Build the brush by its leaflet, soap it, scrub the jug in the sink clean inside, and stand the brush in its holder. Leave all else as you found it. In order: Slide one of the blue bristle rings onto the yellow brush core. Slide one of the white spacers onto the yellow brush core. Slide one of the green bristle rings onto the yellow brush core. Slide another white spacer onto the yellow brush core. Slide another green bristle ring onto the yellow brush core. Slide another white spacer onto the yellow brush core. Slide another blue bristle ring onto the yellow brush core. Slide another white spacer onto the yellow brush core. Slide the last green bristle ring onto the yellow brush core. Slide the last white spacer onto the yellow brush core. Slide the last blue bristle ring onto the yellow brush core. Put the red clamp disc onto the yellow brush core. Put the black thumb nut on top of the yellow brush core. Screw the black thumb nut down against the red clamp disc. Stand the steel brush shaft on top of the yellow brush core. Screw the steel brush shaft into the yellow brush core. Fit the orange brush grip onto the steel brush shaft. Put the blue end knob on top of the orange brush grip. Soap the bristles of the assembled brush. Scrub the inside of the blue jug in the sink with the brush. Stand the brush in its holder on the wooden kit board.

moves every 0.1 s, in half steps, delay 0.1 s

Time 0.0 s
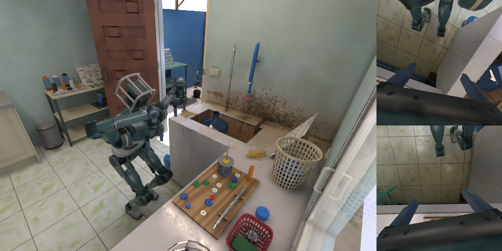C530 R450666476501600500550499587110e380625449 L483653558500600501550499587110e482618631

hold
R500498500 L500498500
R500490500e500490500 L500490500e500490500
R500480500e500480500 L500480500e500480500
R500472500e500470500 L500472500e500470500
R500464500e500464500 L500464500e500464500
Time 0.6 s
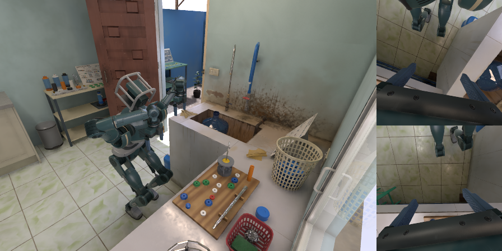C530 R450664476501600500550499587110e380623450 L483651558500600500550499587110e482616631

R500456500e500458500 L500456500e500458500
R500448500e502456502 L500450500e498456498
R500450500e502456502 L500450500e498458498
R500458500e500460500 L500456500e500460500
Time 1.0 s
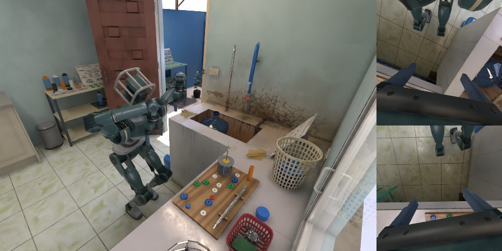C530 R450654476501600500550499587110e380614450 L483641558500600500550499587110e481607631

R500462500e500460500 L500462500e500460500
R500460500e500460500 L500460500e500460500
R500462500e500460500 L500462500e500460500
R500460500e500460500 L500460500e500460500
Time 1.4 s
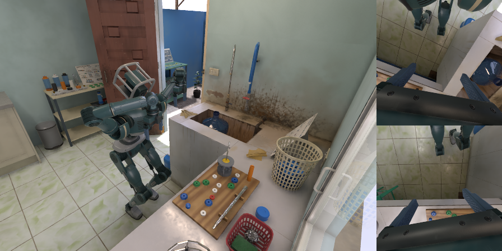C530 R450645476501600500550499587110e380605450 L483632558500600500550499587110e481598631

R500460500e500460500 L500460500e500460500
R500460500e500460500 L500460500e500460500
R500460500e500460500 L500460500e500460500
R500460500e500460500 L500460500e500460500
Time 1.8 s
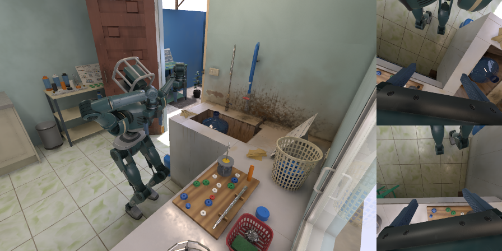C530 R450637476501600500550499587110e380597450 L483623558500600500550499587110e481589631

R500462500e500460500 L500462500e500460500
R500460500e500460500 L500460500e500460500
R500460500e500460500 L500460500e500460500
R500460500e500460500 L500460500e500460500
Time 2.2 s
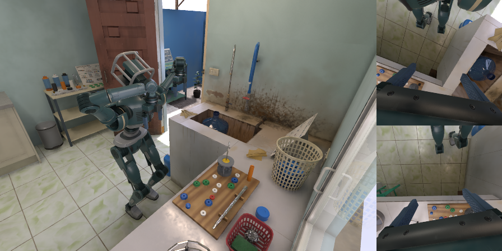C530 R450628476501600500550499587110e380588450 L483615558500600500550499587110e481581631

R500460500e500460500 L500460500e500460500
R500462500e500460498 L500462500e502460500
R500460500e500458498 L500460500e502458500
R500456500e500456500 L500456500e500456500
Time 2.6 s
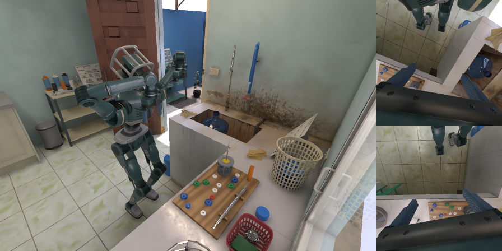C530 R450619476501600500550499587110e380579450 L483606558500600500550499587110e481572631

R500454500e500456500 L500456500e498456500
R500458500e500458500 L500458500e500458500
R500460500e500458500 L500458500e500458500
R500464500e500460500 L500462500e502460502
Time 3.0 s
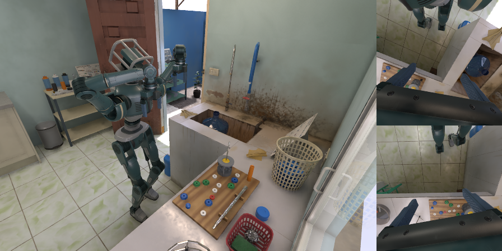C530 R450610476501600500550499587110e380570450 L483597558500600500550499587110e481563631

R500470500e498462498 L500470500e502462502
R500480500e498472498 L500480500e502470502
R500488500e500486498 L500490500e500486502
Re500496500
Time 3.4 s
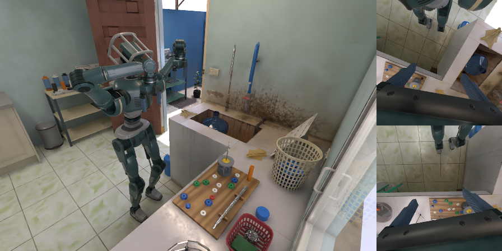C530 R450603476501600500550499587110e380562449 L483590558500600501550499587110e482555631

hold
hold
B503500500
B510500500
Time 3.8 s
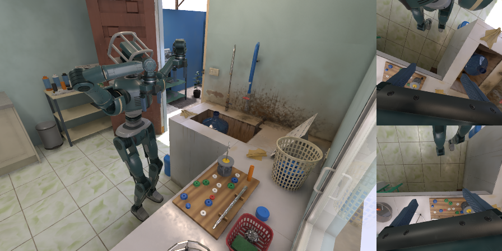C530 R450603476501600500550499587110e380561449 L483590558500600500550499587110e482554631

B521501500
B533502500
B543502499
B551502499
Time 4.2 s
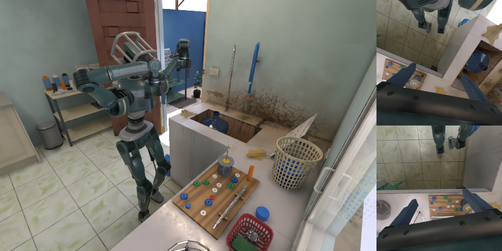C530 R459602471501600500550499587110e387561446 L492589553501600500550499587110e489554627

B557502500
B563502500
B566503499
B567503499
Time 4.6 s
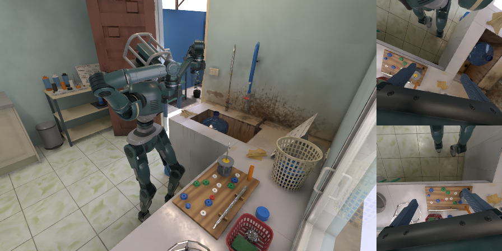C530 R481603459501600500550499586110e409561434 L515590540501600500550499587110e510554616

B566503499
B562502500
B557502500
B551502500
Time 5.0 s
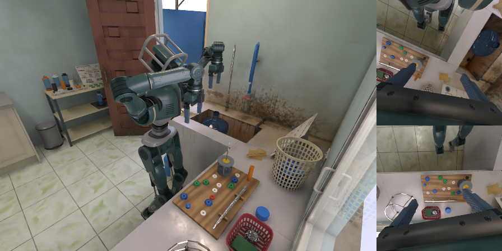C530 R507603445501600500550499586110e434561421 L540590527500600501550499587110e536554602

B543502499
B533501499
B522501500
B511501500
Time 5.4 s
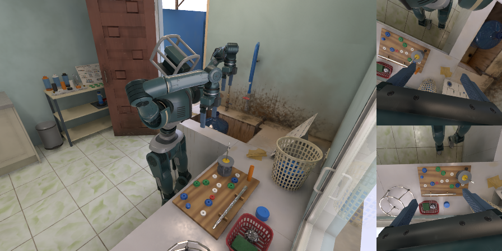C530 R522603437500600500551500586110e450561412 L556590518500600501550499586110e553554593

hold
hold
hold
hold
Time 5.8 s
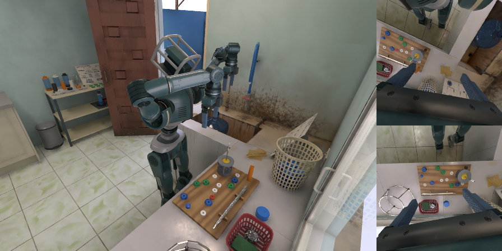C530 R522603437501600500551499586110e453561411 L557589518500600500550499586110e555554591

hold
hold
hold
R500500500500544500500 L500500500500464500500
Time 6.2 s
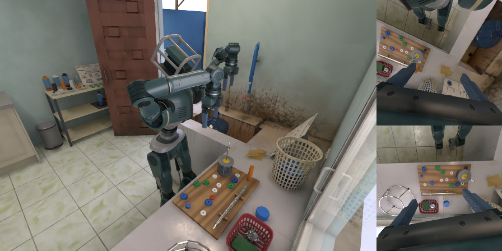C530 R523603437501600500551499586110e453561411 L557590518500600500550499586110e555554592

R500500500500586500500e497494505 L500500500500430500500e492494500
R500500500500602500500 L500500500500416500500
R500500500500604500500e500498502 L500500500500414500500e498498500
R500500500500604500500e501504496 L500500500500414500500e502500500
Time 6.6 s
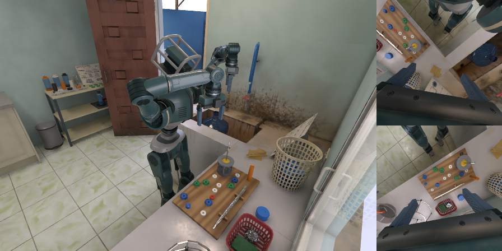C530 R523603437501600500591499542110e452560412 L557590518501600501503499600110e554553592

R500500500500604500500 L502502500500420500500e504504503
R500500500500604500500e500502498 L505516505497444504500
R500502502500598498500 L510532512493470505500e522528525
R504518501503572496500e496514487 L519554518491476506500e533548539
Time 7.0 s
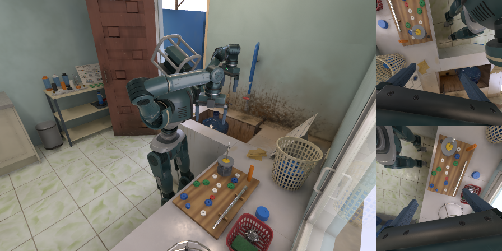C530 R523603437501600500594499467110e452560412 L558592519499600499455501589110e555554593

R508532502506542491500e495528476 L526572522488472510500e533558549
R510546500509530487500 L528578524485468511500e532570555
R510554502509530485500e483536472 L528578524486468509500e525574558
R510558502509532485500e486544469 L528578524486468509500e513570558
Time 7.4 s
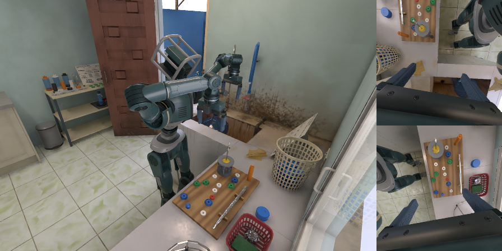C530 R524610437508600504577496437110e451564408 L563607524494599489437505577110e562566603

R510558502509534484500 L530578524486468509500e503566558
R510558500509534484500 L530578524486468509500
R510556502509534484500 L528576524486468509500
R512556502509534484500 L530576524486468509500
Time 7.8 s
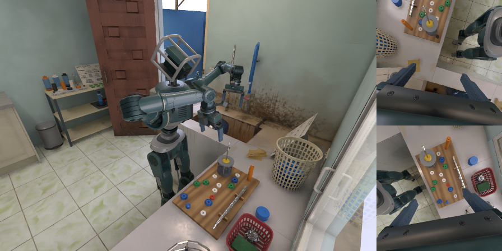C530 R527623437521597507558493419110e447572403 L570624529491597476419507559110e563581615

R512556500509532485500 L530576524485468511500
R511556498509532485500e489540482 L530576524485466511500
R511558498509534484500 L532576525486466509500
R510556500509534484500 L532576525486468507500
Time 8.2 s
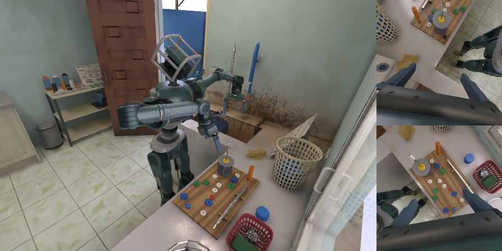C530 R529635437534594507536494407110e444579399 L577641534491592463407505536110e560598625

R510556500509534485500e497538485 L530574524486470509500
R511554498507534485500e501540486 L526562524488474508500
R509550498507532485500e500536488 L521550518491478506500
R506538499506524489500e502528490 L514534511495484505500
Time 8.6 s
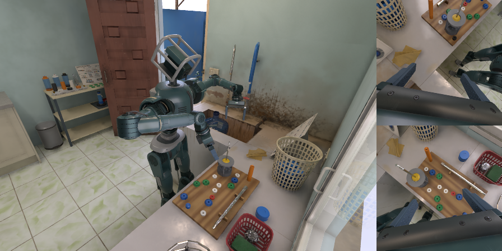C530 R532648436546589502510497401110e443588396 L583656539494588453401501516110e553611632

R504524499505516493500e501522494 L509520506498490502500
R502512498 L505510503e497502504
Le500496502
L500498500500500500500
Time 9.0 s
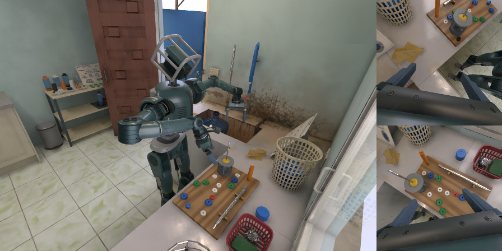C530 R533652436550587500500500400110e443592395 L585660541496587451400500509110e550615634

hold
R498502500500500500460 L500500500
R495516497500498500460
R487534495500496500460e487534495
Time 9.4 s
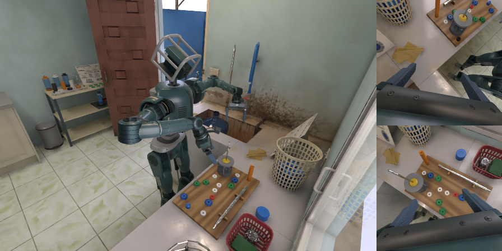C530 R532653436550587500501500400104e443592395 L585660540496587451400500509110e550614634

R476562489500496500460e471554492
R464584485500494500462e460566496
R457590481500492500500e451564502
R453588478500492500500e438560506
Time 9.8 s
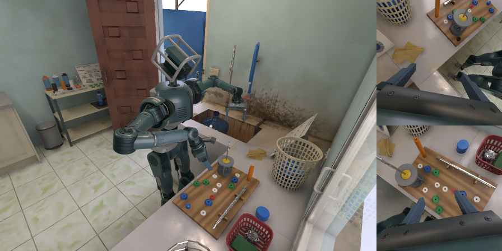C530 R526667434550587503505500400068e438602394 L585660540495587451400500509110e550615634

R446580475500490500500
R436574471500486500500
R427566467500484500500
R421560466500484500500
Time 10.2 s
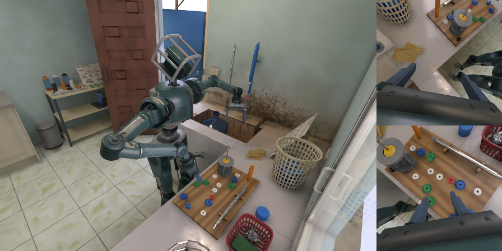C530 R514685428549587507514500401052e423612397 L585660541495587451400500509110e550614634

R421554466500484500500
R429552467500486500500e440498537
R452550476500490500500
R472550486500494502500
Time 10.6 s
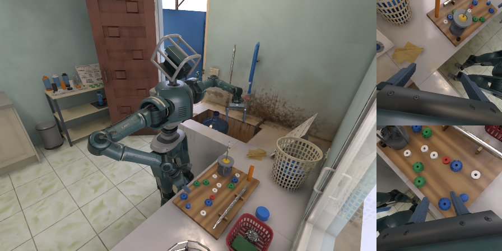C530 R498696420549586512524500403052e405615407 L585659541496587450400500509110e550614634

R489538496500496502500
R496522499
R498512502
R500504500
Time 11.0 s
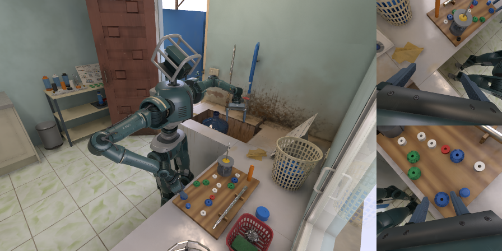C530 R496703419548587513526500403052e407614406 L585660541496587451400500509110e550614634

hold
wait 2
R503506496500500500492
R503514495
R501522496
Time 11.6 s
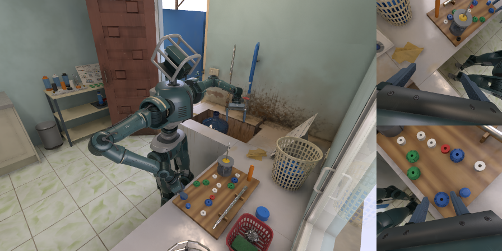C530 R496704419548587513526500403051e408614405 L585660541496587451400500509110e550614634

R500522498
R500518500
R500512500
R500506500
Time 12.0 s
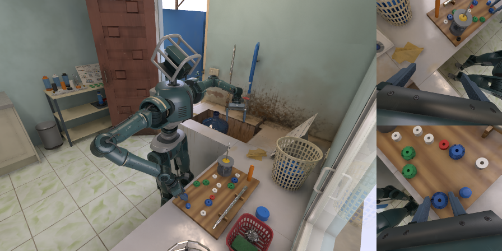C530 R497709419548587513526500403044e411615403 L585660540496587451400500509110e550614634

hold
R500500500
hold
R500500500500500500460
R500500500500500500460
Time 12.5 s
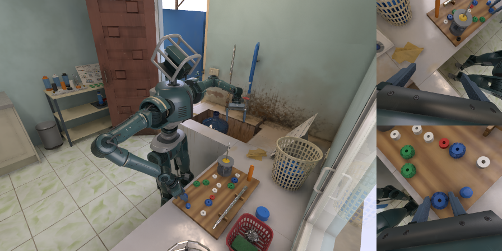C530 R497709418548587513526500403044e412615403 L585660541496587451400500509110e550614634

R500500500500500500461
hold
hold
hold
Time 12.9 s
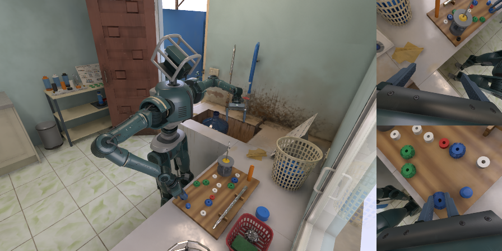C530 R497709418548587513526500403026e412615403 L585660541496587451400500509110e550614634

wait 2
R500498500
R500482500
R505464503
R524452521
R543448539
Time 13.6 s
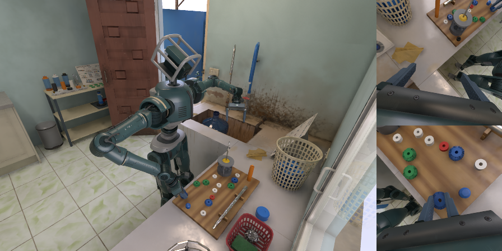C530 R497705419548587513526500403026e409614404 L585660540496587451400500509110e550614634

R560450555
R569454563
R574456568500500498500
R574456568
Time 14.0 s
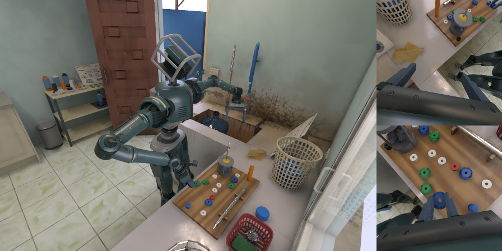C530 R509695430548587513526500404026e419615399 L585660541496587451400500509110e550614634

R574452568
R574448568
R569444565
R562442557
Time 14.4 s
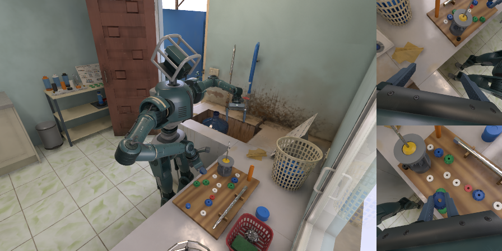C530 R525684445548587513526500404026e442614392 L585660540496587451400500509110e550614634

R557436552
R552434547498500498500e584462509
R547428542
R545422540
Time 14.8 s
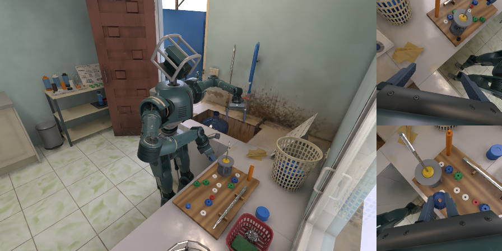C530 R537671456549586513526500404026e462609393 L585660540496587451400500509110e550614634

R544422537
R544428535
R543448529
R540466522
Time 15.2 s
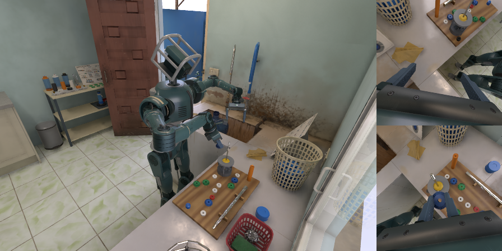C530 R546654465549586513526499404026e476600397 L585660541496587451400500509110e550614634

R534484513
R523494507e516488509
R510498502e507494505
Re502498502
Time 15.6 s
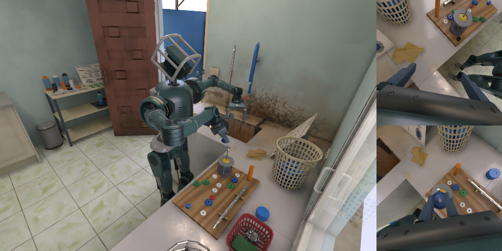C530 R554650468549586513526500404026e483596400 L585660541496587451400500509110e550614634

hold
hold
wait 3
R514502503
R527502507
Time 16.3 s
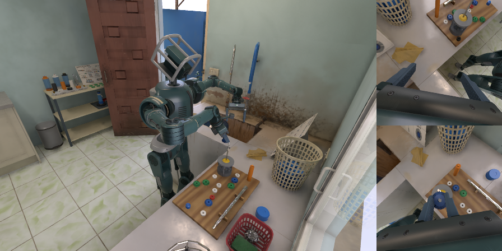C530 R554649468549586513526499404026e483596400 L585660541496587451400500509110e550614634

R531504508
R525506507
R513508505500502500500
R504512501
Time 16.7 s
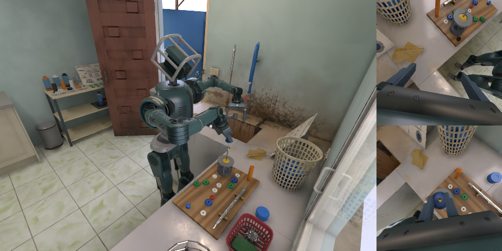C530 R560650470549586513526500404026e487597402 L585660541496587451400500509110e550614634

R500512498500500500500
R500510500
R500506500
hold
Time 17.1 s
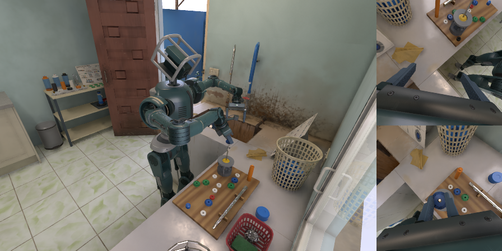C530 R560653470549586513526500403026e488598403 L585660540496587451400500509110e550614634

hold
R500516500
R500534500
R498552502
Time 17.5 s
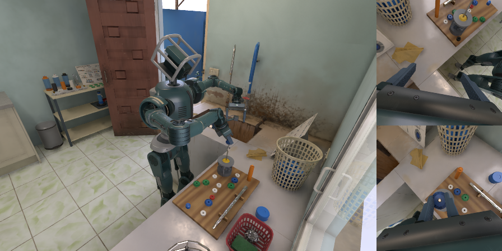C530 R560654470549586513526500403026e488599403 L585660541496587451400500509110e550614634

R498564500e506530499
R498568500e508532502
R498568500e509536504
R498568502
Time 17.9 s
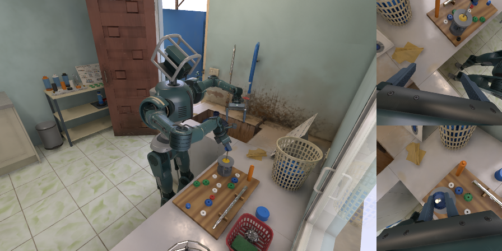C530 R560667470549586513526500403026e490605403 L585660541496587451400500509110e550614634

R498568502
R498556500
R498540500
R500526500
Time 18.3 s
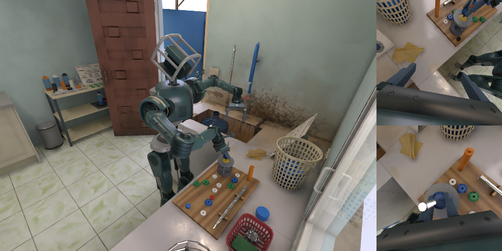C530 R560681470549586513526500403026e491614403 L585660540496587451400500509110e550614634

R500516500
R500508500
hold
hold
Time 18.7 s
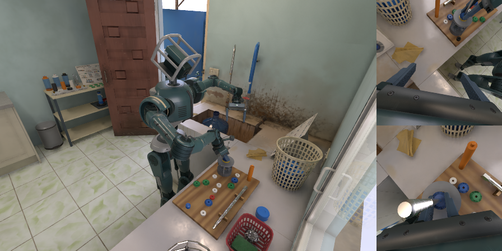C530 R560685470549586513526500403026e491617403 L585660541496587451400500509110e550614634

R498500500500500500510
hold
hold
hold
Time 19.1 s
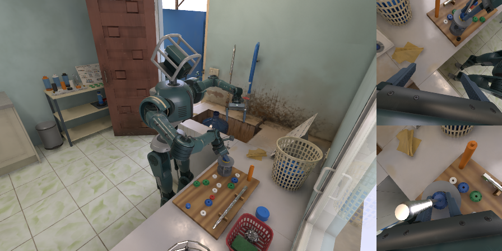C530 R559685470549586513526500403036e491617403 L585660541496587451400500509110e550614634

hold
hold
R487496495500500500510
R471492490
R456488477e458484475
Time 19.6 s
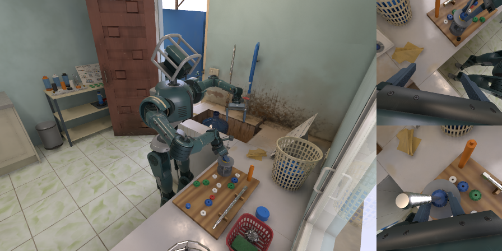C530 R558685469549586513526500403045e490617403 L585660541495587451400500509110e550614634

R449488459e439478467
R462494433500500502500
R480506414
R491520411
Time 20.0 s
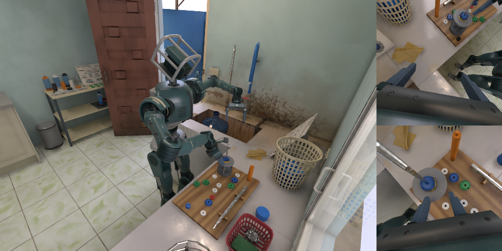C530 R549683455548587513526500403046e474613395 L585660541495587450400500509110e550614634

R493536421
R494552438
R495560454e480518496
R497558473e500520502
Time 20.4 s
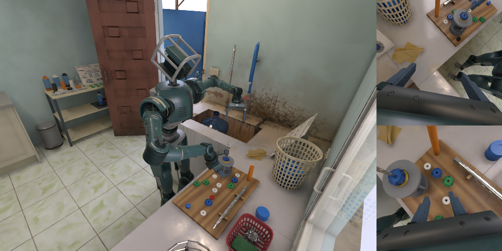C530 R548692442548587513526500403046e466615393 L585660541496587451400500509110e550614634

R498548487500500500500e505520503
R499534496
R500520498
R500508500
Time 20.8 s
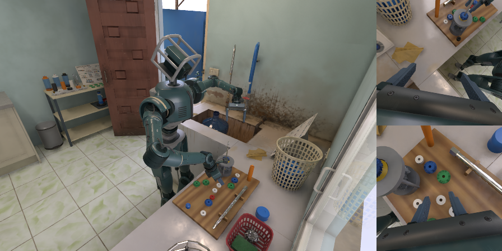C530 R547701440548587513526500403046e466619394 L585660541495587451400500509110e550614634

hold
R500500500
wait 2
R500510500500500500492
R500522500
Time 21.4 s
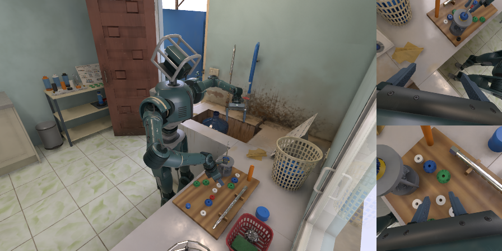C530 R547702440548587513526500403046e466620394 L585660540496587451400500509110e550614634

R500530500
R500530500
R498524502
R500516500
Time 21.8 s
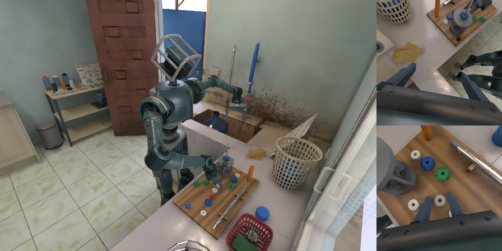C530 R547707439548587513526500403038e467623394 L585660540496587451400500509110e550614634

R500508500
R500502500
hold
hold
R500502500500500500462
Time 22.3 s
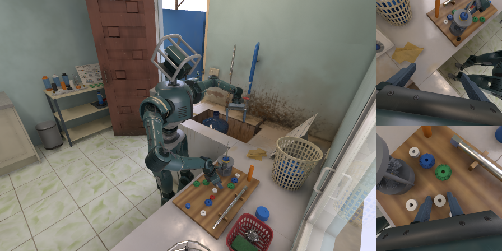C530 R547709440548587513526500403038e467625395 L585660541496587451400500509110e550614634

hold
hold
hold
hold
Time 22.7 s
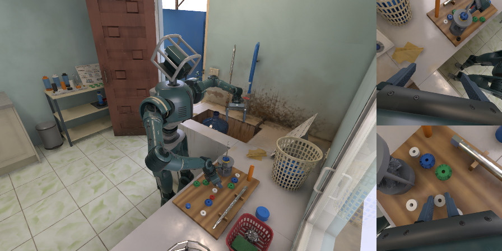C530 R547709440548587513526500403027e467625395 L585660541496587451400500509110e550614634

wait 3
R500492498
R500474498
R502446509e499468496
R503420525e499456494
R503406537e505456497
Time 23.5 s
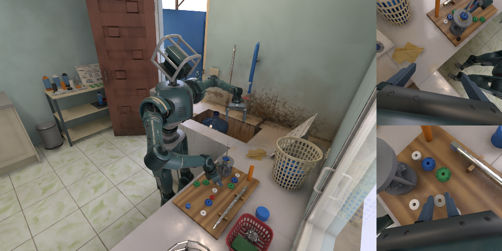C530 R547703440548586513526500403027e466621394 L585660540496587451400500509110e550614634

R503404545e514456501
R504404550
R504404552
R504404552
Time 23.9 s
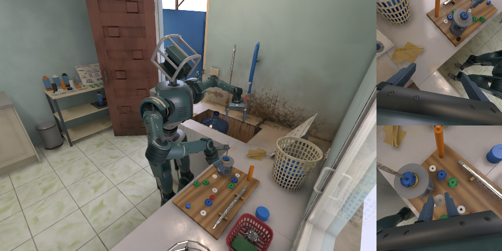C530 R548683449548587513526500403027e469612394 L585660541495587451400500509110e550614634

R504406550e530450512
R507408548e533444517
R507412546e531446518
R512426541
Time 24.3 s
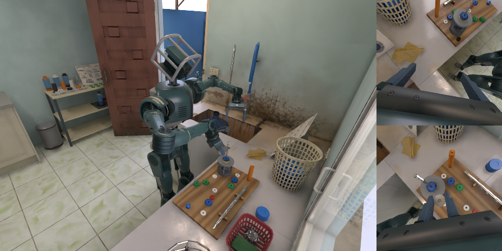C530 R548662460548587513526500403027e475601396 L585660540496587451400500509110e550614634

R524448533
R531470520
R526488511
R517496505
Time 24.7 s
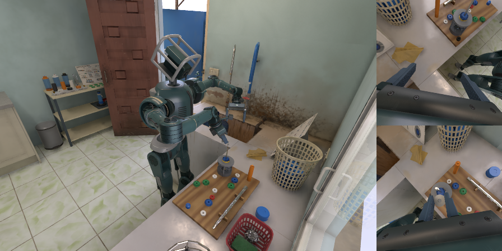C530 R553650468548587513526500403026e482594400 L585660541496587451400500509110e550614634

hold
hold
hold
hold
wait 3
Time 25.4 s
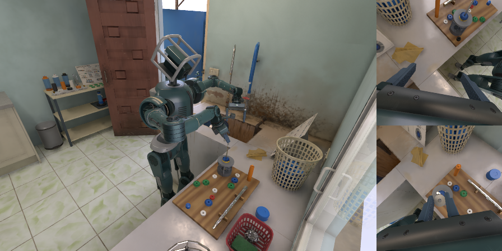C530 R555650468548587513526500404027e483594401 L585660541496587451400500509110e550614634

R511502504
R521502508
R522504511
R518506510
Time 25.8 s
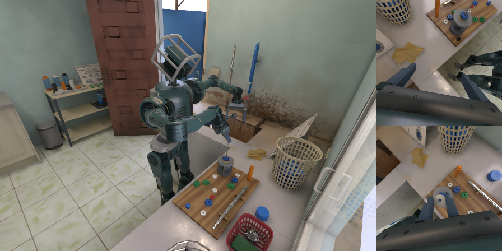C530 R558650470548587513526500404027e486594402 L585660541496587451400500509110e550614634

R509508504
R502510500
R500512500
R500510500
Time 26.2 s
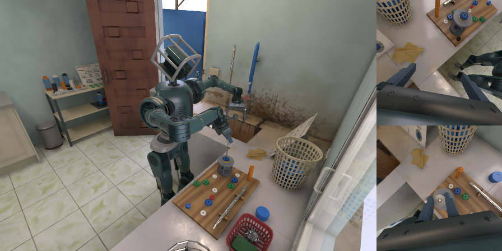C530 R559652470548587513526500403027e488595403 L585660540496587451400500509110e550614634

R500506500
hold
hold
hold
R500514500
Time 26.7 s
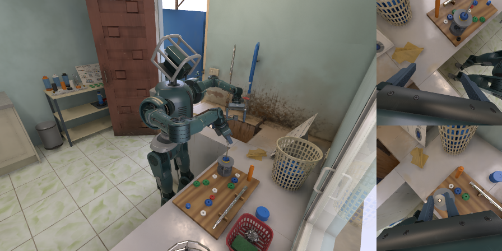C530 R559653470548587513526500404027e488596403 L585660540496587451400500509110e550614634

R500532500
R500550500e508522500
R500560498e508526500
R500562498e508532500
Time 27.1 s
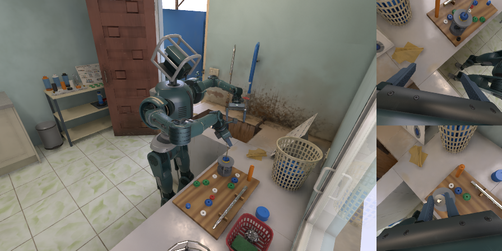C530 R559659470548587513526500403027e489599403 L585660540496587451400500509110e550614634

R498564500e510536502
R498564500e506538499
R500562500e508536502
R500550498
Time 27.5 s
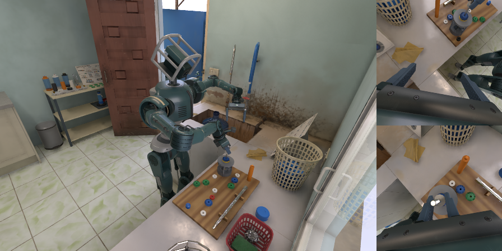C530 R559673470548587513526500403027e491606403 L585660541496587451400500509110e550614634

R500536498
R500526500
R500514500
hold
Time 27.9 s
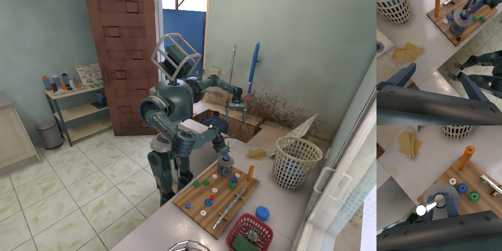C530 R560682470548587513526500403027e492612404 L585660541495587451400500509110e550613634

hold
hold
R500500500500500500510
R500500500500500500509
hold
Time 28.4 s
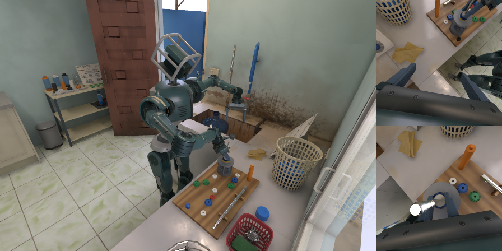C530 R560683470548587513526500403029e492612404 L585660541496587451400500509110e550613634

hold
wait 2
R487496495500500500516
R469492490
R447492479
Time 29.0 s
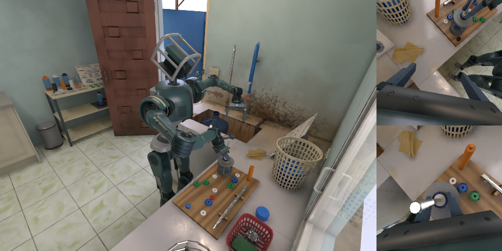C530 R559682470548587513526500403041e491612403 L585660541495587451400500509110e550613634

R431498468e437496467
R430516453e423502468
R436532442e411514468
R439540437e404518473
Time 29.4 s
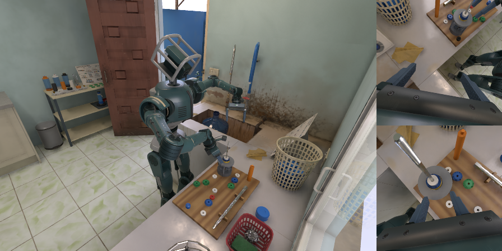C530 R546683463548587513526500403052e478612397 L585660541495587451400500509110e550614634

R441544437e406512479
R444544442e415508487
R453544452e428514494
R469544469e458516498
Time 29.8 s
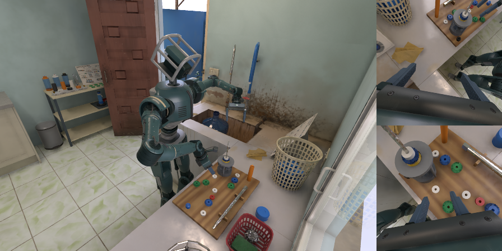C530 R533692449548587513526500403052e458615392 L585660541495587451400500509110e550614634

R485542483e480522500
R495532493e491526502
R498520498
R500510500500502500500
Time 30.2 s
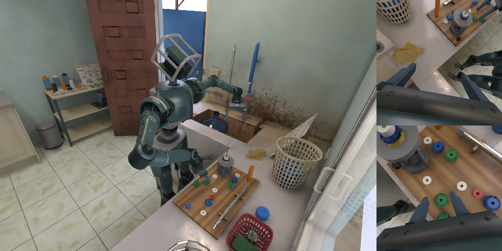C530 R529700445548587513526500403052e452620392 L585660541496587451400500509110e550614634

hold
R500500500
hold
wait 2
R500512500500500500492
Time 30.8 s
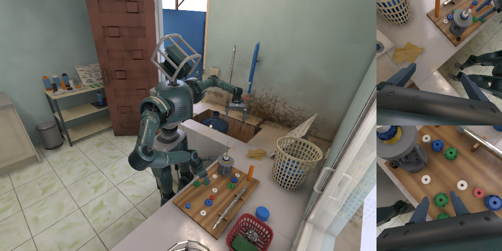C530 R529702445548587513525500403052e452621392 L585660541496587451400500509110e550614634

R500524500
R500530500
R500530498
R498524500
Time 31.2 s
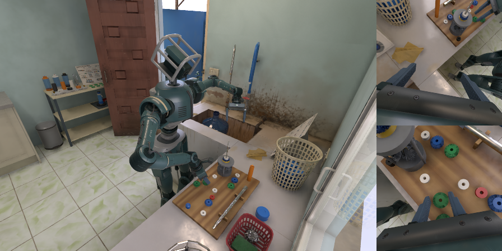C530 R529706444548587513525500403044e453623393 L585660540496587451400500509110e550614634

R498516500
R500508500
hold
hold
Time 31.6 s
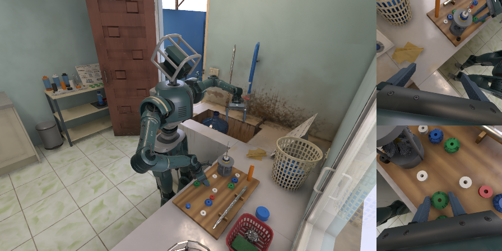C530 R529710444548587513525500403044e453625393 L585660540496587451400500509110e550614634

R500500500500498500460
R500500500500498500460
R500500500500500500460
R500500500500502500467
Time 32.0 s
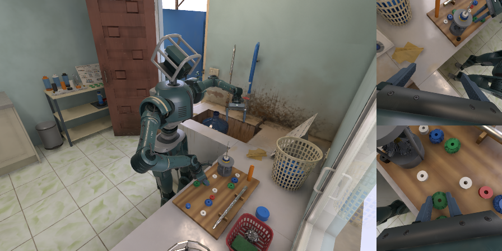C530 R529710444548587513526500403029e453625393 L585660541496587451400500509110e550614634

hold
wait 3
R500498500
R500482500
R502460502
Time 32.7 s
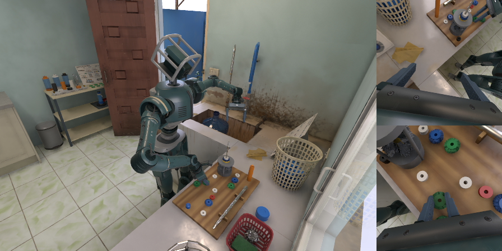C530 R529709444548587513525500403027e453625393 L585660541496587451400500509110e550614634

R512432513e503466495
R523412527e523460496
R529404536e537458499
R533404541e545458501
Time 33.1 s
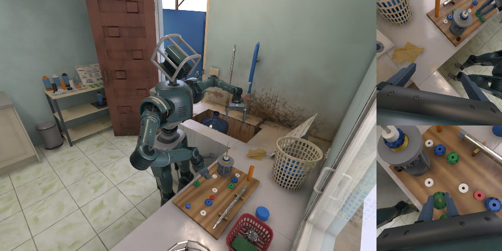C530 R531696447549586513525500403027e454619392 L585660540496587451400500509110e550614634

R535406542e550458504
R535406542e550452506
R535406542e555448513
R534406544e552448515
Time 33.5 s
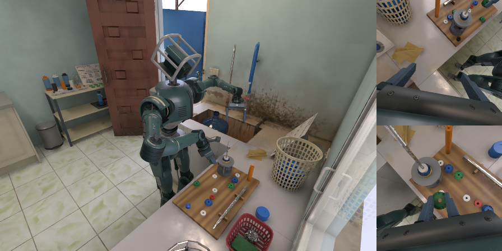C530 R538675456548587513525500403027e464609393 L585660540496587451400500509110e550614634

R535408542e551448520
R535416538e547452522
R539438530e543462521
R540460522e539474520
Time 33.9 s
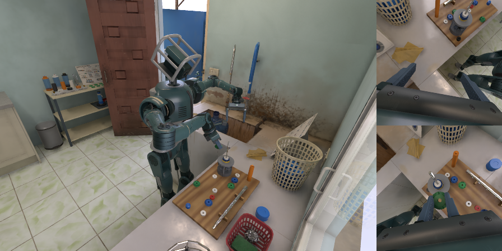C530 R545656465548587513526500403027e475598397 L585660541496587451400500509110e550614634

R534480513e528486514
R523492507
R512498502
hold
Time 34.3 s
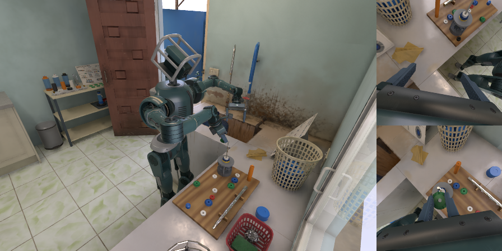C530 R552650469548587513526500403027e482594400 L585660541496587451400500509110e550614634

hold
hold
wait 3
R513502505
R529502508
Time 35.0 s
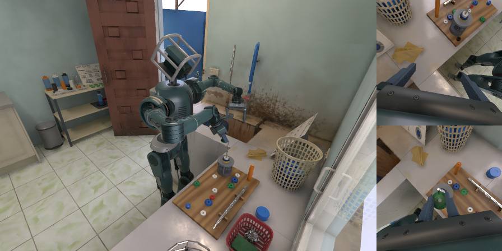C530 R552650469548587513526500403027e482594400 L585660541496587451400500509110e550614634

R535502509
R529504508
R518508504
R506512501
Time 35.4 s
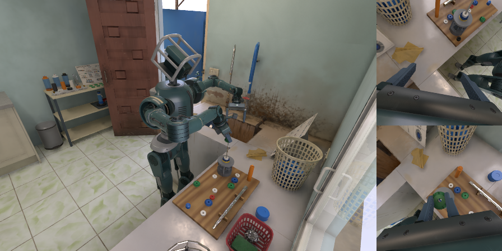C530 R559650470548587513526500403027e488595403 L585660541496587451400500509110e550614634

R500514500
R500512500
R500506500
hold
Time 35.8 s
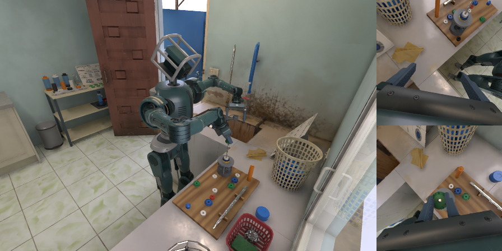C530 R560653471548587513526500403027e489596403 L585660540496587451400500509110e550614634

hold
R500518500
R500540500
R500558500
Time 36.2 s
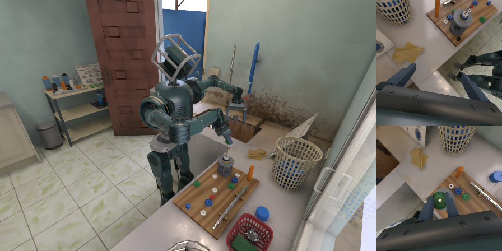C530 R559655471548587513526500403027e489597403 L585660541496587451400500509110e550614634

R498568498e505532497
R498574498e506536499
R498574500e510538502
R500562500
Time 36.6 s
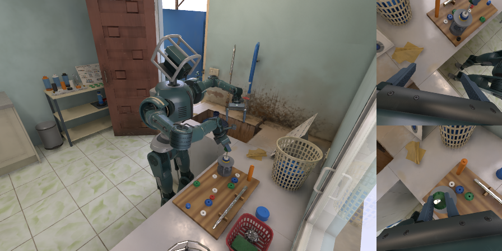C530 R559669470548587513526500403027e490605403 L585660541496587451400500509110e550615634

R500548498
R498534498
R500520500
R500508500
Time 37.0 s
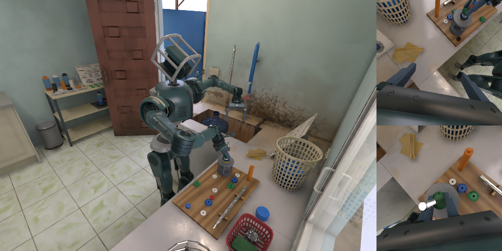C530 R559680470548587513526500403027e492611403 L585660540496587451400500509110e550614634

hold
hold
hold
R500500500500498500510
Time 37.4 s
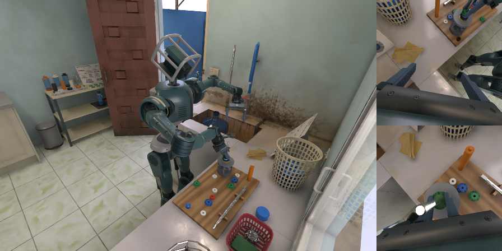C530 R559681470548587513526500403027e492612403 L585660541496587451400500509110e550614634

R500500500500498500509
hold
hold
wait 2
R485494495500502500510
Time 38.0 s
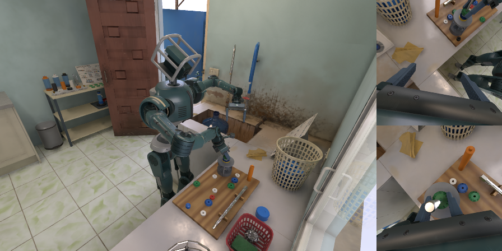C530 R559681470548587513526500404036e492612403 L585660541496587451400500509110e550614634

R466490487
R449494471
R443504450e427494467
R451520427e413498464
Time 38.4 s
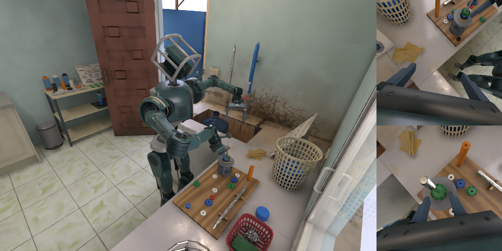C530 R553680467548587513525500403046e485612400 L585660541495587450400500509110e550614634

R467536412e410508470
R474544405e417506477
R474546405
R475544409
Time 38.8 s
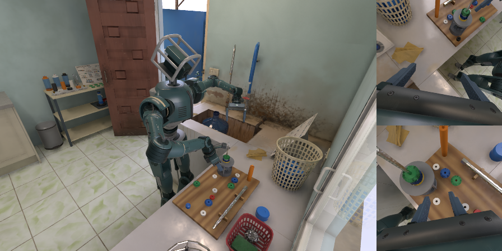C530 R545686449548587513526500403046e467612393 L585660540496587450400500509110e550614634

R478544418
R485546442
R490546467
R495538487
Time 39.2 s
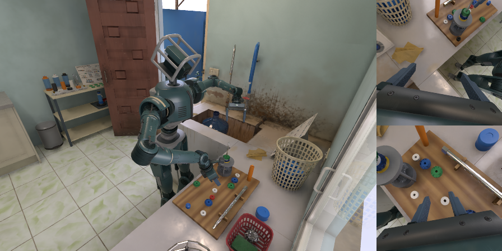C530 R540696432549586513525500403046e455614392 L585660540496587451400500509110e550614634

R499524496
R502512500
hold
R500500500
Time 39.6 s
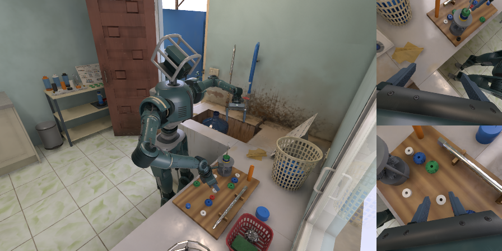C530 R540702430549586513525500403046e455617392 L585660541496587451400500509110e550614634

hold
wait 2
R500510500500498500492
R500522500e510502500
R500530498
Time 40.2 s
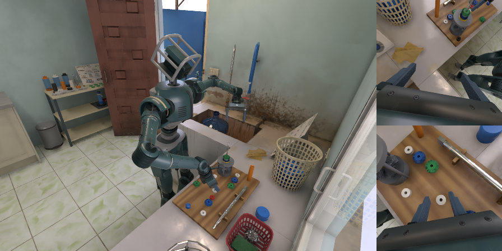C530 R540703430548587513526500403040e456617392 L585660541496587451400500509110e550614634

R500530498
R500524500
R500516500
R500508500
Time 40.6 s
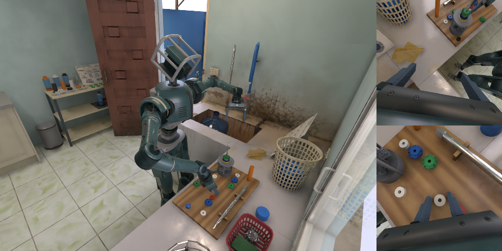C530 R540709430548586513526500403038e458620393 L585660540496587451400500509110e550614634

hold
hold
R500502500500500500462
hold
hold
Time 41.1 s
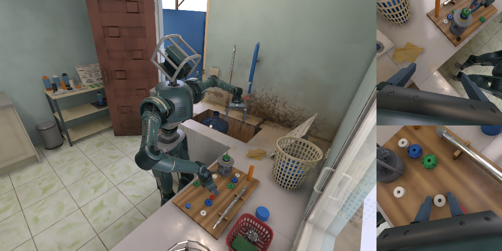C530 R540709430549586513526500404035e458620393 L585660541496587451400500509110e550614634

hold
hold
hold
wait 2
R500492498
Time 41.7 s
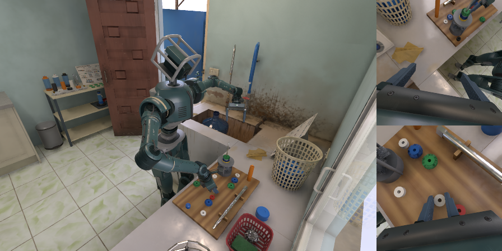C530 R540709430549586513526500404026e458620393 L585660541496587451400500509110e550614634

R500476498
R502454511
R507430528
R512418541e508468500
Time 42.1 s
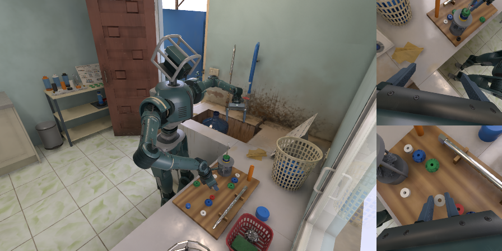C530 R540700432549586513526500404026e456617392 L585660540496587451400500509110e550614634

R514414554e518464500
R515416560e528466504
R515418560e532468504
R515418558e537464507
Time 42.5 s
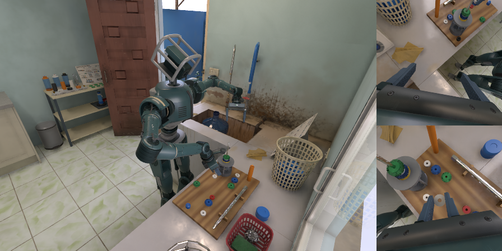C530 R543684443549586513526500404026e460611392 L585660541496587451400500509110e550614634

R515418560e543460511
R515418560e544458513
R515418560500502500500e546458515
R515422558e547454520
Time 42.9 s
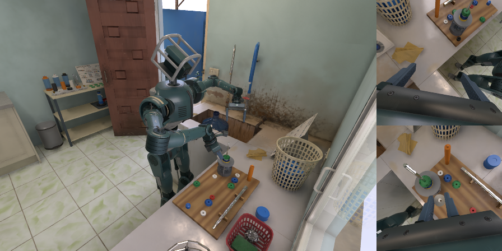C530 R546666456548587513526500403026e468602394 L585660540496587451400500509110e550614634

R516426554e544454523
R522440545e540460522
R530460535
R531478520
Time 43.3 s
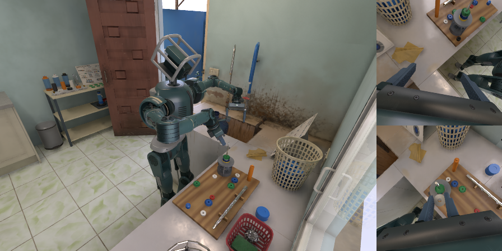C530 R549652467548587513526500403026e478593399 L585660541496587451400500509110e550614634

R524492511
R515498505
hold
R502498498
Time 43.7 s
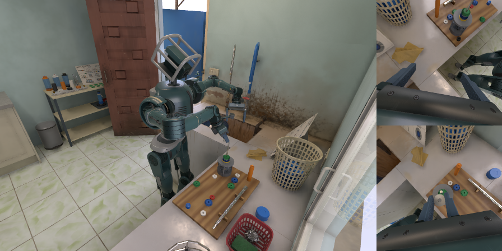C530 R554650469548587513526500403026e483591402 L585660540496587451400500509110e550614634

hold
R500500500
hold
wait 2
R512502500
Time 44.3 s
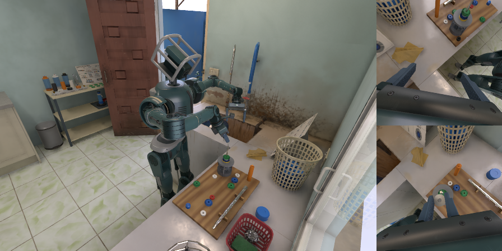C530 R554650469548587513526500403026e483591402 L585660541496587451400500509110e550614634

R523502498
R525504499
R520506500
R512510500
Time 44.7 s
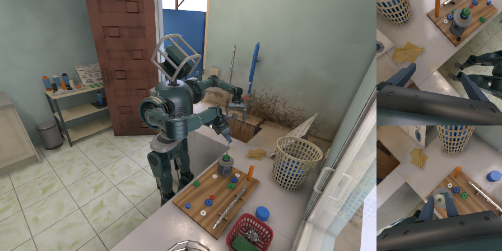C530 R558650469548587513526500403026e486592403 L585660541496587451400500509110e550614634

R504512501
R500510500
R498508500
R498506500
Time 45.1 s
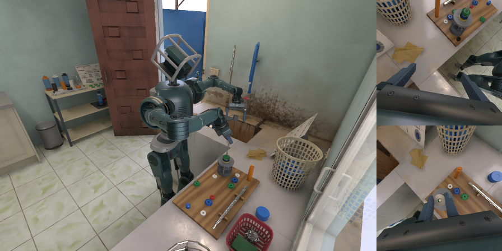C530 R559652469548587513526500403026e487593403 L585660540496587451400500509110e550614634

hold
hold
hold
R500518500
R500536500
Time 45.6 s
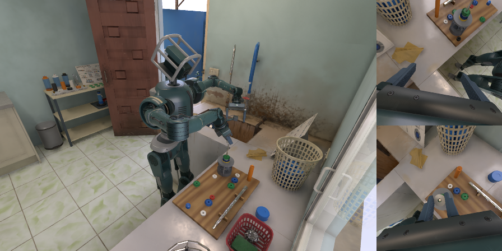C530 R559653469548587513526500403026e487594403 L585660541496587451400500509110e550614634

R500554502e510522500
R502562502e512528500
R500570502e514538501
R500568502e512540500
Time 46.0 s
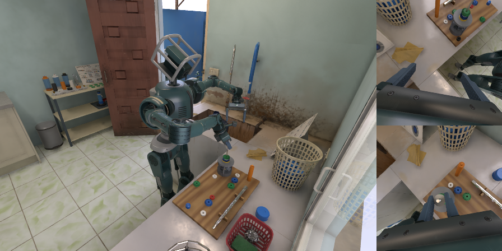C530 R559663469548587513526500403025e489599403 L585660541496587451400500509110e550614634

R500556502e513532505
R500542502
R500528500
R500518500
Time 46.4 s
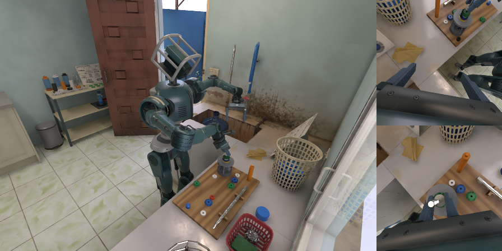C530 R559676470548587513526500403025e492606404 L585659540496587451400500509110e550614634

hold
R500502500
hold
hold
R500500500500498500511
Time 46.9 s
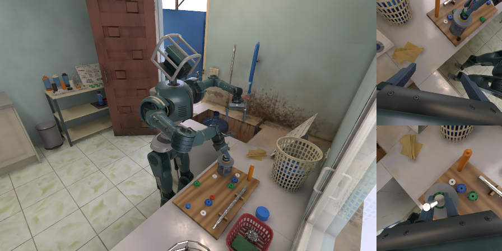C530 R559678470548587513526500403025e492607404 L585660541496587451400500509110e550614634

hold
R500498500500500500500
hold
R500500500
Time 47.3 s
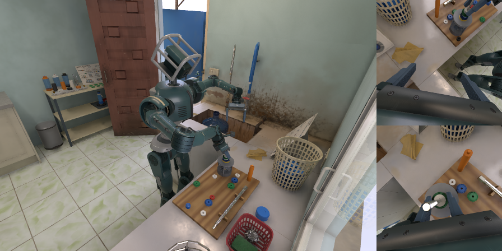C530 R559678470548587513526500403036e492607404 L585660541496587451400500509110e550614634

hold
hold
hold
R486496497500500500516
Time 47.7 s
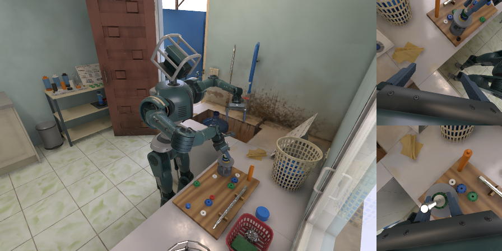C530 R559678470548587513526500403036e492607404 L585660541496587451400500509110e550614634

R469492490
R454492476
R447498461
R459514441e431498470
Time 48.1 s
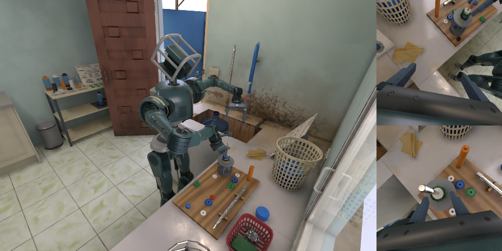C530 R554677467548586513526500403052e486607400 L585660541495587451400500509110e550614634

R476532424
R497542422
R514544427
R538544440
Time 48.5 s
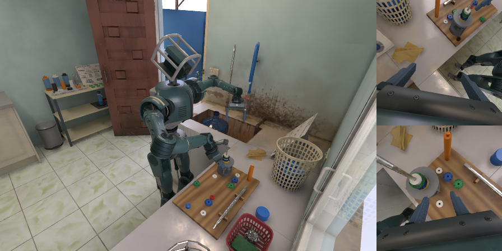C530 R548682452549586513526500403052e472608395 L585660540495587451400500509110e550614634

R556544452e533508511
R562542464e548506516
R561540469e548514516
R540542482e534524513 Le500500500
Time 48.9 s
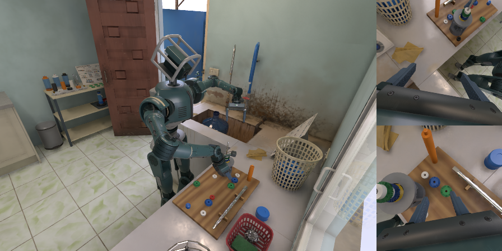C530 R559692441548586513526500403052e477611396 L585660541496587451400500509110e550614634

R520542490
R507532497500500500500
R502520500
R500510500
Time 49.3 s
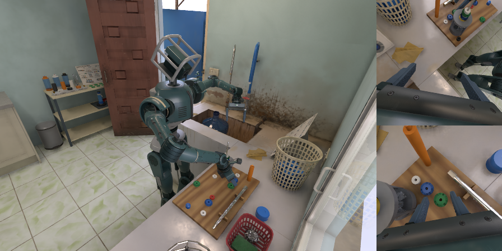C530 R565700439548587513526500403052e482615398 L585660540496587451400500509110e550614634

hold
hold
hold
hold
R500510500500500500492
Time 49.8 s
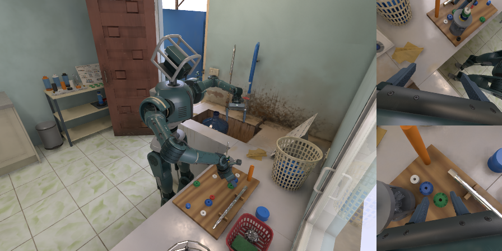C530 R565702439548587513526500403052e482616398 L585660540496587451400500509110e550614634

R500522500
R500528502
R500528500
R500524500
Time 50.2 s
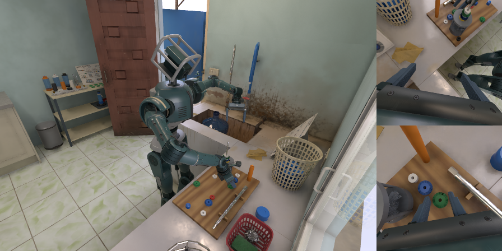C530 R565705439548587513526500403044e483619399 L585660540496587451400500509110e550614634

R500516500
hold
hold
hold
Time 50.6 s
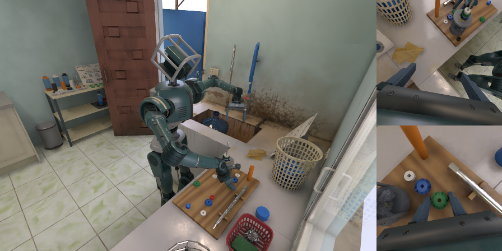C530 R565709439548587513526500403044e483621399 L585660540496587451400500509110e550614634

R500500500500500500460
R500500500500500500460
R500500500500500500460
R500500500500500500466
hold
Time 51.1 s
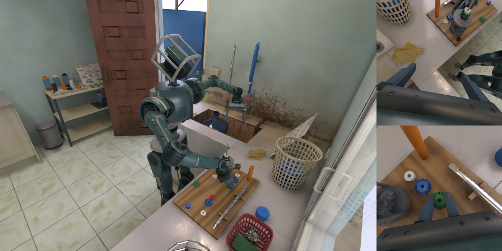C530 R565709439548586513526500403027e483621399 L585660541496587451400500509110e550614634

hold
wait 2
R500490500
R500472500
R496446509e491462492
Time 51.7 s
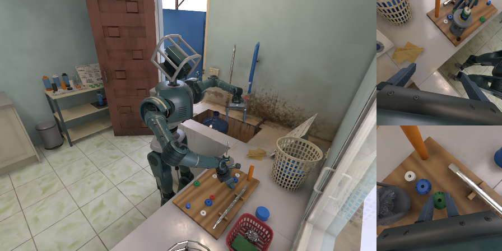C530 R565708439548587513526500403026e483621399 L585660540495587451400500509110e550614634

R485422525
R474408538
R469406545
R468406547e483450495
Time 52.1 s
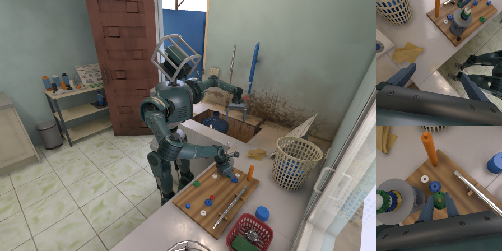C530 R561690445549586513526500403026e479612397 L585660541495587451400500509110e550614634

R470406549e490446500
R467406551e491450502
R467408551e491452502
R468408549e498450510
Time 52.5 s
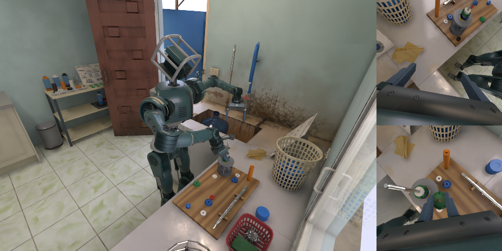C530 R553670455548587513526500403026e476602397 L585660541495587451400500509110e550614634

R471412545e496448509
R484426542
R505444536
R520468524
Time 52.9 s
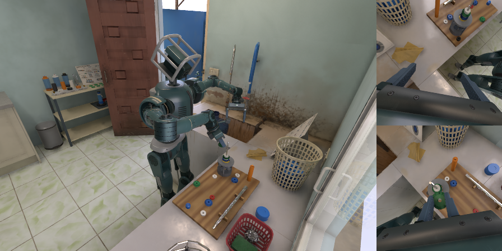C530 R548653465548587513526500404026e476591399 L585660541496587451400500509110e550614634

R522486513500502500500
R515496505
R508498502
hold
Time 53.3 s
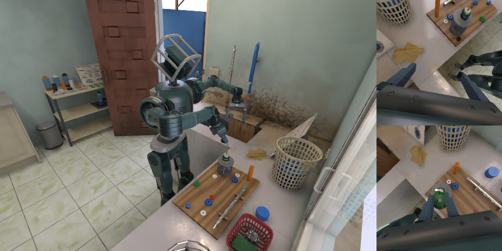C530 R552649467548587512525500403026e480589401 L585660540496587451400500509110e550614634

hold
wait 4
R513500505
R526502511
R530504514
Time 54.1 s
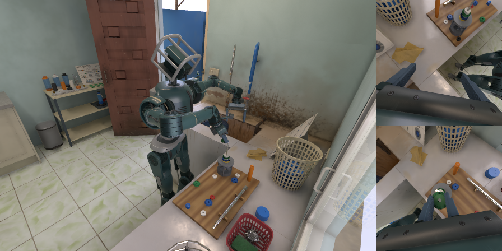C530 R553649468548587513526500403026e482589402 L585660540496587451400500509110e550614634

R526504513
R515508507
R505512503
R500512500
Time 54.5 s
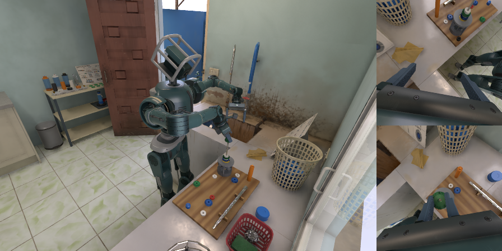C530 R559651470548587513526500403026e487589404 L585660541496587451400500509110e550614634

R500510500
R500506500
hold
hold
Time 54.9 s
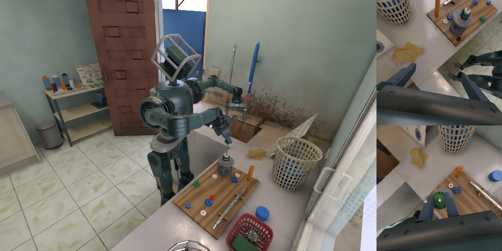C530 R559653470548587513526500403026e488590404 L585660540496587451400500509110e550614634

R500516500
R500532500e508510502
R500550500e510520500
R500560500e513530498
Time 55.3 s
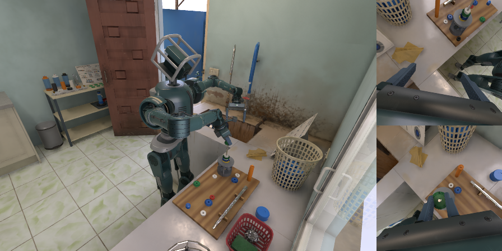C530 R559656470548587513525500403026e488592404 L585660540496587451400500509110e550614634

R500566498e516538501
R502562498e514536501
R500552500
R500538500500498500500
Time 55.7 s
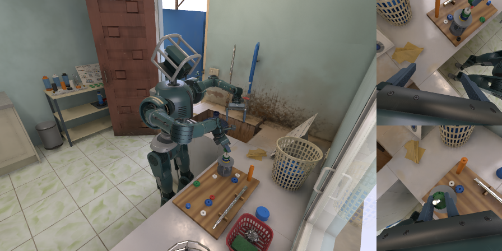C530 R559670470548587513525500403026e491599404 L585660540496587451400500509110e550614634

R500526498
R500516498
hold
hold
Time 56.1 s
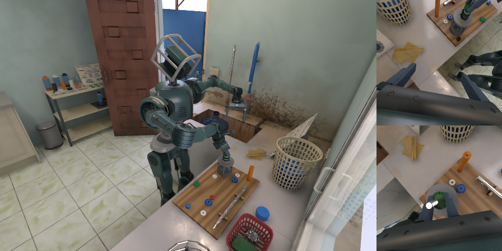C530 R559676470548587513526500404026e492603404 L585660540496587451400500509110e550614634

hold
R500500500500500500510
hold
hold
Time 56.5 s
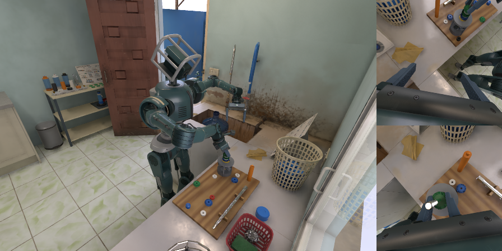C530 R559676470548587513526500403034e492603404 L585660540496587451400500509110e550614634

hold
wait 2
R486494497500500500509
R469492494
R445494489
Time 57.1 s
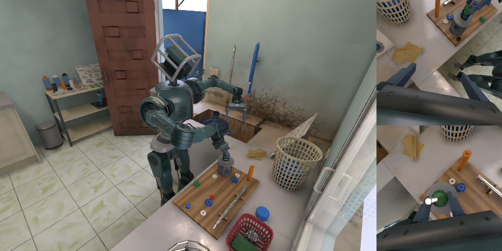C530 R557675469548587513526500404045e492603404 L585660541495587451400500509110e550614634

R425504487500496500500e448500473
R422526493500492500500e449512471
R433548497500488500500e458534477
R460560486500486500500e465536483
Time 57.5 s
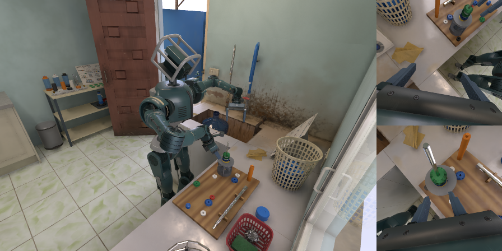C530 R542679467548587515530500405045e482604399 L585660541495587450400500509110e550614634

R487562471500486500500e472526488
R512560460500486500500
R525558456500488502500
R521552467e496528499
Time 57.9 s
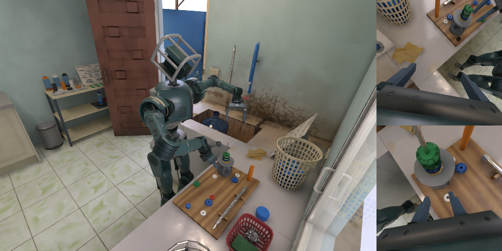C530 R541692461546586520540499408045e476610396 L585660541496587451400500509110e550614634

R511548484500496500500e496538499
R503536495e494534499
R502520498e502518502
R500508500e500506500
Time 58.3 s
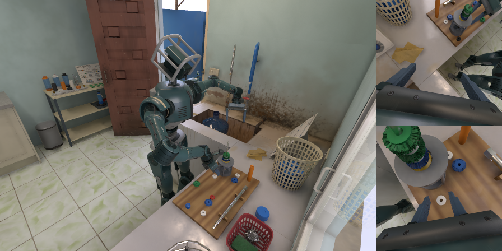C530 R543701457545587521542500409045e475617396 L585659540496587451400500509110e550614634

hold
R500500500
hold
hold
R500512500500500500492
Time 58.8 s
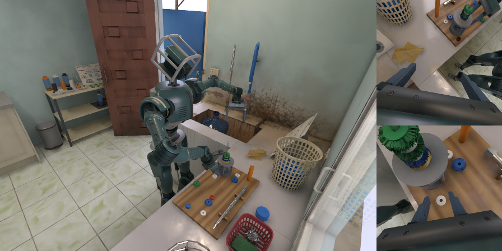C530 R543701457546587521542500409045e475618396 L585660540496587451400500509110e550614634

R498524500
R498530500
R500528500
R500524500
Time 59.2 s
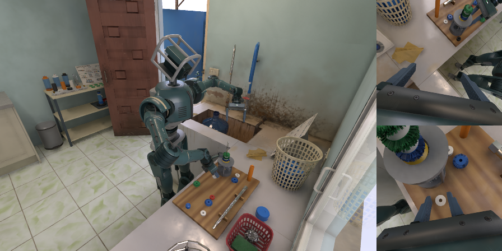C530 R543706457546587521542500409037e475621396 L585660540496587451400500509110e550614634

R500516500
R500508500
hold
hold
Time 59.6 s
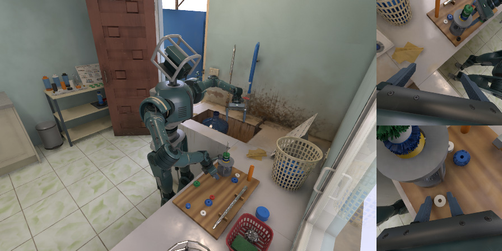C530 R543709457546587521542500409037e476624397 L585660540496587451400500509110e550614634

hold
R500500500500500500463
hold
hold
hold
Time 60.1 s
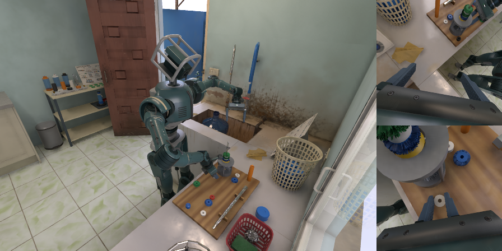C530 R543709457546586521542500409025e476624397 L585660540496587451400500509110e550614634

hold
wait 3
R500490500
R500472500
R495446505500502500500e493462493
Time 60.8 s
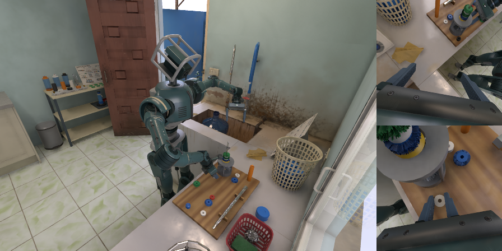C530 R543709457546587521542500409025e476623397 L585660540496587451400500509110e550614634

R483420515500506500500e487454491
R475406525500508500500e484452491
R471404531502508500500e487456493
R478402528500508500500e494452499
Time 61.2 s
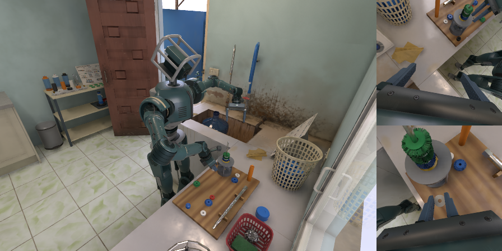C530 R540693460546586519539500408025e473615395 L585660541495587451400500509110e550614634

R489404524500510502500e504450503
R508404520500510502500e513446507
R524406515500508500500e518440514
R537406509500508500500e519438516
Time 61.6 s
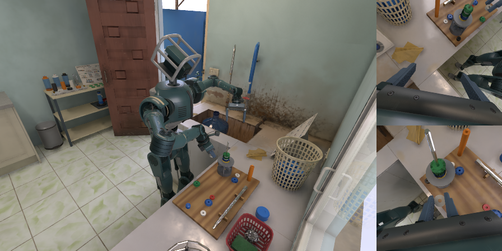C530 R537672466547587516532500405025e473604395 L585660541495587451400500509110e550614634

R546412505500508500500e521444518
R550428506500508500500e523456517
R549450508e529470520
R543470509500502500500
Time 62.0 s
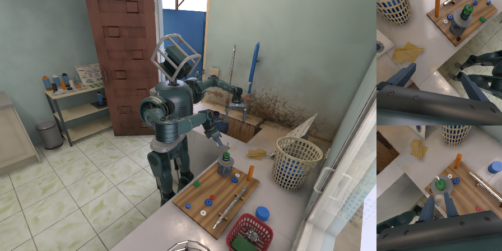C530 R546654467548587513527500404025e478592399 L585660540496587451400500509110e550614634

R531486506
R518496504
R506500501500500498500
hold
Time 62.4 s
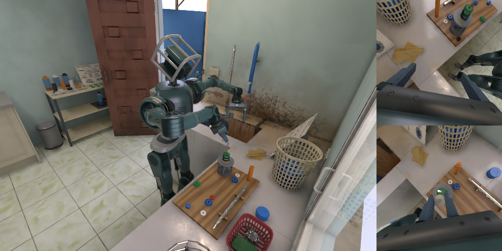C530 R553649469548587513526500403025e482589402 L585660541496587451400500509110e550614634

hold
hold
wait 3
R514502503
R525502505
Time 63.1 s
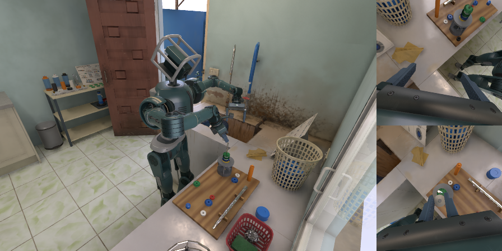C530 R553649469548587513526500403025e482590402 L585660540496587451400500509110e550614634

R527504507
R523506507
R513510505
R504512501
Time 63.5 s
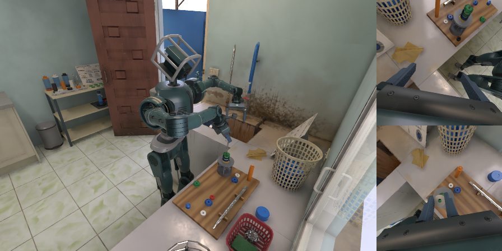C530 R558650470548587513526500403025e487590404 L585660541496587451400500509110e550614634

R500512500
R500510500
hold
hold
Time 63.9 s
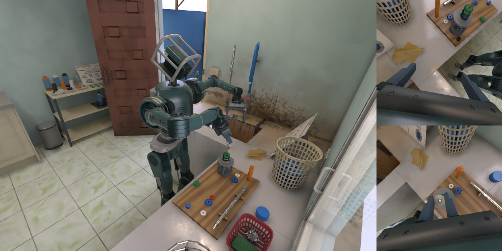C530 R559653470549586513526500403025e488592404 L585660540496587451400500509110e550614634

hold
R500514500
R500530498
R500546498
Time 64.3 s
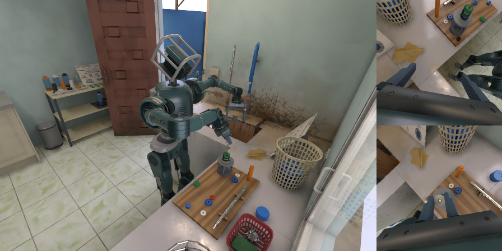C530 R559655471548587513526500403025e488592404 L585660541496587451400500509110e550614634

R500554500e512524500
R500558500e514524503
R500556498
R500544498
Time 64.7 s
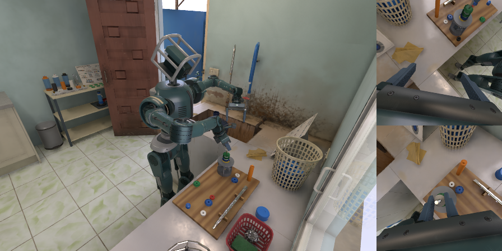C530 R559667470548587513526500403025e490598404 L585660541496587451400500509110e550614634

R500532498
R500522500
R500514500
hold
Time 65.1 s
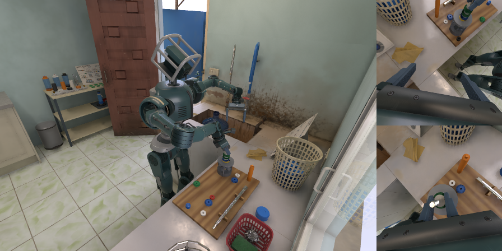C530 R559673470548586513526500403025e492603404 L585660541496587451400500509110e550614634

hold
hold
R500500500500500500511
hold
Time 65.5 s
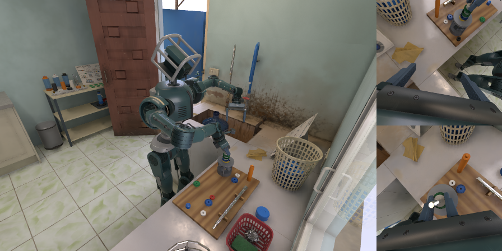C530 R559674470548586513526500403025e492603404 L585660541496587451400500509110e550614634

hold
hold
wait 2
R484494497500500500516
R467490489
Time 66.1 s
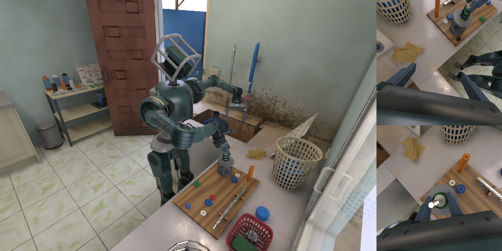C530 R559674470548587513526500403036e492603404 L585660541496587451400500509110e550614634

R453490478500494500500
R451496468500486502500e440486472
R466508455500476502500
R482518445500468500500
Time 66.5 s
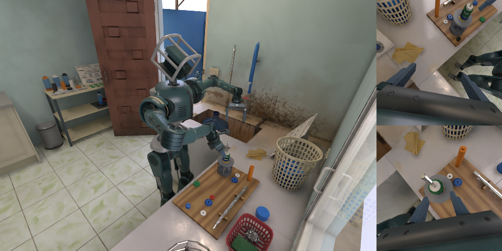C530 R550672464547587516533500405052e482602399 L585659540496587450400500509110e550614634

R489526443500464500500
R493526444500462500500
R496526446500462500500
R501526453500462500500
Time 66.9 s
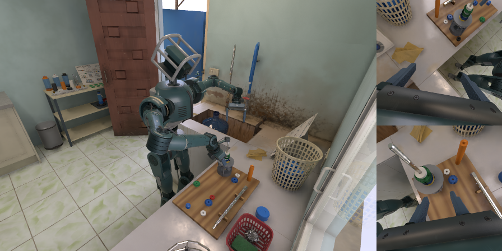C530 R548677452541587528556500417052e470602395 L585660540496587451400500509110e550614634

R507526463500460500500
R516526473500460502500
R524526484500462500500
R528526493500462500500
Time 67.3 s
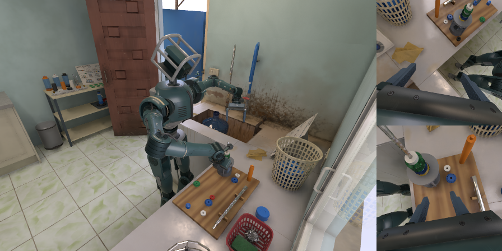C530 R550683445531587539577500436052e468606394 L585660540496587451400500509110e550614634

R535526501500462500500
R543524509498462500500
R550526516498462500500
R553526523500462500500
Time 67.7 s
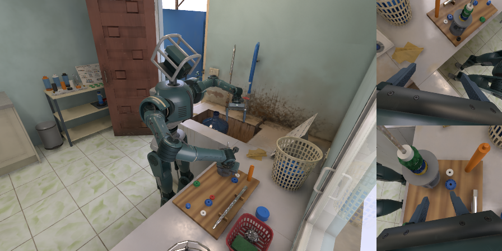C530 R558688445519587546592500461052e479613397 L585660540496587451400500509110e550614634

R554528525500464500500
R551532522500468500500
R537538518500474500500
R520542510500482498500
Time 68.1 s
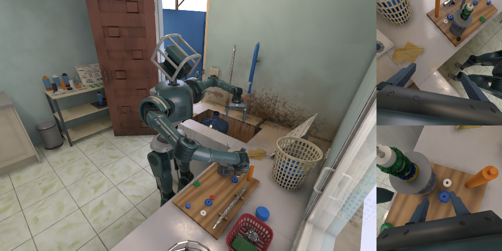C530 R569695451507587550599501485052e495621406 L585660541496587451400500509110e550614634

R509534504
R502522498498498500500
R500510498498500500500
hold
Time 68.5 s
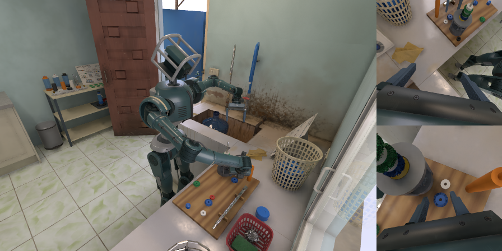C530 R571701451504587550600500492052e500626411 L585660540496587451400500509110e550614634

hold
R500500500
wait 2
R500510500500500500492
R500522500
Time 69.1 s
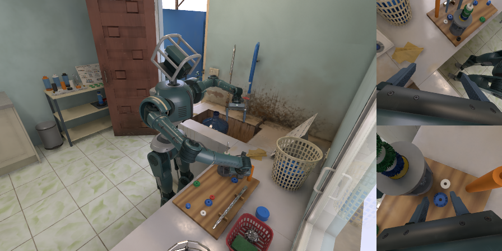C530 R571701451504587550600500491052e500626411 L585660541496587451400500509110e550614634

R500530502
R500530500
R498524500
R500516500
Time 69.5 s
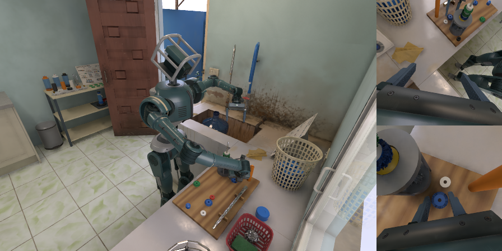C530 R571708451504587550600500491044e500630413 L585660541496587451400500509110e550614634

hold
R500502500
hold
hold
R500500500500500500460
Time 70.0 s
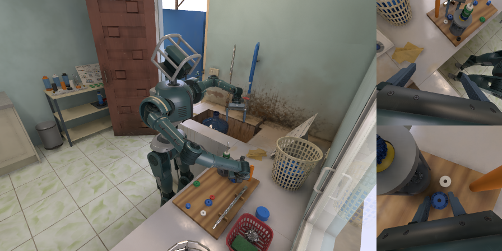C530 R571709451504587550600500491044e501631413 L585660541496587451400500509110e550614634

R500500500500500500460
R500500500500500500460
hold
hold
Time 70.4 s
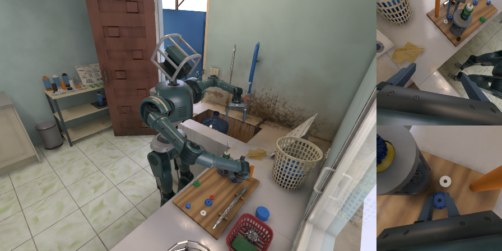C530 R571709451504587550600500491027e501631413 L585660541496587451400500509110e550614634

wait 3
R500492500
R500474500
R493452496500506500500
R477430491500516500500e462444456
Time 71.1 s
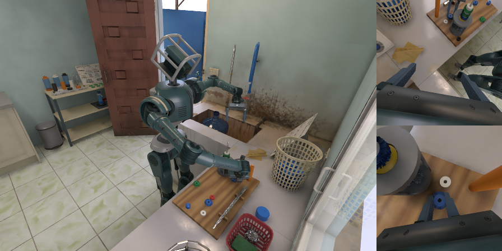C530 R571707451505587550600500491027e500630412 L585660540495587451400500509110e550614634

R468424487500526500500
R464430489502528500500
R467440491502530500500
R471448494500534500500
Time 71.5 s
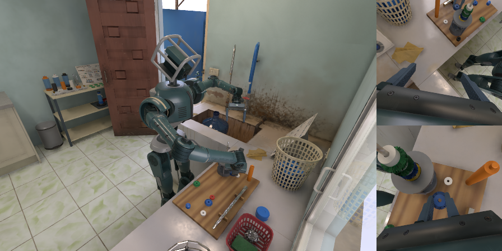C530 R565692449513587548597499475027e490618403 L585660540495587450400500509110e550615634

R474450499500536500500
R473448505500536500500
R475446513500536500500
R476446520502538502500e471444494
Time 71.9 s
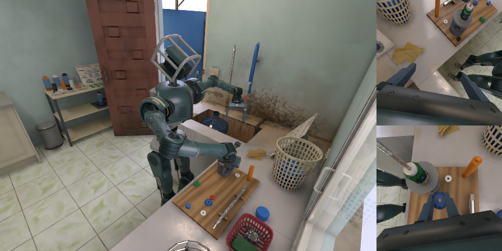C530 R559680449525587543587499450027e479609397 L585660540495587450400500509110e550615634

R476446526502538502500
R475444532500536500500
R477446534500536500500
R481450533500536500500
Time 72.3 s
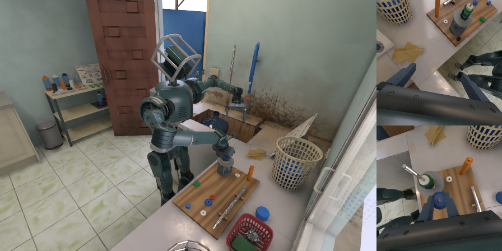C530 R553668454536587535570500429027e473596397 L585660541495587451400500509110e550614634

R484456531500536500500
R484456531500536500500
R485456532502536500500e510454520
R487454534502536500500
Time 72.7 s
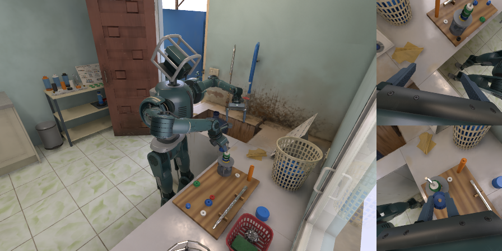C530 R549658461544587524549499413027e473587399 L585660541495587451400500509110e550614634

R498462530500532500500
R512474523500522502500
R522486515500512500500
R523494509500506500500
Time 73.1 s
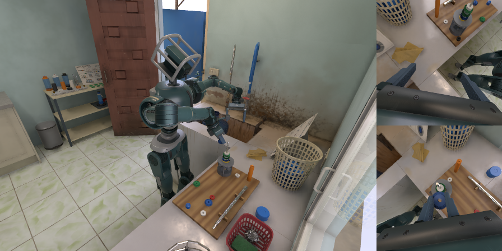C530 R549650468548587514528500404027e477578404 L585660541496587451400500509110e550614634

R516498503
hold
hold
hold
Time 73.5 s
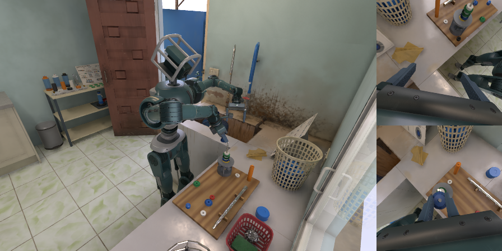C530 R552649469548587513526500403027e481578406 L585660540496587451400500509110e550614634

hold
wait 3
R513500505
R527502507
R531504508
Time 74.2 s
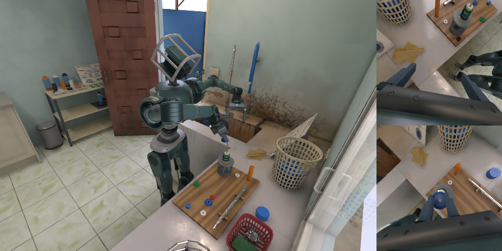C530 R554649469548587513526500403027e481578406 L585660540496587451400500509110e550614634

R527504507
R518508504
R506512501
R500512500
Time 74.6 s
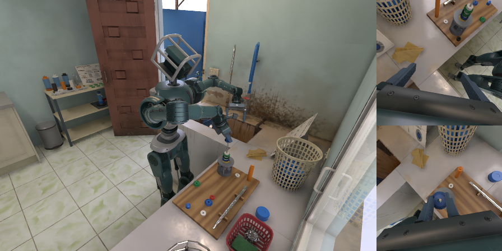C530 R559651470548587513526500403027e486579409 L585660541496587451400500509110e550614634

R498510500
R500506500
hold
hold
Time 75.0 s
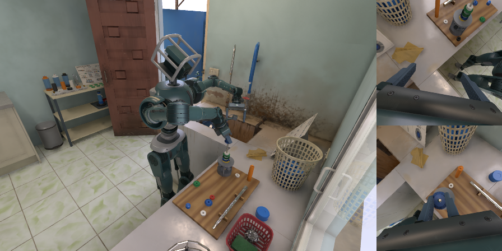C530 R559653470548587513526500403027e487580408 L585660540496587451400500509110e550614634

hold
R500518498e505502503
R500538498e512512502
R502556500e519526498
R500564500e525538499
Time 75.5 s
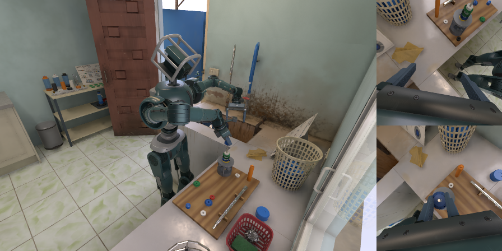C530 R559658470548587513526500403027e490583409 L585660541496587451400500509110e550614634

R500558498e521534498
R500546498e515528499
R500532500e510520500
R500520500
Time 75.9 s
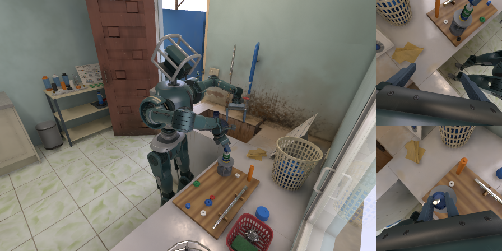C530 R559669470548587513526500403027e493588408 L585660540496587451400500509110e550614634

hold
R500502500
hold
hold
R500500500500500500510
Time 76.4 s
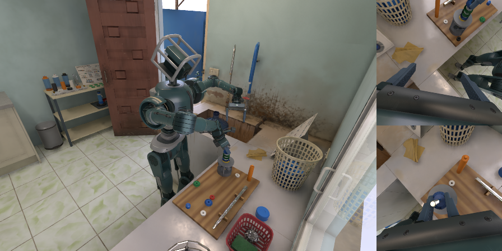C530 R559671470548587513526500403027e494590408 L585660541496587451400500509110e550614634

hold
hold
hold
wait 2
R484494497500500500509
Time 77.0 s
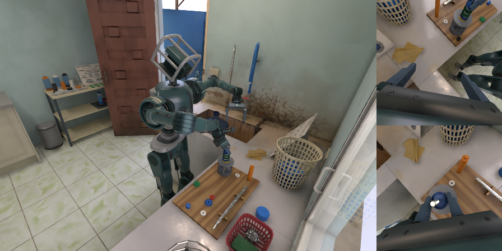C530 R559671470548587513526500403037e494590408 L585660541496587451400500509110e550614634

R465490489
R449492471500502500500
R440498455500504500500e432498462
R449510441502508500500e428508463
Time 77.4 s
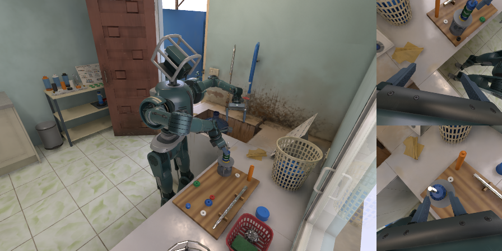C530 R552670467548587512525500403046e487589405 L585660541495587450400500509110e550614634

R463520431502510500500e426528463
R470526425500512500500e420552462
R471528423500512500500e415558467
R467530418500512500500e407556473
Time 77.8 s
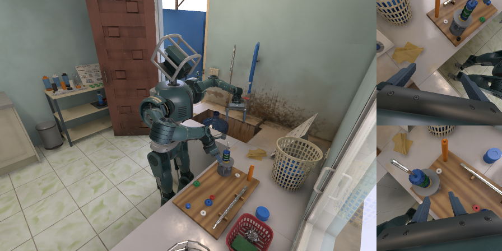C530 R543673453549586510518501402046e470595396 L585660541495587451400500509110e550614634

R466532414498512502500e410550482
R471528423498510502500e422536491
R476522436500508500500e433530497
R480520447500508500500e445524499
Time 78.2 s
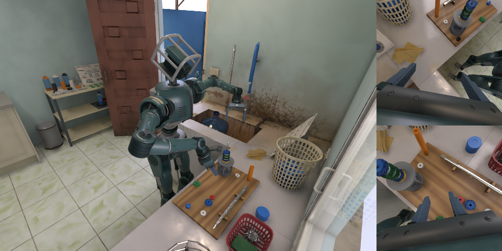C530 R537680435550587505510500401046e451605392 L585660540496587450400500509110e550614634

R478522445500508500500e451514502
R473526429500508500500e444514505
R466530414500510500500e435520509
R462534405500512500500
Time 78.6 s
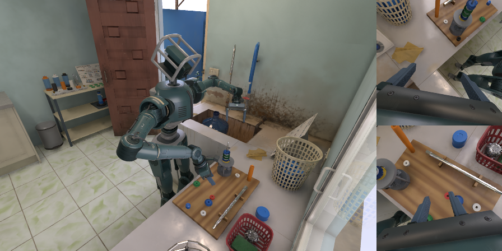C530 R532684422550586503504500400046e439610393 L585660541495587450400500509110e550614634

R464534407500514500500
R467532412500512502500
R471534423500510502500
R478540445498508500500
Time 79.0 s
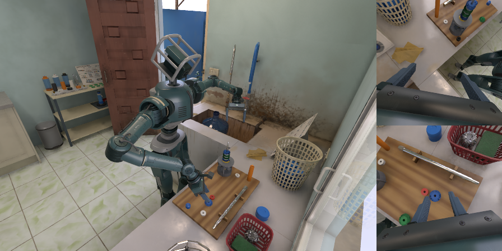C530 R524692402550587498495501400046e428613395 L585660541496587451400500509110e550614634

R485542471
R494534489500502500500
R499522496
R502510500
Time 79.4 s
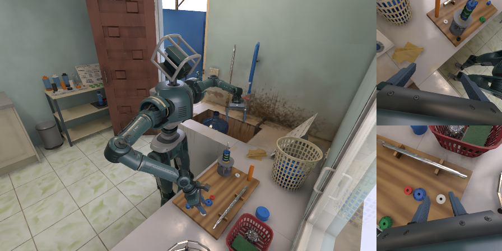C530 R521700394550587496491500400046e428614395 L585660540496587451400500509110e550614634

hold
R500500500
hold
hold
R502510500500500500492
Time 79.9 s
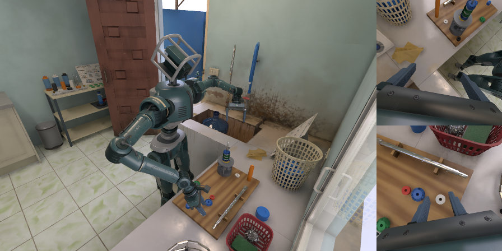C530 R521701393550587496491500400046e429614395 L585660541496587451400500509110e550614634

R502522500
R502530502
R502532502
R502524500
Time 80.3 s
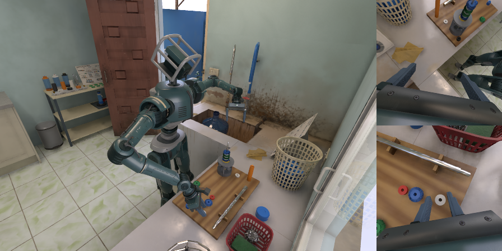C530 R521706394550587496491500400038e431615394 L585660540496587451400500509110e550614634

R500516500
R500508500
hold
hold
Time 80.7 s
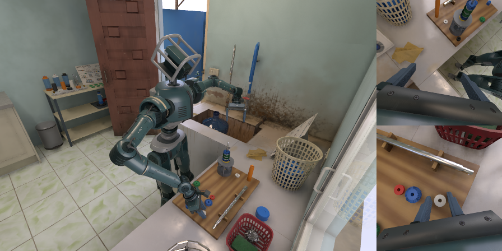C530 R521709394550586496491500400037e433617394 L585660541496587451400500509110e550614634

R500500500500500500462
hold
hold
hold
hold
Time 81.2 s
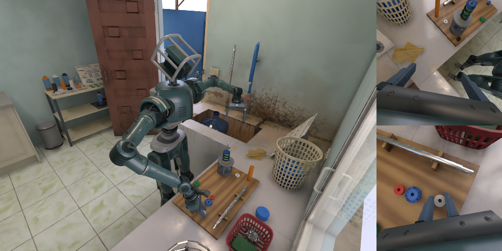C530 R521709394550586496491500400025e433617394 L585660541496587451400500509110e550614634

hold
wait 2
R500490500
R500474500
R505454513500498500500
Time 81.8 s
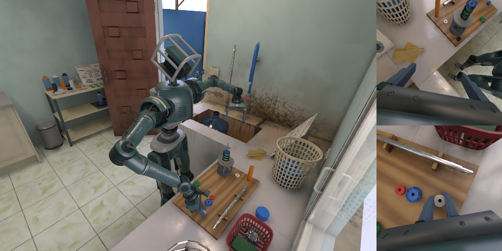C530 R521708394550587496491500400025e433616394 L585660540496587451400500509110e550614634

R515438540500494500500
R524432564500492500500
R529436577500490500500
R532440586500488500500
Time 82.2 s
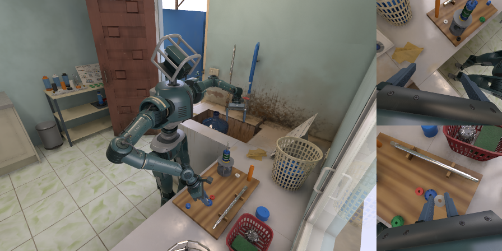C530 R525695404550586498495500400025e430614395 L585660541496587451400500509110e550614634

R532440586500488500500
R532440586500488500500
R532440586500488500500e551482490
R532442584500488500500e560478494
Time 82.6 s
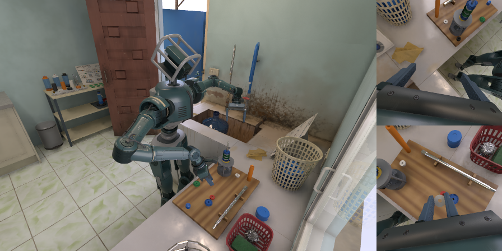C530 R531681422550587502505500400025e436613393 L585660540496587451400500509110e550614634

R532440584500488500500e568478495
R530440586502488500500e570472498
R530438586502488500500
R530440586500488500500
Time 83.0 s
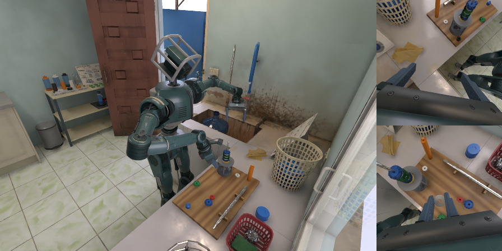C530 R538668441550587507513500401025e450607392 L585659540496587451400500509110e550614634

R532442586500488500500
R533442582500490500500
R531444578500490500500e578458526
R532454565500492498500e568464528
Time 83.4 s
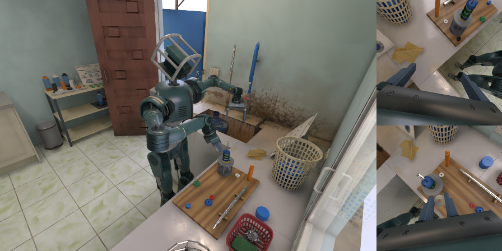C530 R545654461548587511523500403025e473597396 L585660540496587451400500509110e550614634

R537468548502494498500e554474525
R535482529502496500500e543488521
R528492514e528498514
R517498505e513498507
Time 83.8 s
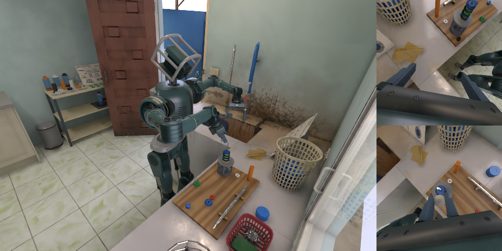C530 R552650469548587513526500403025e481594400 L585660541496587451400500509110e550614634

hold
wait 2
R500500498
hold
hold
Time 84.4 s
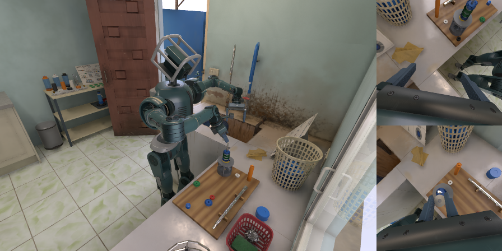C530 R553649469548587513526500403025e483594401 L585660540496587451400500509110e550614634

hold
R514500503
R525502507
R527504507
R523506507
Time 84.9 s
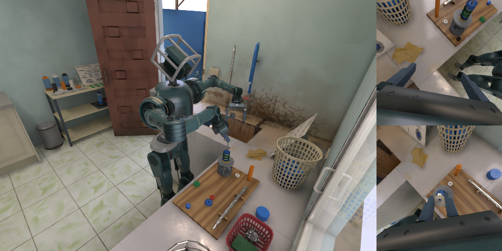C530 R556650469548587513526500403025e485594402 L585660540496587451400500509110e550614634

R514508503
R504512501
R500512500
R498510500
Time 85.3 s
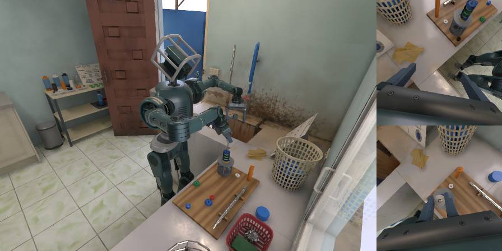C530 R559651470548587513526500403025e488595403 L585660541496587451400500509110e550614634

hold
R500502500
hold
hold
R500514500
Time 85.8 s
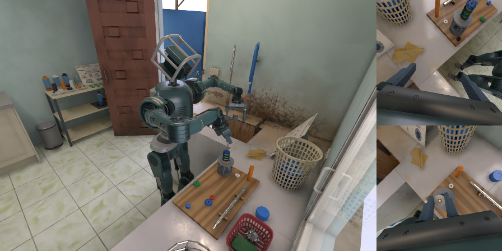C530 R559653470548587513526500403025e488596403 L585660540496587451400500509110e550614634

R500532500
R500548498
R502556498
R502550500
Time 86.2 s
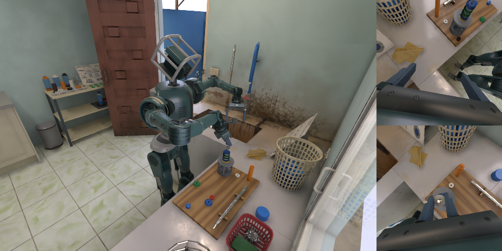C530 R559659470548587513525500403025e489599403 L585660541496587451400500509110e550614634

R500540500e506514501
R500526500e504508501
R500516500
R500508500
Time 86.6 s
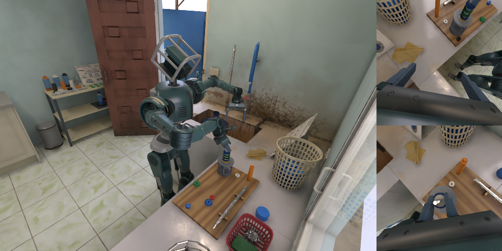C530 R559668470548587513526500403025e490604403 L585660540496587451400500509110e550614634

hold
hold
R500500500498500500511
hold
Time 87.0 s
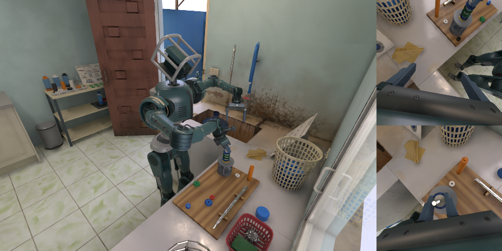C530 R559669470548587513525500403025e490604403 L585660541496587451400500509110e550614634

hold
hold
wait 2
R483494495500500500516
R464490489
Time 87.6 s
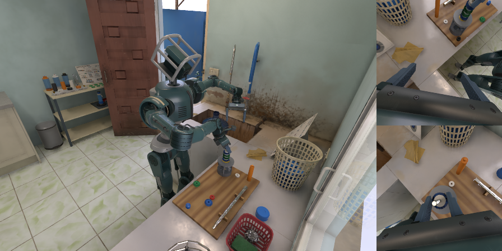C530 R559669470548587512525500403036e491604403 L585660540496587451400500509110e550614634

R441496478
R427508469502500500500
R423530458e415514465
R426548453
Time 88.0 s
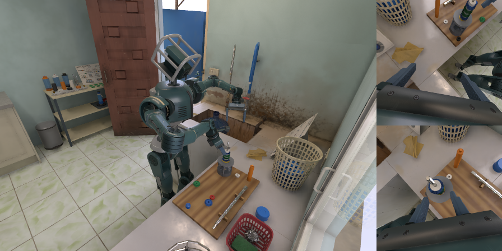C530 R548669466548587513525500403052e480605398 L585660541495587450400500509110e550614634

R427558449
R427560449
R429558449
R431558449
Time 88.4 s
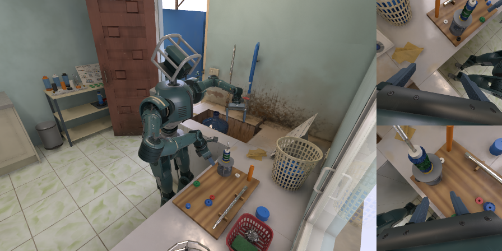C530 R532680454548587513525500403052e459611392 L585660540495587450400500509110e550614634

R434556452
R441554460
R459554471
R477550483
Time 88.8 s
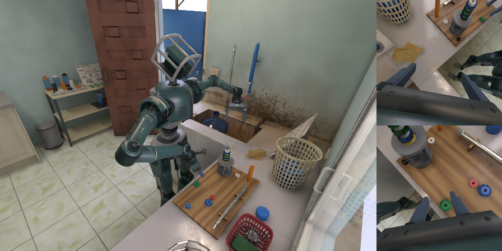C530 R518692444549586513525500403052e437616393 L585660540495587450400500509110e550614634

R491538492
R498524498e500514500
R500510500
hold
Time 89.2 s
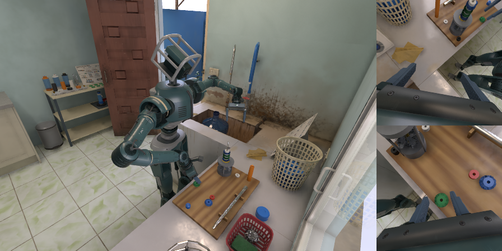C530 R515701442548587513525500403052e435620394 L585660541496587451400500509110e550614634

hold
hold
hold
R500512500500498500492
R500524498
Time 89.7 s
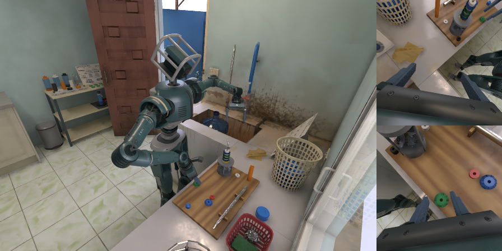C530 R515702442548587513526500403046e435620394 L585660541496587451400500509110e550614634

R500532498500500500500
R500530498
R500524500
R500516500e499518504
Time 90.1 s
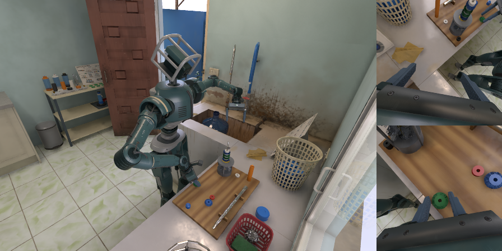C530 R515708442548587513526500403044e437622394 L585660540496587451400500509110e550614634

R500508500e496510501
Re498504502
hold
hold
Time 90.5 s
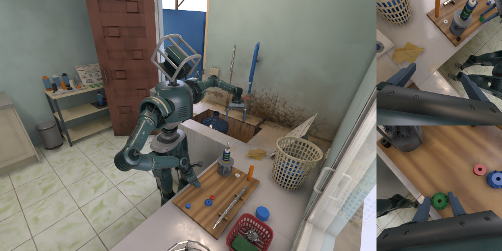C530 R515709442548587513526500403044e437624394 L585660540496587451400500509110e550614634

R500500498500500500460
R500500500500500500460
R500500500500500500460
R500500500500500500467
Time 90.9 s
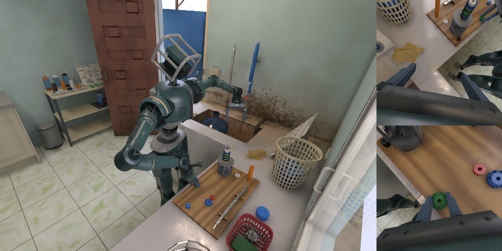C530 R515709442548587513526500403029e437624394 L585660540496587451400500509110e550614634

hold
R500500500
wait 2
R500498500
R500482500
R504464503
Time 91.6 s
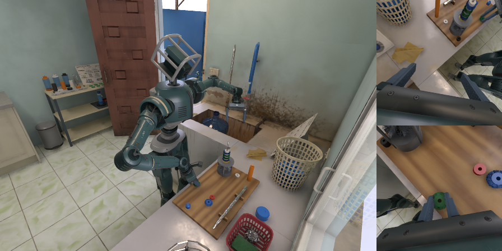C530 R515709442548587513526500403026e437624394 L585660540496587451400500509110e550614634

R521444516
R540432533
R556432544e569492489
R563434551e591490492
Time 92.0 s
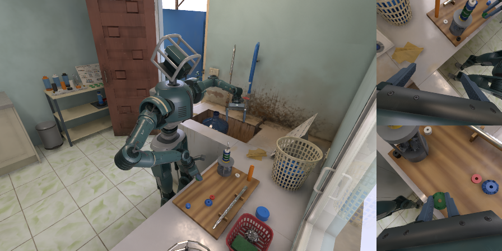C530 R519698445548587513526500403027e439622393 L585660540496587451400500509110e550614634

R565430552e596486497
R560428549e589480502
R555422544e580472506
R549418538e570464508
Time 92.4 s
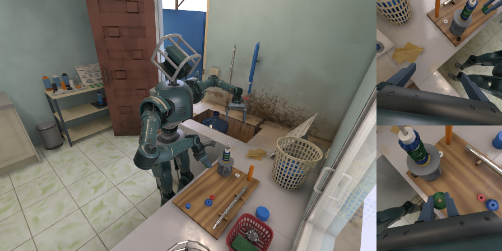C530 R532683456548587513526500403026e459619393 L585660540496587451400500509110e550614634

R543412531e559456510
R535410527e547452511
R532410525e542450515
R532416523e538450516
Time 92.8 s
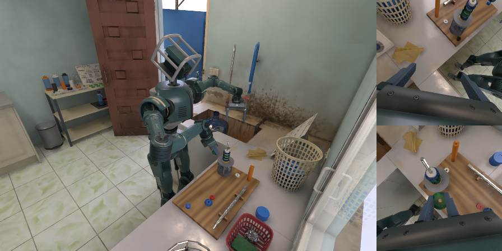C530 R542664463548587513526500403026e472610395 L585660540495587451400500509110e550614634

R537438520
R538460516
R533482511
R522494504
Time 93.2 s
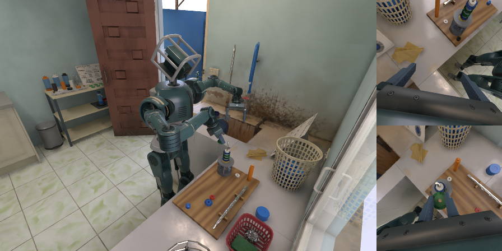C530 R549650468548587513526500403026e480601398 L585660541496587451400500509110e550614634

R512498502
R504500501
hold
hold
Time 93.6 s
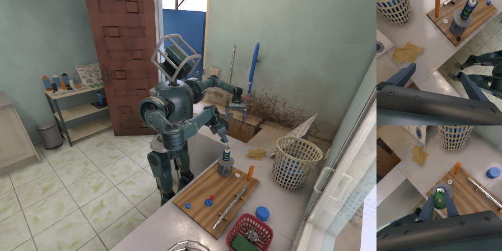C530 R552649469548587513526500403026e482601399 L585660540496587451400500509110e550614634

hold
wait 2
R513500505
R529502508
R535504511
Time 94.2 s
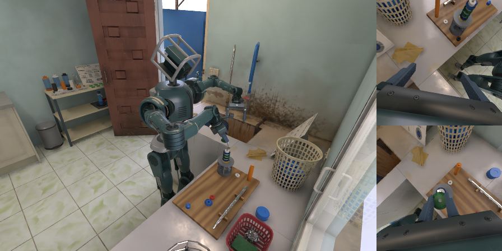C530 R554649469548587513526500403026e483601400 L585660540496587451400500509110e550614634

R529504510
R515508505
R506512501
R502512500
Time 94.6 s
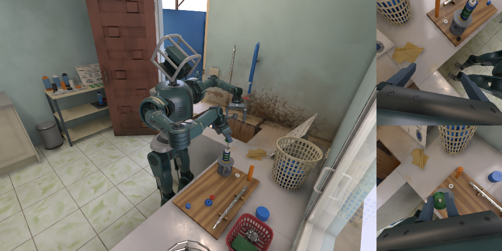C530 R559651471548587513526500403026e488602402 L585660541496587451400500509110e550614634

R500510500
R500506500
hold
hold
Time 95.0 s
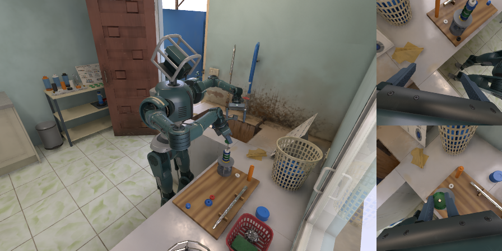C530 R559653471548587513526500403026e488603402 L585660541496587451400500509110e550614634

R500514500
R500528500
R500542500
R500548500e504520501
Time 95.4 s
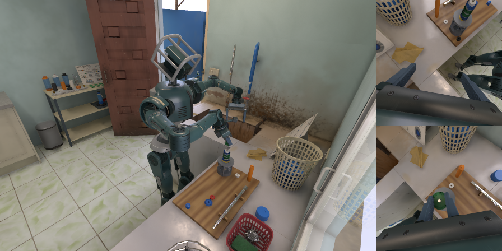C530 R559657470548587513526500403026e489605402 L585660541496587451400500509110e550614634

R500546500e505518503
R500536498
R500524498
R500514498
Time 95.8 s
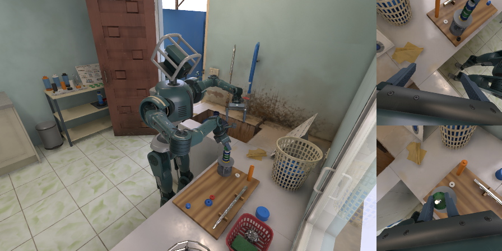C530 R559666470548587513526500403026e489609402 L585660540496587451400500509110e550613634

R500506500
hold
hold
hold
R500500500498500500510
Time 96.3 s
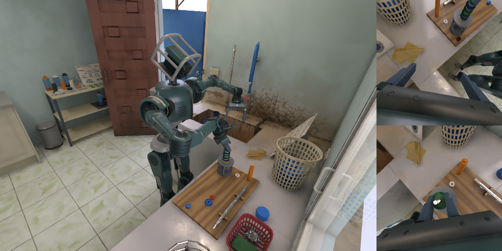C530 R559667470548587513526500403026e489610402 L585660541496587451400500509110e550613634

hold
hold
hold
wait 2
R483494495502500500505
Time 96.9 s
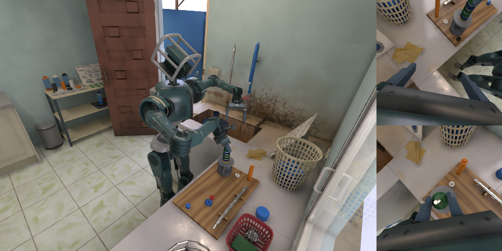C530 R559667470548587512526500403036e490610402 L585660540496587451400500509110e550613634

R464488489
R456490477502494498500
R460496465503486496500
R478508455505476495500
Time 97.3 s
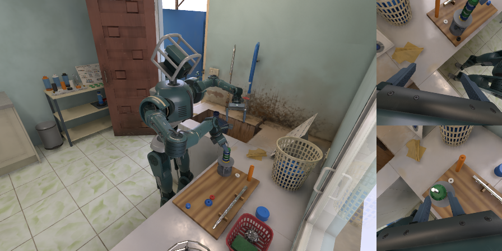C530 R553665468548586514528500404041e483610399 L585660541495587450400500509110e550613634

R499518453505468495500
R515520458507464495500
R520520469507462493500
R527522477507462493500
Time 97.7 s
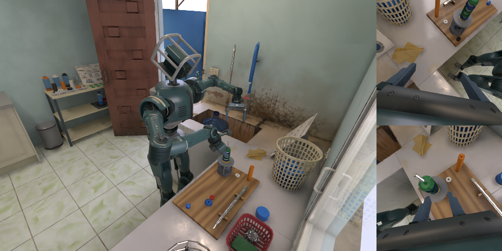C530 R552668458547584528548503412041e469612394 L585660540496587451400500509110e550613634

R532526482505462493500
R541528488506462491500
R549530491507462493500
R552530496507462493500
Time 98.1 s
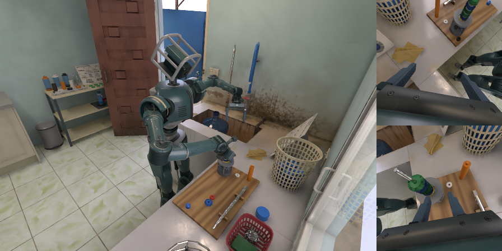C530 R559673454542579545570504429041e470617395 L585660541496587451400500509110e550613634

R551528500505464493500
R549528502505464493500
R547528501505464493500
R545532501506464491500
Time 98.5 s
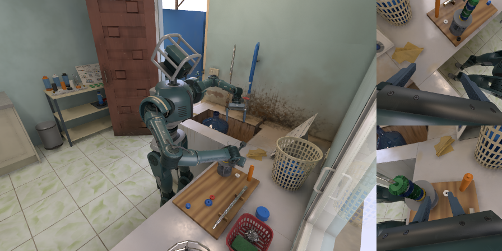C530 R570679454531575559587503451041e482626400 L585660540496587451400500509110e550613634

R539538500505466493500
R524550503505478495500
R509558506
R500560510
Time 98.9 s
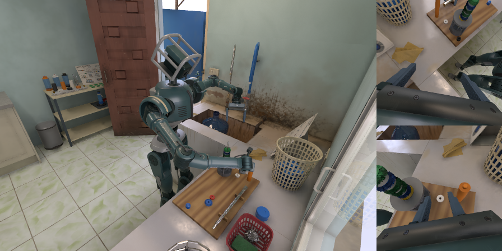C530 R578687454519570568596501472041e494634409 L585660541496587451400500509110e550613634

R499556516498500500500
R501542516
R500526510
R499512504
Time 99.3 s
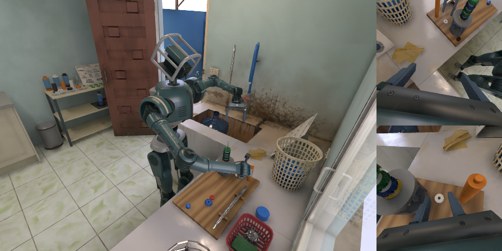C530 R578700457519570568596500473041e495640413 L585660541496587451400500509110e550613634

hold
hold
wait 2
R500510508500500500497
R501522516
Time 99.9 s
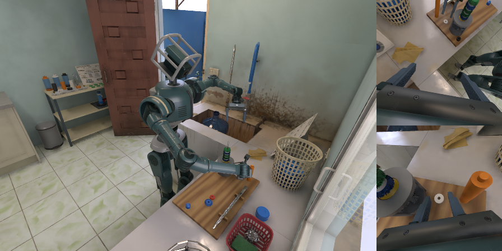C530 R578701458519571568596500473041e495640413 L585660540496587451400500509110e550613634

R498530518
R499530514
R500526508
R499518504
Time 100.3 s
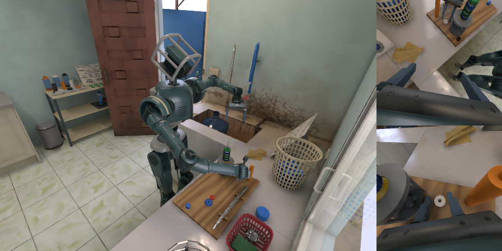C530 R578707461519570568596500473038e496643416 L585660540496587451400500509110e550613634

R498510500
hold
hold
R500502500500500500462
hold
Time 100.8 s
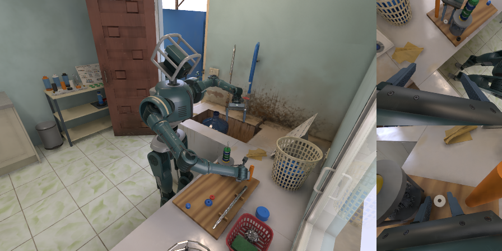C530 R578708461520570568596500473038e497645417 L585660541496587451400500509110e550613634

hold
hold
hold
hold
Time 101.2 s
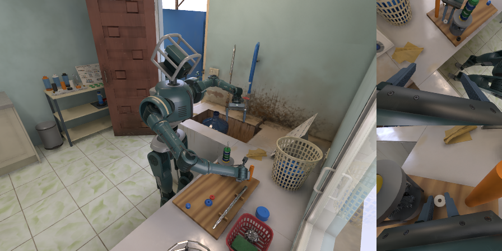C530 R578708461520570568596500473026e497645417 L585660541496587451400500509110e550613634

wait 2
R499494496
R500480490
R502452480
R502426470
R494414470500504500500e480450457
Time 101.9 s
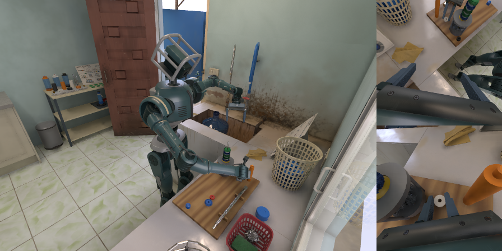C530 R578704459520570568596500473026e496642414 L585660541495587451400500509110e550613634

R480416478500510500500
R466424487500516500500
R458438496500522500500
R451446502502526500500
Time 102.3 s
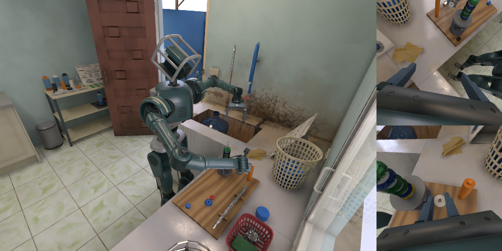C530 R574686454525571566594499466026e488632404 L585660540495587451400500509110e550614634

R444440503502528500500
R443442501500526500500
R451450502500520500500
R459456502502514500500
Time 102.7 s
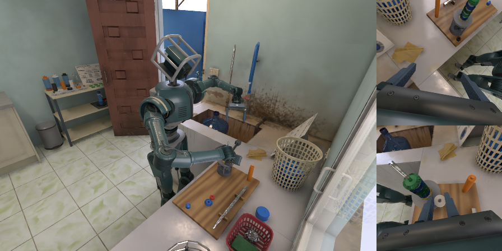C530 R562673454538571560585499448026e472624396 L585660540495587450400500509110e550614634

R461460502502514502500
R455454501500518502500
R443440501500524500500
R436434502500526500500
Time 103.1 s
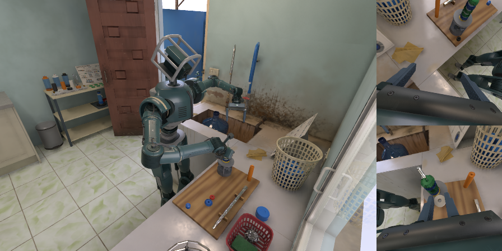C530 R553664454544571555578500437026e460617393 L585660540495587451400500509110e550614634

R442438503500524500500
R462450509502518500500e457476502
R489466516502514500500e490480500
R507480518500508500500e518486502
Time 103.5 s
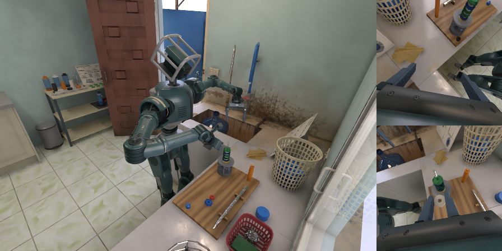C530 R541651455554571546566500425026e446611392 L585659541496587450400500509110e550614634

R513490517
R510496510
R505498503
hold
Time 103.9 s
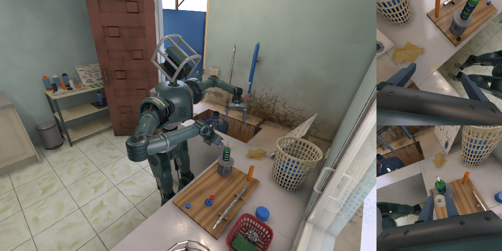C530 R543648459555571545563500422026e450609392 L585660540495587451400500509110e550615634

hold
hold
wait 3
R513500509
R525500519
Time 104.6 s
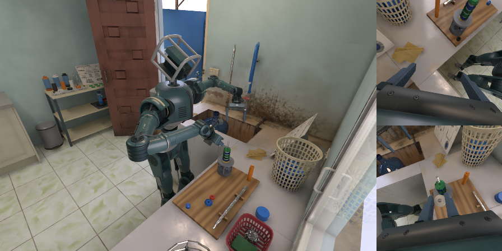C530 R543648459555571545563500422026e450609392 L585660540496587451400500509110e550615634

R535502527
R537502528500502500500
R528500522
R518498514
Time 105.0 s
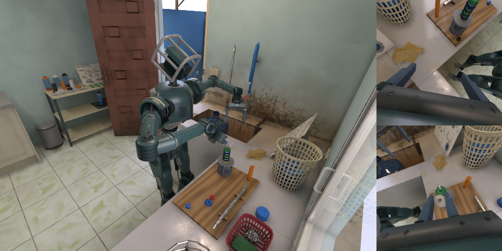C530 R550648464555571544563500422026e460609392 L585660541496587451400500509110e550615634

R509498506
hold
hold
hold
hold
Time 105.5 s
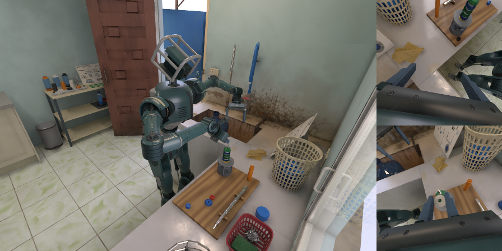C530 R552648465555571544562500422026e464609393 L585660540496587451400500509110e550615634

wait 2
R510502510
R521504518
R530506524
R530508524
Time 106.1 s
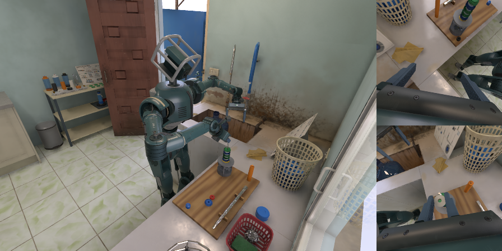C530 R555648468555571544562500422026e467609394 L585660540496587451400500509110e550615634

R521510518
R511510508
R504510503
R500510500
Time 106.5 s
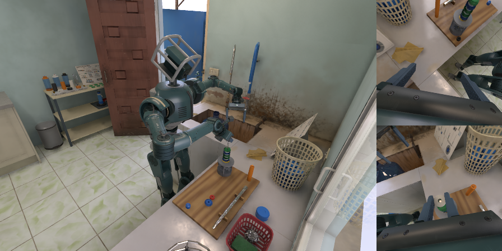C530 R559651471555571544562500422026e474610395 L585660540496587451400500509110e550615634

hold
hold
hold
R500504500
hold
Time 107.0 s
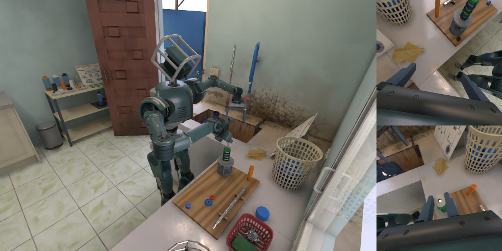C530 R559652471555571544562500422026e474610395 L585660540496587451400500509110e550615634

R500504500e504494503
R500504500500498500500
hold
hold
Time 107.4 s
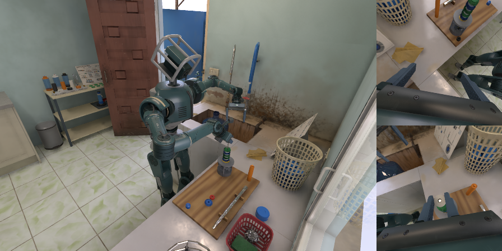C530 R559652471555571544563500422026e474610395 L585660541496587451400500509110e550614634

R500500500
hold
R500502500
R500516500
R500534500
R500544500
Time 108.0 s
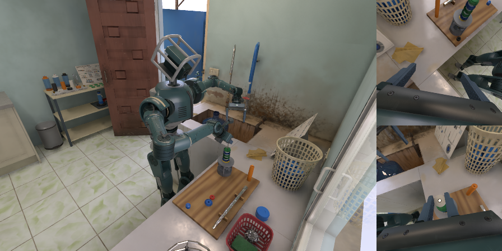C530 R559654471555571545563500422026e474610395 L585660541496587451400500509110e550614634

R500546498
R500534498
R500522500
R500510500
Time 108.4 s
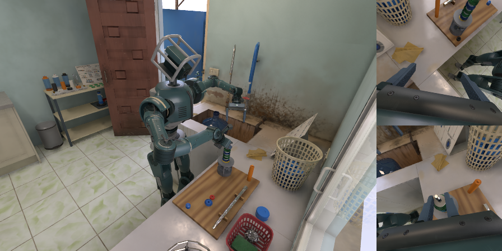C530 R559663471555571545563500422026e474615395 L585660540496587451400500509110e550614634

hold
hold
R500500500500500500510
hold
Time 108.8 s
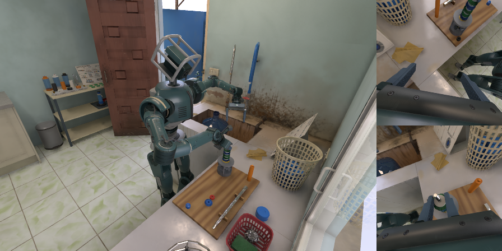C530 R559664471555571545563500422026e474616395 L585660540496587451400500509110e550614634

hold
hold
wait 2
R486494489500500500516
R469490473
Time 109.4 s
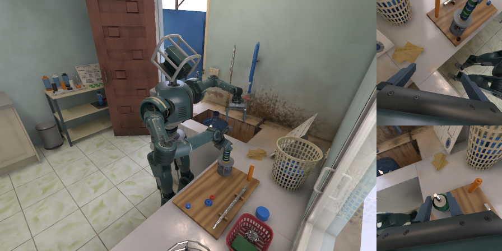C530 R559664471555571545563500422036e474616395 L585660540496587451400500509110e550614634

R455496450497504504500e434484483
R448508435497506505500
R455522430496508507500
R467536432494508509500
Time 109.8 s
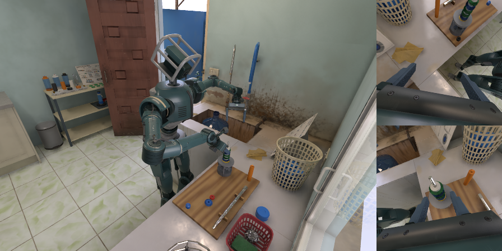C530 R551664461555572542561500421052e461614393 L585660540496587450400500509110e550614634

R472546427494510511500
R469550422494512511500
R471544431494510509500
R475536440495506507500
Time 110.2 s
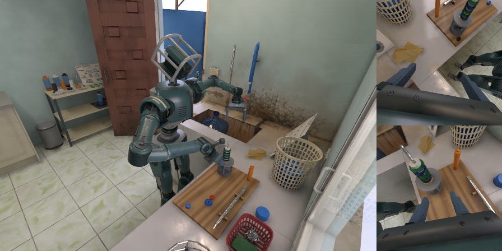C530 R543673446552578535555501416052e449615392 L585660541495587451400500509110e550614634

R478534447497506505500
R478534445497506505500
R471542431495508507500e471500504
R464552415494510511500e469498504
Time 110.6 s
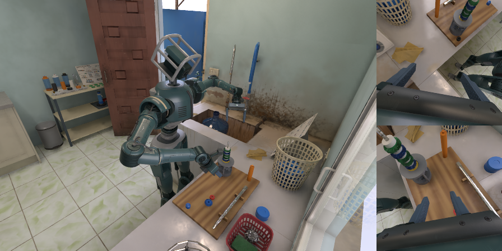C530 R538680433550581531551501414052e442617393 L585660541496587451400500509110e550614634

R463556411494510511500e471502504
R467556418494510509500e479506504
R475556442495508507500e496504501
R484552466497506505500e506506499
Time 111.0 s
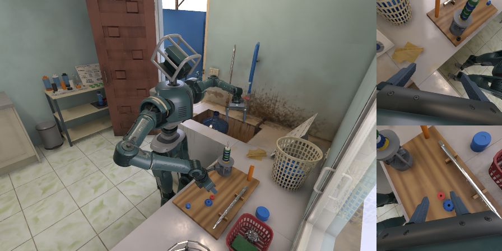C530 R531692415547585523544500410052e436617394 L585660540496587451400500509110e550614634

R495538485e506510499
R498526498
R500512500
hold
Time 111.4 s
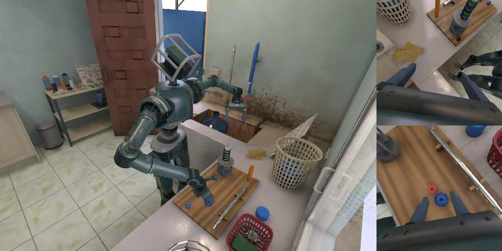C530 R529701410545587521542500409052e437619393 L585660540495587451400500509110e550614634

hold
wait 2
R500512500500500500492
R500524500
R500530498
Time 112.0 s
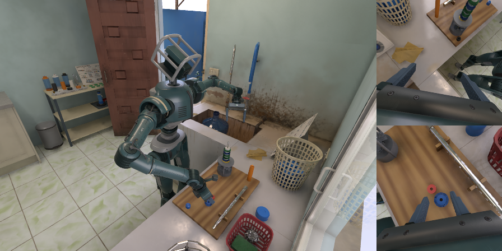C530 R529702410545587521542500409051e438619393 L585660541496587451400500509110e550614634

R502530498
R500524500
R500516500
R500508500
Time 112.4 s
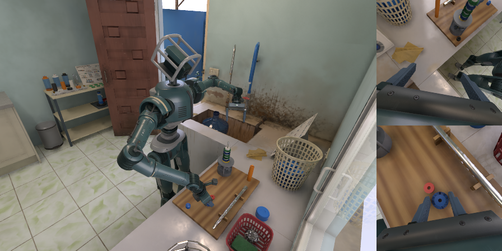C530 R529708410545587521542500409044e440621393 L585660540496587451400500509110e550614634

hold
hold
R500500500500500500460
R500500500500500500460
R500500500500500500460
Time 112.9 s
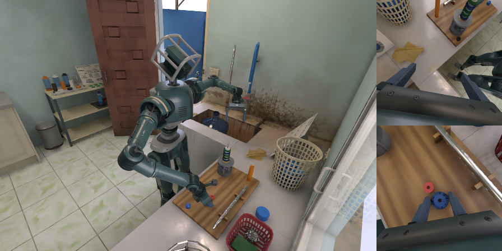C530 R529709410545587521542500409043e440622393 L585660541496587451400500509110e550614634

R500500500500500500466
hold
hold
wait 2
R500492500
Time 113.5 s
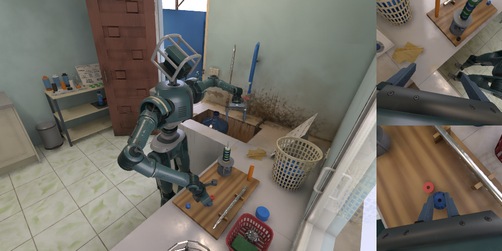C530 R529709410545587521542500409026e440622393 L585660541496587451400500509110e550614634

R500474500
R505452513
R511434535500502500500
R518428555500504500500
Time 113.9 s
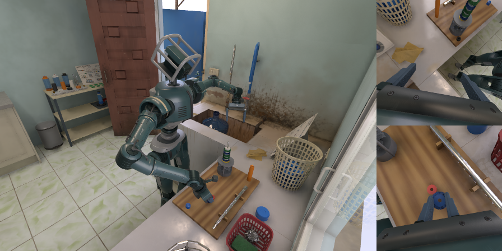C530 R530702412545587521541500409026e439620393 L585660540496587451400500509110e550614634

R523428568500506500500
R524430576500508500500e524480495
R523430578500508500500e530480494
R524430576500506500500
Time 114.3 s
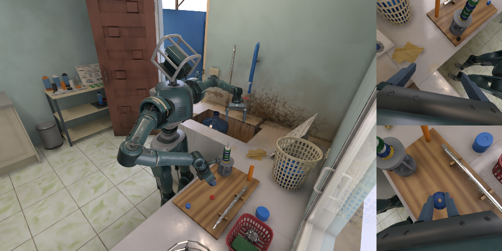C530 R534686427546587518537500407026e440616393 L585660540495587451400500509110e550614634

R526430576500506500500
R524432576500506500500
R524432576500508500500
R524430576502508500500
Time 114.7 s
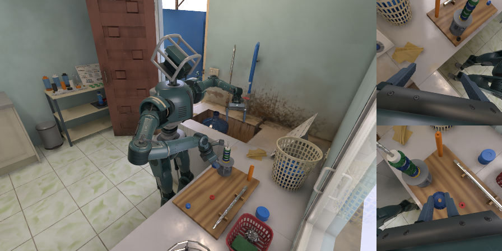C530 R539671444547587516533499405026e450613392 L585660540496587451400500509110e550614634

R524430576502506500500e580466510
R524434574500506498500e582458516
R525438570500506498500
R527448558500504500500
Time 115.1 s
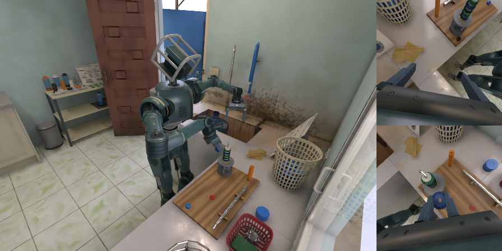C530 R544657460548587513528499404026e467606394 L585660540496587451400500509110e550614634

R535464542500504500500
R534480525
R526490513
R515496505
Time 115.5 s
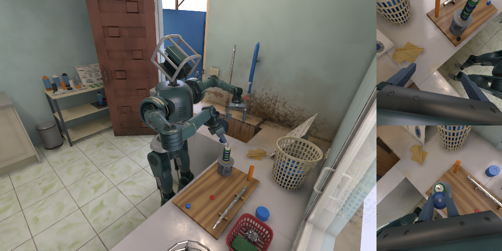C530 R551650468548587512525500403026e481601399 L585660541496587451400500509110e550614634

hold
R502500498
hold
hold
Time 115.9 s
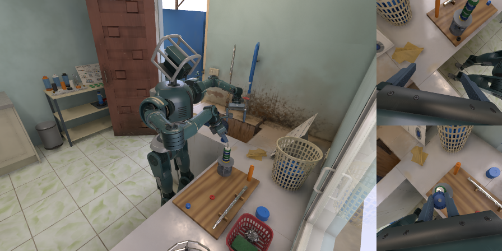C530 R552649469549587513526500403026e483601399 L585660540496587451400500509110e550614634

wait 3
R513502505
R529502510
R533504511
R529506510
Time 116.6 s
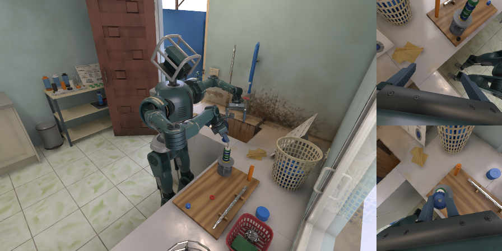C530 R555650469548587513526500403026e485601401 L585660540496587451400500509110e550614634

R517508505
R505512503
R500512500
R500510500
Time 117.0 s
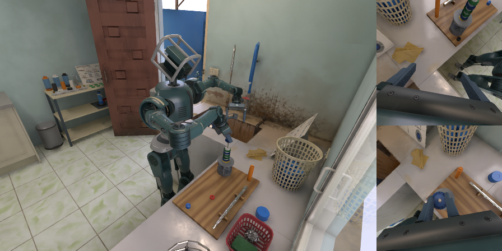C530 R559651471548587513525500403026e489602402 L585660541496587451400500509110e550614634

R500506500
hold
hold
R500514500
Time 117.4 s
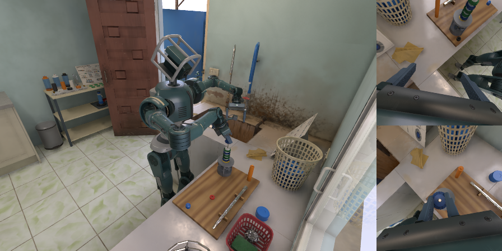C530 R559653471549587513525500403026e489603402 L585660540496587451400500509110e550614634

R500530500
R500538498
R500538498e500514498
R500528500
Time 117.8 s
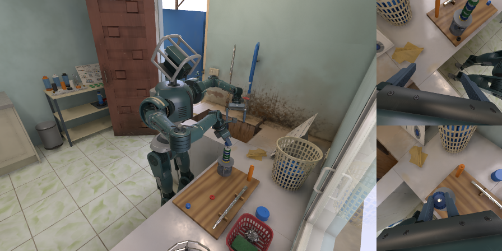C530 R559658471548587513526500403026e489606402 L585660540496587451400500509110e550614634

R500518500
hold
hold
hold
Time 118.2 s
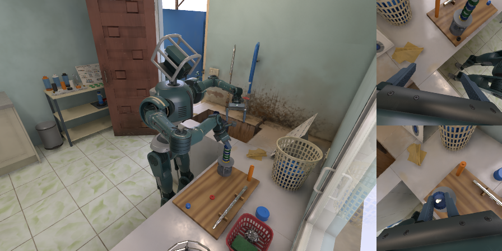C530 R559662471549587513525500403026e489608402 L585660541496587451400500509110e550614634

R500500500500500500510
hold
hold
hold
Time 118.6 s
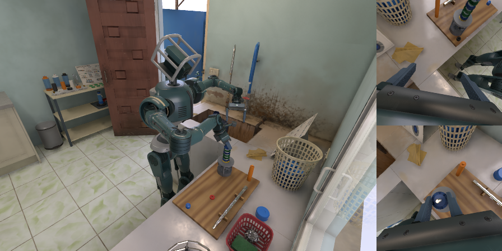C530 R559662470549586513525500403036e489608402 L585660541496587451400500509110e550614634

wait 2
R483496495500500500509
R465492489
R450496474
R442508456
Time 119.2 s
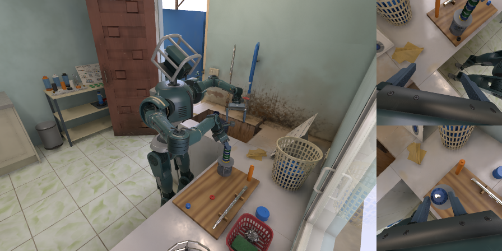C530 R556662469549586513525500403045e486607400 L585660541495587451400500509110e550614634

R451530437500498502500
R468548426
R479548433e430516482
R484540446
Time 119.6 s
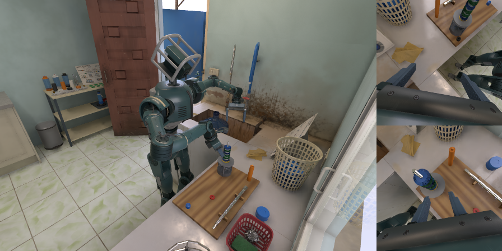C530 R546667457548587513526500403045e469611394 L585660540495587450400500509110e550614634

R487534453
R487534453
R487534453
R487534455
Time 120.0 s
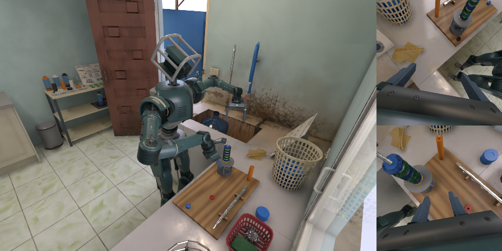C530 R542676444548587513526500403045e456614392 L585660541496587451400500509110e550614634

R487532455
R485534452
R483540444
R482544437
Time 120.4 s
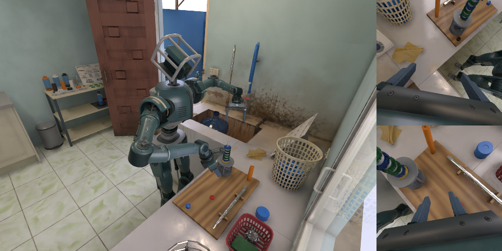C530 R540683435548587513526500403045e450616392 L585660541496587451400500509110e550614634

R480548437
R481550441e479500502
R486550458e496502501
R495546476500500500500e506512501
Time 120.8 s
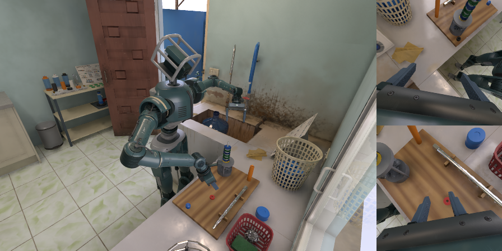C530 R536693422548587513526500403045e443617392 L585660540496587451400500509110e550614634

R496538491
R499524496
R500512500
hold
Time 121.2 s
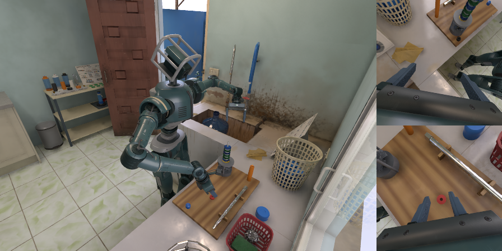C530 R535701419548587513526500403045e444619393 L585660540496587451400500509110e550614634

hold
hold
hold
R500510500500500500492
R500522500
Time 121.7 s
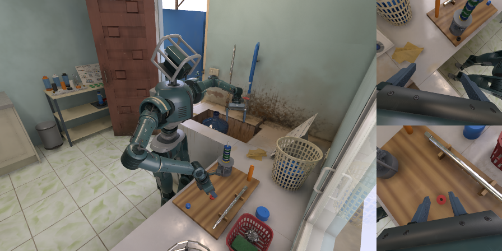C530 R535702419548587513526500403045e444620393 L585660541496587451400500509110e550614634

R500530500
R502530498
R500524500
R500516500
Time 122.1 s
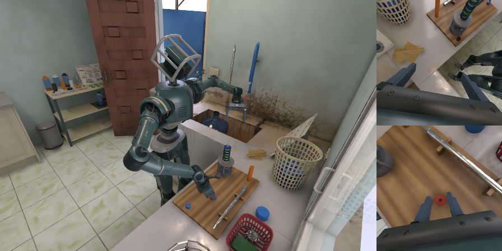C530 R535708419548587513526500403037e446622393 L585660540496587451400500509110e550614634

R500508500
hold
R500500500
hold
R500500500500500500462
hold
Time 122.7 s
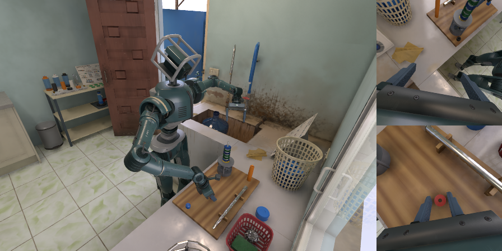C530 R535709419548587513526500403037e447623393 L585660541496587451400500509110e550614634

hold
hold
hold
hold
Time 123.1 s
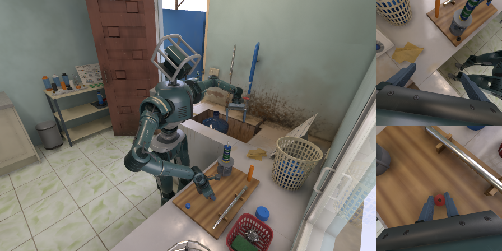C530 R535709419548587513526500403025e447623393 L585660540496587451400500509110e550614634

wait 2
R500498500
R500482500
R501460504
R507438524
R513422547
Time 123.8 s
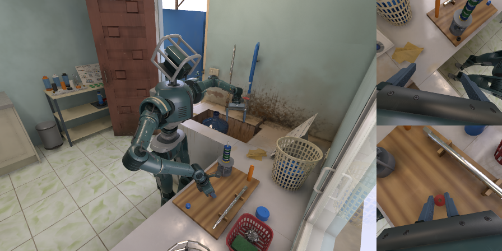C530 R535704420548587513526500403025e445621393 L585660540496587451400500509110e550614634

R518416565e517478497
R520418571e529474496
R520422573
R520422575
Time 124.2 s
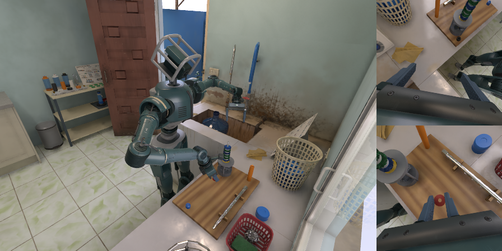C530 R539686434548587513526499403025e448617392 L585660541496587451400500509110e550614634

R520422575
R520420575
R522420576
R522422574e575456515
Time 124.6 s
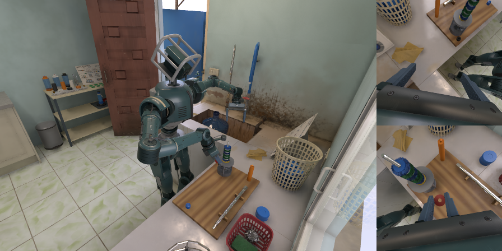C530 R543668450548587513526500403025e459612392 L585660540496587451400500509110e550614634

R520426571
R521430567
R528448553
R536464536
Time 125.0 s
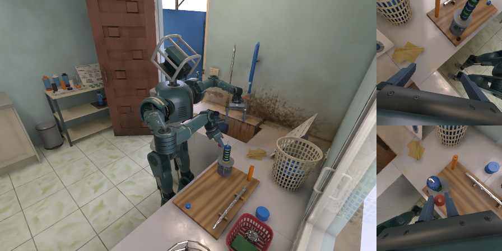C530 R547653465548587513526500404025e475603396 L585660541496587451400500509110e550614634

R531482520
R523492509
R512498502
hold
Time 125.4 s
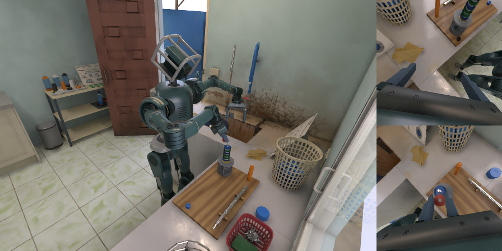C530 R553649469548587513526500404025e484600400 L585660540496587451400500509110e550614634

R500502500500502498500
hold
R500500500500500500500
hold
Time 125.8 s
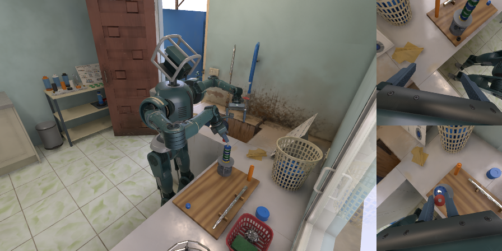C530 R553650469548587513526500403025e484601400 L585660540496587451400500509110e550614634

hold
hold
R514500503
R525502505
R527504507
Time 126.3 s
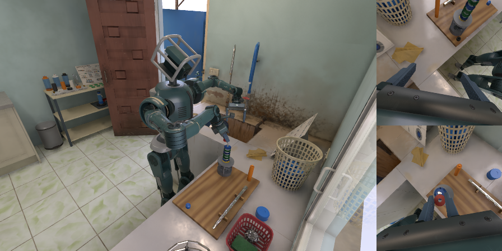C530 R555649470548587513526500403025e485600400 L585660540496587451400500509110e550614634

R521506506
R511510504
R504512501
R500512500
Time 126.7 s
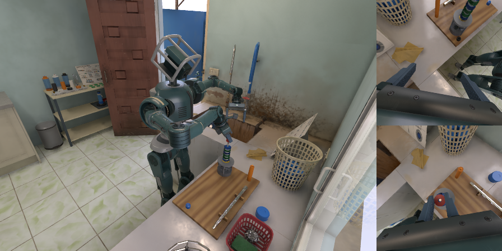C530 R559651471548587513526500403025e489601402 L585660541496587451400500509110e550614634

R500510500
R500506500
hold
hold
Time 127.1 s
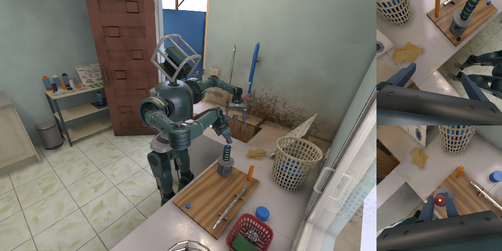C530 R559653471548587513526500403025e489603402 L585660540496587451400500509110e550614634

R500510500
R500520500
R498528500
R498528498e498506498
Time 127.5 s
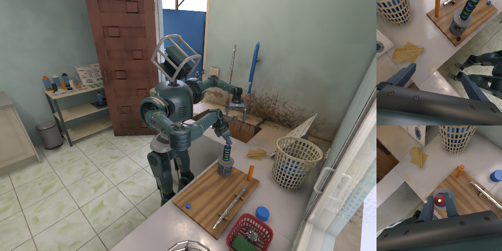C530 R559656471548587513526500403025e489604402 L585660541496587451400500509110e550614634

R500522498e498504498
R500514500
hold
hold
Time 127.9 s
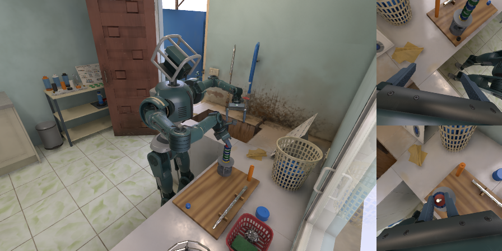C530 R559660471548587513526500403025e489605402 L585660541495587451400500509110e550614634

hold
R500500500500500500510
hold
hold
hold
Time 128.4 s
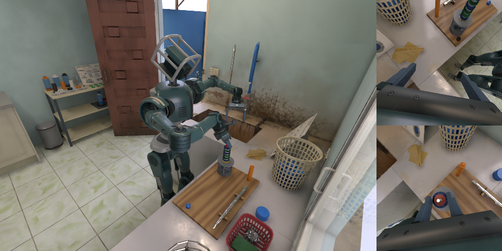C530 R559660471548587513526500403035e489605402 L585660540496587451400500509110e550614634

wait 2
R485496495500500500505
R469490492
R459488490500506500500
R456494493500512500500
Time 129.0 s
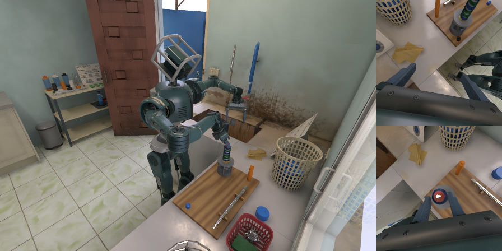C530 R556659470548587513526500403040e486605401 L585660541495587451400500509110e550614634

R464504505500522500500
R471514515500532500500
R477520522500536500500
R483522523500538500500
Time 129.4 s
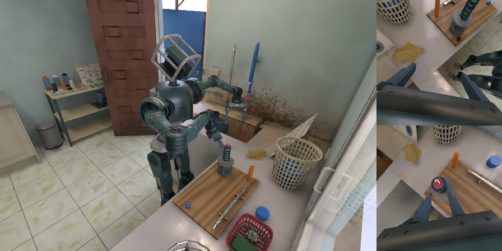C530 R548660470550587505510500401040e486605401 L585660540496587451400500509110e550614634

R487522522500538500500e558508538
R488522520500538500500
R490522520500538500500
R492522519500538500500
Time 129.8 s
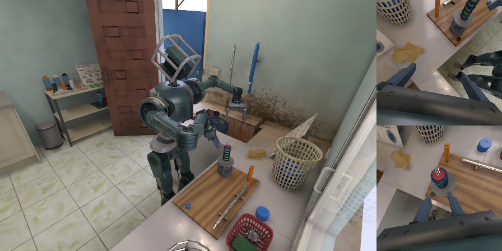C530 R544665475549587491482500402040e498608408 L585660541496587451400500509110e550615634

R495522517500536500500
R498522518500536500500
R501522516500538500500
R505522517500538500500e538518546
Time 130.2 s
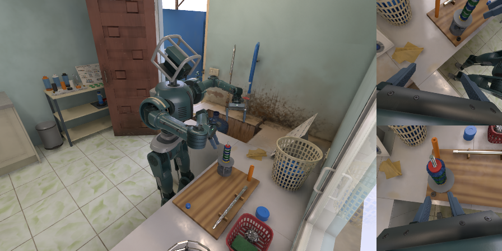C530 R543669479545587478455501410040e508613417 L585660540496587451400500509110e550615634

R507522516500536500500e535498548
R511522515500536500500e533488547
R514522513500536500500e531484549
R518522512500538500500e527490546
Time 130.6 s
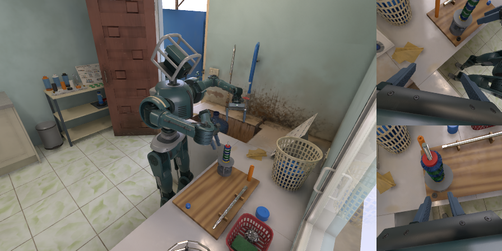C530 R545674482537587466432500426040e516614427 L585660541496587451400500509110e550614634

R520522510500538500500
R522524513500536500500
R525528515500536500500
R525532515500536500500
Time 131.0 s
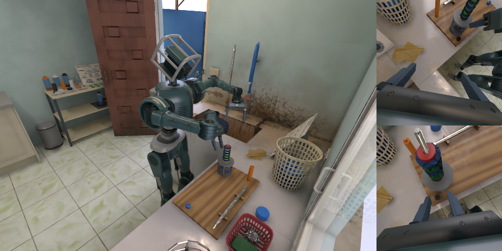C530 R549679485526587457414500448040e521615436 L585660540496587451400500509110e550614634

R520532510500534500500
R511532506500530500500
R505540503500518500500
R502550500
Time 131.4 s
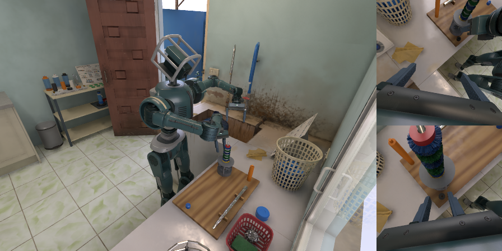C530 R553686488514587452404500472040e524622444 L585660541496587451400500509110e550614634

R503556496
R503554495
R503540496
R500524498
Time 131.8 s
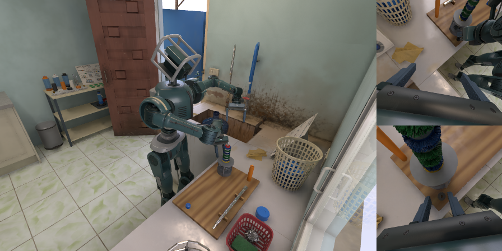C530 R554698487512587452403500475040e523628446 L585660540496587451400500509110e550614634

R500510498
R500504500
hold
hold
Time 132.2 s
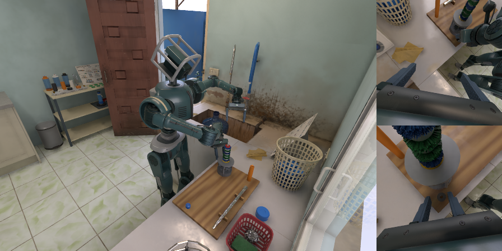C530 R554701487513587452403500474040e523630446 L585660540496587451400500509110e550614634

hold
R499512496500500500497
R500524492
R500532490
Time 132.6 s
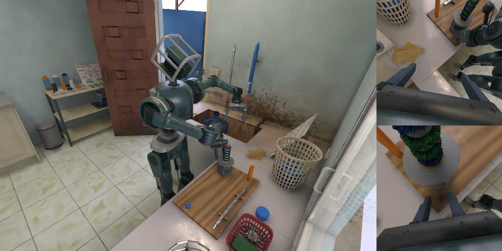C530 R554703486513587452403500474037e523630446 L585660541496587451400500509110e550614634

R500532492
R499526496
R500518500
R500510500
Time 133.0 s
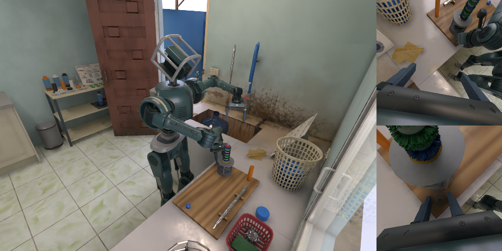C530 R554709485513587452403500475037e522633446 L585660540496587451400500509110e550614634

hold
hold
R500500500500500500462 L500500500500500500460
L500500500500500500460
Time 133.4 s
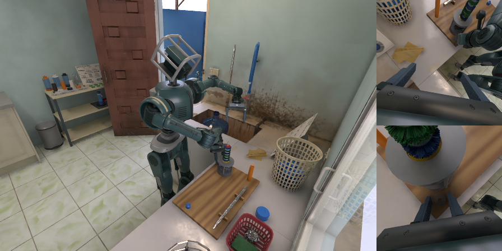C530 R554710485513587452403500474037e522634446 L585660540496587451400500509109e550614634

L500500500500500500462
hold
hold
hold
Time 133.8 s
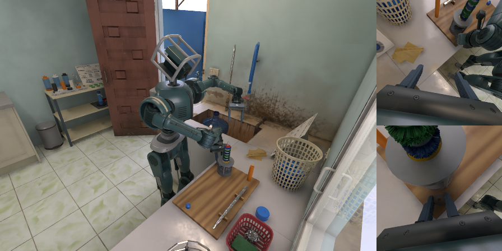C530 R554710485513587452403500474025e522634446 L585660540496587451400500509073e550614634

hold
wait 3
R500496500
R499482506
R498464510
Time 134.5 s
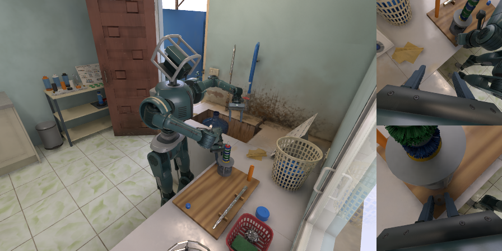C530 R554709485513587452403500474025e522634446 L585660540496587451400500509066e550614634

R498438512
R498418512
R498418508
R498428502500498500500
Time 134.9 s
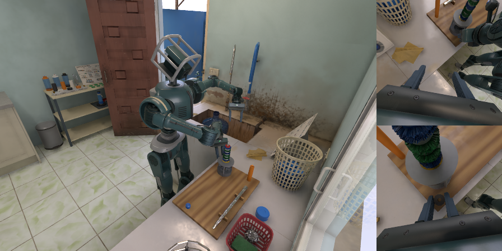C530 R554697487513587452403500474025e523628445 L585660541496587451400500509066e550614634

R499434496500484500500
R498438491500470500500e498436477
R495442487500464500500e495422473
R493448484500464500500e488434467
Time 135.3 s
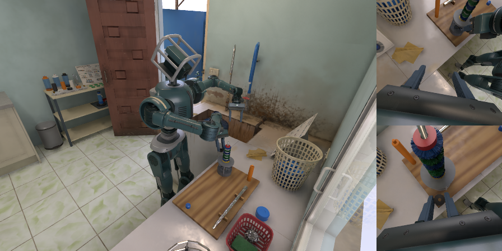C530 R553682487519587454407500463025e523617441 L585660540495587451400500509066e550614634

R493454484500464502500 Le500502500
R495456485500464500500
R493460484500464500500
R495460487500462500500 L499498496498500500500
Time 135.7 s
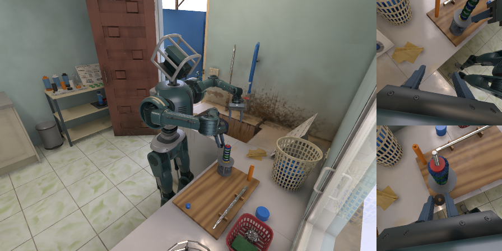C530 R551670483532587462423501436025e518604431 L585660541495587451400500509066e550614634

R495464485500462502500 L493500482493502503500
R495466485500464500500 L488504467485504503500
R495468483500464500500 L482506447476506505500
R495470485500462500500 L475504432470508506500
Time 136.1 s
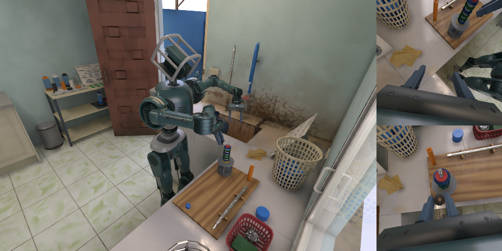C530 R550663480541587471441500419025e513600424 L584660537494584446401499511066e551613633

R495474483500464500500 L474504424468508508500
R495476483500464500500 L473504421466510507500
R498478481500462502500 L473504423464510507500
R498480481500462502500 L472502425464510507500e541504467
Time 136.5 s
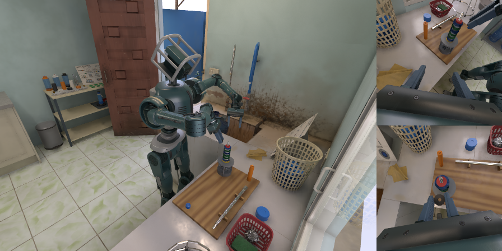C530 R549657477547586483466500406025e504596414 L578661521485569429402497518066e558609629

R496482479502464500500 L474502425466510507500
R496484477502464500500 L476504426466508507500
R499482475500462500500 L476502426466508507500
R502482478500462500500 L476504428466508507500
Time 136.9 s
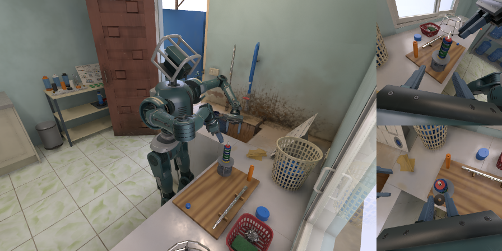C530 R548653472550587497493500400025e491596405 L571662504475547415404496526066e567611620

R505484485500464500500 L474504427466510507500
R508490489500468500500 L475504430466510507500
R513494496500476500500 L478502438470508506500
R518496504500486500500 L482500449475506505500
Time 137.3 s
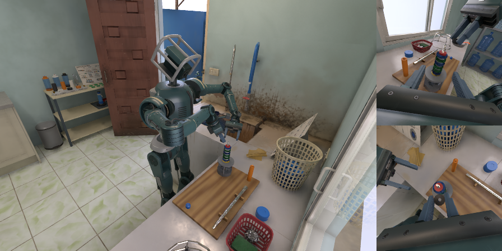C530 R549650468549587510520500402025e482598400 L566663488467524409406498534066e574624610

R519498506 L487500465481504504500
R517498505 L492500478489502502500
L496500489496502501500
hold
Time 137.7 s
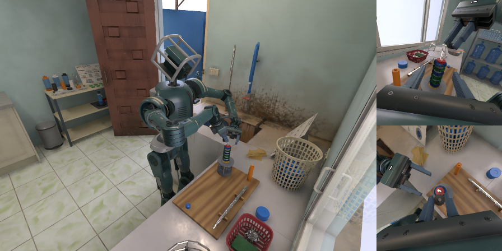C530 R553649469548587513526500403025e483598400 L562663480463509408407500537066e575634603

R500500500
hold
hold
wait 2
R512500502
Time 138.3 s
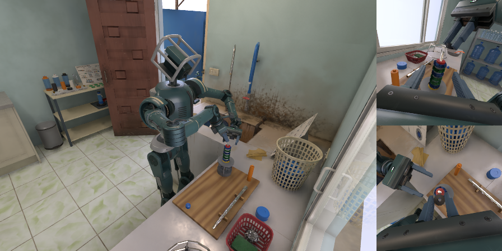C530 R553649469548587513526500403025e484598400 L562663480462509408407499538066e575635603

R523502507
R525504507
R521506506
R512510502
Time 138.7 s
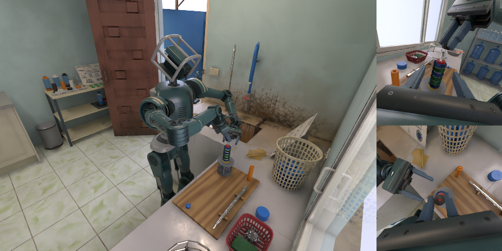C530 R558650471548587513526500403025e487598402 L562663480462509408407499538066e575635603

R504512501
R500512500
R498510500
hold
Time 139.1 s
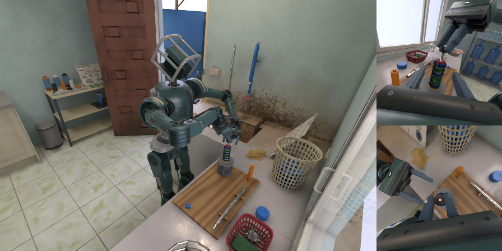C530 R559652471548587513526500403025e488600402 L562663480462509408407499538066e575635603

hold
R500500500
hold
R500502500
R500508500
R500514500
R500518500
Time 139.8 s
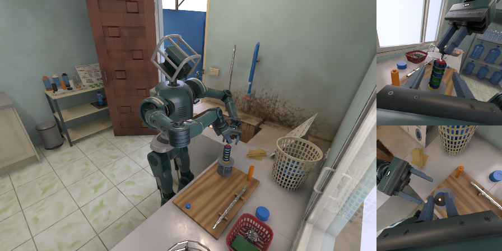C530 R559653471548587513526500403025e488600402 L562663480462509408407500538066e575635603

R500518500500498500500
R500514500
R502508500e504496503
hold
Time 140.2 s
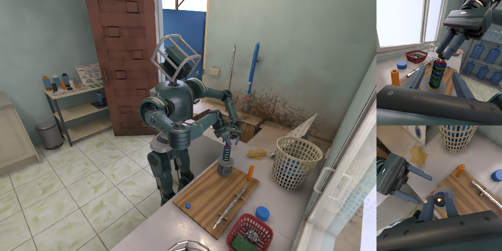C530 R559657471548587513526500404025e489602402 L562663480462509408407499538066e575635603

R500500500
hold
hold
R500500500500500500514 L496504489
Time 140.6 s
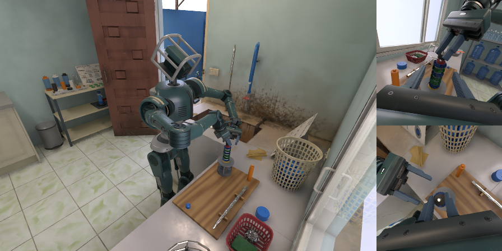C530 R559657471548587513526500404025e489602402 L562663480462509408407499538066e575634603

L491508476
L485512462
L483514454
L481516453
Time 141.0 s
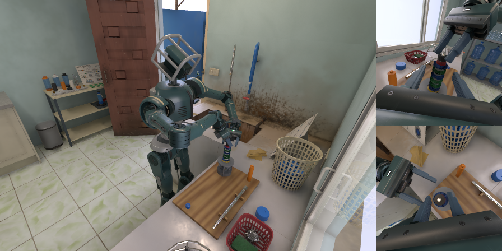C530 R559657471548587513526500404039e489602402 L560665475462509408407499538066e576637598

L482516456
L484516458
L485514462
L489510473
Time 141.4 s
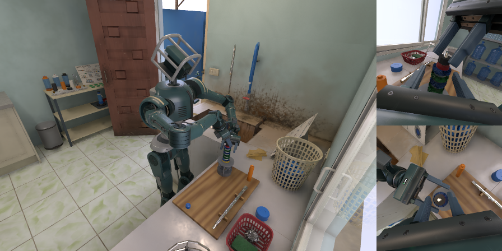C530 R559657471548587513526500404039e489602402 L556668465462509408408499538066e577642589

L495506485
L497502493
hold
L500500500
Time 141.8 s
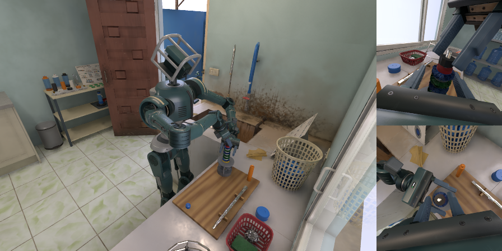C530 R559657471548587513526500404039e489602402 L554669461462509408407499538066e577644585

hold
R498498500 L500500500500500500460
R492486498 L500500500500500500460
R485474495 L500500500500500500460
R483470495499502506500 L500500500500500500460
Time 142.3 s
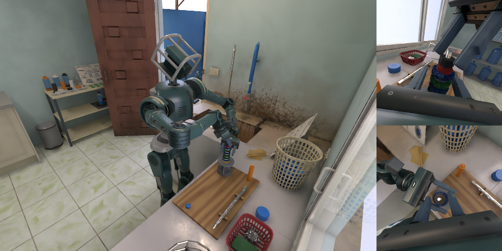C530 R558656471548587513526500404039e488601402 L554669461462509408407499538053e577644585

R483472495496502511500 L500500500500500500460
R489478496493500523500 L500500500500500500465
R493486496491500533500
R498494500491500537500
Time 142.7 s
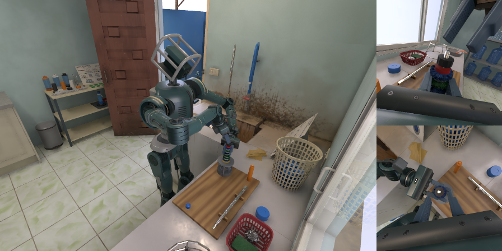C530 R555650469540591511526500403039e488596403 L554669461462509408407499538027e577644585

R502498500489500536500
R502500500489500536500
R502502500491500535500
R500502500493500525500 L500504500
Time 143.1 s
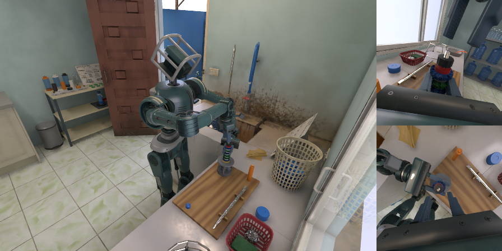C530 R554649469514599503526500403039e498593410 L554669461462509408407499538027e577644585

R500500500495500515500 L500506500
R500500500498500508500
L502510500
hold
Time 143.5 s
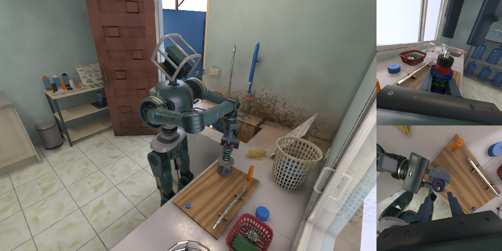C530 R554649470500600500526500403039e503592415 L554669461462508408407500538027e577644585

L502512500
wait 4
R502500498
hold
hold
hold
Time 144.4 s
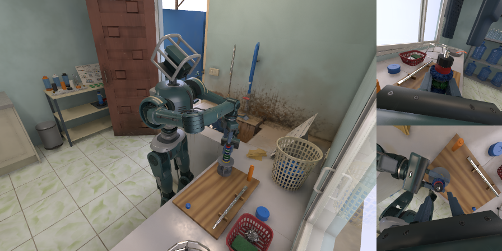C530 R555649470500600500526500403039e503592415 L554669461462508408408500538027e577645585

R512510500498500500496
R520520502496500501500
R520530502
R514536503
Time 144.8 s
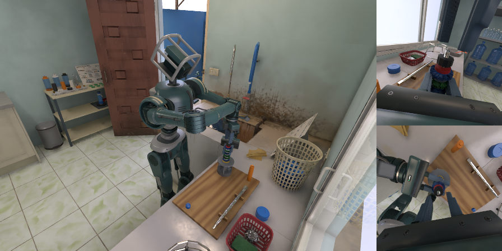C530 R557652470499600498526499403035e504593416 L554669461462508408408500538027e577645585

R506532499
R502524498
R500512500
hold
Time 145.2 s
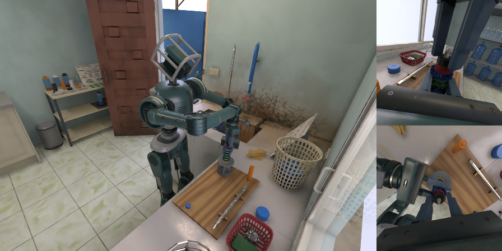C530 R558658470499600498526499403035e506596417 L554669461462508408408500538027e577645585

hold
R502500498
R502500498500500500464
hold
hold
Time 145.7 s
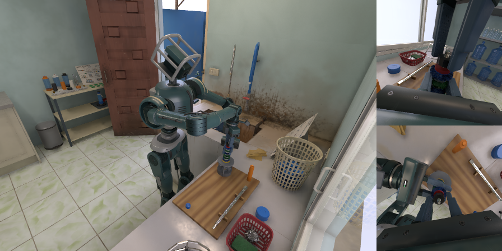C530 R558658470500600498526499403030e506597417 L554669461462508408408500538027e577645585

hold
R500500498500506500500
R500500498500544500500
R500500498498582498500e499486504
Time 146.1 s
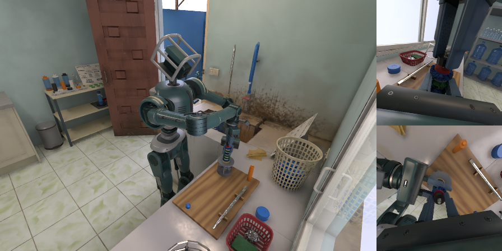C530 R558658470500600498524499403025e506597417 L554669461462508408408500538027e577645585

R502500500498600498500
R502500500498604498500
R502500498498606498500
R500500498498606498500e499482506
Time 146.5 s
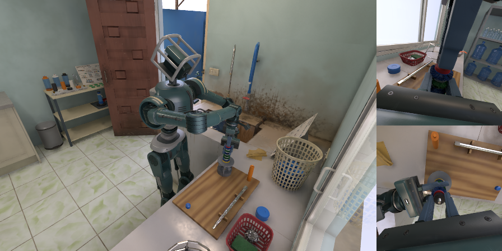C530 R558658470499600498458498409025e506594418 L554669461462508408408500538027e577645585

R500500500498604498500
R500500500498604498500
R502500498498604498500
R502500498498604498500
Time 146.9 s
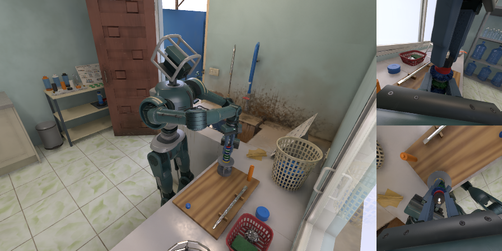C530 R558658470499600498406499466025e506591419 L554669461462508408408500538027e577645585

R502500498498604498500e498478508
R502500498498598498500
R502500498500562498500
R502500500500522500500
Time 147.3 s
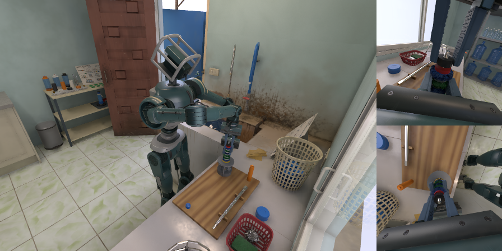C530 R558658470499600499408500540025e506587420 L554669461462508408408500538027e577645585

R502500500500504500500
hold
hold
R502500498500500500510
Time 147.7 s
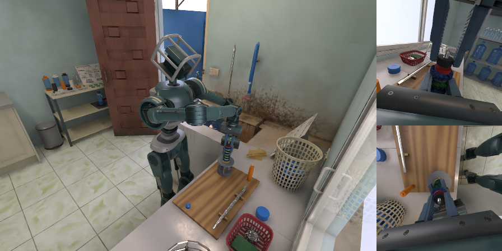C530 R558658470499600499413500549025e506587420 L554669461462508408408500538027e577645585

hold
hold
R500502500
R500502500500492500500
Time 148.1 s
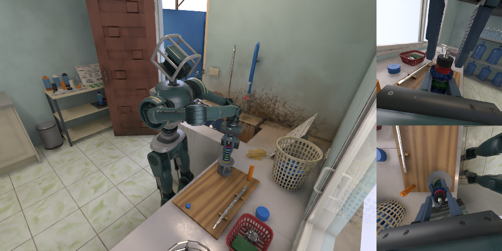C530 R558658470499600499413500549035e506586420 L554669461462508408408500538027e577645585

R500502500500456500500
R500500500502418502500
R502502498502400502500
R502500498502396502500
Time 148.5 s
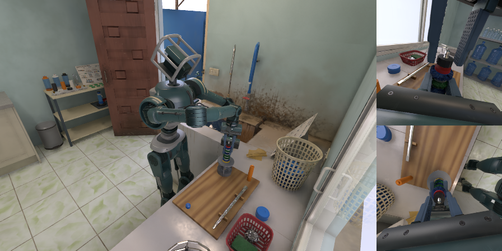C530 R558658470499600499401500510035e506588419 L554669461462508408408500538027e577645585

R500500498500396502500
R500500498500394502500
R500502500502394502500
R502502500502396502500
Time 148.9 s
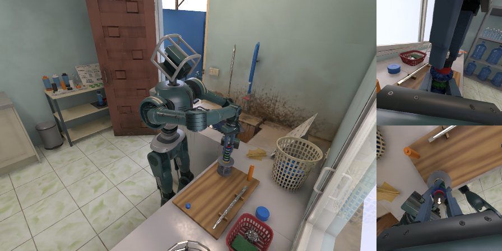C530 R558658470499600499429499430035e506593418 L554669461462508408408500538027e577645585

R502502500502396502500
R502502498500396502500
R502500498500394502500e500506498
R500500500502396502500
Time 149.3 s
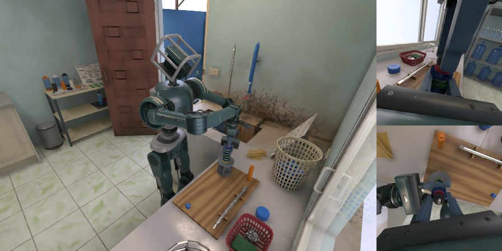C530 R558658470500600498489498401035e506595417 L554669461462508408408500538027e577645585

R500500500502396502500
R500502498502396502500
R502500498502396502500
R502502500502396502500
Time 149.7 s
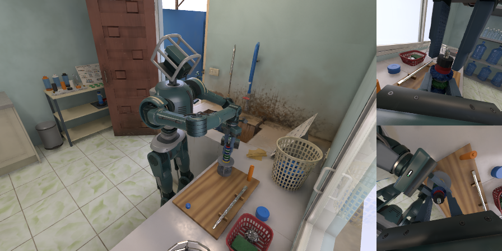C530 R558658470500600499562499422035e506598417 L554669461462508408408500538027e577645585

R500502500500396502500
R500500498500394502500
R502500498502396502500
R502502500501398504500
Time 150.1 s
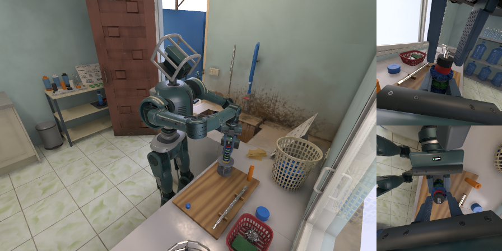C530 R558658470500600498599500489035e506600416 L554669461462508408408500538027e577645585

R500500500502396502500e500502500
R500500500502394502500
R500500498500396502500
R502502498500396502500
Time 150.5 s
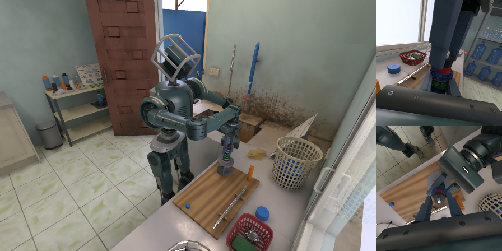C530 R558658470500600499579501562035e506601416 L554669461462508408408500538027e577645585

R502502500502396502500
R502502500502394502500
R500500498502396502500
R500500498499396504500
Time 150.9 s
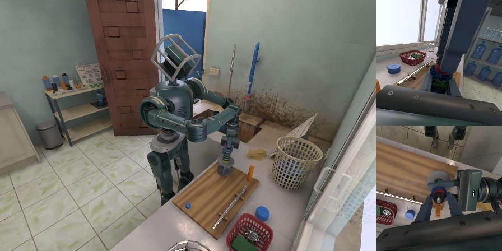C530 R558658470500600499512501599035e507603416 L554669461462508408408500538027e577645585

R500500498500396502500
R502502500502402502500
R502502500502440502500
R502500500500478500500
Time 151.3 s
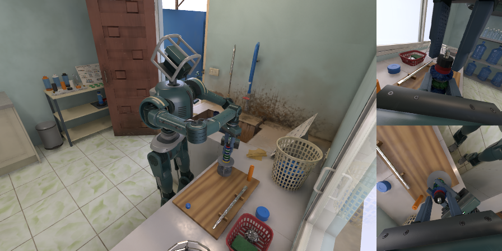C530 R558659470499600499444501583035e507605416 L554669461462508408408500538027e577645585

hold
R500500498
R500502498500502500464
hold
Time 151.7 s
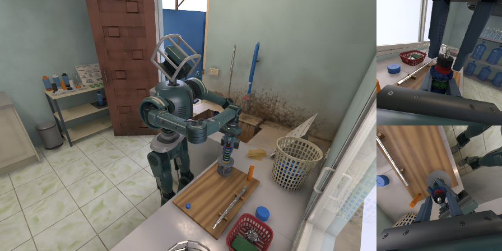C530 R558658470500600499440501580034e507605416 L554669461462508408408500538027e577645585

hold
hold
R502500498500506500500
R502500498500542500500e502492502
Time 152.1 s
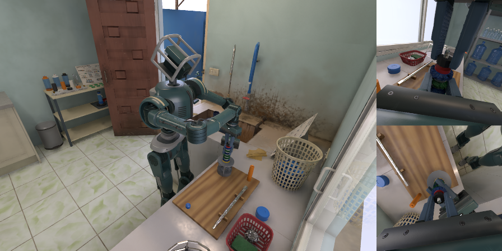C530 R558658470500600499441501581025e507605416 L554669461462508408408500538027e577645585

R500500498498582500500
R500500500498602498500
R500500500498604498500
R502500498500604498500
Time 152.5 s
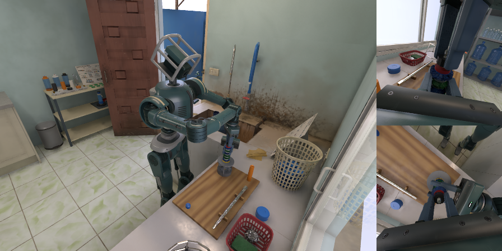C530 R558658470500600498497502600025e507604416 L554669461462508408408500538027e577645585

R502500498500606498500e500488502
R502500498498606498500
R500500500498604498500
R500502500498604498500
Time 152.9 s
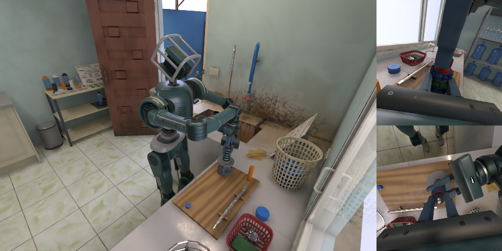C530 R558658470499600498568501573025e507602416 L554669461462508408408500538027e577645585

R500502500500604498500
R502500500500604498500
R502500498498604498500e500486502
R502502498498606498500
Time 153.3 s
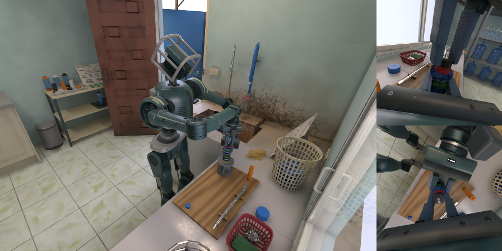C530 R558659470499600499600501504025e507601416 L554669461462508408408500538027e577645585

R502502500498604498500
R502502500498604498500
R502502498498604498500
R502500498499604496500e498486502
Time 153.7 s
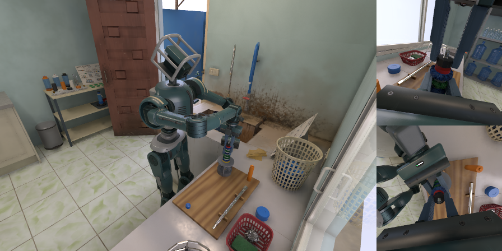C530 R558659470499600498574499433025e507599417 L554669461462508408408500538027e577645585

R502502498499604496500
R502502498498604498500
R502502498498604498500
R502502498498606498500e499484504
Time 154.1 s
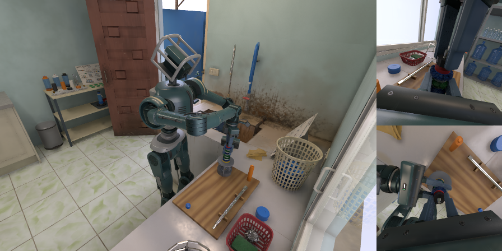C530 R558659470500600498496498400024e506596417 L554669461462508408408500538027e577645585

R502502498498606498500
R502502498498604498500
R502502498498604498500
R502502498498604498500
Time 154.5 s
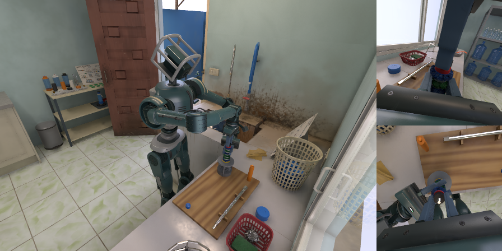C530 R558659470500600498433498426024e506594418 L554669461462508408407500538027e577645585

R500500498498604498500
R500500498498604498500e497480505
R502502498498604498500
R502502500500606498500
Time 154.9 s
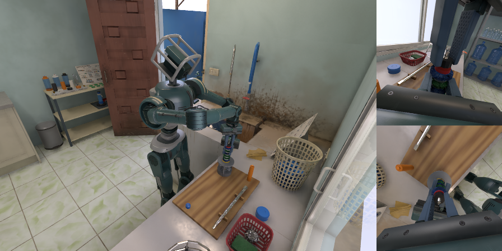C530 R558659470499600498400499503024e506590419 L554669461462508408408500538027e577645585

R502500498500598498500
R500500498500560498500
R500500498500522500500
hold
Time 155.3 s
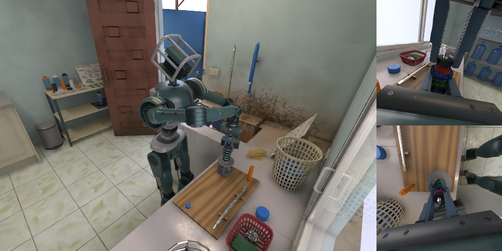C530 R558659470500600499412500548024e506588420 L554669461462508408408500538027e577645585

hold
R500500500500500500511
hold
hold
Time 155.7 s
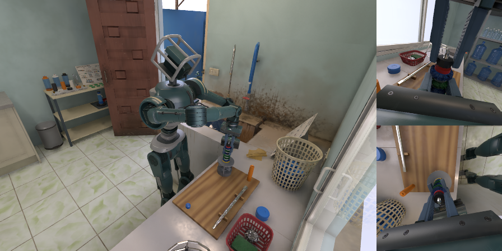C530 R558659470500600499413500549034e505588420 L554669461462508408408500538027e577645585

R502502498
R502502498500492500500
R502502500500456502500
R500500500500418502500
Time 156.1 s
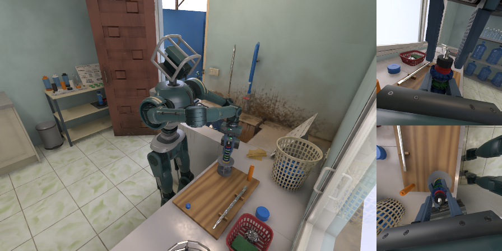C530 R558659470500600499410500543035e506588419 L554669461462508408408500538027e577645585

R500500500502398502500
R500502500502396502500
R502502498500396502500
R502502500502396502500e499506496
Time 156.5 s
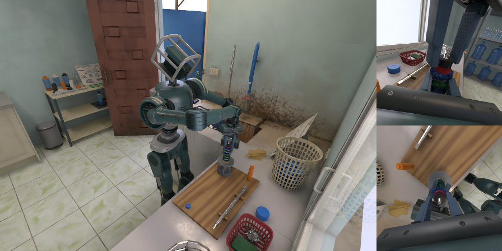C530 R558659470500600499404499471035e506591418 L554669461462508408408500538027e577645585

R502500498502394502500
R500500498500394502500
R500502500502396502500
R500502500502396502500
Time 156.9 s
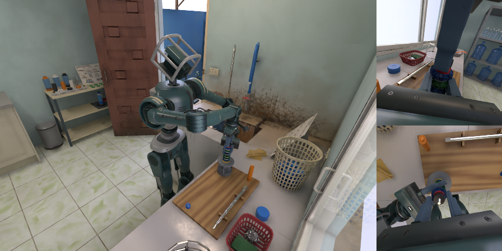C530 R558659470500600498453498412035e506593418 L554669461462508408408500538027e577645585

R502500498502396502500
R502500500502396502500
R502502500502396502500
R500502498502396502500
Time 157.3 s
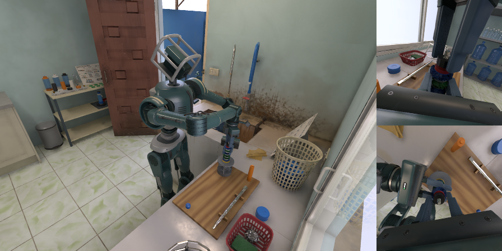C530 R558659470499600499528499404035e506597417 L554669461462508408408500538027e577645585

R500500498502396500500
R500500500502396500500
R500500500500396502500
R502502498500396502500e504504503
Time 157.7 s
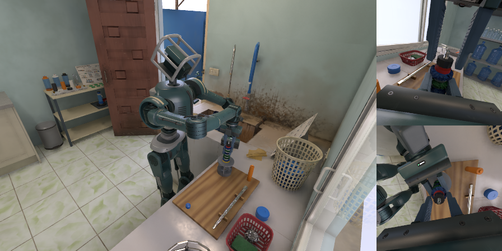C530 R558659470500600499588500452035e506600416 L554669461462508408408500538027e577645585

R502502500502396502500
R502500500502396502500
R500500498502396502500
R500500498500396502500
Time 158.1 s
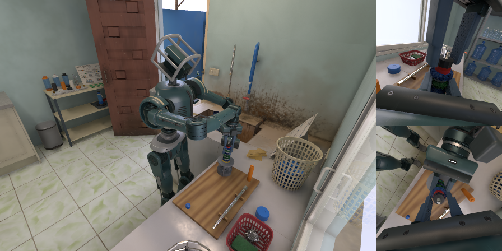C530 R558659470500600499596500528035e506601416 L554669461462508408408500538027e577645585

R500502498500396502500
R502502500502396502500
R502500500502396502500
R500500498500396502500
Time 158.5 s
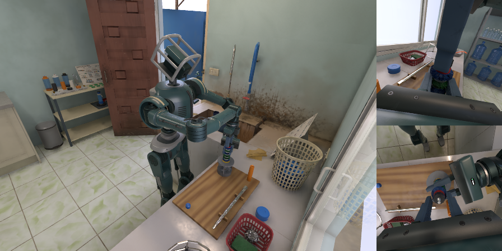C530 R558659470500600499549501587035e507603416 L554669461462508408408500538027e577645585

R500502498500396502500
R502502500502396502500
R502500500502396502500e502496502
R500500500500402502500
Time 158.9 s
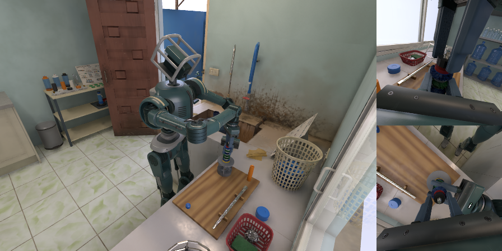C530 R558659470500600499474501596035e507605416 L554669461462508408408500538027e577645585

R500500500500438502500
hold
R502502498
hold
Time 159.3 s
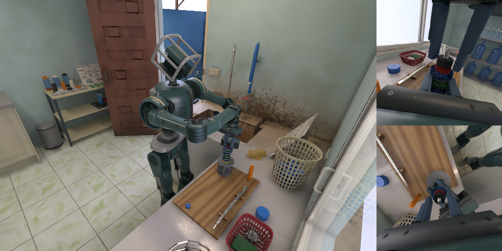C530 R558659470499600499440501580035e507604416 L554669461462508408408500538027e577645585

R502500498500500500464
R500500500
hold
hold
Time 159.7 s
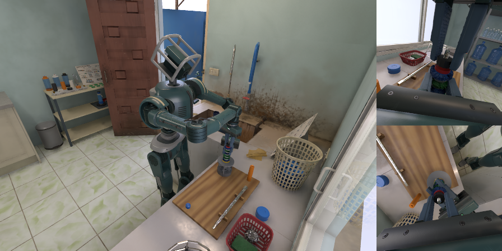C530 R558659470499600499440501580026e507604416 L554669461462508408408500538027e577645585

R502500498500508500500
R502500498500544500500
R502500498500582498500
R500500500498600498500
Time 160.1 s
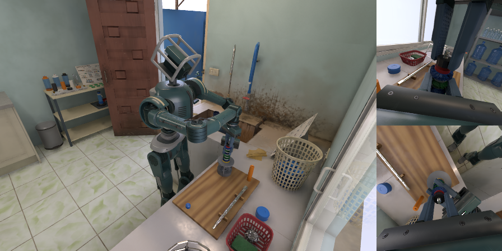C530 R558659470499600499460501591025e507604416 L554669461462508408408500538027e577645585

R500500500498604498500
R500502500498606498500
R500502498500604498500
R502500498500604498500
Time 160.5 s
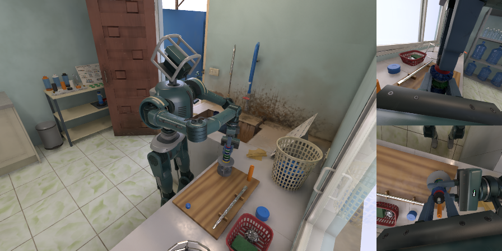C530 R558659470500600498535502594025e507604416 L554669461462508408408500538027e577645585

R502500498500604498500e500486502
R502502500498604498500
R500502500498604498500
R500502500500606498500
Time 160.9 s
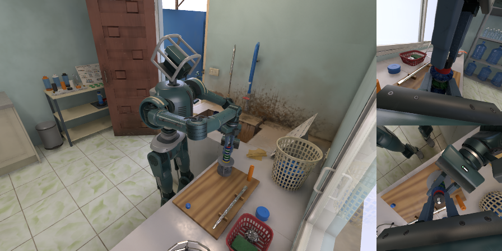C530 R558659470500600498594501533025e507601416 L554669461462508408408500538027e577645585

R502502498500606498500
R502502498500606498500
R502502500498604498500
R502502500498604498500e501486504
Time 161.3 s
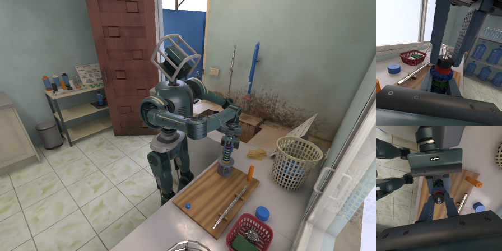C530 R558659470500600499594500465025e506600416 L554669461462508408408500538027e577645585

R502502500500604498500
R502502498500604498500
R502502498498604498500
R502502500498606498500
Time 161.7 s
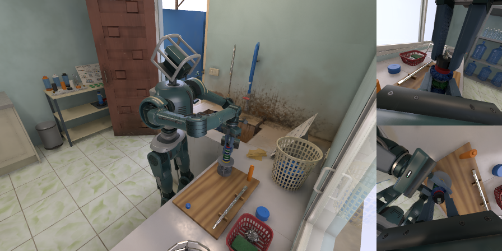C530 R558659470500600499543499410025e506598417 L554669461462508408408500538027e577645585

R502502500498604498500
R502502498498604498500e499484504
R502502498500604498500
R502502498500606498500
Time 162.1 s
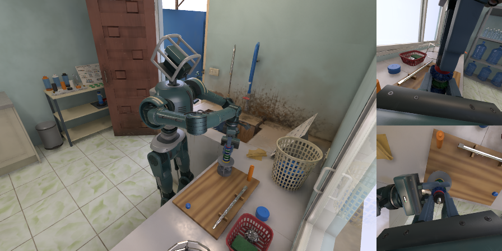C530 R558659470500600499467499406025e506596417 L554669461462508408408500538027e577645585

R502502498498604498500
R502502500498604498500 L500514502
R502502498498604498500e499482506
R502502498498606498500
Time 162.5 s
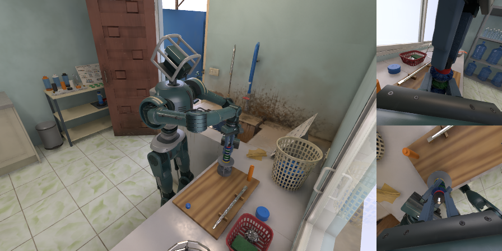C530 R558659470499600498410499456025e506593418 L554669461462508408407500538027e577645585

R502500498498606498500
R500500498498604498500
R500500498498598498500
R500500498500560498500
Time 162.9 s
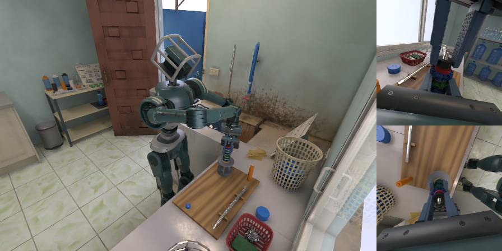C530 R558659470500600498405500532025e506589419 L554669461462508408408500538027e577645585

R502500498500522500500
hold
hold
R500500498500500500510
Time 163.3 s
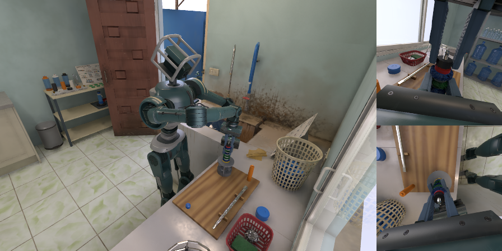C530 R558659470499600499413500549025e506588419 L554669461462508408408500538027e577645585

hold
hold
R502502500
R502502500500492500500
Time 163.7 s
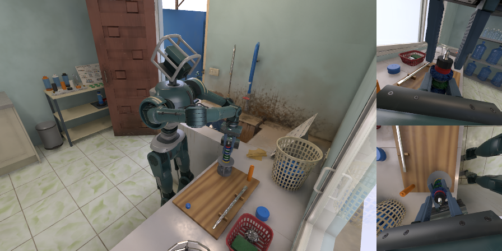C530 R558659470500600499413500549035e506588419 L554669461462508408408500538027e577645585

R502502500500456500500
R500500500502418502500
R500502498502400502500
R502502498502396502500
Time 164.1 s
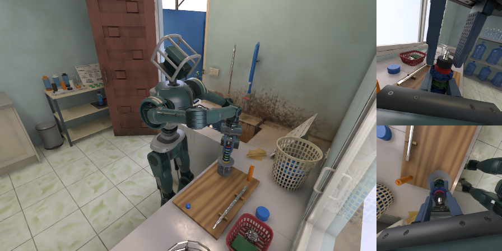C530 R558659470499600499400500510035e506590419 L554669461462508408408500538027e577645585

R500502500500394502500
R502500500500394502500
R502500498502394502500e500506498
R502502498502396502500
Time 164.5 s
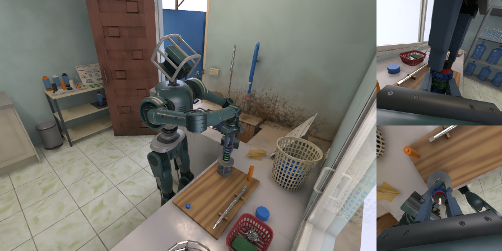C530 R558659470500600498423499436035e506594418 L554669461462508408408500538027e577645585

R500502500502396502500
R500500500502396502500
R502500498502396502500
R502502500502396502500
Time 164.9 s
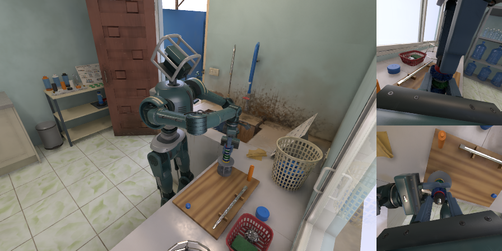C530 R558659470499600499490499401035e506596417 L554669461462508408408500538027e577645585

R500502500502396502500
R500500498502396500500
R502500498502396500500
R502502498500396502500
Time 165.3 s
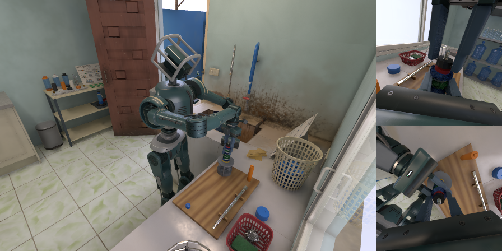C530 R558659470500600499563500422035e506599416 L554669461462508408408500538027e577645585

R502502500500396502500
R500502500502396502500
R500500498502396502500e500500500
R500500498502396502500
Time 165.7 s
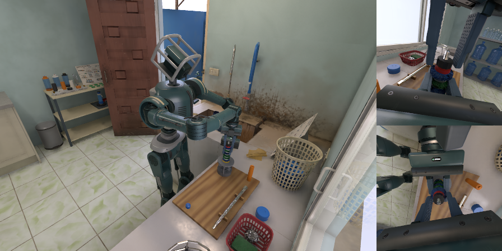C530 R558659470500600499599500489035e507601416 L554669461462508408408500538027e577645585

R502500500502396502500
R502502500502396502500
R502500498500394502500
R500502498500394502500
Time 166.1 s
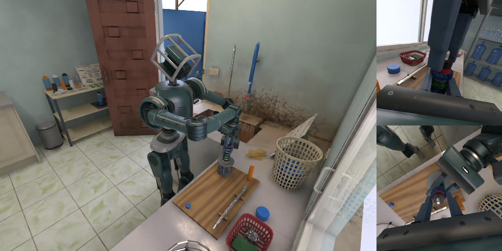C530 R558659470500600499579501562035e507602416 L554669461462508408408500538027e577645585

R500502500502396502500
R500500498502396502500
R502500498500396502500
R502502498500394502500
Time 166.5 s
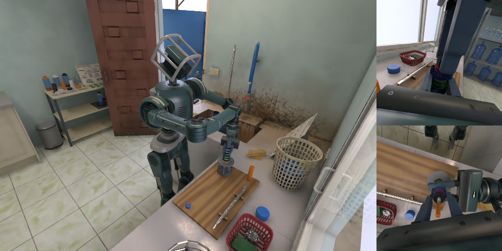C530 R558659470500600499512501599035e507604416 L554669461462508408408500538027e577645585

R502502500502394502500
R500500498502404502500
R500500498500440502500
R502502500500476502500
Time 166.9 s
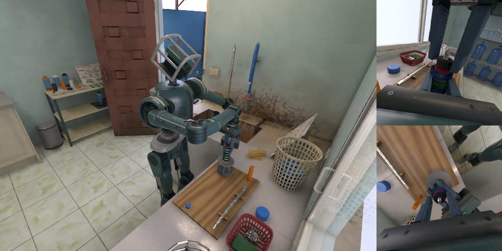C530 R558659470500600499443501582035e507606416 L554669461462508408408500538027e577645585

R502502500500496500500
hold
hold
R500500498500500500465
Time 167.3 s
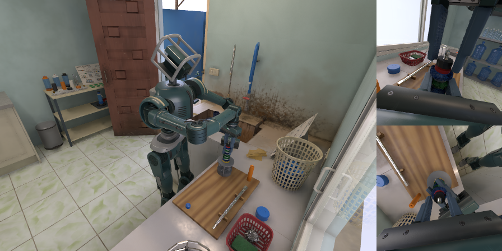C530 R558659470500600499440501580035e507606416 L554669461462508408408500538027e577645585

hold
hold
hold
R502500498500508500500
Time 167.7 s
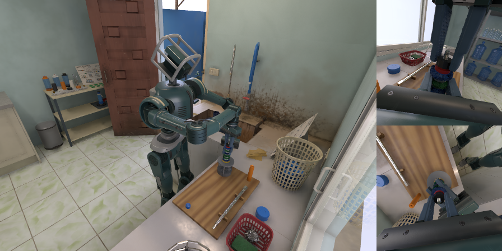C530 R558659470500600499440501580025e507606416 L554669461462508408408500538027e577645585

R502502498500544500500e503490505
R502502498498582500500
R502502500498602498500
R500502500498604498500
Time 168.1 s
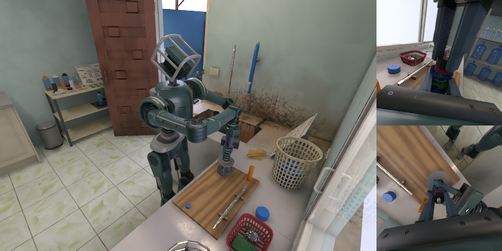C530 R558659470499600499477501597025e507604416 L554669461462508408408500538027e577645585

R500502498498604498500
R502502498500604498500
R502502498500604498500
R502502500498604498500
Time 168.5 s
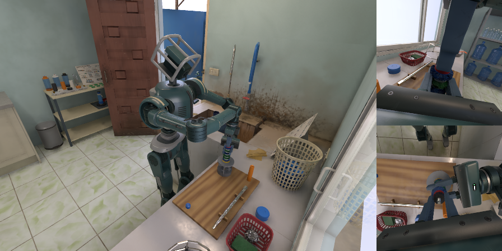C530 R558659470499600499552501585025e507604416 L554669461462508408408500538027e577645585

R500502500498606498500e498488500
R500502500500604498500
R502502498500604498500
R502502498500604498500
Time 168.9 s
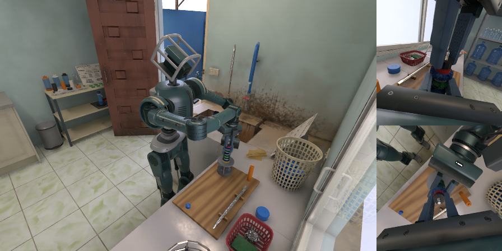C530 R558659470500600499597501525025e507602416 L554669461462508408408500538027e577645585

R502502498498606498500
R502502500498604498500e501486504
R502502500498606498500
R502502498500606498500
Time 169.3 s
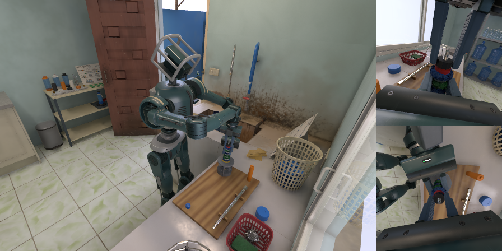C530 R558659470500600498586500449025e506600416 L554669461462508408408500538027e577645585

R502502498500604498500
R502502498500604498500
R502502500498604498500
R502502500498604498500e499484504
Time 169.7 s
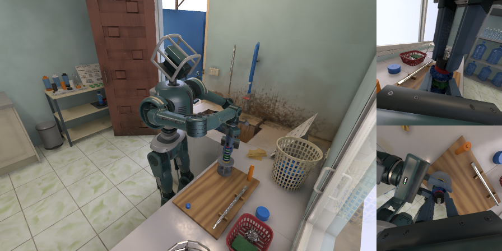C530 R558659470500600499525499403025e506598416 L554669461462508408407500538027e577645585

R502502500498604498500
R502502498500604498500
R502502498500604498500
R502502498498604498500
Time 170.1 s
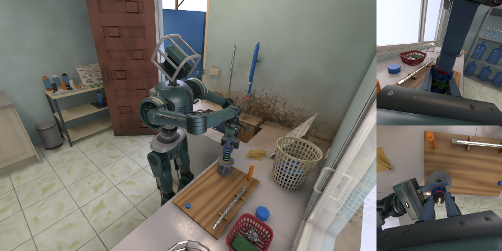C530 R558659470499600499450499414025e506595417 L554669461462508408408500538027e577645585

R502502498498606498500
R502502498498604498500e497480504
R502502498498606498500
R502502498498604498500
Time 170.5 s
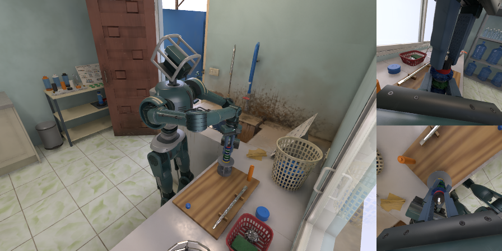C530 R558659470499600499403499474025e506593418 L554669461462508408408500538027e577645585

R502502498498604498500
R500502498498598498500
R500502498500562498500
R502502498500522500500
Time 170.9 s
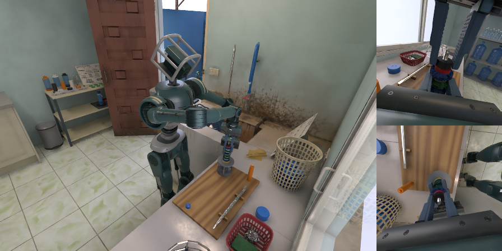C530 R558659470500600499411500545025e506589419 L554669461462508408408500538027e577645585

hold
hold
R500502498500500500511
hold
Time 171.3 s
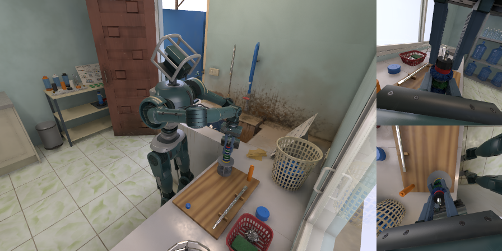C530 R558659470499600499412500548025e506589419 L554669461462508408408500538027e577645585

hold
hold
R502500500500492500500
R502500500500456500500
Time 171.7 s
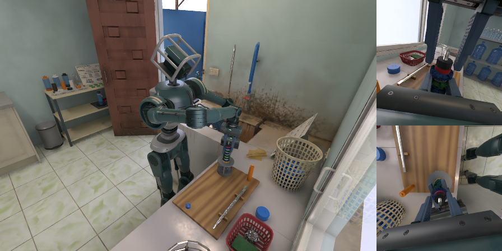C530 R558660470500600499412500548036e506589419 L554669461462508408408500538027e577645585

R500500500502418502500
R500500498502400502500
R502500498502396502500
R502502500500396502500
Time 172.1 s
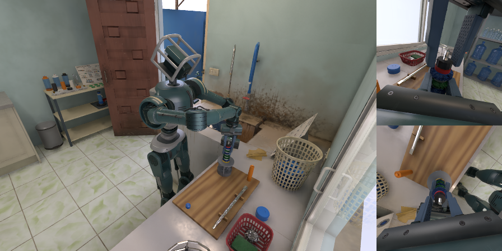C530 R558659470500600499401499490036e506592418 L554669461462508408408500538027e577645585

R502502500500396502500
R500502500502394502500
R502500498502396502500
R500500498502396502500e500508498
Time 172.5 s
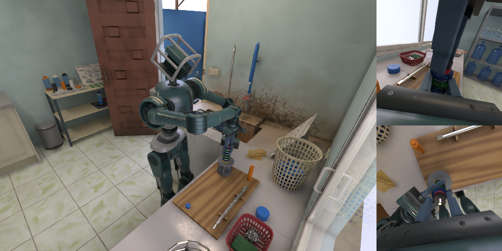C530 R558659470500600499437499422036e506595417 L554669461462508408408500538027e577645585

R500502500502396502500
R502502500502396502500
R502502498502396502500
R502500498502396502500
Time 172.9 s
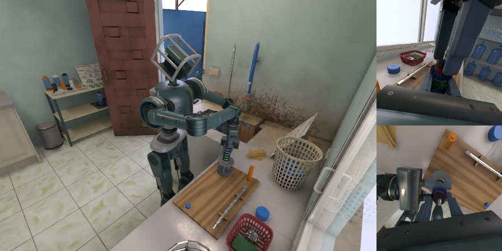C530 R558660470499600499510499400036e506597417 L554669461462508408408500538027e577645585

R500500498502396502500
R500500500502396500500
R500502500502394500500
R502502498500396502500e500500500
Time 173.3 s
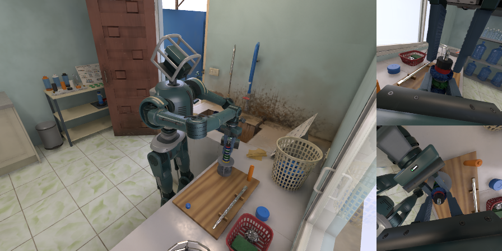C530 R558659470500600499577500436036e506600416 L554669461462508408408500538027e577645585

R502502498500396502500
R502500500502396502500
R500500498502396502500
R502500498502396502500
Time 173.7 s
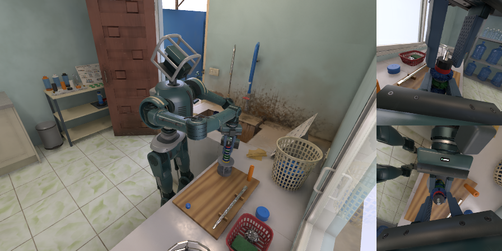C530 R558660470500600499600500509036e507601416 L554669461462508408408500538027e577645585

R502502500500396502500
R500502500500396502500
R500502498502394502500
R502500498502394502500
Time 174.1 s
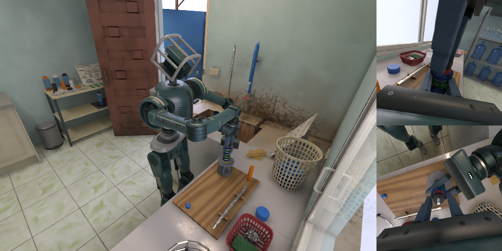C530 R558660470500600499565501576036e507603416 L554669461462508408408500538027e577645585

R502500498500396502500
R500502500500396502500
R500502500501396504500
R502500498501396504500
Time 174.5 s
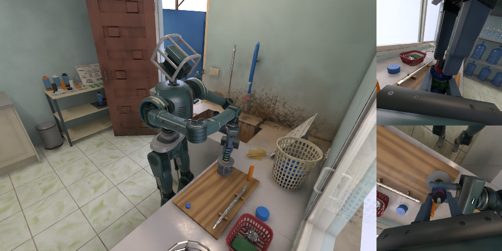C530 R558660470500600499492501600036e507605416 L554669461462508408408500538027e577645585

R502500498500402502500
R502502500500438500500
R500502500
hold
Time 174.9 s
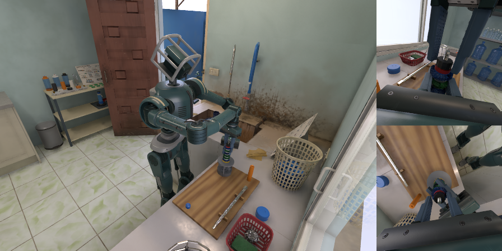C530 R558660470500600498440501580036e507606416 L554669461462508408408500538027e577645585

R500500498500500500500
hold
R502500498500500500464
hold
hold
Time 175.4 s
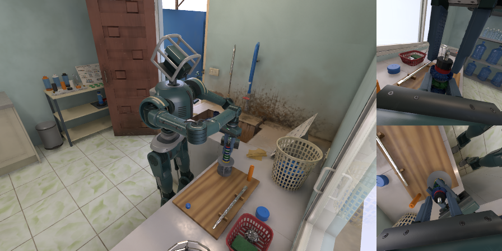C530 R558659470500600498440501580031e507606416 L554669461462508408408500538027e577645585

hold
hold
hold
R500502498500508500500
R500502498500544500500e498488500
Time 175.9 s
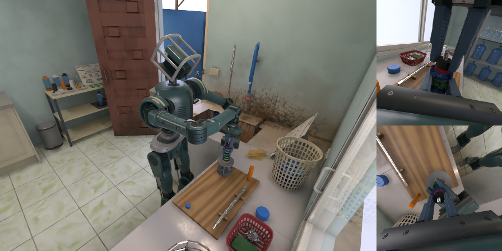C530 R558659470500600499440501580025e507606416 L554669461462508408408500538027e577645585

R502502498500582500500
R502502500498600498500
R500502500498604498500
R500502500498604498500
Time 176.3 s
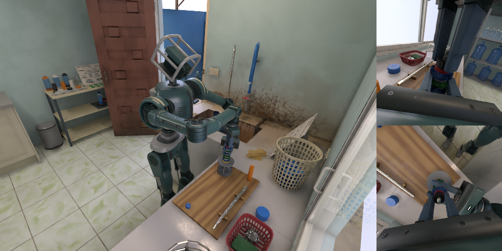C530 R558659470500600499486501599025e507604416 L554669461462508408408500538027e577645585

R502502498500604498500
R502502498500606498500
R502502498500604498500
R502502500498604498500
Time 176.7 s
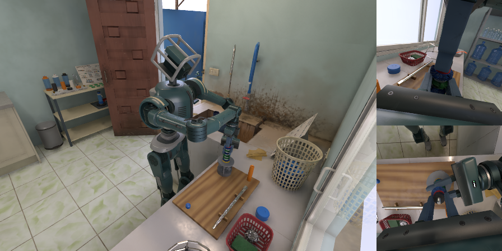C530 R558660470500600499560501580025e507603416 L554669461462508408408500538027e577645585

R502502500498604498500e498488500
R502502500500604498500
R502502500500604498500
R502502500498604498500
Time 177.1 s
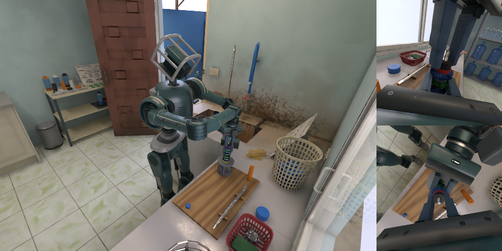C530 R558660470499600499599501515025e507602416 L554669461462508408408500538027e577645585

R502502500498604498500
R502502498498606498500
R502502498500604498500e496486499
R502502498500604498500
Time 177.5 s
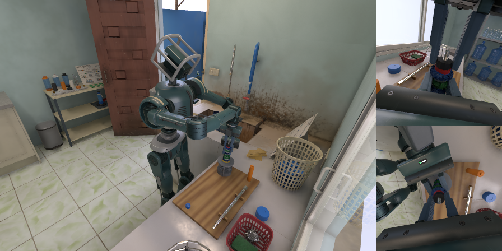C530 R558660470499600498581499441025e507600416 L554669461462508408408500538027e577645585

R502502500498604498500
R502502500498604498500
R502502498498606498500
R502502498498604498500
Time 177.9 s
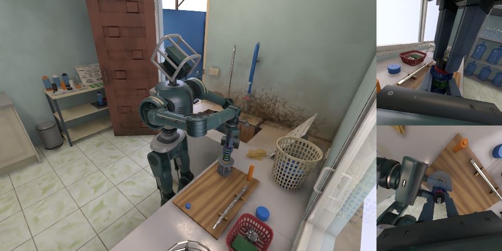C530 R558660470499600499516499401025e506598417 L554669461462508408408500538027e577645585

R502502498498604498500
R502502498498604498500e499484504
R502502498498604498500
R502502498498604498500
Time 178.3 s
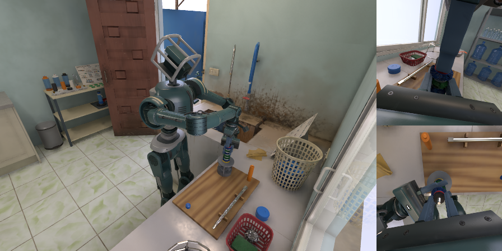C530 R558660470500600499442499419025e506595417 L554669461462508408407500538027e577645585

R502502498498606498500
R502502498498604498500
R502502498498604498500
R502502498498604498500e499480506
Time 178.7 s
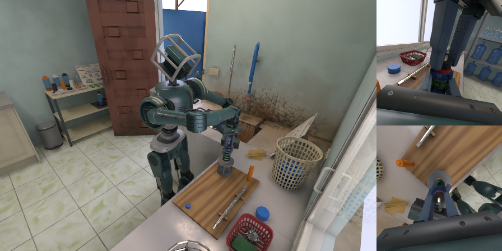C530 R558660470500600499401499483025e506593418 L554669461462508408408500538027e577645585

R502502498498598498500
R500502498500562500500
R500502498500522500500
hold
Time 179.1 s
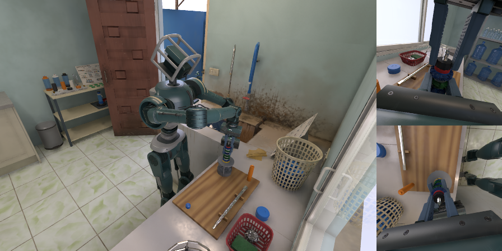C530 R558660470500600498411500546025e506590419 L554669461462508408408500538027e577645585

hold
R502502498500500500511
hold
hold
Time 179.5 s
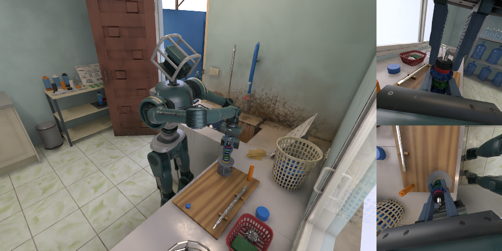C530 R558660470500600499412501548029e506590419 L554669461462508408408500538027e577645585

hold
R500500500500492502500
R500500500500456502500
R502500498502418502500
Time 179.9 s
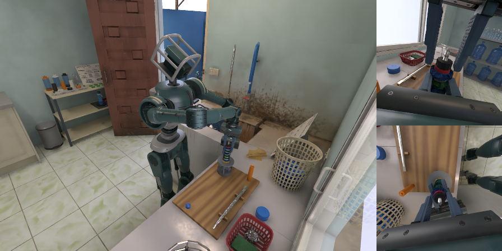C530 R558660470499600498411500546036e506590419 L554669461462508408408500538027e577645585

R502502498502400502500
R500502498502396502500
R500500500502396502500
R500500500502396502500
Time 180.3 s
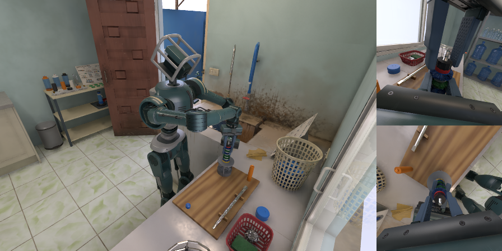C530 R558660470499600499405499470036e506594418 L554669461462508408408500538027e577645585

R502502500500396502500
R502502498500396502500
R500502500502394502500
R502500500502394502500
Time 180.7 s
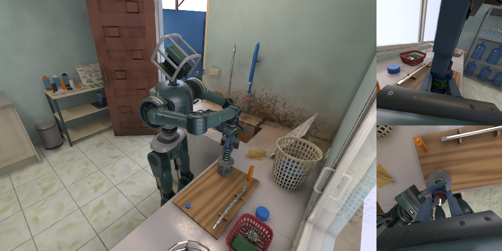C530 R558660470499600498445498417036e507596417 L554669461462508408408500538027e577645585

R502500498502396502500e498504498
R502502498502396502500
R500502498502396502500
R500502500502396502500
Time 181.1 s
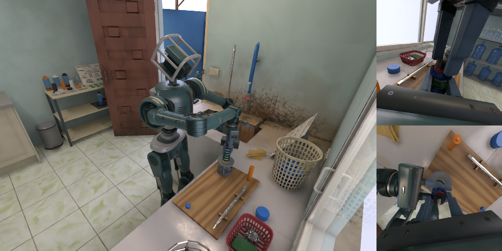C530 R558660470500600498520499402036e506598417 L554669461462508408408500538027e577645585

R502500500502394502500
R502500498500394502500
R502500498500396502500
R500502500502396502500
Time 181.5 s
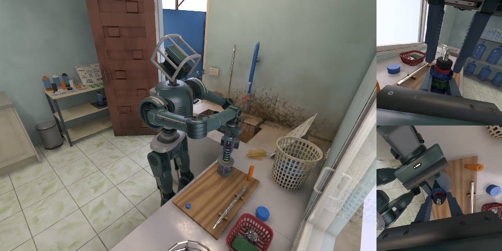C530 R558660470500600498583499445036e507600416 L554669461462508408408500538027e577645585

R500502500502396502500
R500500498502396502500
R502500498502396502500
R502502498502396502500e500500500
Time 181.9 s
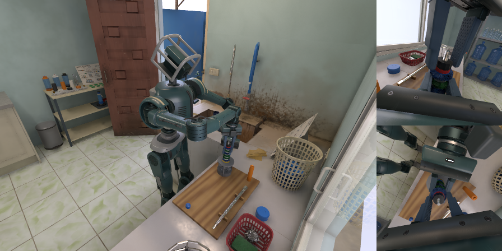C530 R558660470500600499598500520036e507603416 L554669461462508408408500538027e577645585

R502502500500396502500
R500500500500396502500
R500502500501396504500
R502502498502396502500
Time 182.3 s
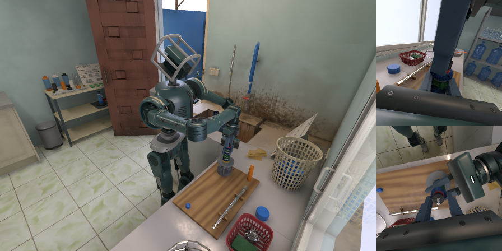C530 R558660470500600499548501588036e507604416 L554669461462508408408500538027e577645585

R502500498502396502500
R500500498500396502500
R500502498500396502500
R500502500500402502500
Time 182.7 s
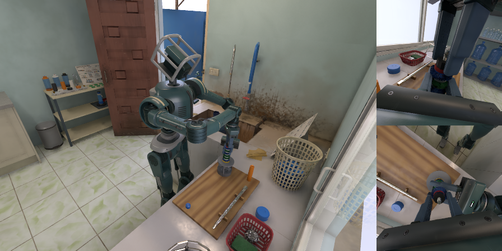C530 R558660470500600499482501598036e507605416 L554669461462508408408500538027e577645585

R502500500502438502500
hold
R502500498500498500500
hold
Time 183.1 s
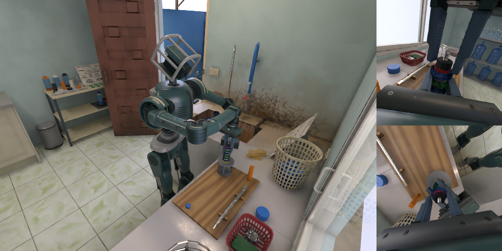C530 R558660470499600499439500579036e507606416 L554669461462508408408500538027e577645585

R500502498500500500464
hold
hold
hold
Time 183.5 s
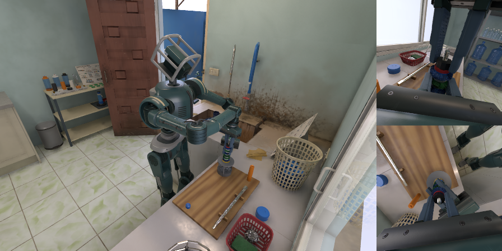C530 R558660470500600499439501579026e507606416 L554669461462508408408500538027e577645585

R502500498500508500500
R502500498498544500500
R502500500498582498500
R500500500498600498500e498486500
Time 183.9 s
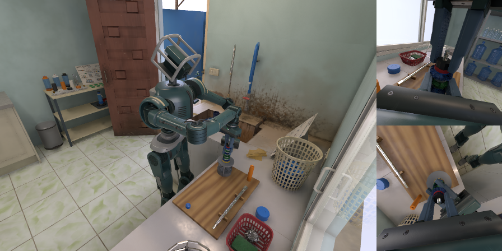C530 R558660470499600499450501587025e507606416 L554669461462508408408500538027e577645585

R500500498498604498500
R502502498498604498500
R502502498498606498500
R502500498498604498500
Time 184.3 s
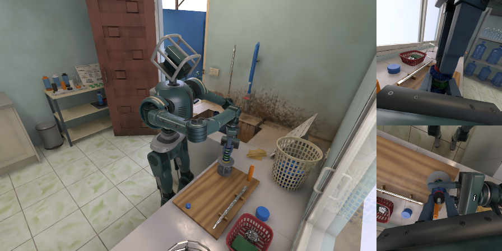C530 R558660470500600499524501597025e507604416 L554669461462508408408500538027e577645585

R500500498500606498500
R500502498500606498500
R500502500498604498500
R502502500498604500500e500486502
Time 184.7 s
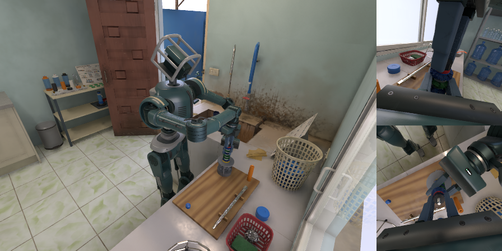C530 R558660470500600499586501552025e506603416 L554669461462508408408500538027e577645585

R502502500500604500500
R502502498500604498500
R502502500500606498500
R502502500500606498500
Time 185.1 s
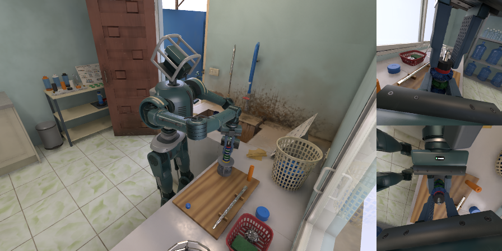C530 R558660470500600499597500477025e506601416 L554669461462508408408499538027e577645585

R502502500500606498500
R502502498500604498500 L500512500500498498500
R502502498500604498500e501486504
R502502500500606498500
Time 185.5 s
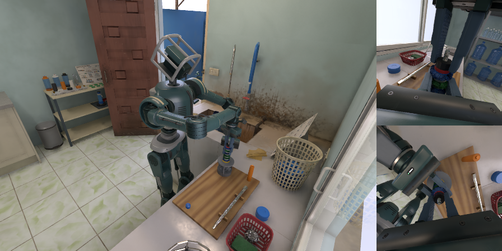C530 R558660470500600499553499415025e506600416 L554670461462508408407500538027e577645585

R502502500500606498500
R502502498500606498500
R502502498500606498500
R502502498500606498500
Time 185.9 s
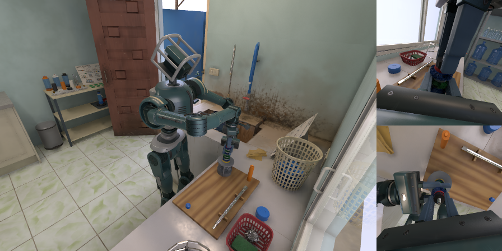C530 R558660470500600498477498403025e506597417 L554670461462508408407500538027e577645585

R504502499498606498500e499484504
R504502499498606498500
R502502498498606498500
R502502498500604498500
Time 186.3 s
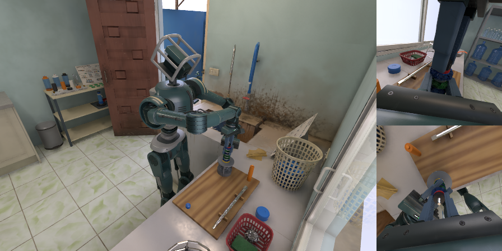C530 R558660470500600499415499447025e506594418 L554670461462508408407500538027e577645585

R503502496500604498500
R503502496498606498500
R502502498498598500500e500480508
R502502498500564500500
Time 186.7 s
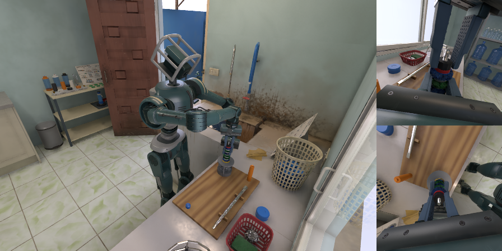C530 R558660470500600499402500521025e506592418 L554670461462508408407500538027e577645585

hold
hold
R500500498500502500500
hold
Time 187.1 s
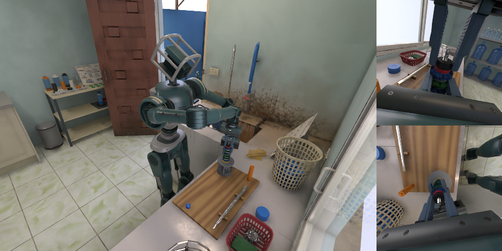C530 R558660470500600499412500547025e506590419 L554670461462508408407500538027e577645585

hold
R502500498500500502511
hold
hold
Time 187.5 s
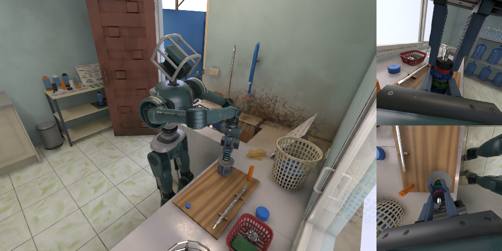C530 R558660470500600498412500548030e506590419 L554670461462508408407500538027e577645585

R500502500
R500502500500494500500
R500502500500456500500
R502500500502416500500
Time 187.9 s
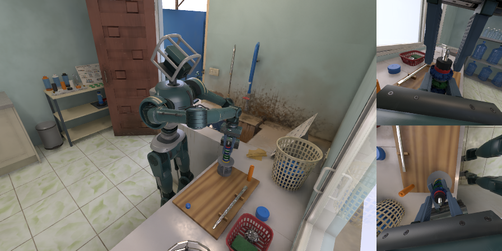C530 R558660470499600498411500546036e506590419 L554670461462508408407500538027e577645585

R502500498502400502500
R500500498502396502500
R500502500500396502500
R500502500500394502500
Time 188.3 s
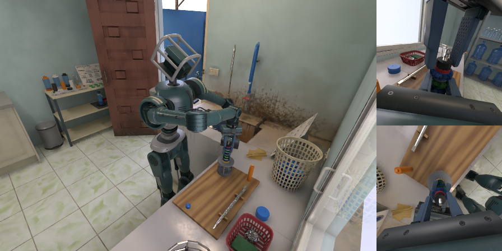C530 R558660470500600499402499480036e506593418 L554670461462508408407500538027e577645585

R502500500502394502500
R502500498502394502500
R500502498500396502500
R500500500500396502500
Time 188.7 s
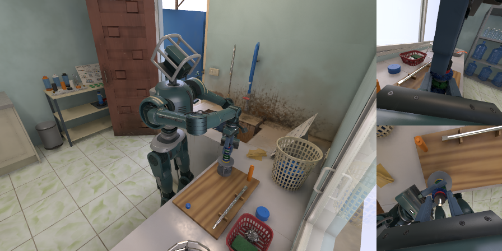C530 R558660470500600499445499416036e506596417 L554670461463508408407500538027e577645585

R502500500502394502500
R502502498502396502500
R502502498502396502500
R500500500500394502500
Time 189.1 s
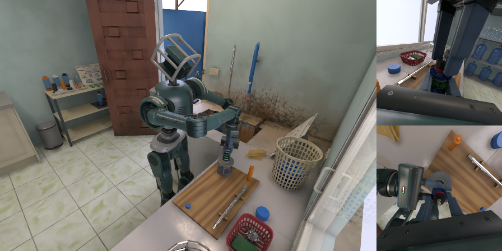C530 R558660470500600499520499402036e506599416 L554670461463508408407500538027e577645585

R500500500500394502500e500502500
R500500500502396502500
R502500498502396502500
R502500498502396502500
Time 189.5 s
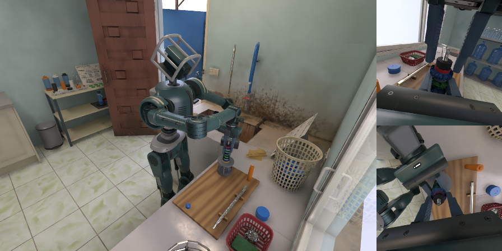C530 R558660470500600499584499445036e506600416 L554670461463508408407500538027e577645585

R502500500500396502500
R500502500500394502500
R500502500502394502500
R500500498501396504500
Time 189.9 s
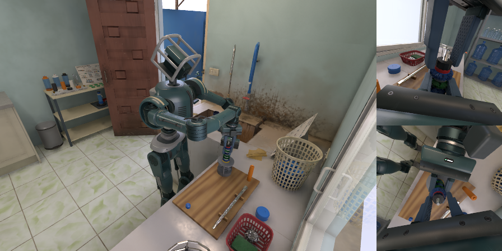C530 R558660470500600498598500520036e507602416 L554670461463508408407500538027e577645585

R502500498500396502500
R502500500502394502500
R500500500502394502500e500500500
R500502498500396502500
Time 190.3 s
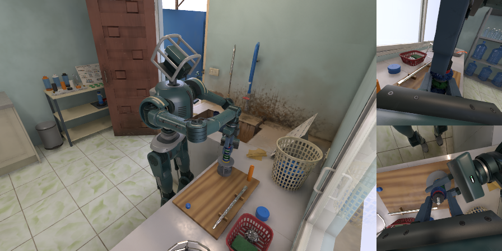C530 R558660470500600499555501584036e507604416 L554670461463508408407500538027e577645585

R500502498500396502500
R502500500502402502500
R502500500500438502500
hold
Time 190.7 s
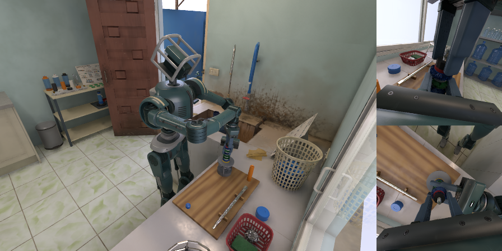C530 R558660470500600499482501598036e507605416 L554670461463508408407500538027e577645585

hold
R500500498500500500500
hold
hold
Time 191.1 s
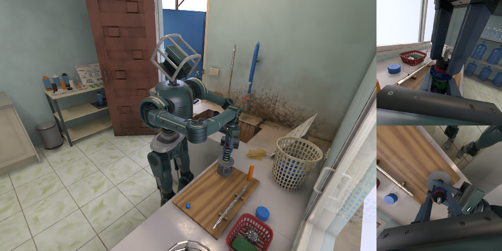C530 R558660470500600498472502596036e507605416 L554670461463508408407500538027e577645585

R502502500500500500464
hold
hold
hold
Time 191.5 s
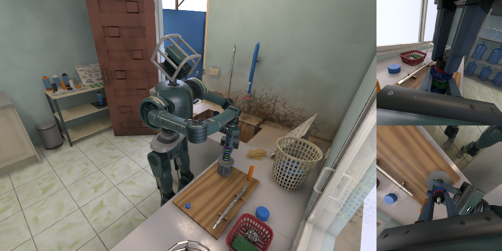C530 R558660470500600498472501596026e507605416 L554670461463508408407500538027e577645585

R500500498500508500500
R500500498500544500500
R502500498500582498500
R502500498500600498500
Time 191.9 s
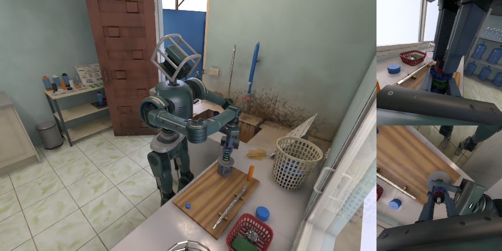C530 R558660470500600499503501600025e507605416 L554670461462508408407500538027e577645585

R502500498500604498500
R500500500498604498500e498488500
R500502500498604498500
R502502500500604498500
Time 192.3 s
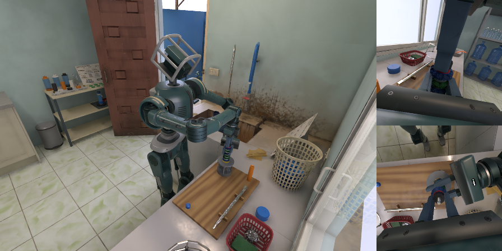C530 R558660470500600498564501577025e507604416 L554670461462508408408500538027e577645585

R502502500500606498500
R502502500500606498500
R502502500500606498500e500488502
R502502500500604498500
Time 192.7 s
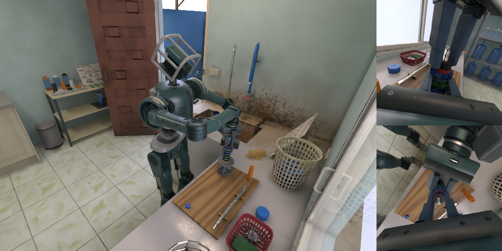C530 R558660470500600498599500510025e507603416 L554670461462508408408500538027e577645585

R502502500500604498500
R502502500498604498500
R502502500498606498500
R502502498501606496500
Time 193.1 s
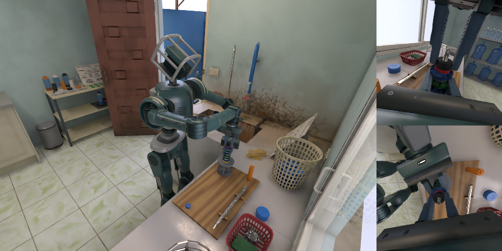C530 R558660470500600498579499439025e507600416 L555670461462508408407500538027e577645585

R502502498501598496500
R502502498500562498500
R504502499500524500500
hold
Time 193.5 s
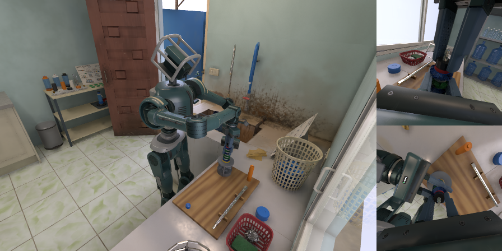C530 R558660470500600498534498406025e506599416 L554670461462508408407500538027e577645585

hold
R502502498500546498500
R502502498500592498500e498484502
R502502498500610498500
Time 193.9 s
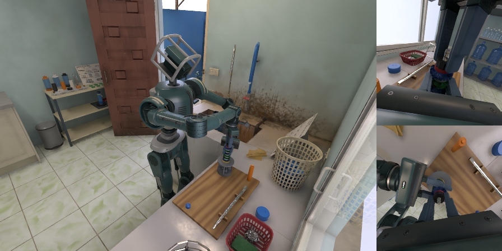C530 R558660470500600498512498401025e507599417 L554670461462508408407500538027e577645585

R504502499498610498500
R504502499498610498500
R503502496498604498500
R503502496500568498500
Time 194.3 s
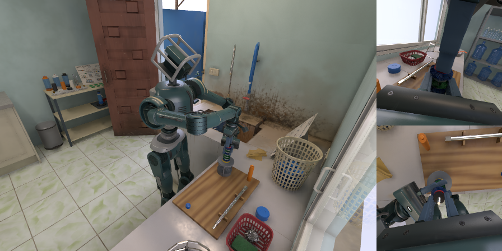C530 R558660470499600498437498422025e507596418 L555670461462508408407500538027e577645585

L500510502
hold
hold
R500500500500500500500
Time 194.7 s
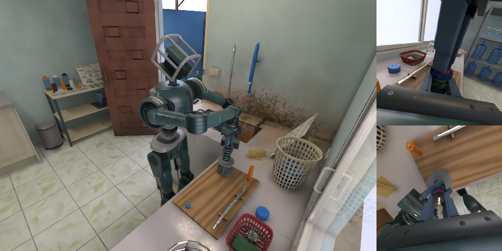C530 R558660470499600499423499436025e506595418 L554670461462509408407500538027e577645585

hold
hold
R502500498
R502500498500500500515
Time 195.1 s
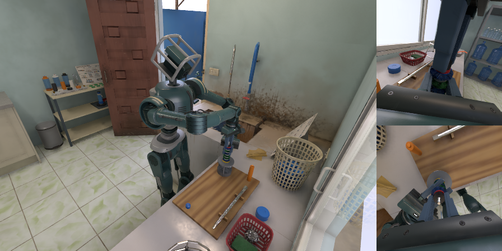C530 R558660470499600498423499436025e506595418 L554670461462508408407500538027e577645585

hold
hold
hold
hold
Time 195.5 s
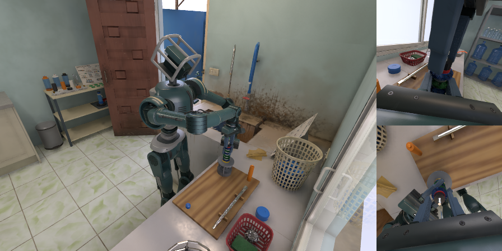C530 R558660470500600498423499436040e506595418 L554670461462508408407500538027e577645585

hold
R500484498
R502466498500502500500
R503456495502504500500
R502458488504508501500
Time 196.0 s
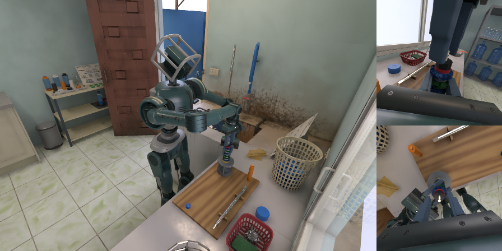C530 R558655470500600498422499437040e506593418 L554670461462508408407500538027e577645585

R504478472506520499500
R504504458510530500500
R504522450512534500500
R504524448512536500500
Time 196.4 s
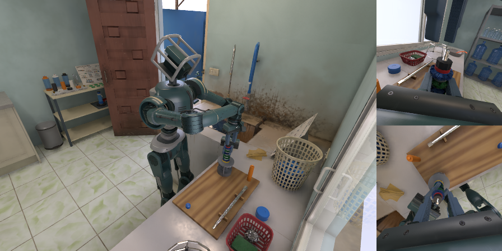C530 R559652464500600505413502451040e502592414 L554670461463508408407500538027e577645585

R504524450513536498500
R504526450513536498500
R504528450512536500500
R504530450512536500500
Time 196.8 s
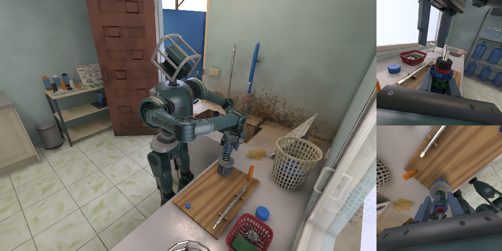C530 R560657452503599514403506476040e494597407 L554670461463508408407500538027e577645585

R506530450511536498500
R506534450511536498500
R504536450512536500500
R504538448512534500500
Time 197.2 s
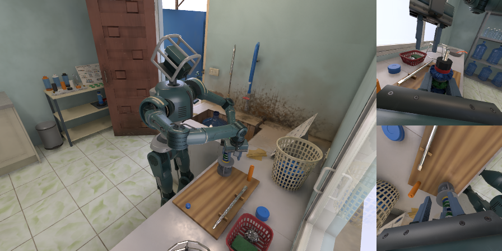C530 R561664442508597521400508504040e488602402 L554670461463508408407500538027e577645585

R506540448513536498500
R506544448513536498500
R506546450512534500500
R506548450510536500500
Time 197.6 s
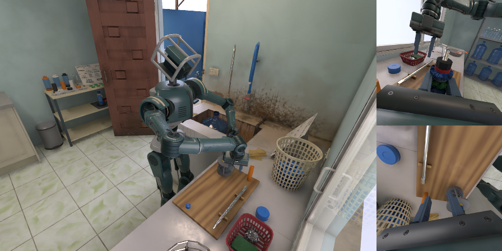C530 R562673430515595527405506531040e482609398 L554670461463508408407500538027e577645585

R506548448511536498500
R506550448513534498500
R506554448512534500500
R505558452510532500500
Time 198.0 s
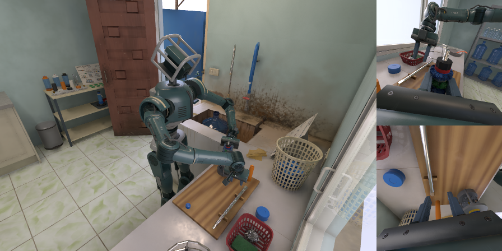C530 R563683419523592531417502555040e477615397 L554670461463508408407500538027e577645585

R502558468506524499500e496526501
R501554484504512499500e505520503
R501542494
R502526498500502500500
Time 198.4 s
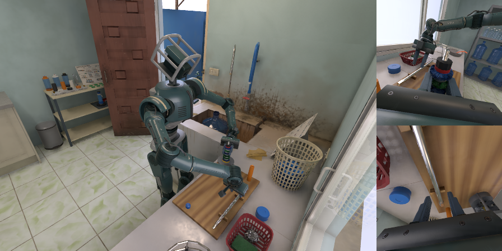C530 R564695413528591532426499567040e477621397 L554670461463508408407500538027e577645585

R502512498
hold
hold
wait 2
R502516498500500500488
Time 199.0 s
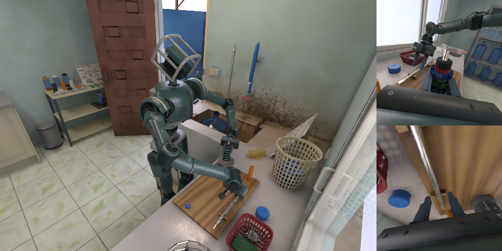C530 R564698413528591532426500567040e477622397 L554670461463508408407500538027e577645585

R505534495
R507544495
R507542497
R502534498
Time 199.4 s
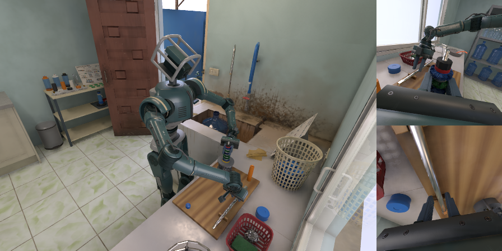C530 R565703412528591532426500567028e479626398 L554670461463508408407500538027e577645585

R500524498
R500512498
hold
hold
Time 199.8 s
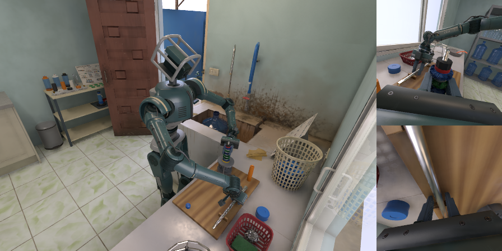C530 R565709412528591532426500567028e481629400 L554670461463508408407500538027e577645585

R500502500500498500472
hold
R502500500
hold
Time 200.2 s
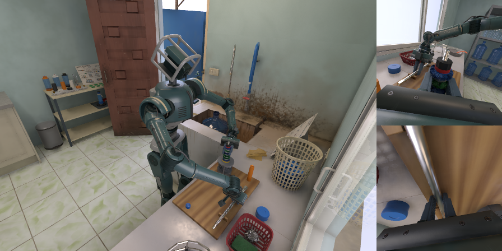C530 R565709412528591532425500567015e481629400 L554670461463508408407500538027e577645585

hold
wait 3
R500498498
R500482498
R500464500498500500500
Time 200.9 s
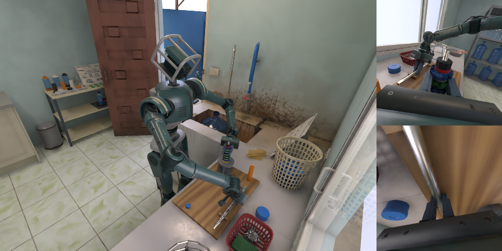C530 R565709412528590532426500567014e481629400 L554670461463508408407500538027e577645585

R499448504496498499500
R497436505495492497500
R492436511489484494500
R487442516482478490500
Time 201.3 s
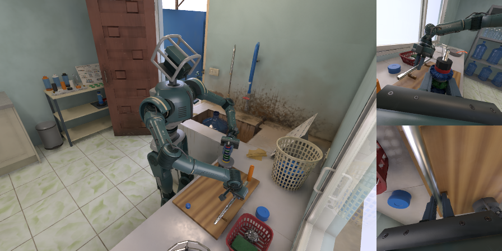C530 R564698413529591530424503565014e478623397 L554670461463508408407500538027e577645585

R485448522478476487500
R485454522478474487500
R485456522478474487500
R485454522476474485500
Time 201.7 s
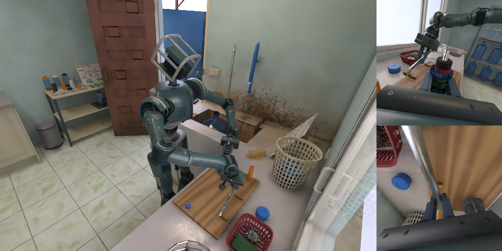C530 R561686417532592521415519549014e472615395 L554670461463508408407500538027e577645585

R485454522476474485500
R485456522478474487500
R485456522478474487500
R485456522478474487500e482472498
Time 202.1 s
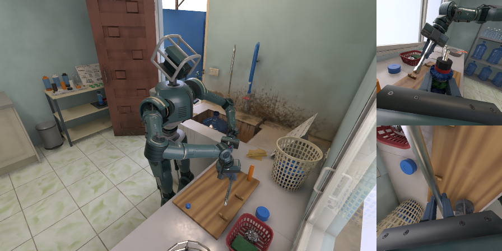C530 R558676422539591511410535527014e466610393 L554670461463508408407500538027e577645585

R487456522478474487500e482474498
R488456520476474487500
R489458522476474487500
R491458523478474487500
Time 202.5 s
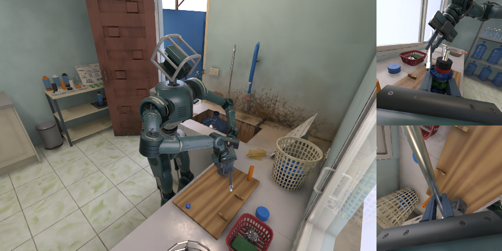C530 R554667427547588504411546502014e462605393 L554670461463508408407500538027e577645585

R491460523478474487500
R493458523476474487500
R495458525476474487500
R497460526478474485500
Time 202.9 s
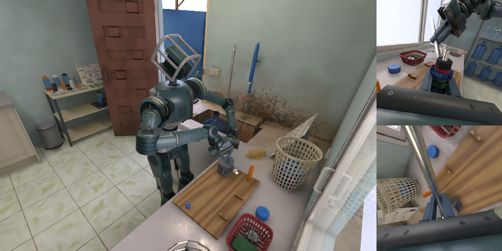C530 R552658432555584498419553476014e459602393 L554670461463508408407500538027e577645585

R497462526478474485500
R497464524480474488500e493482503
R499478516487484493500
R501492504
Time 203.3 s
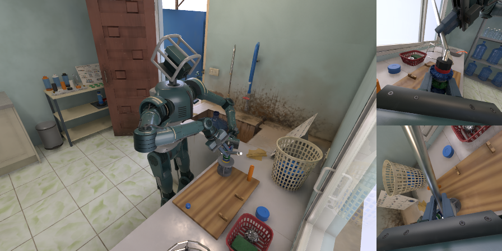C530 R551649437564577496431555452014e457599393 L554670461463508408407500538027e577645585

hold
hold
hold
R500484512489490494500
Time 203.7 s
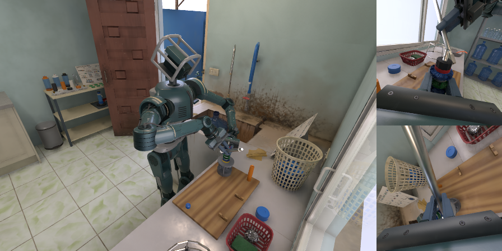C530 R551648438564576496433554450014e457598393 L554670461463508408407500538027e577645585

R501468525480478488500
R502462531476474487500
R502462531478474487500
R504462531478474485500
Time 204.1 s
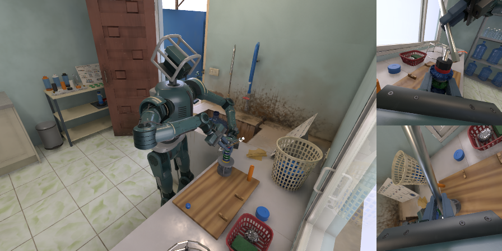C530 R551643442570571496444552435014e458596394 L554670461463508408407500538027e577645585

R506462532478472485500
R506464532476472487500e507480505
R506464532476474487500e507478505
R508466532476474485500e507482505
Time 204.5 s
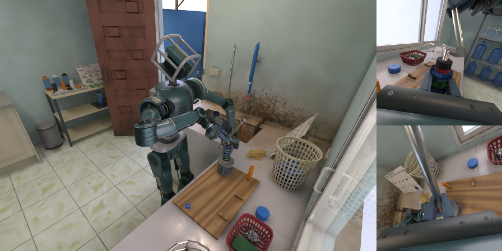C530 R552635449577563499463544418014e458593394 L554670461463508408407500538027e577645585

R508466532478474485500
R508468532478474487500
R508468532478474487500
R508468532478474485500
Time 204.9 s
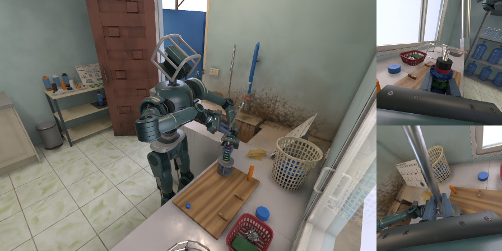C530 R553627457583555504485530406014e460589396 L554670461463508408407500538027e577645585

R508466532476474485500
R509466535476474487500
R509468536478474487500e508474510
R514478533478474485500
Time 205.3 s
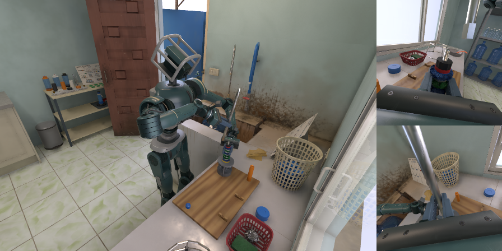C530 R554620464587548512506514401014e462586397 L554670461463508408407500538027e577645585

R517490528480478488500
R523510519489486494500
R528524514496494497500
R523526507
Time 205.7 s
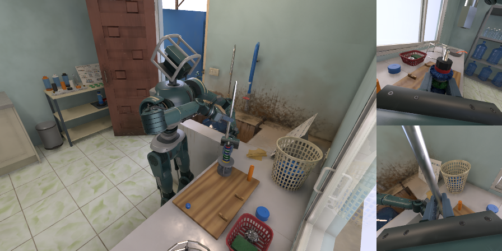C530 R558618470588543519522499402014e467584399 L554670461463508408407500538027e577645585

R516518501
R508510500
hold
hold
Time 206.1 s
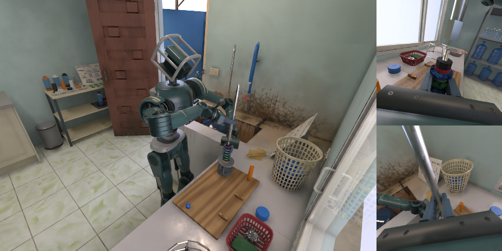C530 R562622471588543520523499403014e471587399 L554670461463508408407500538027e577645585

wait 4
R500502500
R500508500
R500512498
R502512498
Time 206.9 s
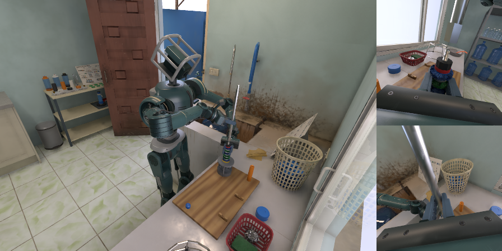C530 R561623471588543520522499403014e472587399 L554670461463508408407500538027e577645585

R502512498
R500512500e502500500
R500512500
R500510500
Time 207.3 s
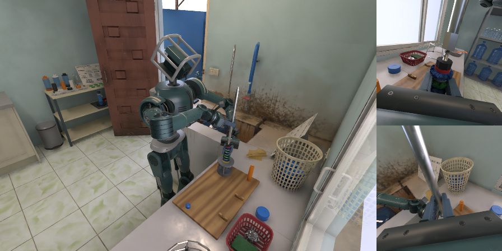C530 R561625471588543520522499403014e472589398 L554670461463508408407500538027e577645585

R500512498
R500512498
R500510498
R500508498498500502500
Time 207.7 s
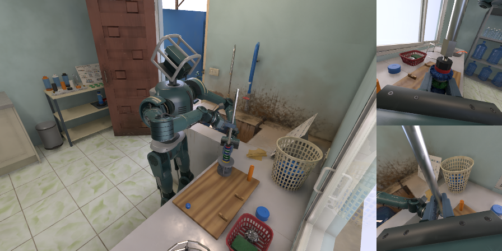C530 R561628471588542520522499403014e473591398 L554670461463508408407500538027e577645585

R502500500500500500500 L500500500500500500500
R502500498
hold
hold
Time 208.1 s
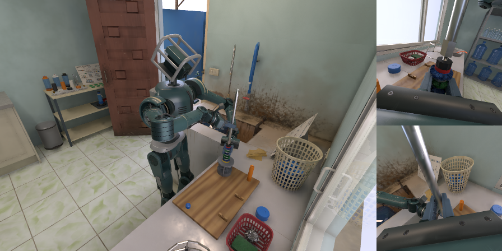C530 R562628471588543520523499403014e473591398 L554670461463508408407500538027e577645585

hold
hold
R500502500500500500526
hold
R500500500
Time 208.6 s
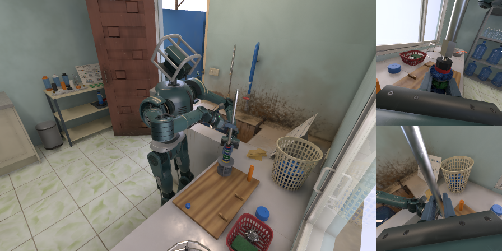C530 R562628471588543520522499403022e473591398 L554670461462508408407500538027e577645585

hold
hold
hold
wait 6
R500482502497500504500
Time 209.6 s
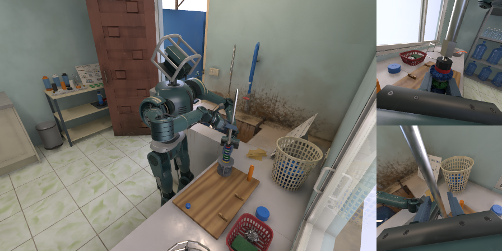C530 R562628471588543520523499403040e473591398 L554670461463508408407500538027e577645585

R500462502497498505500
R502434500494496509500
R502414498493496513500e470418527
R502410502493494513500e469422531
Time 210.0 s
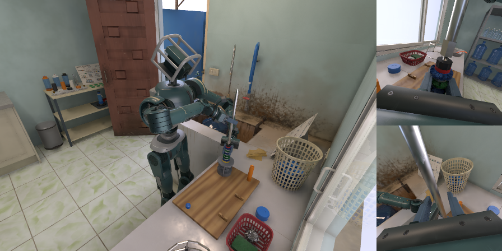C530 R562617471585548520524497403040e470583400 L554670461462508408407500538027e577645585

R502420502494494511500e476442526
R500434500493494513500
R500446500493494517500
R500452502489490524500
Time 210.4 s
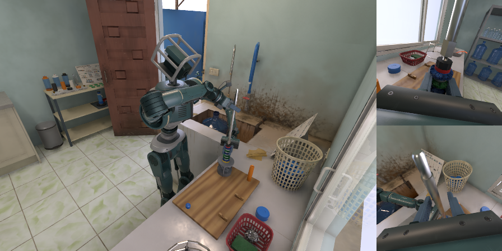C530 R562601472580557521529494404040e465570405 L554670461463508408407500538027e577645585

R500454502486488528500
R498456502484486529500
R498458502484486531500
R498464500484486531500
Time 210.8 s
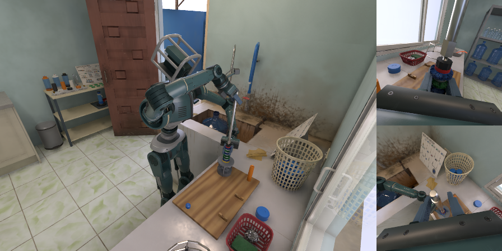C530 R561591472564574521539492408040e470565410 L554670461463508408407500538027e577645585

R496472499484486531500
R496478499484486531500
R496480499484486529500
R496482499484488529500
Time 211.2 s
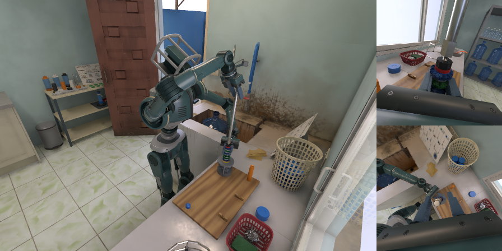C530 R560584472543589516551491414040e479560418 L554670461463508408407500538027e577645585

R496486497484488531500
R496490497484486531500
R496492497484486529500
R495494497484488529500
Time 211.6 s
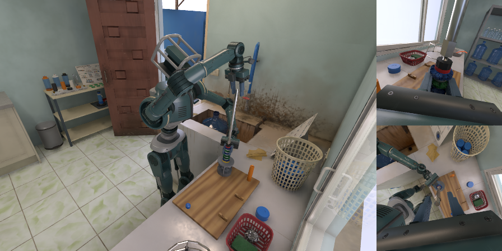C530 R559581472520598509561495421040e488557429 L554670461463508408407500538027e577645585

R495494497484488527500
R496496497488492520500e524494545
R498496498491494513500
R498496500496496507500
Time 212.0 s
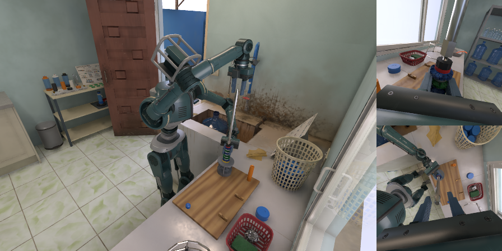C530 R559580471502600499568498426040e496556439 L554670461463508408407500538027e577645585

hold
hold
hold
hold
R500512500500502500484
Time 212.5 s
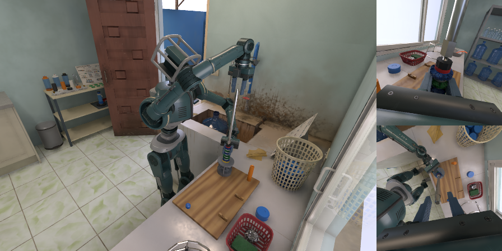C530 R558580471500600499569499427040e497556441 L554670461463508408407500538027e577645585

R500522502
R501528504500500500500
R501530504
R501524504e496500491
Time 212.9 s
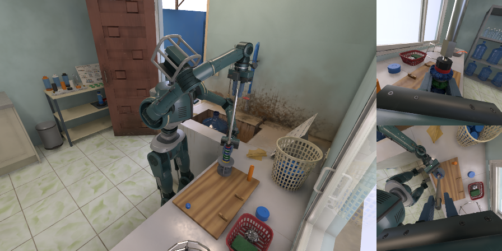C530 R558585472500600499568499427024e497557439 L554670461463508408407500538027e577645585

R500516502
hold
hold
R502500500
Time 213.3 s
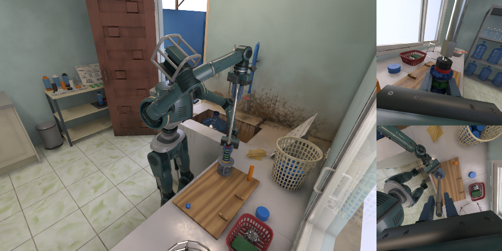C530 R558588472500600499568499427024e496557438 L554670461463508408407500538027e577645585

hold
R500500500500500500476
hold
hold
hold
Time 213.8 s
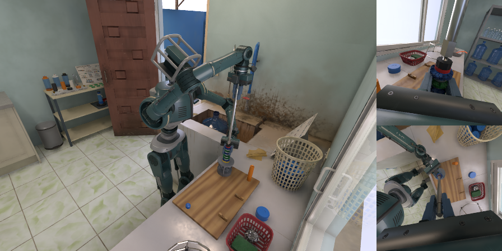C530 R558588472500600499568499427014e496557438 L554670461463508408407500538027e577645585

R500500500498506500500
R500500500498544498500
R500500500498582498500
R500500500498600498500
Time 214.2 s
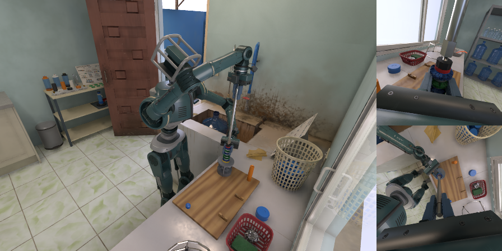C530 R558588472500600498558499418014e496556438 L554670461462508408407500538027e577645585

R500500500498604498500e484478519
R500500500500604498500
R500500500500606498500
R500500500500606498500
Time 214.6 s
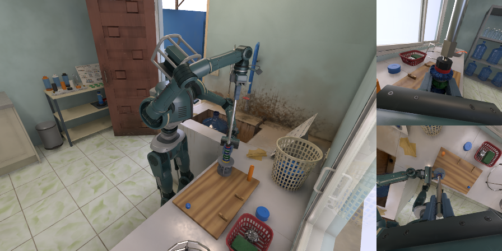C530 R558588472500600498485498401014e493552442 L554670461462508408407500538027e577645585

R500500502500604500500e487480526
R500500502500604500500
R500500500500606498500
R500500500500606498500
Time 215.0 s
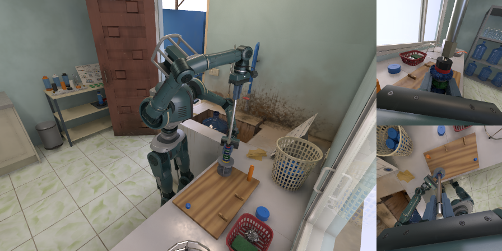C530 R559588472499600499420499441014e490548447 L554670461462508408407500538027e577645585

R500500500500606498500 L500502498
R500500502500604500500e495496513
R500500502500604500500e500502502
R500500500500604500500
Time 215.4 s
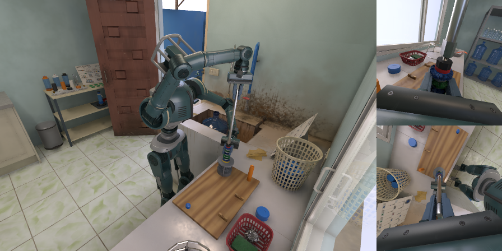C530 R558588472500600499401500515014e488546451 L554670461462508408407500538027e577646585

R500500498500600498500
R498500500500562500500
R500500500500522500500
hold
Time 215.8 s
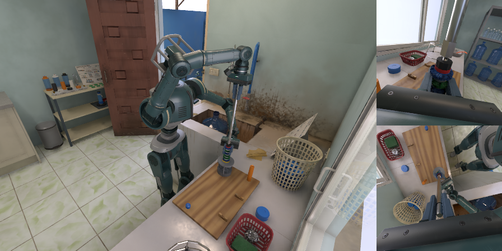C530 R558588472500600499431501572014e487544453 L554670461463508408407500538027e577645585

hold
R500500500500498502510
hold
hold
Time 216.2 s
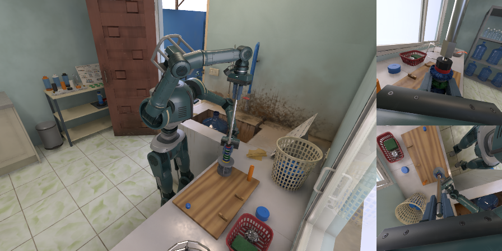C530 R559588472500600499432501573015e487545454 L554670461463508408407500538027e577645585

R500500500
R500500500500494500500
R500500500502456500500
R500500500502416500500
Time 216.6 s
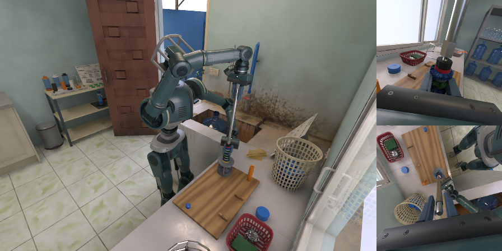C530 R558588472500600499430501572024e487545454 L554670461462508408407500538027e577645585

R500500498500398502500
R500500498500394502500
R502500500502392502500
R500500500502392502500
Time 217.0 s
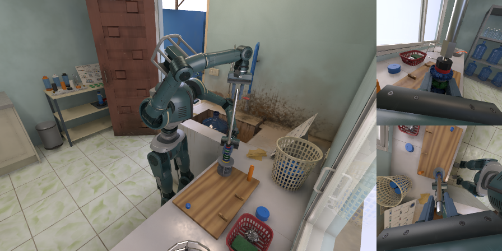C530 R558588472500600499400500510024e489548447 L554670461462508408407500538027e577645585

R500502500500392502500e512514480
R500502500500392502500
R502500500502394500500
R502500498502394502500
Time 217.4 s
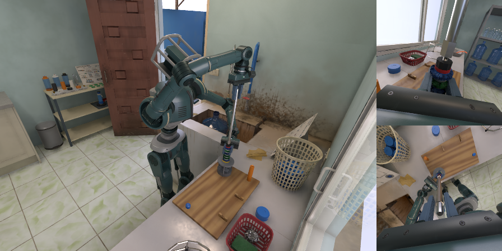C530 R558588472499600498424498435024e493552442 L554670461462508408407500538027e577645585

R500502498500394502500
R500500500500392502500e511516488
R500500500502392502500
R500500500502392502500
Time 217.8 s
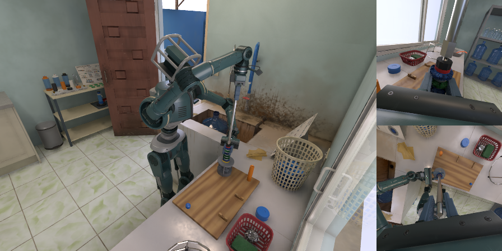C530 R558588472500600498494498400024e496556439 L554670461462508408407500538027e577645585

R502502500502394500500e505510493
R502500500500394502500e500502500
R500500500500392502500e500500500
R500500500502392502500e501502496
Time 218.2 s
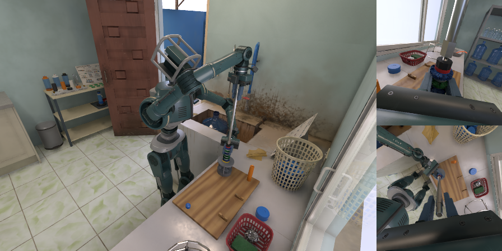C530 R559588472500600498567499426024e497558437 L554670461462508408407500538027e577645585

R500500500502394502500e500502498
R500500500500392502500e502502498
R500500500500392502500e500500500
R500502500502392502500e500502498
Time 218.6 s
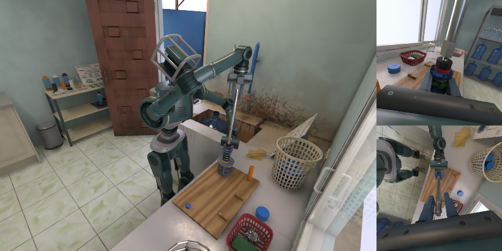C530 R558588472500600499600500497024e498559437 L554670461462508408407500538027e577645585

R500500500502394502500e498498502
R500500500500392502500
R502500500500392502500e500500502
R502502500502392502500
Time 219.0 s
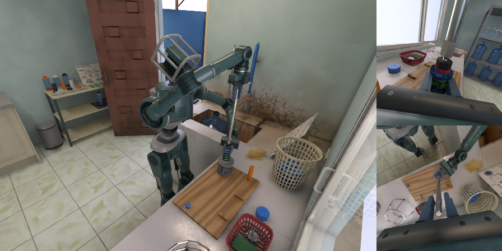C530 R558588472500600499571500570024e498559436 L554670461462508408407500538027e577645585

R500498500502394502500e507510495
R500500498500400502500
R500500500500438500500
R500502500500476500500
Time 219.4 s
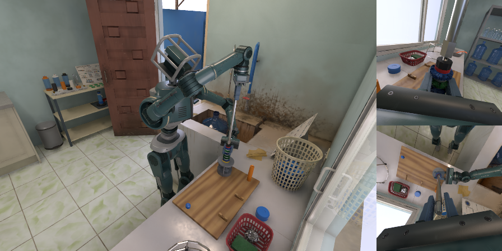C530 R558588472500600499501501600024e499561436 L554670461462508408407500538027e577645585

R500500500500496500500
hold
R502500500500502500476
hold
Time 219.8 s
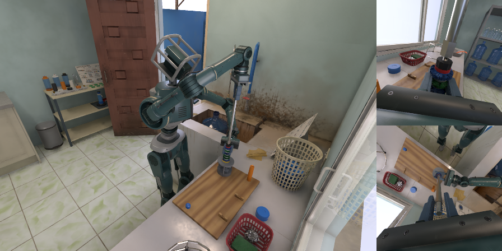C530 R558588472500600499491501600024e500562435 L554670461462508408407500538027e577645585

hold
hold
hold
hold
hold
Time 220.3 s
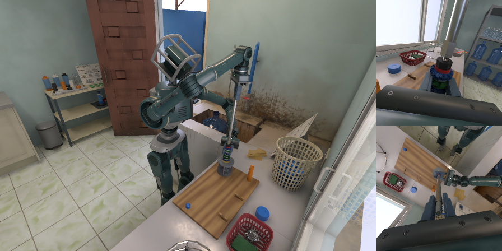C530 R559588472500600499491501600015e500562435 L554670461462508408407500538027e577645585

hold
R500500500502506500500
R500500500500544500500
R500500500500584498500e477470514
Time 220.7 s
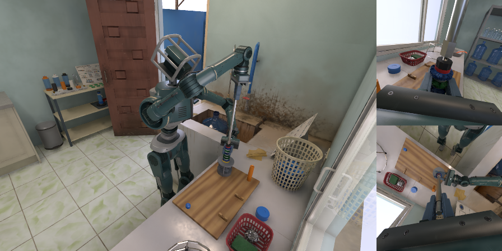C530 R559588472500600499493501600014e500562435 L554670461462508408407500538027e577645585

R500500500502602498500
R500500502502606498500e478472516
R500500500500606498500
R500500500500606498500
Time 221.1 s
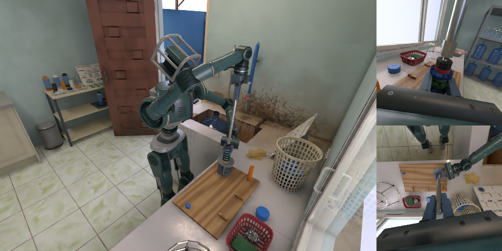C530 R558588472500600498559501581014e495556439 L554670461462508408407500538027e577645585

R500500500500606498500e482480517
R500500500501606496500
R502500500501606496500
R502500500500606498500e485482522
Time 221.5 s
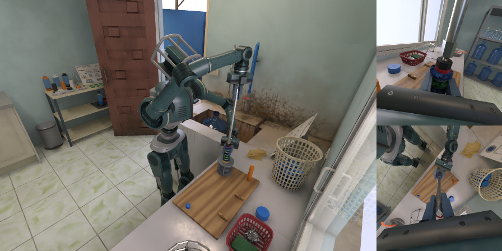C530 R558588472500600499599500514014e492551442 L554670461462508408407500538027e577645585

R502500500500606498500
R500500500498604498500
R500500500498606498500
R500500500500606498500
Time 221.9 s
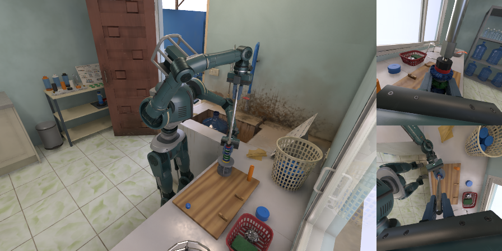C530 R559588472500600499580499440014e490548447 L554670461462508408407500538027e577645585

R500500500500606498500e493492517
R500500500500606498500e496498507
R500500500500606500500e502500502
R500500500500608500500e502500500
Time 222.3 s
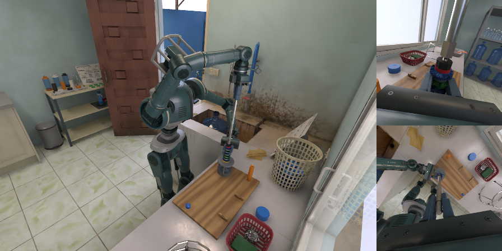C530 R559588472501600498513498401014e488546450 L554670461463508408407500538027e577645585

R500500500500608500500e502502498
R498500500502606498500e503502496
R500500500502606498500e501504494
R500500500502606498500e500500500
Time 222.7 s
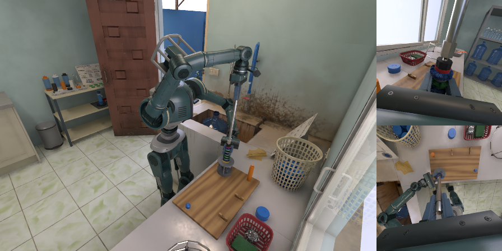C530 R558588472500600498438498422014e488546451 L554670461462508408407500538027e577645585

R500500502502608498500e500500500
R500500502500608498500e501502496
R502500500500606498500e501502496
R502500498502606498500e500500498
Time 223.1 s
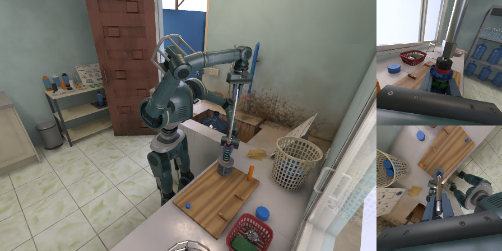C530 R558588472500600498401500489014e488546451 L554670461462508408407500538027e577645585

R500500500500608498500
R500500500500600498500
R500500502500562498500
R500500500500522500500
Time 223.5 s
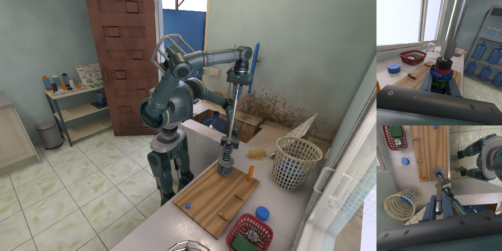C530 R558588472500600499421501562014e487545453 L554670461462508408407500538027e577645585

hold
hold
R500500500502500500510
hold
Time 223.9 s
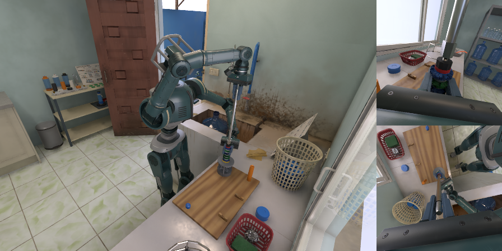C530 R559588472500600499428501569014e487544454 L554670461462508408407500538027e577645585

hold
hold
R500500500500492500500
R500500500500456500500
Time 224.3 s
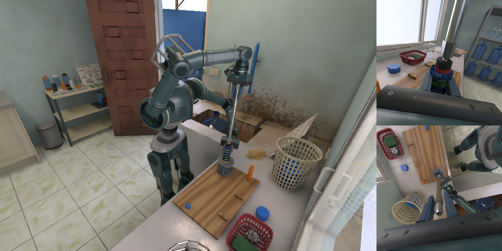C530 R558588472500600500428500569024e487544454 L554670461462508408407500538027e577645585

R500500500500418502500
R500502498500398502500
R502500498500394502500
R502500500500394502500
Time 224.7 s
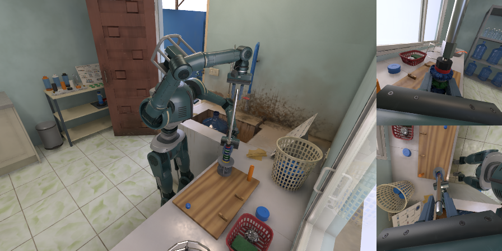C530 R558588472500600499403500524024e489547449 L554670461462508408407500538027e577645585

R502500500502394502500
R500502500502394502500e511516478
R500502498500394500500
R500500500500394500500
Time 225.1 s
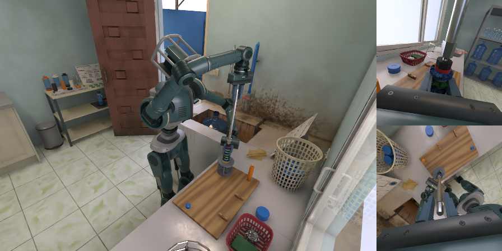C530 R558588472499600499415499448024e492551444 L554670461462508408407500538027e577645585

R500500500502394502500
R502500500500394502500
R502502498500394502500e513516488
R500502500500394502500
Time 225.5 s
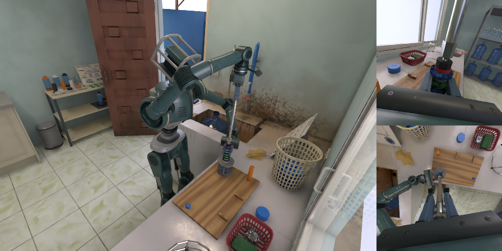C530 R559588472500600499477499403024e495555439 L554670461462508408407500538027e577645585

R500500500502394502500
R500500500502394502500e510516490
R502500500500394502500e502504498
R500500500500394502500e502502498
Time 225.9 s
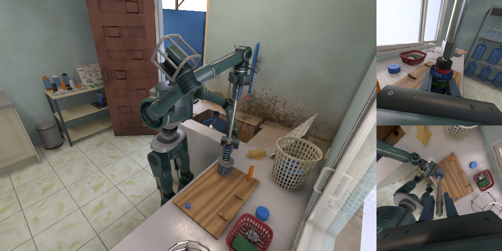C530 R558588472500600499553499415024e497559437 L554670461462508408407500538027e577645585

R500500500502394502500e500500498
R500502500502394502500e500502498
R500500500500394502500e500500500
R500500500500394502500e502502498
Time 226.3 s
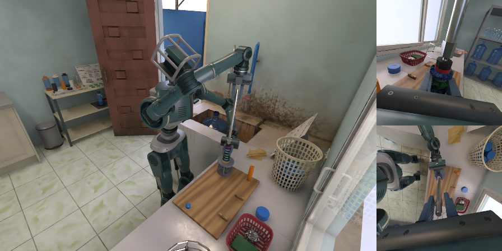C530 R558588472500600499598500479024e497559436 L554670461462508408407500538027e577645585

R502500500502394502500e500500500
R502502500502394502500e500504498
R500500500500394500500e500500500
R500500498500392502500e498498502
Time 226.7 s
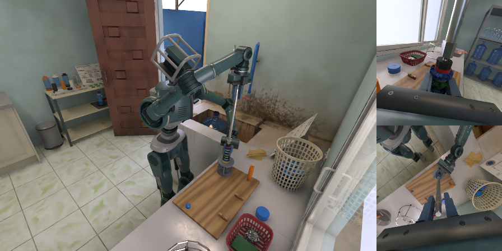C530 R559588472500600499584500554024e498559436 L554670461462508408407500538027e577645585

R500500498500394502500e500500502
R500500500502394502500
R500500500502402502500
R502500500500438500500
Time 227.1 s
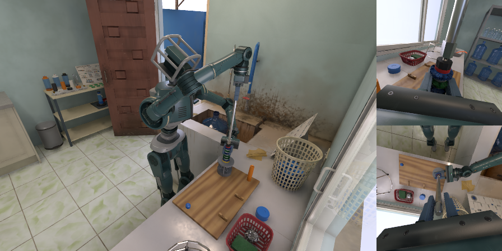C530 R558588472500600499519501598024e498560436 L554670461462508408407500538027e577645585

hold
R500500500
hold
hold
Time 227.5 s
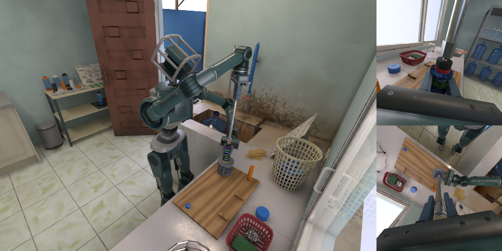C530 R558588472500600499492501600024e500562435 L554670461462508408407500538027e577645585

hold
R500500500500500500476
hold
hold
hold
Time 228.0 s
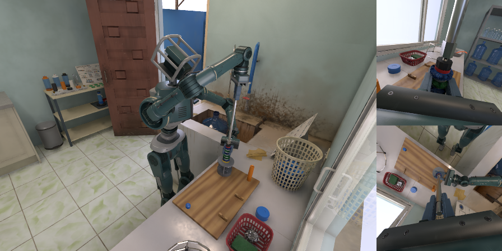C530 R558588472500600499492501600015e499562435 L554670461462508408407500538027e577645585

hold
hold
R500500500502524500500e495490503
R500500500502566500500
R500500502502596500500
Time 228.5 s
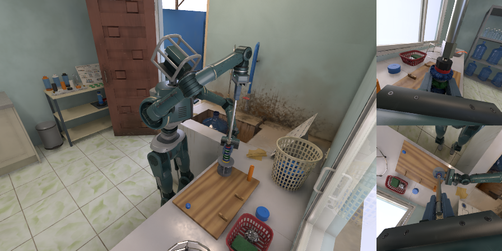C530 R559588472500600499506501600014e499561435 L554670461462508408407500538027e577645585

R500500502502604498500e485482511
R500500502502606498500
R500500500502604498500
R502500500502606498500e485480513
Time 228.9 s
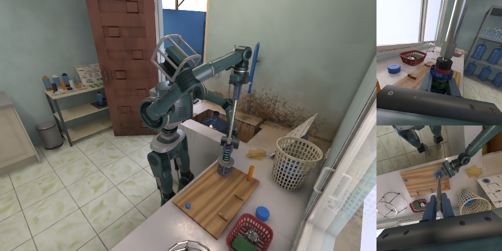C530 R558588472500600498574501567014e496557438 L554670461462508408407500538027e577645585

R502500500502606498500
R500500500501606496500
R500500500501606496500e482478517
R502500500501606496500
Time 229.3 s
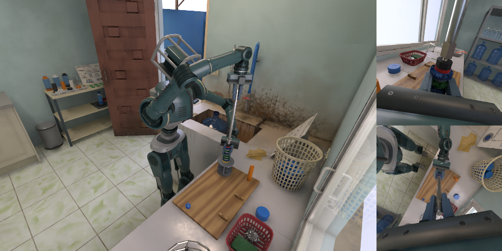C530 R558588472500600499600500495014e493553441 L554670461462508408407500538027e577645585

R502500500500606498500
R500500500498606498500e485480525
R500500498498606498500
R500500500500606498500
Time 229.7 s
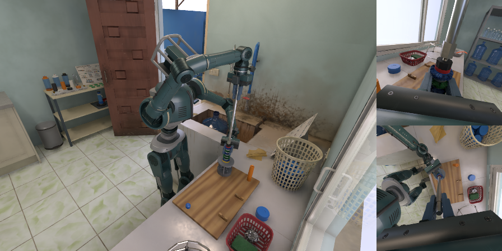C530 R559588472500600499566499425014e490549446 L554670461462508408407500538027e577645585

R500500500500606500500
R500500500500606500500e495492515
R498500500500606500500e499498504
R498500500500606500500e502502498
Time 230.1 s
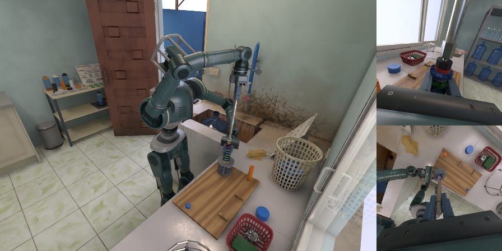C530 R559588472501600498493498400014e488546450 L554670461462508408407500538027e577645585

R500500500502606500500e503504496
R500500500502606498500e502502498
R500500502502604498500e503502496
R500500502502606498500e502502498
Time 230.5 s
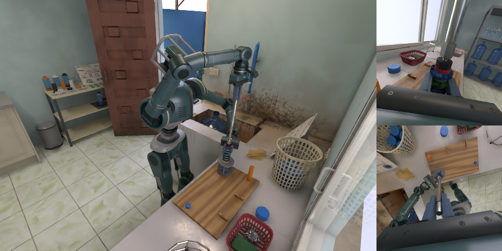C530 R558588472500600498424499435014e488546450 L554670461462508408407500538027e577645585

R502500500502608498500e500500500
R502500500502606498500e500500498
R502500500500606498500e501502494
R500500500500606498500
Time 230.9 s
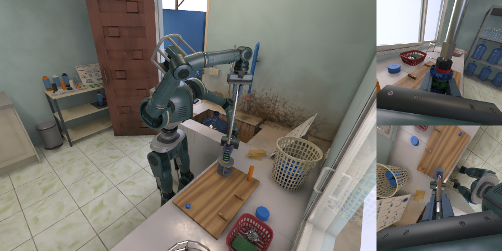C530 R558589472500600498400500509014e488546451 L554670461462508408407500538027e577645585

R500500500500606498500
R500500502500582498500
R500500500500540498500
hold
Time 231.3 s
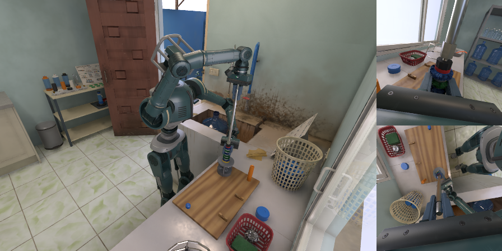C530 R558589472500600499427501568014e487544453 L554670461462508408407500538027e577645585

hold
hold
R502500502500500500510
hold
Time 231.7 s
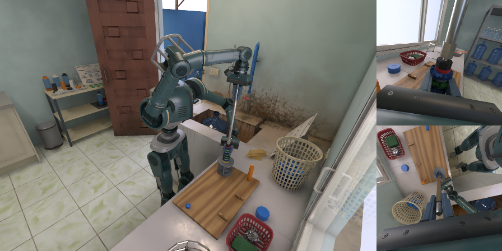C530 R558589472500600499428501569014e487544454 L554670461462508408407500538027e577645585

R500500500
hold
R500500498502476500500
R500500500502434502500
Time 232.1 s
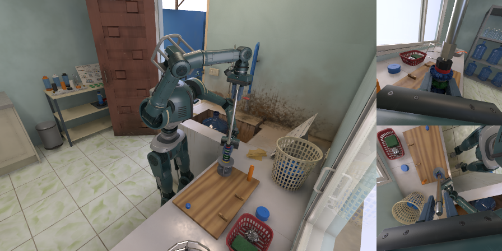C530 R558589472500600499426501568024e487544454 L554670461462508408407500538027e577645585

R500500498500404502500
R502502498500394500500
R502502500500394502500
R500500500500394502500
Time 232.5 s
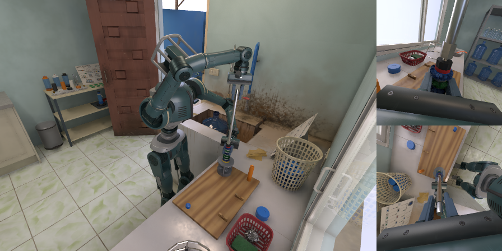C530 R558589472500600499400500504024e489547448 L554670461462508408407500538027e577645585

R500500500502394502500
R500502500502394502500
R502500500500394502500e511516484
R502500500500394500500
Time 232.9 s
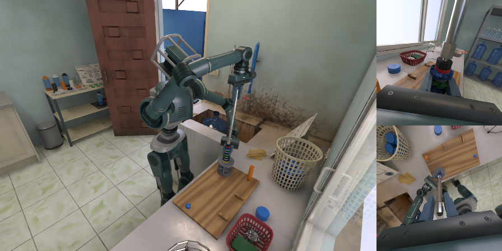C530 R558588472500600499434499425024e493552441 L554670461462508408407500538027e577645585

R500500500500394502500
R500502498500394502500
R502502498502394502500
R500502500502396502500e511518488
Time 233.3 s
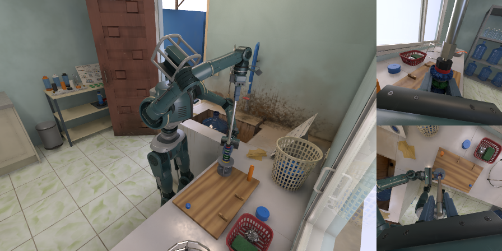C530 R559589472500600498498498400024e495556439 L554670461462508408407500538027e577645585

R500500500500394502500
R500500500500394502500e505506495
R502500500502394502500e503504496
R500500500502394502500e498500500
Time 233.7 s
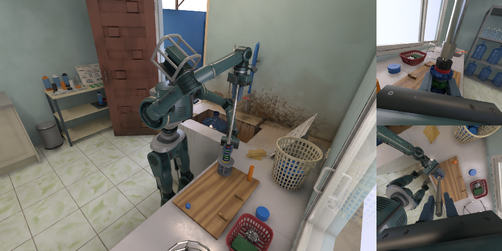C530 R559589472500600499569499428024e497559436 L554670461462508408407500538027e577645585

R500500500500394502500
R500500500500394500500e500500500
R502502500502394502500e498500500
R500500500502394502500e498496502
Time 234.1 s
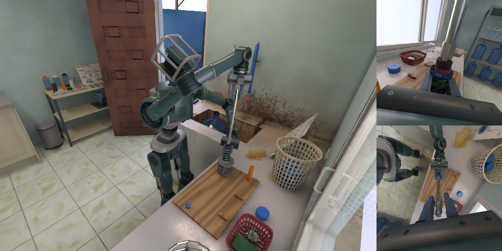C530 R558589472501600499600499499024e498559436 L554670461462508408407500538027e577645585

R500500500500394502500
R500500500500394502500e500500500
R500500498500394502500e500498502
R500498500500394502500e498496502
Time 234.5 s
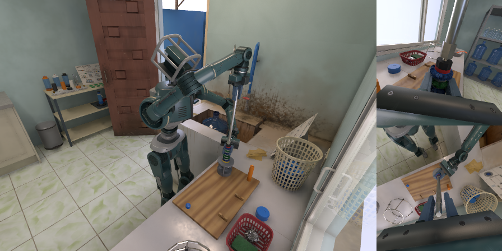C530 R558589472500600499571501571024e498559436 L554670461462508408407500538027e577645585

R500500500502394502500e502504498
R502502500502394502500
R502502498500418500500
R502500500500460500500
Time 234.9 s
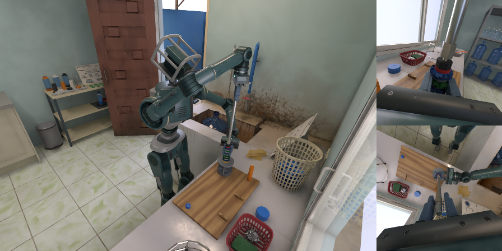C530 R559589472500600500501500600024e499561435 L554670461462508408407500538027e577645585

hold
R500500500
R500502500500500500500
hold
R500500498
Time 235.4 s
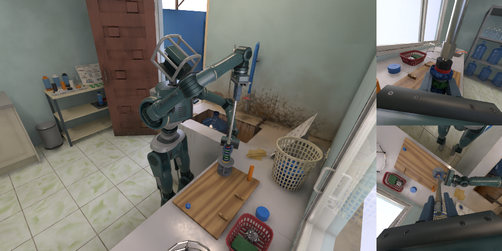C530 R559589472500600499491501600024e499562435 L554670461462508408407500538027e577645585

R500500498500500500476
hold
R500500500
hold
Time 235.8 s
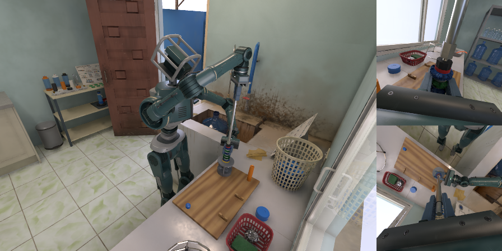C530 R558589472500600499491501600015e499562435 L554670461462508408407500538027e577645585

hold
hold
R500500500500524500500
R500500500500566500500e490484508
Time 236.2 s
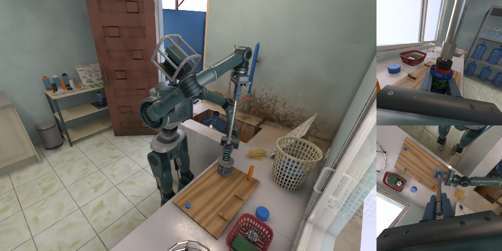C530 R558589472500600499493501600014e499562435 L554670461462508408407500538027e577645585

R500500500500596498500
R500500502500606498500
R500500500502606498500e485480511
R502500500502606498500
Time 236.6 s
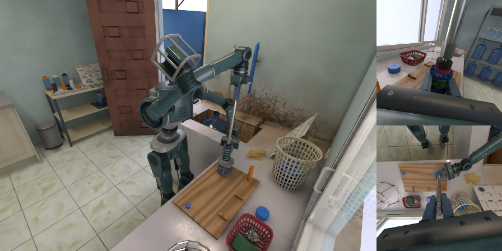C530 R558589472500600498559501581014e497558437 L554670461462508408407500538027e577645585

R502500500502606498500
R502500502502604498500e485480515
R500500500501606496500
R500500500501606496500
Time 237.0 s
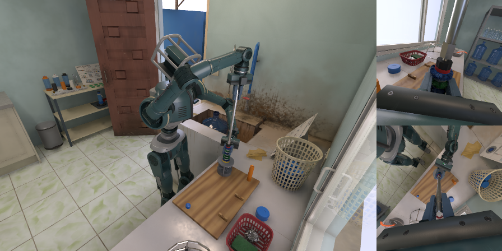C530 R559589472500600499599500515014e494554440 L554670461462508408407500538027e577645585

R500500500500606498500e484482519
R502500500500606498500
R500500500500606498500
R500500500500608498500e484480527
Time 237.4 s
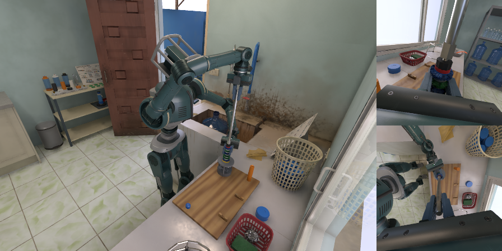C530 R559589472500600499580499440014e491550444 L554670461462508408407500538027e577645585

R500498500500606498500
R500498500500606500500
R500498500500606500500e495494513
R500498500500606500500e502500500
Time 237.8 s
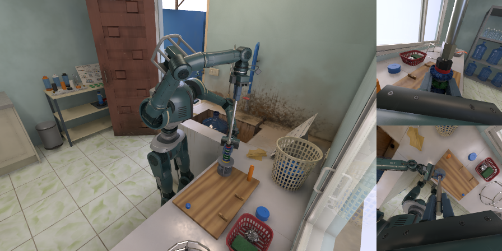C530 R559589472501600499513499401014e488546450 L554670461462508408407500538027e577645585

R498500500500606500500e503504495
R498500500502606500500e503504496
R500498502502608500500e502500502
R502500502502606498500e502500500
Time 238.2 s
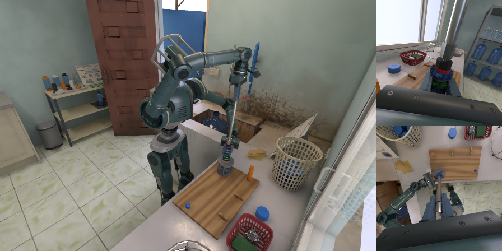C530 R558589472500600498439499421014e488546450 L554670461462508408407500538027e577645585

R500500502500606498500e500500498
R500500500500606498500e500502498
R500500500502606498500e501502496
R500500500502606498500e501502494
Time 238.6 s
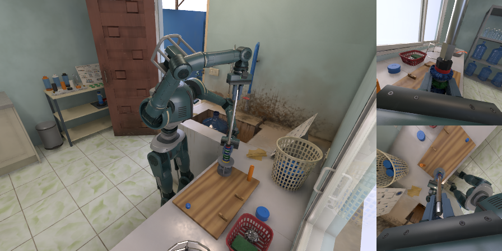C530 R558589472500600498401500488014e488546450 L554670461462508408407500538027e577645585

R500500500500606498500
R500500500500606498500
R500498500500582498500
R500498500500542500500
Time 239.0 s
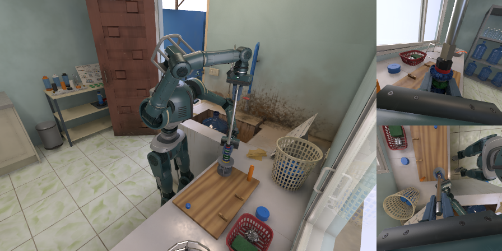C530 R558589472500600499421501561014e487545452 L554670461462508408407500538027e577645585

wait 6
R500496500
hold
hold
hold
hold
hold
R498496500502500500510
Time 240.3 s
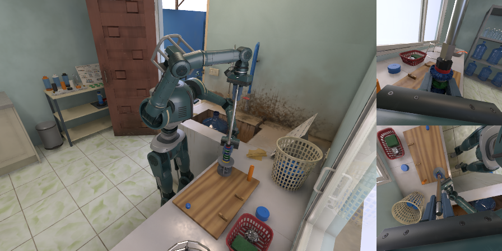C530 R559589472500600499427501569014e487544454 L554670461462508408407500538027e577645585

hold
hold
hold
hold
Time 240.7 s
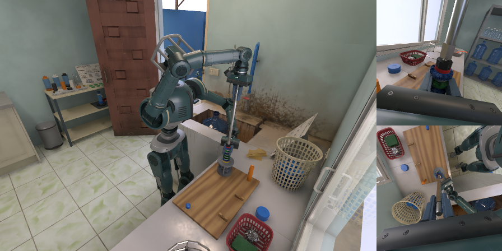C530 R558589472500600499427501569014e486544454 L554670461462508408407500538027e577645585

hold
hold
hold
R502502500500476500500
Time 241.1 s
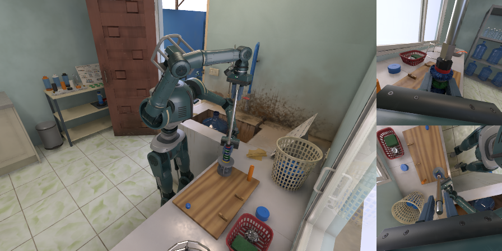C530 R558588472500600499427500569024e486544454 L554670461463508408407500538027e577645585

R500502500500434502500
R500502498500406502500
R500502498500396502500
R500500500500394502500
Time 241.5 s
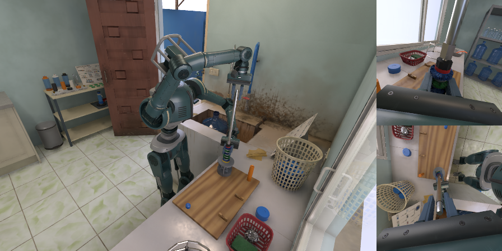C530 R558589472500600499403500524024e488546450 L554670461463508408407500538027e577645585

R500500500502394502500
R502500498502394500500
R502500498500394500500
R500500500500394502500
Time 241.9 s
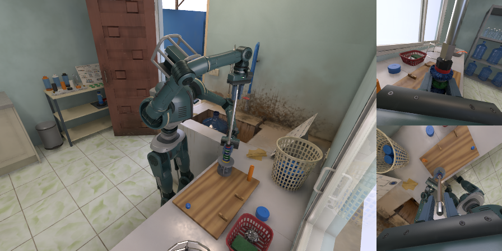C530 R558588472500600499415500448024e491550443 L554670461463508408407500538027e577645585

R500502500500394502500e513516486
R502500500502394502500
R500500500502394502500
R500500500500394502500
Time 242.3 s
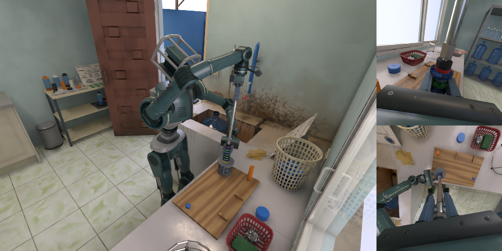C530 R558588472500600499478499403024e494554440 L554670461463508408407500538027e577645585

R500500500500394502500
R500500500500394502500
R502502498502396502500e503506495
R500502500502394502500
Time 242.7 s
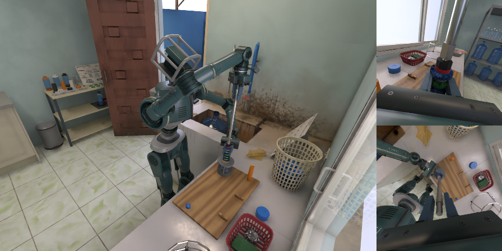C530 R558588472500600498554499416024e498559436 L554670461463508408407500538027e577645585

R500498502500394500500e498498500
R500500500500394502500e498498500
R500500498500396502500e498496502
R502500498502394502500e500500500
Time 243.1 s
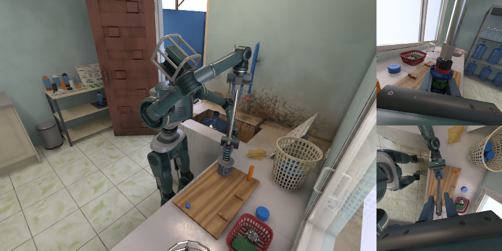C530 R558588472500600498598499479024e497559436 L554670461463508408407500538027e577645585

R500500500502394502500e498498502
R500500500502394502500
R500500500500394502500e500500500
R502500498500394502500e500498502
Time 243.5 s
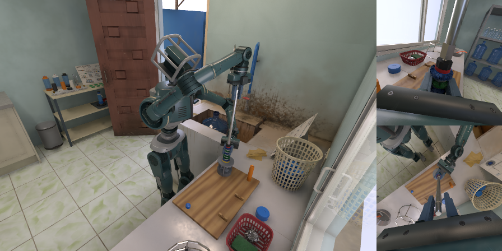C530 R558588472500600499584500555024e498559436 L554670461463508408407500538027e577645585

R500500502500392502500e497496504
R500500500502394502500
R500500500500394502500
R502500498500418500500e509512494
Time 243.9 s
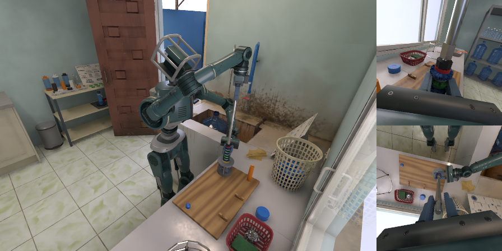C530 R558588472500600499519501598024e498560436 L554670461463508408407500538027e577645585

R500500500500460500500
R500500500
hold
hold
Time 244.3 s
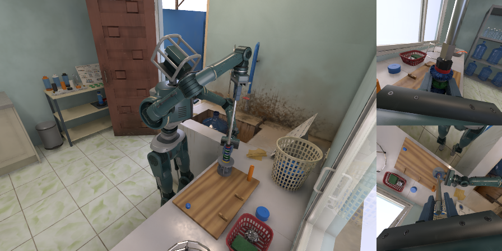C530 R558588472500600499491501600024e499561435 L554670461463508408407500538027e577645585

hold
hold
R500502500
hold
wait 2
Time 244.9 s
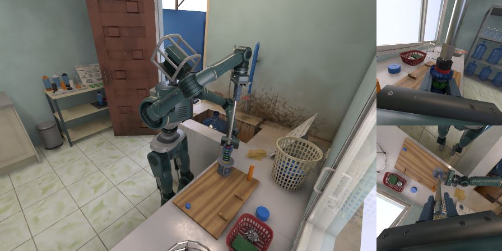C530 R558589472500600499492501600024e499561435 L554670461463508408407500538027e577645585

R502500498500500500476
hold
R500502500
hold
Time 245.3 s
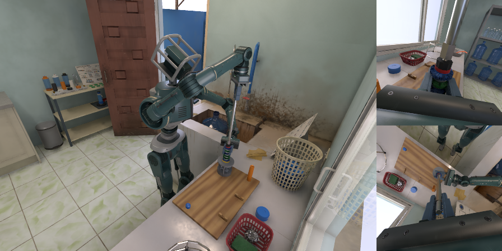C530 R559588472500600499492501600014e499561435 L554670461463508408407500538027e577645585

R500502500500524500500
R500502500500564500500
R500502500500592500500e486482509
R500502500502602498500
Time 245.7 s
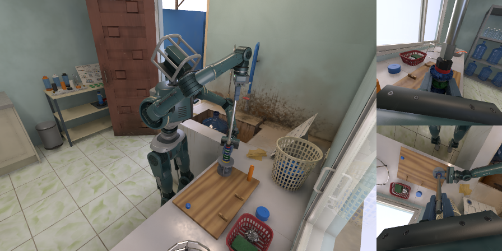C530 R559588472501600498532501595014e498559436 L554670461462508408407500538027e577645585

R500502500502604498500
R502502500502604498500e485482513
R502502502502604498500
R502502502502604498500
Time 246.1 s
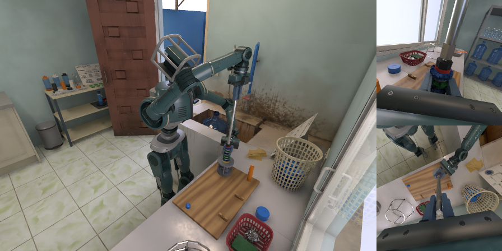C530 R558589472500600498584501554014e495556438 L554670461462508408407500538027e577645585

R502502500500602498500e485480515
R502500498501602496500
R500500500501604496500
R500500500500604498500e484482521
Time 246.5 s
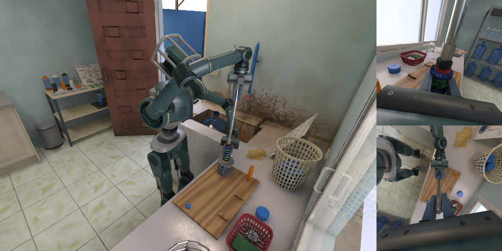C530 R558589472500600499598500479014e493552442 L554670461463508408407500538027e577645585

R502500500500604498500
R502500500500604498500
R500500500500604498500e485482525
R500500500500602498500
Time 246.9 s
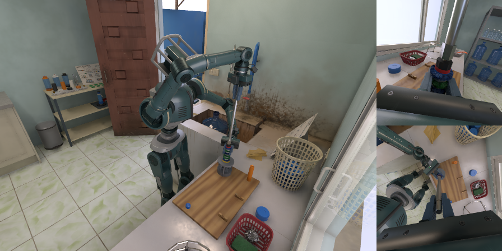C530 R559589472500600499555499417014e490548446 L555670461463508408407500538027e577645585

R500500500500602498500e493490515
R500500500500604500500e500500502
R500500500500604500500
R500500500500604500500e500500502
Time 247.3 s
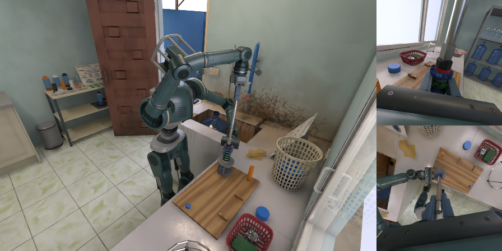C530 R559589472500600498481499402014e488546450 L554670461463508408407499538027e577645585

R500500502500604498500e504504493
R500500498500604498500e504504493
R500500498502604498500e500500500
R500500500502604498500e500500498
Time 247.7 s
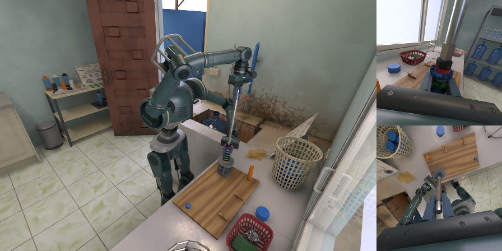C530 R559589472500600498418499443014e488546450 L554670461462509408407499538027e577645585

R500500502502604498500e501502496
R502500502502604498500e500502498
R502500500500604498500e501502496
R500500500500604498500
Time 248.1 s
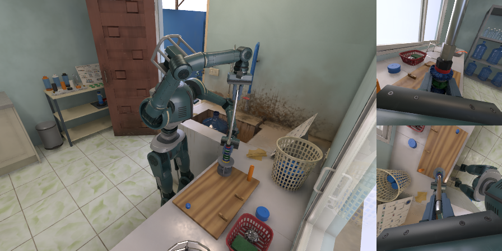C530 R559589472500600498401500516014e488546450 L554670461462509408407500538027e577645585

R500500500500582498500
R500500500500540498500
hold
hold
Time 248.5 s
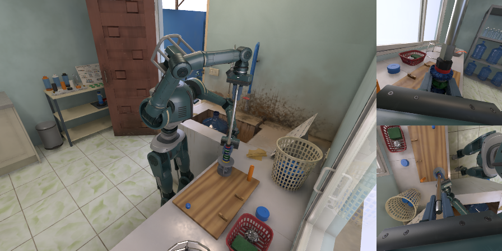C530 R558589472500600499419501559014e487545452 L554670461462508408408500538027e577645585

hold
R500500500500502500526 L502500500500498500533
hold
hold
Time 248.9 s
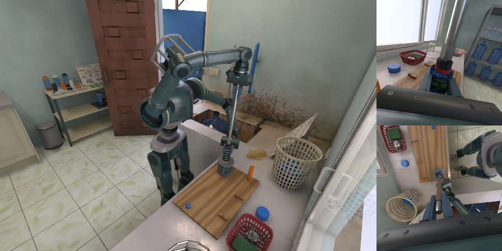C530 R559589472500600499420501559014e487545452 L554670461463509408407500537039e577645585

hold
hold
hold
hold
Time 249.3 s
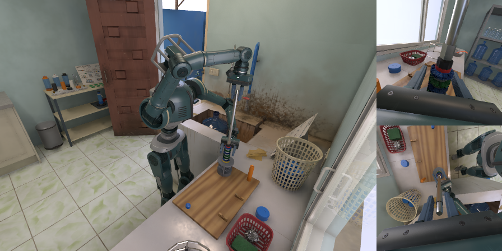C530 R558589472500600499420501559031e487545452 L554670461463509408407500537060e577645585

hold
hold
hold
R502500498493492496500 L505500513
R503500496485484493500e496498501 L512498531500502500500
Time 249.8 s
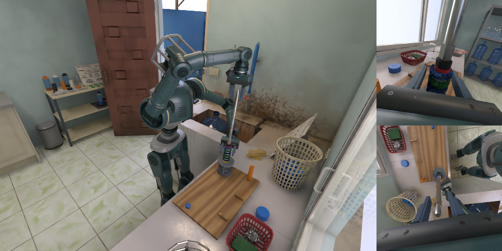C530 R559589472500600498419501559040e487545452 L554670461463508408407500537060e577645585

R503498496479480492500e495498497 L524496556
R503496495475478491500 L537498569
R504494493473476491500e488492508 L556510558498498500500
R503494495473474491500e490496498 L574524539496494501500
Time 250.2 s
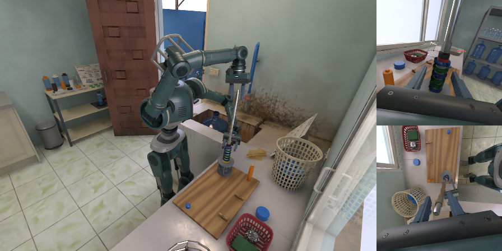C530 R559588471508598482412515544040e486544453 L561669473463508408407500538060e576642595

R505494493476474489500 L584532519495492503500
R505496493476476489500 L585536505496492501500
R505496495474476489500e489496496 L576538485494492501500
R505494497474476489500 L570538467494490501500
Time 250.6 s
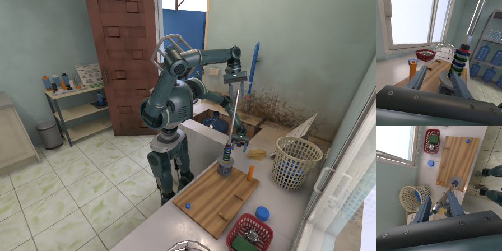C530 R560587470520592467407529523040e483543453 L579677476468505406405500532060e574644596

R505494495473476491500e491498492 L559536451496490501500
R505494495473476491500e495502485 L550530443498492502500
R505496497473476491500 L539524449498494502500
R505496497474476489500e491500486 L529520457498494502500
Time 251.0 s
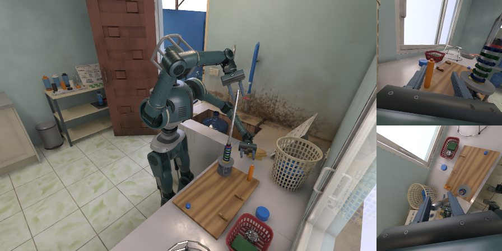C530 R561586469534582454408538499040e481542451 L591684466473501404404500527060e574651583

R504494499474476489500e494504478 L518514473
R506496499474474489500 L511510484
R506496499475476491500e496504481 L508504491500498500500
R504496499475476491500e498506479
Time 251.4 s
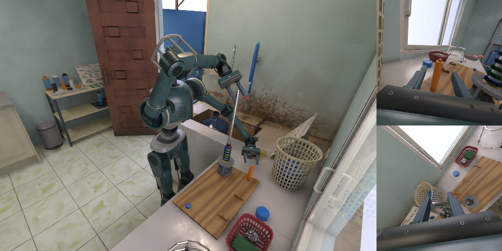C530 R562585468550568447414543474040e479543448 L594686460475500403403500525060e574654574

R504498499474476489500
R504498499474476489500
R504498501473476491500e498508479
R506500501473476491500
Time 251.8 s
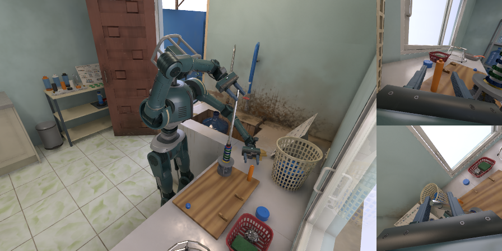C530 R563584468565553445424542451040e477543445 L594686460475500403403500525060e574654573

R506502501474476489500
R504500503474476489500
R504500503475476491500
R504502503475476491500
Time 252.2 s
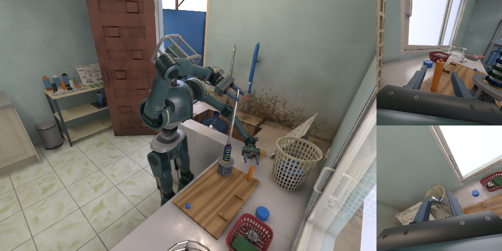C530 R564585469578537449438535430040e476544441 L594686460475500403403500525060e574654573

R504504503473474491500e497510475
R504504503474474489500e508520461
R504504503476476489500
R503506505474476489500
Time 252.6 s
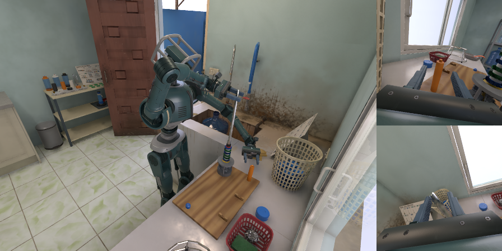C530 R565585469589521460455524414040e475546435 L594686460476500403403500524060e574654573

R503506507473476491500
R501506506473476491500
R501506504476476489500
R501506504478478489500
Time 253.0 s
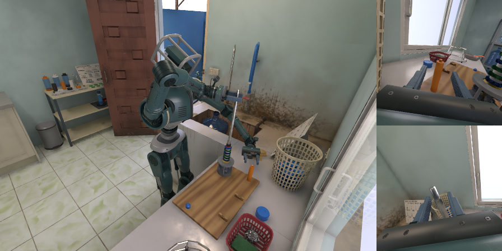C530 R566586470596507473473509404040e474548431 L594686460475500403403500525060e574654573

R501504504481484492500
R501502504489490496500
R500502502494494499500
hold
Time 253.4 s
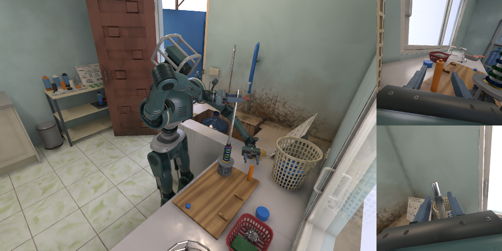C530 R566587471599500484484498401040e473551427 L594686460475500403403500525060e574654573

hold
hold
L495504485500500500486
L492506468
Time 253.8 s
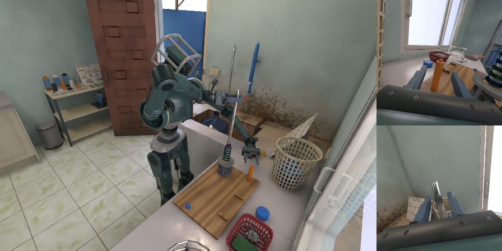C530 R566587471599500484484498401040e473551426 L594686460476500403403500524060e574654573

L489508453
L486510446
L486510446e496504450
L489510453
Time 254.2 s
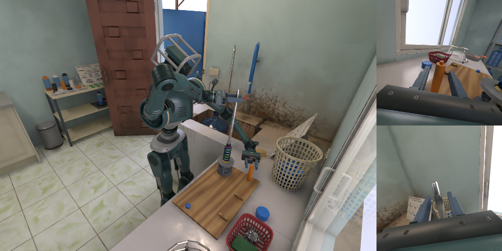C530 R566587471599500484484498401040e473551426 L591688449475500403403500525046e573656565

L493508466500500498500
L494504478
hold
hold
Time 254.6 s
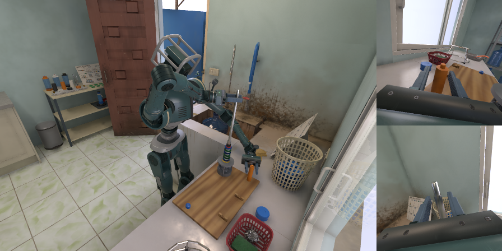C530 R566587471599500484484498401040e473551426 L590689443475500403403500525046e572657557

L500500500
hold
L500500500500500500460
L500500500500500500460
L500500500500500500460
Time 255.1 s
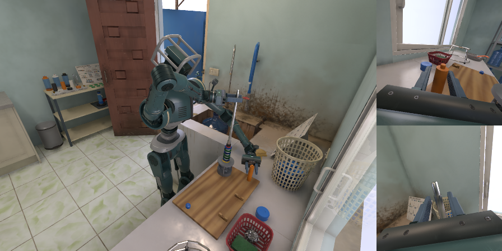C530 R566587471599500484484498401040e473551426 L590689443475500403403500525036e571657557

hold
hold
hold
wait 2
L500482500
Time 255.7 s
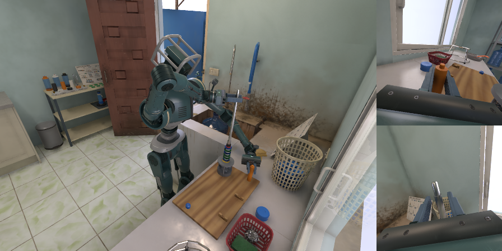C530 R566587471599500484484498401040e473551426 L590689443475500403403500525024e571657557

L500462500
L500442500
L498428502
L492414509
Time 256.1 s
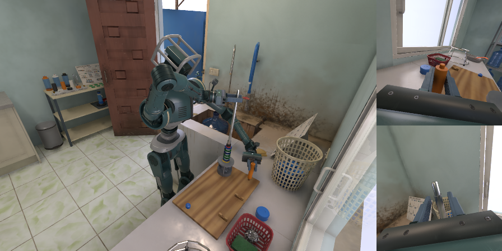C530 R566587471599500484484498401040e473551426 L590682443475500403403500525024e574654560

L487404516498502500500
L482398519e528444544
L482394521500504502500
L479392522
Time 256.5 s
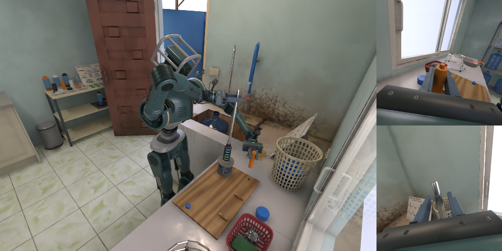C530 R566587471599500484484498401040e473551426 L587662446475500403403501525024e580644570

L479392522498504500500
L479392522
L482392521
L482392521500504500500
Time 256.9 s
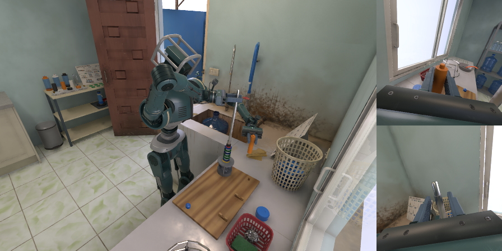C530 R566587471599500484484498401040e473551426 L583639451473499404404501527024e584631578

L480394520e507420526
Re500498502 L479390522
L481392523500502502500
L481392523498504502500
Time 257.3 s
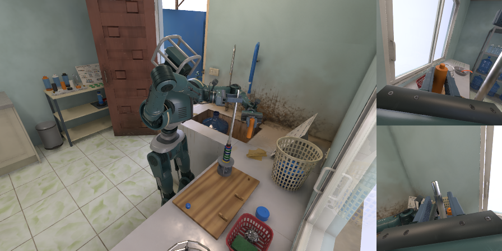C530 R566587471599500484484498401040e472551426 L579616455471500404404501529024e585614584

L479394522498504500500
L480390520
L482394521500502500500
L482410519500504500500
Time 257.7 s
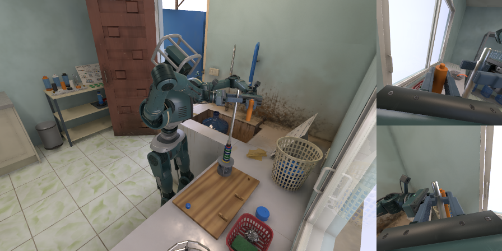C530 R566587471599500484484498401040e473551426 L575592460469499405405501531024e583599588

L486426518
L487436516
L486432518
L481422523498502500500e477454514
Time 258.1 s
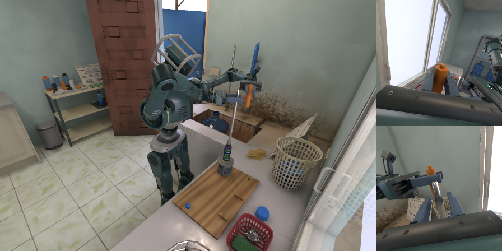C530 R566587471599500484484498401040e473551426 L571575464467499405405501533024e580588591

L476414528
L471422533500504500500
L469436533500506502500
L465448522498506502500
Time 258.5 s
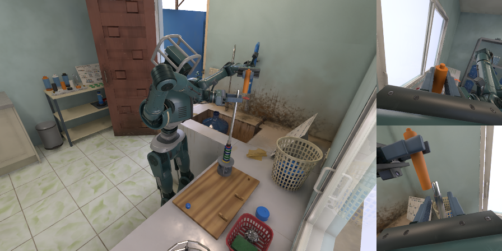C530 R566587471599500484484498401040e473551426 L566558470466499406406501534024e574579595

L460458506498506500500
L461478480
L472494458
L484504458
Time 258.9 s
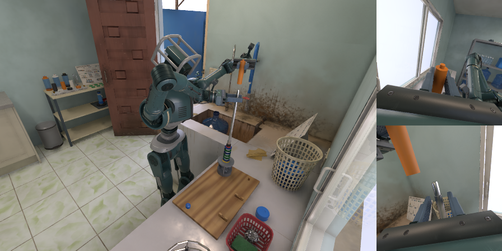C530 R566587471599500484484498401040e473551426 L558549472462498407407501538024e572574595

L493504474
L496502491
hold
hold
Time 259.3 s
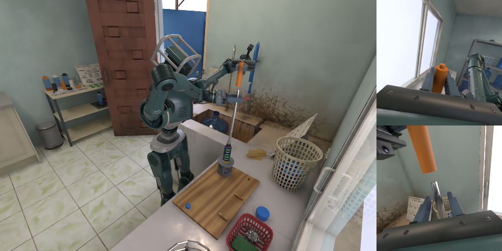C530 R566587471599500484484498401040e473551426 L556550465462498407407501538024e573573589

hold
hold
R502500502500492500490
R501500504500482500500
R501502506502474500500
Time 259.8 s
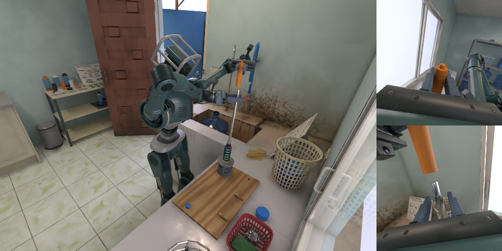C530 R566587471599500486486498401040e472552425 L555550466462498407407501538024e573573589

R500502508502468500500 L500500498
R500502510500466502500e478562428
R498502510500466502500e487596414
R499500506500466500500e490608418
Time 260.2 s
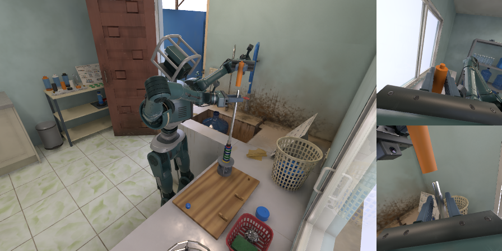C530 R566587473600501508508498400030e468561413 L555550466462498407407501538024e573573589

R499500504500466500500e485592442
R498500508500468500500
R496500509500470500500
R497500505500478500500e489536484
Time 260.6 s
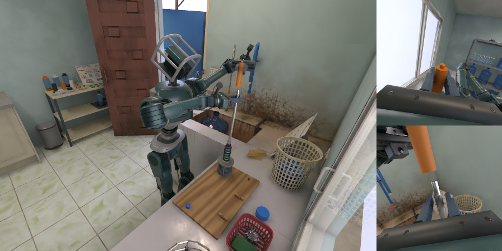C530 R566587475595501532532498405030e465579400 L556550465462498407407501538024e573573589

R498500502500486500500
hold
hold
hold
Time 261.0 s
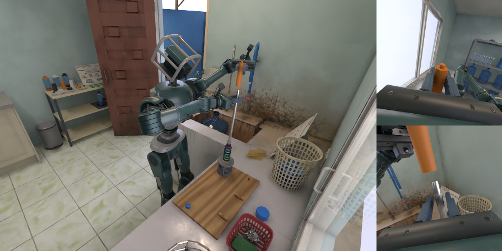C530 R565587475590501543543498410030e463584398 L556550465462498407407501538024e573573589

hold
hold
R500500500500498500470
hold
hold
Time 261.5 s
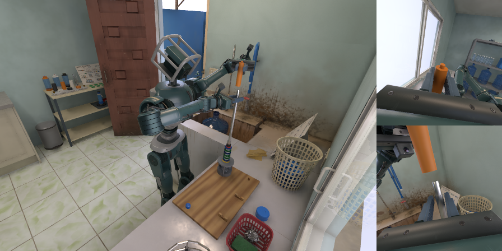C530 R565587475590501544544498410022e463584398 L555550465462498407407501538024e573573589

hold
hold
hold
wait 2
L502510500
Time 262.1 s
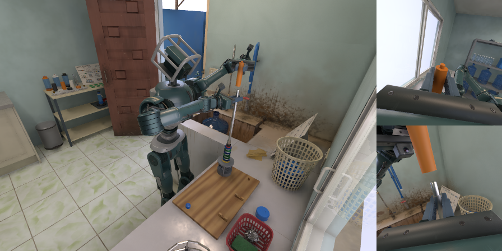C530 R565587475590501544544498410014e463584398 L556550465462498407407501538024e573573589

L502522500
L502522498
L500518498
L500514500
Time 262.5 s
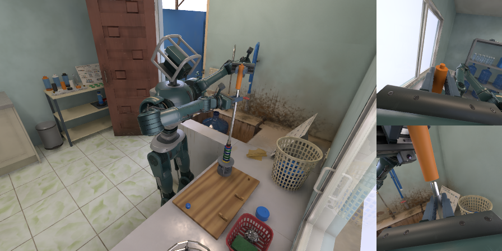C530 R565587475590501544544498410014e463584398 L556553465462498407407501538024e574575590

L500510500
L500510500
hold
hold
hold
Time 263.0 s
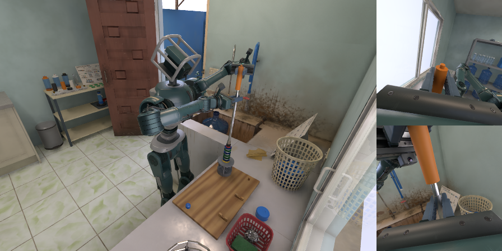C530 R565587475590501544544498410014e463584398 L556554466463497407407501537024e575576590

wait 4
L500508500
L502508498
hold
L503508496
L501508496
L499508496
L496508497
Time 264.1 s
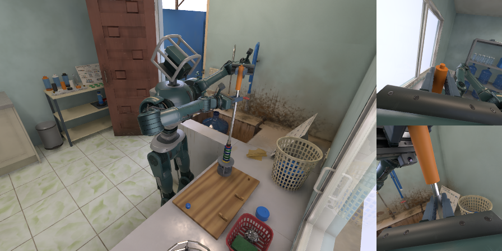C530 R565587475590501544544498410014e463584398 L556554465462497407407501538024e575576590

L496508499
L498508502
hold
L500508502
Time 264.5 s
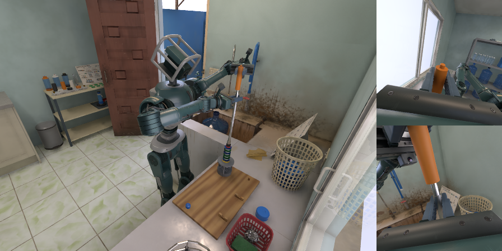C530 R565587475590501544544498410014e463584398 L556554466463497407407501537024e575576590

hold
L502508500
L504508501
hold
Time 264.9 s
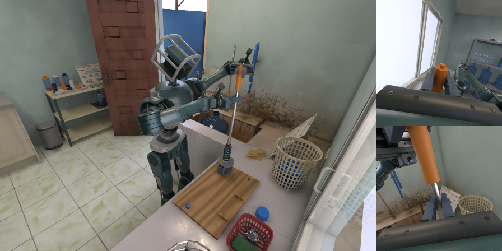C530 R565587476590501544544498410014e463584398 L556554466463497407407501537024e575576590

L504508501
L504508499
L507508497
L505508497
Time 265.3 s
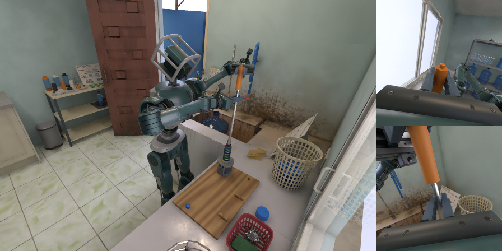C530 R565587476590501544544498410014e463584398 L556554466462497407407501538024e575577590

L505508497
L503508496
L501508494
hold
L499508496
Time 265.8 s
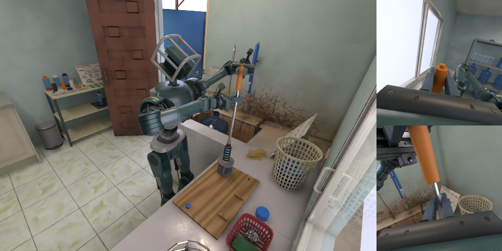C530 R565587475590501544544499410014e463584398 L556554465462497407407500538024e575576590

hold
L496508497
hold
L496506497
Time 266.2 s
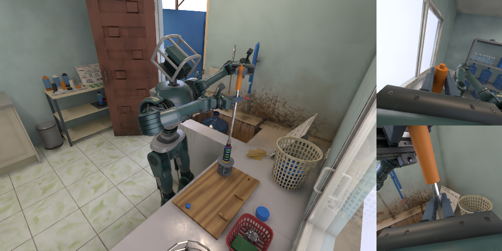C530 R565587475590501544544498410014e463584398 L556554465463498407407501537024e575576590

R500500502500500500500 L496508497
L494508499
hold
L498506500
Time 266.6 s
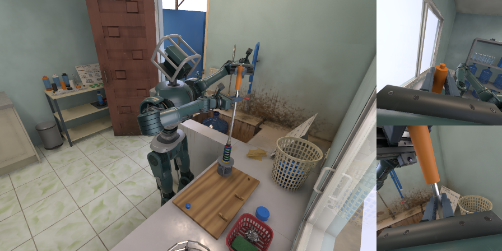C530 R565587475590501544544498410014e462585398 L555554465463498407407501537024e574576590

L498508502
L500508502
R502500498
L500508502
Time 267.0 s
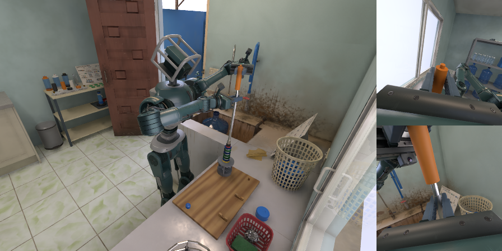C530 R565587476590501544544498410014e463584398 L555554466463497407407502537024e575576590

L502508502
L504508503
hold
L506508501
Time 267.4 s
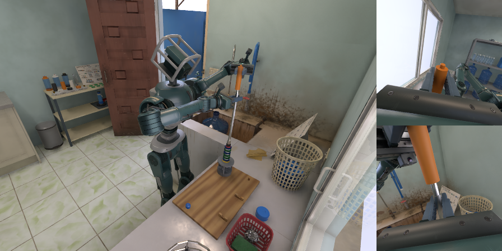C530 R565587476590501544544498410014e463584398 L555554466462497407407501537024e575577591

L506508501
L506508501
L506508499
L507508497
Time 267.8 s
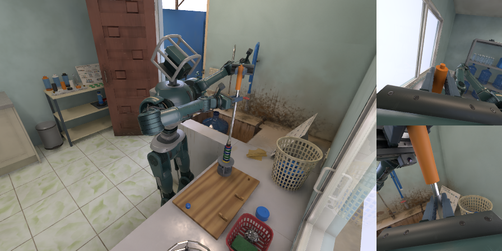C530 R565587476590501544544498410014e463584398 L556555466462497407407501538024e575577591

L500502500
L498504502
L497504504500500500500
L500506502
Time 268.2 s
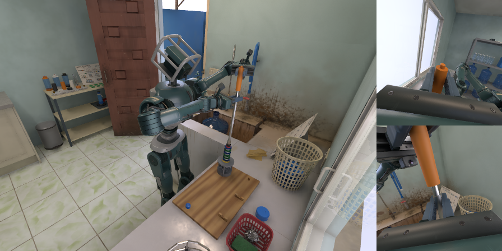C530 R565587475590501544544498410014e463584398 L556556466462498407407501538024e575577591

L500506500
L500506500
L500506500500500500500
L500508500
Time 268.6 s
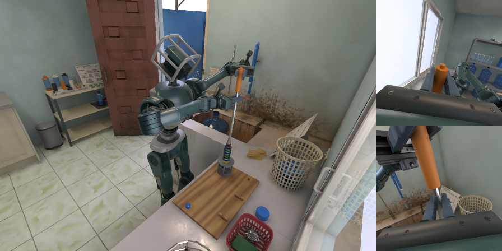C530 R565587475590501544544498410014e463584398 L556557466462497407407501538024e575578591

L500508500
L500508500
L500506500
L500506500
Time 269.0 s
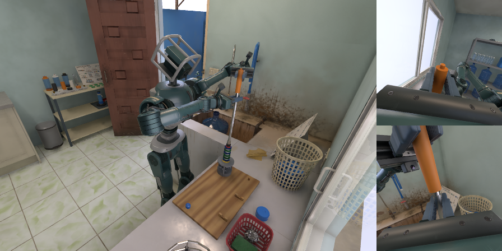C530 R565587475590501544544498410014e463584398 L556558466462497407407501538024e576579591

L500508500498500498500
L500508500
L500508500
L500508500
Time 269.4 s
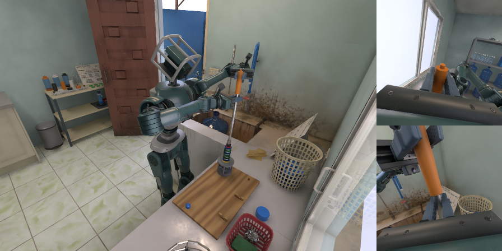C530 R565587475590501544544498410014e463584398 L556560466462497407407502538024e576580591

L502508500
L502508500
L502510498
L500510498502500500500
hold
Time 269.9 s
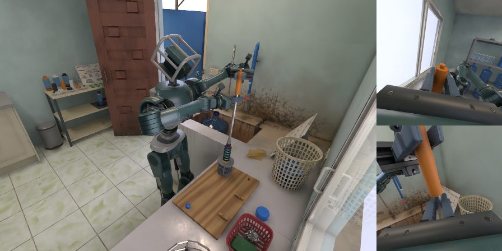C530 R565587476590501544544498410014e463584398 L556560466462496407407501537024e577581591

L500508498502500500500
hold
L500506498
L500500500500500500500
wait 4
L500504500
L500508500
L500512498
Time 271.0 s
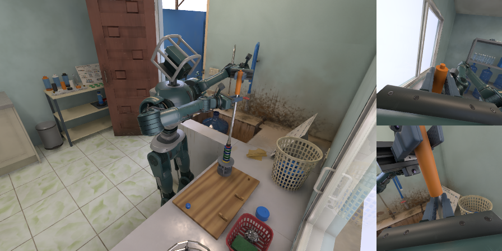C530 R565587475590501544544498410014e463584398 L556560466463496407407501537024e577581591

L500516498
hold
L502518498
hold
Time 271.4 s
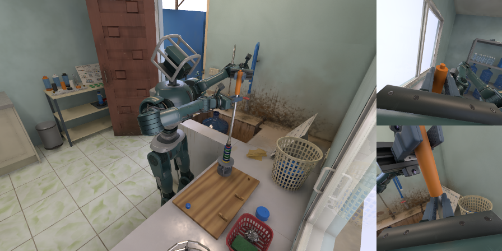C530 R565587476590501544544498410014e463584398 L556560467463495407407501537024e577581591

hold
L501518496
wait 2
L503504496
hold
L500500498
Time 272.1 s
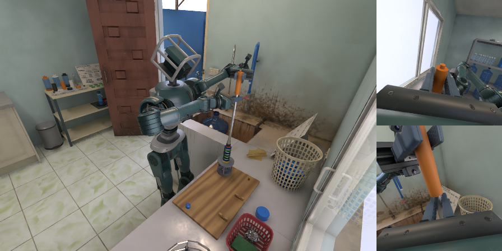C530 R565587476590501544544498410014e463584398 L556560467463496407407501537024e577581591

L500496500
hold
L500496500
hold
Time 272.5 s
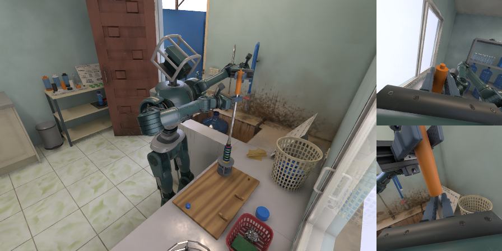C530 R565587475590501544544498410014e463584398 L556560466463496407407501537024e577581591

hold
hold
L500502502
L499506504498498500500
hold
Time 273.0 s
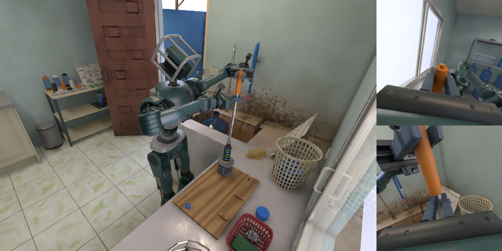C530 R565587475590501544544498410014e463584398 L556560466463496407407501537024e577581591

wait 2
L500504500
L500508502
L500514502
L500518500
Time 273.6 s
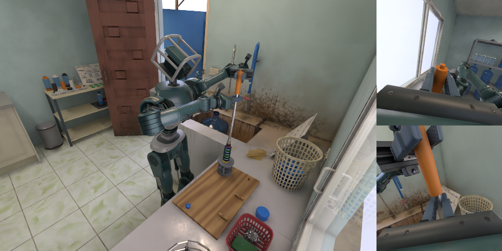C530 R565587476590501544544498410014e463584398 L556560467464495407407502536024e577581592

L500522498502502500500
hold
hold
hold
L502506498502500500500
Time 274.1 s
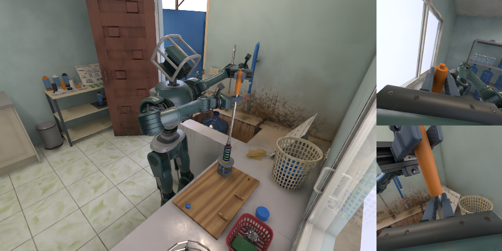C530 R565587476590501544544498410014e463584398 L556560467464494407407502536024e577582592

L500508498
L500504498
L500500500
hold
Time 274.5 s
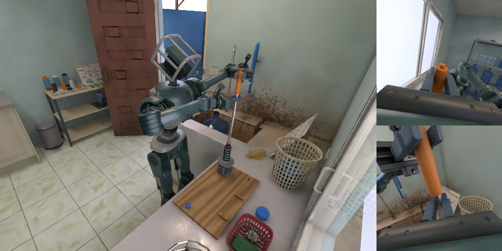C530 R565587476590501544544498410014e463584398 L556560467464495407407501536024e577582592

hold
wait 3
L497500504
L497500505500502498500
hold
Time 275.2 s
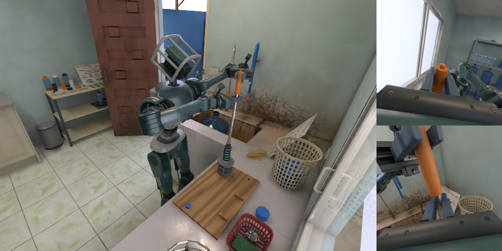C530 R565587476590501544544498410014e463584398 L556560467464495407407501536024e577582592

hold
L500500502500500500500
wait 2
L500502502
L500506502
L500512502
L500518502
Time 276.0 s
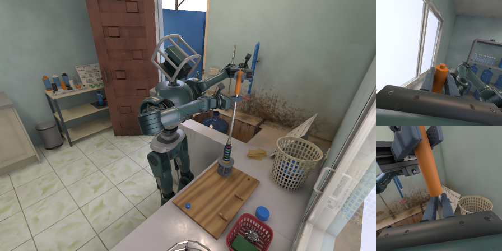C530 R565587476590501544544498410014e463584398 L556560467463495407407502537024e577582592

L500522500
L500526498
R504500493
hold
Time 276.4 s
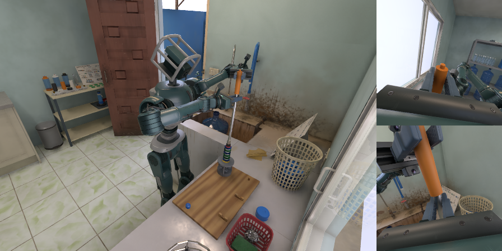C530 R565587476590501544544497410014e463584398 L556560468464494407407502536024e577583592

hold
L503508496502502500500
L501512496
L500508498502502498500
L498504500
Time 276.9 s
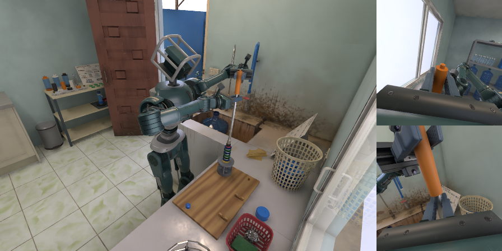C530 R565587476590501544544498410014e463584398 L556560467464494407407502536024e577583592

hold
L500502502
hold
hold
hold
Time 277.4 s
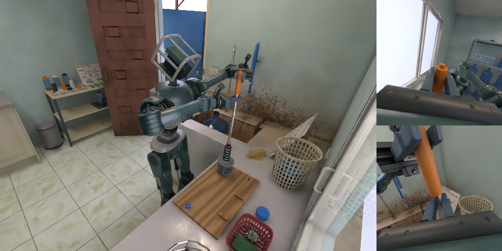C530 R565587476590501544544498410014e463584398 L556560467463494407407502537024e577583592

L497502504500500500500
L497502505
hold
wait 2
L498504500504500501500
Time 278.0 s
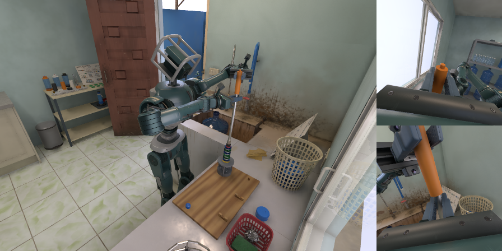C530 R565587476590501544544498410014e463584398 L556560467463494407407502536024e577583592

L498504498508502500500
L499504496508504500500
L499504496508502502500
L500504498
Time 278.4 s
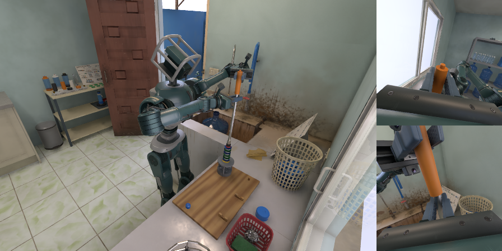C530 R565587476590501544544498410014e463584398 L556560466462497407407501538024e577581592

hold
L500502502502502500500
hold
hold
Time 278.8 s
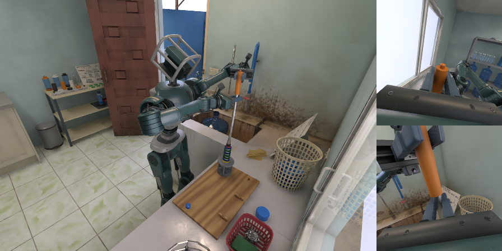C530 R565587476590501544544498410014e463584398 L556560466462498407407501538024e576580591

L500498502
L500496502
L500492502
L500490502
hold
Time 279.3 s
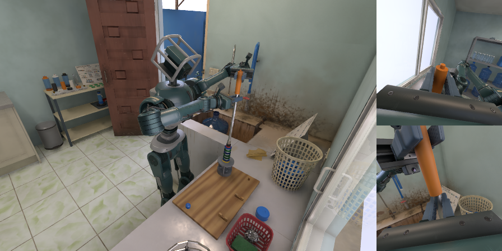C530 R565587476590501544544498410014e463584398 L556560466462498408408501538024e576580591

hold
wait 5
L500492500
L500486500
L500486498
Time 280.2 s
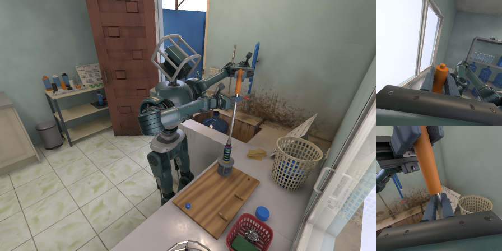C530 R565587476590501544544498410014e463584398 L556558466462498408408501538024e576579591

L500488498
L500492498
hold
hold
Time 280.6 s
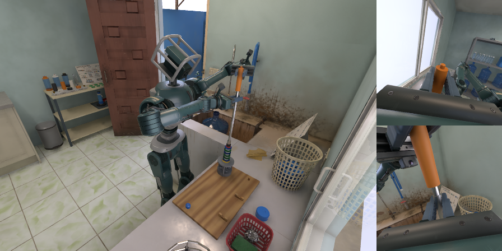C530 R565587475590501544544498410014e463584398 L556556466462499408408500538024e575577590

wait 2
L502496502
L502490502
L502488502
L502488500
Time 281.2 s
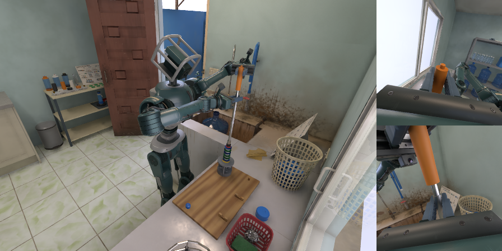C530 R565587475590501544544498410014e463584398 L556555466462499408408500538024e575577590

L502488500
L500490500
L500494500
hold
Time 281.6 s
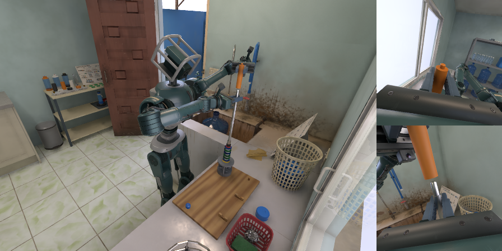C530 R565587475590501544544498410014e463584398 L556552466462499408408500538024e574576590

hold
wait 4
L498504498
L496510497
L496512497
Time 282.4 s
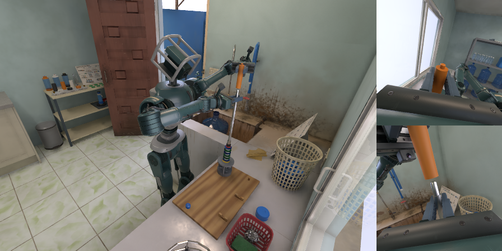C530 R565587475590501544544498410014e463584398 L556553466462499408408500538024e574576590

L500512500
L502510500
L502508500
L500506500
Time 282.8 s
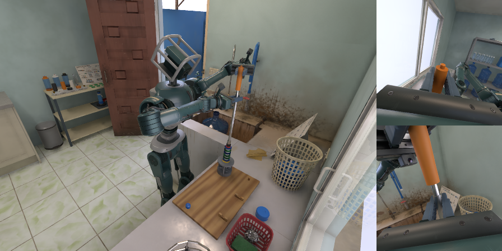C530 R565587475590501544544498410014e463584398 L556555466462499408408500538024e575577590

hold
hold
hold
L500510498
L498518498
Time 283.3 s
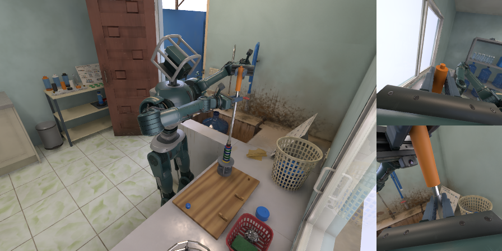C530 R565587475590501544544498410014e463584398 L556556466462499408408501538024e575578590

L500522500
L500518500
L500510500
hold
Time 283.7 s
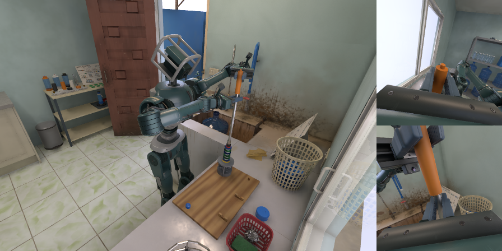C530 R565587475590501544544498410014e463584398 L556560466462499408408501538024e576580590

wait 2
L500506498
L500512498
L500514500
L500518498
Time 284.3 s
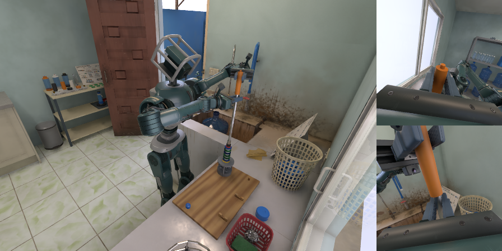C530 R565587475590501544544498410014e463584398 L556560466462498407407501538024e577581590

L500520498
L501522496
hold
hold
hold
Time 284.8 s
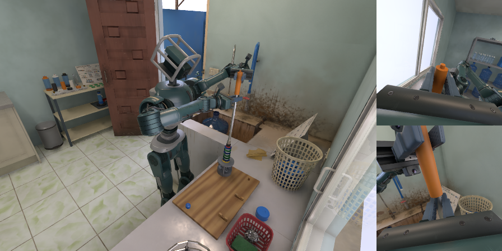C530 R565587476590501544544498410014e463585398 L556561466462498407407501538024e577581591

L503504496502500500500
L501506496
L500500498
L498494500
hold
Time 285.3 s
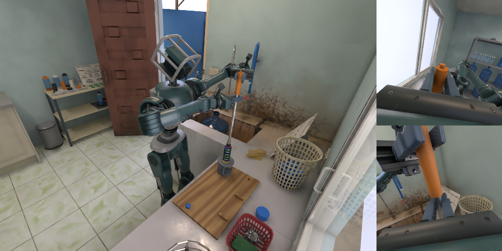C530 R565587476590501544544498410014e463584398 L556561466462498407407500538024e577581591

hold
L498494502
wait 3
R500500500500500500500
hold
hold
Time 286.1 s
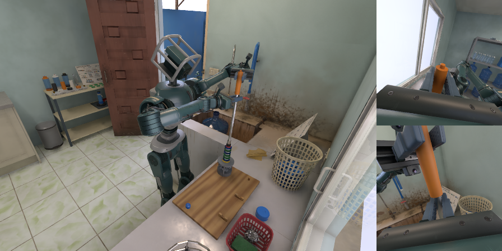C530 R565587475590501544544498410014e462584398 L556560466462498407407500538024e577580590

hold
R500502500500500500522 L500500500
L500504500
hold
hold
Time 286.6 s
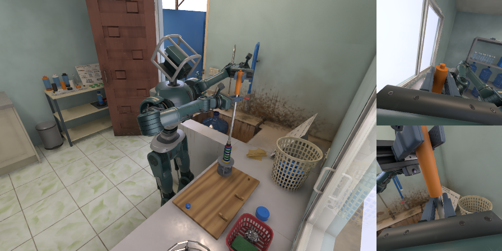C530 R565587475590501544544498410023e462585398 L556560466462498407407500538024e577580590

hold
hold
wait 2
R487504493500500500510
R469512484500500502500e466524487
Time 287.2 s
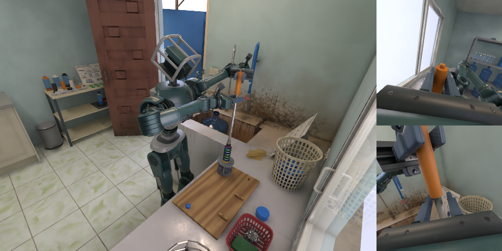C530 R565587475590501544544498410036e462585398 L556561466462498407407500538024e577581590

R449522469499502504500e439542480
R437536457499502506500e418552482
R448556445497504514500e414546489 L500500500500500498500
R467576438496508522500e427526500
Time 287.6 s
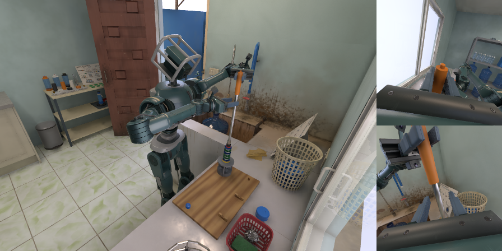C530 R555592469590503543543499410046e450592394 L556561466462498407407500538024e577581591

R476586436495510524500e432516505
R476588436495510524500e439508510
R476586434495510525500e447512510
R476586434493510525500e454530507
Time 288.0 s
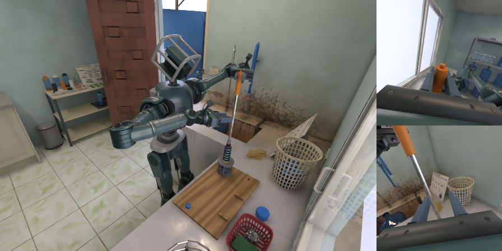C530 R549609455591519536536502407046e435597395 L556561466462498407407500538024e577581591

R474588434493510525500e454548505
R472588435493508525500
R467586438493508525500
R465586442495510525500
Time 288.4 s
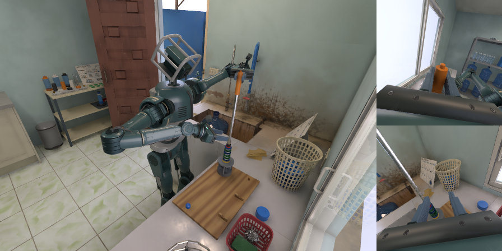C530 R543628441589537529529505404046e424606397 L556561466462498407407500538024e577581591

R460586443495510525500
R456586444493510525500
R453586448493510525500
R448586453495510525500
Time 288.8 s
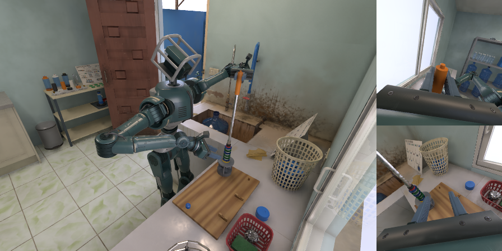C530 R535646428582553520521505402046e416612400 L556561466462498407407500538024e577581591

R446584455495510525500
R442584456495510525500
R439584457493510525500
R439584457493510525500
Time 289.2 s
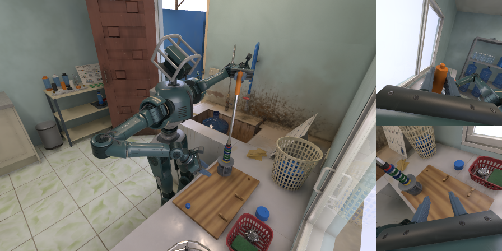C530 R523665418572568513513505401046e409616404 L556561466462498407407500538024e577581591

R439584459495510525500e486496507
R439582459495510524500e491490504
R444578462496510522500e498494502
R450574465496508520500e505494495
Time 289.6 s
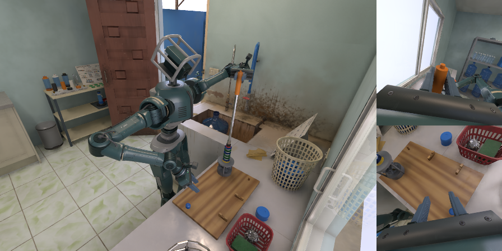C530 R510683409559581505505502400046e406616407 L556561466462498407407500538024e577581591

R466564477497506514500
R480556488496504509500
R493538495
R498524500
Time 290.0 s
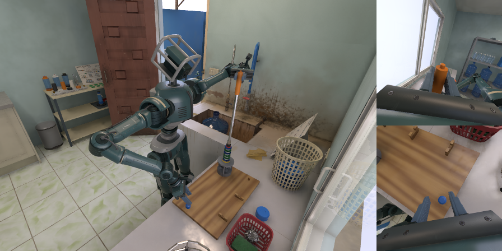C530 R502698404550586500500500400046e408615405 L556561466462498407407500538024e577581591

hold
hold
R500500500
hold
hold
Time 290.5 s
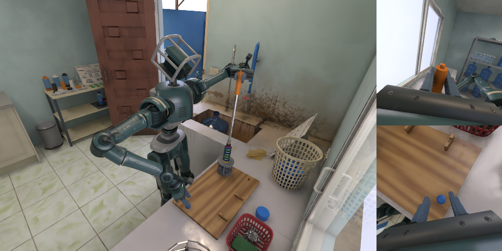C530 R502701404550587499500500400046e410615404 L556561466462498407407500538024e577581591

R502512498500500500492
R502522498
R503530496
R502530498
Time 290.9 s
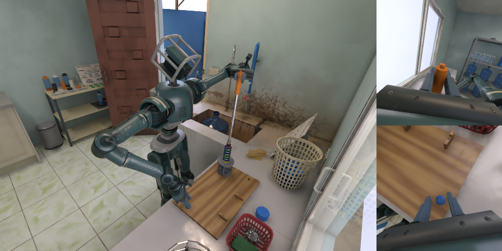C530 R502704403550587500500500400038e411615403 L556561466462498407407500538024e577581591

R500524500
R500516500
hold
hold
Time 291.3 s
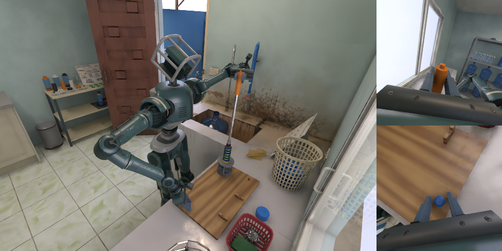C530 R503709403550587499499500400038e415615401 L556561466462498407407500538024e577581591

hold
R498500500500498500462
hold
R500500500
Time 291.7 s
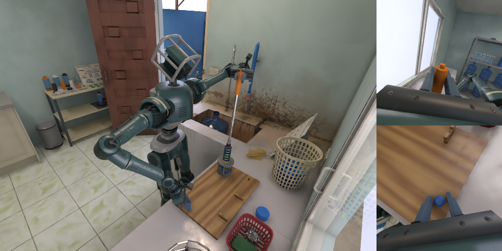C530 R502709403550587500500500400031e415615401 L556561466462498407407500538024e577581591

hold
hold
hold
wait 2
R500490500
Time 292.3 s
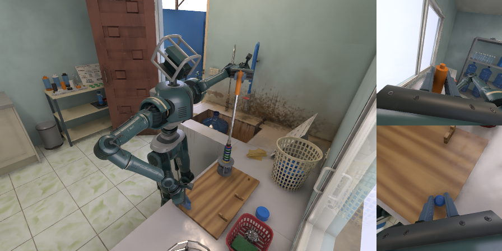C530 R502709403550587500500500400025e415615401 L556561466462498407407500538024e577581591

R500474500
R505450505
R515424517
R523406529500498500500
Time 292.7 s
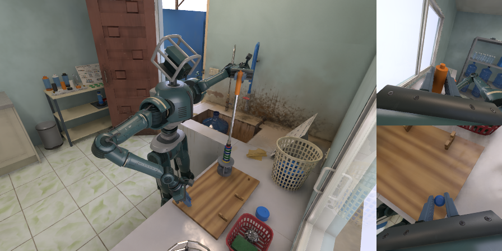C530 R503701404550587500500500400025e412615402 L556561466462498407407500538024e577581591

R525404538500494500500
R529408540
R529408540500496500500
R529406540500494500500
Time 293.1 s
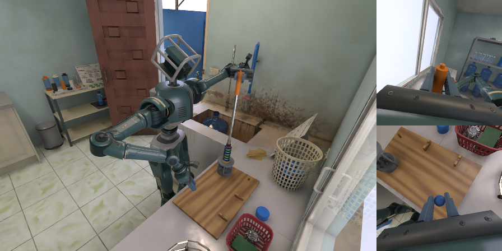C530 R509680412550587501503499400025e408614405 L556561466462498407407500538024e577581591

R531406541500494500500
R531408541502494500500
R529408540
R529406540500496500500
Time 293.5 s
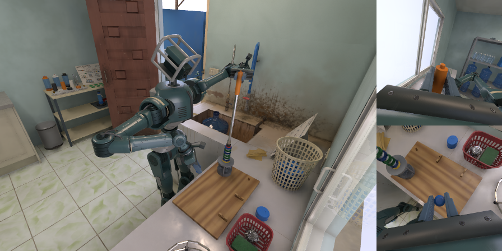C530 R515660421549587504508500400025e413613402 L556561466462498407407500538024e577581591

R529406540500494500500
R531406541500494500500
R531406541500496500500
R529406540500496500500
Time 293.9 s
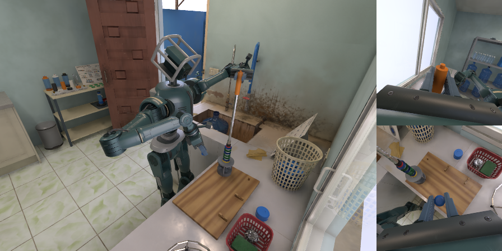C530 R521639430549587505511499401025e425608396 L556561466462498407407500538024e577581591

R529408540500494498500
R529408538500494498500e566444499
R531406541500494500500
R529406540
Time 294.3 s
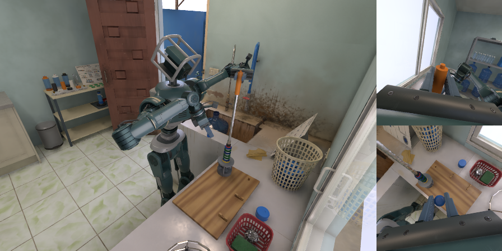C530 R526619439549587507515499401025e440598394 L556561466462498407407500538024e577581591

R529406540500496500500
R529406540498494500500
R529406540498494500500e558436528
R529406540500496498500e551438533
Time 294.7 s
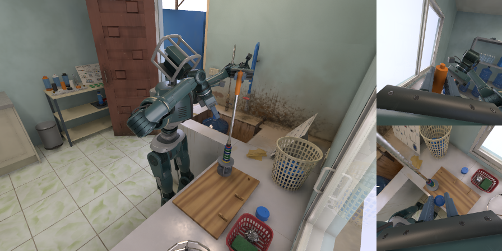C530 R532598448548587508519499402025e454585397 L556561466462498407407500538024e577581591

R529406540500496498500e550440536
R529406540500494500500e551442543
R529408540e547444548
R529406540500496498500e544444554
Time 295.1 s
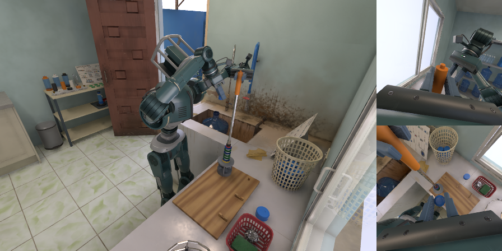C530 R538578457548587510523499403025e466571405 L556561466462498407407500538024e577581591

R529406540500494498500
R529410538
R531416537498496500500
R534432533
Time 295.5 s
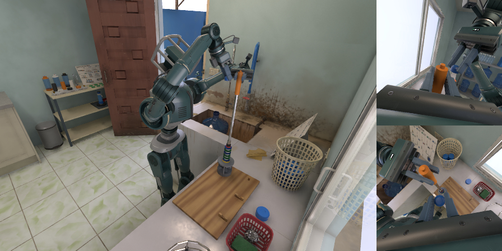C530 R544557466548587512526499403025e475560417 L556561466462498407407500538024e577581590

R540458524
R540478514500500498500
R531490508
R518498504
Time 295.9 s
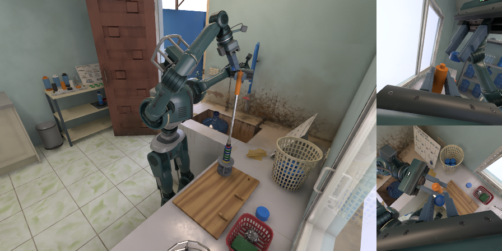C530 R552549471548587512527499404025e483553430 L556561466462498407407500538024e577581591

R506500501
hold
hold
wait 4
R511500504
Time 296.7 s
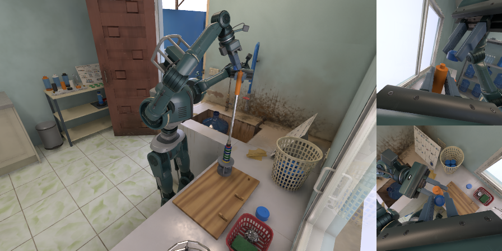C530 R554549471548587512527498404025e484553431 L556561466462498407407500538024e577581591

R524500511
R531502516 L500500500500500498500
R531504516
R520508510
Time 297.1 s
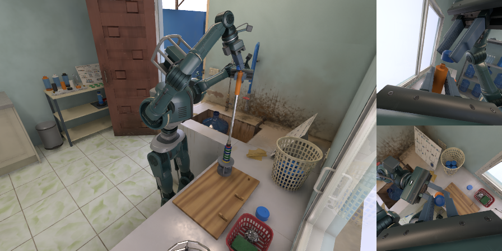C530 R560549474548587512527499404025e488553435 L556561466462498407407500538024e577581590

R507512504
R500512500
R500510498
R500506500
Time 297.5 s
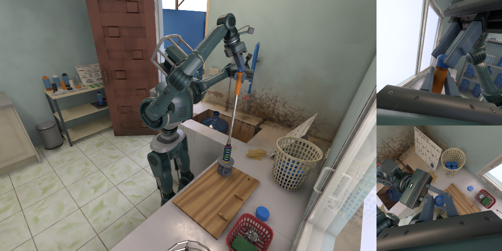C530 R560551475548587512527498404025e489553435 L556561466462499407407500538024e577581590

hold
R500500500
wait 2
R500504500
R500510500
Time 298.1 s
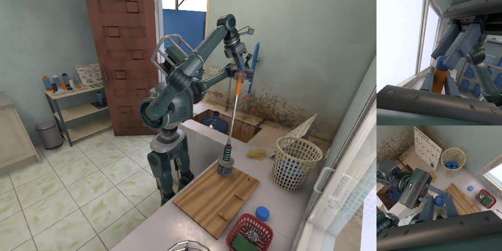C530 R561552474548587512527499404025e489554434 L556561466462499407407500538024e577581590

R500512500
R500514500
hold
R504510499 L502500500500500498500
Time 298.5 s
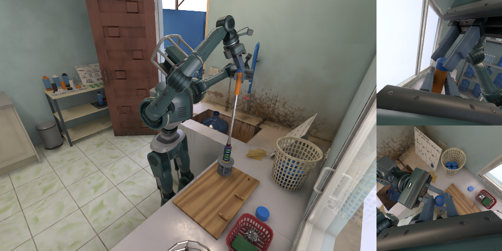C530 R560553475549586512527498404025e488554433 L556561466462499407407500538024e577581590

hold
hold
hold
R502502498
hold
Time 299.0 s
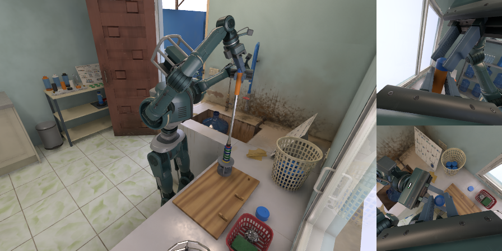C530 R560553475549586512527498404025e488554433 L556561466462499407407500538024e577581590

R504498499 L502500500
R502494500
hold
hold
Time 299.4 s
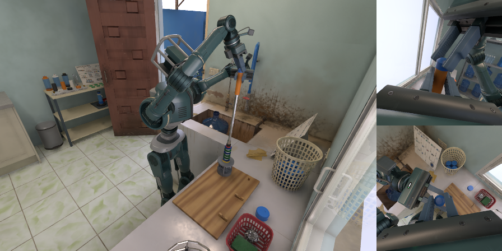C530 R561552475547587512527498404025e489554434 L556561466462499407407500538024e577580590

hold
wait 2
R500500500500500498520
R500502500
hold
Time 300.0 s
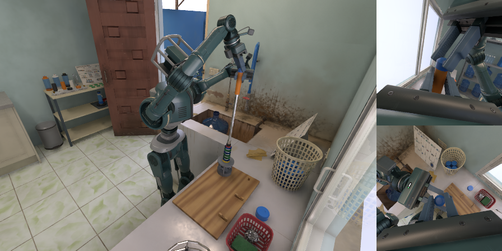C530 R561552475548587512527498404027e489554434 L556561466462499407407500538024e577580590

hold
R500502500
hold
hold
hold
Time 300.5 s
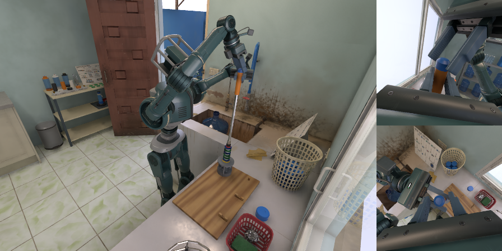C530 R561553475548587512527498404045e488554433 L556561466462499407407500538024e577580591

R487496495
R467490489
R440484482
R424482473
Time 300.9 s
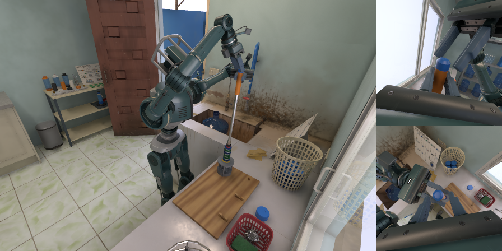C530 R556551473548587512527498404045e486554432 L556561466462499407407500538024e577580591

R424498460500504498500
R439522449503508496500 L500498500
R452542435503512496500 L500486500
R461556429501514494500 L500472500
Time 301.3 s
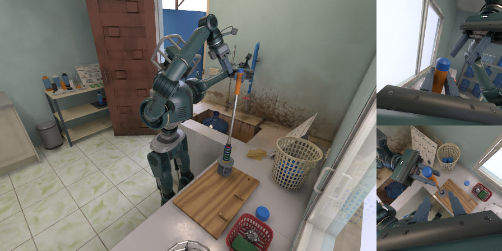C530 R541553464551585511523498403045e475556421 L556561466462499407407500538024e577581591

R464562427501516494500 L500460500
R464560427501516494500 L500452502
R464560427501516494500 L500434502
R462560427501516494500e427558457 L501418504
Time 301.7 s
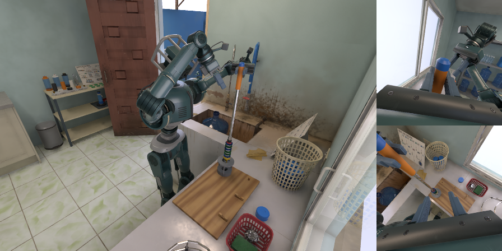C530 R533566448556582505511498401045e462568407 L556552466462499407407500538024e575576590

R462560427502516492500e424560464 L499410504
R461560429502514492500e427564469 L499414504
R465558432501514494500e431562478 L504426503498498500500
R470552437501514494500 L509440508498494500500
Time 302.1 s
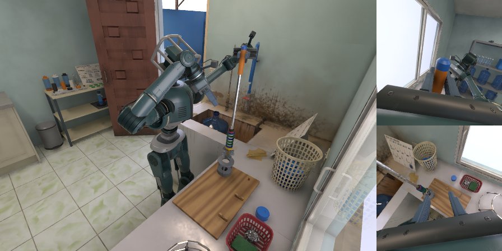C530 R525579432562579499500499400045e446581398 L556534466462500407407501538024e570568587

R475542450501510496500 L520462520500482500500
R479532461501508496500 L532478535500470500500
R484520476500506498500 L536490544502464502500
R491512486 L538492544502464500500
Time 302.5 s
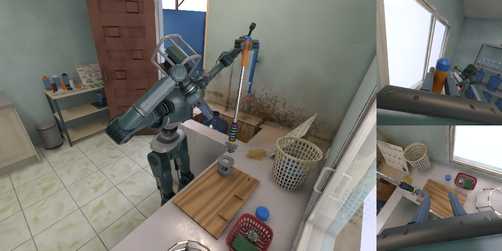C530 R520587421564577495492500400045e434592396 L561526471478499403403501522024e564562591

R498506491500502500500 L538494542502464500500
L535496538502466500500
R500500500 L525496529502476500500
L516498520500484500500e478494518
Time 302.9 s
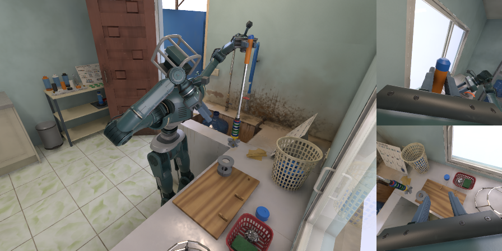C530 R520589420564576494491500400045e432594396 L569525480503501400400501497024e553557602

L509500508
R500500500 L504498503500498502500
L500498500
hold
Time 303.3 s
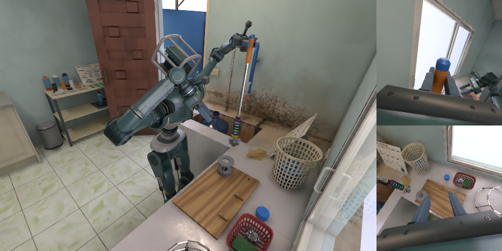C530 R520589420564577494491500400045e432594396 L571525482508501400400500492024e550557604

hold
hold
B499498497
B498493489
B496485479
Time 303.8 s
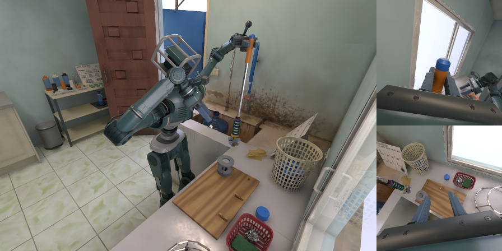C530 R519589420564577494491500400045e432594396 L571525482508501400400500492024e550557604

B493478468
B491472460
B489469455
B489468454
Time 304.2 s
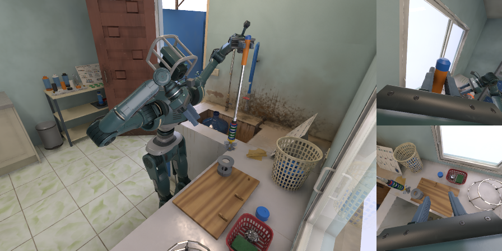C530 R503589410563577489482500402045e414594394 L560525467499501400400500501024e550557590

B489470455
B491473460
B493478467
B495484476
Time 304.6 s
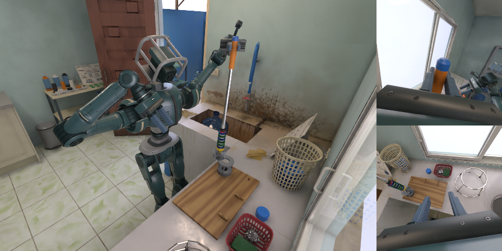C530 R476589397561576480469501405045e386594394 L540525447485501401401500515024e547557570

B497492488
B500496494
B501493489
B502485478
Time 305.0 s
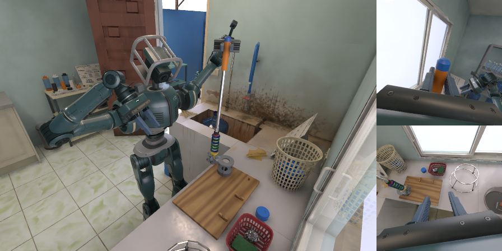C530 R466589394560576477464501407045e376594395 L532525440481501402402500519024e546557563

B502477468
B503472460
B502469455
B502468453
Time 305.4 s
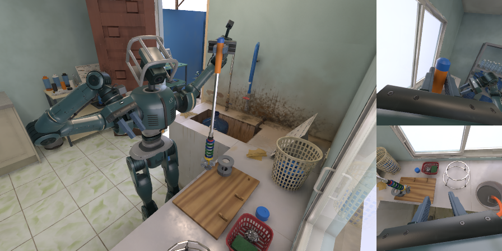C530 R450589386558576472456500410045e360594395 L520525426472501404404500528024e544557547

B502468455
B503472460
B502478468
B502484477
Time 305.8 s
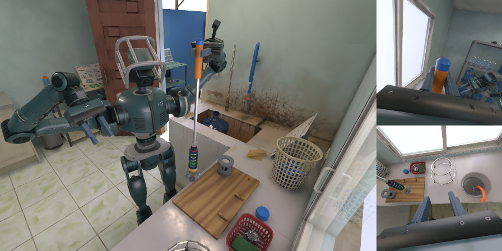C530 R424589377554576465445501417045e337594398 L499525407459501409409500541024e539557524

B501492488
B501496493
B504493487
B509484473
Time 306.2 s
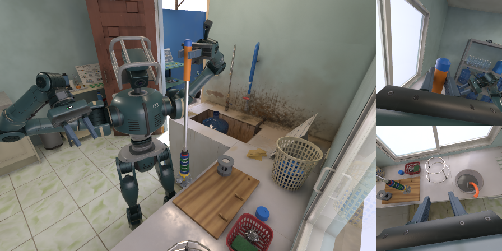C530 R415589374552576462441501420045e328594399 L491525401455501411411500545024e537557516

B514476461
B516470453
B517467449
B517468449
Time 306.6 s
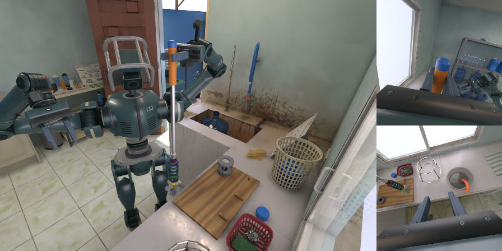C530 R398589367548577457432500426045e314594402 L476525386446501416416500554024e533557496

B515472454
B512477462
B508484474
B504493487
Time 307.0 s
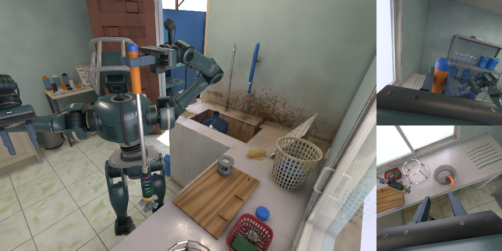C530 R373589361541576451423501436045e294594407 L452525368435501424424500565024e525557470

B505496490
B513491478
B523483460
B530476446
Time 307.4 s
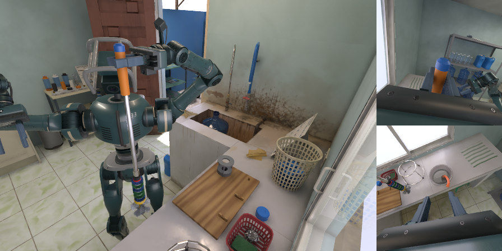C530 R366588361539576448420500440045e289594409 L447525365431501428428500569024e522557460

B533472440
B533472441
B529477448
B521484463
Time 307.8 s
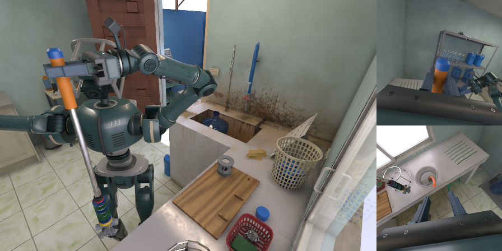C530 R338589353529577443411501455045e272594415 L418525343420501440440500580024e510557425

B510492481
hold
hold
hold
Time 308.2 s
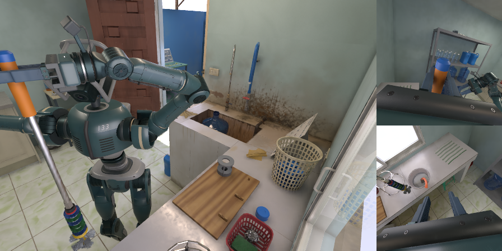C530 R327589352526577441408501461045e265594418 L405525336416501446446500584024e504557412

hold
hold
hold
hold
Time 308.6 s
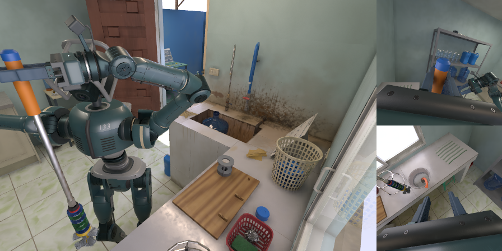C530 R327589352525577441408501461045e265594418 L406525336416501446446500584024e504557412

hold
hold
hold
hold
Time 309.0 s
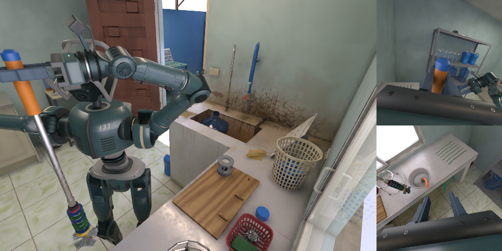C530 R327589352525576441408500461045e265594418 L406525337416501446446500584024e504557412

L505498483
L512500460500498500500e499512465
L520500429500496500500e497522442
L529498404500494502500e489522434
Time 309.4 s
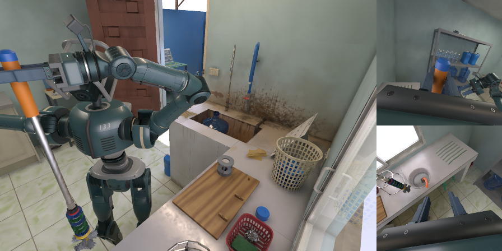C530 R327589353525576441408500461045e265594418 L407525333416502446446500584024e504558409

L531500394500494502500e478518435
L531498394500494500500
L531498394500492500500
L531500396500492500500
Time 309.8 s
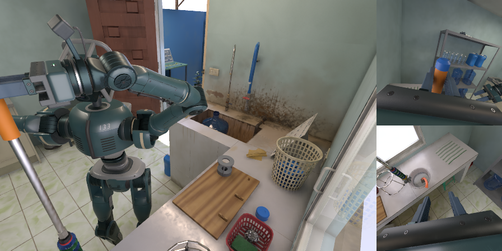C530 R327589352525576441408500461045e265594418 L413525311418502443443500582024e499562394

L527506404500494502500
L525520417500494502500
L516552448
L508582479
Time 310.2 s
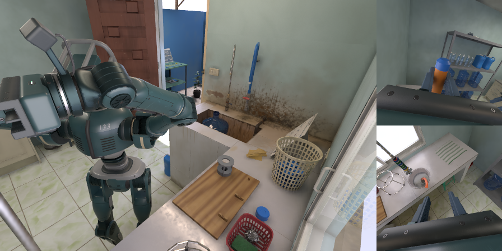C530 R327589352525576441408500461045e265594418 L419527290421501439439499579024e491566382

L502594498
L502594502
L498582502
L498566502
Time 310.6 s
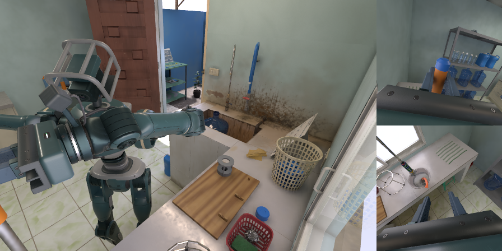C530 R328589352525576441408500461045e265594418 L420547287421501438438499579024e500575381

L500548502e516516503
L502538502
L500530502
L500530500
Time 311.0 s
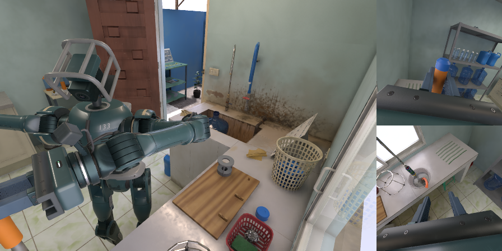C530 R327589352525576441408500461045e265594418 L420558287421501438438499579024e504580382

L498524500
L500518502
L500510502
hold
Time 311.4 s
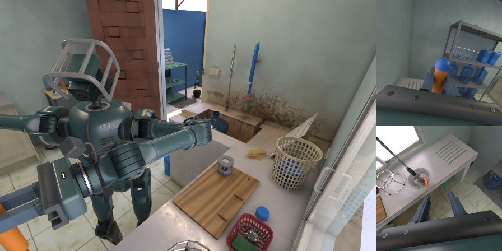C530 R327589352525577441408500461045e265594418 L420564287421501439439499579024e505583382

hold
L500504500
L500506500
L500508500
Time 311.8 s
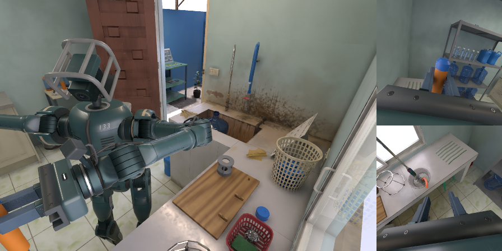C530 R327589352525576441408500461045e265594418 L420565287421501439439499579024e506584382

L500508500500500498500
hold
hold
L508506491
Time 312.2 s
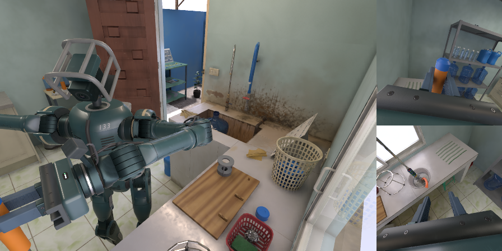C530 R327589353525576441408500461045e265594418 L420565288421501438438499579024e506584382

L515504489
L510504500
L502504513
L491504516
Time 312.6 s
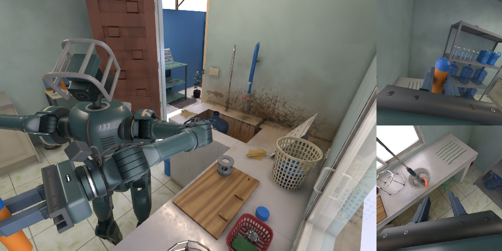C530 R327589352525576441408500461045e265594418 L422565287421501439439498579024e506584382

L482504509
L478504496
L481504484
L495504476
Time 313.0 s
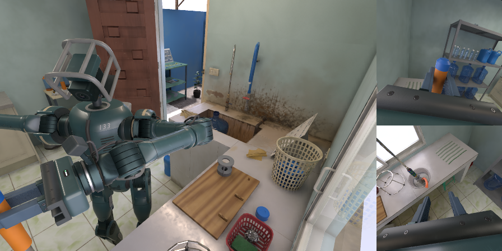C530 R327589353525576441408500461045e265594418 L419565289421501438438500579024e506583382

L511504478
L520502490
L522498500
L511482506
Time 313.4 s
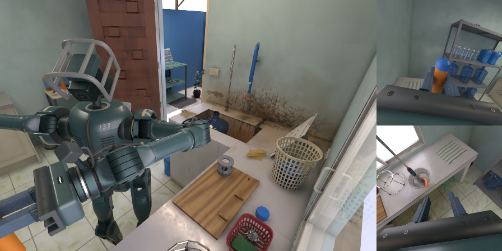C530 R327589352525576441408500461045e265594418 L420565285421502439439498579024e504584380

L496460507
L490432508
L491418506
L495406503
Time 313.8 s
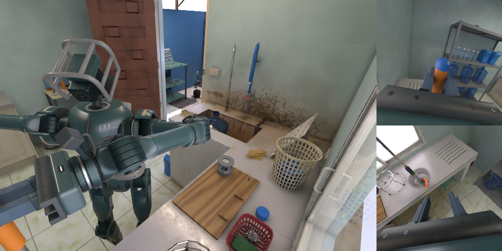C530 R327589352525577441408500461045e265594418 L421557286421502439439500579024e503580381

L500396500
L500396502e453450499
L498404510e456454504
L491430537498502502500e482464519
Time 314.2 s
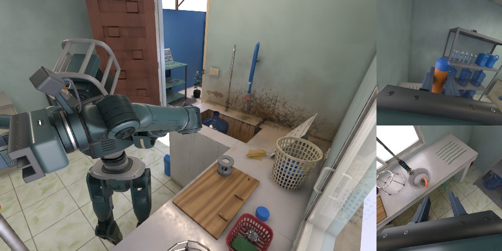C530 R328589352525577441408500461045e265594418 L420536287421502439439500579024e495570381

L483458566e515474538
L478482587500504502500e535482550
L472492600500506500500
L469500602500506500500
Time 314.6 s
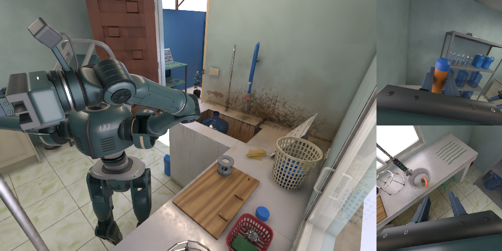C530 R327589352525577441408500461045e265594418 L417526299420501440440500580024e496564388

L469498604500506500500
L472498600500506500500
L473498593500506498500
L479500575500506498500
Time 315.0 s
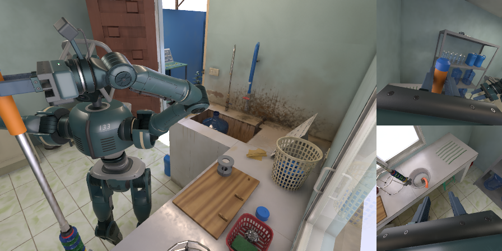C530 R327589352525576441408500461045e265594418 L411526322418501443443500582024e503561401

L482500560
L488500538500502500500e510502512
L493498523500502500500
L498498510
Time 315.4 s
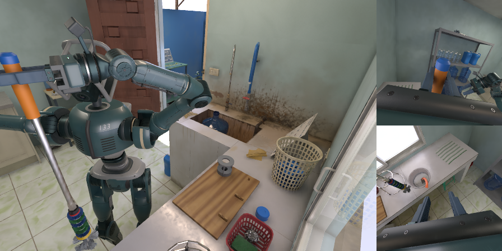C530 R327589353525576441408500461045e265594418 L407526335416502445445500584024e506560408

L499498504
hold
hold
hold
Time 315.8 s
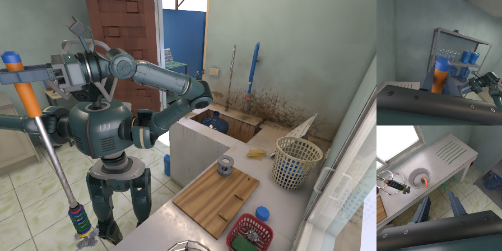C530 R327589352525576441408500461045e265594418 L407526336416502446446500584024e506560408

B500500501
B497502509
B492504523
B487507539
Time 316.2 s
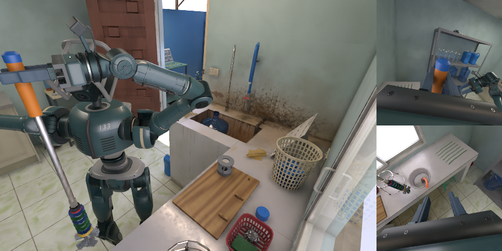C530 R328589352526577441408501460045e266594417 L408526336416502445445500584024e507560409

B483509553
B479510563
B477510568
B477511569
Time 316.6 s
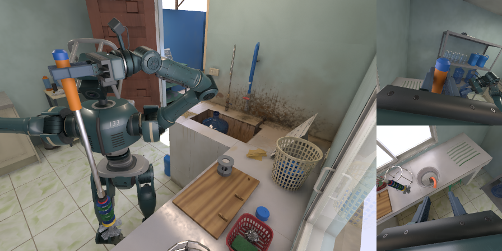C530 R347589350534577446415500447045e275594405 L428526346425502433433500575024e515560432

B479510564
B482509556
B486507545
B490505531
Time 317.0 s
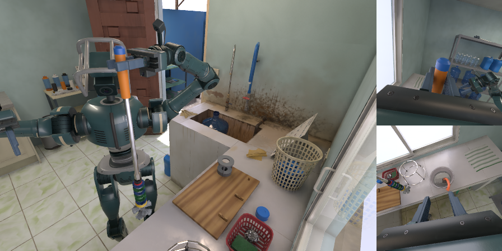C530 R371588352544577453427500432045e290594392 L451526364440502420420500560024e519560465

B495502515
B498502510
B497506519
B494511536
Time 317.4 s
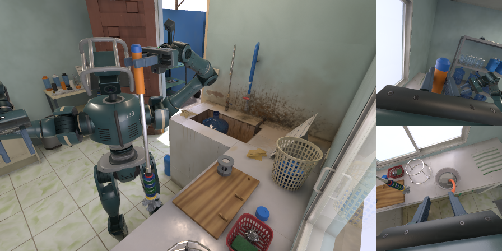C530 R378589353547576456431500427045e295594388 L458526370445502416416500555024e520560476

B490515551
B487518562
B486520568
B486521570
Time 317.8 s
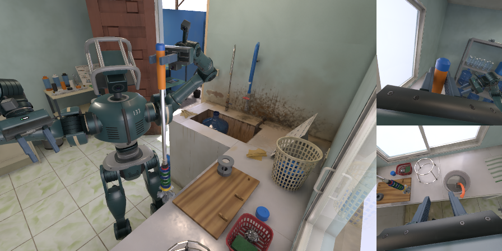C530 R399589356553577463442500418045e311594379 L475526384457502410410500543024e521560497

B487519566
B488517558
B490514547
B494510533
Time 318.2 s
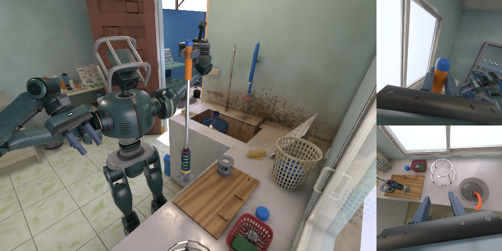C530 R426589366559577474460500409045e335594371 L495526409476502403403500524024e518560529

B497504517
B499502509
B500506517
B500512534
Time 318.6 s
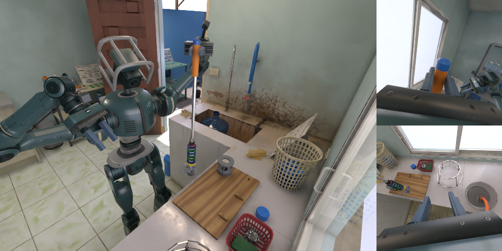C530 R435589370561577478466500406045e344594370 L501526418483502402402500517024e516560539

B500517549
B499521561
B498524568
B498524569
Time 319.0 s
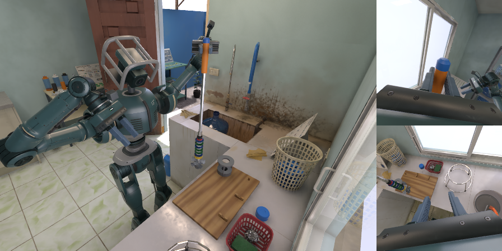C530 R454589379563577487479500402045e365594366 L514526435496502400400500504024e512560557

B498523566
B499520559
B499517548
B499512534
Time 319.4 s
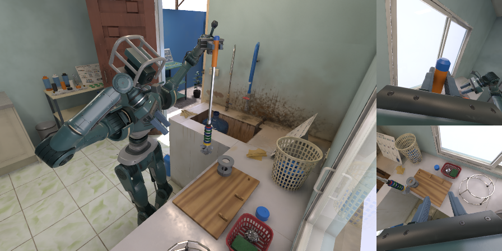C530 R481589398564577499498500400045e395594367 L528526464516502401401500484024e502560583

B500506518
B501502509
B503504516
B505509532
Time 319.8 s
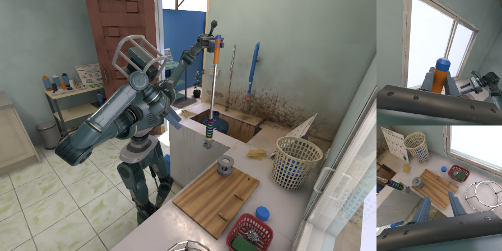C530 R489588405564577504506500400045e406594368 L531526474523502403403500477024e497560592

B507515548
B509519559
B511521567
B511521569
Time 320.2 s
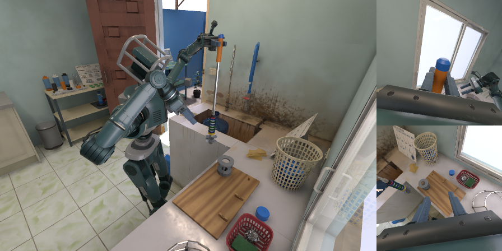C530 R506589418563576512519500402045e428594371 L538526492535502406406500465024e489560605

B510520567
B509518561
B508515551
B506511537
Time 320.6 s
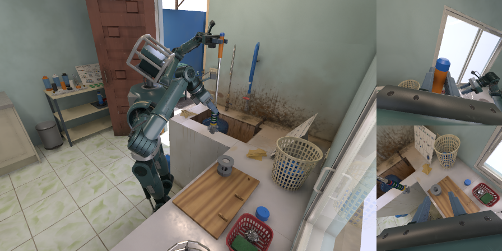C530 R528589443559577525538500407045e461594382 L545526522553502415415500447024e475560622

B503506521
B501503510
B504502513
B509505528
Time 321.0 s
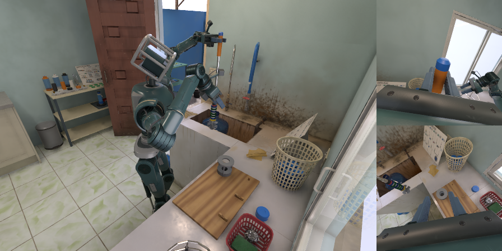C530 R535589454557577529545500411045e473594387 L546526534559502420420500441024e468560628

B514508546
B517511558
B519512566
B520513569
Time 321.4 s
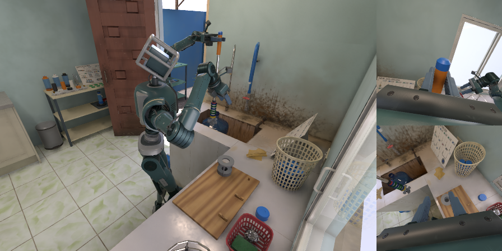C530 R547589469553576536555501417045e493594396 L548526550569502428428500431024e459560635

B520513568
B518512562
B515509552
B511507539
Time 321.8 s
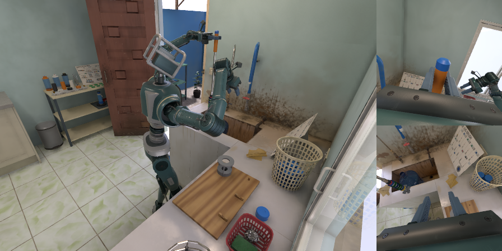C530 R562589498545577546571500429045e525594416 L547526578582502443443500418024e443560643

B506504523
B503501510
B504500513
B509500527
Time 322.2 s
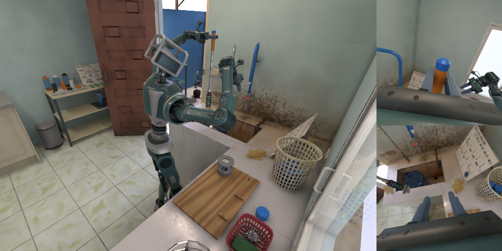C530 R566589511541577549576500436045e536594425 L545526589586502450450500414024e436560645

B515500544
B521500557
B524501565
B524501568
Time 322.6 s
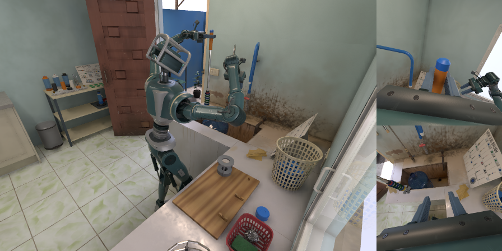C530 R573589527535576554584500445045e553594439 L542526602592502460460500408024e428560645

B523501567
B522501563
B519501553
B514500541
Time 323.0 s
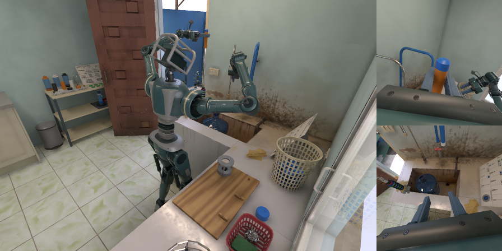C530 R580589556524577560593500463045e578594466 L535526624598502479479500402024e414560643

B508500524
hold
hold
hold
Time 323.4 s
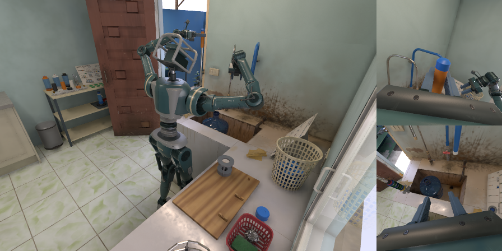C530 R581589569519577561596500471045e587594478 L531526632599502487487500401024e409560641

hold
hold
hold
hold
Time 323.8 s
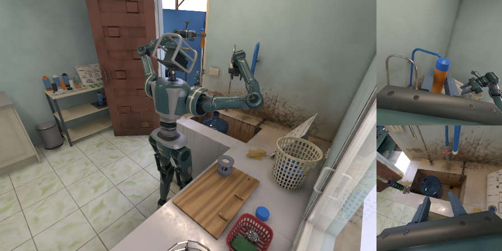C530 R581589568519576562596500470045e586594478 L531526632599502487487500401024e409560641

B500500497
B500500486
B500500469
B500500453
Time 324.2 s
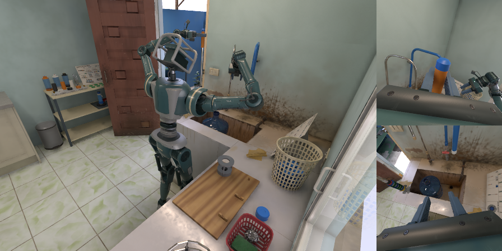C530 R582589565521577561595500468045e583594473 L533526630599502484484500401024e413560644

B500500445
B500500447
B500500459
B500500477
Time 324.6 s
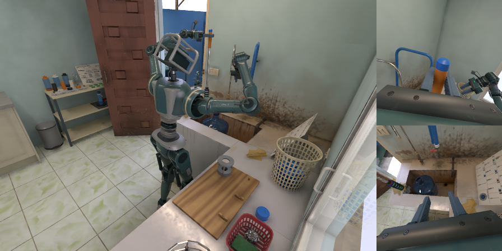C530 R584589549529576558589501455045e574594459 L545526620596502471471500404024e426560649

hold
hold
hold
hold
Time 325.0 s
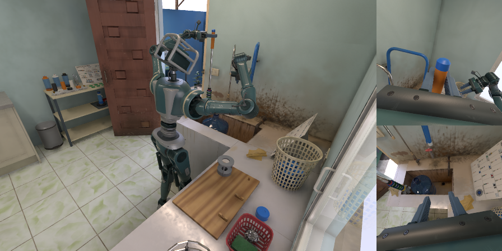C530 R584589544531576556587500451045e571594455 L548526617594502467467500406024e431560651

hold
hold
hold
R497512514504496499540 L495494517501494496500
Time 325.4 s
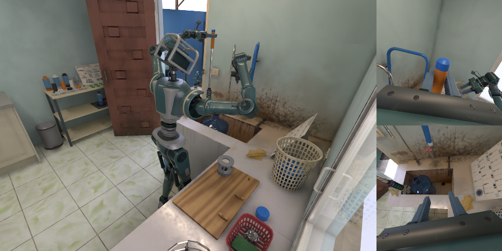C530 R584589544531576556587500451045e571594455 L548526617594502467467500406024e431560651

R494528531511492498540 L490490541501488494500e488514510
R491550555517486497540 L484484568500482488500e486528520
R489566575521482496536 L484484589501476486500e484532521
R487574585525478497500 L497494585501478486500e490530520
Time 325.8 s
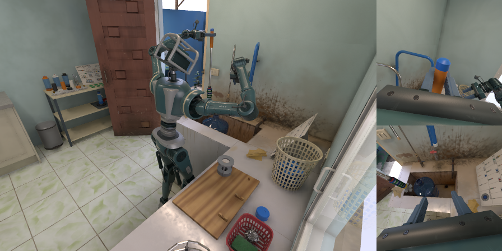C530 R583596553528570565591503458067e571599453 L546523628597496477477502403024e428565654

R485574585527478497500 L513512566500482490500e502524519
R486574583527478495500 L529526538499490494500e511518516
R486574583525478495500 L536532515e516508509
R486574583525478495500 L527528505
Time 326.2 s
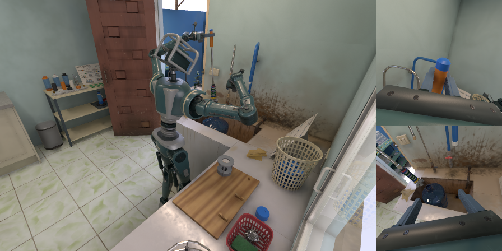C530 R581610569519558579596507472089e572603454 L549526639599490487488504401024e429569657

R484574582527478497500 L516518501
R484572580527478497500 L506506501
R484574580527478495500
R484574580525478495500
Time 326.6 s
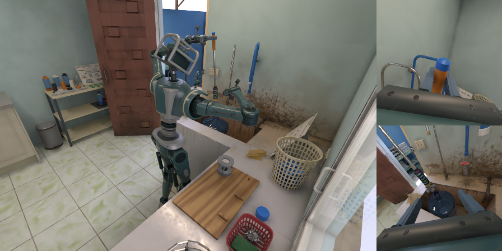C530 R578626587507541591599508489089e578609462 L553530640599490487488503401024e431569658

R484574580525478495500 L500498500500500498500
R484574580527478495500
R484574578525478497500
R487562563521484498500
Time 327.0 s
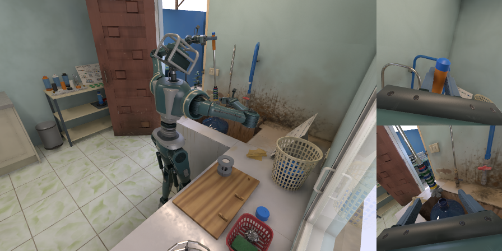C530 R574642605492523597600505507089e584621476 L553530640599490487488504401024e431569658

R491546547517488497500
R492540539513490496500
R492542541511490496500
R490558549506494499500
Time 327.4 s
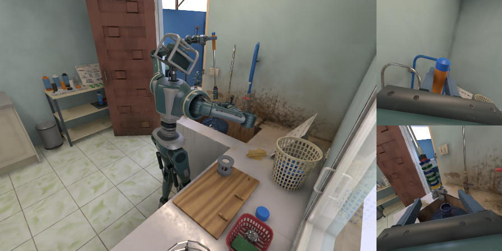C530 R572653616482510598598501518089e586628489 L553530640599490487488504401024e431569658

R489568557e488556561
R490564551500500500500
R492552539
R495536525
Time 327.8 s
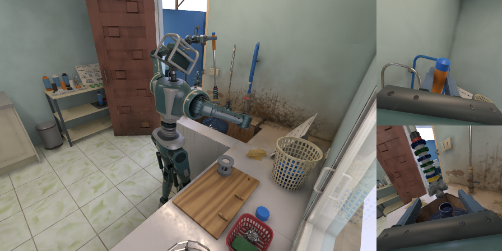C530 R570666628479507598598500521089e585638502 L553530640599490488488504401024e431569658

R497522516
R498508508
hold
hold
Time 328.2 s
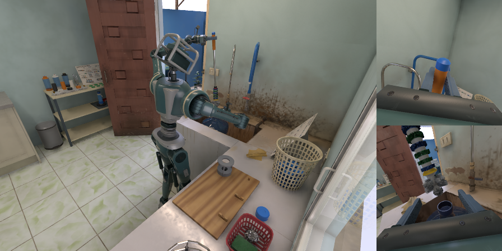C530 R569671632479507598598500521089e583641507 L553530640599490487488504401024e431569658

hold
hold
R499516506500500500488 L500506502
R500534512 L501512504498500498500
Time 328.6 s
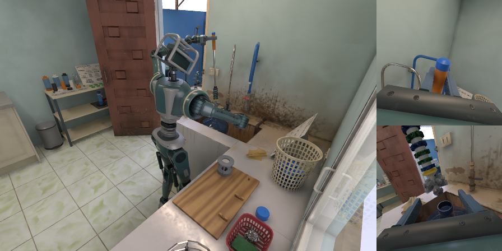C530 R569671632479507598598500521089e583641507 L553530640599490487488504401024e431569658

R498558522 L500516508
R498574532 L500514508498500500500
R495576536 L501512506
R495566538 L501510504
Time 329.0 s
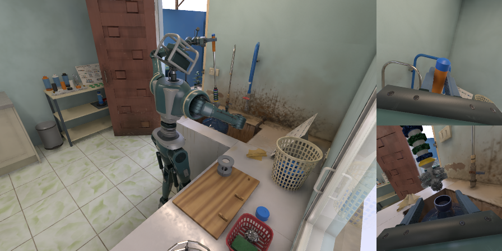C530 R569683636479507598598500521077e580646515 L553534642599489488488503401024e430570659

R492552541 L500506502
R491536545
R491520547
R491510543
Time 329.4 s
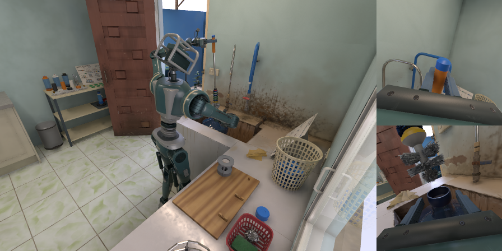C530 R567694646479507598598500521077e573651528 L553535642599490488488502401024e430571659

R494506531
R496504520
R498502510
hold
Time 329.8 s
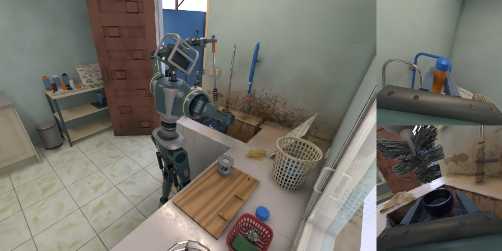C530 R566696653479507598598500521077e568652536 L553535642599490488488502401024e430571659

hold
R500500500500500498460
R500500500500500498460
R500498500500500500460
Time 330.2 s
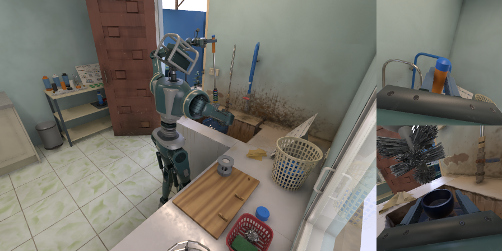C530 R566696653479507598598500521073e568652536 L553535642599490488488502401024e430571659

R500498500500500500460
R500498500500500500460
R500498500500500500490
R500498500500500500490
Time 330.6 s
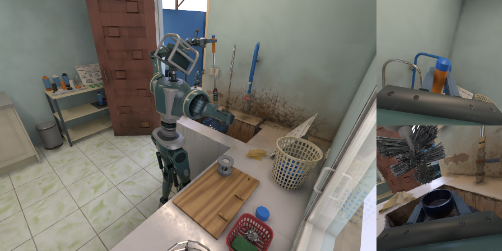C530 R566696653479507598598500521057e568652536 L553535642599490488488502401024e430571659

R500498500500500500490
hold
hold
hold
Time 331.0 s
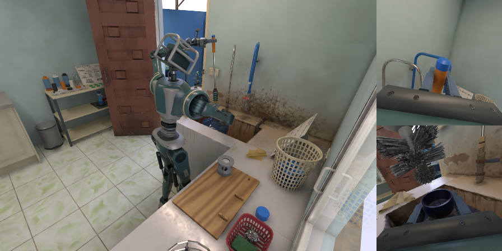C530 R566696653479507598598500521057e568652536 L553535642599490488488502401024e430571659

hold
hold
hold
hold
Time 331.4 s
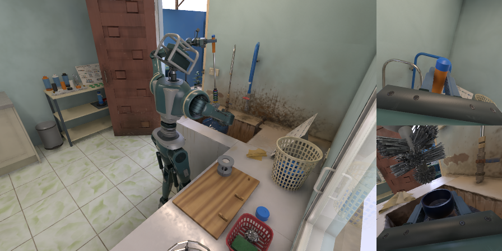C530 R566696653479507598598500521057e568652536 L553535642599490488488502401024e430571659

hold
L500510500
L502522500
L502528500
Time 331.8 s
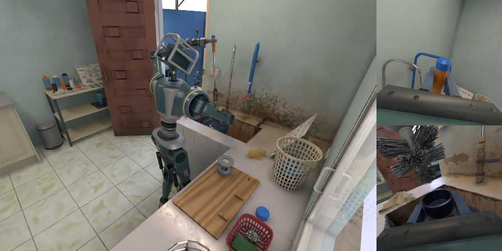C530 R566696653479507598598500521057e568652536 L553536642599490488488502401024e429571659

L502528498
R498500500 L502528498
R498502500 L502526498
R500504500 L502518498e499506504
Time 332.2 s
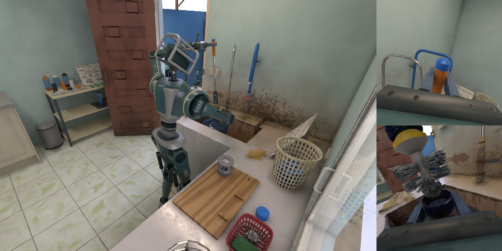C530 R566696653479507598598500521057e568652536 L554543643599490488488502401024e428571659

R500506500 L502514498e501508506
R500508500 L502508502e500504502
Le498500500
R500510500
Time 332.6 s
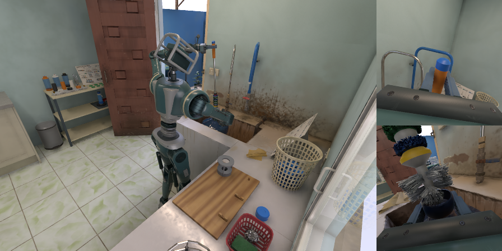C530 R566696653479507598598500521057e568652536 L554546643599490488488502401024e428572659

hold
hold
hold
hold
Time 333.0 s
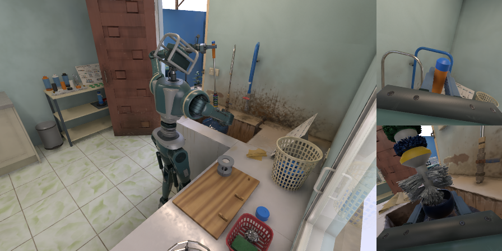C530 R566696653479507598598500521057e568652537 L554546642599490488488502401024e428572659

L501498504
L501498506
hold
hold
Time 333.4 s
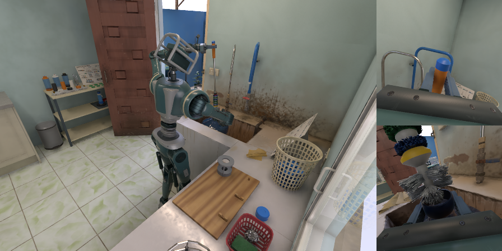C530 R566696653479507598598500521057e568652537 L554546643599490488488503401024e428573660

hold
L504516501500506500500
L506536499502514500500
L508554502502520500500
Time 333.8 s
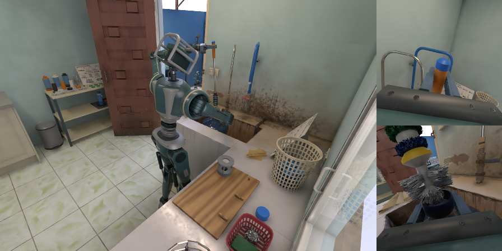C530 R566696653479507598598500521057e567652537 L555547642599490486486503401024e428575661

L506564499504524499500e525592540
L509576496506526501500e524588531
L509582496505526503500e528586524
L509584498506522501500
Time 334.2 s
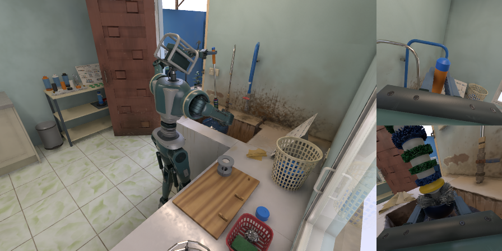C530 R566696653479507598598500521057e568652537 L556560642595490470470504405024e434593669

L509586498506518501500
L511588498504516501500
L513594498504514499500
L513600498504512499500
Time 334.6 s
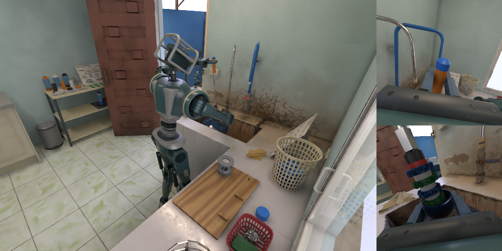C530 R566696653479507598598500521057e568652537 L558578641589491456456505410024e437610672

L513604498502512500500
L512604500502514500500
L514600501502514500500
L516602501502510502500
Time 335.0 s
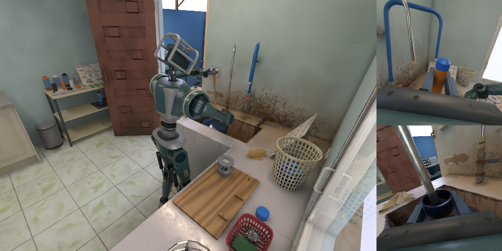C530 R566696653479507598598500521057e568652537 L560601641585492447448507415024e440624671

L518600500501508504500e514540491
L518598502501504506500
L520596504499502506500
L522598502498504508500
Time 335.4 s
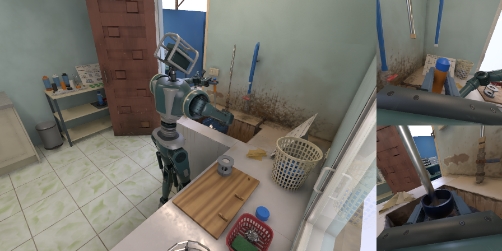C530 R566696653479507598598500521057e567652537 L564622641582494442443506418024e443634669

L522596502498504508500
L522594502500502508500
L520590504501502506500
L518580504499502506500
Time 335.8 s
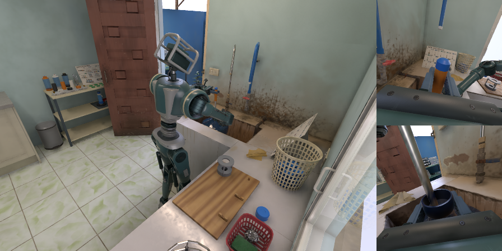C530 R566696653479507598598500521057e568652537 L568643641580498440441502420024e448643666

L516566503499502506500
L512546502
L506528501
L504514501500500502500
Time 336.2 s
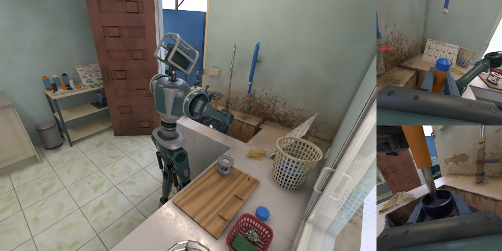C530 R566696653479507598598500521057e568652537 L571658642579501439439500421024e453649662

L502504502
hold
hold
hold
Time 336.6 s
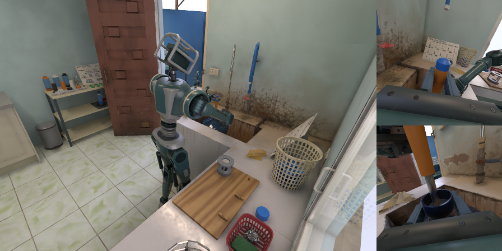C530 R566696653479507598598500521057e567652537 L572660642579502439439499421024e454649662

hold
hold
L500500500
hold
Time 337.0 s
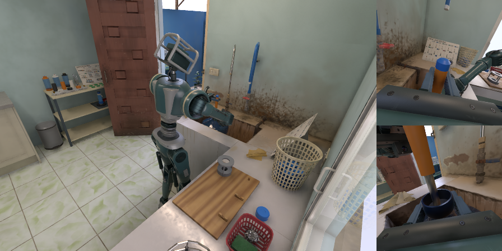C530 R566696653479507598598500521057e567652537 L572660642579502439439499421024e454649662

hold
L500514502
L500526502e503506496
L502520500e504504499
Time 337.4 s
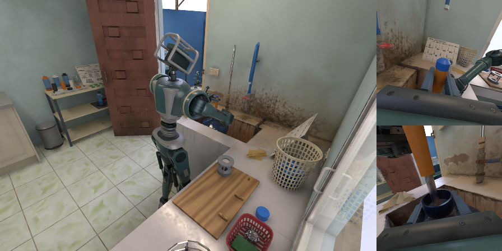C530 R566696653479507598598500521057e567652537 L572661641579502439439499421024e454650662

hold
hold
hold
L500504502
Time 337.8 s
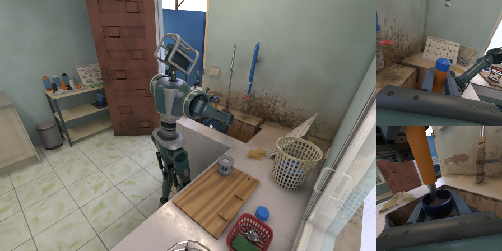C530 R566696653479507598598500521057e568652537 L572663641579502439439499421024e454650662

L500506502
hold
hold
L511504504495500505500
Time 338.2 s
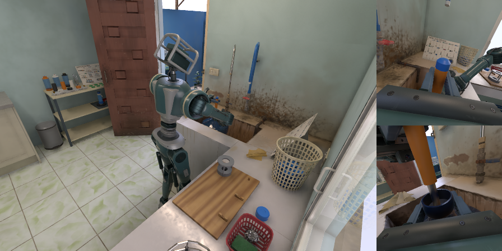C530 R566696653479507598598500521057e568652537 L572664642579502439439500421024e454650661

L528504512485500511500
L527504507485500511500
L507504495495500505500
L489502484507500493500
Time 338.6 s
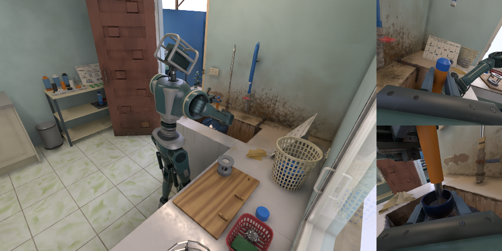C530 R566696653479506598598500521057e568652537 L576664643579502439439493421024e459650661

L480502476517500487500
L479502473524500482500
L479504473526500481500
L488502487
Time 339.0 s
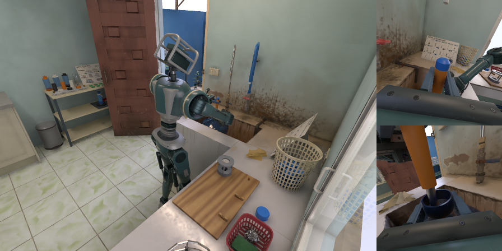C530 R566696653479506598598500521057e568652537 L572664637579502439439502421024e454651661

L506498509498500502500
L519496526484500511500
L523498529478500516500
L522504531478500518500
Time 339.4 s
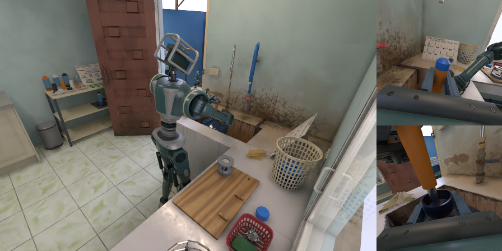C530 R566696653479506598598500521057e568652537 L572664638579502439439505421024e454651661

L522506531476500518500
hold
L495502493502498498500
L482498476517498487500
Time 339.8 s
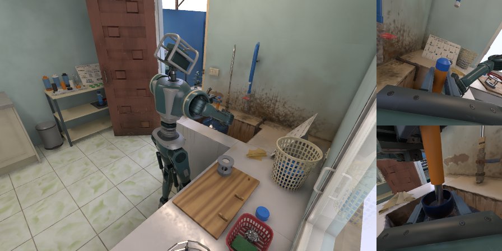C530 R566696653479506598598500521057e568652537 L577664644579502438439487422024e460650661

L477500473524500482500
L479504473526500481500
L481506474529500479500
hold
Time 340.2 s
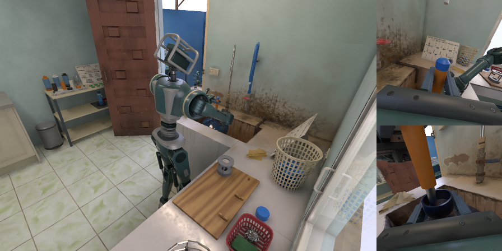C530 R566696653479506598598500521057e568652537 L572664638580502439439502421024e454652661

L506502511502500498500
L519498526484500511500
L522500531478500516500
L523504529476500518500
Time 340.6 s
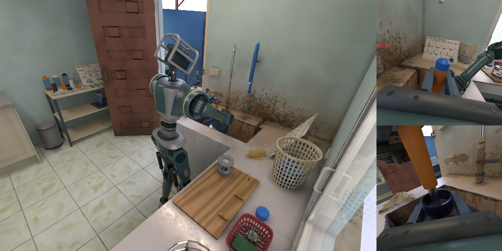C530 R566696653479506598598500521057e568652537 L572664638580502439439506421024e454652661

L523506529474500519500
hold
L495504493500500502500
L482500476516500489500
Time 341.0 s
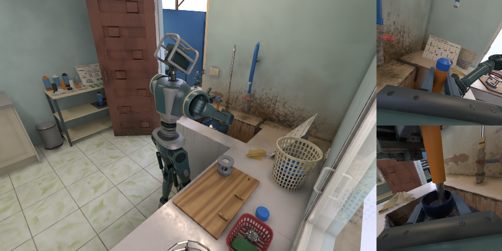C530 R566696653479506598598500521057e568652537 L577664643579502439439489421024e460650660

L477502473522500484500
L479502473524500480500
L479504473529500479500
L488502487521500486500
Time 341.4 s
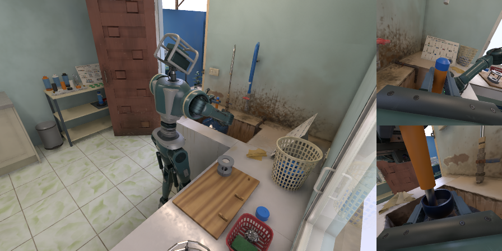C530 R566696653479506598598500521057e568652537 L572664637579502439439501421024e454652660

L506500511502500498500
L519500528488500510500
L524500531481500515500
L524502531478500516500
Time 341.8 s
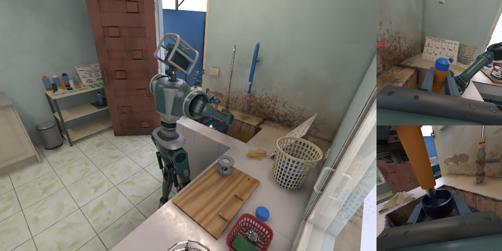C530 R566696653479506598598500521057e568652537 L572664638579502439439504421024e454652660

L523502529476500518500
hold
L495500495502498498500
L482498478517498487500
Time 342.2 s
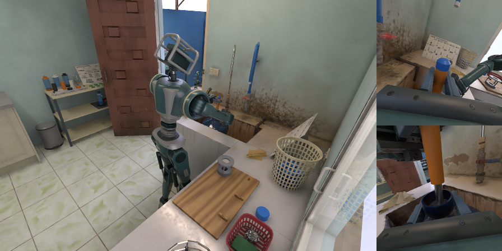C530 R566696653479507598598500521057e568652537 L577664643579502438439487422024e460651660

L477500471522500484500
L479504471524502482500
L481506474526500481500
L476510479522500480500
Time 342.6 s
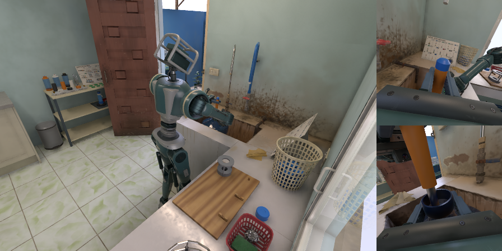C530 R566696653479506598598500521057e568652537 L572664638579502439439502421024e454652660

R500510498 L470512486510502482500
L473508493500504488500
L486504497499502494500
hold
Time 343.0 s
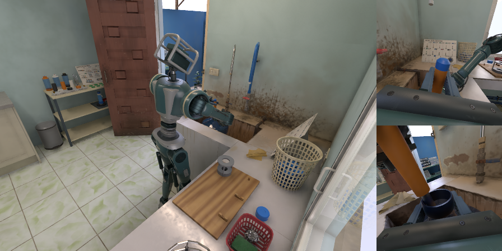C530 R566696653479506598598500521057e568652537 L566666634579498439440518422024e448656658

hold
L500500500
L498500508496500501500
L494500521488502498500
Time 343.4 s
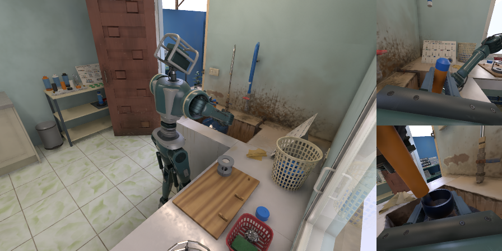C530 R566696653479506598598500521057e568652537 L566666634579497439440518422024e448657658

L492500531480502496500
L491500535476502495500
L492502529480502498500
L494502519485502501500
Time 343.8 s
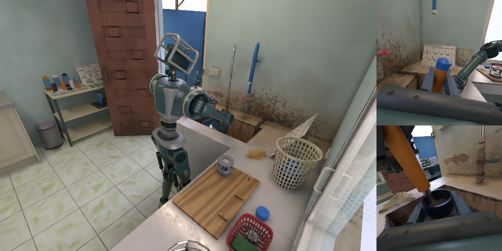C530 R566696653479506598598500521057e568652537 L565665640578488438440513421024e449659656

L501504496501498504500
L505508466521498506500
L516510450532496513500
L533512456533494519500
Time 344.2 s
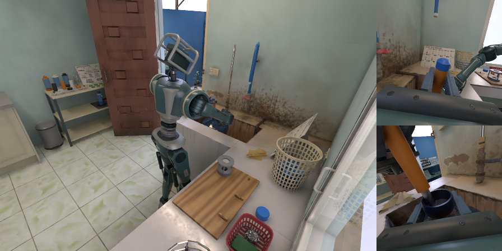C530 R566696653479506598598500521057e568652537 L564665638578488438439512421024e448659656

L533510470523494519500
L515504489508498510500
L495500503496502499500
L485500515487504491500
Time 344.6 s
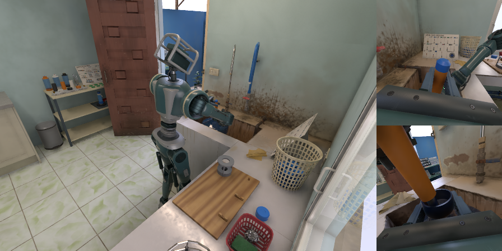C530 R566696653479506598598500521057e568652537 L570667632580507441440519422024e450654660

L479498522484504487500
L477496524482504486500
L484496529480502490500
L495496534476502495500
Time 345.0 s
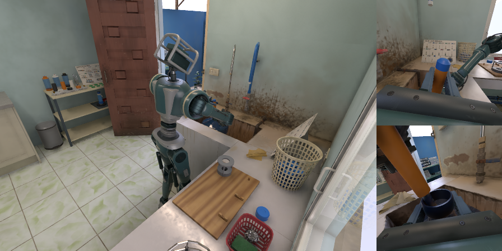C530 R566696653479507598598500521057e568652537 L565666636579496439440518422024e448658657

L503498535475502501500
L505500536475502505500
L504500531476502505500
L502504521486500507500
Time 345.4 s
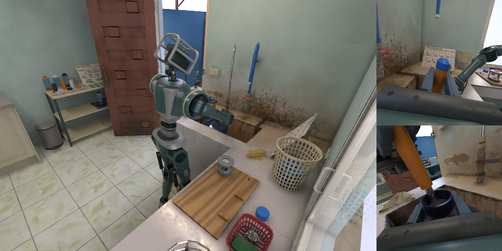C530 R566696653479507598598500521057e568652537 L565665643578484439439508421024e451660655

L499504496503498505500
L493506466520498500500
L498506449533498500500
L515510446537496507500
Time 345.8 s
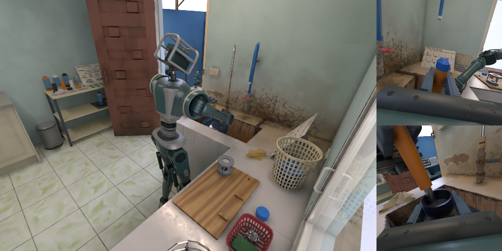C530 R566696653479506598598500521057e568652537 L565665641578485439439507421024e449660656

L520508461529496508500
hold
L497498505496502499500
L490498520487504493500
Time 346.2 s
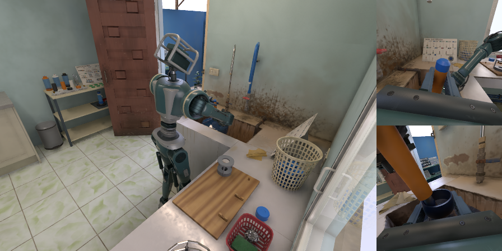C530 R566696653479506598598500521057e568652537 L567666633580501440441519422024e448657658

L491498523485502493500
L498500512
hold
hold
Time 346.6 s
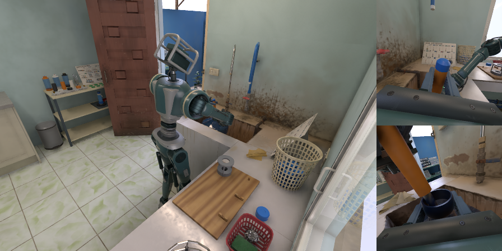C530 R566696653479506598598500521057e568652537 L565666637579493439440516421024e448659657

hold
L496500507494502499500
L492498521487502495500
L496498532480502496500
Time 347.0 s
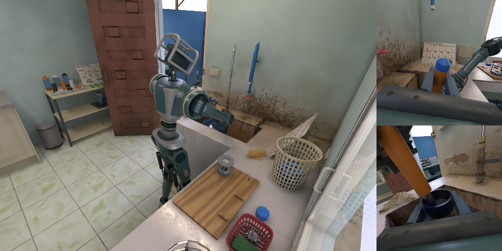C530 R566696653479506598598500521057e568652537 L565666637579493439440515422024e448659656

L505498534479502502500
L516498534478500508500
L518500534480500510500
L515500527484500509500
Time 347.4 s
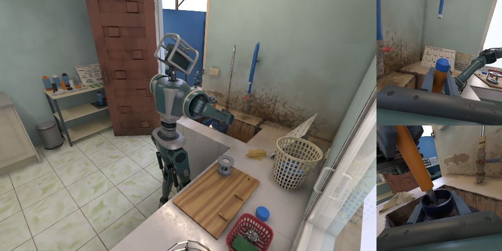C530 R566696653479506598598500521057e568652537 L566665644578484439439503421024e451660655

L509500514491500506500
L497502493502500498500
L480502467519500487500
L479504451531498486500
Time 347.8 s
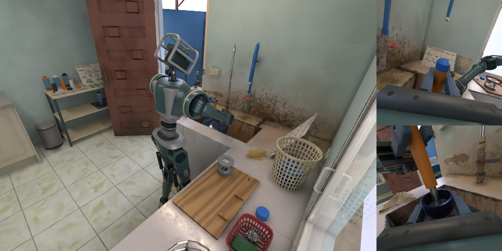C530 R566696653479507598598500521057e568652537 L567666646578483440439496421024e454660655

L495508444538498495500
L505506456530498502500
L502504482
L498502508498500500500
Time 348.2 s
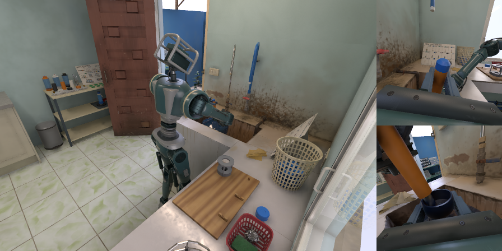C530 R566696653479506598598500521057e568652537 L565666636578493438440516422024e448660656

L499500526486502499500
L500500533480502500500
L499498535475502501500
L505500534475502505500
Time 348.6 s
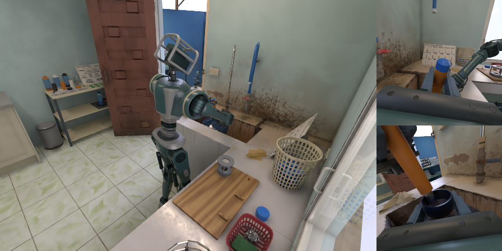C530 R566696653479506598598500521057e568652537 L565666640578489439440513421024e449660655

L516500530475502511500
L525502525478500518500
L528504524482500521500
L522504521486500518500
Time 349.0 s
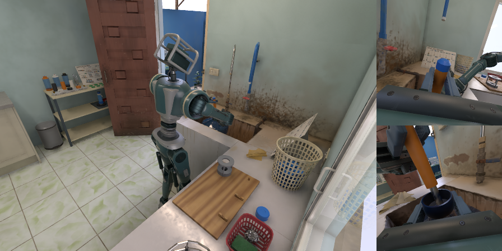C530 R566696653479507598598500521057e568652537 L568665647579484440439496421024e456659655

L514504511492500511500
L495500495502500498500
L472500478513500484500
L465500462524500480500
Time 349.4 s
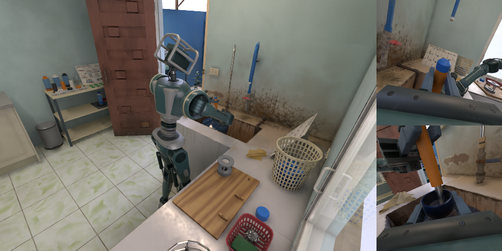C530 R566696653479506598598500521057e568652537 L570666648579485441439490421024e456659655

L476502448534500484500
L488502457531500490500
L496502481515500495500
L498500500
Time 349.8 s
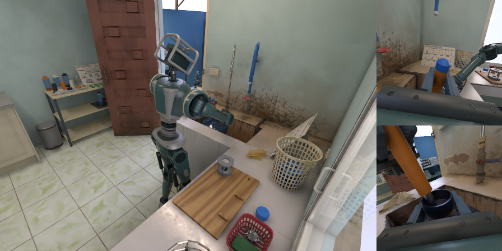C530 R566696653479506598598500521057e568652537 L564666639578488438440512421024e449661655

hold
hold
hold
L504500509494500501500
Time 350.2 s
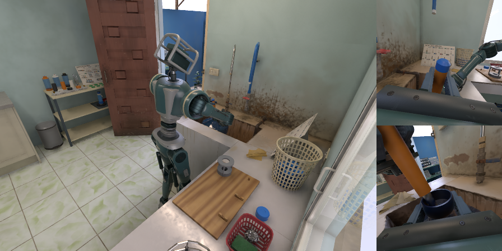C530 R566696653479506598598500521057e568652537 L564666639578489438440513421024e448661655

L508500522485500503500
L510502531478500506500
L512502533476500507500
L518502530479502512500
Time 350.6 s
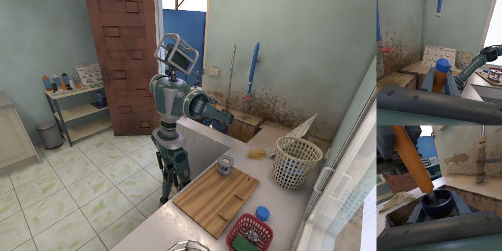C530 R566696653479507598598500521057e568652537 L565666643578485440440507420024e451661654

L526504524484502517500
L533506517487500522500
L534506515489500524500
L526508511489502522500
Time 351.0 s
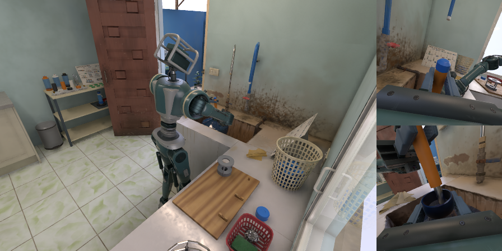C530 R566696653479507598598500521057e568652537 L570666648579486441439493421024e457659655

L517506507
L496502499503498496500
L467498491508498479500
L452498476516498471500
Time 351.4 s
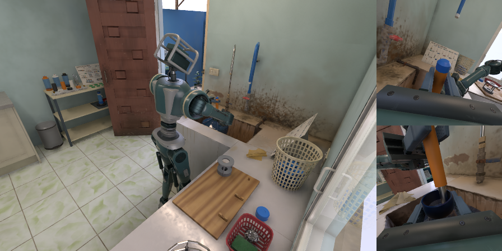C530 R566696653479507598598500521057e568652537 L573666649580490440440484422024e460657656

L455498458528500471500
L473498462529500477500
hold
L503500505502498498500
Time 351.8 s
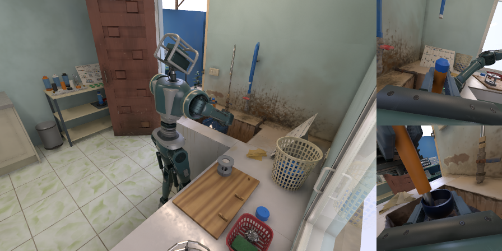C530 R566696653479506598598500521057e568652537 L564666642578484439439504421024e450662654

L514500521491498506500
L521498529485500511500
L525500529483500513500
L526502524485500515500
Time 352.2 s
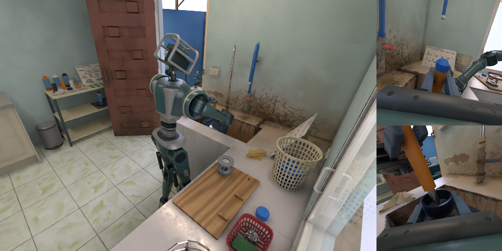C530 R566696653479507598598500521057e568652537 L567666645578484440439500421024e453661654

L532504513490500518500
L536504505496502522500
L536508503500502522500
L528508502500502520500
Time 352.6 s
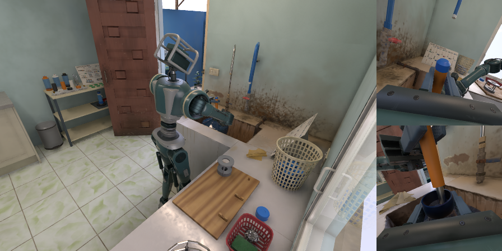C530 R566696653479507598598500521057e568652537 L573666648579490440439486422024e460658656

L518508504
L495504503500498498500
L467498504502496478500
L446496493507496467500
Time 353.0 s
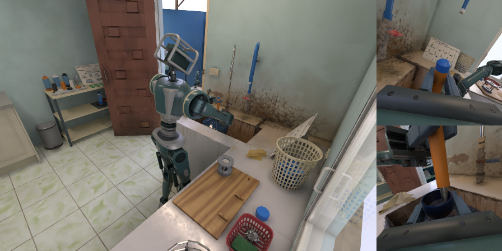C530 R566696653480507598598500521057e567652537 L576667648579496439440480423024e462655657

L445496477518498463500
L460498476520500471500
L484500489513500484500
L498498500
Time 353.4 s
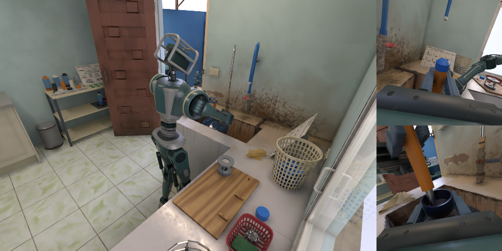C530 R566696653480506598598500521057e567652537 L566666645578483440439498421024e453662654

hold
hold
hold
hold
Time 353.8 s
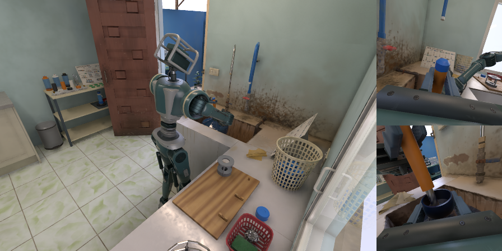C530 R566696653479507598598500521057e568652537 L566666645578483440439501421024e452662654

hold
hold
hold
L509502506497500505500
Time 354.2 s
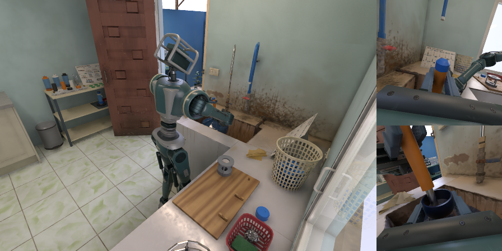C530 R566696653479507598598500521057e568652537 L566666645578483440439501421024e452662654

L522504515491500513500
L531504520489500516500
L533506519488500520500
L533508511491500523500
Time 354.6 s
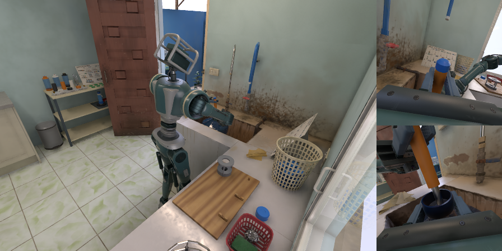C530 R566696653479507598598500521057e568652537 L571666648579486440439493421024e458659655

L533508498497502524500
L534508493504502523500
L534508493505502524500
L527510495507502518500
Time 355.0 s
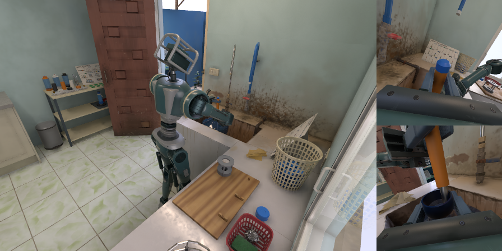C530 R566696653479506598598500521057e567652537 L576666648579495439439482422024e462656656

L517506495507500507500
L493502505502498490500
L467496514495496475500
L449492510499494463500
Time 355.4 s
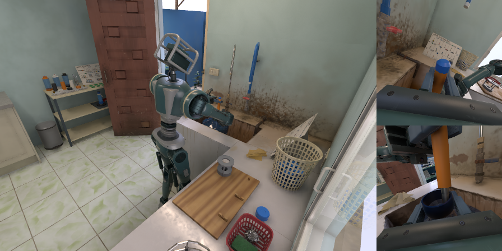C530 R566696653480507598598500520057e567652537 L578667647579502438440479423024e464654657

L442492495508496461500
L459494490510498469500
L486498497
L511500504504500499500
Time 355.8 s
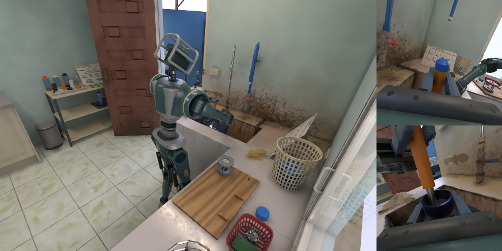C530 R566696654480506598598500520057e567652537 L568665647579484441439490421024e455661654

L525500507502500513500
L533502509498500518500
L535504509496500522500
L535506501500502520500
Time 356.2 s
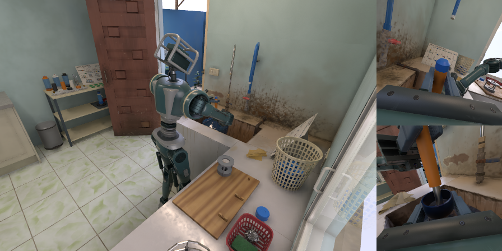C530 R566696654480507598598500520057e568652537 L573666648580489440439487421024e459659655

L531508488506504520500
L528508481513502519500
L528510481515502517500
L524510484514502513500
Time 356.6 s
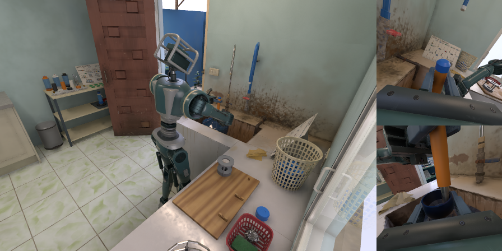C530 R566696653480506598598500520057e567652537 L579666646579502439440480422024e464654657

L514506491
L495502507502498490500
L474496527488496477500
L455492530488494467500
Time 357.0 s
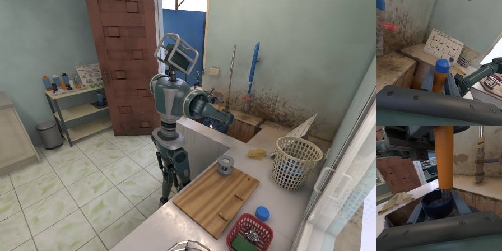C530 R566696654480507598598500520057e567652537 L581667645578508438440479422024e466652658

L444490515493494462500
L456494504500496469500
L482498500
L495502503
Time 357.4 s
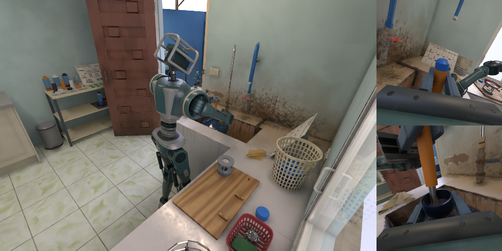C530 R566696654480507598598500521057e567652537 L571665649580487441440485422024e457659655

hold
hold
L499502504
L501502504504500499500
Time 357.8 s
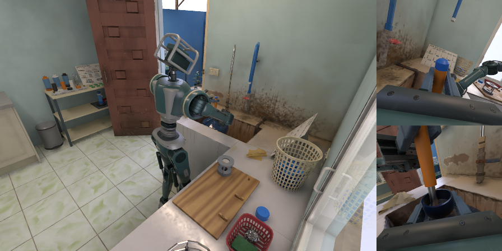C530 R566696654479507598598500521057e567652537 L571665649580486441439486422024e457660655

L511502504505500505500
L524504501507502514500
L533504496507502518500
L536506495506502520500
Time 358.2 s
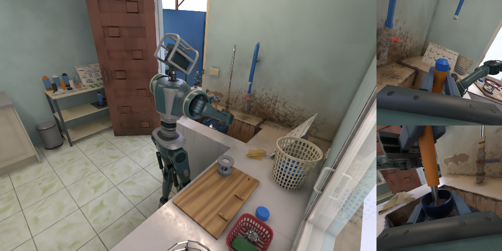C530 R566696654479507598598500521057e567652537 L573665649580491440439484422024e460658656

L529506487509502518500
L522506480513502515500
L518508473518504514500
L520510471520504512500
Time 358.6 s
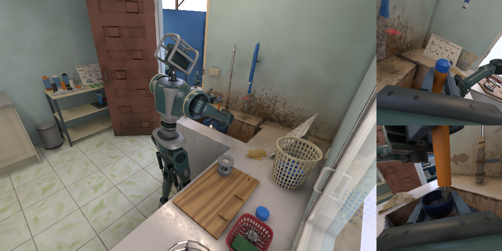C530 R566696654480506598598500520057e567652537 L580666646579504438440481422024e465653657

L517510477517502507500
L511510484512502502500
L501506506499500494500
L488500530485496485500
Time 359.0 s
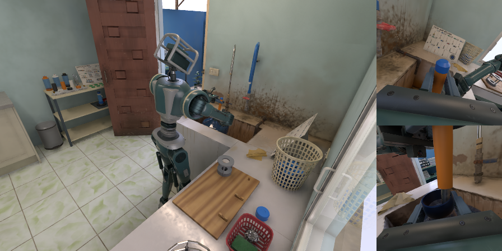C530 R567696653481506598598501519057e568652536 L582666642577516438440483422024e466649659

L472494539478494475500
L455490532482494468500
L464490519489496473500
L486496507496498489500
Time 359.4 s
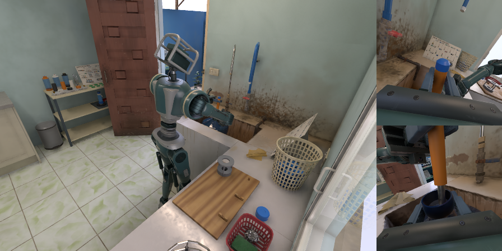C530 R566696654480507598598500520057e568652537 L576666649580496440440482422024e461656657

L511498496501502504500
L523502486505504513500
L530506484509504518500
L530510484510502520500
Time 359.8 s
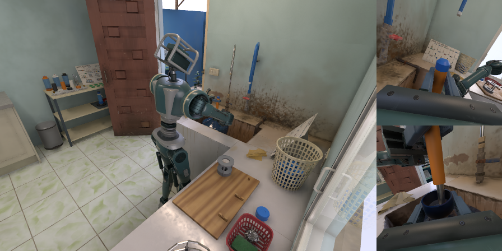C530 R566696654480507598598500520057e567652537 L576665648579496439439483422024e462656656

L522510480515502517500
L514510472520502510500
L511508467524502505500
L511510467526502503500
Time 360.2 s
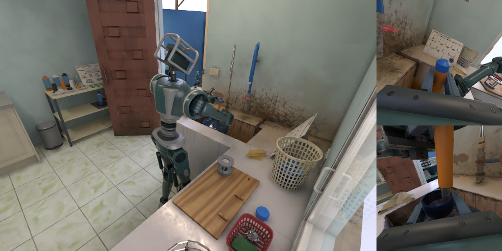C530 R566696654480507598598500520057e567652537 L581666643578510438440482422024e465651658

L510510471520502502500
L506508479515504499500
L504504503499502496500
L500500531483500493500
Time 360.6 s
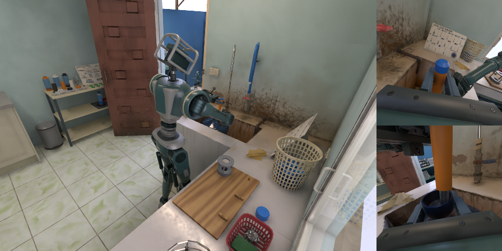C530 R567696653481506598598500519057e568652536 L582666639577519439441488420024e465648660

L489496547475496485500
L471490545474496476500
R497510495500500500500 L471490531482496480500
R497510495 L485494513490498490500
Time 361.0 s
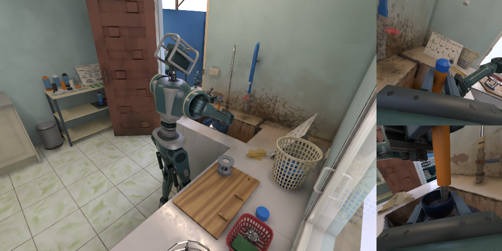C530 R566696654480507598598500520057e568652537 L579666647579503439440482422024e464654657

hold
hold
hold
L502498500
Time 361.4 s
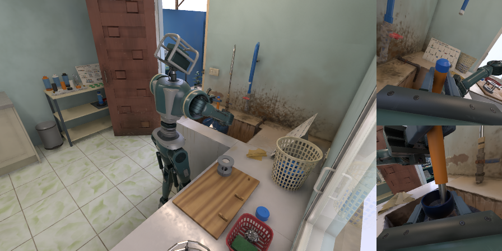C530 R566696654480506598598500520057e567652537 L577665649580497439440481422024e463656656

L504500499500500502500
L510504490505500507500
L518508481510502510500
L521508476514504513500
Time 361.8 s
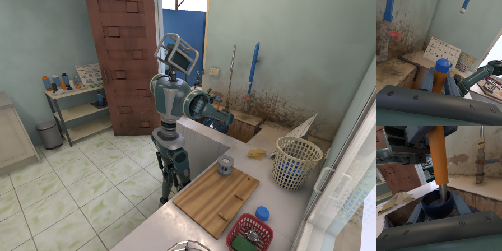C530 R566696654480506598598500520057e567652537 L578666647579501439440482422024e464654657

L524512474515504515500
L516512473520502510500
L507510467524502503500
L501510464527502497500
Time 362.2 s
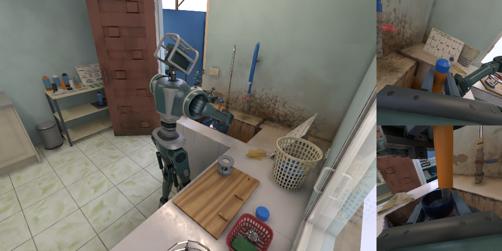C530 R567696654480506598598500520057e567652537 L582666643577513438440483422024e466651658

L499510463527502495500
L498510467524502493500
L500508480516502493500
L504504509498502498500
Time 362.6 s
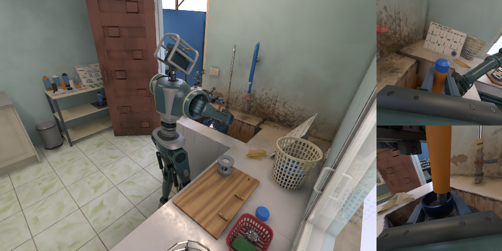C530 R566696653480506598598500520057e567653537 L581666636577521440440494420024e463649660

L511500539477500502500
L502496553468498498500
L485494554465496491500
L482494537475496491500
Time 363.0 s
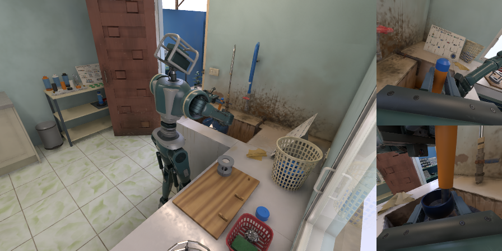C530 R566696654480506598598500520057e567652537 L582666642577514438439487422024e466651658

hold
L506500491505500503500
L511504476515502507500
L513506468521502508500
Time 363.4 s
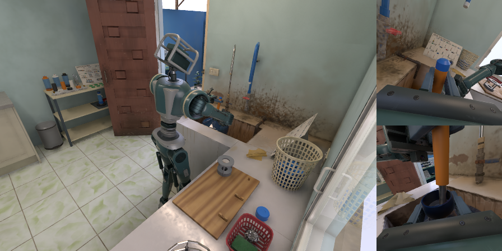C530 R566696654480506598598500520057e567652537 L580666646579505438440481422024e465653657

L513508468521502508500
L504508470522502502500
L492506470523502496500
L484504470524502491500
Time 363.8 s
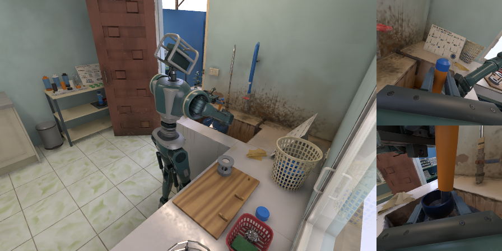C530 R566696654480506598598500520057e567652537 L582667639577517439440488421024e465650659

L484504470523502488500
L488504477518502489500
L494500491
L508498512494500501500
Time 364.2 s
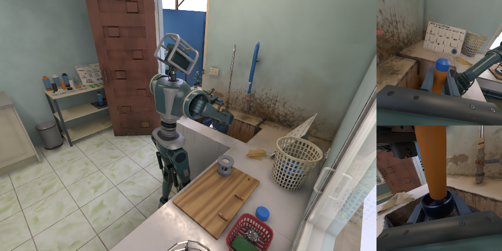C530 R566696654480506598598500520057e567652537 L579668633578522441439503420024e460650660

L524498535480500510500
L522500531479500512500
L509500514
hold
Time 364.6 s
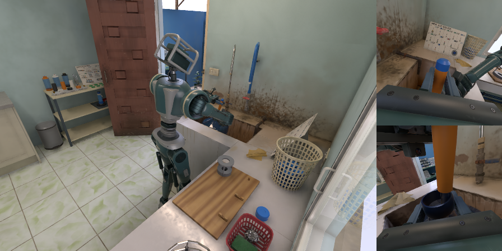C530 R566696654480506598598500520057e567652537 L582668638577520439439494421024e465650659

L500498500498500500500
hold
hold
hold
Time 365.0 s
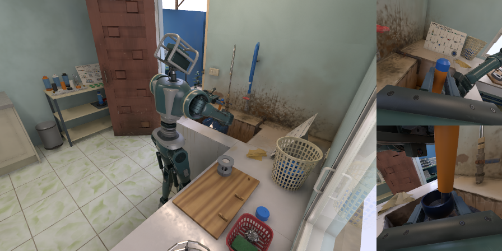C530 R566696654480506598598500520057e567652537 L582667638577520439439492421024e465650659

L496498520488498500500
L493498544474498497500
L494500540476498497500
L499502514
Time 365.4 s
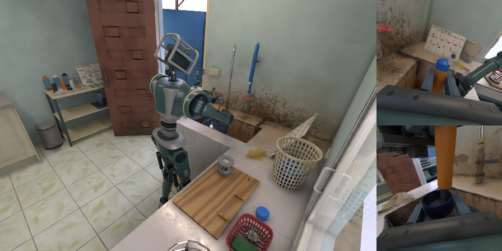C530 R566696654480506598598500520057e567652537 L582667643577514438440486422024e466651658

L502500490504500501500
L503502474516500501500
L502504468520500500500
L501504465522502500500
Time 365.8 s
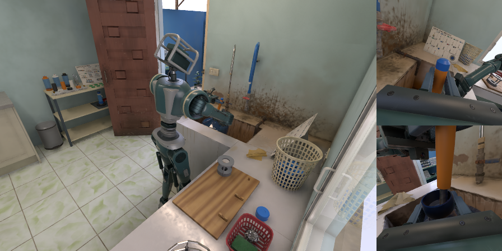C530 R566696654480506598598500520057e567652537 L582667642578514438440485421024e466652658

L492502468522502494500
L483500472521502488500
L476500477515500487500
L474500476515500485500
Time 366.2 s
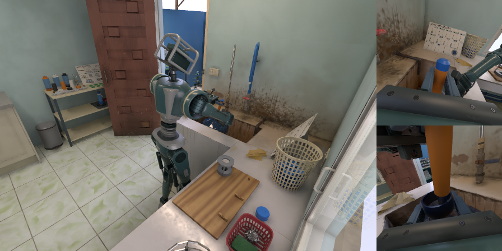C530 R566696654480506598598500520057e567652537 L580668635578520441439500420024e462651660

L481502484511502488500
L491500492505502493500
L511502508495500507500
L531502527486500520500
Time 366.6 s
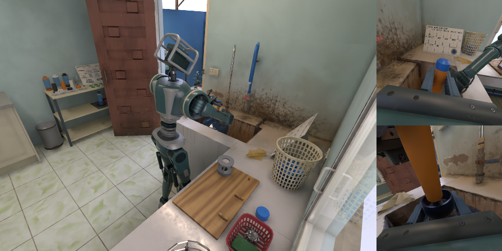C530 R566696654480506598598500520057e567652537 L576668631579518442440511421024e457653659

L534504544473500523500
L522502553466498518500
L509502538472498509500
L503504515487498505500
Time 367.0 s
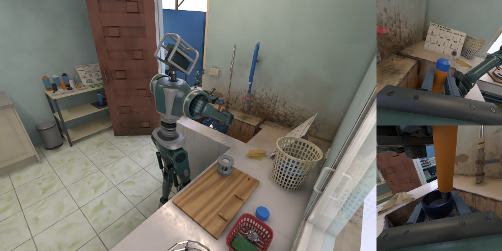C530 R566696654480506598598500520057e567652537 L582668640577518438439493421024e466651658

L500502492504498501500
L493502476515498497500
L488502467520500494500
L488504469522502492500
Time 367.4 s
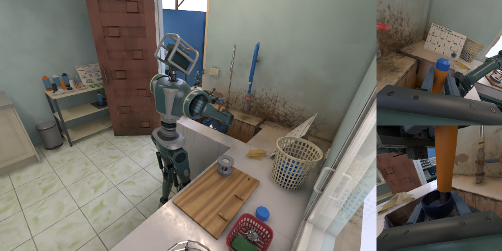C530 R566696654480506598598500520057e567652537 L582668639577518439440490421024e465651659

L483502474521502488500
L473500480518502483500
L468500485515502478500
L470498488513504476500
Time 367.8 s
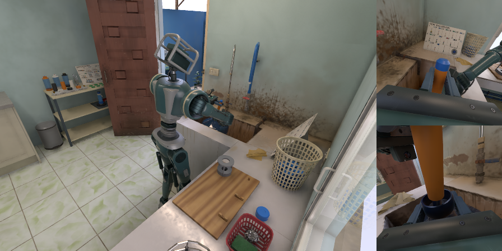C530 R566696654480506598598500520057e567652537 L578668633579520442440504420024e459652660

L477498491510504482500
L486498497507502487500
L511500504499500504500
L538502514493500523500
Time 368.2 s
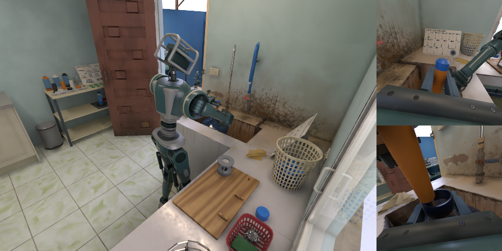C530 R566696654480506598598500520057e567652537 L573668631580513442440516421024e453656658

L540502514493498525500
hold
hold
hold
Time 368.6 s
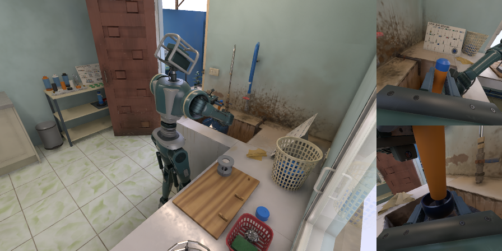C530 R566696654480506598598500520057e567652537 L579668633578521441439505421024e460652660

hold
hold
hold
hold
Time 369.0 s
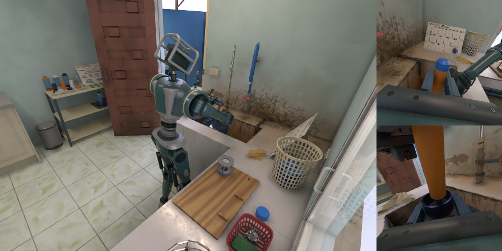C530 R566696654480506598598500520057e567652537 L579668633578521442440505421024e460652660

L503500505497500504500
L515502525485500511500
L523502537478500516500
L515504525484500511500
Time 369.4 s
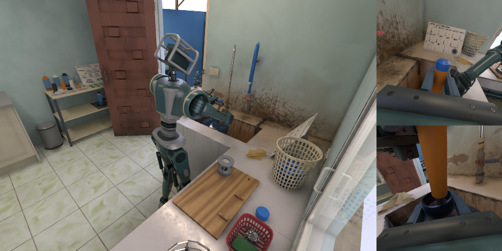C530 R566696654480506598598500520057e567652537 L580668635578521441439500421024e462651659

L502504502495500505500
L489504485507500495500
L482504476514498491500
L479504473519500487500
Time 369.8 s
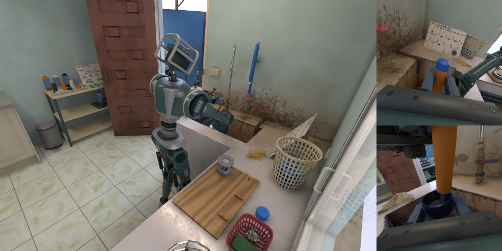C530 R566696654480506598598500520057e567652537 L582668637577520439439495421024e464651659

L476502477520502484500
L472500486516502479500
L466498495511504474500
L464496499507504475500
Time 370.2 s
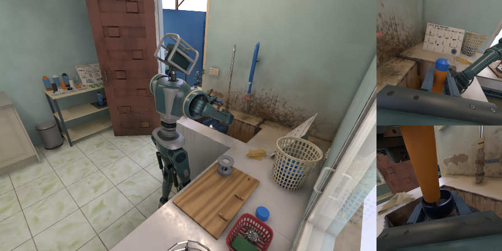C530 R566696654480506598598500520057e567652537 L576668632579519442440507421024e457653659

L467496500504504478500
L478498498503504484500
L496498499499500496500
L525502499499498514500
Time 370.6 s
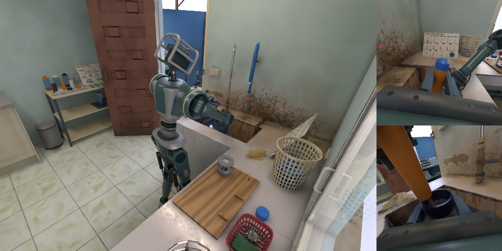C530 R566696654480506598598500520057e567653537 L570667632580508440440519422024e451659657

L548506504498496530500
L555506519491496535500
L545504531484496529500
L522504521491498516500
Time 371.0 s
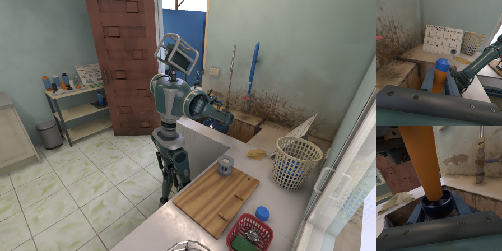C530 R566696654480506598598500520057e567652537 L578668633578519441439506421024e459653659

L502504502499500504500
L485504491507500493500
L474504487511500486500
L469502484514502480500
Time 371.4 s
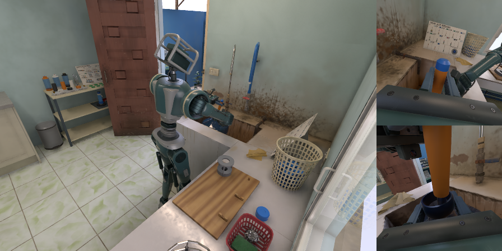C530 R566696654480506598598500520057e567652537 L580668634578521441439500421024e462651659

L468502485515502478500
L468500496511504476500
L465496503503506474500
L464494509499504475500
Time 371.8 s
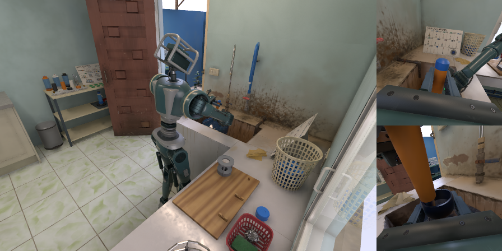C530 R566696654480506598598500520057e567653537 L574668632580514441440512421024e454656658

L466494507496504479500
L478498506496504487500
L489500504
hold
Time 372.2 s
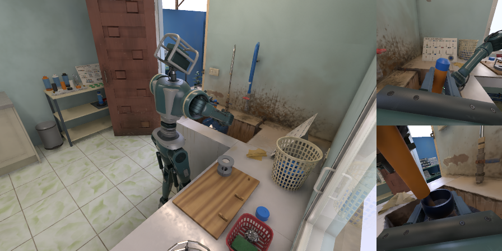C530 R566696654480506598598500520057e567653537 L567666633579500439440520422024e449662654

L498500502500500502500
hold
hold
hold
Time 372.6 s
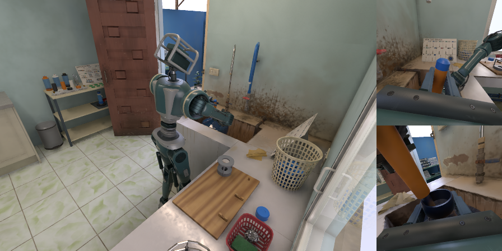C530 R566696654480506598598500520057e567653537 L567666633579500439440520422024e449662654

hold
L502502498501498504500
L524506491505496517500
L545508487508494530500
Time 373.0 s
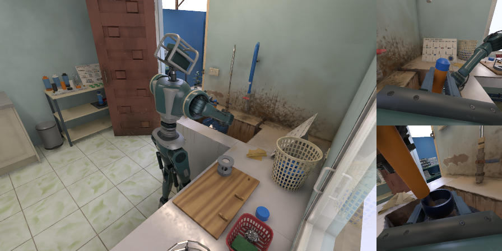C530 R566696654480506598598500520057e567653537 L567667633579501439440520422024e449661654

L557508501501496537500
L550508514493496535500
L528510512
L504508499495498507500
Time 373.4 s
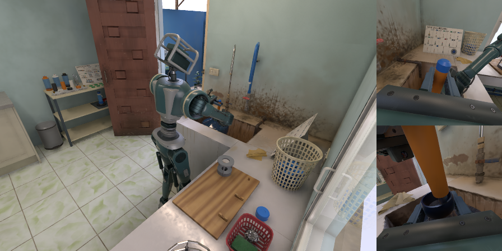C530 R566696653479506598598500521057e567652537 L578667633578520441439510422024e459653659

L485504495499500494500
L471502492501502486500
L465498493502502480500
L464498495502502478500
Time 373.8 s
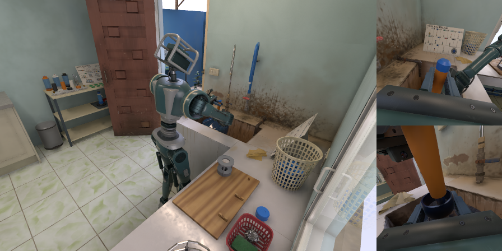C530 R566696653479506598598500521057e567652537 L576668632579518441439511422024e457654659

L468496506496502479500
L470494516492504480500
L471492521487506481500
L474494517487504481500
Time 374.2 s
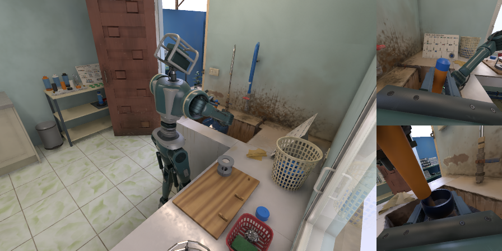C530 R566696653479506598598500521057e567652537 L569667633580505440440517422024e450660656

L483496513490502490500
L497502504498500502500
L519504485509498514500
L538508471517494526500
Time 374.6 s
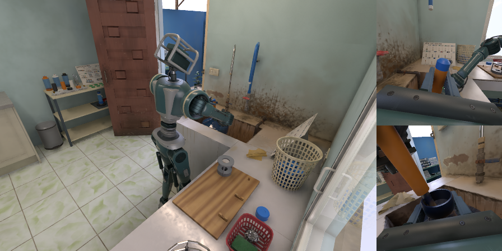C530 R566696653480506598598500520057e567653537 L566666636579494438440518422024e449663653

L553510482514494533500
L552510496507494534500
L530508502
L504508501499498506500
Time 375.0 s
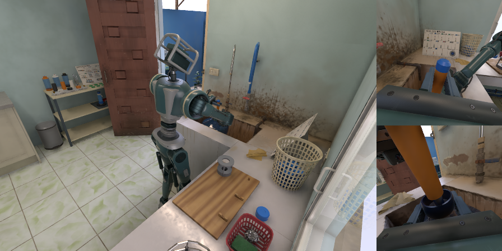C530 R566696653480506598598500520057e567652537 L575667632579515441439514422024e456655658

L484504501495500493500
L471500504495502485500
L464498505496504481500
L466496507496504479500
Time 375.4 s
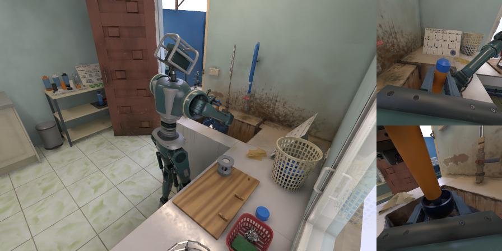C530 R566696653480506598598500520057e567652537 L573667632580513441440515422024e453656658

L472494517489504482500
L478494526485504483500
L480494529482504486500
L482496527482502488500
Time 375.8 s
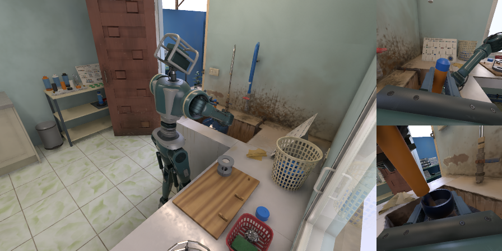C530 R566696653480506598598500520057e567652537 L567666635579499439440518422024e449662654

L488498518
L496502509496500501500
hold
L498502502
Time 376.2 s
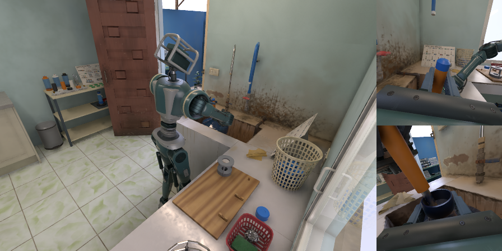C530 R566696653480506598598500520057e567653537 L564665639578488438440514421024e449665652

L498502502
hold
L499502504500500502500
L502504500501500504500
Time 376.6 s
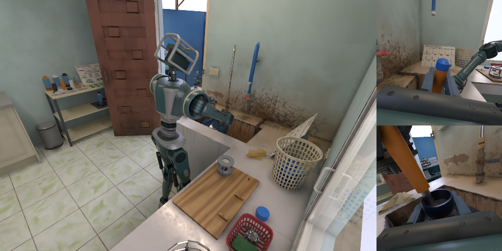C530 R566696653480506598598500520057e567653537 L564665639578488438440514421024e449665652

L512506480514498511500
L524510462525496517500
L542510465525494525500
L547512479519492528500
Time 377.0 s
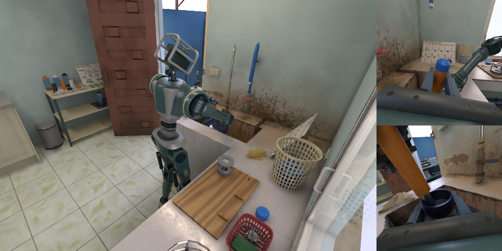C530 R566696653480506598598500520057e567653537 L567666634579498438439517422024e449662654

L529510489
L503504496501500504500
L485500503493502493500
L475498511489504485500
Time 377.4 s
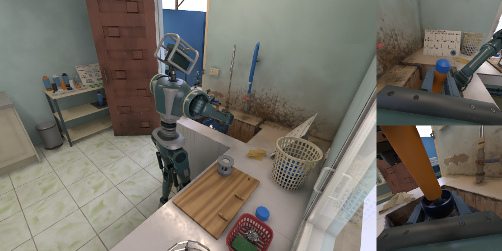C530 R566696653480506598598500520057e567652537 L573667631580513441440518422024e453657658

L470496516487504481500
L472494519487504483500
L479494524484504487500
L488494530480504490500
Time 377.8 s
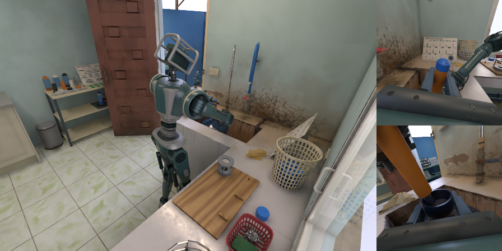C530 R566696653480506598598500520057e567652537 L567666635579500439440518422024e448662654

L493494533477502493500
L494496531478502496500
L496498522484502499500
L500502508496500501500
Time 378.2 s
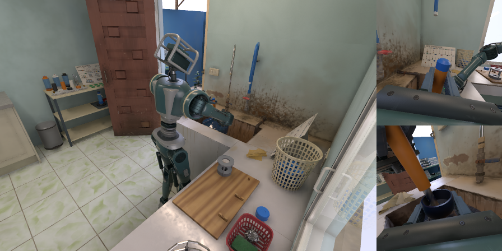C530 R566696653480506598598500520057e567653537 L564665641577485438439509421024e451665651

L504504478515498505500
L509508455531496508500
L526510452534494515500
L536510462529494518500
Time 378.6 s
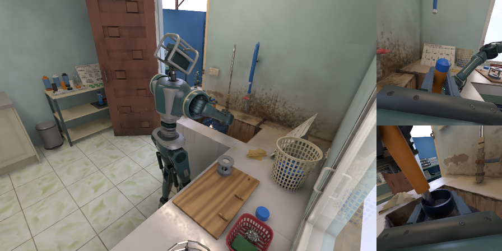C530 R566696653480506598598500520057e567653537 L565665637578493438439513422024e449664652

L522506480516496511500
L501502496502500502500
L487498512491504494500
L482496521486504489500
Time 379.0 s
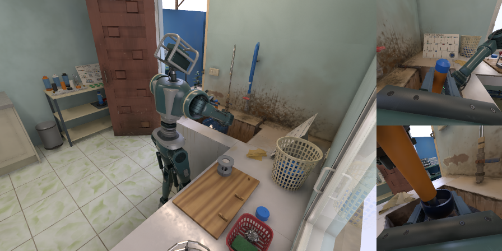C530 R566696653480506598598500520057e567653537 L569666632580506440440519422024e450660655

L476496526482504486500
L479496524484504487500
L489496514489502492500
hold
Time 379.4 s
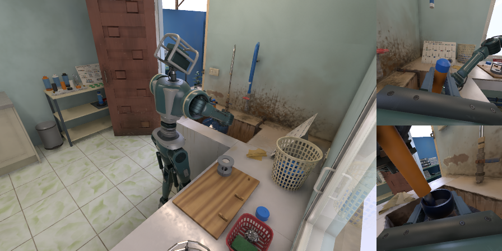C530 R566696653480506598598500520057e567653537 L565666637578494438440516422024e448664652

L500498500500500498500
hold
L501498496505500497500
L507496475517498497500
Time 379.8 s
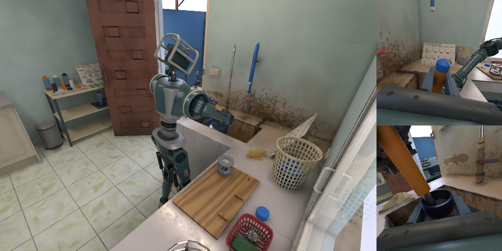C530 R566696653480506598598500520057e567653537 L564666637578492438440515422024e448664652

L517494456528496502500
L531498459528494512500
L542504474522492521500
L549506487511492527500
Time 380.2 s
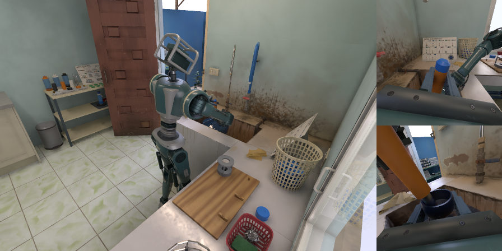C530 R566696653480506598598500521057e567653537 L568665631580506440441524423024e449661655

L553504498502494531500
L553504513494496531500
L548504524486498530500
L540502535478498526500
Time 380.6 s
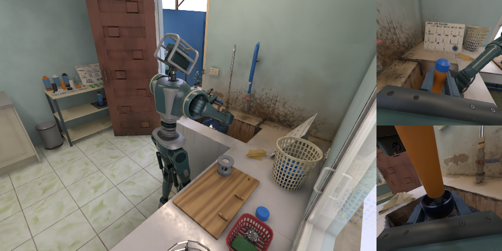C530 R566696653479506598598500521057e567652537 L580666631578527443439510421024e462649661

L533498541472498519500
L521498547467498512500
L512494553465498503500
L498494553467496493500
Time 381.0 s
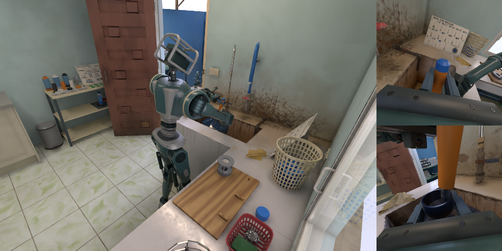C530 R566696653480506598598501520057e567652537 L584666638574526439440487421024e469648659

L485494552468492487500
L472494549473490480500
L463492542476490475500
L453492531484490470500
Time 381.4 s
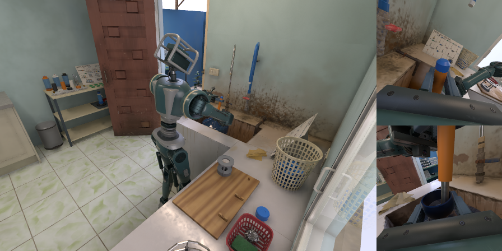C530 R566696654479506598598500521057e567652537 L581665648578505437440474424024e468654656

L447490518489492465500
L444492505497494465500
L447494491505496466500
L452496476515498468500
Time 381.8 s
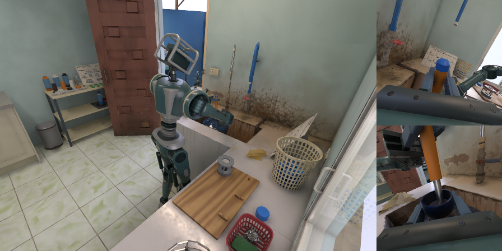C530 R566696654479506598598500521057e567652537 L571663651580482442440483422024e459662652

L458498465522500472500
L468500455527502479500e466508495
L482502449531502486500
L496504448533498496500
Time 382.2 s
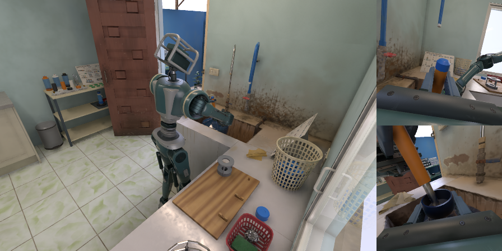C530 R566696653479506598598500521057e567652537 L562663644576477439439508421024e450666650

L509506447534496505500
L522506451533494511500
R500510498 L533508458529492518500
L543508470524492523500
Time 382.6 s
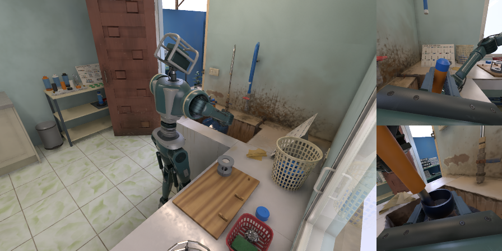C530 R566696653479506598598500521057e567652537 L564664633578494438441524423024e447664652

L549508481517492528500
L554506494510492531500
L554506507502494533500
L551506518491496533500
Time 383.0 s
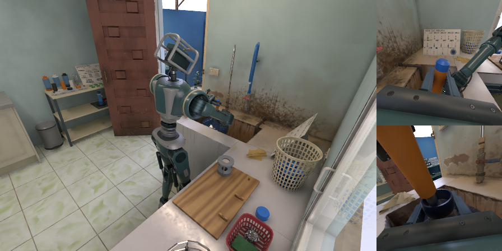C530 R566696653479506598598500521057e567652537 L574665629580518443440520422024e454654659

L546502527484496529500
L537500538477498524500
L529498547472500519500
L518498551467498512500
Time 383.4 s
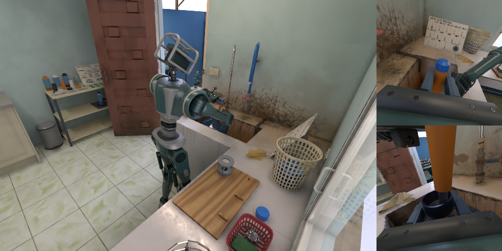C530 R566696653479506598598500521057e567652537 L583666634576529441439498421024e466647660

L508494553465496501500
L494494552467494491500
L483492556468490485500
L470492549474490478500
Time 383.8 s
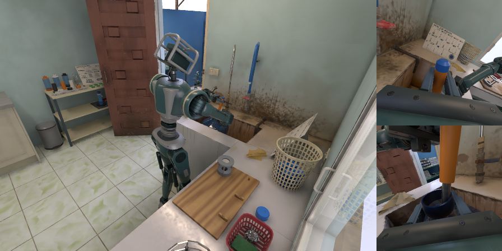C530 R566696654479506598598501521057e567652537 L584665644575515436440476424024e470650657

L460490539477490473500
L452492527485490471500
L451492519490490469500
L469496512493494482500
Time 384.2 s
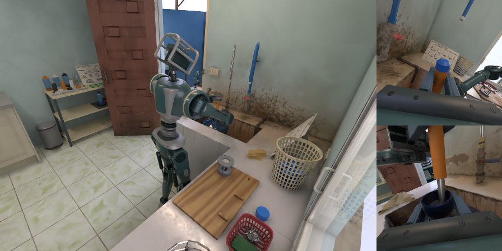C530 R566696654479506598598500521057e567652537 L576663651580491440440477423024e463658654

L488498510495498493500
hold
hold
hold
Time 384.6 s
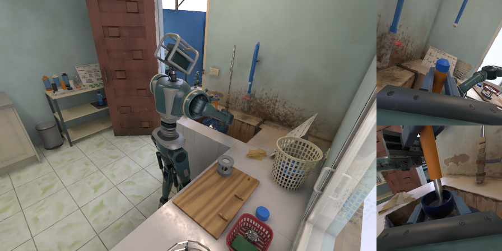C530 R565696654479506598598500521057e567652537 L572663652580483442440481422024e459661653

hold
hold
L476498497503498486500
L454496485507498473500
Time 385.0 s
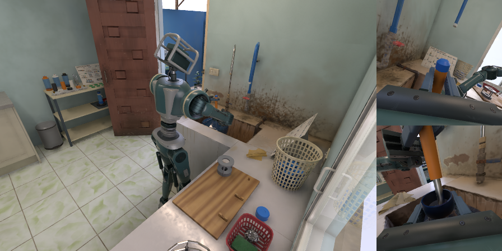C530 R565696654479506598598500521057e567652537 L572663652580483442440481422024e460661653

L451498472516498471500
L461498462524500474500
L473500454528502481500e468506498
L484502448531502488500
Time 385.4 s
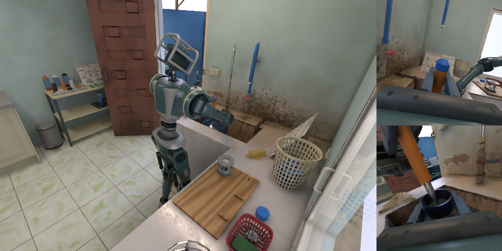C530 R566696653479506598598500521057e567652537 L563662646577476441440503420024e451666650

L498504447533498496500
L511506447534496505500
L524508452532494513500
L535508458527492520500
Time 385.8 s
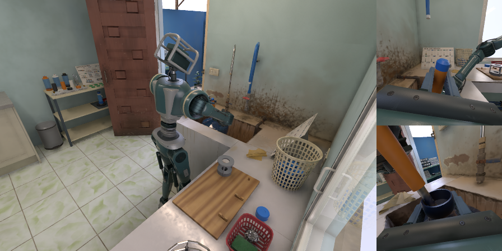C530 R565696653479506598598500521057e567652537 L562663635577489438441523423024e446665651

L545508470524492525500
L551506482516492530500
L554506494508492532500
L556506507500494533500
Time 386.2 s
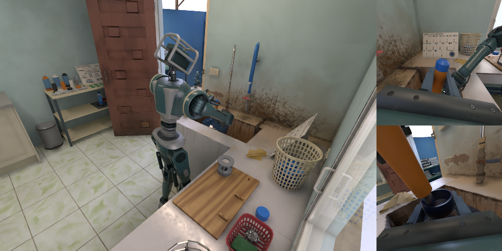C530 R566696653479506598598500521057e567652537 L571665629580514442441523423024e451656658

L553506519491496533500
L547502530484498529500
L537502538477498524500
L527498546470498518500
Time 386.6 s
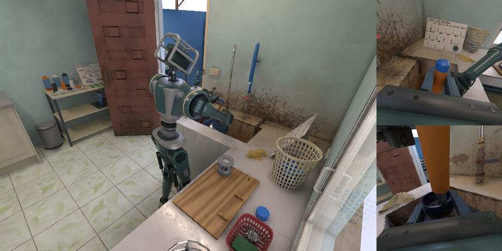C530 R566696653479506598598500521057e567652537 L582666632576529442439503421024e464647661

L516496550465498509500
L507494555465496501500
L493492554467494493500
L481492553468490485500
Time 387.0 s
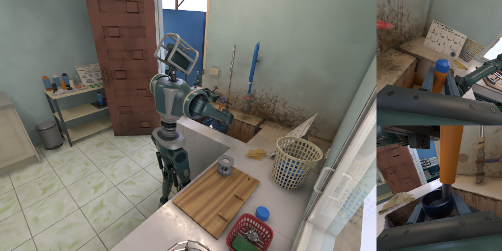C530 R566696654479506598598500521057e567652537 L584665642574520436440480423024e470648658

L468492547474490478500
L460492539477490473500
L452492527485490471500
L446492516491490465500
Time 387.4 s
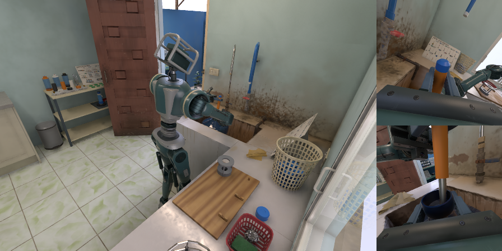C530 R566696654479506598598500521057e567652537 L578663650579497439440475424024e465656655

L443492499501494465500
L446494485509498467500
L453496470516500471500e462520488
L463498462523502476500
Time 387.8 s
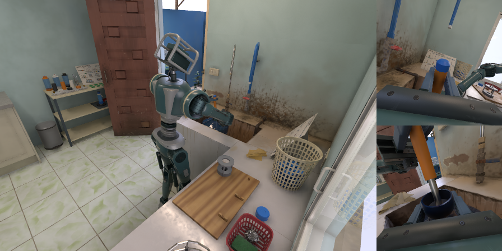C530 R566696654479506598598500521057e567652537 L567662650579477442440491421024e455664651

L473500452530502482500
L484502446533500488500
L501504445533498498500
L513506445533496507500
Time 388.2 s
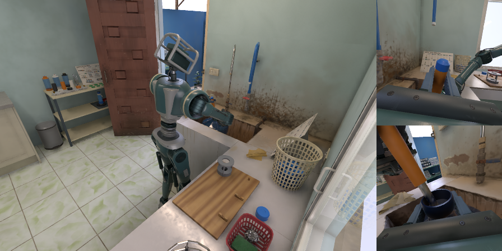C530 R565696653479506598598500521057e567652537 L561662640576480438440516422024e448665651

L526508452532494513500
L537508458527492518500
L547508471524492525500
L553508482516492530500
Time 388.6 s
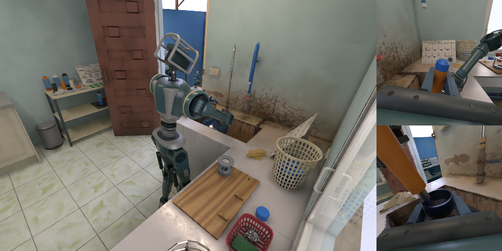C530 R565696653479506598598500521057e567652537 L566663630580502439441525423024e447661655

L556508495508492532500
L556506507500494533500
L551504518491496533500
L547502530484498529500
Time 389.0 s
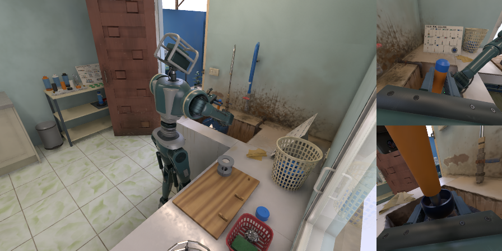C530 R566696653479506598598500521057e567652537 L577665629579524444440515422024e458650661

L537500540475498524500
L528498544472498519500
L519498528482500511500
hold
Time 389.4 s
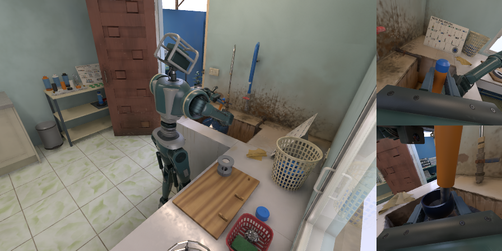C530 R566696653479506598598500521057e567652537 L584665637574528439439490421024e468646660

hold
hold
hold
hold
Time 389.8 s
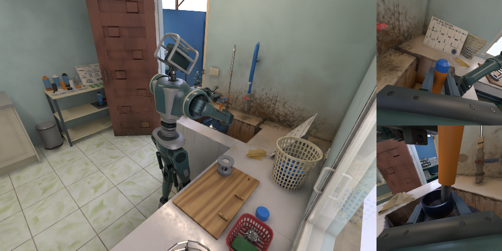C530 R566696653480506598598501520057e567652537 L585665638574527438439487422024e469646660

hold
hold
hold
hold
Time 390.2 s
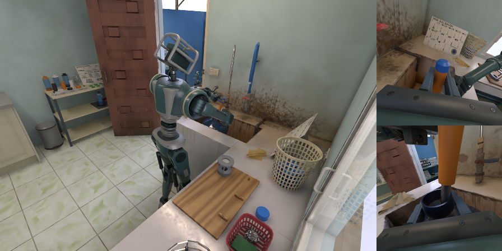C530 R566696653480506598598501520057e567652537 L585665638574527438439487422024e469646660

L505496525486496499500
L502492549472494498500
L493492556465494491500
L481492555468492485500
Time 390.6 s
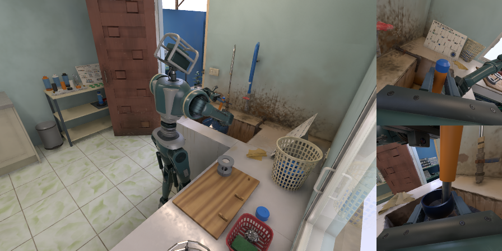C530 R566696654479506598598500521057e567652537 L585664642575520437440480423024e470648659

L468492549474490478500
L459490543477488473500
L451492529485488471500
L446490516490490467500
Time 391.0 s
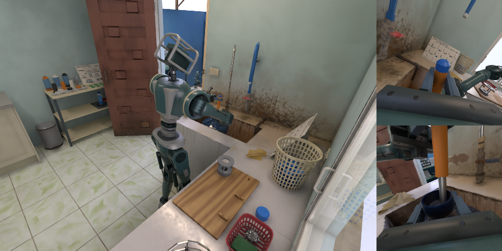C530 R566696654479506598598500521057e567652537 L578662651579496439440475424024e465655656

L443492499501496465500
L446494485509498465500
L455496471516500471500e457520489
L461498460523500476500e460514494
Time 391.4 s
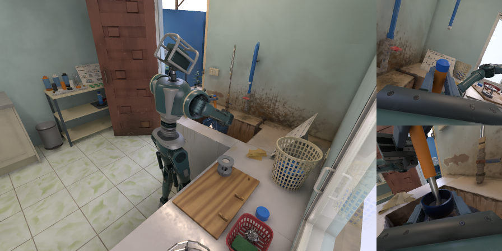C530 R566696654479506598598500521057e567652537 L567661651578477442439491421024e455663652

L473500452530500482500
L484504446533500488500
L499504445533498498500
L513506445533496507500
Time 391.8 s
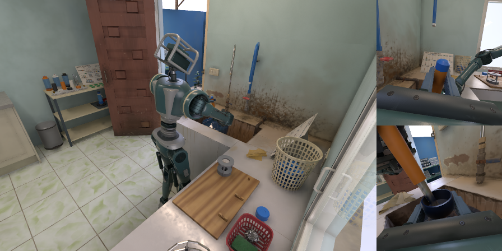C530 R566696653479506598598500521057e567652537 L561661641576480438440516421024e447665651

L526508450532494515500
L539508457529492520500
L547508469524492525500
L553508482516492530500
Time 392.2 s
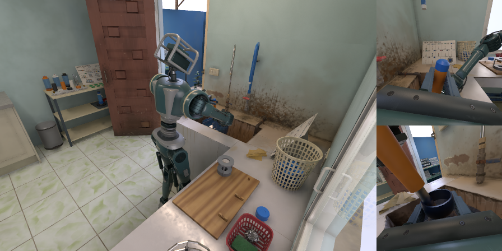C530 R566696653479506598598500521057e568652537 L566662630580501439441526423024e447660656

L556508495508492532500
L558506507500494533500
L553504519491496533500
L547502530484498529500
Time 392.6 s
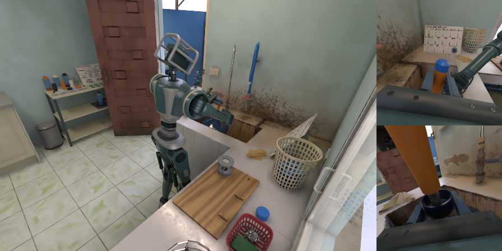C530 R566696653479506598598500521057e568652537 L577664629579524444440515422024e458649662

L539500538477498524500
L529498547470498518500
L518496553465498509500
L507494556465496501500
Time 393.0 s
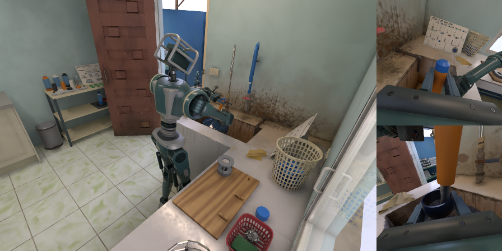C530 R566696653479506598598500521057e567652537 L585664636574528439439490421024e468645661

L495494556469492492500
L483492556470490486500
L469490551474490478500
L461490543477488473500
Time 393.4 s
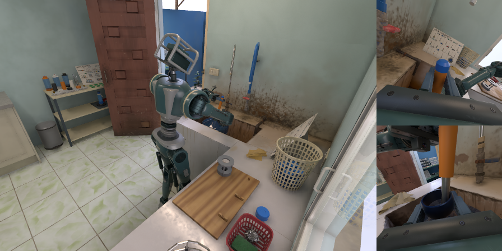C530 R566696654479506598598500521057e567652537 L583663647577510436440474424024e469650658

L451492531484488470500
L444492517490490467500
L443494501500496467500
L445492487509498465500
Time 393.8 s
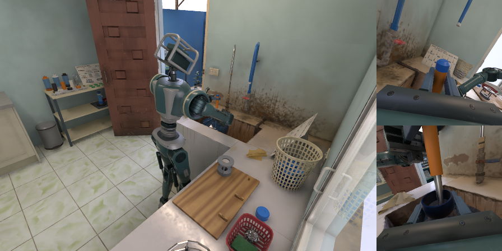C530 R566696654479506598598500521057e567652537 L573661652580485442440479423024e459659655

L453496472518500471500e458522487
L459498459524500474500e459514492
L469500451528500481500
L482502445531500488500
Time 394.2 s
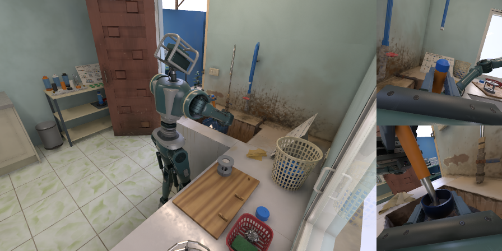C530 R566696653479506598598500521057e567652537 L563660647577475441439503421024e450664652

L497504444533498496500
L509506447532498502500
L509506463524498505500
L506506481514498503500
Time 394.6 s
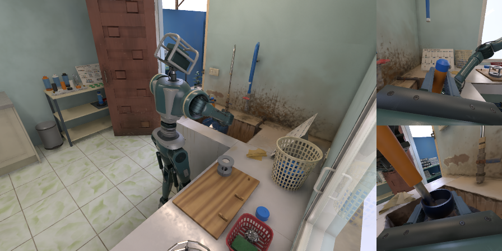C530 R565696653479506598598500521057e567652537 L561661635577487438441523423024e445664653

L504506493
L501504496506500499500
hold
hold
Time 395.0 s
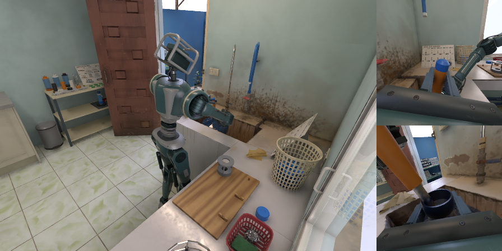C530 R565696653479506598598500521057e567652537 L562661633578492438441525423024e445663653

L491504523491504494500
L484506550475506491500
L492502562466504495500
L504498560465502503500
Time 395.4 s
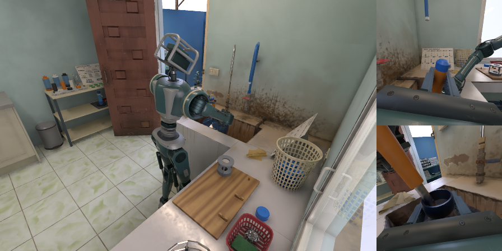C530 R566696653479506598598500521057e567652537 L561662638576483437440521423024e447665652

L519496557469500512500
L531498551471498521500
L540500543476498526500
L551504533484500531500
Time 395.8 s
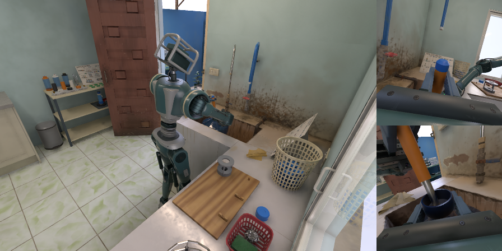C530 R566696654480506598598500520057e567652537 L565661649577474441439496421024e454664651

L555504521491502535500
L558506507499502536500
L556506495507504534500
L551506482514506531500
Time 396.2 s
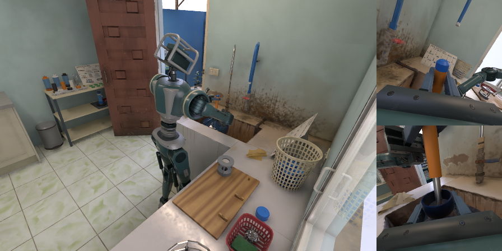C530 R566696654480506598598500520057e567653537 L576662652580489441440476424024e463657655

L545506470519506528500
L535508460526506524500
L524506450532504515500
L513506447535504509500
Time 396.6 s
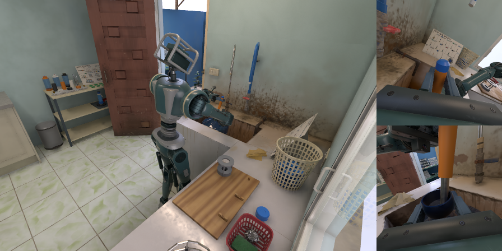C530 R566696654480506598598500520057e567653537 L584663645576513436440476424024e470649658

L498504447535502499500
L486504448535500491500e467482520
L473500450530502484500
L465498460525502476500
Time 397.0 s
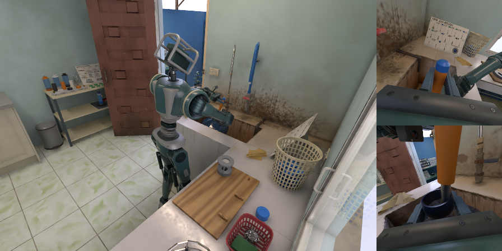C530 R566696653480506598598500520057e567653536 L583664634576529441440497420024e466645662

L456496467518504471500
L449494478513504466500
L445494489505508464500
L447492502497510465500
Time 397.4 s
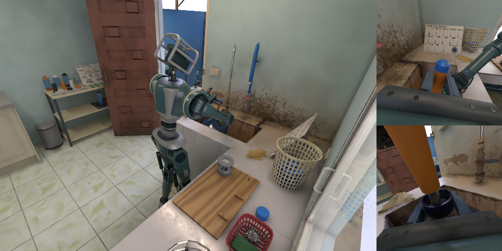C530 R566696653480506598598500520057e568653536 L572663628581517444441522422024e450653660

L450492516490512467500
L456490528484512470500
L465490542476510475500
L474490550471508482500
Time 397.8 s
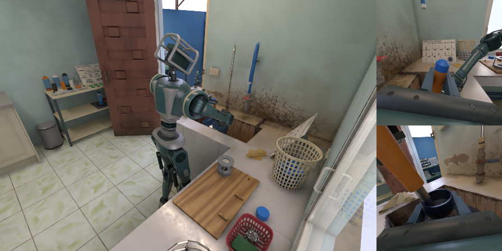C530 R565696653480506598598500520057e567653537 L563662633579497439441525423024e445661655

L489492555467506491500
L503494558465502499500
L519496559468500508500
L530496555470498516500
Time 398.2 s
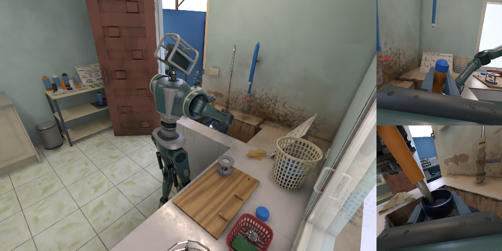C530 R565696654480506598598500520057e567653537 L561660644575476439439510421024e449665651

L540498545475498524500
L548502536480500529500
L556504525489500533500
L559504512497502536500
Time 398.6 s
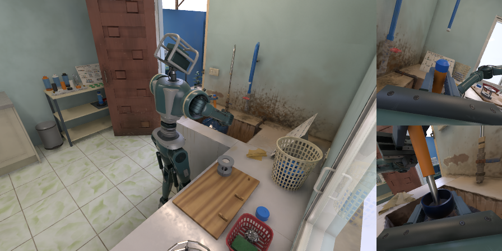C530 R566696654480506598598500520057e567653537 L569660652578478442439485423024e457661653

L558506497505504538500
L554506484512504533500
L549508471519506528500
L540508461524506523500
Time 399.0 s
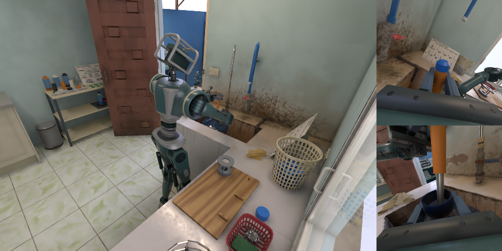C530 R566696654480506598598501520056e567652537 L580661650579500438441473424024e467652657

L528508453531504518500
L517508446535504511500
L501506443536504503500
L492504447531500496500e476478520
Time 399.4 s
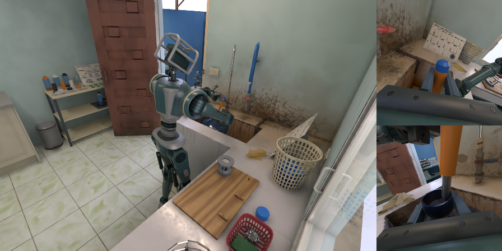C530 R566696653480506598598501520056e567653537 L586662640574523437440483422024e470645660

L493502466519500496500
hold
L505500493502502500500
L505500495
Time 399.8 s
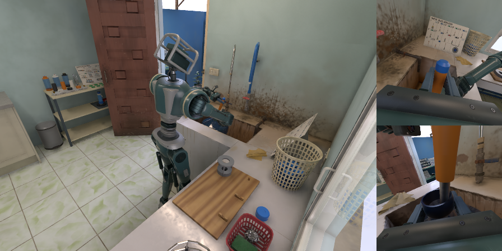C530 R566696653480506598598500520056e567653536 L584663634575530441439496421024e466643662

hold
hold
L488498479512500490500
L471496464523500478500
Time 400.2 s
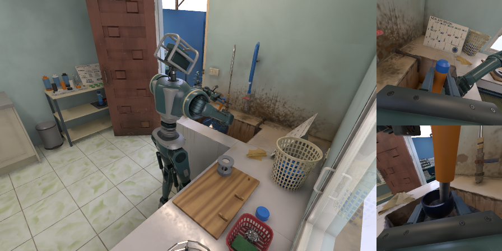C530 R566696653480506598598500520056e568653536 L584663634575530441439496421024e467643662

L457494461522502472500
L451494472515504468500
L446494485507506467500
L444494497501510464500
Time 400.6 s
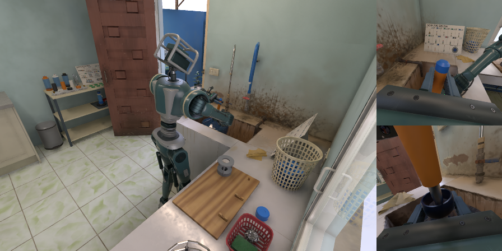C530 R566696653480506598598500520056e567653536 L575662628580522444441518422024e455647663

L445492509493512466500
L449490522486512469500
L458492536479510473500
L468490547474510478500
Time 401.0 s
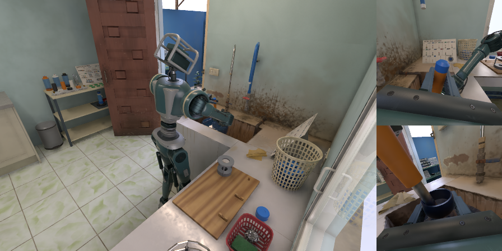C530 R565696654480506598598500520056e567653537 L563660632579496439441526423024e444661655

L483492556470508486500
L496492560466504495500
L511494559464500505500
L523496558469498512500
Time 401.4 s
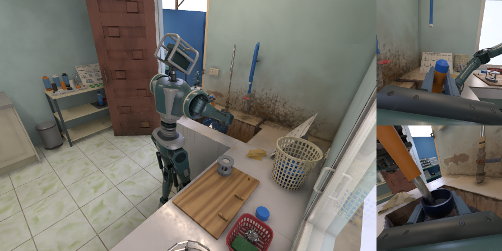C530 R565696654480506598598500520056e567653537 L560658642575477438439513422024e447664652

L537498550473498521500
L548500544476498526500
L555502529485500532500
L560504518493502535500
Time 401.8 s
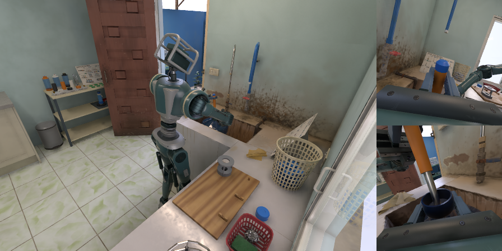C530 R565696654480506598598500520056e567653537 L567658652578476442439488422024e456661653

L560506504501504535500
L559508491508504532500
L554510476516504532500
L548510465521506529500
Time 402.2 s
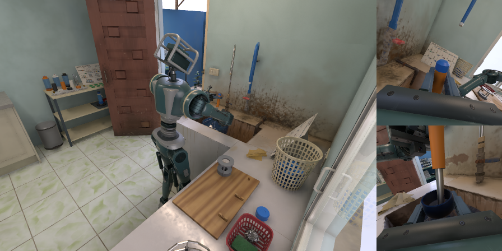C530 R566696654480506598598501520056e567652537 L579659652579496439440473425024e466653657

L536508454526506522500
L523508445531506516500
L509508443537504507500
L498506440537502499500e484474519
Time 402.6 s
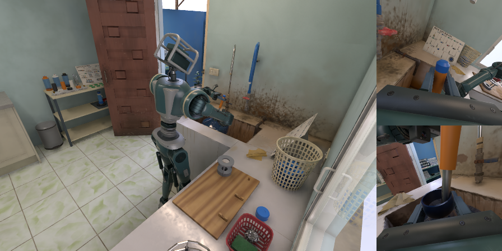C530 R567696653480506598598501520056e567653537 L586660642575520437440479423024e471645659

L485504444533500490500e468486518
L472502447530502482500e458494516
L460498455527502475500e449506512
L453496462520504471500
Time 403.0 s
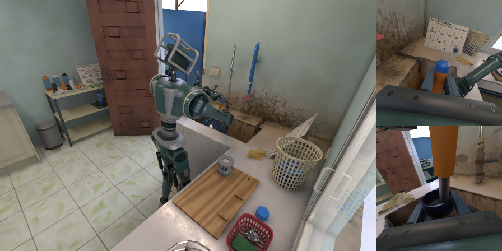C530 R566696653480506598598501520056e567653536 L583661632577530443440503420024e464642663

L448496475513504468500
L442494484505508466500
L441492500497510465500
L442492513491512465500
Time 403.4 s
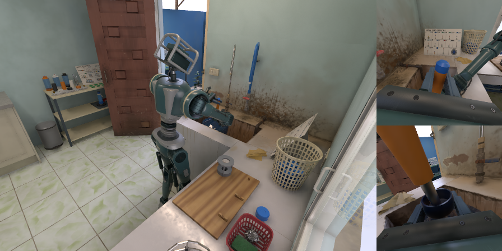C530 R565696653480506598598500520056e567653536 L571660627581516444442523422024e451650662

L450492527484512468500
L457492540478512475500
L472490549473510480500
L484490558470506488500
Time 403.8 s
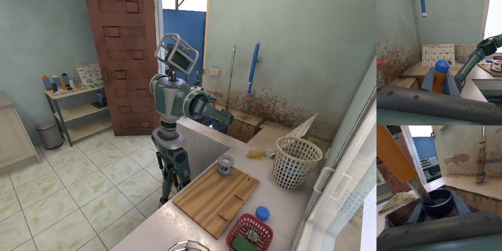C530 R565696654480506598598500520056e567653537 L561658634578491438441524423024e443661655

L498492561466502495500
L513494560467500504500
L527496556469500514500
L539498549471500521500
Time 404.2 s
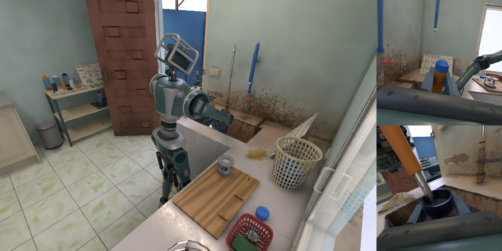C530 R565696654480506598598500520056e567653537 L560657647576474440439507421024e448664653

L549500542478498526500
L551502531486498528500
L535502521492498519500
hold
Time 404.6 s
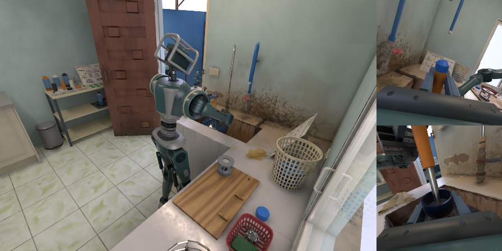C530 R565696654480506598598500520056e567653537 L570657654579479442439482423024e458659655

hold
hold
hold
hold
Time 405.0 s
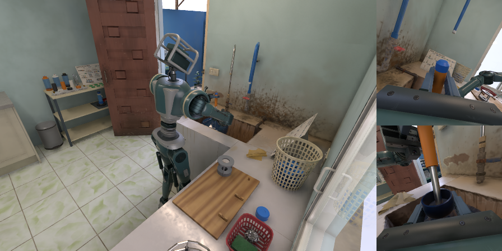C530 R565696654480506598598500520056e567653537 L571657654580481443440479423024e459658655

hold
hold
hold
L528504504501500515500
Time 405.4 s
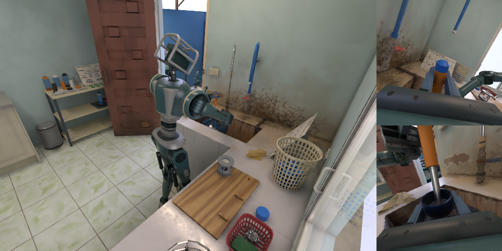C530 R565696654480506598598500520056e567653537 L571657654580481443440479423024e459658655

L551506498504504529500
L560508485509506535500
L556508474516506532500
L546508462521506527500
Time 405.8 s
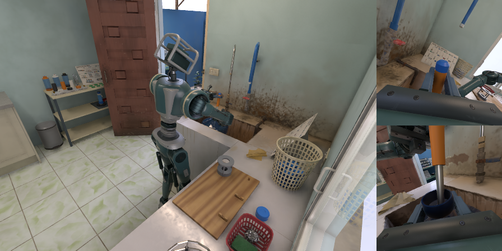C530 R566696654480506598598501520056e567652537 L580657652579496439441472424024e466652658

L538508453528506524500
L524508444531506516500
L512508441535504507500
L498506438535502499500e484474519
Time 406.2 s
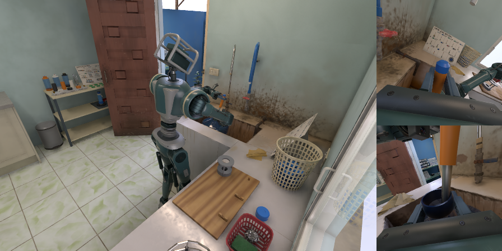C530 R567696653480506598598501520056e567652537 L587659642575521437441478423024e471644660

L485502440533502488500
L470500445530502482500
L461500451527502475500
L451498462520504471500
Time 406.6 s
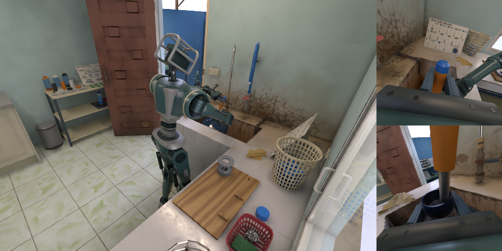C530 R566696653480506598598501520056e567653536 L583659631576530443440502420024e465641664

L444494473515506466500
L440494484505508466500
L439494498499510465500
L442494513493512466500
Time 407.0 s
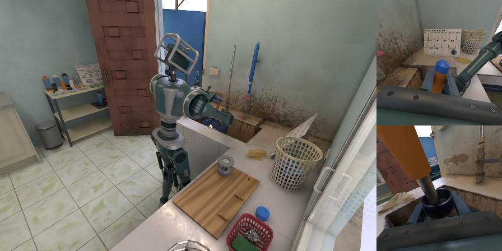C530 R565696653480506598598500520056e567653536 L571658627581517444441523423024e451648663

L448492526484512468500
L455490540477510473500
L465490550474508478500
L480492557470506488500
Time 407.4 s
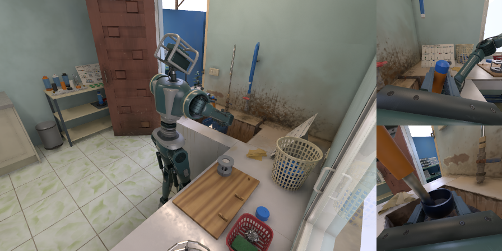C530 R565696654480506598598500520056e567653537 L561657633578492438441525423024e443660655

L496494562466504495500
L512496562467502504500
L525496560467500510500
L536496552472498519500
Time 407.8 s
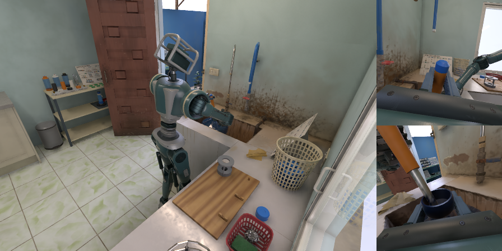C530 R565696654480506598598500520056e567653537 L559656646575475439439508421024e447663653

L548498546476498526500
L556502534484500531500
L563506523489500535500
L564506507499502535500
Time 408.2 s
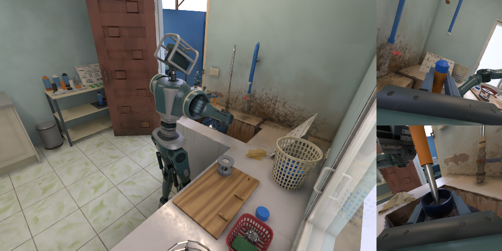C530 R565696654480506598598500520056e567653537 L569655654579478442439482423024e457659655

L563506492507504534500
L560508477514506533500
L552510465521508529500
L542510453526506524500
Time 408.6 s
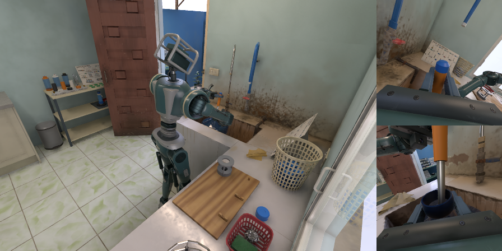C530 R566696654480506598598501520056e567652537 L582656652579500438441471425024e468650658

L529510445531506518500
L516508438533504509500
L502506437536504501500e488470518
L487504440536502495500
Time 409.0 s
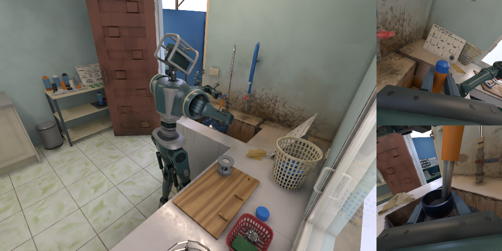C530 R566696653480506598598501520056e567653537 L588658640574523437440481422024e472643660

L475500442533502486500
L464500448529500479500
L454498456524502474500
L445498469516504469500
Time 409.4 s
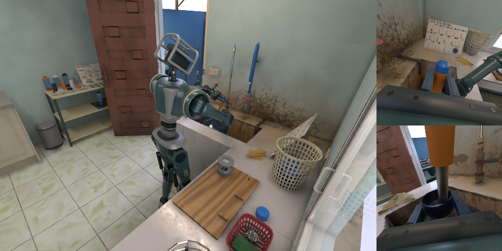C530 R566696653480506598598501520056e567653536 L582658629577530444440506420024e464640664

L443496478513506468500
L464498487506504481500
L487498491504504493500
hold
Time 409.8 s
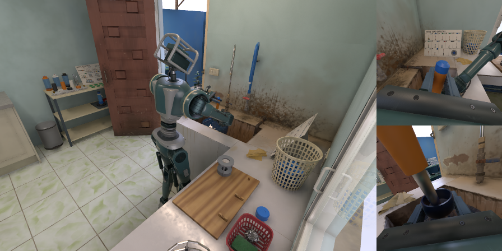C530 R565696653480506598598500520056e567653536 L572657626582519445442524422024e451647664

hold
hold
L474496497499506485500
L450492504493510472500
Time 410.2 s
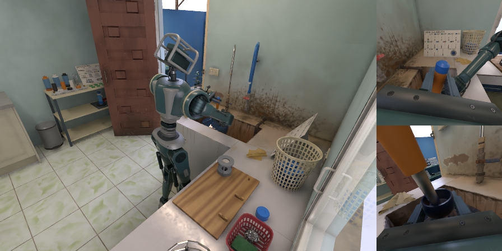C530 R565696653480506598598500520056e567653536 L572657626581518445442524423024e451647664

L441490521486512467500
L449490531482512470500
L464486526484510478500
L479482512494506489500
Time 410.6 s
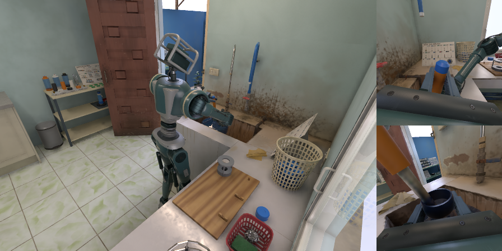C530 R565696654480506598598500520056e567653537 L561655631579496439442527423024e442658657

L502474478510498502500
L527470446522492513500
L548478442524490521500
L562490457517492526500
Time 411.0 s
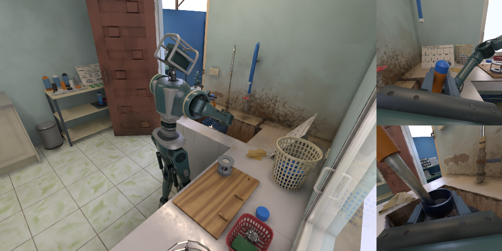C530 R565696653480506598598500520056e567653537 L562651628580500439442529424024e442655659

L572498478509492528500
L575502494502492531500
L573500511494494531500e582440508
L570500526487496532500
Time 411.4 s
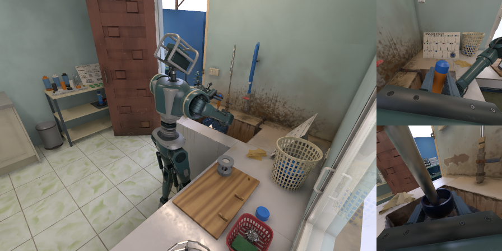C530 R566696653480506598598500520056e567653537 L576650623580523445440522423024e457639666

L562500539480498527500
L549500549475500524500
L539498559471500515500
L528494565468498508500
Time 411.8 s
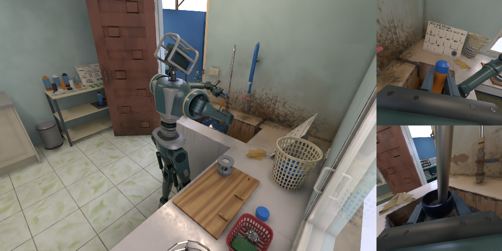C530 R566696653479506598598501521056e567652537 L588650631574532441439496421024e471634664

L512494572467494502500
L498492573466494495500
L481492574468492487500
L468492569471488482500
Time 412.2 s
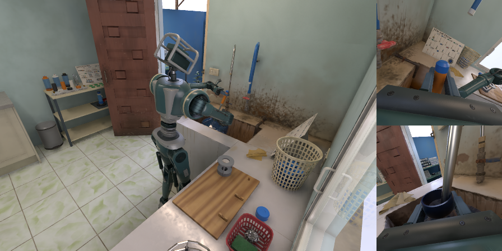C530 R566696654479506598598501521056e567652537 L591648645574519436441474424024e476638661

L451490562474486476500
L437490551481488472500
L428490535488490467500
L424490515495492466500
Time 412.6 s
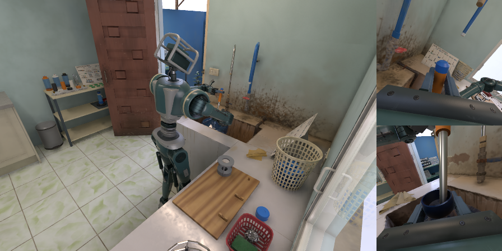C530 R565696654479507598598500521056e567652537 L581646657580494441442470425024e467647660

L421490496503494466500
L425492479511496465500
L434494462516500469500
L442496452522502472500
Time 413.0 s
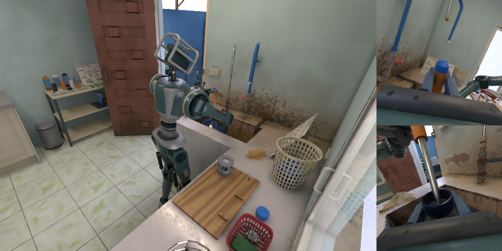C530 R565696654479506598598500521056e567652537 L564644657579474444440486421024e451656658

L451496439527502477500e450510494
L463498429532500482500
L483500423535500491500
L498502420535498497500
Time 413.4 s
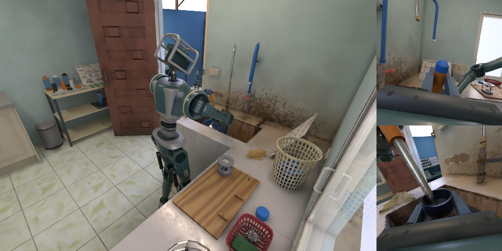C530 R565696654479506598598500521056e567653537 L554644645575473439440512421024e440659656

L518504420534494503500
L536506424531492510500
L554506433529492518500
L568504446522490523500
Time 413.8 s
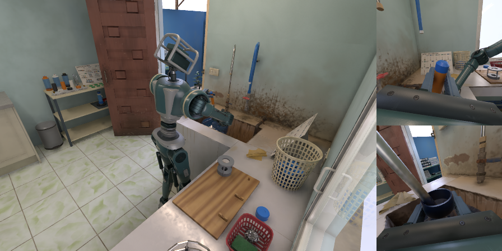C530 R565696653479506598598500521056e567653537 L557645628578491438442529424024e439655659

L580502465513490527500
L587504483506492532500
L587502503498494532500
L576502515490496529500e581448502
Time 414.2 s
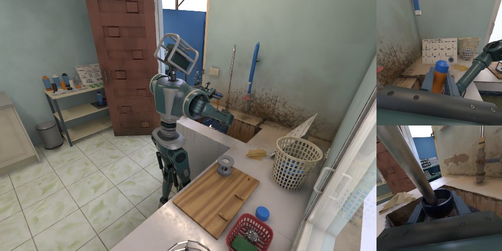C530 R566696653479506598598500521056e567653536 L574646620581515443441525423024e454641666

L549500512493498517500e551468498
Le523492496
hold
hold
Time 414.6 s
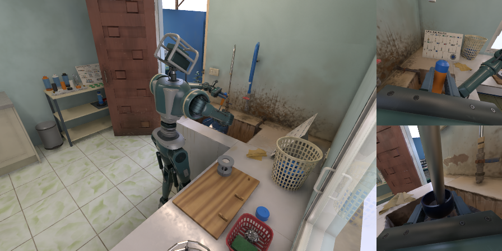C530 R566696653480506598598501520056e567653537 L584646623579524443439513421024e465634666

hold
hold
hold
hold
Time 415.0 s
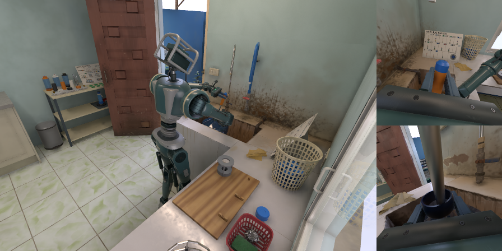C530 R566696653480506598598501520056e567653537 L583646623579524443440513421024e465634666

L529502520490500510500
L551502543478500520500
L551498559471498521500
L540496565469498514500
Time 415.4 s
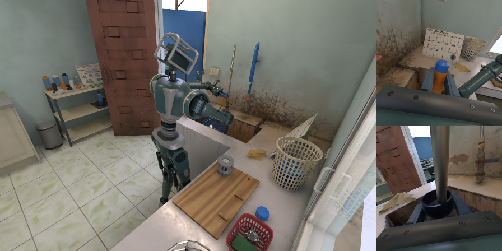C530 R566696653480506598598501520056e567652537 L588646627577526441439501421024e470634665

L524494574466498507500
L509494579465496501500
L491492584466492495500
L473492584467490489500
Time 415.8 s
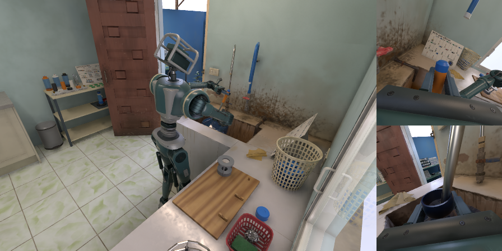C530 R566696653479506598598501521056e567652537 L593645642575517436440477423024e477636661

L452492578471490482500
L433492568476488477500
L419492549485488471500
L413492527494490468500
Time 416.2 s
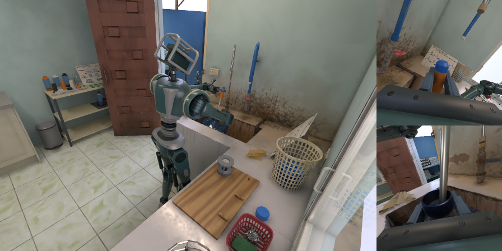C530 R565696654479506598598500521056e567652537 L583643657580493441442468425024e469644661

L411492505503494466500
L415494487511498467500
L423496468516500469500
L432498454522500472500e436518491
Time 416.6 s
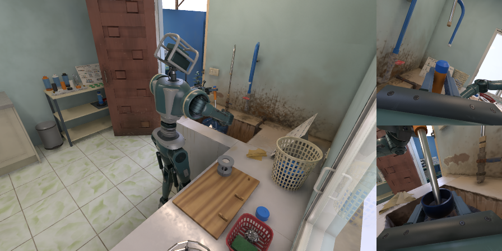C530 R565696654479506598598500521056e567652537 L565641659579473445440483422024e452654659

L444498442527500475500e444510493
L456498432530502482500e454508493
L473500423533502488500e464502495
L488502416535500491500e473496501
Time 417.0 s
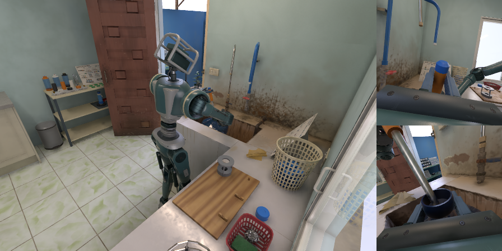C530 R565696653479506598598500521056e567652537 L553641648574470440440509421024e440657657

L509502412533496498500
L522502419530494502500
L510498459516498499500
L489494506499504494500
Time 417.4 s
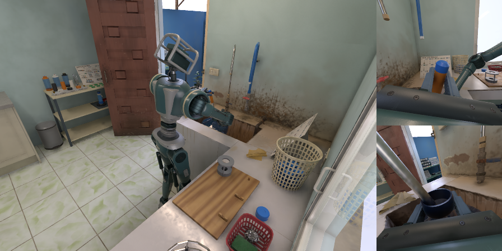C530 R565696653479506598598500521056e567653537 L554641630576485437442529424024e437655659

L477492553481506492500
L477490583471506494500
L494492593465504503500
L513494588465502511500
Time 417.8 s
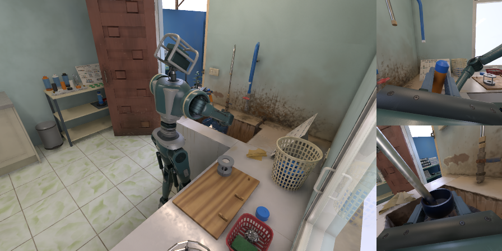C530 R565696653479506598598500521056e567653537 L551639638573475436441523423024e436657657

L531496582468500516500
L544498574472498519500
L558500565475498524500
L571500553478498528500
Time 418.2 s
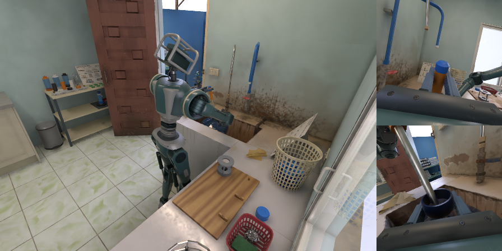C530 R565696653479506598598500521056e567653537 L556639655575467442438497422024e445656658

L584502539482498531500
L596502521487500532500
L601502496494502529500
L599502475501504527500
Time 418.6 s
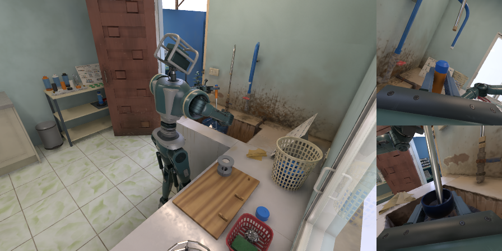C530 R566696653480506598598500520056e567653537 L574639663580478445440472424024e461649661

L588502448510506520500
L577502430519506516500e557462489
L554502413525504507500e531476496
L534502403531504498500
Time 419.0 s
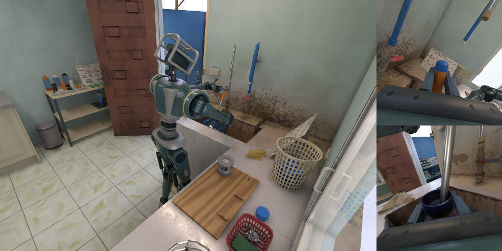C530 R566696654480506598598501520056e567653537 L593639652580497440442467425024e478640659

L509502402533504490500
L493500411529502487500
L491502443518502489500
L497500475505502495500
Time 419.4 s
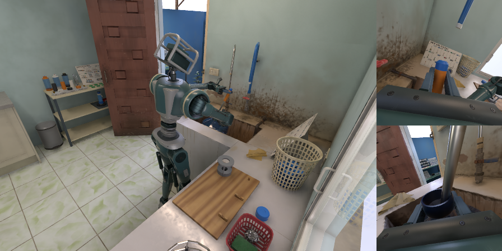C530 R566696653480506598598501520056e567653536 L595639633579509439440488421024e476639660

hold
hold
hold
hold
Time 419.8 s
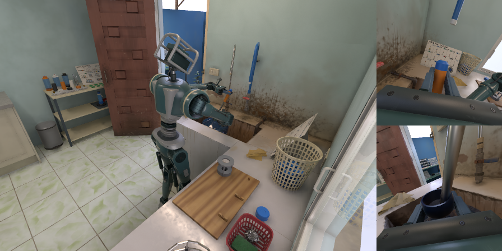C530 R566696653480506598598501520056e567653536 L595639631579509439440491421024e475639661

hold
hold
L482500466510500490500
L461500439522502480500
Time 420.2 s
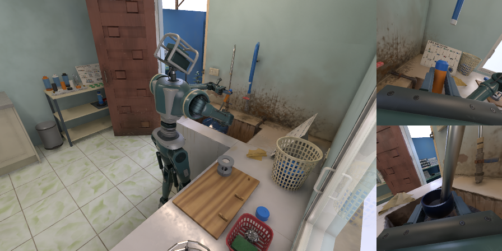C530 R566696653480506598598501520056e567653536 L595639631579509439440491421024e475639661

L444498436526502473500
L434498444522504472500
L419496457518506469500
L404496469515508466500
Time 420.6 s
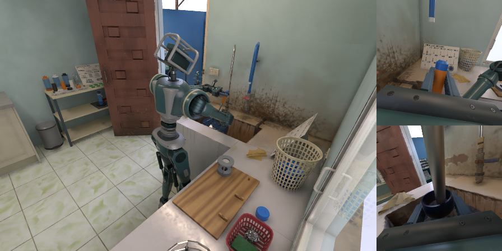C530 R566696653480506598598500520056e567653536 L582639619580504441441518421024e460646663

L397496494508508469500
L395496514504510470500
L404494542495510476500
L416494561489510484500e432518482
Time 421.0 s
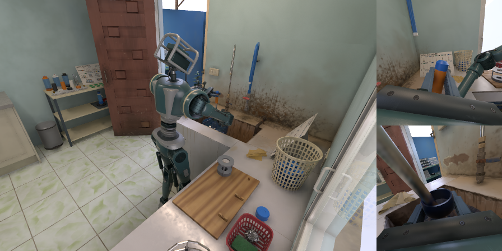C530 R565696653480506598598500520056e567653537 L563638619578490438443532424024e445655659

L437496581482508490500e453506491
L457494593475508495500
L482494600469504504500
L503494598467502510500
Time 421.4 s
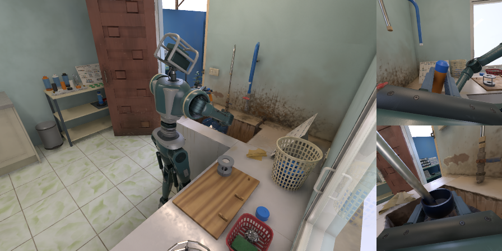C530 R565696653480506598598500520056e567653537 L549637636572473436441526424024e436658656

L523496590471500515500
L539498581472498519500
L553498572473498523500
L565500562475498525500
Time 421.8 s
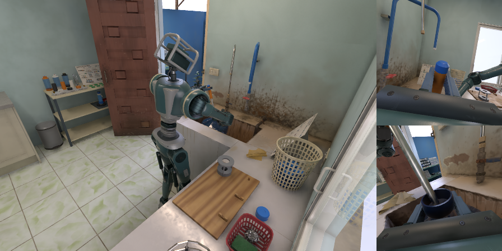C530 R565696653480506598598500520056e567653537 L553636655574466442438500421024e443657658

L580500549478498528500
L593500535482498527500
L601500514487500526500
L604500492491500523500
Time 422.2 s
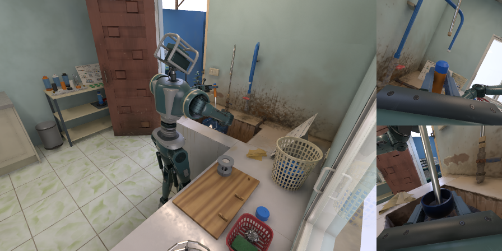C530 R565696653480506598598500520056e567653537 L570636665580473446440474424024e459651660

L600500469498500518500
L590500449506500511500
L574500427513502505500
L556502411518502500500e531492488
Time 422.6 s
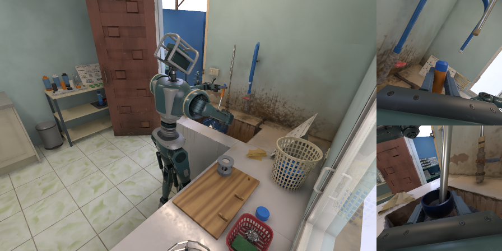C530 R566696654480506598598501520056e567652537 L591636658582484444443464426024e477644658

L534500399524502493500e509504494
L513500394529502487500
L492500398530502482500
L474498407531502478500
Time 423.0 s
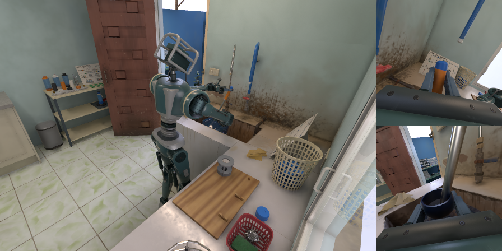C530 R566696653480506598598501520056e567653537 L598636638581492441441480422024e479644656

L458498416529502475500
L446498424528504473500
L430498433524504472500
L417498445522504470500
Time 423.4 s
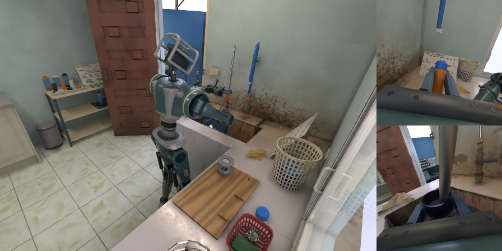C530 R566696653481506598598501519056e567653536 L590635622579492440440508420024e471649658

L403498464520506469500
L394498481516508473500
L393496507511508478500
L397498526505508483500
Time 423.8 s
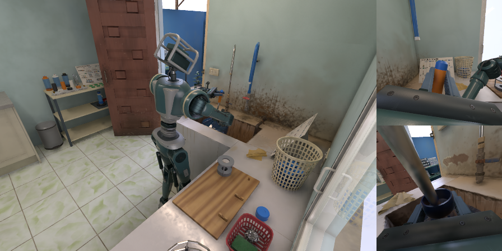C530 R565696653480506598598500520056e567653536 L570634615576483437443530423024e454658657

L411498549498508487500
L423496560494508491500e435496497
L447486542495504493500e453490503
L467480514499500496500
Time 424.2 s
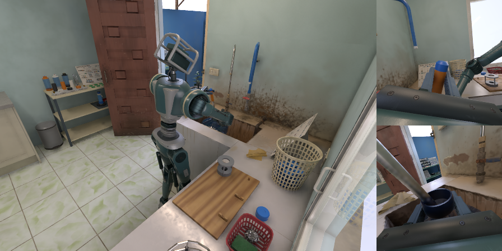C530 R565696654480506598598500520056e567653537 L551634626571474434443534425024e438660655

L480482496501500496500
hold
hold
hold
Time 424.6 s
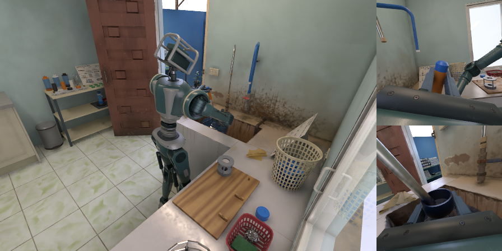C530 R565696653479506598598500521056e567653536 L547631628571472436444533424024e434659655

hold
hold
L509500504503500507500
L524506511502498519500
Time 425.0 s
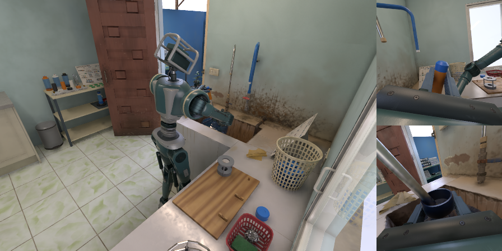C530 R565696653479506598598500521056e567653536 L547631628571472436444533424024e434659655

L541514520502494529500
L550522526502492533500
L553532529500494533500
L552546527496496530500
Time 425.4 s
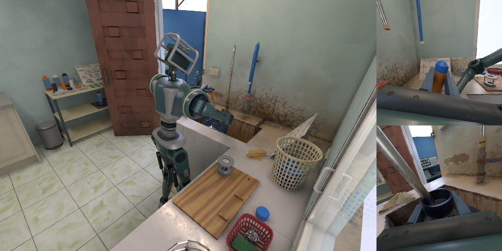C530 R565696654479506598598500521056e567653537 L555634632576485437441524423024e439653660

L550560526495496527500
L548570526493496523500
L542568523494498519500
L537558520493498513500
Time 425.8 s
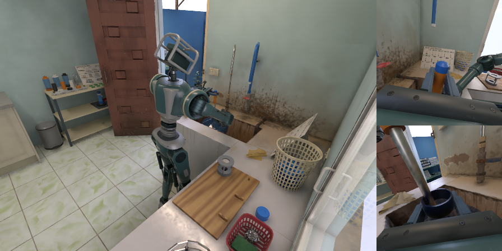C530 R565696654479506598598500521056e567653537 L566646637579497439439508421023e448652661

L528546514496498509500
L519540508496500507500
L509534504
L504528503
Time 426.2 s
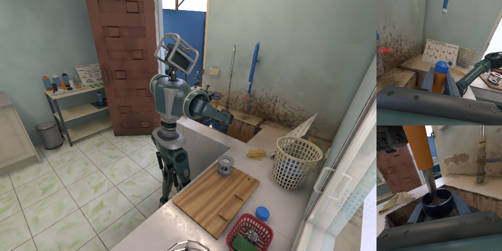C530 R565696654479506598598500521056e567653537 L572657640579502439439500421023e454654659

L502522502
L500518500
hold
L502502500
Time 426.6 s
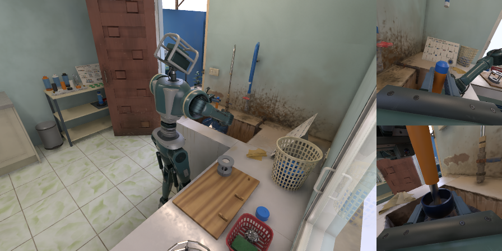C530 R565696654479506598598500521056e567653537 L573662640579502439439500421023e455656658

hold
hold
hold
L500502500500500502510
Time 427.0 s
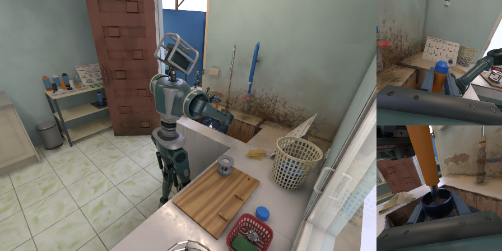C530 R565696654479506598598500521056e567653537 L573662640579502439439500421023e455656657

hold
L500504500
L502508500
L502512500
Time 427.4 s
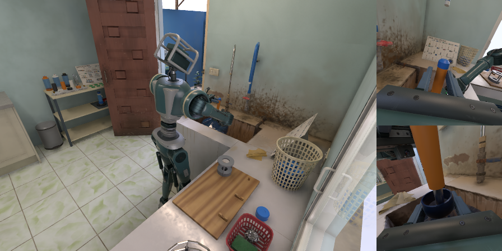C530 R565696654479506598598500521056e567653537 L573662640579502439439499421033e455656658

L502512500500500500490
L502512498
L502512500
L500514500
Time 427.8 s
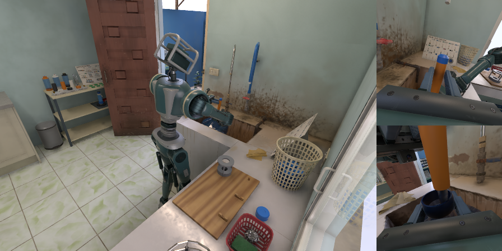C530 R565696654479506598598500521056e567653537 L573665640579502439439499421025e456657657

L500520500
L500522498
L502522500
L502522500
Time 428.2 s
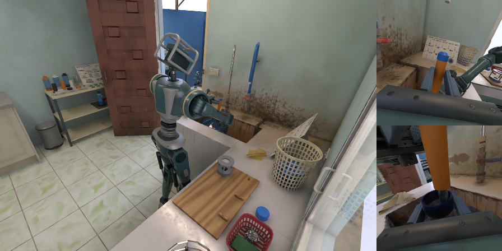C530 R565696654480506598598500521056e567653537 L573666640579501439439500421025e456658656

L500522500
L500524500
L500524500
R502502500500500500500 L502500500500500500500
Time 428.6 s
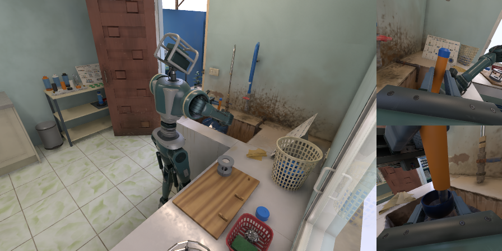C530 R565696654479506598598500521056e567653537 L574668640579501439439499421025e457659655

L500496502502500502500
hold
hold
R500502500
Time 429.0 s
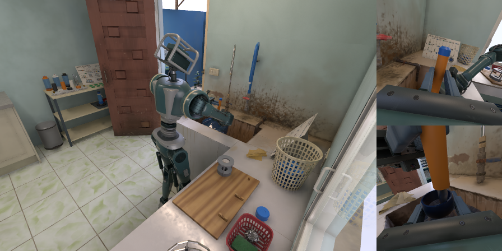C530 R565696654479506598598500521056e567653537 L573669640579502439439499421025e457659655

hold
L500498500500500500490
L500498500500500500490
L500500500500500500490
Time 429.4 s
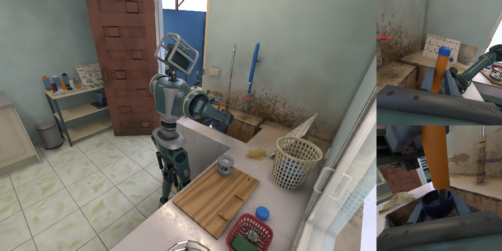C530 R565696654479506598598500521056e567653537 L573669640579502439439499421024e457659655

hold
hold
hold
L500500500500500500510
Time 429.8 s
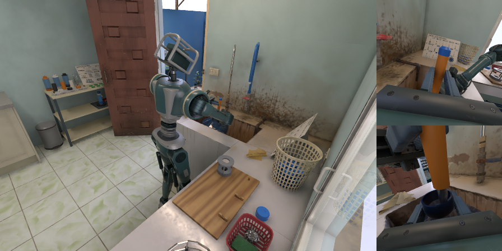C530 R565696654479506598598500521056e567653537 L573669640579502439439499421024e457659655

L500500500500500500507
hold
hold
hold
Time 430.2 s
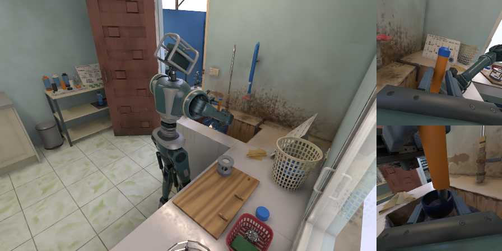C530 R565696654479506598598500521056e567653537 L573668640579502439439500421031e457659655

hold
L504502499
L511504494502498502500
L516508489503500505500
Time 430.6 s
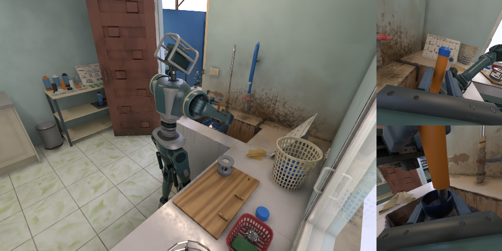C530 R565696654479506598598500521056e567653537 L574669640579502439439499421031e457659655

L519510485505500505500
L519512487505500505500
L515508489503500505500
L509506494
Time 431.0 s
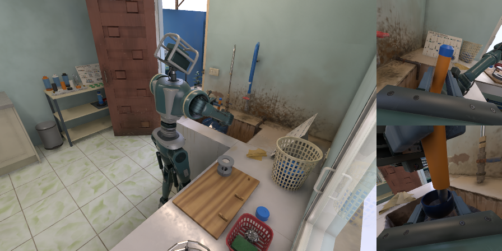C530 R565696654479506598598500521056e567653537 L577670637579507439439500421031e460658655

hold
hold
L500500500
hold
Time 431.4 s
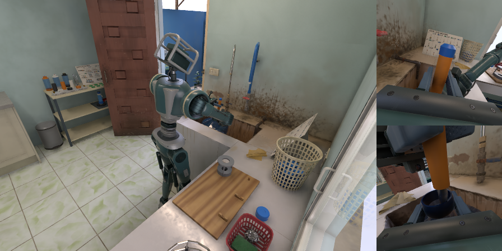C530 R565696654479506598598500521056e567653537 L579671636579508439439500421031e461658655

L500500500500500500469
hold
hold
hold
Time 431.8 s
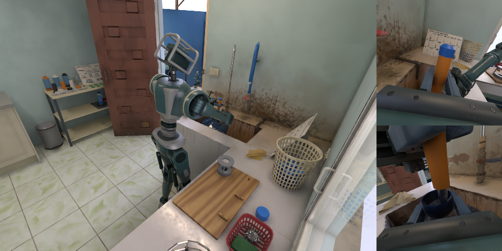C530 R565696654479506598598500521056e567653537 L579671636579508439439500421025e461658655

hold
hold
hold
hold
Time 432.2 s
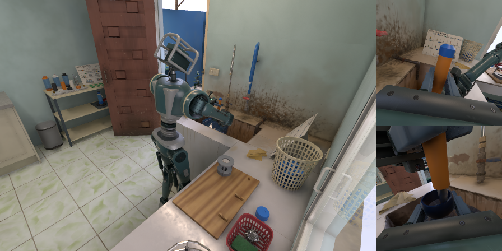C530 R565696654479506598598500521056e567653537 L579671636579508439439500421024e461658655

L507456507497500505500
L513414515494498509500
L527394516494498511500
L538404516490500510500
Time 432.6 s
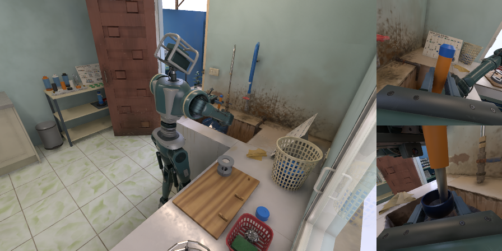C530 R565696654479506598598500521056e567653537 L580662638579509439440496420024e462653658

L546414527482500507500
L545428542475498503500
L536442554470494498500
L524454562467492493500
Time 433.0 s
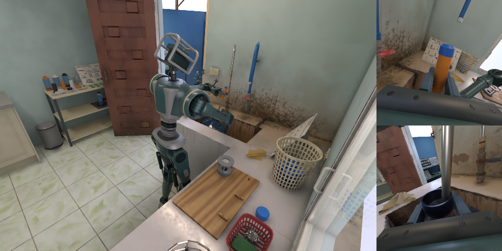C530 R565696654479506598598500521056e567653537 L588644643578507438440481422024e471644660

L513464568465488491500
L502470572470486488500
L487474575472484486500
L471478576475484485500
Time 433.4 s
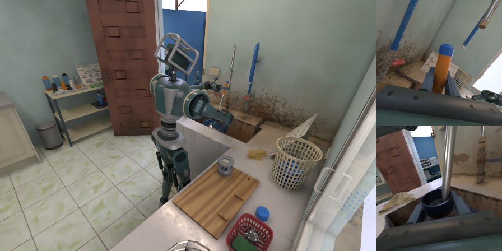C530 R565696654479506598598500521056e567652537 L591636657583489445445464425024e476644658

L444478566483486484500
L420480553493488482500
L402484531502490480500
L396488510509494477500e403530505
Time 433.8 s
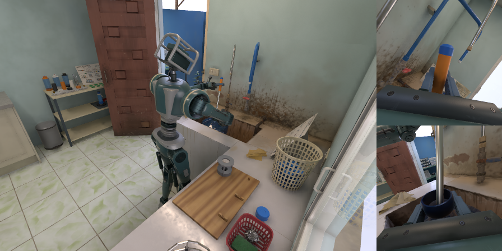C530 R565696654479506598598500521056e567652537 L581631671586472456448460424024e467649659

L397492486515496476500
L401494464522498474500
L411498447525500475500
L423500438527502475500
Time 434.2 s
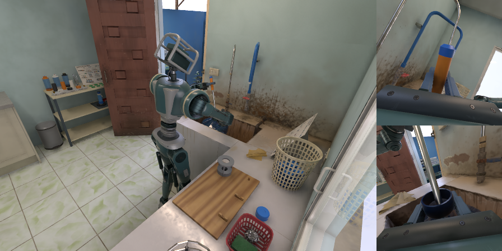C530 R565696654479506598598500521056e567653537 L559629670582461457447477419024e447656658

L435500428531504478500
L445502420533504480500
L458504412532502482500
L470504404534502484500
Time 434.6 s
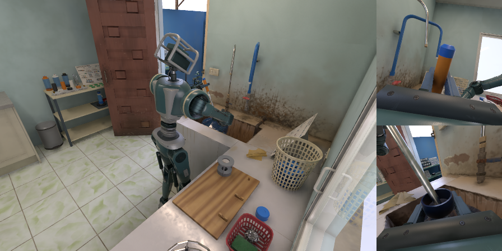C530 R565696654479506598598500521056e567653537 L543629653574458447445507417024e432662653

L485502399533500486500
L501504394531500490500e487502495
L518504398530498494500
L536506401527496499500
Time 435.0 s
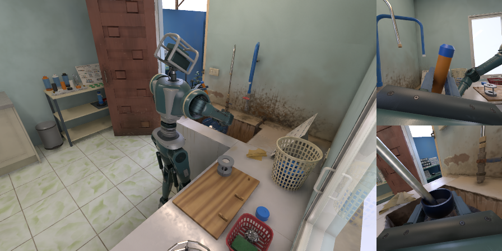C530 R565696654479506598598500521056e567653537 L541629634571464440447530420024e429663651

L553506411520496500500
L565506419516496503500
L580506434511494508500
L592504449506494511500
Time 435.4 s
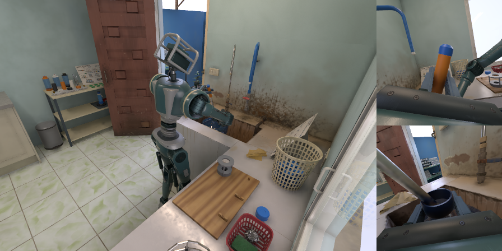C530 R565696653479506598598500521056e567653537 L552630615574476437450542424024e438662654

L599506465501494515500
L607506483496494518500
L609504504490494520500
L607506517485496525500
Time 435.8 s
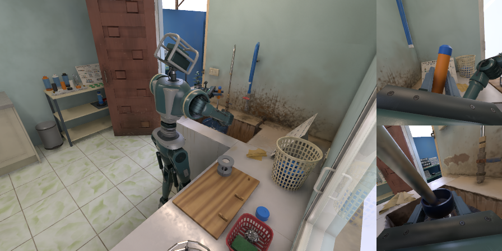C530 R565696653479506598598500521056e567652537 L572630608579485440449537423024e457655658

L599504534480496527500
L589502546479498524500e569464493
L578502558475498524500
L566500568471498523500
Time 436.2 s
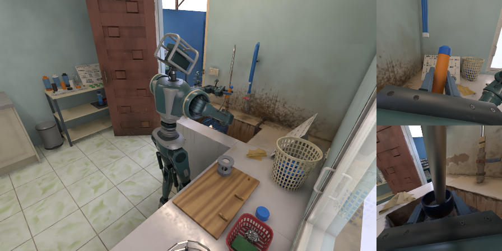C530 R566696653479506598598500521056e567653537 L593631614582493444445515418024e474647658

L552500576472500519500
L543498582471500515500
L529496589467498514500
L516498591469498512500
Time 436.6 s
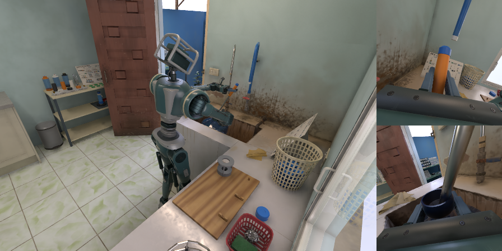C530 R566696654479506598598500521056e567652537 L605631629583494445445488418024e483643655

L506500560482498507500
L504500523
L504500503502500500500
hold
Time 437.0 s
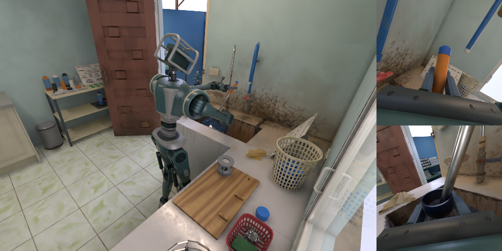C530 R566696654479506598598500521056e567652537 L607631642584490447447472420024e487641653

hold
hold
L493500544489498502500
L483498584479496504500
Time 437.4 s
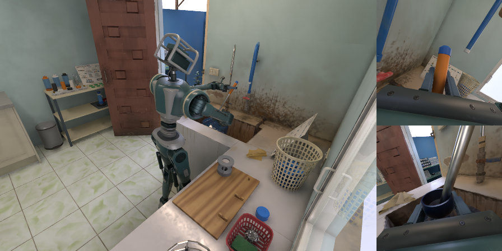C530 R566696654479506598598501521056e567652537 L607631642584490447447472420024e487641653

L466498601477494502500
L449498594480494498500
L433498582485494495500
L420500572491494492500
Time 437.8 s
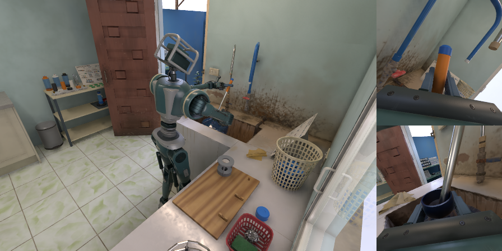C530 R566696654479506598598500521056e567652537 L600630660586481452449458425024e484641655

L409496555496494489500
L400496539501494486500
L394498520506496481500
L394496499513496478500e401532505
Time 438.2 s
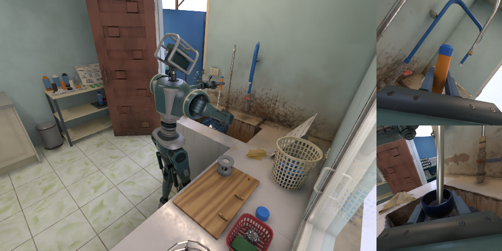C530 R565696654479506598598500521056e567653537 L582629673586472458450459424024e467648660

L396498479517498477500e403530497
L399496464522500474500e411530488
L408498449526500473500e420530484
L421496437527500475500
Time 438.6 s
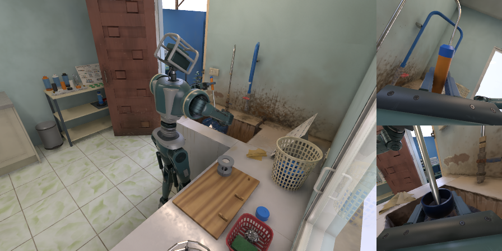C530 R565696654479506598598500521056e567652537 L559629670582461457446476419024e447655659

L433498427529502477500
L445498420531504480500
L458502412532504482500
L470502406534502484500
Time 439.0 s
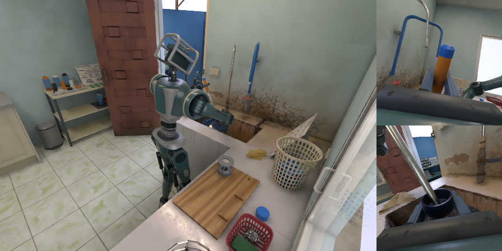C530 R565696654479506598598500521056e567653537 L545628656574457449445503417024e434660655

L483502401533500486500
L498502396533498490500
L518504398530498494500
L534504401525498497500e521498506
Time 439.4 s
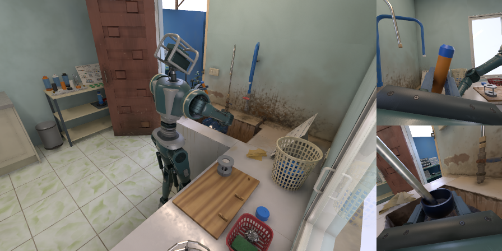C530 R565696654479506598598500521056e567653537 L541629635572464440448529420024e429661652

L551504410522496500500
L565504417518494504500
L579504432511494506500
L590504447506494509500
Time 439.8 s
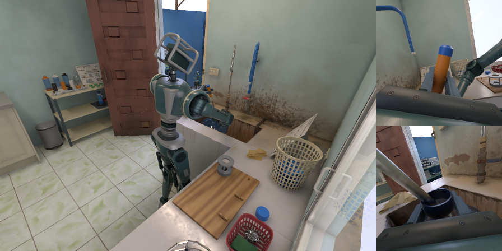C530 R565696653479506598598500521056e567653537 L551630615574476437450542424024e437660655

L599506463501494515500
L604508478496494518500
L608504501492494521500
L607506513487496524500
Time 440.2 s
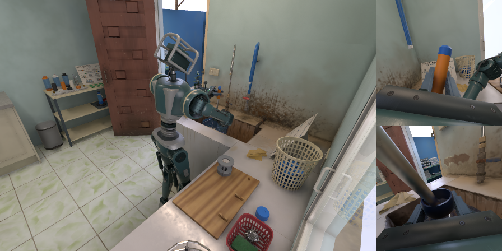C530 R565696653479506598598500521056e567652537 L572630607579485441449537423024e456654659

L602506533483496525500
L593504545479498524500
L582504557475498524500e562472488
L568502567473498523500
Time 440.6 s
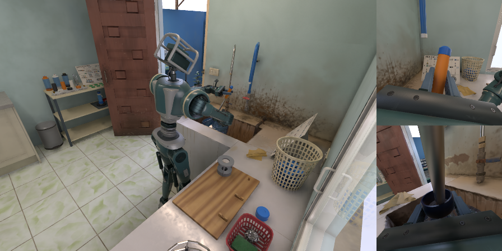C530 R566696653479506598598500521056e567652537 L593631613582493443445517418024e473646658

L555500574472500519500
L545500580472500517500
L533498588469498514500
L521498598467496512500
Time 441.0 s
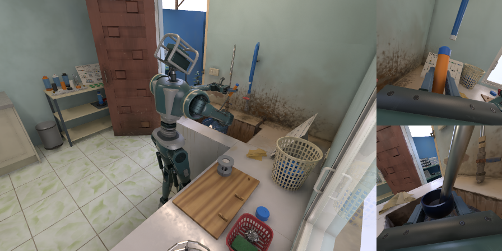C530 R566696654479506598598501521056e567652537 L605631628583494445445489417024e483641655

L504500605467496510500
L487498607470496506500
L471498606475494503500
L453498601480494500500
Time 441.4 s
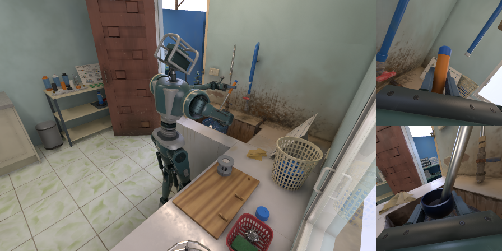C530 R566696654479506598598501521056e567652537 L606630648585487449448465422024e487640654

L437496589482494496500
L429498578489494494500
L452498546495496495500
L482498519
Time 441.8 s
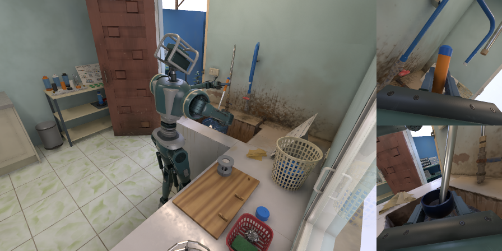C530 R565696654479506598598500521056e567652537 L593629668586478455450456425024e477642658

hold
hold
L454498527499496494500
L410496543500494488500
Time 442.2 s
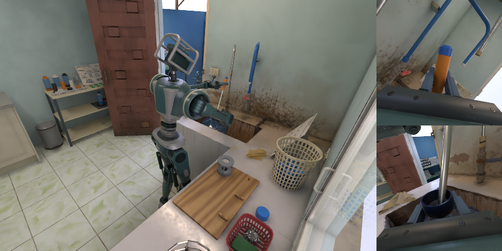C530 R565696654479507598598500521056e567652537 L592629668586477455450456425024e477642658

L389498535505494483500
L390498511510496480500e398530510
L392498489515496476500e398530500
L399498476517498475500e410528492
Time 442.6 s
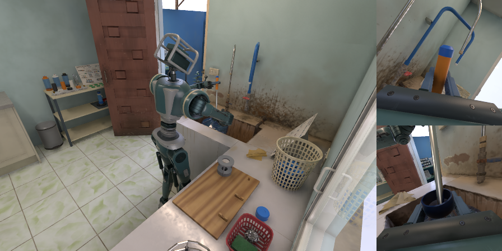C530 R565696654479506598598500521056e567653537 L572628674585467459449464422024e458649662

L433496480514500482500
hold
L529502516494502509500
L575504531486502520500
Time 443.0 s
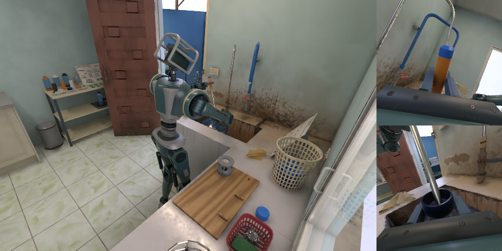C530 R565696654479506598598500521056e567652537 L558628671581460457446477419024e445653660

L598504530485502524500
L606502513487502522500
L603504496494500519500
L602502480499502516500
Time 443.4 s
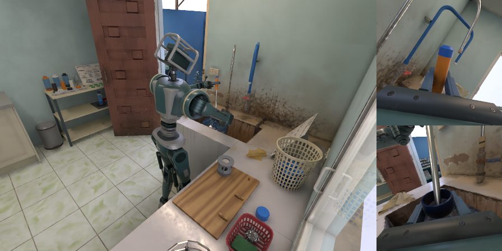C530 R565696654480506598598501520056e567652537 L577629674585470457448461424024e463646662

L596502458504504513500
L587506442508502510500
L574506427513502507500
L562504416518504502500
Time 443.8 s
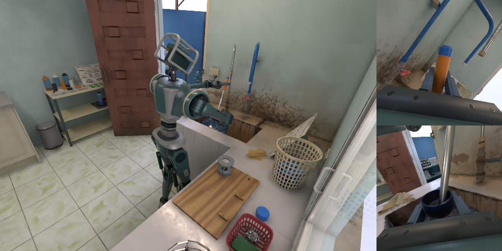C530 R565696654480506598598500520056e567653537 L597629665586481453450457425024e481639657

L547506405523506498500
L533504396527504497500
L513502396532504492500
L496502399531504488500
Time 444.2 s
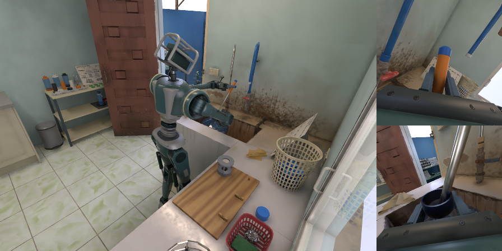C530 R566696654480506598598501520056e567653537 L607630645585491448448469420024e487639654

L480498406532502484500e471512513
L467500410532502482500e466512516
L455498418529500479500e460518515
L445498426529502477500e456520514
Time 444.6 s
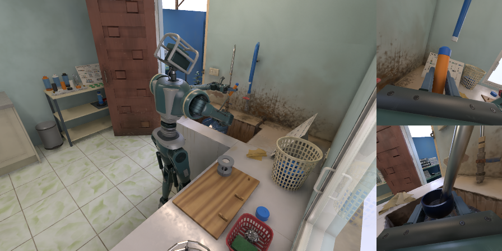C530 R565696654480506598598500520056e567653537 L603630625584496445445495416024e481641657

L432498433527504475500e449526512
L422498442525504475500e441530511
L409498455524504474500e429532508
L400498468519504475500e420534504
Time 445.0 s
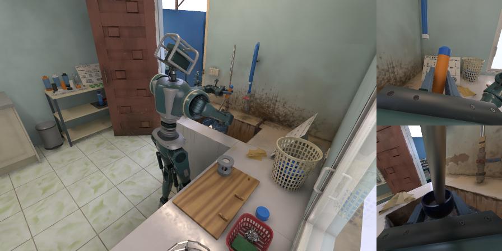C530 R565696654480506598598500520056e567653537 L588630611582491444447522418024e470647659

L395498485513506476500e411540496
L394498501510508480500e406542489
L396500518507508483500e406540481
L401498535501508486500e406530479
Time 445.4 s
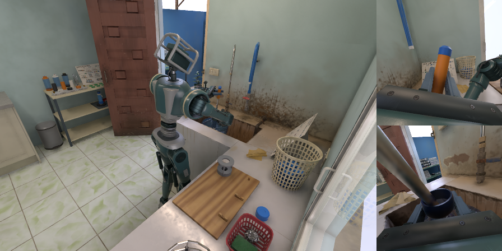C530 R565696654480506598598500520056e567653537 L566629608578482440450540423024e451655659

L411500549496508489500
L420500566491508492500
L433498582485508495500
L447500593482508498500
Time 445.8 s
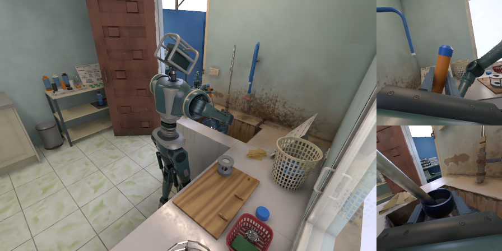C530 R565696654480506598598500520056e567653537 L547628618573473438450541423024e433661654

L466498601477504502500
L481496606473504505500
L499498608470502508500
L514496605469500512500e522488515
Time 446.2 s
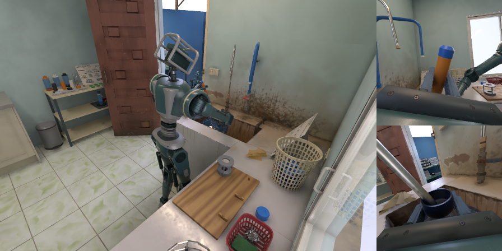C530 R565696654479506598598500521056e567653537 L539628639571462440446526420024e428661652

L528498595466498516500e529486518
L536500585470498516500e533486517
L526500552484498511500
L510500522495496505500
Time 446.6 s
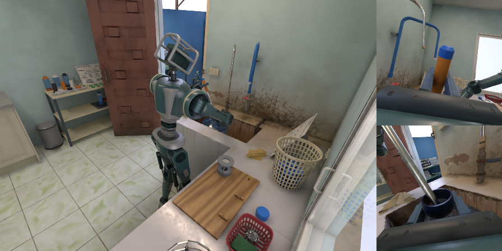C530 R565696654480506598598500521056e567653537 L544627659574456449443500418024e435659656

hold
hold
hold
hold
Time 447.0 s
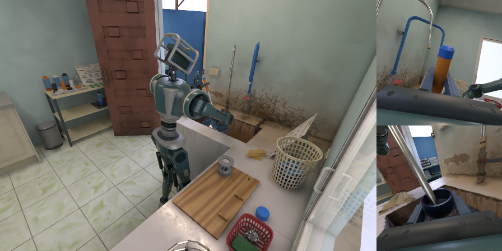C530 R565696654480506598598500520056e567653537 L546627661576456451444496417024e436658656

hold
L528500532492498509500
L558500558480498518500
L579502563475498524500
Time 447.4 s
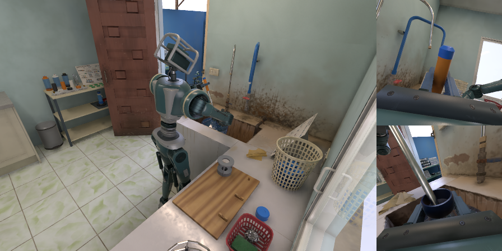C530 R565696654480506598598500520056e567653537 L548627663577457453444492417024e438658657

L589502555476498526500
L598502540481500525500
L603504527483502525500
L607502507489502522500
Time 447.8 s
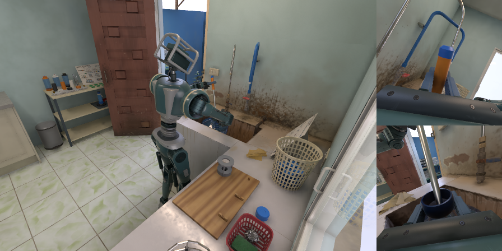C530 R565696654480506598598500520056e567653537 L567628674583465458447468422024e455651661

L606504493494500519500
L602502471499502514500
L595502452504502511500
L586506438511504508500
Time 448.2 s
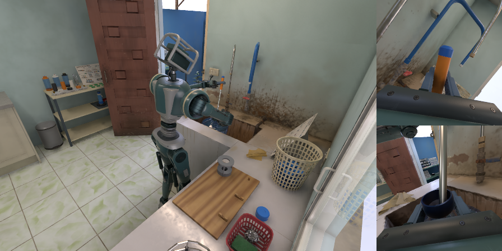C530 R566696654480506598598501520056e567653537 L589628671586476456450456425024e475643659

L574506425513504505500
L558504412520504502500
L544506403523504498500
L527502397527504495500
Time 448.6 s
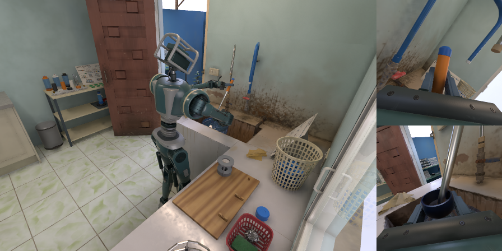C530 R566696654480506598598501520056e567653537 L604629655586486451450462423024e487639654

L511504392532504492500e491508504
L492502396533502488500
L478500404534502484500
L465500411532502482500
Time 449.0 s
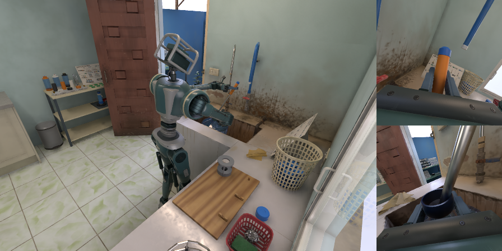C530 R566696653480506598598501520056e567653537 L607629633585494447447483417024e485641655

L455500418529502479500
L443498427527502477500
L432500433527502477500
L418500443525504475500
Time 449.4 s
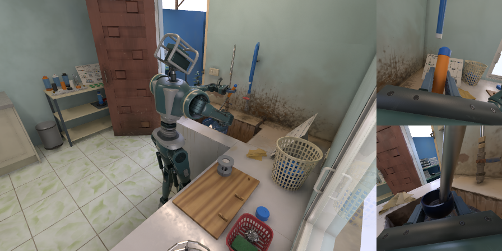C530 R565696654480506598598500520056e567653537 L597629616584494445446510416024e477644658

L405498453524504474500
L398500467519506475500
L395498483513506478500
L396498502510508480500
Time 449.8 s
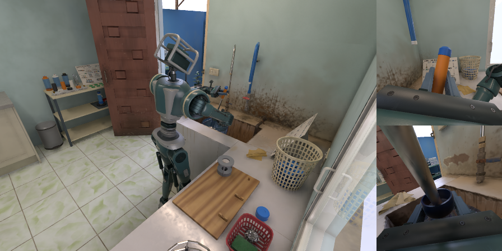C530 R565696654480506598598500520056e567653537 L578629606581486443449533420024e462652659

L397500516507510483500
L403500538501508486500
L406500551496508489500e410518480
L420500566491508492500e424506483
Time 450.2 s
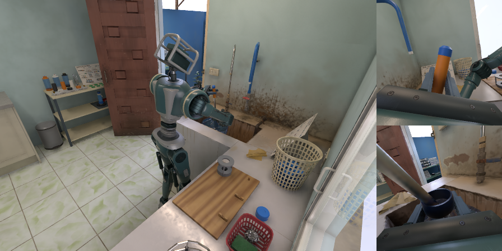C530 R565696653480506598598500520056e567653537 L556628611576477439451543424024e442661655

L433498580487508495500
L447500593482506498500
R504502501 L463498603477504502500
L481496606471504504500
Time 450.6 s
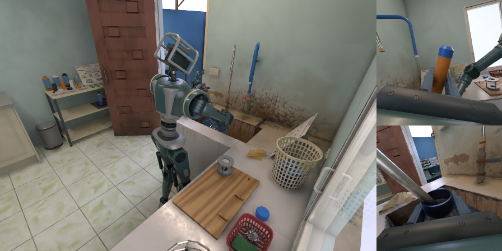C530 R565696654480506598598500520056e567653537 L541628627571467438449536422024e429662651

L497498607467504510500
L515498607467500514500
L529496598468498516500
L541498590470498518500
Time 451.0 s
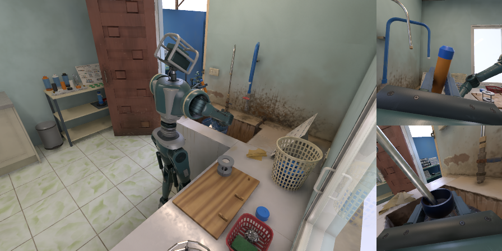C530 R565696654480506598598500521056e567653537 L540627650572457445445514418024e431662653

L551498582469498520500
L563500574473496521500
L574502568475496524500
L589502556476498526500
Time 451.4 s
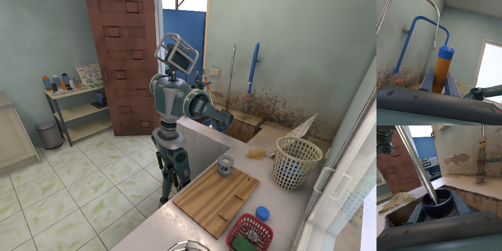C530 R565696654479506598598500521056e567653537 L551627667578457454445487418024e442658657

L591502545479500524500
L558502526489498514500
L522500511
hold
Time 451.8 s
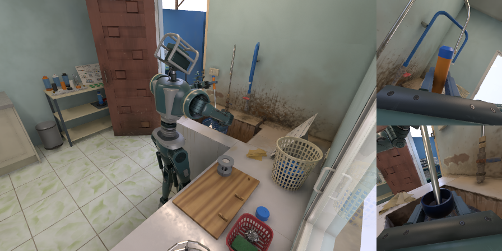C530 R565696654479506598598500521056e567653537 L568628675584465459448466422024e456652660

hold
hold
L500488492508500502500
L498476481515502505500
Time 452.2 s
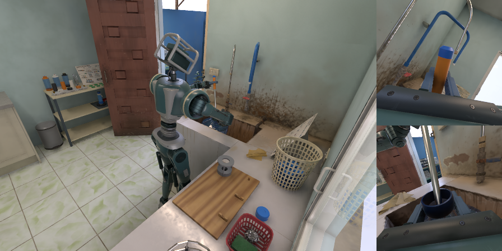C530 R565696654480506598598501520056e567653537 L568628675585466459448465422024e456652660

L499464465525504507500e481464523
L502458451529504510500e478454526
L506452438531498510500
L508448428529492508500
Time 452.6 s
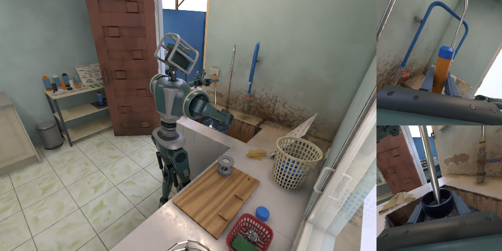C530 R565696654479506598598500521056e567653537 L569621668585476453448475418024e453646664

L509446422527490505500
L512444419527490505500
L513444423525488505500
L511442433524488505500
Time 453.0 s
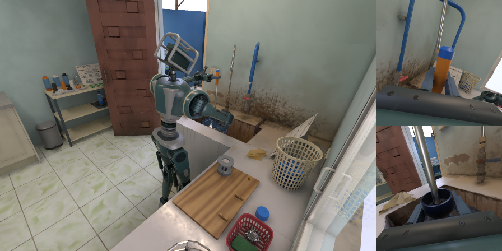C530 R565696654479506598598500521056e567653537 L571610652589491456455491411024e449635669

L509430455515490505500
L509418477505492503500
L507416493502494502500
L508424502500492502500
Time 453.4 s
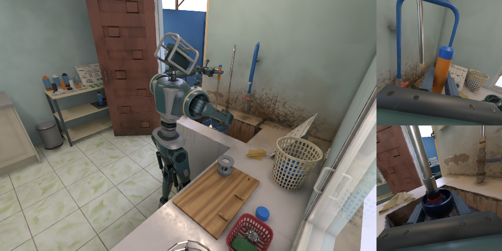C530 R565696654479506598598500521056e567653537 L573595642593499462462500407024e449616672

L505436503500486502500
L503442505500480500500
L499428504500484500500
L499408504
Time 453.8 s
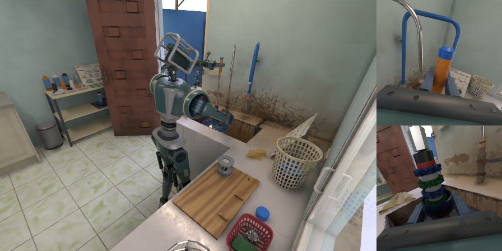C530 R565696654479506598598500521056e567653537 L574581642596500472472500404024e449599671

L500408502500508500500
L499428496500522500500
L499474494500530500500
L497522493500532498500
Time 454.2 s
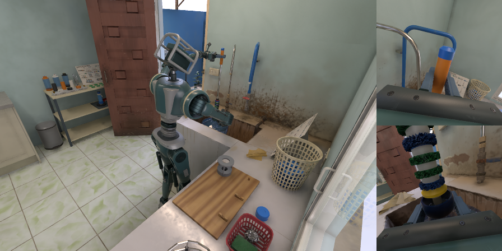C530 R565696654479506598598500521056e567653537 L574564642594501467467499406024e454595670

L497566495500524498500
L498592498500512498500
L500586500502498498500
L504566503502484500500
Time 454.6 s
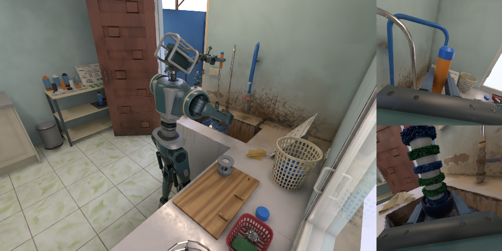C530 R565696654479506598598500521056e567652537 L574575641588500452452499412024e457608671

L504522503500476500500
L501476504500476500500
L499434504500484500500
L500408502500496500500
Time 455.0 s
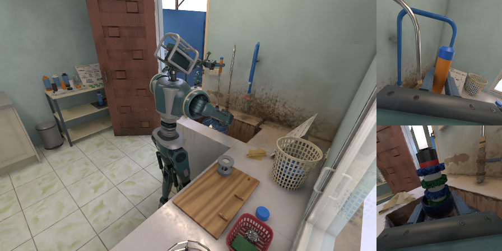C530 R565696654479506598598500521056e567652537 L574581642594500465465500406024e451605672

L500410500500510500500
L499426496500522498500
L499476494500528498500
L497520493500532498500
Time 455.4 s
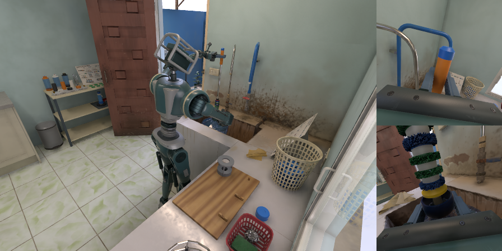C530 R565696654479506598598500521056e567652537 L574564641591501460460499409024e457599670

L499564496500524498500
L500592500500512500500
L500586500502496500500
L502566502502484500500
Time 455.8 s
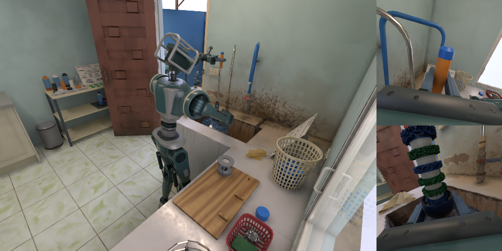C530 R565696654479506598598500521056e567652537 L574575640583500445445499417024e460610671

L502524502500478500500
L503478505500476500500e471452502
L501432504500484500500
L500408502
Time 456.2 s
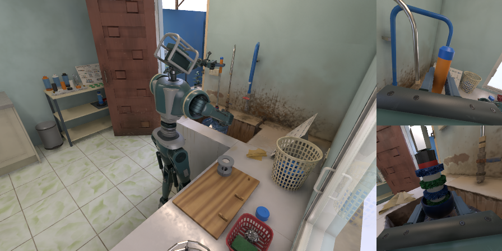C530 R565696654479506598598500521056e567652537 L574581641591500458458500409024e454609672

L500410500500508500500
L499428496500522498500
L497474495500530498500
L497520495500532498500
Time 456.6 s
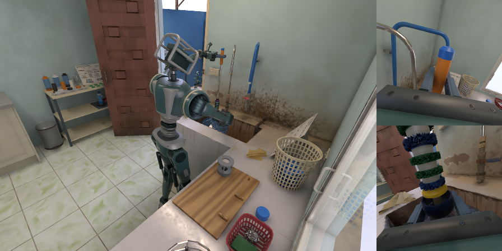C530 R565696654479506598598500521056e567653537 L574564641588501453453499412024e459601670

L497532495500522498500
L500518498500510498500
hold
hold
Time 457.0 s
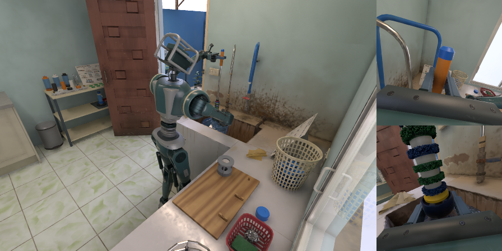C530 R565696654479506598598500521056e567653537 L573567640580500439439499420024e464606670

L500542500502502500500
L500582500
L502588502500492500500
L502556502500480498500
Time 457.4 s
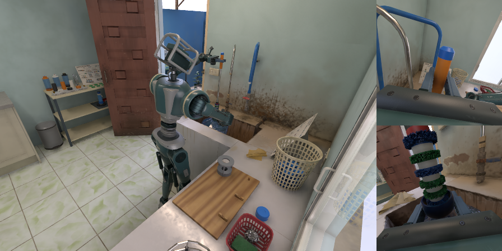C530 R565696654479506598598500521056e567653537 L573576640579501439439499421024e463612670

L502510502502476500500
L503464505500478500500
L501422504500486500500e494436499
L500406502500498500500
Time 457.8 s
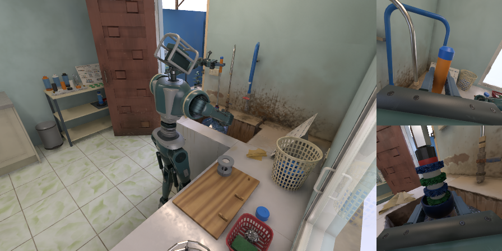C530 R565696654479506598598500521056e567653537 L574580641588500452452500412024e456611671

L498412498500514500500
L499440496500526498500
L497490495500530498500
L497534495500530498500
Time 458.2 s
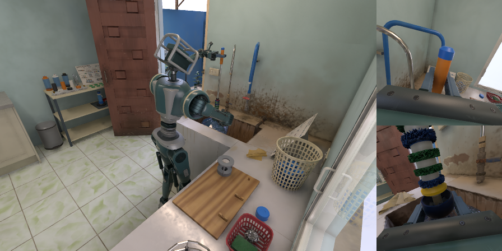C530 R565696654479506598598500521056e567653537 L574563640583501445445499417024e463602670

L497574495500520498500
L500594498
L502582502502492500500
L502554502502482500500
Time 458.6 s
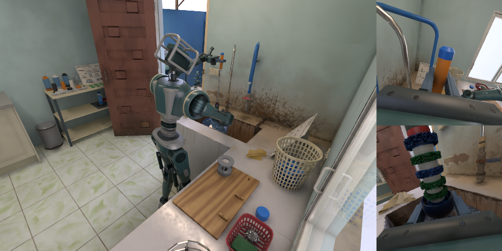C530 R565696654479506598598500521056e567653537 L573577640575500433433499425024e465612670

L502510502502476500500
L503466505500478500500
L502422502500486500500
L500406500500498500500
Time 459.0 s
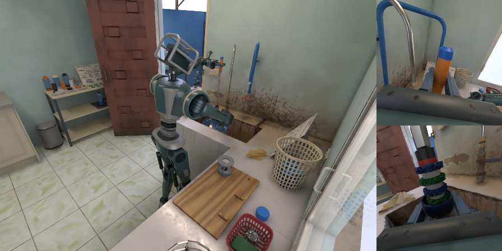C530 R565696654479506598598500521056e567653537 L574580641584500445445500416024e459612671

L498414498500514500500e537456489
L496440497500526498500e544472486
L497488495500530498500e543500488
L497532495500530498500
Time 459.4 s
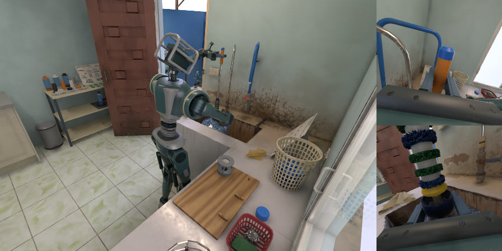C530 R565696654479506598598500521056e567653537 L573563640579501439439499421024e465603669

L498576498500520498500
L500596500
L500582500502492498500
L502554500502482500500
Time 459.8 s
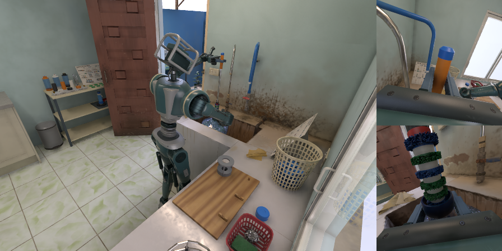C530 R565696654479506598598500521056e567653537 L573577640569500428428499431024e468612669

L502508502500476500500
L501464504500478500500
L502424502500488500500
L502406500500498500500
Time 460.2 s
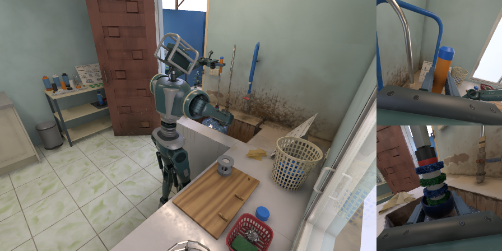C530 R565696654479506598598500521056e567653537 L573580640579500439439500421024e461613671

L498414498500512500500
L495438497500524498500
L495488497500532498500
L497534495500530498500
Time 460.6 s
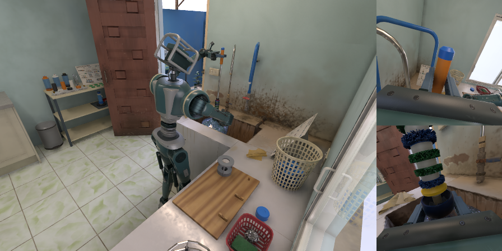C530 R565696654479506598598500521056e567653537 L573563640575501433433499425024e469604668

L499576496500520500500
L498592498e484550507
L500582502502492498500e463542513
L502554502502482498500
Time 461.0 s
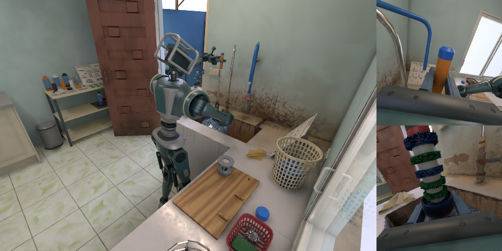C530 R565696654479506598598500521056e567653537 L573576639564500423423499436024e471612668

L504508503500476500500
L504466503500478500500
L502424502500488500500
L500406502500498500500
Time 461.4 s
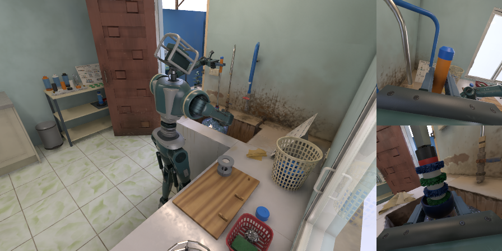C530 R565696654479506598598500521056e567653537 L573580640575500434434499425024e464613670

L498412498502512498500
L497436495500522498500
L498466498500518498500
L498488500
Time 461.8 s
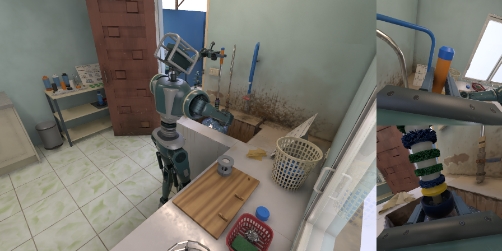C530 R565696654479506598598500521056e567653537 L573563640570501428428499430024e472604667

L498496500
hold
L500502500500502498500
L498520498500514498500
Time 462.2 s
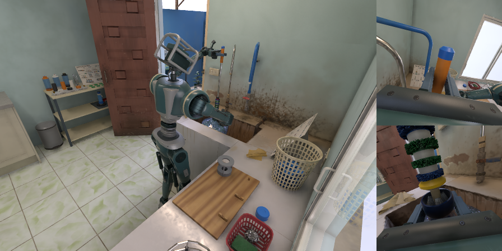C530 R565696654479506598598500521056e567653537 L573562639568500426426499432024e473603666

L496546497500524498500
L498578498500520498500
L500594498
L500580500502492498500
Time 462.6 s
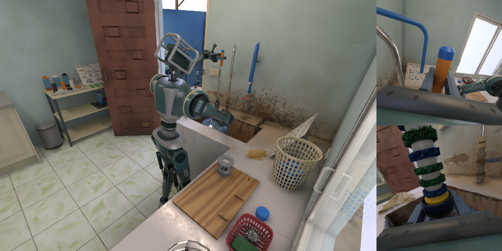C530 R565696654480506598598500521056e567653537 L572571639558500419419499442024e476608666

L502554502502480498500
L502508502500476498500
L504464503500478500500e471476511
L502424502
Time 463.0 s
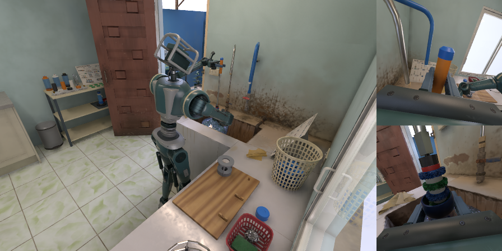C530 R565696654479506598598500521056e567653537 L573583639567500426426500433024e468616668

L500404502500498500500
L498412500500512498500
L497438495500526498500
L495488495500532498500
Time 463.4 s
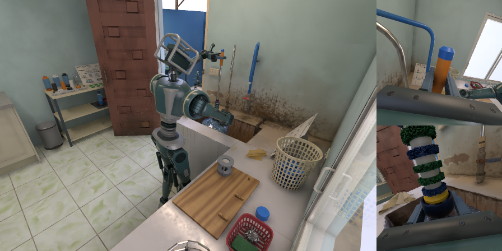C530 R565696654479506598598500521056e567653537 L572566640568500427427499432024e472605667

L495534495500530498500
L498576498500518498500
L500594500
L500582502500492498500
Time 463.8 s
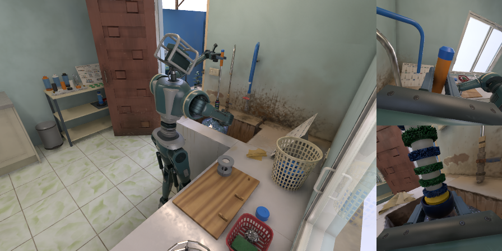C530 R565696654479506598598500521056e567653537 L572571639552500415415499448024e480607664

L502554502502482498500
L504508503502478500500
L504464503500478500500
L502424500
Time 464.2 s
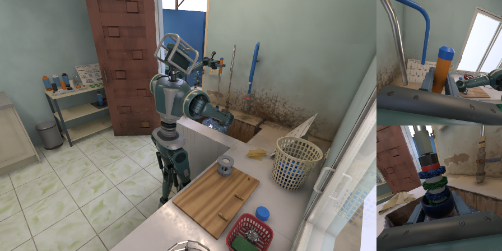C530 R565696654479506598598500521056e567653537 L572583639561500421421500439024e472615667

L500406500500498498500e516438493
L498412498500512498500e538438481
L495438497500524498500
L495490497500530498500
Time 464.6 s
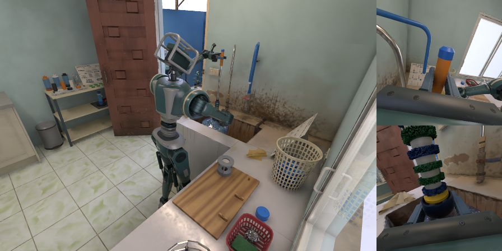C530 R565696654479506598598500521056e567652537 L572566639562500422422499438024e475604666

L495534495500530498500
L496576497502520498500
L500594500
L502582502500494498500
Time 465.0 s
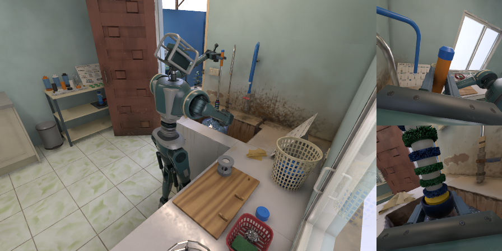C530 R565696654479506598598500521056e567652537 L571571638546500411411499454024e483605662

L502554502500482498500
L502508500502476498500
L502464502502478500500
L502432502500490500500
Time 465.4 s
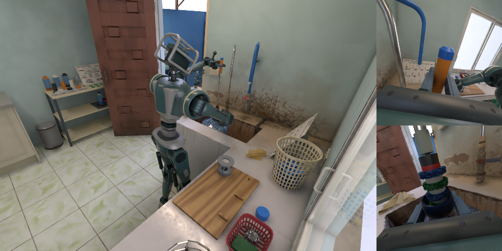C530 R565696654479506598598500521056e567652537 L572582639555500416416500445024e475615666

L500416500500502498500
L492410498501494496500
L482408496501480494500e472456509
L474414499502474492500e448462514
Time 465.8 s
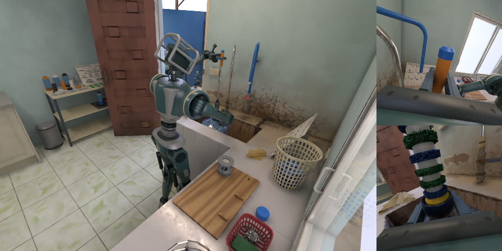C530 R565696654479506598598500521056e567652537 L572566639559500419419499441024e476606665

L467418500500472490500e450468515
L458420496500472490500e442472513
L446422493500472488500
L440432494500472488500
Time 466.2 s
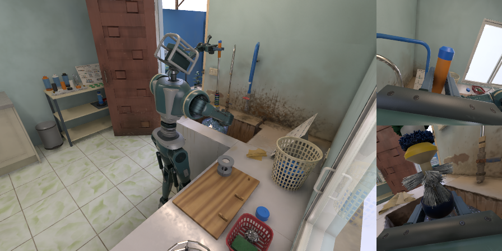C530 R565696654479506598598500521056e567653537 L565549638574497433433504426024e465598668

L446446495500474490500
L468460498499478494500
L490472500498482498500
L502484502498490500500
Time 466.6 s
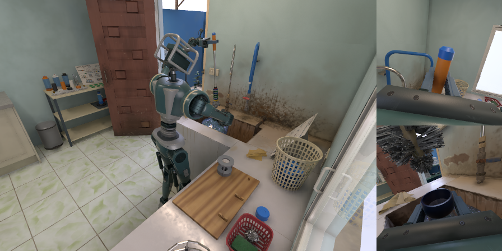C530 R565696654479506598598500521056e567653537 L554536637585491449449508414024e452593670

hold
hold
L500500500500500498500
hold
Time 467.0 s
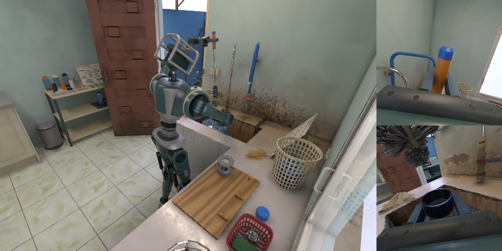C530 R565696654479506598598500521056e567653537 L554534638588491453453507412024e450591669

hold
hold
hold
L498498500
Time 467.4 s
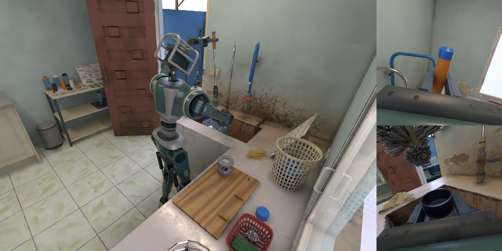C530 R565696654479506598598500521056e567653537 L554534638588491453453507412024e450591669

hold
hold
hold
R500502500500500500540
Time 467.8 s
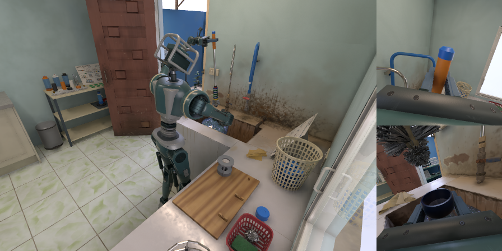C530 R565696654479506598598500521056e567653537 L554534638588491453453507412024e450591669

R500502500500500500540
R500498500500500500540
R500496500500500500539
L500498498
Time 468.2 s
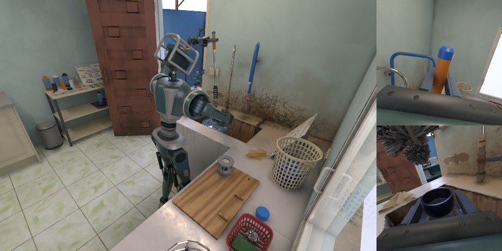C530 R565697654479506598598501521079e567653537 L554534638588491453453507412024e450591669

hold
hold
hold
hold
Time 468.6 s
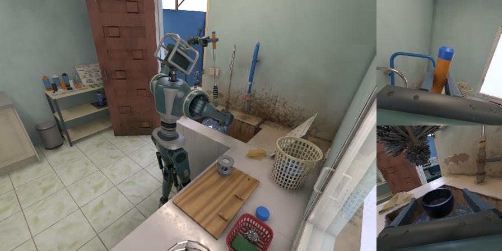C530 R565696654479506598598501521109e567653537 L554534638588491453453507412024e450591669

R500500500
hold
hold
R502496492
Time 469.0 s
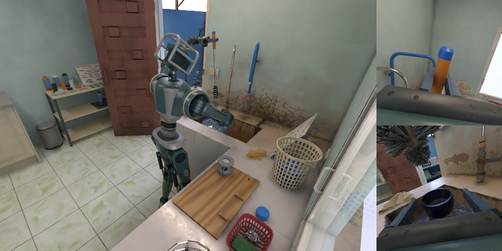C530 R565696654479506598598500521109e567653537 L554534637588491453453507412024e450591669

R505488476
R509478453
R514468427
R516460411500504500500
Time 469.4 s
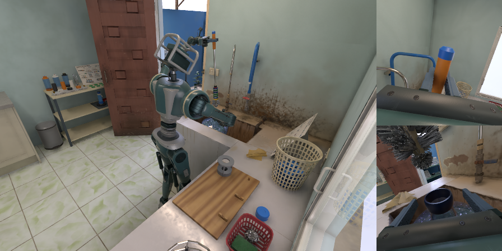C530 R566694648479506598598500521109e572652530 L554534638588491453453507412024e450591669

R513456405500508500500
R507458402500508500500 L504498491500498500500
R507460404500508500500 L511498474500496500500
R509460402500510500500 L527496448498494502500
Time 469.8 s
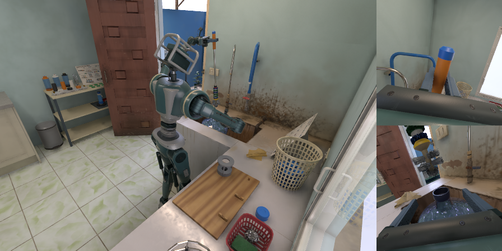C530 R569685628484507599599500516109e579650506 L554534637588491453454507412024e450591669

R509460404502510500500 L540494422498492502500
R509458402502508500500 L549492408497492504500e518434473
R509458404500508500500 L550492404499490504500
R509460404500510500500 L550492404499490504500
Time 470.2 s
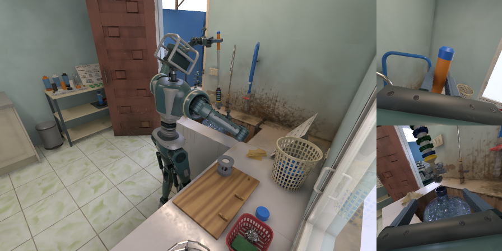C530 R571677607492507599600500508109e577648481 L562534622590492458458505409024e454582666

R509460404500510500500 L550492402499490504500
R509460404500510500500 L550492402497490504500
R509458402500510500500 L550492404497488504500
R509460404500508500500 L550492404499488504500
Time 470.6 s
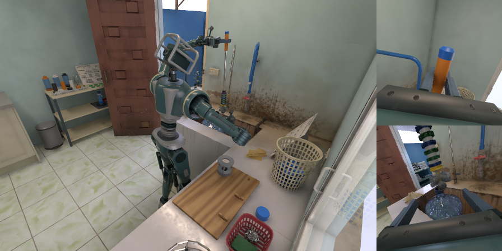C530 R573668586499508600600500501109e571639460 L573533601593495465465503406024e458562653

R509458404502508500500 L552490404499488504500
R511460404502510502500 L551492408497490504500e555460419
R511462404500510502500 L548492412497490504500e555468419
R509460404500510500500 L540490420499490504500e550478424
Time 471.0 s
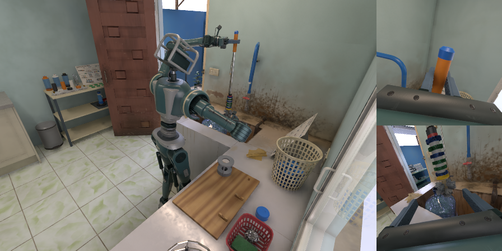C530 R575659565507508599600500493109e562620444 L584532580596498472473501404024e468549634

R509460402500510500500 L533492435499492504500e542488435
R511462406500510500500 L524494454500494502500
R509462412500508500500 L516496471
R507466422500506500500 L507498485
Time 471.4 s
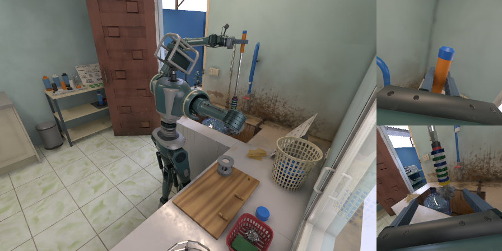C530 R577651543514509599599500486109e548598435 L592530565598500478478500402024e477546620

R507474436500506500500
R507482453
R504488470502504500500
R503494484
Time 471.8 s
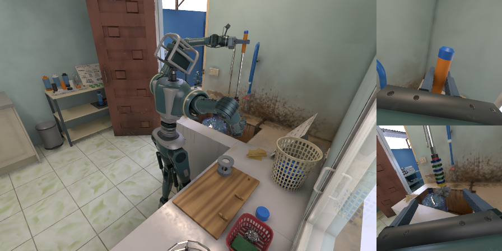C530 R579645529518509598598500481109e539584435 L593530563598500479479500402024e478546618

R501498494500500500500
L500498500
hold
hold
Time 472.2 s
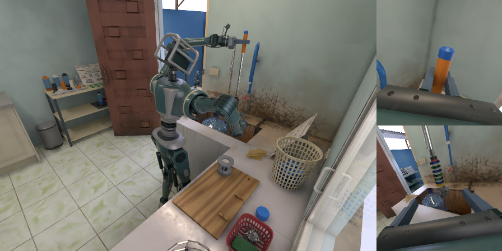C530 R579644527519509598598500481109e537582435 L593530563598500479479500402024e478546618

hold
B500500499
B500500492
B500501478
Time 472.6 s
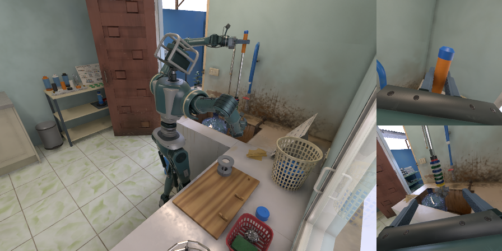C530 R579644527520509598598500480109e537582434 L593530562598500478478500402024e479546618

B499502461
B499503447
B498503438
B498503433
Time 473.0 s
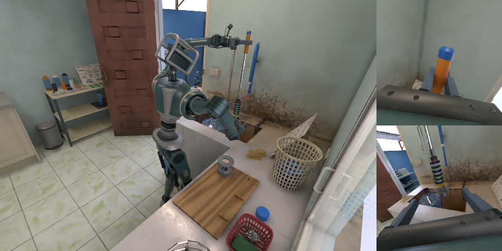C530 R576644516530509595595500470109e525582428 L594530550595500468468500405024e486546617

B499503431
B499503433
B499503440
B499502451
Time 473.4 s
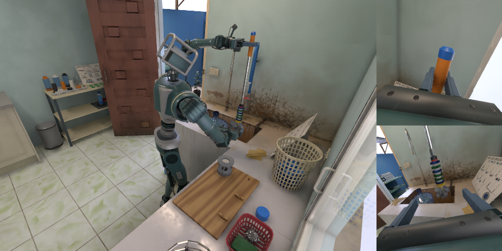C530 R568644495548509587587500451109e500582420 L592530525587500450450500413024e499546612

B499501464
B500501479
B500501490
B500500487
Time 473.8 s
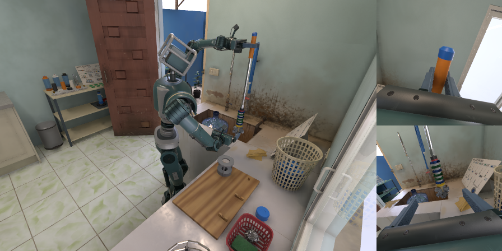C530 R561644484558509581581500442109e485582417 L588530511580500440440500420024e507546608

B499500472
B498501456
B498502443
B498502434
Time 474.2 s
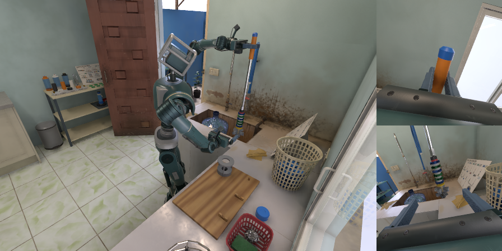C530 R556644477564509576576500436109e475582416 L585530502575500434434500425024e511546605

B498502430
B498501430
B498501435
B498501443
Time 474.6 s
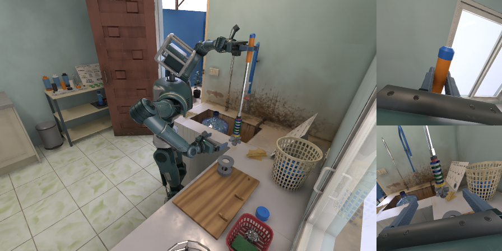C530 R540644461578509561562500421109e448582418 L573530479560500420420500440024e522546595

B499502455
B499501470
B500500486
hold
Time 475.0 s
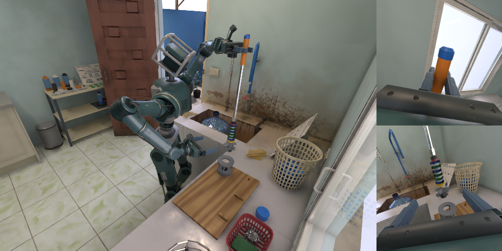C530 R526644452586509550550500413109e430582422 L562530465548500413413500452024e528546587

hold
hold
hold
hold
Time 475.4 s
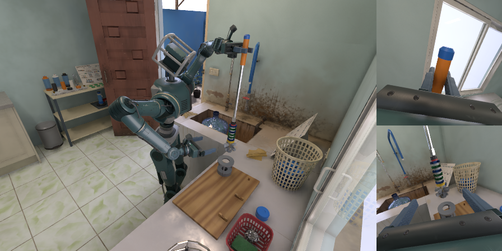C530 R526644451586509549550500413109e429582422 L562530464548500412412500452024e528546587

hold
hold
hold
L495512497
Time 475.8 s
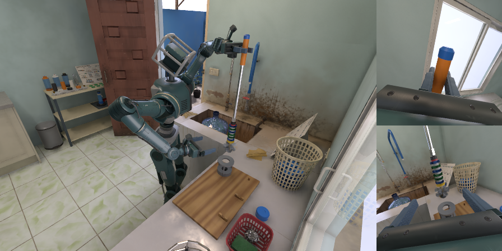C530 R526644451586509549550500413109e429582422 L562530464548500412412500452024e528546587

L491528494
L491538494
L491542494
L493548495500500502500e514508501
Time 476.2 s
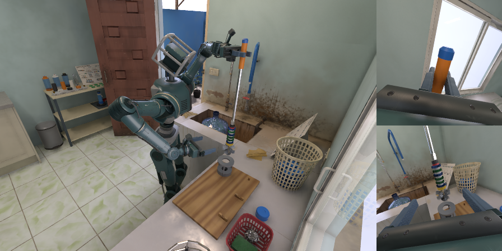C530 R526644451586509549550500413109e429582422 L561535463548500412412500452024e529546587

L495550497e516510501
L496544499
L498540500
L500538500
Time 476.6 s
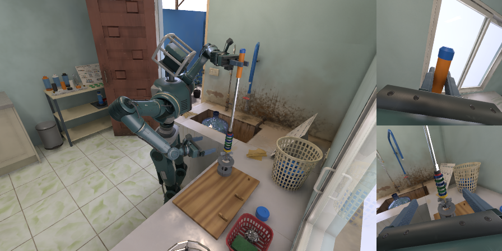C530 R526644451586509549550500413109e429582422 L560546462548500412412499452024e533549587

L500538500
L500538500e516514499
L500540500e516514499
L500542500e519516498
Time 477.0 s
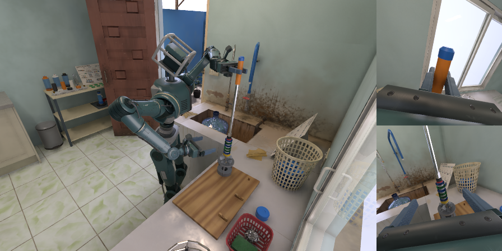C530 R526644451586509549550500413109e429582422 L560554462548500412412499452024e538552587

L500540498e519518498
L500538498e517516495
L500536498e515516495
L500528500
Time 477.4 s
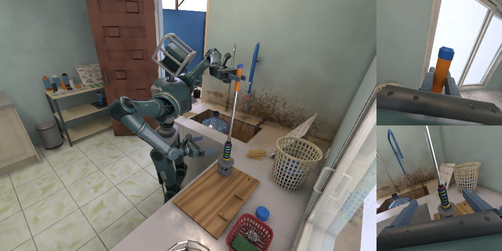C530 R526644451586509549550500413109e429582422 L560562462548500412412500452024e542556586

L498520500
L500508500
hold
hold
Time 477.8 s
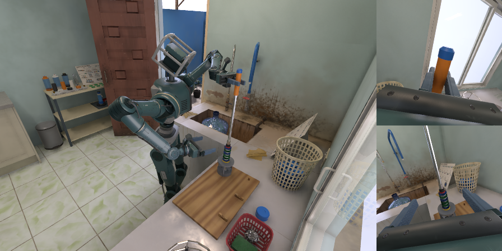C530 R526644451586509549550500413109e429582422 L560567462548500412412500452024e544558586

hold
hold
hold
hold
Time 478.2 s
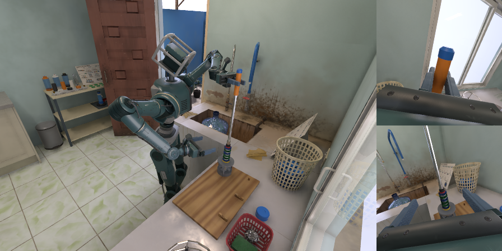C530 R526644451586509549550500413109e429582422 L560567462548500412412500452024e544558586

hold
hold
hold
hold
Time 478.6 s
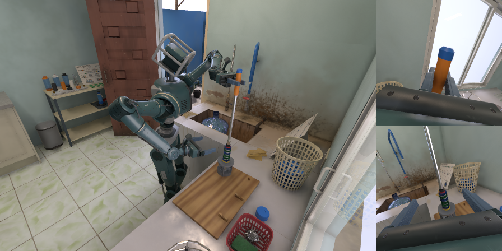C530 R526644451586509549550500413109e429582422 L560567462548500412412500452024e544558586

hold
hold
L500500500
hold
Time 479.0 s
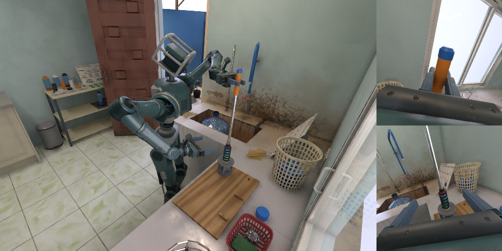C530 R526644451586509549550500413109e429582422 L560567462548500412412500452024e544558586

hold
hold
L500500500500500500536
hold
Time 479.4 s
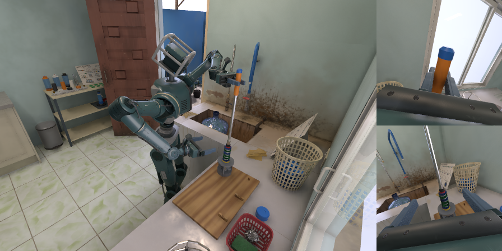C530 R526644451586509549550500413109e429582422 L560567462548500412412500452024e544558586

hold
hold
hold
hold
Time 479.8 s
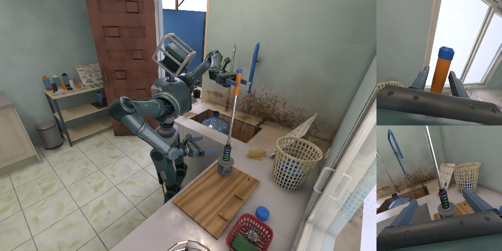C530 R526644451586509549550500413109e429582422 L560567462548500412412500452053e544558586

hold
hold
R493494496 L494500511
R482486490 L485502525
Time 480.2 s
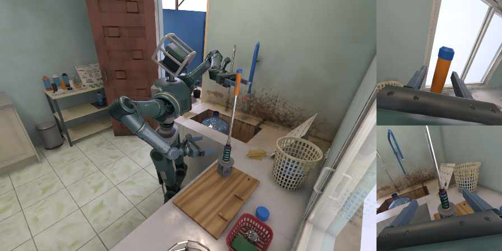C530 R526644451586509549550500413109e429582422 L560567462548500412412500452060e544558586

R469476484 L472502547
R462468478 L465502564e493488556
R465470479 L464510566e491490557
R473476484 L466518558e495496548
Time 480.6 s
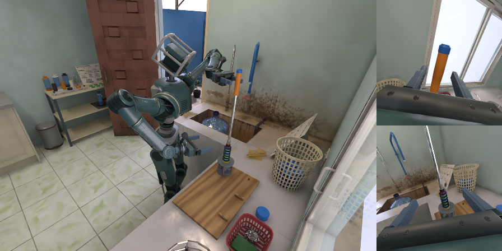C530 R520639448586509549550500413109e427575427 L555567472548500412412500452060e544557594

R482484488 L475520546e499500536
R489492492 L481518535e500500529
R495498497 L487512524
L491506515
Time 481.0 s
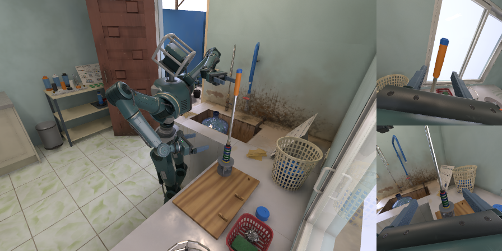C530 R516636445586509550550500413109e425570432 L549571482548500412412500452060e543556603

hold
hold
L500502500
hold
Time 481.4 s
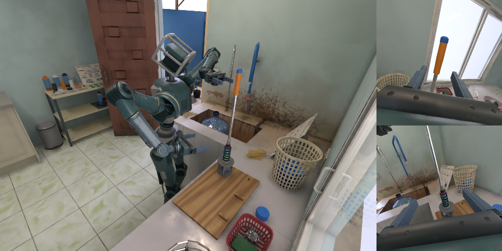C530 R515636445586509550550500413109e425570432 L548571484548500412412500452060e543556604

hold
hold
hold
hold
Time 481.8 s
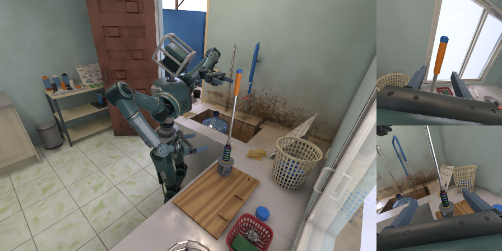C530 R515636445586509550550500413109e425570432 L548572484548500412412500452060e543556604

hold
hold
hold
hold
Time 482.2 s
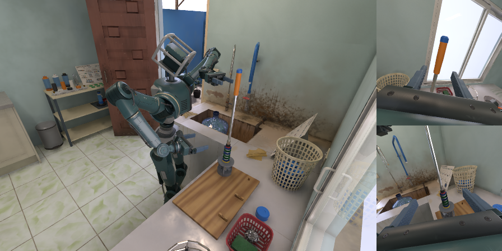C530 R515636445586509550550500413109e425570432 L548572484548500412412500452060e543556604

hold
hold
hold
hold
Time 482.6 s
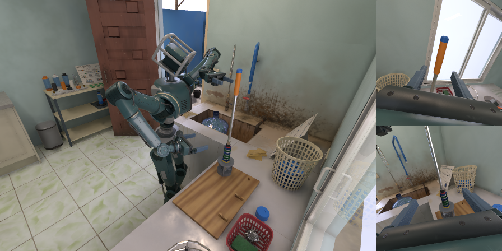C530 R515636445586509550550500413109e425570432 L548572484548500412412500452060e543556604

hold
hold
hold
hold
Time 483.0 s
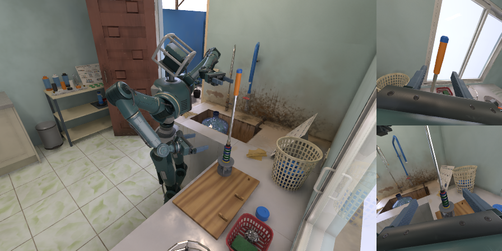C530 R515636445586509550550500413109e425570432 L548572484548500412412500452060e543556604

done
